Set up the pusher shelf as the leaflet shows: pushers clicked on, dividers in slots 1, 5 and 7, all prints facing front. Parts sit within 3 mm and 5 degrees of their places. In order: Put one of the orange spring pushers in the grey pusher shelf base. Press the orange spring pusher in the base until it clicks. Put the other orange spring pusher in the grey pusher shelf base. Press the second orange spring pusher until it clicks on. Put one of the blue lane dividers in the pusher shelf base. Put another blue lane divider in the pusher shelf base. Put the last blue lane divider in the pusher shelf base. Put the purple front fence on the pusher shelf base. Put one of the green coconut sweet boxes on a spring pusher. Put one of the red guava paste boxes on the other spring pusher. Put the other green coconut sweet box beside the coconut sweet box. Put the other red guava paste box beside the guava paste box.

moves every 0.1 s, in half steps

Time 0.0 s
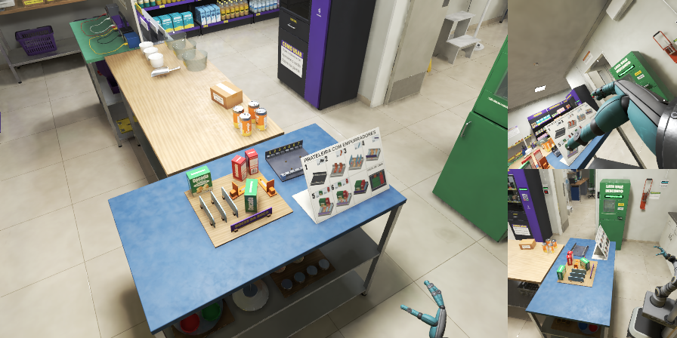C543 R609743369442495581576461552080t513490603i518589604m503590605e541750300

R500500503
R500498503
R500490503e500490500
R500480503e500480500
R500466503e500466500
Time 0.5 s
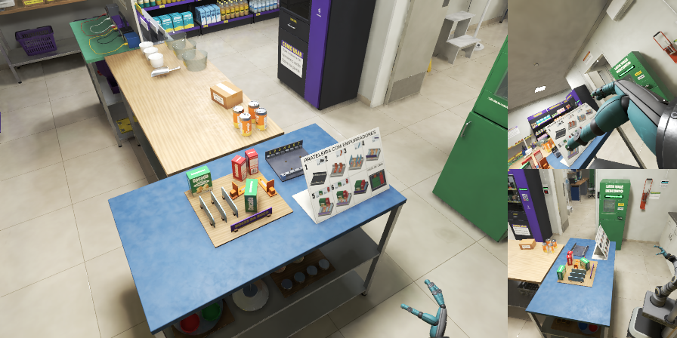C543 R609741369442495581576461552080t513490603i518589604m503590605e541750300

R500456503e500454500
R500444503e500446500
R500434503e498442499
R500428503e498442499
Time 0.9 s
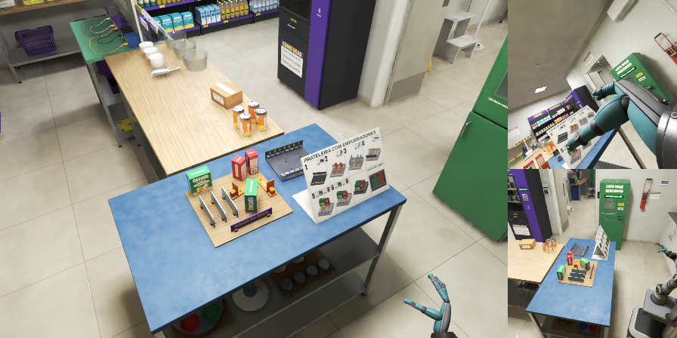C543 R609732369442495581576461552080t513490603i518589604m503590605e541742300

R500432503e498442499
R500436503e500442500
R500440503e500442500
R502444501e500442500
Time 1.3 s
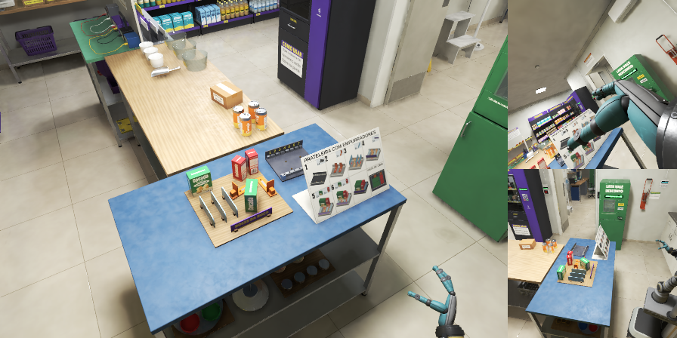C543 R609723370442495581576461552080t513490603i518589604m503590605e541733300

R502442501e500442500
R502444501e500442500
R500444503e500442500
R500444503e500442500
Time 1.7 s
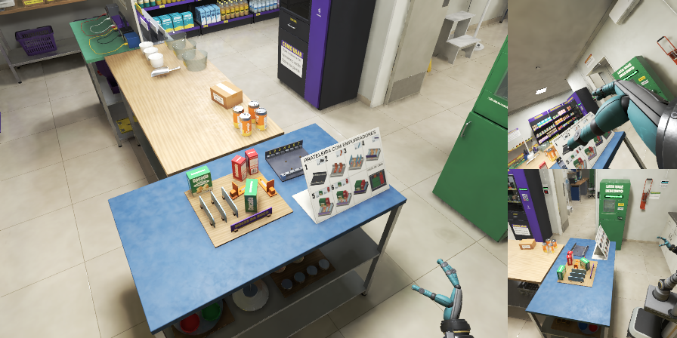C543 R609715369442495581576461552080t513490603i518589604m503590605e541724300

R500444503e500442500
R499440502e500442500
R499442502e500442500
R500442503e500442500
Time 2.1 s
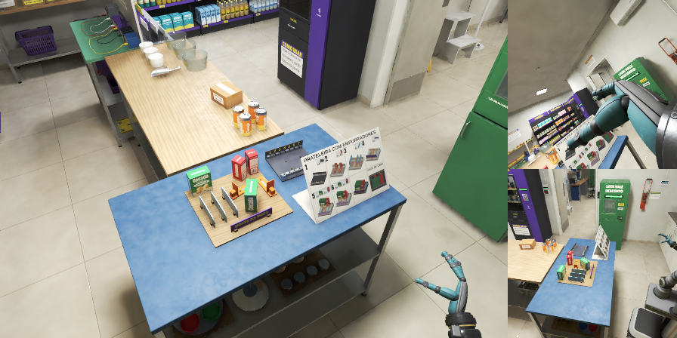C543 R609705369442495581576461552080t513490603i518589604m503590605e541715300

R500442503e500442500
R500442503e500442500
R500442503e500442500
R500444503e500442500
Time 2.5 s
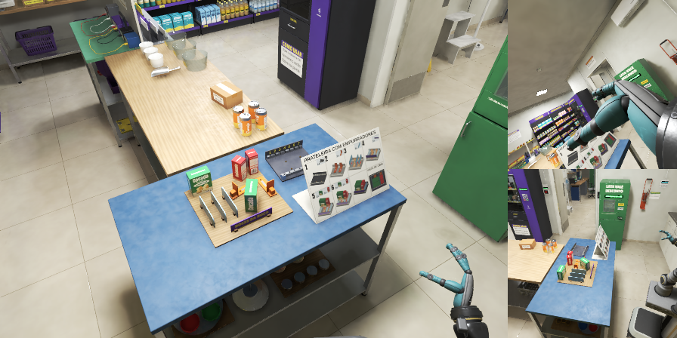C543 R609696369442495581576461552080t513490603i518589604m503590605e541707300

R500444503e500442500
R500442503e500442500
R500442503e500442500
R500442503e500442500
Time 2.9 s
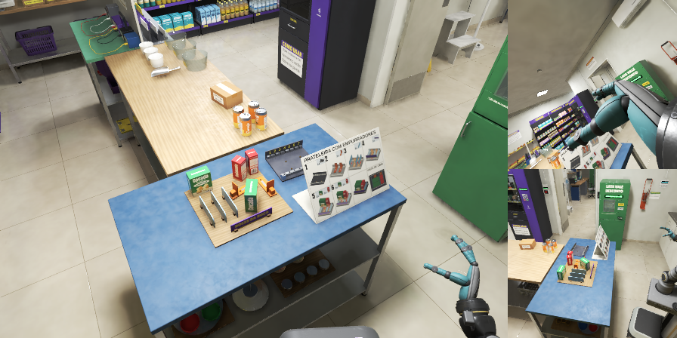C543 R609688369442495581576461552080t513490603i518589604m503590605e541698300

R500446503e500442500
R500454503e502442501
R500464503e502452501
Re502468501
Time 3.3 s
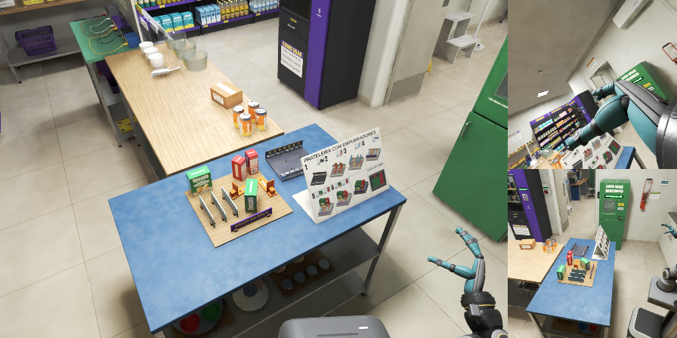C543 R609680369442495581576461552080t513490603i518589604m503590605e541689300

hold
hold
hold
hold
B501498501
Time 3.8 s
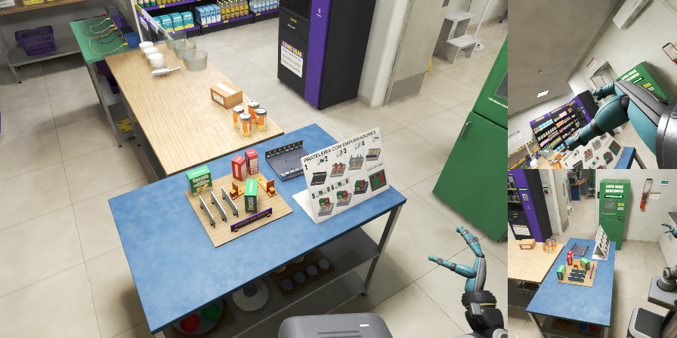C543 R609680369442495581576461552080t513490603i518589604m503590605e541687300

B505494502
B510487505
B516480507
B521473510
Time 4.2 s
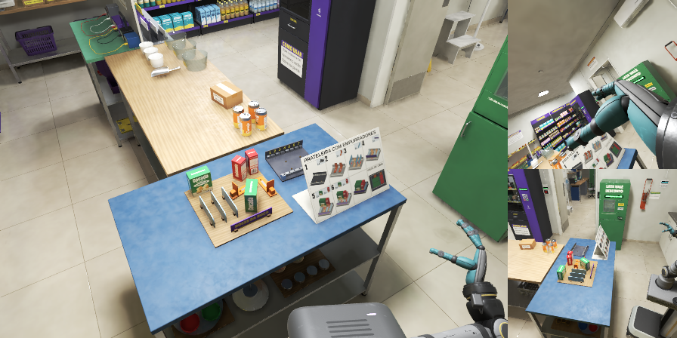C543 R611679374441495580575461553080t513490603i518589604m503590605e545687305

B526468512
B531462515
B535457517
B539452519
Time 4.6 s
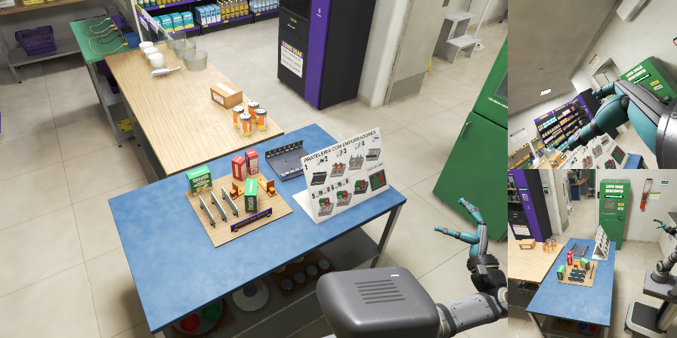C543 R620679391438495578573461556080t513490603i518589604m503590605e557687319

B542448520
B544445521
B546443522
B548442522
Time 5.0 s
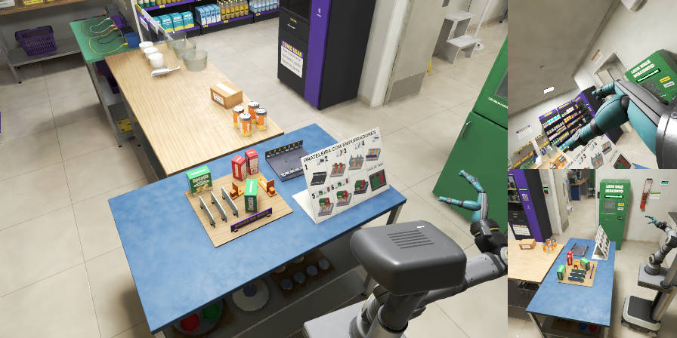C543 R634679420433495574569461561080t513490603i518589604m503590605e573687341

B549441523
B548441523
B547441523
B546443522
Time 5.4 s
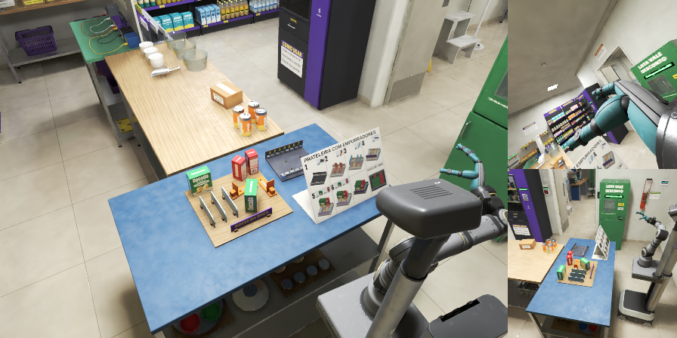C543 R645679449428495569565461565080t513490603i518589604m503590605e589687366

B545445521
B542448519
B539452518
R499498502 B535457517
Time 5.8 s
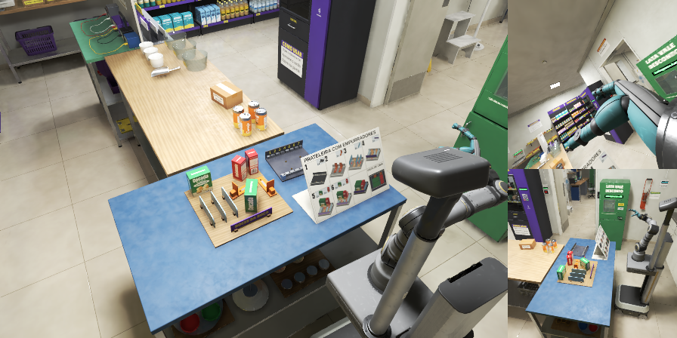C543 R654680474424495565562462569080t513490603i518589604m503590605e602687389

B531462515
B526468512
B521474510
B516480508
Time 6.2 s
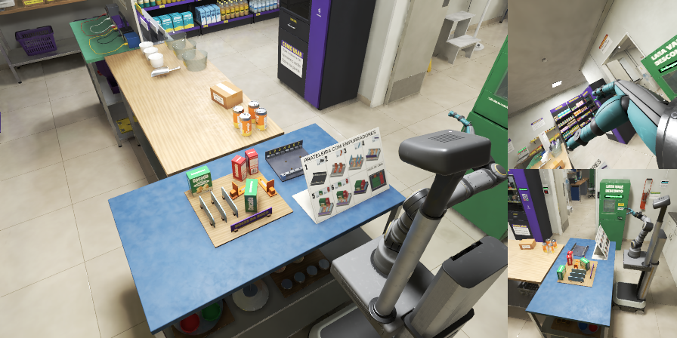C543 R658679490422495563559462571080t513490603i518589604m503590605e610687404

B510486505
B505493502
hold
hold
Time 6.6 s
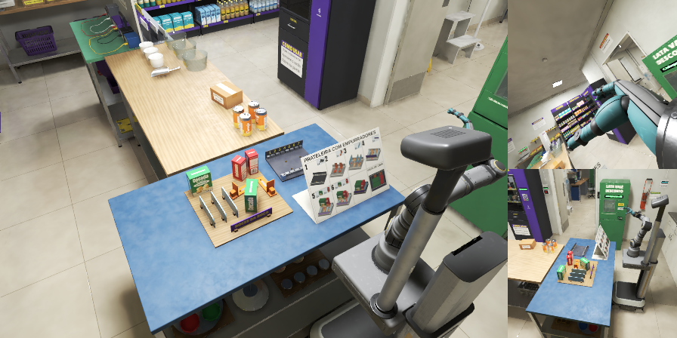C543 R659679493422495562559461571080t513490603i518589604m503590605e612687408

hold
hold
hold
Re507504488
Re517508470
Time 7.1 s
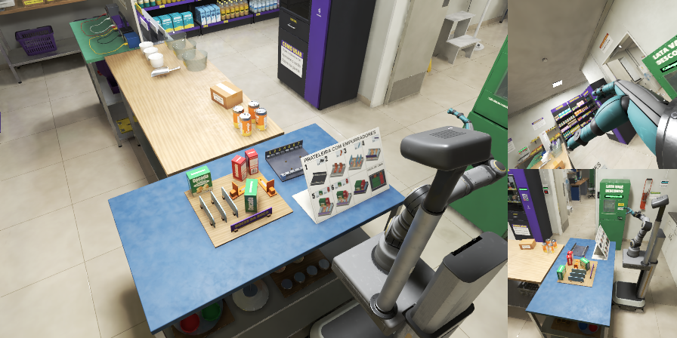C543 R658679493422495562559461571080t513490603i518589604m503590605e612687408

Re527514455
Re534520445
Re539526442
Re545530438
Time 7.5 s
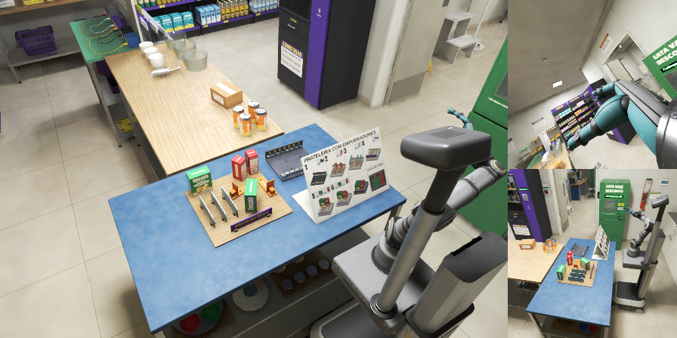C543 R658679493422495562559461571080t513490603i518589604m503590605e617690401

R497500503t500501501i500499501m500498500e549534439
R474496510497494500500t500507501i500493501m500493500e536530449
R441492519497486500500t500511501i500488501m500488500
R402486529494478501500t500514501i500490500m500488500
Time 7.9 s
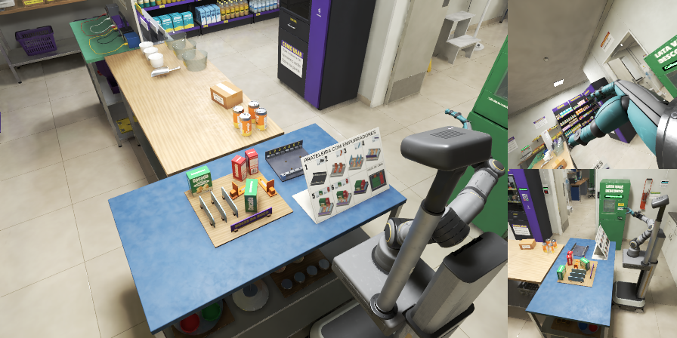C543 R656679494420495560557462573074t513496604i518582607m503583605e623694393

R374482535494472501500t500513500i500494499m500488500e493508487
R362480537493468499500t500512500i500493499m500488500e490502497
R356480538491466498500t500512500i500490500m500488500
R354482541489466494500t500513500i500489500m500488500
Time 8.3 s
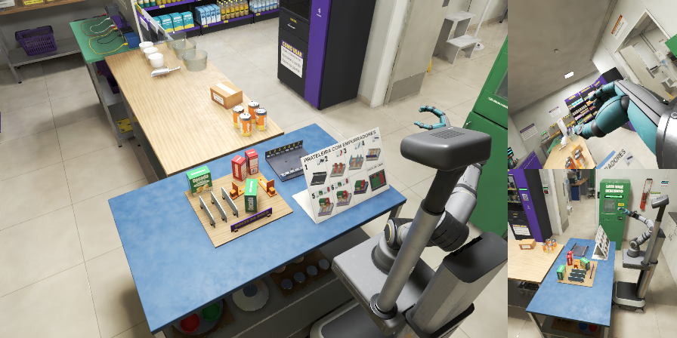C543 R636676498412497547545464582046t513511605i518571606m503568605e622695391

R352482540489466491500t500511500i500489500m500488500
R351484541486468486500t500509500i500488500m500495500
R352484540484468479500t500503500i500494500m500495500
R356488538483470471500t500503500i500494500m500496500
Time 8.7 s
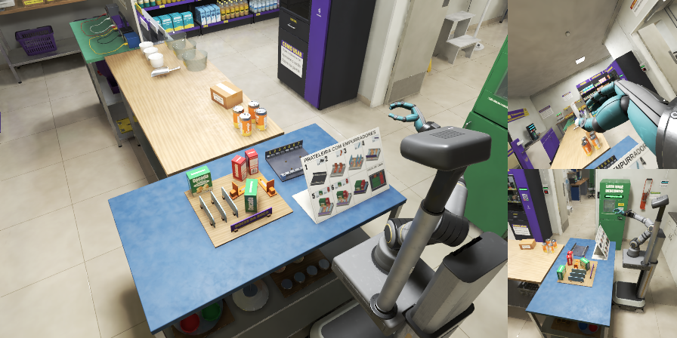C543 R613674504405505531528468591024t513521605i518558606m503559605e623693394

R365490537482470465500t500505499i500496499m500496499
R375492533483474461500t500501500i500498500m500499500
R384492532486476457500t500501500i500499500m500499500
R392494528488480454500
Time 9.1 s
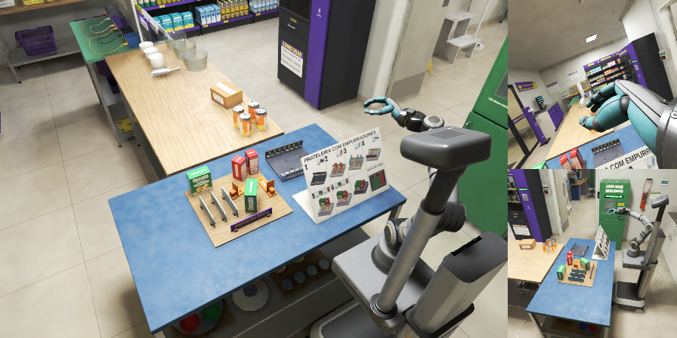C543 R592673509405527515508474596019t513524604i518555605m504556605e623689402

R396494527492482452500
R402494526493484451500
R406494527495486452500
R410498525496486451500
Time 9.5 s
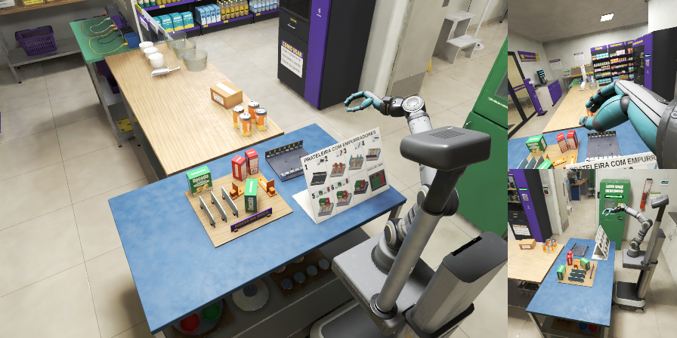C543 R577673512414551505492478597018t513524605i518555606m504555605e621686412

R411502524499488450500
R413514522502488450500
R413528522502490450500
R413548522503490451500
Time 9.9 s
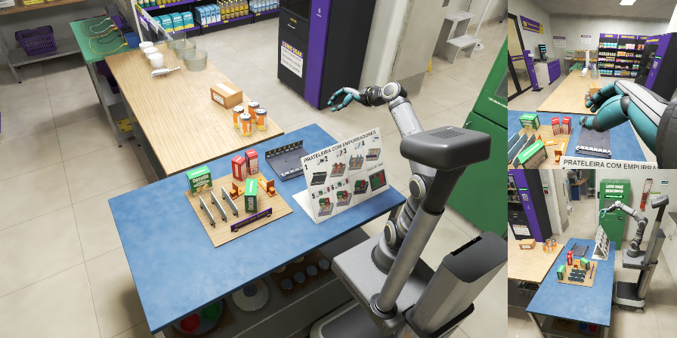C543 R564675515431572499481482596018t513524605i518555606m504555605e619684423

R411566521506490451500
R412586519509492451500
R415604519511492452500
R419620517511494455500
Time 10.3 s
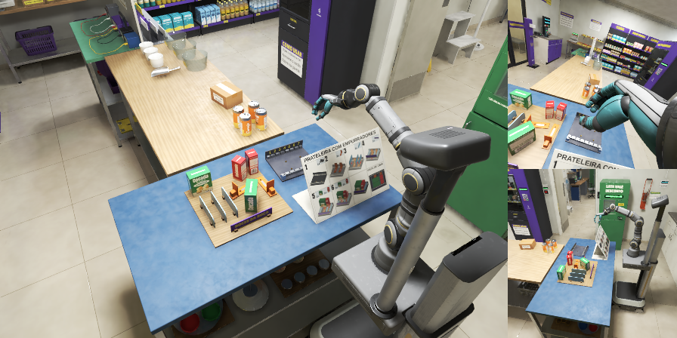C543 R553685518449586499473485595018t513524605i518555606m504555605e617683431

R425630516511494458500
R429634515511494460500
R433636513513494462500
R433638513513496464500
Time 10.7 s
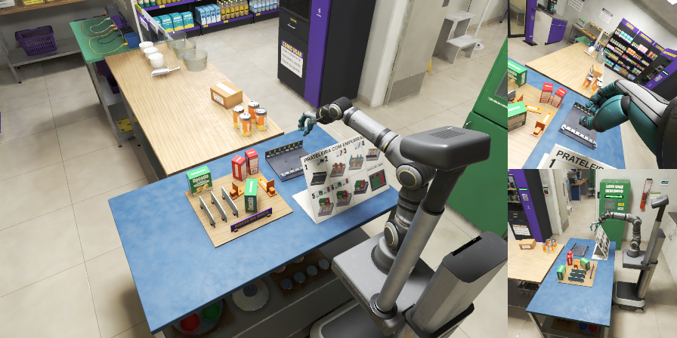C543 R540708521472596503466488593018t513524605i518555606m504555605e614684437

R434638511513496464500
R437630511512496466500
R446616510511496470500
R462582508508496478500
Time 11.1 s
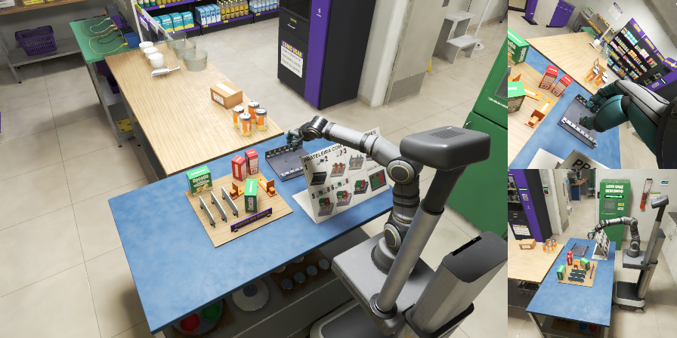C543 R531729523490599508462489592018t513524605i518555606m504555605e609687446

R478548505
hold
hold
R502500501
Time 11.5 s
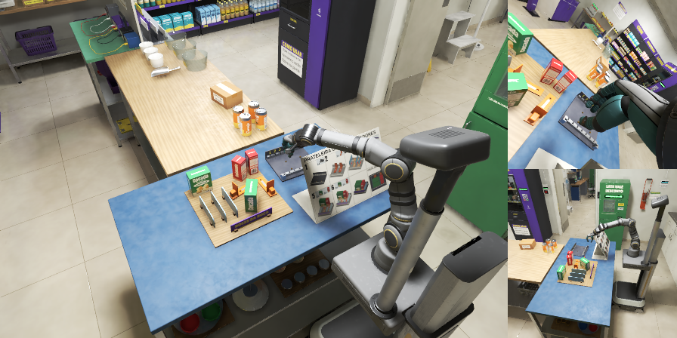C543 R529735523496599510460489591018t513524605i518555606m504555605e607688449

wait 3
R503498503
hold
R505498504
R503498503
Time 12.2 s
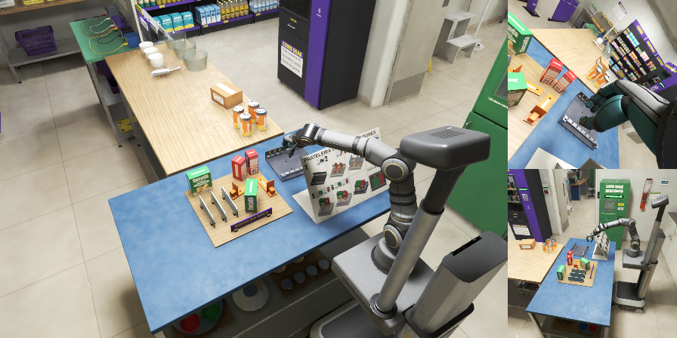C543 R529735523496599510460489591018t513524605i518555606m504555605e607688449

hold
hold
R487524503501500496500
R474550507503498490500
R457580512507496482500
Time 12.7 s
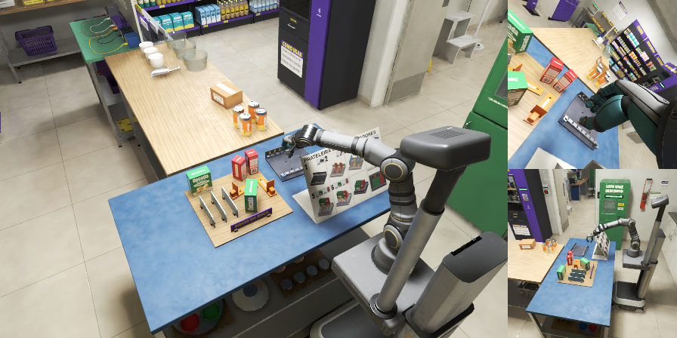C543 R528737523497599511460489591018t513524605i518555606m504555605e606689450

R447598514509494476500
R442608512511494470500e430550554
R437614511512492466500
R437614511512492466500
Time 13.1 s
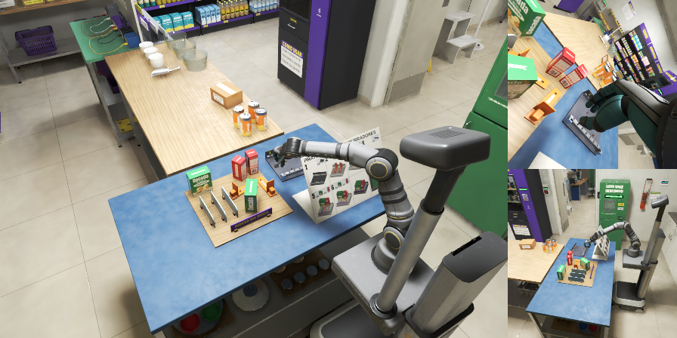C543 R520753526511598515456491589018t513524605i518555606m504555605e596695458

R439614512512494469500
R446602510512494476500
R456586510509496482500
R471558507506496489500
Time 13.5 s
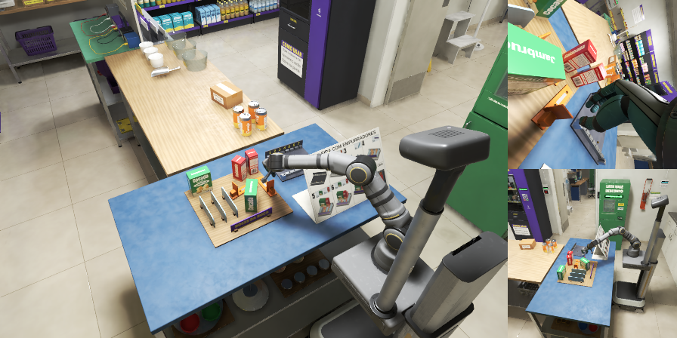C543 R511769528526594521452493587018t513524605i518555606m504555605e584707463

hold
hold
hold
R502498501500500500500
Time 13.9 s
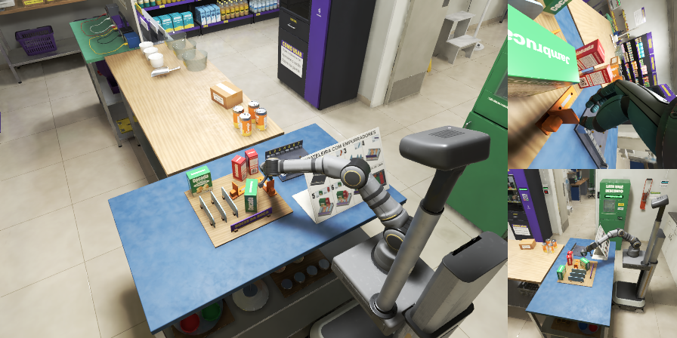C543 R509773528528593523451493587018t513524605i518555606m504555605e581710464

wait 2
R504518501
R507536503
R510552503
R509554505501500498500
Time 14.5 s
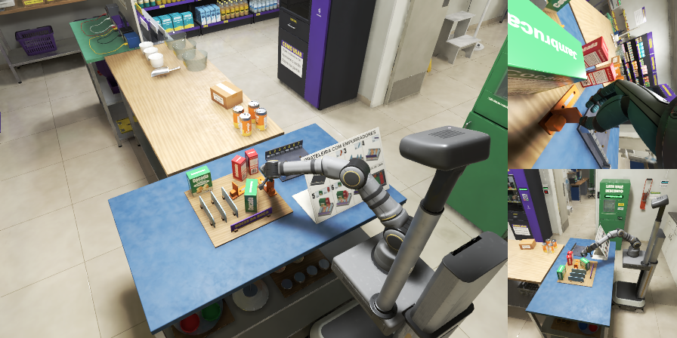C543 R510777528528593523451494587018t513524605i518555606m504555605e580711464

R509542502
hold
hold
hold
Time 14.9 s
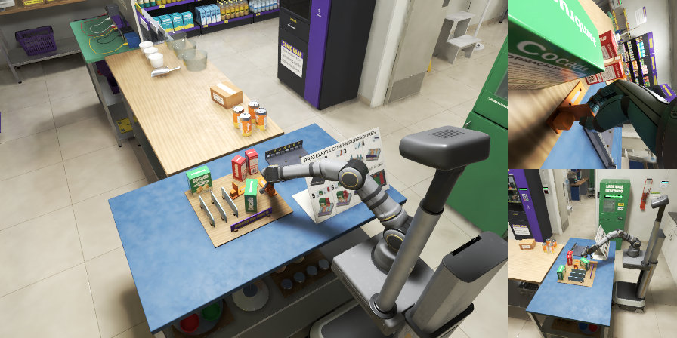C543 R511782528528593523451493587018t513524605i518555606m504555605e579712465

R502500501
hold
Rt500503500i500497500m500497500
Rt500505500i500494500m500495500
Rt500505500m500495500
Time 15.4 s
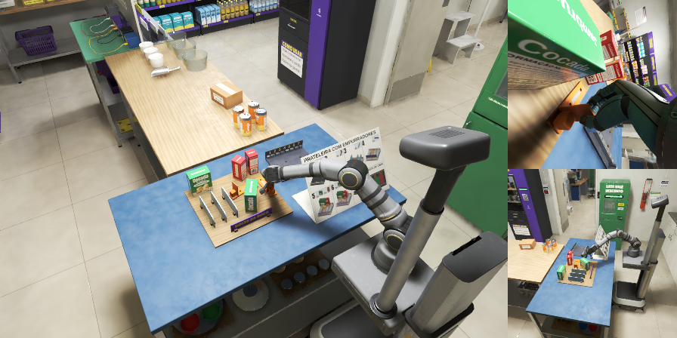C543 R511782529528593523451493587012t513527605i518551606m504552605e579712465

Rt500505500i500494500m500495500
Rt500505500i500494500m500495500
Rt500505500i500494500m500495500
Rt500505500i500494500m500495500
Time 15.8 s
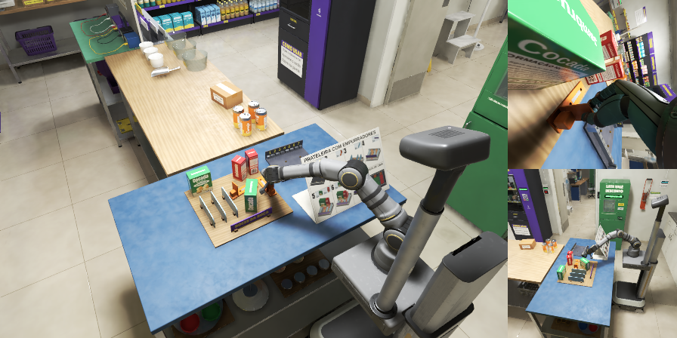C543 R511782529528593523451493587002t513531605i518546606m504546606e579712465

Rt500502499i500496499m500499499
Rt500505498i500495498m500499499
Rt501510496i499494497m500498498
Rt502514495i499495497m500497498
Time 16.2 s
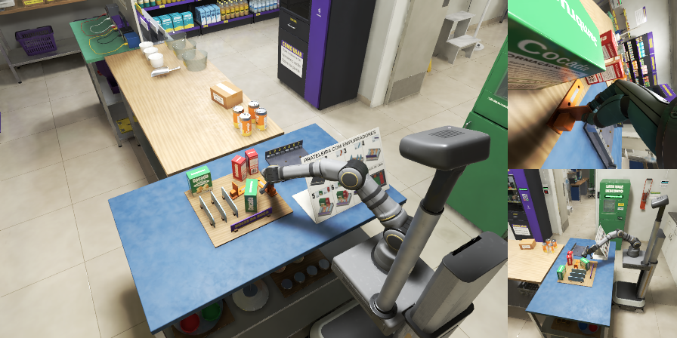C543 R511782529528593523451493587000t512531605i517542605m503545605e579712465

R502498501497500500500i500496498
R500496503t502512496m500498499
R500478503i500496498
R502458501
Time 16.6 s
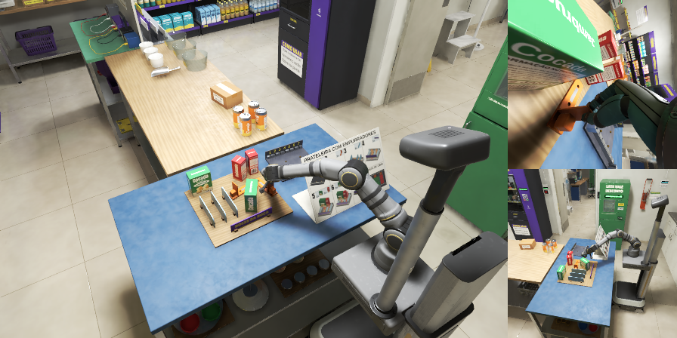C543 R510781529529593522451494587000t512531605i518542605m503545605e579712465

R502438501
R503430503
R503446503
hold
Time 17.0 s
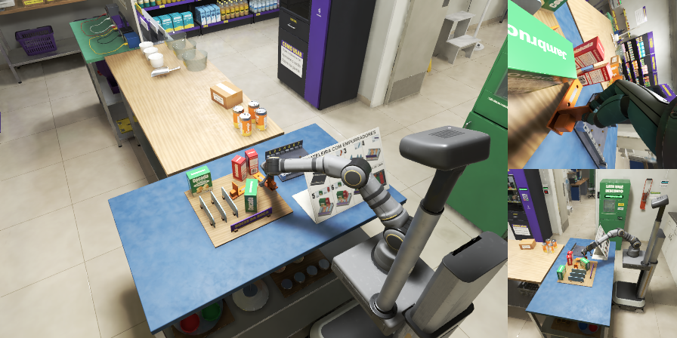C543 R511772529528593522451494587000t512531605i518542605m503545605e581709464

R502486501500498500500
hold
hold
hold
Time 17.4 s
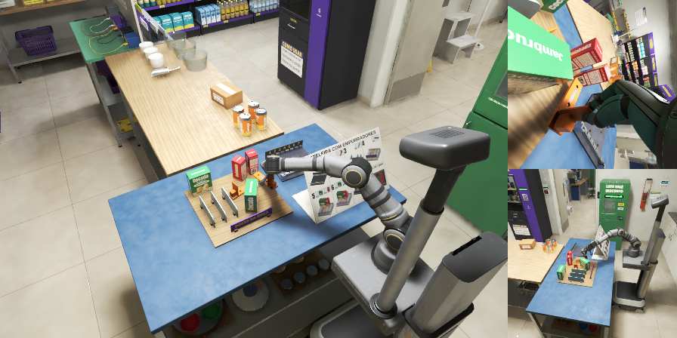C543 R511771529528593522450494587000t512531605i518542605m503545605e582709464

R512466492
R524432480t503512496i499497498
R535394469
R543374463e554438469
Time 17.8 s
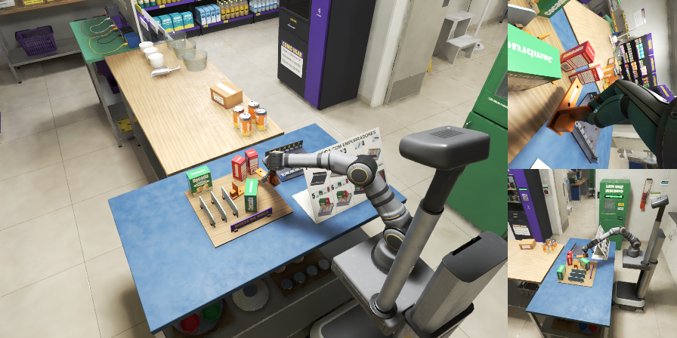C543 R513764527528593523450494586000t512531605i517542605m503545605e585704461

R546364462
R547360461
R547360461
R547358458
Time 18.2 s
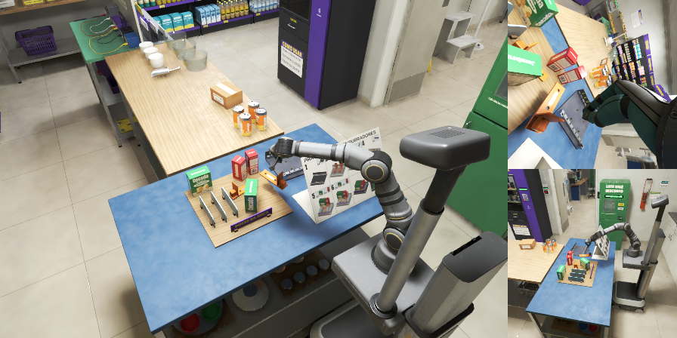C543 R520740520528593523450494586000t512534604i517541605m503544604e593695456

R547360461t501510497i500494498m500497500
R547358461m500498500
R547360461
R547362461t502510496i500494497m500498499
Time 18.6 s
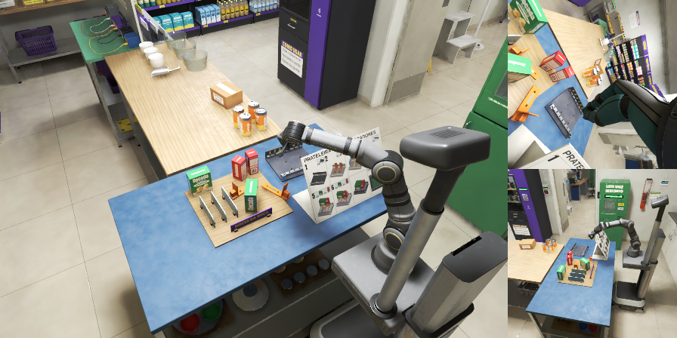C543 R526721514528593523450494586000t511535604i517541605m503542604e599690449

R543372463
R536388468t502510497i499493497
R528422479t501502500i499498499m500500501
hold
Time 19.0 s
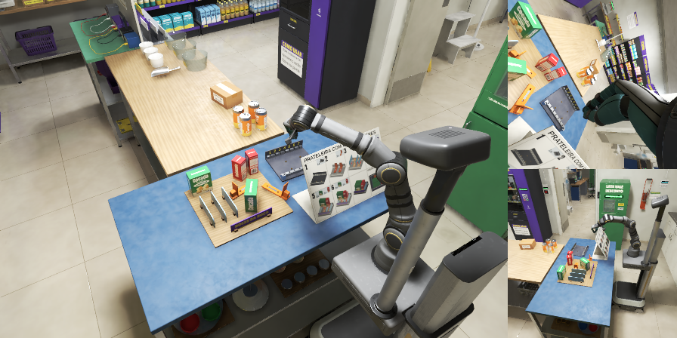C543 R533702509528593522450494586000t512535604i518542605m503543605e601688446

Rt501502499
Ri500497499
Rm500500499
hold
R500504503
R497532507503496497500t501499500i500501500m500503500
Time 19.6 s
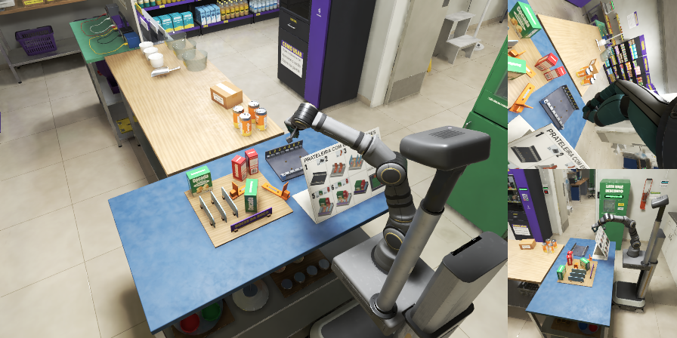C543 R533701508528593522450494586000t512535604i518542605m503543604e601688446

R493568512508492493500t501493501i500508501m500508501
R491604518512486489500t501489501i500512501m500512501
R488628521514482486500i499511500
R487642523518480484500
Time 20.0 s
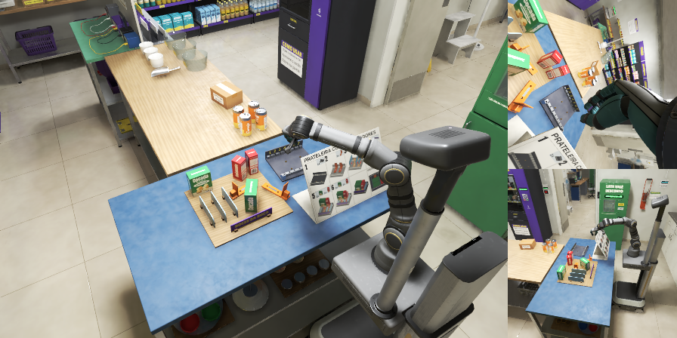C543 R532714511531591529445493583013t513527605i518552606m503553605e603687444

R485648524521476481500t500497500i500503499
R485650521524474480500
R485650521525472479500
R488650521525472482500
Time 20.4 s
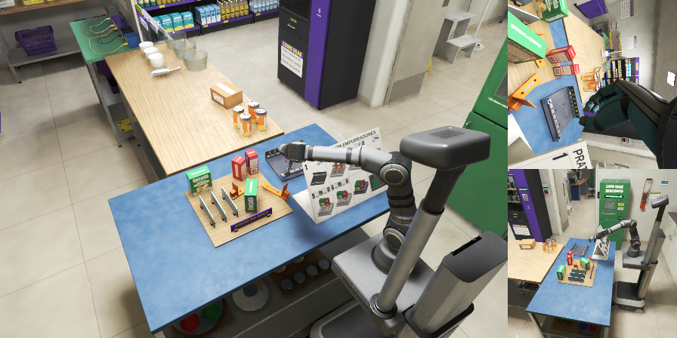C543 R529736515536583543434490575018t513524605i518555605m503555605e603688445

R488650521525472482500e471520533
R488648521524474486500e463526542
R485646521523476488500
R486634520519478489500
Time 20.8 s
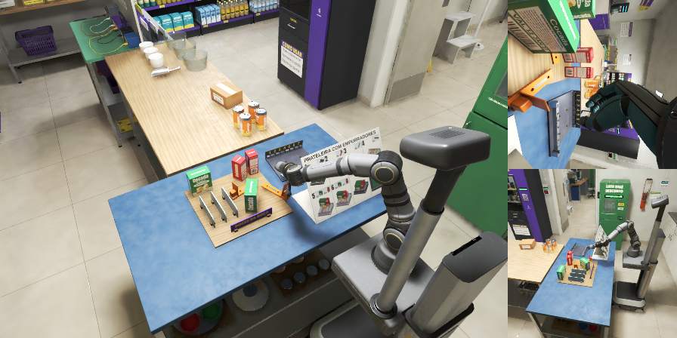C543 R527759519536572559424487564019t513524605i518555605m503555605e597691450

R489616517515482491500
R494580511509488495500
hold
hold
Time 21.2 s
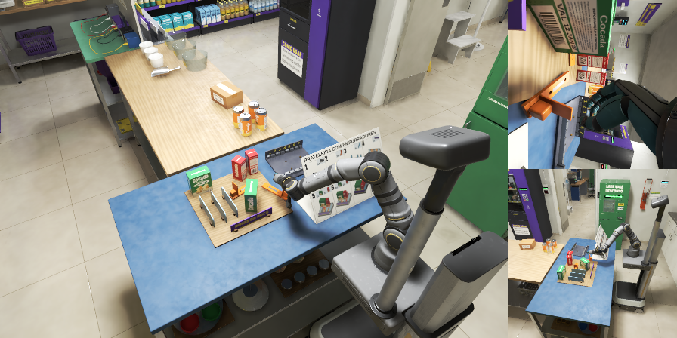C543 R526773521535567566419486557019t513524605i518555605m503555605e591696456

hold
hold
hold
R504516508
R506536512500498503500
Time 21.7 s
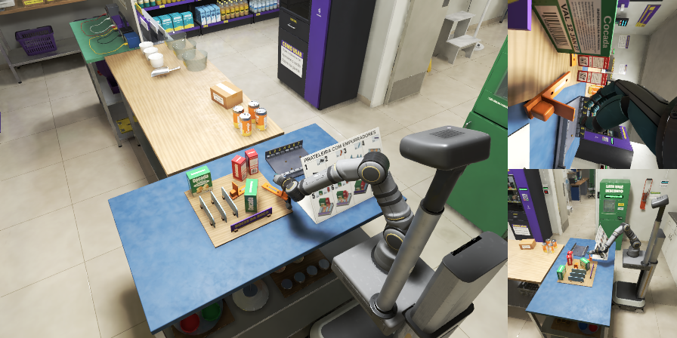C543 R526774521534567566419486556019t513524605i518555605m503555605e591696456

R507552516
R510556516
R508542512499498502500
hold
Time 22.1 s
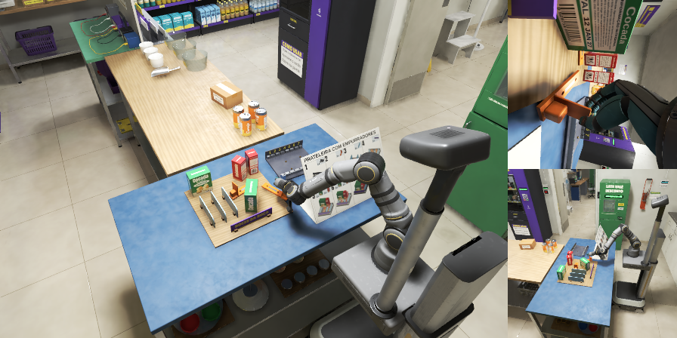C543 R527781523533567567418485556019t513524605i518555605m503555605e589700459

hold
hold
hold
hold
Rt500506500i500496500m500495500
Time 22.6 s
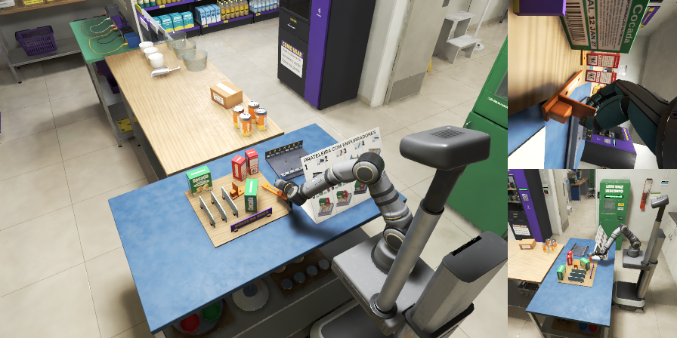C543 R527783524532567566418485555018t513524605i518555605m503555605e589700459

hold
Rt500506500i500495500m500494500
Rt500505500i500495500m500494500
Rt500505500i500495500m500494500
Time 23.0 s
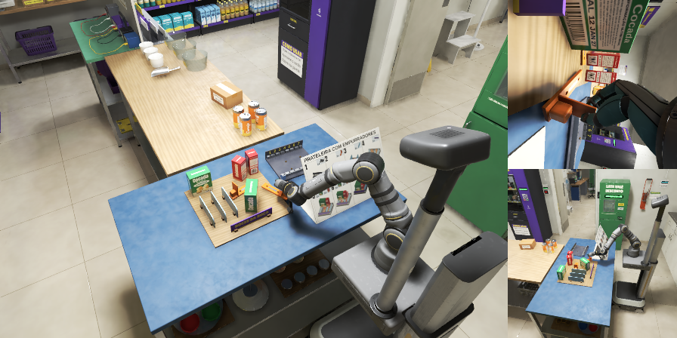C543 R527783523532567566418485555005t513530605i518549605m503548606e589700459

Rt500505500i500495500m500494500
Rt500503500i500495500m500495500
Rt500500499i500495500m500499499
Rt500506498i499498499m501498498
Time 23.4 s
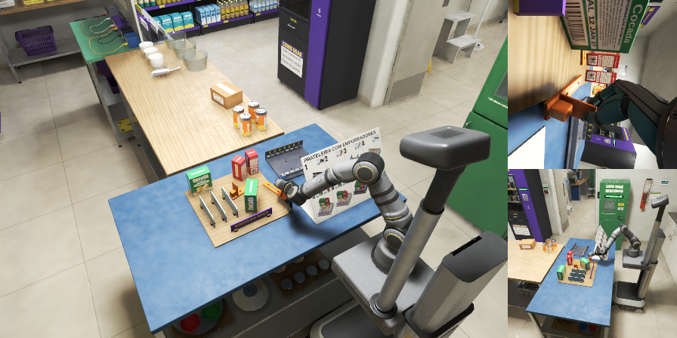C543 R527783524532567566418485555001t513531605i518545606m503545606e589700459

Rt501511497i499496498m501497498
Rt501515495i499495497m501496498
Ri500494497m500495498
Rt501512496
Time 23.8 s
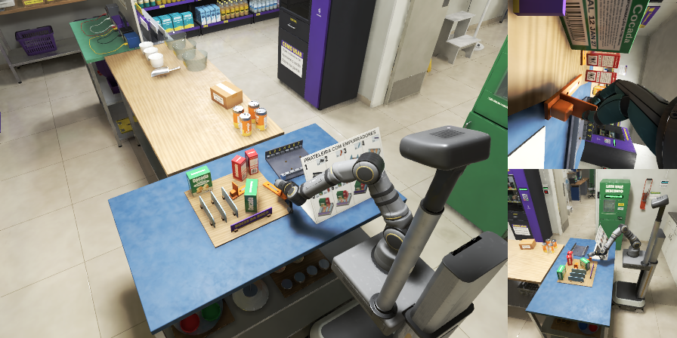C543 R527783523532567566418485555000t513534605i518546605m503545606e589700459

Ri499493497
R503488500500502500500
R503468500
R503448500
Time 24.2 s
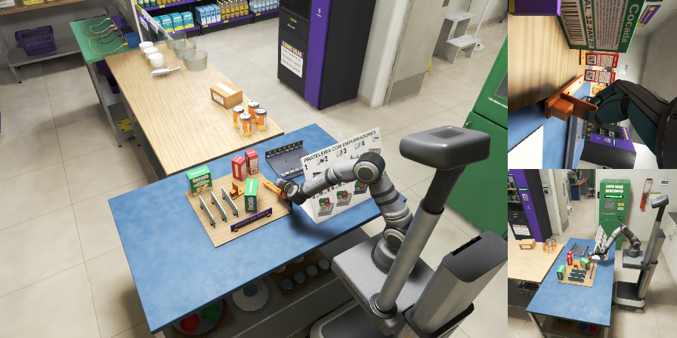C543 R527782523533567566418485556000t513534605i517546605m503545606e589699459

R502432501500500500500
R502438501
R502456501
hold
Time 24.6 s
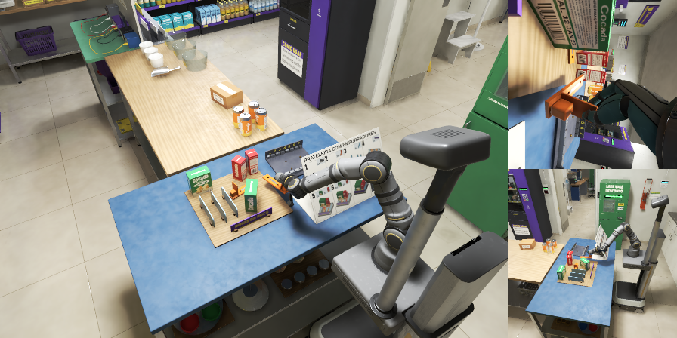C543 R527773523533567566418485556000t513534605i517546605m503545606e593696456

hold
hold
hold
R502462501
R503424500
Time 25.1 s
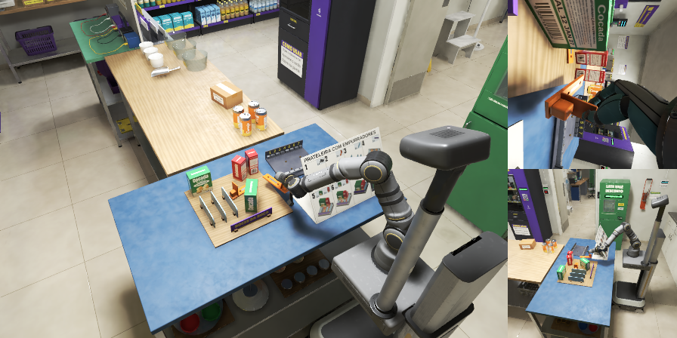C543 R527772523533567566418485556000t513534605i517546605m503545606e593695455

R505384497
R508362493
R510350490
R513344487
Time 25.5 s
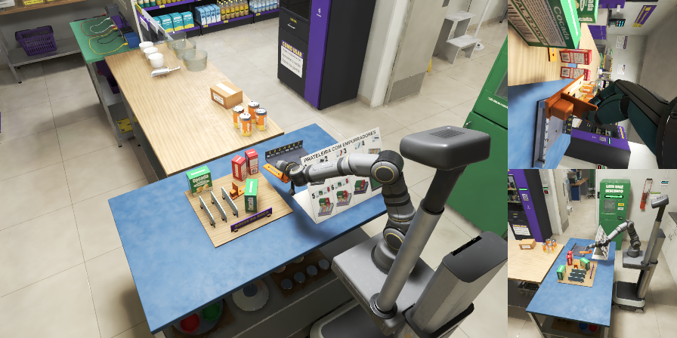C543 R528753523533567566418485556000t513534605i517546605m503545606e600689448

R518344484
R521346481t500511496
R523346478
R526350477
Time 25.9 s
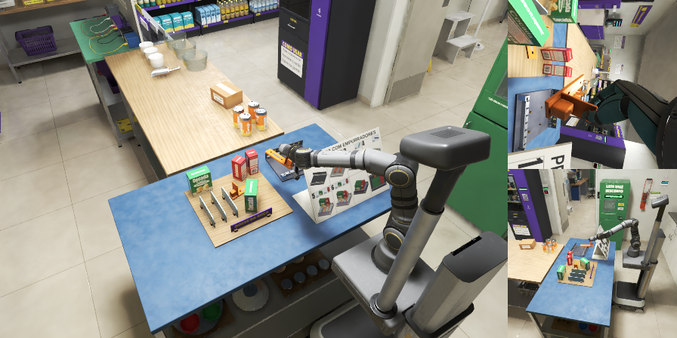C543 R531729520533567566418485556000t513534605i517546605m503545606e607685440

R523360478
R521378481
R514416489
R508452493
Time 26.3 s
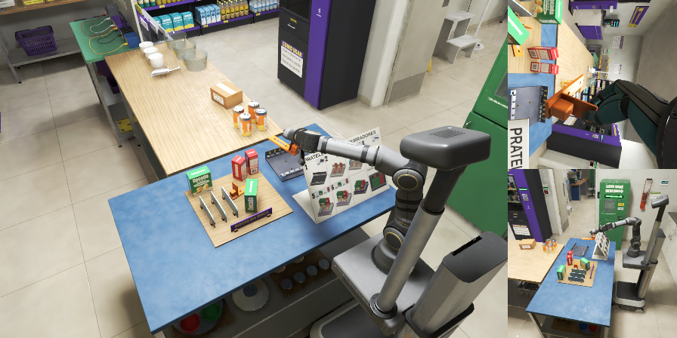C543 R534709516533568566418485555000t513534605i517546605m503545606e611684436

hold
hold
hold
hold
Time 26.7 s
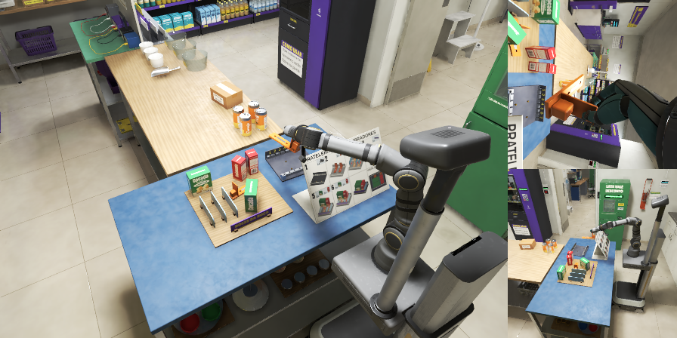C543 R534707516533567566418485556000t513534605i517546605m503545606e611684436

hold
B499497502
B496491507
B492484512
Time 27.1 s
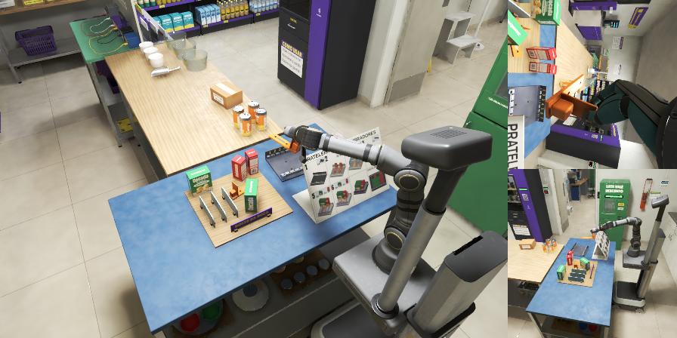C543 R534707515532567567417485555000t513534605i517546605m503545606e612684436

B489478517
B487472521
B484466526
B481460530
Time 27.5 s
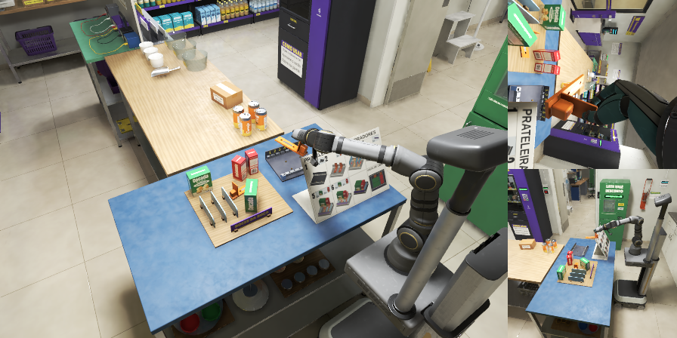C543 R542707510528567568414485549000t513534605i517546605m503545606e623684435

B478454534
B477449538
B475444542
B473440545
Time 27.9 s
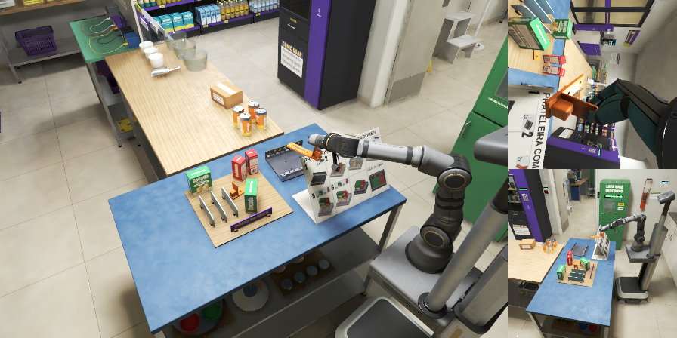C543 R553707503521567571410485541000t513534605i517546605m503545606e643684436

B471436548
B470433550
B470431551
R502500504 B469430553
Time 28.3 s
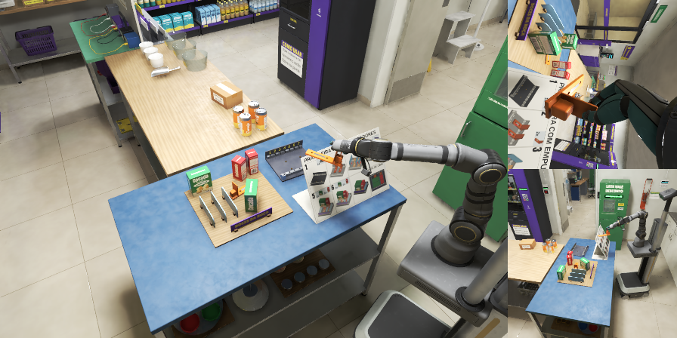C543 R571707494511567573405485528000t513534605i517546605m503545606e669684441

B469429554
B468428554
B468428553
B468429553
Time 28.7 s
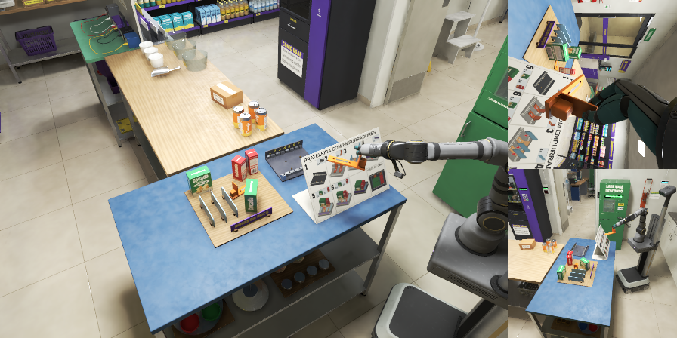C543 R591707488500567574402485514000t513534605i517546605m503545606e696684450

Rt499511496i500493497m500496498 B469430552
B470432551
B472435548
B473439546
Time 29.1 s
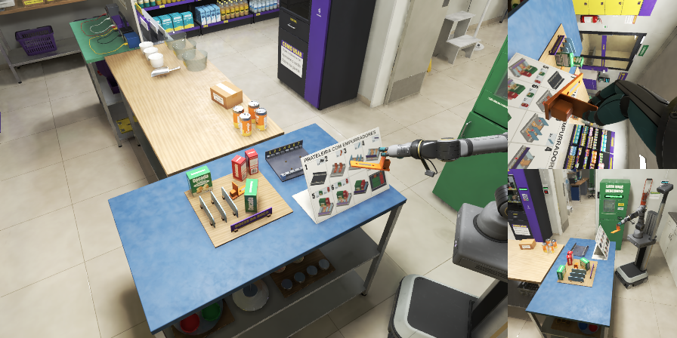C543 R614707486488567573401485498000t512534605i517546605m503545606e720684463

B474443543
B476448539
B478453535
B481458532
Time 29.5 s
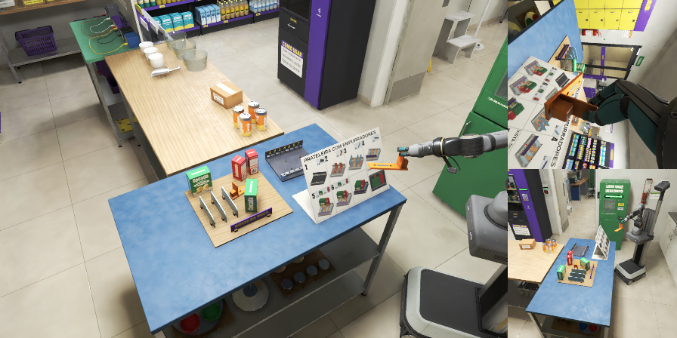C543 R629707486481567571402485487000t512534605i517546605m503545606e738684475

B483463528
B486470523
B488476518
B492483513
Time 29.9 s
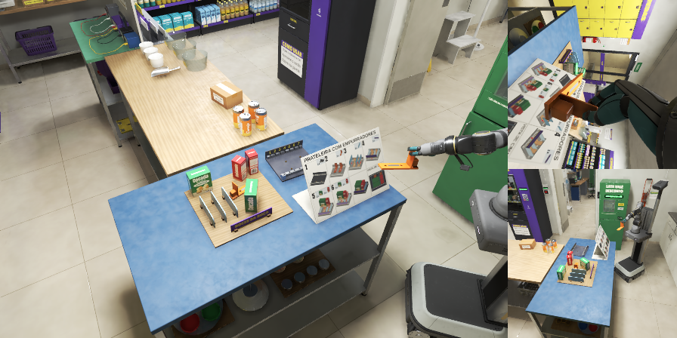C543 R637707486476567570403485481000t512534605i517546605m503545606e748684483

B495489508
hold
hold
hold
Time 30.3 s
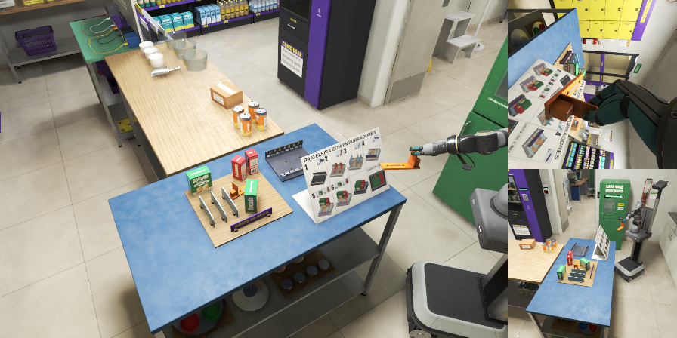C543 R638707486476567570403485480000t512534605i517546605m503545606e750684485

hold
hold
hold
B502496503
B505490508
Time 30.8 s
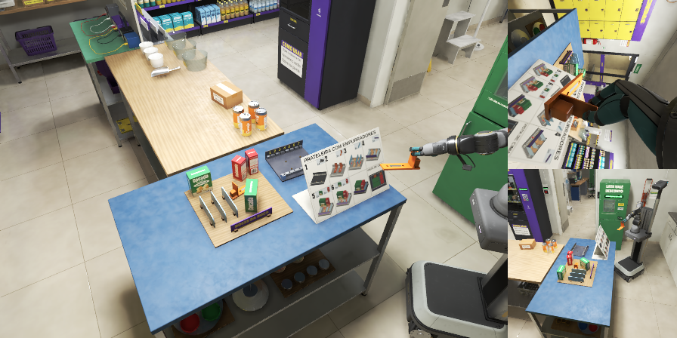C543 R638707486475567570403485480000t512534605i517546605m503545606e750684485

B509483514
B513477520
B517470525
B520464530
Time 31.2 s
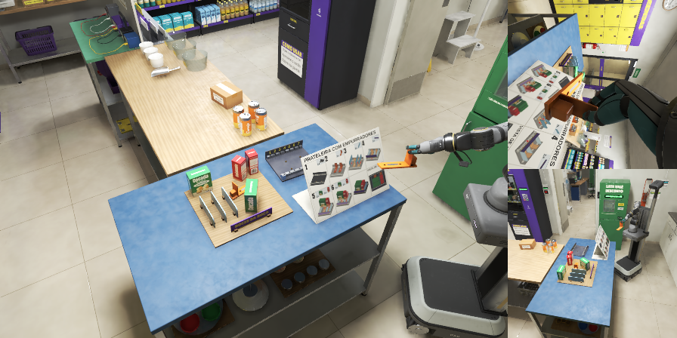C543 R636707489471567568404485474000t512534605i517546605m503545606e747684493

B524458535
B527453540
B530449544
B532445547
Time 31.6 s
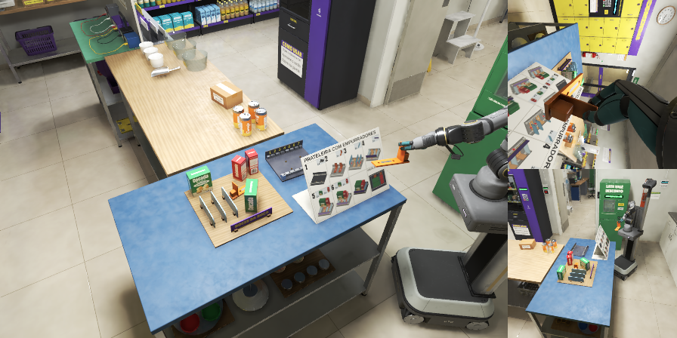C543 R630707495464567564408485464000t512534605i517546605m503545606e741684511

B535441550
B537438553
B539436555
B539434557
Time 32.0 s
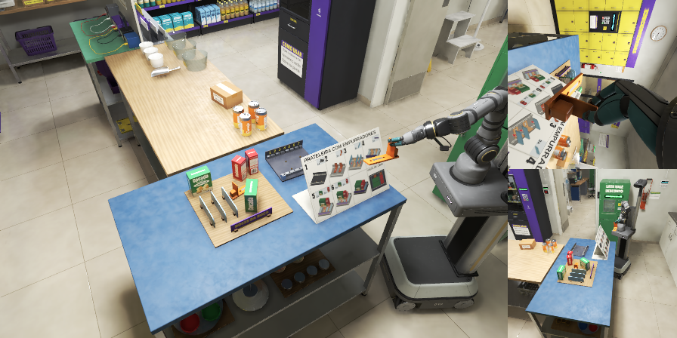C543 R622707501455567558414485450000t512534605i517546605m503545606e729684533

B540433558
B540433558
B540434557
B539435555
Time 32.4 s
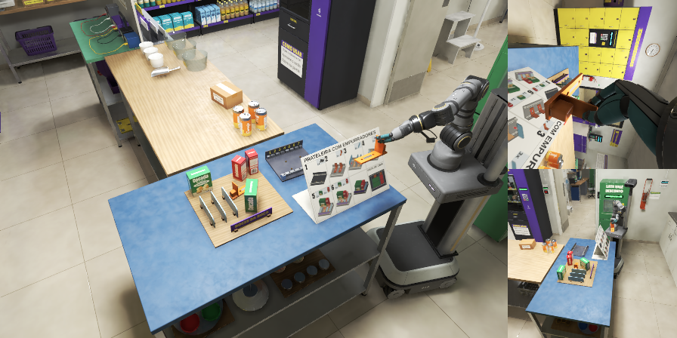C543 R612707506446567550424485437000t512534605i517546605m503545606e713684555

B538436554
Rt501511496i500494498m501495498 B536439552
B534442550
B531446546
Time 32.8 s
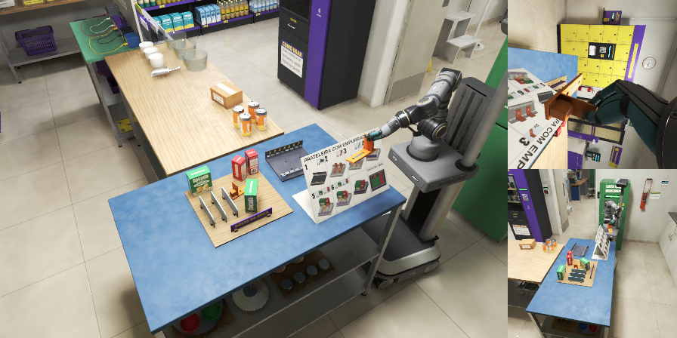C543 R603707510439567542433485427000t512534605i518546605m503546606e695684573

B529451542
B526456538
B523461534
B519466528
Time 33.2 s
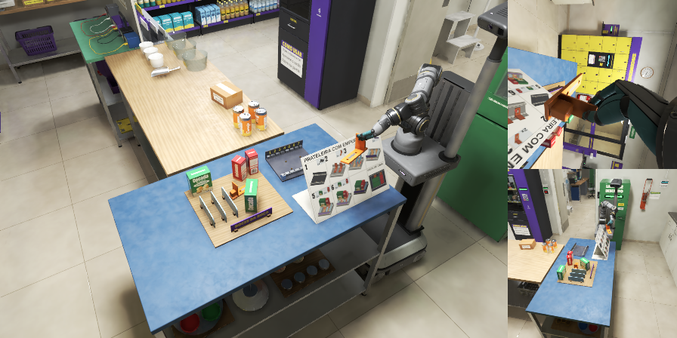C543 R595707511435568535441485420000t512534605i518546605m503546606e680684584

B515472523
B511479517
B508486512
hold
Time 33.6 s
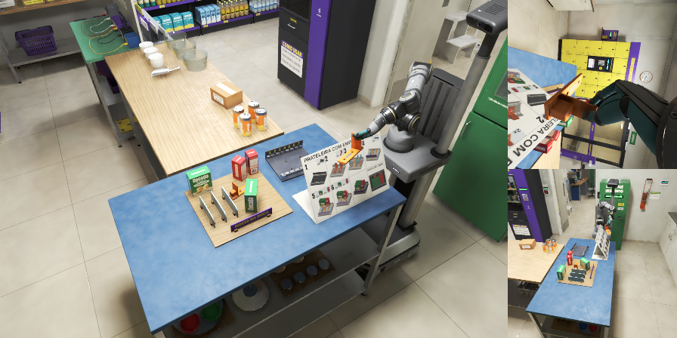C543 R592707512434568532445485418000t512534605i518546605m503546606e673684589

hold
hold
hold
hold
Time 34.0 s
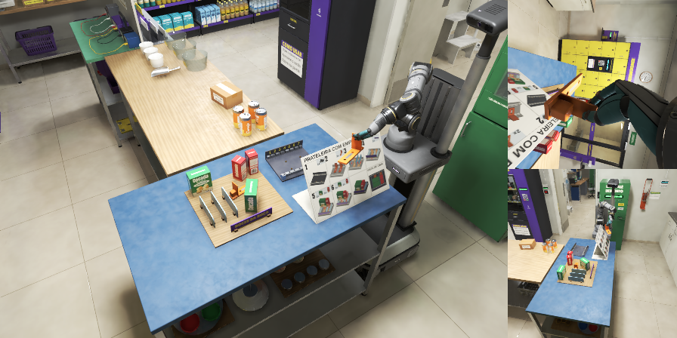C543 R593707512434567532445485418000t512534605i518546605m503546606e672684589

hold
hold
R465502502497498503500
R429506505493494505500
R388512507490490510500
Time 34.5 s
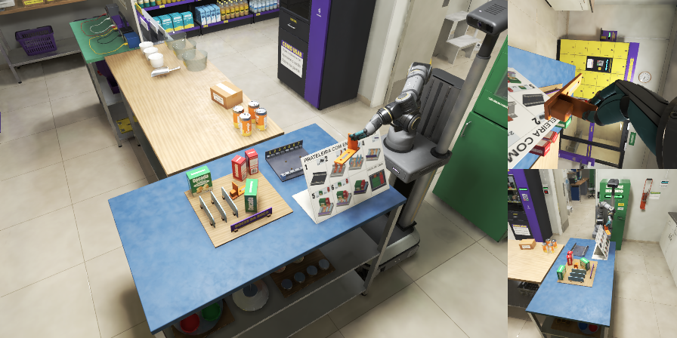C543 R587708512432567530446483417000t512534605i518546605m503546606e671684588

R366514510487488513500
R355516514487488516500
R353518520489486517500
R358520526491486518500
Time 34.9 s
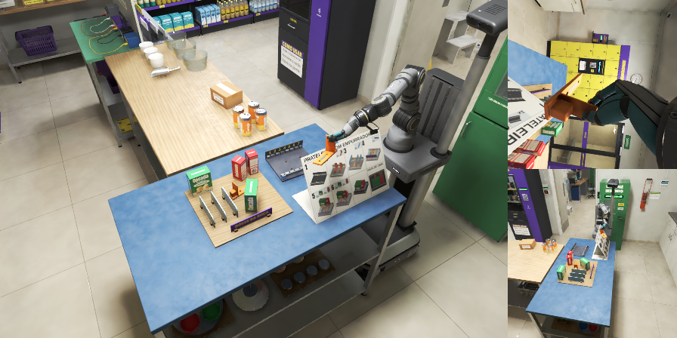C543 R565710513426563522453475415000t512534605i518546605m503546606e664686586

R361520534493484518500
R363524546495484519500
R365526553496482520500
R370530562498482522500
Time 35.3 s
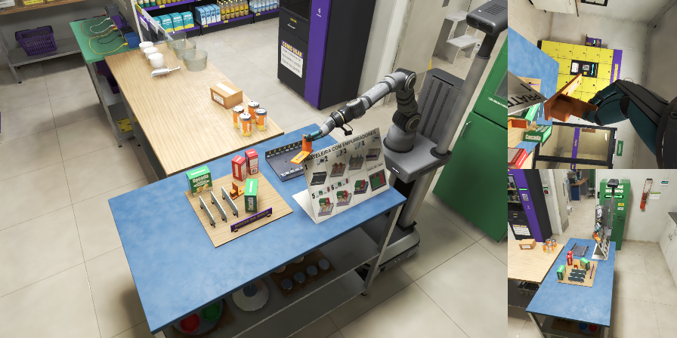C543 R547713518419557515461469413000t512534605i518546605m503546606e654689585

R378536568501480521500e450530480
R388540574504478521500e453532472
R397544579506476521500
R405548588511472522500
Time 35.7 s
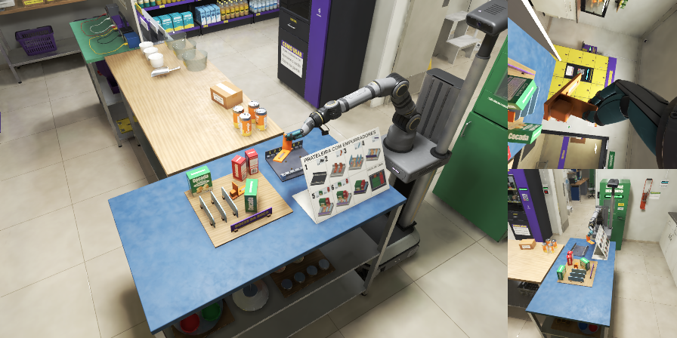C543 R529719529413548507475467409000t512534605i518546605m503546606e647694582

R411556598512470523500
R425566602515468520500
R444572601517466517500
R462576598518464512500
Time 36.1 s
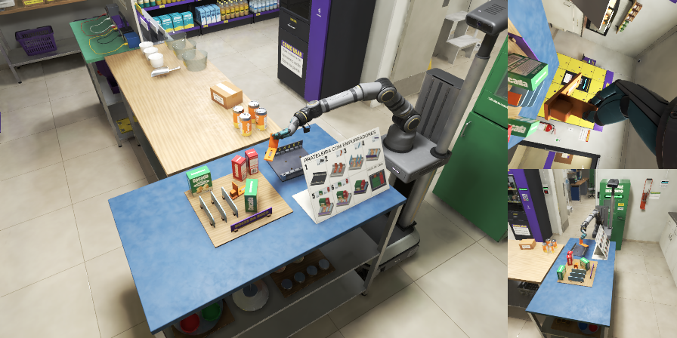C543 R516730545408538494496473404000t512534605i518546605m503546606e636701585

R476580596519464508500
R492584596519462505500t502511496m500494497
R504588596520462501500
R518588592518460497500
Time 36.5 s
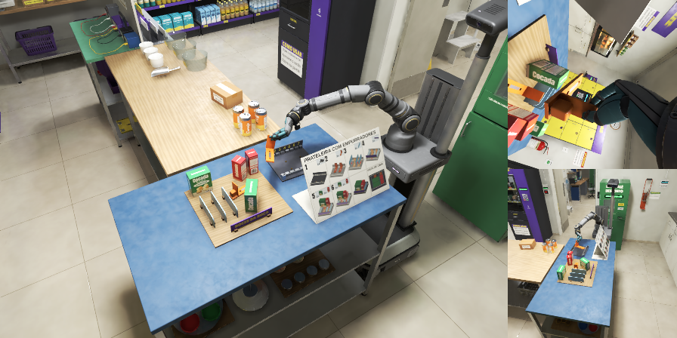C543 R514743559409536479516484403000t513534605i518546605m502545606e628708591

R528588590518462494500
R538588587518460491500
R548588587517460488500
R559586586517458483500
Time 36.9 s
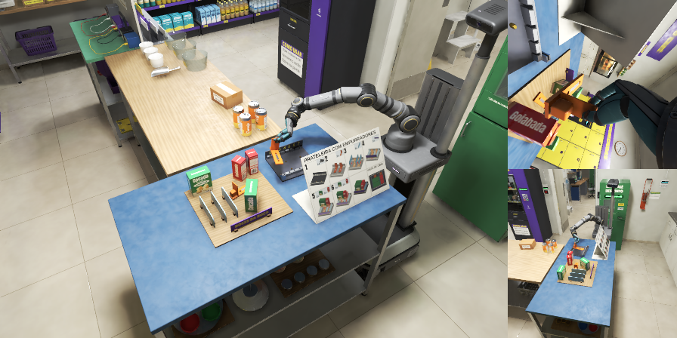C543 R520756572417543465535492407000t513534605i518546605m502545606e623714597

R564584586515460481500
R559582576512464482500
R546580563510472485500
R528574545508482491500
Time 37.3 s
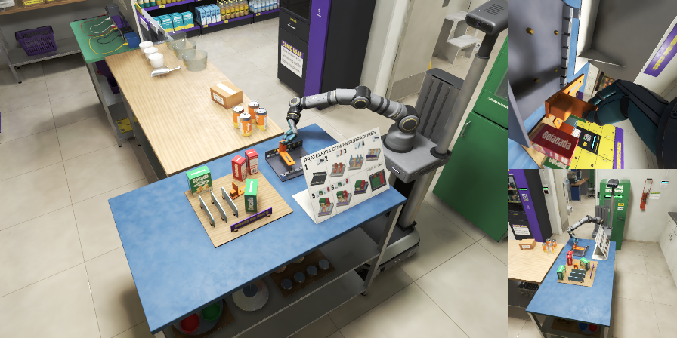C543 R529768582428552454550494414000t513534605i518546605m502545606e620721604

R512566533
R502546520
hold
hold
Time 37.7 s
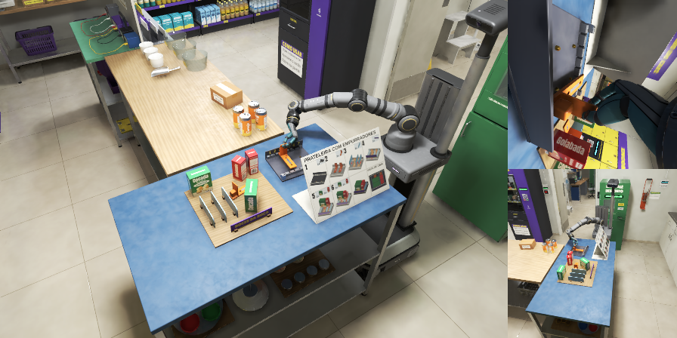C543 R530777586431554452553494416000t513534605i518546605m502545606e618726606

hold
hold
Rt500511496
hold
hold
R500498497
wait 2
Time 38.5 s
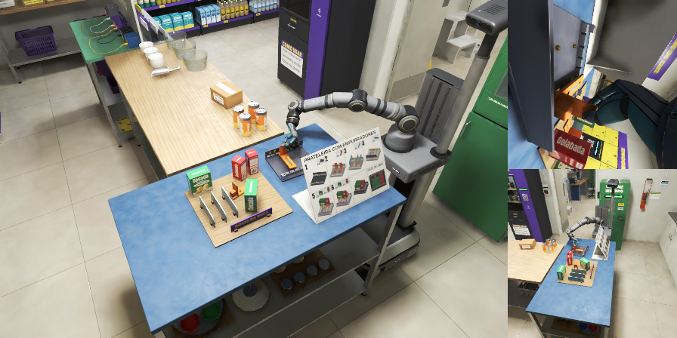C543 R530777586431554453553494416000t513534605i518546605m502545606e618726606

R503500497504496501500
R504500498506494502500
R503500500506494502500
R503502500
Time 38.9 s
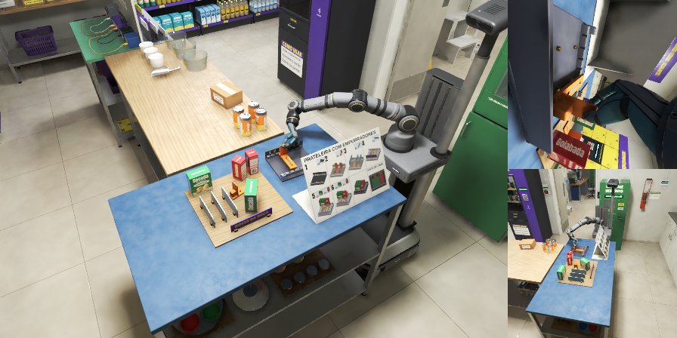C543 R530777586431554452555496416000t513534605i518546605m502545606e618726606

R500504500
R500508500
R500512500
R500516500
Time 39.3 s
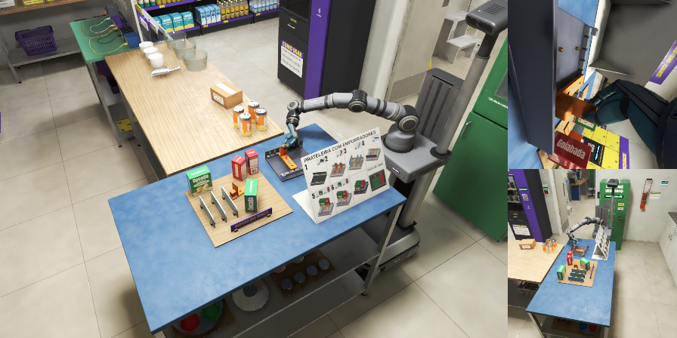C543 R530778586431555452556497417000t513534605i518546605m502545606e617727606

R500522500
R500526500
R500520500
R500512500
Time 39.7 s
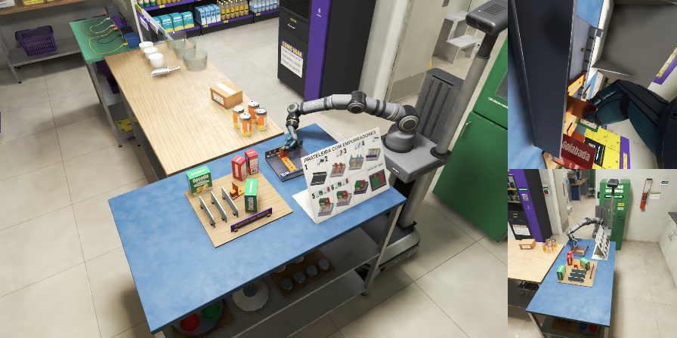C543 R530782586431555452556497417000t513534605i518546605m502545606e617729606

hold
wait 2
Rt500505498i500497499m501498499
Rt501500500i501500500m500500501
Rt500499500i500501500m500501500
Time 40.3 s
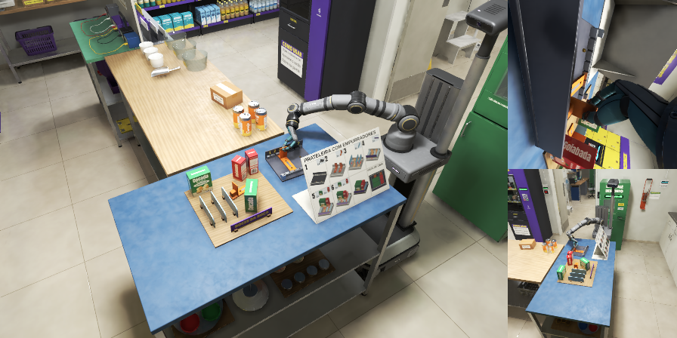C543 R530782586431555452556497417001t512532605i518546605m503545606e617729606

Rt500499500i500502500m499502500
Rt500499500i500503500m500503499
Rt500498500i500503500m500503500
Rt500493500i500507500m500508500
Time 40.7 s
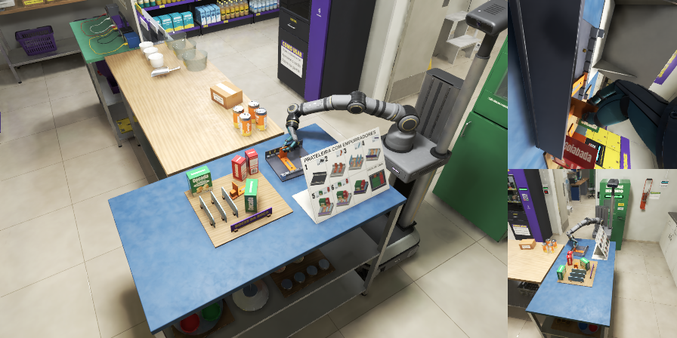C543 R530782586431555452556497417005t512530605i518549605m502548606e617729606

Rt501494500i500505500m501506500
hold
hold
hold
hold
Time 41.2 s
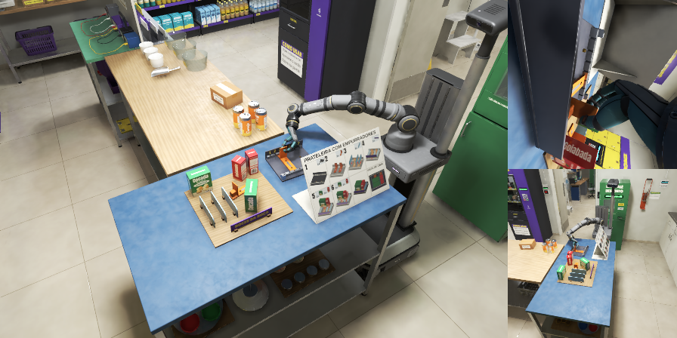C543 R530782586431555452556497417016t513525605i518554605m503554606e617729606

R504486501
R509464505
R515440504500504500500
R518418499500510500500
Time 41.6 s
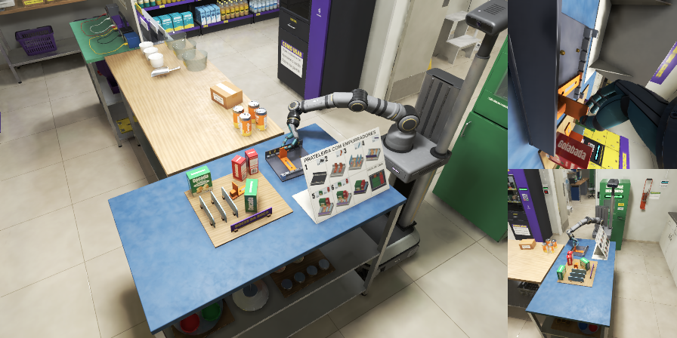C543 R532777586431555453555497417016t513525605i518554605m503554606e618726605

R517418488500522500500
R515430476500532503500
R512458466500542503500
R511486465502546504500
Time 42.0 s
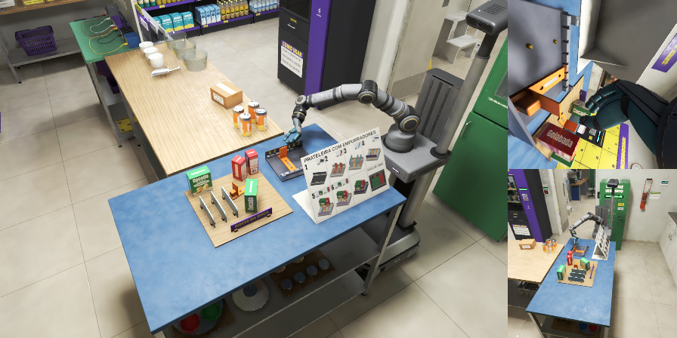C543 R533767583423554465540498408016t513525605i518554605m503554606e625712600

R511522468502544501500
R510562472502538501500
R507592475503530500500
R506608479503524500500
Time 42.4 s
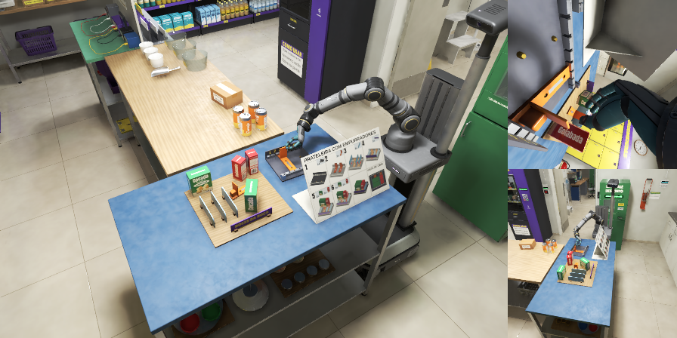C543 R534776579417553481521499402016t513525605i518554605m503554606e629706596

R505606484503516500500
R504594488502512501500
R502576494
R501558498
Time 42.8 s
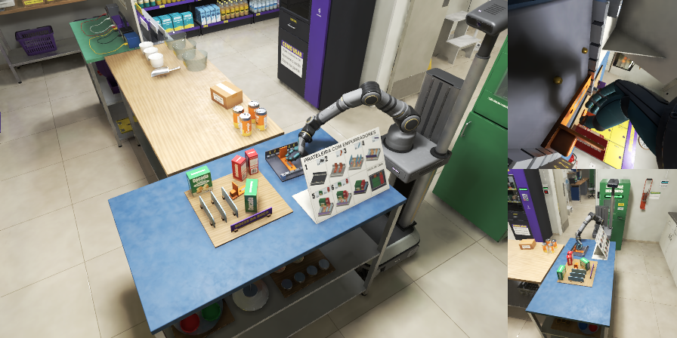C543 R535790578416553487515500401016t513525605i518554605m503554606e626710594

R500544500
R500538500
R500530500
hold
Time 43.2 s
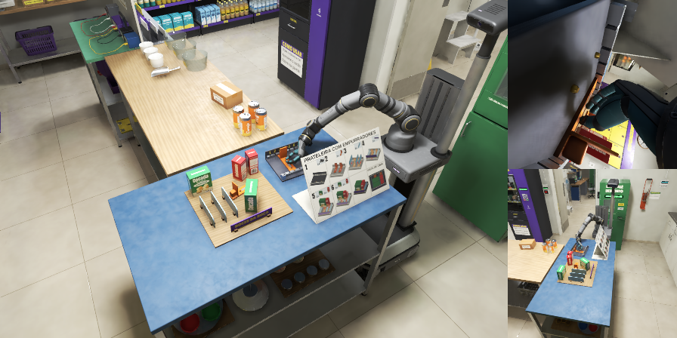C543 R535793578415552487515499401016t513525605i516552605m503554606e624713594

Ri501501501
Ri502502501
hold
hold
R497496500i504503502
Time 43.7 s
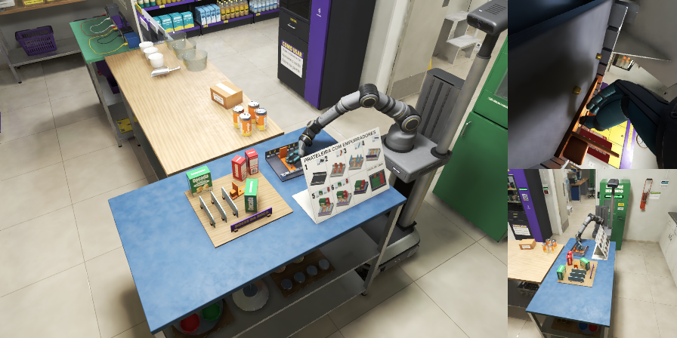C543 R535794578415551487515499401016t513525605i515552605m503554606e624713594

R497470500
R500440500
R504410501i503502501
R517384504i500499499
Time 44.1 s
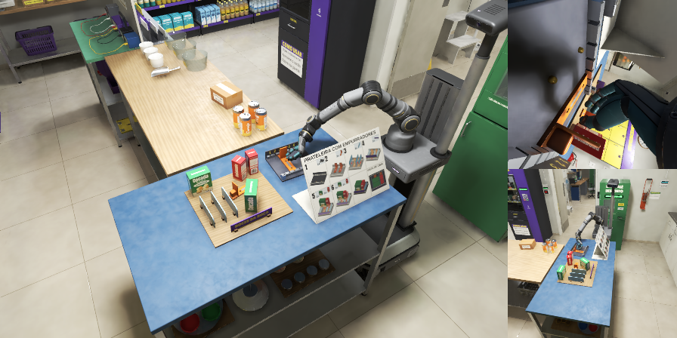C543 R536785578416553488515500401017t513525605i520555607m503554606e627709594

R529370505i499499499
R536362506i498499499
R542358506
R542358506
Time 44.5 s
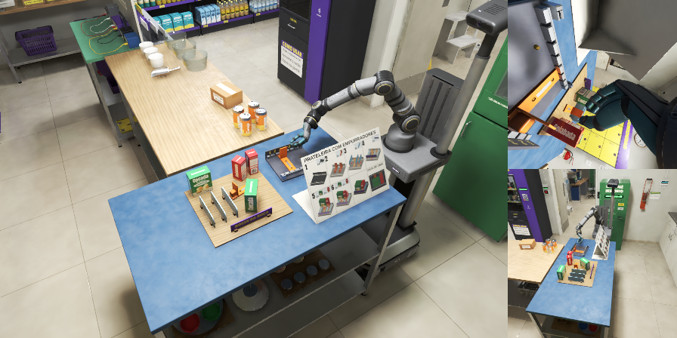C543 R541764579416553488514500401016t513525605i518554605m503554606e638697594

R543356507
R543356507
R542356508
R541356507
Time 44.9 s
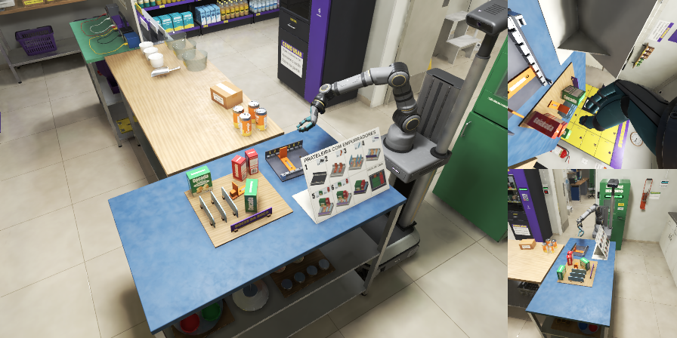C543 R547745579416553488515500401016t513525605i518554605m503554606e652689596

R541358507
R538370507
R535386505
R523422503
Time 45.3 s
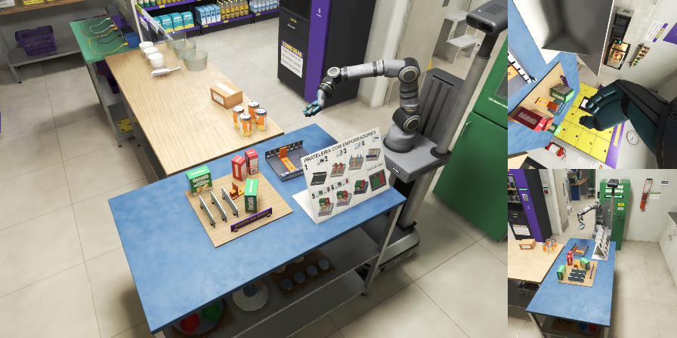C543 R554722580416553488515500401016t513525605i518554605m503554606e663685598

R512456502498500499500
hold
hold
R499500502
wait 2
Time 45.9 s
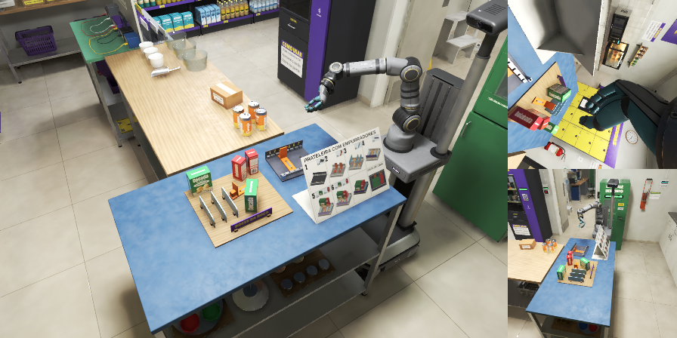C543 R555719581416553487515499401016t513525605i518554605m503554606e665685599

hold
hold
R497502500
hold
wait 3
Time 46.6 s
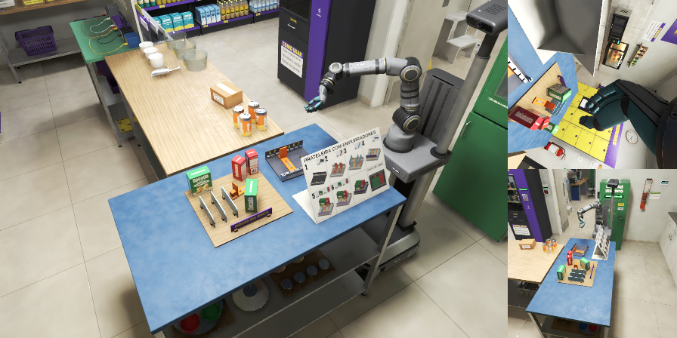C543 R555719581416553487515499401016t513525605i518554605m503554606e665685599

B498503497
B495509493
B492516487
B489523482
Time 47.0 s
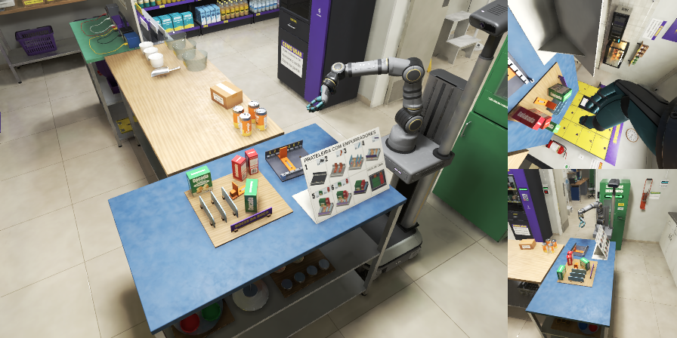C543 R558719582416553489512499401016t513525605i518554605m503554606e668685597

B485529476
B482536471
B479542466
B477548462
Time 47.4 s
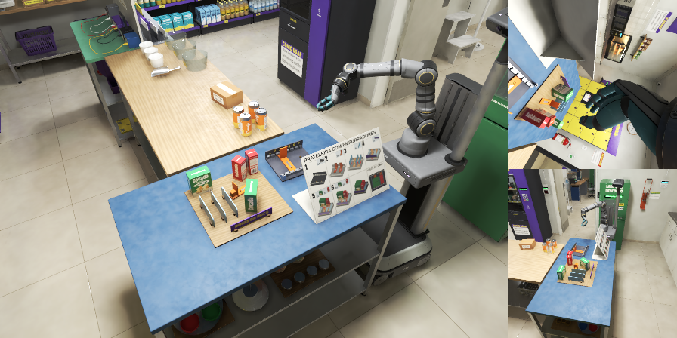C543 R570719583415553496504499400016t513525605i518554605m503554606e679685590

B475553458
B473557454
B471561450
B470564448
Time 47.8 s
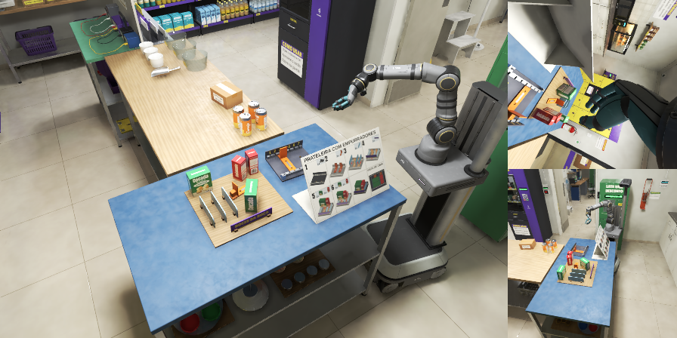C543 R589719584416553508491499400016t513525605i518554605m503554606e697685577

B469567446
B468569445
B467571443
B467571443
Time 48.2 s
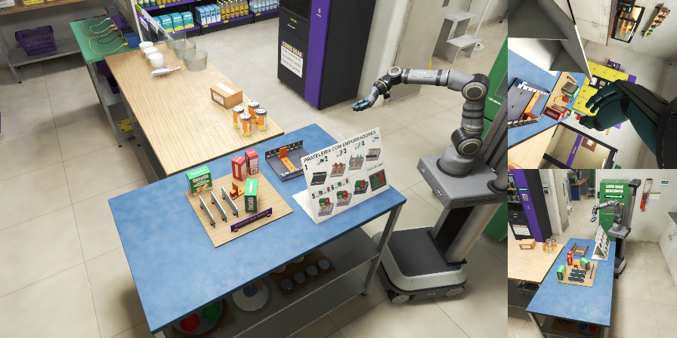C543 R611719581418553521475499403016t513525605i518554605m503554606e717685557

B467571443
R497500500 B468570444
B469568446
B470565448
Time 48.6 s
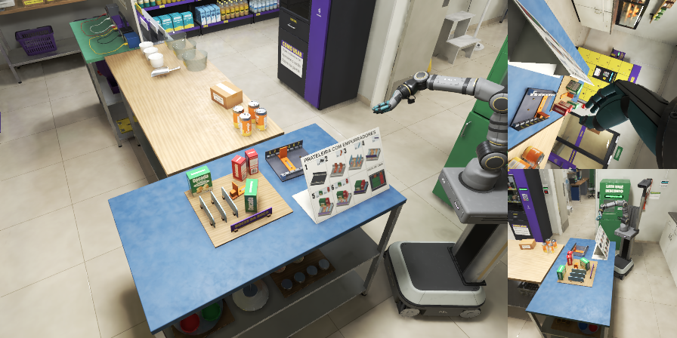C543 R632719575422553533461499408016t513525605i518554605m503554606e733685535

B471562450
B472558453
B474554456
B476549460
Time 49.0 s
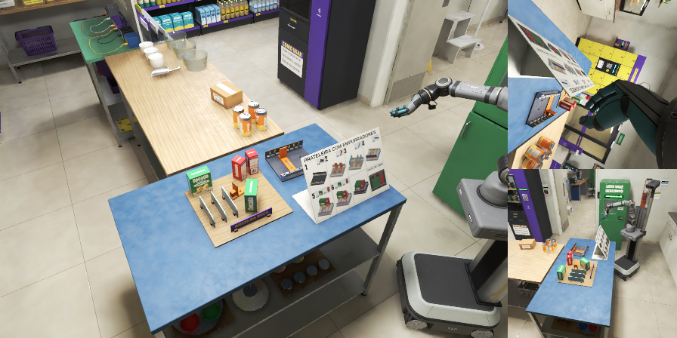C543 R649719568427553543449499414016t513525605i518554605m503554606e744685514

B479544464
B482538470
B484532475
B487525480
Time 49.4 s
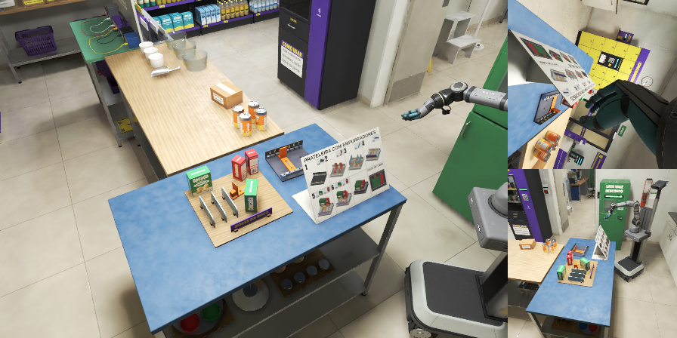C543 R659719561431553549442499419016t513525605i518554605m503554606e750685499

B491518485
B495511490
hold
hold
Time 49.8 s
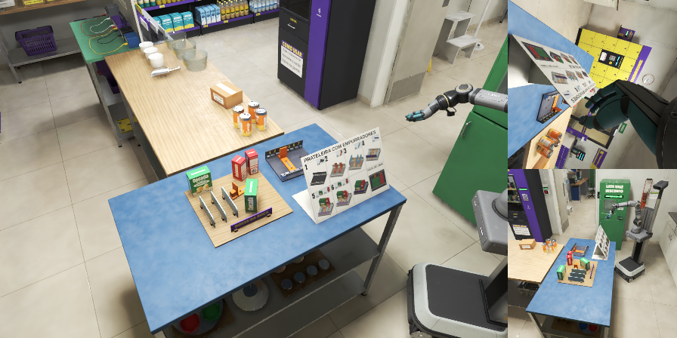C543 R661719560432553551440499420016t513525605i518554605m503554606e752685494

hold
hold
hold
hold
B501502499
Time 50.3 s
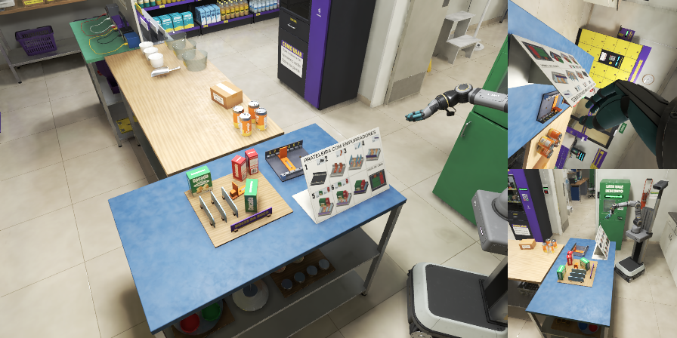C543 R661719560432553550440499420016t513525605i518554605m503554606e752685494

B503506497
B505511495
B508516493
B510520491
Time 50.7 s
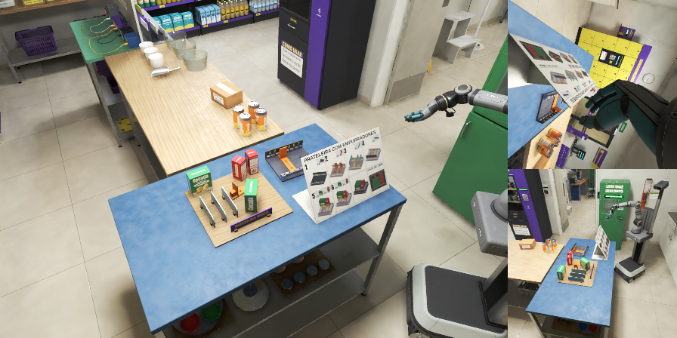C543 R660719559432553551439499420016t513525605i518554605m503554606e749685491

B512524489
B514528487
B516532485
B518536483
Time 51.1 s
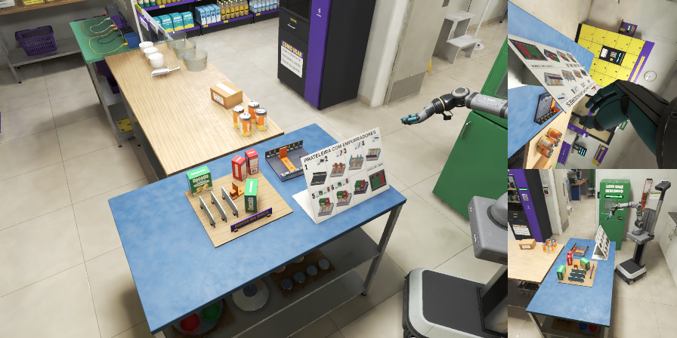C543 R655719555434553553437499423016t513525605i518554605m503554606e741685484

B520540481
B522543480
B524547478
B526550477
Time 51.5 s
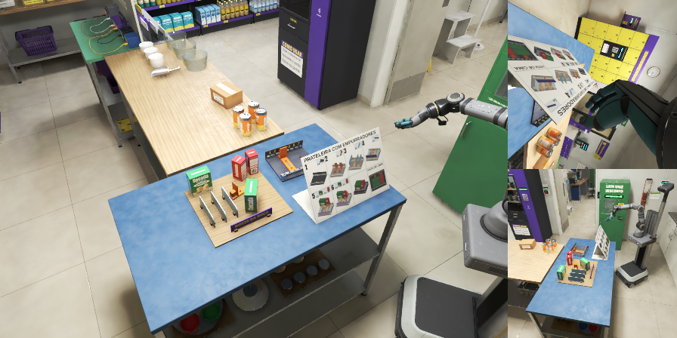C543 R645719547437553557432499427016t513525605i518554605m503554606e728685472

B528553475
B529556474
B530559472
B532562471
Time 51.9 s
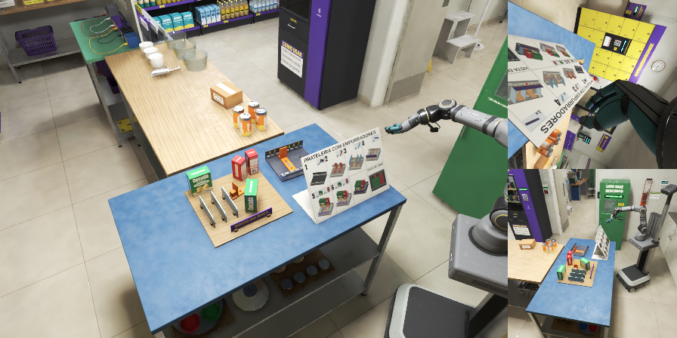C543 R633719538442553562427499432016t513525605i518554605m503554606e710685458

B533564470
B534565470
B535567469
B537569468
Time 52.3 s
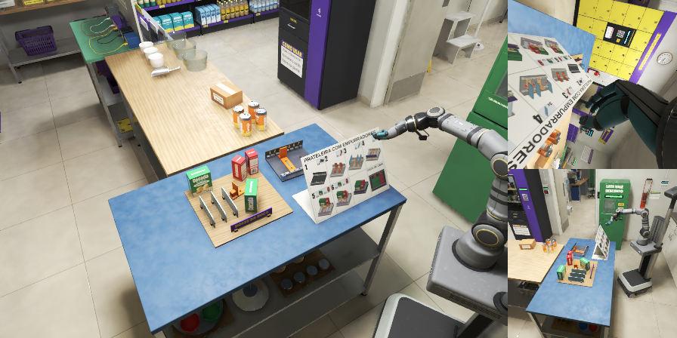C543 R617719529447553566421499438016t513525605i518554605m503554606e687685442

B537570467
B537571466
B537571466
B538572466
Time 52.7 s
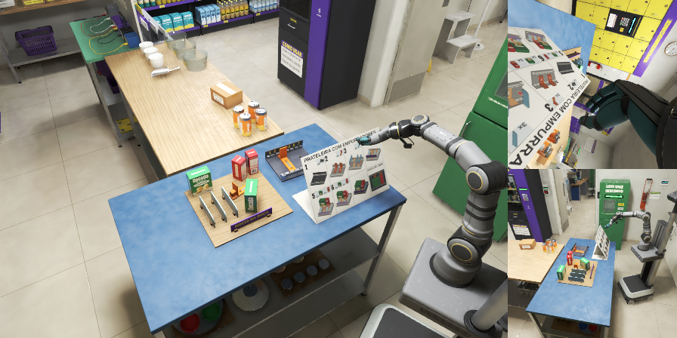C543 R600719521454553571416499446016t513525605i518554605m503554606e661685428

B538572466
B538572466
B538572467
B538571467
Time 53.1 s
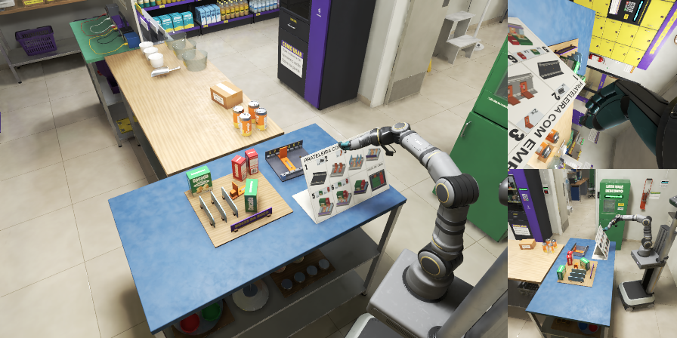C543 R581719515461553575411499454016t513525605i518554605m503554606e633685416

B537570467
B536569467
B535568468
B534566469
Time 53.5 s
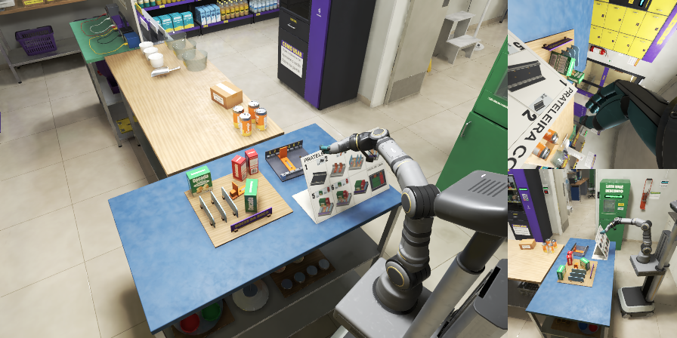C543 R562719510468553578407499462016t513525605i518554605m503554606e606685408

B533564470
B532562471
B531559473
B530557474
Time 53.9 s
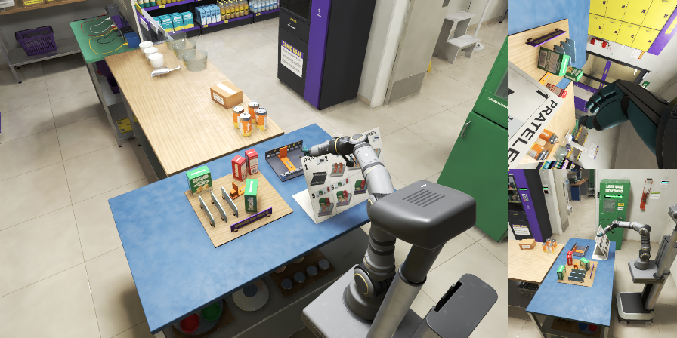C543 R545719508474553581405499470016t513525605i518554605m503554606e580685402

B528554475
B526551476
B524547478
B523544479
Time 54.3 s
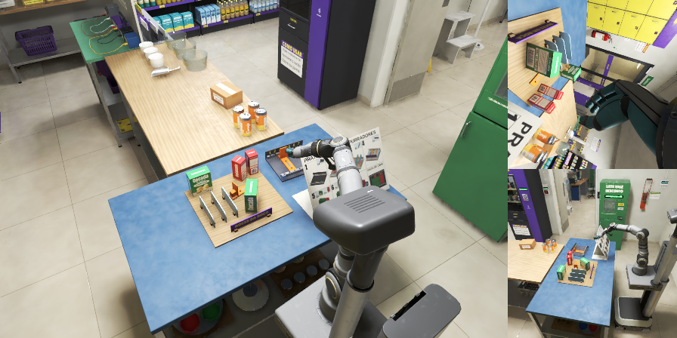C543 R531719507480553582403499477016t513525605i518554605m503554606e559685398

B521540481
B519537483
B516533485
B514529486
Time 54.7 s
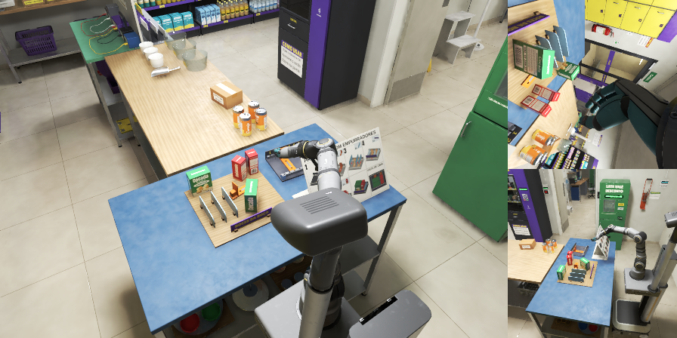C543 R521719507484553583402499481016t513525605i518554605m503554606e543685397

B512525488
B511520491
B508516493
B506511495
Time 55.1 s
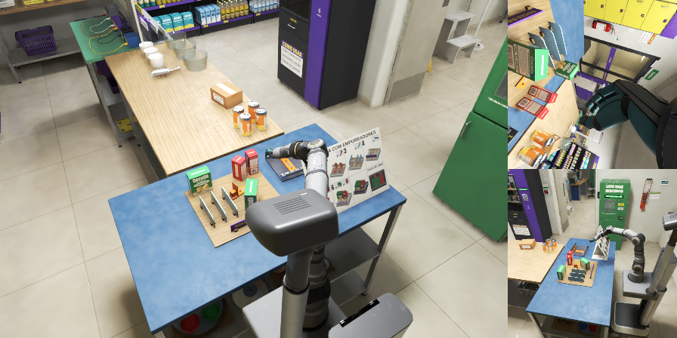C543 R515719507486553584401499484016t513525605i518554605m503554606e534685397

B503507496
hold
hold
hold
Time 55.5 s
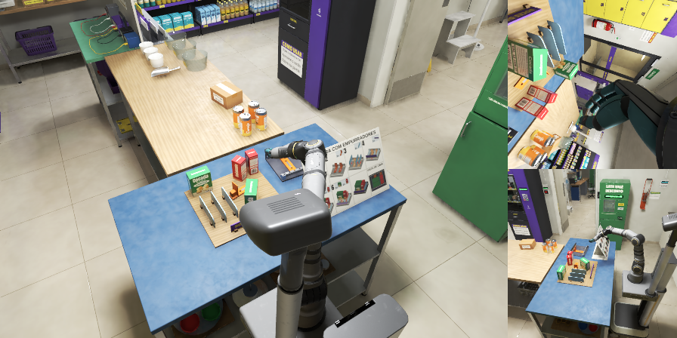C543 R514719507487553584401499485016t513525605i518554605m503554606e533685397

hold
hold
R483504525498510506500t500499500i500501500m500501500
R464508548496522512500
R442512574493532518500
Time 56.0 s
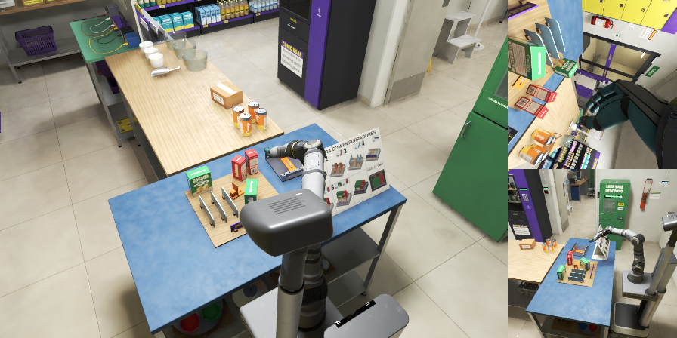C543 R513719509489553584401497489017t513524605i518554605m503554606e532685398

R431516585491540521500m500501500
R430516587491542524500
R429516581491542526500
R434516572491540526500
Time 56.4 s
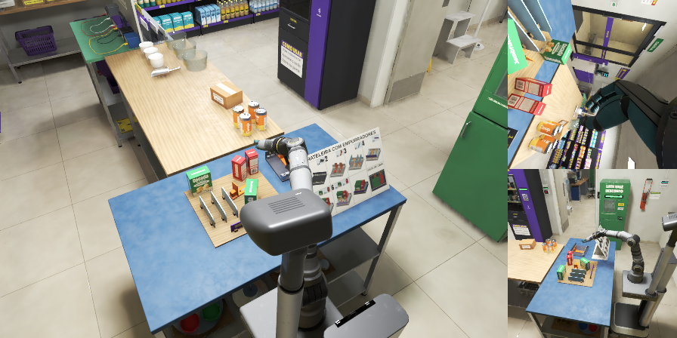C543 R503722522500557582402485510018t513524605i518555605m503555606e528687405

R436516566492540529500
R438518558492538529500
R440518552492538532500
R445520546492536532500
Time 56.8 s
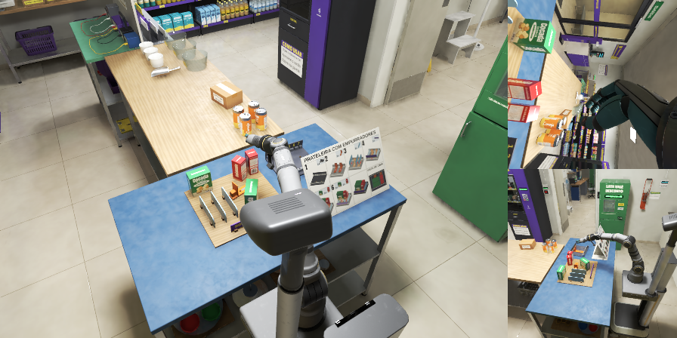C543 R495724531506561579408474528018t513524605i518555605m503555606e523690411

R450520539492534532500
R453520536492534532500
R455522533491534534500
R458522530491534534500
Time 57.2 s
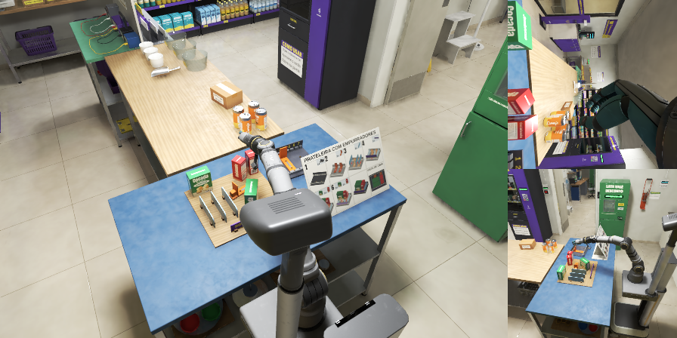C543 R486728537510567574422459547018t513524605i518555605m503555606e518694415

R461522525491532534500
R464524522491532534500
R466526519489534532500
R469528516488534534500
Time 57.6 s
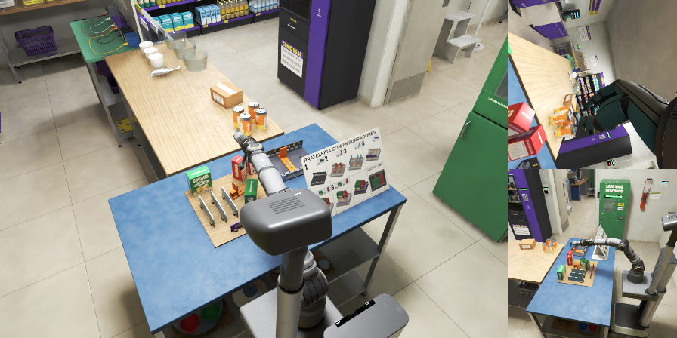C543 R481732540510572569438450560018t513524605i518555605m503555606e514697419

R470530514488534534500
R474530510488534534500
R475532508489534532500
R479532504489534532500
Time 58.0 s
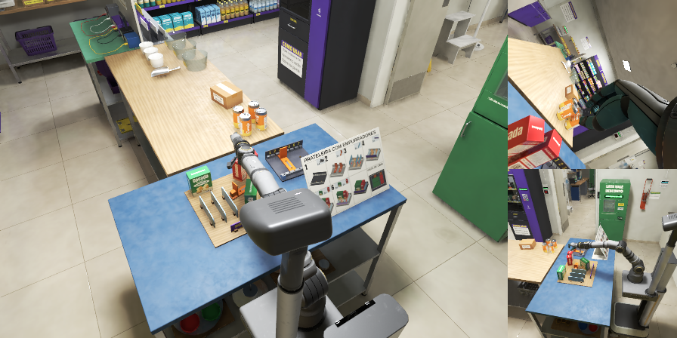C543 R476737542508578562462445575018t513524605i518555605m503555606e511701421

R480534502488534531500
R484536500486536533500
R484538497486536533500
R487540494486536530500
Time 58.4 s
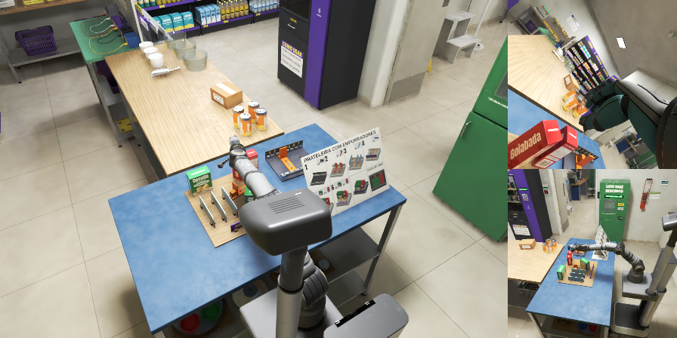C543 R473743542505583555487446583018t513524605i518555605m503555606e507704423

R489540491486534530500
R492540488485536529500
R493542487485536529500
R494544485483538527500
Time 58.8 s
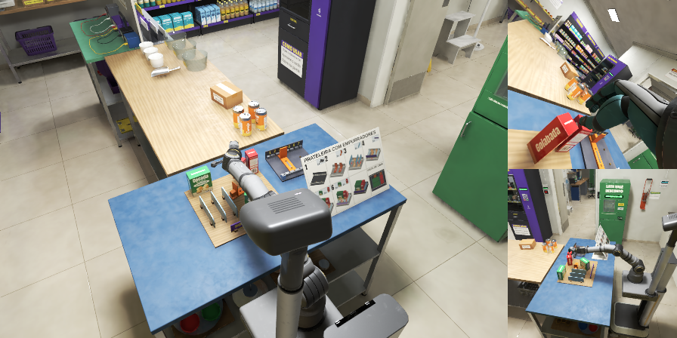C543 R472749541502587549508451587018t513524605i518555605m503555606e504707425

R495546481483538527500
R496546479484538526500
R499544476484538523500e477522502
R500544474484538523500
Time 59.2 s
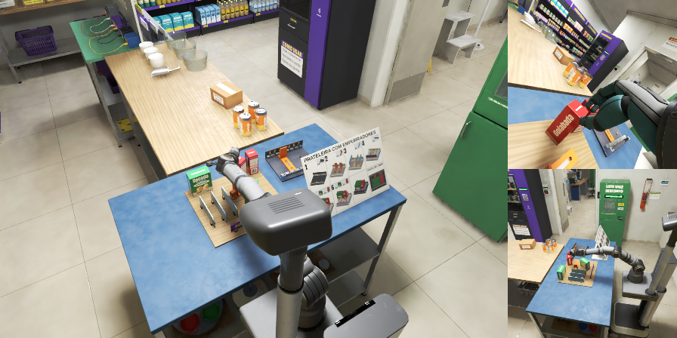C543 R470756537497591541532462587018t513524605i518555605m503555606e502711426

R503546471482540522500
R502548468481542523500
R505548465480544522500
R503548461479542519500
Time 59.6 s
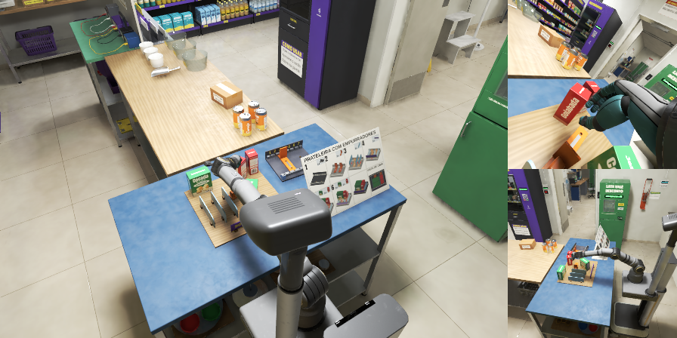C543 R470764532494594532557477579018t513524605i518555605m503555606e499714427

R504548460479542519500
R505546463481538518500
R504538467483534515500
R505526478487524510500
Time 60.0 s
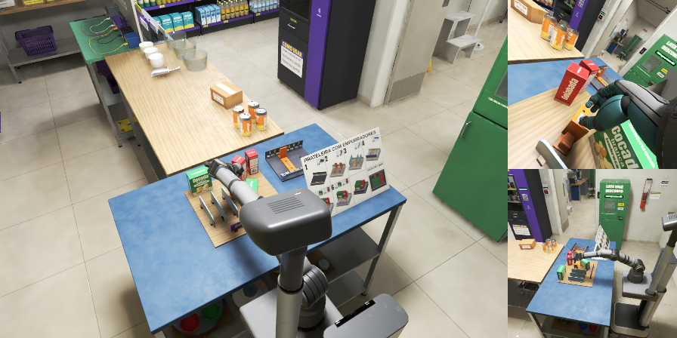C543 R471771527491596525572489568018t513524605i518555605m503555606e498717428

R503514487
hold
hold
hold
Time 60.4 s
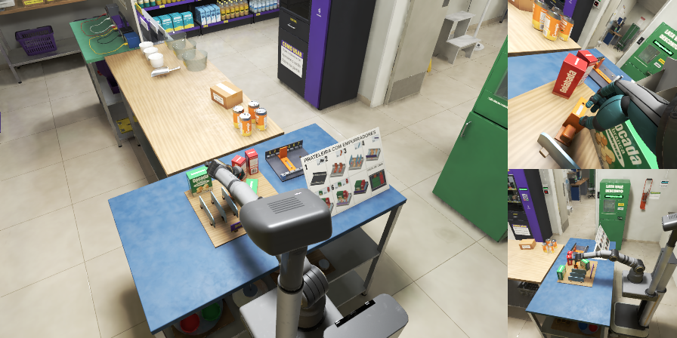C543 R471773524489597522578494563018t513524605i518555605m503555606e497718429

hold
hold
R502498501
hold
R503498500
R503498500
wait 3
R502518501
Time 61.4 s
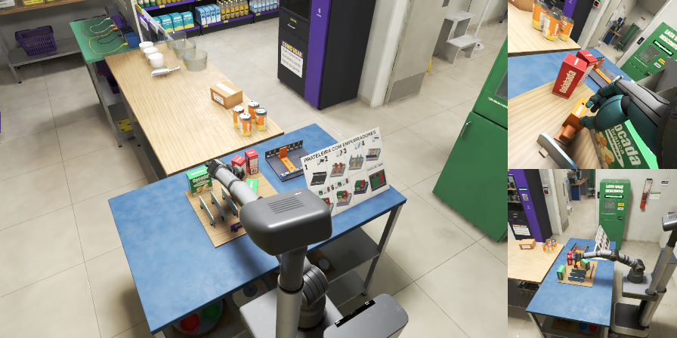C543 R471773524489597522578494563018t513524605i518555605m503555606e498718429

R500536503
R500554503500502500500
R499556504
R500542503
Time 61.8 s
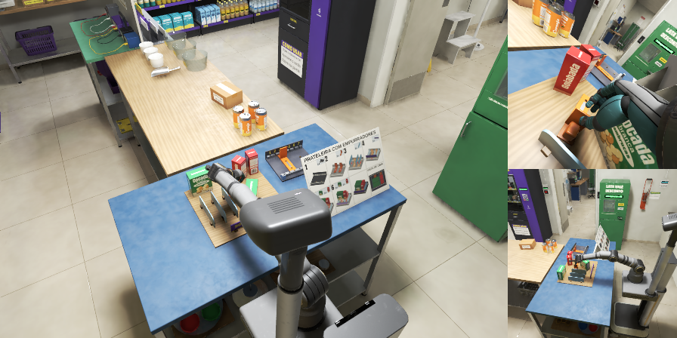C543 R471780525490597522578494562018t513524605i518555605m503555606e497721430

hold
hold
hold
hold
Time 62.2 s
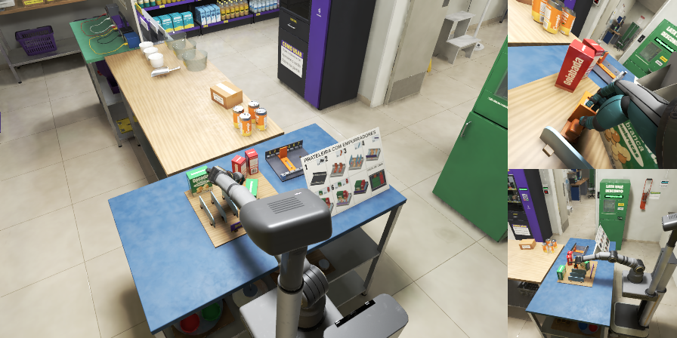C543 R471783525490597522578494562018t513524605i518555605m503555606e496722430

Rt500505500i500497500m500496500
Rt500507500i500495500m500494500
Ri500495500
Rt500507500i500494500m500494500
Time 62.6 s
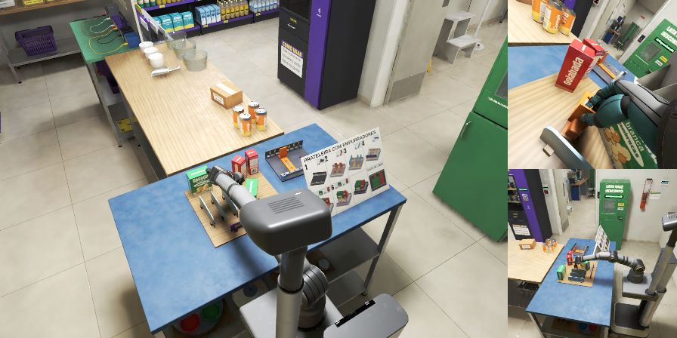C543 R471783525490597522578494562007t513530605i518550606m503550606e496722430

Rt500506500i500494500m500494500
Rt500506500i500494500m500494500
Rt500503499i500494499
Rt500506497i500497498m500498498
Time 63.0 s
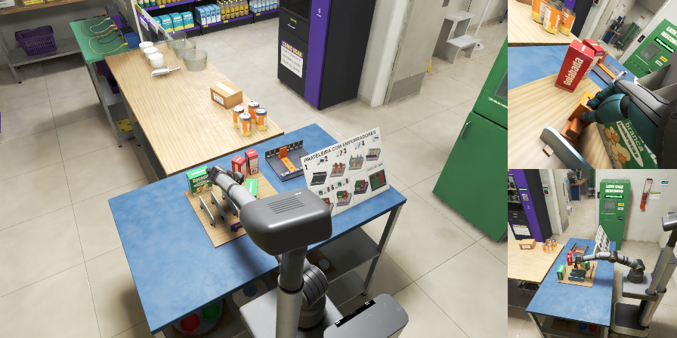C543 R471783525490597522578494562001t513532606i518546606m503546607e496722430

R503498500t501511496i499496498m500497498
R503482500t501515494i499495497m501497497
R503460500t501513496
R503440500i500493497m501496498
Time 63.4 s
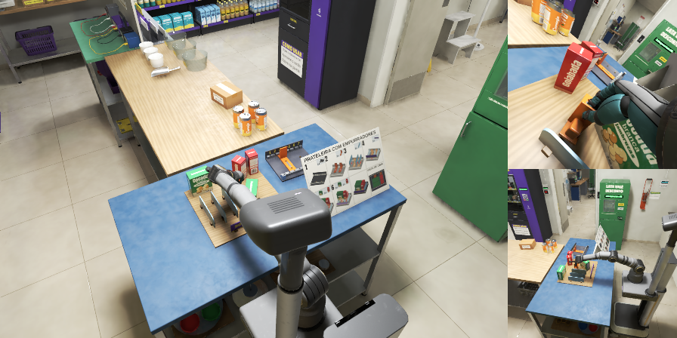C543 R471780525490597522578494562000t513534605i517547605m504546605e496721430

R502430501i500492497
R502444501t501511496
hold
hold
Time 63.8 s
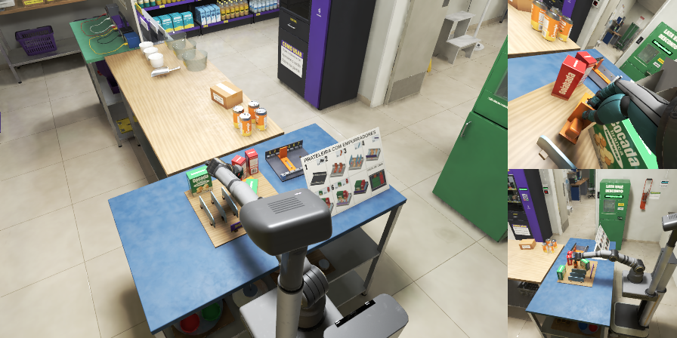C543 R471772525490597522578495562000t513535605i518546605m504547606e497719429

hold
hold
hold
R504466495
R505430491
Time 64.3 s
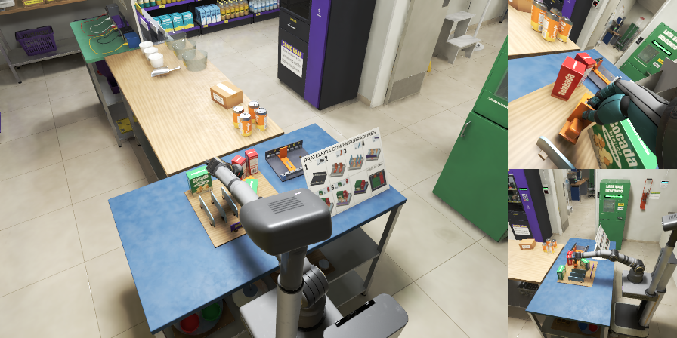C543 R471770525490597522578494562000t513535605i518546605m504547606e498719429

R507392485
R511372480
R515364471
R520360462
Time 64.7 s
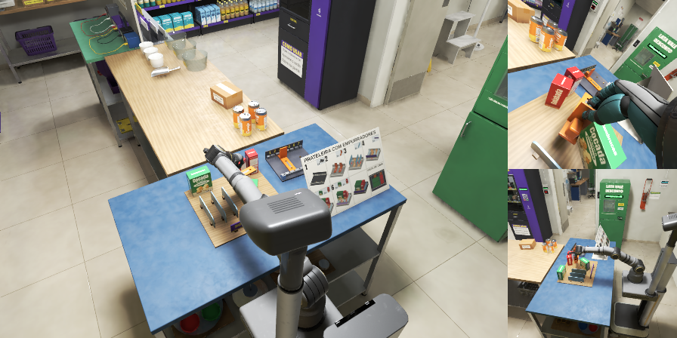C543 R472754522489597522578494562000t513535605i518546605m504547606e500713426

R525364450
R528368440
R531374433
R534376427
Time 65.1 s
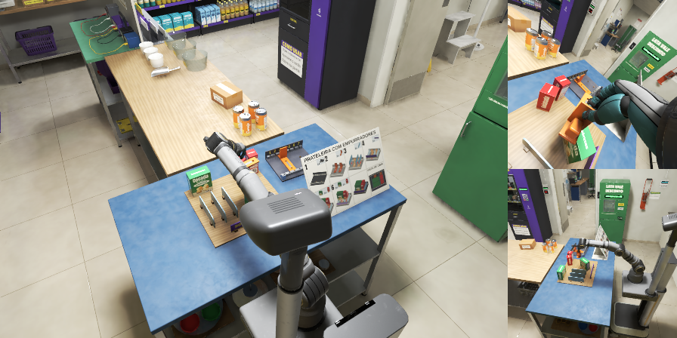C543 R476731513489597522578494562000t513535605i518546605m504547606e504703420

R536378424
R536380424
R534390430
R529406441
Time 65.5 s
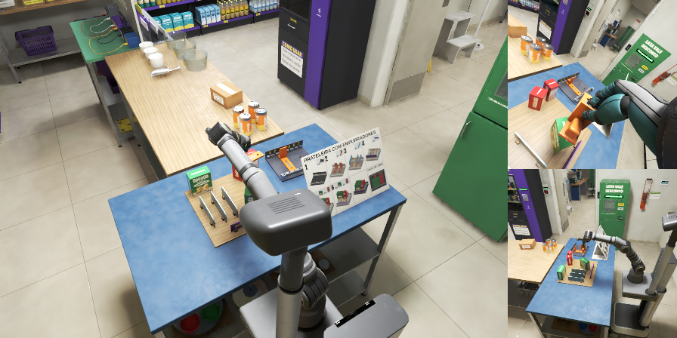C543 R481715502489597522578494562000t513535605i518546605m504547606e509695411

R520436460
hold
hold
hold
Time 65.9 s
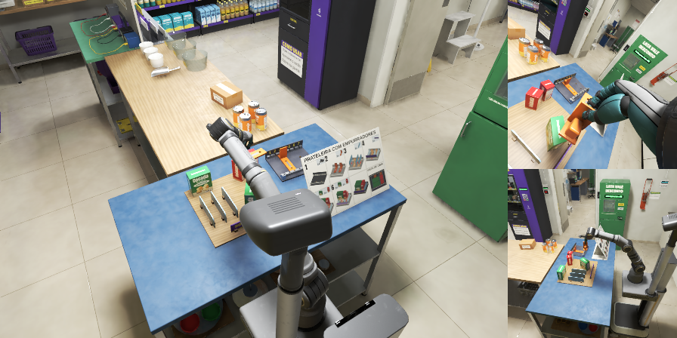C543 R483707497490597522578494562000t513535605i518546605m504547606e511692408

hold
Rm500494497
hold
R502498501 B499498501
B497494503
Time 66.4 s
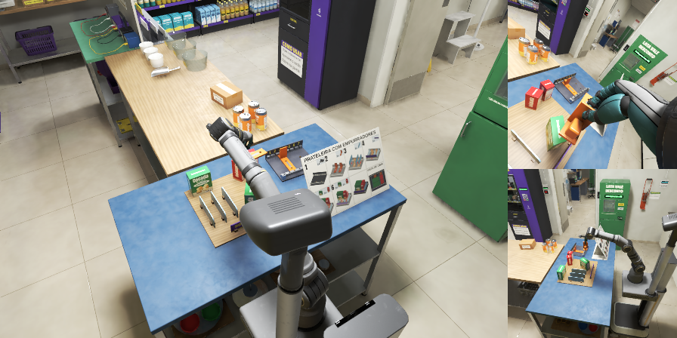C543 R483707497490597522578494562000t513534605i518546605m504546605e511692408

B495490505
B493485507
B491481508
B489476511
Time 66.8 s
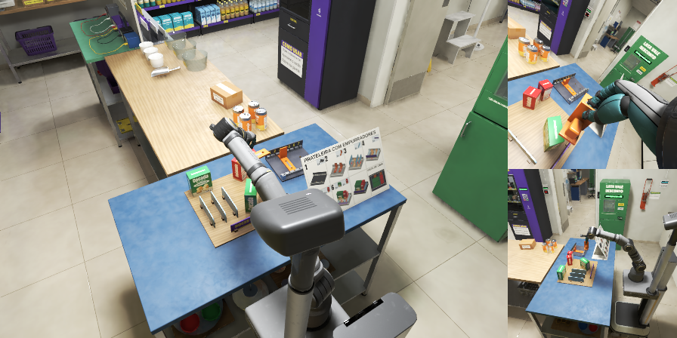C543 R486707496489597522577494563000t513534605i518546605m504546605e516693408

B487473513
B485468515
B483464516
B481460518
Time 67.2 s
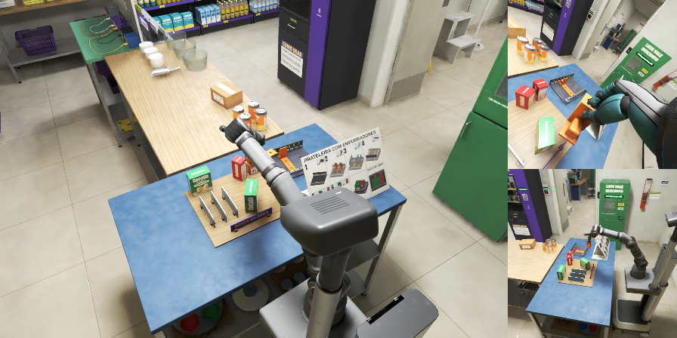C543 R494707495489597521575494566000t513534605i518546605m504546605e528693408

B480457520
B478453522
B477449524
B475446525
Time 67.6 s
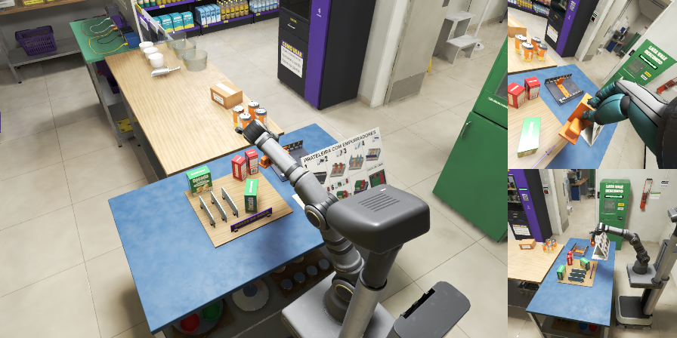C543 R508707494487597521570494571000t513534605i518546605m504546605e546693409

B474443526
B473440528
B472437529
B471435530
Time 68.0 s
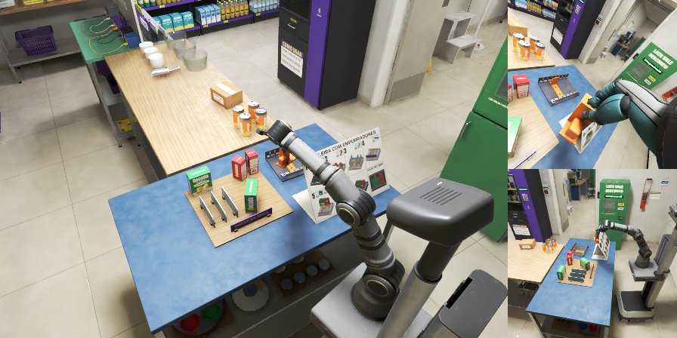C543 R525707493486597519565494576000t513534605i518546605m504546605e569693412

B470433531
B469431532
B468430532
B467428533
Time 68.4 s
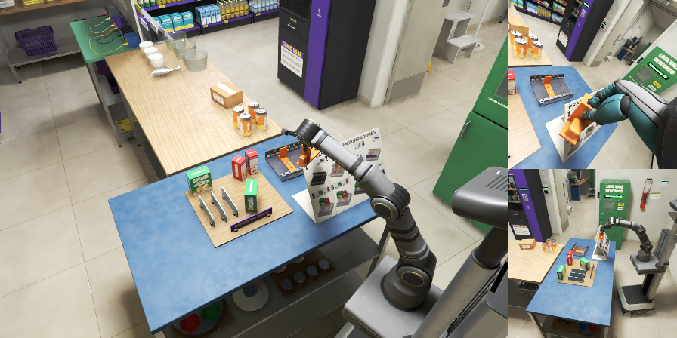C543 R544707495484597518558494581000t513534605i518546605m504546605e596693417

B467427534
B467426534
B467426534
B467426534
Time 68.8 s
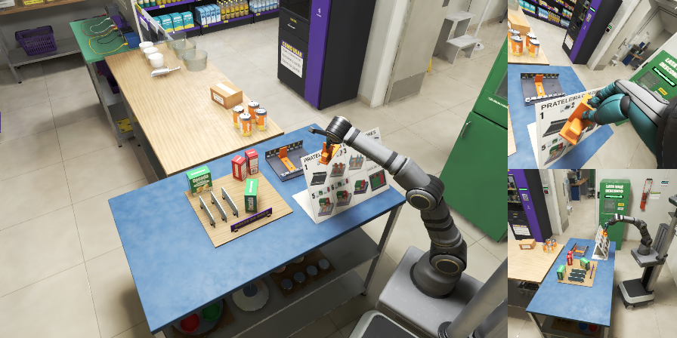C543 R565707498482597517550494587000t513534605i518546605m504546605e623693425

B467426534
B467426534
Rt502511496m500495498 B467426534
B467427534
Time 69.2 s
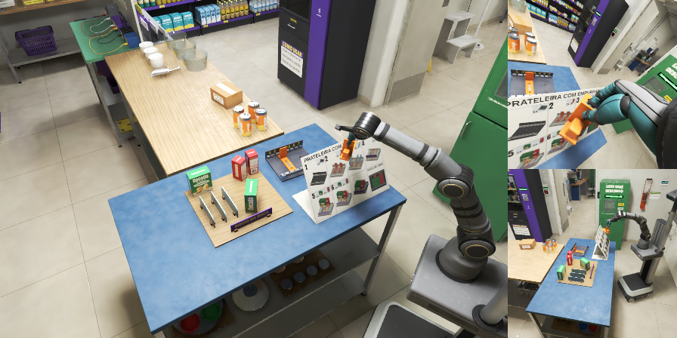C543 R585707503481597515541494591000t513534605i518546605m504546605e650693436

B468428533
B469430532
B469432531
B470434531
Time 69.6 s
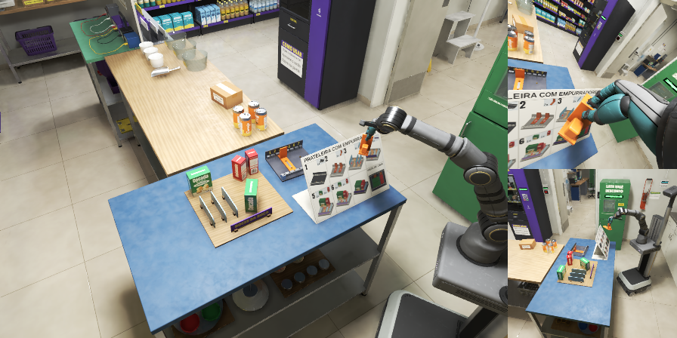C543 R604707509480597513533494594000t514534605i518546605m504546606e674693449

B471436530
B472438528
B473441527
B474444526
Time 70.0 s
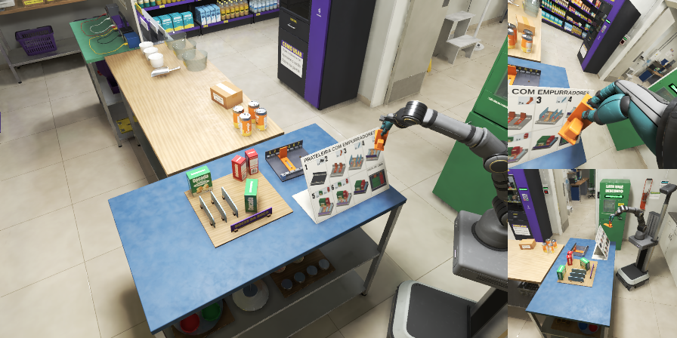C543 R620707517478597511525494597000t514534605i518546605m504546606e695693462

B476447525
B477450523
B479454521
B480458519
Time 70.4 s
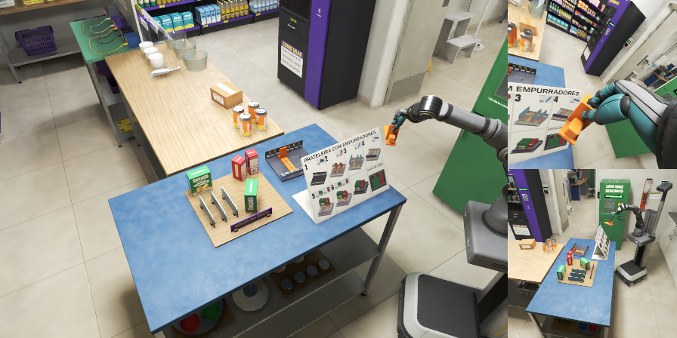C543 R631707523478597510519494598000t514534605i518546605m504546606e711693474

B482461518
B484465516
B486469514
B488474512
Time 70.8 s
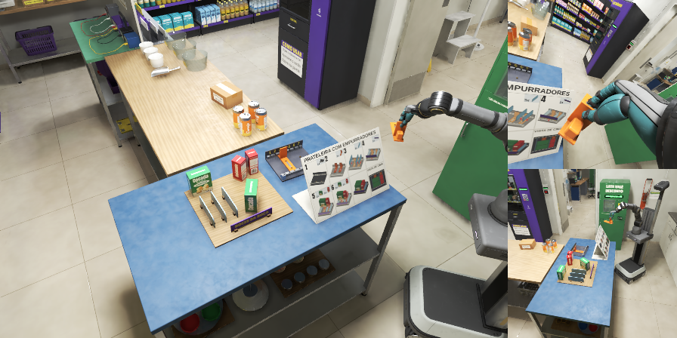C543 R640706529477597509514494599000t514534605i518546605m504546606e722693483

B489478511
B491482509
B493486506
B496491504
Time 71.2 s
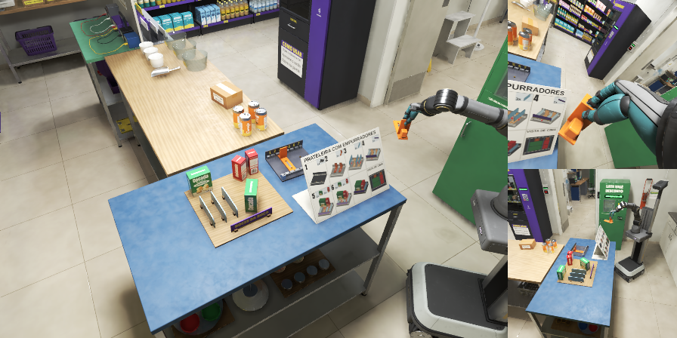C543 R646706532477597508511494599000t514534605i518546605m504546606e727693488

hold
hold
hold
hold
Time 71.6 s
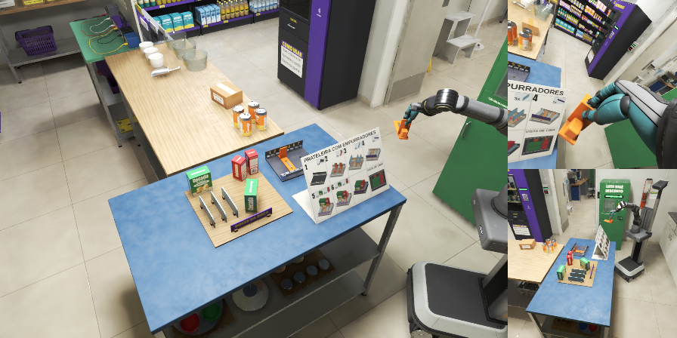C543 R646707532477597508511494599000t514534605i518546605m504546606e728693489

hold
hold
Rt500511496 B501497501
B504493504
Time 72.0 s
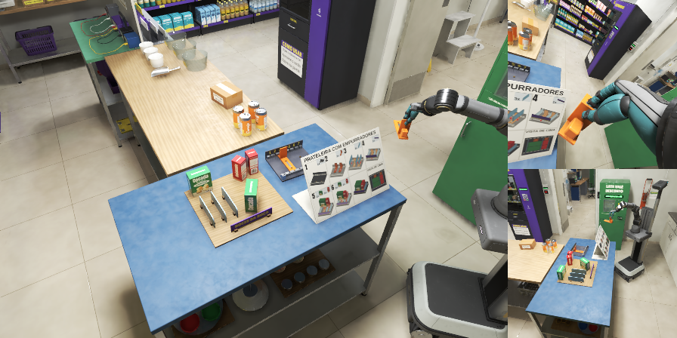C543 R646707532477597508511494599000t514534605i518546605m504546606e728693489

B506488506
B509483509
B511478511
B513473514
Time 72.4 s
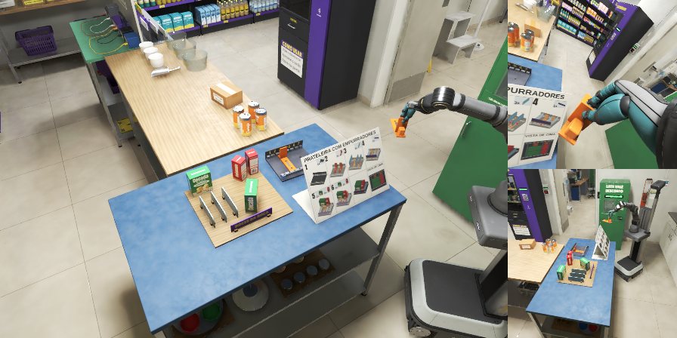C543 R644706535477597508509494599000t513534605i518546605m504546606e726693495

B515469515
B518465518
B520461520
B522457522
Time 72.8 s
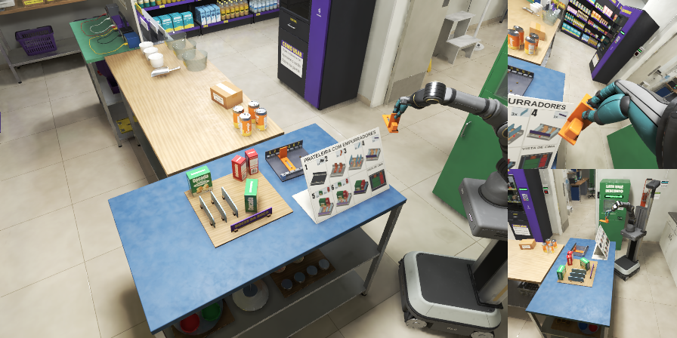C543 R638707544477597506504494600000t513534605i518546605m504546606e723693508

B524453524
B526450526
B528446528
B530443529
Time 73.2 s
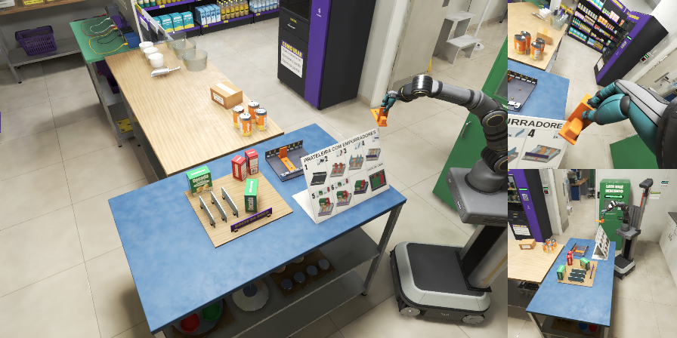C543 R630707555476597505498494600000t513534605i518546605m504546606e717693526

B532440530
B533438532
B534436533
B535434534
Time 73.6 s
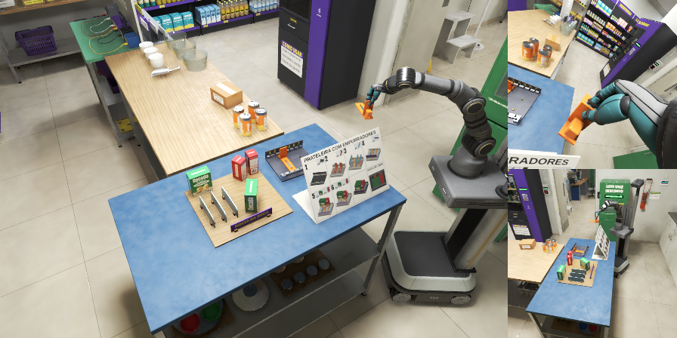C543 R617707570476597503488494599000t513534605i518546605m504546606e707693547

B536432535
B537430536
B537429536
B538429537
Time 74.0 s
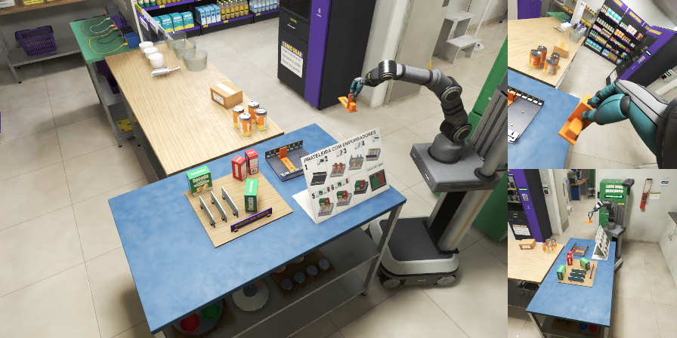C543 R602707585476597500478494597000t513534605i518546605m504546606e694693571

B538429537
B538429537
B538429537
B538429537
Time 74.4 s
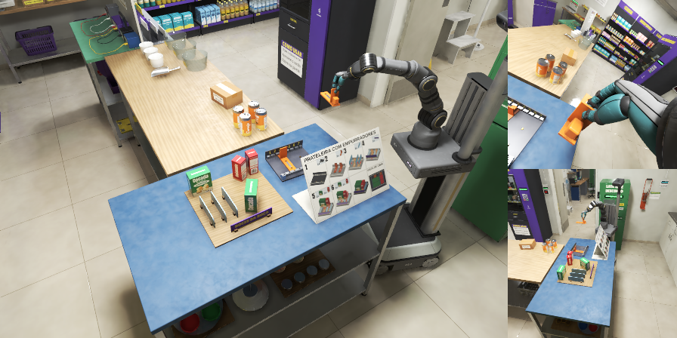C543 R585707598476597498468494595000t513534605i518546605m504546606e677693593

B537430536
B536431535
B536432535
B535434534
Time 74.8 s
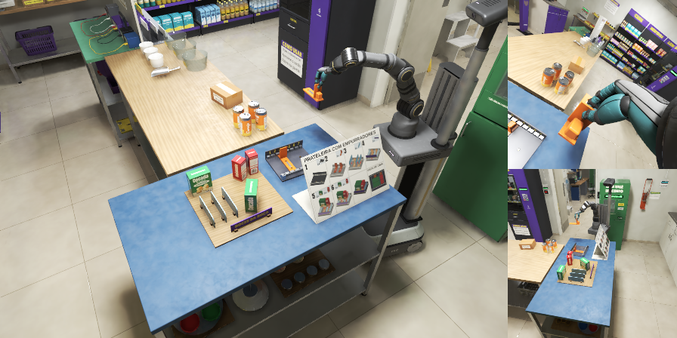C543 R567707609476597495459494591000t513534605i518546605m504546606e660693614

B533437533
B532439531
B531441530
B529444528
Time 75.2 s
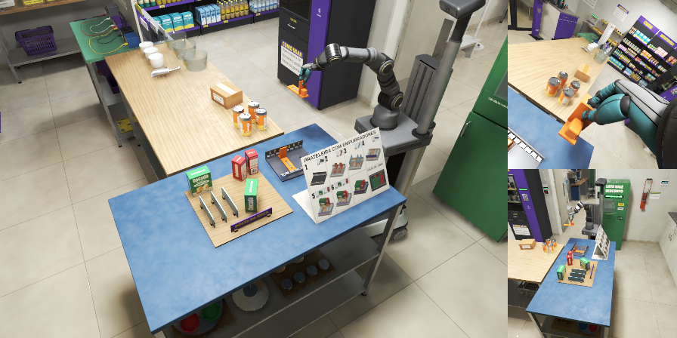C543 R552706616477597493452494587000t513534605i518546605m504546606e642693630

B527448527
B525451525
B524455523
B521458521
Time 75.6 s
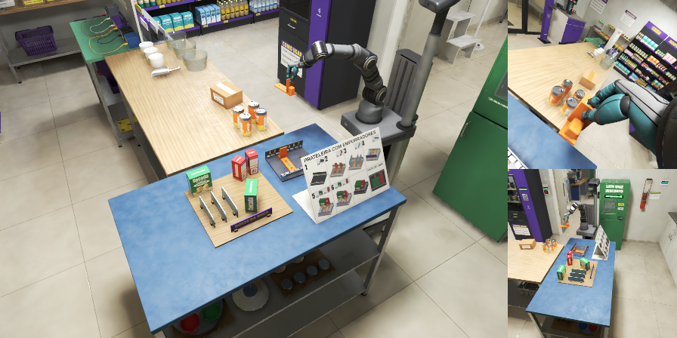C543 R538707622477597492445494584000t513534605i518546605m504546606e627693643

B519463520
B517467517
B515471515
B512475512
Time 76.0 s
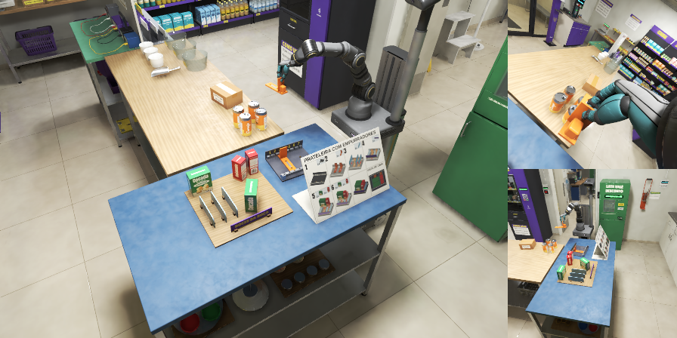C543 R526707626478597490441494580000t513534605i518546605m504546606e616693650

B510480510
B508485508
B505490506
B503495503
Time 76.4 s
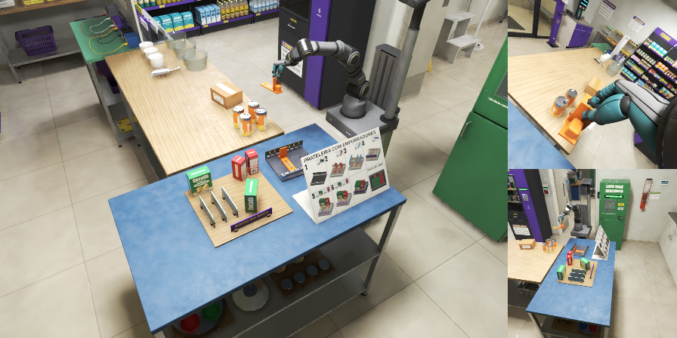C543 R522707627478597490439494579000t513534605i518546605m504546606e611693654

hold
hold
hold
hold
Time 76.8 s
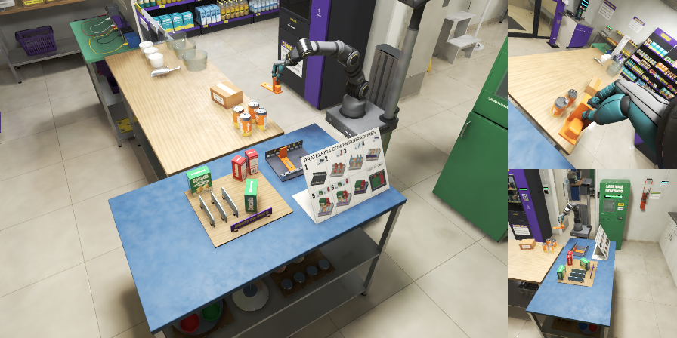C543 R521707627478597490439494579000t513534605i518546605m504546606e610693654

R504510495500488500500
R509522489500476500500
R517534483500462500500
R519542480500454500500
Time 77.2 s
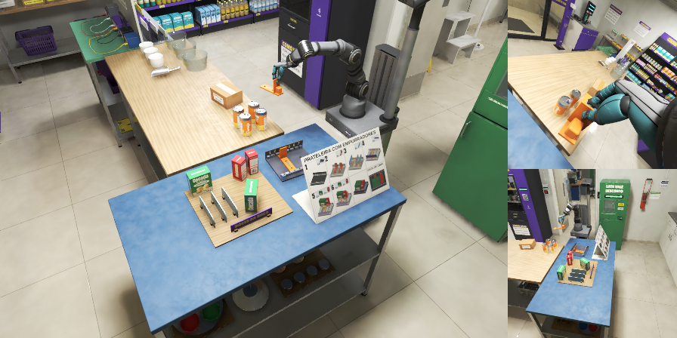C543 R522709626479597488432494573000t513534605i518546605m504546606e614690656

R522544476502448501500
R520546475500446503500
R520546475500446503500
R520544478499446502500
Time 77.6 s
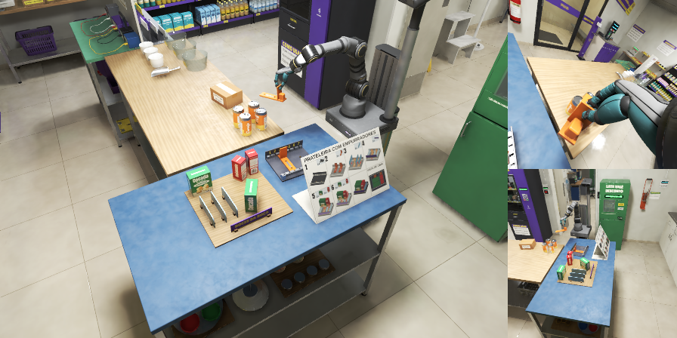C543 R526716622482597483414493551000t513534605i518546605m504546606e622686663

R519542480500448500500
R518542478500448500500
R518540478500448500500
R518540478499446502500
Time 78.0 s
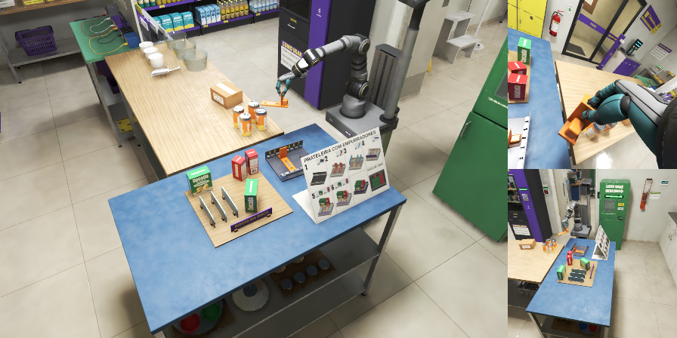C543 R529723618487597479404493525000t513534605i518546605m504546606e626684668

R516538480499446502500
R515536481499446502500
R512534482499448502500
R511532483499448502500
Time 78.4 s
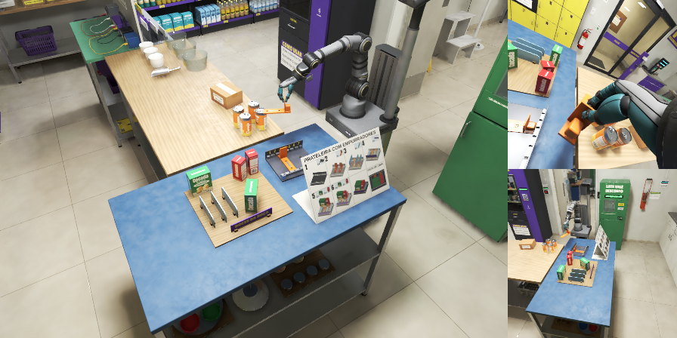C543 R532729615493597476400492497000t513534605i518546605m504546606e628684670

R511530483499448502500
R511530483502446501500
R511530483502446501500
R510530485500446500500
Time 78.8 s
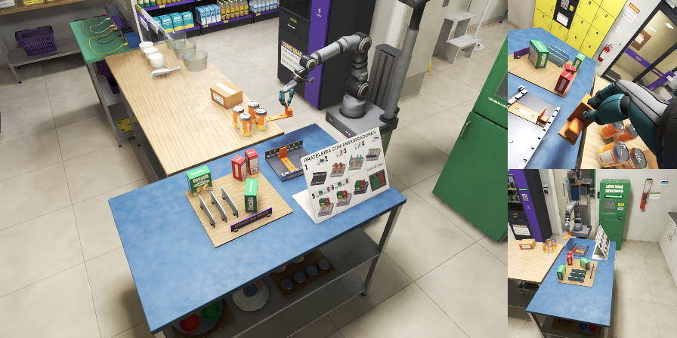C543 R534733612499597475404492473000t513534605i518546605m504546606e627684671

R510528485499446502500
R510528485499446502500
R511528483499446502500
R511528483499446502500
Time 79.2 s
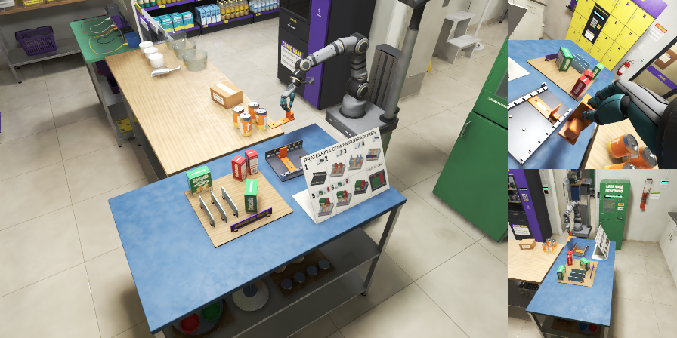C543 R536738609506597476418491444000t513534605i518546605m504546606e624685669

R511530483499446502500
R512530482497446500500
R511530483497446500500
R512530482497446500500
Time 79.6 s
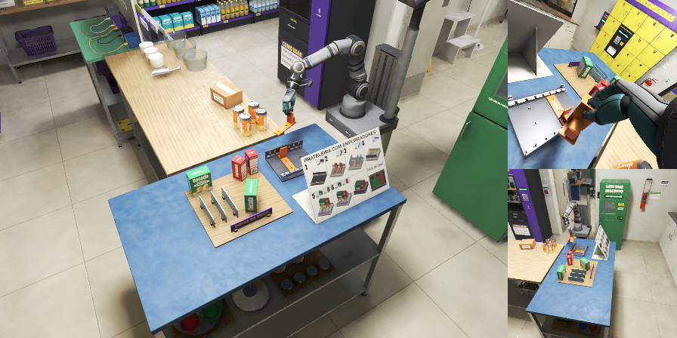C543 R538742607511597478434491425000t513534605i518546605m504546606e618686667

R512532482499446502500
R514532480499446502500
R514534480499448502500
R515536479498448499500
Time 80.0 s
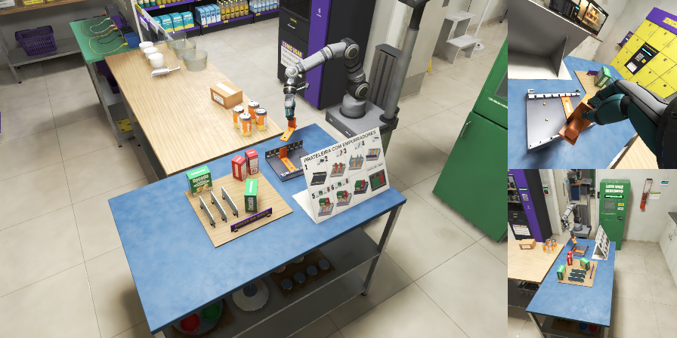C543 R540748604517597482461490408000t513534605i518546605m504546606e611689665

R515538479498448499500
R518540478498446499500
R519542477497446500500
R519542477497446500500
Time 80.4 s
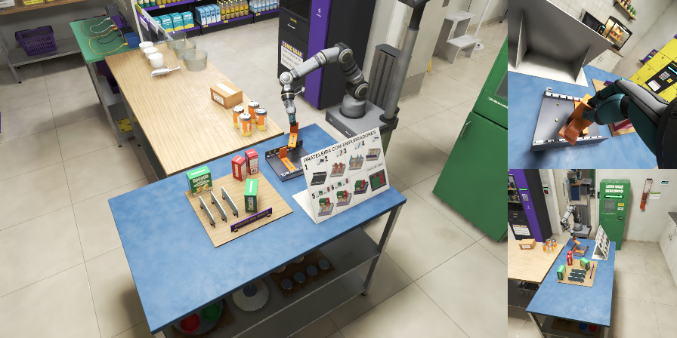C543 R543754600522597487488489401000t513534605i518546605m504546606e603694662

R519544474498448499500
R520546472498448499500
R521548471498448499500
R523550472497446500500
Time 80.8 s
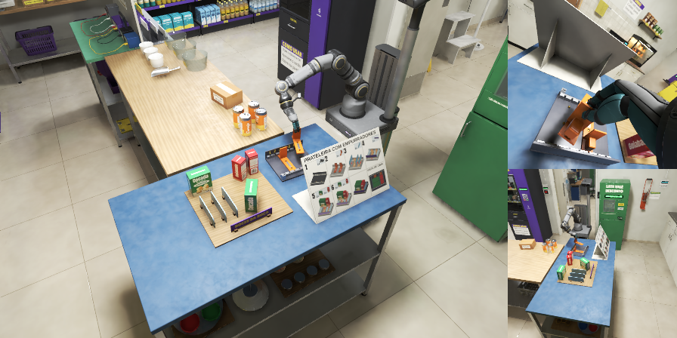C543 R546760597525597492513488402000t513534605i518546605m504546606e596700658

R520556475497448500500
R518562481500452500500
R509566492500466500500
R502564504
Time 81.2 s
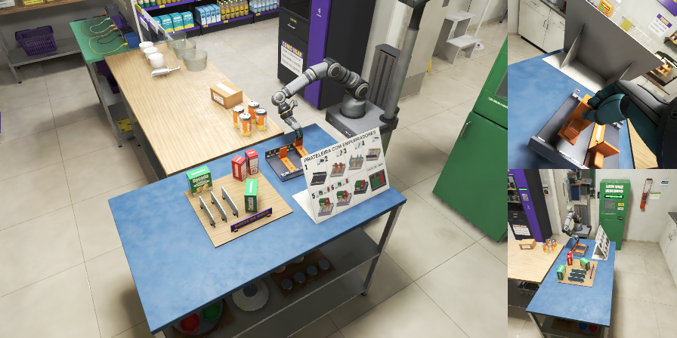C543 R549770593526597499541488410000t513534605i518546605m504546606e590709653

R497546510
R497526510
hold
hold
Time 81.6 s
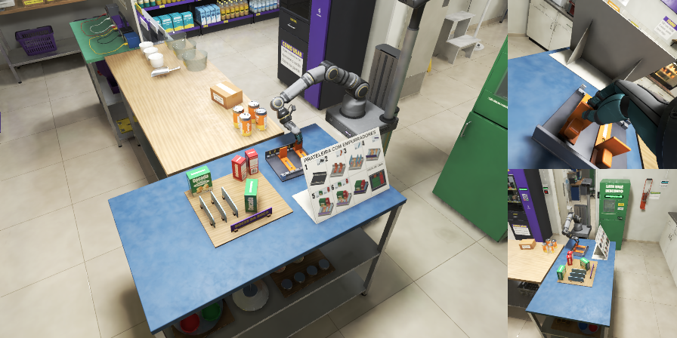C543 R549776594526597499544487411000t513534605i518546605m504546606e588711653

hold
hold
R497500500499500502500
R496500502
R496502502496498502500
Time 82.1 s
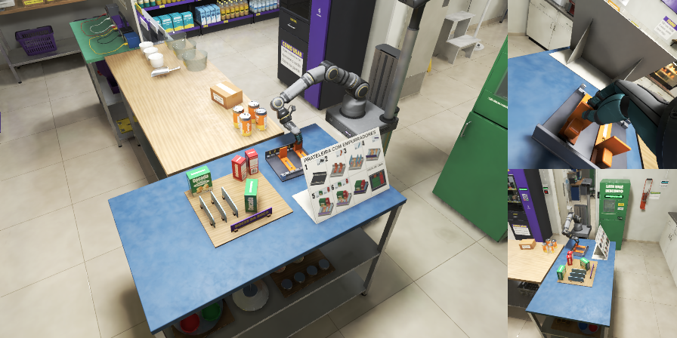C543 R549776594526597499544487411000t513534605i518546605m504546606e588711653

hold
R499506502
R499508502500500500500
R499512502
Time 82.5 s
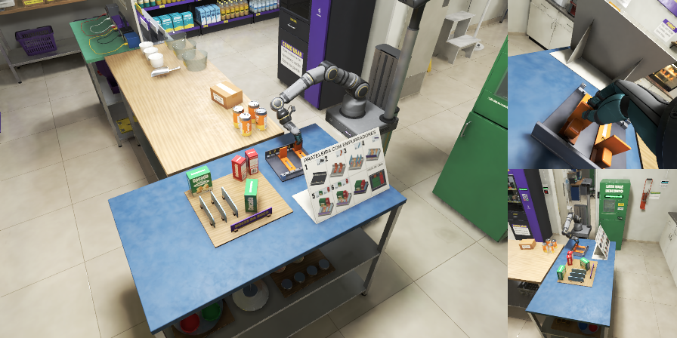C543 R548777594525597498545486412000t513534605i518546605m504546606e587712653

R499516502
R500520500
R502524501
R502520501
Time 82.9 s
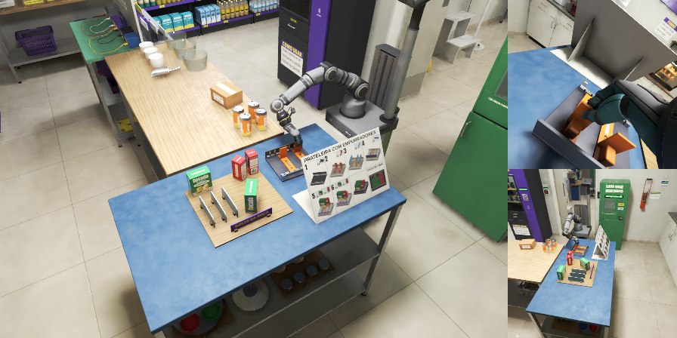C543 R548780594525597498544487411000t513534605i518546605m504546606e587713653

hold
hold
hold
Rt499508497i499495498m500496498
Rt500503499i500498499m500499499
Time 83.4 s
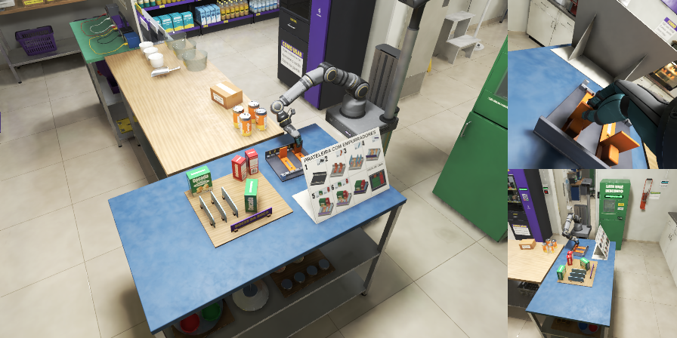C543 R548782594525597498545487411000t513534605i518546605m504546605e586713653

Rt500499500i500501500m500501500
Rt500499500i500502500m500502500
Rt500498500i500502500m500502500
Rt500498500i500503500m500503500
Rt500494500i500505500m500506500
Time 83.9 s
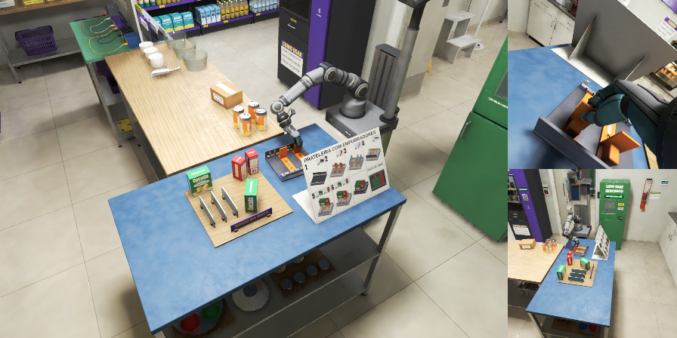C543 R549782594525597498545487411004t513531605i518549605m504548605e586713652

R499500502t500493500i500506500m500506500
Ri500503500m500504500
hold
hold
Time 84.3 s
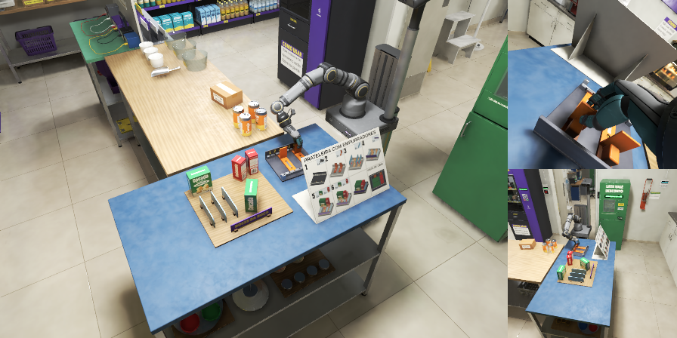C543 R548782594525597498545487411016t513525605i518553605m504554605e586713652

hold
R500494500
R497474500
R497452500499502502500
R498442499497508510500
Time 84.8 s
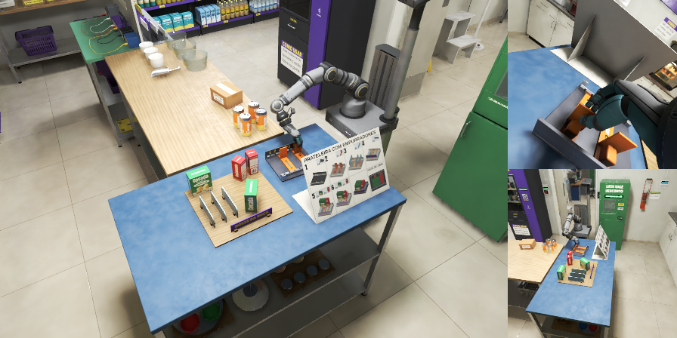C543 R548779594525597498544487411016t513525605i518553605m504554605e587712653

R504446495495514522500
R509460492493520531500
R513476490494524536500
R514488489494526539500
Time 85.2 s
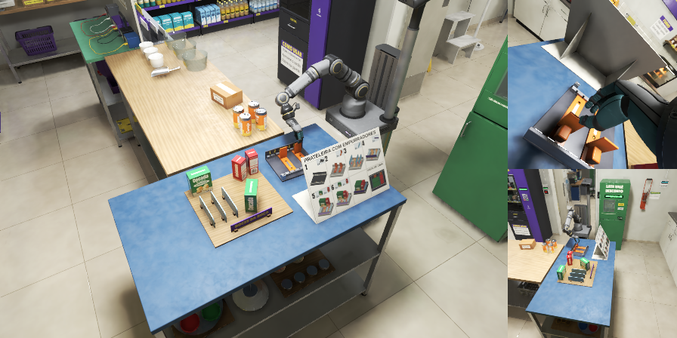C543 R549773593512599494538490408016t513525605i518553605m504554605e594703656

R516494487494528539500
R516498487494528542500
R516498487496528540500
R517500488497526542500
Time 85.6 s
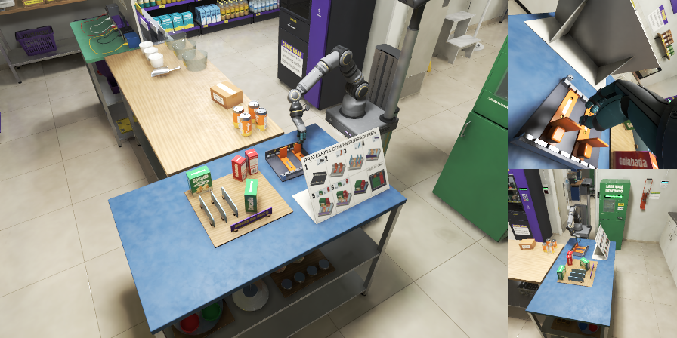C543 R550772591489599491526494404016t513525605i518553605m504554605e605694659

R516500487500526541500
R516502487500526541500
R514506486500528541500
R514518486500526541500
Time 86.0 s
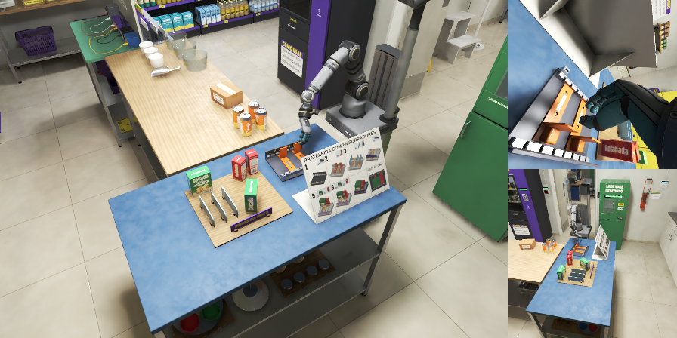C543 R552772589470595493514497401016t513525605i518553605m504554605e613689661

R514534486501526540500
R509548492502520530500
R509566502507512516500
R503562505505506507500
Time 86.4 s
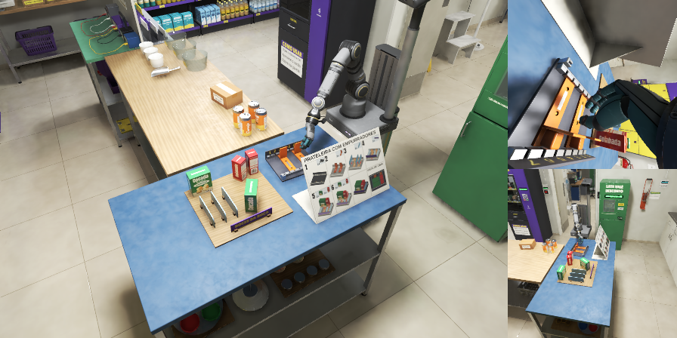C543 R553778586451587499501499400016t513525605i518553605m504554605e612689662

R500558503
R498552499e398554553
R497554497496500502500e405558544
R498550499e421556534
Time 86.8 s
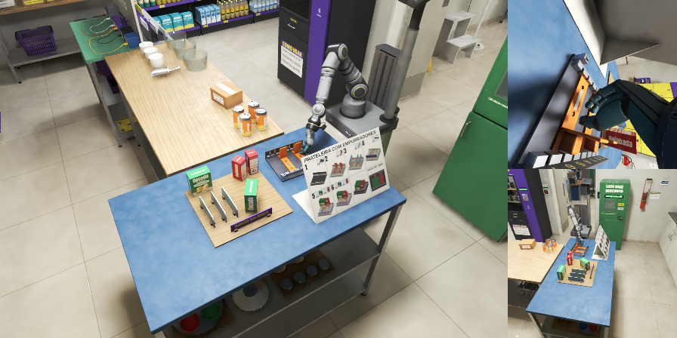C543 R554787587450587501500501400016t513525605i518553605m504554605e598696669

R498544499
R498536499
R501532498
R499530502i500502501
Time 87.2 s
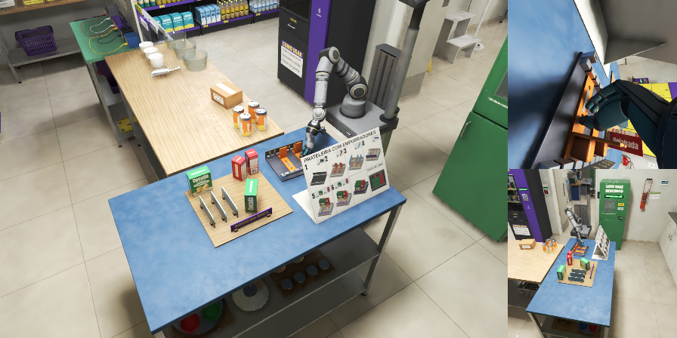C543 R554793586449586499500499400015t513525605i517551604m504554605e591702672

hold
Rt500501500i501505502
Rt500501499
Ri502506502
Ri502507503
R496522505t501501500i503508503
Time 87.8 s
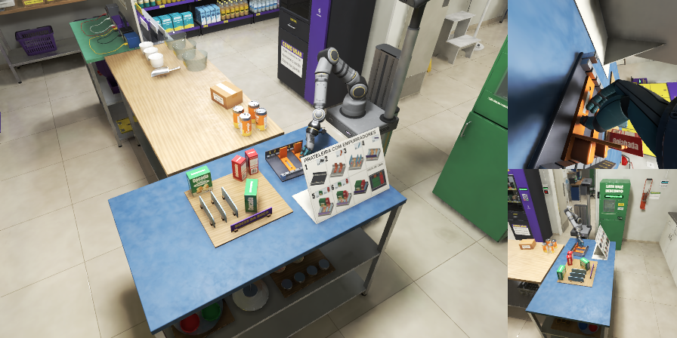C543 R554793586449586498500498400014t512525604i516550604m504554605e590703672

R496500505t501500500
R496476505i503509503
R497450503i504509503
R499426502504500498500
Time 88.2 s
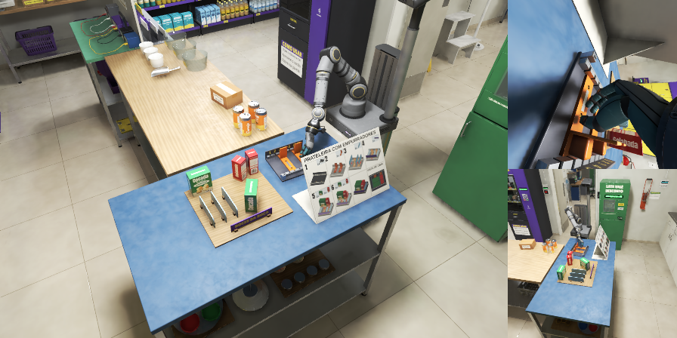C543 R553791587450586499500500400017t513525604i519557607m504554605e594699671

R502420501i500498500
R500426500500500500500i498495499e622442442
R498428496i498495498e609458452
R497430497496500502500e589472466
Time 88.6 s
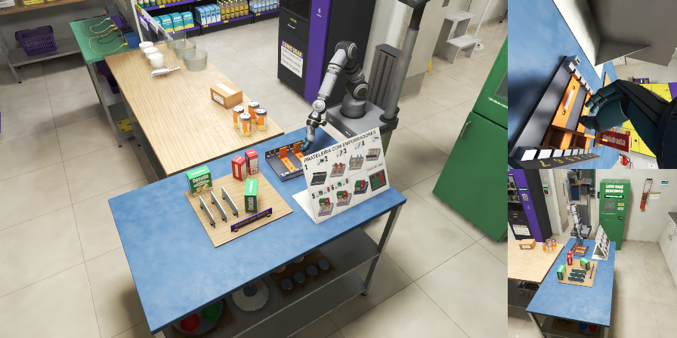C543 R554780587450587500501501400016t513525604i518555606m504554605e611690662

R497432500
R499416502
R499394502
R499372502
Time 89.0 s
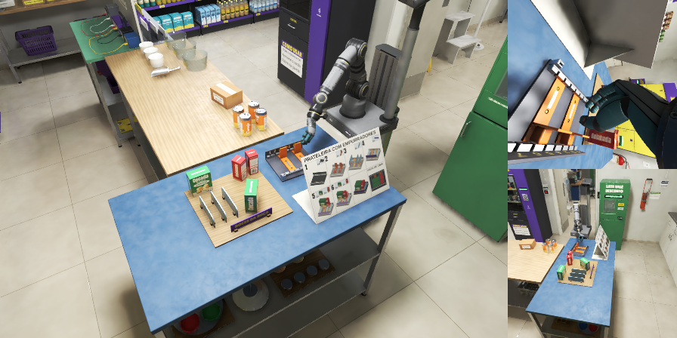C543 R554768586449586499502499400016t513525604i518554605m504554605e622686661

R496362505501502498500
R496358505
R496356505
R497354503
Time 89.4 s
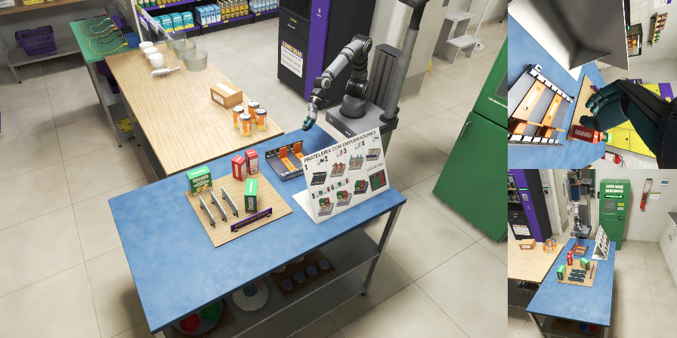C543 R554746586450587499501500400016t513525604i518554605m504554605e628684666

R497354503500502500500
R497364503
R499380502
R499414502
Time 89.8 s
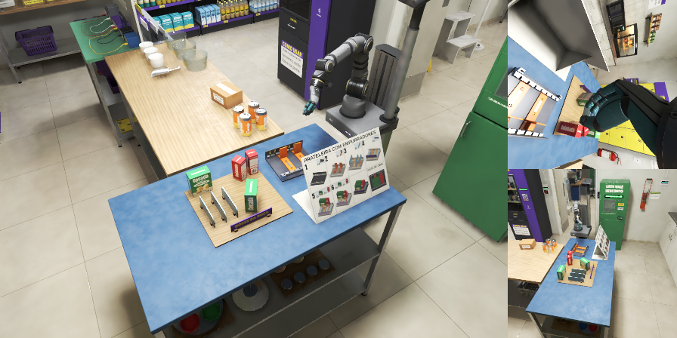C543 R554725587450587500500500400016t513525604i518554605m504554605e630684668

hold
R499480502
hold
hold
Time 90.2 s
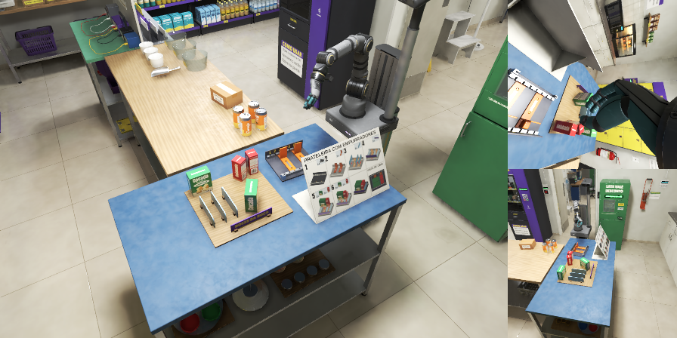C543 R554719587450587500500500400016t513525604i518554605m504554605e630684668

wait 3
R497500500
hold
hold
R497500500
B499503498
B496508496
B494513494
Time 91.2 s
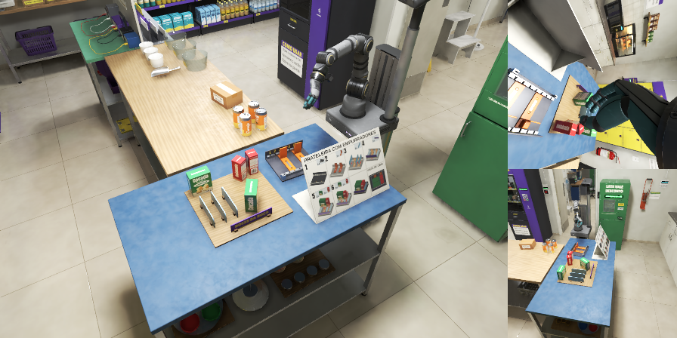C543 R554719587450587500500500400016t513525604i518554605m504554605e630684667

B491517492
B490522489
B487527486
B485532484
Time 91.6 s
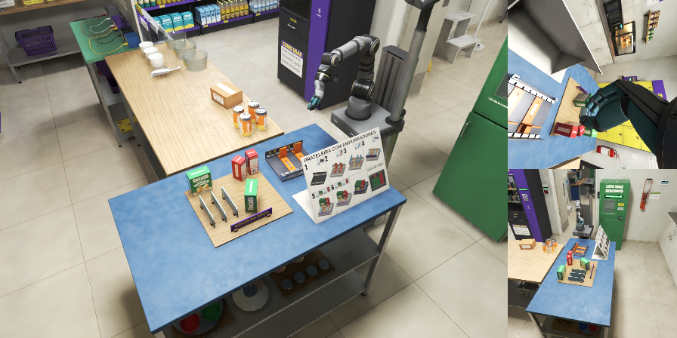C543 R559719584450587501497500400016t513525604i518554605m504554605e637684662

B483536482
B482540480
B480544478
B478548476
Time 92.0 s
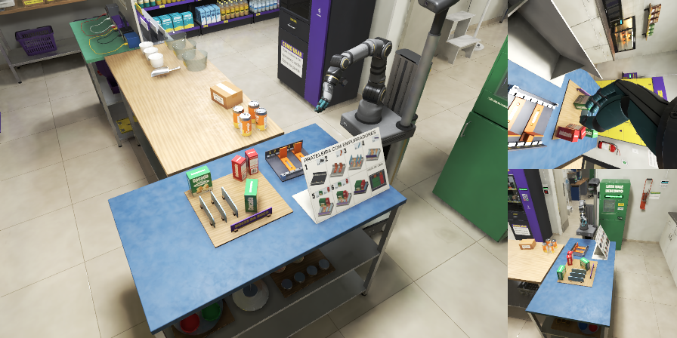C543 R567719578450587504491500400016t513525604i518554605m504554605e650684653

B476552474
B475555472
B473558470
B472561469
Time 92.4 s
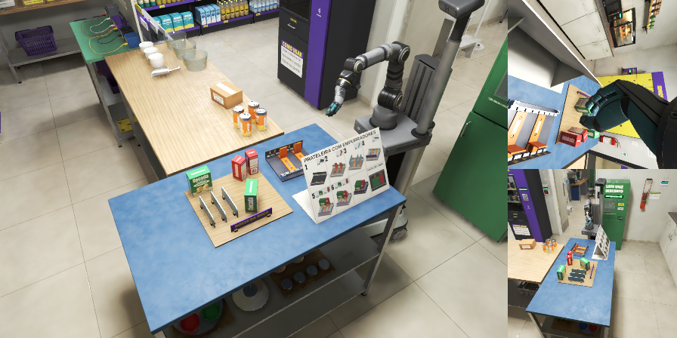C543 R578719570450587508484500401016t513525604i518554605m504554605e667684638

B471564468
B470567467
B469569466
B469570465
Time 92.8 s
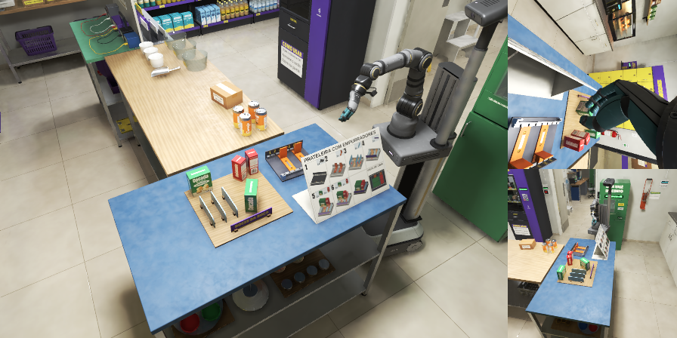C543 R589719561451587512476500403016t513525604i518554605m504554605e686684618

B468571464
B467573463
B467574463
B467574463
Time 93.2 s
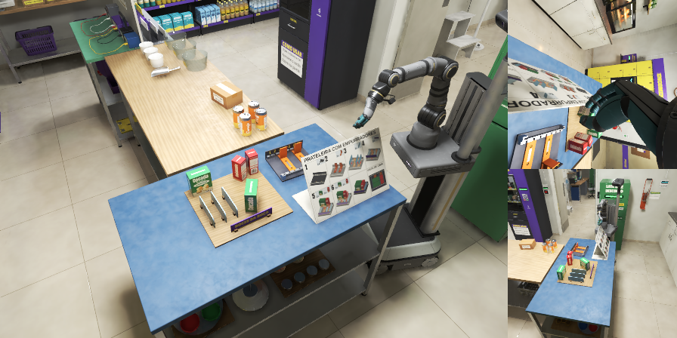C543 R604719546453586517465500406016t513525604i518554605m504554605e704684595

B467574463
B467574463
B468573463
B468572463
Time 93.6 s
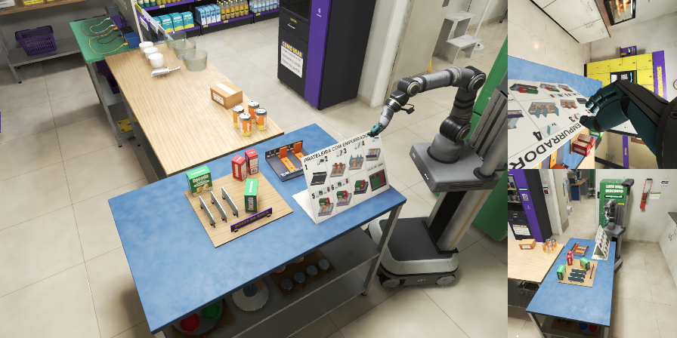C543 R615719531455586522455500410016t513525604i518554605m504554605e720684570

B468571464
B468570465
B469568466
B471566467
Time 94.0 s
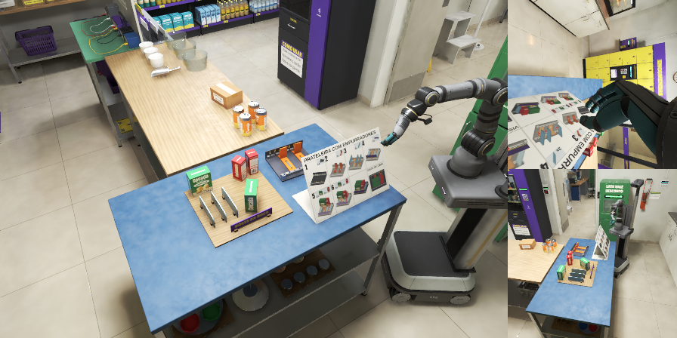C543 R625719516457586527447500415016t513525604i518554605m504554605e733684544

B472563469
B473560470
B473557471
B475554472
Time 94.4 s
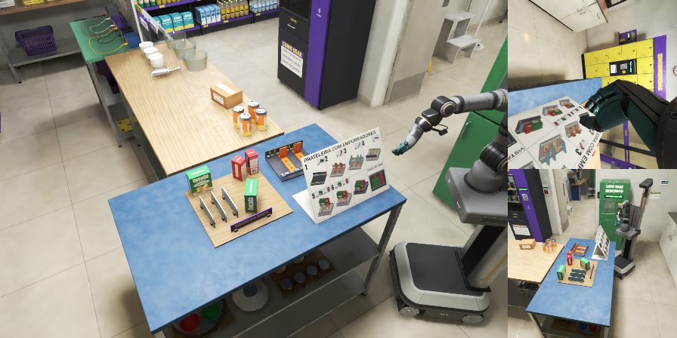C543 R632719502460586530440500420016t513525604i518554605m504554605e741684521

B477551474
B479547477
B480543479
B482539480
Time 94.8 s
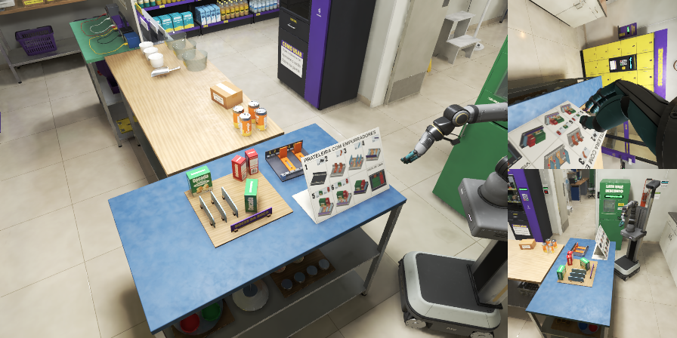C543 R636719490462586533434500425016t513525604i518554605m504554605e747684502

B484535482
B486530485
B488525487
B490520489
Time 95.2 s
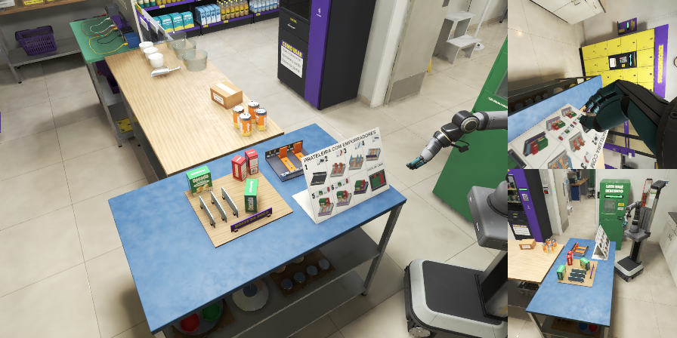C543 R639719483464586535431500428016t513525604i518554605m504554605e750684489

B492516492
B494511495
B497507497
hold
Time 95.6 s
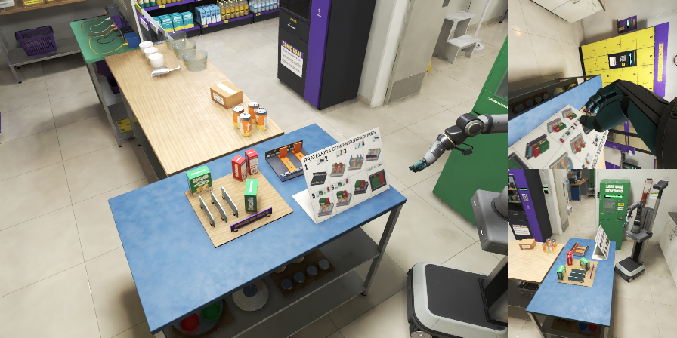C543 R640719480464586535430500429016t513525604i518554605m504554605e751684484

hold
hold
hold
hold
B500501500
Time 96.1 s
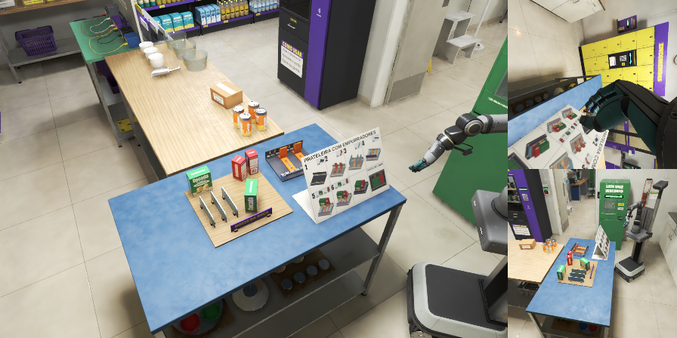C543 R640719480464586535430500429016t513525604i518554605m504554605e751684484

B502504498
B504508495
B507513492
B509518490
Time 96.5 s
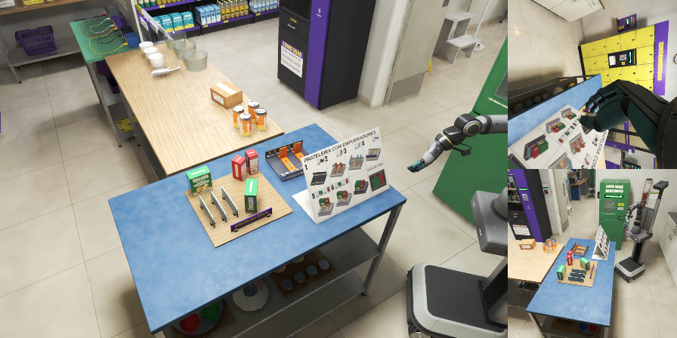C543 R638719479465586536429500430016t513525604i518554605m504554605e749684482

B512523488
B514528485
B517533482
B519537479
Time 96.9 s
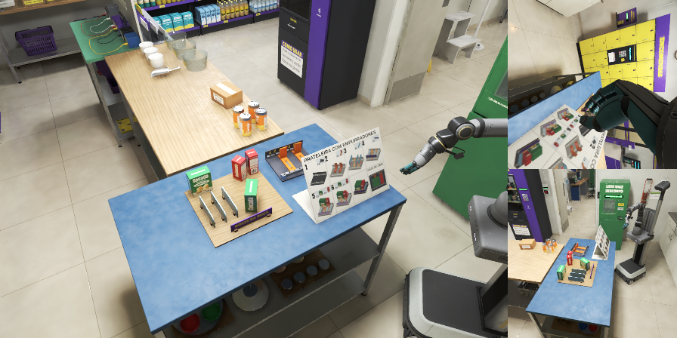C543 R629719476466586537426500433016t513525604i518554605m504554605e741684475

B522541477
B524545475
B526548474
B527552471
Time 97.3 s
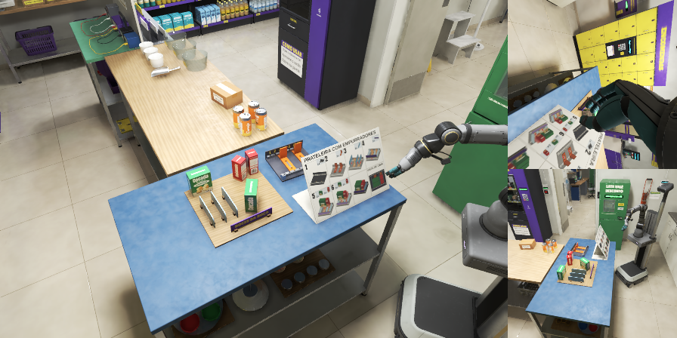C543 R617719473468586539422500437016t513525604i518554605m504554605e726684463

B529555469
B531558467
B533561466
B534564465
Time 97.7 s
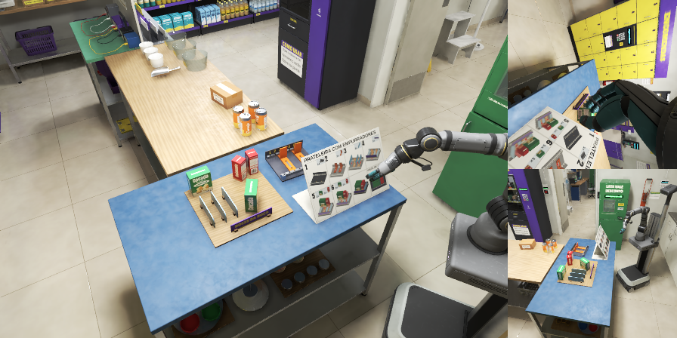C543 R597719468472586542416500445016t513525604i518554605m504554605e706684449

B535566464
B536567463
B538568462
B538569461
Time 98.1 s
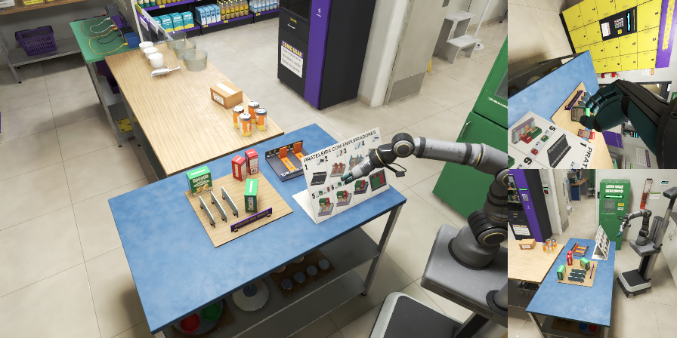C543 R577719466476586544412500453016t513525604i518554605m504554605e681684435

B539570460
B539571460
B539571460
B538571461
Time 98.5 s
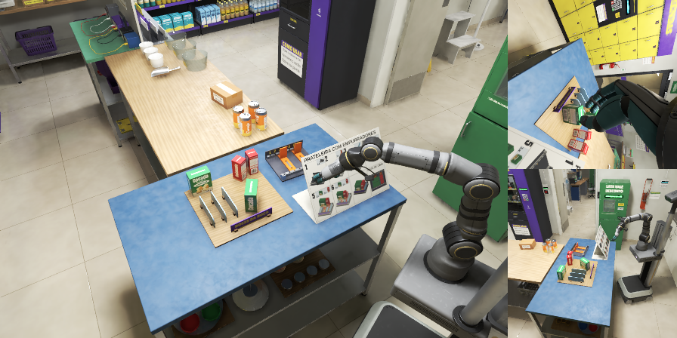C543 R553719466481586547407500463016t513525604i518554605m504554605e653684424

B538570461
B538570461
B537568462
B536567463
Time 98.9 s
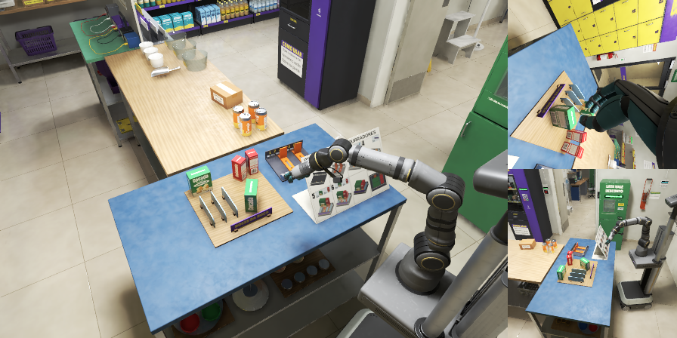C543 R527719468487586549403500475016t513525604i518554605m504554605e625684415

B535565464
B534563465
B532560466
B531557468
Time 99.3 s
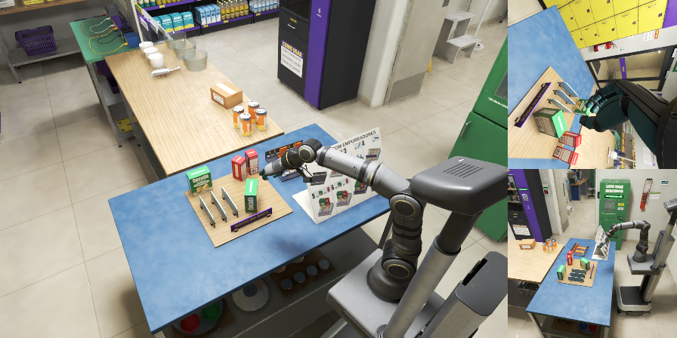C543 R506719473492586550401500484016t513525604i518554605m504554605e598684410

B529554470
B527551472
B525547473
B523543476
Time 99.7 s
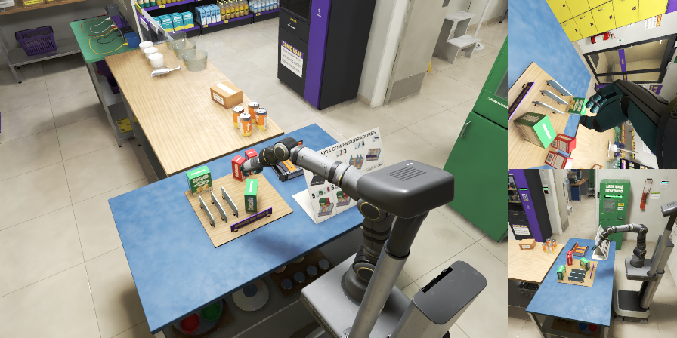C543 R490719478496586550400500493016t513525604i518554605m504554605e577684408

B521539478
B518536481
B516531483
B514526485
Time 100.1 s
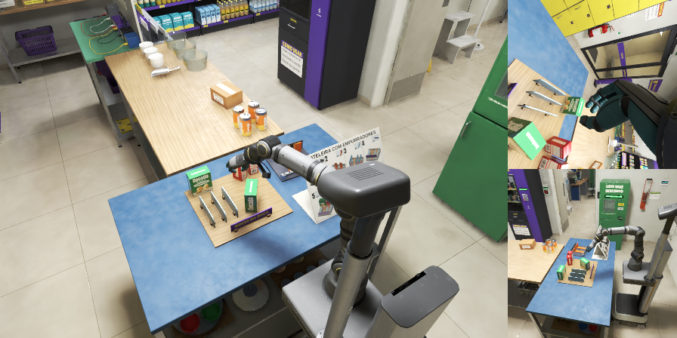C543 R478719482499586550400500498016t513525604i518554605m504554605e561684408

B511521488
B508517491
B506512493
B504507496
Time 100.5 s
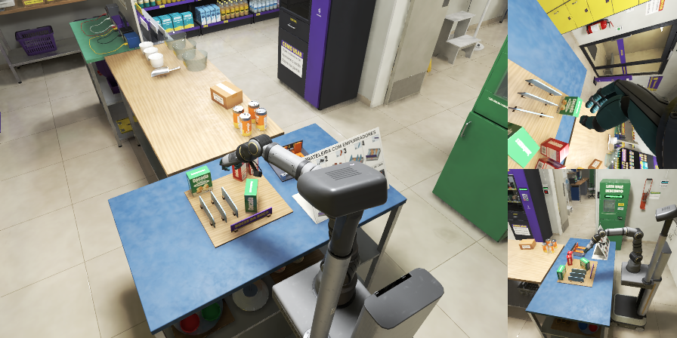C543 R473719485500586550400500501016t513525604i518554605m504554605e554684408

hold
hold
hold
hold
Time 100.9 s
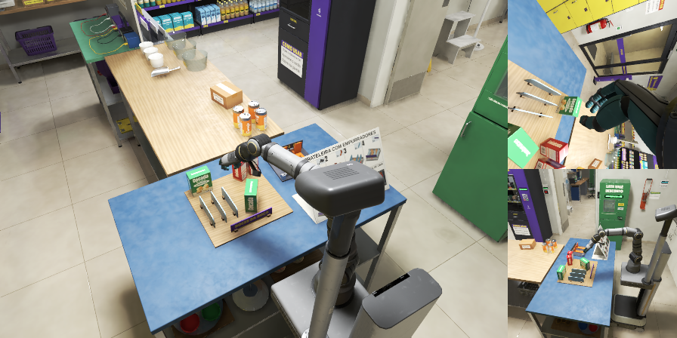C543 R473719485500586550400500501016t513525604i518554605m504554605e553684408

hold
hold
R476504504497504510500t500498500i500501500m500502500
R451508507492510522500
R426512509489516535500
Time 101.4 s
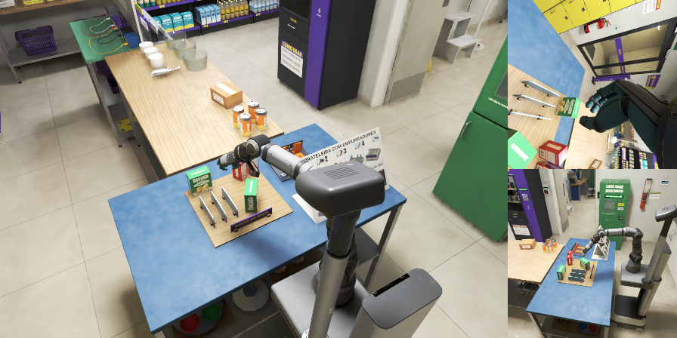C543 R470719485498587549400496503018t513524604i518554605m504555605e552684409

R412514511487518541500
R409516511486520546500
R409516511485522547500
R416516512483522546500
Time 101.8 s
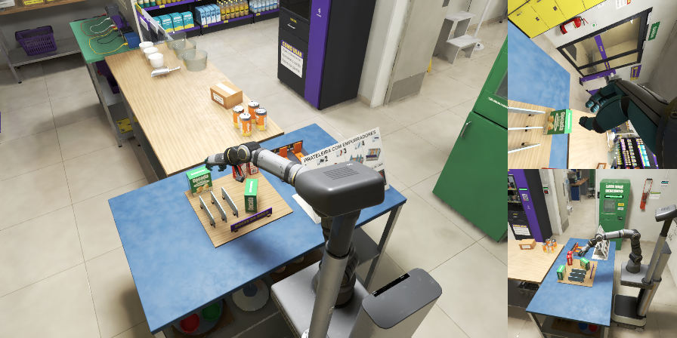C543 R456722487483588544404475514019t513523604i518555605m504556605e547685412

R423516512485522544500
R432516514483522543500
R439516515482524542500
R443516516480524540500
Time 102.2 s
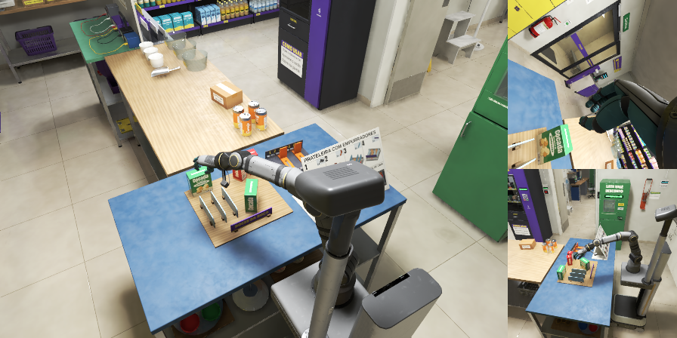C543 R444724488468586539415456528019t513523604i518555605m504556605e542687415

R449516518480526540500
R455516518481524539500
R462518518480526538500
R468518520480526538500
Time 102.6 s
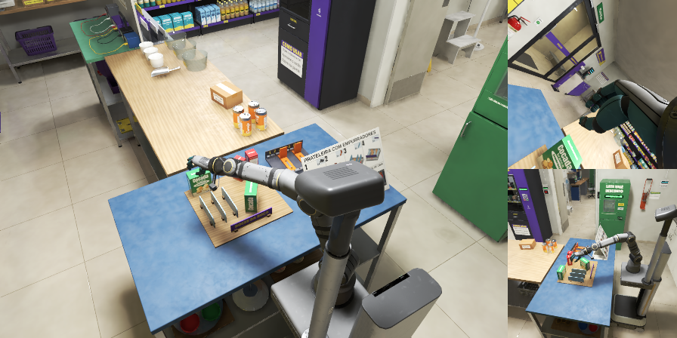C543 R436726490457583535428445542019t513523604i518555605m504556605e538689419

R472520521478528536500
R477520525478528536500
R480520525478528536500
R485522524479528535500
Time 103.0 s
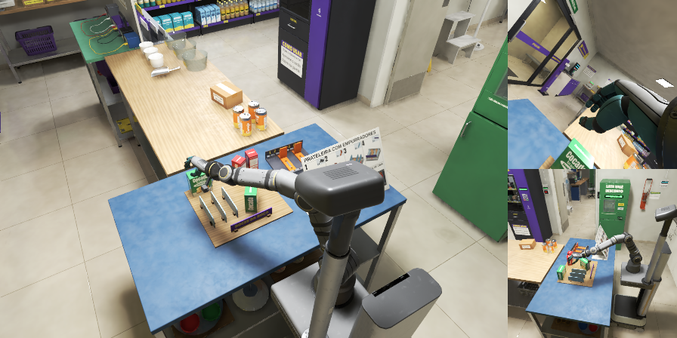C543 R431730494445577533449438560019t513523604i518555605m504556605e537692424

R490524525479530535500
R494528526479530532500
R500530528479532532500e486520527
R504532527478532531500
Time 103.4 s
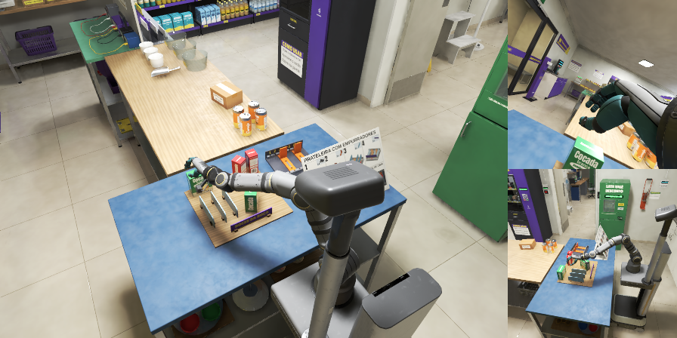C543 R429733498438571534468438572019t513523604i518555605m504556605e534695428

R509532528479532529500
R513534526479534529500
R517536527479536529500
R521542525479538529500
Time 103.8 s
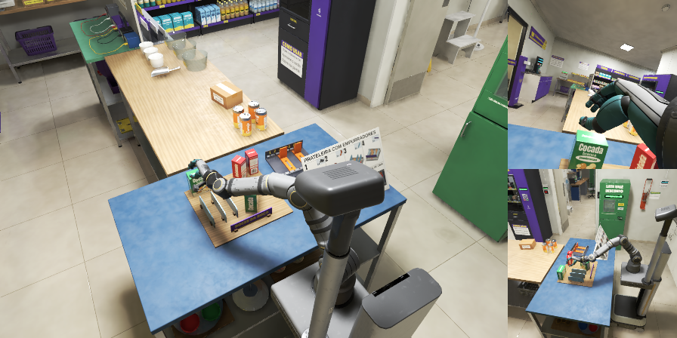C543 R430738502433565537491444582019t513523604i518555605m504556605e532698432

R524542525477538528500
R528544523479538526500
R532544521480538525500
R536548519481538523500
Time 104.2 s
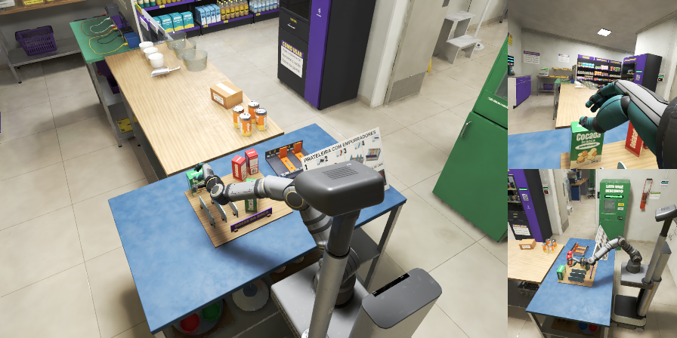C543 R434745506432559545519456588019t513523604i518555605m504556605e529701434

R539550516480540522500
R543552514481542520500
R546552514481544520500
R548554511482544519500
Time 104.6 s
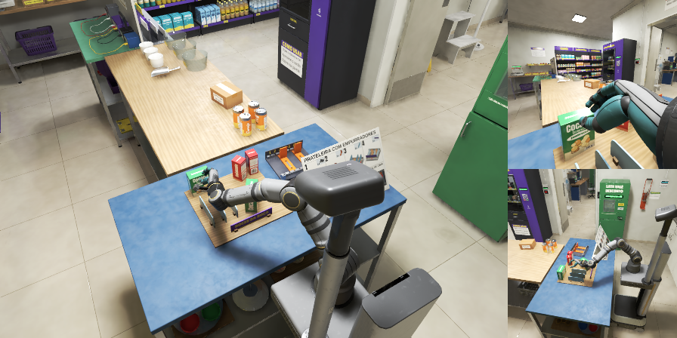C543 R441753508436556553542468585019t513523604i518555605m504556605e527704435

R549552506482542516500
R553554502482544516500
R557554497481544513500
R560558492481546513500
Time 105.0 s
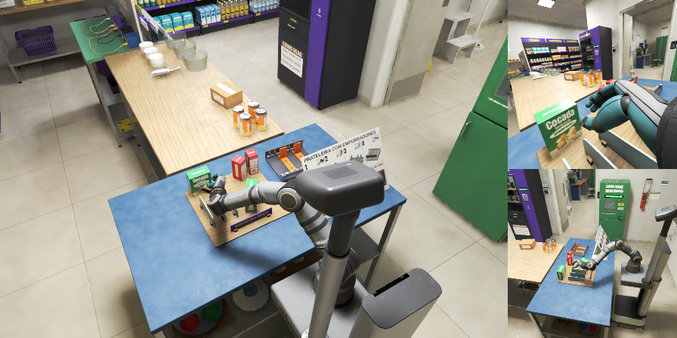C543 R449762509444556561563481575019t513523604i518555605m504556605e525706437

R563558489483548512500
R564558485482550509500
R565556483482550509500
R561550482484546507500
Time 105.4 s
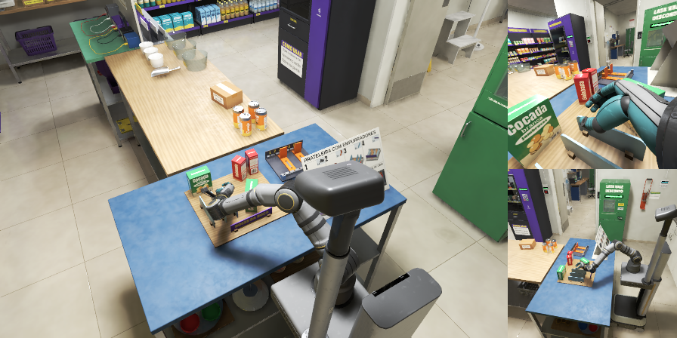C543 R458771507457559569581491558019t513523604i518555605m504556605e523709438

R554544484485540506500
R537530489489528504500
R522518495
hold
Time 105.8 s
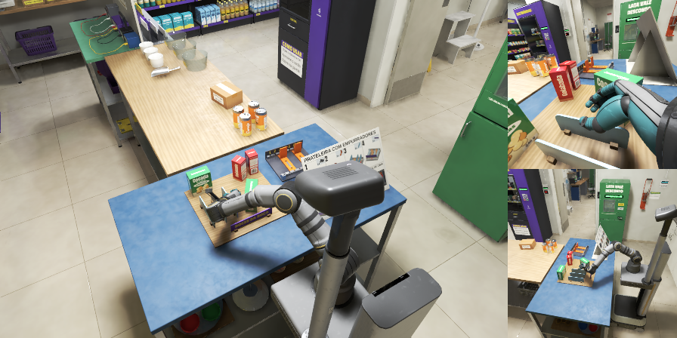C543 R465777505468562571590497543019t513523604i518555605m504556605e522711439

hold
hold
R502498501
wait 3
R503496500
hold
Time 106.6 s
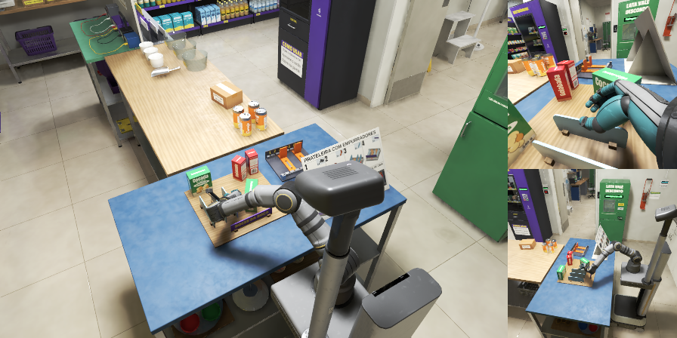C543 R466777505469563571591497542019t513523604i518555605m504556605e522711439

hold
hold
R502500501
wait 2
R499518507
R498538512
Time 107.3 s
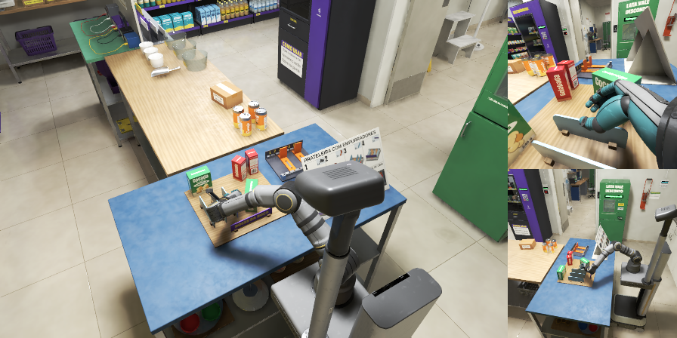C543 R466777505469563571591497542019t513523604i518555605m504556605e522711439

R496556517
R496560517500500503500
R497544513
hold
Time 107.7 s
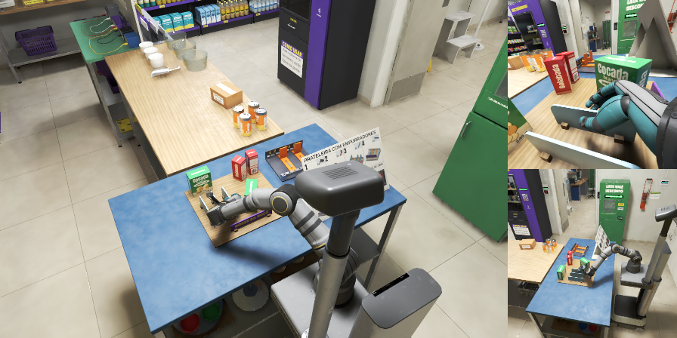C543 R465785508468563571591498542019t513523604i518555605m504556605e520716441

R500510503
hold
hold
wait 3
Rt500504500i500496500m500495500
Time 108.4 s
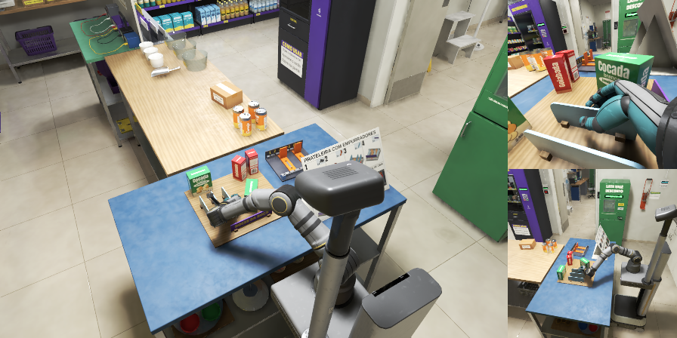C543 R465787508468562571591498542019t513523604i518555605m504556605e519717442

hold
Ri500496500m500495500
Rt500503500i500495500m500494500
Rt500503500i500495500m500495500
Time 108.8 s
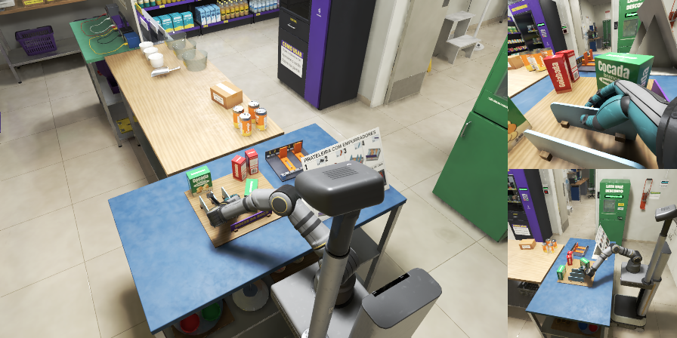C543 R465787508468562571591498542010t513527604i518550605m504550606e519717442

Ri500495500m500494500
Rt500503501i500495500m500494500
Rt499503501i500495500
Rm500499499
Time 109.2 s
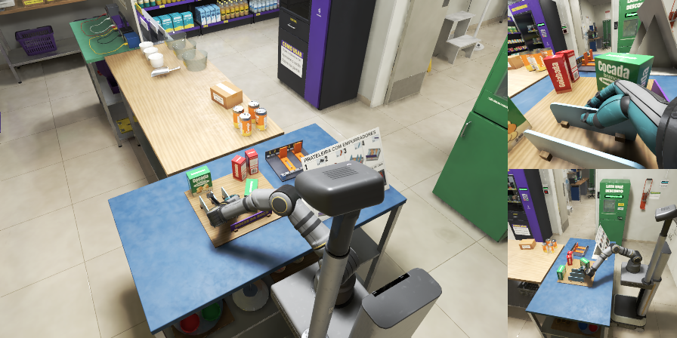C543 R465787508468562571591498542002t513529605i518545606m504544606e519717442

Rt500504498i499498498m500498498
Rt501506497i499497498m500497498
Ri499498498
Rt501508498i500495499m500495499
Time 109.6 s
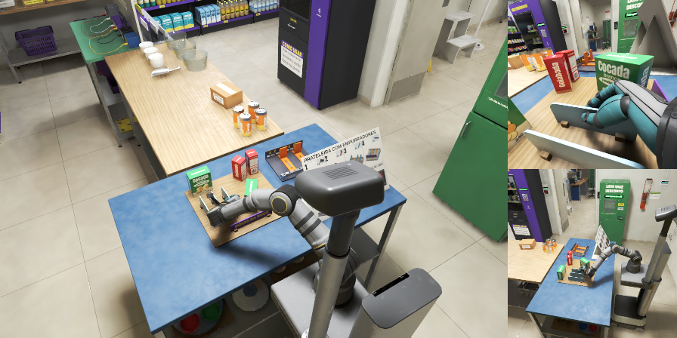C543 R465787508468562571591498542001t513531604i517544605m503544605e519717442

R502498501497498500500
R502488501
R502472501
R502454501
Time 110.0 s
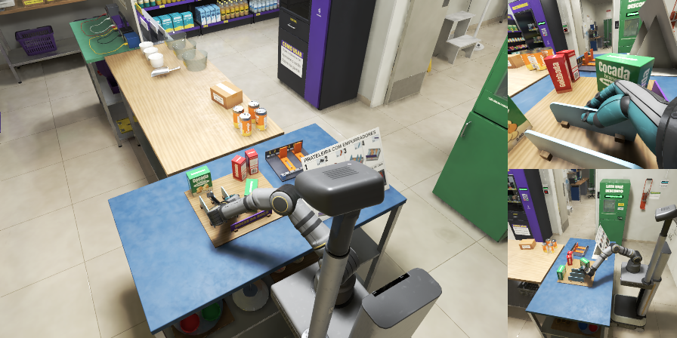C543 R465786508467563570590499543000t513530605i518543605m503543606e520716441

R503440500
R503434500
R502430501
R502442501
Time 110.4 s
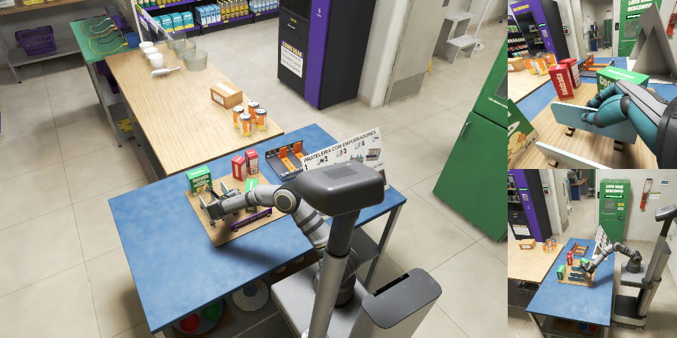C543 R465778508467563570590499543000t513530605i518543605m503543606e523712440

R502460501
hold
hold
hold
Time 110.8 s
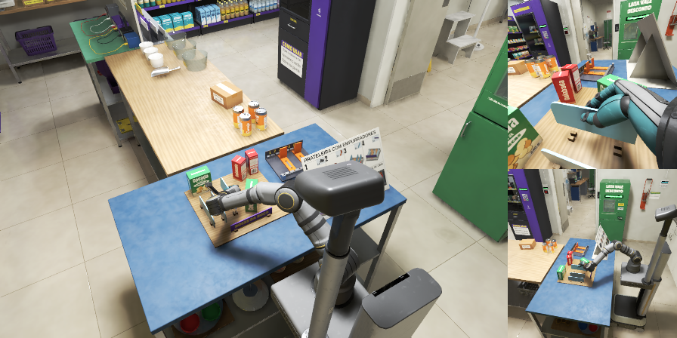C543 R465772508467563570590499543000t513530605i518543605m503543606e524709439

hold
R509466508
R517430517500502500500
R528394525
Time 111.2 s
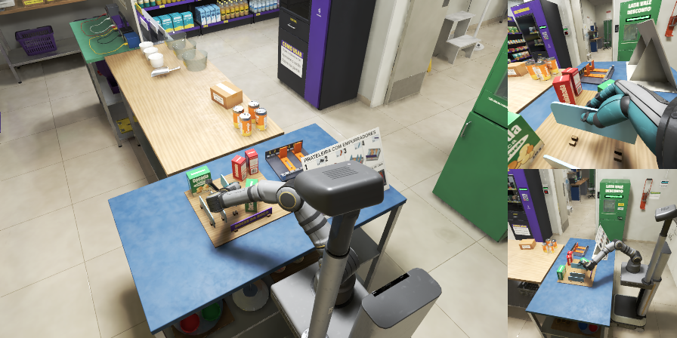C543 R466766509468563570590499543000t513530605i518543605m503543606e525708438

R538374536
R549370545501502498500
R560372556
R574392570
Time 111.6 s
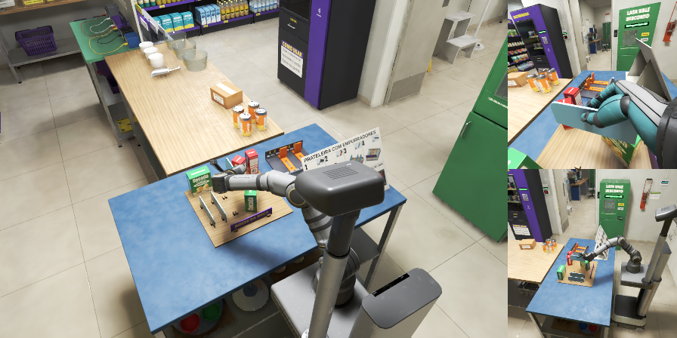C543 R473747516469563571591498542000t513530605i518543605m503543606e532701436

R585414582501502498500
R599444593503502497500
R607468600503504497500
R612486603503504497500
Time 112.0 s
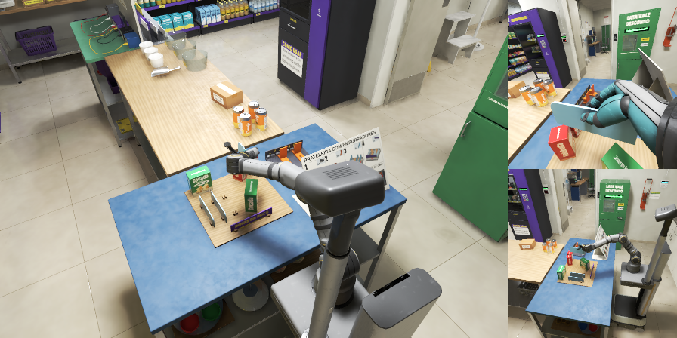C543 R486738528470563572591497541000t513530605i518543606m503543606e539697436

R612494606503504497500
R612498606
R612502606501504496500
R612512603
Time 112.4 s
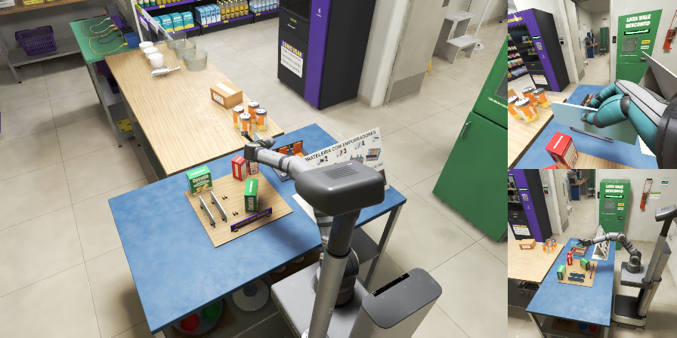C543 R505738546473563573592495539000t513530605i518543606m503543606e544699440

R609528601
R598554592503502497500
R587582580e524546550
R569608564
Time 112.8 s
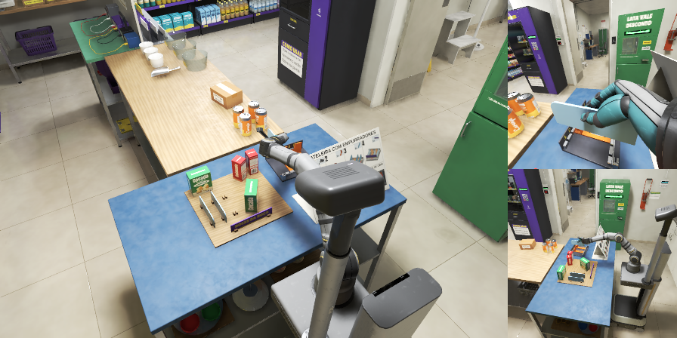C543 R520746560475563573592493538000t513530605i518543606m503543606e548704447

R554626551
R537630537
R522628530500502500500
R507616523
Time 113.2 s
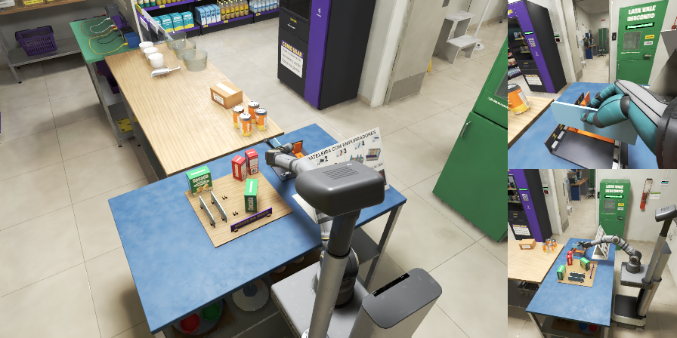C543 R526766566475563574592493537000t513530605i518543606m503543606e549712454

R495602519t500508497i499497499
R484582520
R478562521
R482538516
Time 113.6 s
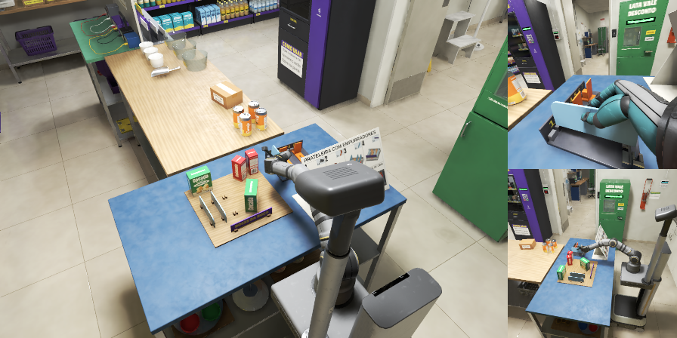C543 R524778569476563574593493537000t513531604i517544606m503543606e546722459

hold
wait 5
R500498500
hold
hold
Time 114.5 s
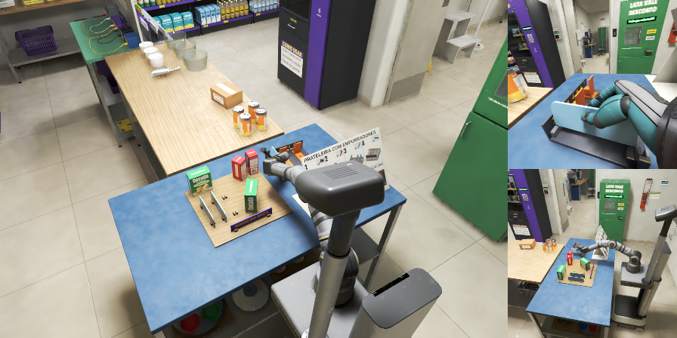C543 R523780570476563574593493537000t513531604i517544606m503542606e545725460

R500500500
Rt499507498i500495498
R500500500
hold
hold
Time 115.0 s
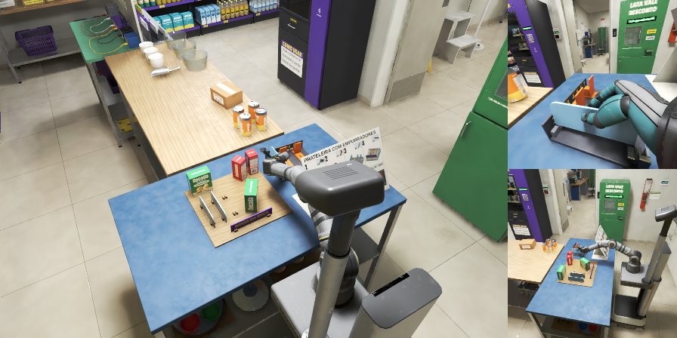C543 R523780570476563574593493537000t513530604i518543605m503542606e545725460

R499500502503500493500
R495502503507500488500
R495504503507500488500
R496504502
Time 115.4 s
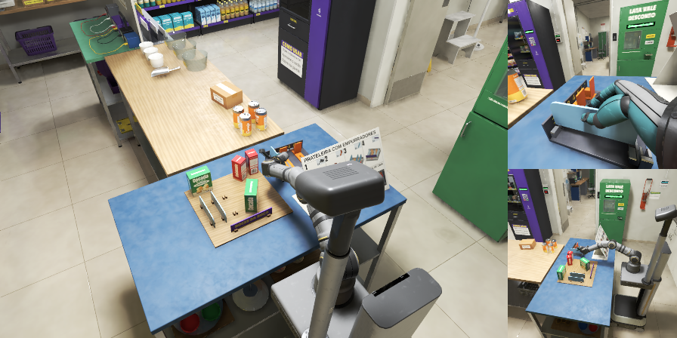C543 R522781571478562575592488537000t513530604i518543605m503542606e543727460

R500506500
R500508500
R500508500
R500506500
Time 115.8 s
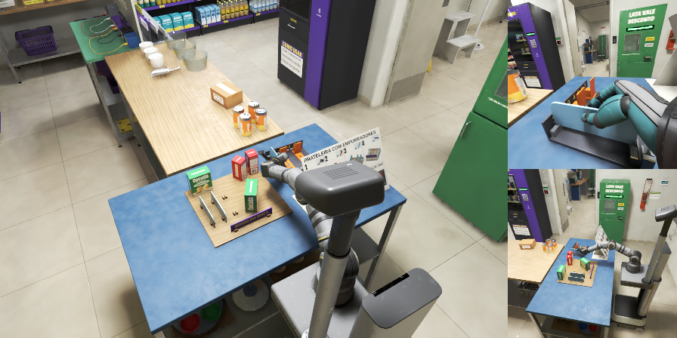C543 R522782571479562576592486537000t513530604i518543605m503542606e542728461

R504504501
R504504501
R500504500
R494504498
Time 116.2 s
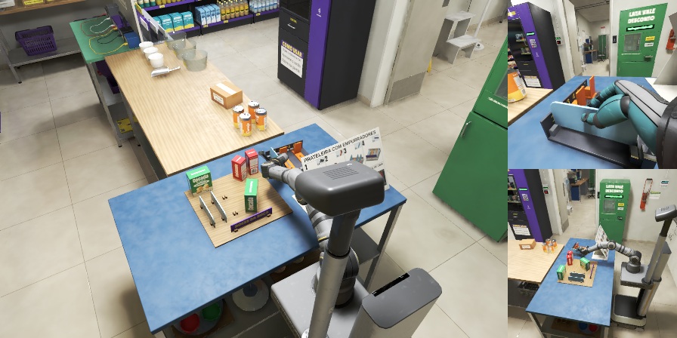C543 R522783571479562576592486537000t513530604i518543605m503542606e542728461

R494504498
R498506499
R503512500
R504518501
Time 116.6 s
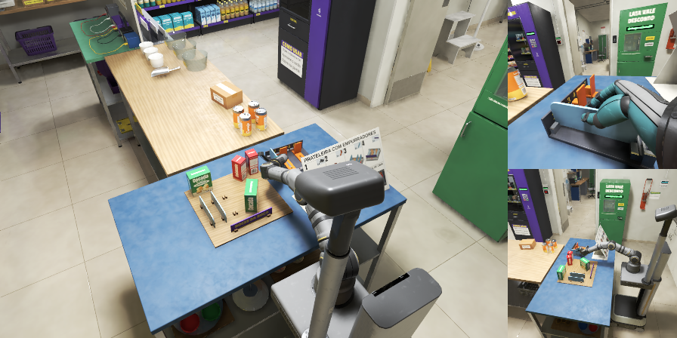C543 R522784571479562576592486537000t513530605i518543605m503542606e542729461

R504518501
hold
hold
hold
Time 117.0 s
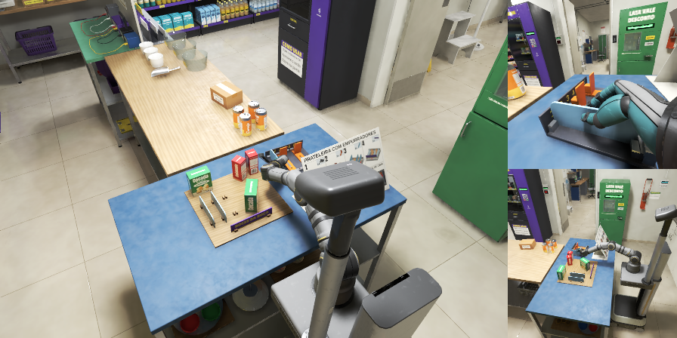C543 R522786571479561576592486537000t513530605i518543605m503542606e542730461

hold
Rt500504499i500498500m500498499
Rt499500500i500499500m500499500
Rt500499500i500501500m500501500
R500502500t500498500i500502500m500502500
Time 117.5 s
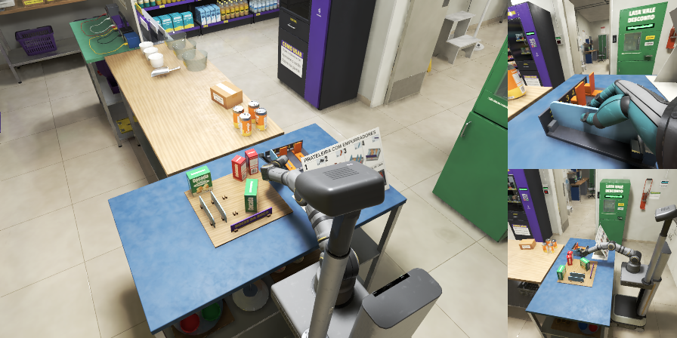C543 R522786571479561576592486537001t513530605i518544606m503543606e542730461

Rt500498500i500506501m500503500
Rt500498500i500505500m500504500
Rt499493500i500513500m500510500
Rt499495500i500507499
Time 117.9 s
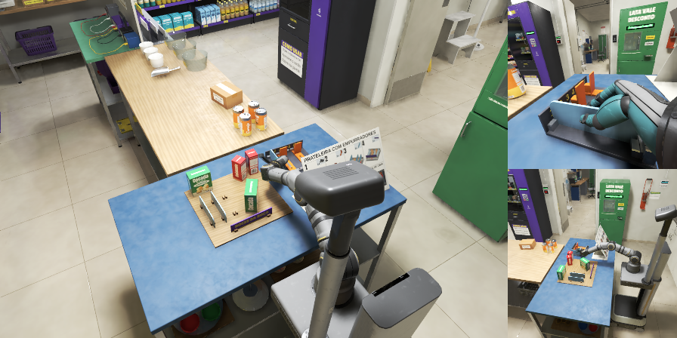C543 R522786571479562576592486537006t513527605i518545606m503546606e542730461

Rt500498500i500508499m500506500
Rt500502499i500503499m500502499
Rt500502500
hold
R503488497
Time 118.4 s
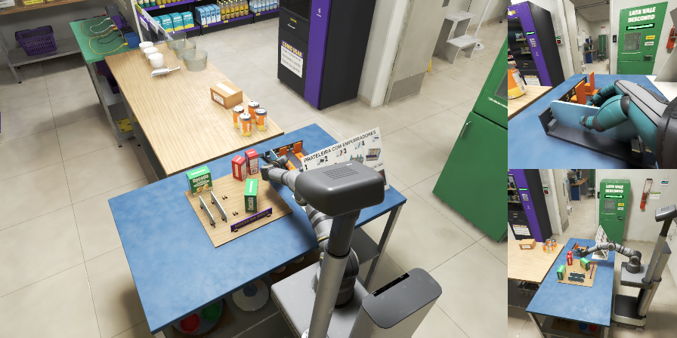C543 R522786571479562576592486537016t513525605i518553605m503553605e542730461

R502470491
R504452485
R507440482
R505446484
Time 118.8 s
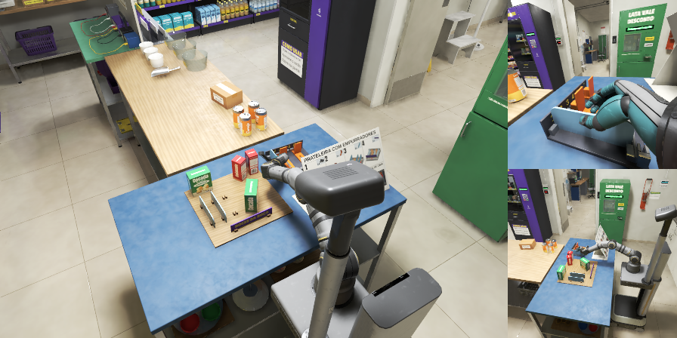C543 R522781569479562576592486537016t513525605i518553605m503553605e543725460

hold
hold
R501494498
hold
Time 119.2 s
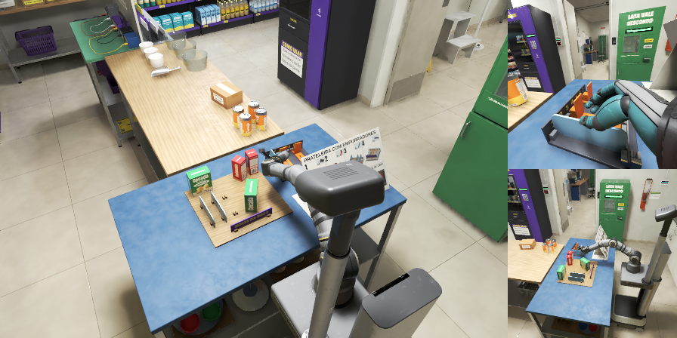C543 R523776568479562576592486537016t513525605i518553605m503553605e544721458

hold
hold
R489488488505490494500t500499500i500502500m500502500
R475476474511480486500
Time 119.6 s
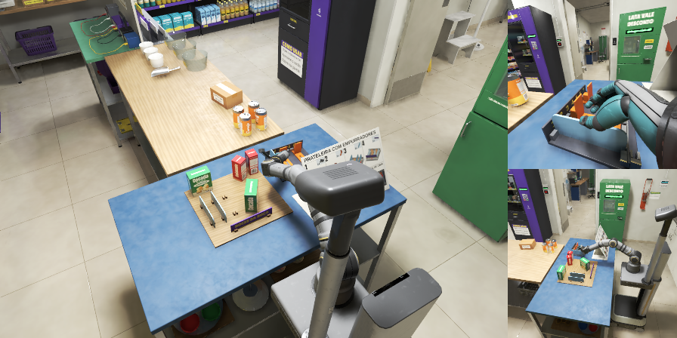C543 R522776567479561576591484538017t513524605i518554605m503554605e544721458

R459464459519470480500
R451460450520466475500
R446458446521462474500
R446456446523462472500
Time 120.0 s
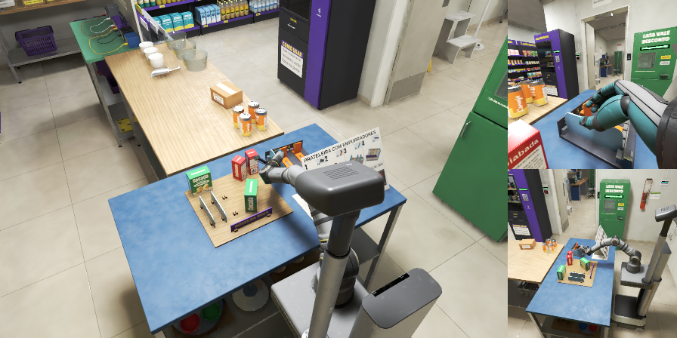C543 R514769560472556578580468551019t513524605i518555605m503555605e543713453

R446456446523460472500
R448458447523460472500
R448460447523460472500
R449462448523460472500
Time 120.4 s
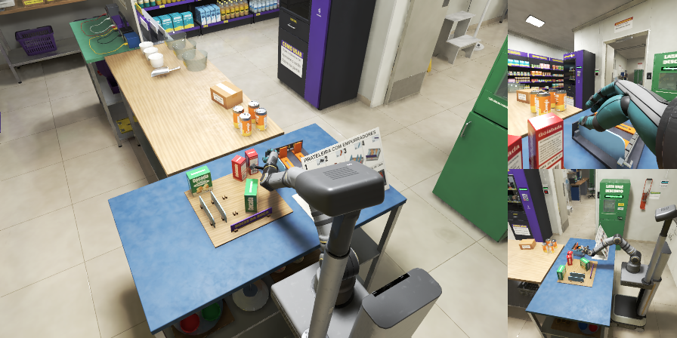C543 R507763553465552578564453560019t513524605i518555605m503555605e542706447

R448464450523460472500
R449466451523460472500
R452472454521460471500
R457478458520460472500
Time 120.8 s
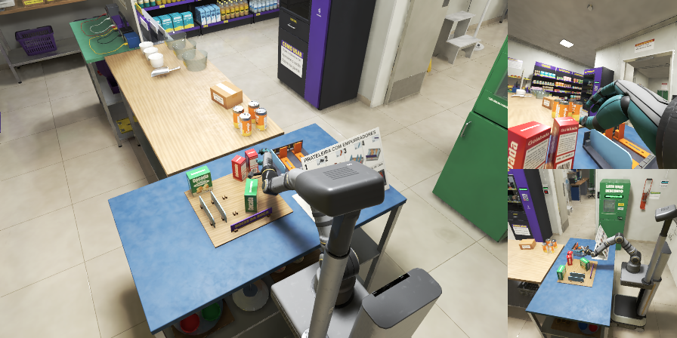C543 R498757544456549575539435565019t513524605i518555605m503555605e542702443

R462486461518460471500
R465492467517462473500
R468498469518462471500
R468500469518462471500
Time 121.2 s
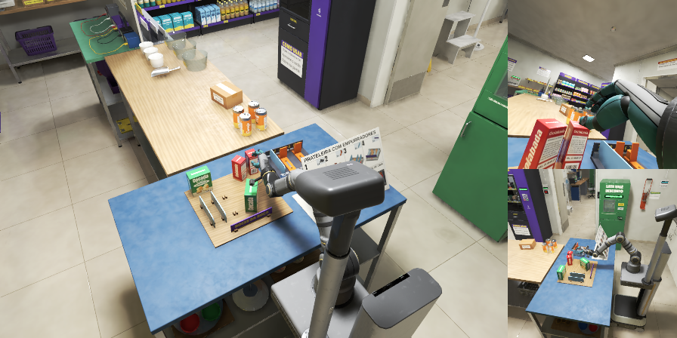C543 R492756539449549570515425564019t513524605i518555605m503555605e543700442

R468500469518462471500
R468500469517462470500
R468498469517462470500
R467498471515464471500
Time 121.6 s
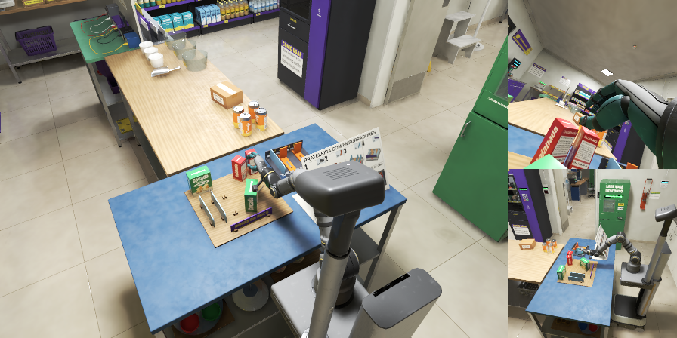C543 R487756534444551565493419558019t513524605i518555605m503555605e544699441

R467498471517464470500
R467500471517464470500
R467498468516462467500
R467498468516462467500
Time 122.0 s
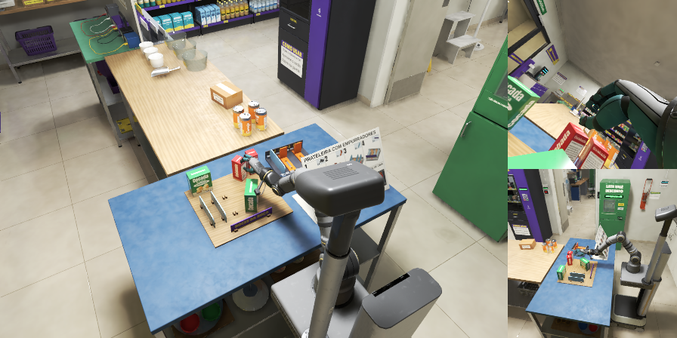C543 R482756529441555559470417547019t513524605i518555605m503555605e545699440

R467498468516464467500
R467498471516466467500
R466498469518466468500
R466498469516466467500
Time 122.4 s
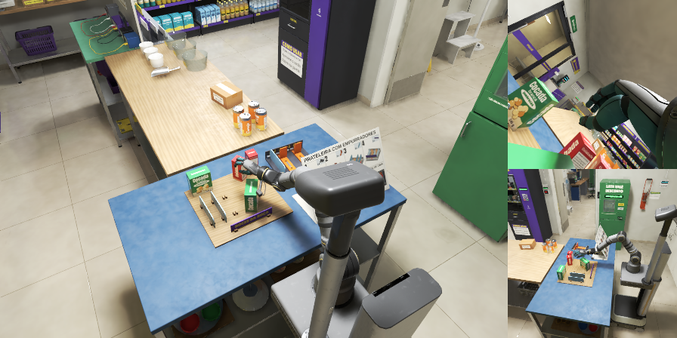C543 R476756524441561552445422530019t513524605i518555605m503555605e545698439

R465498467519466467500
R465500467518468465500
R465502467519468467500
R461506466519470467500
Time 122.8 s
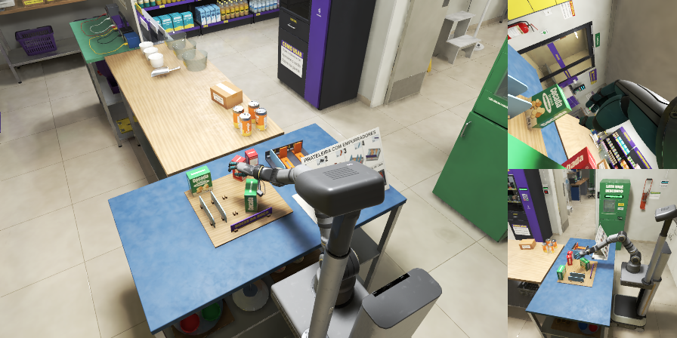C543 R470757518444567548428431512019t513524605i518555605m503555605e545697438

R457512460522470466500
R453520457523470465500
R448528453523470465500
R445534450525470463500
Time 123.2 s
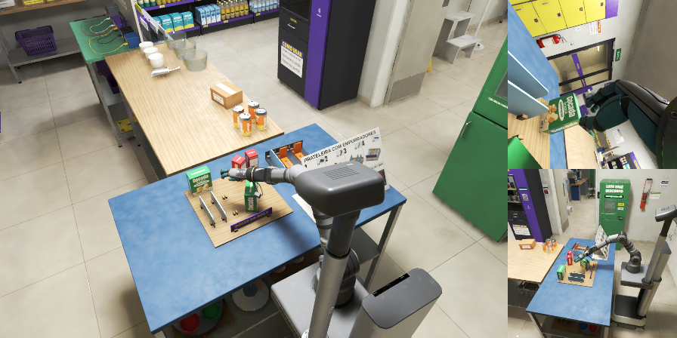C543 R464759513448571548418444494019t513524605i518555605m503555605e542697437

R443540446525470463500
R442542445526470465500
R443546443526470465500
R443544446525472466500
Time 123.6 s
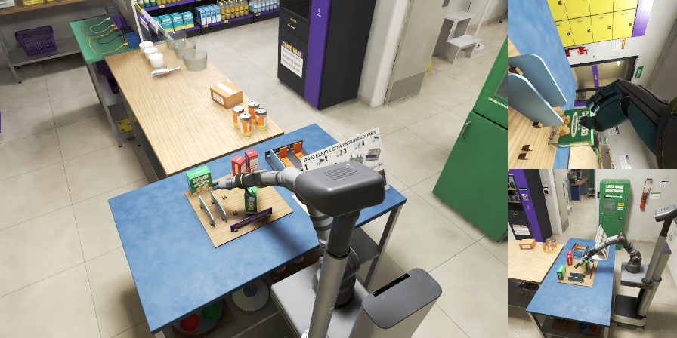C543 R454767504455574551411465472019t513524605i518555605m503555605e538698436

R457534460520478475500
R475518477511488486500
hold
hold
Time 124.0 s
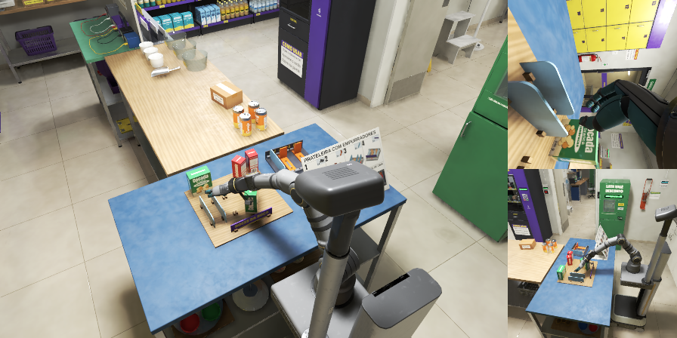C543 R450770500458574553410475463019t513524605i518555605m503555605e535699435

hold
hold
R483514483508492491500
R465530467516484480500
R452540454520478472500
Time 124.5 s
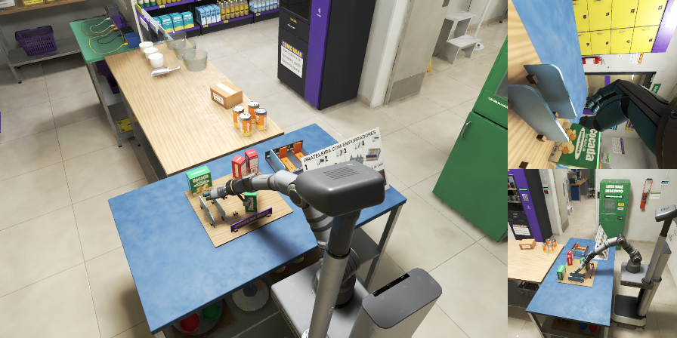C543 R447772497459574554411481458019t513524605i518555605m503555605e534699435

R454538455520478472500
R468526469515484481500
hold
hold
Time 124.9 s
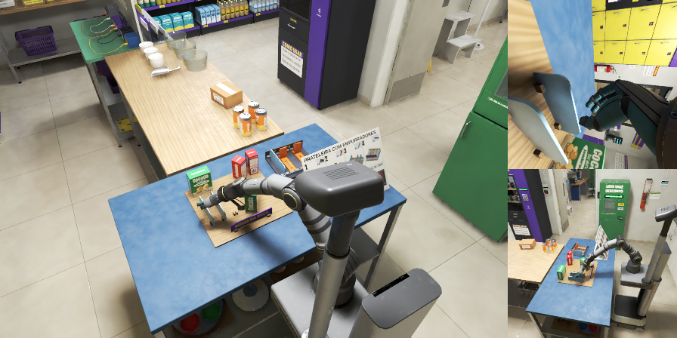C543 R442777492462574556414494450019t513524605i518555605m503555605e529701434

hold
hold
R498516506
R494534511498500499500
R491550514
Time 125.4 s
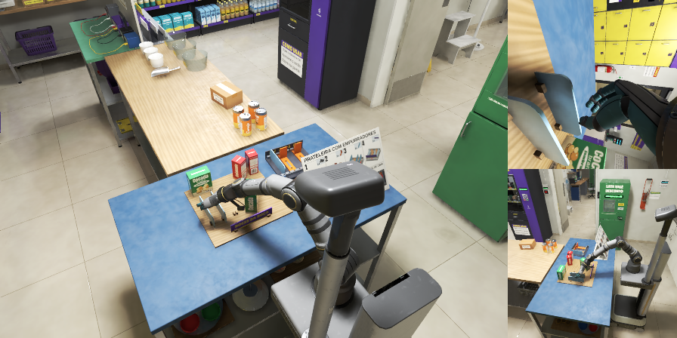C543 R442778492462573556414494450019t513524605i518555605m503555605e528702435

R490554515
R494542511
hold
hold
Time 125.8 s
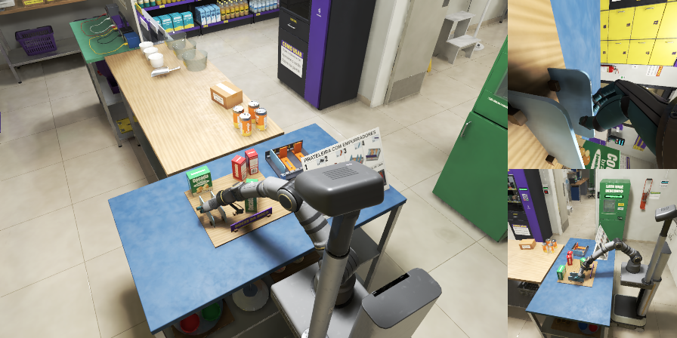C543 R440786494463574556414495450019t513524605i518555605m503555605e526707438

hold
hold
Rt500505499i500498500m500497500
Rt500507499i500495500m500495500
Rt500506500
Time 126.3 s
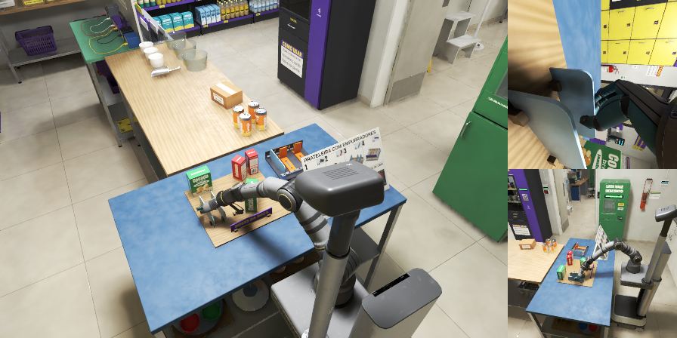C543 R440786494463574556414495450014t513527604i518554605m503553605e526707438

Rt500504500i500495500m500495500
Rt500503500i500495500m500495500
Rt500504500i500495500m500495500
Rt500504500i500495500m500495500
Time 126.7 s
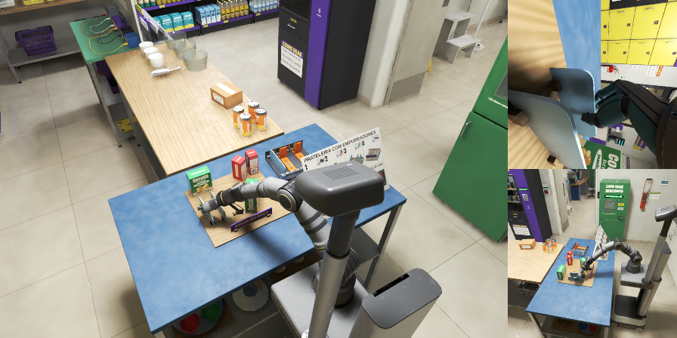C543 R440786494463574556414495450003t513531604i518548605m503547605e526707438

Ri500494500m500495500
Rt500502499i500498499m501499499
Rt501507497i500497498m501499498
hold
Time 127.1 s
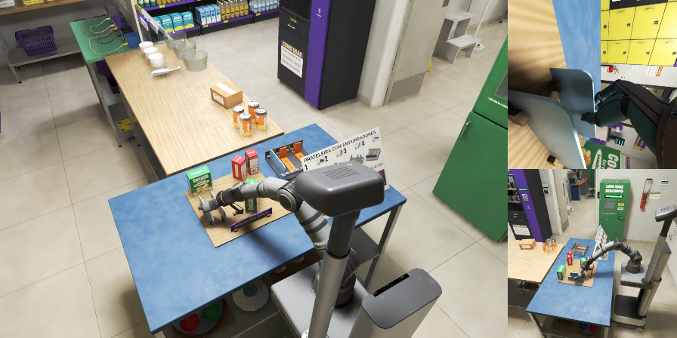C543 R440786494463574556414495450001t513532605i518545605m504546605e526707438

R500498503t501509497i500496498m500497499
R500494503t500507498
R500478503
R502458501
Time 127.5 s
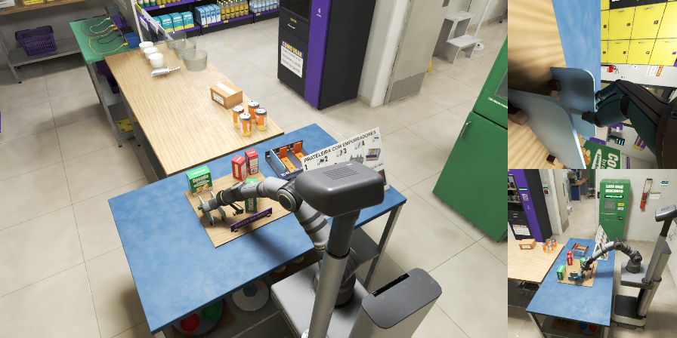C543 R440786495463574556414495450000t513533604i518545605m503546605e526707438

R502438501
R503432500
R503446500
hold
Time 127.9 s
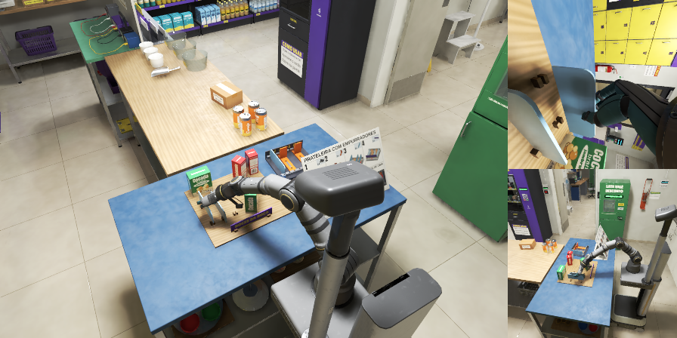C543 R440776495463574556414494450000t513533604i518545605m503546605e527703435

R503486503
hold
hold
hold
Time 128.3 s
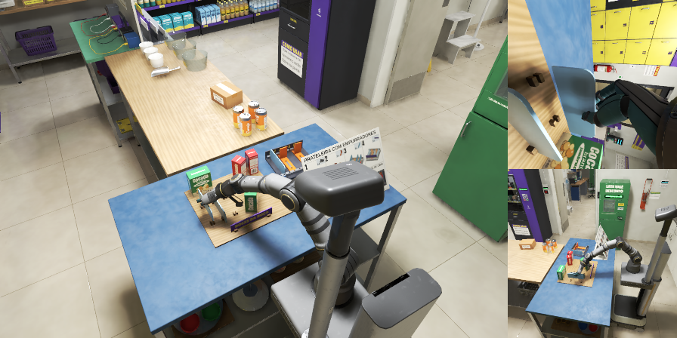C543 R440775495463574556414495450000t513533604i518545605m503546605e527703434

R512466492
R524430483
R534392474
R542370467
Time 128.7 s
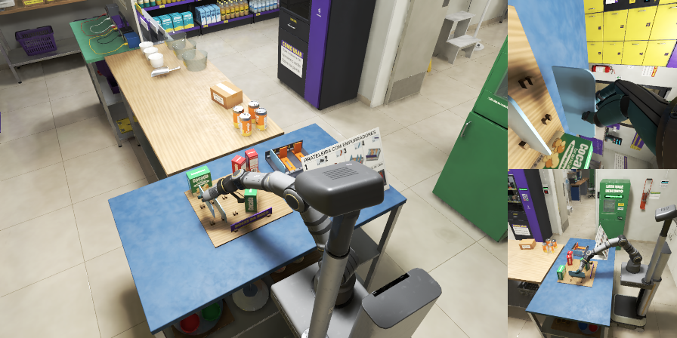C543 R442767493463574556414495450000t513533604i518545605m503546605e530698430

R546362468500502500500
R549358465
R549356465
R549356465t501507498i499496499m500496499
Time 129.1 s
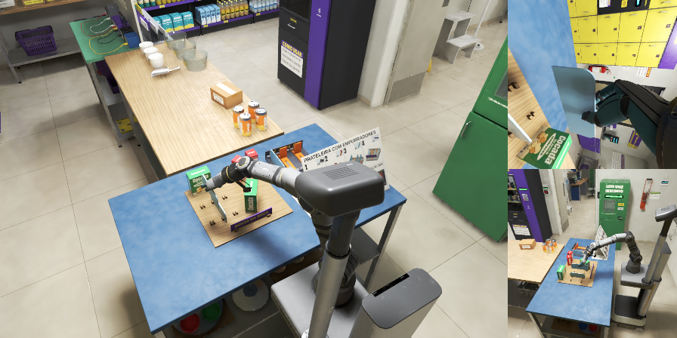C543 R450743487463574557414495450000t513533604i518545605m503546605e539690420

R545366470
R540384473
R528420484
R516454490
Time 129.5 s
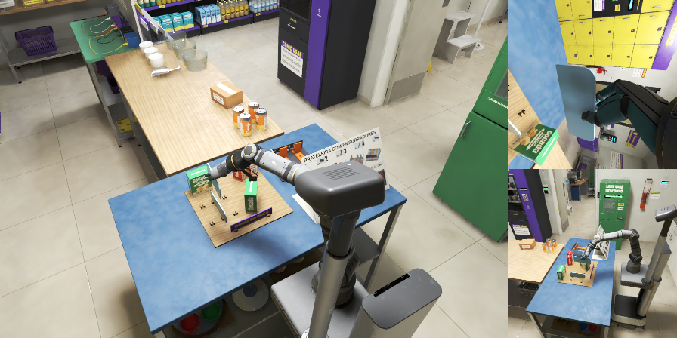C543 R456726482463574557413495450000t513533605i518546606m503545606e547686413

hold
hold
hold
hold
B500499501
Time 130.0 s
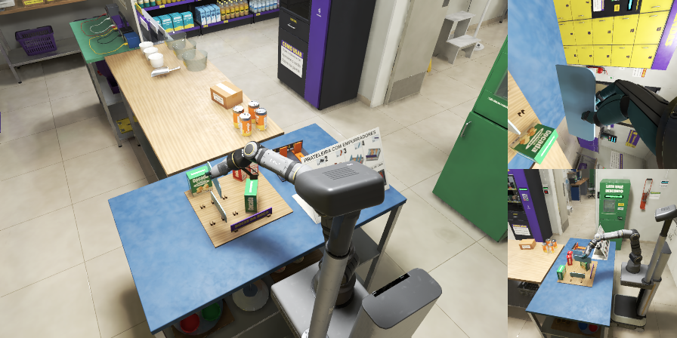C543 R456725482463574556413495450000t513533605i518546606m503545606e547686413

B498496502
B496491505
B493486507
B491481510
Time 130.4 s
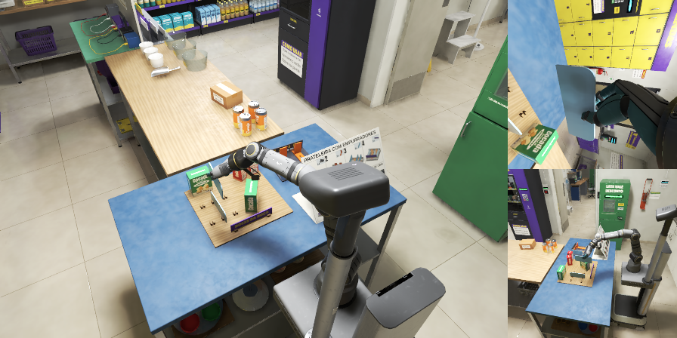C543 R457725481463574556414495449000t513533605i518546606m503545606e551686413

R503498503 B488476513
B486471516
B484467518
B482463521
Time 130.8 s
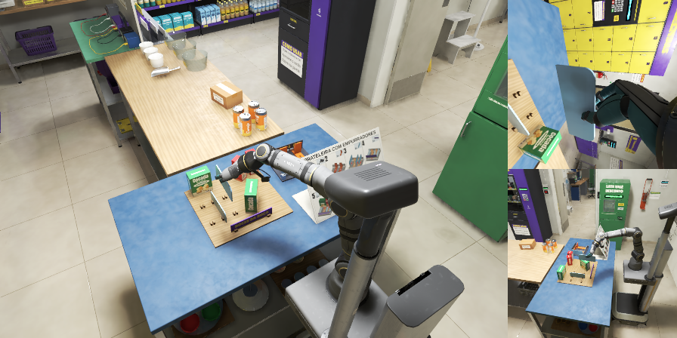C543 R465725477460574555416495446000t513533605i518546606m503545606e562686412

B480458523
B478454525
B477450527
B475446530
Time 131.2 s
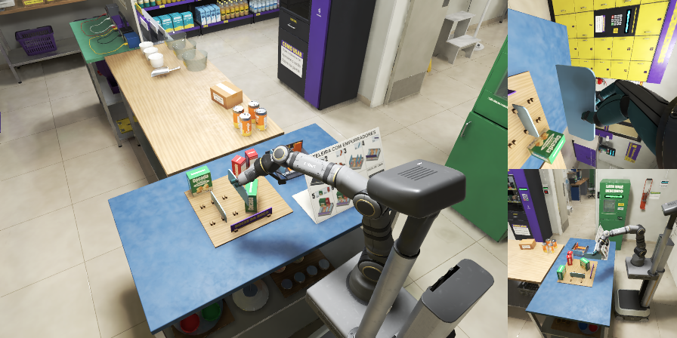C543 R481725470456574552420495440000t513533605i518546606m503545606e580686413

B474443532
B472440533
B471437534
B470434535
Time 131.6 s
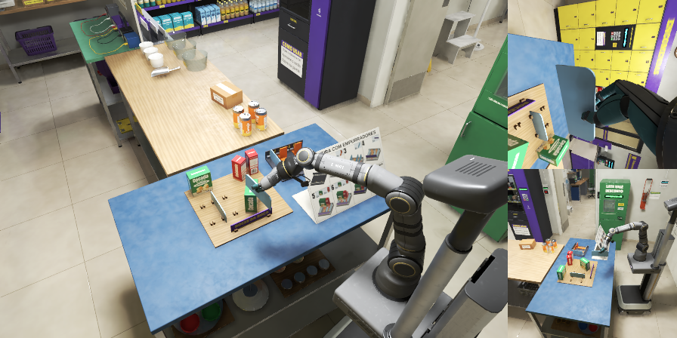C543 R499725464452574547426495433000t513533605i518546606m503545606e604686416

B469432537
B468430538
B467429539
B467428539
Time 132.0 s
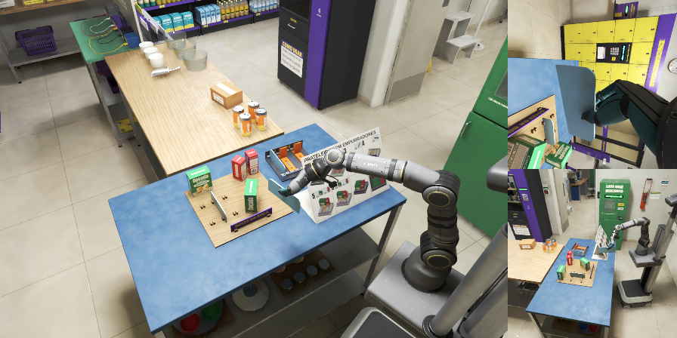C543 R520725459448574543432495426000t513533605i518546606m503545606e631686421

B467427540
B467426540
B467426540
B467427540
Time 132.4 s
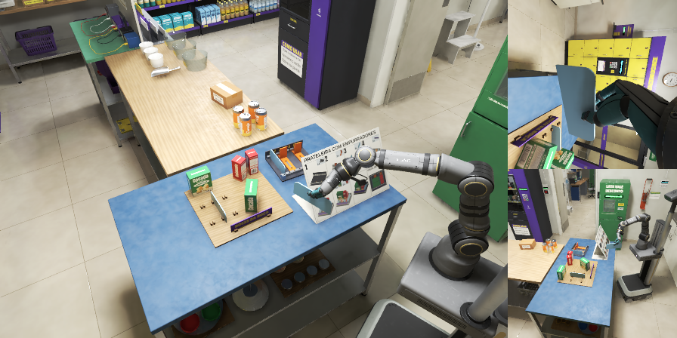C543 R544725456443574537441495419000t513533605i518546606m503545606e660686431

B467428540
Rt499507498m500497498 B467429539
B468430538
B469431537
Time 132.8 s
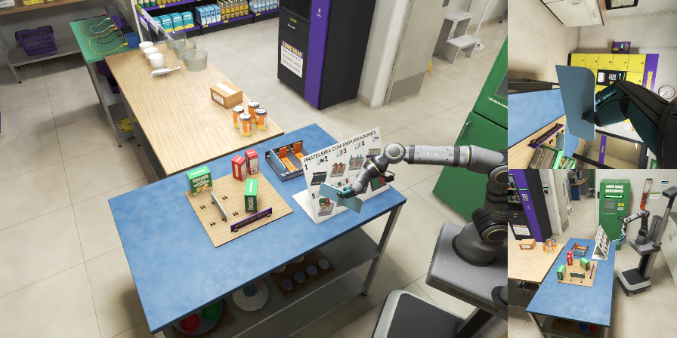C543 R569725455440574530450495413000t513533605i518546606m503545605e686686443

B470433537
B470435535
B471438534
B473441532
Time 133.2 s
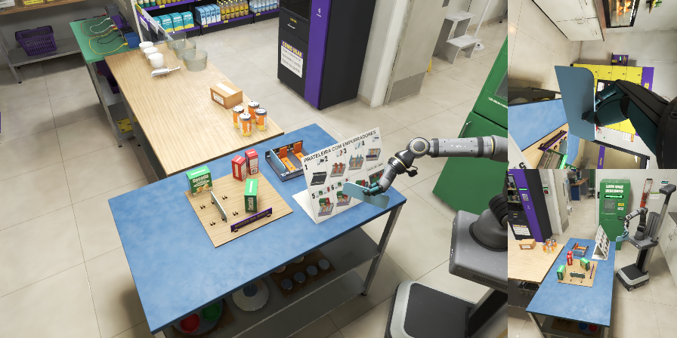C543 R594725457437574523460495408000t513533605i518546606m503545605e709686456

B475445530
B476449528
B477452527
B479456525
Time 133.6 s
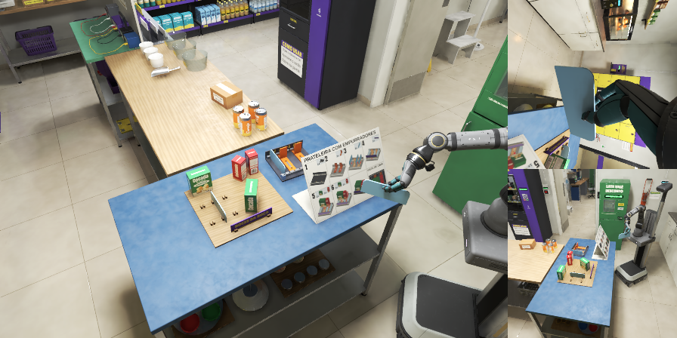C543 R610725460435574518467495406000t513533605i518546606m503545605e726686469

B481460522
B483464519
B485469517
B488474514
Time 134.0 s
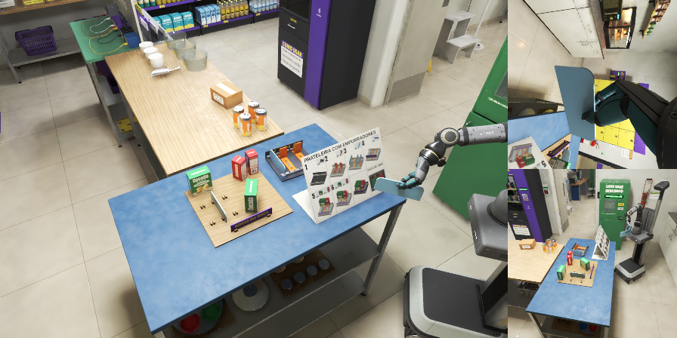C543 R624725464434574514474495404000t513533605i518546606m503545605e738686479

B490479512
B492483509
R499500502 B494488506
B497493504
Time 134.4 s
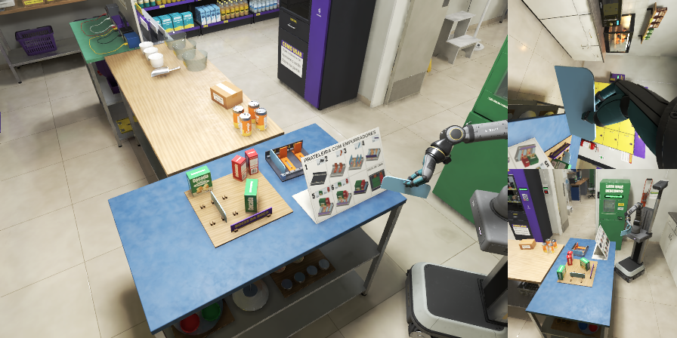C543 R630725466434574512476495403000t513533605i518546606m503545605e743686484

hold
hold
hold
hold
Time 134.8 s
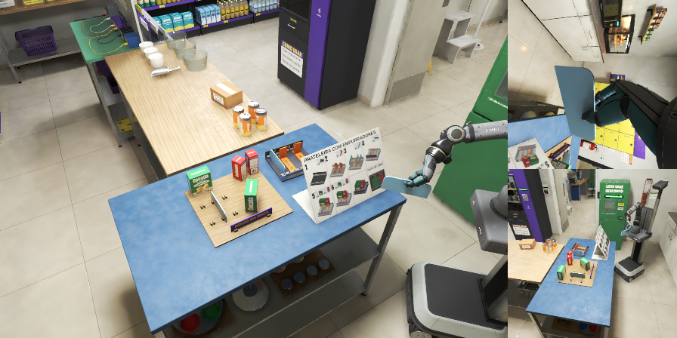C543 R630725466434574512477495403000t513533605i518546606m503545605e743686484

hold
B501499501
B502495503
B505489507
B509483512
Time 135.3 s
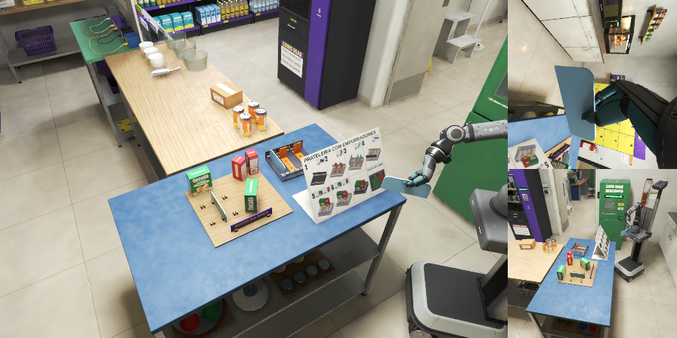C543 R630725466433574512477495403000t513533605i518546606m503545605e743686486

B513477517
B516471521
B518465526
B521460530
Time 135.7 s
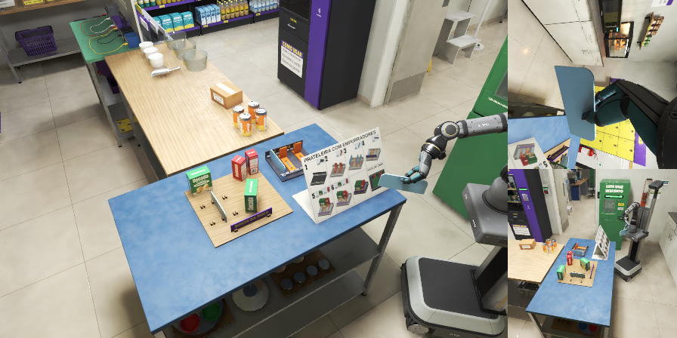C543 R628725470433574508483495402000t513533605i518546606m503545605e740686496

B524455533
B528450536
B530446539
B532442542
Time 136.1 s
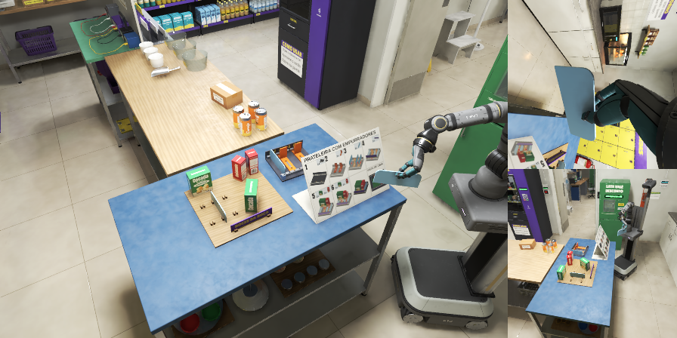C543 R625725476432574502491495401000t513533605i518546606m503545605e733686514

B534439544
B536437547
B537435548
B538433549
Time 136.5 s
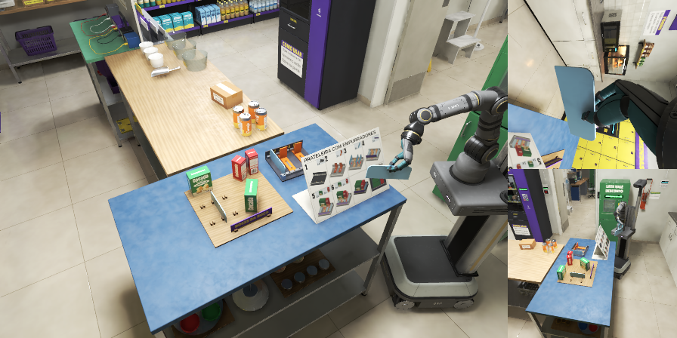C543 R619725486433574492506495400000t513533605i518546606m503545605e722686537

B539431550
B539431551
B539431551
B538432550
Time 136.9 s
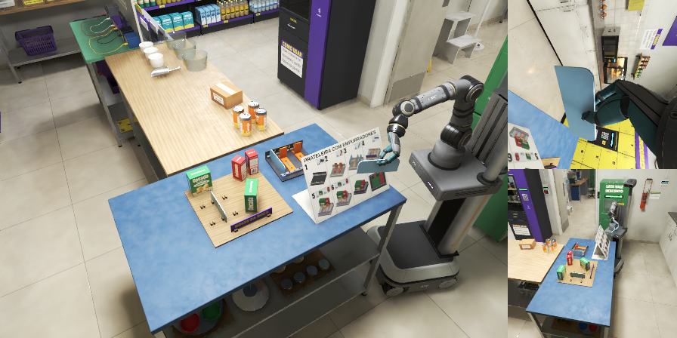C543 R612725495435574483520495402000t513533605i518546606m503545605e707686559

B538433549
B537435548
B536437546
B533440544
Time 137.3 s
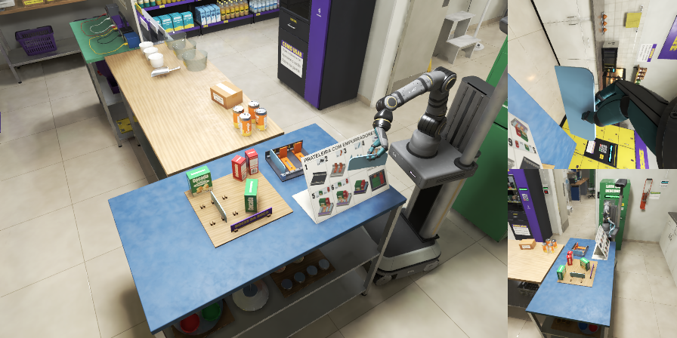C543 R604725502438574474533495406000t513533605i518546606m503545605e689686579

B531444542
B529447539
B527451536
B524456532
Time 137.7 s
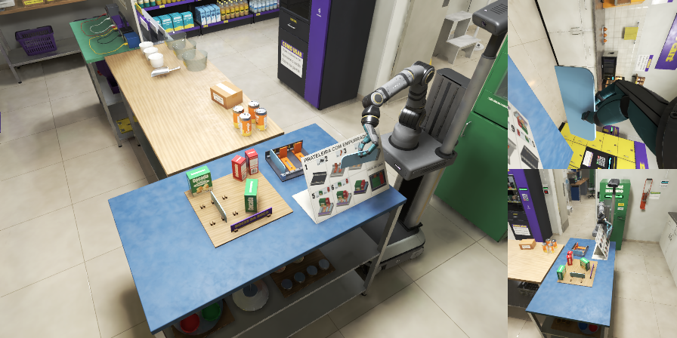C543 R596725507441574467543495410000t513533605i518546606m503545605e673686593

B522461528
B518466524
B515472521
B511478516
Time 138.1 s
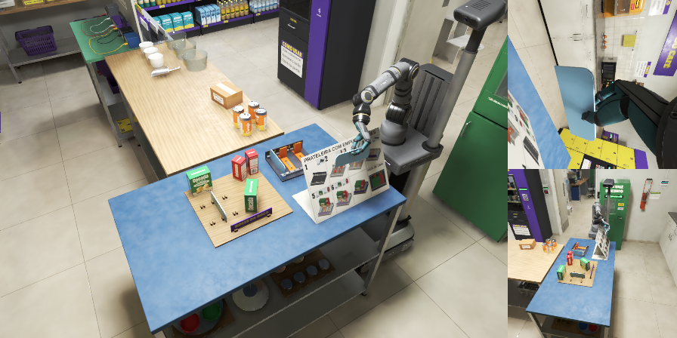C543 R591725510443574463549495413000t513533605i518546606m503545605e661686601

B509484512
B505490507
Rm501498499
hold
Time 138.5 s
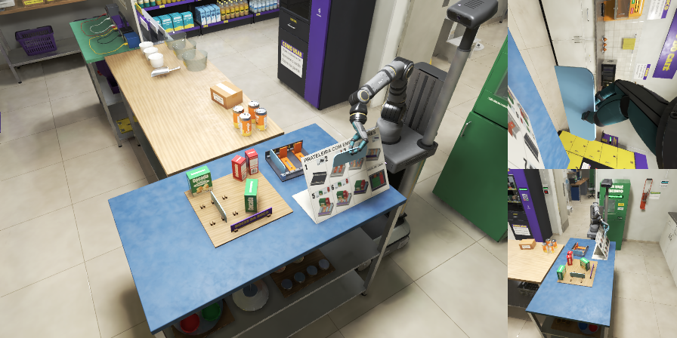C543 R589725511444574462551495414000t513533605i518546606m503545605e657686603

hold
hold
hold
R489490517489500501500
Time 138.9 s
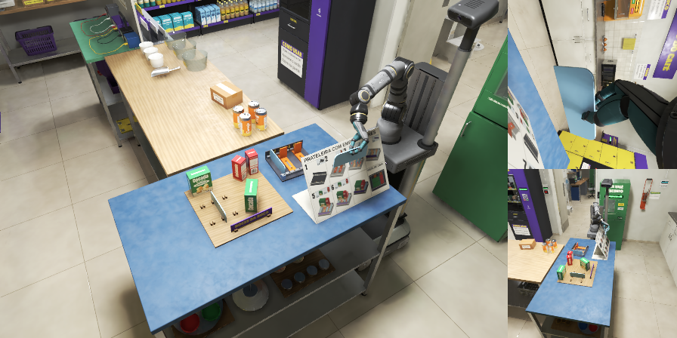C543 R590725510444574462551495414000t513533605i518546606m504545605e657686603

R479482535476502504500
R469472554462504505500
R464468564454504509500
R459466567450506508500
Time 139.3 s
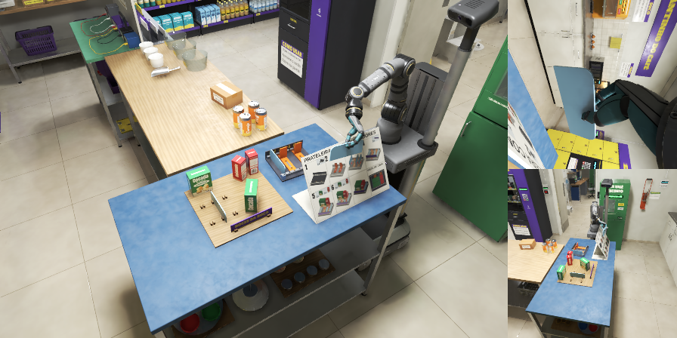C543 R586721517442564450551480416000t513533605i518546606m504545605e660684608

R459466567448508510500
R456468567448510510500
R459470567450512511500
R460474563452516512500
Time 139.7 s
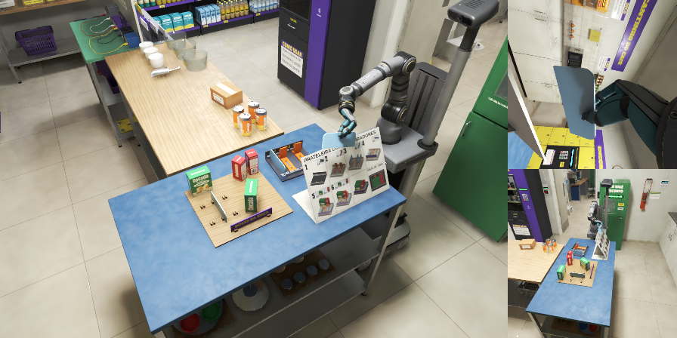C543 R580716526437548439549463421000t513533605i518546606m504545605e662684612

R463478558454520512500
R467486550457526512500
R473492543464532509500
R475498537468536508500
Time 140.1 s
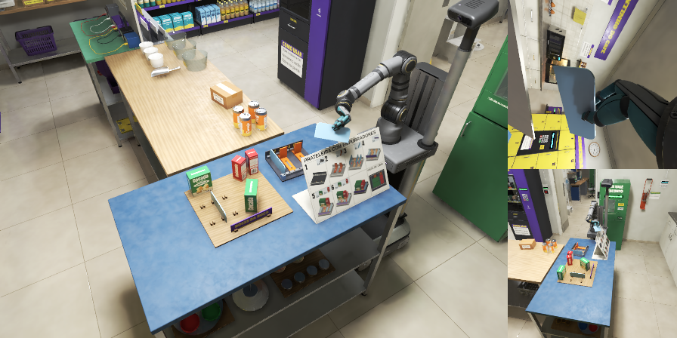C543 R575713534427529438542448426000t513533605i518546605m504545605e663684614

R478500534474540507500
R479502532479542504500
R482502529483544502500
R482502529486546499500
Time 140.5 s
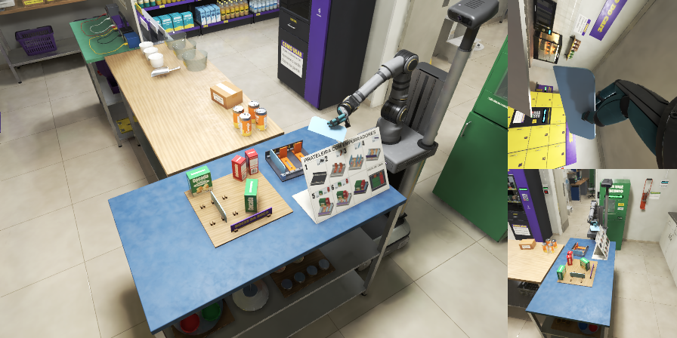C543 R571712540413519454526439425000t513533605i518545605m504545605e665683616

R480502528488548498500
R479500529491550495500
R479500529493550492500
R479500529498548490500
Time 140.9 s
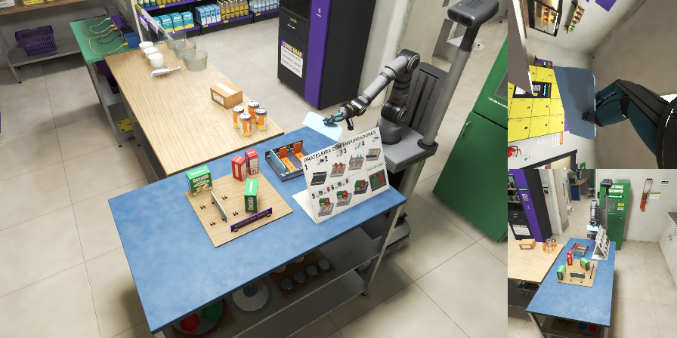C543 R568712545405520477505435425000t513533605i518545605m504545605e668683617

R479498526499546489500
R479498526501546486500
R479498526504546483500
R479498526505546478500
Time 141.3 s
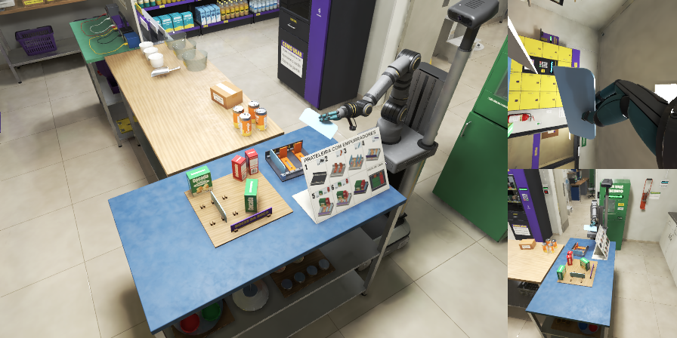C543 R565712550404527501482436426000t513533605i518545605m504545605e669683617

R479498526507544475500
R476506527509542474500
R476514527510538472500
R474534533511534468500
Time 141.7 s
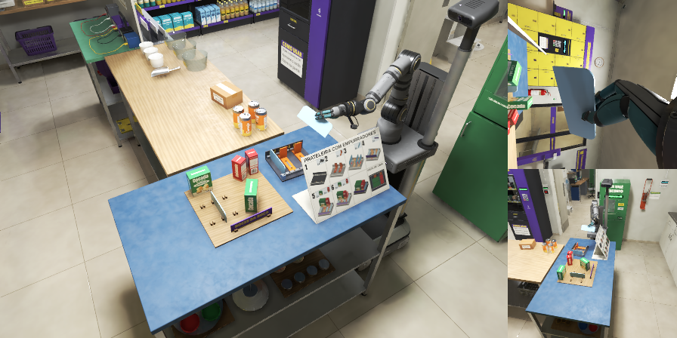C543 R561714555411539523457443430000t513533605i518545605m504545605e668683616

R471554536512532463500
R468578543510530459500
R465594544511528458500
R462612547510526456500
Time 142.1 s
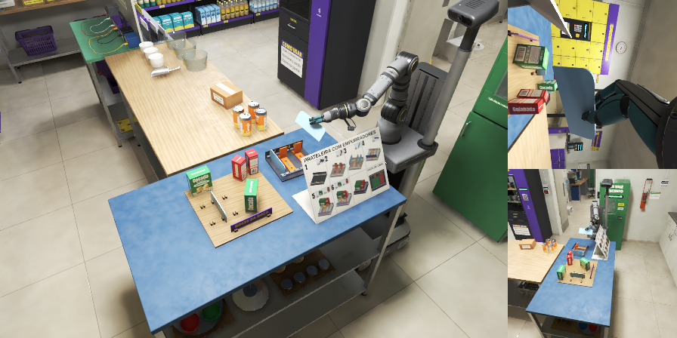C543 R557726561425554538436458435000t513533605i518545605m504545605e665683612

R461622548511524455500
R461628551509522454500
R461630551508522455500
R461632551508520455500
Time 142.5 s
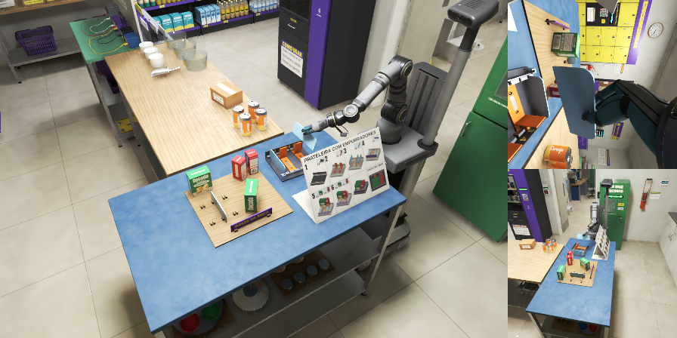C543 R553743568443566548423476441000t513533605i518545605m504545605e657685606

R461632551508520458500
R466628545507516462500t501508498
R474620538505512471500
R485610534
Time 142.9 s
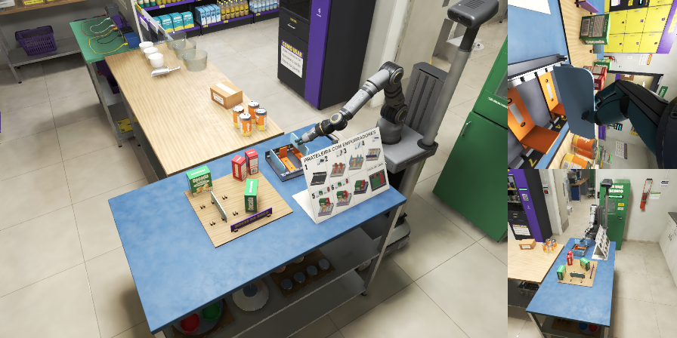C543 R548766576464574556414497449000t513533605i518546606m504545605e646690600

R493600531
R496582533500502497500
R498562534
R499538527
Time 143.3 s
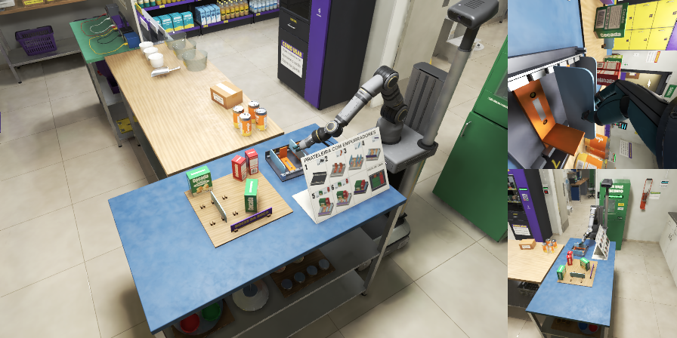C543 R547777580466575557413499450000t513533605i518546606m504545605e640693597

hold
hold
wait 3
R499500502
R497500500501500498500
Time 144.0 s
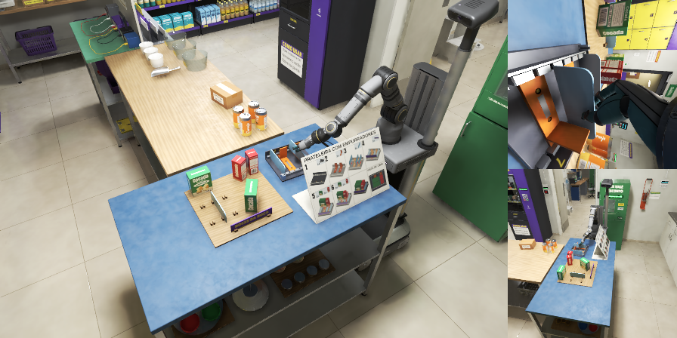C543 R547780582466575557413499450000t513533605i518546606m504545605e640693597

R494502501503502497500
R494504501503504497500
R494504501
R497506500
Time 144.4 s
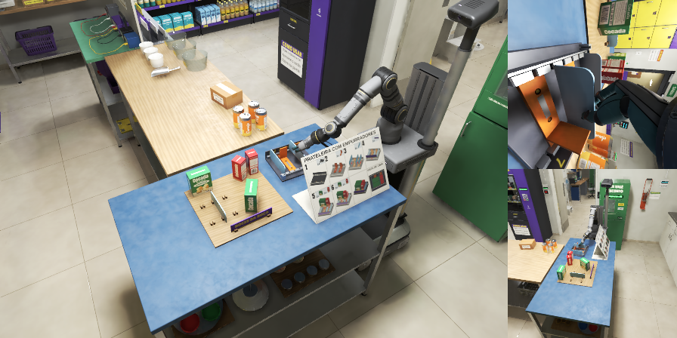C543 R547780582468575558413500451000t513533605i518546606m504545605e639694597

R497508500
R499508502
R499508502
R500506503
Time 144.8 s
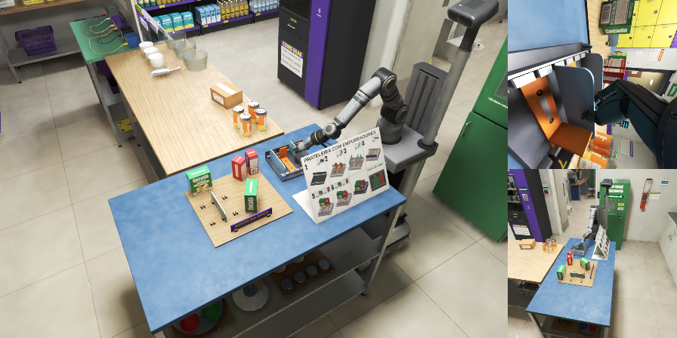C543 R547781582468575558412500452000t513533605i518546606m504545605e638695596

R502506504
R500504503
R494504501
R491506498
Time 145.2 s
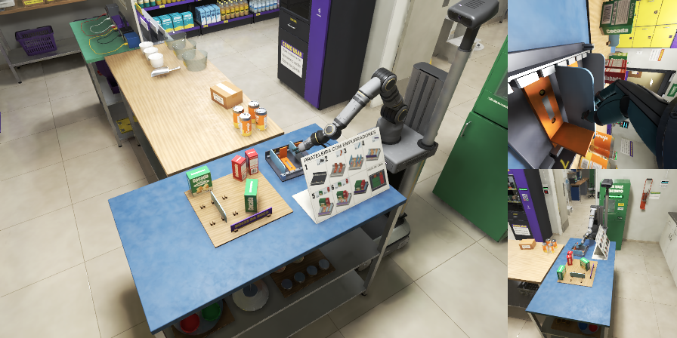C543 R547782582468575558412500452000t513533605i518546606m504545605e638695596

R494506501
R499510502
R502518504e499506489
R502520504
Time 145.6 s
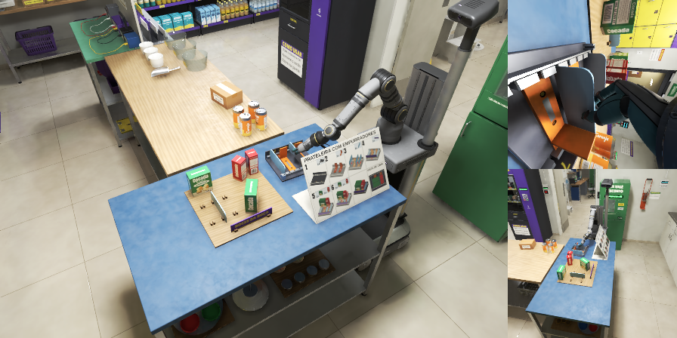C543 R546784582468575558412500452000t513533605i518546606m504546605e637695595

R500516503
hold
hold
hold
Rt500506498i500497499m500498499
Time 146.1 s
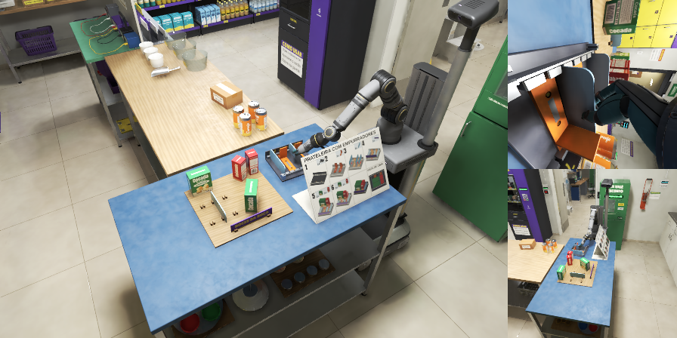C543 R547785582468575558412500452000t513533605i518546606m504545605e637696594

Rt500502500i500499500m500499500
Rt500499500i500501500m500501500
Rt500499500i500501500m500501500
Rt500498500i500502500m500502500
Rt500498500i500503500m500503500
Rt500494500i500506500m500506500
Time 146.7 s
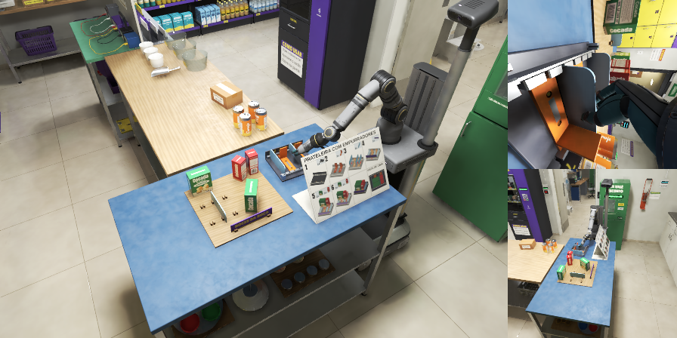C543 R547786582468575558412500452004t513531605i518548606m504548606e637696594

Rt500494500m500506500
hold
hold
Rt500499499
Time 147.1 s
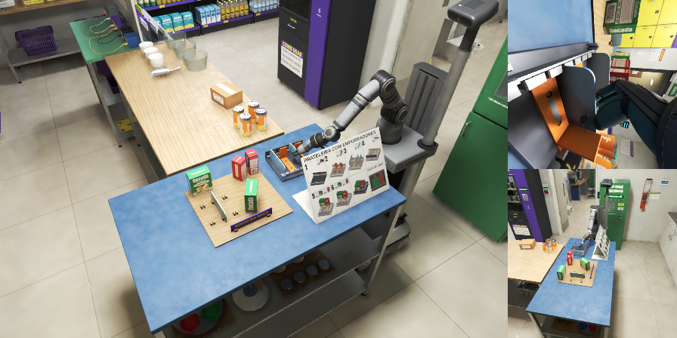C543 R547786582468575558412500452015t513525605i518553606m504554606e637696594

hold
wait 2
R500496500
R502474494
R505448491
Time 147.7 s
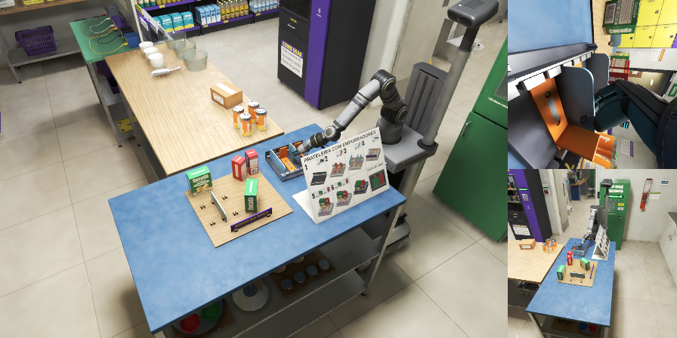C543 R547784582468575558412500452016t513525604i518553606m504554606e637696594

R507418488
R506396489
R503376493
R503364497
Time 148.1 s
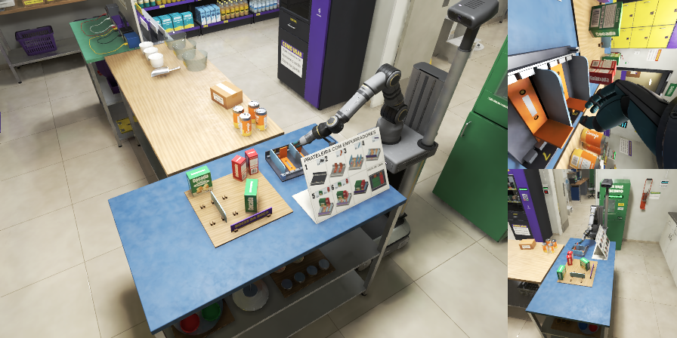C543 R547771580468575558412500452016t513525604i518553606m504554606e643691599

R501356498
R500352500
R500350500
R500352500
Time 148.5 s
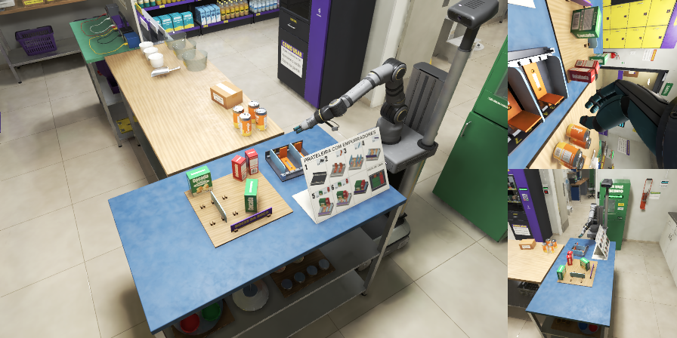C543 R548749580468575558412500452016t513525604i518553606m504554606e649687605

R500362500
R500372500
R498390499e499498517
R498410499503500500500e484500526
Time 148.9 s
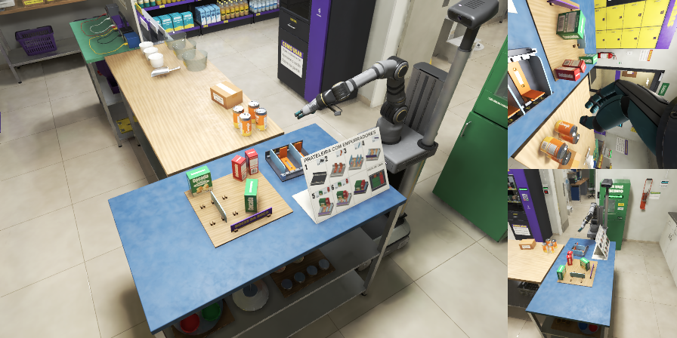C543 R548728580468575558412500452016t513525604i518553606m504554606e652686607

R497426500e473504537
R499436502e465506544
R499450502e473506537
R500468503e483504525
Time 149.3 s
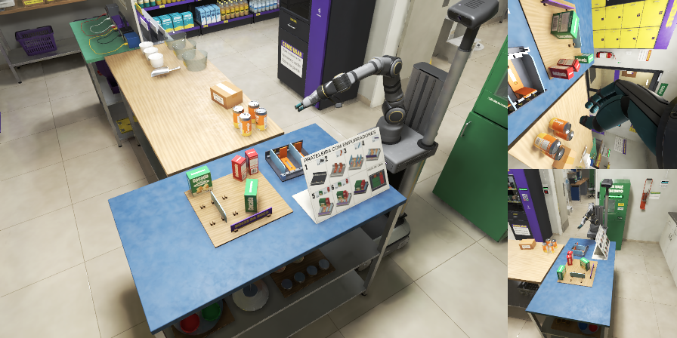C543 R548718580469574559412501452016t513525604i518553606m504554606e648687613

hold
hold
hold
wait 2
B499502499
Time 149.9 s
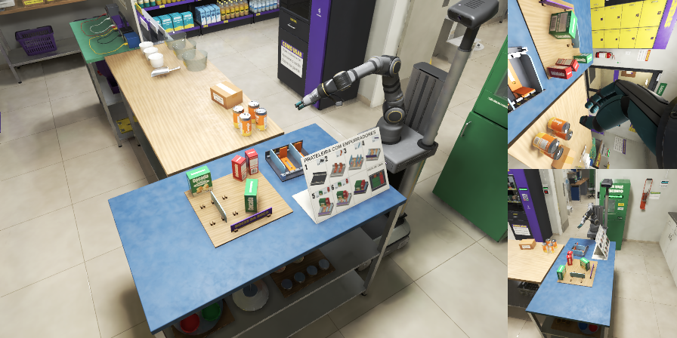C543 R548716580468574559412501452016t513525604i518553606m504554606e647687614

B497507495
R500498500 B493513490
B490520486
B487526481
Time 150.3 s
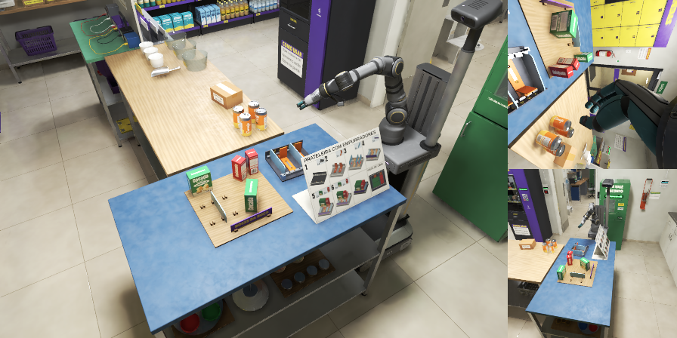C543 R551716580470575559411501454016t513525604i518553606m504554606e651687612

B485532477
B482538473
B480544469
B477549465
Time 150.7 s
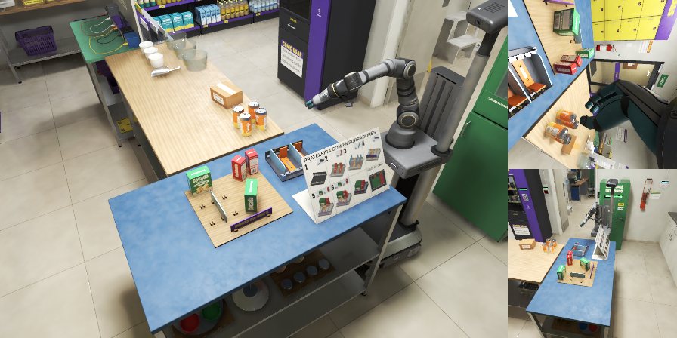C543 R561716580474575561408501460016t513525604i518553606m504554606e663687604

B475553462
B474557459
B473561456
B471564454
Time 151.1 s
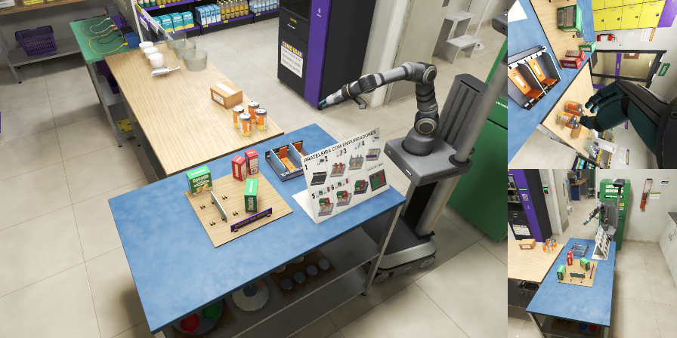C543 R577716579481575564404501471016t513525604i518553606m504554606e680687592

B469567452
B468569451
B468571449
B468572449
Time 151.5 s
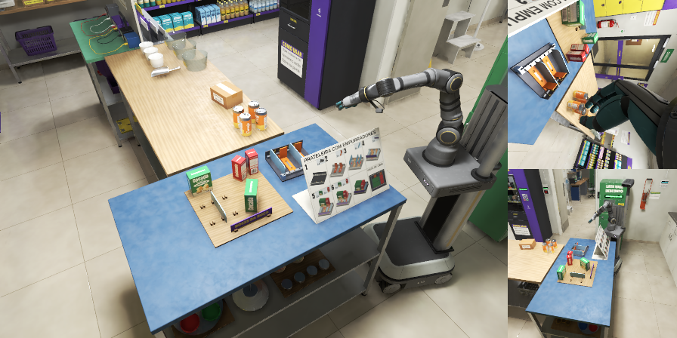C543 R596716575490575566401501484016t513525604i518553606m504554606e700687573

B468573448
B468572449
B468571449
B469569450
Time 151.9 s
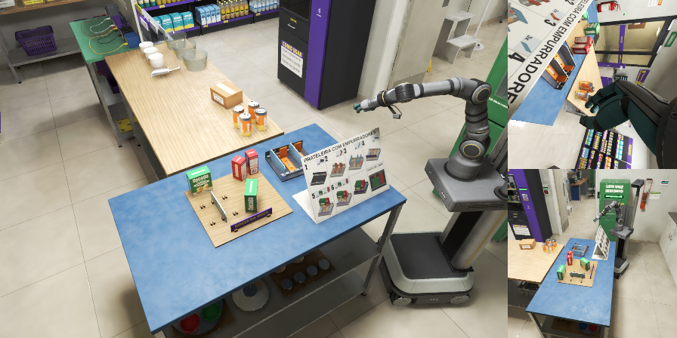C543 R614716568500574567400501499016t513525604i518553606m504554606e717687551

B470568452
B471565454
B472562456
B473558458
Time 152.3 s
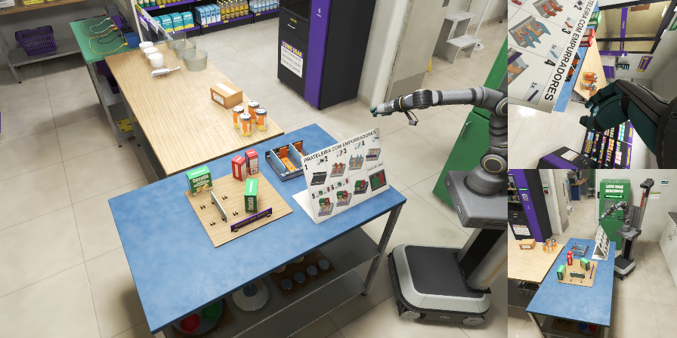C543 R630716559508574566401501512016t513525604i518553606m504554606e730687529

B475554462
B477549465
B480544468
B482538472
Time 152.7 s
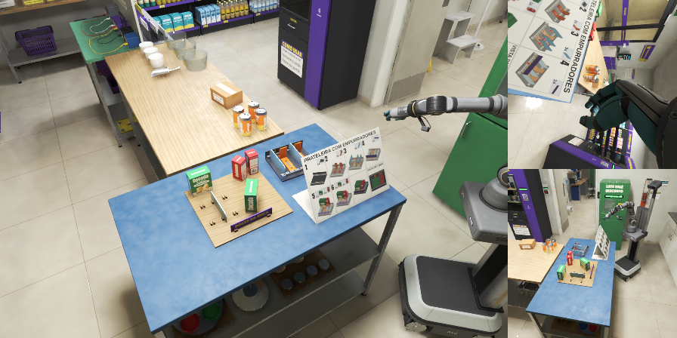C543 R642716551515574565402501522016t513525604i518553606m504554606e738687511

B485532477
B487526481
B490521485
B493515489
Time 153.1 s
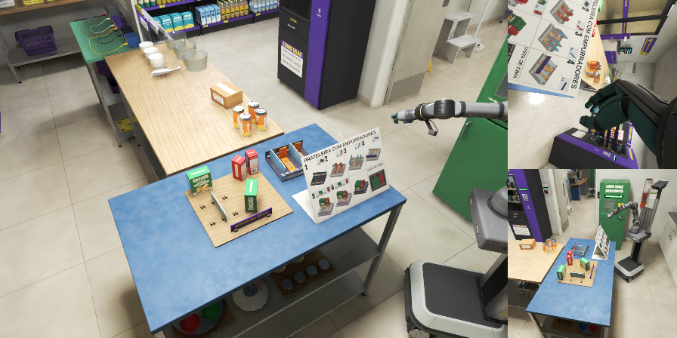C543 R648716546519574564404501527016t513525604i518553606m504554606e742687501

B496508494
hold
hold
hold
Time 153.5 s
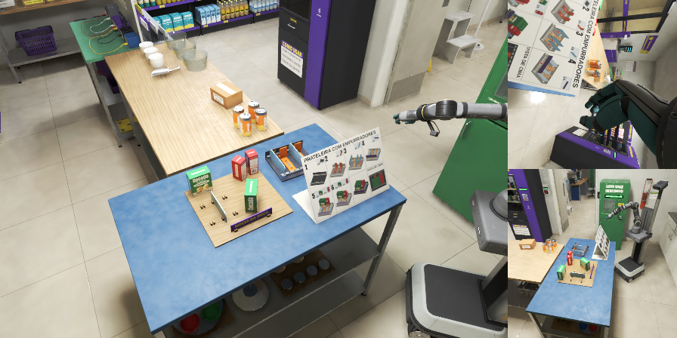C543 R649716546520574564404501529016t513525604i518553606m504554606e742687499

hold
hold
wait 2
B501503498
B504508495
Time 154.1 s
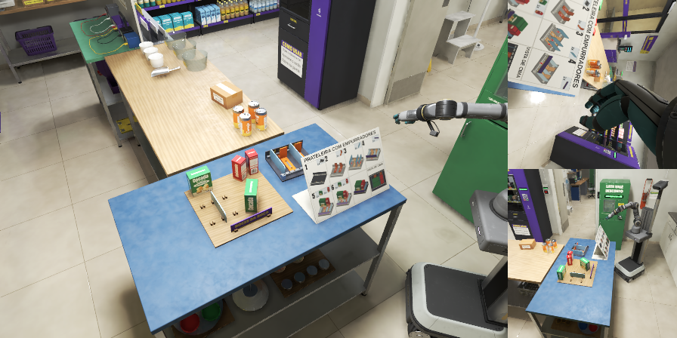C543 R649716546520575564404501529016t513525604i518553606m504554606e742687499

B507514491
B510519487
B513525484
B517530480
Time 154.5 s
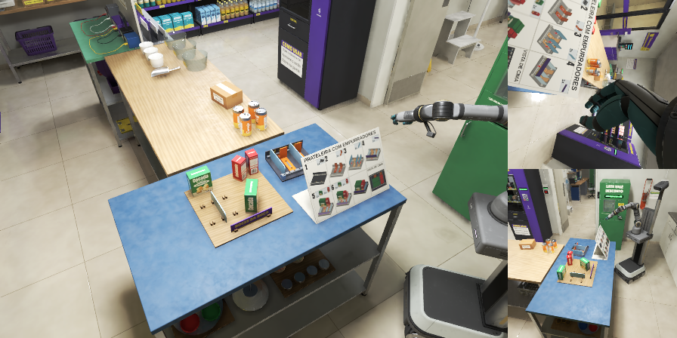C543 R645716544522575563405501532016t513525604i518553606m504554606e737687494

B520535477
B522540473
B524545470
B527550467
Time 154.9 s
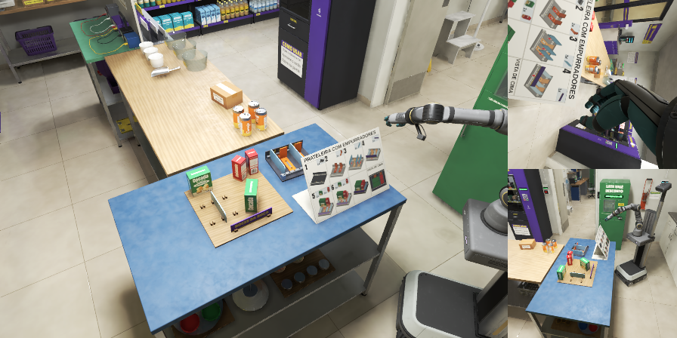C543 R637716541526575561408501539016t513525604i518553606m504554606e725687484

B530553464
B532557462
B534560460
B535563458
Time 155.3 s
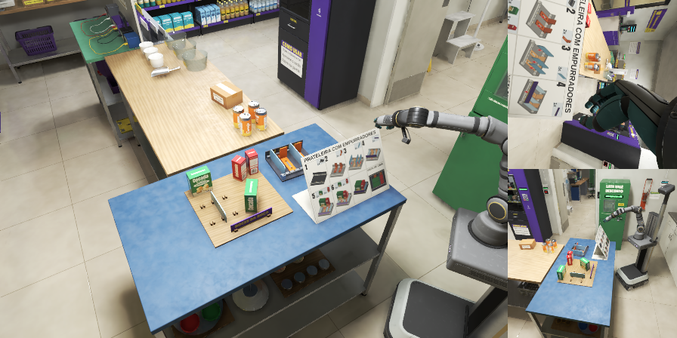C543 R627716538532575559412501547016t513525604i518553606m504554606e707687472

B537565456
B538566455
B539568455
B539569454
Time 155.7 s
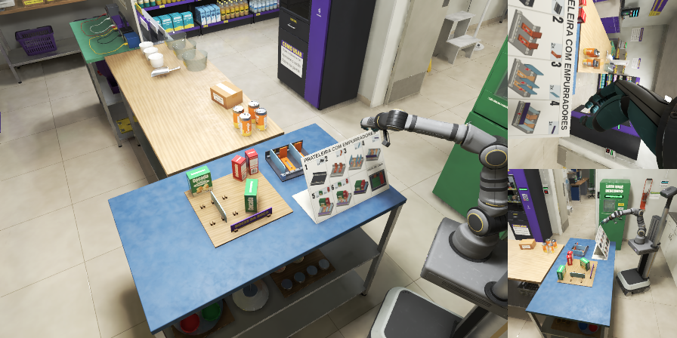C543 R613716535539574554418501557016t513525604i518553606m504554606e684687460

B539569453
B539569453
B539568454
B539567455
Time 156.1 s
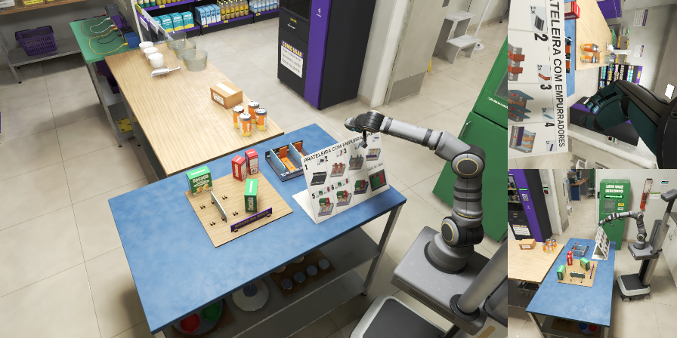C543 R596716534546574548427501569016t513525604i518553606m504554606e658687450

B538566456
B536564457
B534562459
B533559461
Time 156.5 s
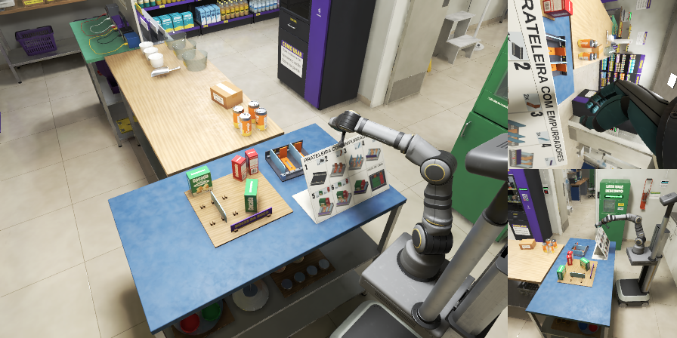C543 R581716535552574542436501577016t513525604i518553606m504554606e633687444

B531555463
B529551465
B526547468
B524543471
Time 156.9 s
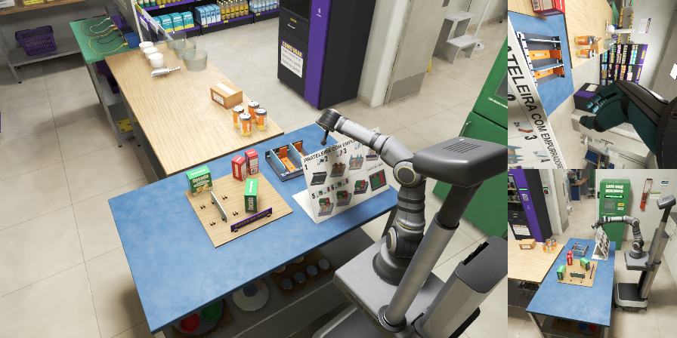C543 R571716537555574537443501582016t513525604i518553606m504554606e613687442

B521539474
B518534478
B515528481
B512522485
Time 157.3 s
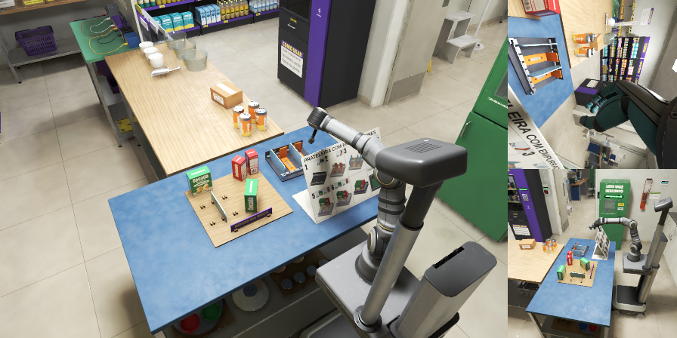C543 R562716539558574533450501586016t513525604i518553606m504554606e599687441

B509517489
B506512493
hold
hold
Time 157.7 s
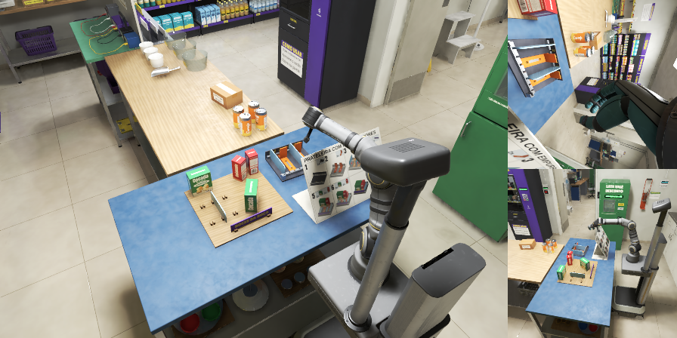C543 R560716540559574532452501588016t513525604i518553606m504554606e594687441

hold
hold
hold
hold
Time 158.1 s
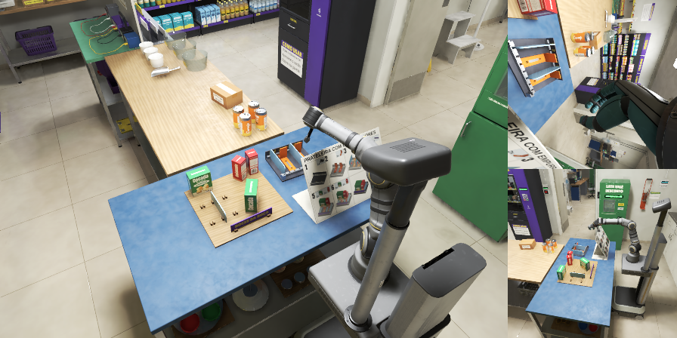C543 R560716540559574532452501588016t513525604i518553606m504554606e594687441

hold
R500488513512504502500t500499500i500502499m500502499
R499476527525506505500
R497462542536510506500m500501500
R494454549545510508500i500501500
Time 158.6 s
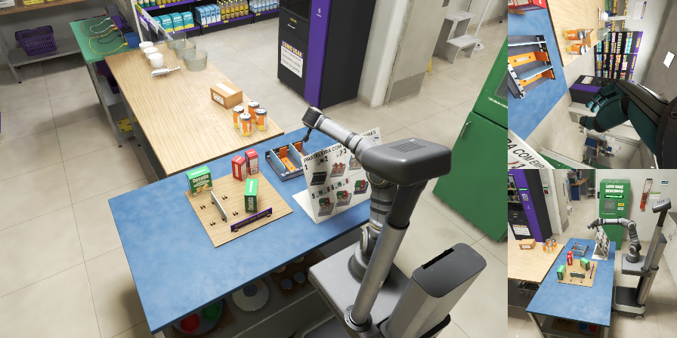C543 R560714542559573536453494588018t513524604i518555605m504555605e594687442

R491450552549510509500
R488448552552508509500
R483448550552506509500
R481446549552504509500
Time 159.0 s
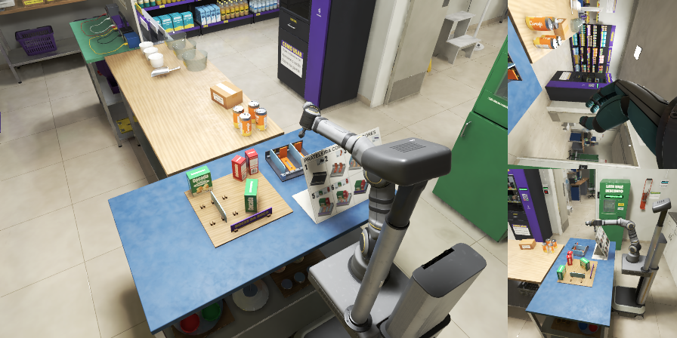C543 R558705552558563551460467585018t513524604i518555605m504555605e592688444

R473446545554500510500
R467448540552496512500
R459448534551492510500
R453450529548488511500
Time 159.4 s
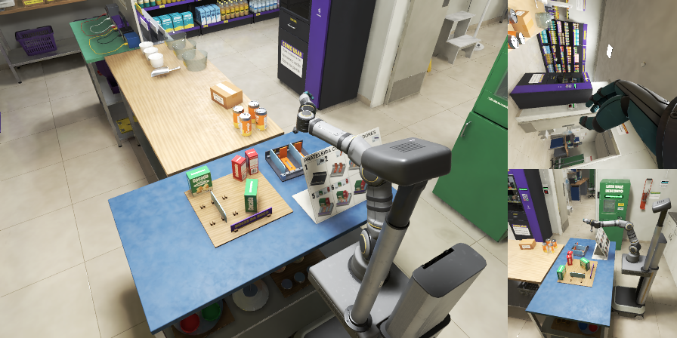C543 R554696559554550567462443573018t513524604i518555605m504555605e590690447

R446450523546482509500
R436452518546478509500
R429456512544472510500
R424460505542470508500
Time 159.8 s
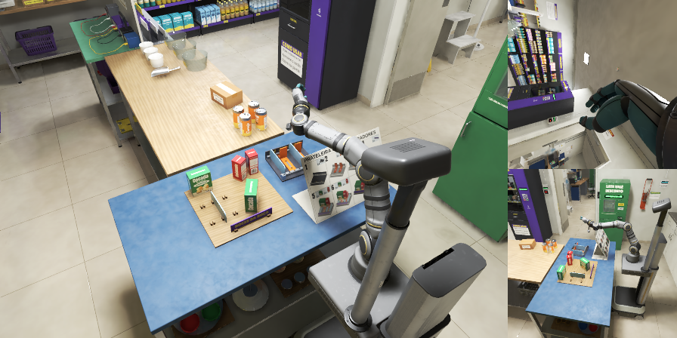C543 R546689562547536581460427556018t513524604i518555605m504555605e588692450

R420464500538466507500
R419468496535466505500
R412474491532462505500
R409480485530460504500
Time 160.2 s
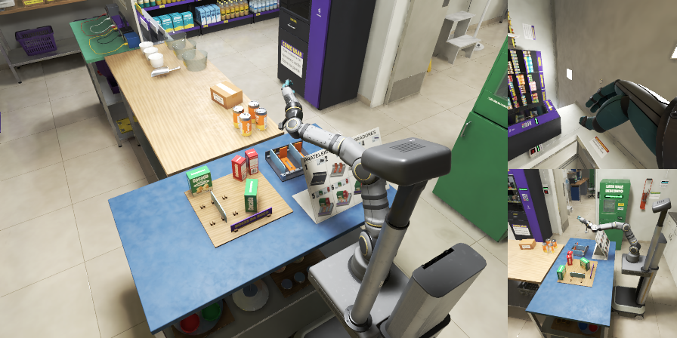C543 R533683562531520593455417533018t513524604i518555605m504555605e586693453

R403486480527456501500
R399492475526454500500e493518525
R400498471523454498500e495518525
R401504466518454497500
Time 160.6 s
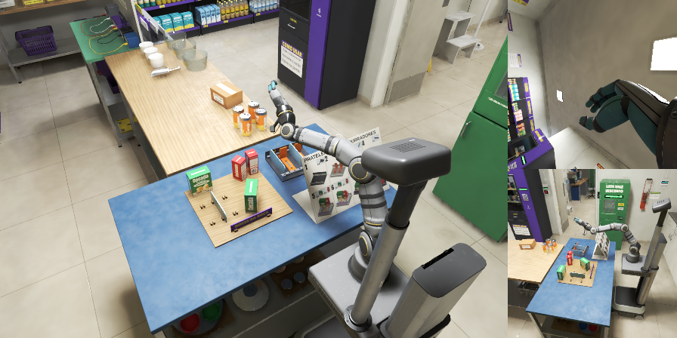C543 R515681559506505600451413507018t513524604i518555605m504555605e585696456

R401512461515452494500
R397518455512450492500
R397528450509450489500
R398534448507450488500
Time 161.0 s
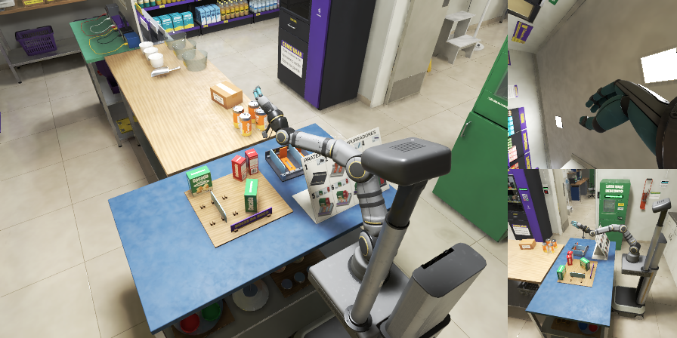C543 R499683553481498598449415488018t513524604i518555605m504555605e583698459

R400542445504450485500
R406546444503452484500
R409554441499454482500
R411560438498454477500e490526522
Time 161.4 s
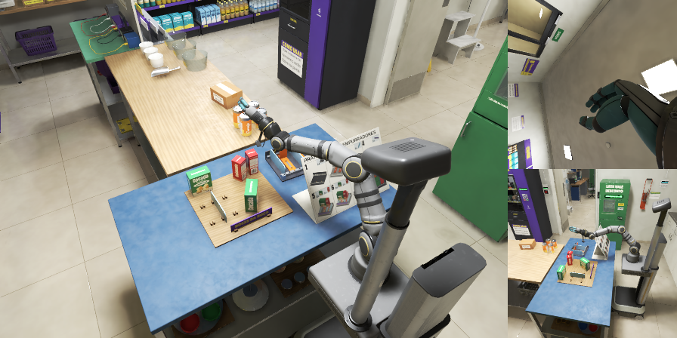C543 R483689544457499590447420473018t513524604i518555605m504555605e581701462

R414566435495454475500
R418574436493456474500
R425580434491458470500
R428586434490460468500
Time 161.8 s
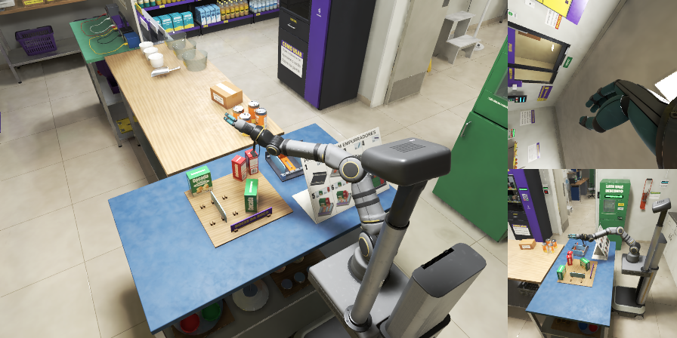C543 R470699535439507579444425464018t513524604i518555605m504555605e579705465

R436590436489462466500
R442592438489466466500
R448596437488468464500
R452602438487470462500
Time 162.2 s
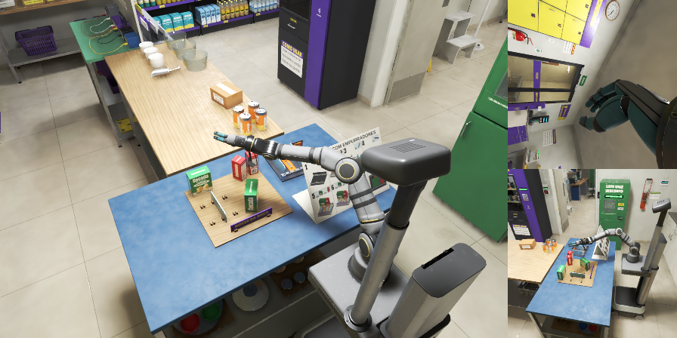C543 R459713524428523565440433456018t513524604i518555605m504555605e576709467

R458606438486472457500
R464610440487476456500
R471610443488480454500
R479608447488484454500
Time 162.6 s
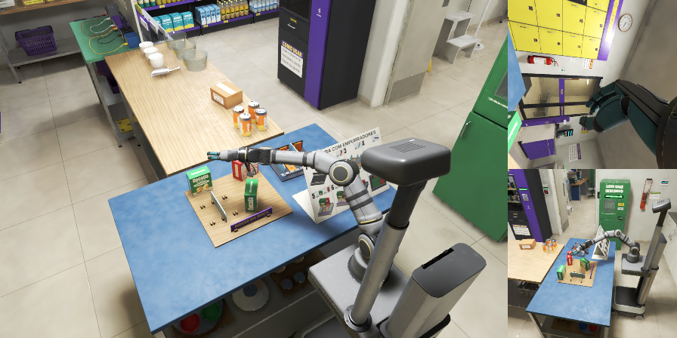C543 R452732513427545551432445451018t513524604i518555605m504555605e571710466

R487610453489488453500
R494612457491492451500
R499616460493494448500
R502616463496498448500
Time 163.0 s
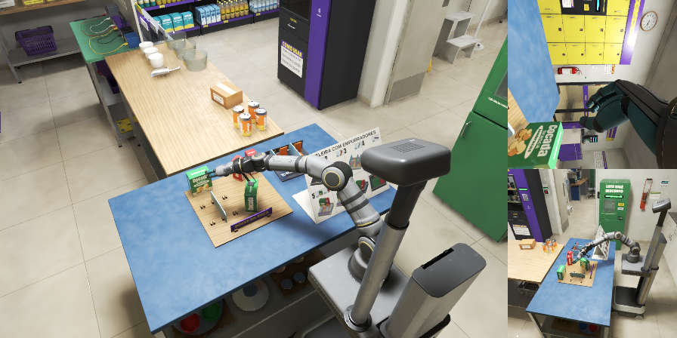C543 R450748507436562545424459449018t513524604i518555605m504555605e564710461

R506614467497500446500
R510610469499502448500
R512602476501504452500
R512588482501504457500
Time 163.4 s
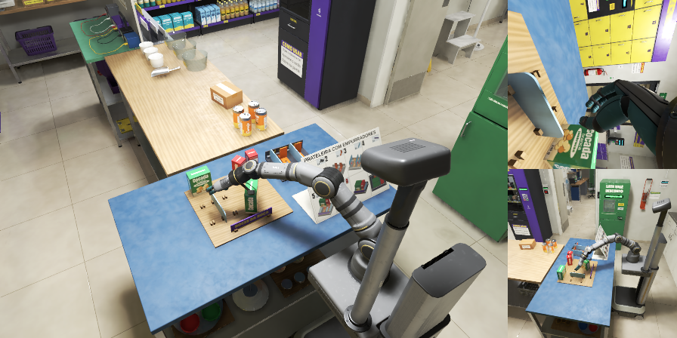C543 R451767501455578543416480449018t513524604i518555605m504555605e555712455

R510558488
R506532492501502483500
hold
hold
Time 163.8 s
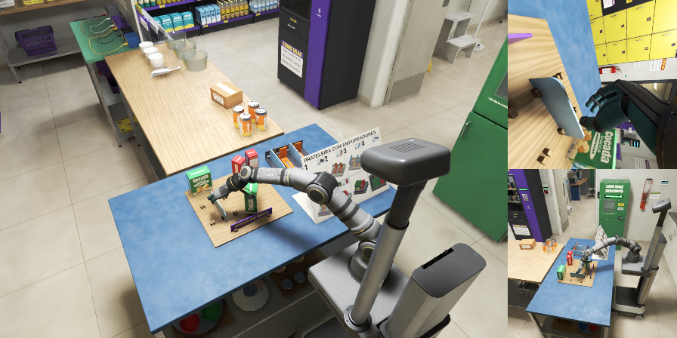C543 R452776499468584544413494450018t513524604i518555605m504555605e551715452

hold
R503498503
hold
hold
R503498503
R503498503
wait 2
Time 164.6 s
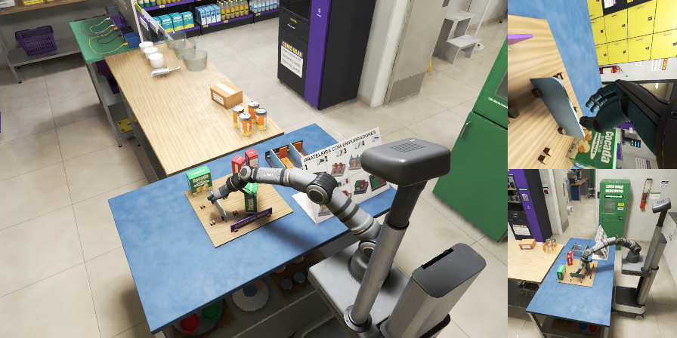C543 R453776499469584544413495450018t513524604i518555605m504555605e551715451

hold
R503516505499500502500
R502534510500500503500
R500552513
R497558513
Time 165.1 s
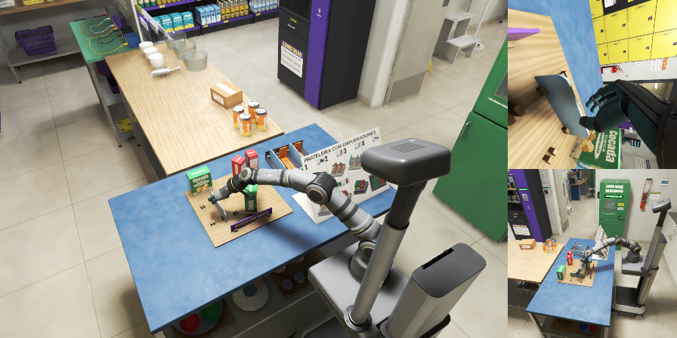C543 R453779500469584544413494450018t513524604i518555605m504555605e551716453

R497544510
hold
hold
hold
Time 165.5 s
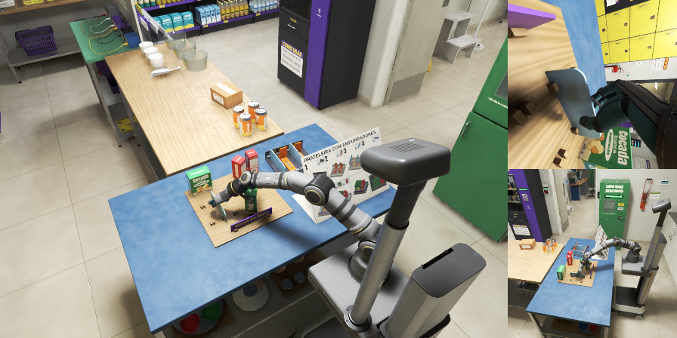C543 R452786502468584545413494450018t513524604i518555605m504555605e550720455

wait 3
R501498498
hold
Re503500505
hold
hold
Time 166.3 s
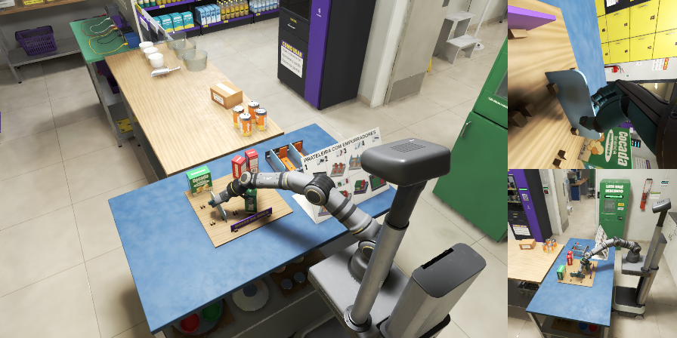C543 R452786501468584545413494450018t513524604i518555605m504555605e550720455

hold
hold
hold
Rt500504500i500496500m500495500
hold
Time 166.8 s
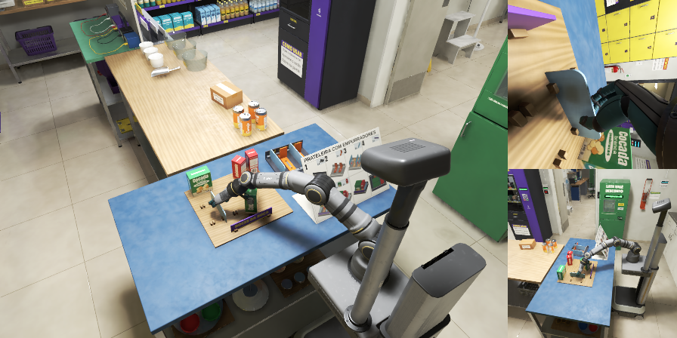C543 R452786501468584545413494450015t513525604i518554605m504553606e550720455

Rt500504500i500496500m500495500
Rt500504500i500496500m500494500
Rt500504500i500496500m500495500
Rt500504500i500496500m500494500
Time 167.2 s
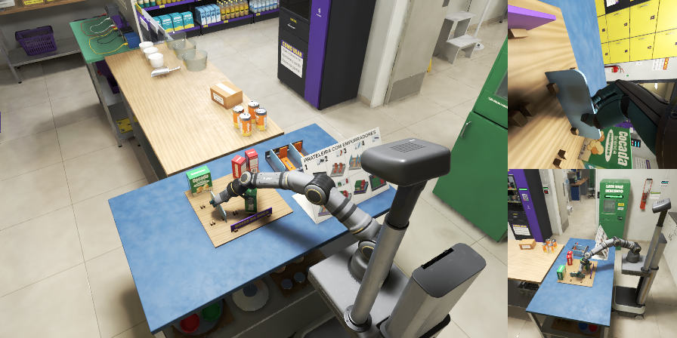C543 R452786501468584545413494450005t513530604i518549605m504546606e550720455

Rt500504500i500495500m500495499
Rt500501500i500495500m500498499
Rt500499500i500495500m500500499
Rt500503499i500499499m500498499
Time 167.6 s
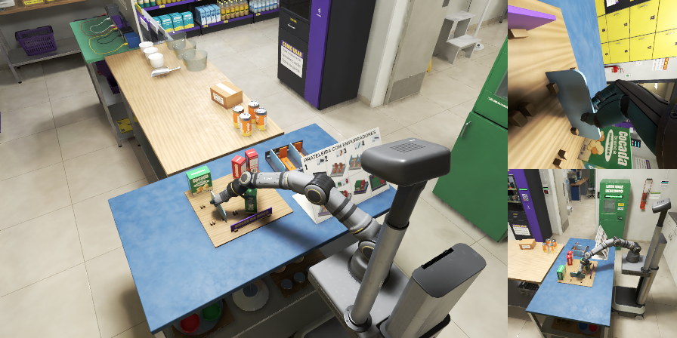C543 R452786501468584545413494450002t513530605i518544606m504545605e550720455

Rt500508498i499498499m500497499
hold
Rm500497499
Rt501506498i500497498
R502488501498500499500m500496498
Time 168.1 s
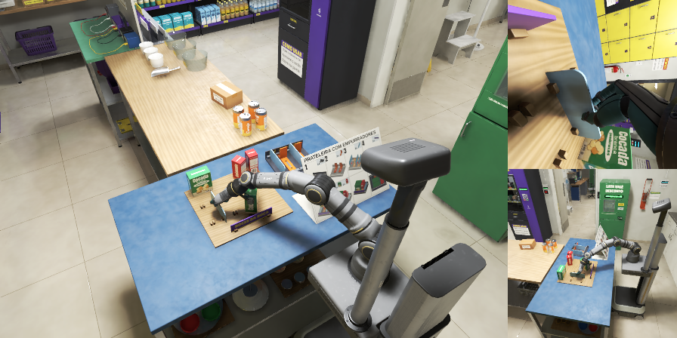C543 R452786501468584545413494450000t512532605i517545605m503545606e550720455

R502468501i500497499
R502446501
R500430500
R502436501
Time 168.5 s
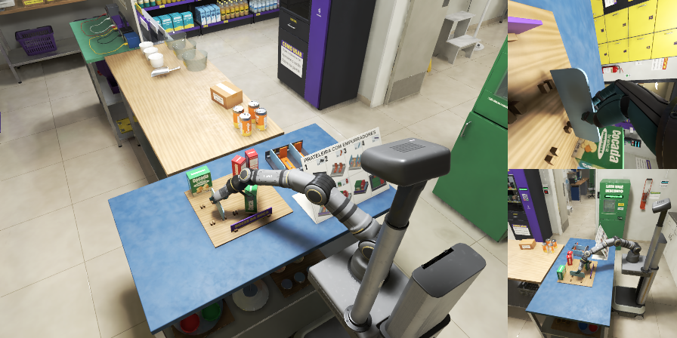C543 R452781501469584544413494450000t513532604i518545605m503544605e550718454

R502456501
hold
hold
hold
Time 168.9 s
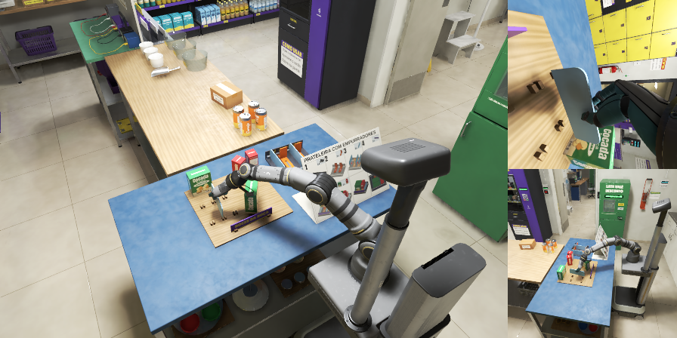C543 R452775501469584544413494450000t513532604i518545605m503544605e550716452

hold
R516464503
R530428504
R546390507
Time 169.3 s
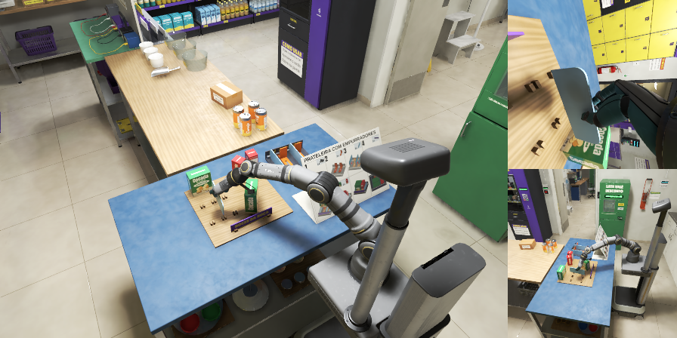C543 R454769502469584544413494450000t513532604i518545605m503544605e552714452

R555370506
R559358507t499506498
R562354506e550440479
R562352506e549448481
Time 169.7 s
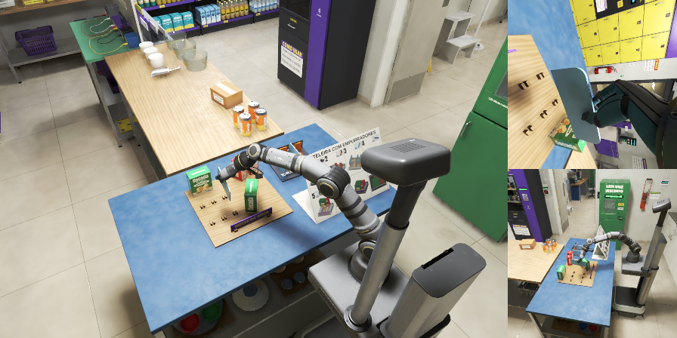C543 R463748502468584544414494450000t513532604i518545605m503544605e558704448

R562352506e544458484
R563352508
R566354507
R571356508
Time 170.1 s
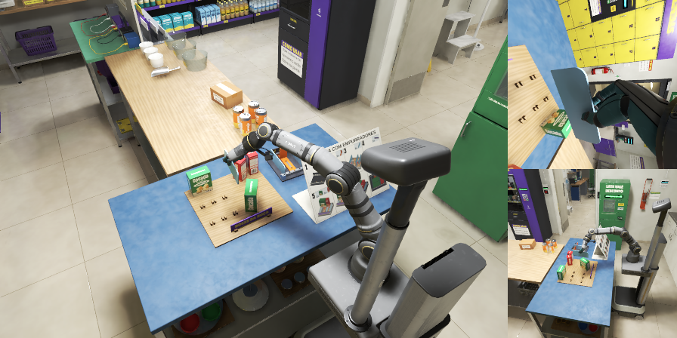C543 R472726503468584544414494450000t513532604i518545605m503544605e565698446

R579362510
R594376512
R611398513
R630432515
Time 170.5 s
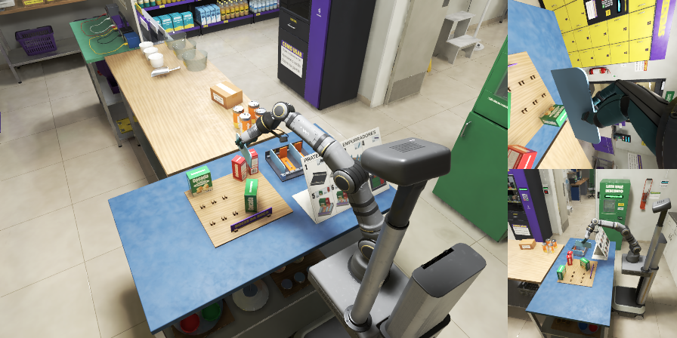C543 R486707505469584544414494450000t513532604i518545605m503544605e570694444

R645462515
R654488517
R658500518
R658510518
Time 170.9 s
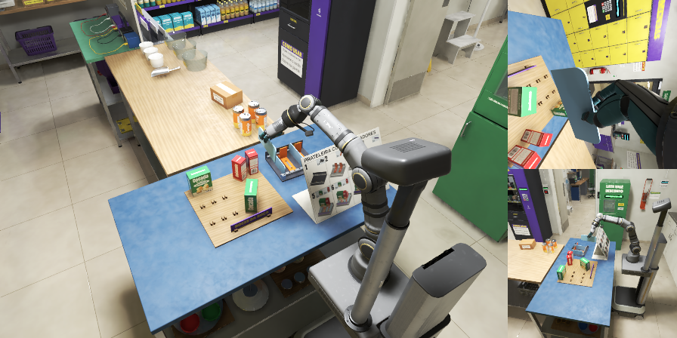C543 R509704507468584545414494450000t513532604i518545605m503544605e582688438

R658516518
R655524518
R652528515
R640528515
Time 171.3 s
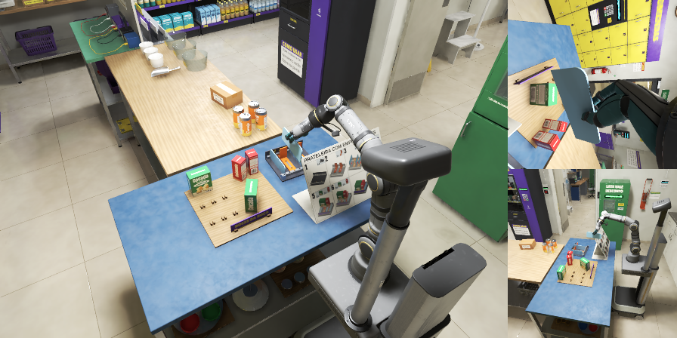C543 R533708509468584545414494450000t513532604i518545605m503544605e591685432

R621526513
R585518510
hold
hold
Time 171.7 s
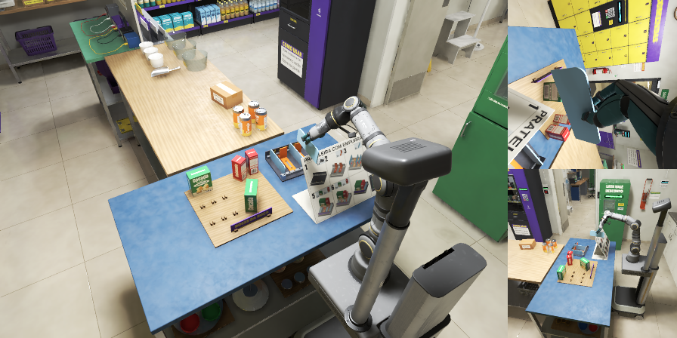C543 R546710511468584544414494450000t513532604i518545605m503544605e594684429

hold
hold
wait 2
R500500503t499505498
R500502503
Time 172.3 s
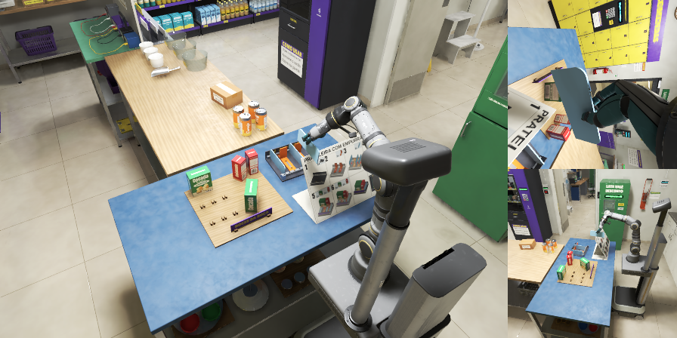C543 R546710511469584544413494450000t513532604i518545605m503544605e594684429

R499502504
hold
hold
hold
hold
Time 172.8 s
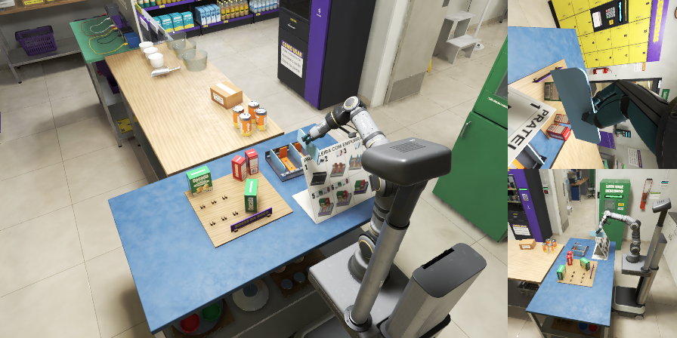C543 R546711511469584544413494450000t512531604i518545605m503544605e594684430

B499499501
B498495503
B495490506
R504498501499500502500 B492484510
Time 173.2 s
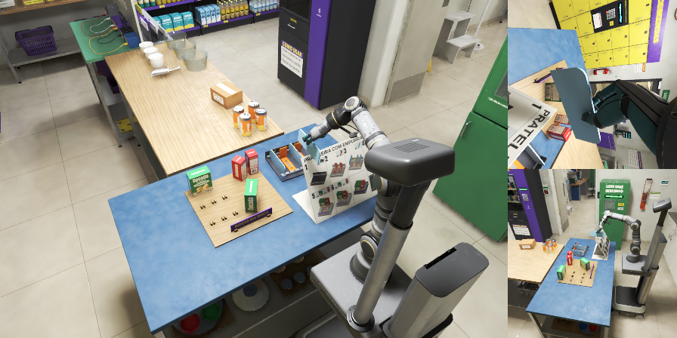C543 R547711511468584544414494449000t512531604i518545605m503544605e596684430

B489478514
B486472518
B483466522
B481461525
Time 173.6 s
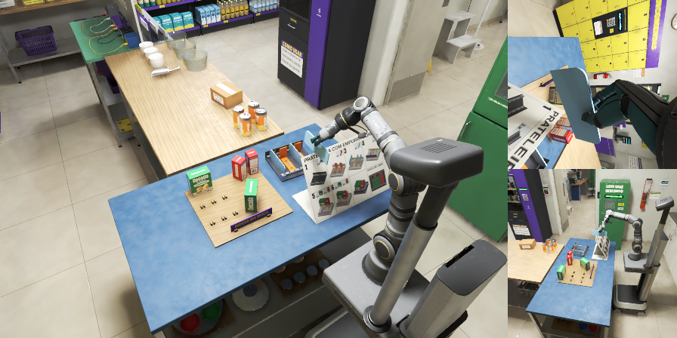C543 R555711508466584542417494445000t512531604i518545605m503544605e607684430

B479457528
B477452531
B475448533
R503500503 B473443536
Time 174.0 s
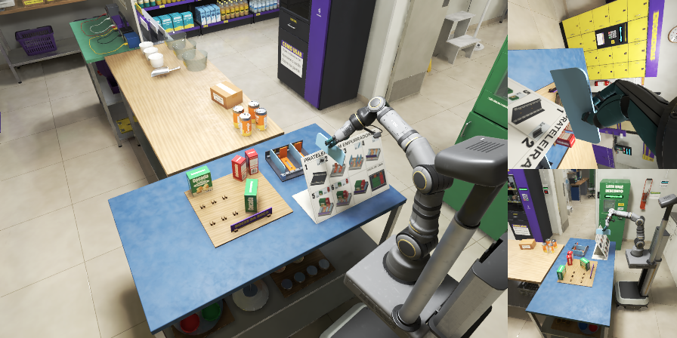C543 R568711505462584539422494438000t512531604i518545605m503544605e625684431

B471440538
B470437540
B469434542
B468432544
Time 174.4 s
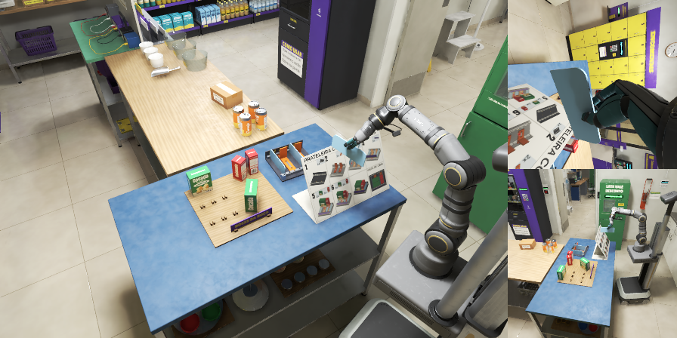C543 R586711502458584534430494429000t512531604i518545605m503544605e650684436

B467430545
B467429545
B467428546
B466427546
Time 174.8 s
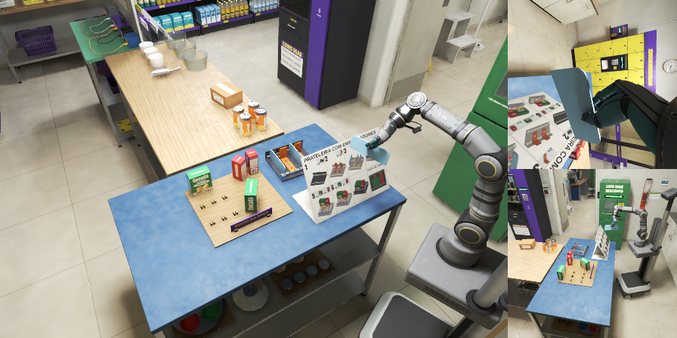C543 R605711502454584528439494421000t512531604i518545605m503544605e677684444

B466428546
B466429545
B467430545
B468431544
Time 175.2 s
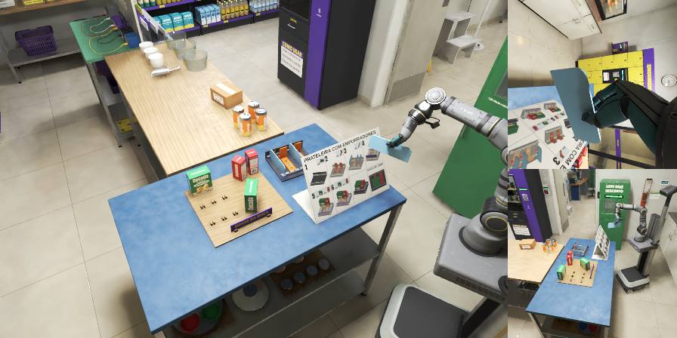C543 R625711504451584522450494414000t512531604i518545605m503544605e704684456

B469434542
B470437540
B472440538
B473443536
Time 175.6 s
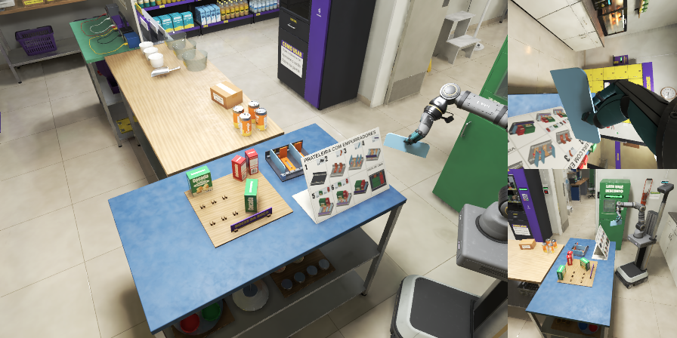C543 R640711507449584517459493409000t512531604i518545605m503544605e726684469

B475447534
B476451531
B479456528
B481461525
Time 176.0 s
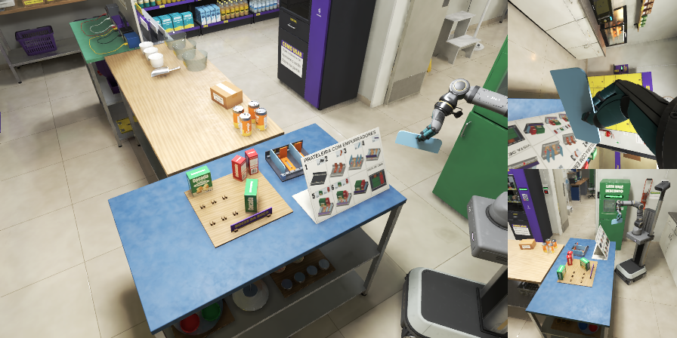C543 R654711512447584512468493406000t512531604i518545605m503544605e742684481

B484466522
B486471519
B488477515
B491483511
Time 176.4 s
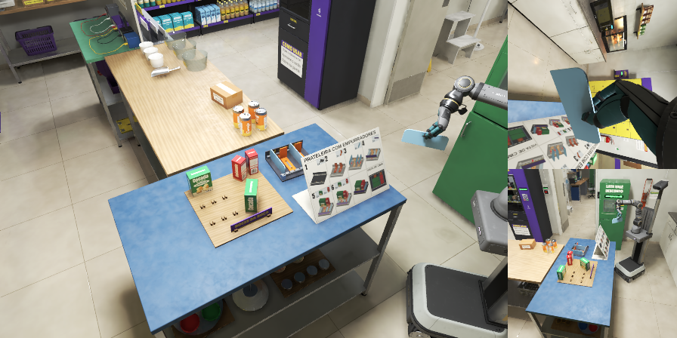C543 R661711516447584509473493404000t512531604i518545605m503544605e751684490

B494489507
hold
hold
hold
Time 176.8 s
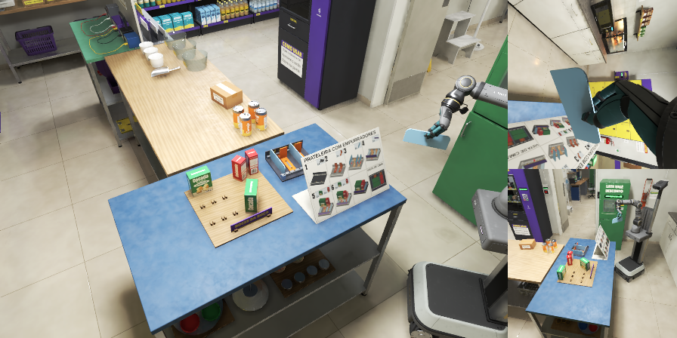C543 R662711516447584509473493404000t512531604i518545605m503544605e753684491

hold
hold
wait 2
B500499501
B502495504
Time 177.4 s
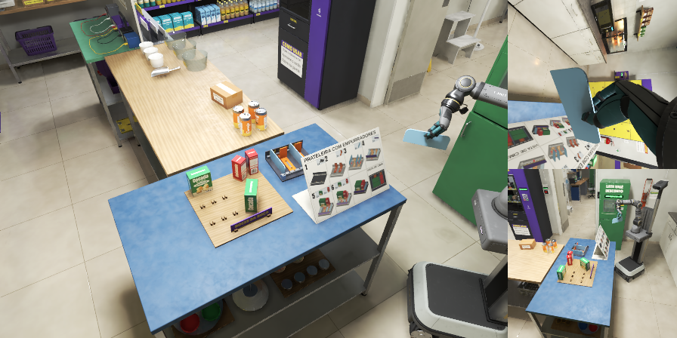C543 R662711516447584509473494404000t512531604i518545605m503544605e753684492

B506489509
B510482514
B514476520
B517470525
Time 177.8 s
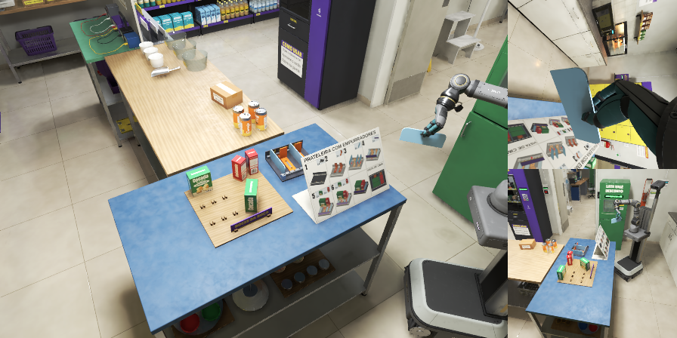C543 R659711518446584507477494403000t512531604i518545605m503544605e751684498

B521463531
B524457535
B527453540
Rm501496498 B530449544
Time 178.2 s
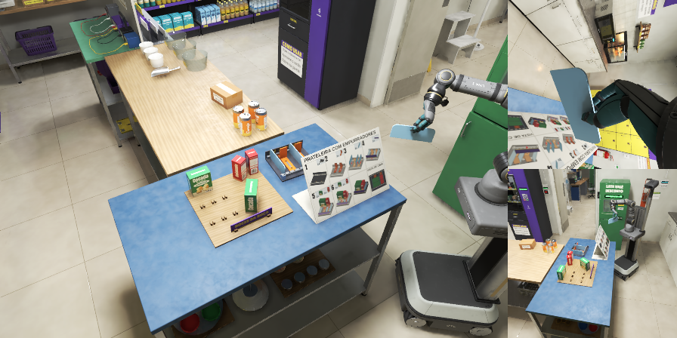C543 R651711526446584501488493401000t512531604i518545605m503544605e745684514

B533444547
B535440550
B537438552
B538436554
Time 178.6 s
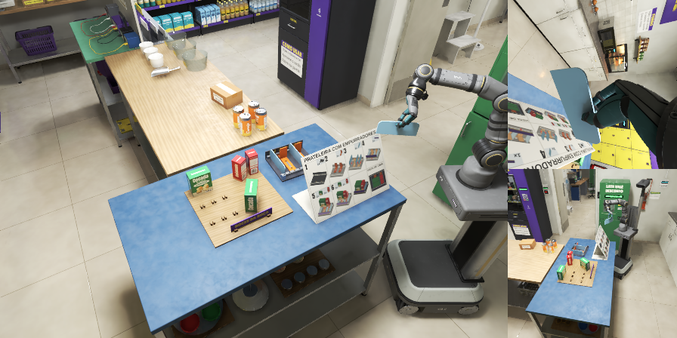C543 R638711535446584494502493400000t512531604i518545605m504543605e734684535

B539434556
B540433557
B540433557
B540433556
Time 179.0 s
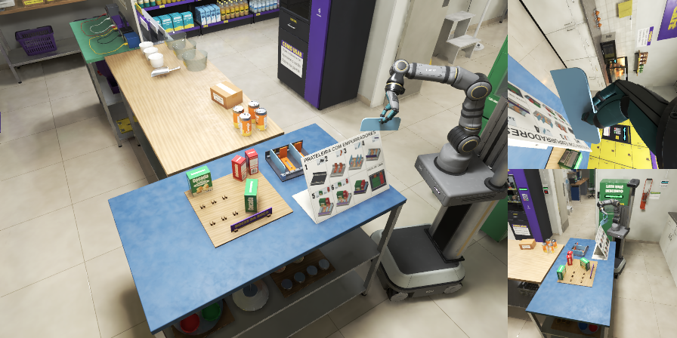C543 R623711543448584485518493402000t512531604i518545605m504543605e718684558

B539434556
B538436554
B536439552
B535442549
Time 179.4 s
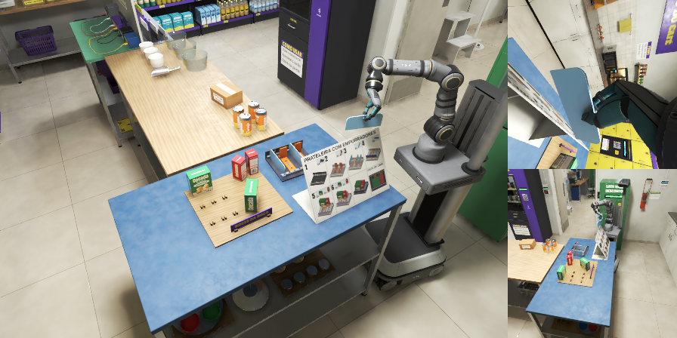C543 R609711547451584478531493405000t512531604i518545605m504543605e699684577

B532445546
B529450543
B526454539
B524460534
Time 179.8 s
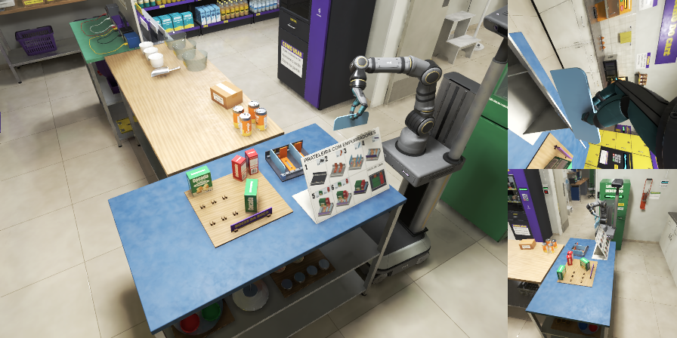C543 R595711550454584472543493410000t512531604i518545605m504543605e682684590

B520465529
B516471524
B512477519
B509484513
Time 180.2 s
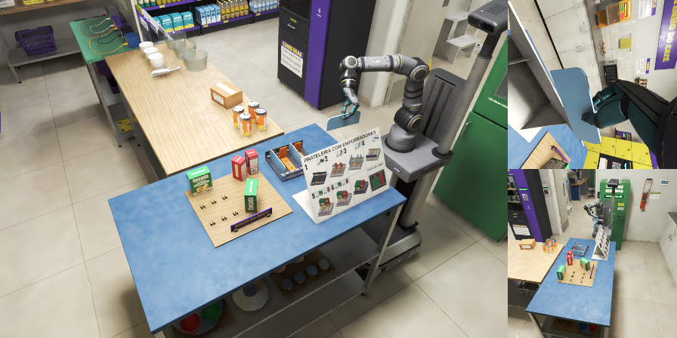C543 R588711550456584469549493413000t512531604i518545605m504543605e671684597

B505491507
hold
hold
hold
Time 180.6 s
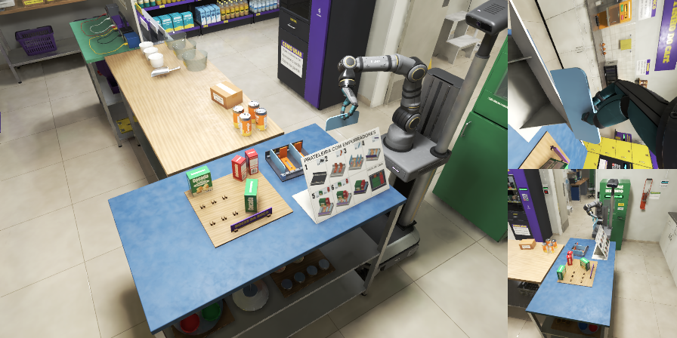C543 R587711550456584469549493413000t512531604i518545605m504543605e669684598

hold
Rt500506499
hold
hold
hold
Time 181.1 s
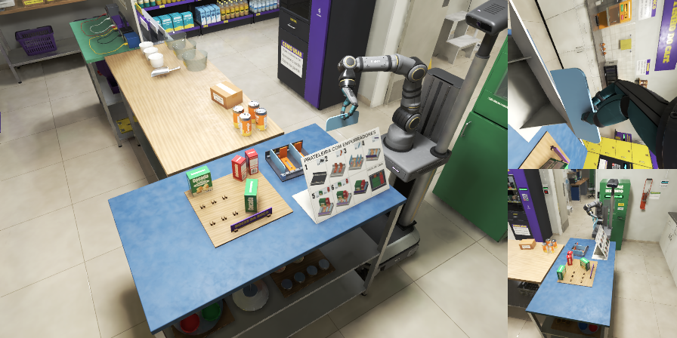C543 R587711550456584469549493413000t513531605i518545605m504543605e669684598

R486504499499510494500
R470510496499520489500
R455520495499532482500
R447528496499538479500
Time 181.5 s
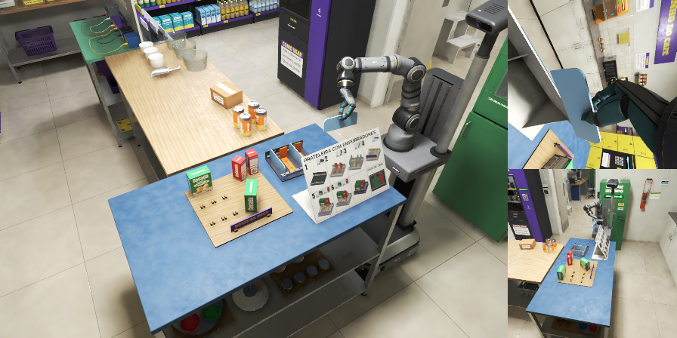C543 R584712550458586472542491410000t513531605i518545605m504543605e667684597

R448538497500542477500
R452548499499542479500
R455556502501542480500
R458562507504542483500
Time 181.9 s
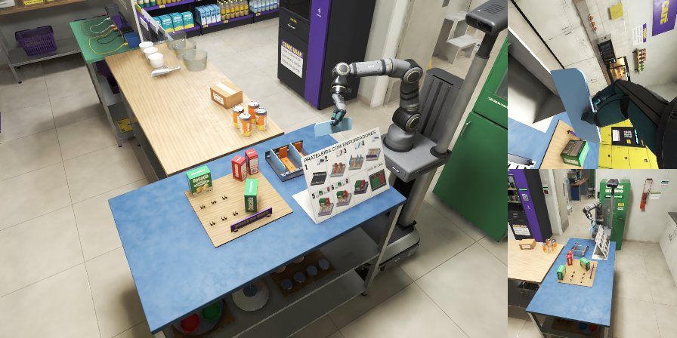C543 R577719550463591480520487403000t513531605i518545605m504543605e663685595

R463566511505542484500
R467566515506542487500
R469566519507540488500
R471564523508540491500
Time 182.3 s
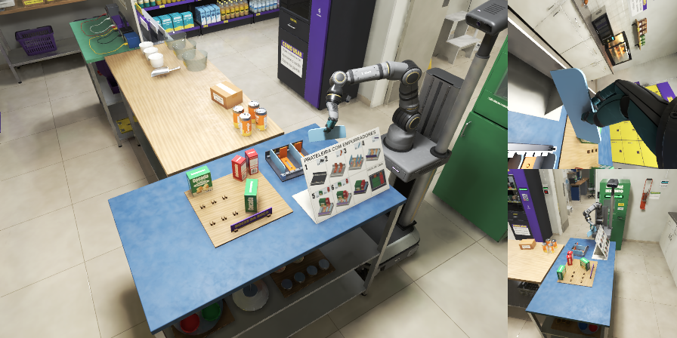C543 R572728552467594489500489401000t513531605i518545605m504543605e662686594

R473566527510542490500
R476566530511542493500
R478564534512542494500
R480562538511542496500
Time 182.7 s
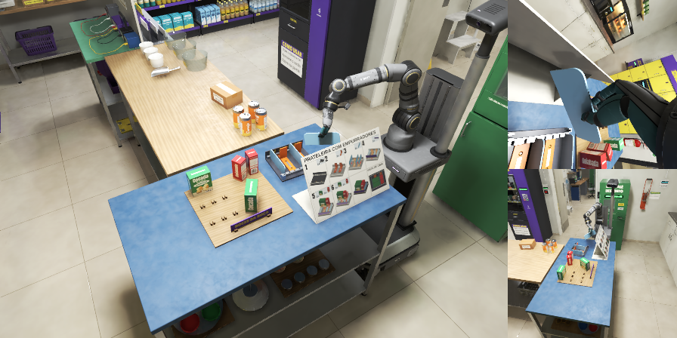C543 R568740557471596503475495403000t513531605i518545605m504543605e662686594

R482560542511542499500
R482558545512542502500
R485552547512542504500
R487548548513542506500
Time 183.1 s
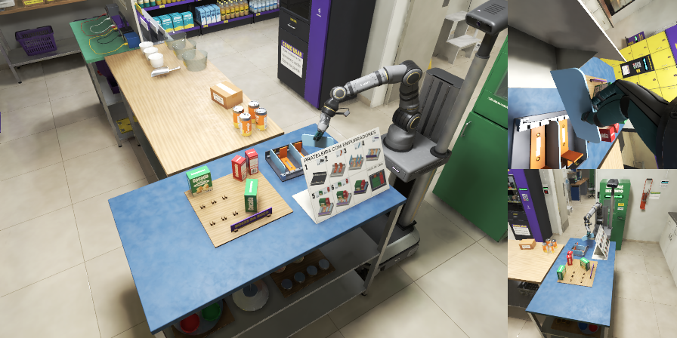C543 R565749564473595515454501411000t513531605i518545605m504543605e662686593

R488544552512542507500
R487542557514542509500
R489538558511542512500t500506498m500497499
R490538556513540513500
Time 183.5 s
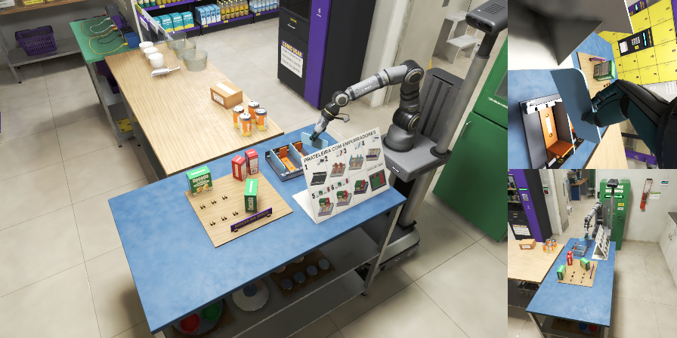C543 R563756573474593527435504424000t513531605i518545605m504543605e664685593

R493540556511540514500
R493544556512538517500
R494552555511536519500e505510437
R493560553511532519500e494516434
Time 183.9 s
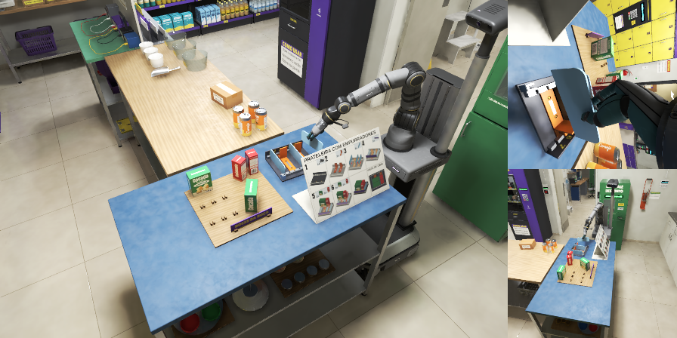C543 R563762581474589537421502439000t513531605i518545605m504543605e665686588

R493574541509524515500
R490582528
R485582519
R481570513
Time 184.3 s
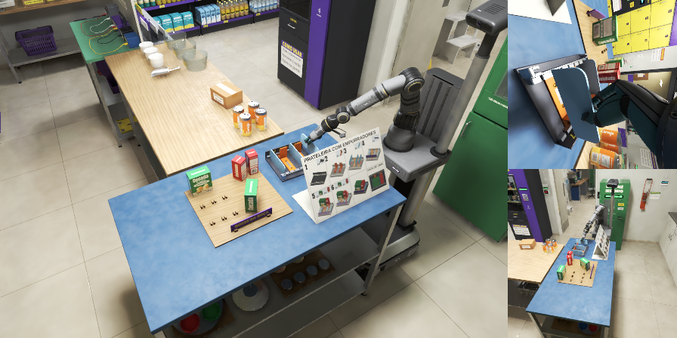C543 R561772586472586543415499447000t513531605i518545605m504543605e660689582

R482546509499502502500
hold
hold
R500502500
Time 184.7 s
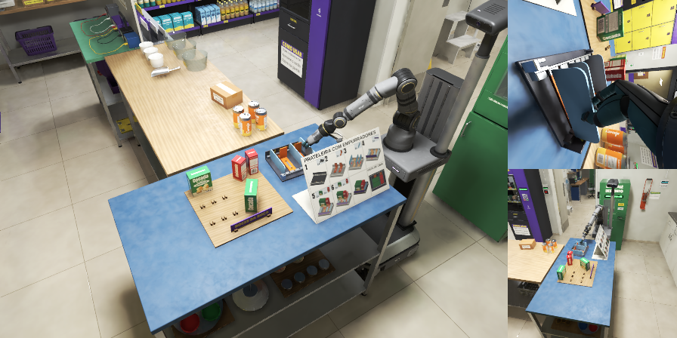C543 R559780588472586543414499448000t513531605i518545605m504543605e655690584

R500500500
hold
hold
R497502500501500498500
R494504501504500498500
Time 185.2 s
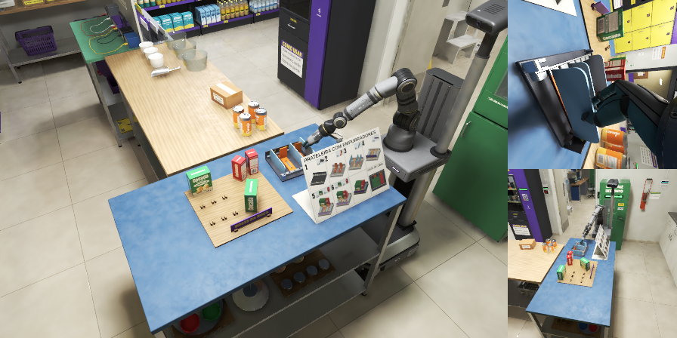C543 R559780588472586544414499448000t513531605i518545605m504543605e655690584

hold
R496506502
R497506500
R499508502
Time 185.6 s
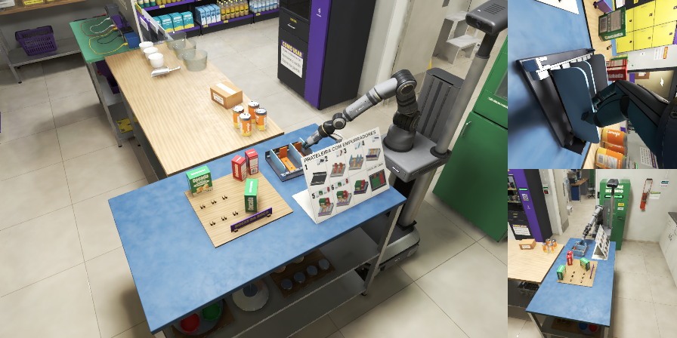C543 R559781588473585545415500448000t513531605i518545605m504543605e654691582

R499508502
hold
R502508504
R502508504
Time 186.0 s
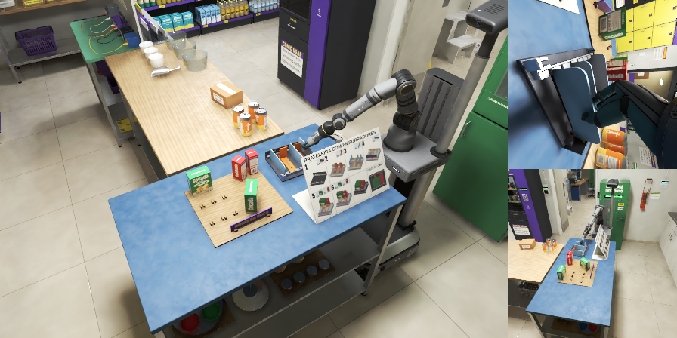C543 R559781588472585545415500448000t513531605i518545605m504543605e654691583

R499510502
R493510499
R493512499
R496514499e489504507
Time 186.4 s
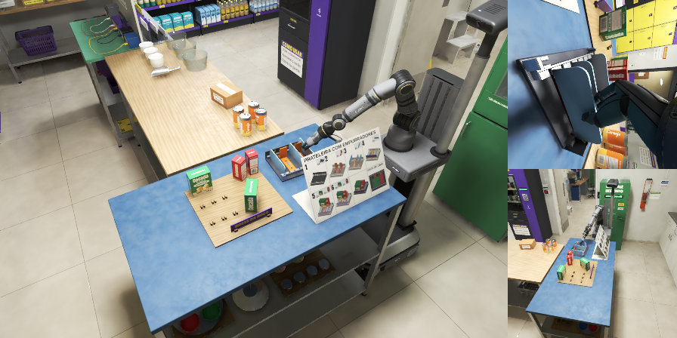C543 R558782588472585545415500448000t512531605i518545605m504543605e653691583

R502520501e487502513
R503526503e486504514
Re486502511
R502516501
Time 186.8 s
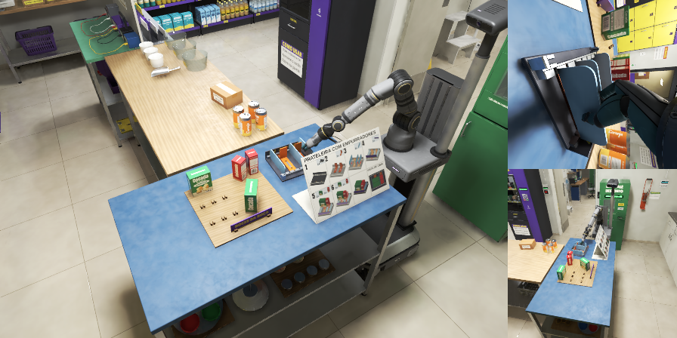C543 R559785588472585545414500448000t511531605i518545605m504543605e651692584

R500510500
hold
hold
hold
R500498500t503506498i500498499m500498499
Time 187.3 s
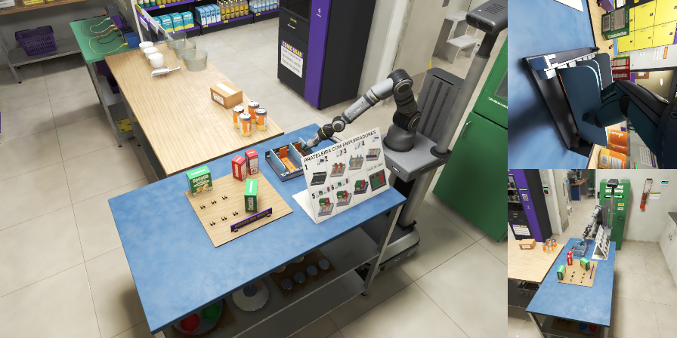C543 R559785588472585545414499448000t511531605i518545605m504543605e651691585

R500492500500500497500
R502494501502502491500
R499492502504502488500
R498494499
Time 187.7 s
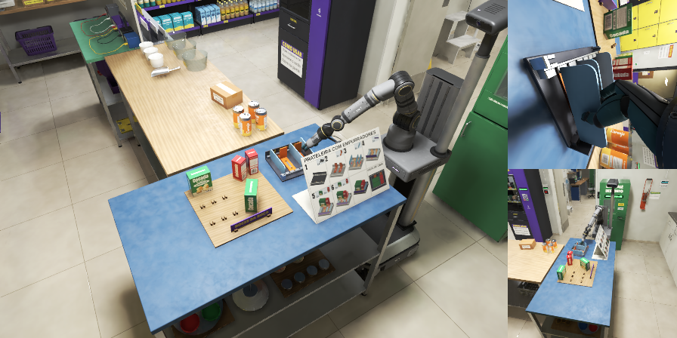C543 R559784588476586546414504449000t513532604i518546605m504543605e652692582

hold
R497496500
R499498502501500498500
hold
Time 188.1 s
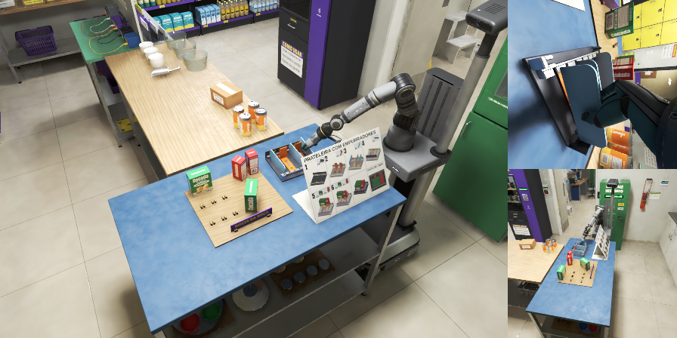C543 R559784588478585547414505449000t513532604i518546605m504543605e652693578

hold
hold
R500500503500492500500
R500500503500484500500
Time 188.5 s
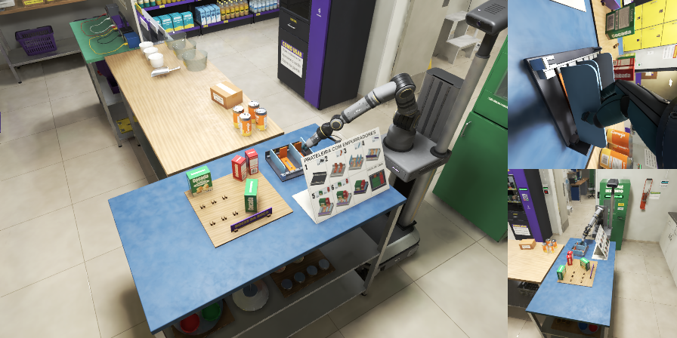C543 R559784588477585547415506448000t513532604i518546605m504543605e652693578

hold
hold
R500496500
R500498500498498499500
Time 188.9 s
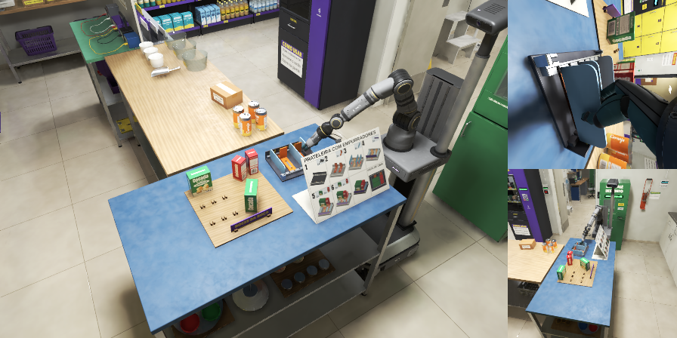C543 R559784588475585545418506443000t513532604i518546605m504543605e652691584

hold
hold
hold
R499500502502498501500
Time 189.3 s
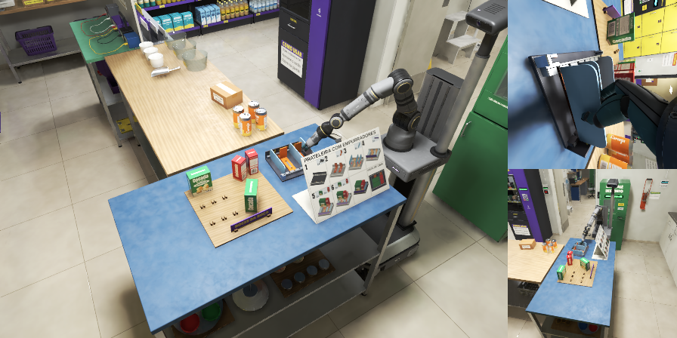C543 R559784588475586545418506443000t513532604i518546605m504543605e652691585

R499502502
R499506502
R499508502
R499508502
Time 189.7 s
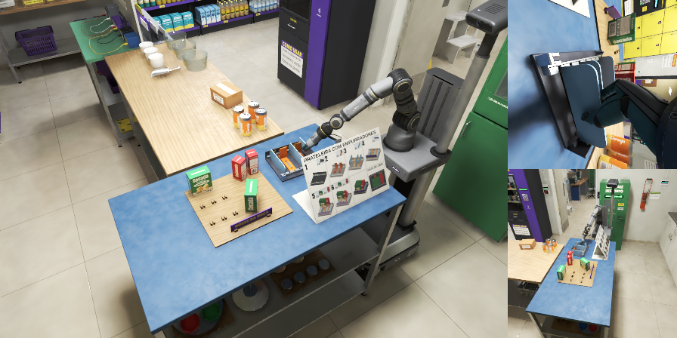C543 R559785588474585545419506442000t513532604i518546605m504543605e651691586

R500508500
R502506501t500505499i500496499
R503506503
R497504500
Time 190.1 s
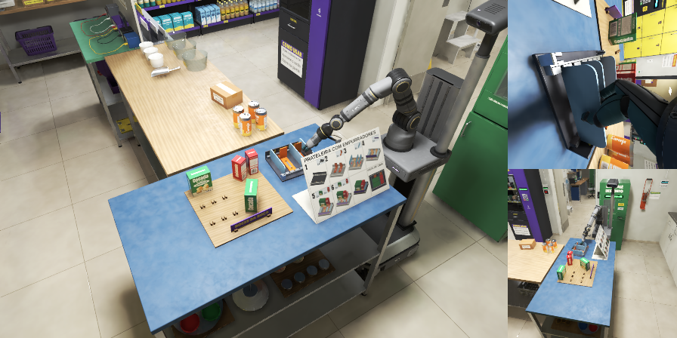C543 R559786588474585545419506442001t513531605i518546606m504543605e650691586

R493504499
R493506499
R497508500
R502514501
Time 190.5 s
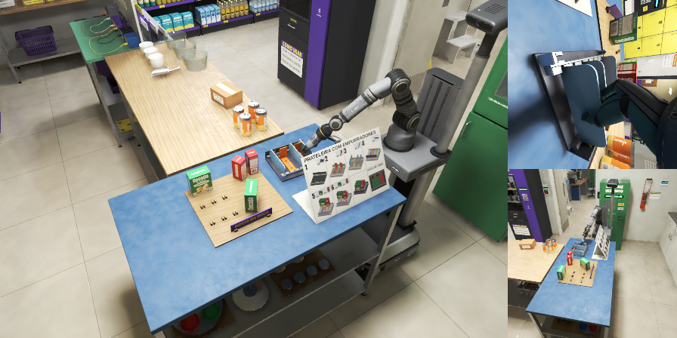C543 R558787588474585545419506442000t513531605i518545605m504543605e649692586

R502520501
R502518501
hold
hold
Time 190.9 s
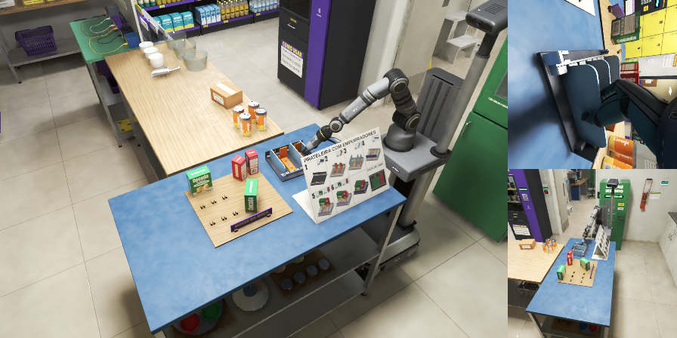C543 R559789588474585545419506442000t513531605i518545605m504543605e648692588

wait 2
Rt501504499i500498499m500499499
Rt500501500i500499500m500499500
Rt500499500i500501500m500501500
Rt500499500i500501500m500501500
Rt500498500i500502500m500502500
Rt500498500i500503500m500503500
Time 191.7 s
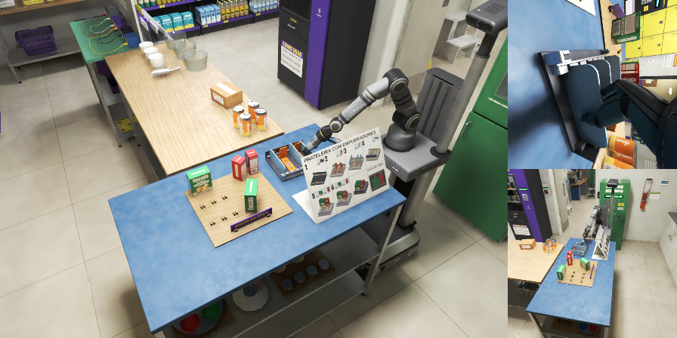C543 R559789588474585545419506442004t512529605i518547606m504545605e648692588

Rt500494500i500506500m500508500
Rt500495500i500506500m500508500
Rt500497500
hold
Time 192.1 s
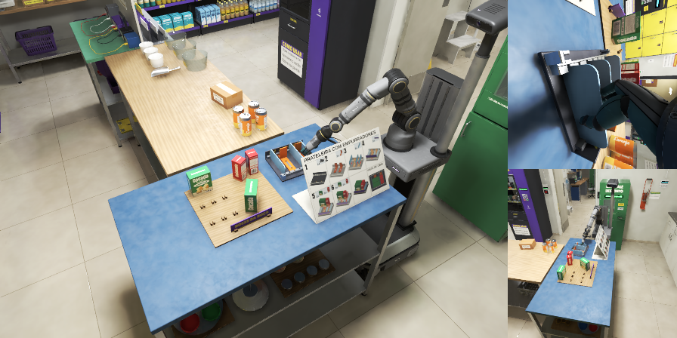C543 R559789588474585545419506442015t512525605i518553606m504552605e648692588

hold
Ri499500500
R500496500
R503478497
R503454493
R505426491
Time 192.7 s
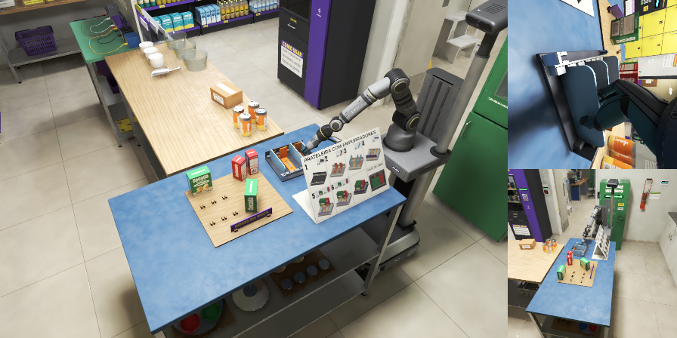C543 R559787588474585545419506442016t512525605i517553606m504553605e650692587

R503404490
R503384493
R501370496
R500364500e566496460
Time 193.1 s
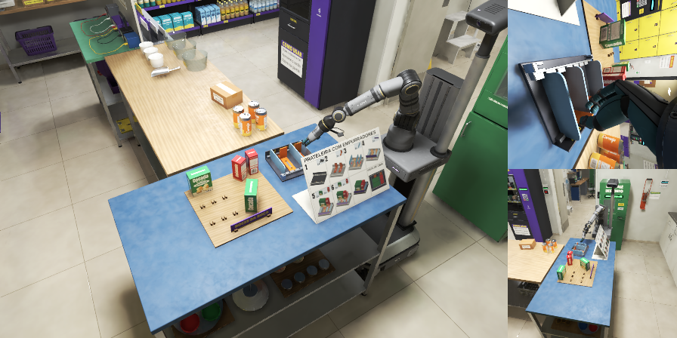C543 R560771587474585545419506441016t512525605i517553606m504553605e660689579

R500362503e557504458
R499360502e546508460
R499356502e535508466
R499356502e522510466
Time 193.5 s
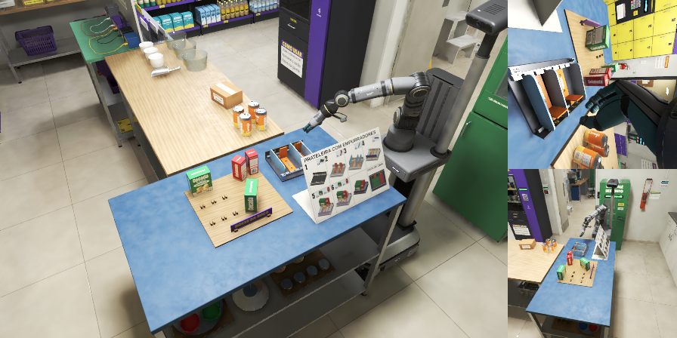C543 R560750586474585545419506442016t512525605i517553606m504553605e668690574

R499360502
R499372502
R500392500
R499426502
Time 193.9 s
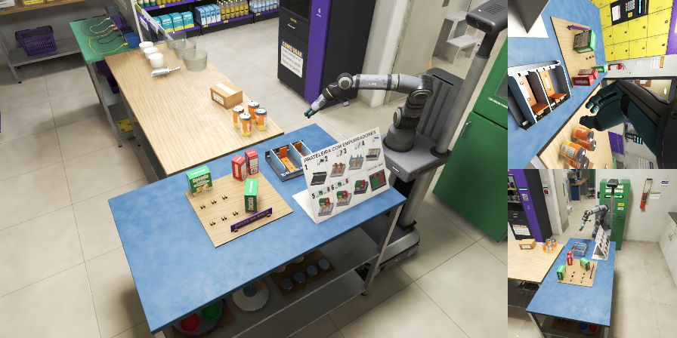C543 R560731586474585545419506442016t512525605i517553606m504553605e669691571

hold
hold
hold
hold
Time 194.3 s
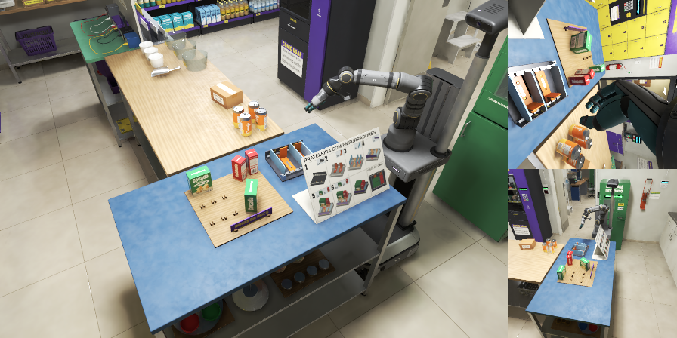C543 R560724587474585545419506442016t512525605i517553606m504553605e668691571

hold
B499501499
B497506495
B494512490
B491520485
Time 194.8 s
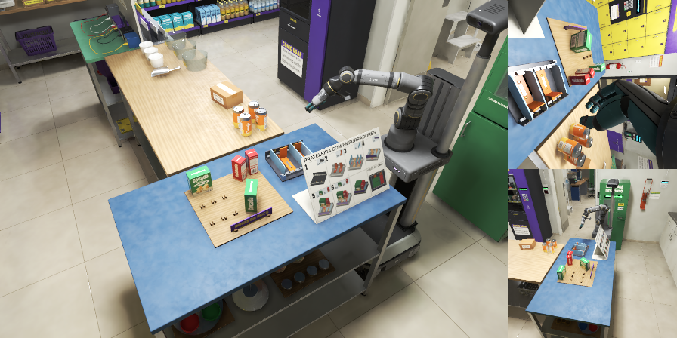C543 R561725587474585546418506443016t512525605i517553606m504553605e670691569

B487526480
B484533474
B481539469
B479545464
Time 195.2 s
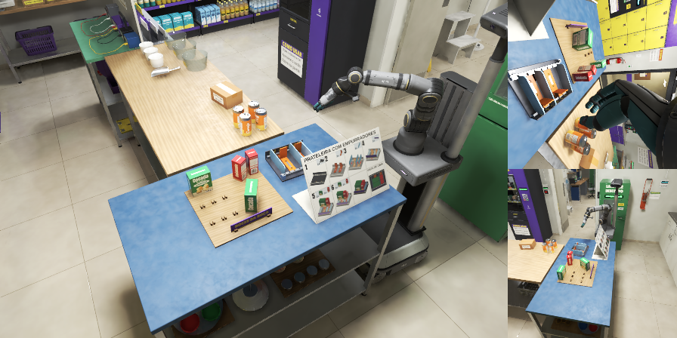C543 R570724588477585547415506448016t512525605i517553606m504553605e679691563

B476550460
B474555456
B472560453
B471563450
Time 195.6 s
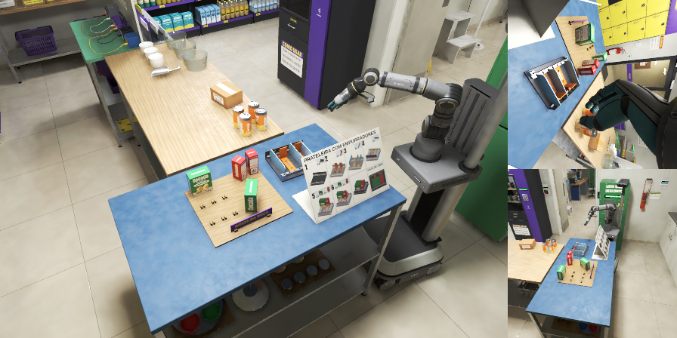C543 R589724588483585550409506459016t512525605i517553606m504553605e692691550

B470566448
B469569446
B469571445
B468571444
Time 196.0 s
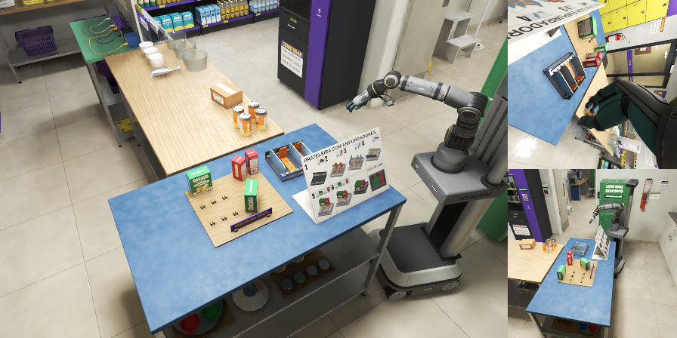C543 R611724585491585552404506473016t512525605i517553606m504553605e707691532

B468571444
R499500502 B468571444
B469570445
B469568447
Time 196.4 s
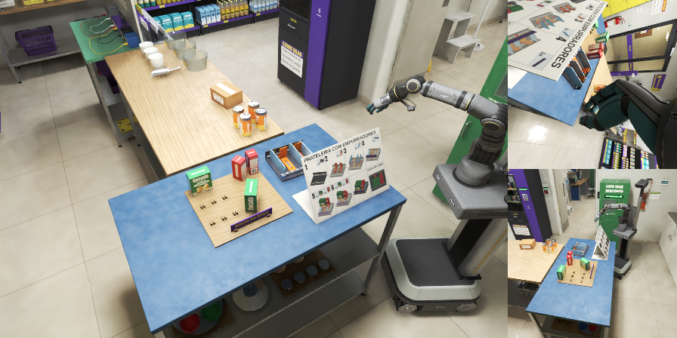C543 R633724578499585552401506489016t512525605i517553606m504553605e720691511

B470565449
B472561451
B474557454
B475553458
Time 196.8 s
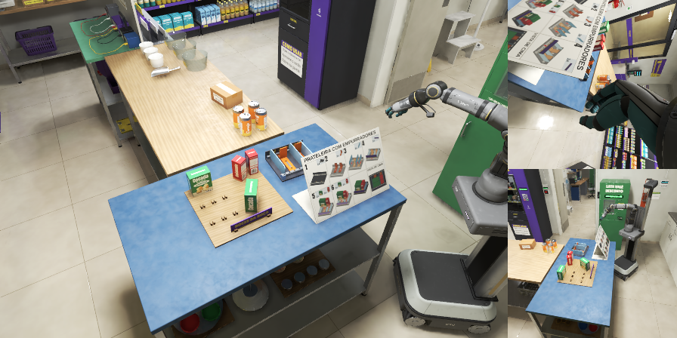C543 R649724570506585552400506501016t512525605i517553606m504553605e728691491

B477548463
B480542467
B483536471
B486530476
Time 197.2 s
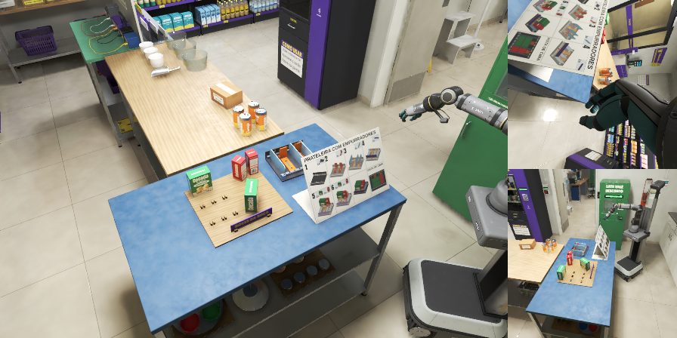C543 R663724561511585551401506512016t512525605i517553606m504553605e732691476

B489523482
B492516487
B495509492
hold
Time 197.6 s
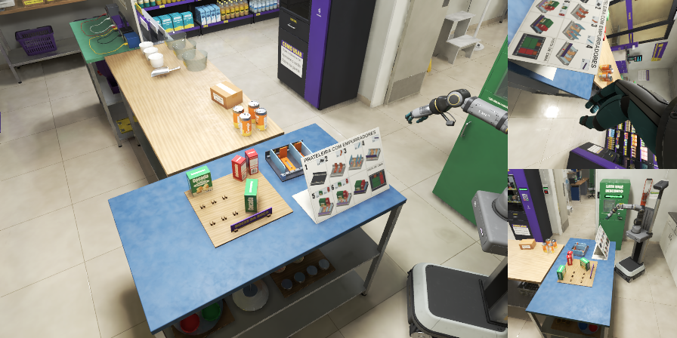C543 R667724558513585551401506516016t512525605i517553606m504553605e733691470

hold
hold
hold
hold
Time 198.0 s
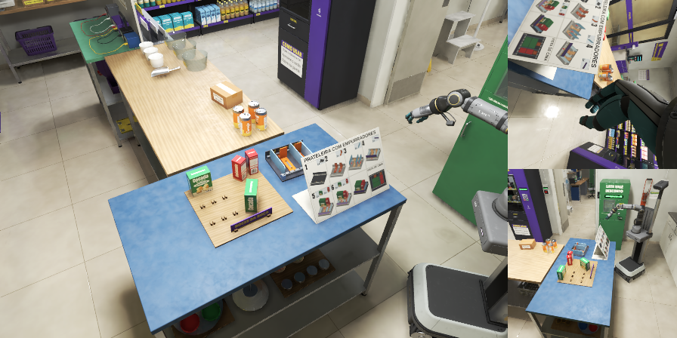C543 R668724558514585551402506516016t512525605i517553606m504553605e733691470

B500501500
B502503498
B504507497
B506512495
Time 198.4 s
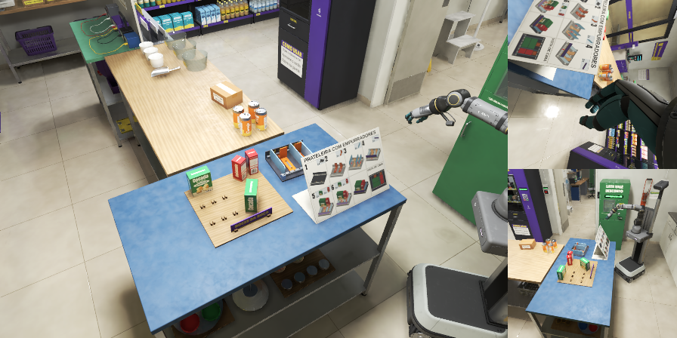C543 R667724558514585551402506517016t512525605i517553606m504553605e732691469

B507516493
B510520491
B512524489
B514529487
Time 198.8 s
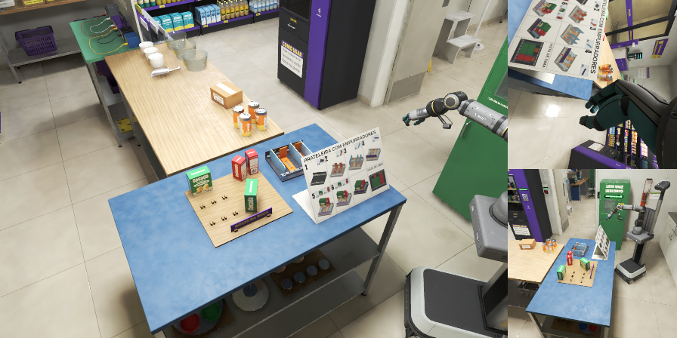C543 R663724554515585550402506519016t512525605i517553606m504553605e726691464

B516533485
B518536484
B520540482
B522544480
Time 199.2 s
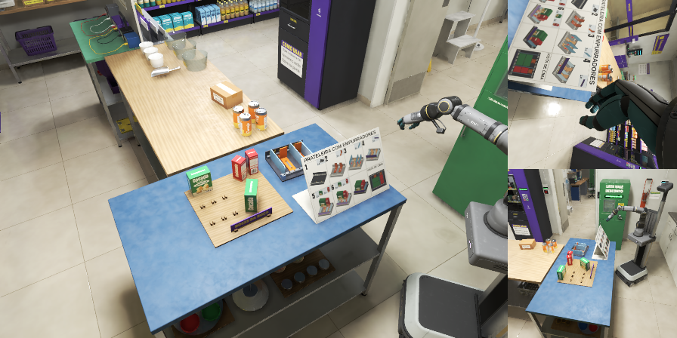C543 R656724548517585550403506523016t512525605i517553606m504553605e714691455

B524547479
B526550477
B527553476
B528556475
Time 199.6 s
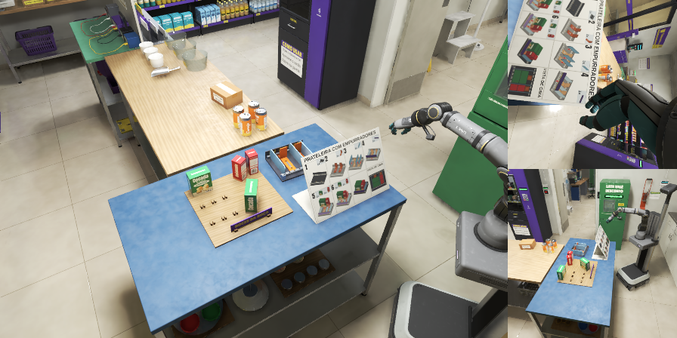C543 R643724538521585548405506530016t512525605i517553606m504553605e697691443

B530559474
B532561472
B533563471
B533565470
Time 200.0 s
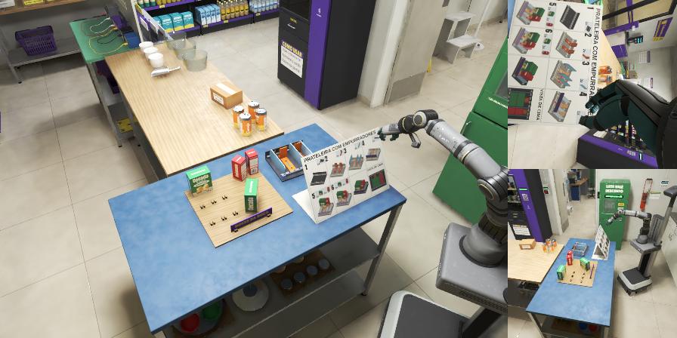C543 R628724528524585546408506538016t512525605i517553606m504553605e676691430

B534567470
B535569469
B537570468
B537571468
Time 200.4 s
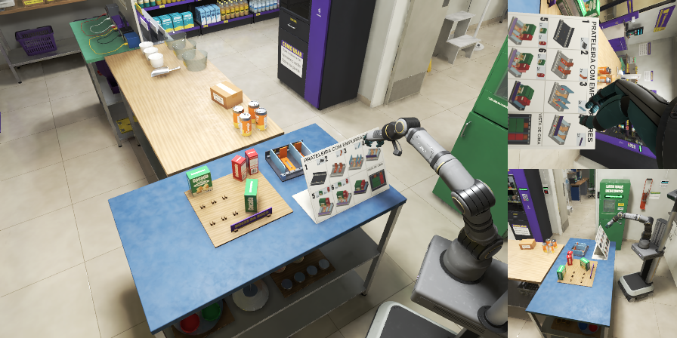C543 R611724519528585544411506546016t512525605i517553606m504553605e650691416

B537571468
B537572467
B538572467
B538573467
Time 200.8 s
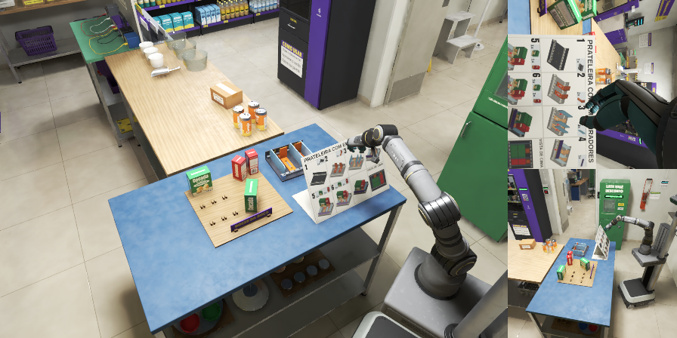C543 R595724511532585542415506553016t512525605i517553606m504553605e622691405

B538572467
B537572467
B537571468
B536570468
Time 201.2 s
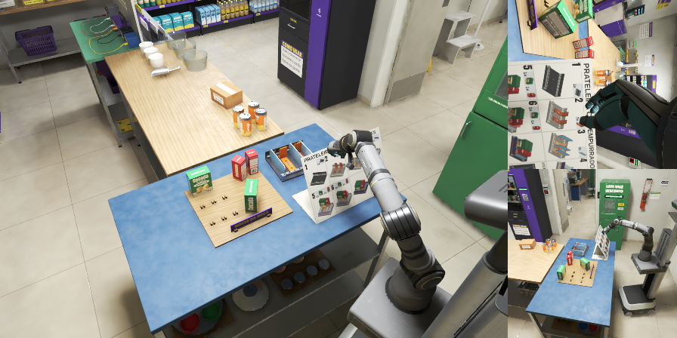C543 R575724505536585539420506560016t512525605i517553606m504553605e592691397

B536569469
B535567469
B534566470
B532563471
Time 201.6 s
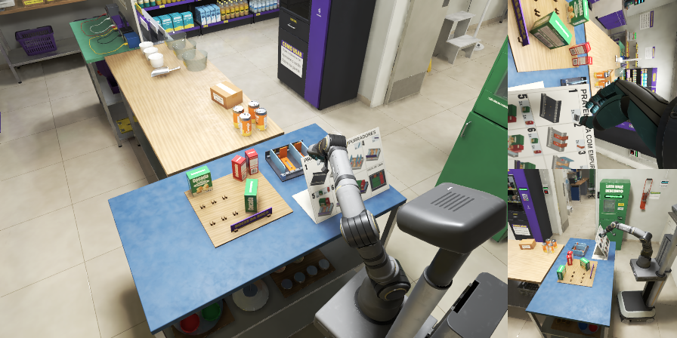C543 R554724500539585535427506568016t512525605i517553606m504553605e564691391

B531561472
B530559473
B529557475
B528554476
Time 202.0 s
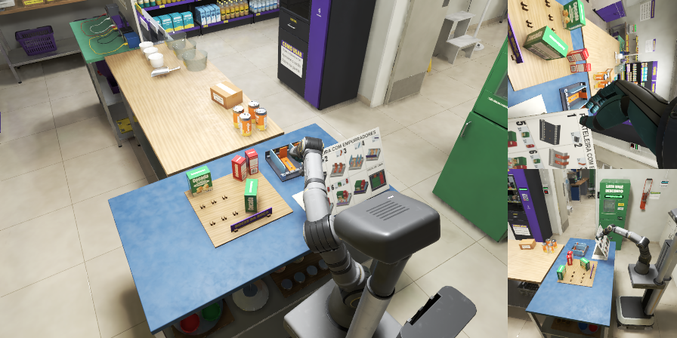C543 R538724497542585532432506573016t512525605i517553606m504553605e539691388

B526551477
B524548478
B522544480
B521540482
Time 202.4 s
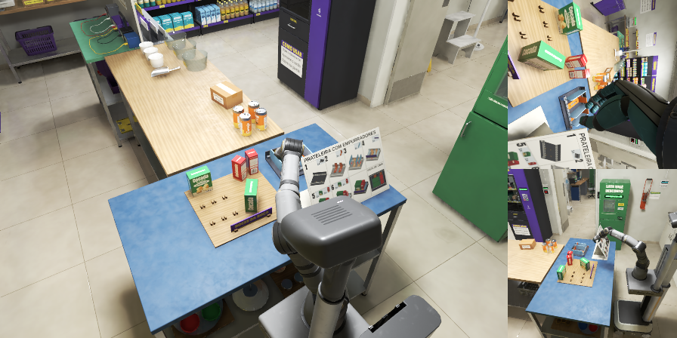C543 R525724496544585529436506577016t512525605i517553606m504553605e519691387

B519537484
B516533485
B514529487
B512525488
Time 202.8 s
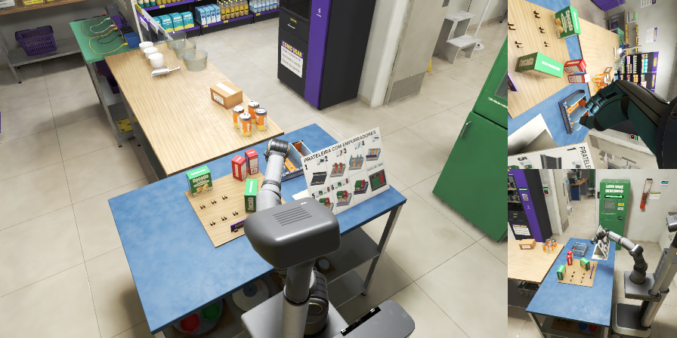C543 R516724496545585528439506579016t512525605i517553606m504553605e504691387

B511521490
B509517492
B506513495
B504509497
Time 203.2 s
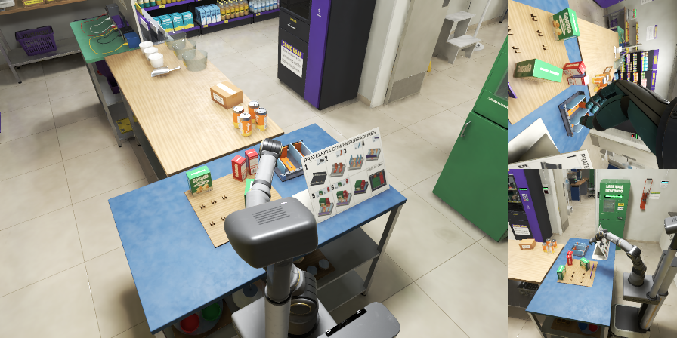C543 R511724496545585527441506581016t512525605i517553606m504553605e497691388

hold
hold
hold
hold
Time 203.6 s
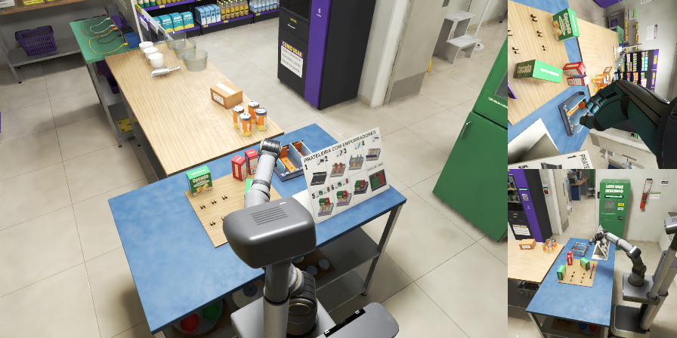C543 R511724496545585527441506581016t512525605i517553606m504553605e496691388

hold
R485532493503502497500i500501500m500501500
R470564483508502493500t500499500i500502500m500502500
R452600474514504489500
R442618466517504485500e442532438
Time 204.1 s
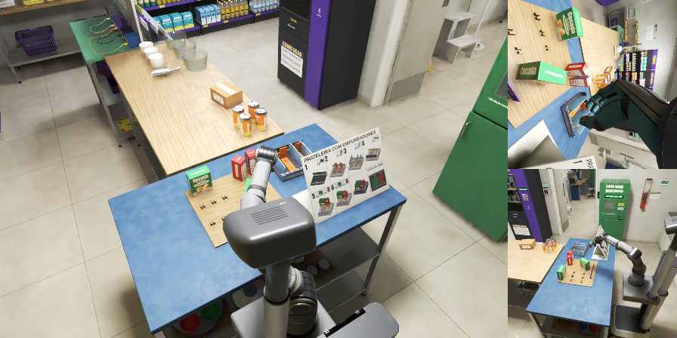C543 R507732495548583529442505581018t512524605i517555606m504555605e492693384

R438630462521506481500e435542437
R437634460524506480500
R436636458526508477500
R437636460526508477500
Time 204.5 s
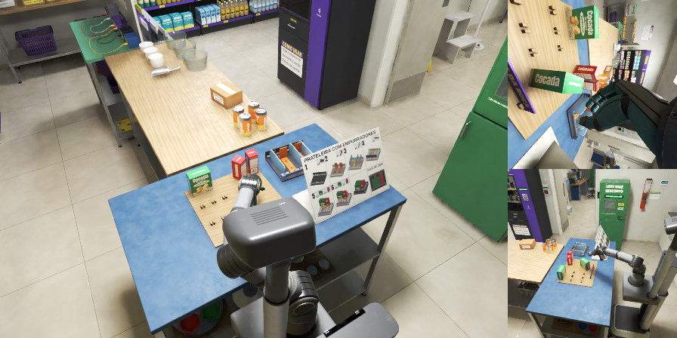C543 R498752489556574536445501584019t512524605i517555606m504555605e481700375

R439634461523508478500
R441634462521506481500
R445622466518504484500
R454608471514504486500e447642454
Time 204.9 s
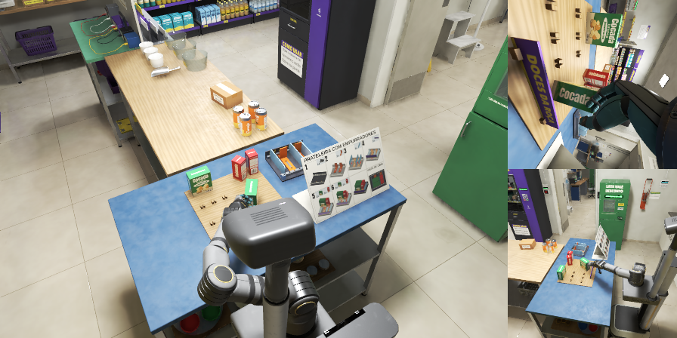C543 R488772483566562542448497585019t512524605i517555606m504555605e467720366

R470574480e470600468
Re485558483
hold
hold
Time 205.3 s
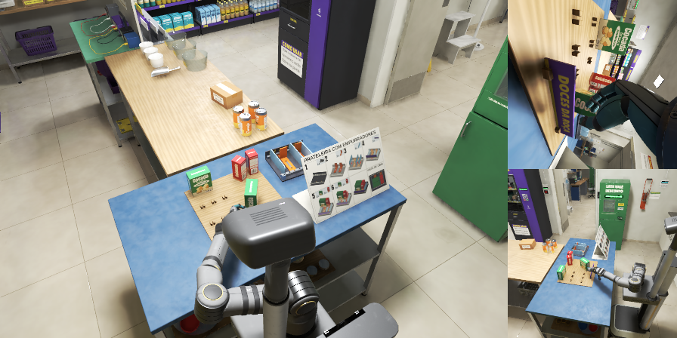C543 R484781481569558544449495586019t512524605i517555606m504555605e463733362

hold
hold
R505518507
R510536510502500501500
R514552514
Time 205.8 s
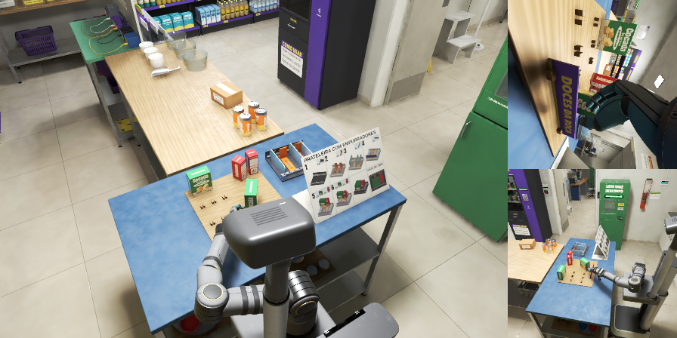C543 R485783481569558544449495586019t512524605i517555606m504555605e463734363

R517556514
R512542510
R508526506
hold
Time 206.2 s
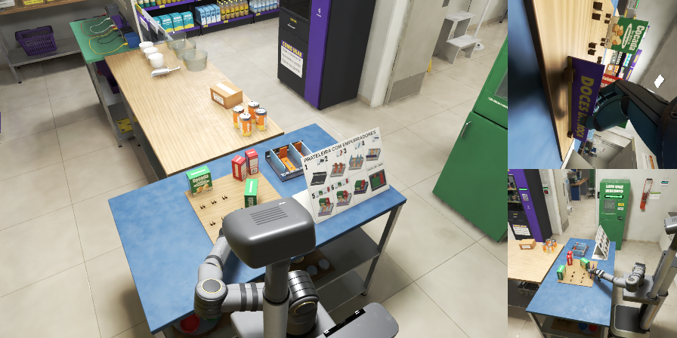C543 R487790483568558544449495586019t512524605i517555606m504555605e462735367

hold
hold
hold
Rt500507500i500494500m500495500
hold
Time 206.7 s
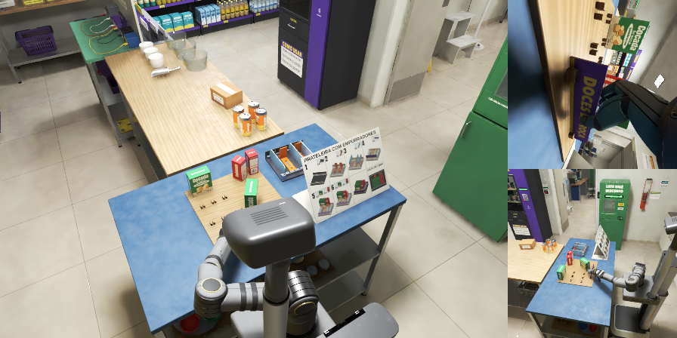C543 R487791483568558544449495586014t512526605i517553606m504553605e462734367

Rt500507500i500494500m500495500
Rt500507499i500493499m500495500
Rt500507499i500494499m500495500
Rt500503500i500494500m500495500
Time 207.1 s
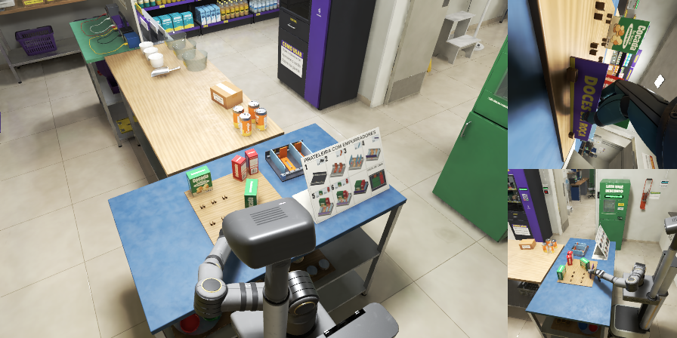C543 R487791483568558544449495586002t512532605i517546605m504547606e462734367

Rt501500500m500495500
R502500501498500499500t501505498i500498499m500499499
R503488500t501510496i500496497m500499498
R503470500t501512496
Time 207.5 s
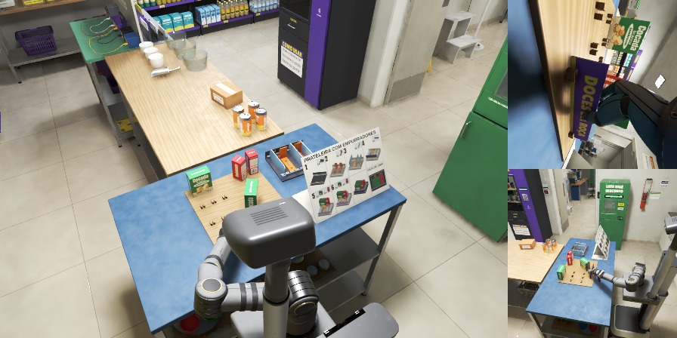C543 R487790483569558544449496586000t513533604i518545605m504547605e462734367

R502448501i500495498m500497499
R502434501
R502438501500502500500i499493498e509480486
R502456501m500496498e506486489
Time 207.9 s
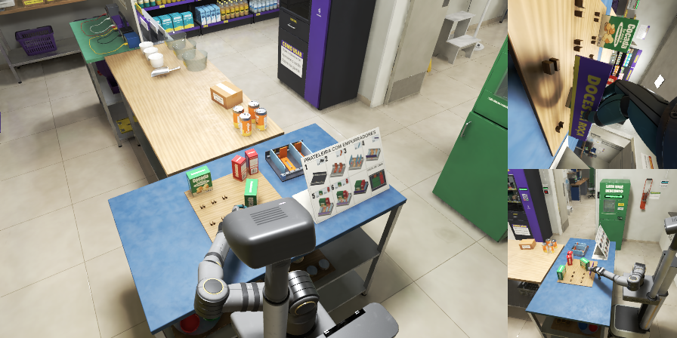C543 R486781482569558544449496586000t513534604i518545606m504547606e463731365

Re502496494
hold
hold
R502500501
hold
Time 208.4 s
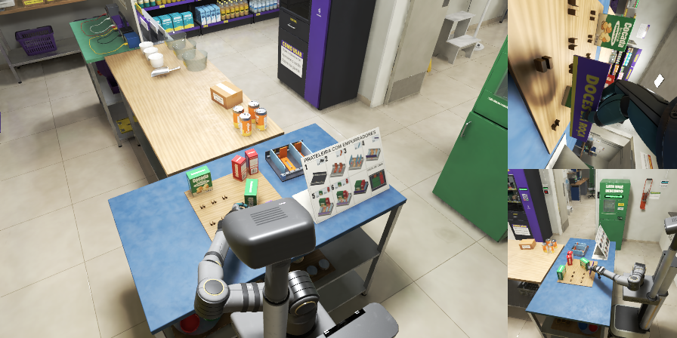C543 R487779482569558543449496586000t513533604i518545606m503546605e463731365

R521498499
R552496496
R590492493
R620488494502502501500
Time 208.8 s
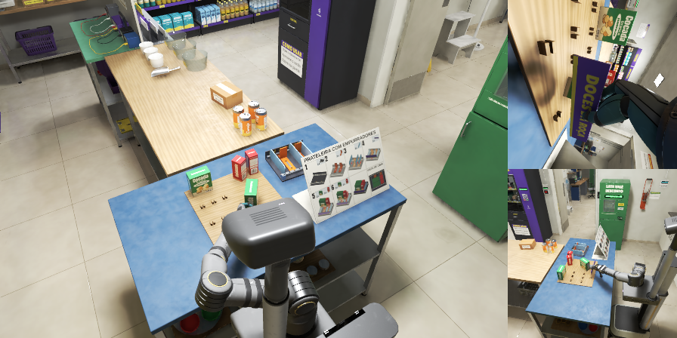C543 R492779482569558544449495586000t513533604i518545606m503546605e465724367

R633488510e589348587
R632488535500504503500e596372611
R614488569500504503500e587412625
R593488601
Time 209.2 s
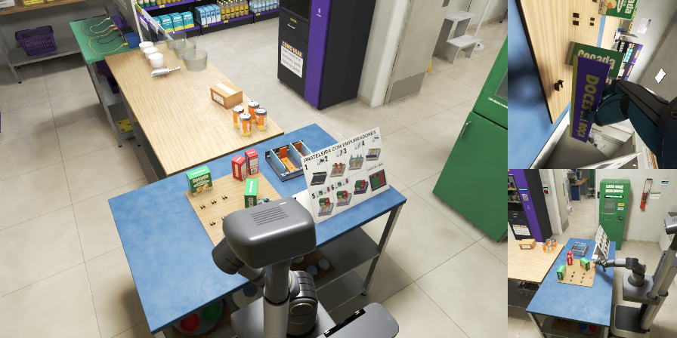C543 R512777485569558543451495587000t513533604i518545606m503546605e479702382

R574488624e572474633
R561488637503502503500e568494629
R555488642e565508623
R551488644e562520617
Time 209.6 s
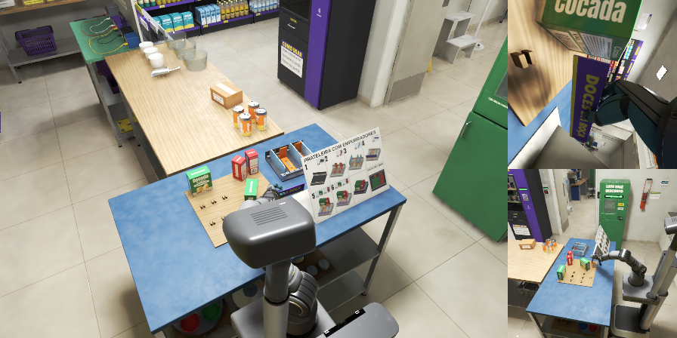C543 R522775505569559542452494588000t513533604i518545606m503546605e489700402

R548490644e560532610
R548492644e555546607
R548492644
R548494644502500501500
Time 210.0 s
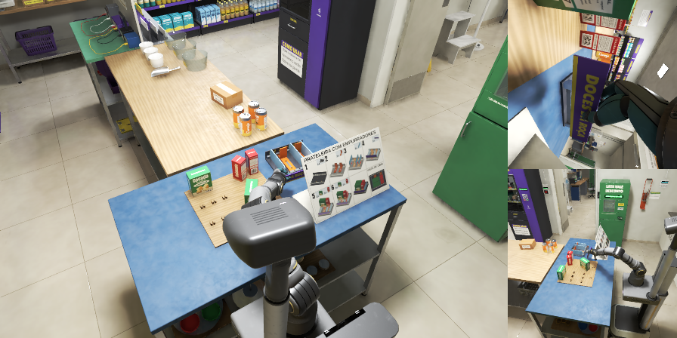C543 R530774527570558542453493588000t513533604i518545606m503546605e497707418

R549496643
R549500640
R550512623
R553528597t500509497i500493497m500498499
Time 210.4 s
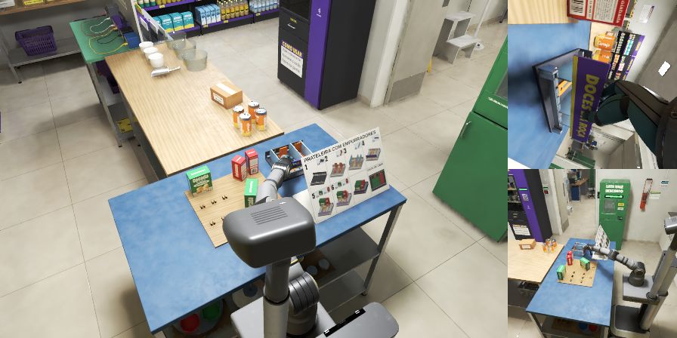C543 R540773550570558541454493588000t513533604i518545606m503546605e503723433

R550542569
R543548548
R530540532
R516528518
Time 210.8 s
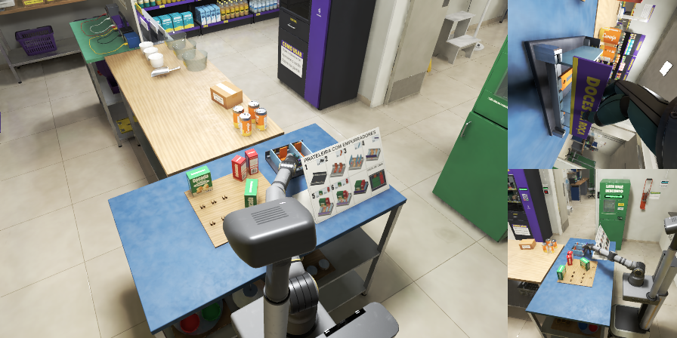C543 R547779558569559542453493588000t512533605i518545605m503547605e512736440

hold
hold
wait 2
R500500500
hold
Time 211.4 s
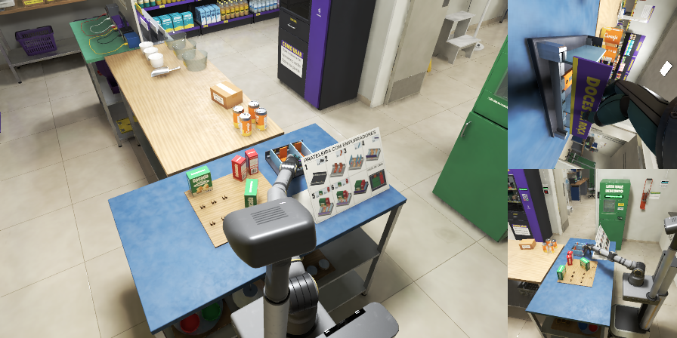C543 R547780558569559542453492588000t512533605i518545605m503547605e513738441

R498502499502504501500
R498504496506508502500
R497504495509510502500
hold
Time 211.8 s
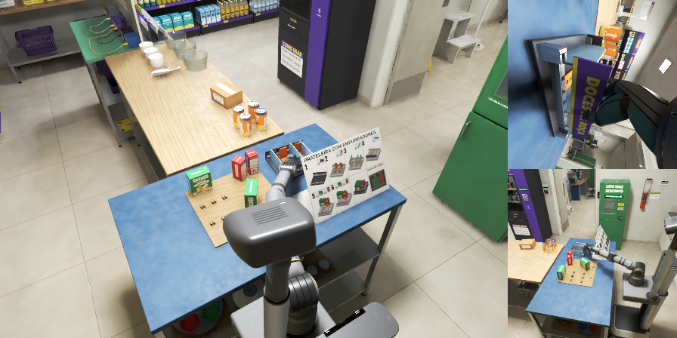C543 R547781558570559541456490589000t512533605i518545605m503547605e512739441

hold
hold
hold
hold
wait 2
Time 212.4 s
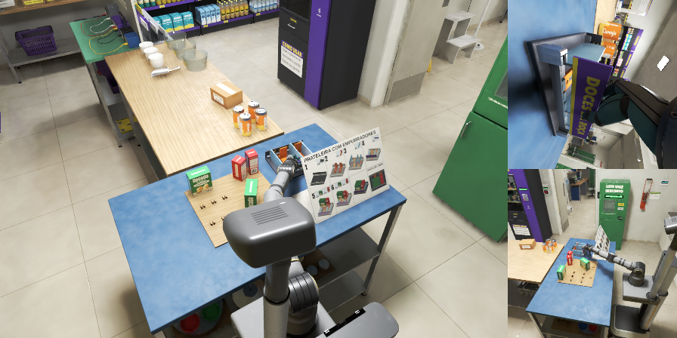C543 R547781558571558541457488590000t512533605i518545605m503547605e510739440

R500498497
hold
hold
hold
R500498500
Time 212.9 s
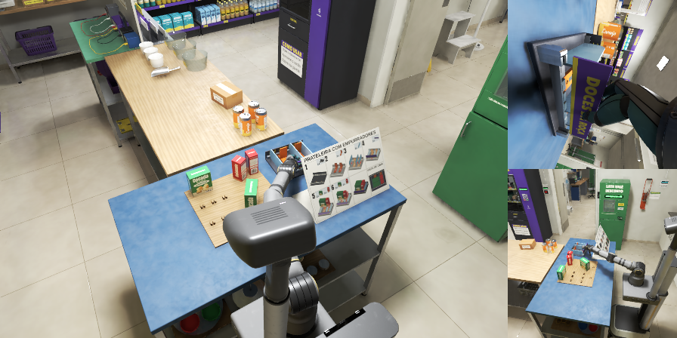C543 R547781557570558541457488590000t512533605i518545605m503547605e510739440

hold
hold
R500502500501502498500
R502504501
R502506501
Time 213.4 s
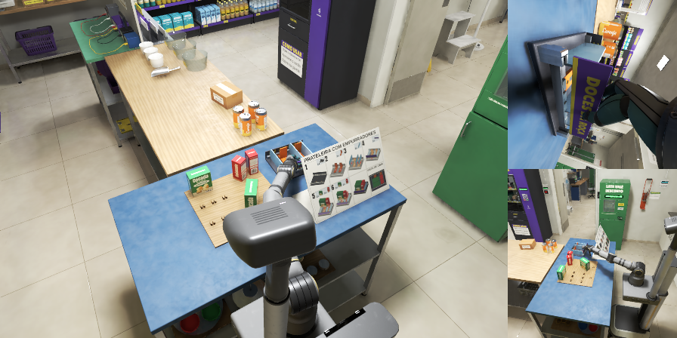C543 R547781558571557541458488590000t512533605i518545605m503547605e510740440

R502508501
R504510501
R506508502
R507506503
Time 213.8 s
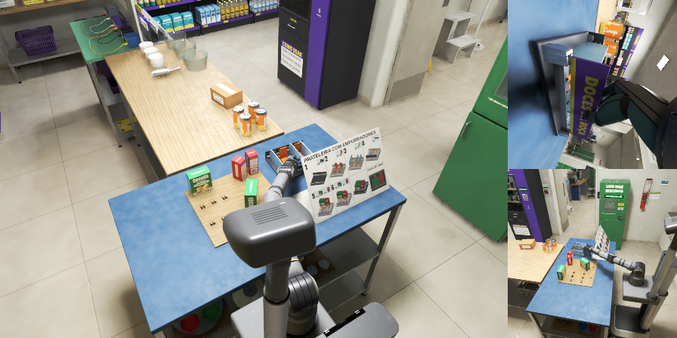C543 R548783558571557541458488590000t512533605i518545605m503547605e510741440

R506504502
R503504500501500498500
R498504499503500497500
R497506497502500494500
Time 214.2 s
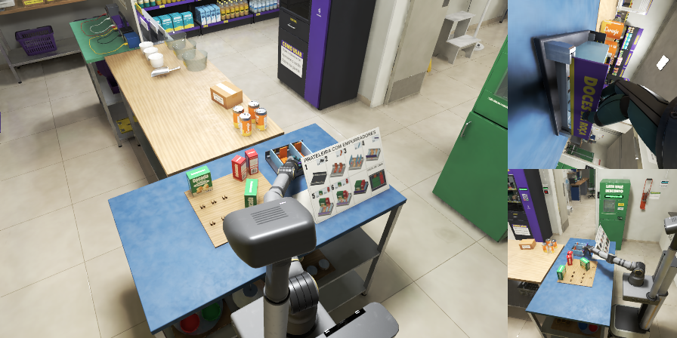C543 R548783558572556541458488590000t512533605i518545605m503547605e510742441

R496508499502500494500
R497508497
R498508499
R498506499501500498500
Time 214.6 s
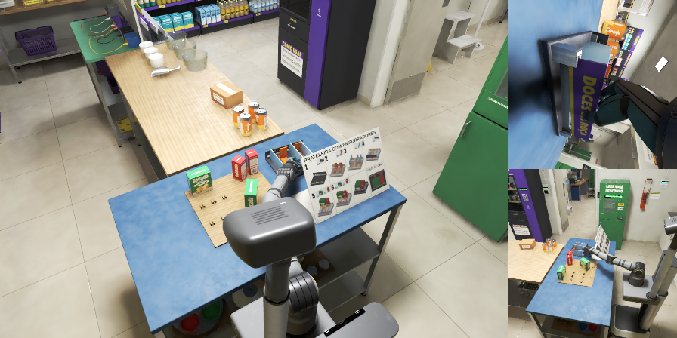C543 R548785558573554542458488590000t512533605i518545605m503547605e509743440

hold
hold
Rt501509498m501497499
hold
hold
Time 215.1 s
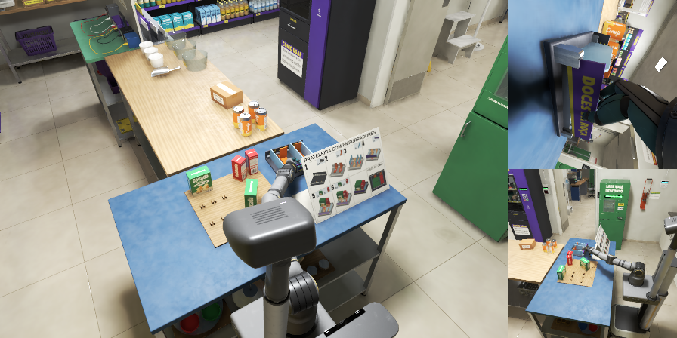C543 R548785558573554542457488590000t512533605i518545605m504547605e508744440

R500488500
R500476500
R500466500
R500464500499500504500
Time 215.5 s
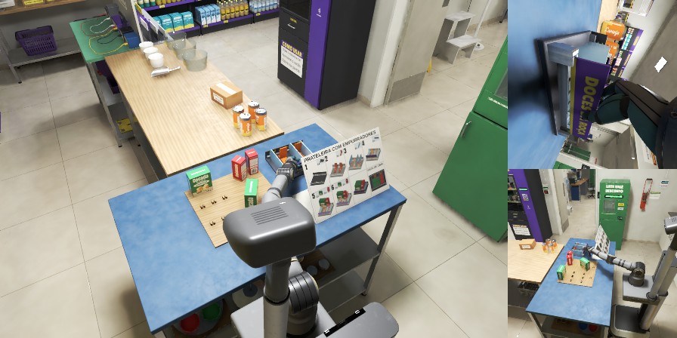C543 R547783558573554542457488590000t512533605i518545605m504547605e508742440

R502472501497502513500
R502482504494504521500
R500490503494504521500
hold
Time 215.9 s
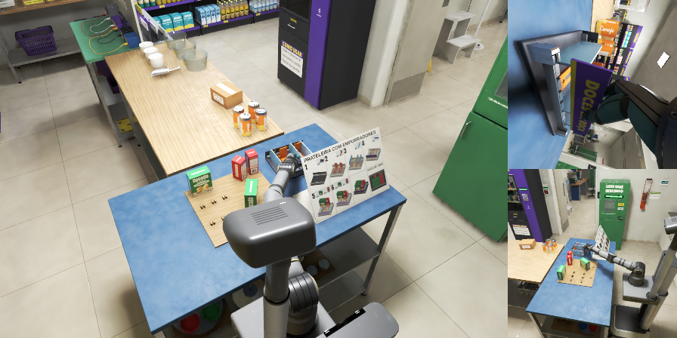C543 R547779558569560539460487591000t512533605i518545605m504547606e511740441

hold
Rt502509497
hold
hold
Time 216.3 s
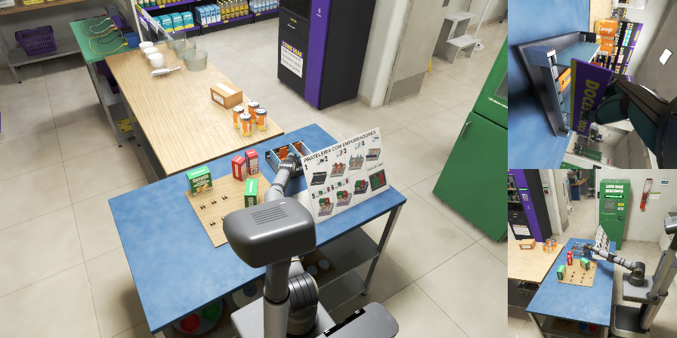C543 R547779558568563539461487591000t513533605i518545605m504547606e512740441

R489484494e491478492
R479470485
R468454479
R463450475
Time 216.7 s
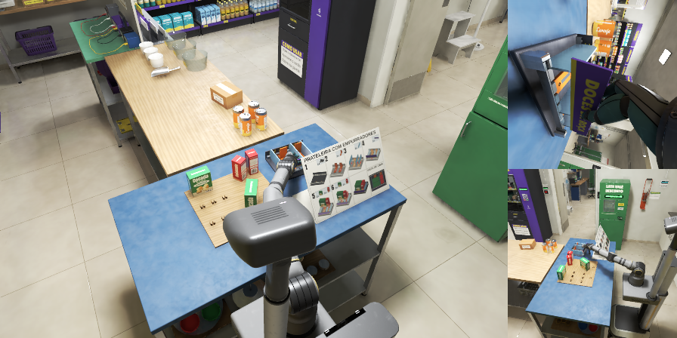C543 R546777557568563539461487591000t513533605i518545605m504547606e509736439

R463448475
R466450478
R474462484
hold
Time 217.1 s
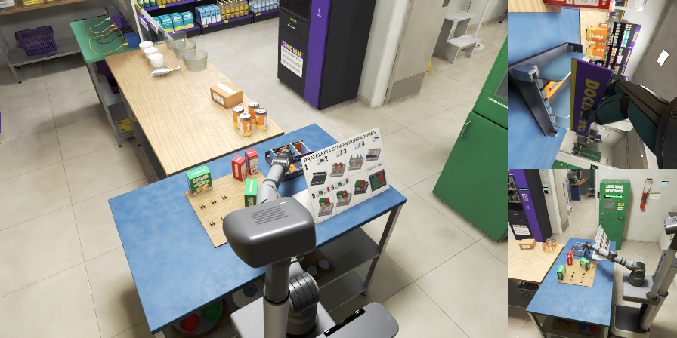C543 R540769553568562539460487591000t513533605i518545605m504547605e504729436

hold
R498496499
hold
hold
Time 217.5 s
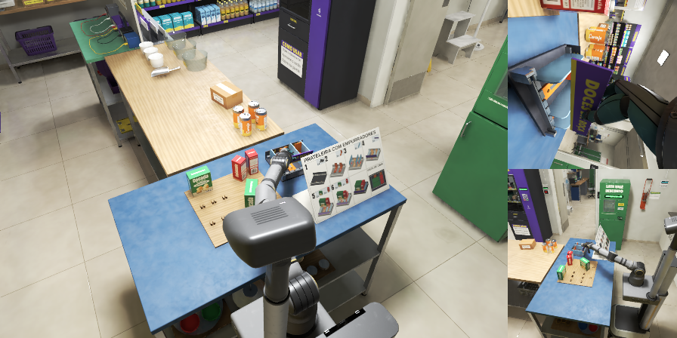C543 R539768553568563539460487591000t513533605i518545605m504547605e503729435

R515518507499506494500
R529540515500510487500
R538558523500512484500
R538564526501510483500
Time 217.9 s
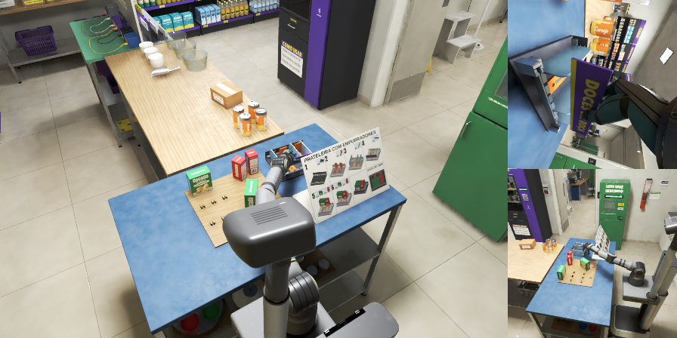C543 R543773555573559535464489593000t513533605i518545605m504547605e503736438

R534558522500508487500
R529548518
R518532512
R509518508
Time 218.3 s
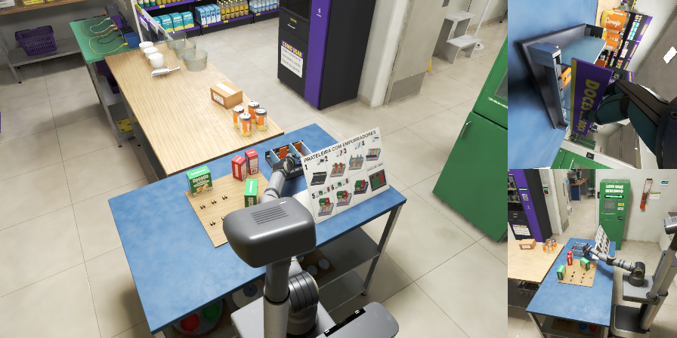C543 R547780557576556533466491594000t513533605i518545605m504547605e509747441

hold
hold
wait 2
R501504498
R501508498
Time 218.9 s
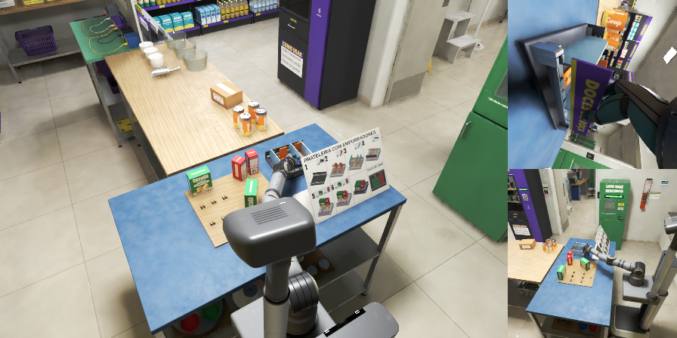C543 R547781558576555533466491594000t513533605i518545605m504547605e510748441

R500512500
R500512500
R500508500
hold
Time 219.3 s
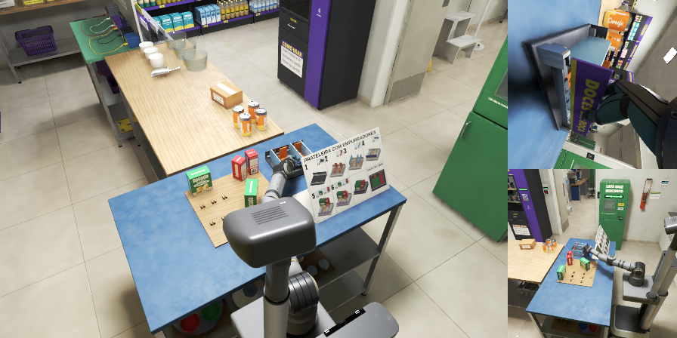C543 R547783558576555533466491594000t513533605i518545605m504547605e510749441

hold
hold
R503500500500498500500
R504500498
R504502498
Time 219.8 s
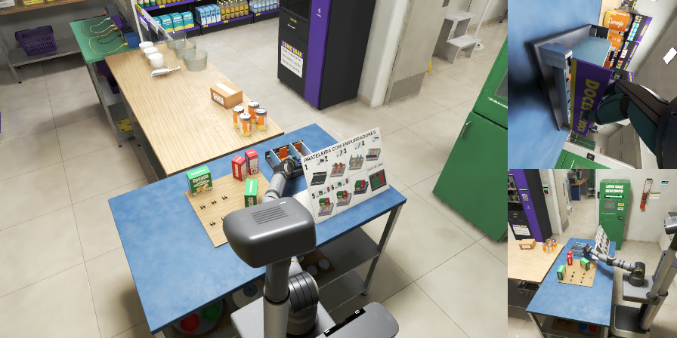C543 R548783558576556533466491593000t513533605i518545605m504547605e510749441

R503502500501498498500
R500506500
R500508500501500496500
R500510500501500496500
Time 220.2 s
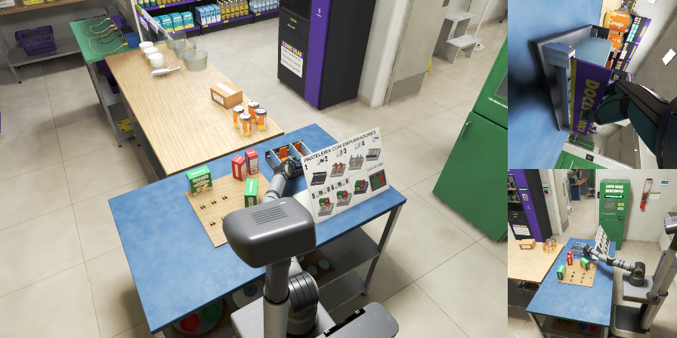C543 R548784558576555534465490593000t513533605i518545605m504547605e510749441

R498510499501500496500
R500508500
R500506500
hold
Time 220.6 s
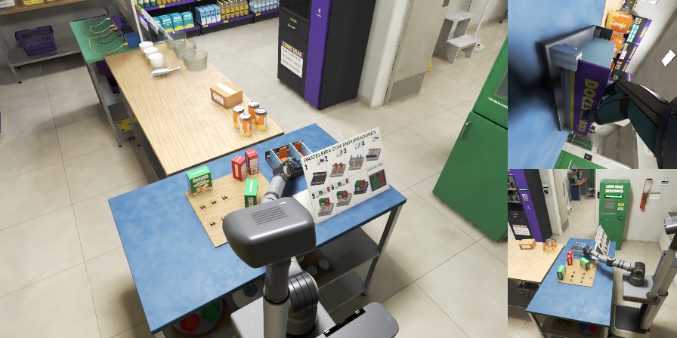C543 R548785558577553534465491593000t513533605i518545605m504547605e509750441

hold
hold
R503510500
R501520498
R503528500
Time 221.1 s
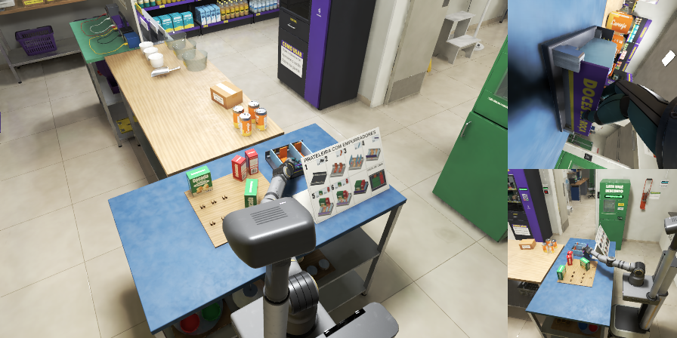C543 R547786558577553535465491593000t513533605i518545605m504547605e509751441

R503530500
R502524501
R502514501
hold
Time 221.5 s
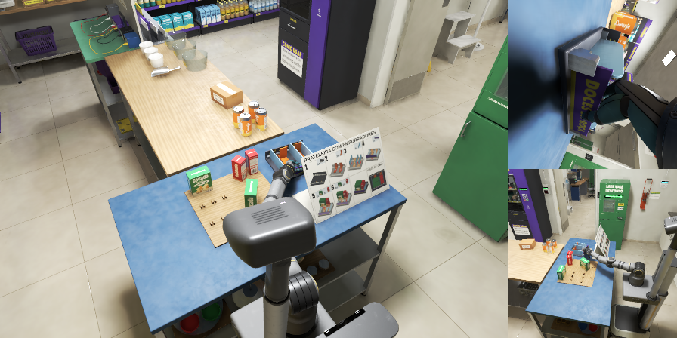C543 R548790558577553535465491593000t513533605i518545605m504547605e510754441

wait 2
Rt501505498i499497499m500498499
Rt501500500i500500501m500499500
Rt500499500i500501500m500501500
Rt500498500i500502500m500502500
Rt500498500i500503500m500503500
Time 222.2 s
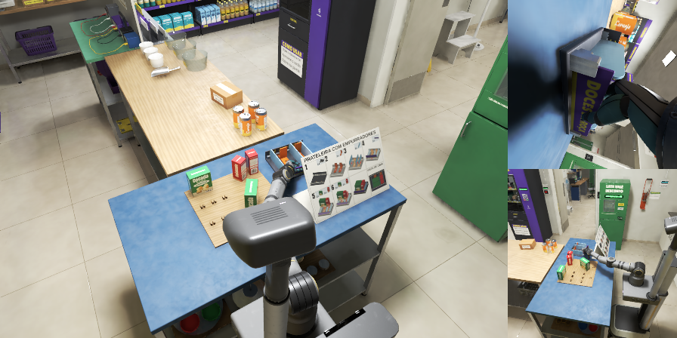C543 R548790558577553535465491593002t512531605i518546606m504547606e510754441

Rt500497500i500503500m500503500
Rt501493500i500507500m500507500
Rm500504500
Rt501496500m499503500
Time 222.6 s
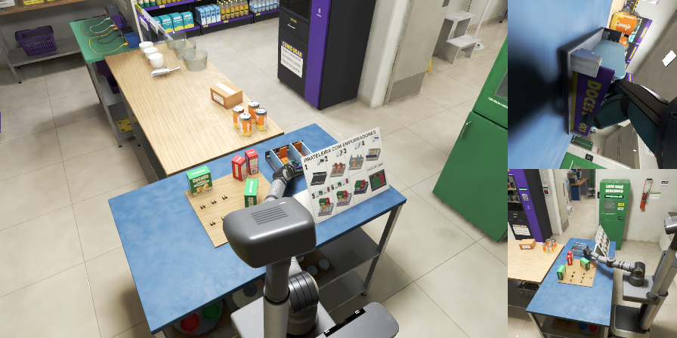C543 R548791558577553534465491593012t512527605i518550606m504553605e510754441

Rt500499499
hold
hold
R497488497
R491466495
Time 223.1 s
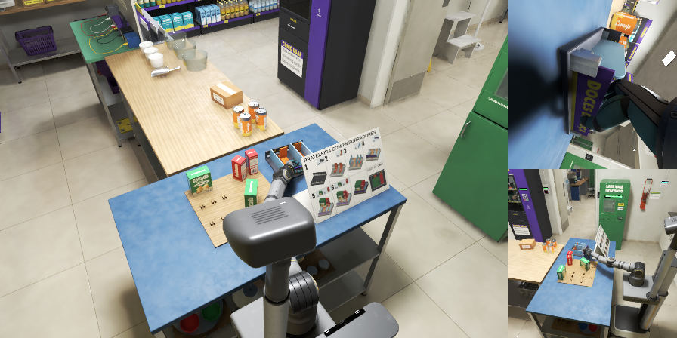C543 R548790558577553534465491593016t513525604i518554606m503554606e510754441

R484442485
R480426468
R481426441
R483442409
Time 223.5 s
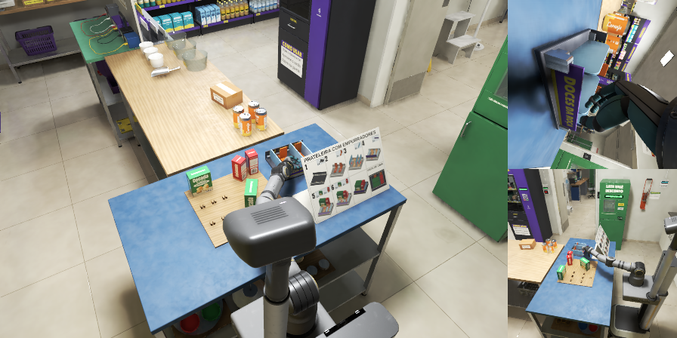C543 R545780554577553535465490593016t513525604i518554606m503554606e502744438

R485464382
R483480365
R484490358e461366412
R482492357e473382409
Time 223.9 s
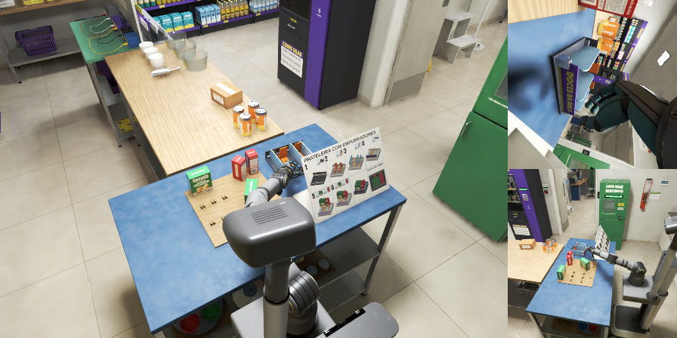C543 R543775536577553535464490593016t513525604i518554606m503554606e492722427

R485494357e479400408
R485492359497500500500e483412407
R488492359
R490490360
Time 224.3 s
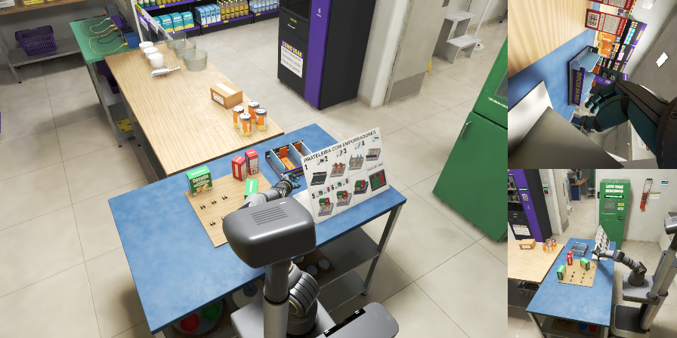C543 R540773515577553536464490593016t513525604i518554606m503554606e489707413

R490488360
R490488363e500446392
R490490369e502456393
R493492381e504466400
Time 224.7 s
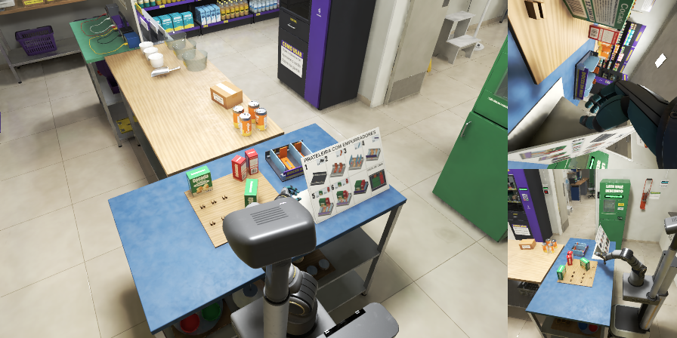C543 R537771493577553536463491593016t513525604i518554606m503554606e490697396

R496494409
R500496446
R502498476
hold
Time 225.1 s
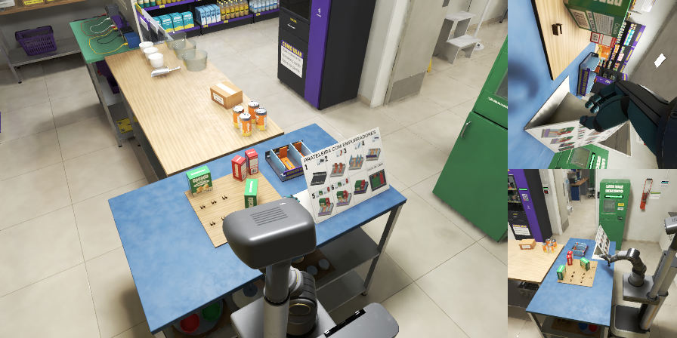C543 R537771482577553535464491593016t513525604i518554606m503554606e491694387

hold
hold
hold
hold
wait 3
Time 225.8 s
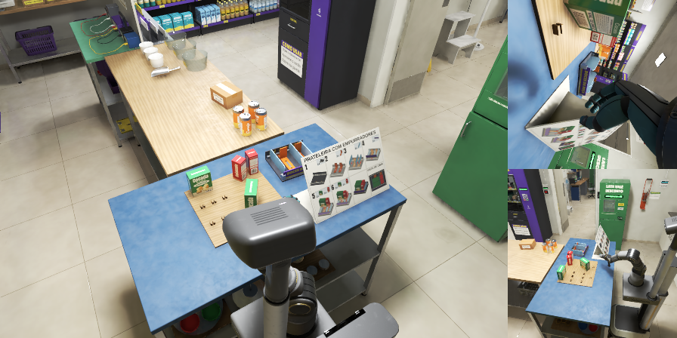C543 R537771482577553535464491593016t513525604i518554606m503554606e491694386

B500501499
B498505497
R500500503 B495510494
R500498500 B492516490
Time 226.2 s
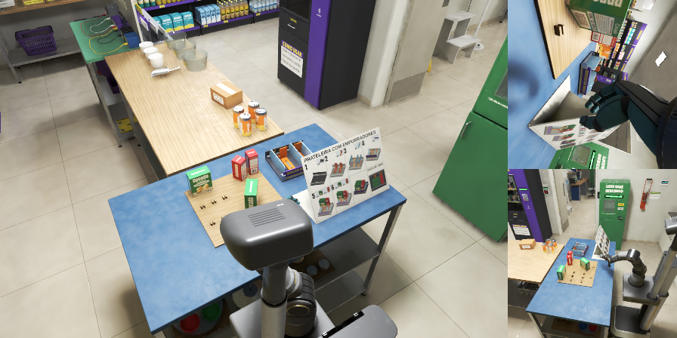C543 R536771480578553534465491593016t513525604i518554606m503554606e490694385

B489522486
B487528483
B484533480
B482538476
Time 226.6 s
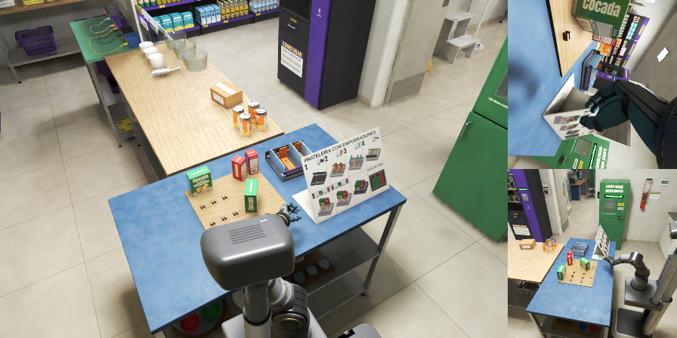C543 R535771469579553530470491595016t513525604i518554606m503554606e484694378

B480543473
B478548471
B476552468
B475556465
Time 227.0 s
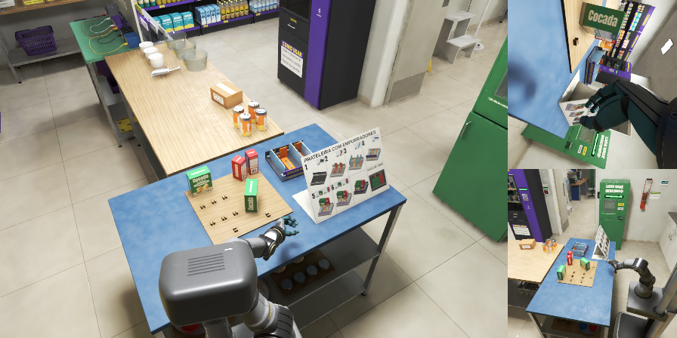C543 R531770451582553523478491597016t513525604i518554606m503554606e473694365

B473560463
B471563461
B470566460
B470568458
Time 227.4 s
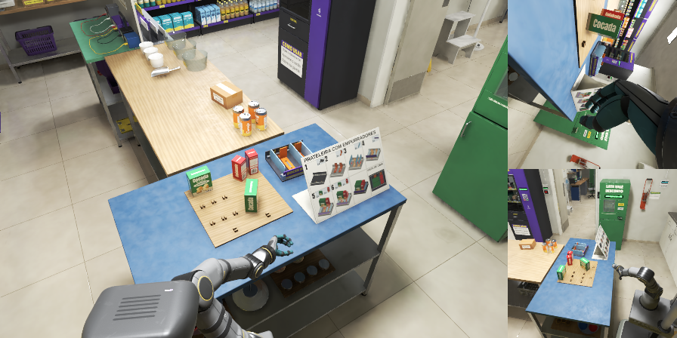C543 R524770431583553515488491599016t513525604i518554606m503554606e456694350

B469570457
B468571456
B467573455
B468573455
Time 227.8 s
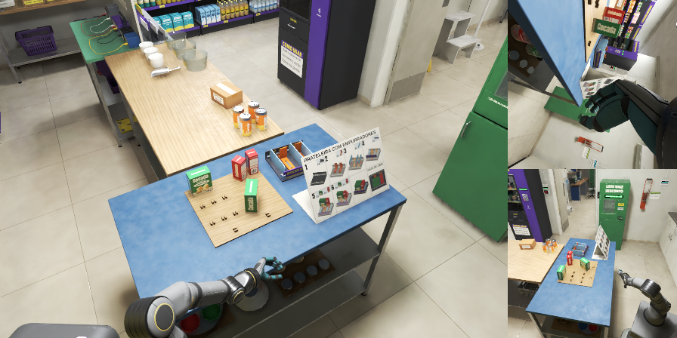C543 R511770404585553504501491600016t513525604i518554606m503554606e436694335

B468573455
B468572455
B468572456
B468570457
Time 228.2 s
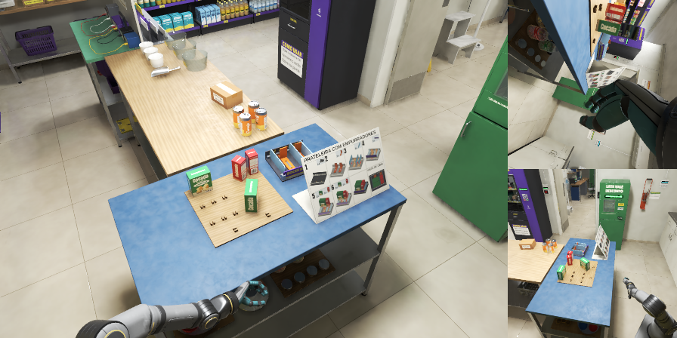C543 R497770382585553493514491599016t513525604i518554606m503554606e413694322

B469568458
B471566459
B472563461
B473560463
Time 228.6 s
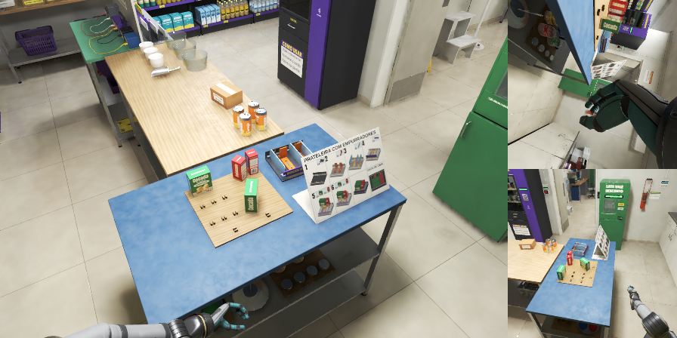C543 R481770363583553484525491596016t513525604i518554606m503554606e391694313

B474556466
B476552468
B478548471
B480543473
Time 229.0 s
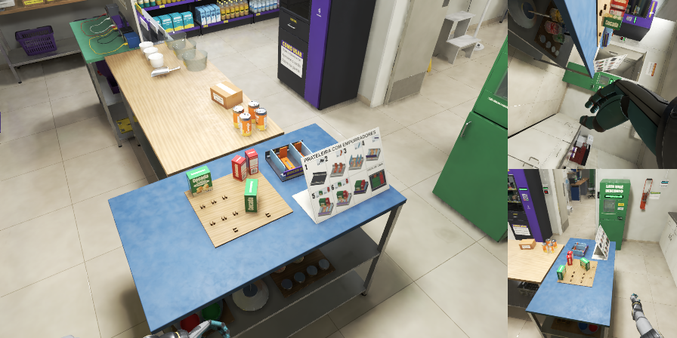C543 R467770350582553476533491594016t513525604i518554606m503554606e372694308

B482538476
B485533479
B487528483
B489522486
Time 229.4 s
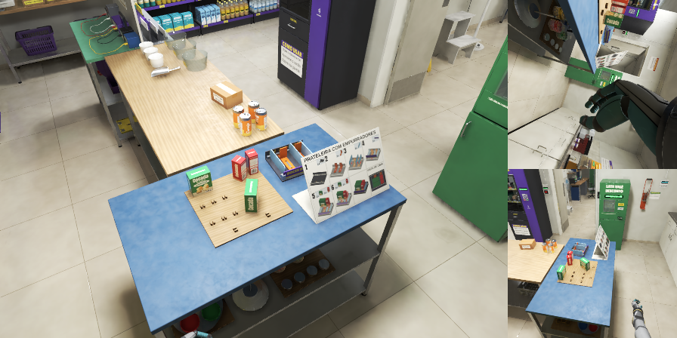C543 R458770342580553472538491592016t513525604i518554606m503554606e360694305

B492516490
B495510494
hold
B500503499
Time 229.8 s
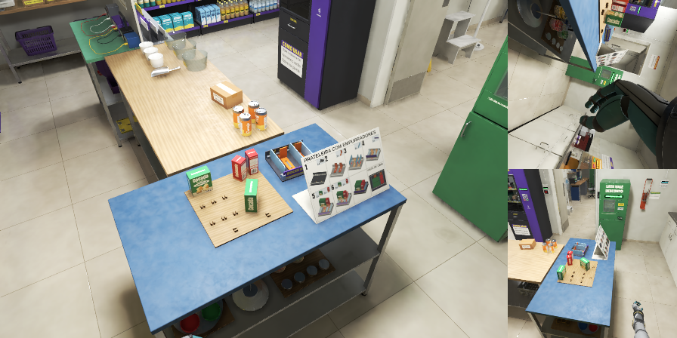C543 R455770340580553471540491591016t513525604i518554606m503554606e356694304

B502504498
B503508497
B505511496
B506515495
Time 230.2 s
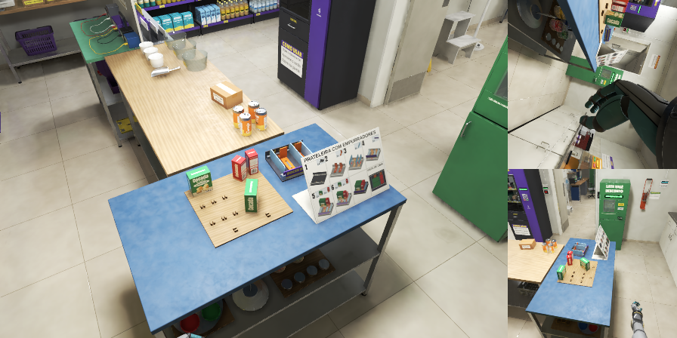C543 R454770341579553470541491591016t513525604i518554606m503554606e354694306

B508519494
B509523493
B510526491
B511529490
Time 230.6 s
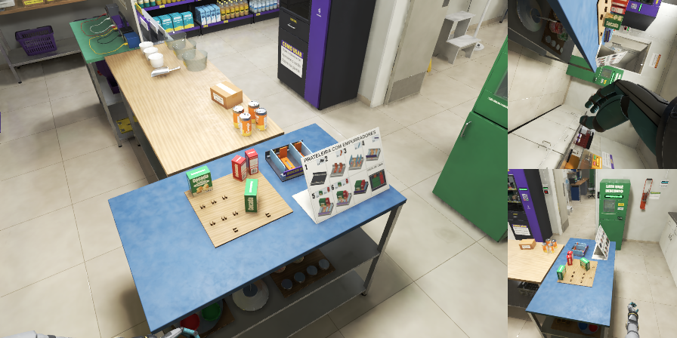C543 R447770346579553468543491590016t513525604i518554606m503554606e347694312

B513532489
B515535488
B516539487
B517542486
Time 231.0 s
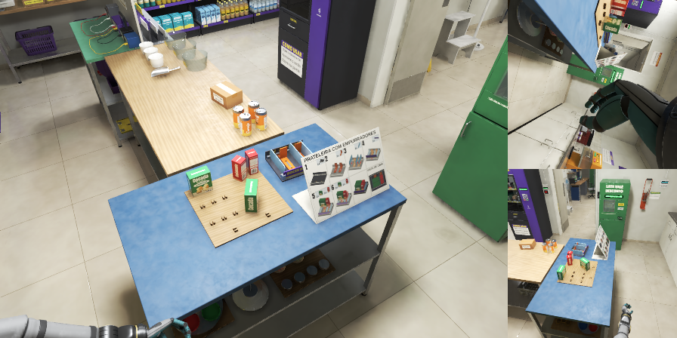C543 R438771353577553465546491588016t513525604i518554606m503554606e337694322

B518545485
B520547484
B521550483
B522553482
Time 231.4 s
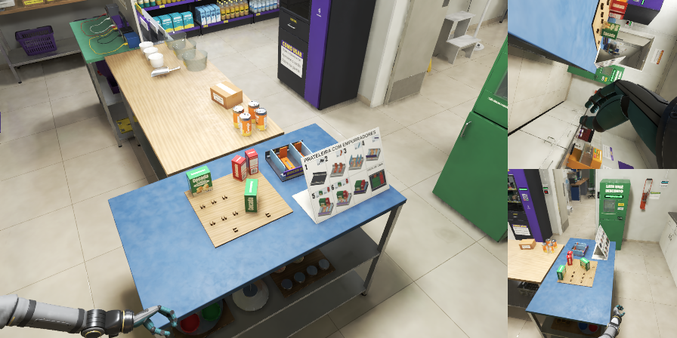C543 R426770363576553462550491586016t513525604i518554606m503554606e324694336

B523556481
B524558480
B525560479
B526562478
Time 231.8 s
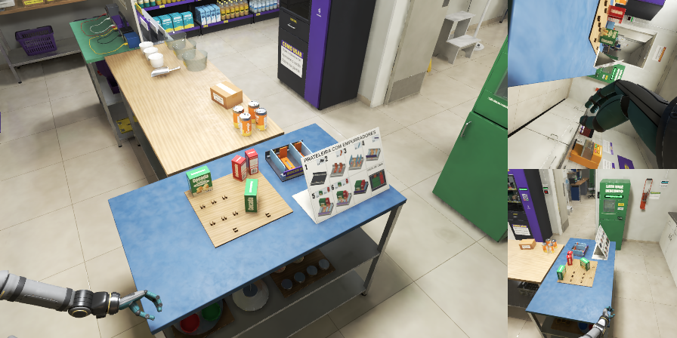C543 R412770375574553458555491583016t513525604i518554606m503554606e309694355

B527565478
B528567478
B529568477
B529569476
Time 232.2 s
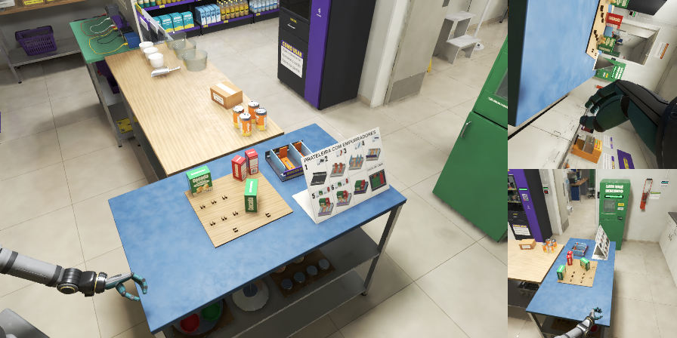C543 R396770391571553453560491580016t513525604i518554606m503554606e293694376

B530571476
B530572475
B531573475
B531574475
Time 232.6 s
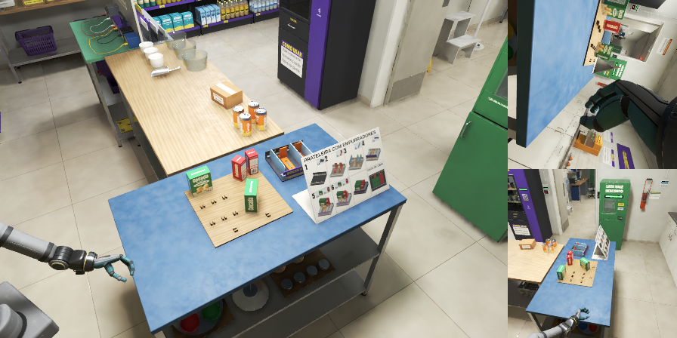C543 R381770409567553448565491575016t513525604i518554606m503554606e277694401

B532575475
B532576474
B532576474
B532576474
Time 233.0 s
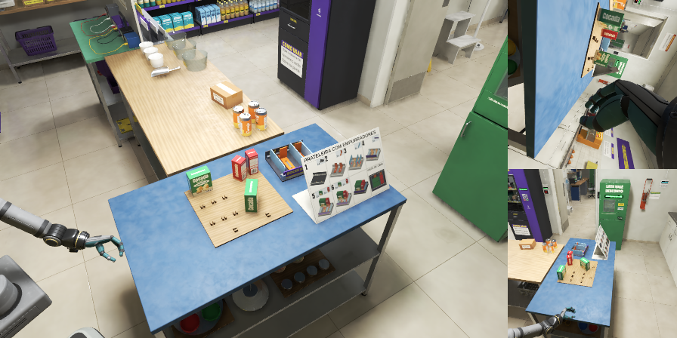C543 R366770429563553443570491570016t513525604i518554606m503554606e262694429

B532576474
B532576474
B532576474
B532576474
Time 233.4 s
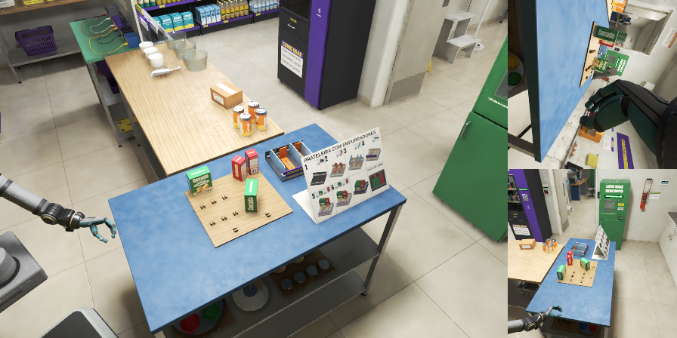C543 R353770450559553439575491565016t513525604i518554606m503554606e249694457

B532575474
B532574474
B531573475
B530572476
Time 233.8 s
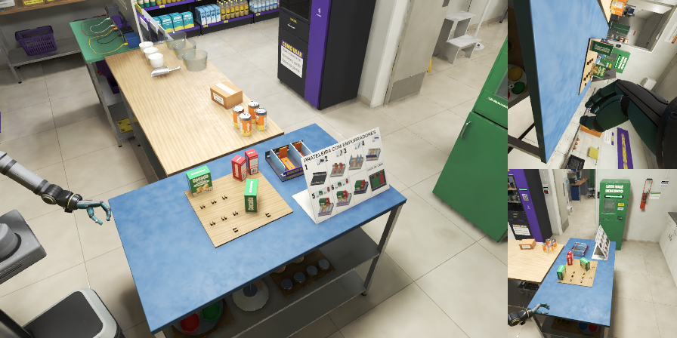C543 R343770468555553435579491560016t513525604i518554606m503554606e239694486

B530571476
B529570476
B529568477
B528566478
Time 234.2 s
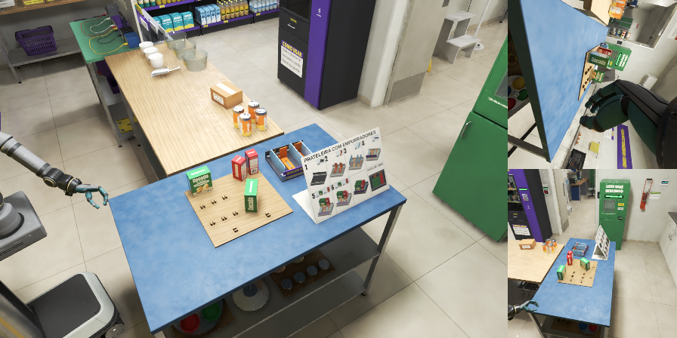C543 R332770492550553431584491554016t513525604i518554606m503554606e230694514

B527564478
B526562478
B525560479
B524558480
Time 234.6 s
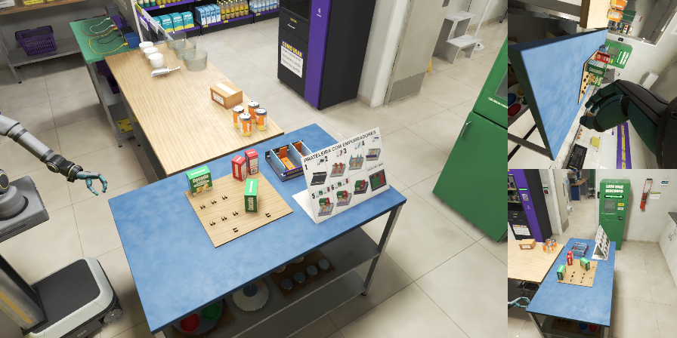C543 R325770510546553429587491549016t513525604i518554606m503554606e225694539

B523556481
B522553482
B521550483
B520548484
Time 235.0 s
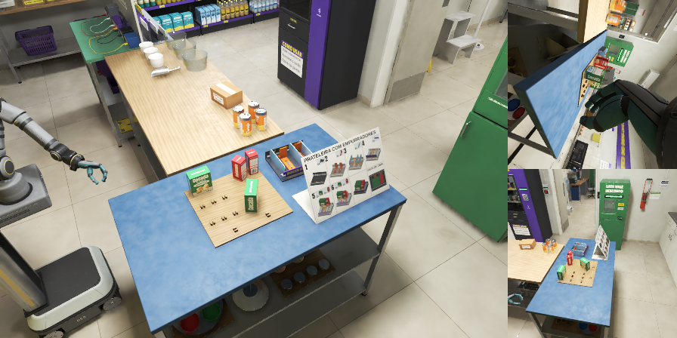C543 R320770527542553426589491544016t513525604i518554606m503554606e221694561

B518545485
B517542486
B516538487
B515536488
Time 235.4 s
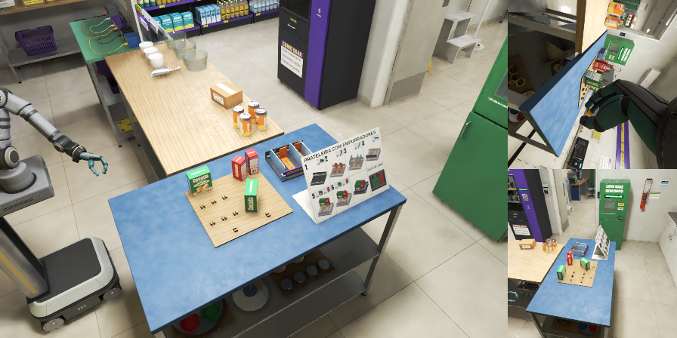C543 R317770540539553425591491541016t513525604i518554606m503554606e219694578

B513532489
B511529490
B510525491
B509523492
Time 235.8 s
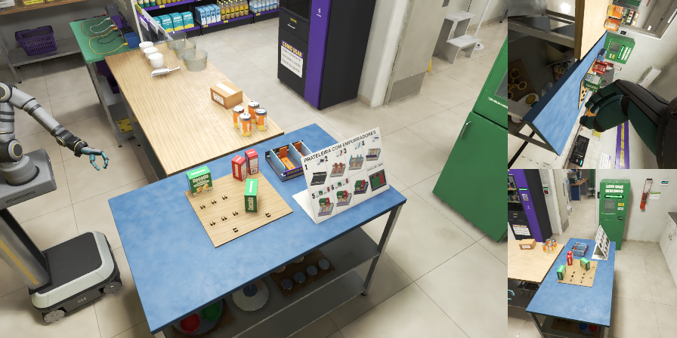C543 R314770549537553424592491538016t513525604i518554606m503554606e218694591

B508519494
B506515495
B505511496
B503508497
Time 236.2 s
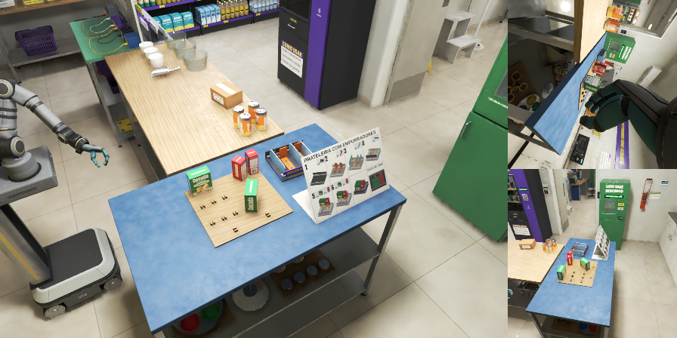C543 R314770553536553423592491537016t513525604i518554606m503554606e218694597

B502505499
hold
hold
hold
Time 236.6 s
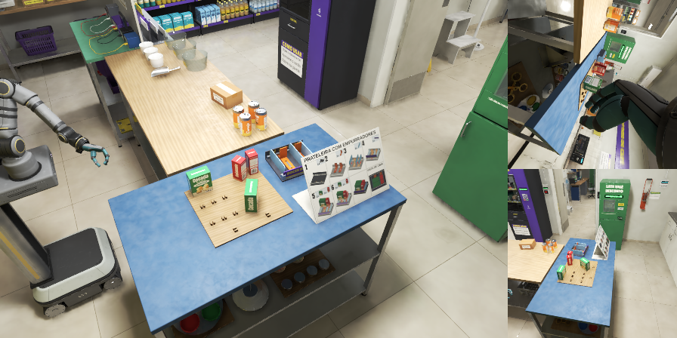C543 R313770554536553423592491537016t513525604i518554606m503554606e217694599

B502500500
B509498500
B518496499
B529494499
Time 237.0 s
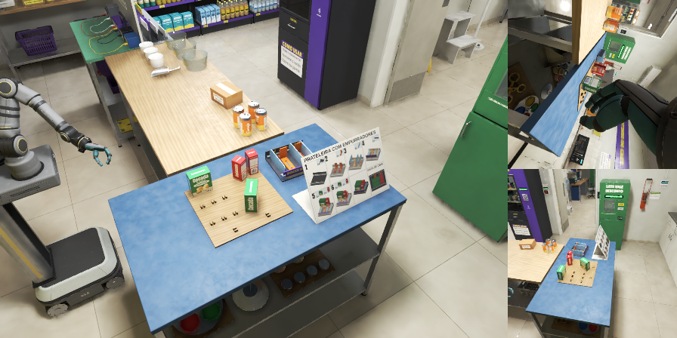C543 R316770555536553423592490537016t513525604i518554606m503554606e221694599

B538492499
B547490499
B554489498
B561487498
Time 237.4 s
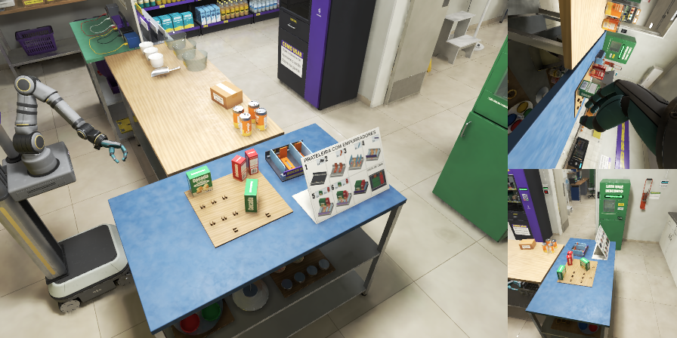C543 R334770560536553423593491537016t513525604i518554606m503554606e238694605

B566486498
B570485498
B572485498
B573485498
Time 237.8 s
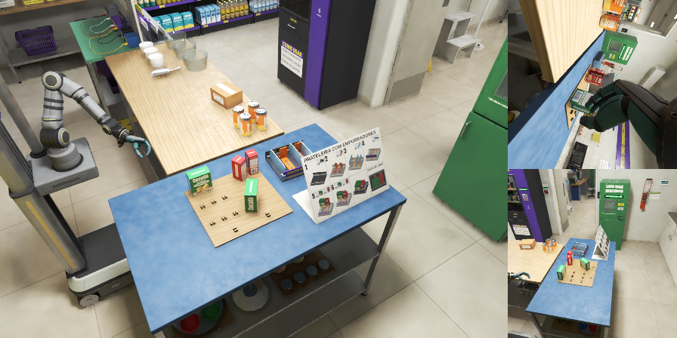C543 R361770568535553423593491536016t513525604i518554606m503554606e265694613

B572485498
B570485497
B566486497
B561487498
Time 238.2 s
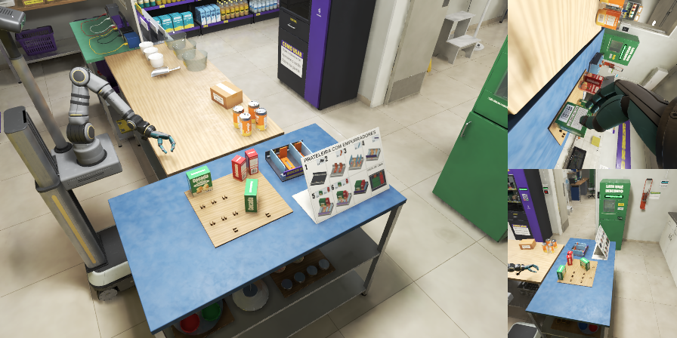C543 R392771576535553422593491535016t513525604i518554606m503554606e293694622

B554489499
B547490499
B538492499
B529494499
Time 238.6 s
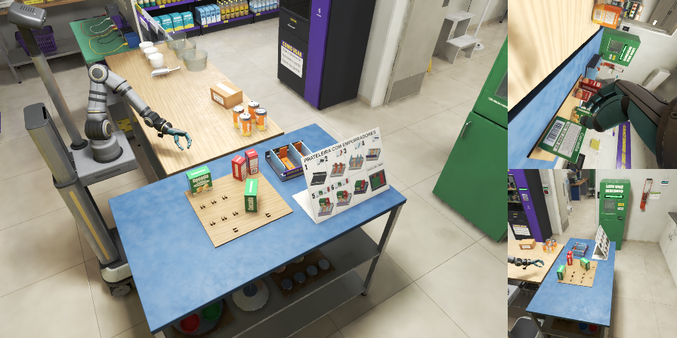C543 R409771581534553422593491535016t513525604i518554606m503554606e312694627

B519496499
hold
hold
hold
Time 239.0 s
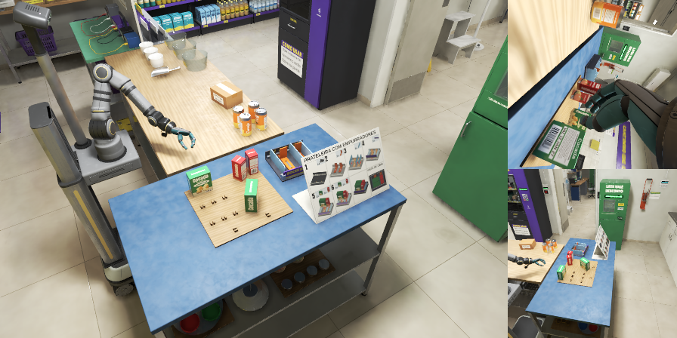C543 R413771582534553422593491535016t513525604i518554606m503554606e317694629

hold
hold
R505490491505506491500t500498500i500502500m500502500
R505478484511512480500t500492500i500508500m500507500
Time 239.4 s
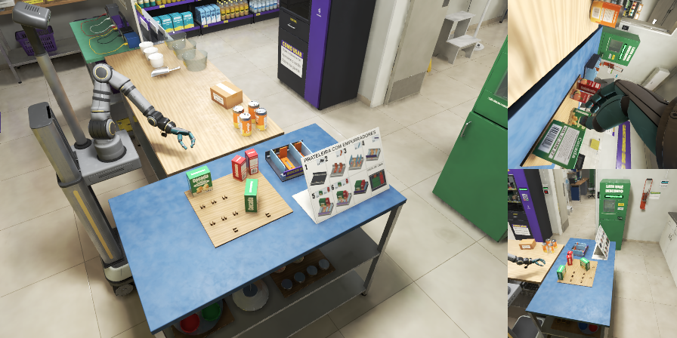C543 R412770582534553422593489534018t513524604i518555606m503555606e317694629

R509468476517518470500t500487500i500513500m500513500
R510466472521522465500t500483500i500517500m500515500e505498494
R511468470523524462500t500482500i500518500m500516500
R511472470521526461500t500481500i499518499m500519499
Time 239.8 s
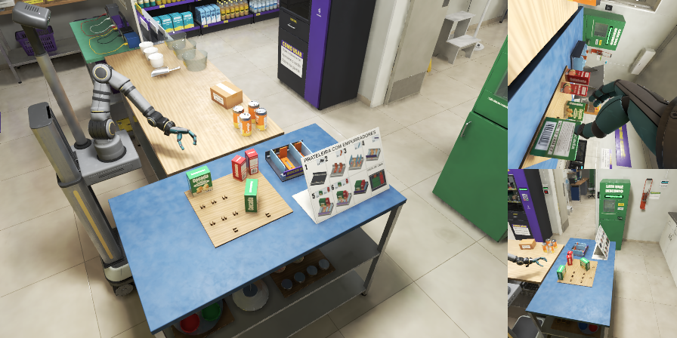C543 R413766578535555424593472523049t513508605i518571606m503570606e318693627

R511478470523526459500t500482499i499517499m500520500
R511482470521528461500t500487499
R510488472523526462500i500507499e527518517
R510492475522526464500t500497499
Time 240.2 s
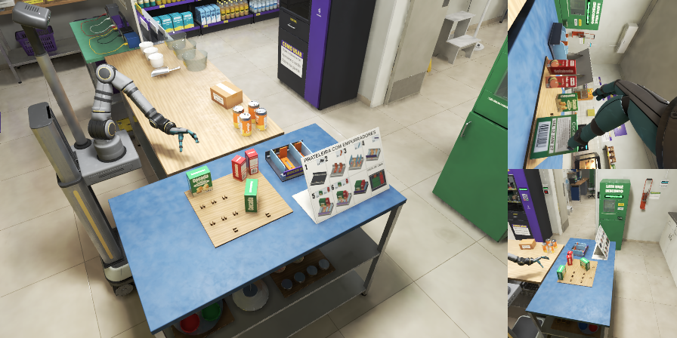C543 R415762573536556426586449503080t512490603i517589604m503589606e321694628

R509496474523524462500
R510498475523526462500
R510500475523526462500
R510500475523526462500
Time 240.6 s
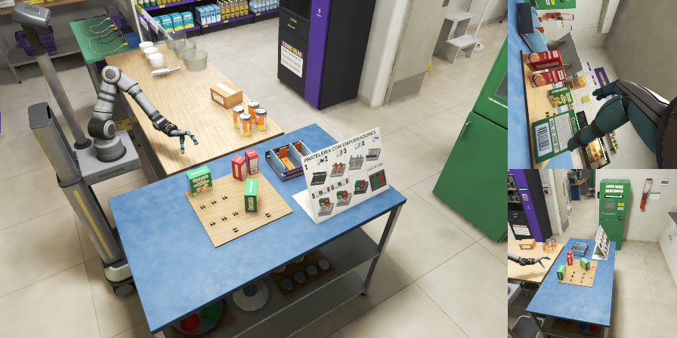C543 R416762570538558428573433485080t512489603i518589604m503590606e326698631

R510500475523528462500
R509500474523528462500
R509500474523528462500
R509500474523528462500
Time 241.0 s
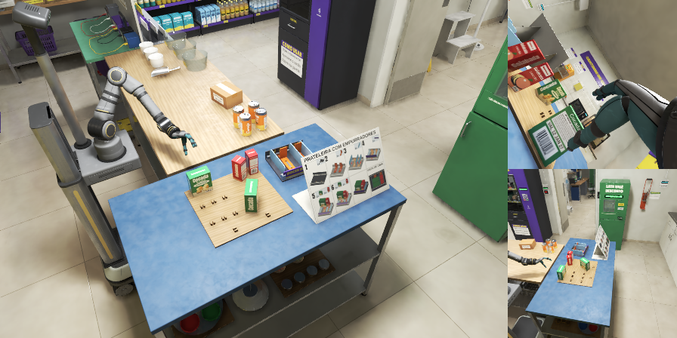C543 R418762566540559429554423467080t512489603i518589604m503590606e331701633

R507500475523528465500
R509500476522526466500
R509498476522528466500
R509498476523528465500
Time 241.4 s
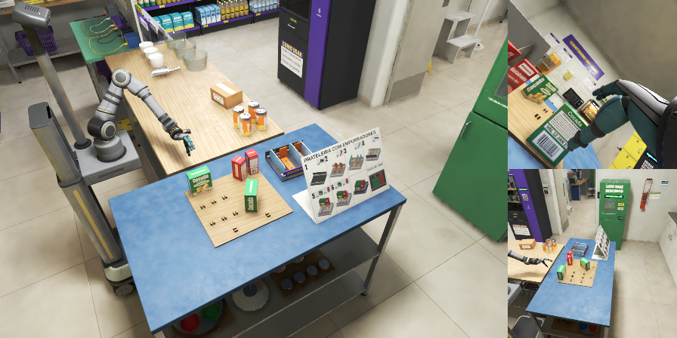C543 R419762562540560431536420452080t512489603i518589604m503590606e335704633

R510498475525530466500
R510500475525530466500
R510500475525530466500
R509500474525530466500
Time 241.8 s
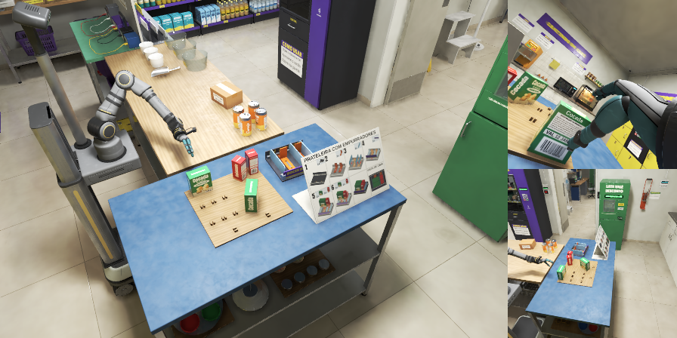C543 R420762558541561432510423437080t512489603i518589604m503590606e340705631

R509500474524530468500
R507498475524530470500
R509500476524530470500
R509498476525532469500
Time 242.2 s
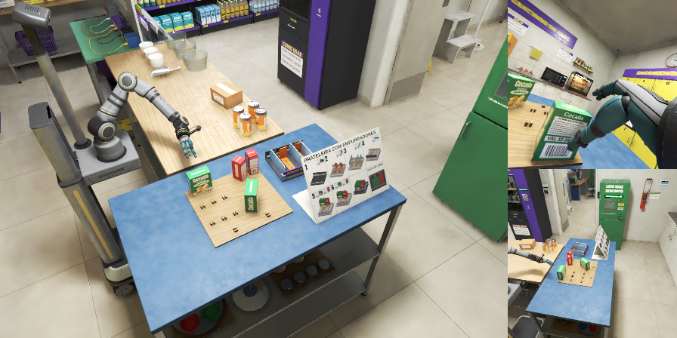C543 R421762555540563434487432428080t512489603i518589604m503590606e344706629

R510500475525532469500
R510498475527534470500
R510498475527534470500
R510498475528534471500
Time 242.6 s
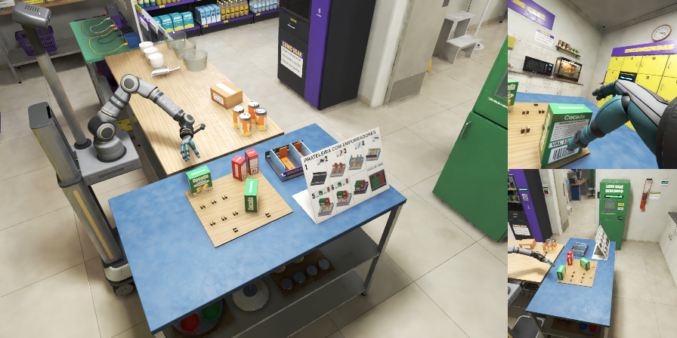C543 R423762551539566435463447424080t512489603i518589604m503590606e348707625

R509498474528534471500
R509498474527534473500
R510498475526534475500
R509498476526534475500
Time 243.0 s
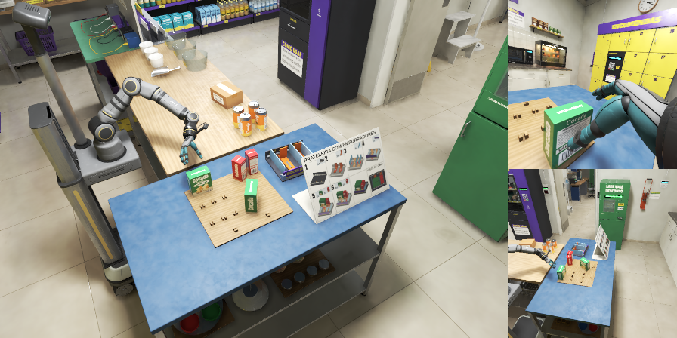C543 R424762547537569438443465426080t512489603i518589604m503590606e352707619

R510500475527534476500
R509498474527534476500
R510498472527534476500
R511498470529534474500
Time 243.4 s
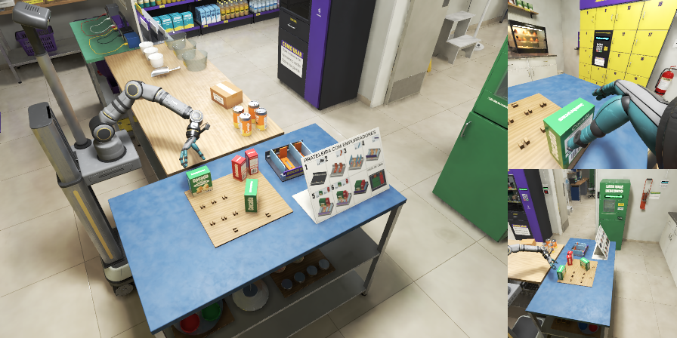C543 R425762544536572441428481433080t512489603i518589604m503590606e356709614

R511498470530536476500
R511498470529534477500
R508498478521524484500
R504498488513514490500
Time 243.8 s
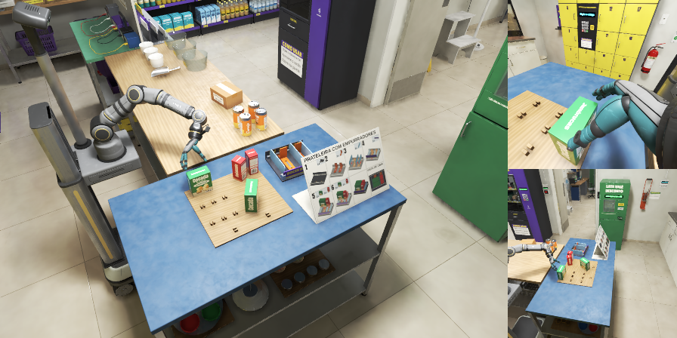C543 R427762539534576445416500446080t512489603i518589604m503590606e360711606

R501498496
hold
hold
hold
R503500493505508497500
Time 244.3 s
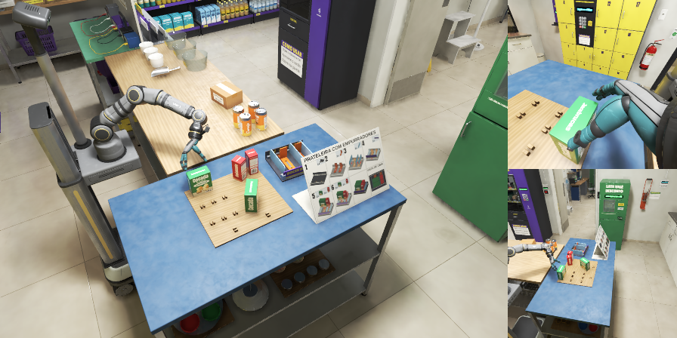C543 R427762539535577447415503448080t512489603i518589604m503590606e360711605

R506500487510514490500
R506500487512514492500
hold
hold
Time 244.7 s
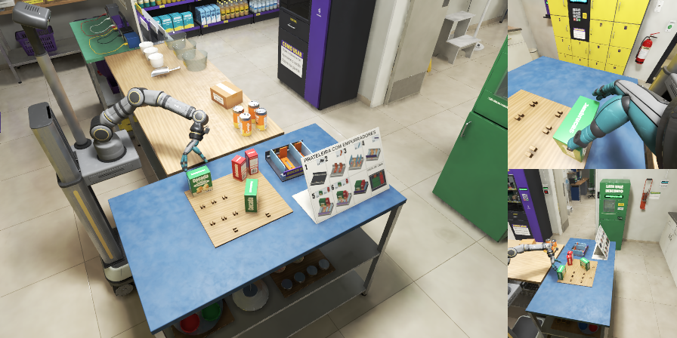C543 R428762537534578448412508454080t512489603i518589604m503590606e361712602

hold
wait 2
Rt500498499i500504498m500501499
Rt500491496i500511495m500507496
Rt499485492i500516491m500513492
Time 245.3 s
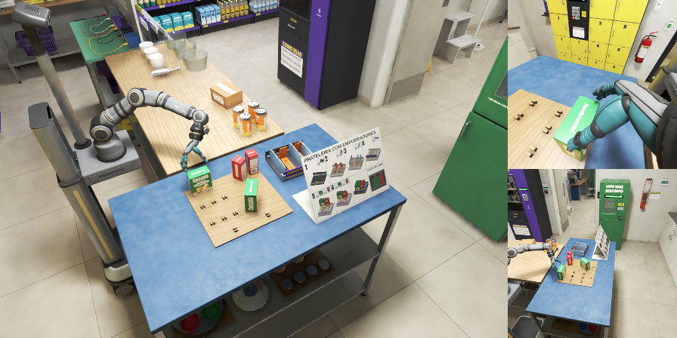C543 R428762537534579449412509454080t513487602i518591603m503591605e361712602

Rt500483489i500520486m500514490
Rt499488490i500513490m500514489
Rt500493493i500509492m500510492
Rt501497496i500505494
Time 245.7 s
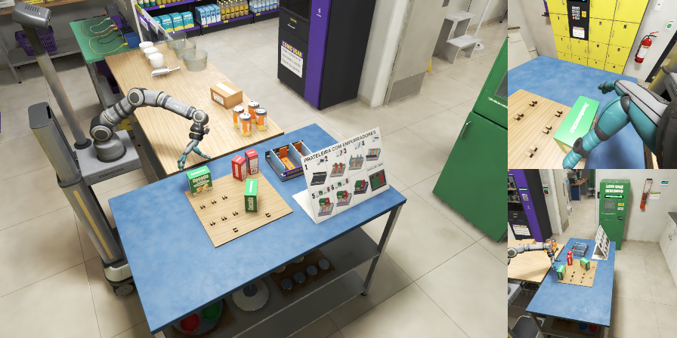C543 R428762537534579449412509454080t512471592i517607594m503606594e361712602

Ri501505494
hold
Rt500500501i500496502m500499501
R501514496t500504504i500492506m500495504
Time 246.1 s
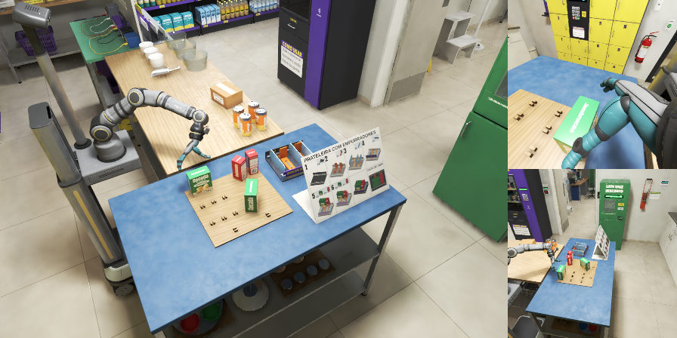C543 R428762537534579449412509454080t513469590i518611589m503610591e361712602

R502532488i500493505
R507552482498500499500t500504503i500496503m500495504
R510560478
R509552482t500502501
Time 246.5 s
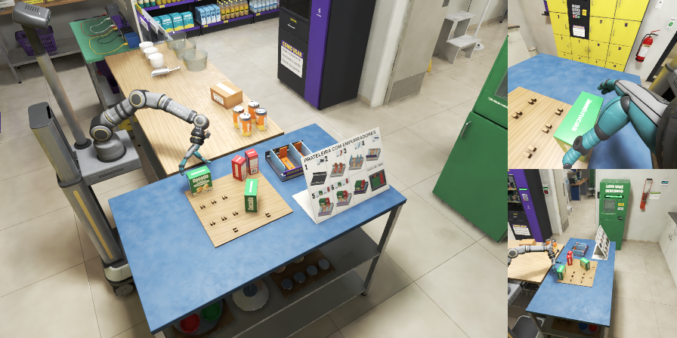C543 R428767535534578448412509454080t513473593i518604595m503605595e363715601

R507532488t500499499i500498501
R504514495t500497498i500499500
Rt499500500
Rt500502501i500498501m500499500
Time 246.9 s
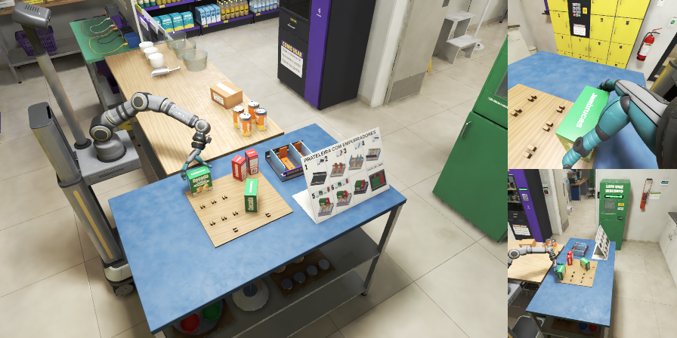C543 R429772533535578448412509454080t513472593i518603595m503604596e365717601

Rt500506503i500496502m500497501
Rt500505503
hold
Rt499501501m501500500
Rm500501500
Rt499501501i500500501m500500501
hold
Rt499502501i500499501m500498501
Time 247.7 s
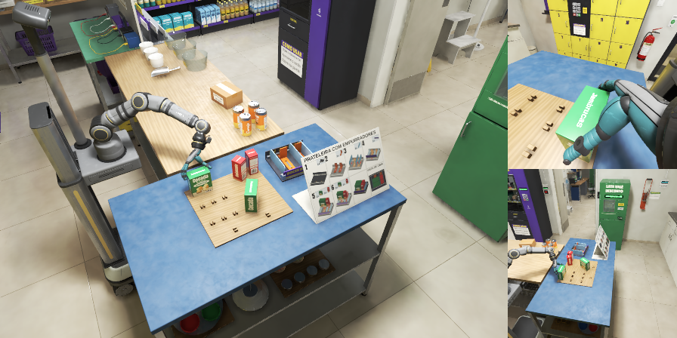C543 R429772533535578448412509454080t514477596i518599597m503602597e365717601

Rt499503502i500497502m500497502
Rt499504502i500496502m500496502
Rt500505503i500496502
Rt500506502i500496502m500497501
R500500500502498501500t500506502i500495502m500497501
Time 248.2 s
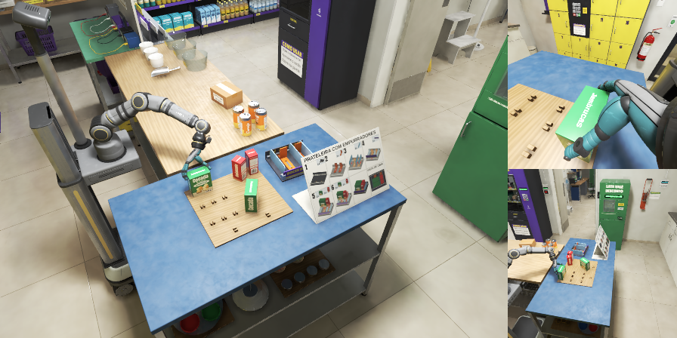C543 R429772534535578448412509454080t513480598i518597599m503597600e365717601

R500494500t500507503i500494503
R500476500t499507503i500493503m500497501
R502456501t500508503i500492503m500497501
R502436501t501509504i499492504m500497502
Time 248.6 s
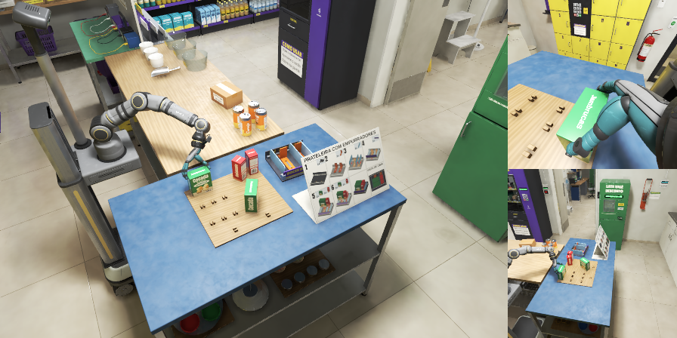C543 R429770534535579449412509454080t512484599i518593601m503595601e364716600

R500432500t502509503i499493503m500496502
R500450500t500509503i500493502m500496502
R500472500t500510502i500493502m500495502
Rt499513503i500490504m500492503
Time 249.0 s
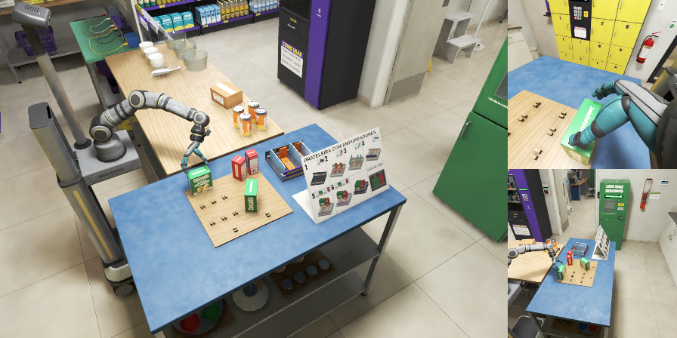C543 R429762534535579449412509453079t513495603i517584604m503590603e363714600

R500496500t500492499i500493501m500501501
Rt500491499i501496500m500498501
Rt500491499i501501499m500494501
Rt500498500i500499499m500494500
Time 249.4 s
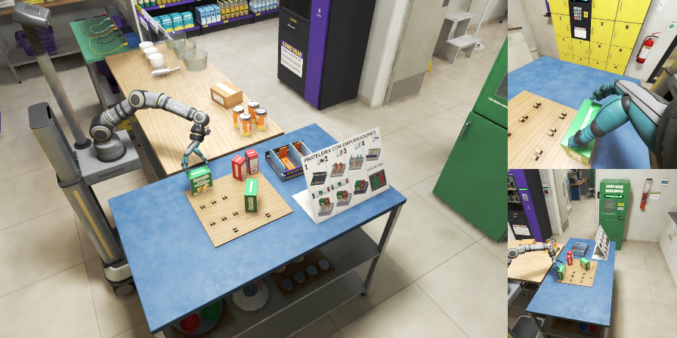C543 R429761534535579449412509454078t513492604i518577606m503588605e363714600

Rt500502501i500497500m500494500
Rt500503501m500495500
Rt500504501i500496500m500495500
Rt500505500m500495500
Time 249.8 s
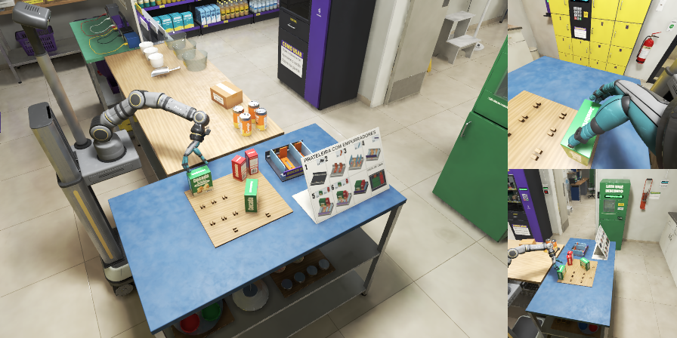C543 R429761534535579449412509454072t513493604i518575606m504580605e363714600

Rt500505500i500497500m500495500
Rt500504500i500496500m500495500
Rt500504500i500496500m500495500
Rt500505500i500496500m500495500
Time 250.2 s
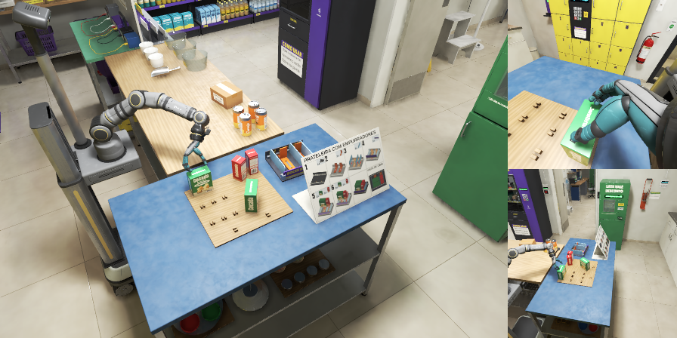C543 R429761534535579449412509454060t513499605i518570606m504573605e363714600

Ri500496500m500495500
Rt500504500i500496500m500495500
Rt500504500i500495500m500495500
Rt500504500i500495500m500495500
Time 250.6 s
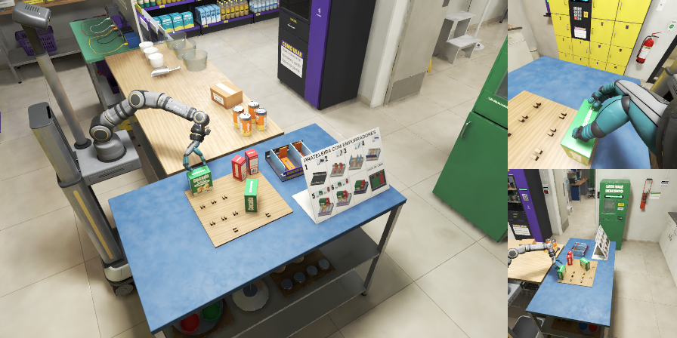C543 R429761534535579449412509454050t513504605i518566606m504567605e363714600

Rt500504500i500494500m500495500
Rt500504500i500494500m500495500
Rt500505500i500494500m500495500
Rt500505500i500494500m500495500
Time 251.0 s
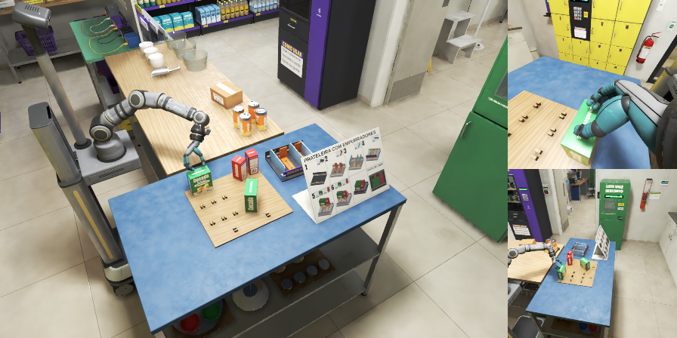C543 R429761534535579449412509454038t513509605i518559606m504561605e363714600

Rt500505500i500494500m500495500
Rt500505500i500494500m500495500
Rt500505500i500494500m500495500
Rt500506500i500494500m500495500
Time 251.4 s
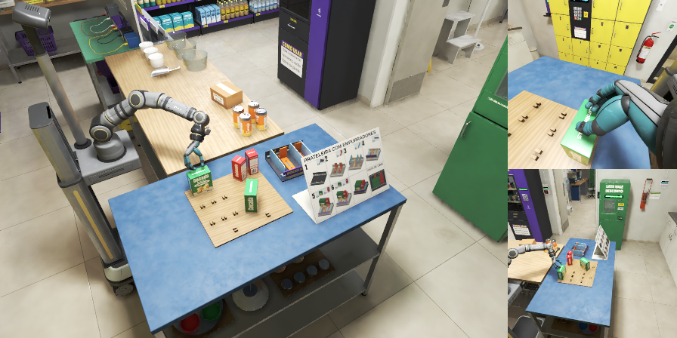C543 R429761534535579449412509454026t513514605i518552606m504555605e363714600

Rt500506500i500494500m500495500
Rt499506500i500493500m500495500
Rt499506500i500493500m500495500
R500500500502498501500t500503500i500502500m500506500
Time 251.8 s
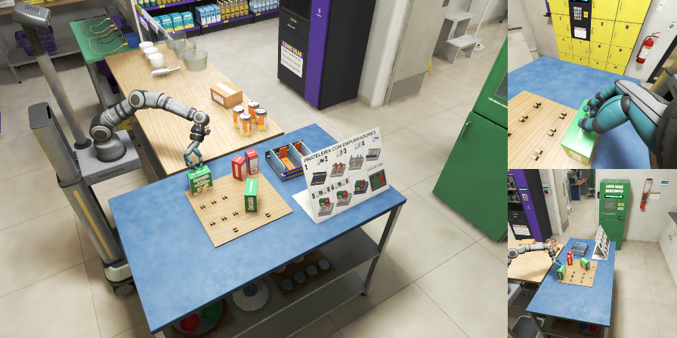C543 R429761534535579449412509454015t513520605i518546606m504550605e363714600

R500498500506490505500t500496500i500517500m500513500
R501498498511480509500t500489500i500521501m500517500
R503498497516472515500t500484500i500520500m500518500
R503498497519464521500t500482500i500522499m500519500
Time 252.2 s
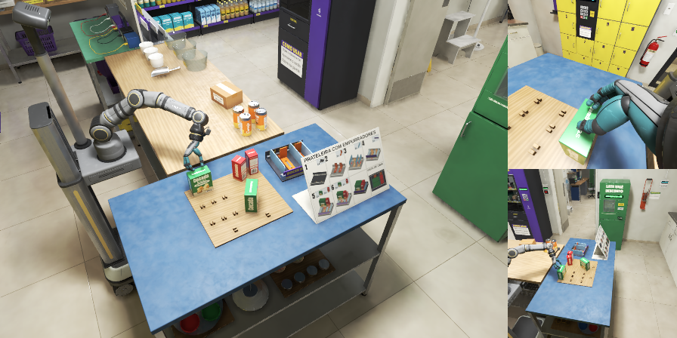C543 R429761534535582455415508447038t513513605i518562607m504565605e362712599

R505496497520462524500t500485500i500518499m500515500
R507496498521458525500
R505496497520458526500
R507498498520458526500
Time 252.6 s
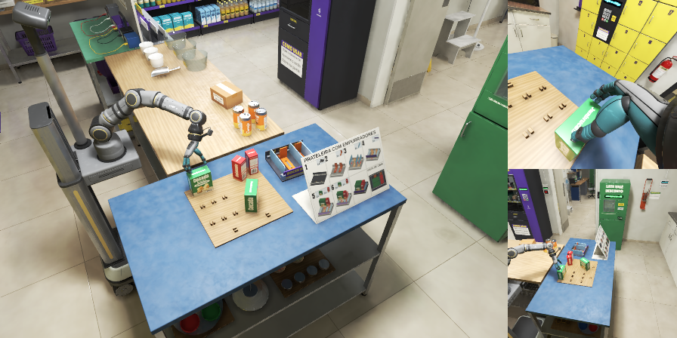C543 R430761534533590470426505433068t512499605i518579606m504580606e360710596

R507498498519460528500
R507498498519460528500
R506498499516460528500
R506498499516458528500
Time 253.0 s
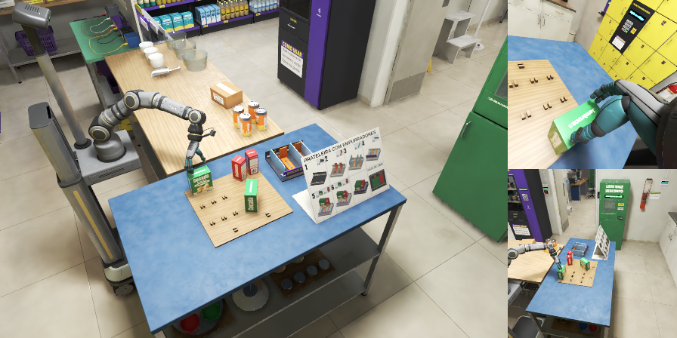C543 R431761534522597487443502418069t512498605i518580606m504580605e360710592

R507498501514458530500
R507498498512458530500
R508500499510458532500
R508500499508458532500
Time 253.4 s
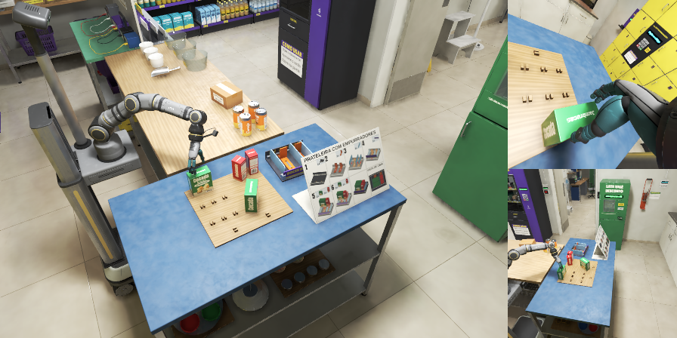C543 R431761534508600497463501407069t512498605i518580606m504580605e361711589

R507500501508458532500
R507500501505460532500
R509498502505460532500
R509500502502460532500
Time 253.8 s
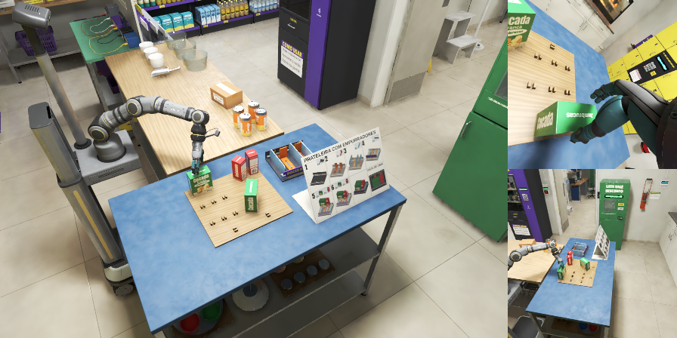C543 R432761534491600501484499401069t512498605i518580606m504580605e363715587

R509500502499460533500
R507502503498458532500
R507500503496458533500
R506500505496458533500
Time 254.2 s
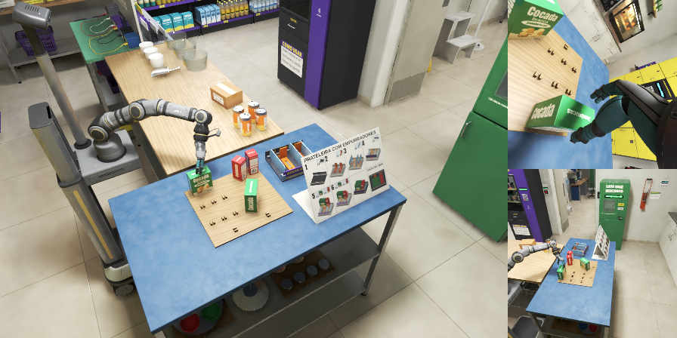C543 R432761534474597496507498400069t512498605i518580606m504580605e365719586

R507500503496460533500
R506502505495460532500
R506504505492460532500
R508504506492458532500
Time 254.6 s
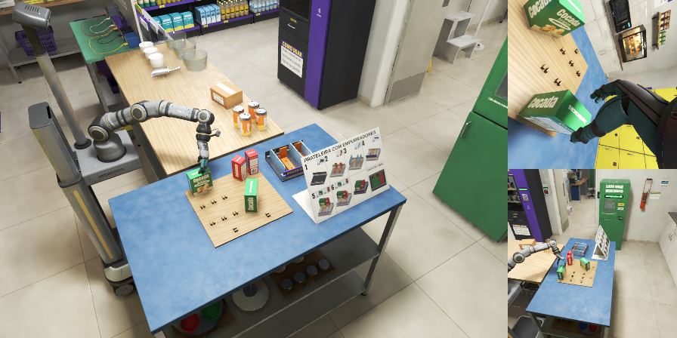C543 R433761535461591489526499403069t512498605i518580606m504580605e367721587

R506506505492462529500
R506506505491466524500
R505504504495478516500
hold
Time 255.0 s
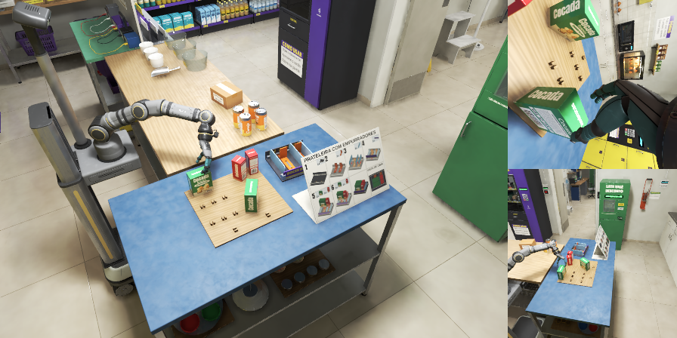C543 R434762535451583475546500411069t512498605i518580606m504580605e367720589

hold
hold
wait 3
R497500500
hold
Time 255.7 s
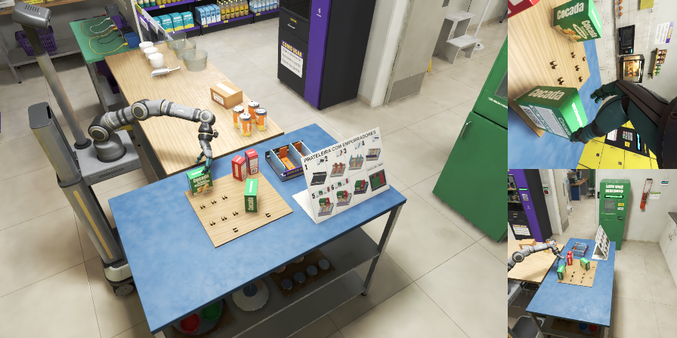C543 R434762535450582473547500412069t512498605i518580606m504580605e367721590

hold
hold
hold
R494518498
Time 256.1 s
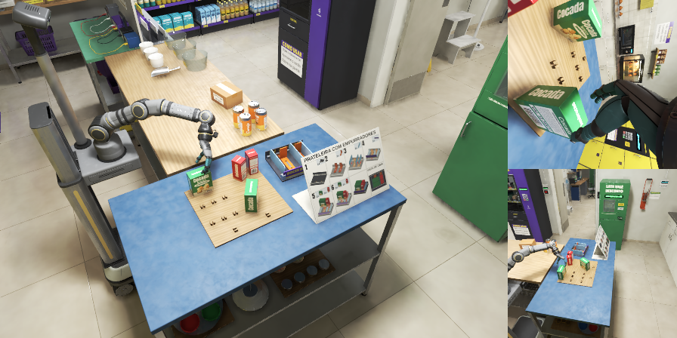C543 R433762535450582473547500412069t512498605i518580606m504580605e366720590

R487538494497498500500
R482556491
R480558489
R483544492
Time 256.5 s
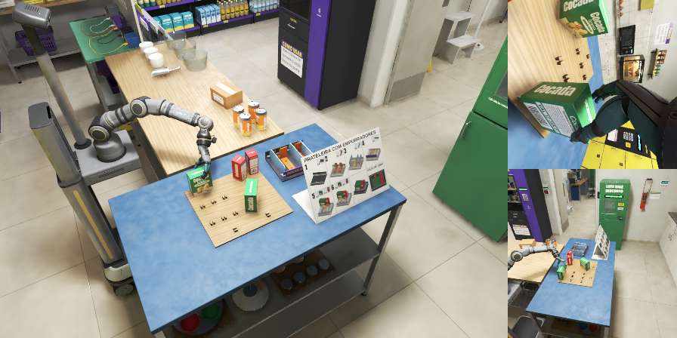C543 R431770534450582472548499412069t512498605i518580606m504580605e365718591

hold
hold
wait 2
Rt500501500i500498500m500498500
Rt500503500i500496500m500495500
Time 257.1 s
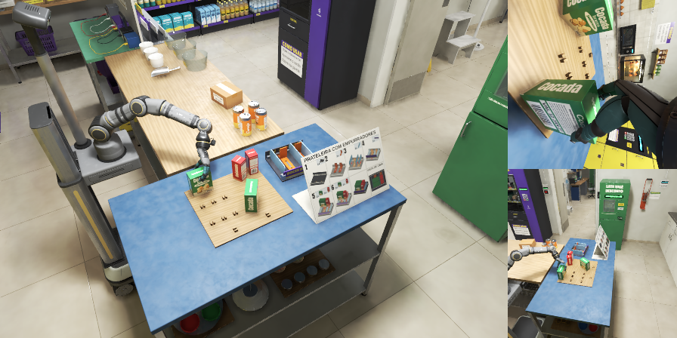C543 R430772533450582472548499412069t512498605i518580606m504580605e365717592

hold
Rt500503500i500496500m500495500
Rt500503500i500496500m500495500
Ri500496500m500495500
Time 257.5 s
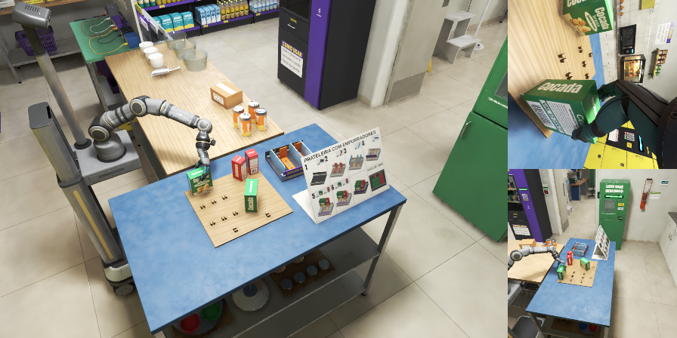C543 R430772533450582472548499412061t513502605i518576606m504575605e365717592

Rt500502500i500496500m500495500
Rt500502500i500496500m500495500
Rt500502500i500496500m500495500
Rt500503500i500496500m500500499
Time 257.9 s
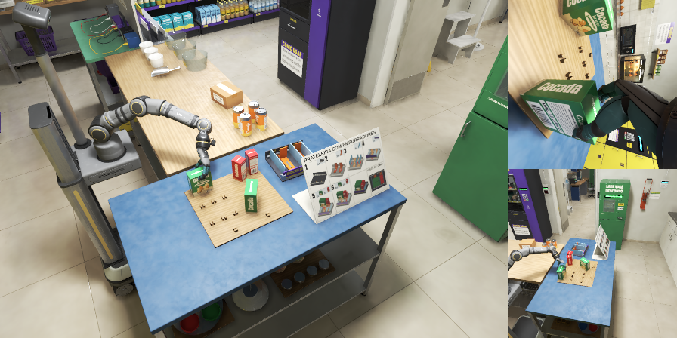C543 R430772533450582472548499412052t513504605i518570606m504569606e365717592

Ri500495500m500502500
Ri500495500m500502500
Rt500503500i500500499
Rt500506500i500496500m500497500
Rt501514499i500491499m500494499
Rt501519498i500485498m500492499
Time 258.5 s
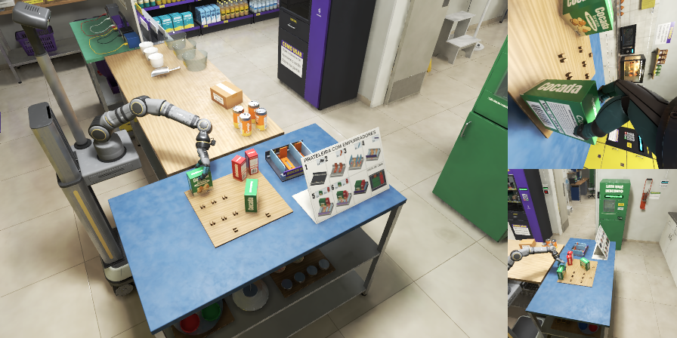C543 R430772533450582472548499412047t513508605i518568605m504568605e365717592

hold
R502500501t501520497i499484497m500492498
R502498501t501521497
R502480501503500500500
R500460500m500493499
R500438500
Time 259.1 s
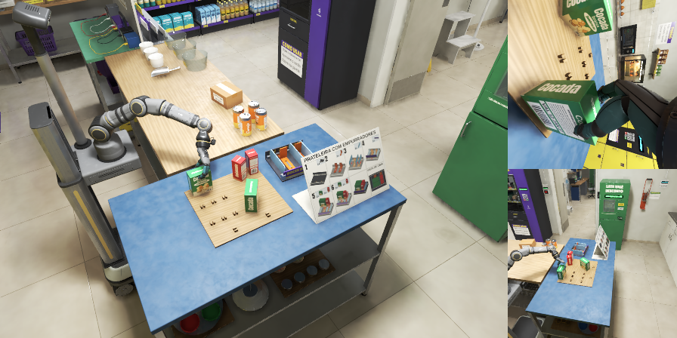C543 R430770533450582473548500412046t513508605i517567605m504567605e365717592

R500430500
R500444500
R500464500
hold
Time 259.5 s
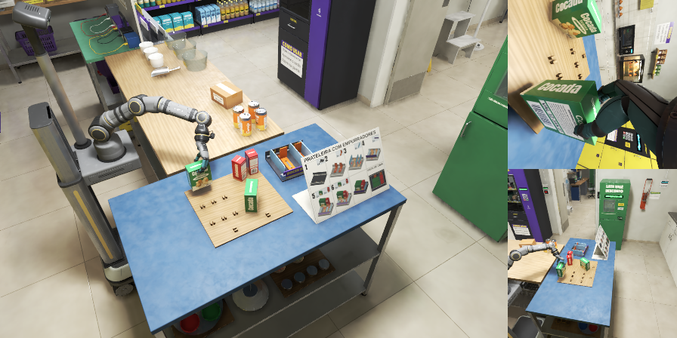C543 R430762533450582473548500412046t513508605i517567605m503567605e364715591

hold
hold
hold
R478486524499498502500
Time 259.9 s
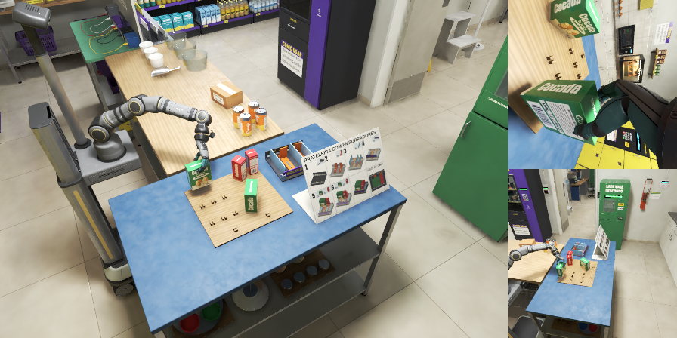C543 R430761533450582473548500412046t513508605i517567605m503567605e364715591

R454472548499494502500
R427456575500492500500
R409448591500490500500
R401446597500488500500
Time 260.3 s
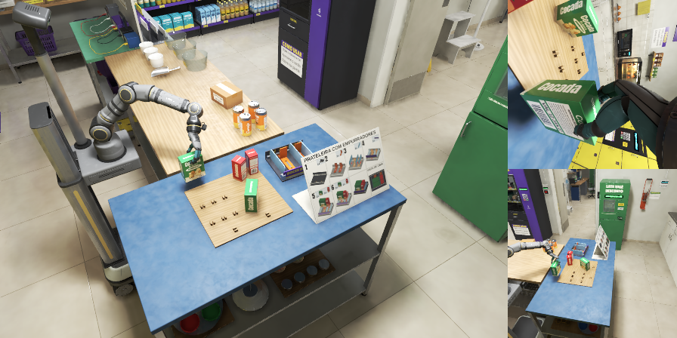C543 R422756542451582471551500414046t513508605i517567605m503567605e354703598

R397446599500488500500
R397444599502486501500
R398442600502486501500
R398440600502486501500
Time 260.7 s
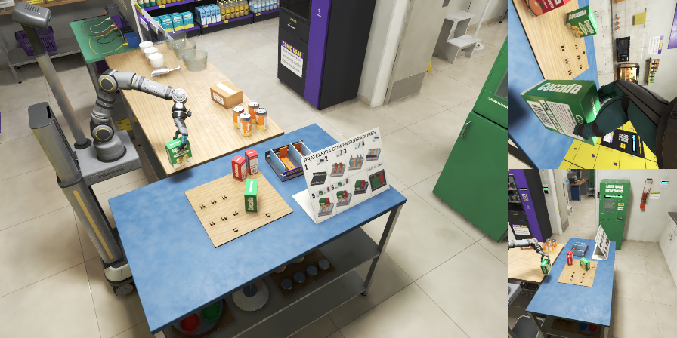C543 R406748557454582467558499418046t513508605i517566605m503567605e335689601

R398438600502486501500
R399436599500484503500
R401434597500482503500
R402430596500478503500t499521497
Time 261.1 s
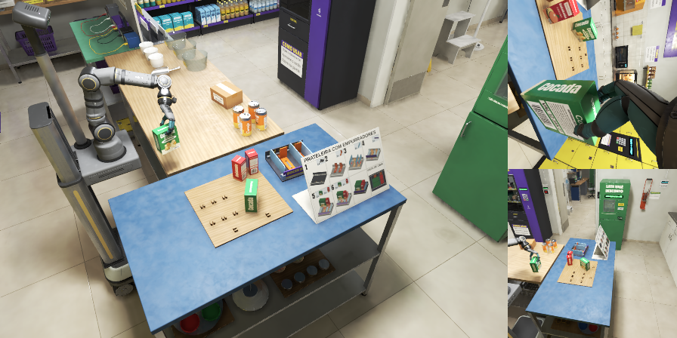C543 R389737574457582463566500425046t513508605i517566605m503567605e316684596

R406424597500476503500
R415418598499472502500
R428410601499470502500
R450404606499468502500
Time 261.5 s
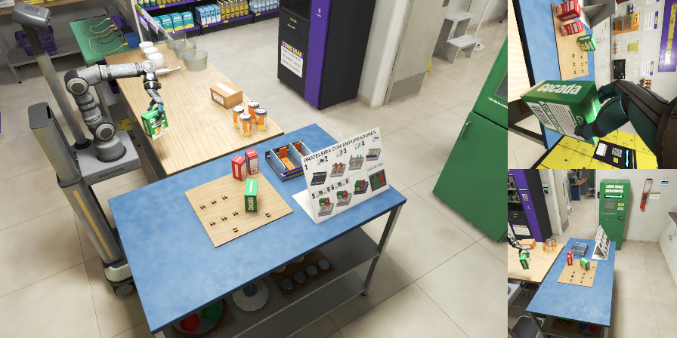C543 R378727587463582457575499434046t512508605i517566605m503567605e304684588

R470400610500468503500
R492402617502470501500
R507406622502472501500
R520410624502476501500
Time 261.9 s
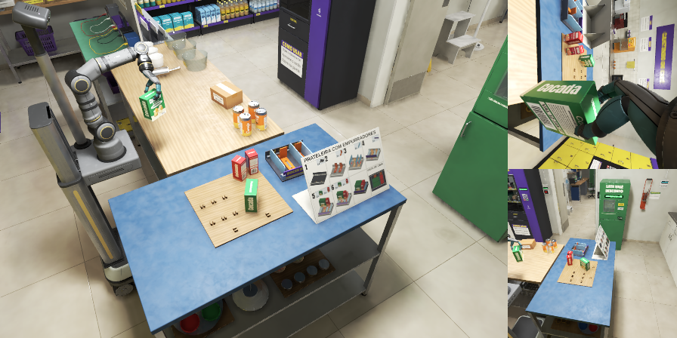C543 R375710607471582451586500449046t512508605i517566605m503567605e305683590

R527414622499478502500
R531418623499480502500
R535424619499480502500
R532436606502484501500e557524601
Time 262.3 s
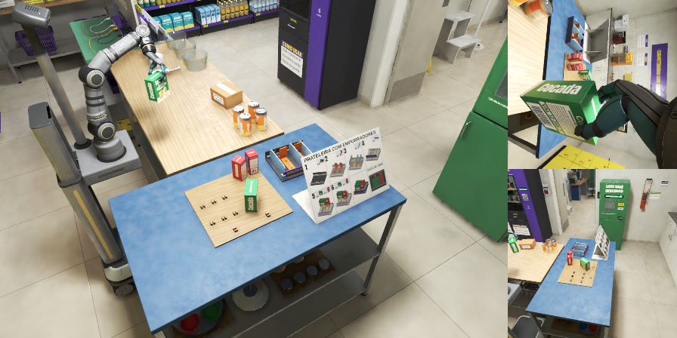C543 R379699623475582448590500457046t512508605i517566605m503567605e315684602

R528448587502486501500e539530604
R518458566501490498500t502521497e520530593
R507468542e507522565
Re501512534
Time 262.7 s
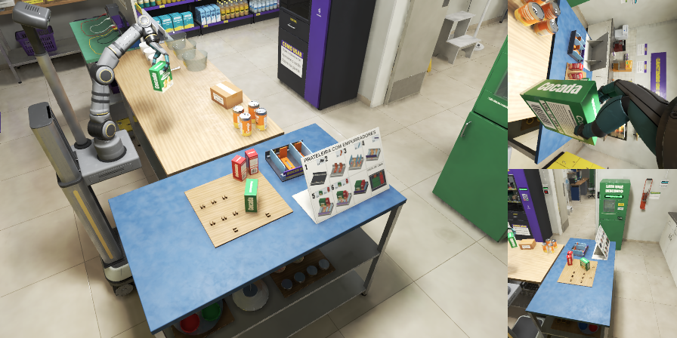C543 R383692636478582447593501463046t513508605i517566605m503567605e320688617

hold
hold
hold
hold
B498500500
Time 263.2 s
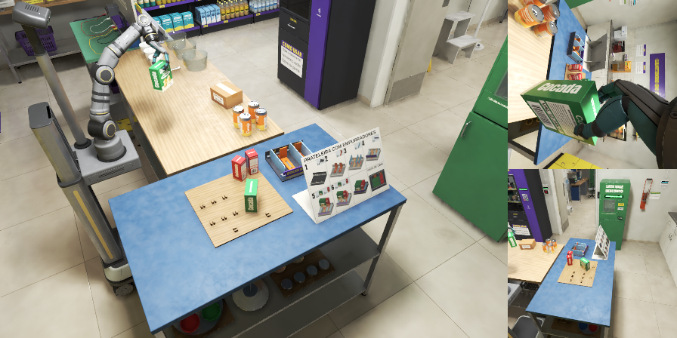C543 R383691636479582447593500463046t513508605i517566605m503567605e320689618

B492502500
B482504500
B471507500
R494496498 B461509500
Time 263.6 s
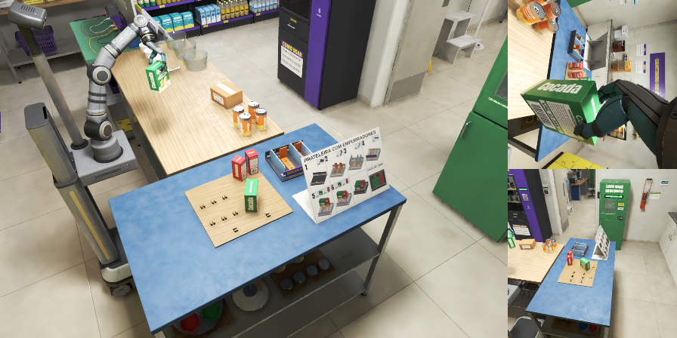C543 R379691635479582447593501463046t513508605i517566605m503567605e314689617

B453511500
B445512500
B438513500
Rt500521497i500485498 B433514500
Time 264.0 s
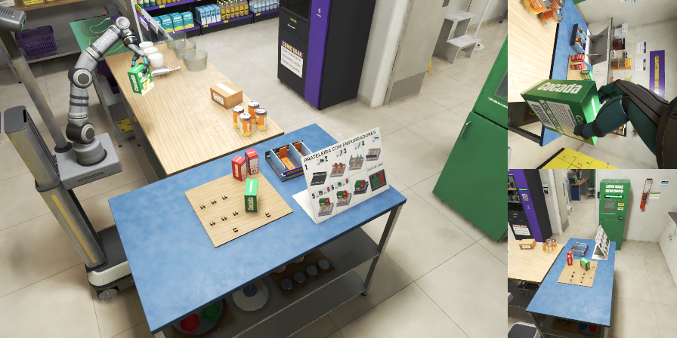C543 R356691628479582447593501463046t513508605i517566605m503567605e293689611

B430516500
B429516500
B428516500
B430515500
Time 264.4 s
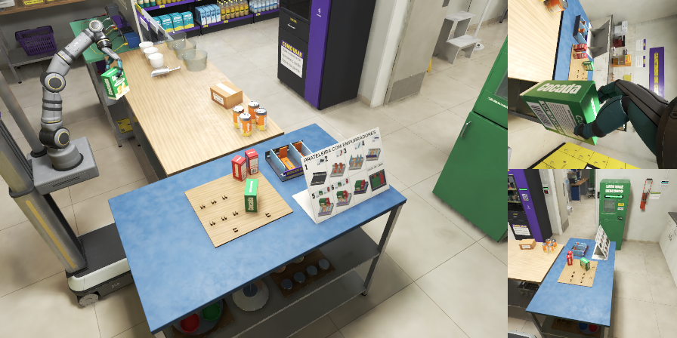C543 R327691620479582447593500463046t513508605i518566606m504567605e265689603

B433515500
R503500500 B439514500
B445512500
B452510500
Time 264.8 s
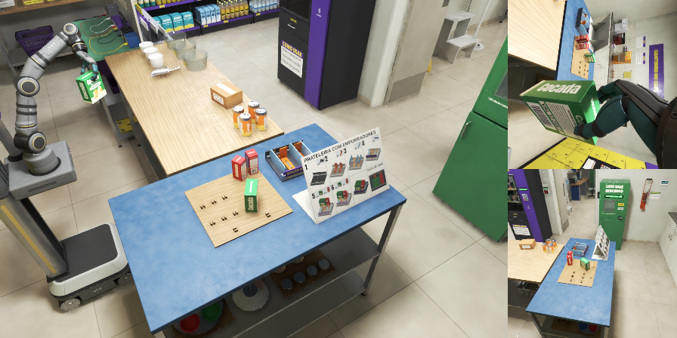C543 R302691613479582447593500463046t513508605i518566606m504567605e240689596

B461509500
B471507500
B481504500
hold
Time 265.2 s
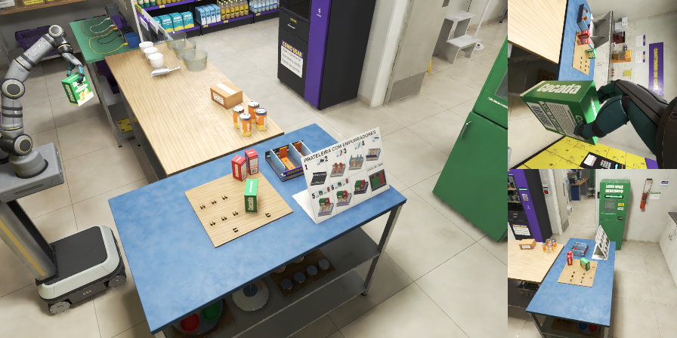C543 R290691610479582447593500463046t513508605i518566606m504567605e228689592

B498498500
B501494500
B500488500
B500483500
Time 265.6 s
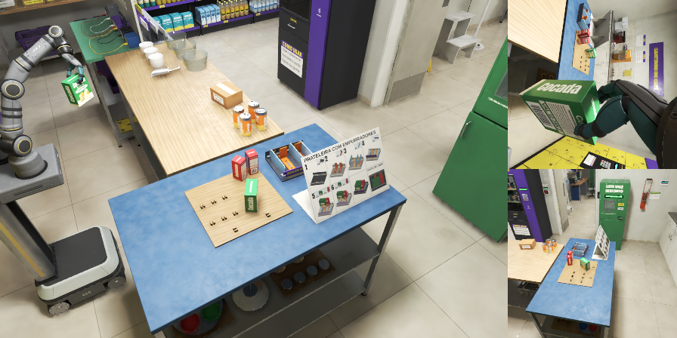C543 R290691609479582447593500463046t513508605i518566606m504567605e228689590

B500478500
B500474500
B500468500
B500464500
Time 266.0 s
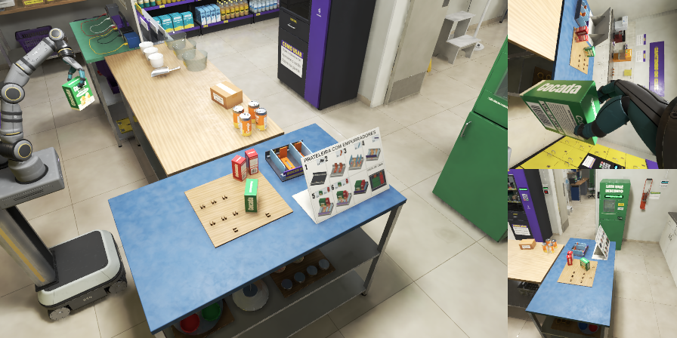C543 R295691600479582447593500463046t513508605i518566606m504567605e233689581

B500459500
B500455500
B499450501
B499447501
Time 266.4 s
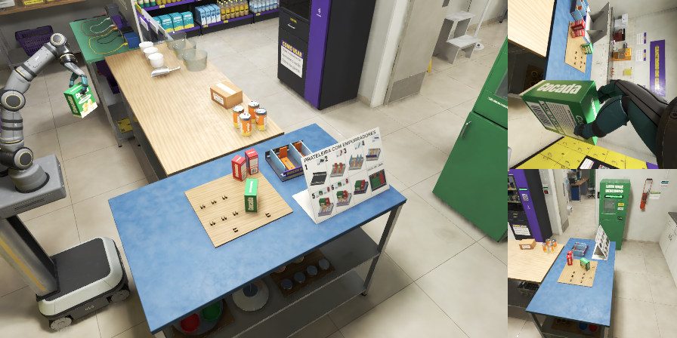C543 R304691583479582447593500463046t513508605i518566606m504567605e241689565

B499443500
B500440500
B500436500
B499433500
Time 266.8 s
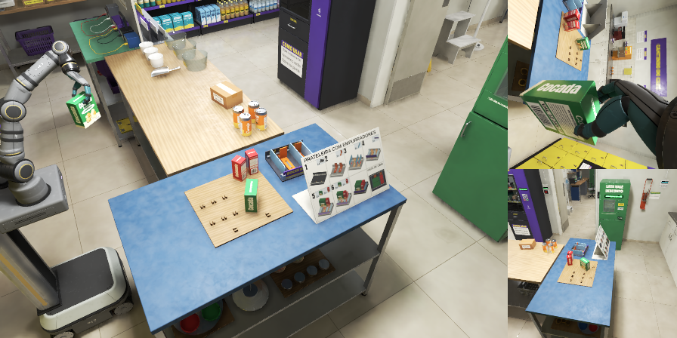C543 R315691562479582447593500463046t513508605i518566606m504567605e253689544

B499430500
B499428500
B500425500
B499423500
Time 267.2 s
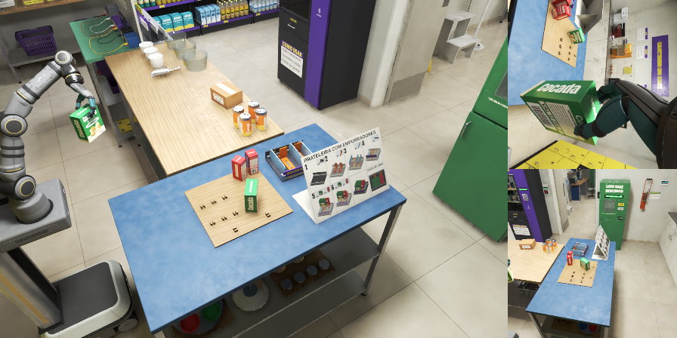C543 R328691536479582447593500463046t513508605i518566606m504567605e266689519

B499422500
B499421500
B500420500
B500419500
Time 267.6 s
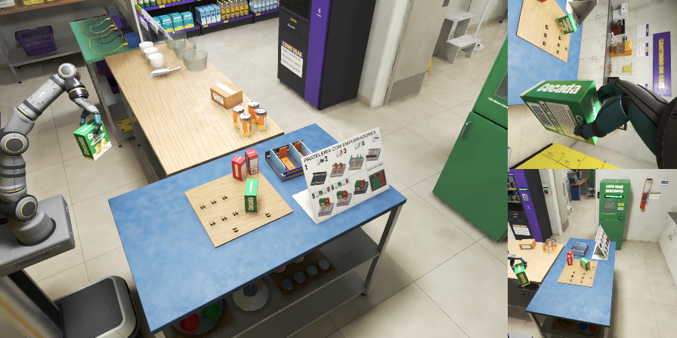C543 R343691508479582447593500463046t513508605i518566606m504567605e281689490

B499418500
B499418501
B499419501
B499420500
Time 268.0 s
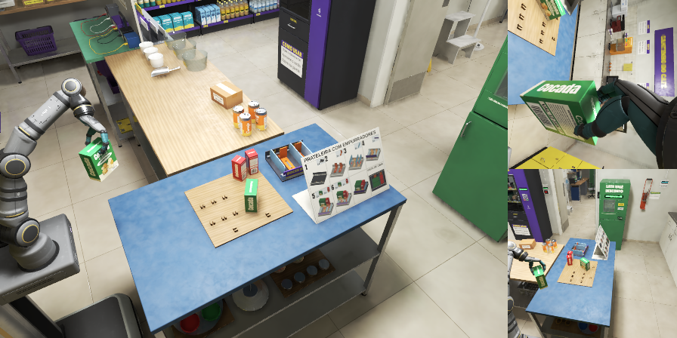C543 R359691479479582447593500464046t513508605i518566606m504567605e296689461

B499420500
B499421500
B500423500
B500425500
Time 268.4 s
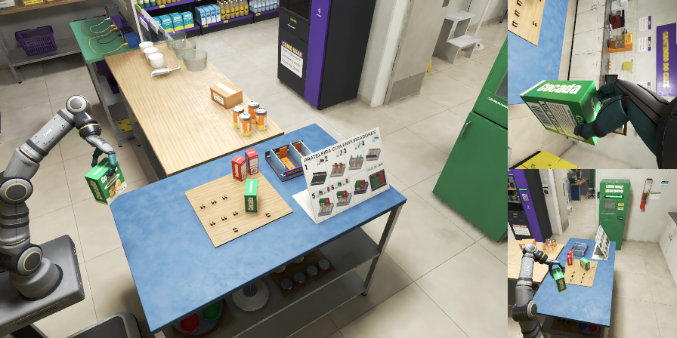C543 R374691451479582447593500464046t513508605i518566606m504567605e311689433

B499428500
B499430500
B499433500
B500435500
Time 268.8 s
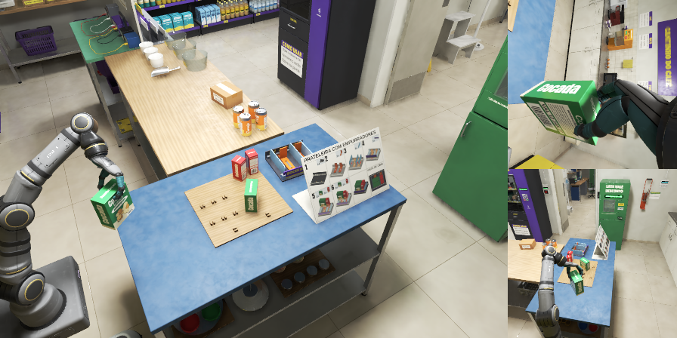C543 R385691429479582447593500464046t513508605i518566606m504567605e325689408

B499439500
B500442500
B499446500
R500498500 B500450501
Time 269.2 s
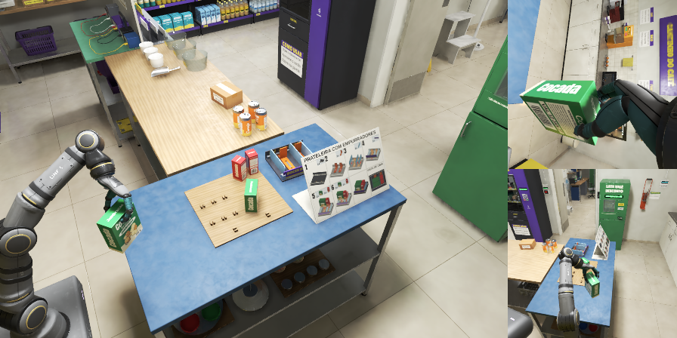C543 R398691405479582447593500464046t513508605i518566606m504567605e336689387

B499454501
B500458500
B500463500
B500468500
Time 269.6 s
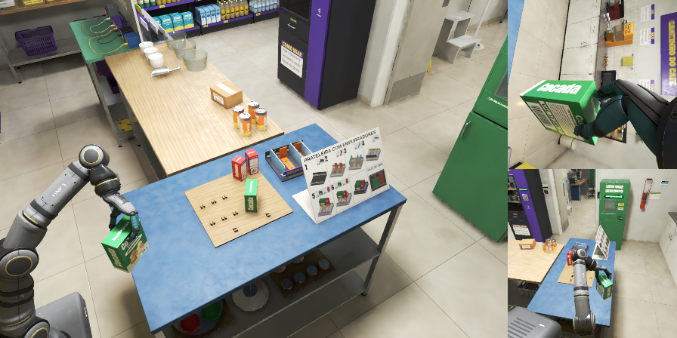C543 R407691389479582447593500464046t513508605i518566606m504567605e344689372

B499472500
B499477500
B500482500
B500487500
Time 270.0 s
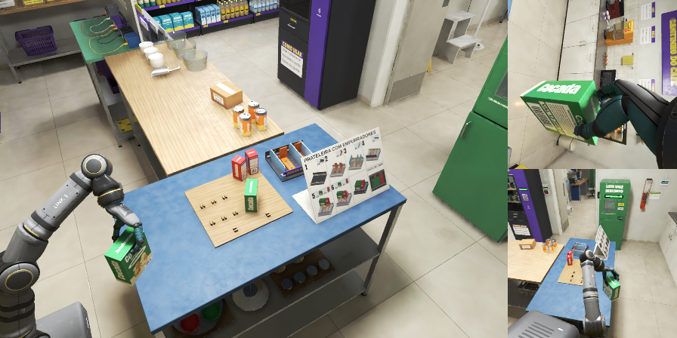C543 R411691381479582447593500464046t513508605i518566606m504567605e349689363

B500492500
hold
B500497504
B500494511
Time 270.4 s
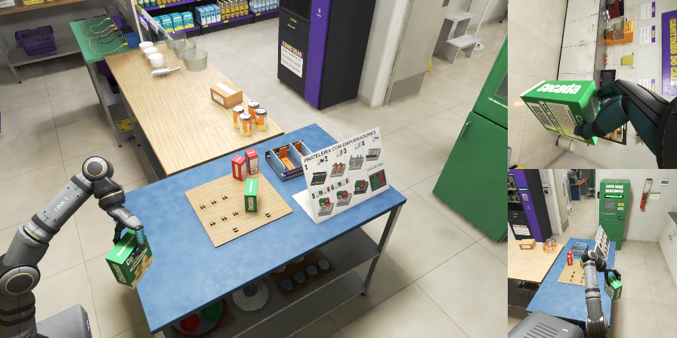C543 R412691380479582447593500464046t513508605i518566606m504567605e350689361

B500488519
B501484526
B501479532
B501475539
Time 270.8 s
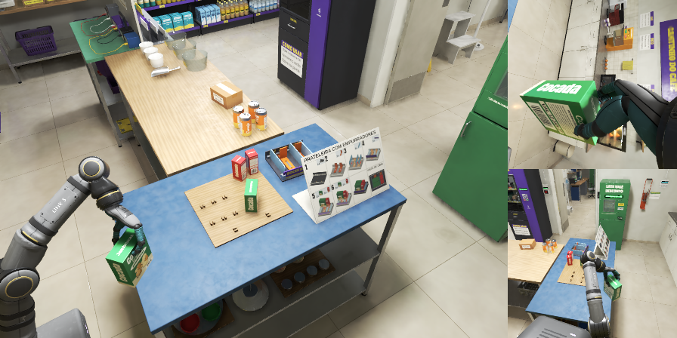C543 R411691380483582446595500470046t513508605i518566606m504567605e351689358

B501471546
B502467553
B502463559
B502460564
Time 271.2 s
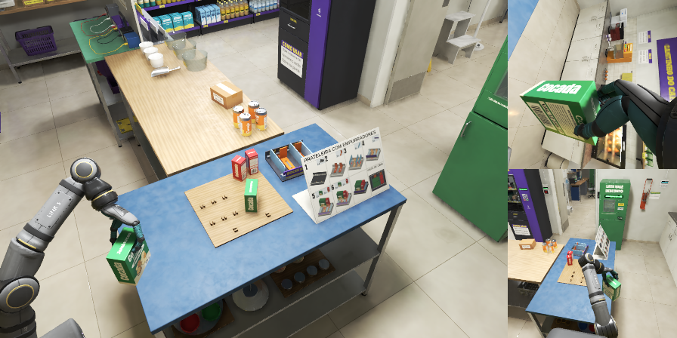C543 R410691381491582444599500484046t513508605i518566606m504567605e353689351

B502457569
B503454574
B504451579
B504449582
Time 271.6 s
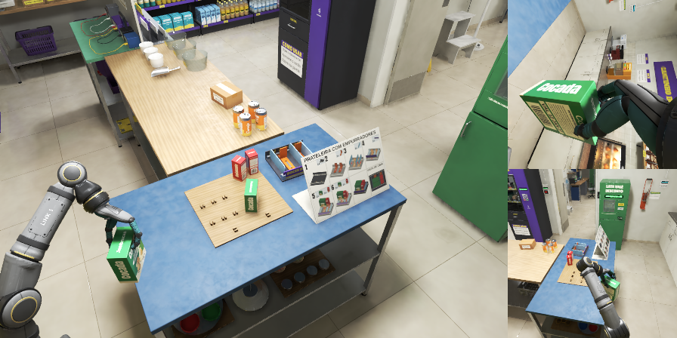C543 R408691383502582443600500505046t513508605i518566606m504567605e359689341

B504447585
B504445587
B505444589
B505443591
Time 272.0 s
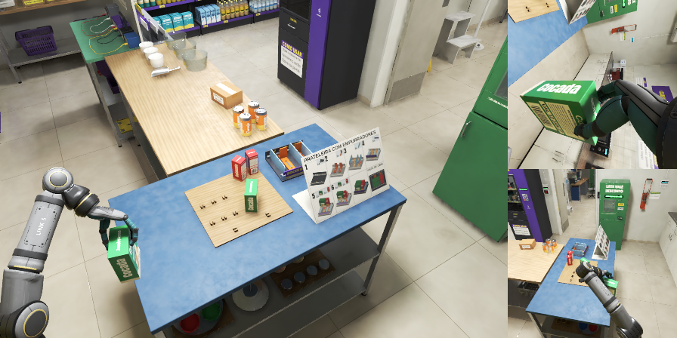C543 R406691384516582445596500529046t513508605i518566606m504567605e368689331

B505443592
B504443592
B504443591
B504443590
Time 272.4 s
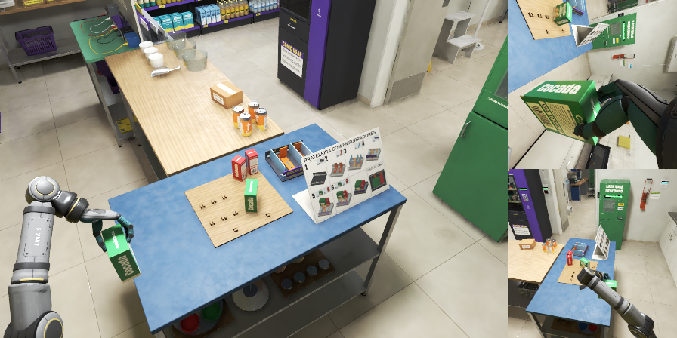C543 R404691384528582450587500549046t513508605i518566606m504567605e380689324

B505444588
B505446586
B504448583
B503451579
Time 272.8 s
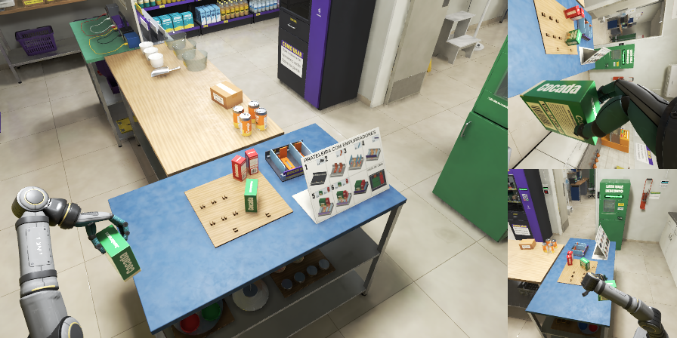C543 R401691384539582459572500569046t513508605i518566606m504567605e393689320

B503453575
B503455571
B503458567
B502462561
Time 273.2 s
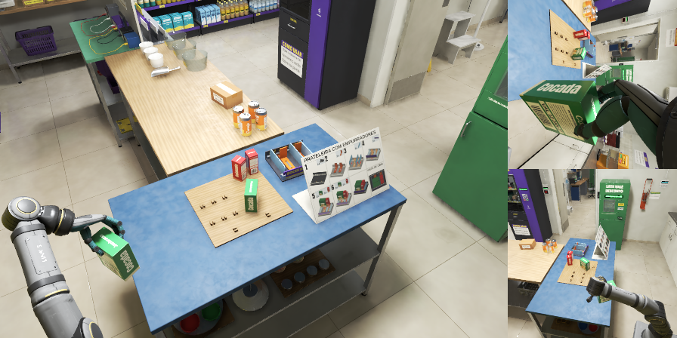C543 R399691384547582468556500583046t513508605i518566606m504567605e404689319

B502466555
B501469549
B501473543
B501477536
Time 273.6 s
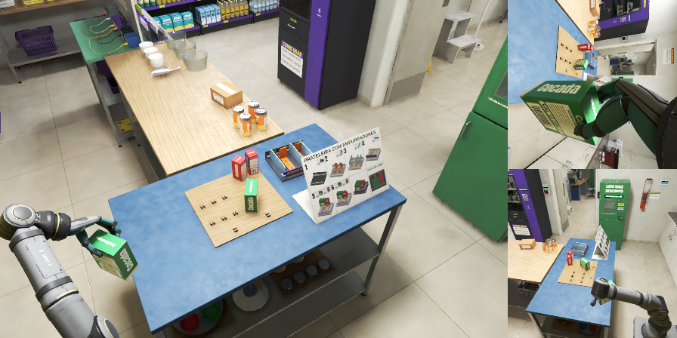C543 R398691383551582476542500591046t513508605i518566606m504567605e411689320

B501482529
B500487522
B500492514
B500496507
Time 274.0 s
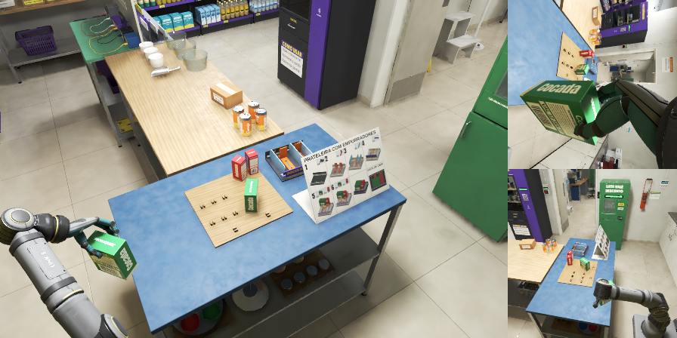C543 R397691383553582479536500593046t513508605i518566606m504567605e415689320

hold
hold
hold
hold
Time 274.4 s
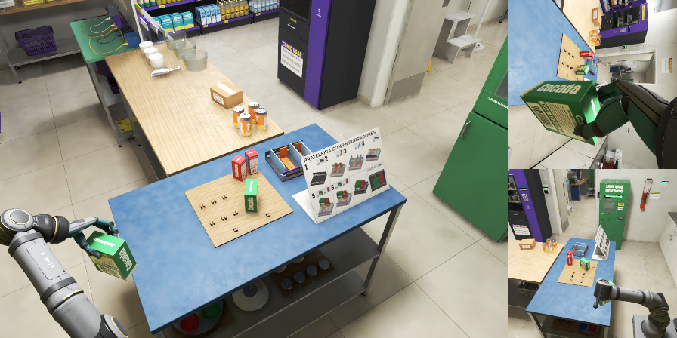C543 R396691383553582479536500593046t513508605i518566606m504567605e415689320

B500499500
B500497500
B500493500
B500488500
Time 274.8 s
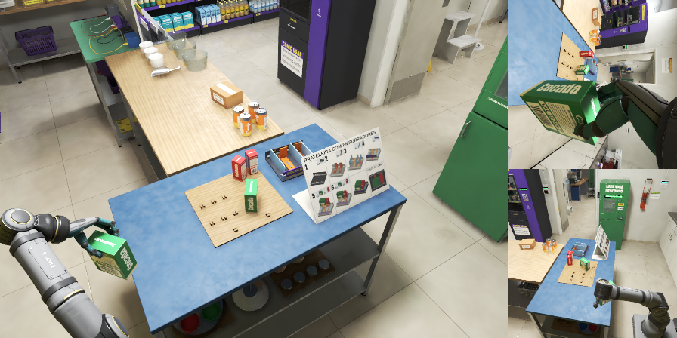C543 R397691383553582480536500593046t513508605i518566606m504567605e416689321

B500483500
B500479500
B500475500
B500471500
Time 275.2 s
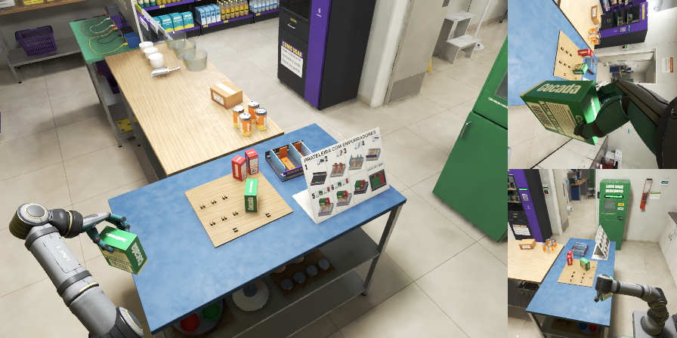C543 R404691387553582479536500593046t513508605i518566606m504567605e423689325

B499466500
B499462499
B499458499
B500454500
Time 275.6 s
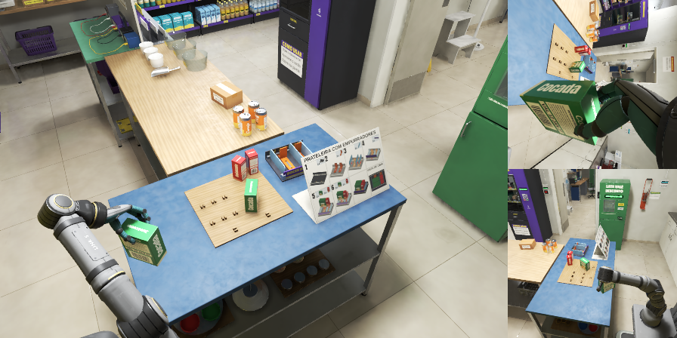C543 R416691393553582479536500593046t513508605i518566606m504567605e436689332

B500450500
B500446500
B499443499
B499440499
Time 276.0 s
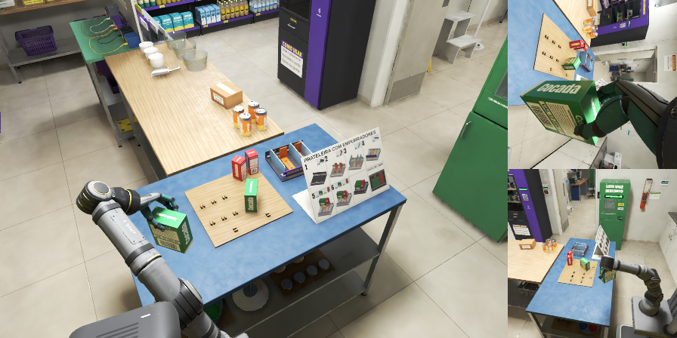C543 R436691404553582479536500593046t513508605i518566606m504567605e455689342

B499437499
B500434500
B500432500
B500429500
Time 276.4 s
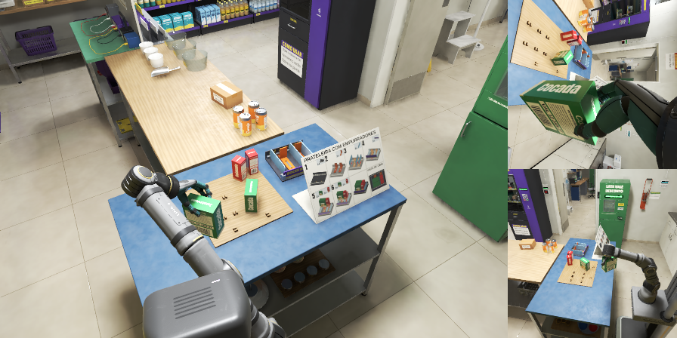C543 R459691417553582479536500593046t513508605i518566606m504567605e478689355

B499427499
B499425499
B499423499
B500422500
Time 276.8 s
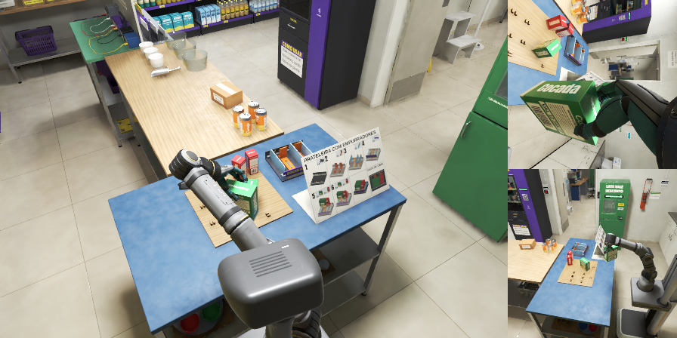C543 R483691429553582479536500593046t513508605i518566606m504567605e504689369

B499420500
B499419499
B499419499
B500419499
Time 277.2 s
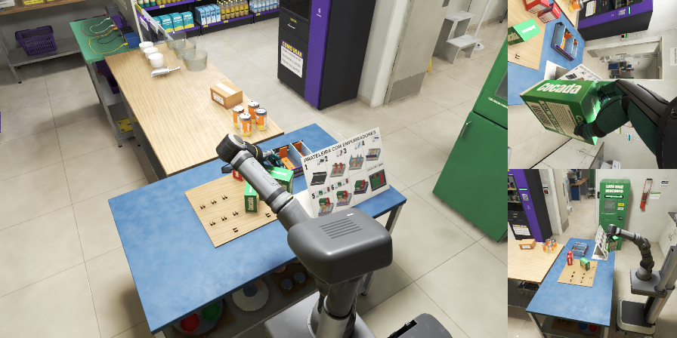C543 R515691447553582479536500593046t513508605i518566606m504567605e533689384

B499418500
B499418500
B499418499
B500419499
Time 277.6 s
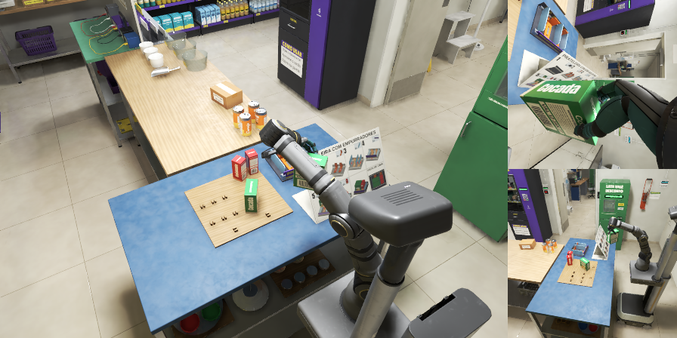C543 R544691462553582479536500593046t513508605i518566606m504567605e562689400

B499419499
B499421500
B499422500
B500424500
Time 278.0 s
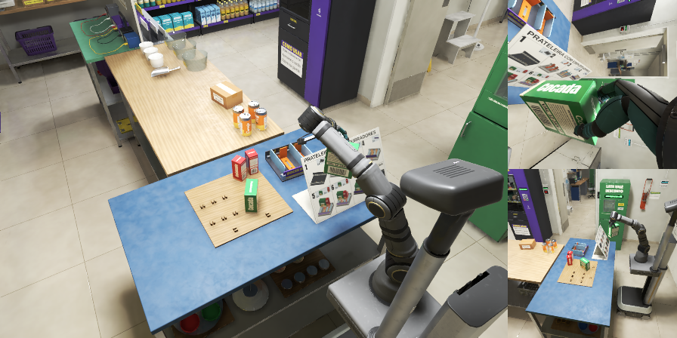C543 R573691478553582479536500593046t513508605i518566606m504567605e590689415

B500425499
B499427499
B499429499
B499432500
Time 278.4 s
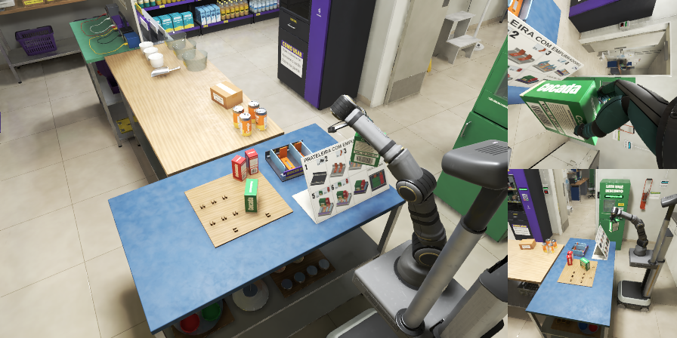C543 R596691490553582479537500593046t513508605i518566606m504567605e617689429

B500435500
B499438499
B499441499
B499444500
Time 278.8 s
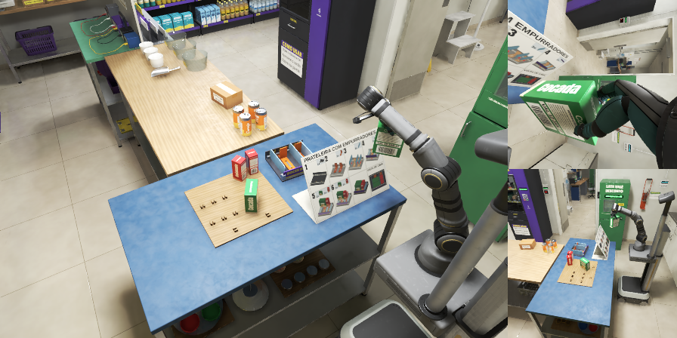C543 R619691502553582479537500593046t513508605i518566606m504567605e639689441

B500447500
B500451499
B500455499
B500459500
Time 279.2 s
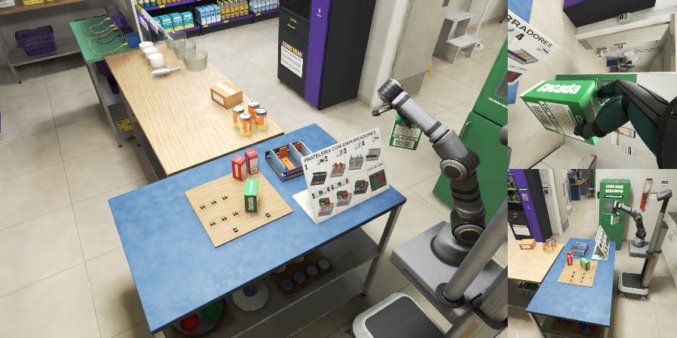C543 R638691512553582479537500593046t513508605i518566606m504567605e657689451

B500462500
B500467500
B499471500
B499476500
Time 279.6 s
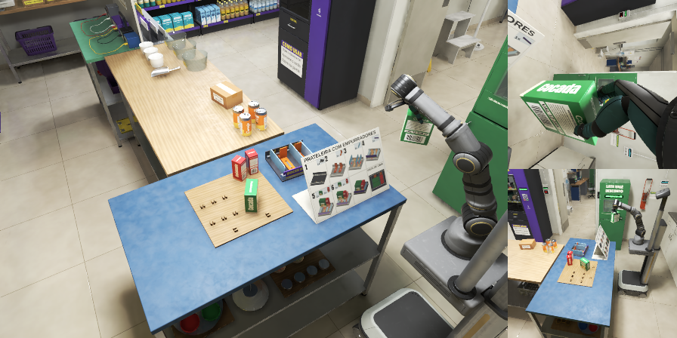C543 R652691520553582479537500593046t513508605i518566606m504567605e669689457

B500480500
Rt502521497i499485497m501493499 B500484500
B500489500
B500494500
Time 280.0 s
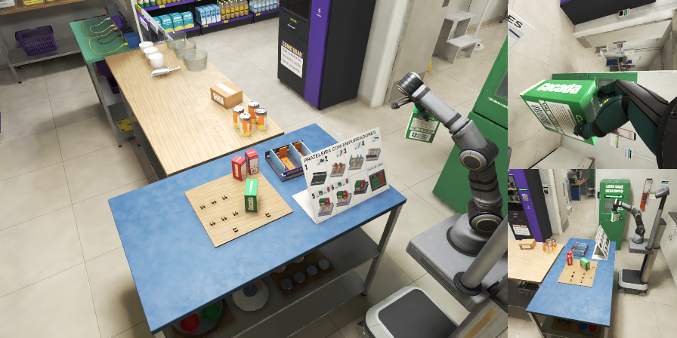C543 R658691523553582479537501593046t513508605i518566605m504567606e675689460

B500497501
B500496505
B500493511
B500488519
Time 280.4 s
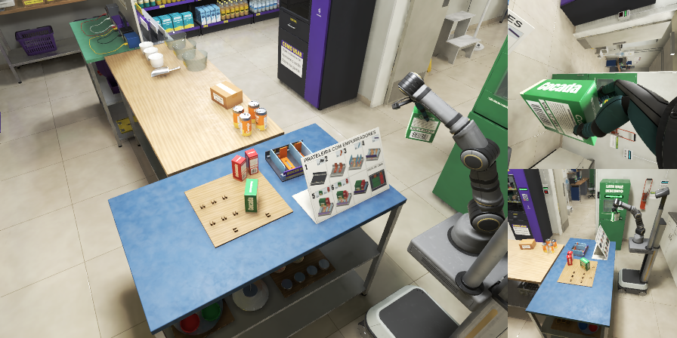C543 R658691523553582479536500593046t514508605i517566605m504567606e676689461

B500483526
B501479533
Rt499521497 B501475540
B501471547
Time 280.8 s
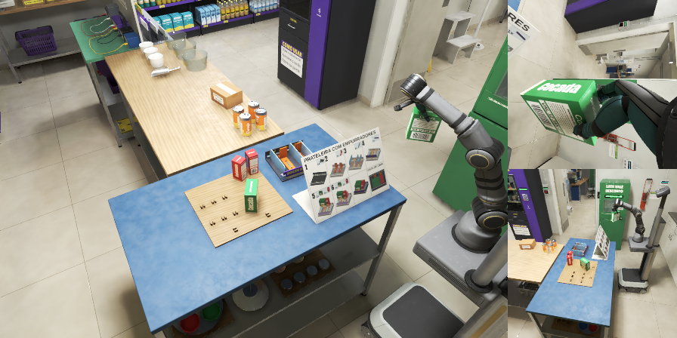C543 R658691523554582483529500596046t514508605i517566605m504567606e681689462

B502466554
B502462560
B502459565
B503456570
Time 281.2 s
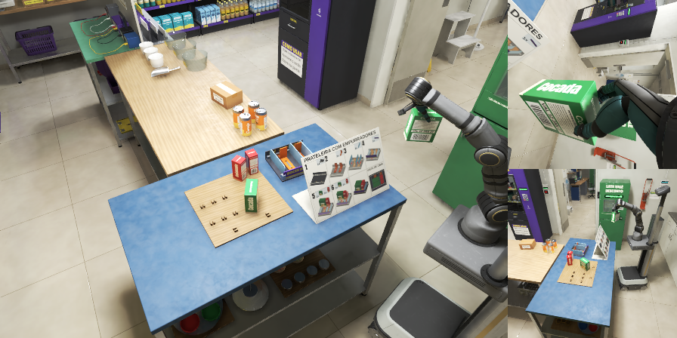C543 R656691521557582493511500599046t513508605i517566605m504567606e689689465

B504453574
B504451579
B503449582
B504447585
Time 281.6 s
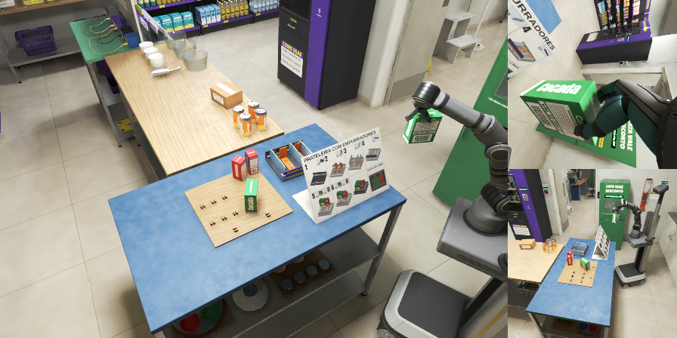C543 R655691519557582506490500599046t513508605i517566605m504567606e699689472

B504445587
B505444590
B505443591
B505442592
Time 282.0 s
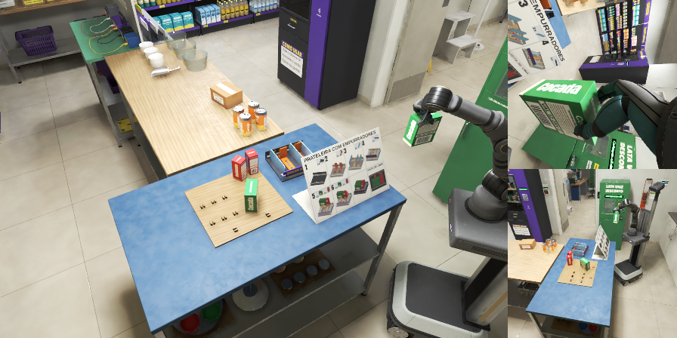C543 R654691517554582518468500595046t513508605i517566605m504567606e708689482

B504443591
B504443591
B505444589
B505445588
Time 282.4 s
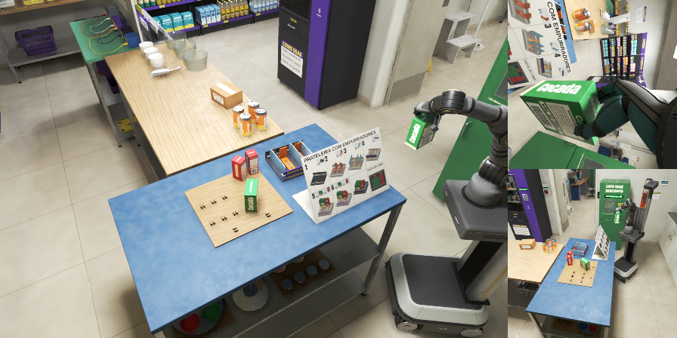C543 R654691514547582532443500582046t513508605i517566605m504567606e715689494

B504447585
B504448582
B503450579
B503453575
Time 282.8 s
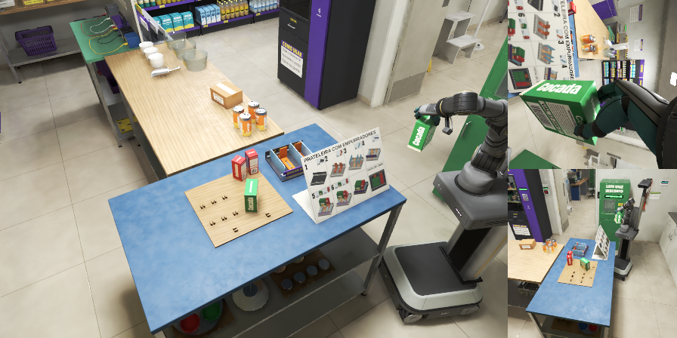C543 R654691512538582542425500566046t513508605i517566605m504567606e718689507

B503457570
B503460565
B502463559
B501466553
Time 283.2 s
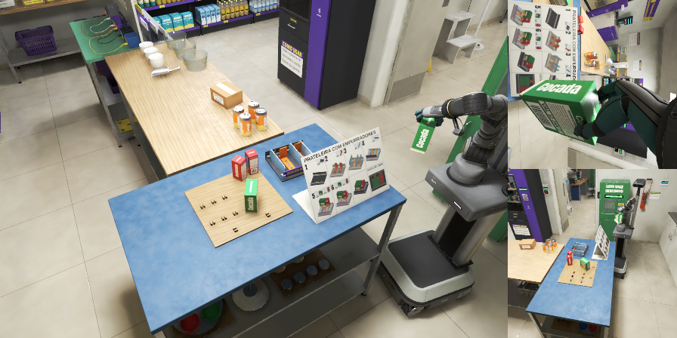C543 R654691510530582548415500553046t513508605i517566605m504567606e719689517

Rt501521497m499493498 B501470547
B501474541
B501479534
B501483527
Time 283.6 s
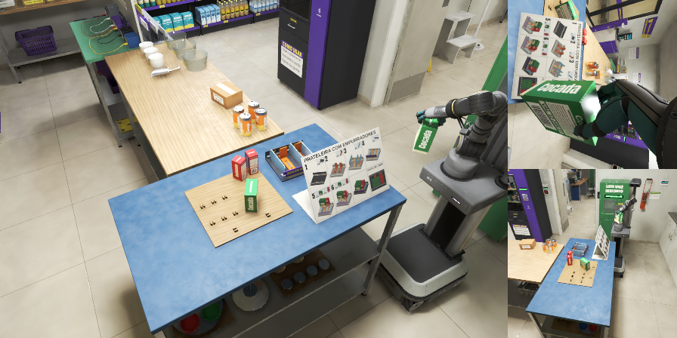C543 R655691509524582552409500541046t513508605i517566605m503566605e718689523

B500488519
B500492512
hold
hold
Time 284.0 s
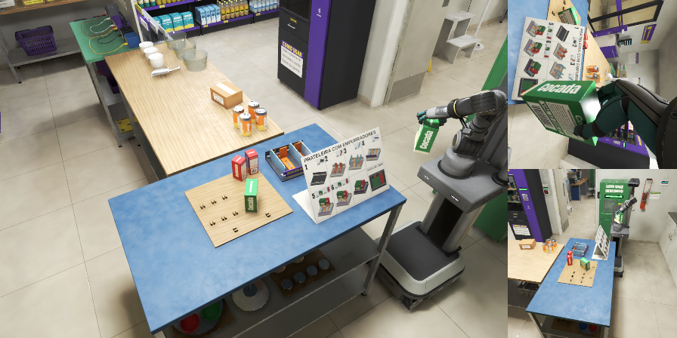C543 R655691508521582553407500537046t513508605i517566605m503566605e717689526

hold
hold
hold
B500499500
B501494500
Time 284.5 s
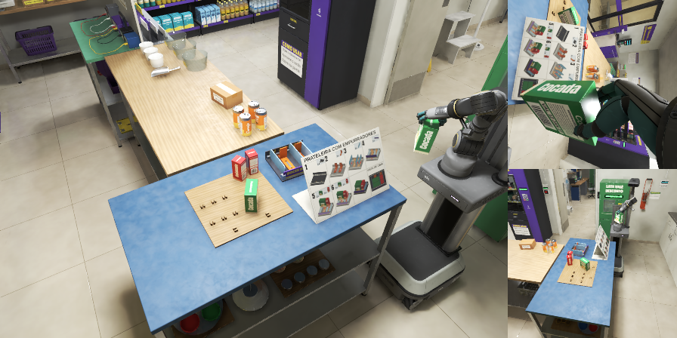C543 R655691508522582553407500537046t513508605i517566605m503566605e717689526

B504485500
B507474500
B509463501
B511453501
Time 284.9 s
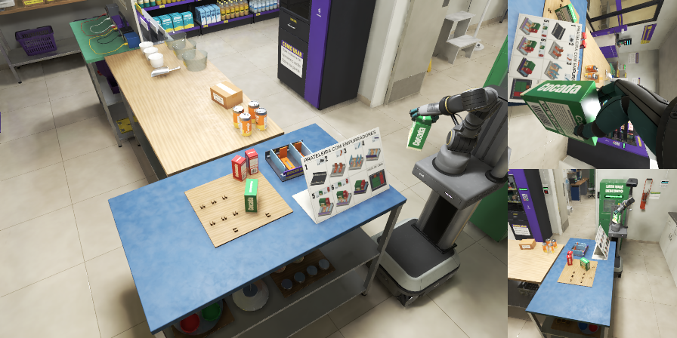C543 R649691515521582553407500537046t513507605i517566605m503566605e711689533

B513445501
B515439500
B516434500
B517431501
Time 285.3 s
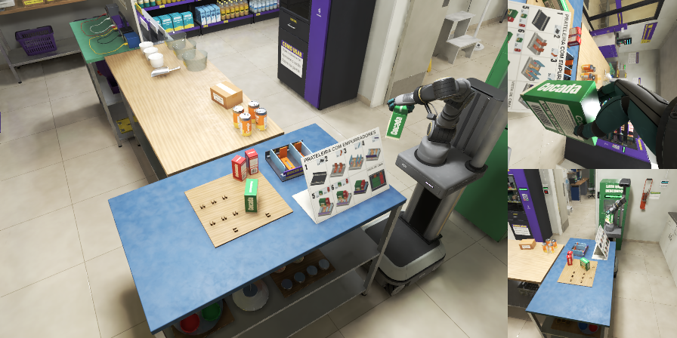C543 R632691533521582553407500537046t513507605i517566605m503566605e695689551

B518429501
B518429501
B517431500
B515435500
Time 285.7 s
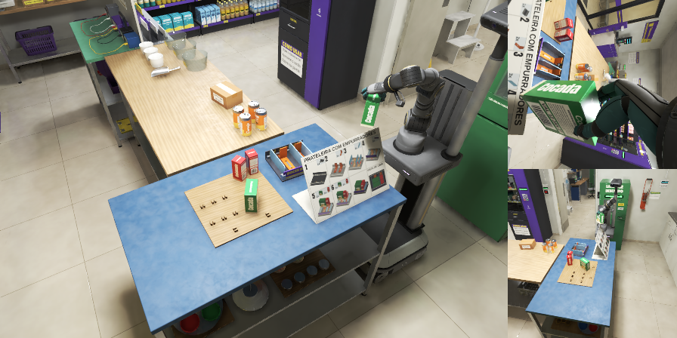C543 R612691555521582553407500537046t513508605i517566605m503566605e675689572

B514441501
B513448501
Rt499522497m501494499 B511456501
B508466500
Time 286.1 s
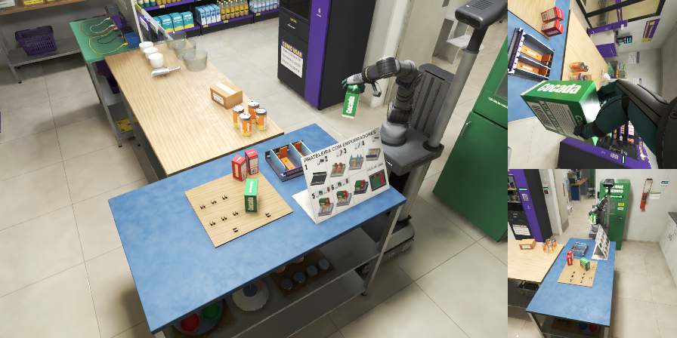C543 R598691572521582553407501537046t513508605i517566605m503566605e660689589

B506476500
B503487500
hold
hold
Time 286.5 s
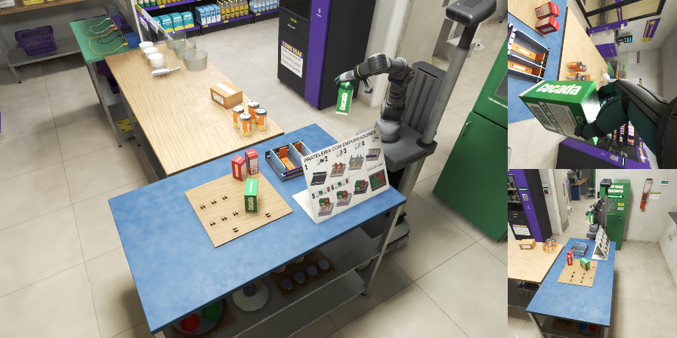C543 R593691577521582553407501537046t512508605i517566605m504567605e656689594

hold
Rt502521497m500493498
hold
hold
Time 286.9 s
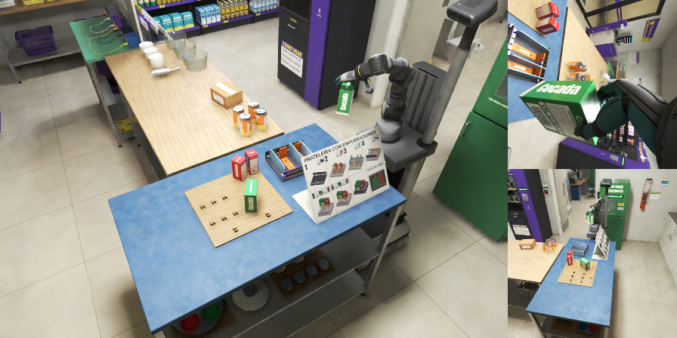C543 R594691576521582553407500537046t512508605i517566605m504567605e656689594

R497498500500498500500
R486494501500488500500
R473488501500476500500
R460484501500462500500
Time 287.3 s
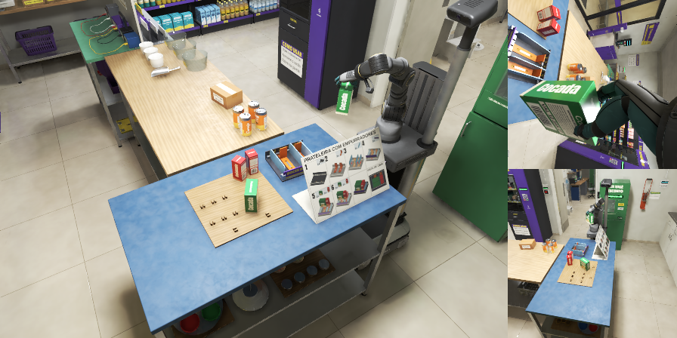C543 R592691576519582554405500532046t513507605i517566605m504566605e656689594

R453482501500454500500
R450482501500450500500
R448482501499448502500
R450482501499448502500
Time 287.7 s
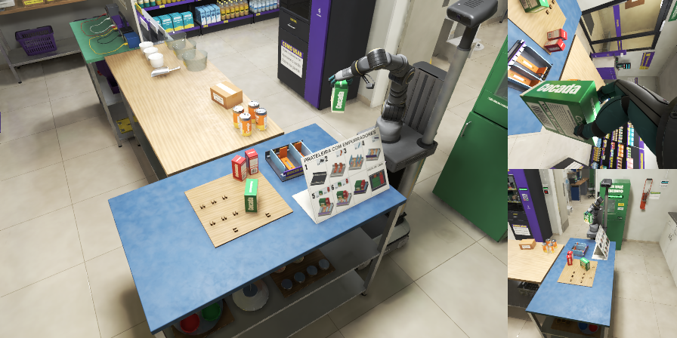C543 R586689576507582557401501512046t513507605i517566605m504566605e657687598

R450482501499448502500
R453484501499448502500
R455486502499448502500
R458488502497446500500
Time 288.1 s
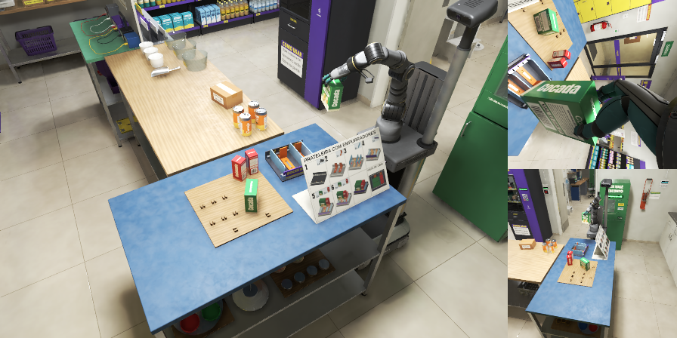C543 R577686576489582556402500481046t513507605i517566605m504566605e657686602

R459490503498446499500
R461492504500446500500
R463496504499448502500
R466496504499448502500
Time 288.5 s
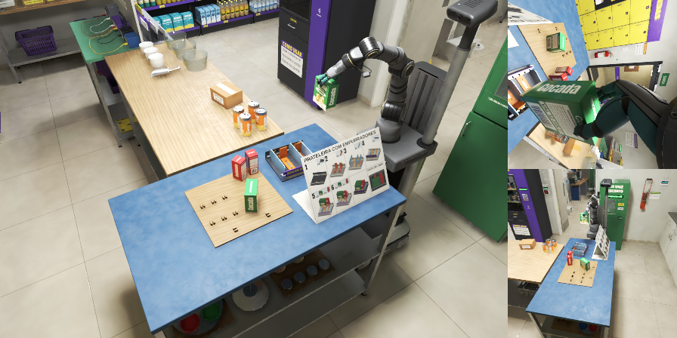C543 R570685576474583550411500454046t513507605i517566605m504566605e658685607

R466498504497448500500
R466498504498448499500
R465498505500448500500
R465498505499448502500
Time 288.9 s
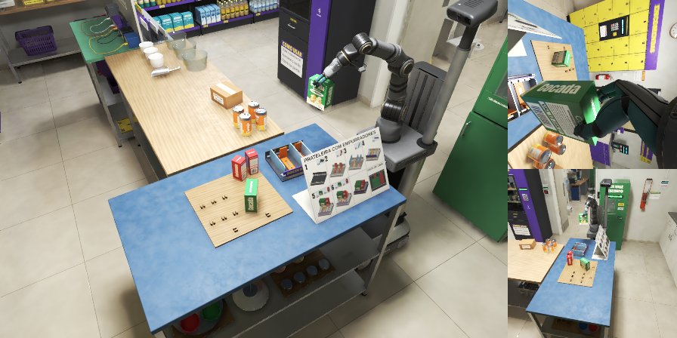C543 R565685576462583541427501431046t513507605i517566605m504566605e659684610

R466496504499448502500
R466498504499448502500
R465500505500448500500
R465506505500448500500
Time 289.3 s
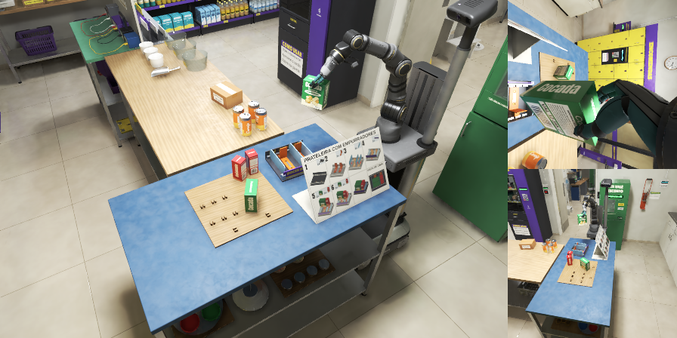C543 R560685576453583530446500416046t513507605i517566605m504566605e656685610

R464514507500446500500
R461530504497446500500
R458548504497446500500
R455570505497448500500
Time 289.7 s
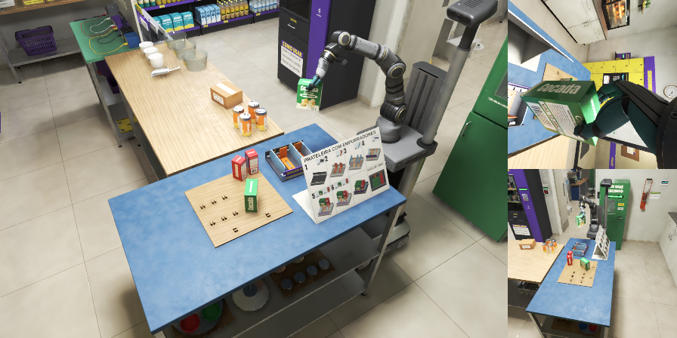C543 R554688577447583516472500404046t513507605i517566605m504566605e650686609

R454592506500448500500
R452612505500450500500
R452630505500452500500
R453640503500454500500
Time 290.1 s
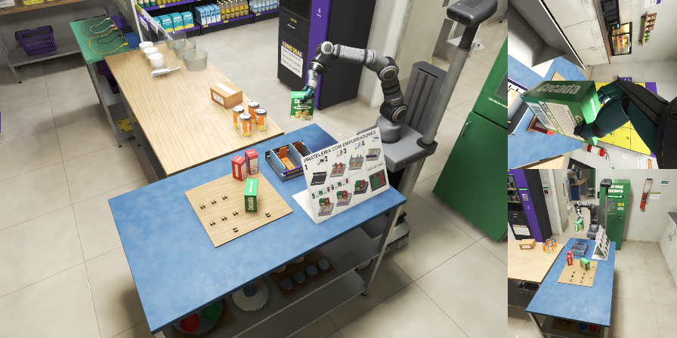C543 R547702577445583500499500400046t513507605i517566605m504566605e643689609

R453644503500456500500
R455646505500458500500
R456646503500460500500
R456644503500462500500e421558495
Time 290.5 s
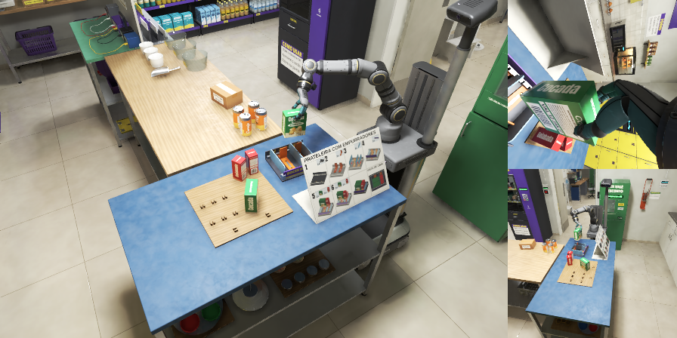C543 R540724577446583487522500403046t513507605i517566605m504566605e633694610

R461640504500464500500e423564497
R470622502500474500500e438554497
R483598502500484500500e461536497
R493562502
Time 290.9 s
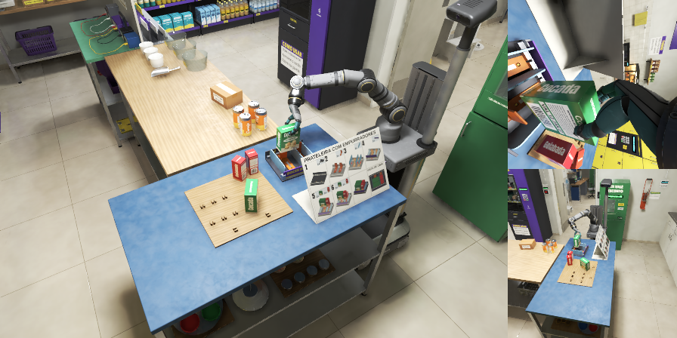C543 R534747577450583477540499408046t513507605i517566605m504566605e623703609

hold
hold
hold
hold
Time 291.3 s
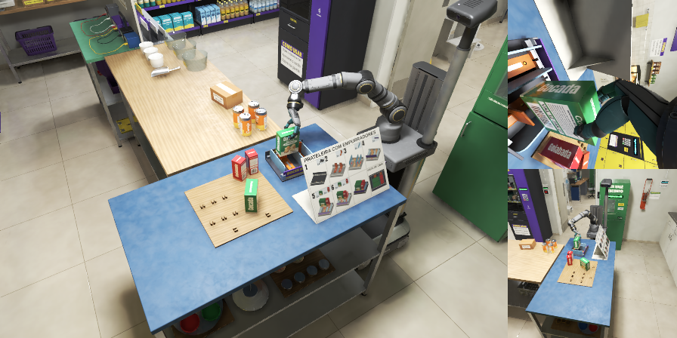C543 R533752577450583477541499409046t513507605i517566605m504566605e622704609

hold
R502496501500498500500
R502498501
R502506501
R502514501500498500500
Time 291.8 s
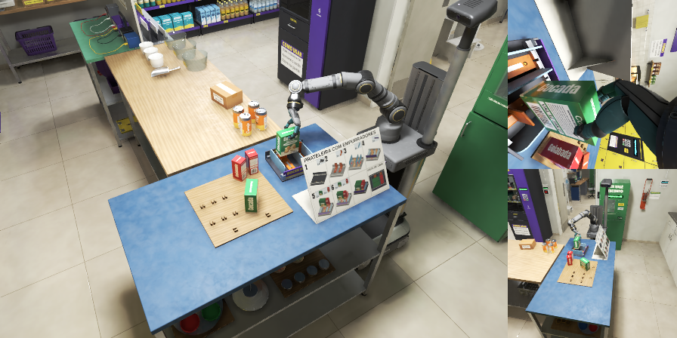C543 R534752577450583477542500409046t513507605i517566605m504566605e622704609

R500522500
R500524500
R500526500
R502528501
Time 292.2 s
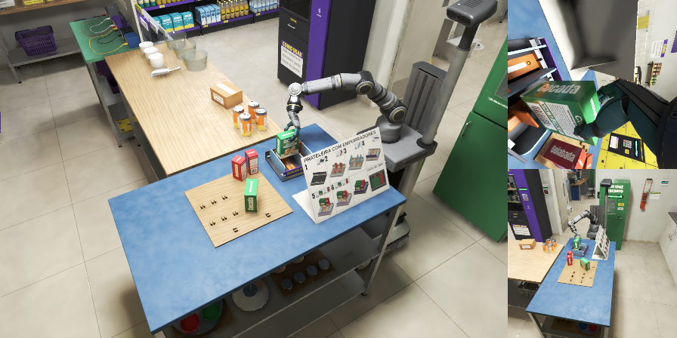C543 R534756577450583476542499409046t513507605i517566605m504566605e621705609

R499538504
R498550506
R497556507502500501500
R498552506
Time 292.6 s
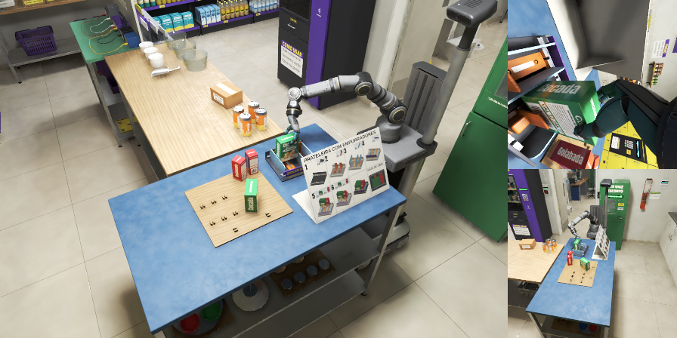C543 R533762578450583476542500409046t513507605i517566605m504566605e620706609

R499544504
R500534503
R500522503
hold
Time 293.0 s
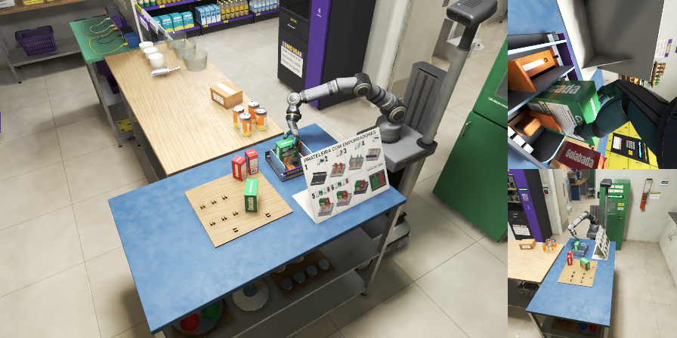C543 R533768578450583477542500409046t513507605i517566605m504566605e619707609

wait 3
R500500503
hold
Rt501522497i501486498m499494499
R500500503
hold
hold
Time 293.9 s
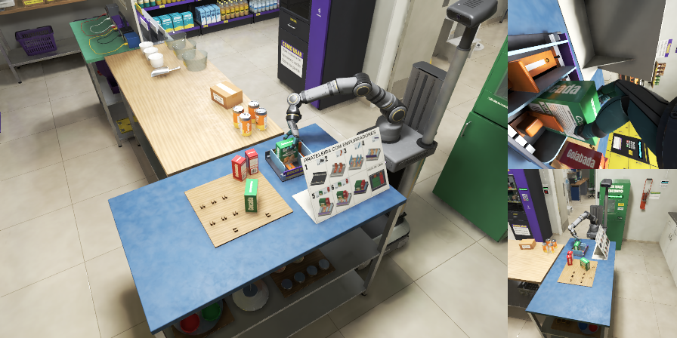C543 R533769578450583477542500409046t512508605i518566606m503567605e619707609

Rt501511499i500493499m500497499
Rt500499500i499500500m500499500
Ri500501500m500501500
Rt500498500i500501500m500501500
Rt500499500i501502500m500502500
Rt500498500i500502500m500503500
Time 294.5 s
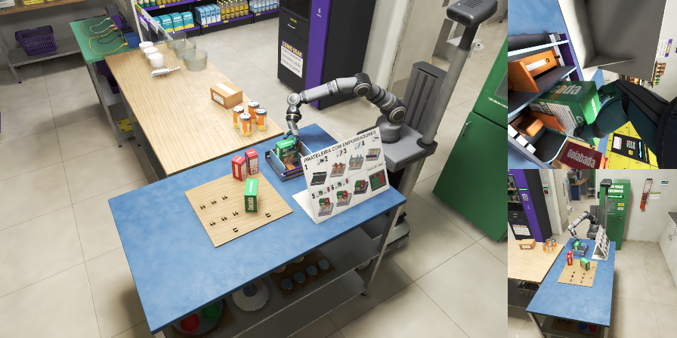C543 R533769578450583477542500409050t512505605i518568606m503569605e619707609

R500500500t500493500i500510500m500510500
R500500500t501495500m500509500
Rt501498500i500506500m501506500
hold
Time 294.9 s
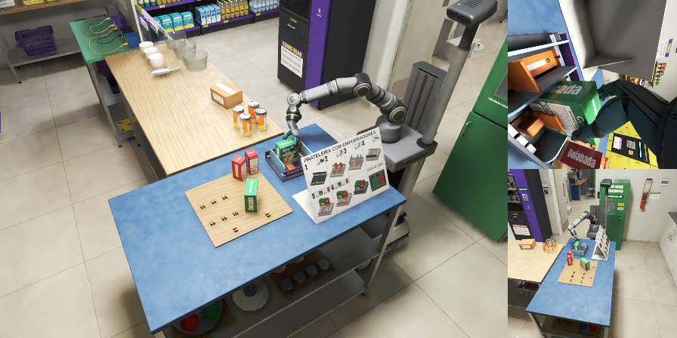C543 R533770578450583477542500409064t513501605i518578606m503578605e619707609

R503488503
R511466506
R518442509
R524422509
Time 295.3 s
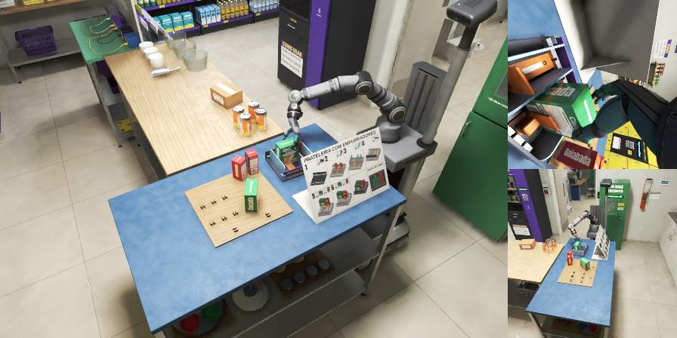C543 R535764579450583477542500409064t513501605i518578606m504578605e620705609

R527408511
R530392511
R530378511
R531370510
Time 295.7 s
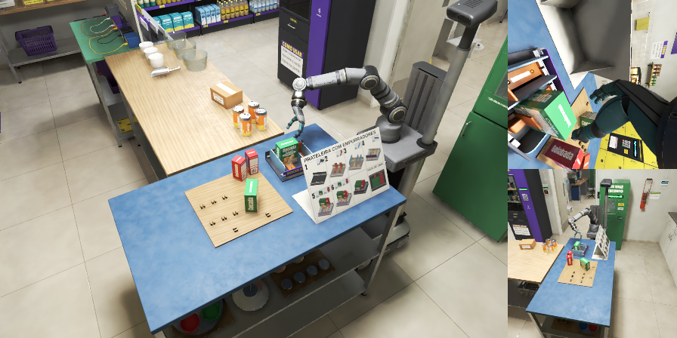C543 R539748581450583477542501409064t513501605i518578606m504578605e626699611

R531366510
R532366511
R531374510
R528386510
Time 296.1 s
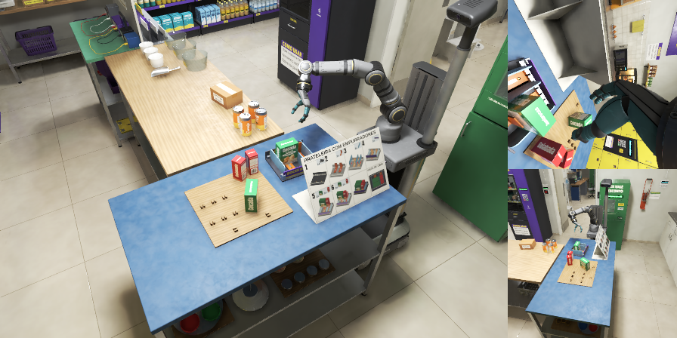C543 R544728582450583477542501409064t513501605i518578606m504578605e632695612

R521414506
R512446504
hold
hold
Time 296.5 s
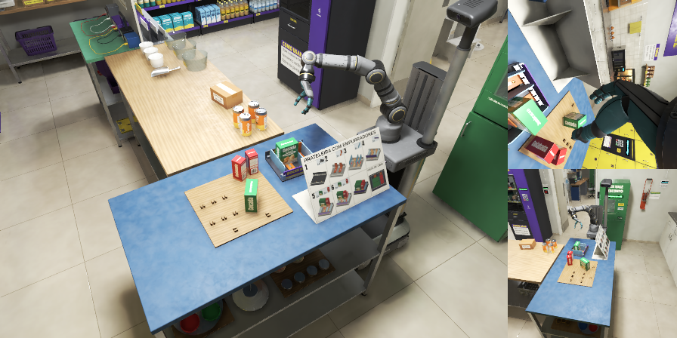C543 R546719583450583477542501409064t513501605i518578606m504578605e633694613

R500498500
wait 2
B499501499
B497505496
B495511492
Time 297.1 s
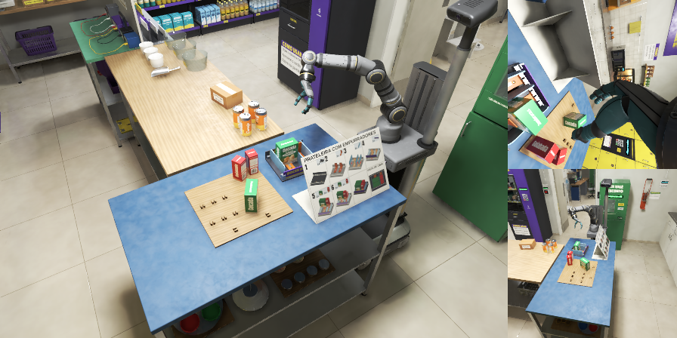C543 R547719584450583477542500409064t513501605i518578606m504578605e633694613

B492518488
B488524484
B485530479
B483536475
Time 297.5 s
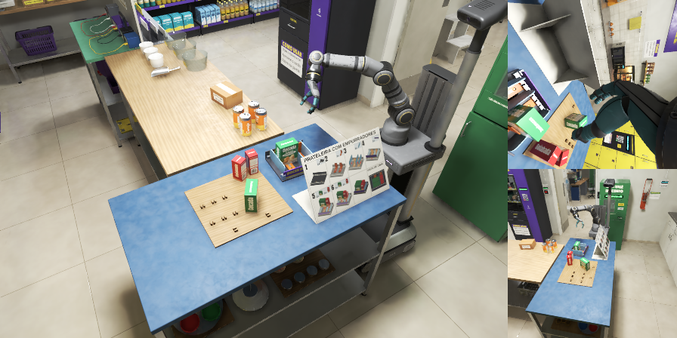C543 R553719583449583479538500408064t513501605i518578606m504578605e641694609

B480542471
B478547467
B476551464
B474556461
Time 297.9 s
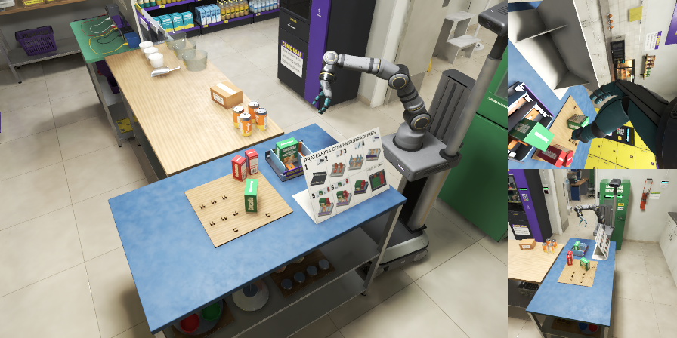C543 R568719583447583484528500404064t513501605i518578606m504578605e656694601

B472560459
R501498498499500502500 B471563456
B470566454
B469568453
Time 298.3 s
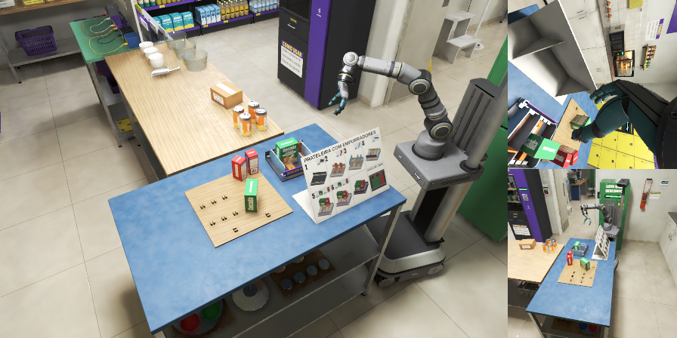C543 R586719580445583491516500401064t513501605i518578606m504578605e675694587

B468570452
B468571451
B467572450
B467572450
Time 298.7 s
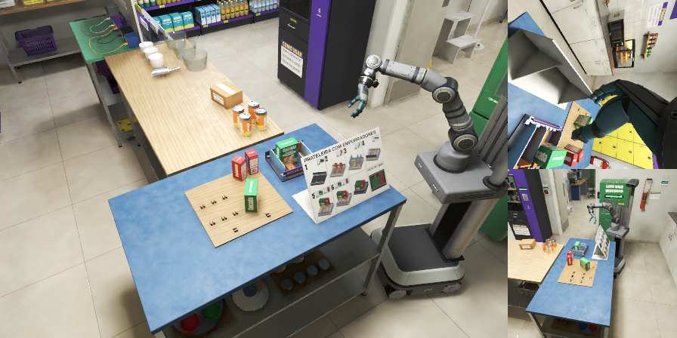C543 R603719574444583497504500400064t513501605i518578606m504578605e694694569

B467572450
B468570451
B469568453
B470566455
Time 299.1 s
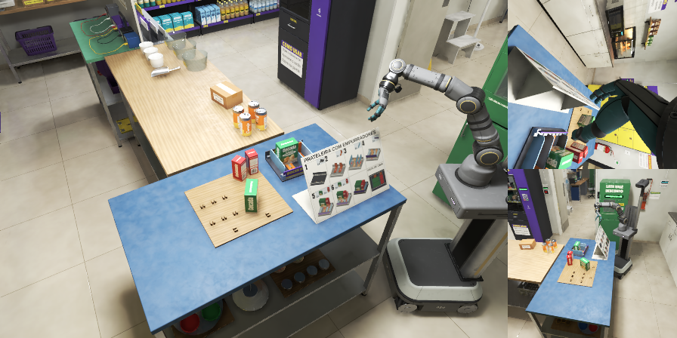C543 R623719565444583506489500401064t513501605i518578606m504578605e711694548

B471563456
B473560458
B475555461
B476551465
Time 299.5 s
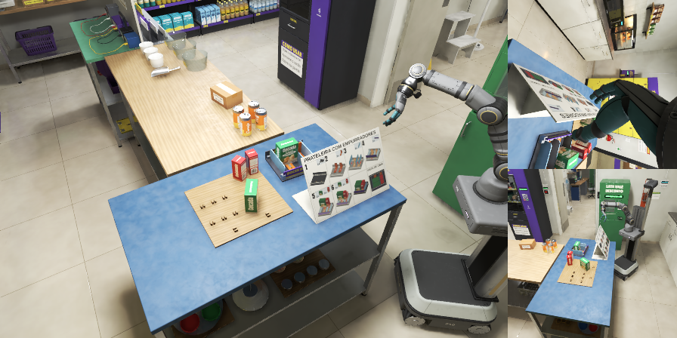C543 R636719557445583512479500402064t513501605i518578606m504578605e723694529

B478546468
B480541472
B483535475
B486530479
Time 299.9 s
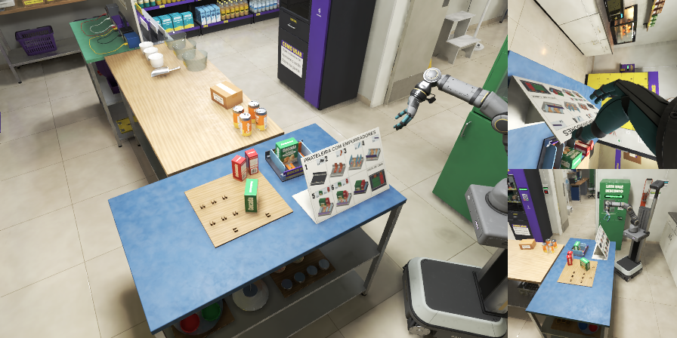C543 R646719549446583517470500405064t513501605i518578606m504578605e730694515

B489524483
B492517488
B495511493
hold
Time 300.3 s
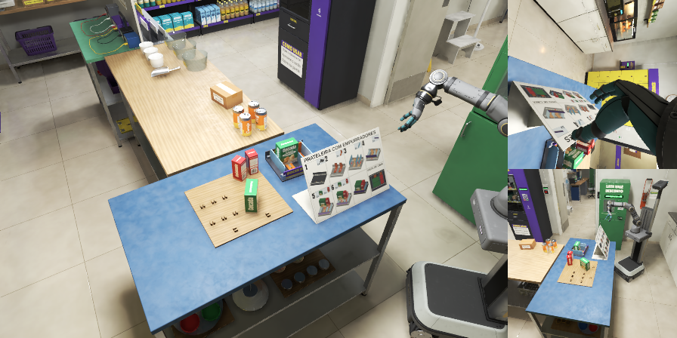C543 R649719546447583518467500406064t513501605i518578606m504578605e732694508

hold
hold
hold
hold
hold
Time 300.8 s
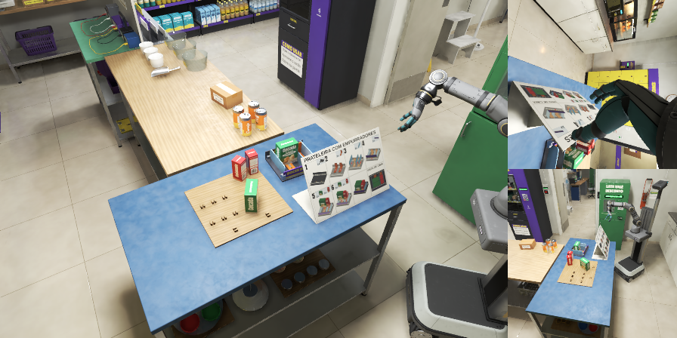C543 R649719546447583518467500405064t513501605i518578606m504578605e732694508

B501502499
B503506497
B506512494
B508517491
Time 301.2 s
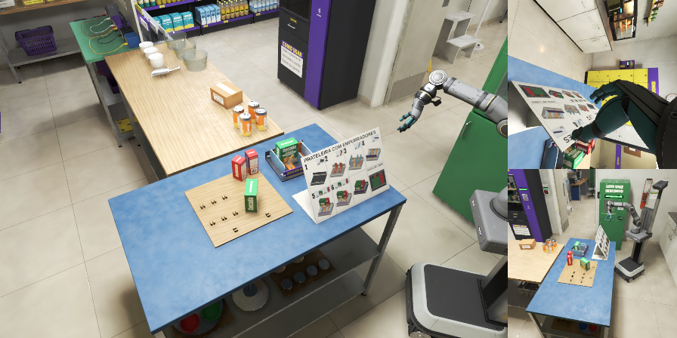C543 R648719545447583519466500406064t513501605i518578606m504578605e731694506

B511521489
B513525487
B516530484
B518535481
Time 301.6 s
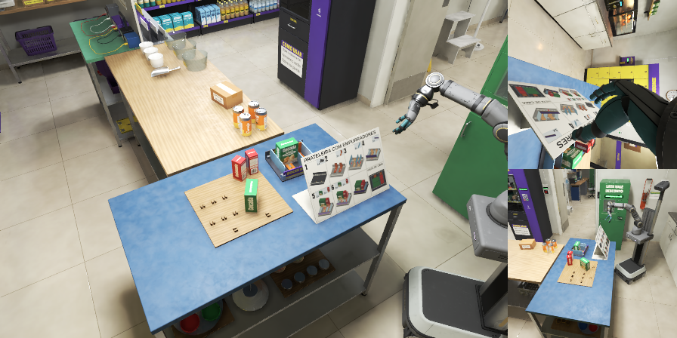C543 R642719542448583521463500407064t513501605i518578606m504578605e724694500

B521539479
B522542477
B525546475
B527550474
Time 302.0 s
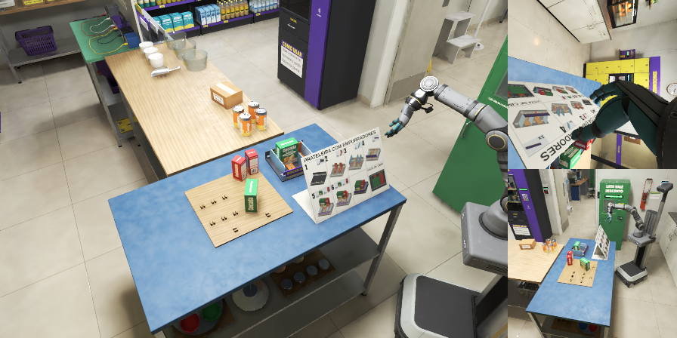C543 R633719536449583524456500410064t513501605i518578606m504578605e712694489

B529554472
B530556470
B532559468
B533562467
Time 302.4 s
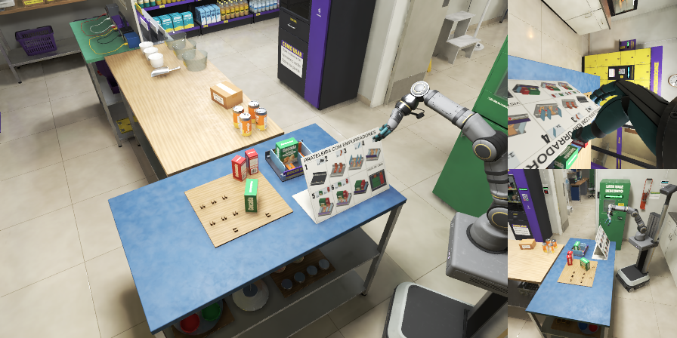C543 R619719530452583528449500414064t513501605i518578606m504578605e695694477

B534564466
B536566465
B537567463
B538569463
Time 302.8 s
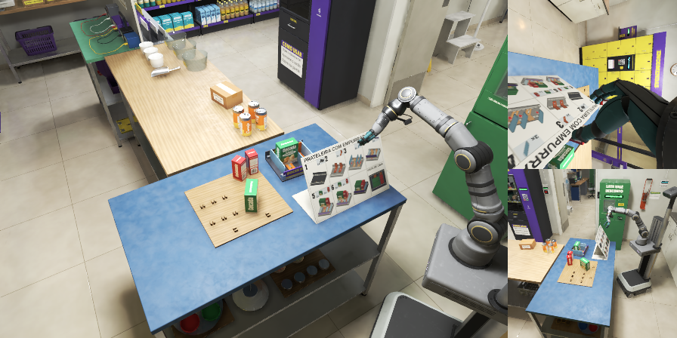C543 R605719524454583533442500419064t513501605i518578606m504578605e674694464

B538570462
B539571462
B539571462
B539571462
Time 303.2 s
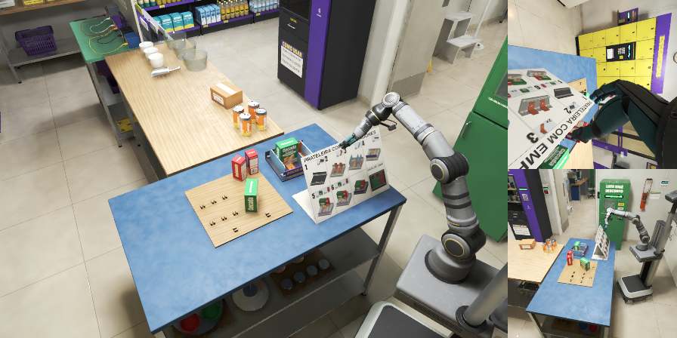C543 R587719519458583537433500425064t513501605i518578606m504578605e649694452

B538570462
B538570462
B538569463
B537568464
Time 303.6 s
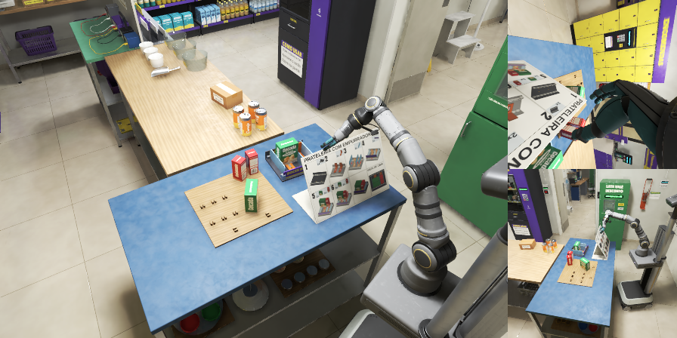C543 R567719516463583542425500434064t513501605i518578606m504578605e624694443

B536566465
B535564465
B534562466
B532560468
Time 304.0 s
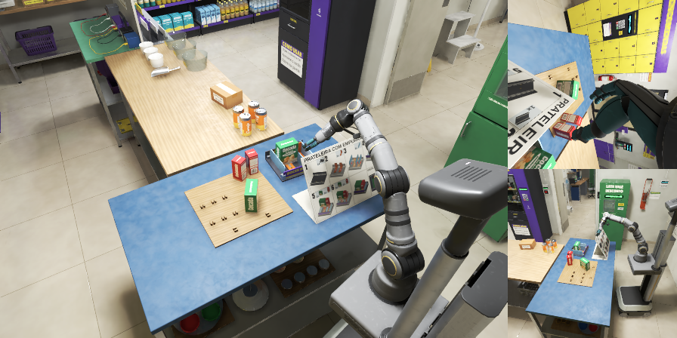C543 R551719516467583545419500441064t513501605i518578606m504578605e600694437

B531557470
B529554471
B527551473
B525547475
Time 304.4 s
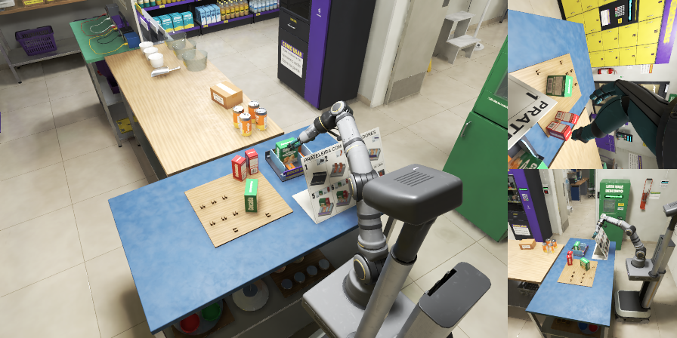C543 R537719516471583548415500448064t513501605i518578606m504578605e579694434

B523543477
B521539479
B519536481
B516531483
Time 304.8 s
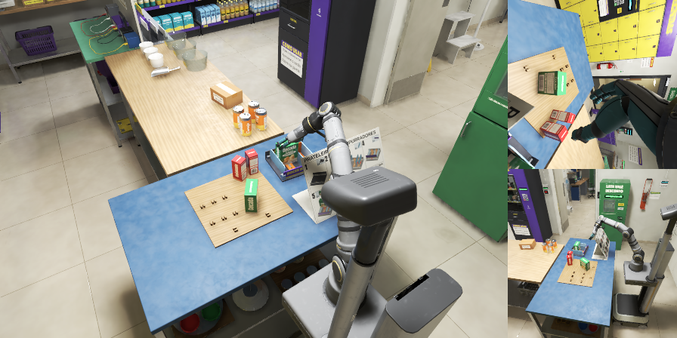C543 R527719518474583549412500453064t513501605i518578606m504578605e563694433

B514526486
B511522488
B509517491
B506512493
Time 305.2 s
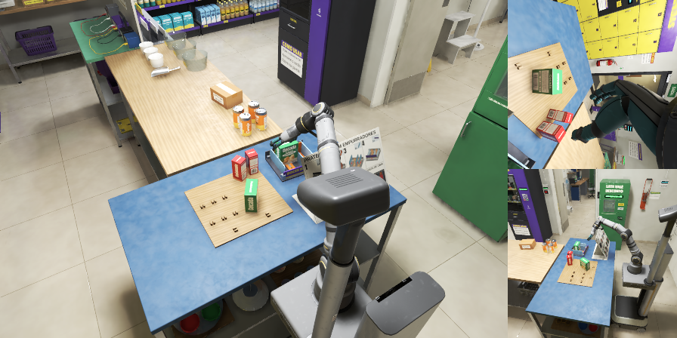C543 R522719519475583550410500456064t513501605i518578606m504578605e554694432

B504507496
hold
hold
hold
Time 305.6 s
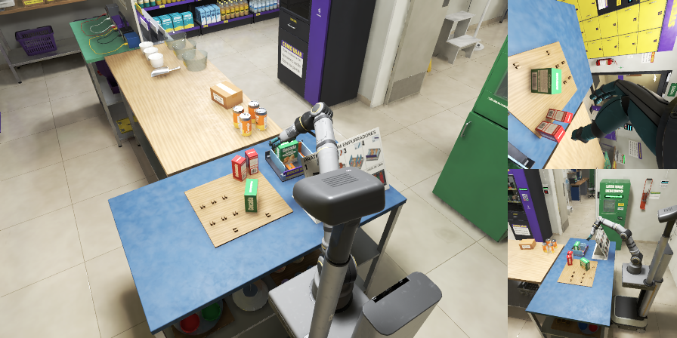C543 R521719519476583550410500456064t513501605i518578606m504578605e553694433

R475506524509504505500t500497500i500502500m500502500
R448514548517508508500
R417522574526514513500
R403524588531518515500
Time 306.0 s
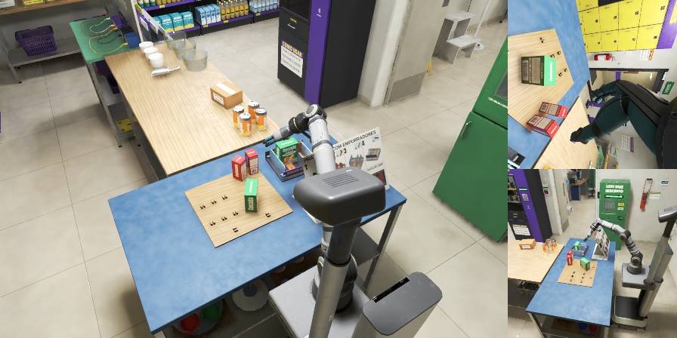C543 R513721526474578558408500460068t513498605i518579606m504580605e551695434

R394526592535522518500
R394526589535524518500
R398526582533526516500
R403528576531528515500
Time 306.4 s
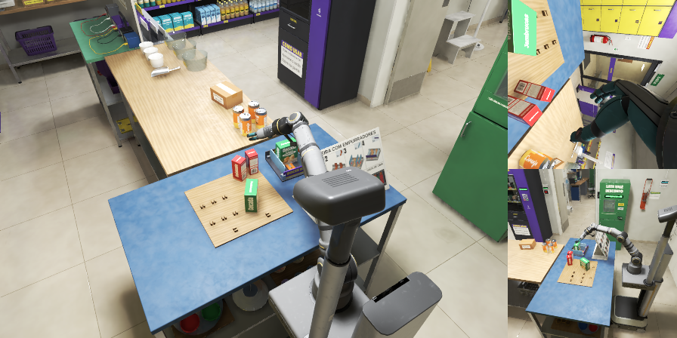C543 R498725540476564573404497471069t513498605i518580606m504580605e546699438

R405530570529530515500
R409532565529534515500
R415536560526534513500
R423540551522536510500
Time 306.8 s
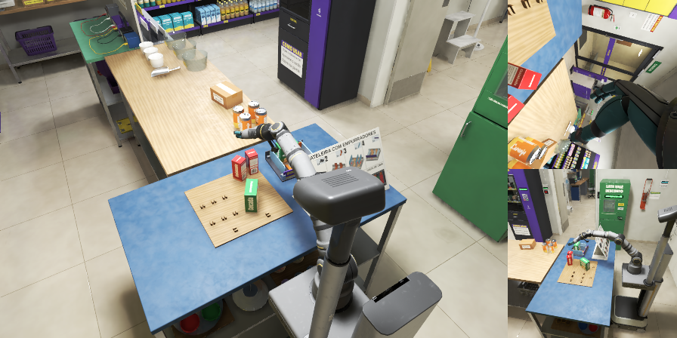C543 R484730551485552584401493487069t513498605i518580606m504580605e540703441

R432544543519536508500
R438548535518538507500
R446554526516542505500
R451560517513544503500
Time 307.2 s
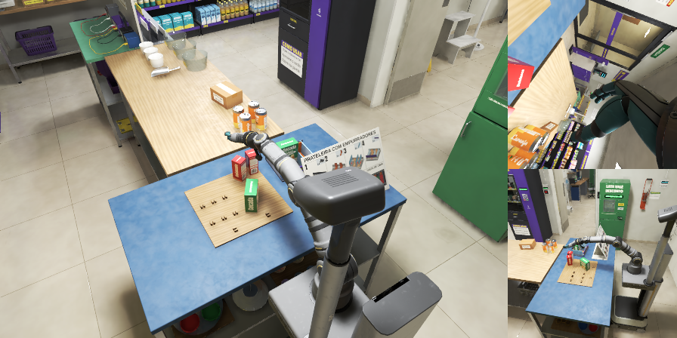C543 R475737556501544590401490506069t513498605i518580606m504580605e534708443

R460566508510544500500
R467568499508544496500
R475568490505542494500
R481572482503542493500
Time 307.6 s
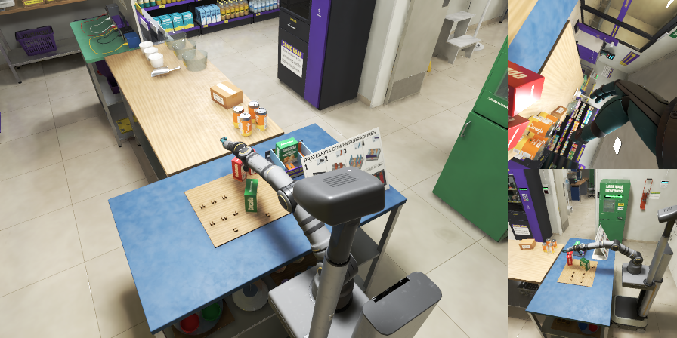C543 R470747556522540589404490528069t513498605i518580606m504580605e526713442

R487578471500544490500
R493582464499544486500
R497578459497542485500
R501570460497536485500
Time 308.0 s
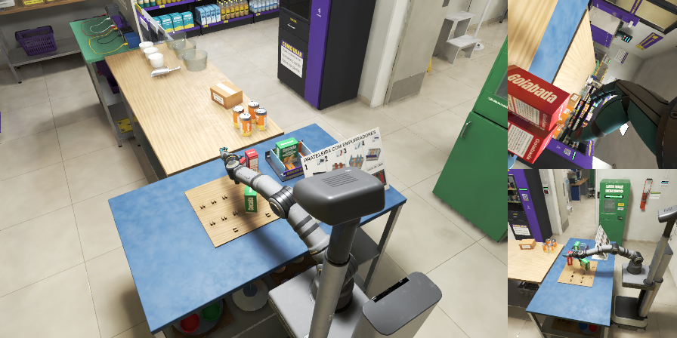C543 R470760551544538581413497549069t513498605i518580606m504580605e519719440

R503548471498526490500
hold
R503510493
hold
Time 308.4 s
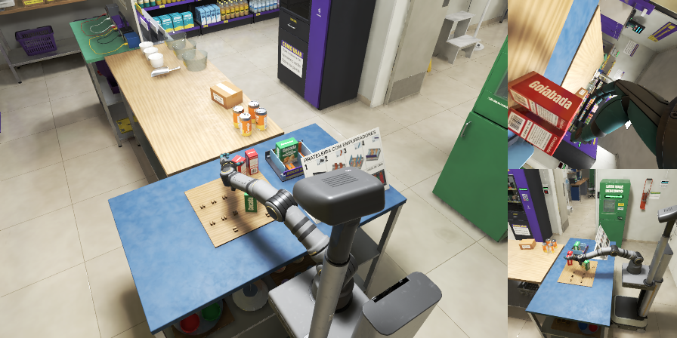C543 R470764548552538577417500556069t513498605i518580606m504580605e516722440

hold
hold
R510514513
R517530524
R526544534498500499500
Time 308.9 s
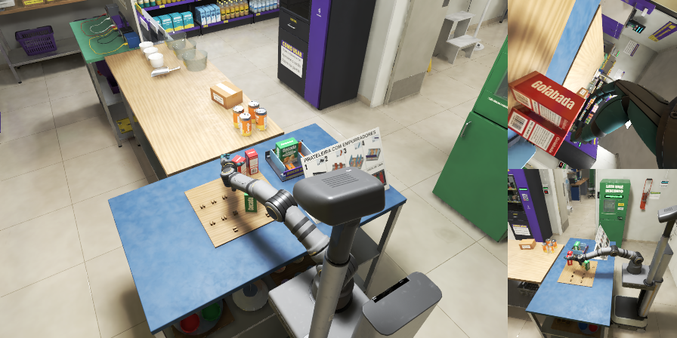C543 R471766549552538577417500556069t513498605i518580606m504580605e516723440

R527546537
R521536528
hold
hold
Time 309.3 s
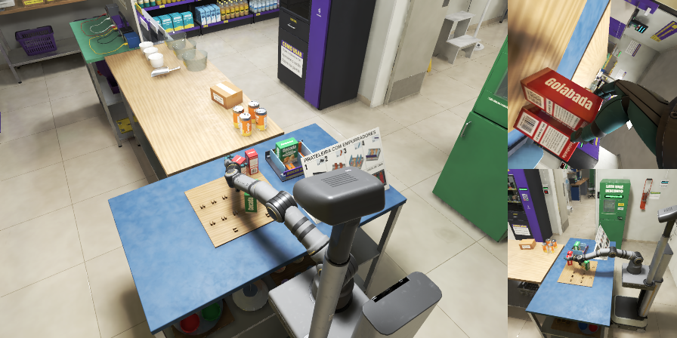C543 R474772553552538576417501556069t513498605i518580606m504580605e517728443

hold
hold
Rt500502500i500499500m500497500
Rt500504500i500496500m500495500
Rt500504500
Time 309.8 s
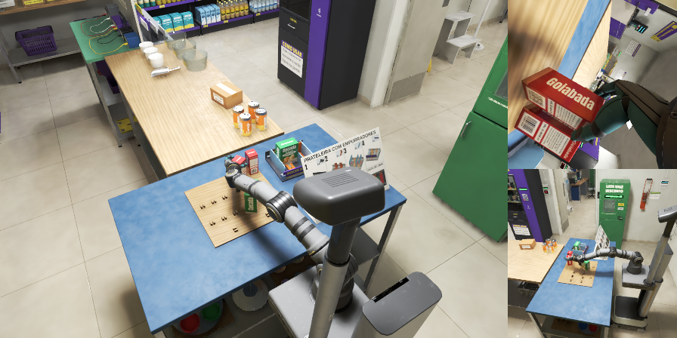C543 R474773553552538576417501556063t513501605i518577606m504577605e517728444

Rt500504500i500497500m500495500
Rt500504500i500497500m500495500
Rt500504500i500496500m500495500
Rt500504500m500495500
Rt500504500i500496500m500495500
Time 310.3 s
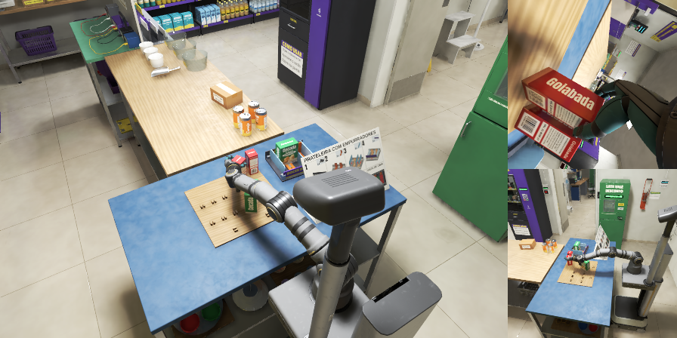C543 R474772553552538576417501556052t513506605i518572606m504570605e517728444

Rt500504500i500496500m499500500
Rt500504500i500496500
Rt500499500i500496500m500501500
Rt500503500i500498500m500497500
Rt500511499i499493499m500494499
Rt501520497i499488498m500492498
Rt501521497i499487498
Rt501522496i500486498m500491498
R503494500502500501500
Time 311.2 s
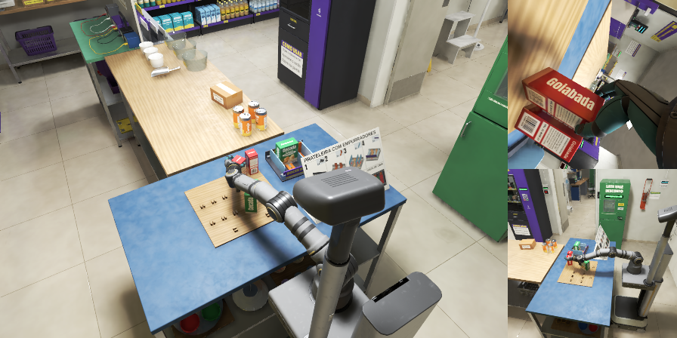C543 R474773554552538576417501556046t513509604i518568605m503569605e517728444

R503478500
R503458500
R503438500
R501428498
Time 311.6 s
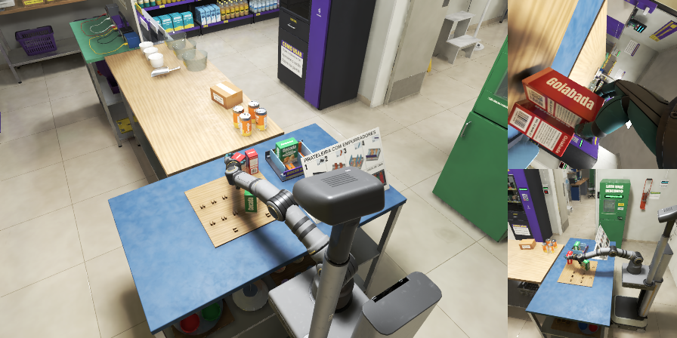C543 R475767554552537577417500556046t513509604i518568605m503569605e518726443

R501442498
hold
hold
hold
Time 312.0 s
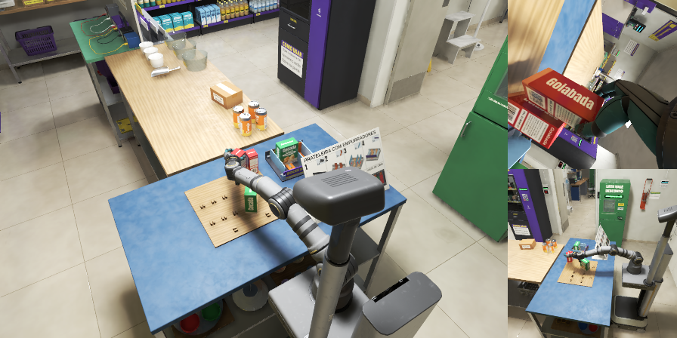C543 R475761553552537577417500556046t513509604i518568605m503569605e519723443

R502496501
hold
hold
R506470492500488500500e507464482
R513444484500474500500
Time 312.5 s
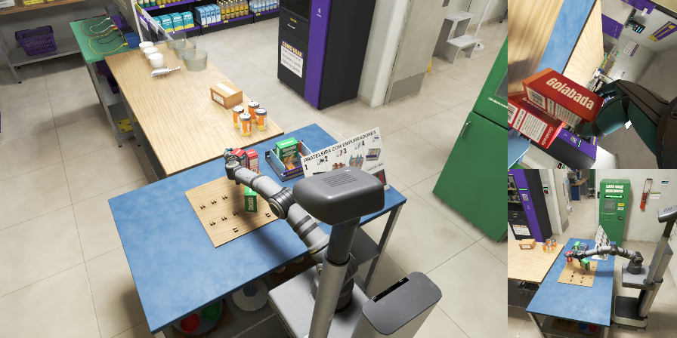C543 R474760553550537578416500554046t514509604i518568605m503569605e519722443

R519414477500462500500
R524400470500456500500
R525394469499452502500
R526392467497450500500
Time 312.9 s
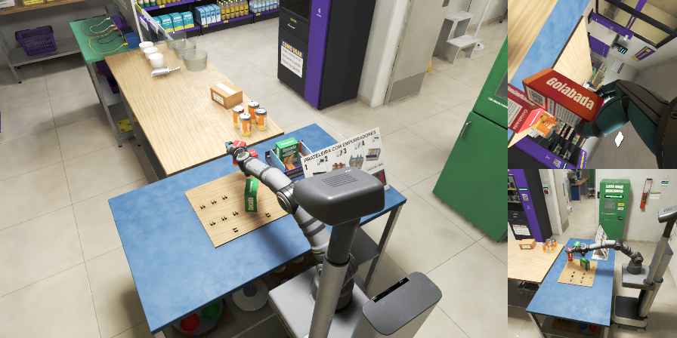C543 R476745550531537588406500533046t514509604i518568605m503569605e525708436

R528390466497450500500e584426476
R528386466498450499500e584438478
R528382466500450500500e575450481
R526378467500450500500
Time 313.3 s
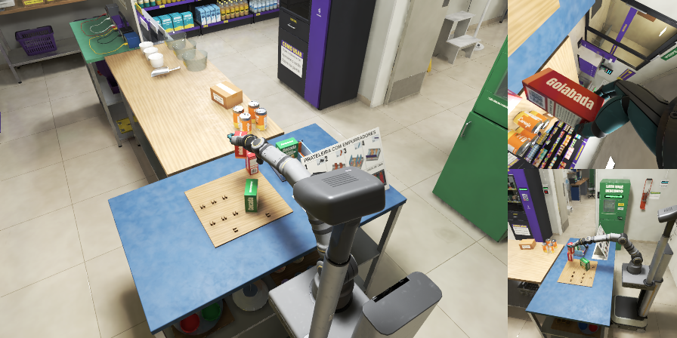C543 R480728545507538592400500507046t514509604i518568605m503569605e537697432

R524376468500448500500t499521497m501491499
R524374468500448500500
R525374469500448500500
R525374472500450500500
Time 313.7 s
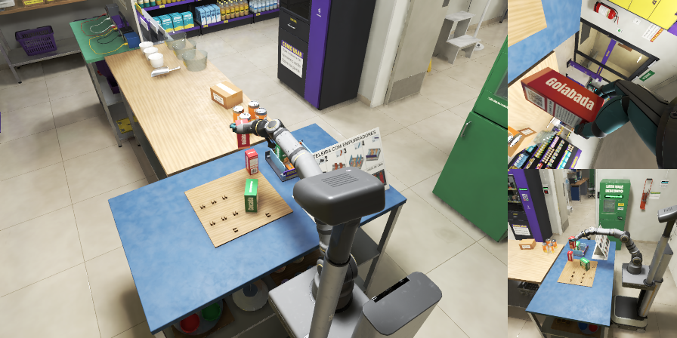C543 R482709540482538591402500480046t513509605i518568605m504568605e543694430

R523384475500454500500
R520400478500460500500
R514430486500472500500
hold
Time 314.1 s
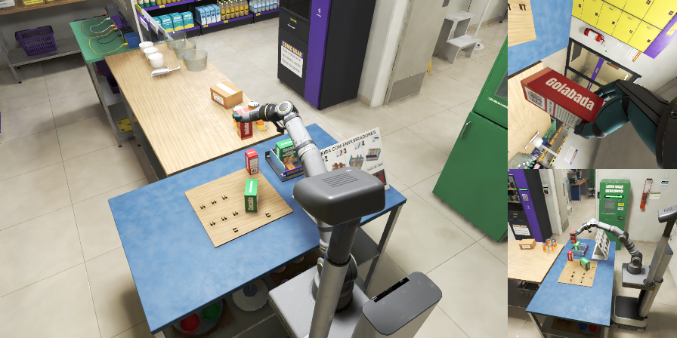C543 R484695536464538585408501461046t513509605i518568605m504568605e546697435

R503484497
hold
hold
hold
R513498477
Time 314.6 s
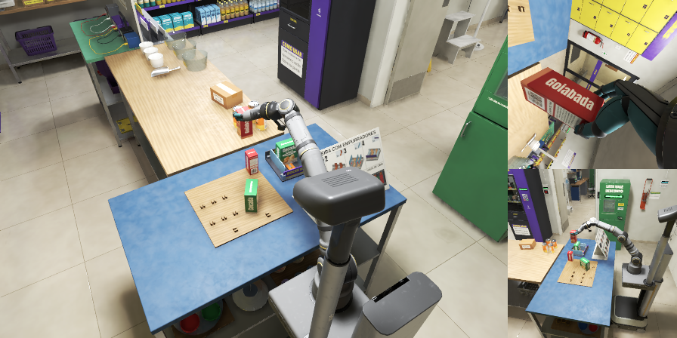C543 R484694536463538585408500460046t513509605i518568605m504568605e546698436

R527498455
R541496427
R550498409
R555500400
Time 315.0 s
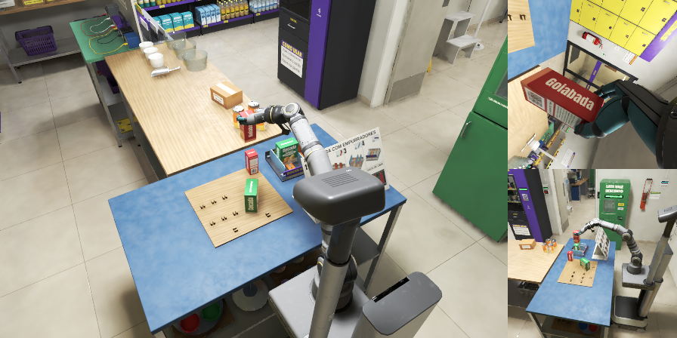C543 R489693527463537585408500460046t513509605i518568605m504568605e550690426

R555502400
R550500409t501522496
R542500423
R529500449
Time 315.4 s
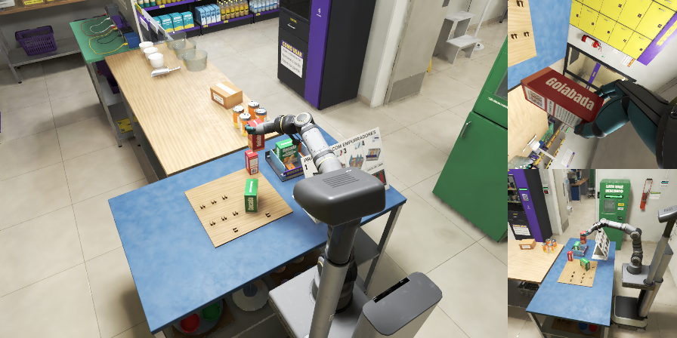C543 R496694514463537585408500460046t513509604i518568605m504568605e555684409

hold
hold
hold
hold
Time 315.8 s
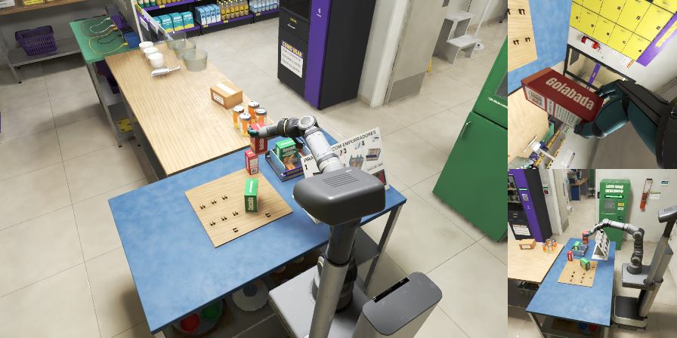C543 R499694509463538585408500460046t513509604i518568605m504568605e556684406

hold
hold
B498496502
B496491505
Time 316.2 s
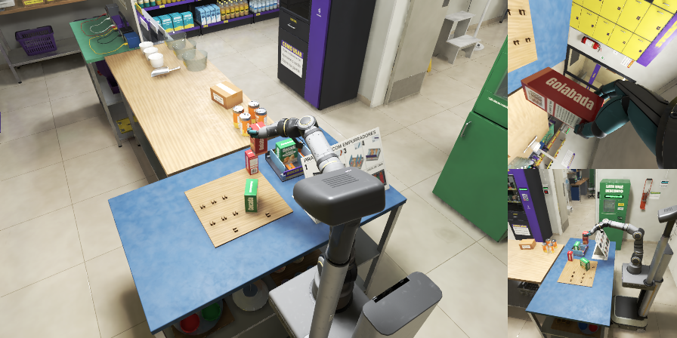C543 R498694509463538585409501459046t513509604i518568605m504568605e556684406

B493486507
B491481509
R503498500 B489476512
B487472515
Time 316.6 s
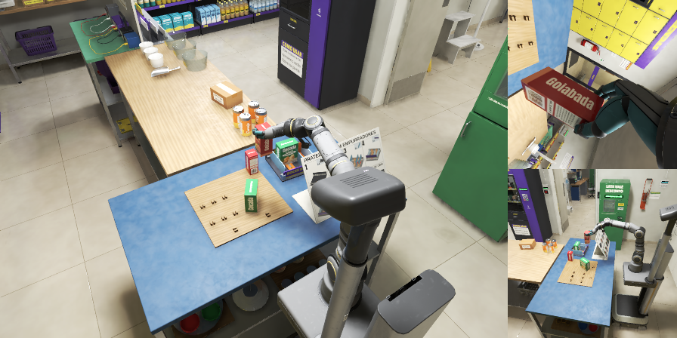C543 R504694508460538584410500457046t514509604i518568605m504568605e564684406

B484468517
B482463519
B480458522
B479454524
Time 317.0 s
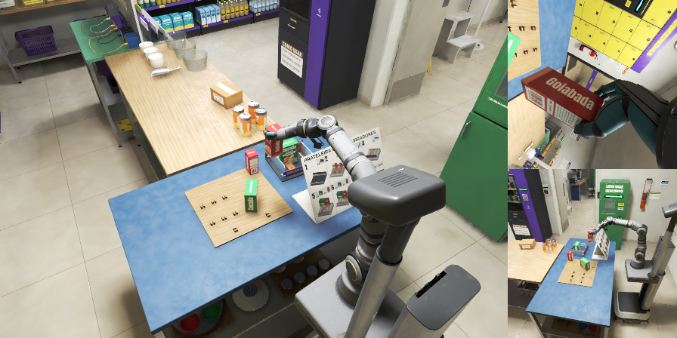C543 R514694505455538581412501452046t514509604i518568605m504568605e579684407

B477450526
B475447527
B474443529
B473440531
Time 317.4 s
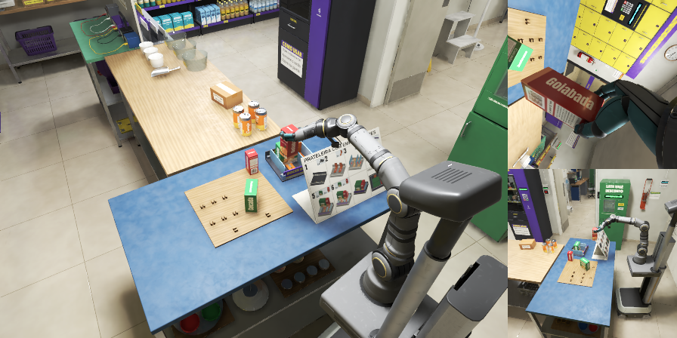C543 R529694503449538578416501445046t514509604i518568605m504568605e600684410

B472437533
B470435534
B469433535
B468431535
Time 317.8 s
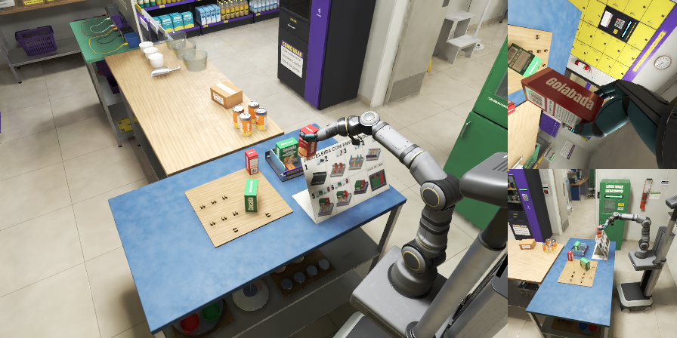C543 R544694502443538573421500438046t514509604i518568605m504568605e626684416

B468429536
B467428537
B467427538
B467427538
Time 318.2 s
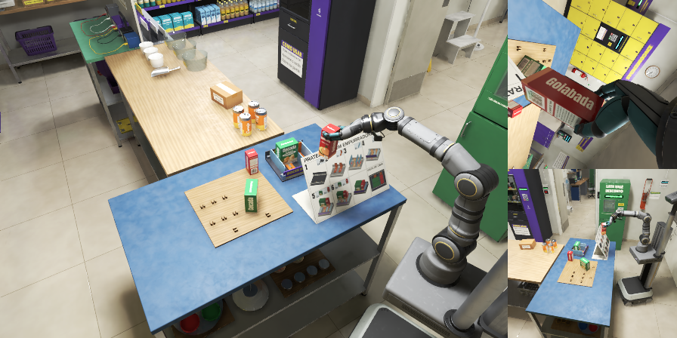C543 R566694503435538566429500430046t514509604i518568605m504568605e654684425

B467426538
B467426538
B467427538
B467428537
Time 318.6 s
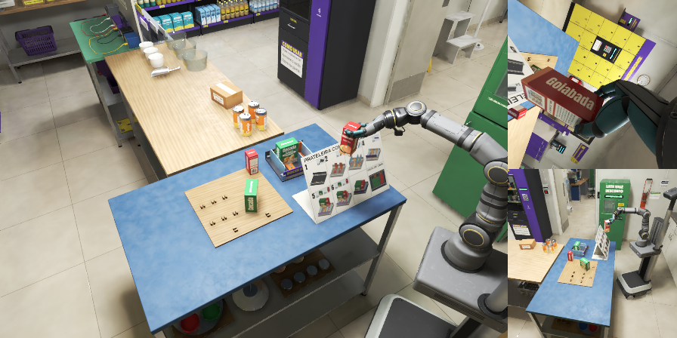C543 R584694505429538559436500423046t514509604i518568605m504568605e681684438

B468429537
B468430536
B469432535
B470434534
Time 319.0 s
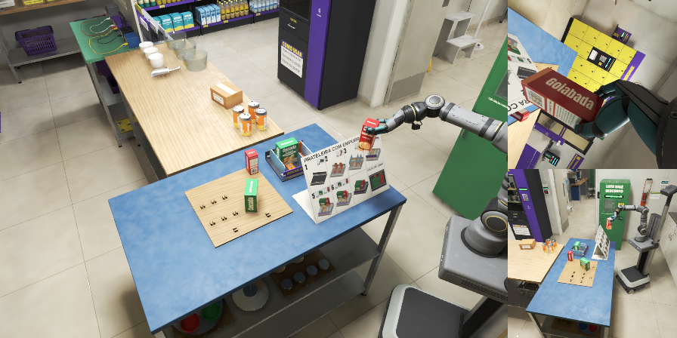C543 R602694510423538552444500417046t514509604i518568605m504568605e706684453

B472437533
B472440531
B473443529
B475446528
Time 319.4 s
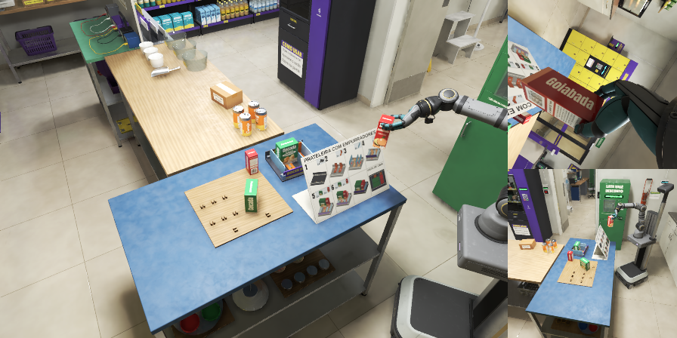C543 R620694516419538544452500412046t514509604i518568605m504568605e726684467

B477450526
B479454524
B480458522
B482462520
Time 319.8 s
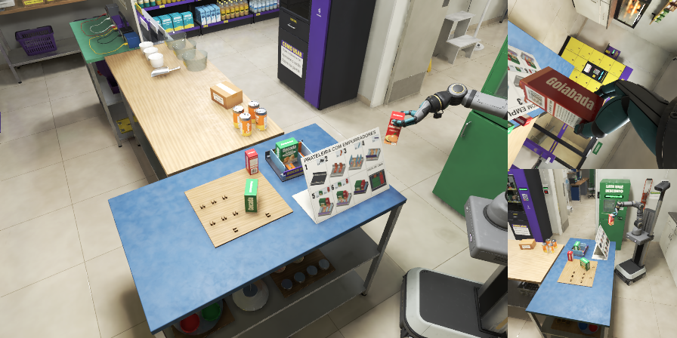C543 R631694521416538539458500409046t514509604i518568605m504568605e741684480

B484466518
B486470515
B488475513
B490480510
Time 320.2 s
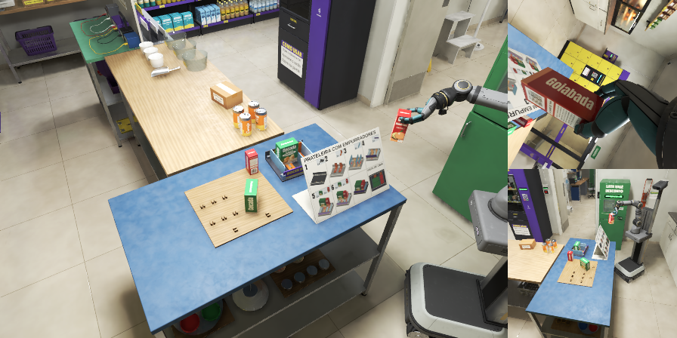C543 R637694524414538535462500408046t513509604i518568605m504568605e750684489

B493485508
B495490505
hold
hold
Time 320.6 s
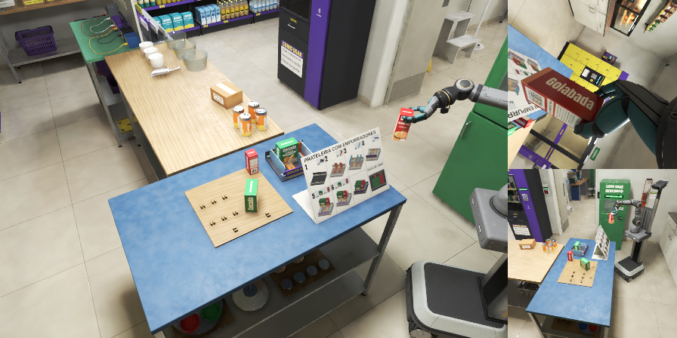C543 R640694526414538534463500407046t513509604i518568605m504568605e753684492

hold
hold
hold
hold
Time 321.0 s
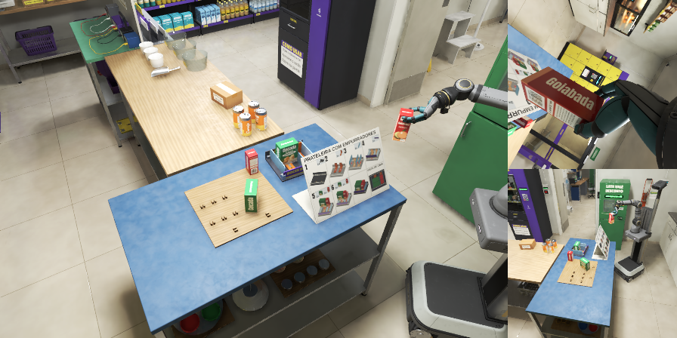C543 R640694525414538534463500407046t514509604i518568605m504568605e753684492

B501498502
B504492508
B509484516
B514476523
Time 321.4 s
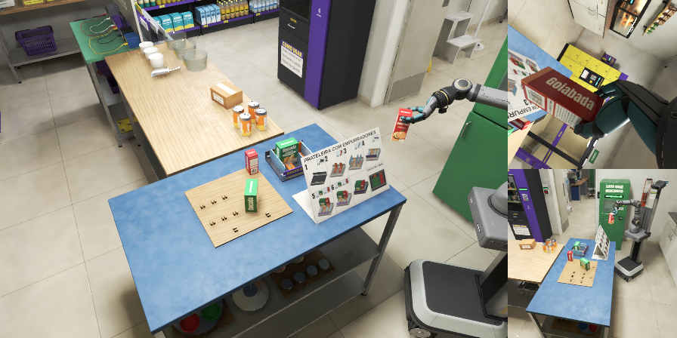C543 R638694525413538532466501406046t514509604i518568605m504568605e753684495

B518469530
B522463537
B526457544
B530451550
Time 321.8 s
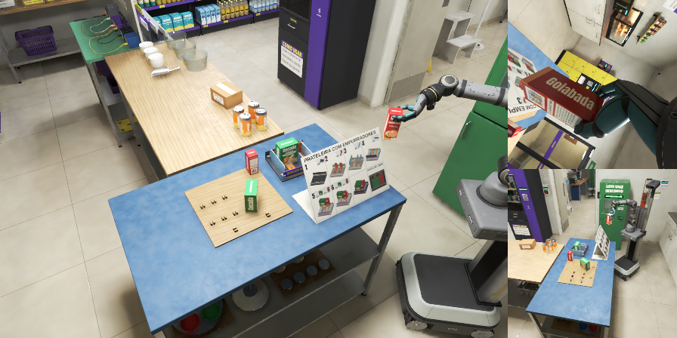C543 R629694528410538522476501403046t514509604i518568605m504568605e747684509

B534446555
B536442559
B538440562
B540437564
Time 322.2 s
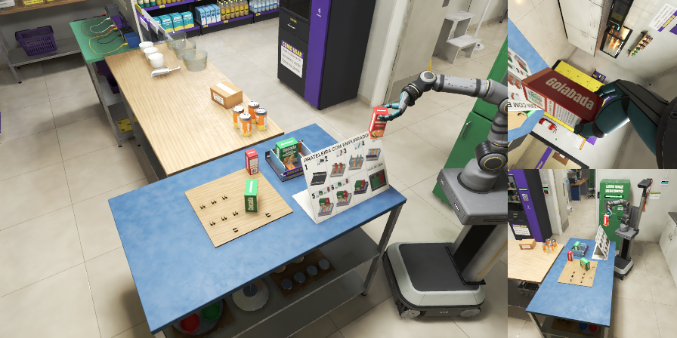C543 R615694529408538507493500400046t514509604i518568605m504568605e735684529

B541436565
B541435566
B541436566
B540437565
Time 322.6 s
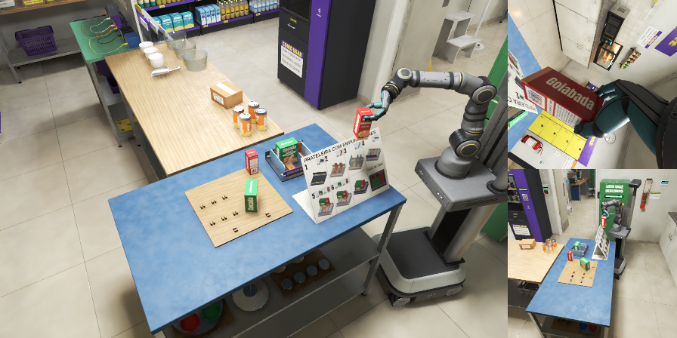C543 R601694529408538492509500400046t514509604i518568605m504568605e718684550

B538439562
Rm499491498 B536442559
B533447554
B530452550
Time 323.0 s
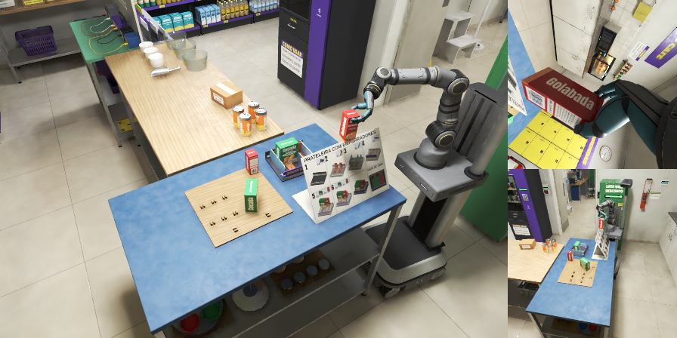C543 R586694525411538475527500404046t514509604i518568605m503568605e699684566

B527457544
B523462538
B518469531
B513476523
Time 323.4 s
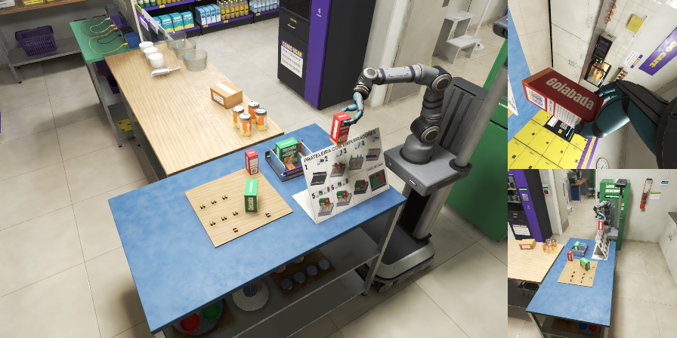C543 R578694522414538467536500407046t514509604i518568605m503568605e685684575

B509484516
B505492508
hold
hold
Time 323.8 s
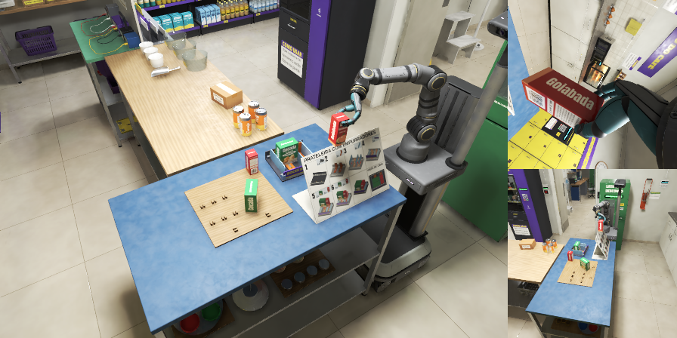C543 R576694521415538464539500408046t514509604i518568605m503568605e681684577

hold
hold
R488490531
R478480562
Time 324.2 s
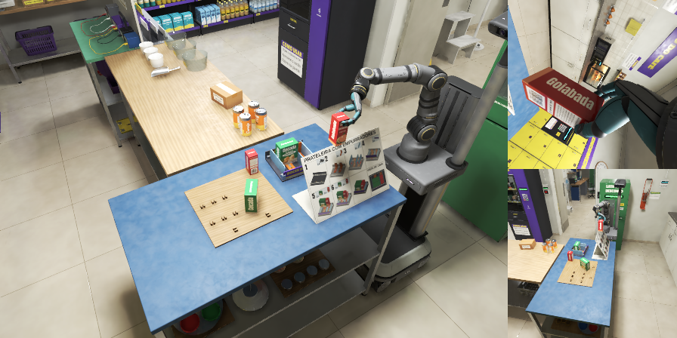C543 R576693522415538464539500408046t514509604i518568605m503568605e681684577

R466470599
R460468619
R457470632
R455478638502498501500t499522496
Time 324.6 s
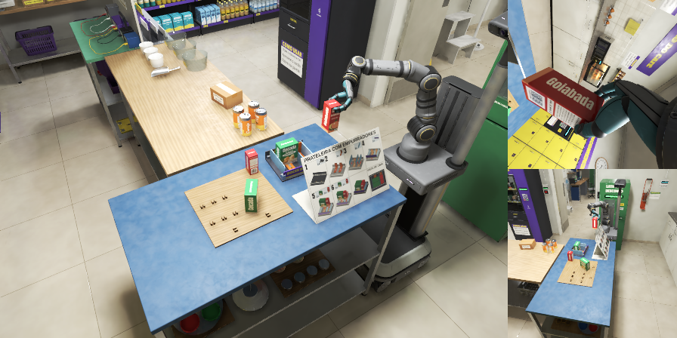C543 R570689540415538464539500408046t514509604i518568605m503568605e676685578

R454484640
R453498637
R456526627
R462558613
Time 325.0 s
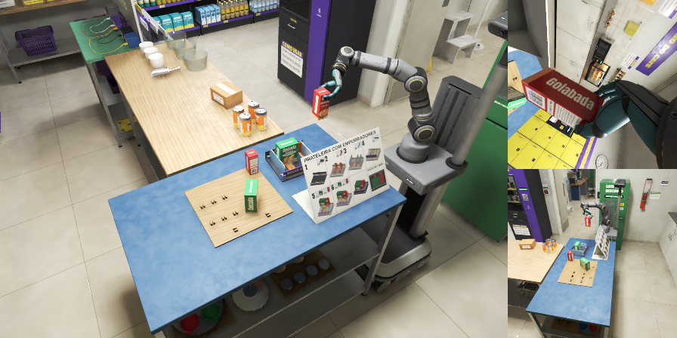C543 R564689561415538463540501408046t513509604i518568605m503568605e666688581

R470590594
R475606575
R483596553
R489572535
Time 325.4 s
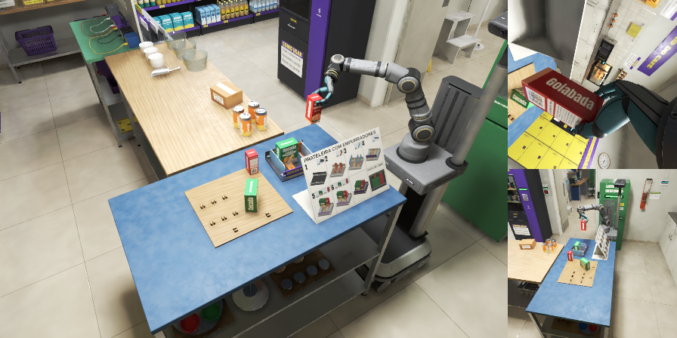C543 R560704572415537463540501408046t513509604i518568605m503568605e661690585

R494550521
R496538515
R496534512
R496536512
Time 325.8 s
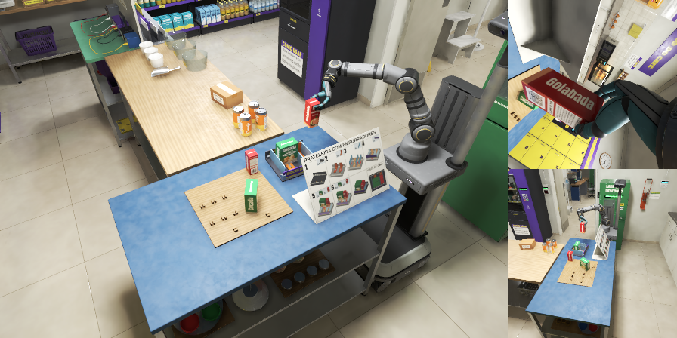C543 R559711575415537463540501408046t513509604i518568605m503568605e660691586

R494542513500500497500e499506533
R496540512501500498500e509506559
R496542515e518512586
R497542516e518518595
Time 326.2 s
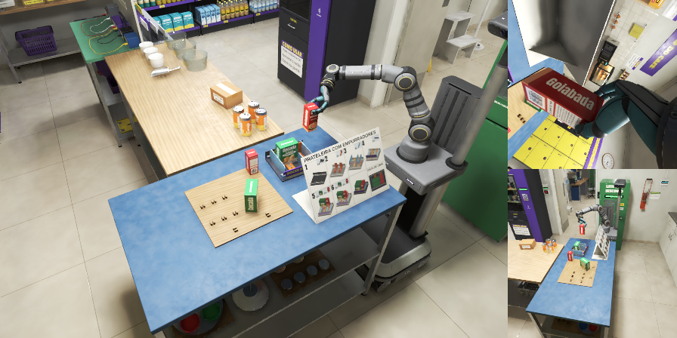C543 R558718577415538464540501408046t513509604i518568605m503568605e660692592

R497544516e514524591
R496546517500498503500e509530584
R494556521e503538585
R490582528e496558597
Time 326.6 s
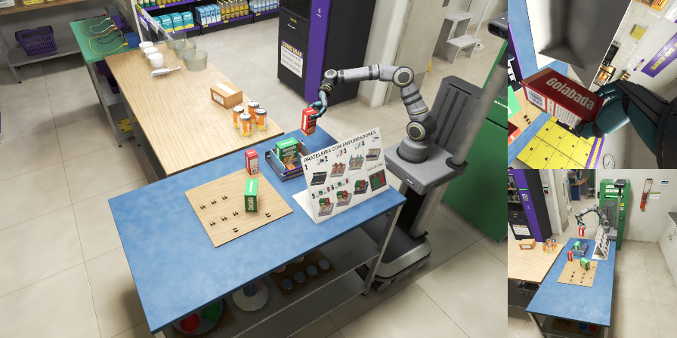C543 R557726580415538463540501408046t513509604i518568605m503568605e662696606

R488604534e492578605
R487618538e489592602
R484614533e485594585
R482598519e482582560
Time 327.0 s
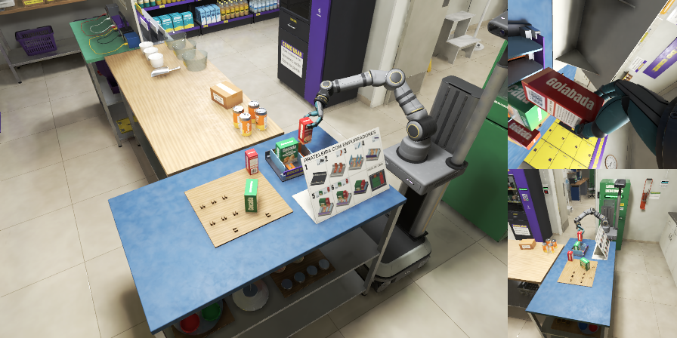C543 R555744586415537463540501408046t513509604i518568605m503568605e661709621

R483574505e480562538
R487544497
hold
hold
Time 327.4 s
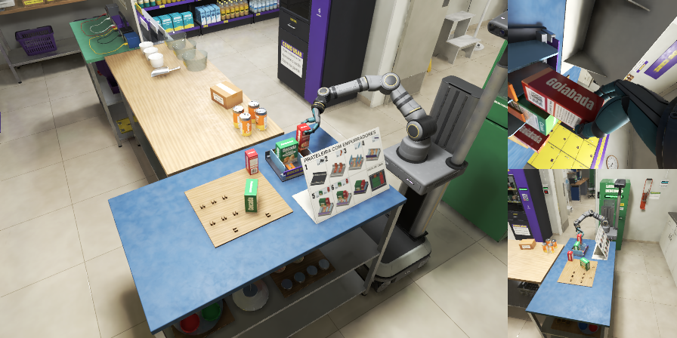C543 R553752586415537463540501408046t513509604i518568605m503568605e658717626

hold
Rt498522497
hold
hold
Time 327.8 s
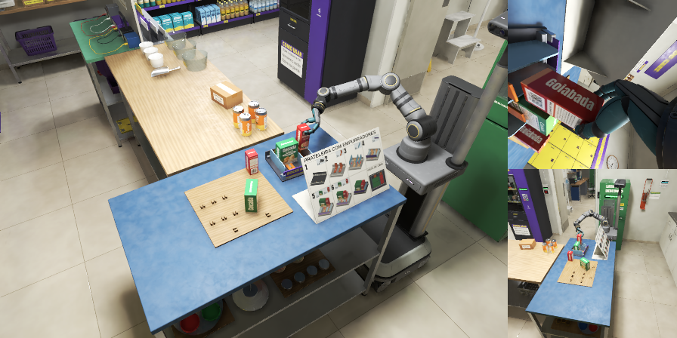C543 R553752586415537463540501408046t512509604i518568605m503568605e658717626

R503498500
Re505504507
R504506501
R503514500t501522496e504518514
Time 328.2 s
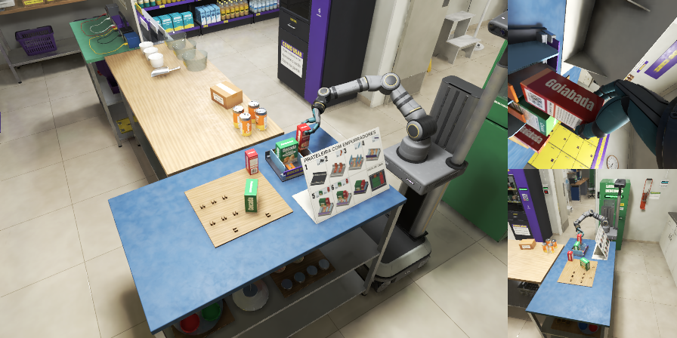C543 R553752586415537463540501408046t512509605i518568605m503568605e658717627

R501522498e501522514
R501524498e500526516
R500526500e500524513
R500524500e500524513
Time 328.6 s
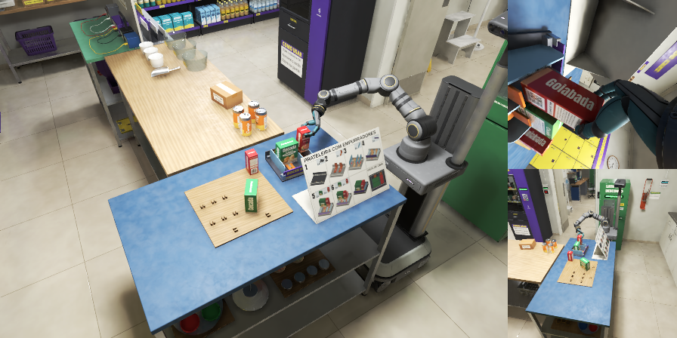C543 R554756586415537463540501408046t512509604i518568605m503568605e659721629

R500518500
hold
hold
hold
hold
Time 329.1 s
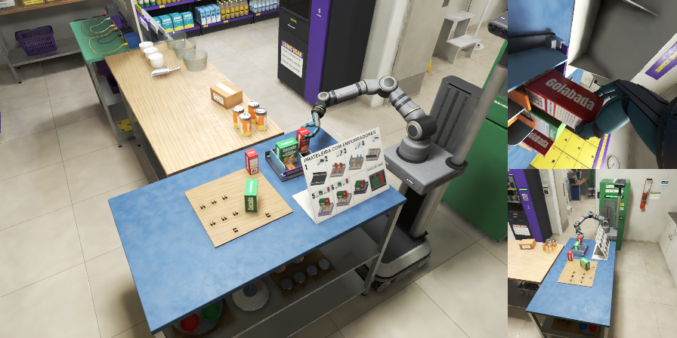C543 R553758586415537463540501408046t512509604i518568605m503568605e658723630

R496520502
R493540505501500498500e491534511
R492554507e490550515
R493552505500500497500e492554517
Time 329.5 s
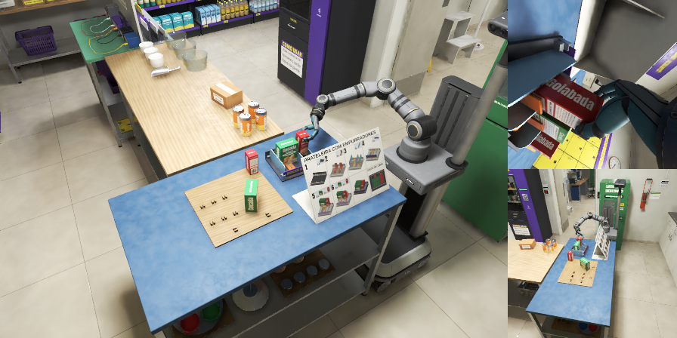C543 R553764587415538463540501408046t512509604i518568605m503568605e657726631

R497544503e496548515
R499536502e497536510
R500522500e499522507
R500512500
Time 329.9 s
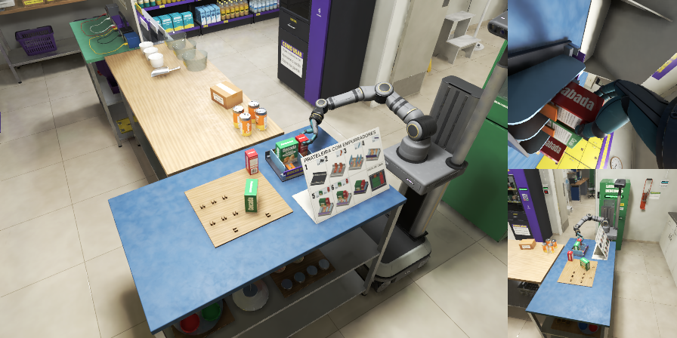C543 R552769588415538463540501408046t512509604i518568605m503568605e657733633

hold
Rt502522497
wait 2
Rt501511499i500494499m500496499
Rt499500500i500501500m500500501
Rt500499500m500501500
Rt500499500i500502500m500502500
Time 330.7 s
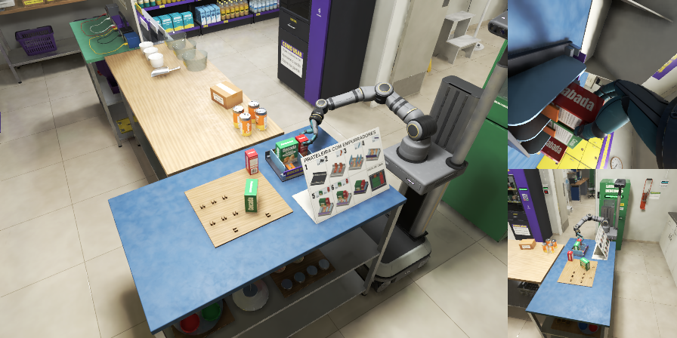C543 R552769588415539463540501408051t512506604i518570605m503570605e657733633

Rt500499500i500502500m500502500
Rt500498500i500503500m500503500
Rt500493500i500508500m500508500
Rt500494500i500507500
Rt500496500
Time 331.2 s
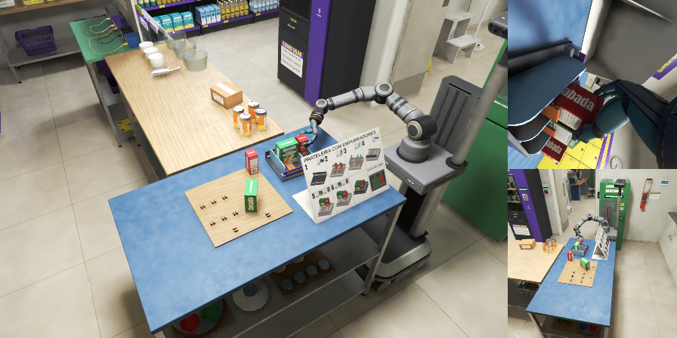C543 R552769588415539463540501408063t512501605i518577605m503577606e657733633

hold
R506490502t501500500m501500500
R522472508e527498514
R538448513e548496523
R553426514t500501500e560486525
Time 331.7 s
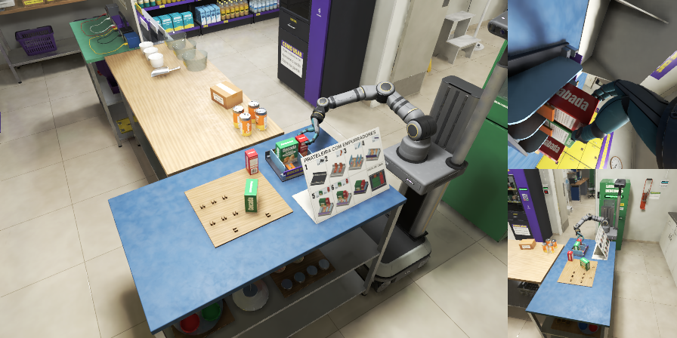C543 R555766589415539463540500408065t513500605i518578605m504578605e660733635

R564408510
R573394502
R579384497
R580378493
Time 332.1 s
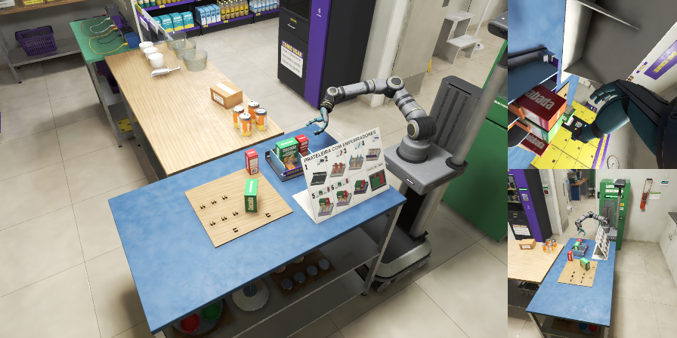C543 R565751590415538464539501408064t513501605i518578605m504578606e671726637

R579384492
R572394491
R555418493
R533448494
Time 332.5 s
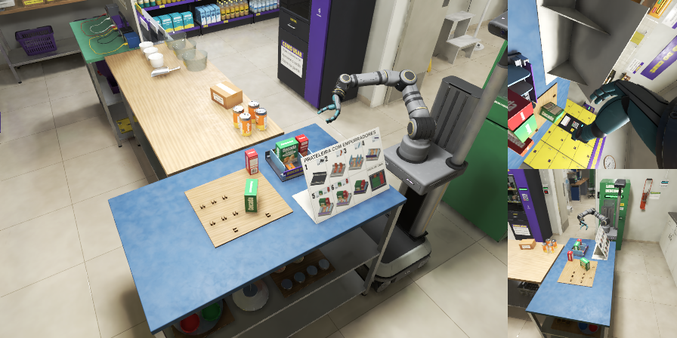C543 R577734589415538464540501408064t513501605i518578605m504578606e683718636

hold
hold
hold
hold
hold
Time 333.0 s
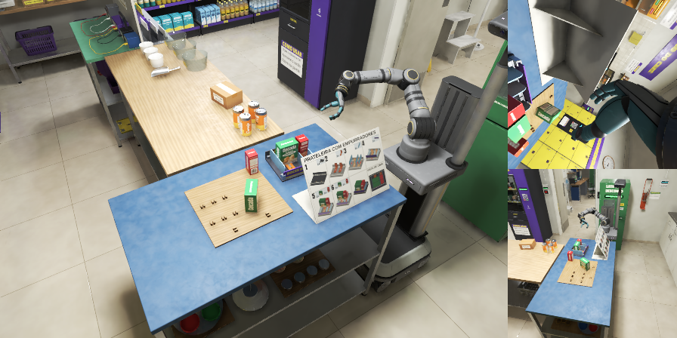C543 R579731589415538463540501408064t513501605i518578605m504578606e684717635

hold
hold
R496500499
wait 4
B499501499
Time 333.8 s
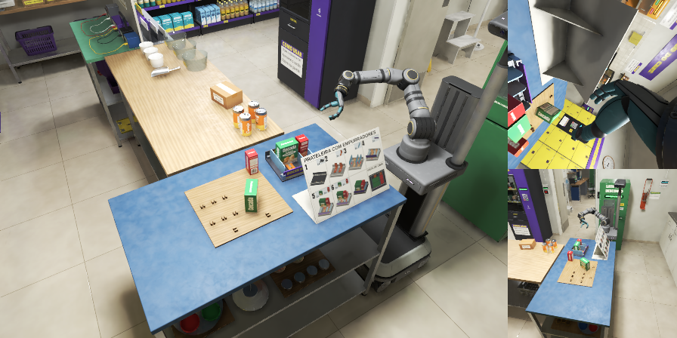C543 R579731589415538463540501408064t513501605i518578605m504578606e684717635

B497506494
B493514486
B488523478
B484530471
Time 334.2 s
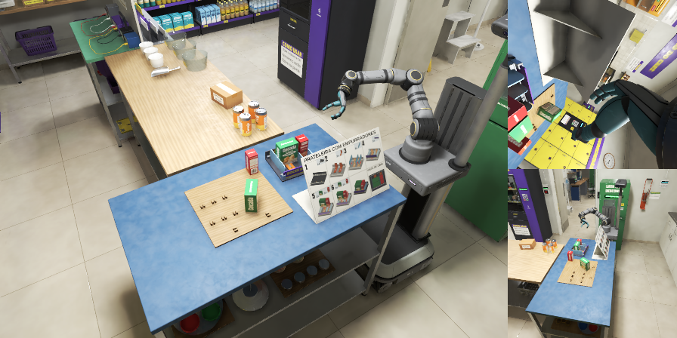C543 R583731590414539466537501407064t513501605i518578605m504578606e690717633

B481537464
B478544457
B475550451
B473555446
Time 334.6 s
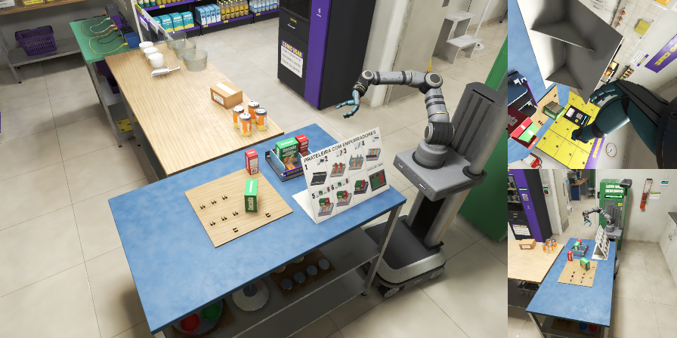C543 R600731593411538476526501403064t513501605i518578605m504578606e711717623

B471560442
B469564439
B468566436
B467568434
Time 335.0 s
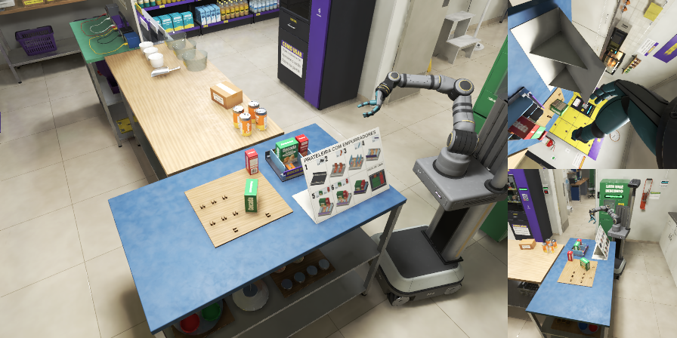C543 R625731593408538492509501400064t513501605i518578605m504578606e739717604

B467569433
B467569434
B468568435
B469566436
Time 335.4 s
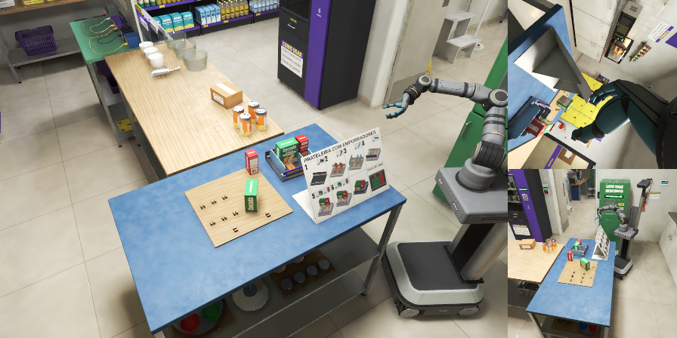C543 R652731588408538509491501400064t513501605i518578605m504578606e766717578

B470562439
B471558443
B473553448
B476548454
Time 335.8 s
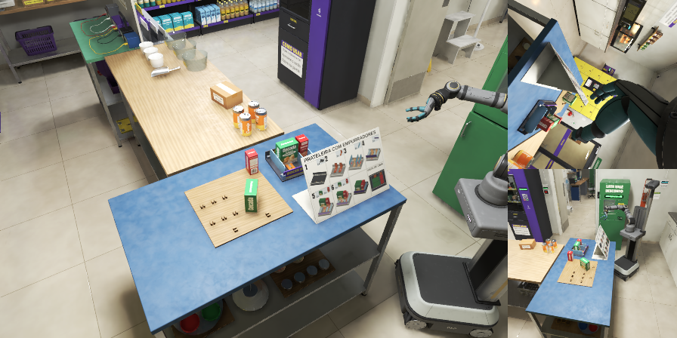C543 R674731580411538524475501403064t513501605i518578605m504578606e785717552

B480541460
B483534466
B486527473
B490520481
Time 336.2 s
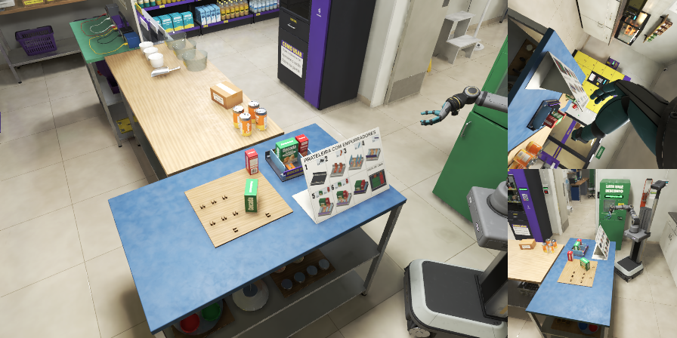C543 R686731574413538532466501406064t513501605i518578605m504578606e795717535

R499500502 B494512489
hold
B502504496
B506509493
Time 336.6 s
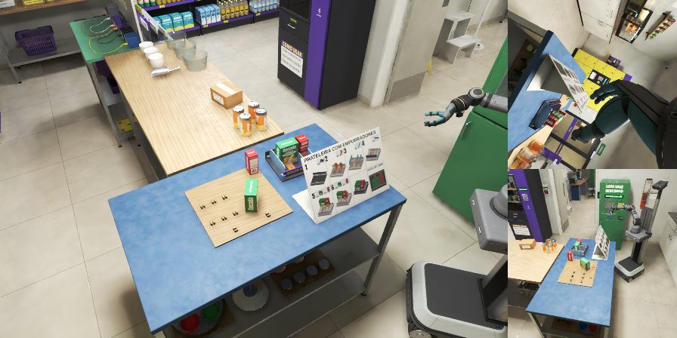C543 R689731572414538534463501407064t513501605i518578605m504578606e796717530

B509517488
B512523483
B516529478
B520535473
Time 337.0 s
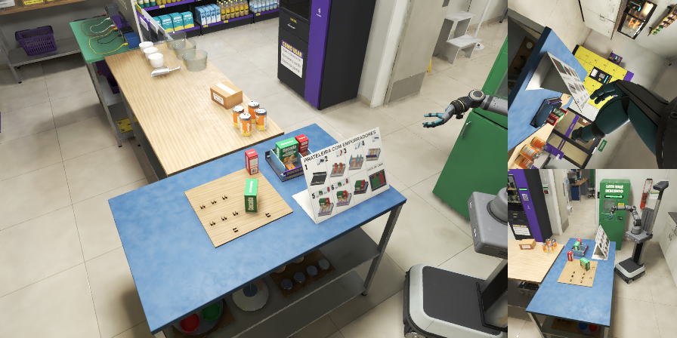C543 R687731569416538538459501409064t513501605i518578605m504578606e792717523

B523540469
B525545466
B528550462
B531554459
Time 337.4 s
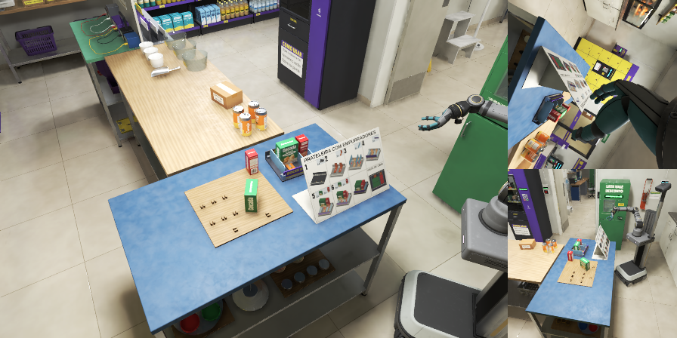C543 R680731563420538546451501413064t513501605i518578605m504578606e781717507

B533558456
B535561453
B537563451
B538565449
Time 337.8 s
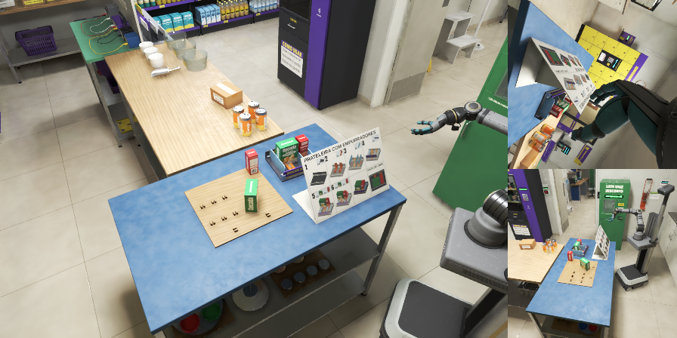C543 R671731556426538556440501420064t513501605i518578605m504578606e763717488

B539567448
B540568448
B540568448
B540568448
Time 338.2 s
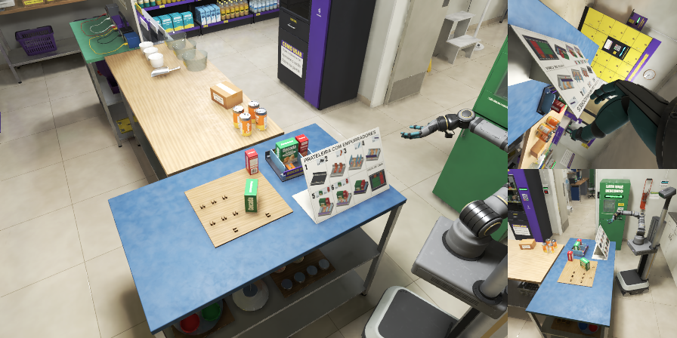C543 R659731550435538566429501430064t513501605i518578605m504578606e740717468

B539567448
B538565449
B537563451
B535561453
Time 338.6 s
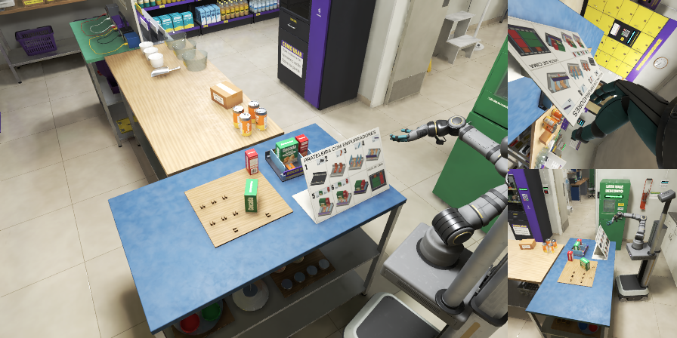C543 R647731545445538574420501441064t513501605i518578605m504578606e716717453

B533558456
B531554459
B529550462
B526545465
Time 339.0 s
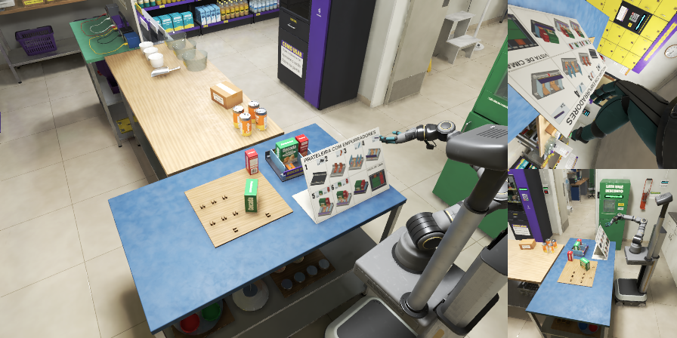C543 R636731543455538580413501450064t513501605i518578605m504578606e694717443

B522540469
B519535473
B516529478
B513523482
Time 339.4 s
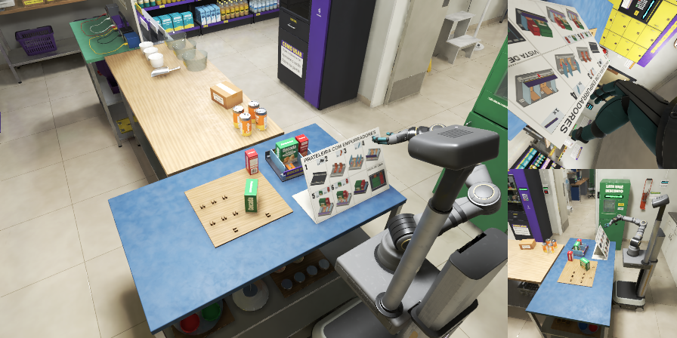C543 R630731542460538583410501457064t513501605i518578605m504578606e679717438

B509517487
B506510492
hold
hold
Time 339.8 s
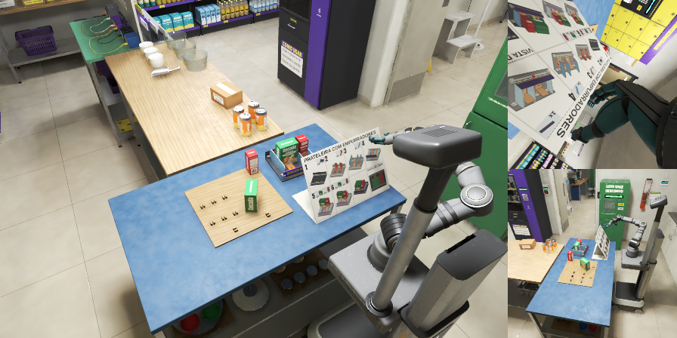C543 R627731542463538585408501460064t513501605i518578605m504578606e674717437

hold
hold
hold
hold
R496498505499500502500t500499500m500501500
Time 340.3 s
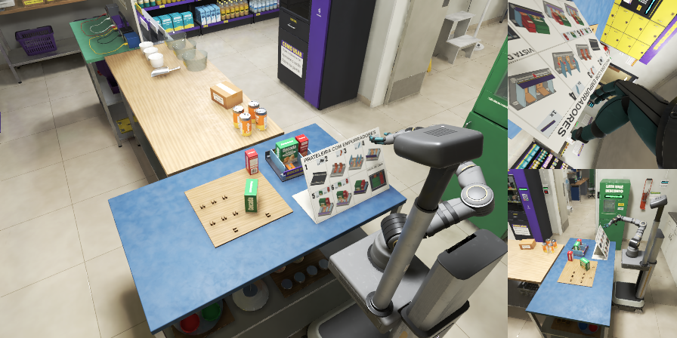C543 R627731542463538585408501460064t513501605i518578605m504578606e674717437

R476486520492504509500t500494500i500506500m500506500
R454472538483508517500t500489499i500510500m500512500
R430458554476512527500t500484496i500516496m500516497
R416452566472514531500t500484493i500517492m500517493
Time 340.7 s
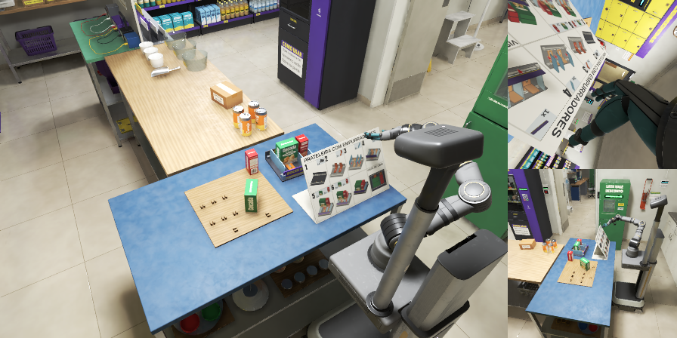C543 R622728546463541583408492463080t513491604i518588604m504588605e673715441

R409452571469516534500t500484491i499514492m500516491
R405454573467516535500i500511493
R404462571465518534500t499494496
R402468570465520534500t500498498
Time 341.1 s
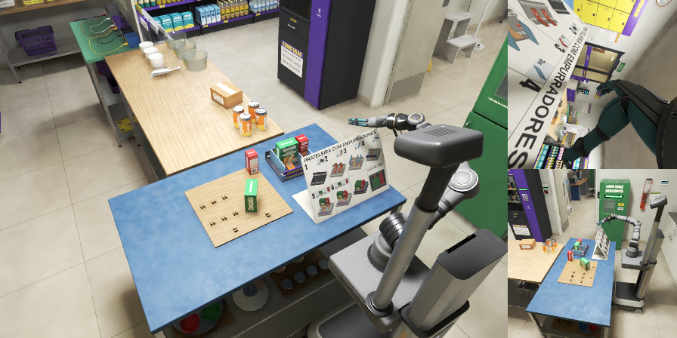C543 R610722556461547579408472472080t513476596i518602596m504603597e667712453

R406480565465520531500t500499499i500501499
R408492559465520528500
R411504556464522525500
R409512552461524523500
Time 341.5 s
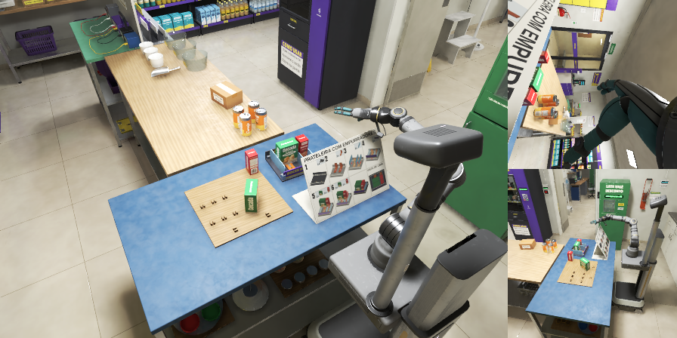C543 R596719565460556573412453488080t513475594i518604595m504604596e659710463

R407518548461526520500
R405522544461526520500
R409526539462526515500
R411530534463526514500
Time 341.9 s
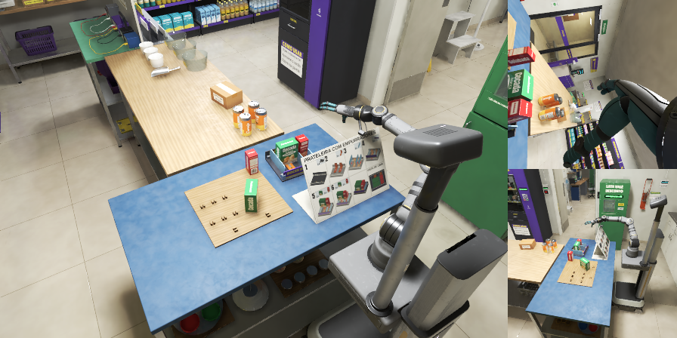C543 R580723573463567564419443513080t513475594i518604595m504604596e649707470

R412534529463528511500
R411538524463530511500
R408540518461532510500
R407540513462532508500
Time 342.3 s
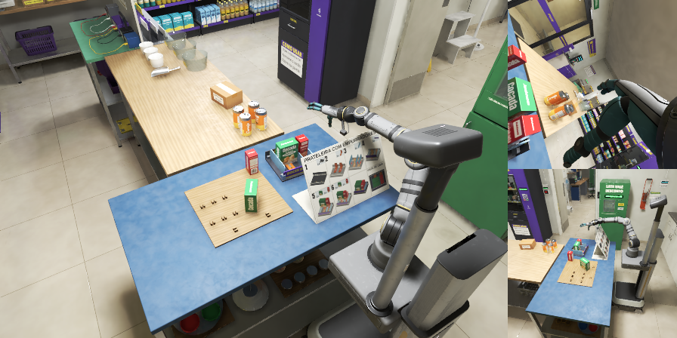C543 R566729577467577554426443536080t513475594i518604595m504604596e636704474

R411540505464532507500
R415538500465532505500
R415538493466534504500
R415536488468536502500
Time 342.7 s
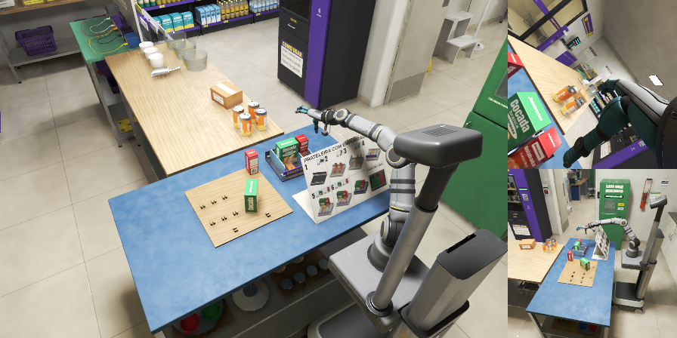C543 R552736577472586542435450558080t513475594i518604595m504604596e619700475

R414532479469536503500
R416530473470536502500
R415528462470536502500
R413528455470538502500
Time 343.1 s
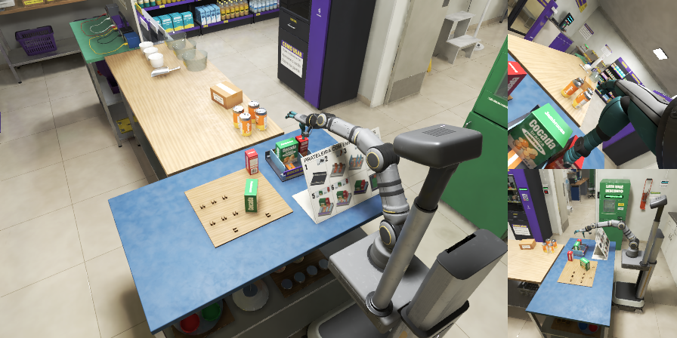C543 R539742573477592532448461576080t513475594i518604595m504604596e601699471

R412524444472538503500
R412520437473540501500
R410518424475540503500
R408518413475540503500
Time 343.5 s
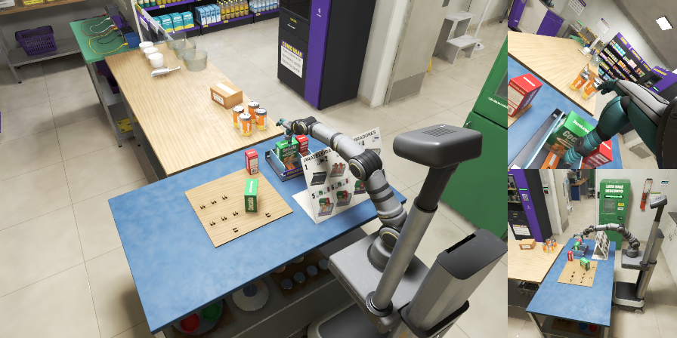C543 R525746564482596521465474590080t513475594i518604595m504604596e586702464

R409516403475538505500
R412516395475536505500
R419518388475534505500
R422524380477530507500
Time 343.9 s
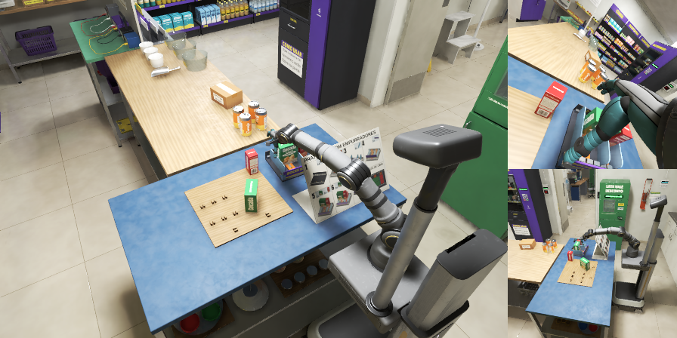C543 R513749550482598513482484597080t513475594i518604595m504604596e576705456

R429530375477528507500
R431536372477526507500
R437542372477524507500
R440544374477522507500
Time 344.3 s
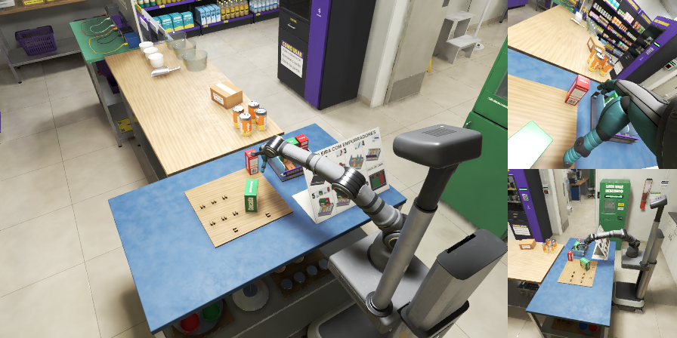C543 R500754528479598503499497600080t513475594i518604595m504604596e571706448

R446544382479520506500
R454538398482516506500
R470526429487512503500
hold
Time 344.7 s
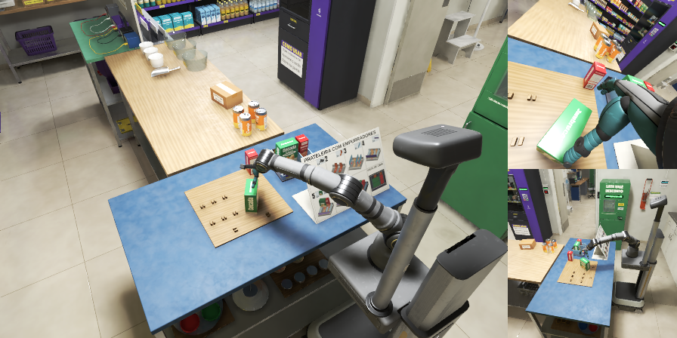C543 R492760511476597495509507599080t513475594i518604595m504604596e567707441

hold
hold
hold
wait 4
R504498501
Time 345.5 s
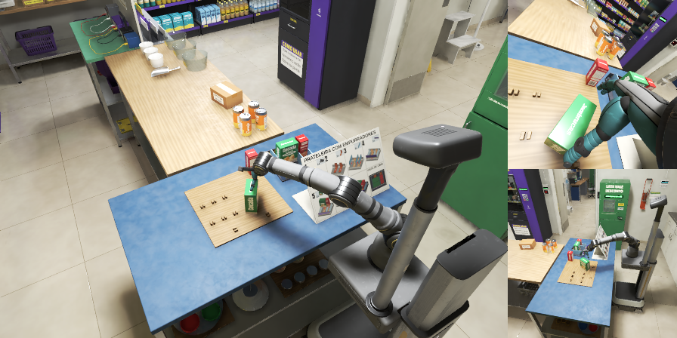C543 R491761509476597494510509599080t513475594i518604595m504604596e567708441

hold
hold
R503498503
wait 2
R498512499500498500500
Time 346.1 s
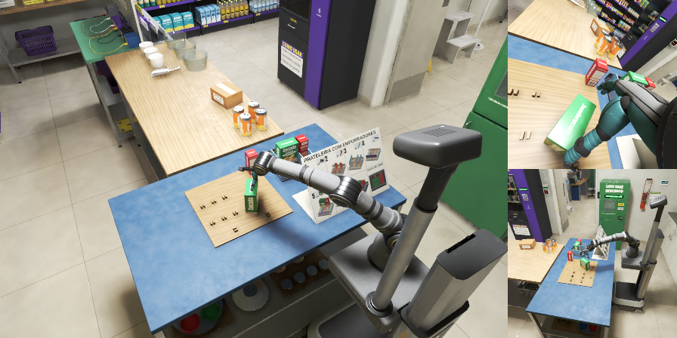C543 R492761509476597494510509599080t513475594i518604595m504604596e567708441

R495526496499496502500
R494540495499494502500
R495546496
R494550498500498500500
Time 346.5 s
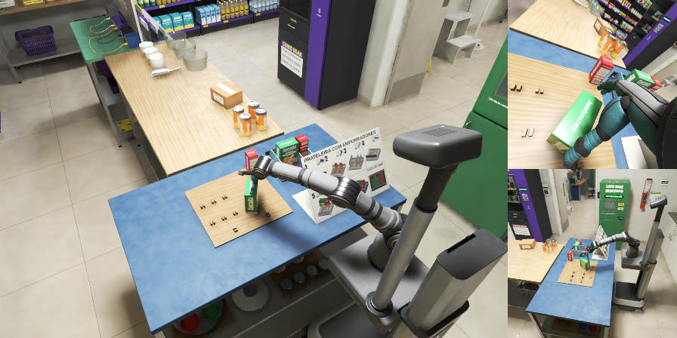C543 R490767509476597493507509599080t513475594i518604595m504604596e567708441

R496548499
R497536500
hold
hold
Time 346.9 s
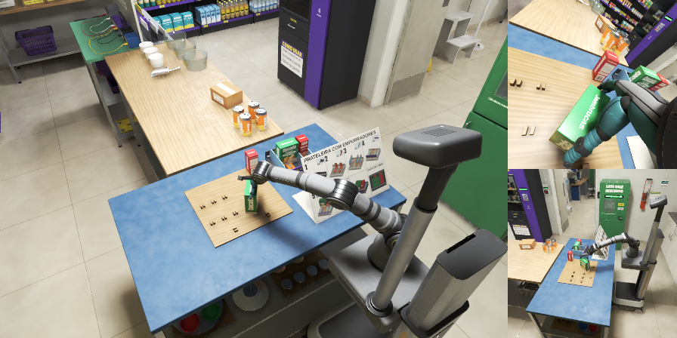C543 R490772508476597493507509599080t513475594i518604595m504604596e565710441

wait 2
Rt500501501i500497502m500497502
Rt500504503i500495504m500494504
hold
Ri500495503m500495503
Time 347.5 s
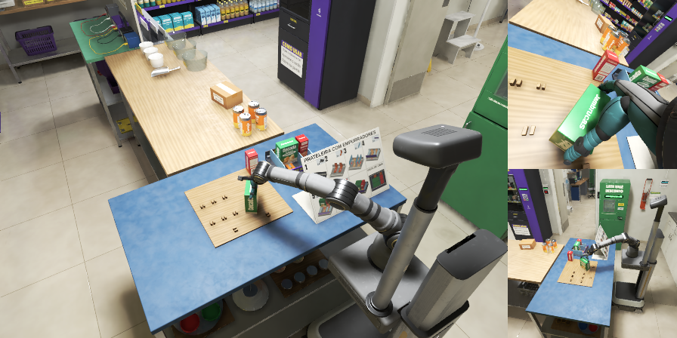C543 R490772508476597493508509599080t513477596i518600598m504600600e565710441

Ri500493504m500495503
Rt500497498i500493504m500495503
Ri500499500m500495503
Ri500501499m500495503
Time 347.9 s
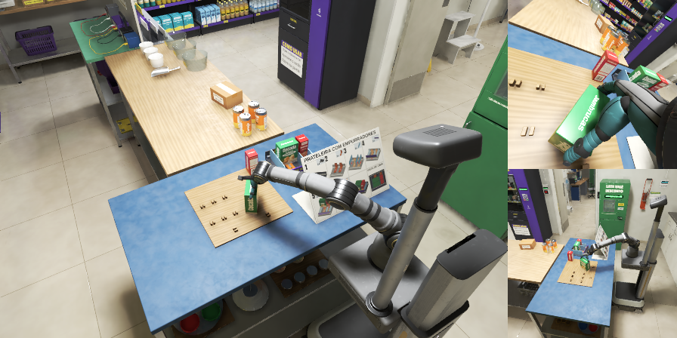C543 R490772509476597493508509599080t513476595i518596601m504593603e565710441

Rm500495502
Ri500501500m499500500
Rt500509505i500493503m500496501
Rt501519508i499486505m500492501
Rt501527509i499481505m500488501
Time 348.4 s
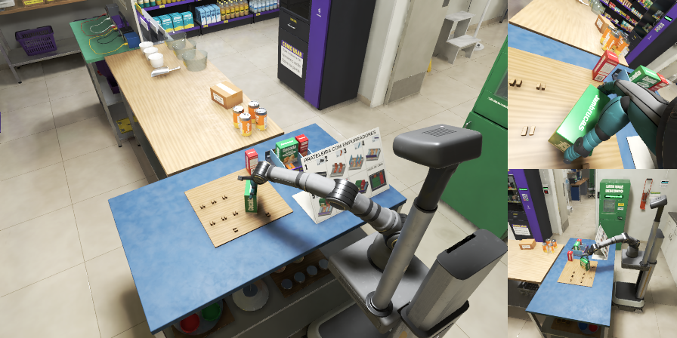C543 R490772509476597493508509599080t513479598i518593601m504592604e565710441

hold
Rt500526507i499482505m500486502
R501502498i500483504
R501498498m500486502
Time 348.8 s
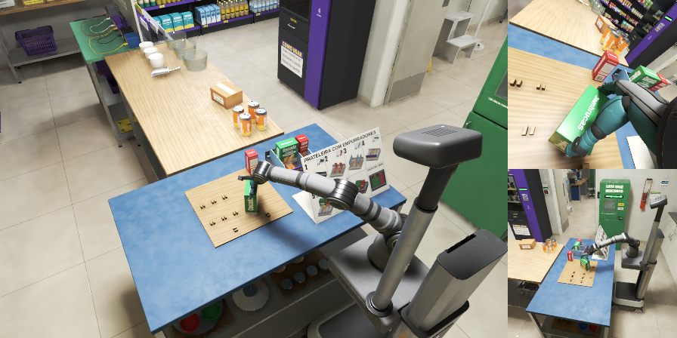C543 R490772508476597493507509599080t513482599i518591602m503590605e565710441

R501482498
R501462498
R500440500
R503428503
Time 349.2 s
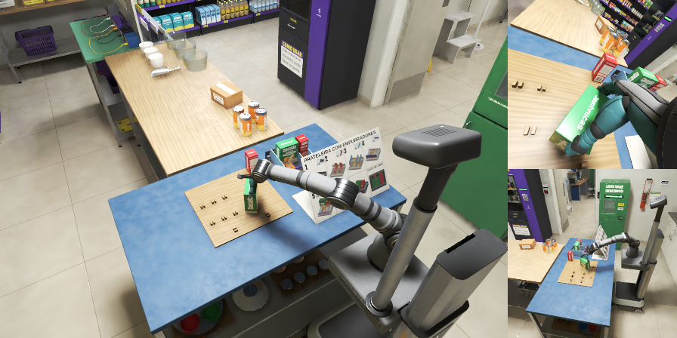C543 R489768508476597493507509599080t514482600i518591602m503590605e566709440

R503440503t499524505
hold
hold
Rt498522504i499482504m500484501
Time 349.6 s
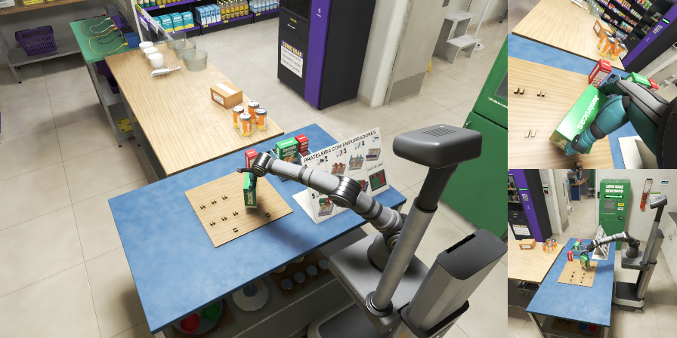C543 R490761508476597493508509599080t514483601i518592602m503591605e567708441

hold
hold
R512474494t497520504i500481505m501483502
R524448489
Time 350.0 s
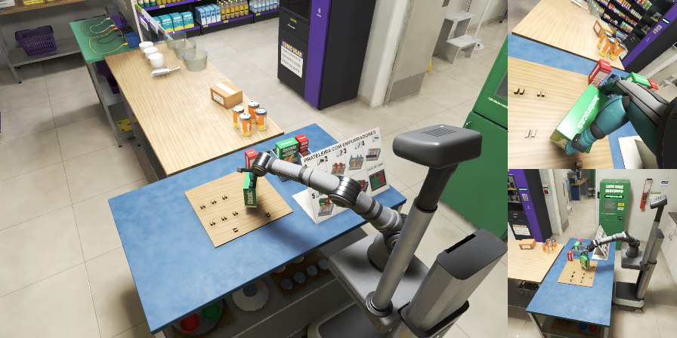C543 R490761508476597493508509599080t514484601i518592602m503592605e567708441

R536420481
R544406477
R542406477t497519504i499480505
R538416479
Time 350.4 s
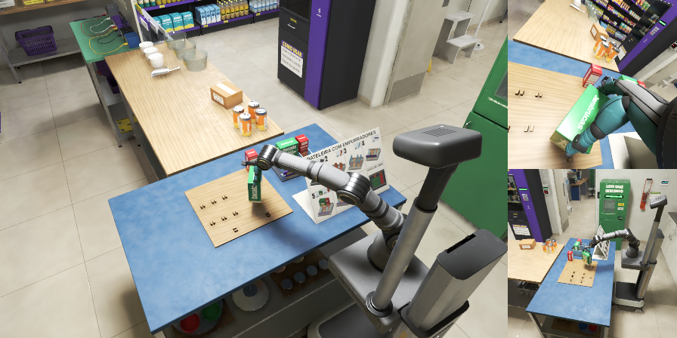C543 R495748505476597493507509599080t513483601i518592602m504591605e573701438

R526442487
hold
R508486499
R504494501
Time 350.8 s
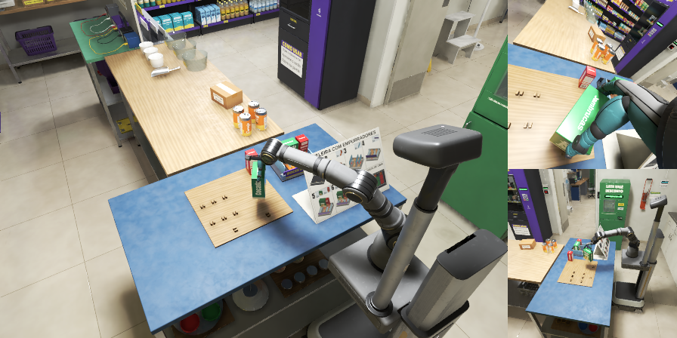C543 R498741503476597493507509599080t512482600i518591602m504591605e576698437

hold
Rt499519504
R504492501
R516468503500496500500
R532440505500492500500
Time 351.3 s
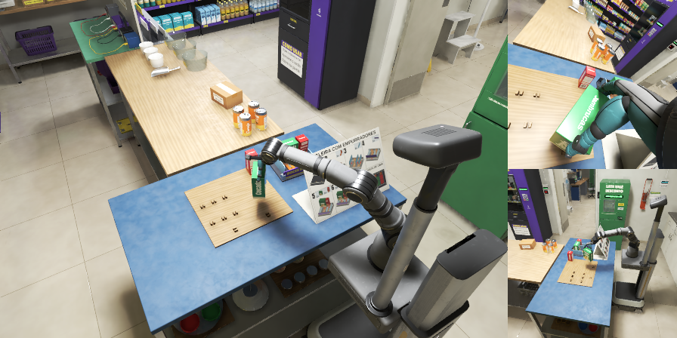C543 R498741503476597493507509599080t512483600i518592602m504591605e577698437

R546412507499488502500
R555396508499486502500
R561386508499484502500
R565384509500484500500t500517504m500483501
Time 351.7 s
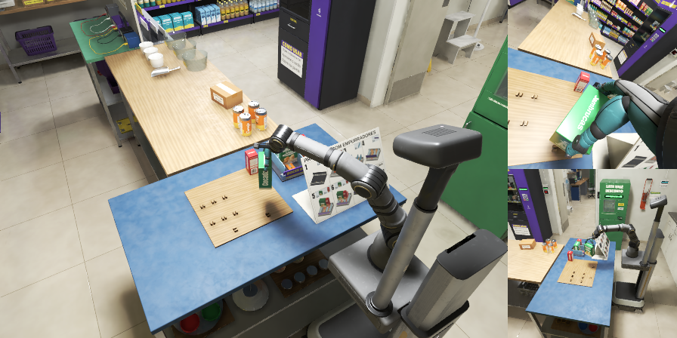C543 R505728504476597492502509600080t512483600i518592602m504591605e584693438

R574386511500482500500
R582390513500480500500
R595398513500476500500
R604404515500472500500
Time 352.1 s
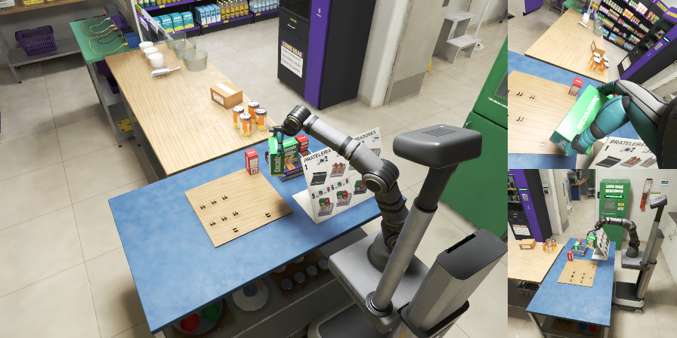C543 R515711505477597489492509599080t514482600i518592602m503591605e592689439

R612412514500470500500
R617416515499468502500t497517504i499480504
R620420514499468502500
R620422514499468502500
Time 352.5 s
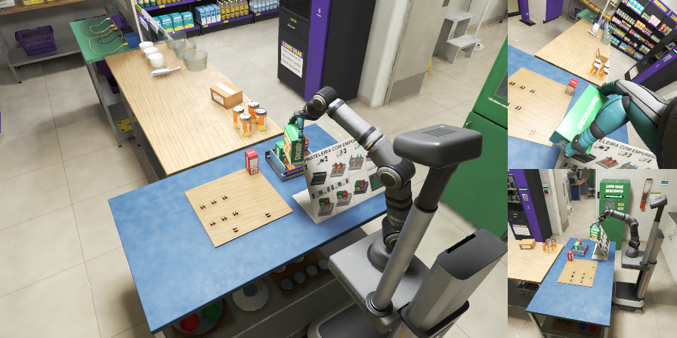C543 R534696507479597485474509596080t513482600i518591602m503590605e603686439

R610428514500470500500
R595438513500474500500
R565456509
hold
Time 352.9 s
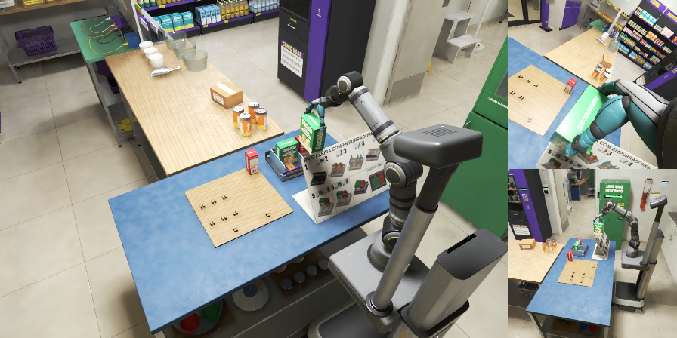C543 R550686508481596482460509591080t513482600i518590603m503590605e607685440

hold
hold
hold
hold
B499497502
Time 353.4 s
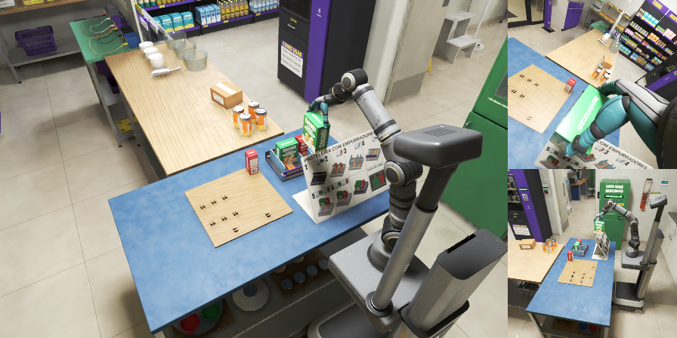C543 R551685509481596482459509591080t513482600i518590603m503590605e607685441

R502498501 B496492506
B492485511
B489479516
Rt497517504i500481504m500483502 B486472521
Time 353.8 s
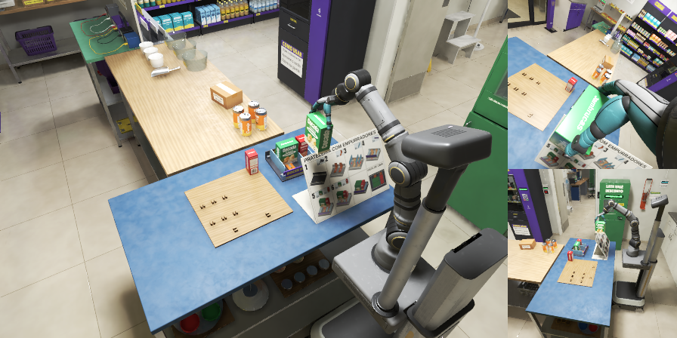C543 R555685507482597481457509590080t513482600i518590603m503590605e612685441

B483466526
B480460530
B477455533
B475451537
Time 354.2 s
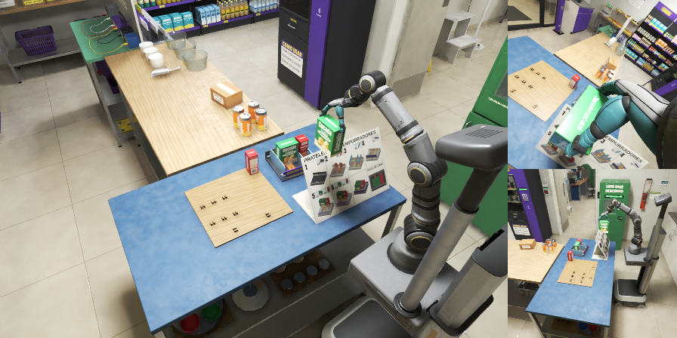C543 R565685502483597480450509586080t513482600i518590603m503590606e628685440

B474446541
B472442544
B470438546
B468435548
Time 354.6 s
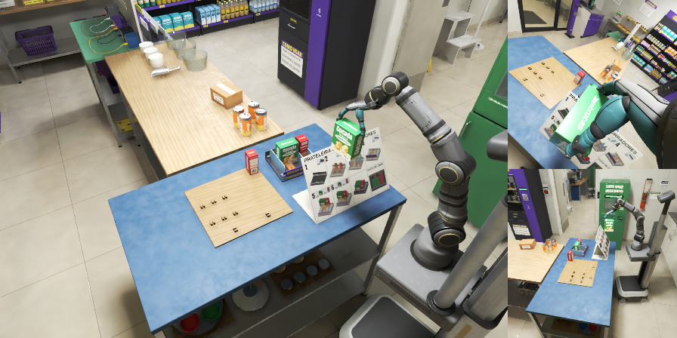C543 R578685496485597478441509580080t513482600i518590603m503590606e650685442

B468432550
B467430552
B467429553
B466429553
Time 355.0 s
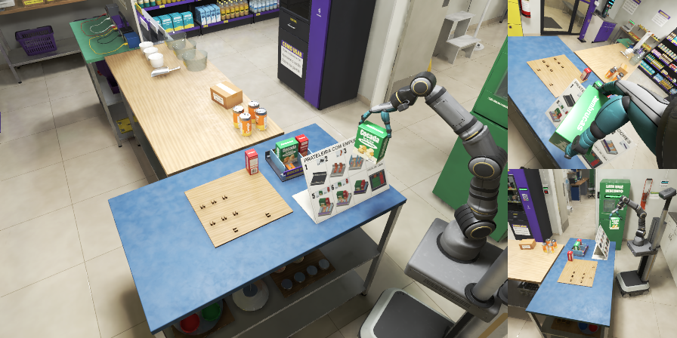C543 R601685491489597476429509570080t512482600i518590603m503590606e677685448

B466429553
B466429553
B467431552
B468433550
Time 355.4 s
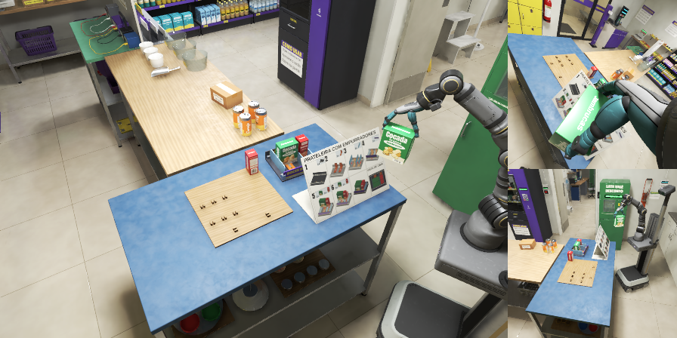C543 R619685489492597475421509560080t512481600i518590603m503590606e704685458

B470435548
B471438546
B472442543
B473447540
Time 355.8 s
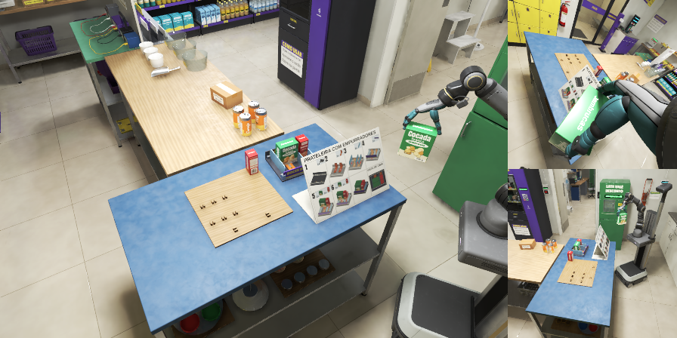C543 R640685490496596474413509548080t512481600i518590603m503590606e725685470

B476451537
Rt499517504m500483501 B478456533
B481462529
B484468524
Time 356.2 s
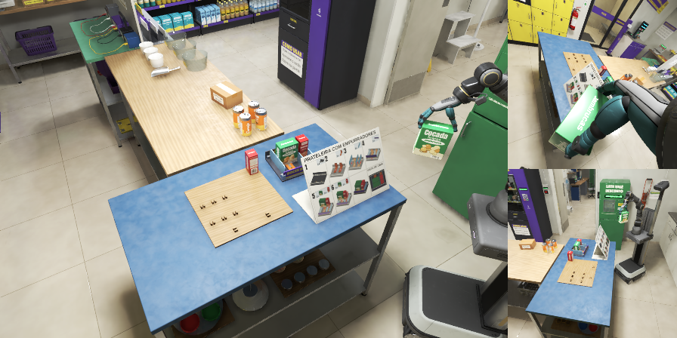C543 R654685493498596474408509539080t513482600i518590603m503590606e740685480

B487474520
B489480515
B493486511
B496492506
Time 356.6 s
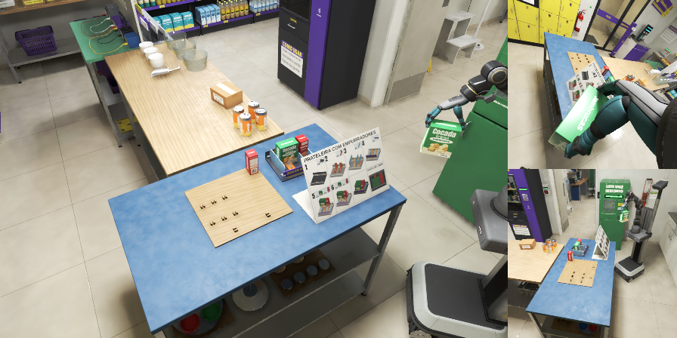C543 R660685494499596474407509535080t513482600i518590603m503590606e747685486

hold
hold
hold
hold
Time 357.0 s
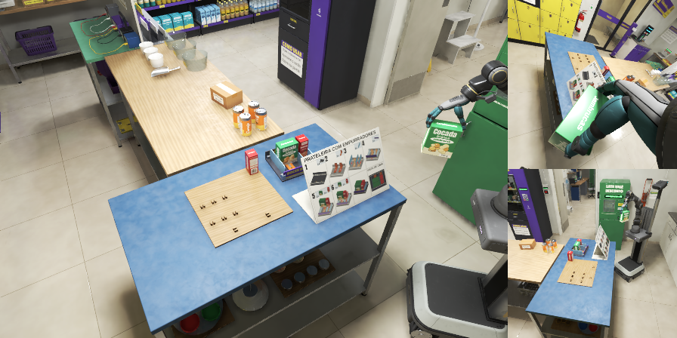C543 R660685494500596474407509534080t513482600i518590603m503590606e748685486

hold
hold
B502497503
B505491507
B508484511
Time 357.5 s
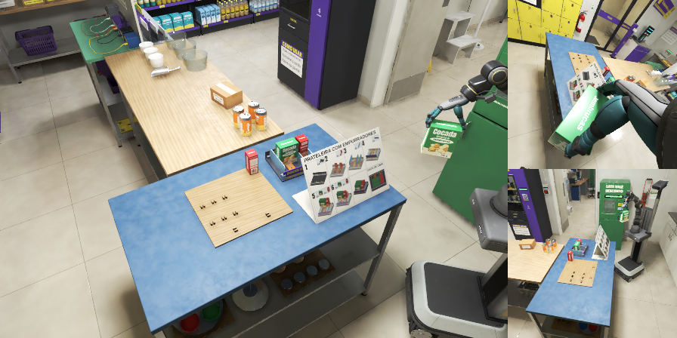C543 R660685494500597474406509533080t513482600i518590603m503590606e747685488

B512478516
B515472521
B519466525
B522461529
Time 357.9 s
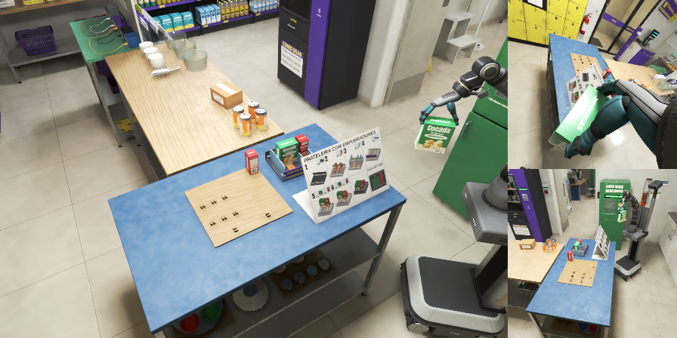C543 R656685501502597474404509528080t513482600i518590603m503590606e744685498

B525456533
B527451537
B530446540
B533443543
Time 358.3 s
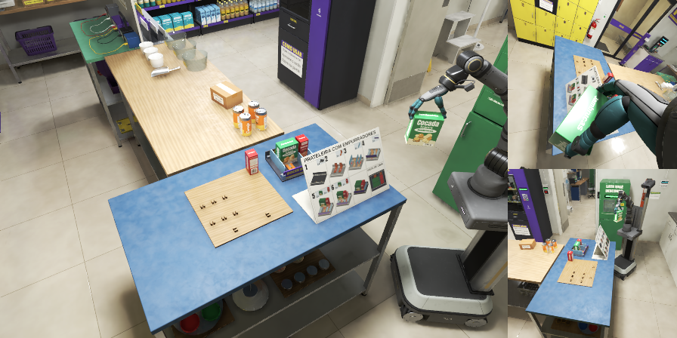C543 R649685511504597474402509517080t513482600i518590603m503590606e737685516

B535440546
B537437548
B538435549
B539433550
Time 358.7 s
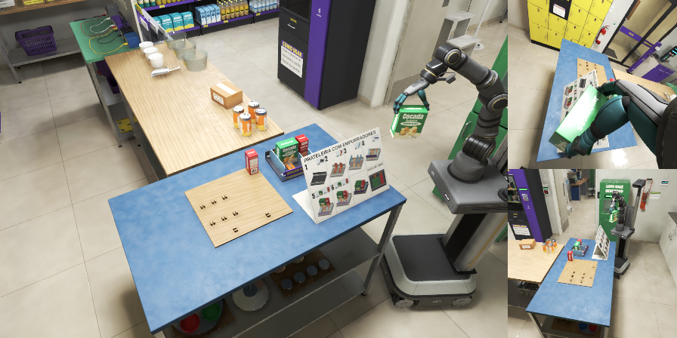C543 R640685520507597475401509506080t513482600i518590603m503590606e725685538

B539433551
B540432552
B540432552
B539433551
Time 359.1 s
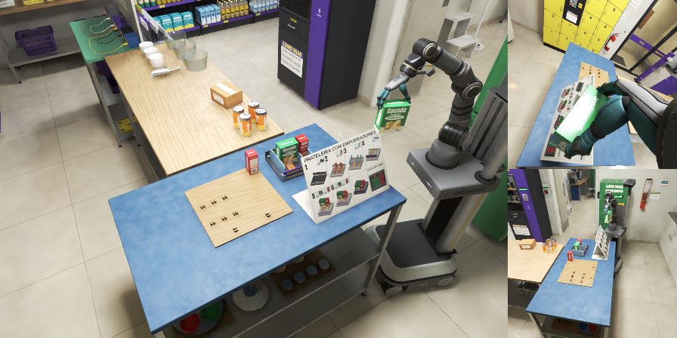C543 R625685532511596476401509489080t513482600i518590603m503590606e709685561

B538434549
B537436548
Ri499480504m501483501 B536439546
B534442544
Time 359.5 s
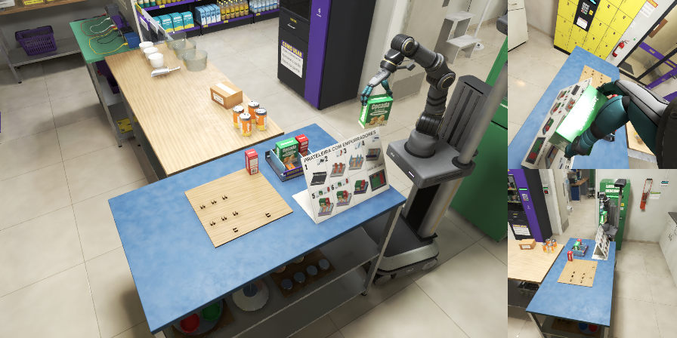C543 R612685540514596478403509476080t513482600i518590603m504590606e691685580

B532445541
B529449539
B526454535
B523459531
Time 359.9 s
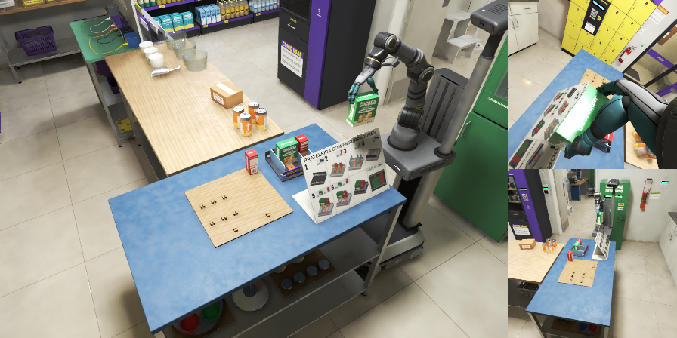C543 R601685544517596480406509466080t513482600i518590603m504590606e675685593

B520464527
B517470523
B513476518
B510482513
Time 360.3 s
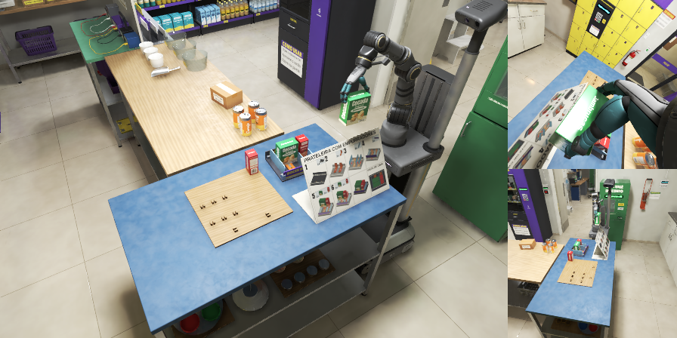C543 R594685546518596481409509461080t513482600i518590603m504590606e664685600

B506488509
hold
hold
hold
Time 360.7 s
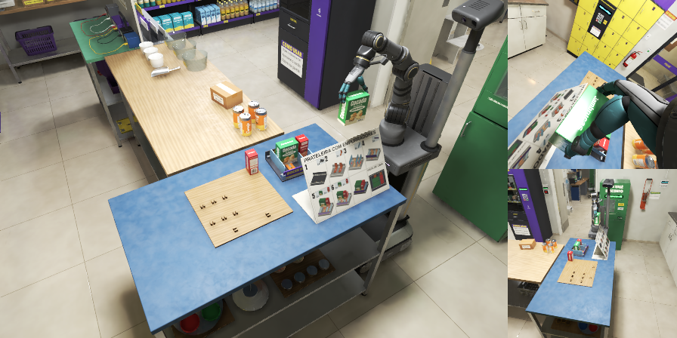C543 R593685547518596481409509460080t513482600i518590603m504590606e662685602

hold
hold
R478522508
R456546513
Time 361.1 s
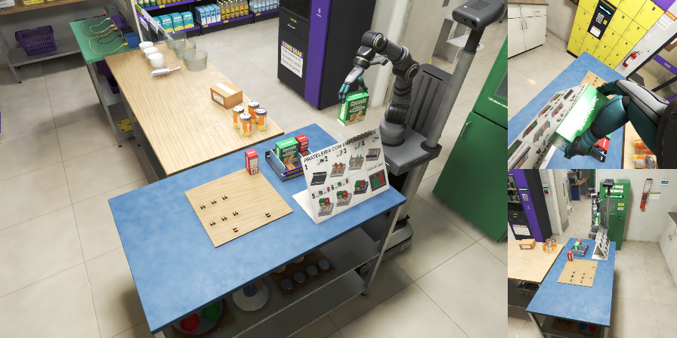C543 R593686547518596481409509460080t513482600i518590603m504590606e662685602

R431574521
R417590526
R410600528
R408604528502498501500
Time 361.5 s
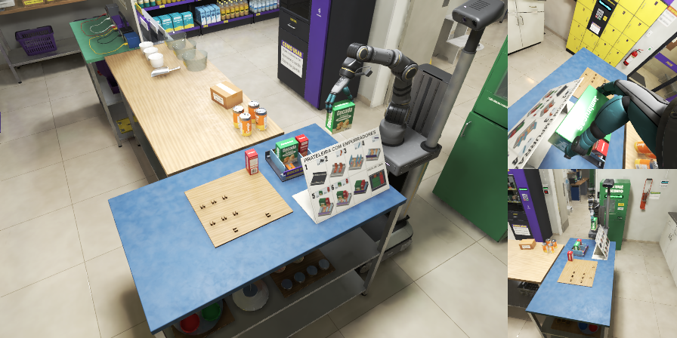C543 R582698550518596481409509459080t513482600i518590603m504589606e660685602

R405606528
R405604528
R405604528
R406604530502500501500
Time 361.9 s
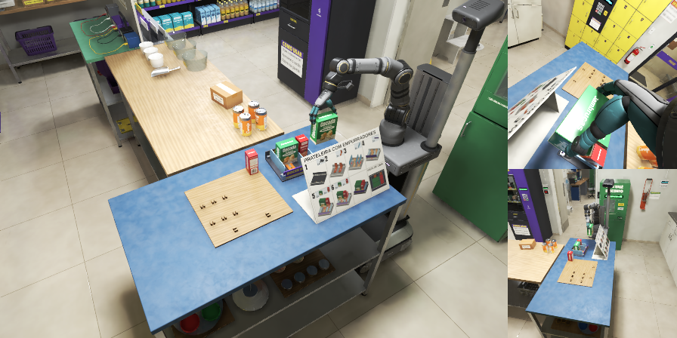C543 R566717554518597482409509459080t513482600i518590603m504589606e655687598

R406604530
R406604530
R405604528
R405604528
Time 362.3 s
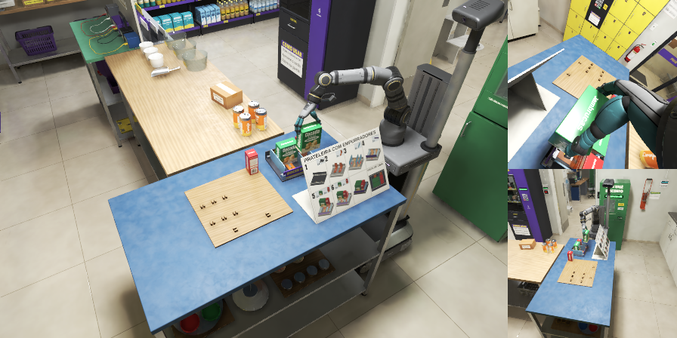C543 R552733559518597483410509458080t513482600i518590603m504589606e644692593

R410604528502498501500
R418600529
R439586528
R461570525499500502500
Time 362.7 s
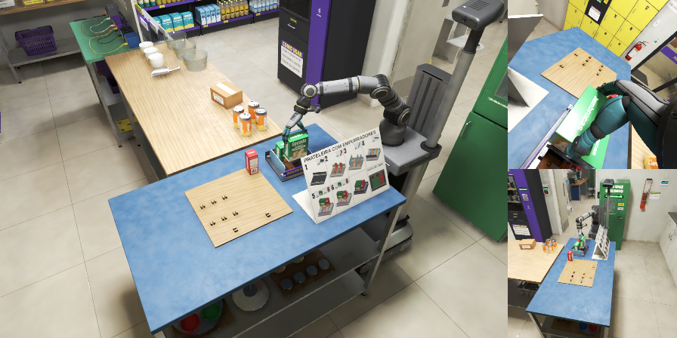C543 R541747563518597483410510458080t513482600i518590603m504589606e633700592

R482544519
R494524511t500517504m499483501
hold
hold
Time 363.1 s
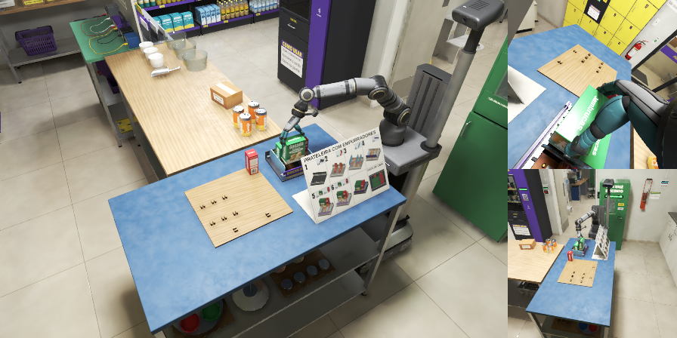C543 R538753565518597483410509458080t514482600i518590603m503589606e631702592

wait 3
Rt497517504m501483501
R503496500
hold
hold
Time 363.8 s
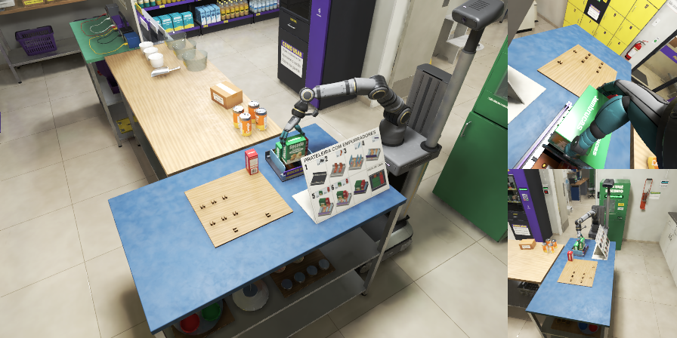C543 R538753565517597483410509458080t514482600i518590603m503589606e631701592

hold
hold
R496500502t496517504i500480504
R495504503500498500500
R495510503
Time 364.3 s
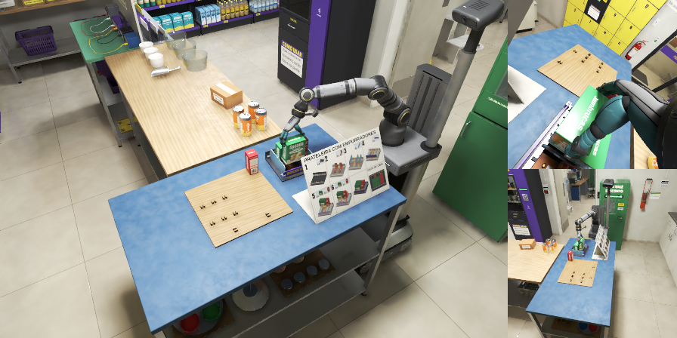C543 R538753565518597483410509458080t513482600i518590603m504589606e631702592

R496518502
R499522502
R500522500e498506490
R500516500
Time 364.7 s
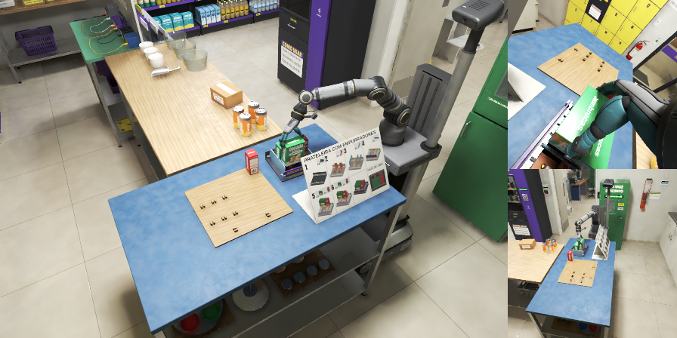C543 R538756565518597483410509457080t513482600i518590603m504589606e630702592

hold
hold
hold
hold
R499520507
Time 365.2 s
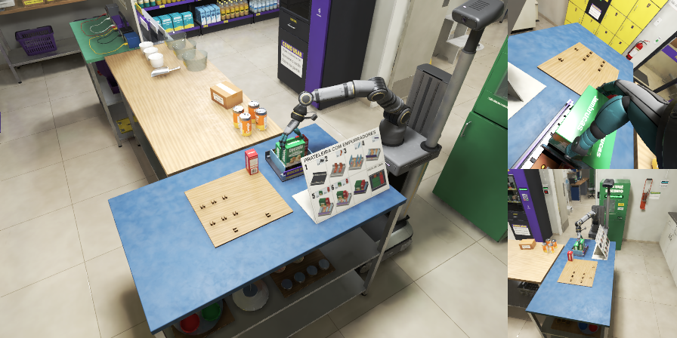C543 R538757565518597483410509457080t513482600i518590603m504589606e630703591

R499540514499502502500
R497554516
R499552514497502503500
R501544506499502502500
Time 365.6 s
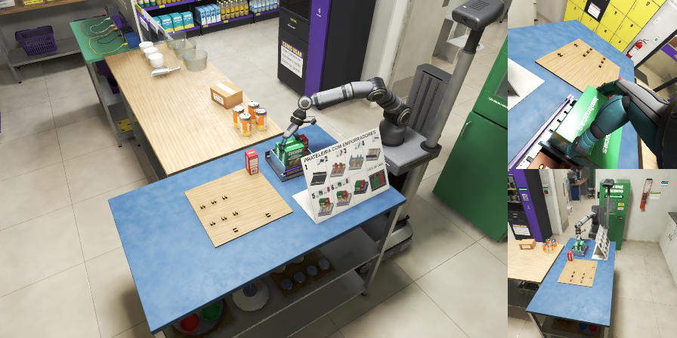C543 R537765567517597482410508458080t513482600i518590603m504589606e629703591

R502534501
R501522498
hold
hold
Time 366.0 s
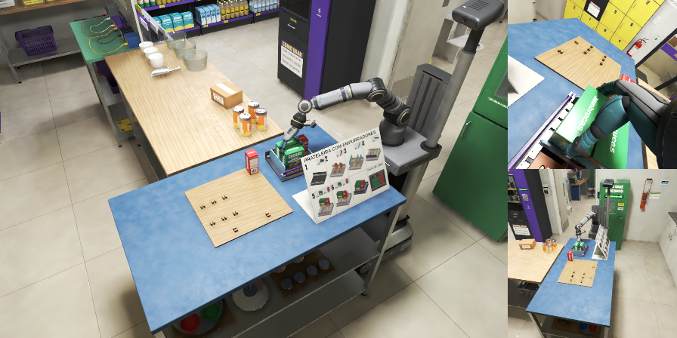C543 R538769567516597482409507458080t513482600i518590603m504589606e629704591

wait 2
Rt500510503i500490502m500492501
Rt500501500i500500501m500500501
Rt500499499i500501499m500501499
Rt500498499i500500499m500501499
R500500500t499498499i500499500m500501499
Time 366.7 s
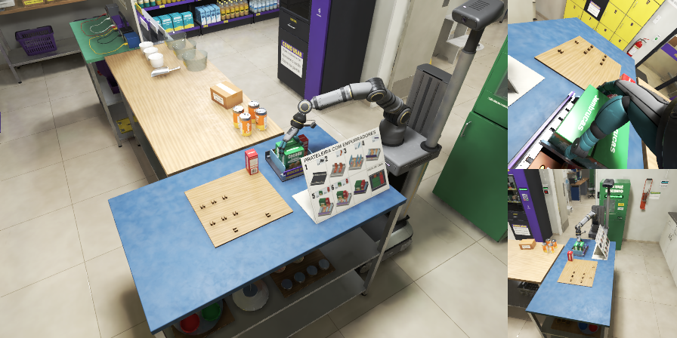C543 R538769567516597482409507458080t513479598i519593601m504592605e629704591

Rt500498499i500501499m500502499
Rt500495495i500508495m500510492
R500500500i499510494m500510493
Rt499498498m500507495
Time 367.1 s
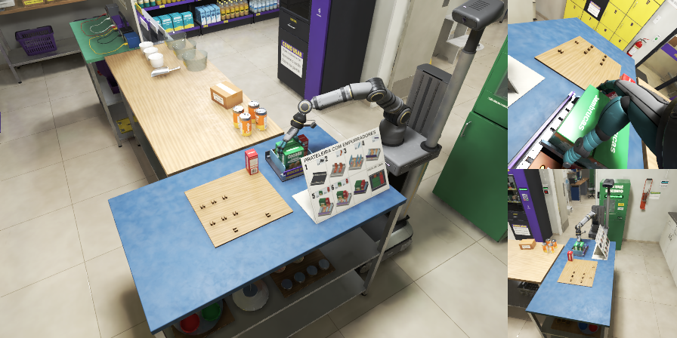C543 R538769567516597482409507458080t513474594i518601597m504601599e629704591

Rt500502501i499502499
R499488502
R496466505
R498444509
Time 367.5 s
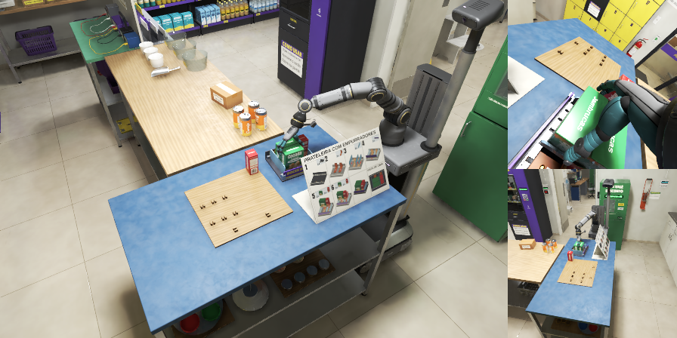C543 R537767567516597482409507458080t513477596i518601596m504602598e629704591

R503428513
R519418515
R542412521t500501500
R564408526
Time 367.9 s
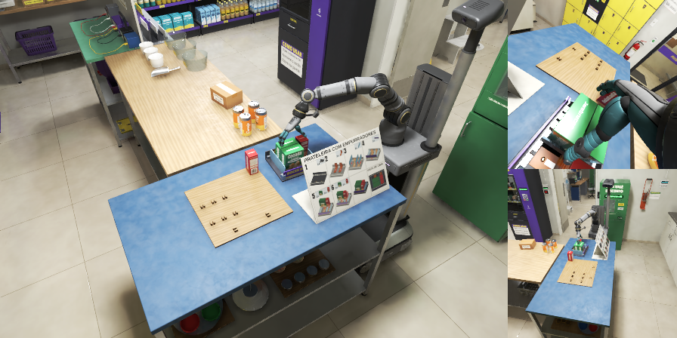C543 R541754569516597482409507458080t513477596i518601596m504602598e632700593

R580408529
R581414527
R572424525
R556442520
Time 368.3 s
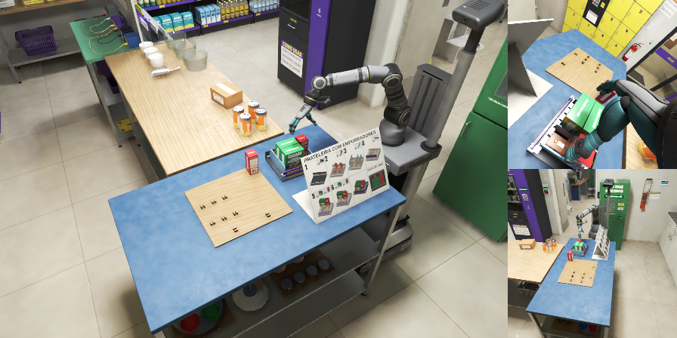C543 R553741573515597482409507458080t512478596i518601596m504602598e645691598

R534464512
hold
hold
hold
hold
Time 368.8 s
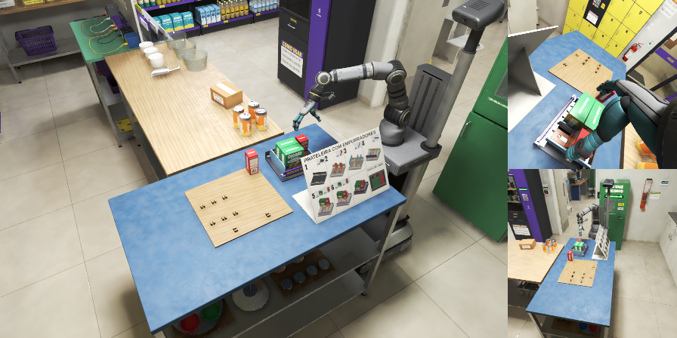C543 R556738574516597482409507458080t512478596i518601596m504602598e649689600

B499498500
B498491500
B495481500
B493469501
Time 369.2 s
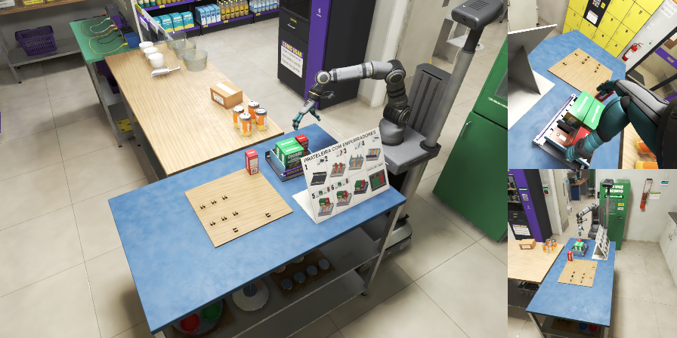C543 R555738575516597482409507458080t512478596i518601596m504602598e648689603

B490460501
B488451501
B486444500
B484437501
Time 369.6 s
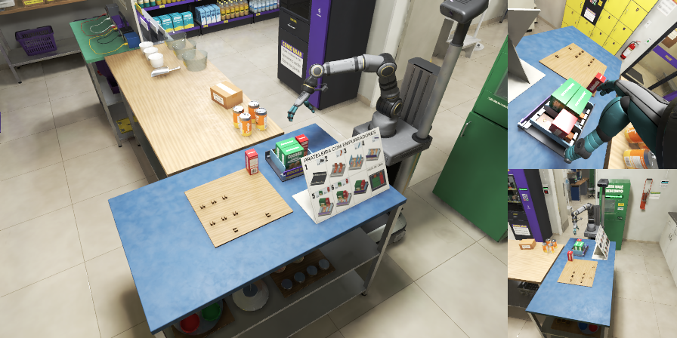C543 R550738595516597482409507458080t512478596i518601596m504602598e643689622

B483433501
B482430501
B482429500
B482429501
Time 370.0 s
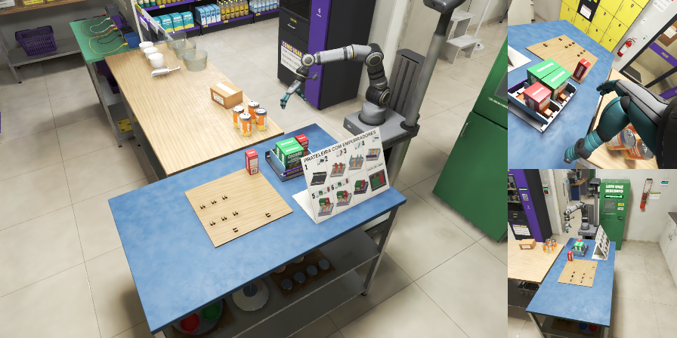C543 R544738620516597482410507458080t512478596i518601596m504602598e637689650

B483431501
B484435501
B486441501
B487448501
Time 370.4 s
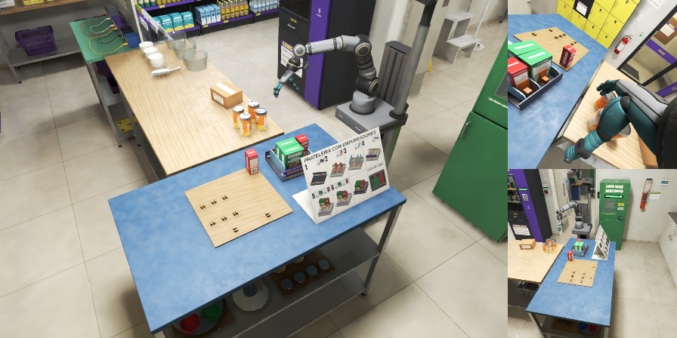C543 R537738650516597482410507458080t512478596i518601596m504602598e630689676

B489456500
B491466500
B494476500
B497487500
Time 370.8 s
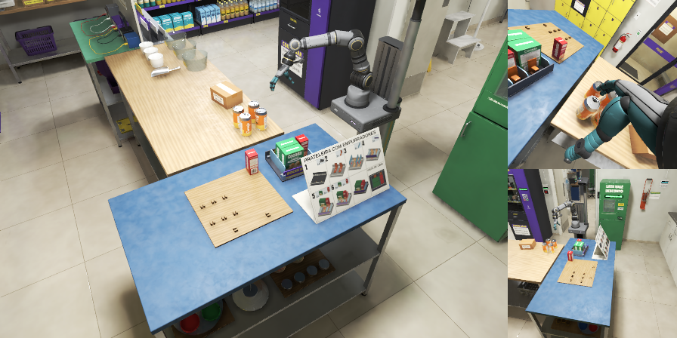C543 R533738663516597482410507458080t512478596i518601596m504602598e626689690

B499495502
B500497506
B500494513
B501490520
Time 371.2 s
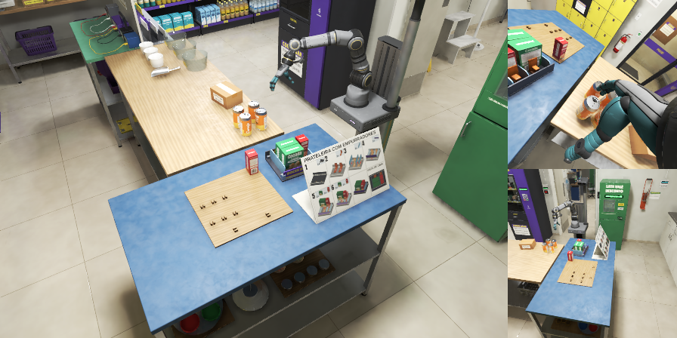C543 R533738664516597482410507457080t512478596i518601596m504602598e625689692

B501486528
B501483535
B501480542
B502477548
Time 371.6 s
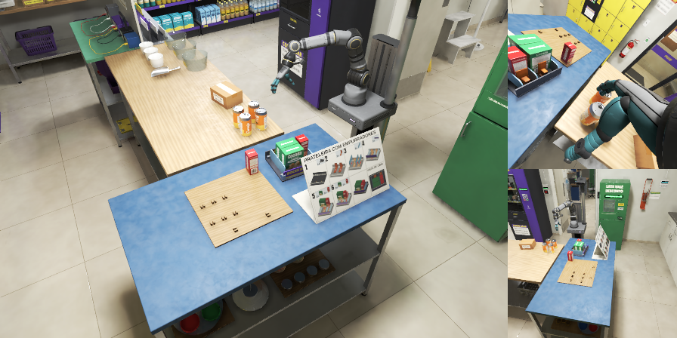C543 R534738657518597484415507448080t512478596i518601596m504602598e624689694

B503473555
B503470561
B503468566
B503466570
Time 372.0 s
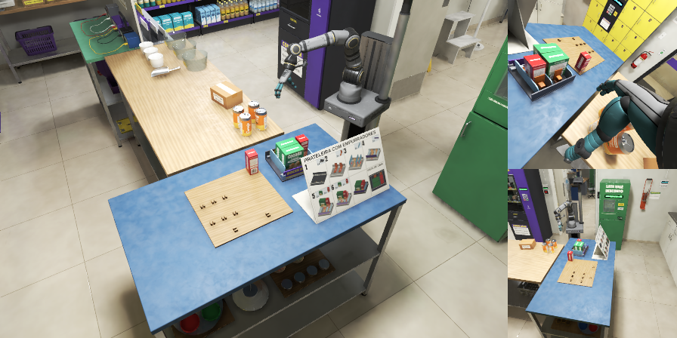C543 R537738648520597487423507437080t512478596i518601596m504602598e620689698

B504464575
B504461579
B505460583
B505458586
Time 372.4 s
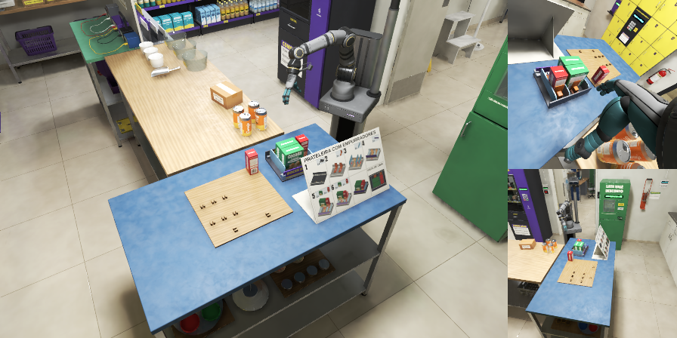C543 R546738634523597492441507420080t512478596i518601596m504602598e615689701

B505457588
B505456590
B506456591
B506456592
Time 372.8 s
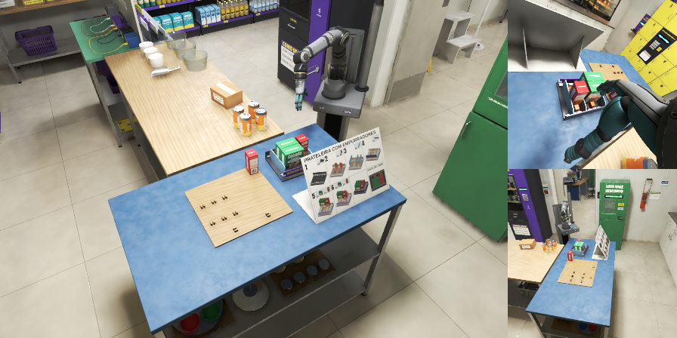C543 R556738623524597497459507409080t512478596i518601596m504602598e608689704

B505456591
B505456590
B505457589
B505458588
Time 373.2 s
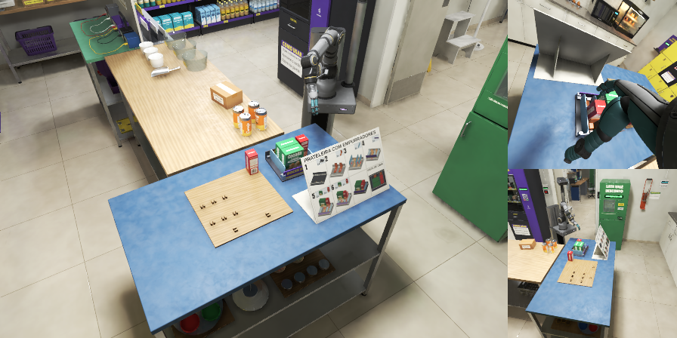C543 R573738612524597504487507401080t512478596i518601596m504602598e600689704

B505459585
B505460582
B505462578
B504464574
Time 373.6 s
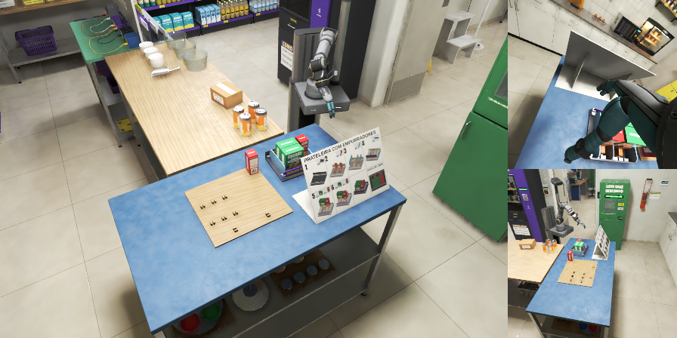C543 R588738607522597509510507401080t512478596i518601596m504602598e594689703

B503466569
B503469565
B503472559
B502474553
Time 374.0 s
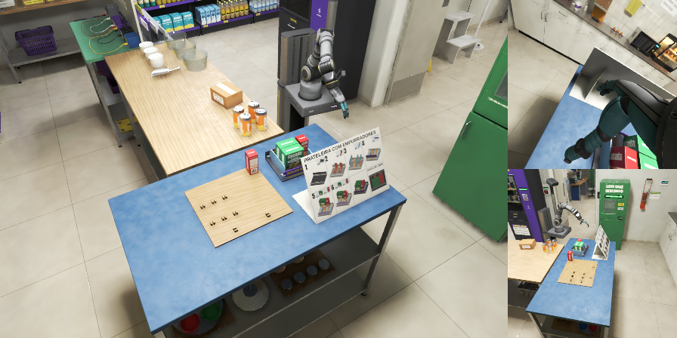C543 R601738605520597513528507404080t512478596i518601596m504602598e589689701

B502477546
B502481540
B501484533
B500487526
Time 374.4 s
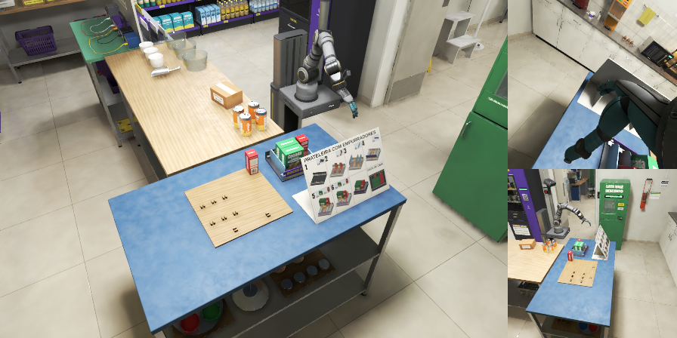C543 R609738606518597516539507408080t512478596i518601596m504602598e586689700

B500491519
B501495511
hold
hold
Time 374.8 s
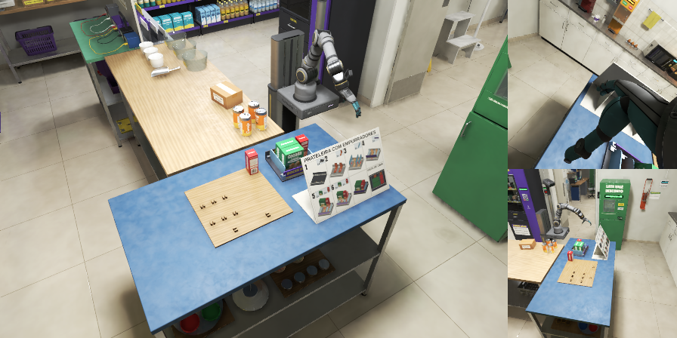C543 R612738606518597516543507410080t512478596i518601596m504602598e585689699

hold
R466500491501510496500t500500501m500498501
R432500479501520493500t500506504i500494504m500493504
R394500468502534488500t500511507i500489507m500488507
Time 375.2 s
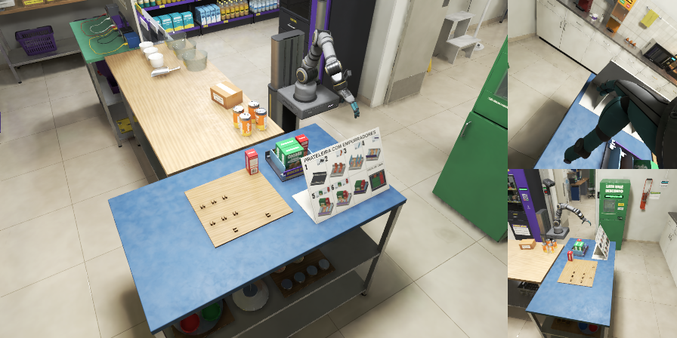C543 R608738605520597516539507408080t512479597i517600597m504600599e584689699

R375500463500540484500t500511506i500489507m500488506
R368500463501546483500i500488506m500488504
R368500463499546482500t500508503i500487503m500488501
R370500464499548482500t500511502i500488502m500489500
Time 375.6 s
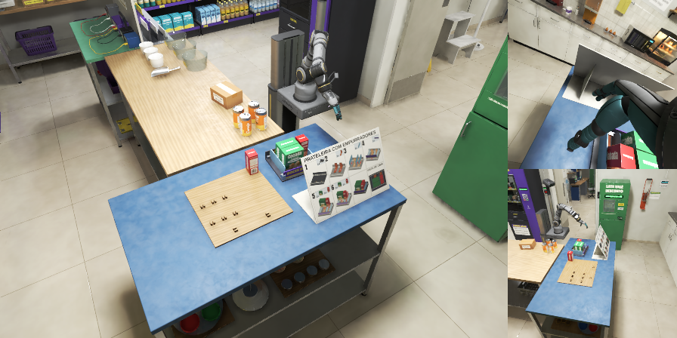C543 R590738600531594511519505402080t512490603i517586605m504585605e581689697

R371500465497548482500t500510501i500495500m500496500
R374500465497548482500t501505500i500497500m500497500
R376500466495548483500t501503500
R377502467495548483500t500502500i500497500m500497500
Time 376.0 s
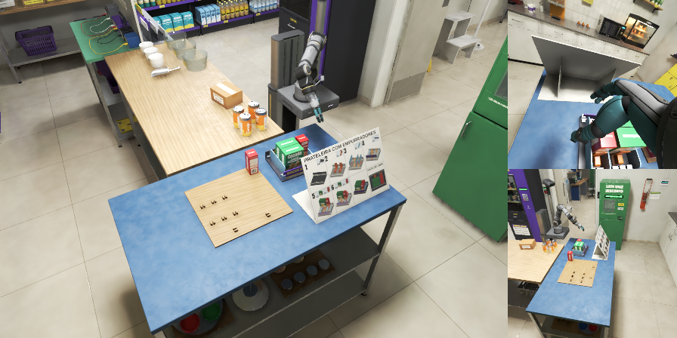C543 R573738595541591502497503400067t513499605i517579606m504579605e577690693

R377502467495548483500t500511501i500493500m500495500
R377502467494548482500t500502500i501500500m500499500
R377500467493548484500t500499500i500501500m500501500
R380500467491548485500e481522464
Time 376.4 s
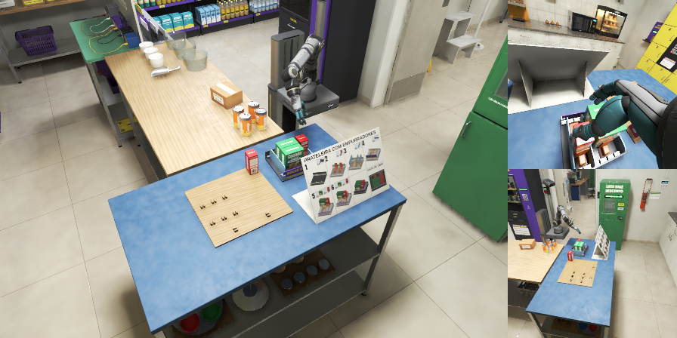C543 R552738589548586486469502405060t513504605i518576606m504576605e574692689

R380502467491548485500e480524461
R380502467489548486500e479526462
R379502469487548487500
R379504469487548487500
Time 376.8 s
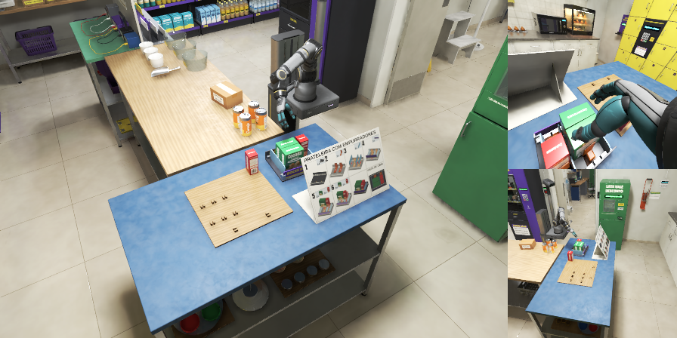C543 R533738583549581470446501416063t513501605i517577606m504578605e570696683

R380506467487548487500
R380516467486548489500
R380528467486548489500
R380546467485546490500
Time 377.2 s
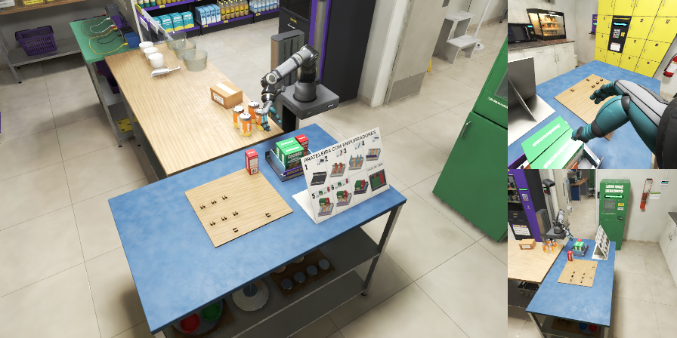C543 R515740578545576452427500432063t513501605i517577606m504578605e565702677

R383562467485546490500
R387580468486542491500
R397592471488538493500
R412596475489530494500
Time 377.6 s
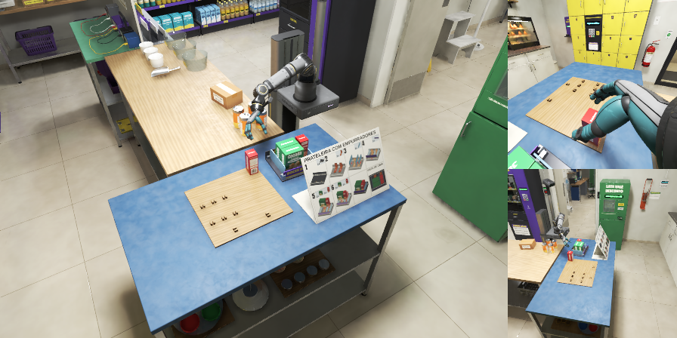C543 R498749573537570440415500448063t513501605i517577606m504578605e557711671

R431590480493524497500
R456566488494516498500
hold
hold
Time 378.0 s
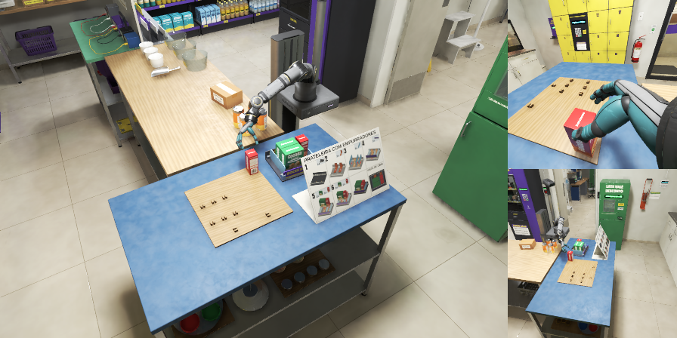C543 R487762570531567432409501459063t513501605i517577606m504578605e552718667

R498504499
hold
hold
R506518489e505516491
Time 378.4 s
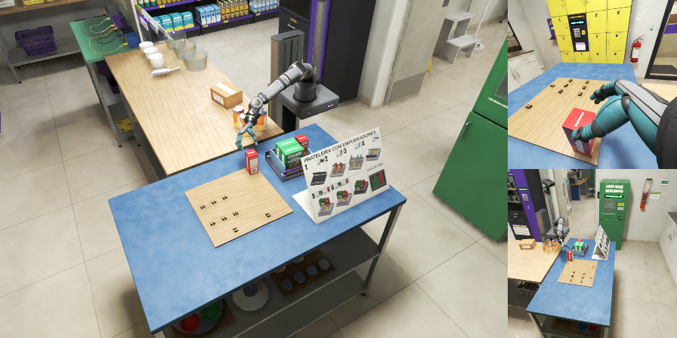C543 R487763570530567432408500460063t513501605i517577606m504578605e552719667

R512536482
R516554474502498501500
R517556473
R511544480
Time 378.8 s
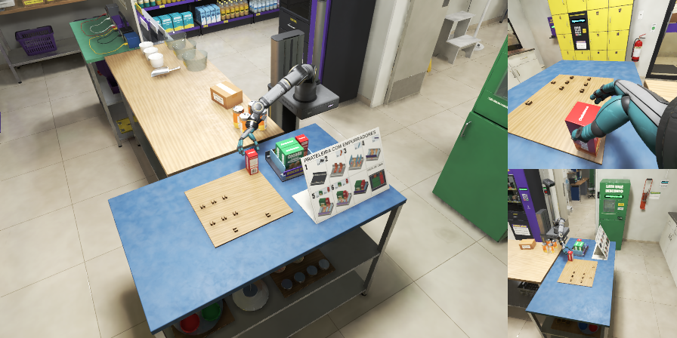C543 R489769567531567432409500459063t513501605i517577606m504578605e552723665

hold
R504510495
hold
hold
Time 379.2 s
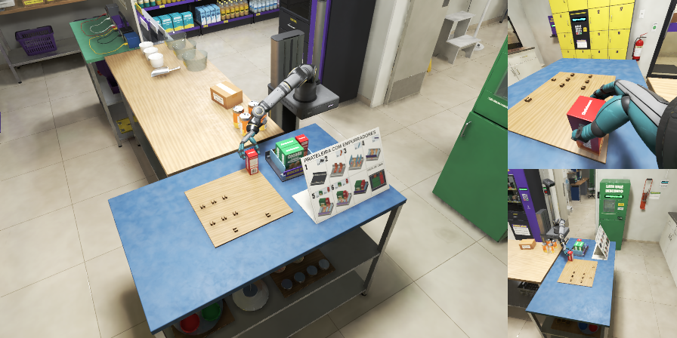C543 R489772565530567432409500459063t513501605i517577606m504578605e552725664

hold
hold
hold
R501498498
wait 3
Rt500501500i500499500m500497500
Rt500503500i500496500m500495500
hold
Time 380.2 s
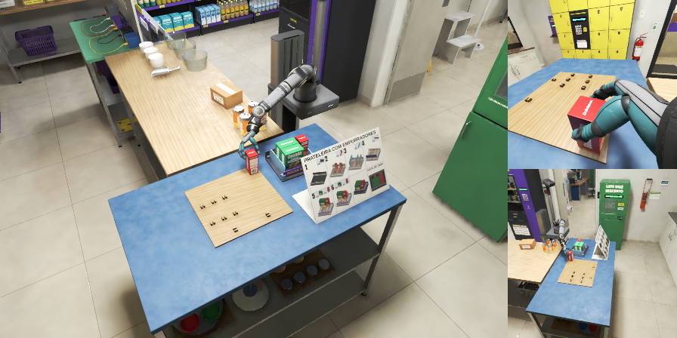C543 R489772565530567432409500459059t513503605i517575606m504574605e552725664

Rt500503500i500496500m500495500
Rt500503500i500496500m500495500
Rt500503500m500495500
Rt500503500i500496500m500495500
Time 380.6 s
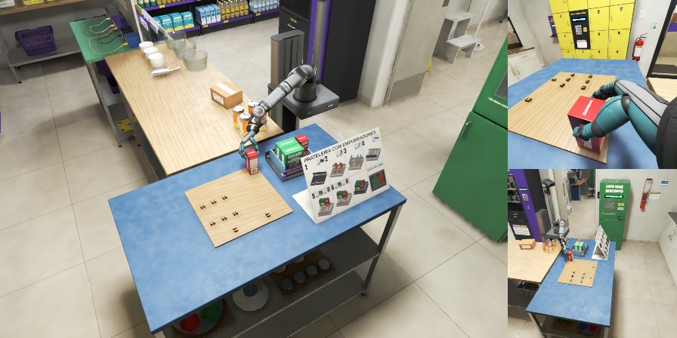C543 R489772565530567432409500459051t513506605i517571606m504569605e552725664

Rt500503500i500496500m500495500
Rt500503500i500496500m499500500
Rt500503500i500495500
R503500500t500503500i500495500m500501500
Rt500504500i501500500
Rt500503500i500498500m500498500
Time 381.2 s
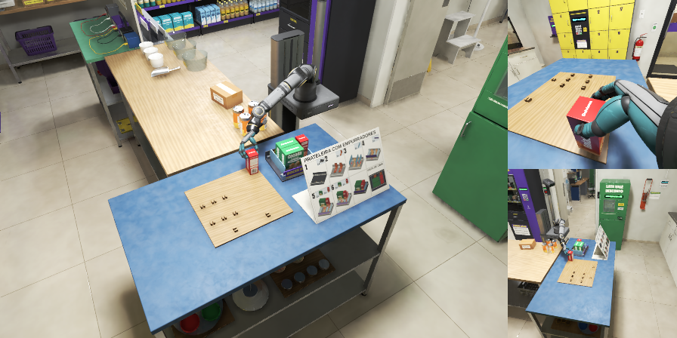C543 R489772565530567432409500459045t513509605i517566606m503568605e552725664

Rt501511499i500493499m500496499
Rt501517497i500486497m500493498
Rt501520496i500485497m500493498
Rt501521496i499484497m500491499
R500498500m500492499
R499494502497500500500
R500478503
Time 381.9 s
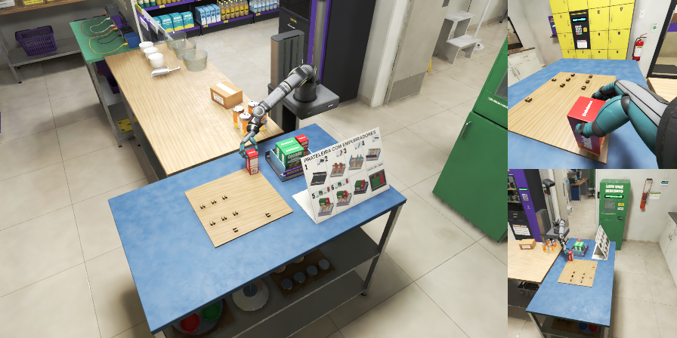C543 R490772565530567432409500459041t512511605i517565605m503566605e552725664

R500458503
R502436501
R502430501
R502442501
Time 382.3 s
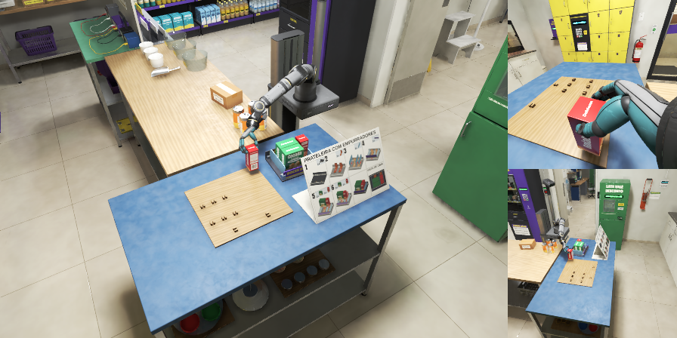C543 R490764565530566432409500459041t512511605i517565605m503566605e553723665

hold
hold
hold
hold
hold
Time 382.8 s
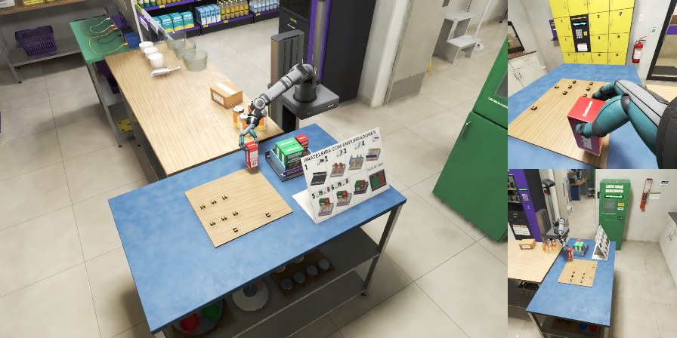C543 R490761565530566432409500459041t512511605i517565605m503566605e553721666

R504472524500496500500
R508448545500492500500
R512418571500486500500
R518406586501484498500
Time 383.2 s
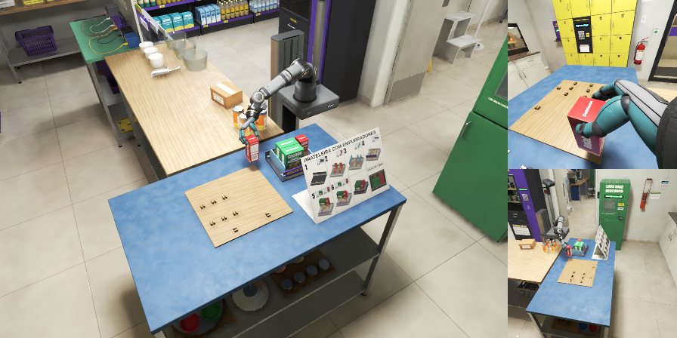C543 R490754572533566433411499455041t512511605i517565605m503566605e554715669

R528404595501478498500e528412561
R544410598503474500500
R570432595502468501500
R592454587502462501500
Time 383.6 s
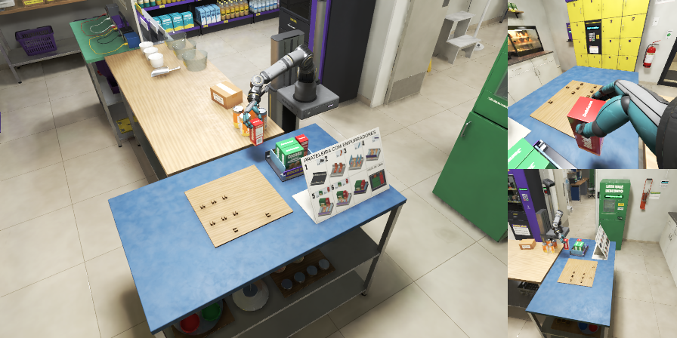C543 R498741586541567438417499444041t512511605i517565605m503566605e559702679

R611476579501460498500t503521496i500485497
R623488574501456498500
R627494572503456500500
R628496570503456500500
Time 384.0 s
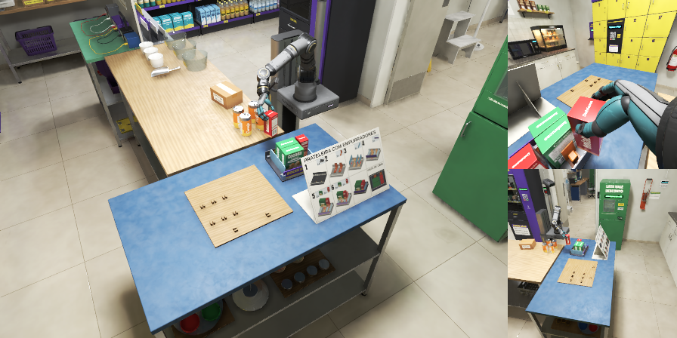C543 R516739598554567448431499428041t512511605i517565605m503565605e564691691

R627496569503456500500
R628496568503456500500
R628496568503454500500
R629498566503454500500
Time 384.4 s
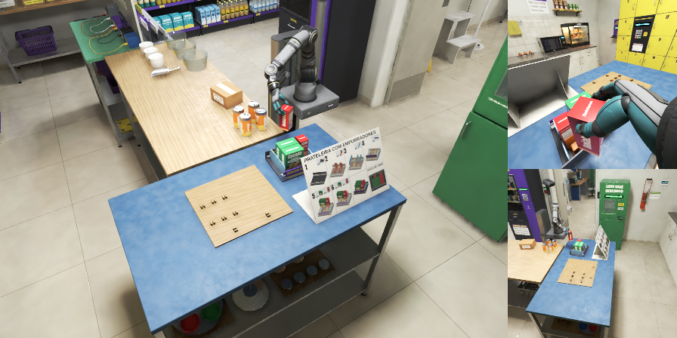C543 R535738609563567462449500414041t512511604i517565605m503565605e567686705

R631506557503452500500
R634516544503452500500
R633534523502450501500
R631548500500450500500
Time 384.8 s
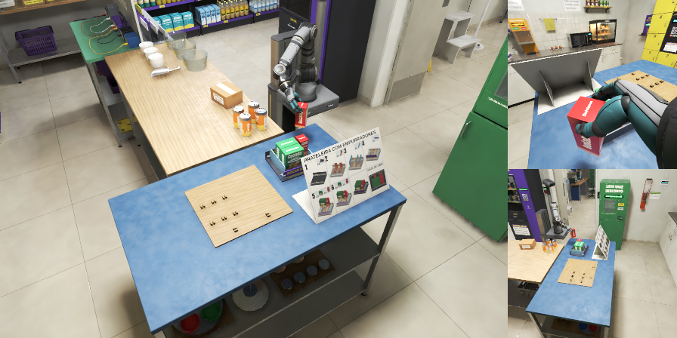C543 R556741616571568479471500404041t512511604i517565605m503565605e568684713

R624562477500450500500
R618572459501454498500
R611578449503456500500
R608582443503456500500
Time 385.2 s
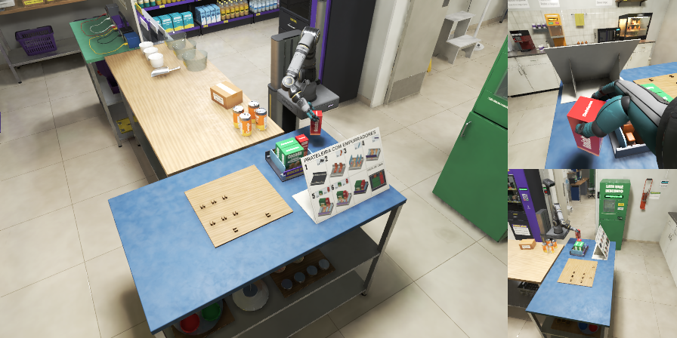C543 R574752611574568498496501400041t512511605i517565605m503565605e571686702

R601584445500458500500
R589586451500464500500
R565584465500474500500
R540576479e515540440
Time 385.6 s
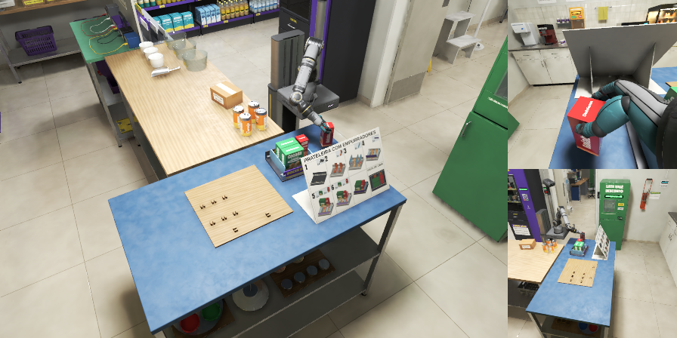C543 R587765604572568512515502401041t512511604i517565605m503565605e574694687

R518554491
hold
hold
hold
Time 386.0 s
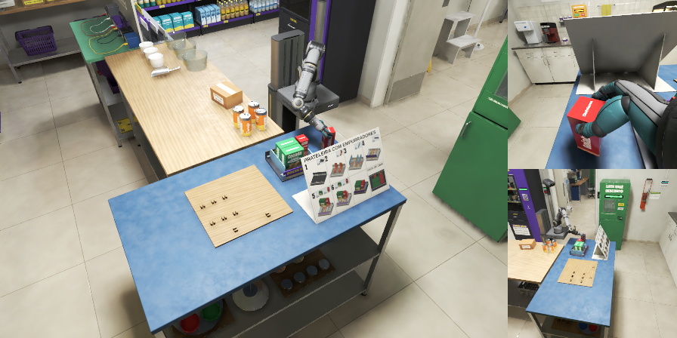C543 R589771603572568513517502401041t512511605i517565605m503565605e575697682

hold
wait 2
R498506499499498502500
R498514499
R498520499497496503500
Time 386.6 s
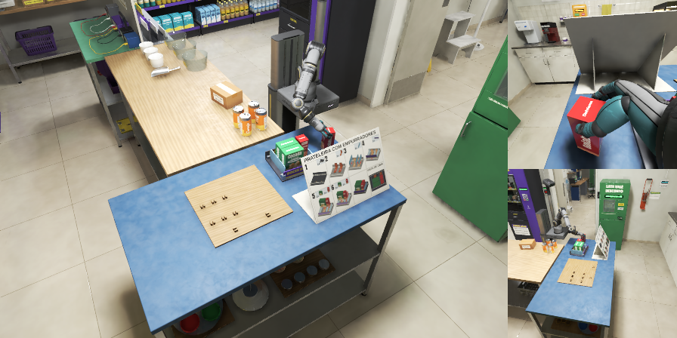C543 R588771603572568513517501401041t512511605i517565605m503565605e575697682

R498520499
R498516499
R498508499
hold
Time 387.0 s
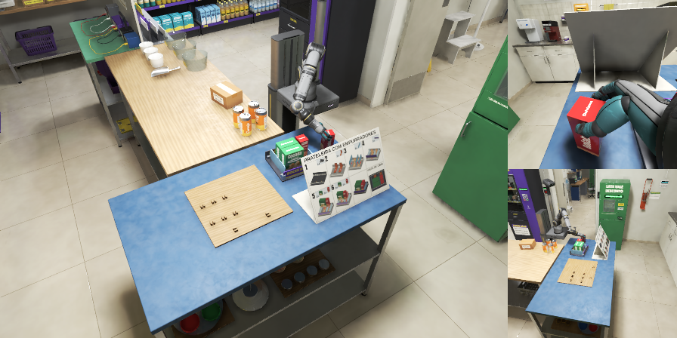C543 R588774603571569514518501402041t513511605i517565605m503565605e575698680

hold
R500502500t501511499i500492499m500496499
Rt499500500i499500500m500499500
Rt500499500i500501500m500501500
Rt500499500i500502500m500502500
Rt500498500i500502500m500502500
Rt500497500i500502500m500503500
Rt500492500i500509500m500508500
Ri500510500m500510500
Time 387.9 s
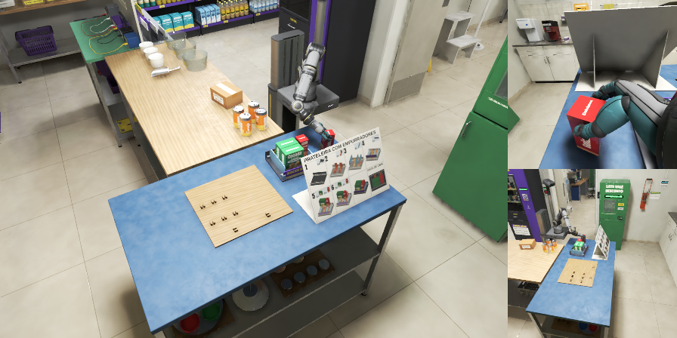C543 R588775603571569514518501402049t513507605i517568605m503569605e575698680

hold
Rt500498500
R494488498m500501500
R485468496
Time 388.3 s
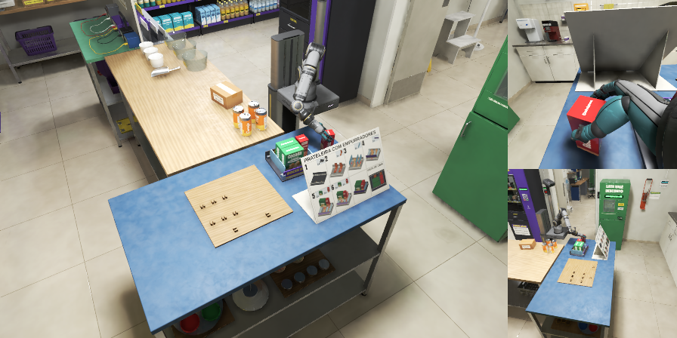C543 R588774603571569514518501402064t513501605i517577605m503578605e575698680

R477446494499498504500
R475426493498498509500
R481422495496498520500
R497428497495498532500
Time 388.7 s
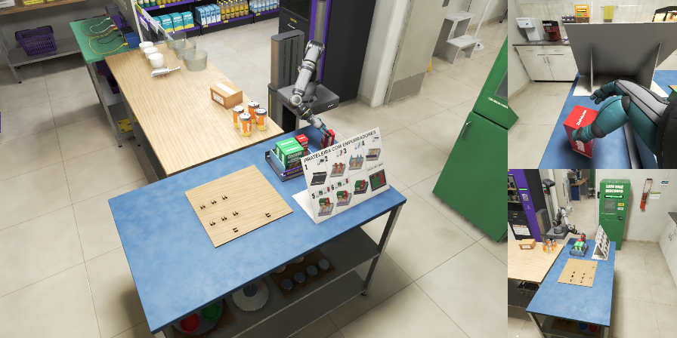C543 R585765602568572514519501402064t513501605i517577605m503578605e574696684

R507446501493498543500
R514462501491498549500
R516476503491498552500
R517484501491496552500
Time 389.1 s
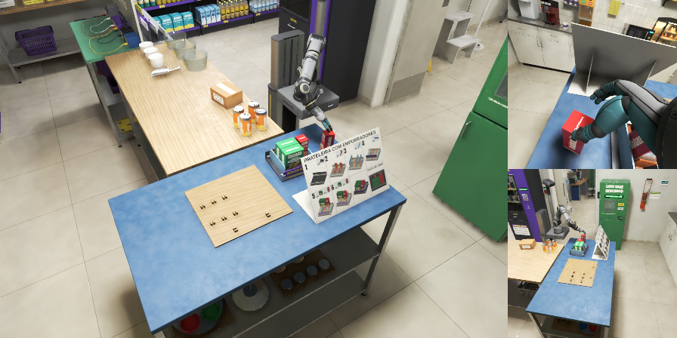C543 R585759603552584512520502402064t513501605i517577605m503578605e577691692

R517490501491496552500
R517494501491496552500
R519496502494498552500
R517498504493498553500
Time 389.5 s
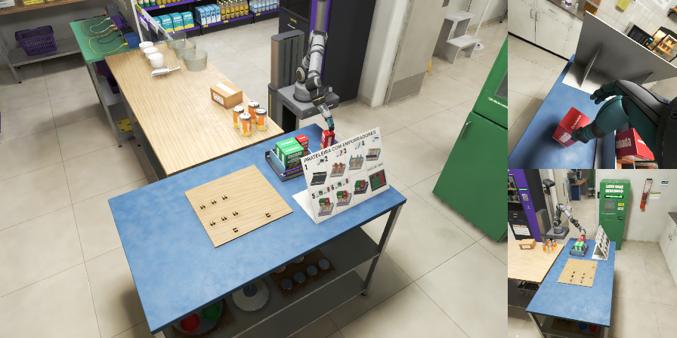C543 R587758603527596509521503402064t513501605i517577605m503578605e580688698

R519498502493498553500
R517498501491496552500
R517498501491496552500
R517498501491496552500e543502517
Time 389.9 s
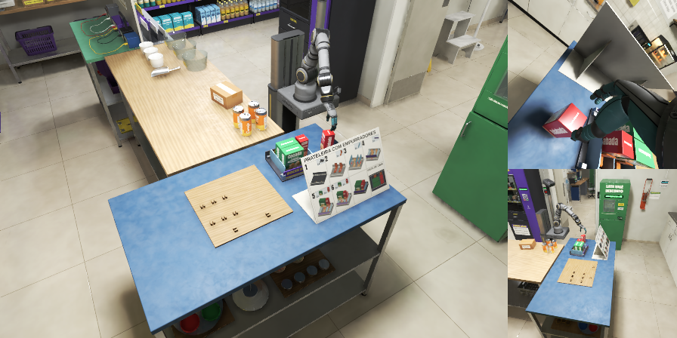C543 R589758603496600505521506402064t513501605i517577605m503578605e584688701

R519500502491496552500
R519500502491496552500
R517502501491496552500
R517502501491498552500
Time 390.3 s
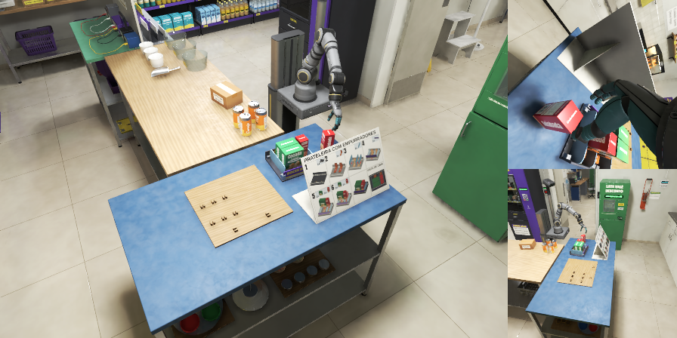C543 R591758604469595500521507403064t513501605i517577605m503578605e591689704

R517506501491498552500
R517508501491498552500
R517512501491496552500
R516520503493496553500
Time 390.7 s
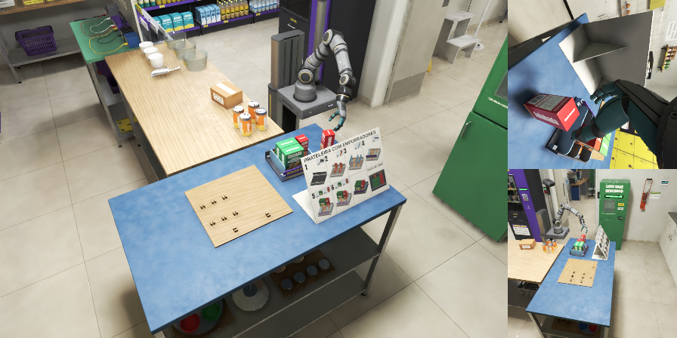C543 R593759604444583496520509402064t513501605i517577605m503578605e603693705

R516528503493496551500
R516534503493498546500
R512530502494498536500
R507522501
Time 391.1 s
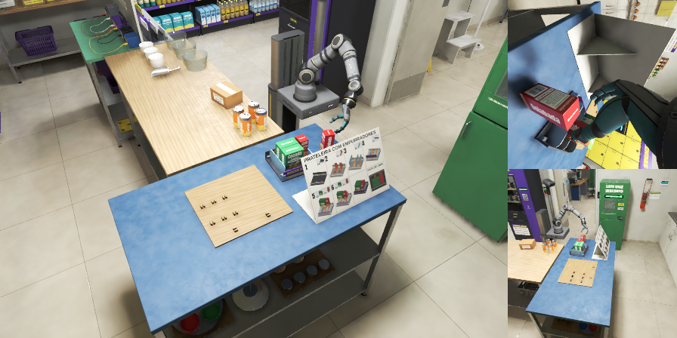C543 R595763604426566492519510402064t513501605i517577605m503578605e615701707

hold
hold
hold
hold
hold
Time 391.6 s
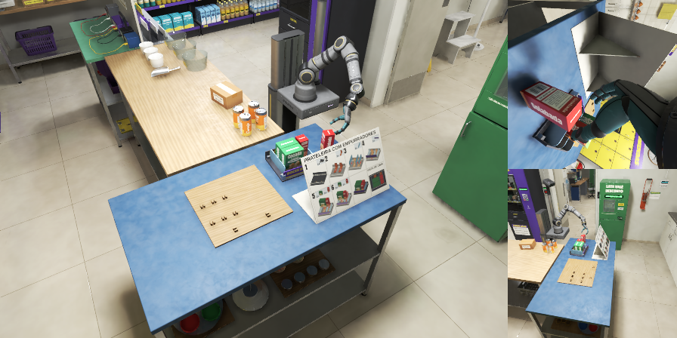C543 R595764604423563491519510402064t513501605i517577605m503578605e618703707

hold
hold
R496500499
hold
hold
R498500499
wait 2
R488518498500502500500
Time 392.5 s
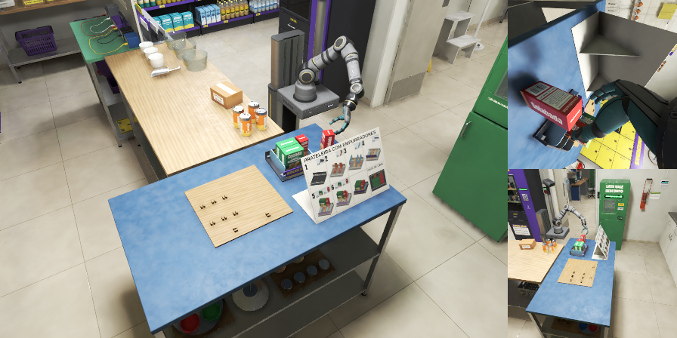C543 R595764604423563491519510402064t513501605i517577605m503578605e617703707

R478536498
R470552496502502501500
R470554496502502501500
R477540497
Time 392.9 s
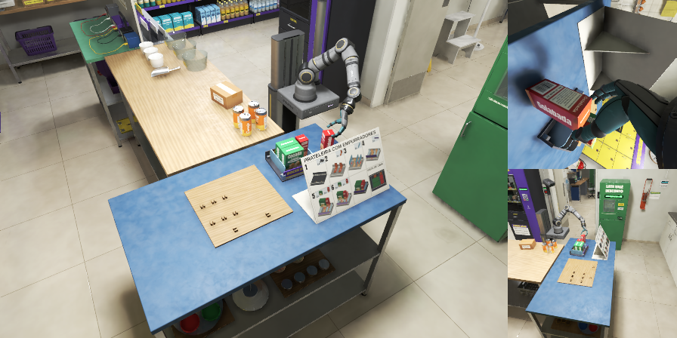C543 R591770604422562492518511402064t513501605i517577605m503578605e619706705

hold
hold
hold
hold
Rt500502500i501498500m500497500
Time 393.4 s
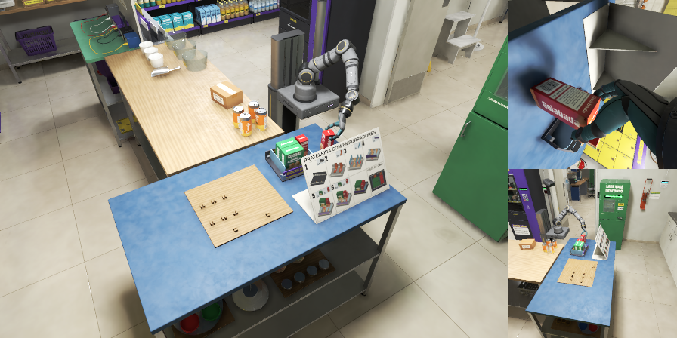C543 R590773604422562493518511402064t513501605i517577605m503578605e620707704

R498500499t500504500i501496500m500495500
hold
Rt500504500i500496500m500495500
Rt500504500i500495500m500495500
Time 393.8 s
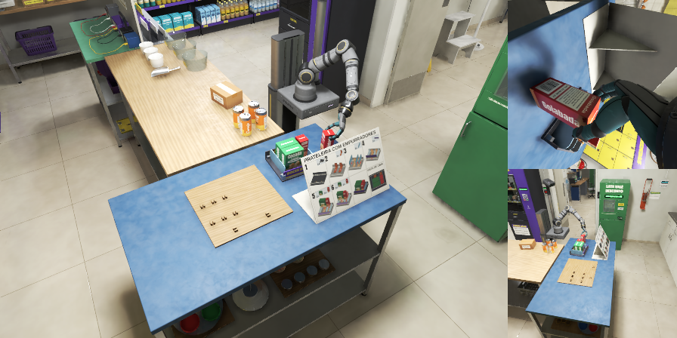C543 R590773604422562493518511402057t513504605i518574605m503573605e620707704

Rt500504500m500495500
Rt500504500i500495500m500495500
Rt500504500i500495500m500495500
Rt500504500i500495500m500495500
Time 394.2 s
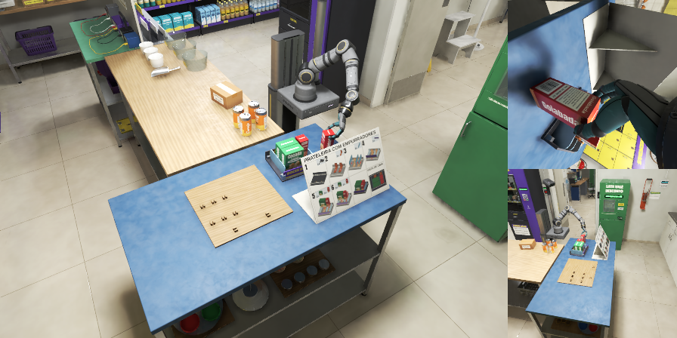C543 R590773604422562493518511402046t513509605i518568605m503567606e620707704

Rt500504500i500498500m500494500
Ri500498500m500499500
Rt500512499i499493499m500497499
Rt501520497i499488498m500494498
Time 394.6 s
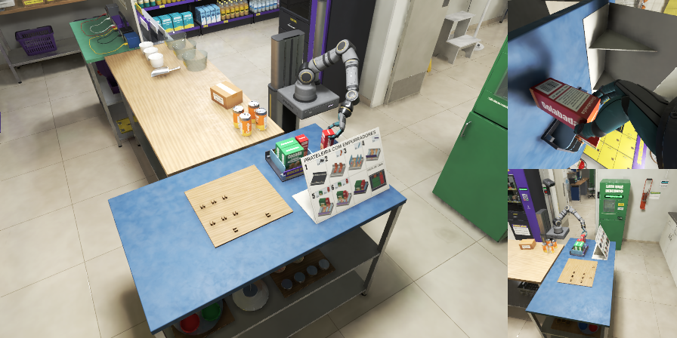C543 R590773604422562493518511402044t513509605i518567606m503565606e620707704

Rt501521497i499487498
Rt501522496i500485498m501491498
R497500500
R497496500498500499500
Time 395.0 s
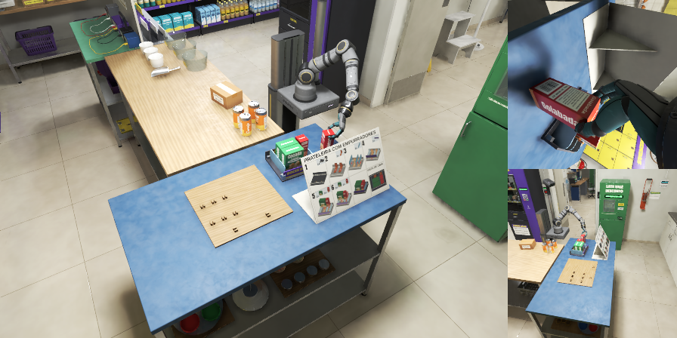C543 R589773604422562493518511402042t513511605i518566606m504565606e620707704

R497480500
R497460500
R498438499
R498432499
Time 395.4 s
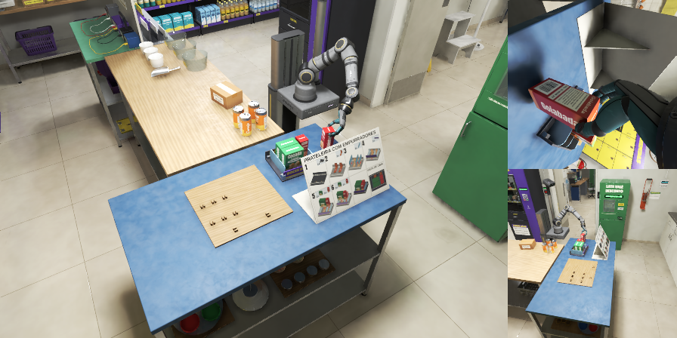C543 R589768604422563492518510402042t513511605i518566606m504565606e618705705

R498444499
hold
R500484500
hold
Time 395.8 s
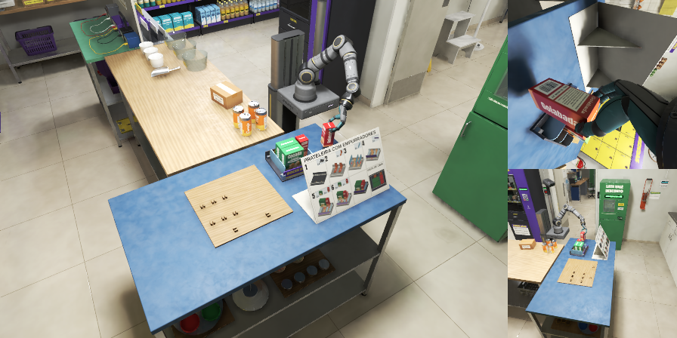C543 R589762604422563493518510402042t513511605i518566606m504565606e616702706

hold
hold
R498490496500490500500
R495482491500476500500
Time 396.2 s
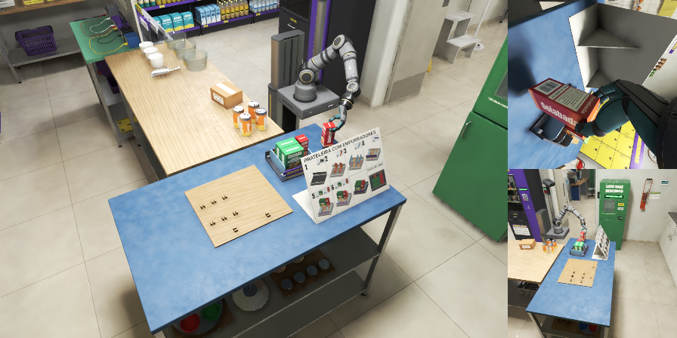C543 R589762604423563491520510402042t513511605i518566606m504565606e615701707

R493472487500462500500
R490468484500454500500
R489466481503450500500
R489466481503450500500
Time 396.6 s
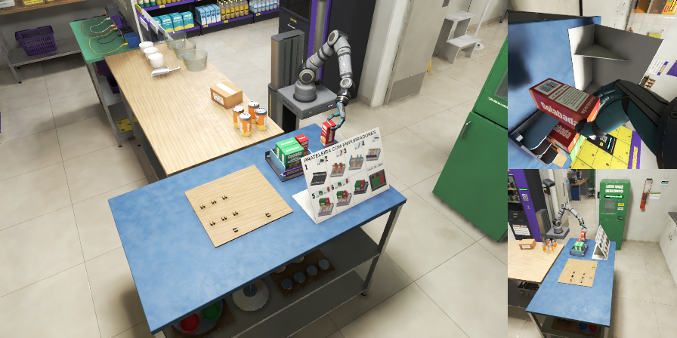C543 R588757601427563473542511410042t514511605i518566606m504565606e608695709

R487468481503448500500
R487470481501448498500
R485474480501448498500
R486476479501450498500
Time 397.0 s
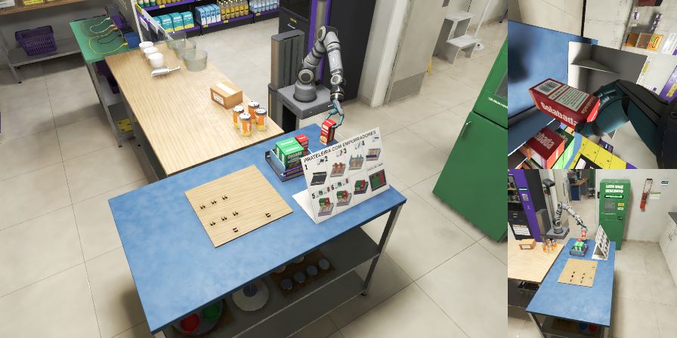C543 R586753597437563456565512425042t514511605i518566606m504565606e594688709

R487478481501456498500
R488476483498462499500
R490478487498468499500
R490480487497472500500
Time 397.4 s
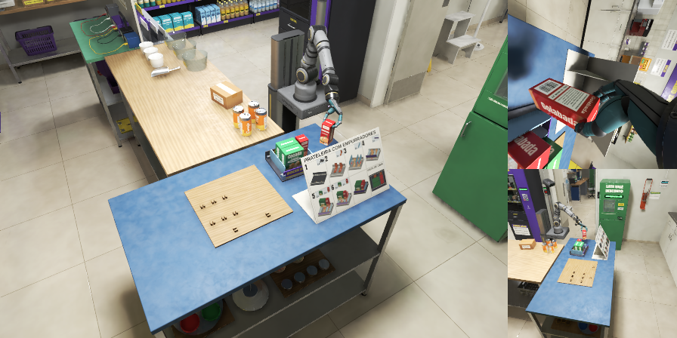C543 R585751594447564444579511439042t514511605i518566606m504565606e580685707

R489484488499472502500
R487486487499470502500
R489488486500468500500
R487486481500462500500
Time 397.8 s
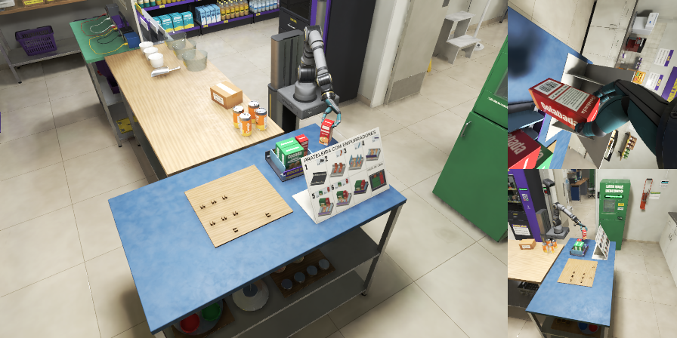C543 R583749592456564437587512452041t514511605i518566606m504565606e573685706

R486486476500454500500
R483486473500450500500
R480488471498446499500
R478490470498446499500
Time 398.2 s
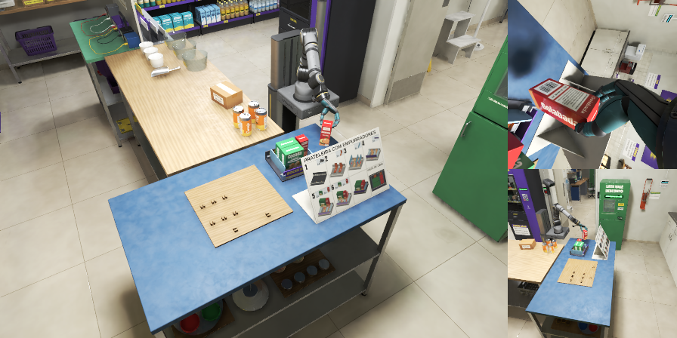C543 R582747588474564428596512476041t514511605i518566606m504565606e568687701

R477492471498446499500
R476494470498448499500
R473494470500448500500
R468496469500448500500
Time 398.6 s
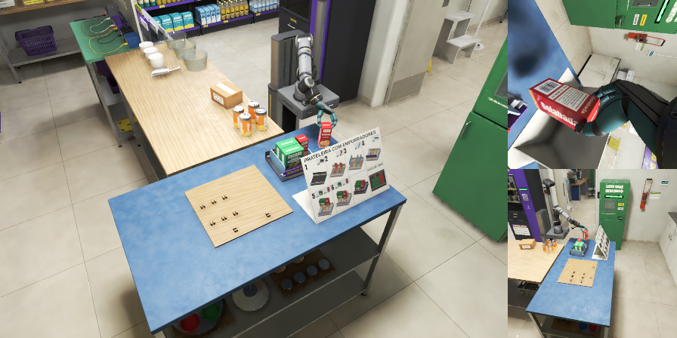C543 R579747584493564423599511500041t514511605i518566606m504565606e562691693

R464496468500448500500
R454498465500450500500
R443500462500454500500
R432504463500462500500
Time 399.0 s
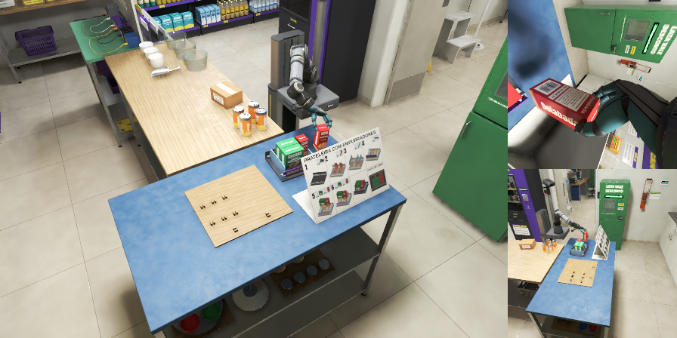C543 R572746578516564425595511530041t514511605i518566606m504565606e555700682

R427506466500472500500
R431514475500480500500
R439520484500488500500
R453526495
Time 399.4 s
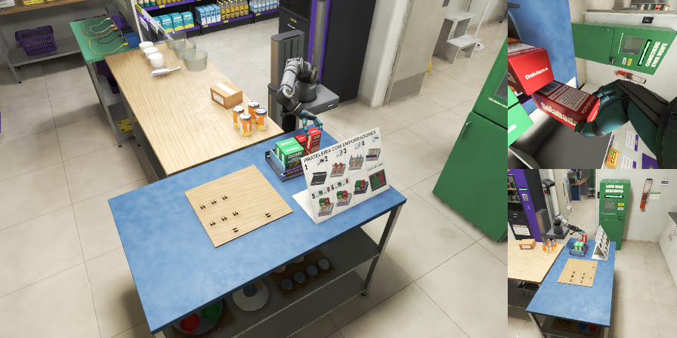C543 R563748574524564427591511540041t514511605i518566606m504565606e549713672

R465528502
R479522506
hold
hold
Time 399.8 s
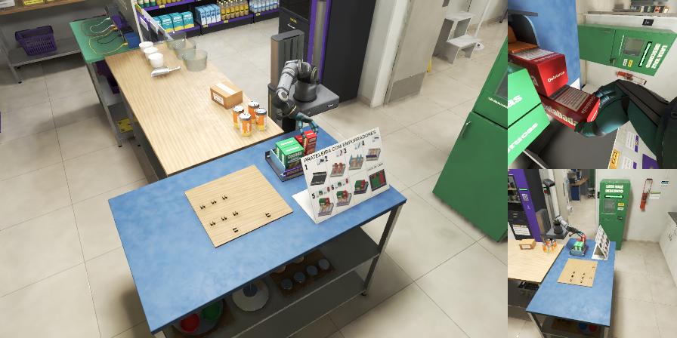C543 R558752575525564427591511541041t514511605i518566606m504565606e547716671

R500500500
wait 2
R500500500499498502500
R500504500
R500510500
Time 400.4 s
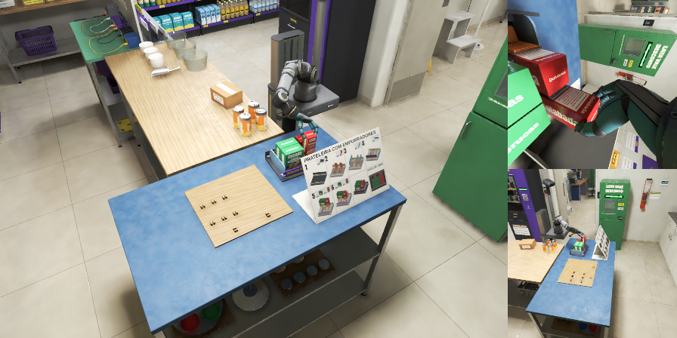C543 R558753575525564427590512541041t514511605i518566606m504565606e547716671

R500518500500498500500
R500522500
R500524500
hold
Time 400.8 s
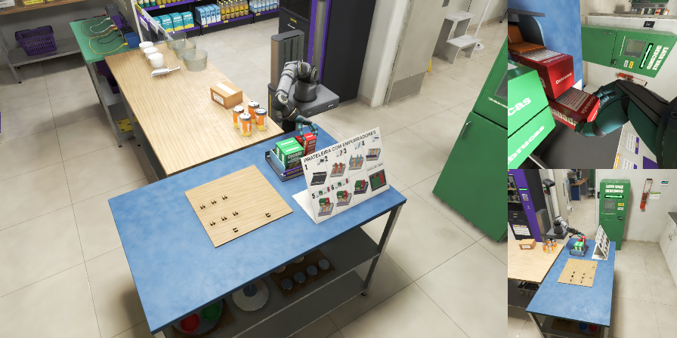C543 R558756575525564428590512542041t514511605i518566606m504565606e547717671

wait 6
R502498501
hold
hold
hold
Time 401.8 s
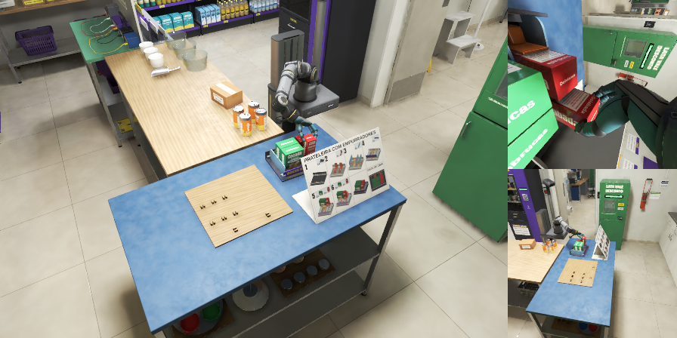C543 R558757575525564428590512542041t514511605i518566606m504565606e547717671

R502518507497502503500
R504538514498502506500
R503552518497502507500
R503552515
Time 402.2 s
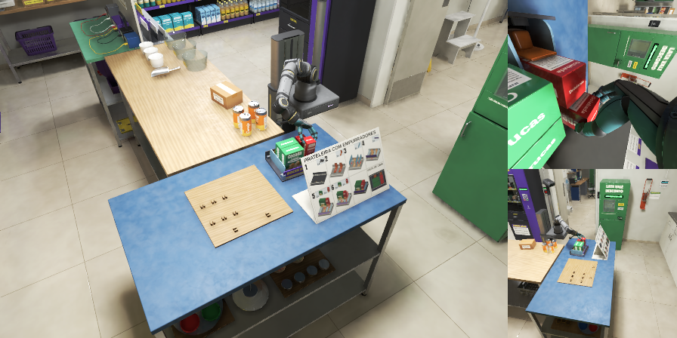C543 R559763576523564426590514541041t514511605i518566606m504565606e546715672

R502544507
R502534501
R501522498
hold
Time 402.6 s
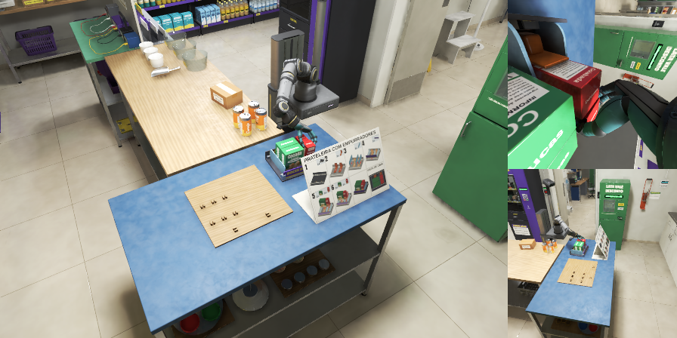C543 R559768577522564426590515541041t514511605i518566606m504565606e546715673

hold
hold
R503500500t501511499i500493499m499496499
R504500501t501500500i500500501m500499500
R507498501t500499500i500501500m500501500
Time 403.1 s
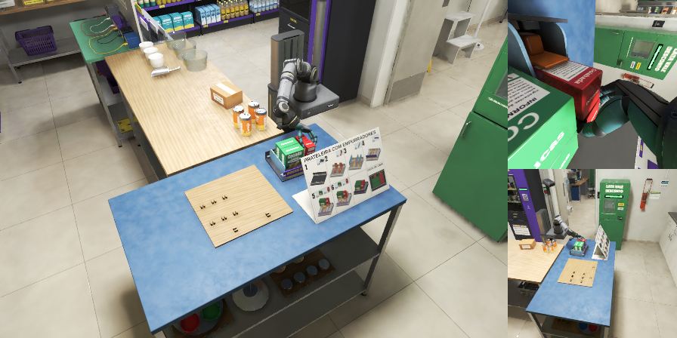C543 R559768577522564426590515541044t514509605i518566606m504565606e546715673

R507496503t500499500i500502500m501502500
R506484502t500499500i500502499m500503500
R502468507t500498500i500503500m500503500
R496450517t500497500i500503500m500503500
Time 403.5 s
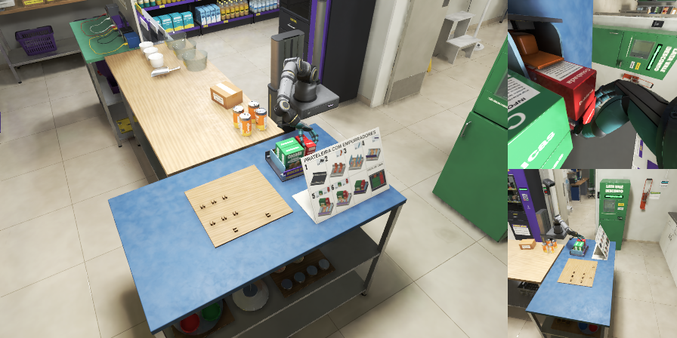C543 R560766577522564426590515541049t514507605i518569606m504568606e546713673

R491436534500502503500
R490420538503512505500t500499500i500502500m500502500
R491408536507522511500t499501500m500502500
R495410529509534515500t499502500
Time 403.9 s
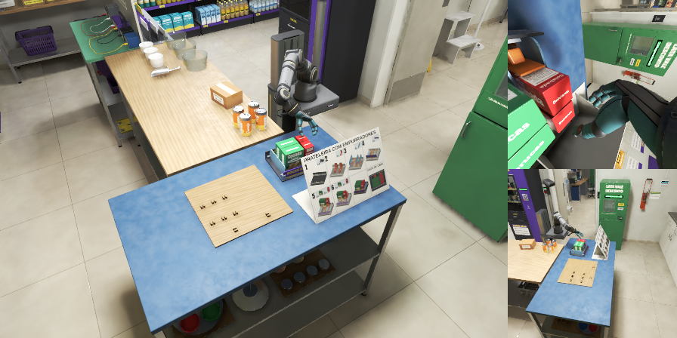C543 R558756582518565426591517537052t514506605i518571606m504570606e548705680

R497420523511540519500
R498436522512544520500
R496446520512546523500i499500500
R498452519512546523500
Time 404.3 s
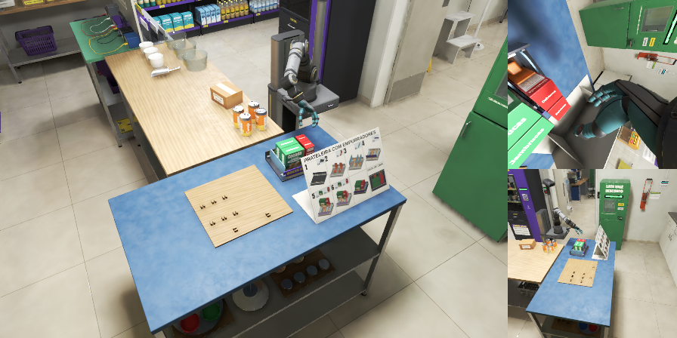C543 R557745586495570429595525517051t513507605i518571606m504571606e555696688

R498456519512546523500
R498456519512546523500
R498458519514546521500
R497460516512544520500
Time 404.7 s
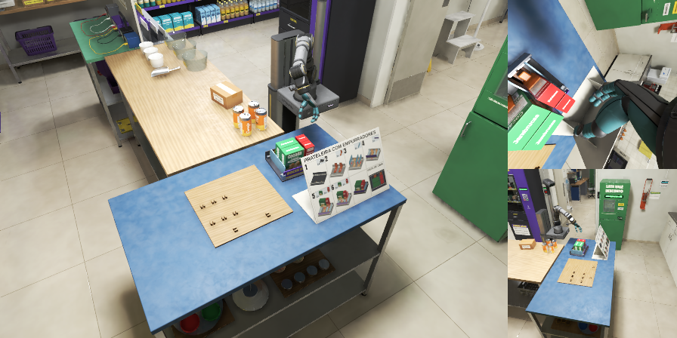C543 R555738590467572440593537494051t513507605i517571606m504571606e562691693

R497464513509538518500
R498474509506528512500
hold
hold
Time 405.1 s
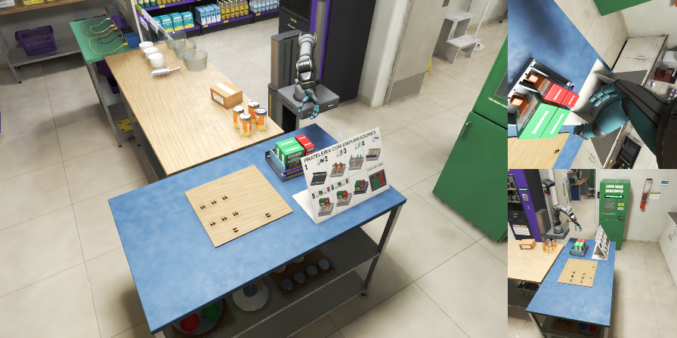C543 R555734591454572448588543482051t513507605i517571606m504571606e566689695

hold
hold
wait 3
R501502498502500501500
hold
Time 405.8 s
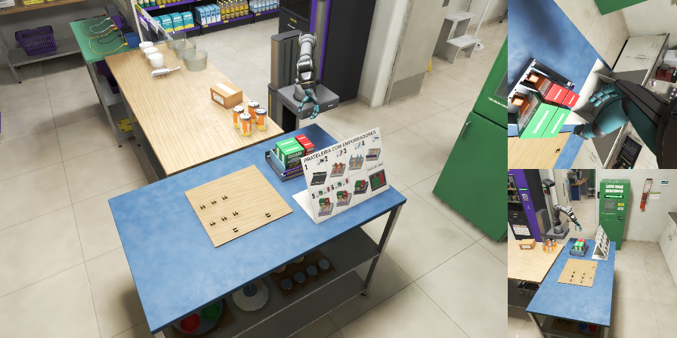C543 R555734591453572448588544482051t513507605i517571606m504571606e566689695

hold
hold
R498500499
hold
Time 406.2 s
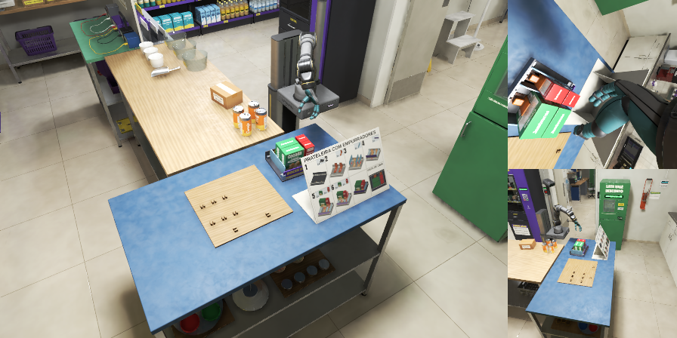C543 R555734591453572449588544482051t513507605i517571606m504571606e566689695

hold
hold
hold
hold
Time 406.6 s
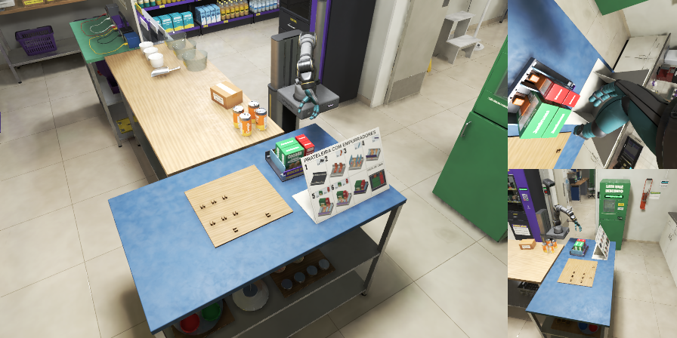C543 R555734591453572449588544482051t513507605i517571606m504571606e566689695

done
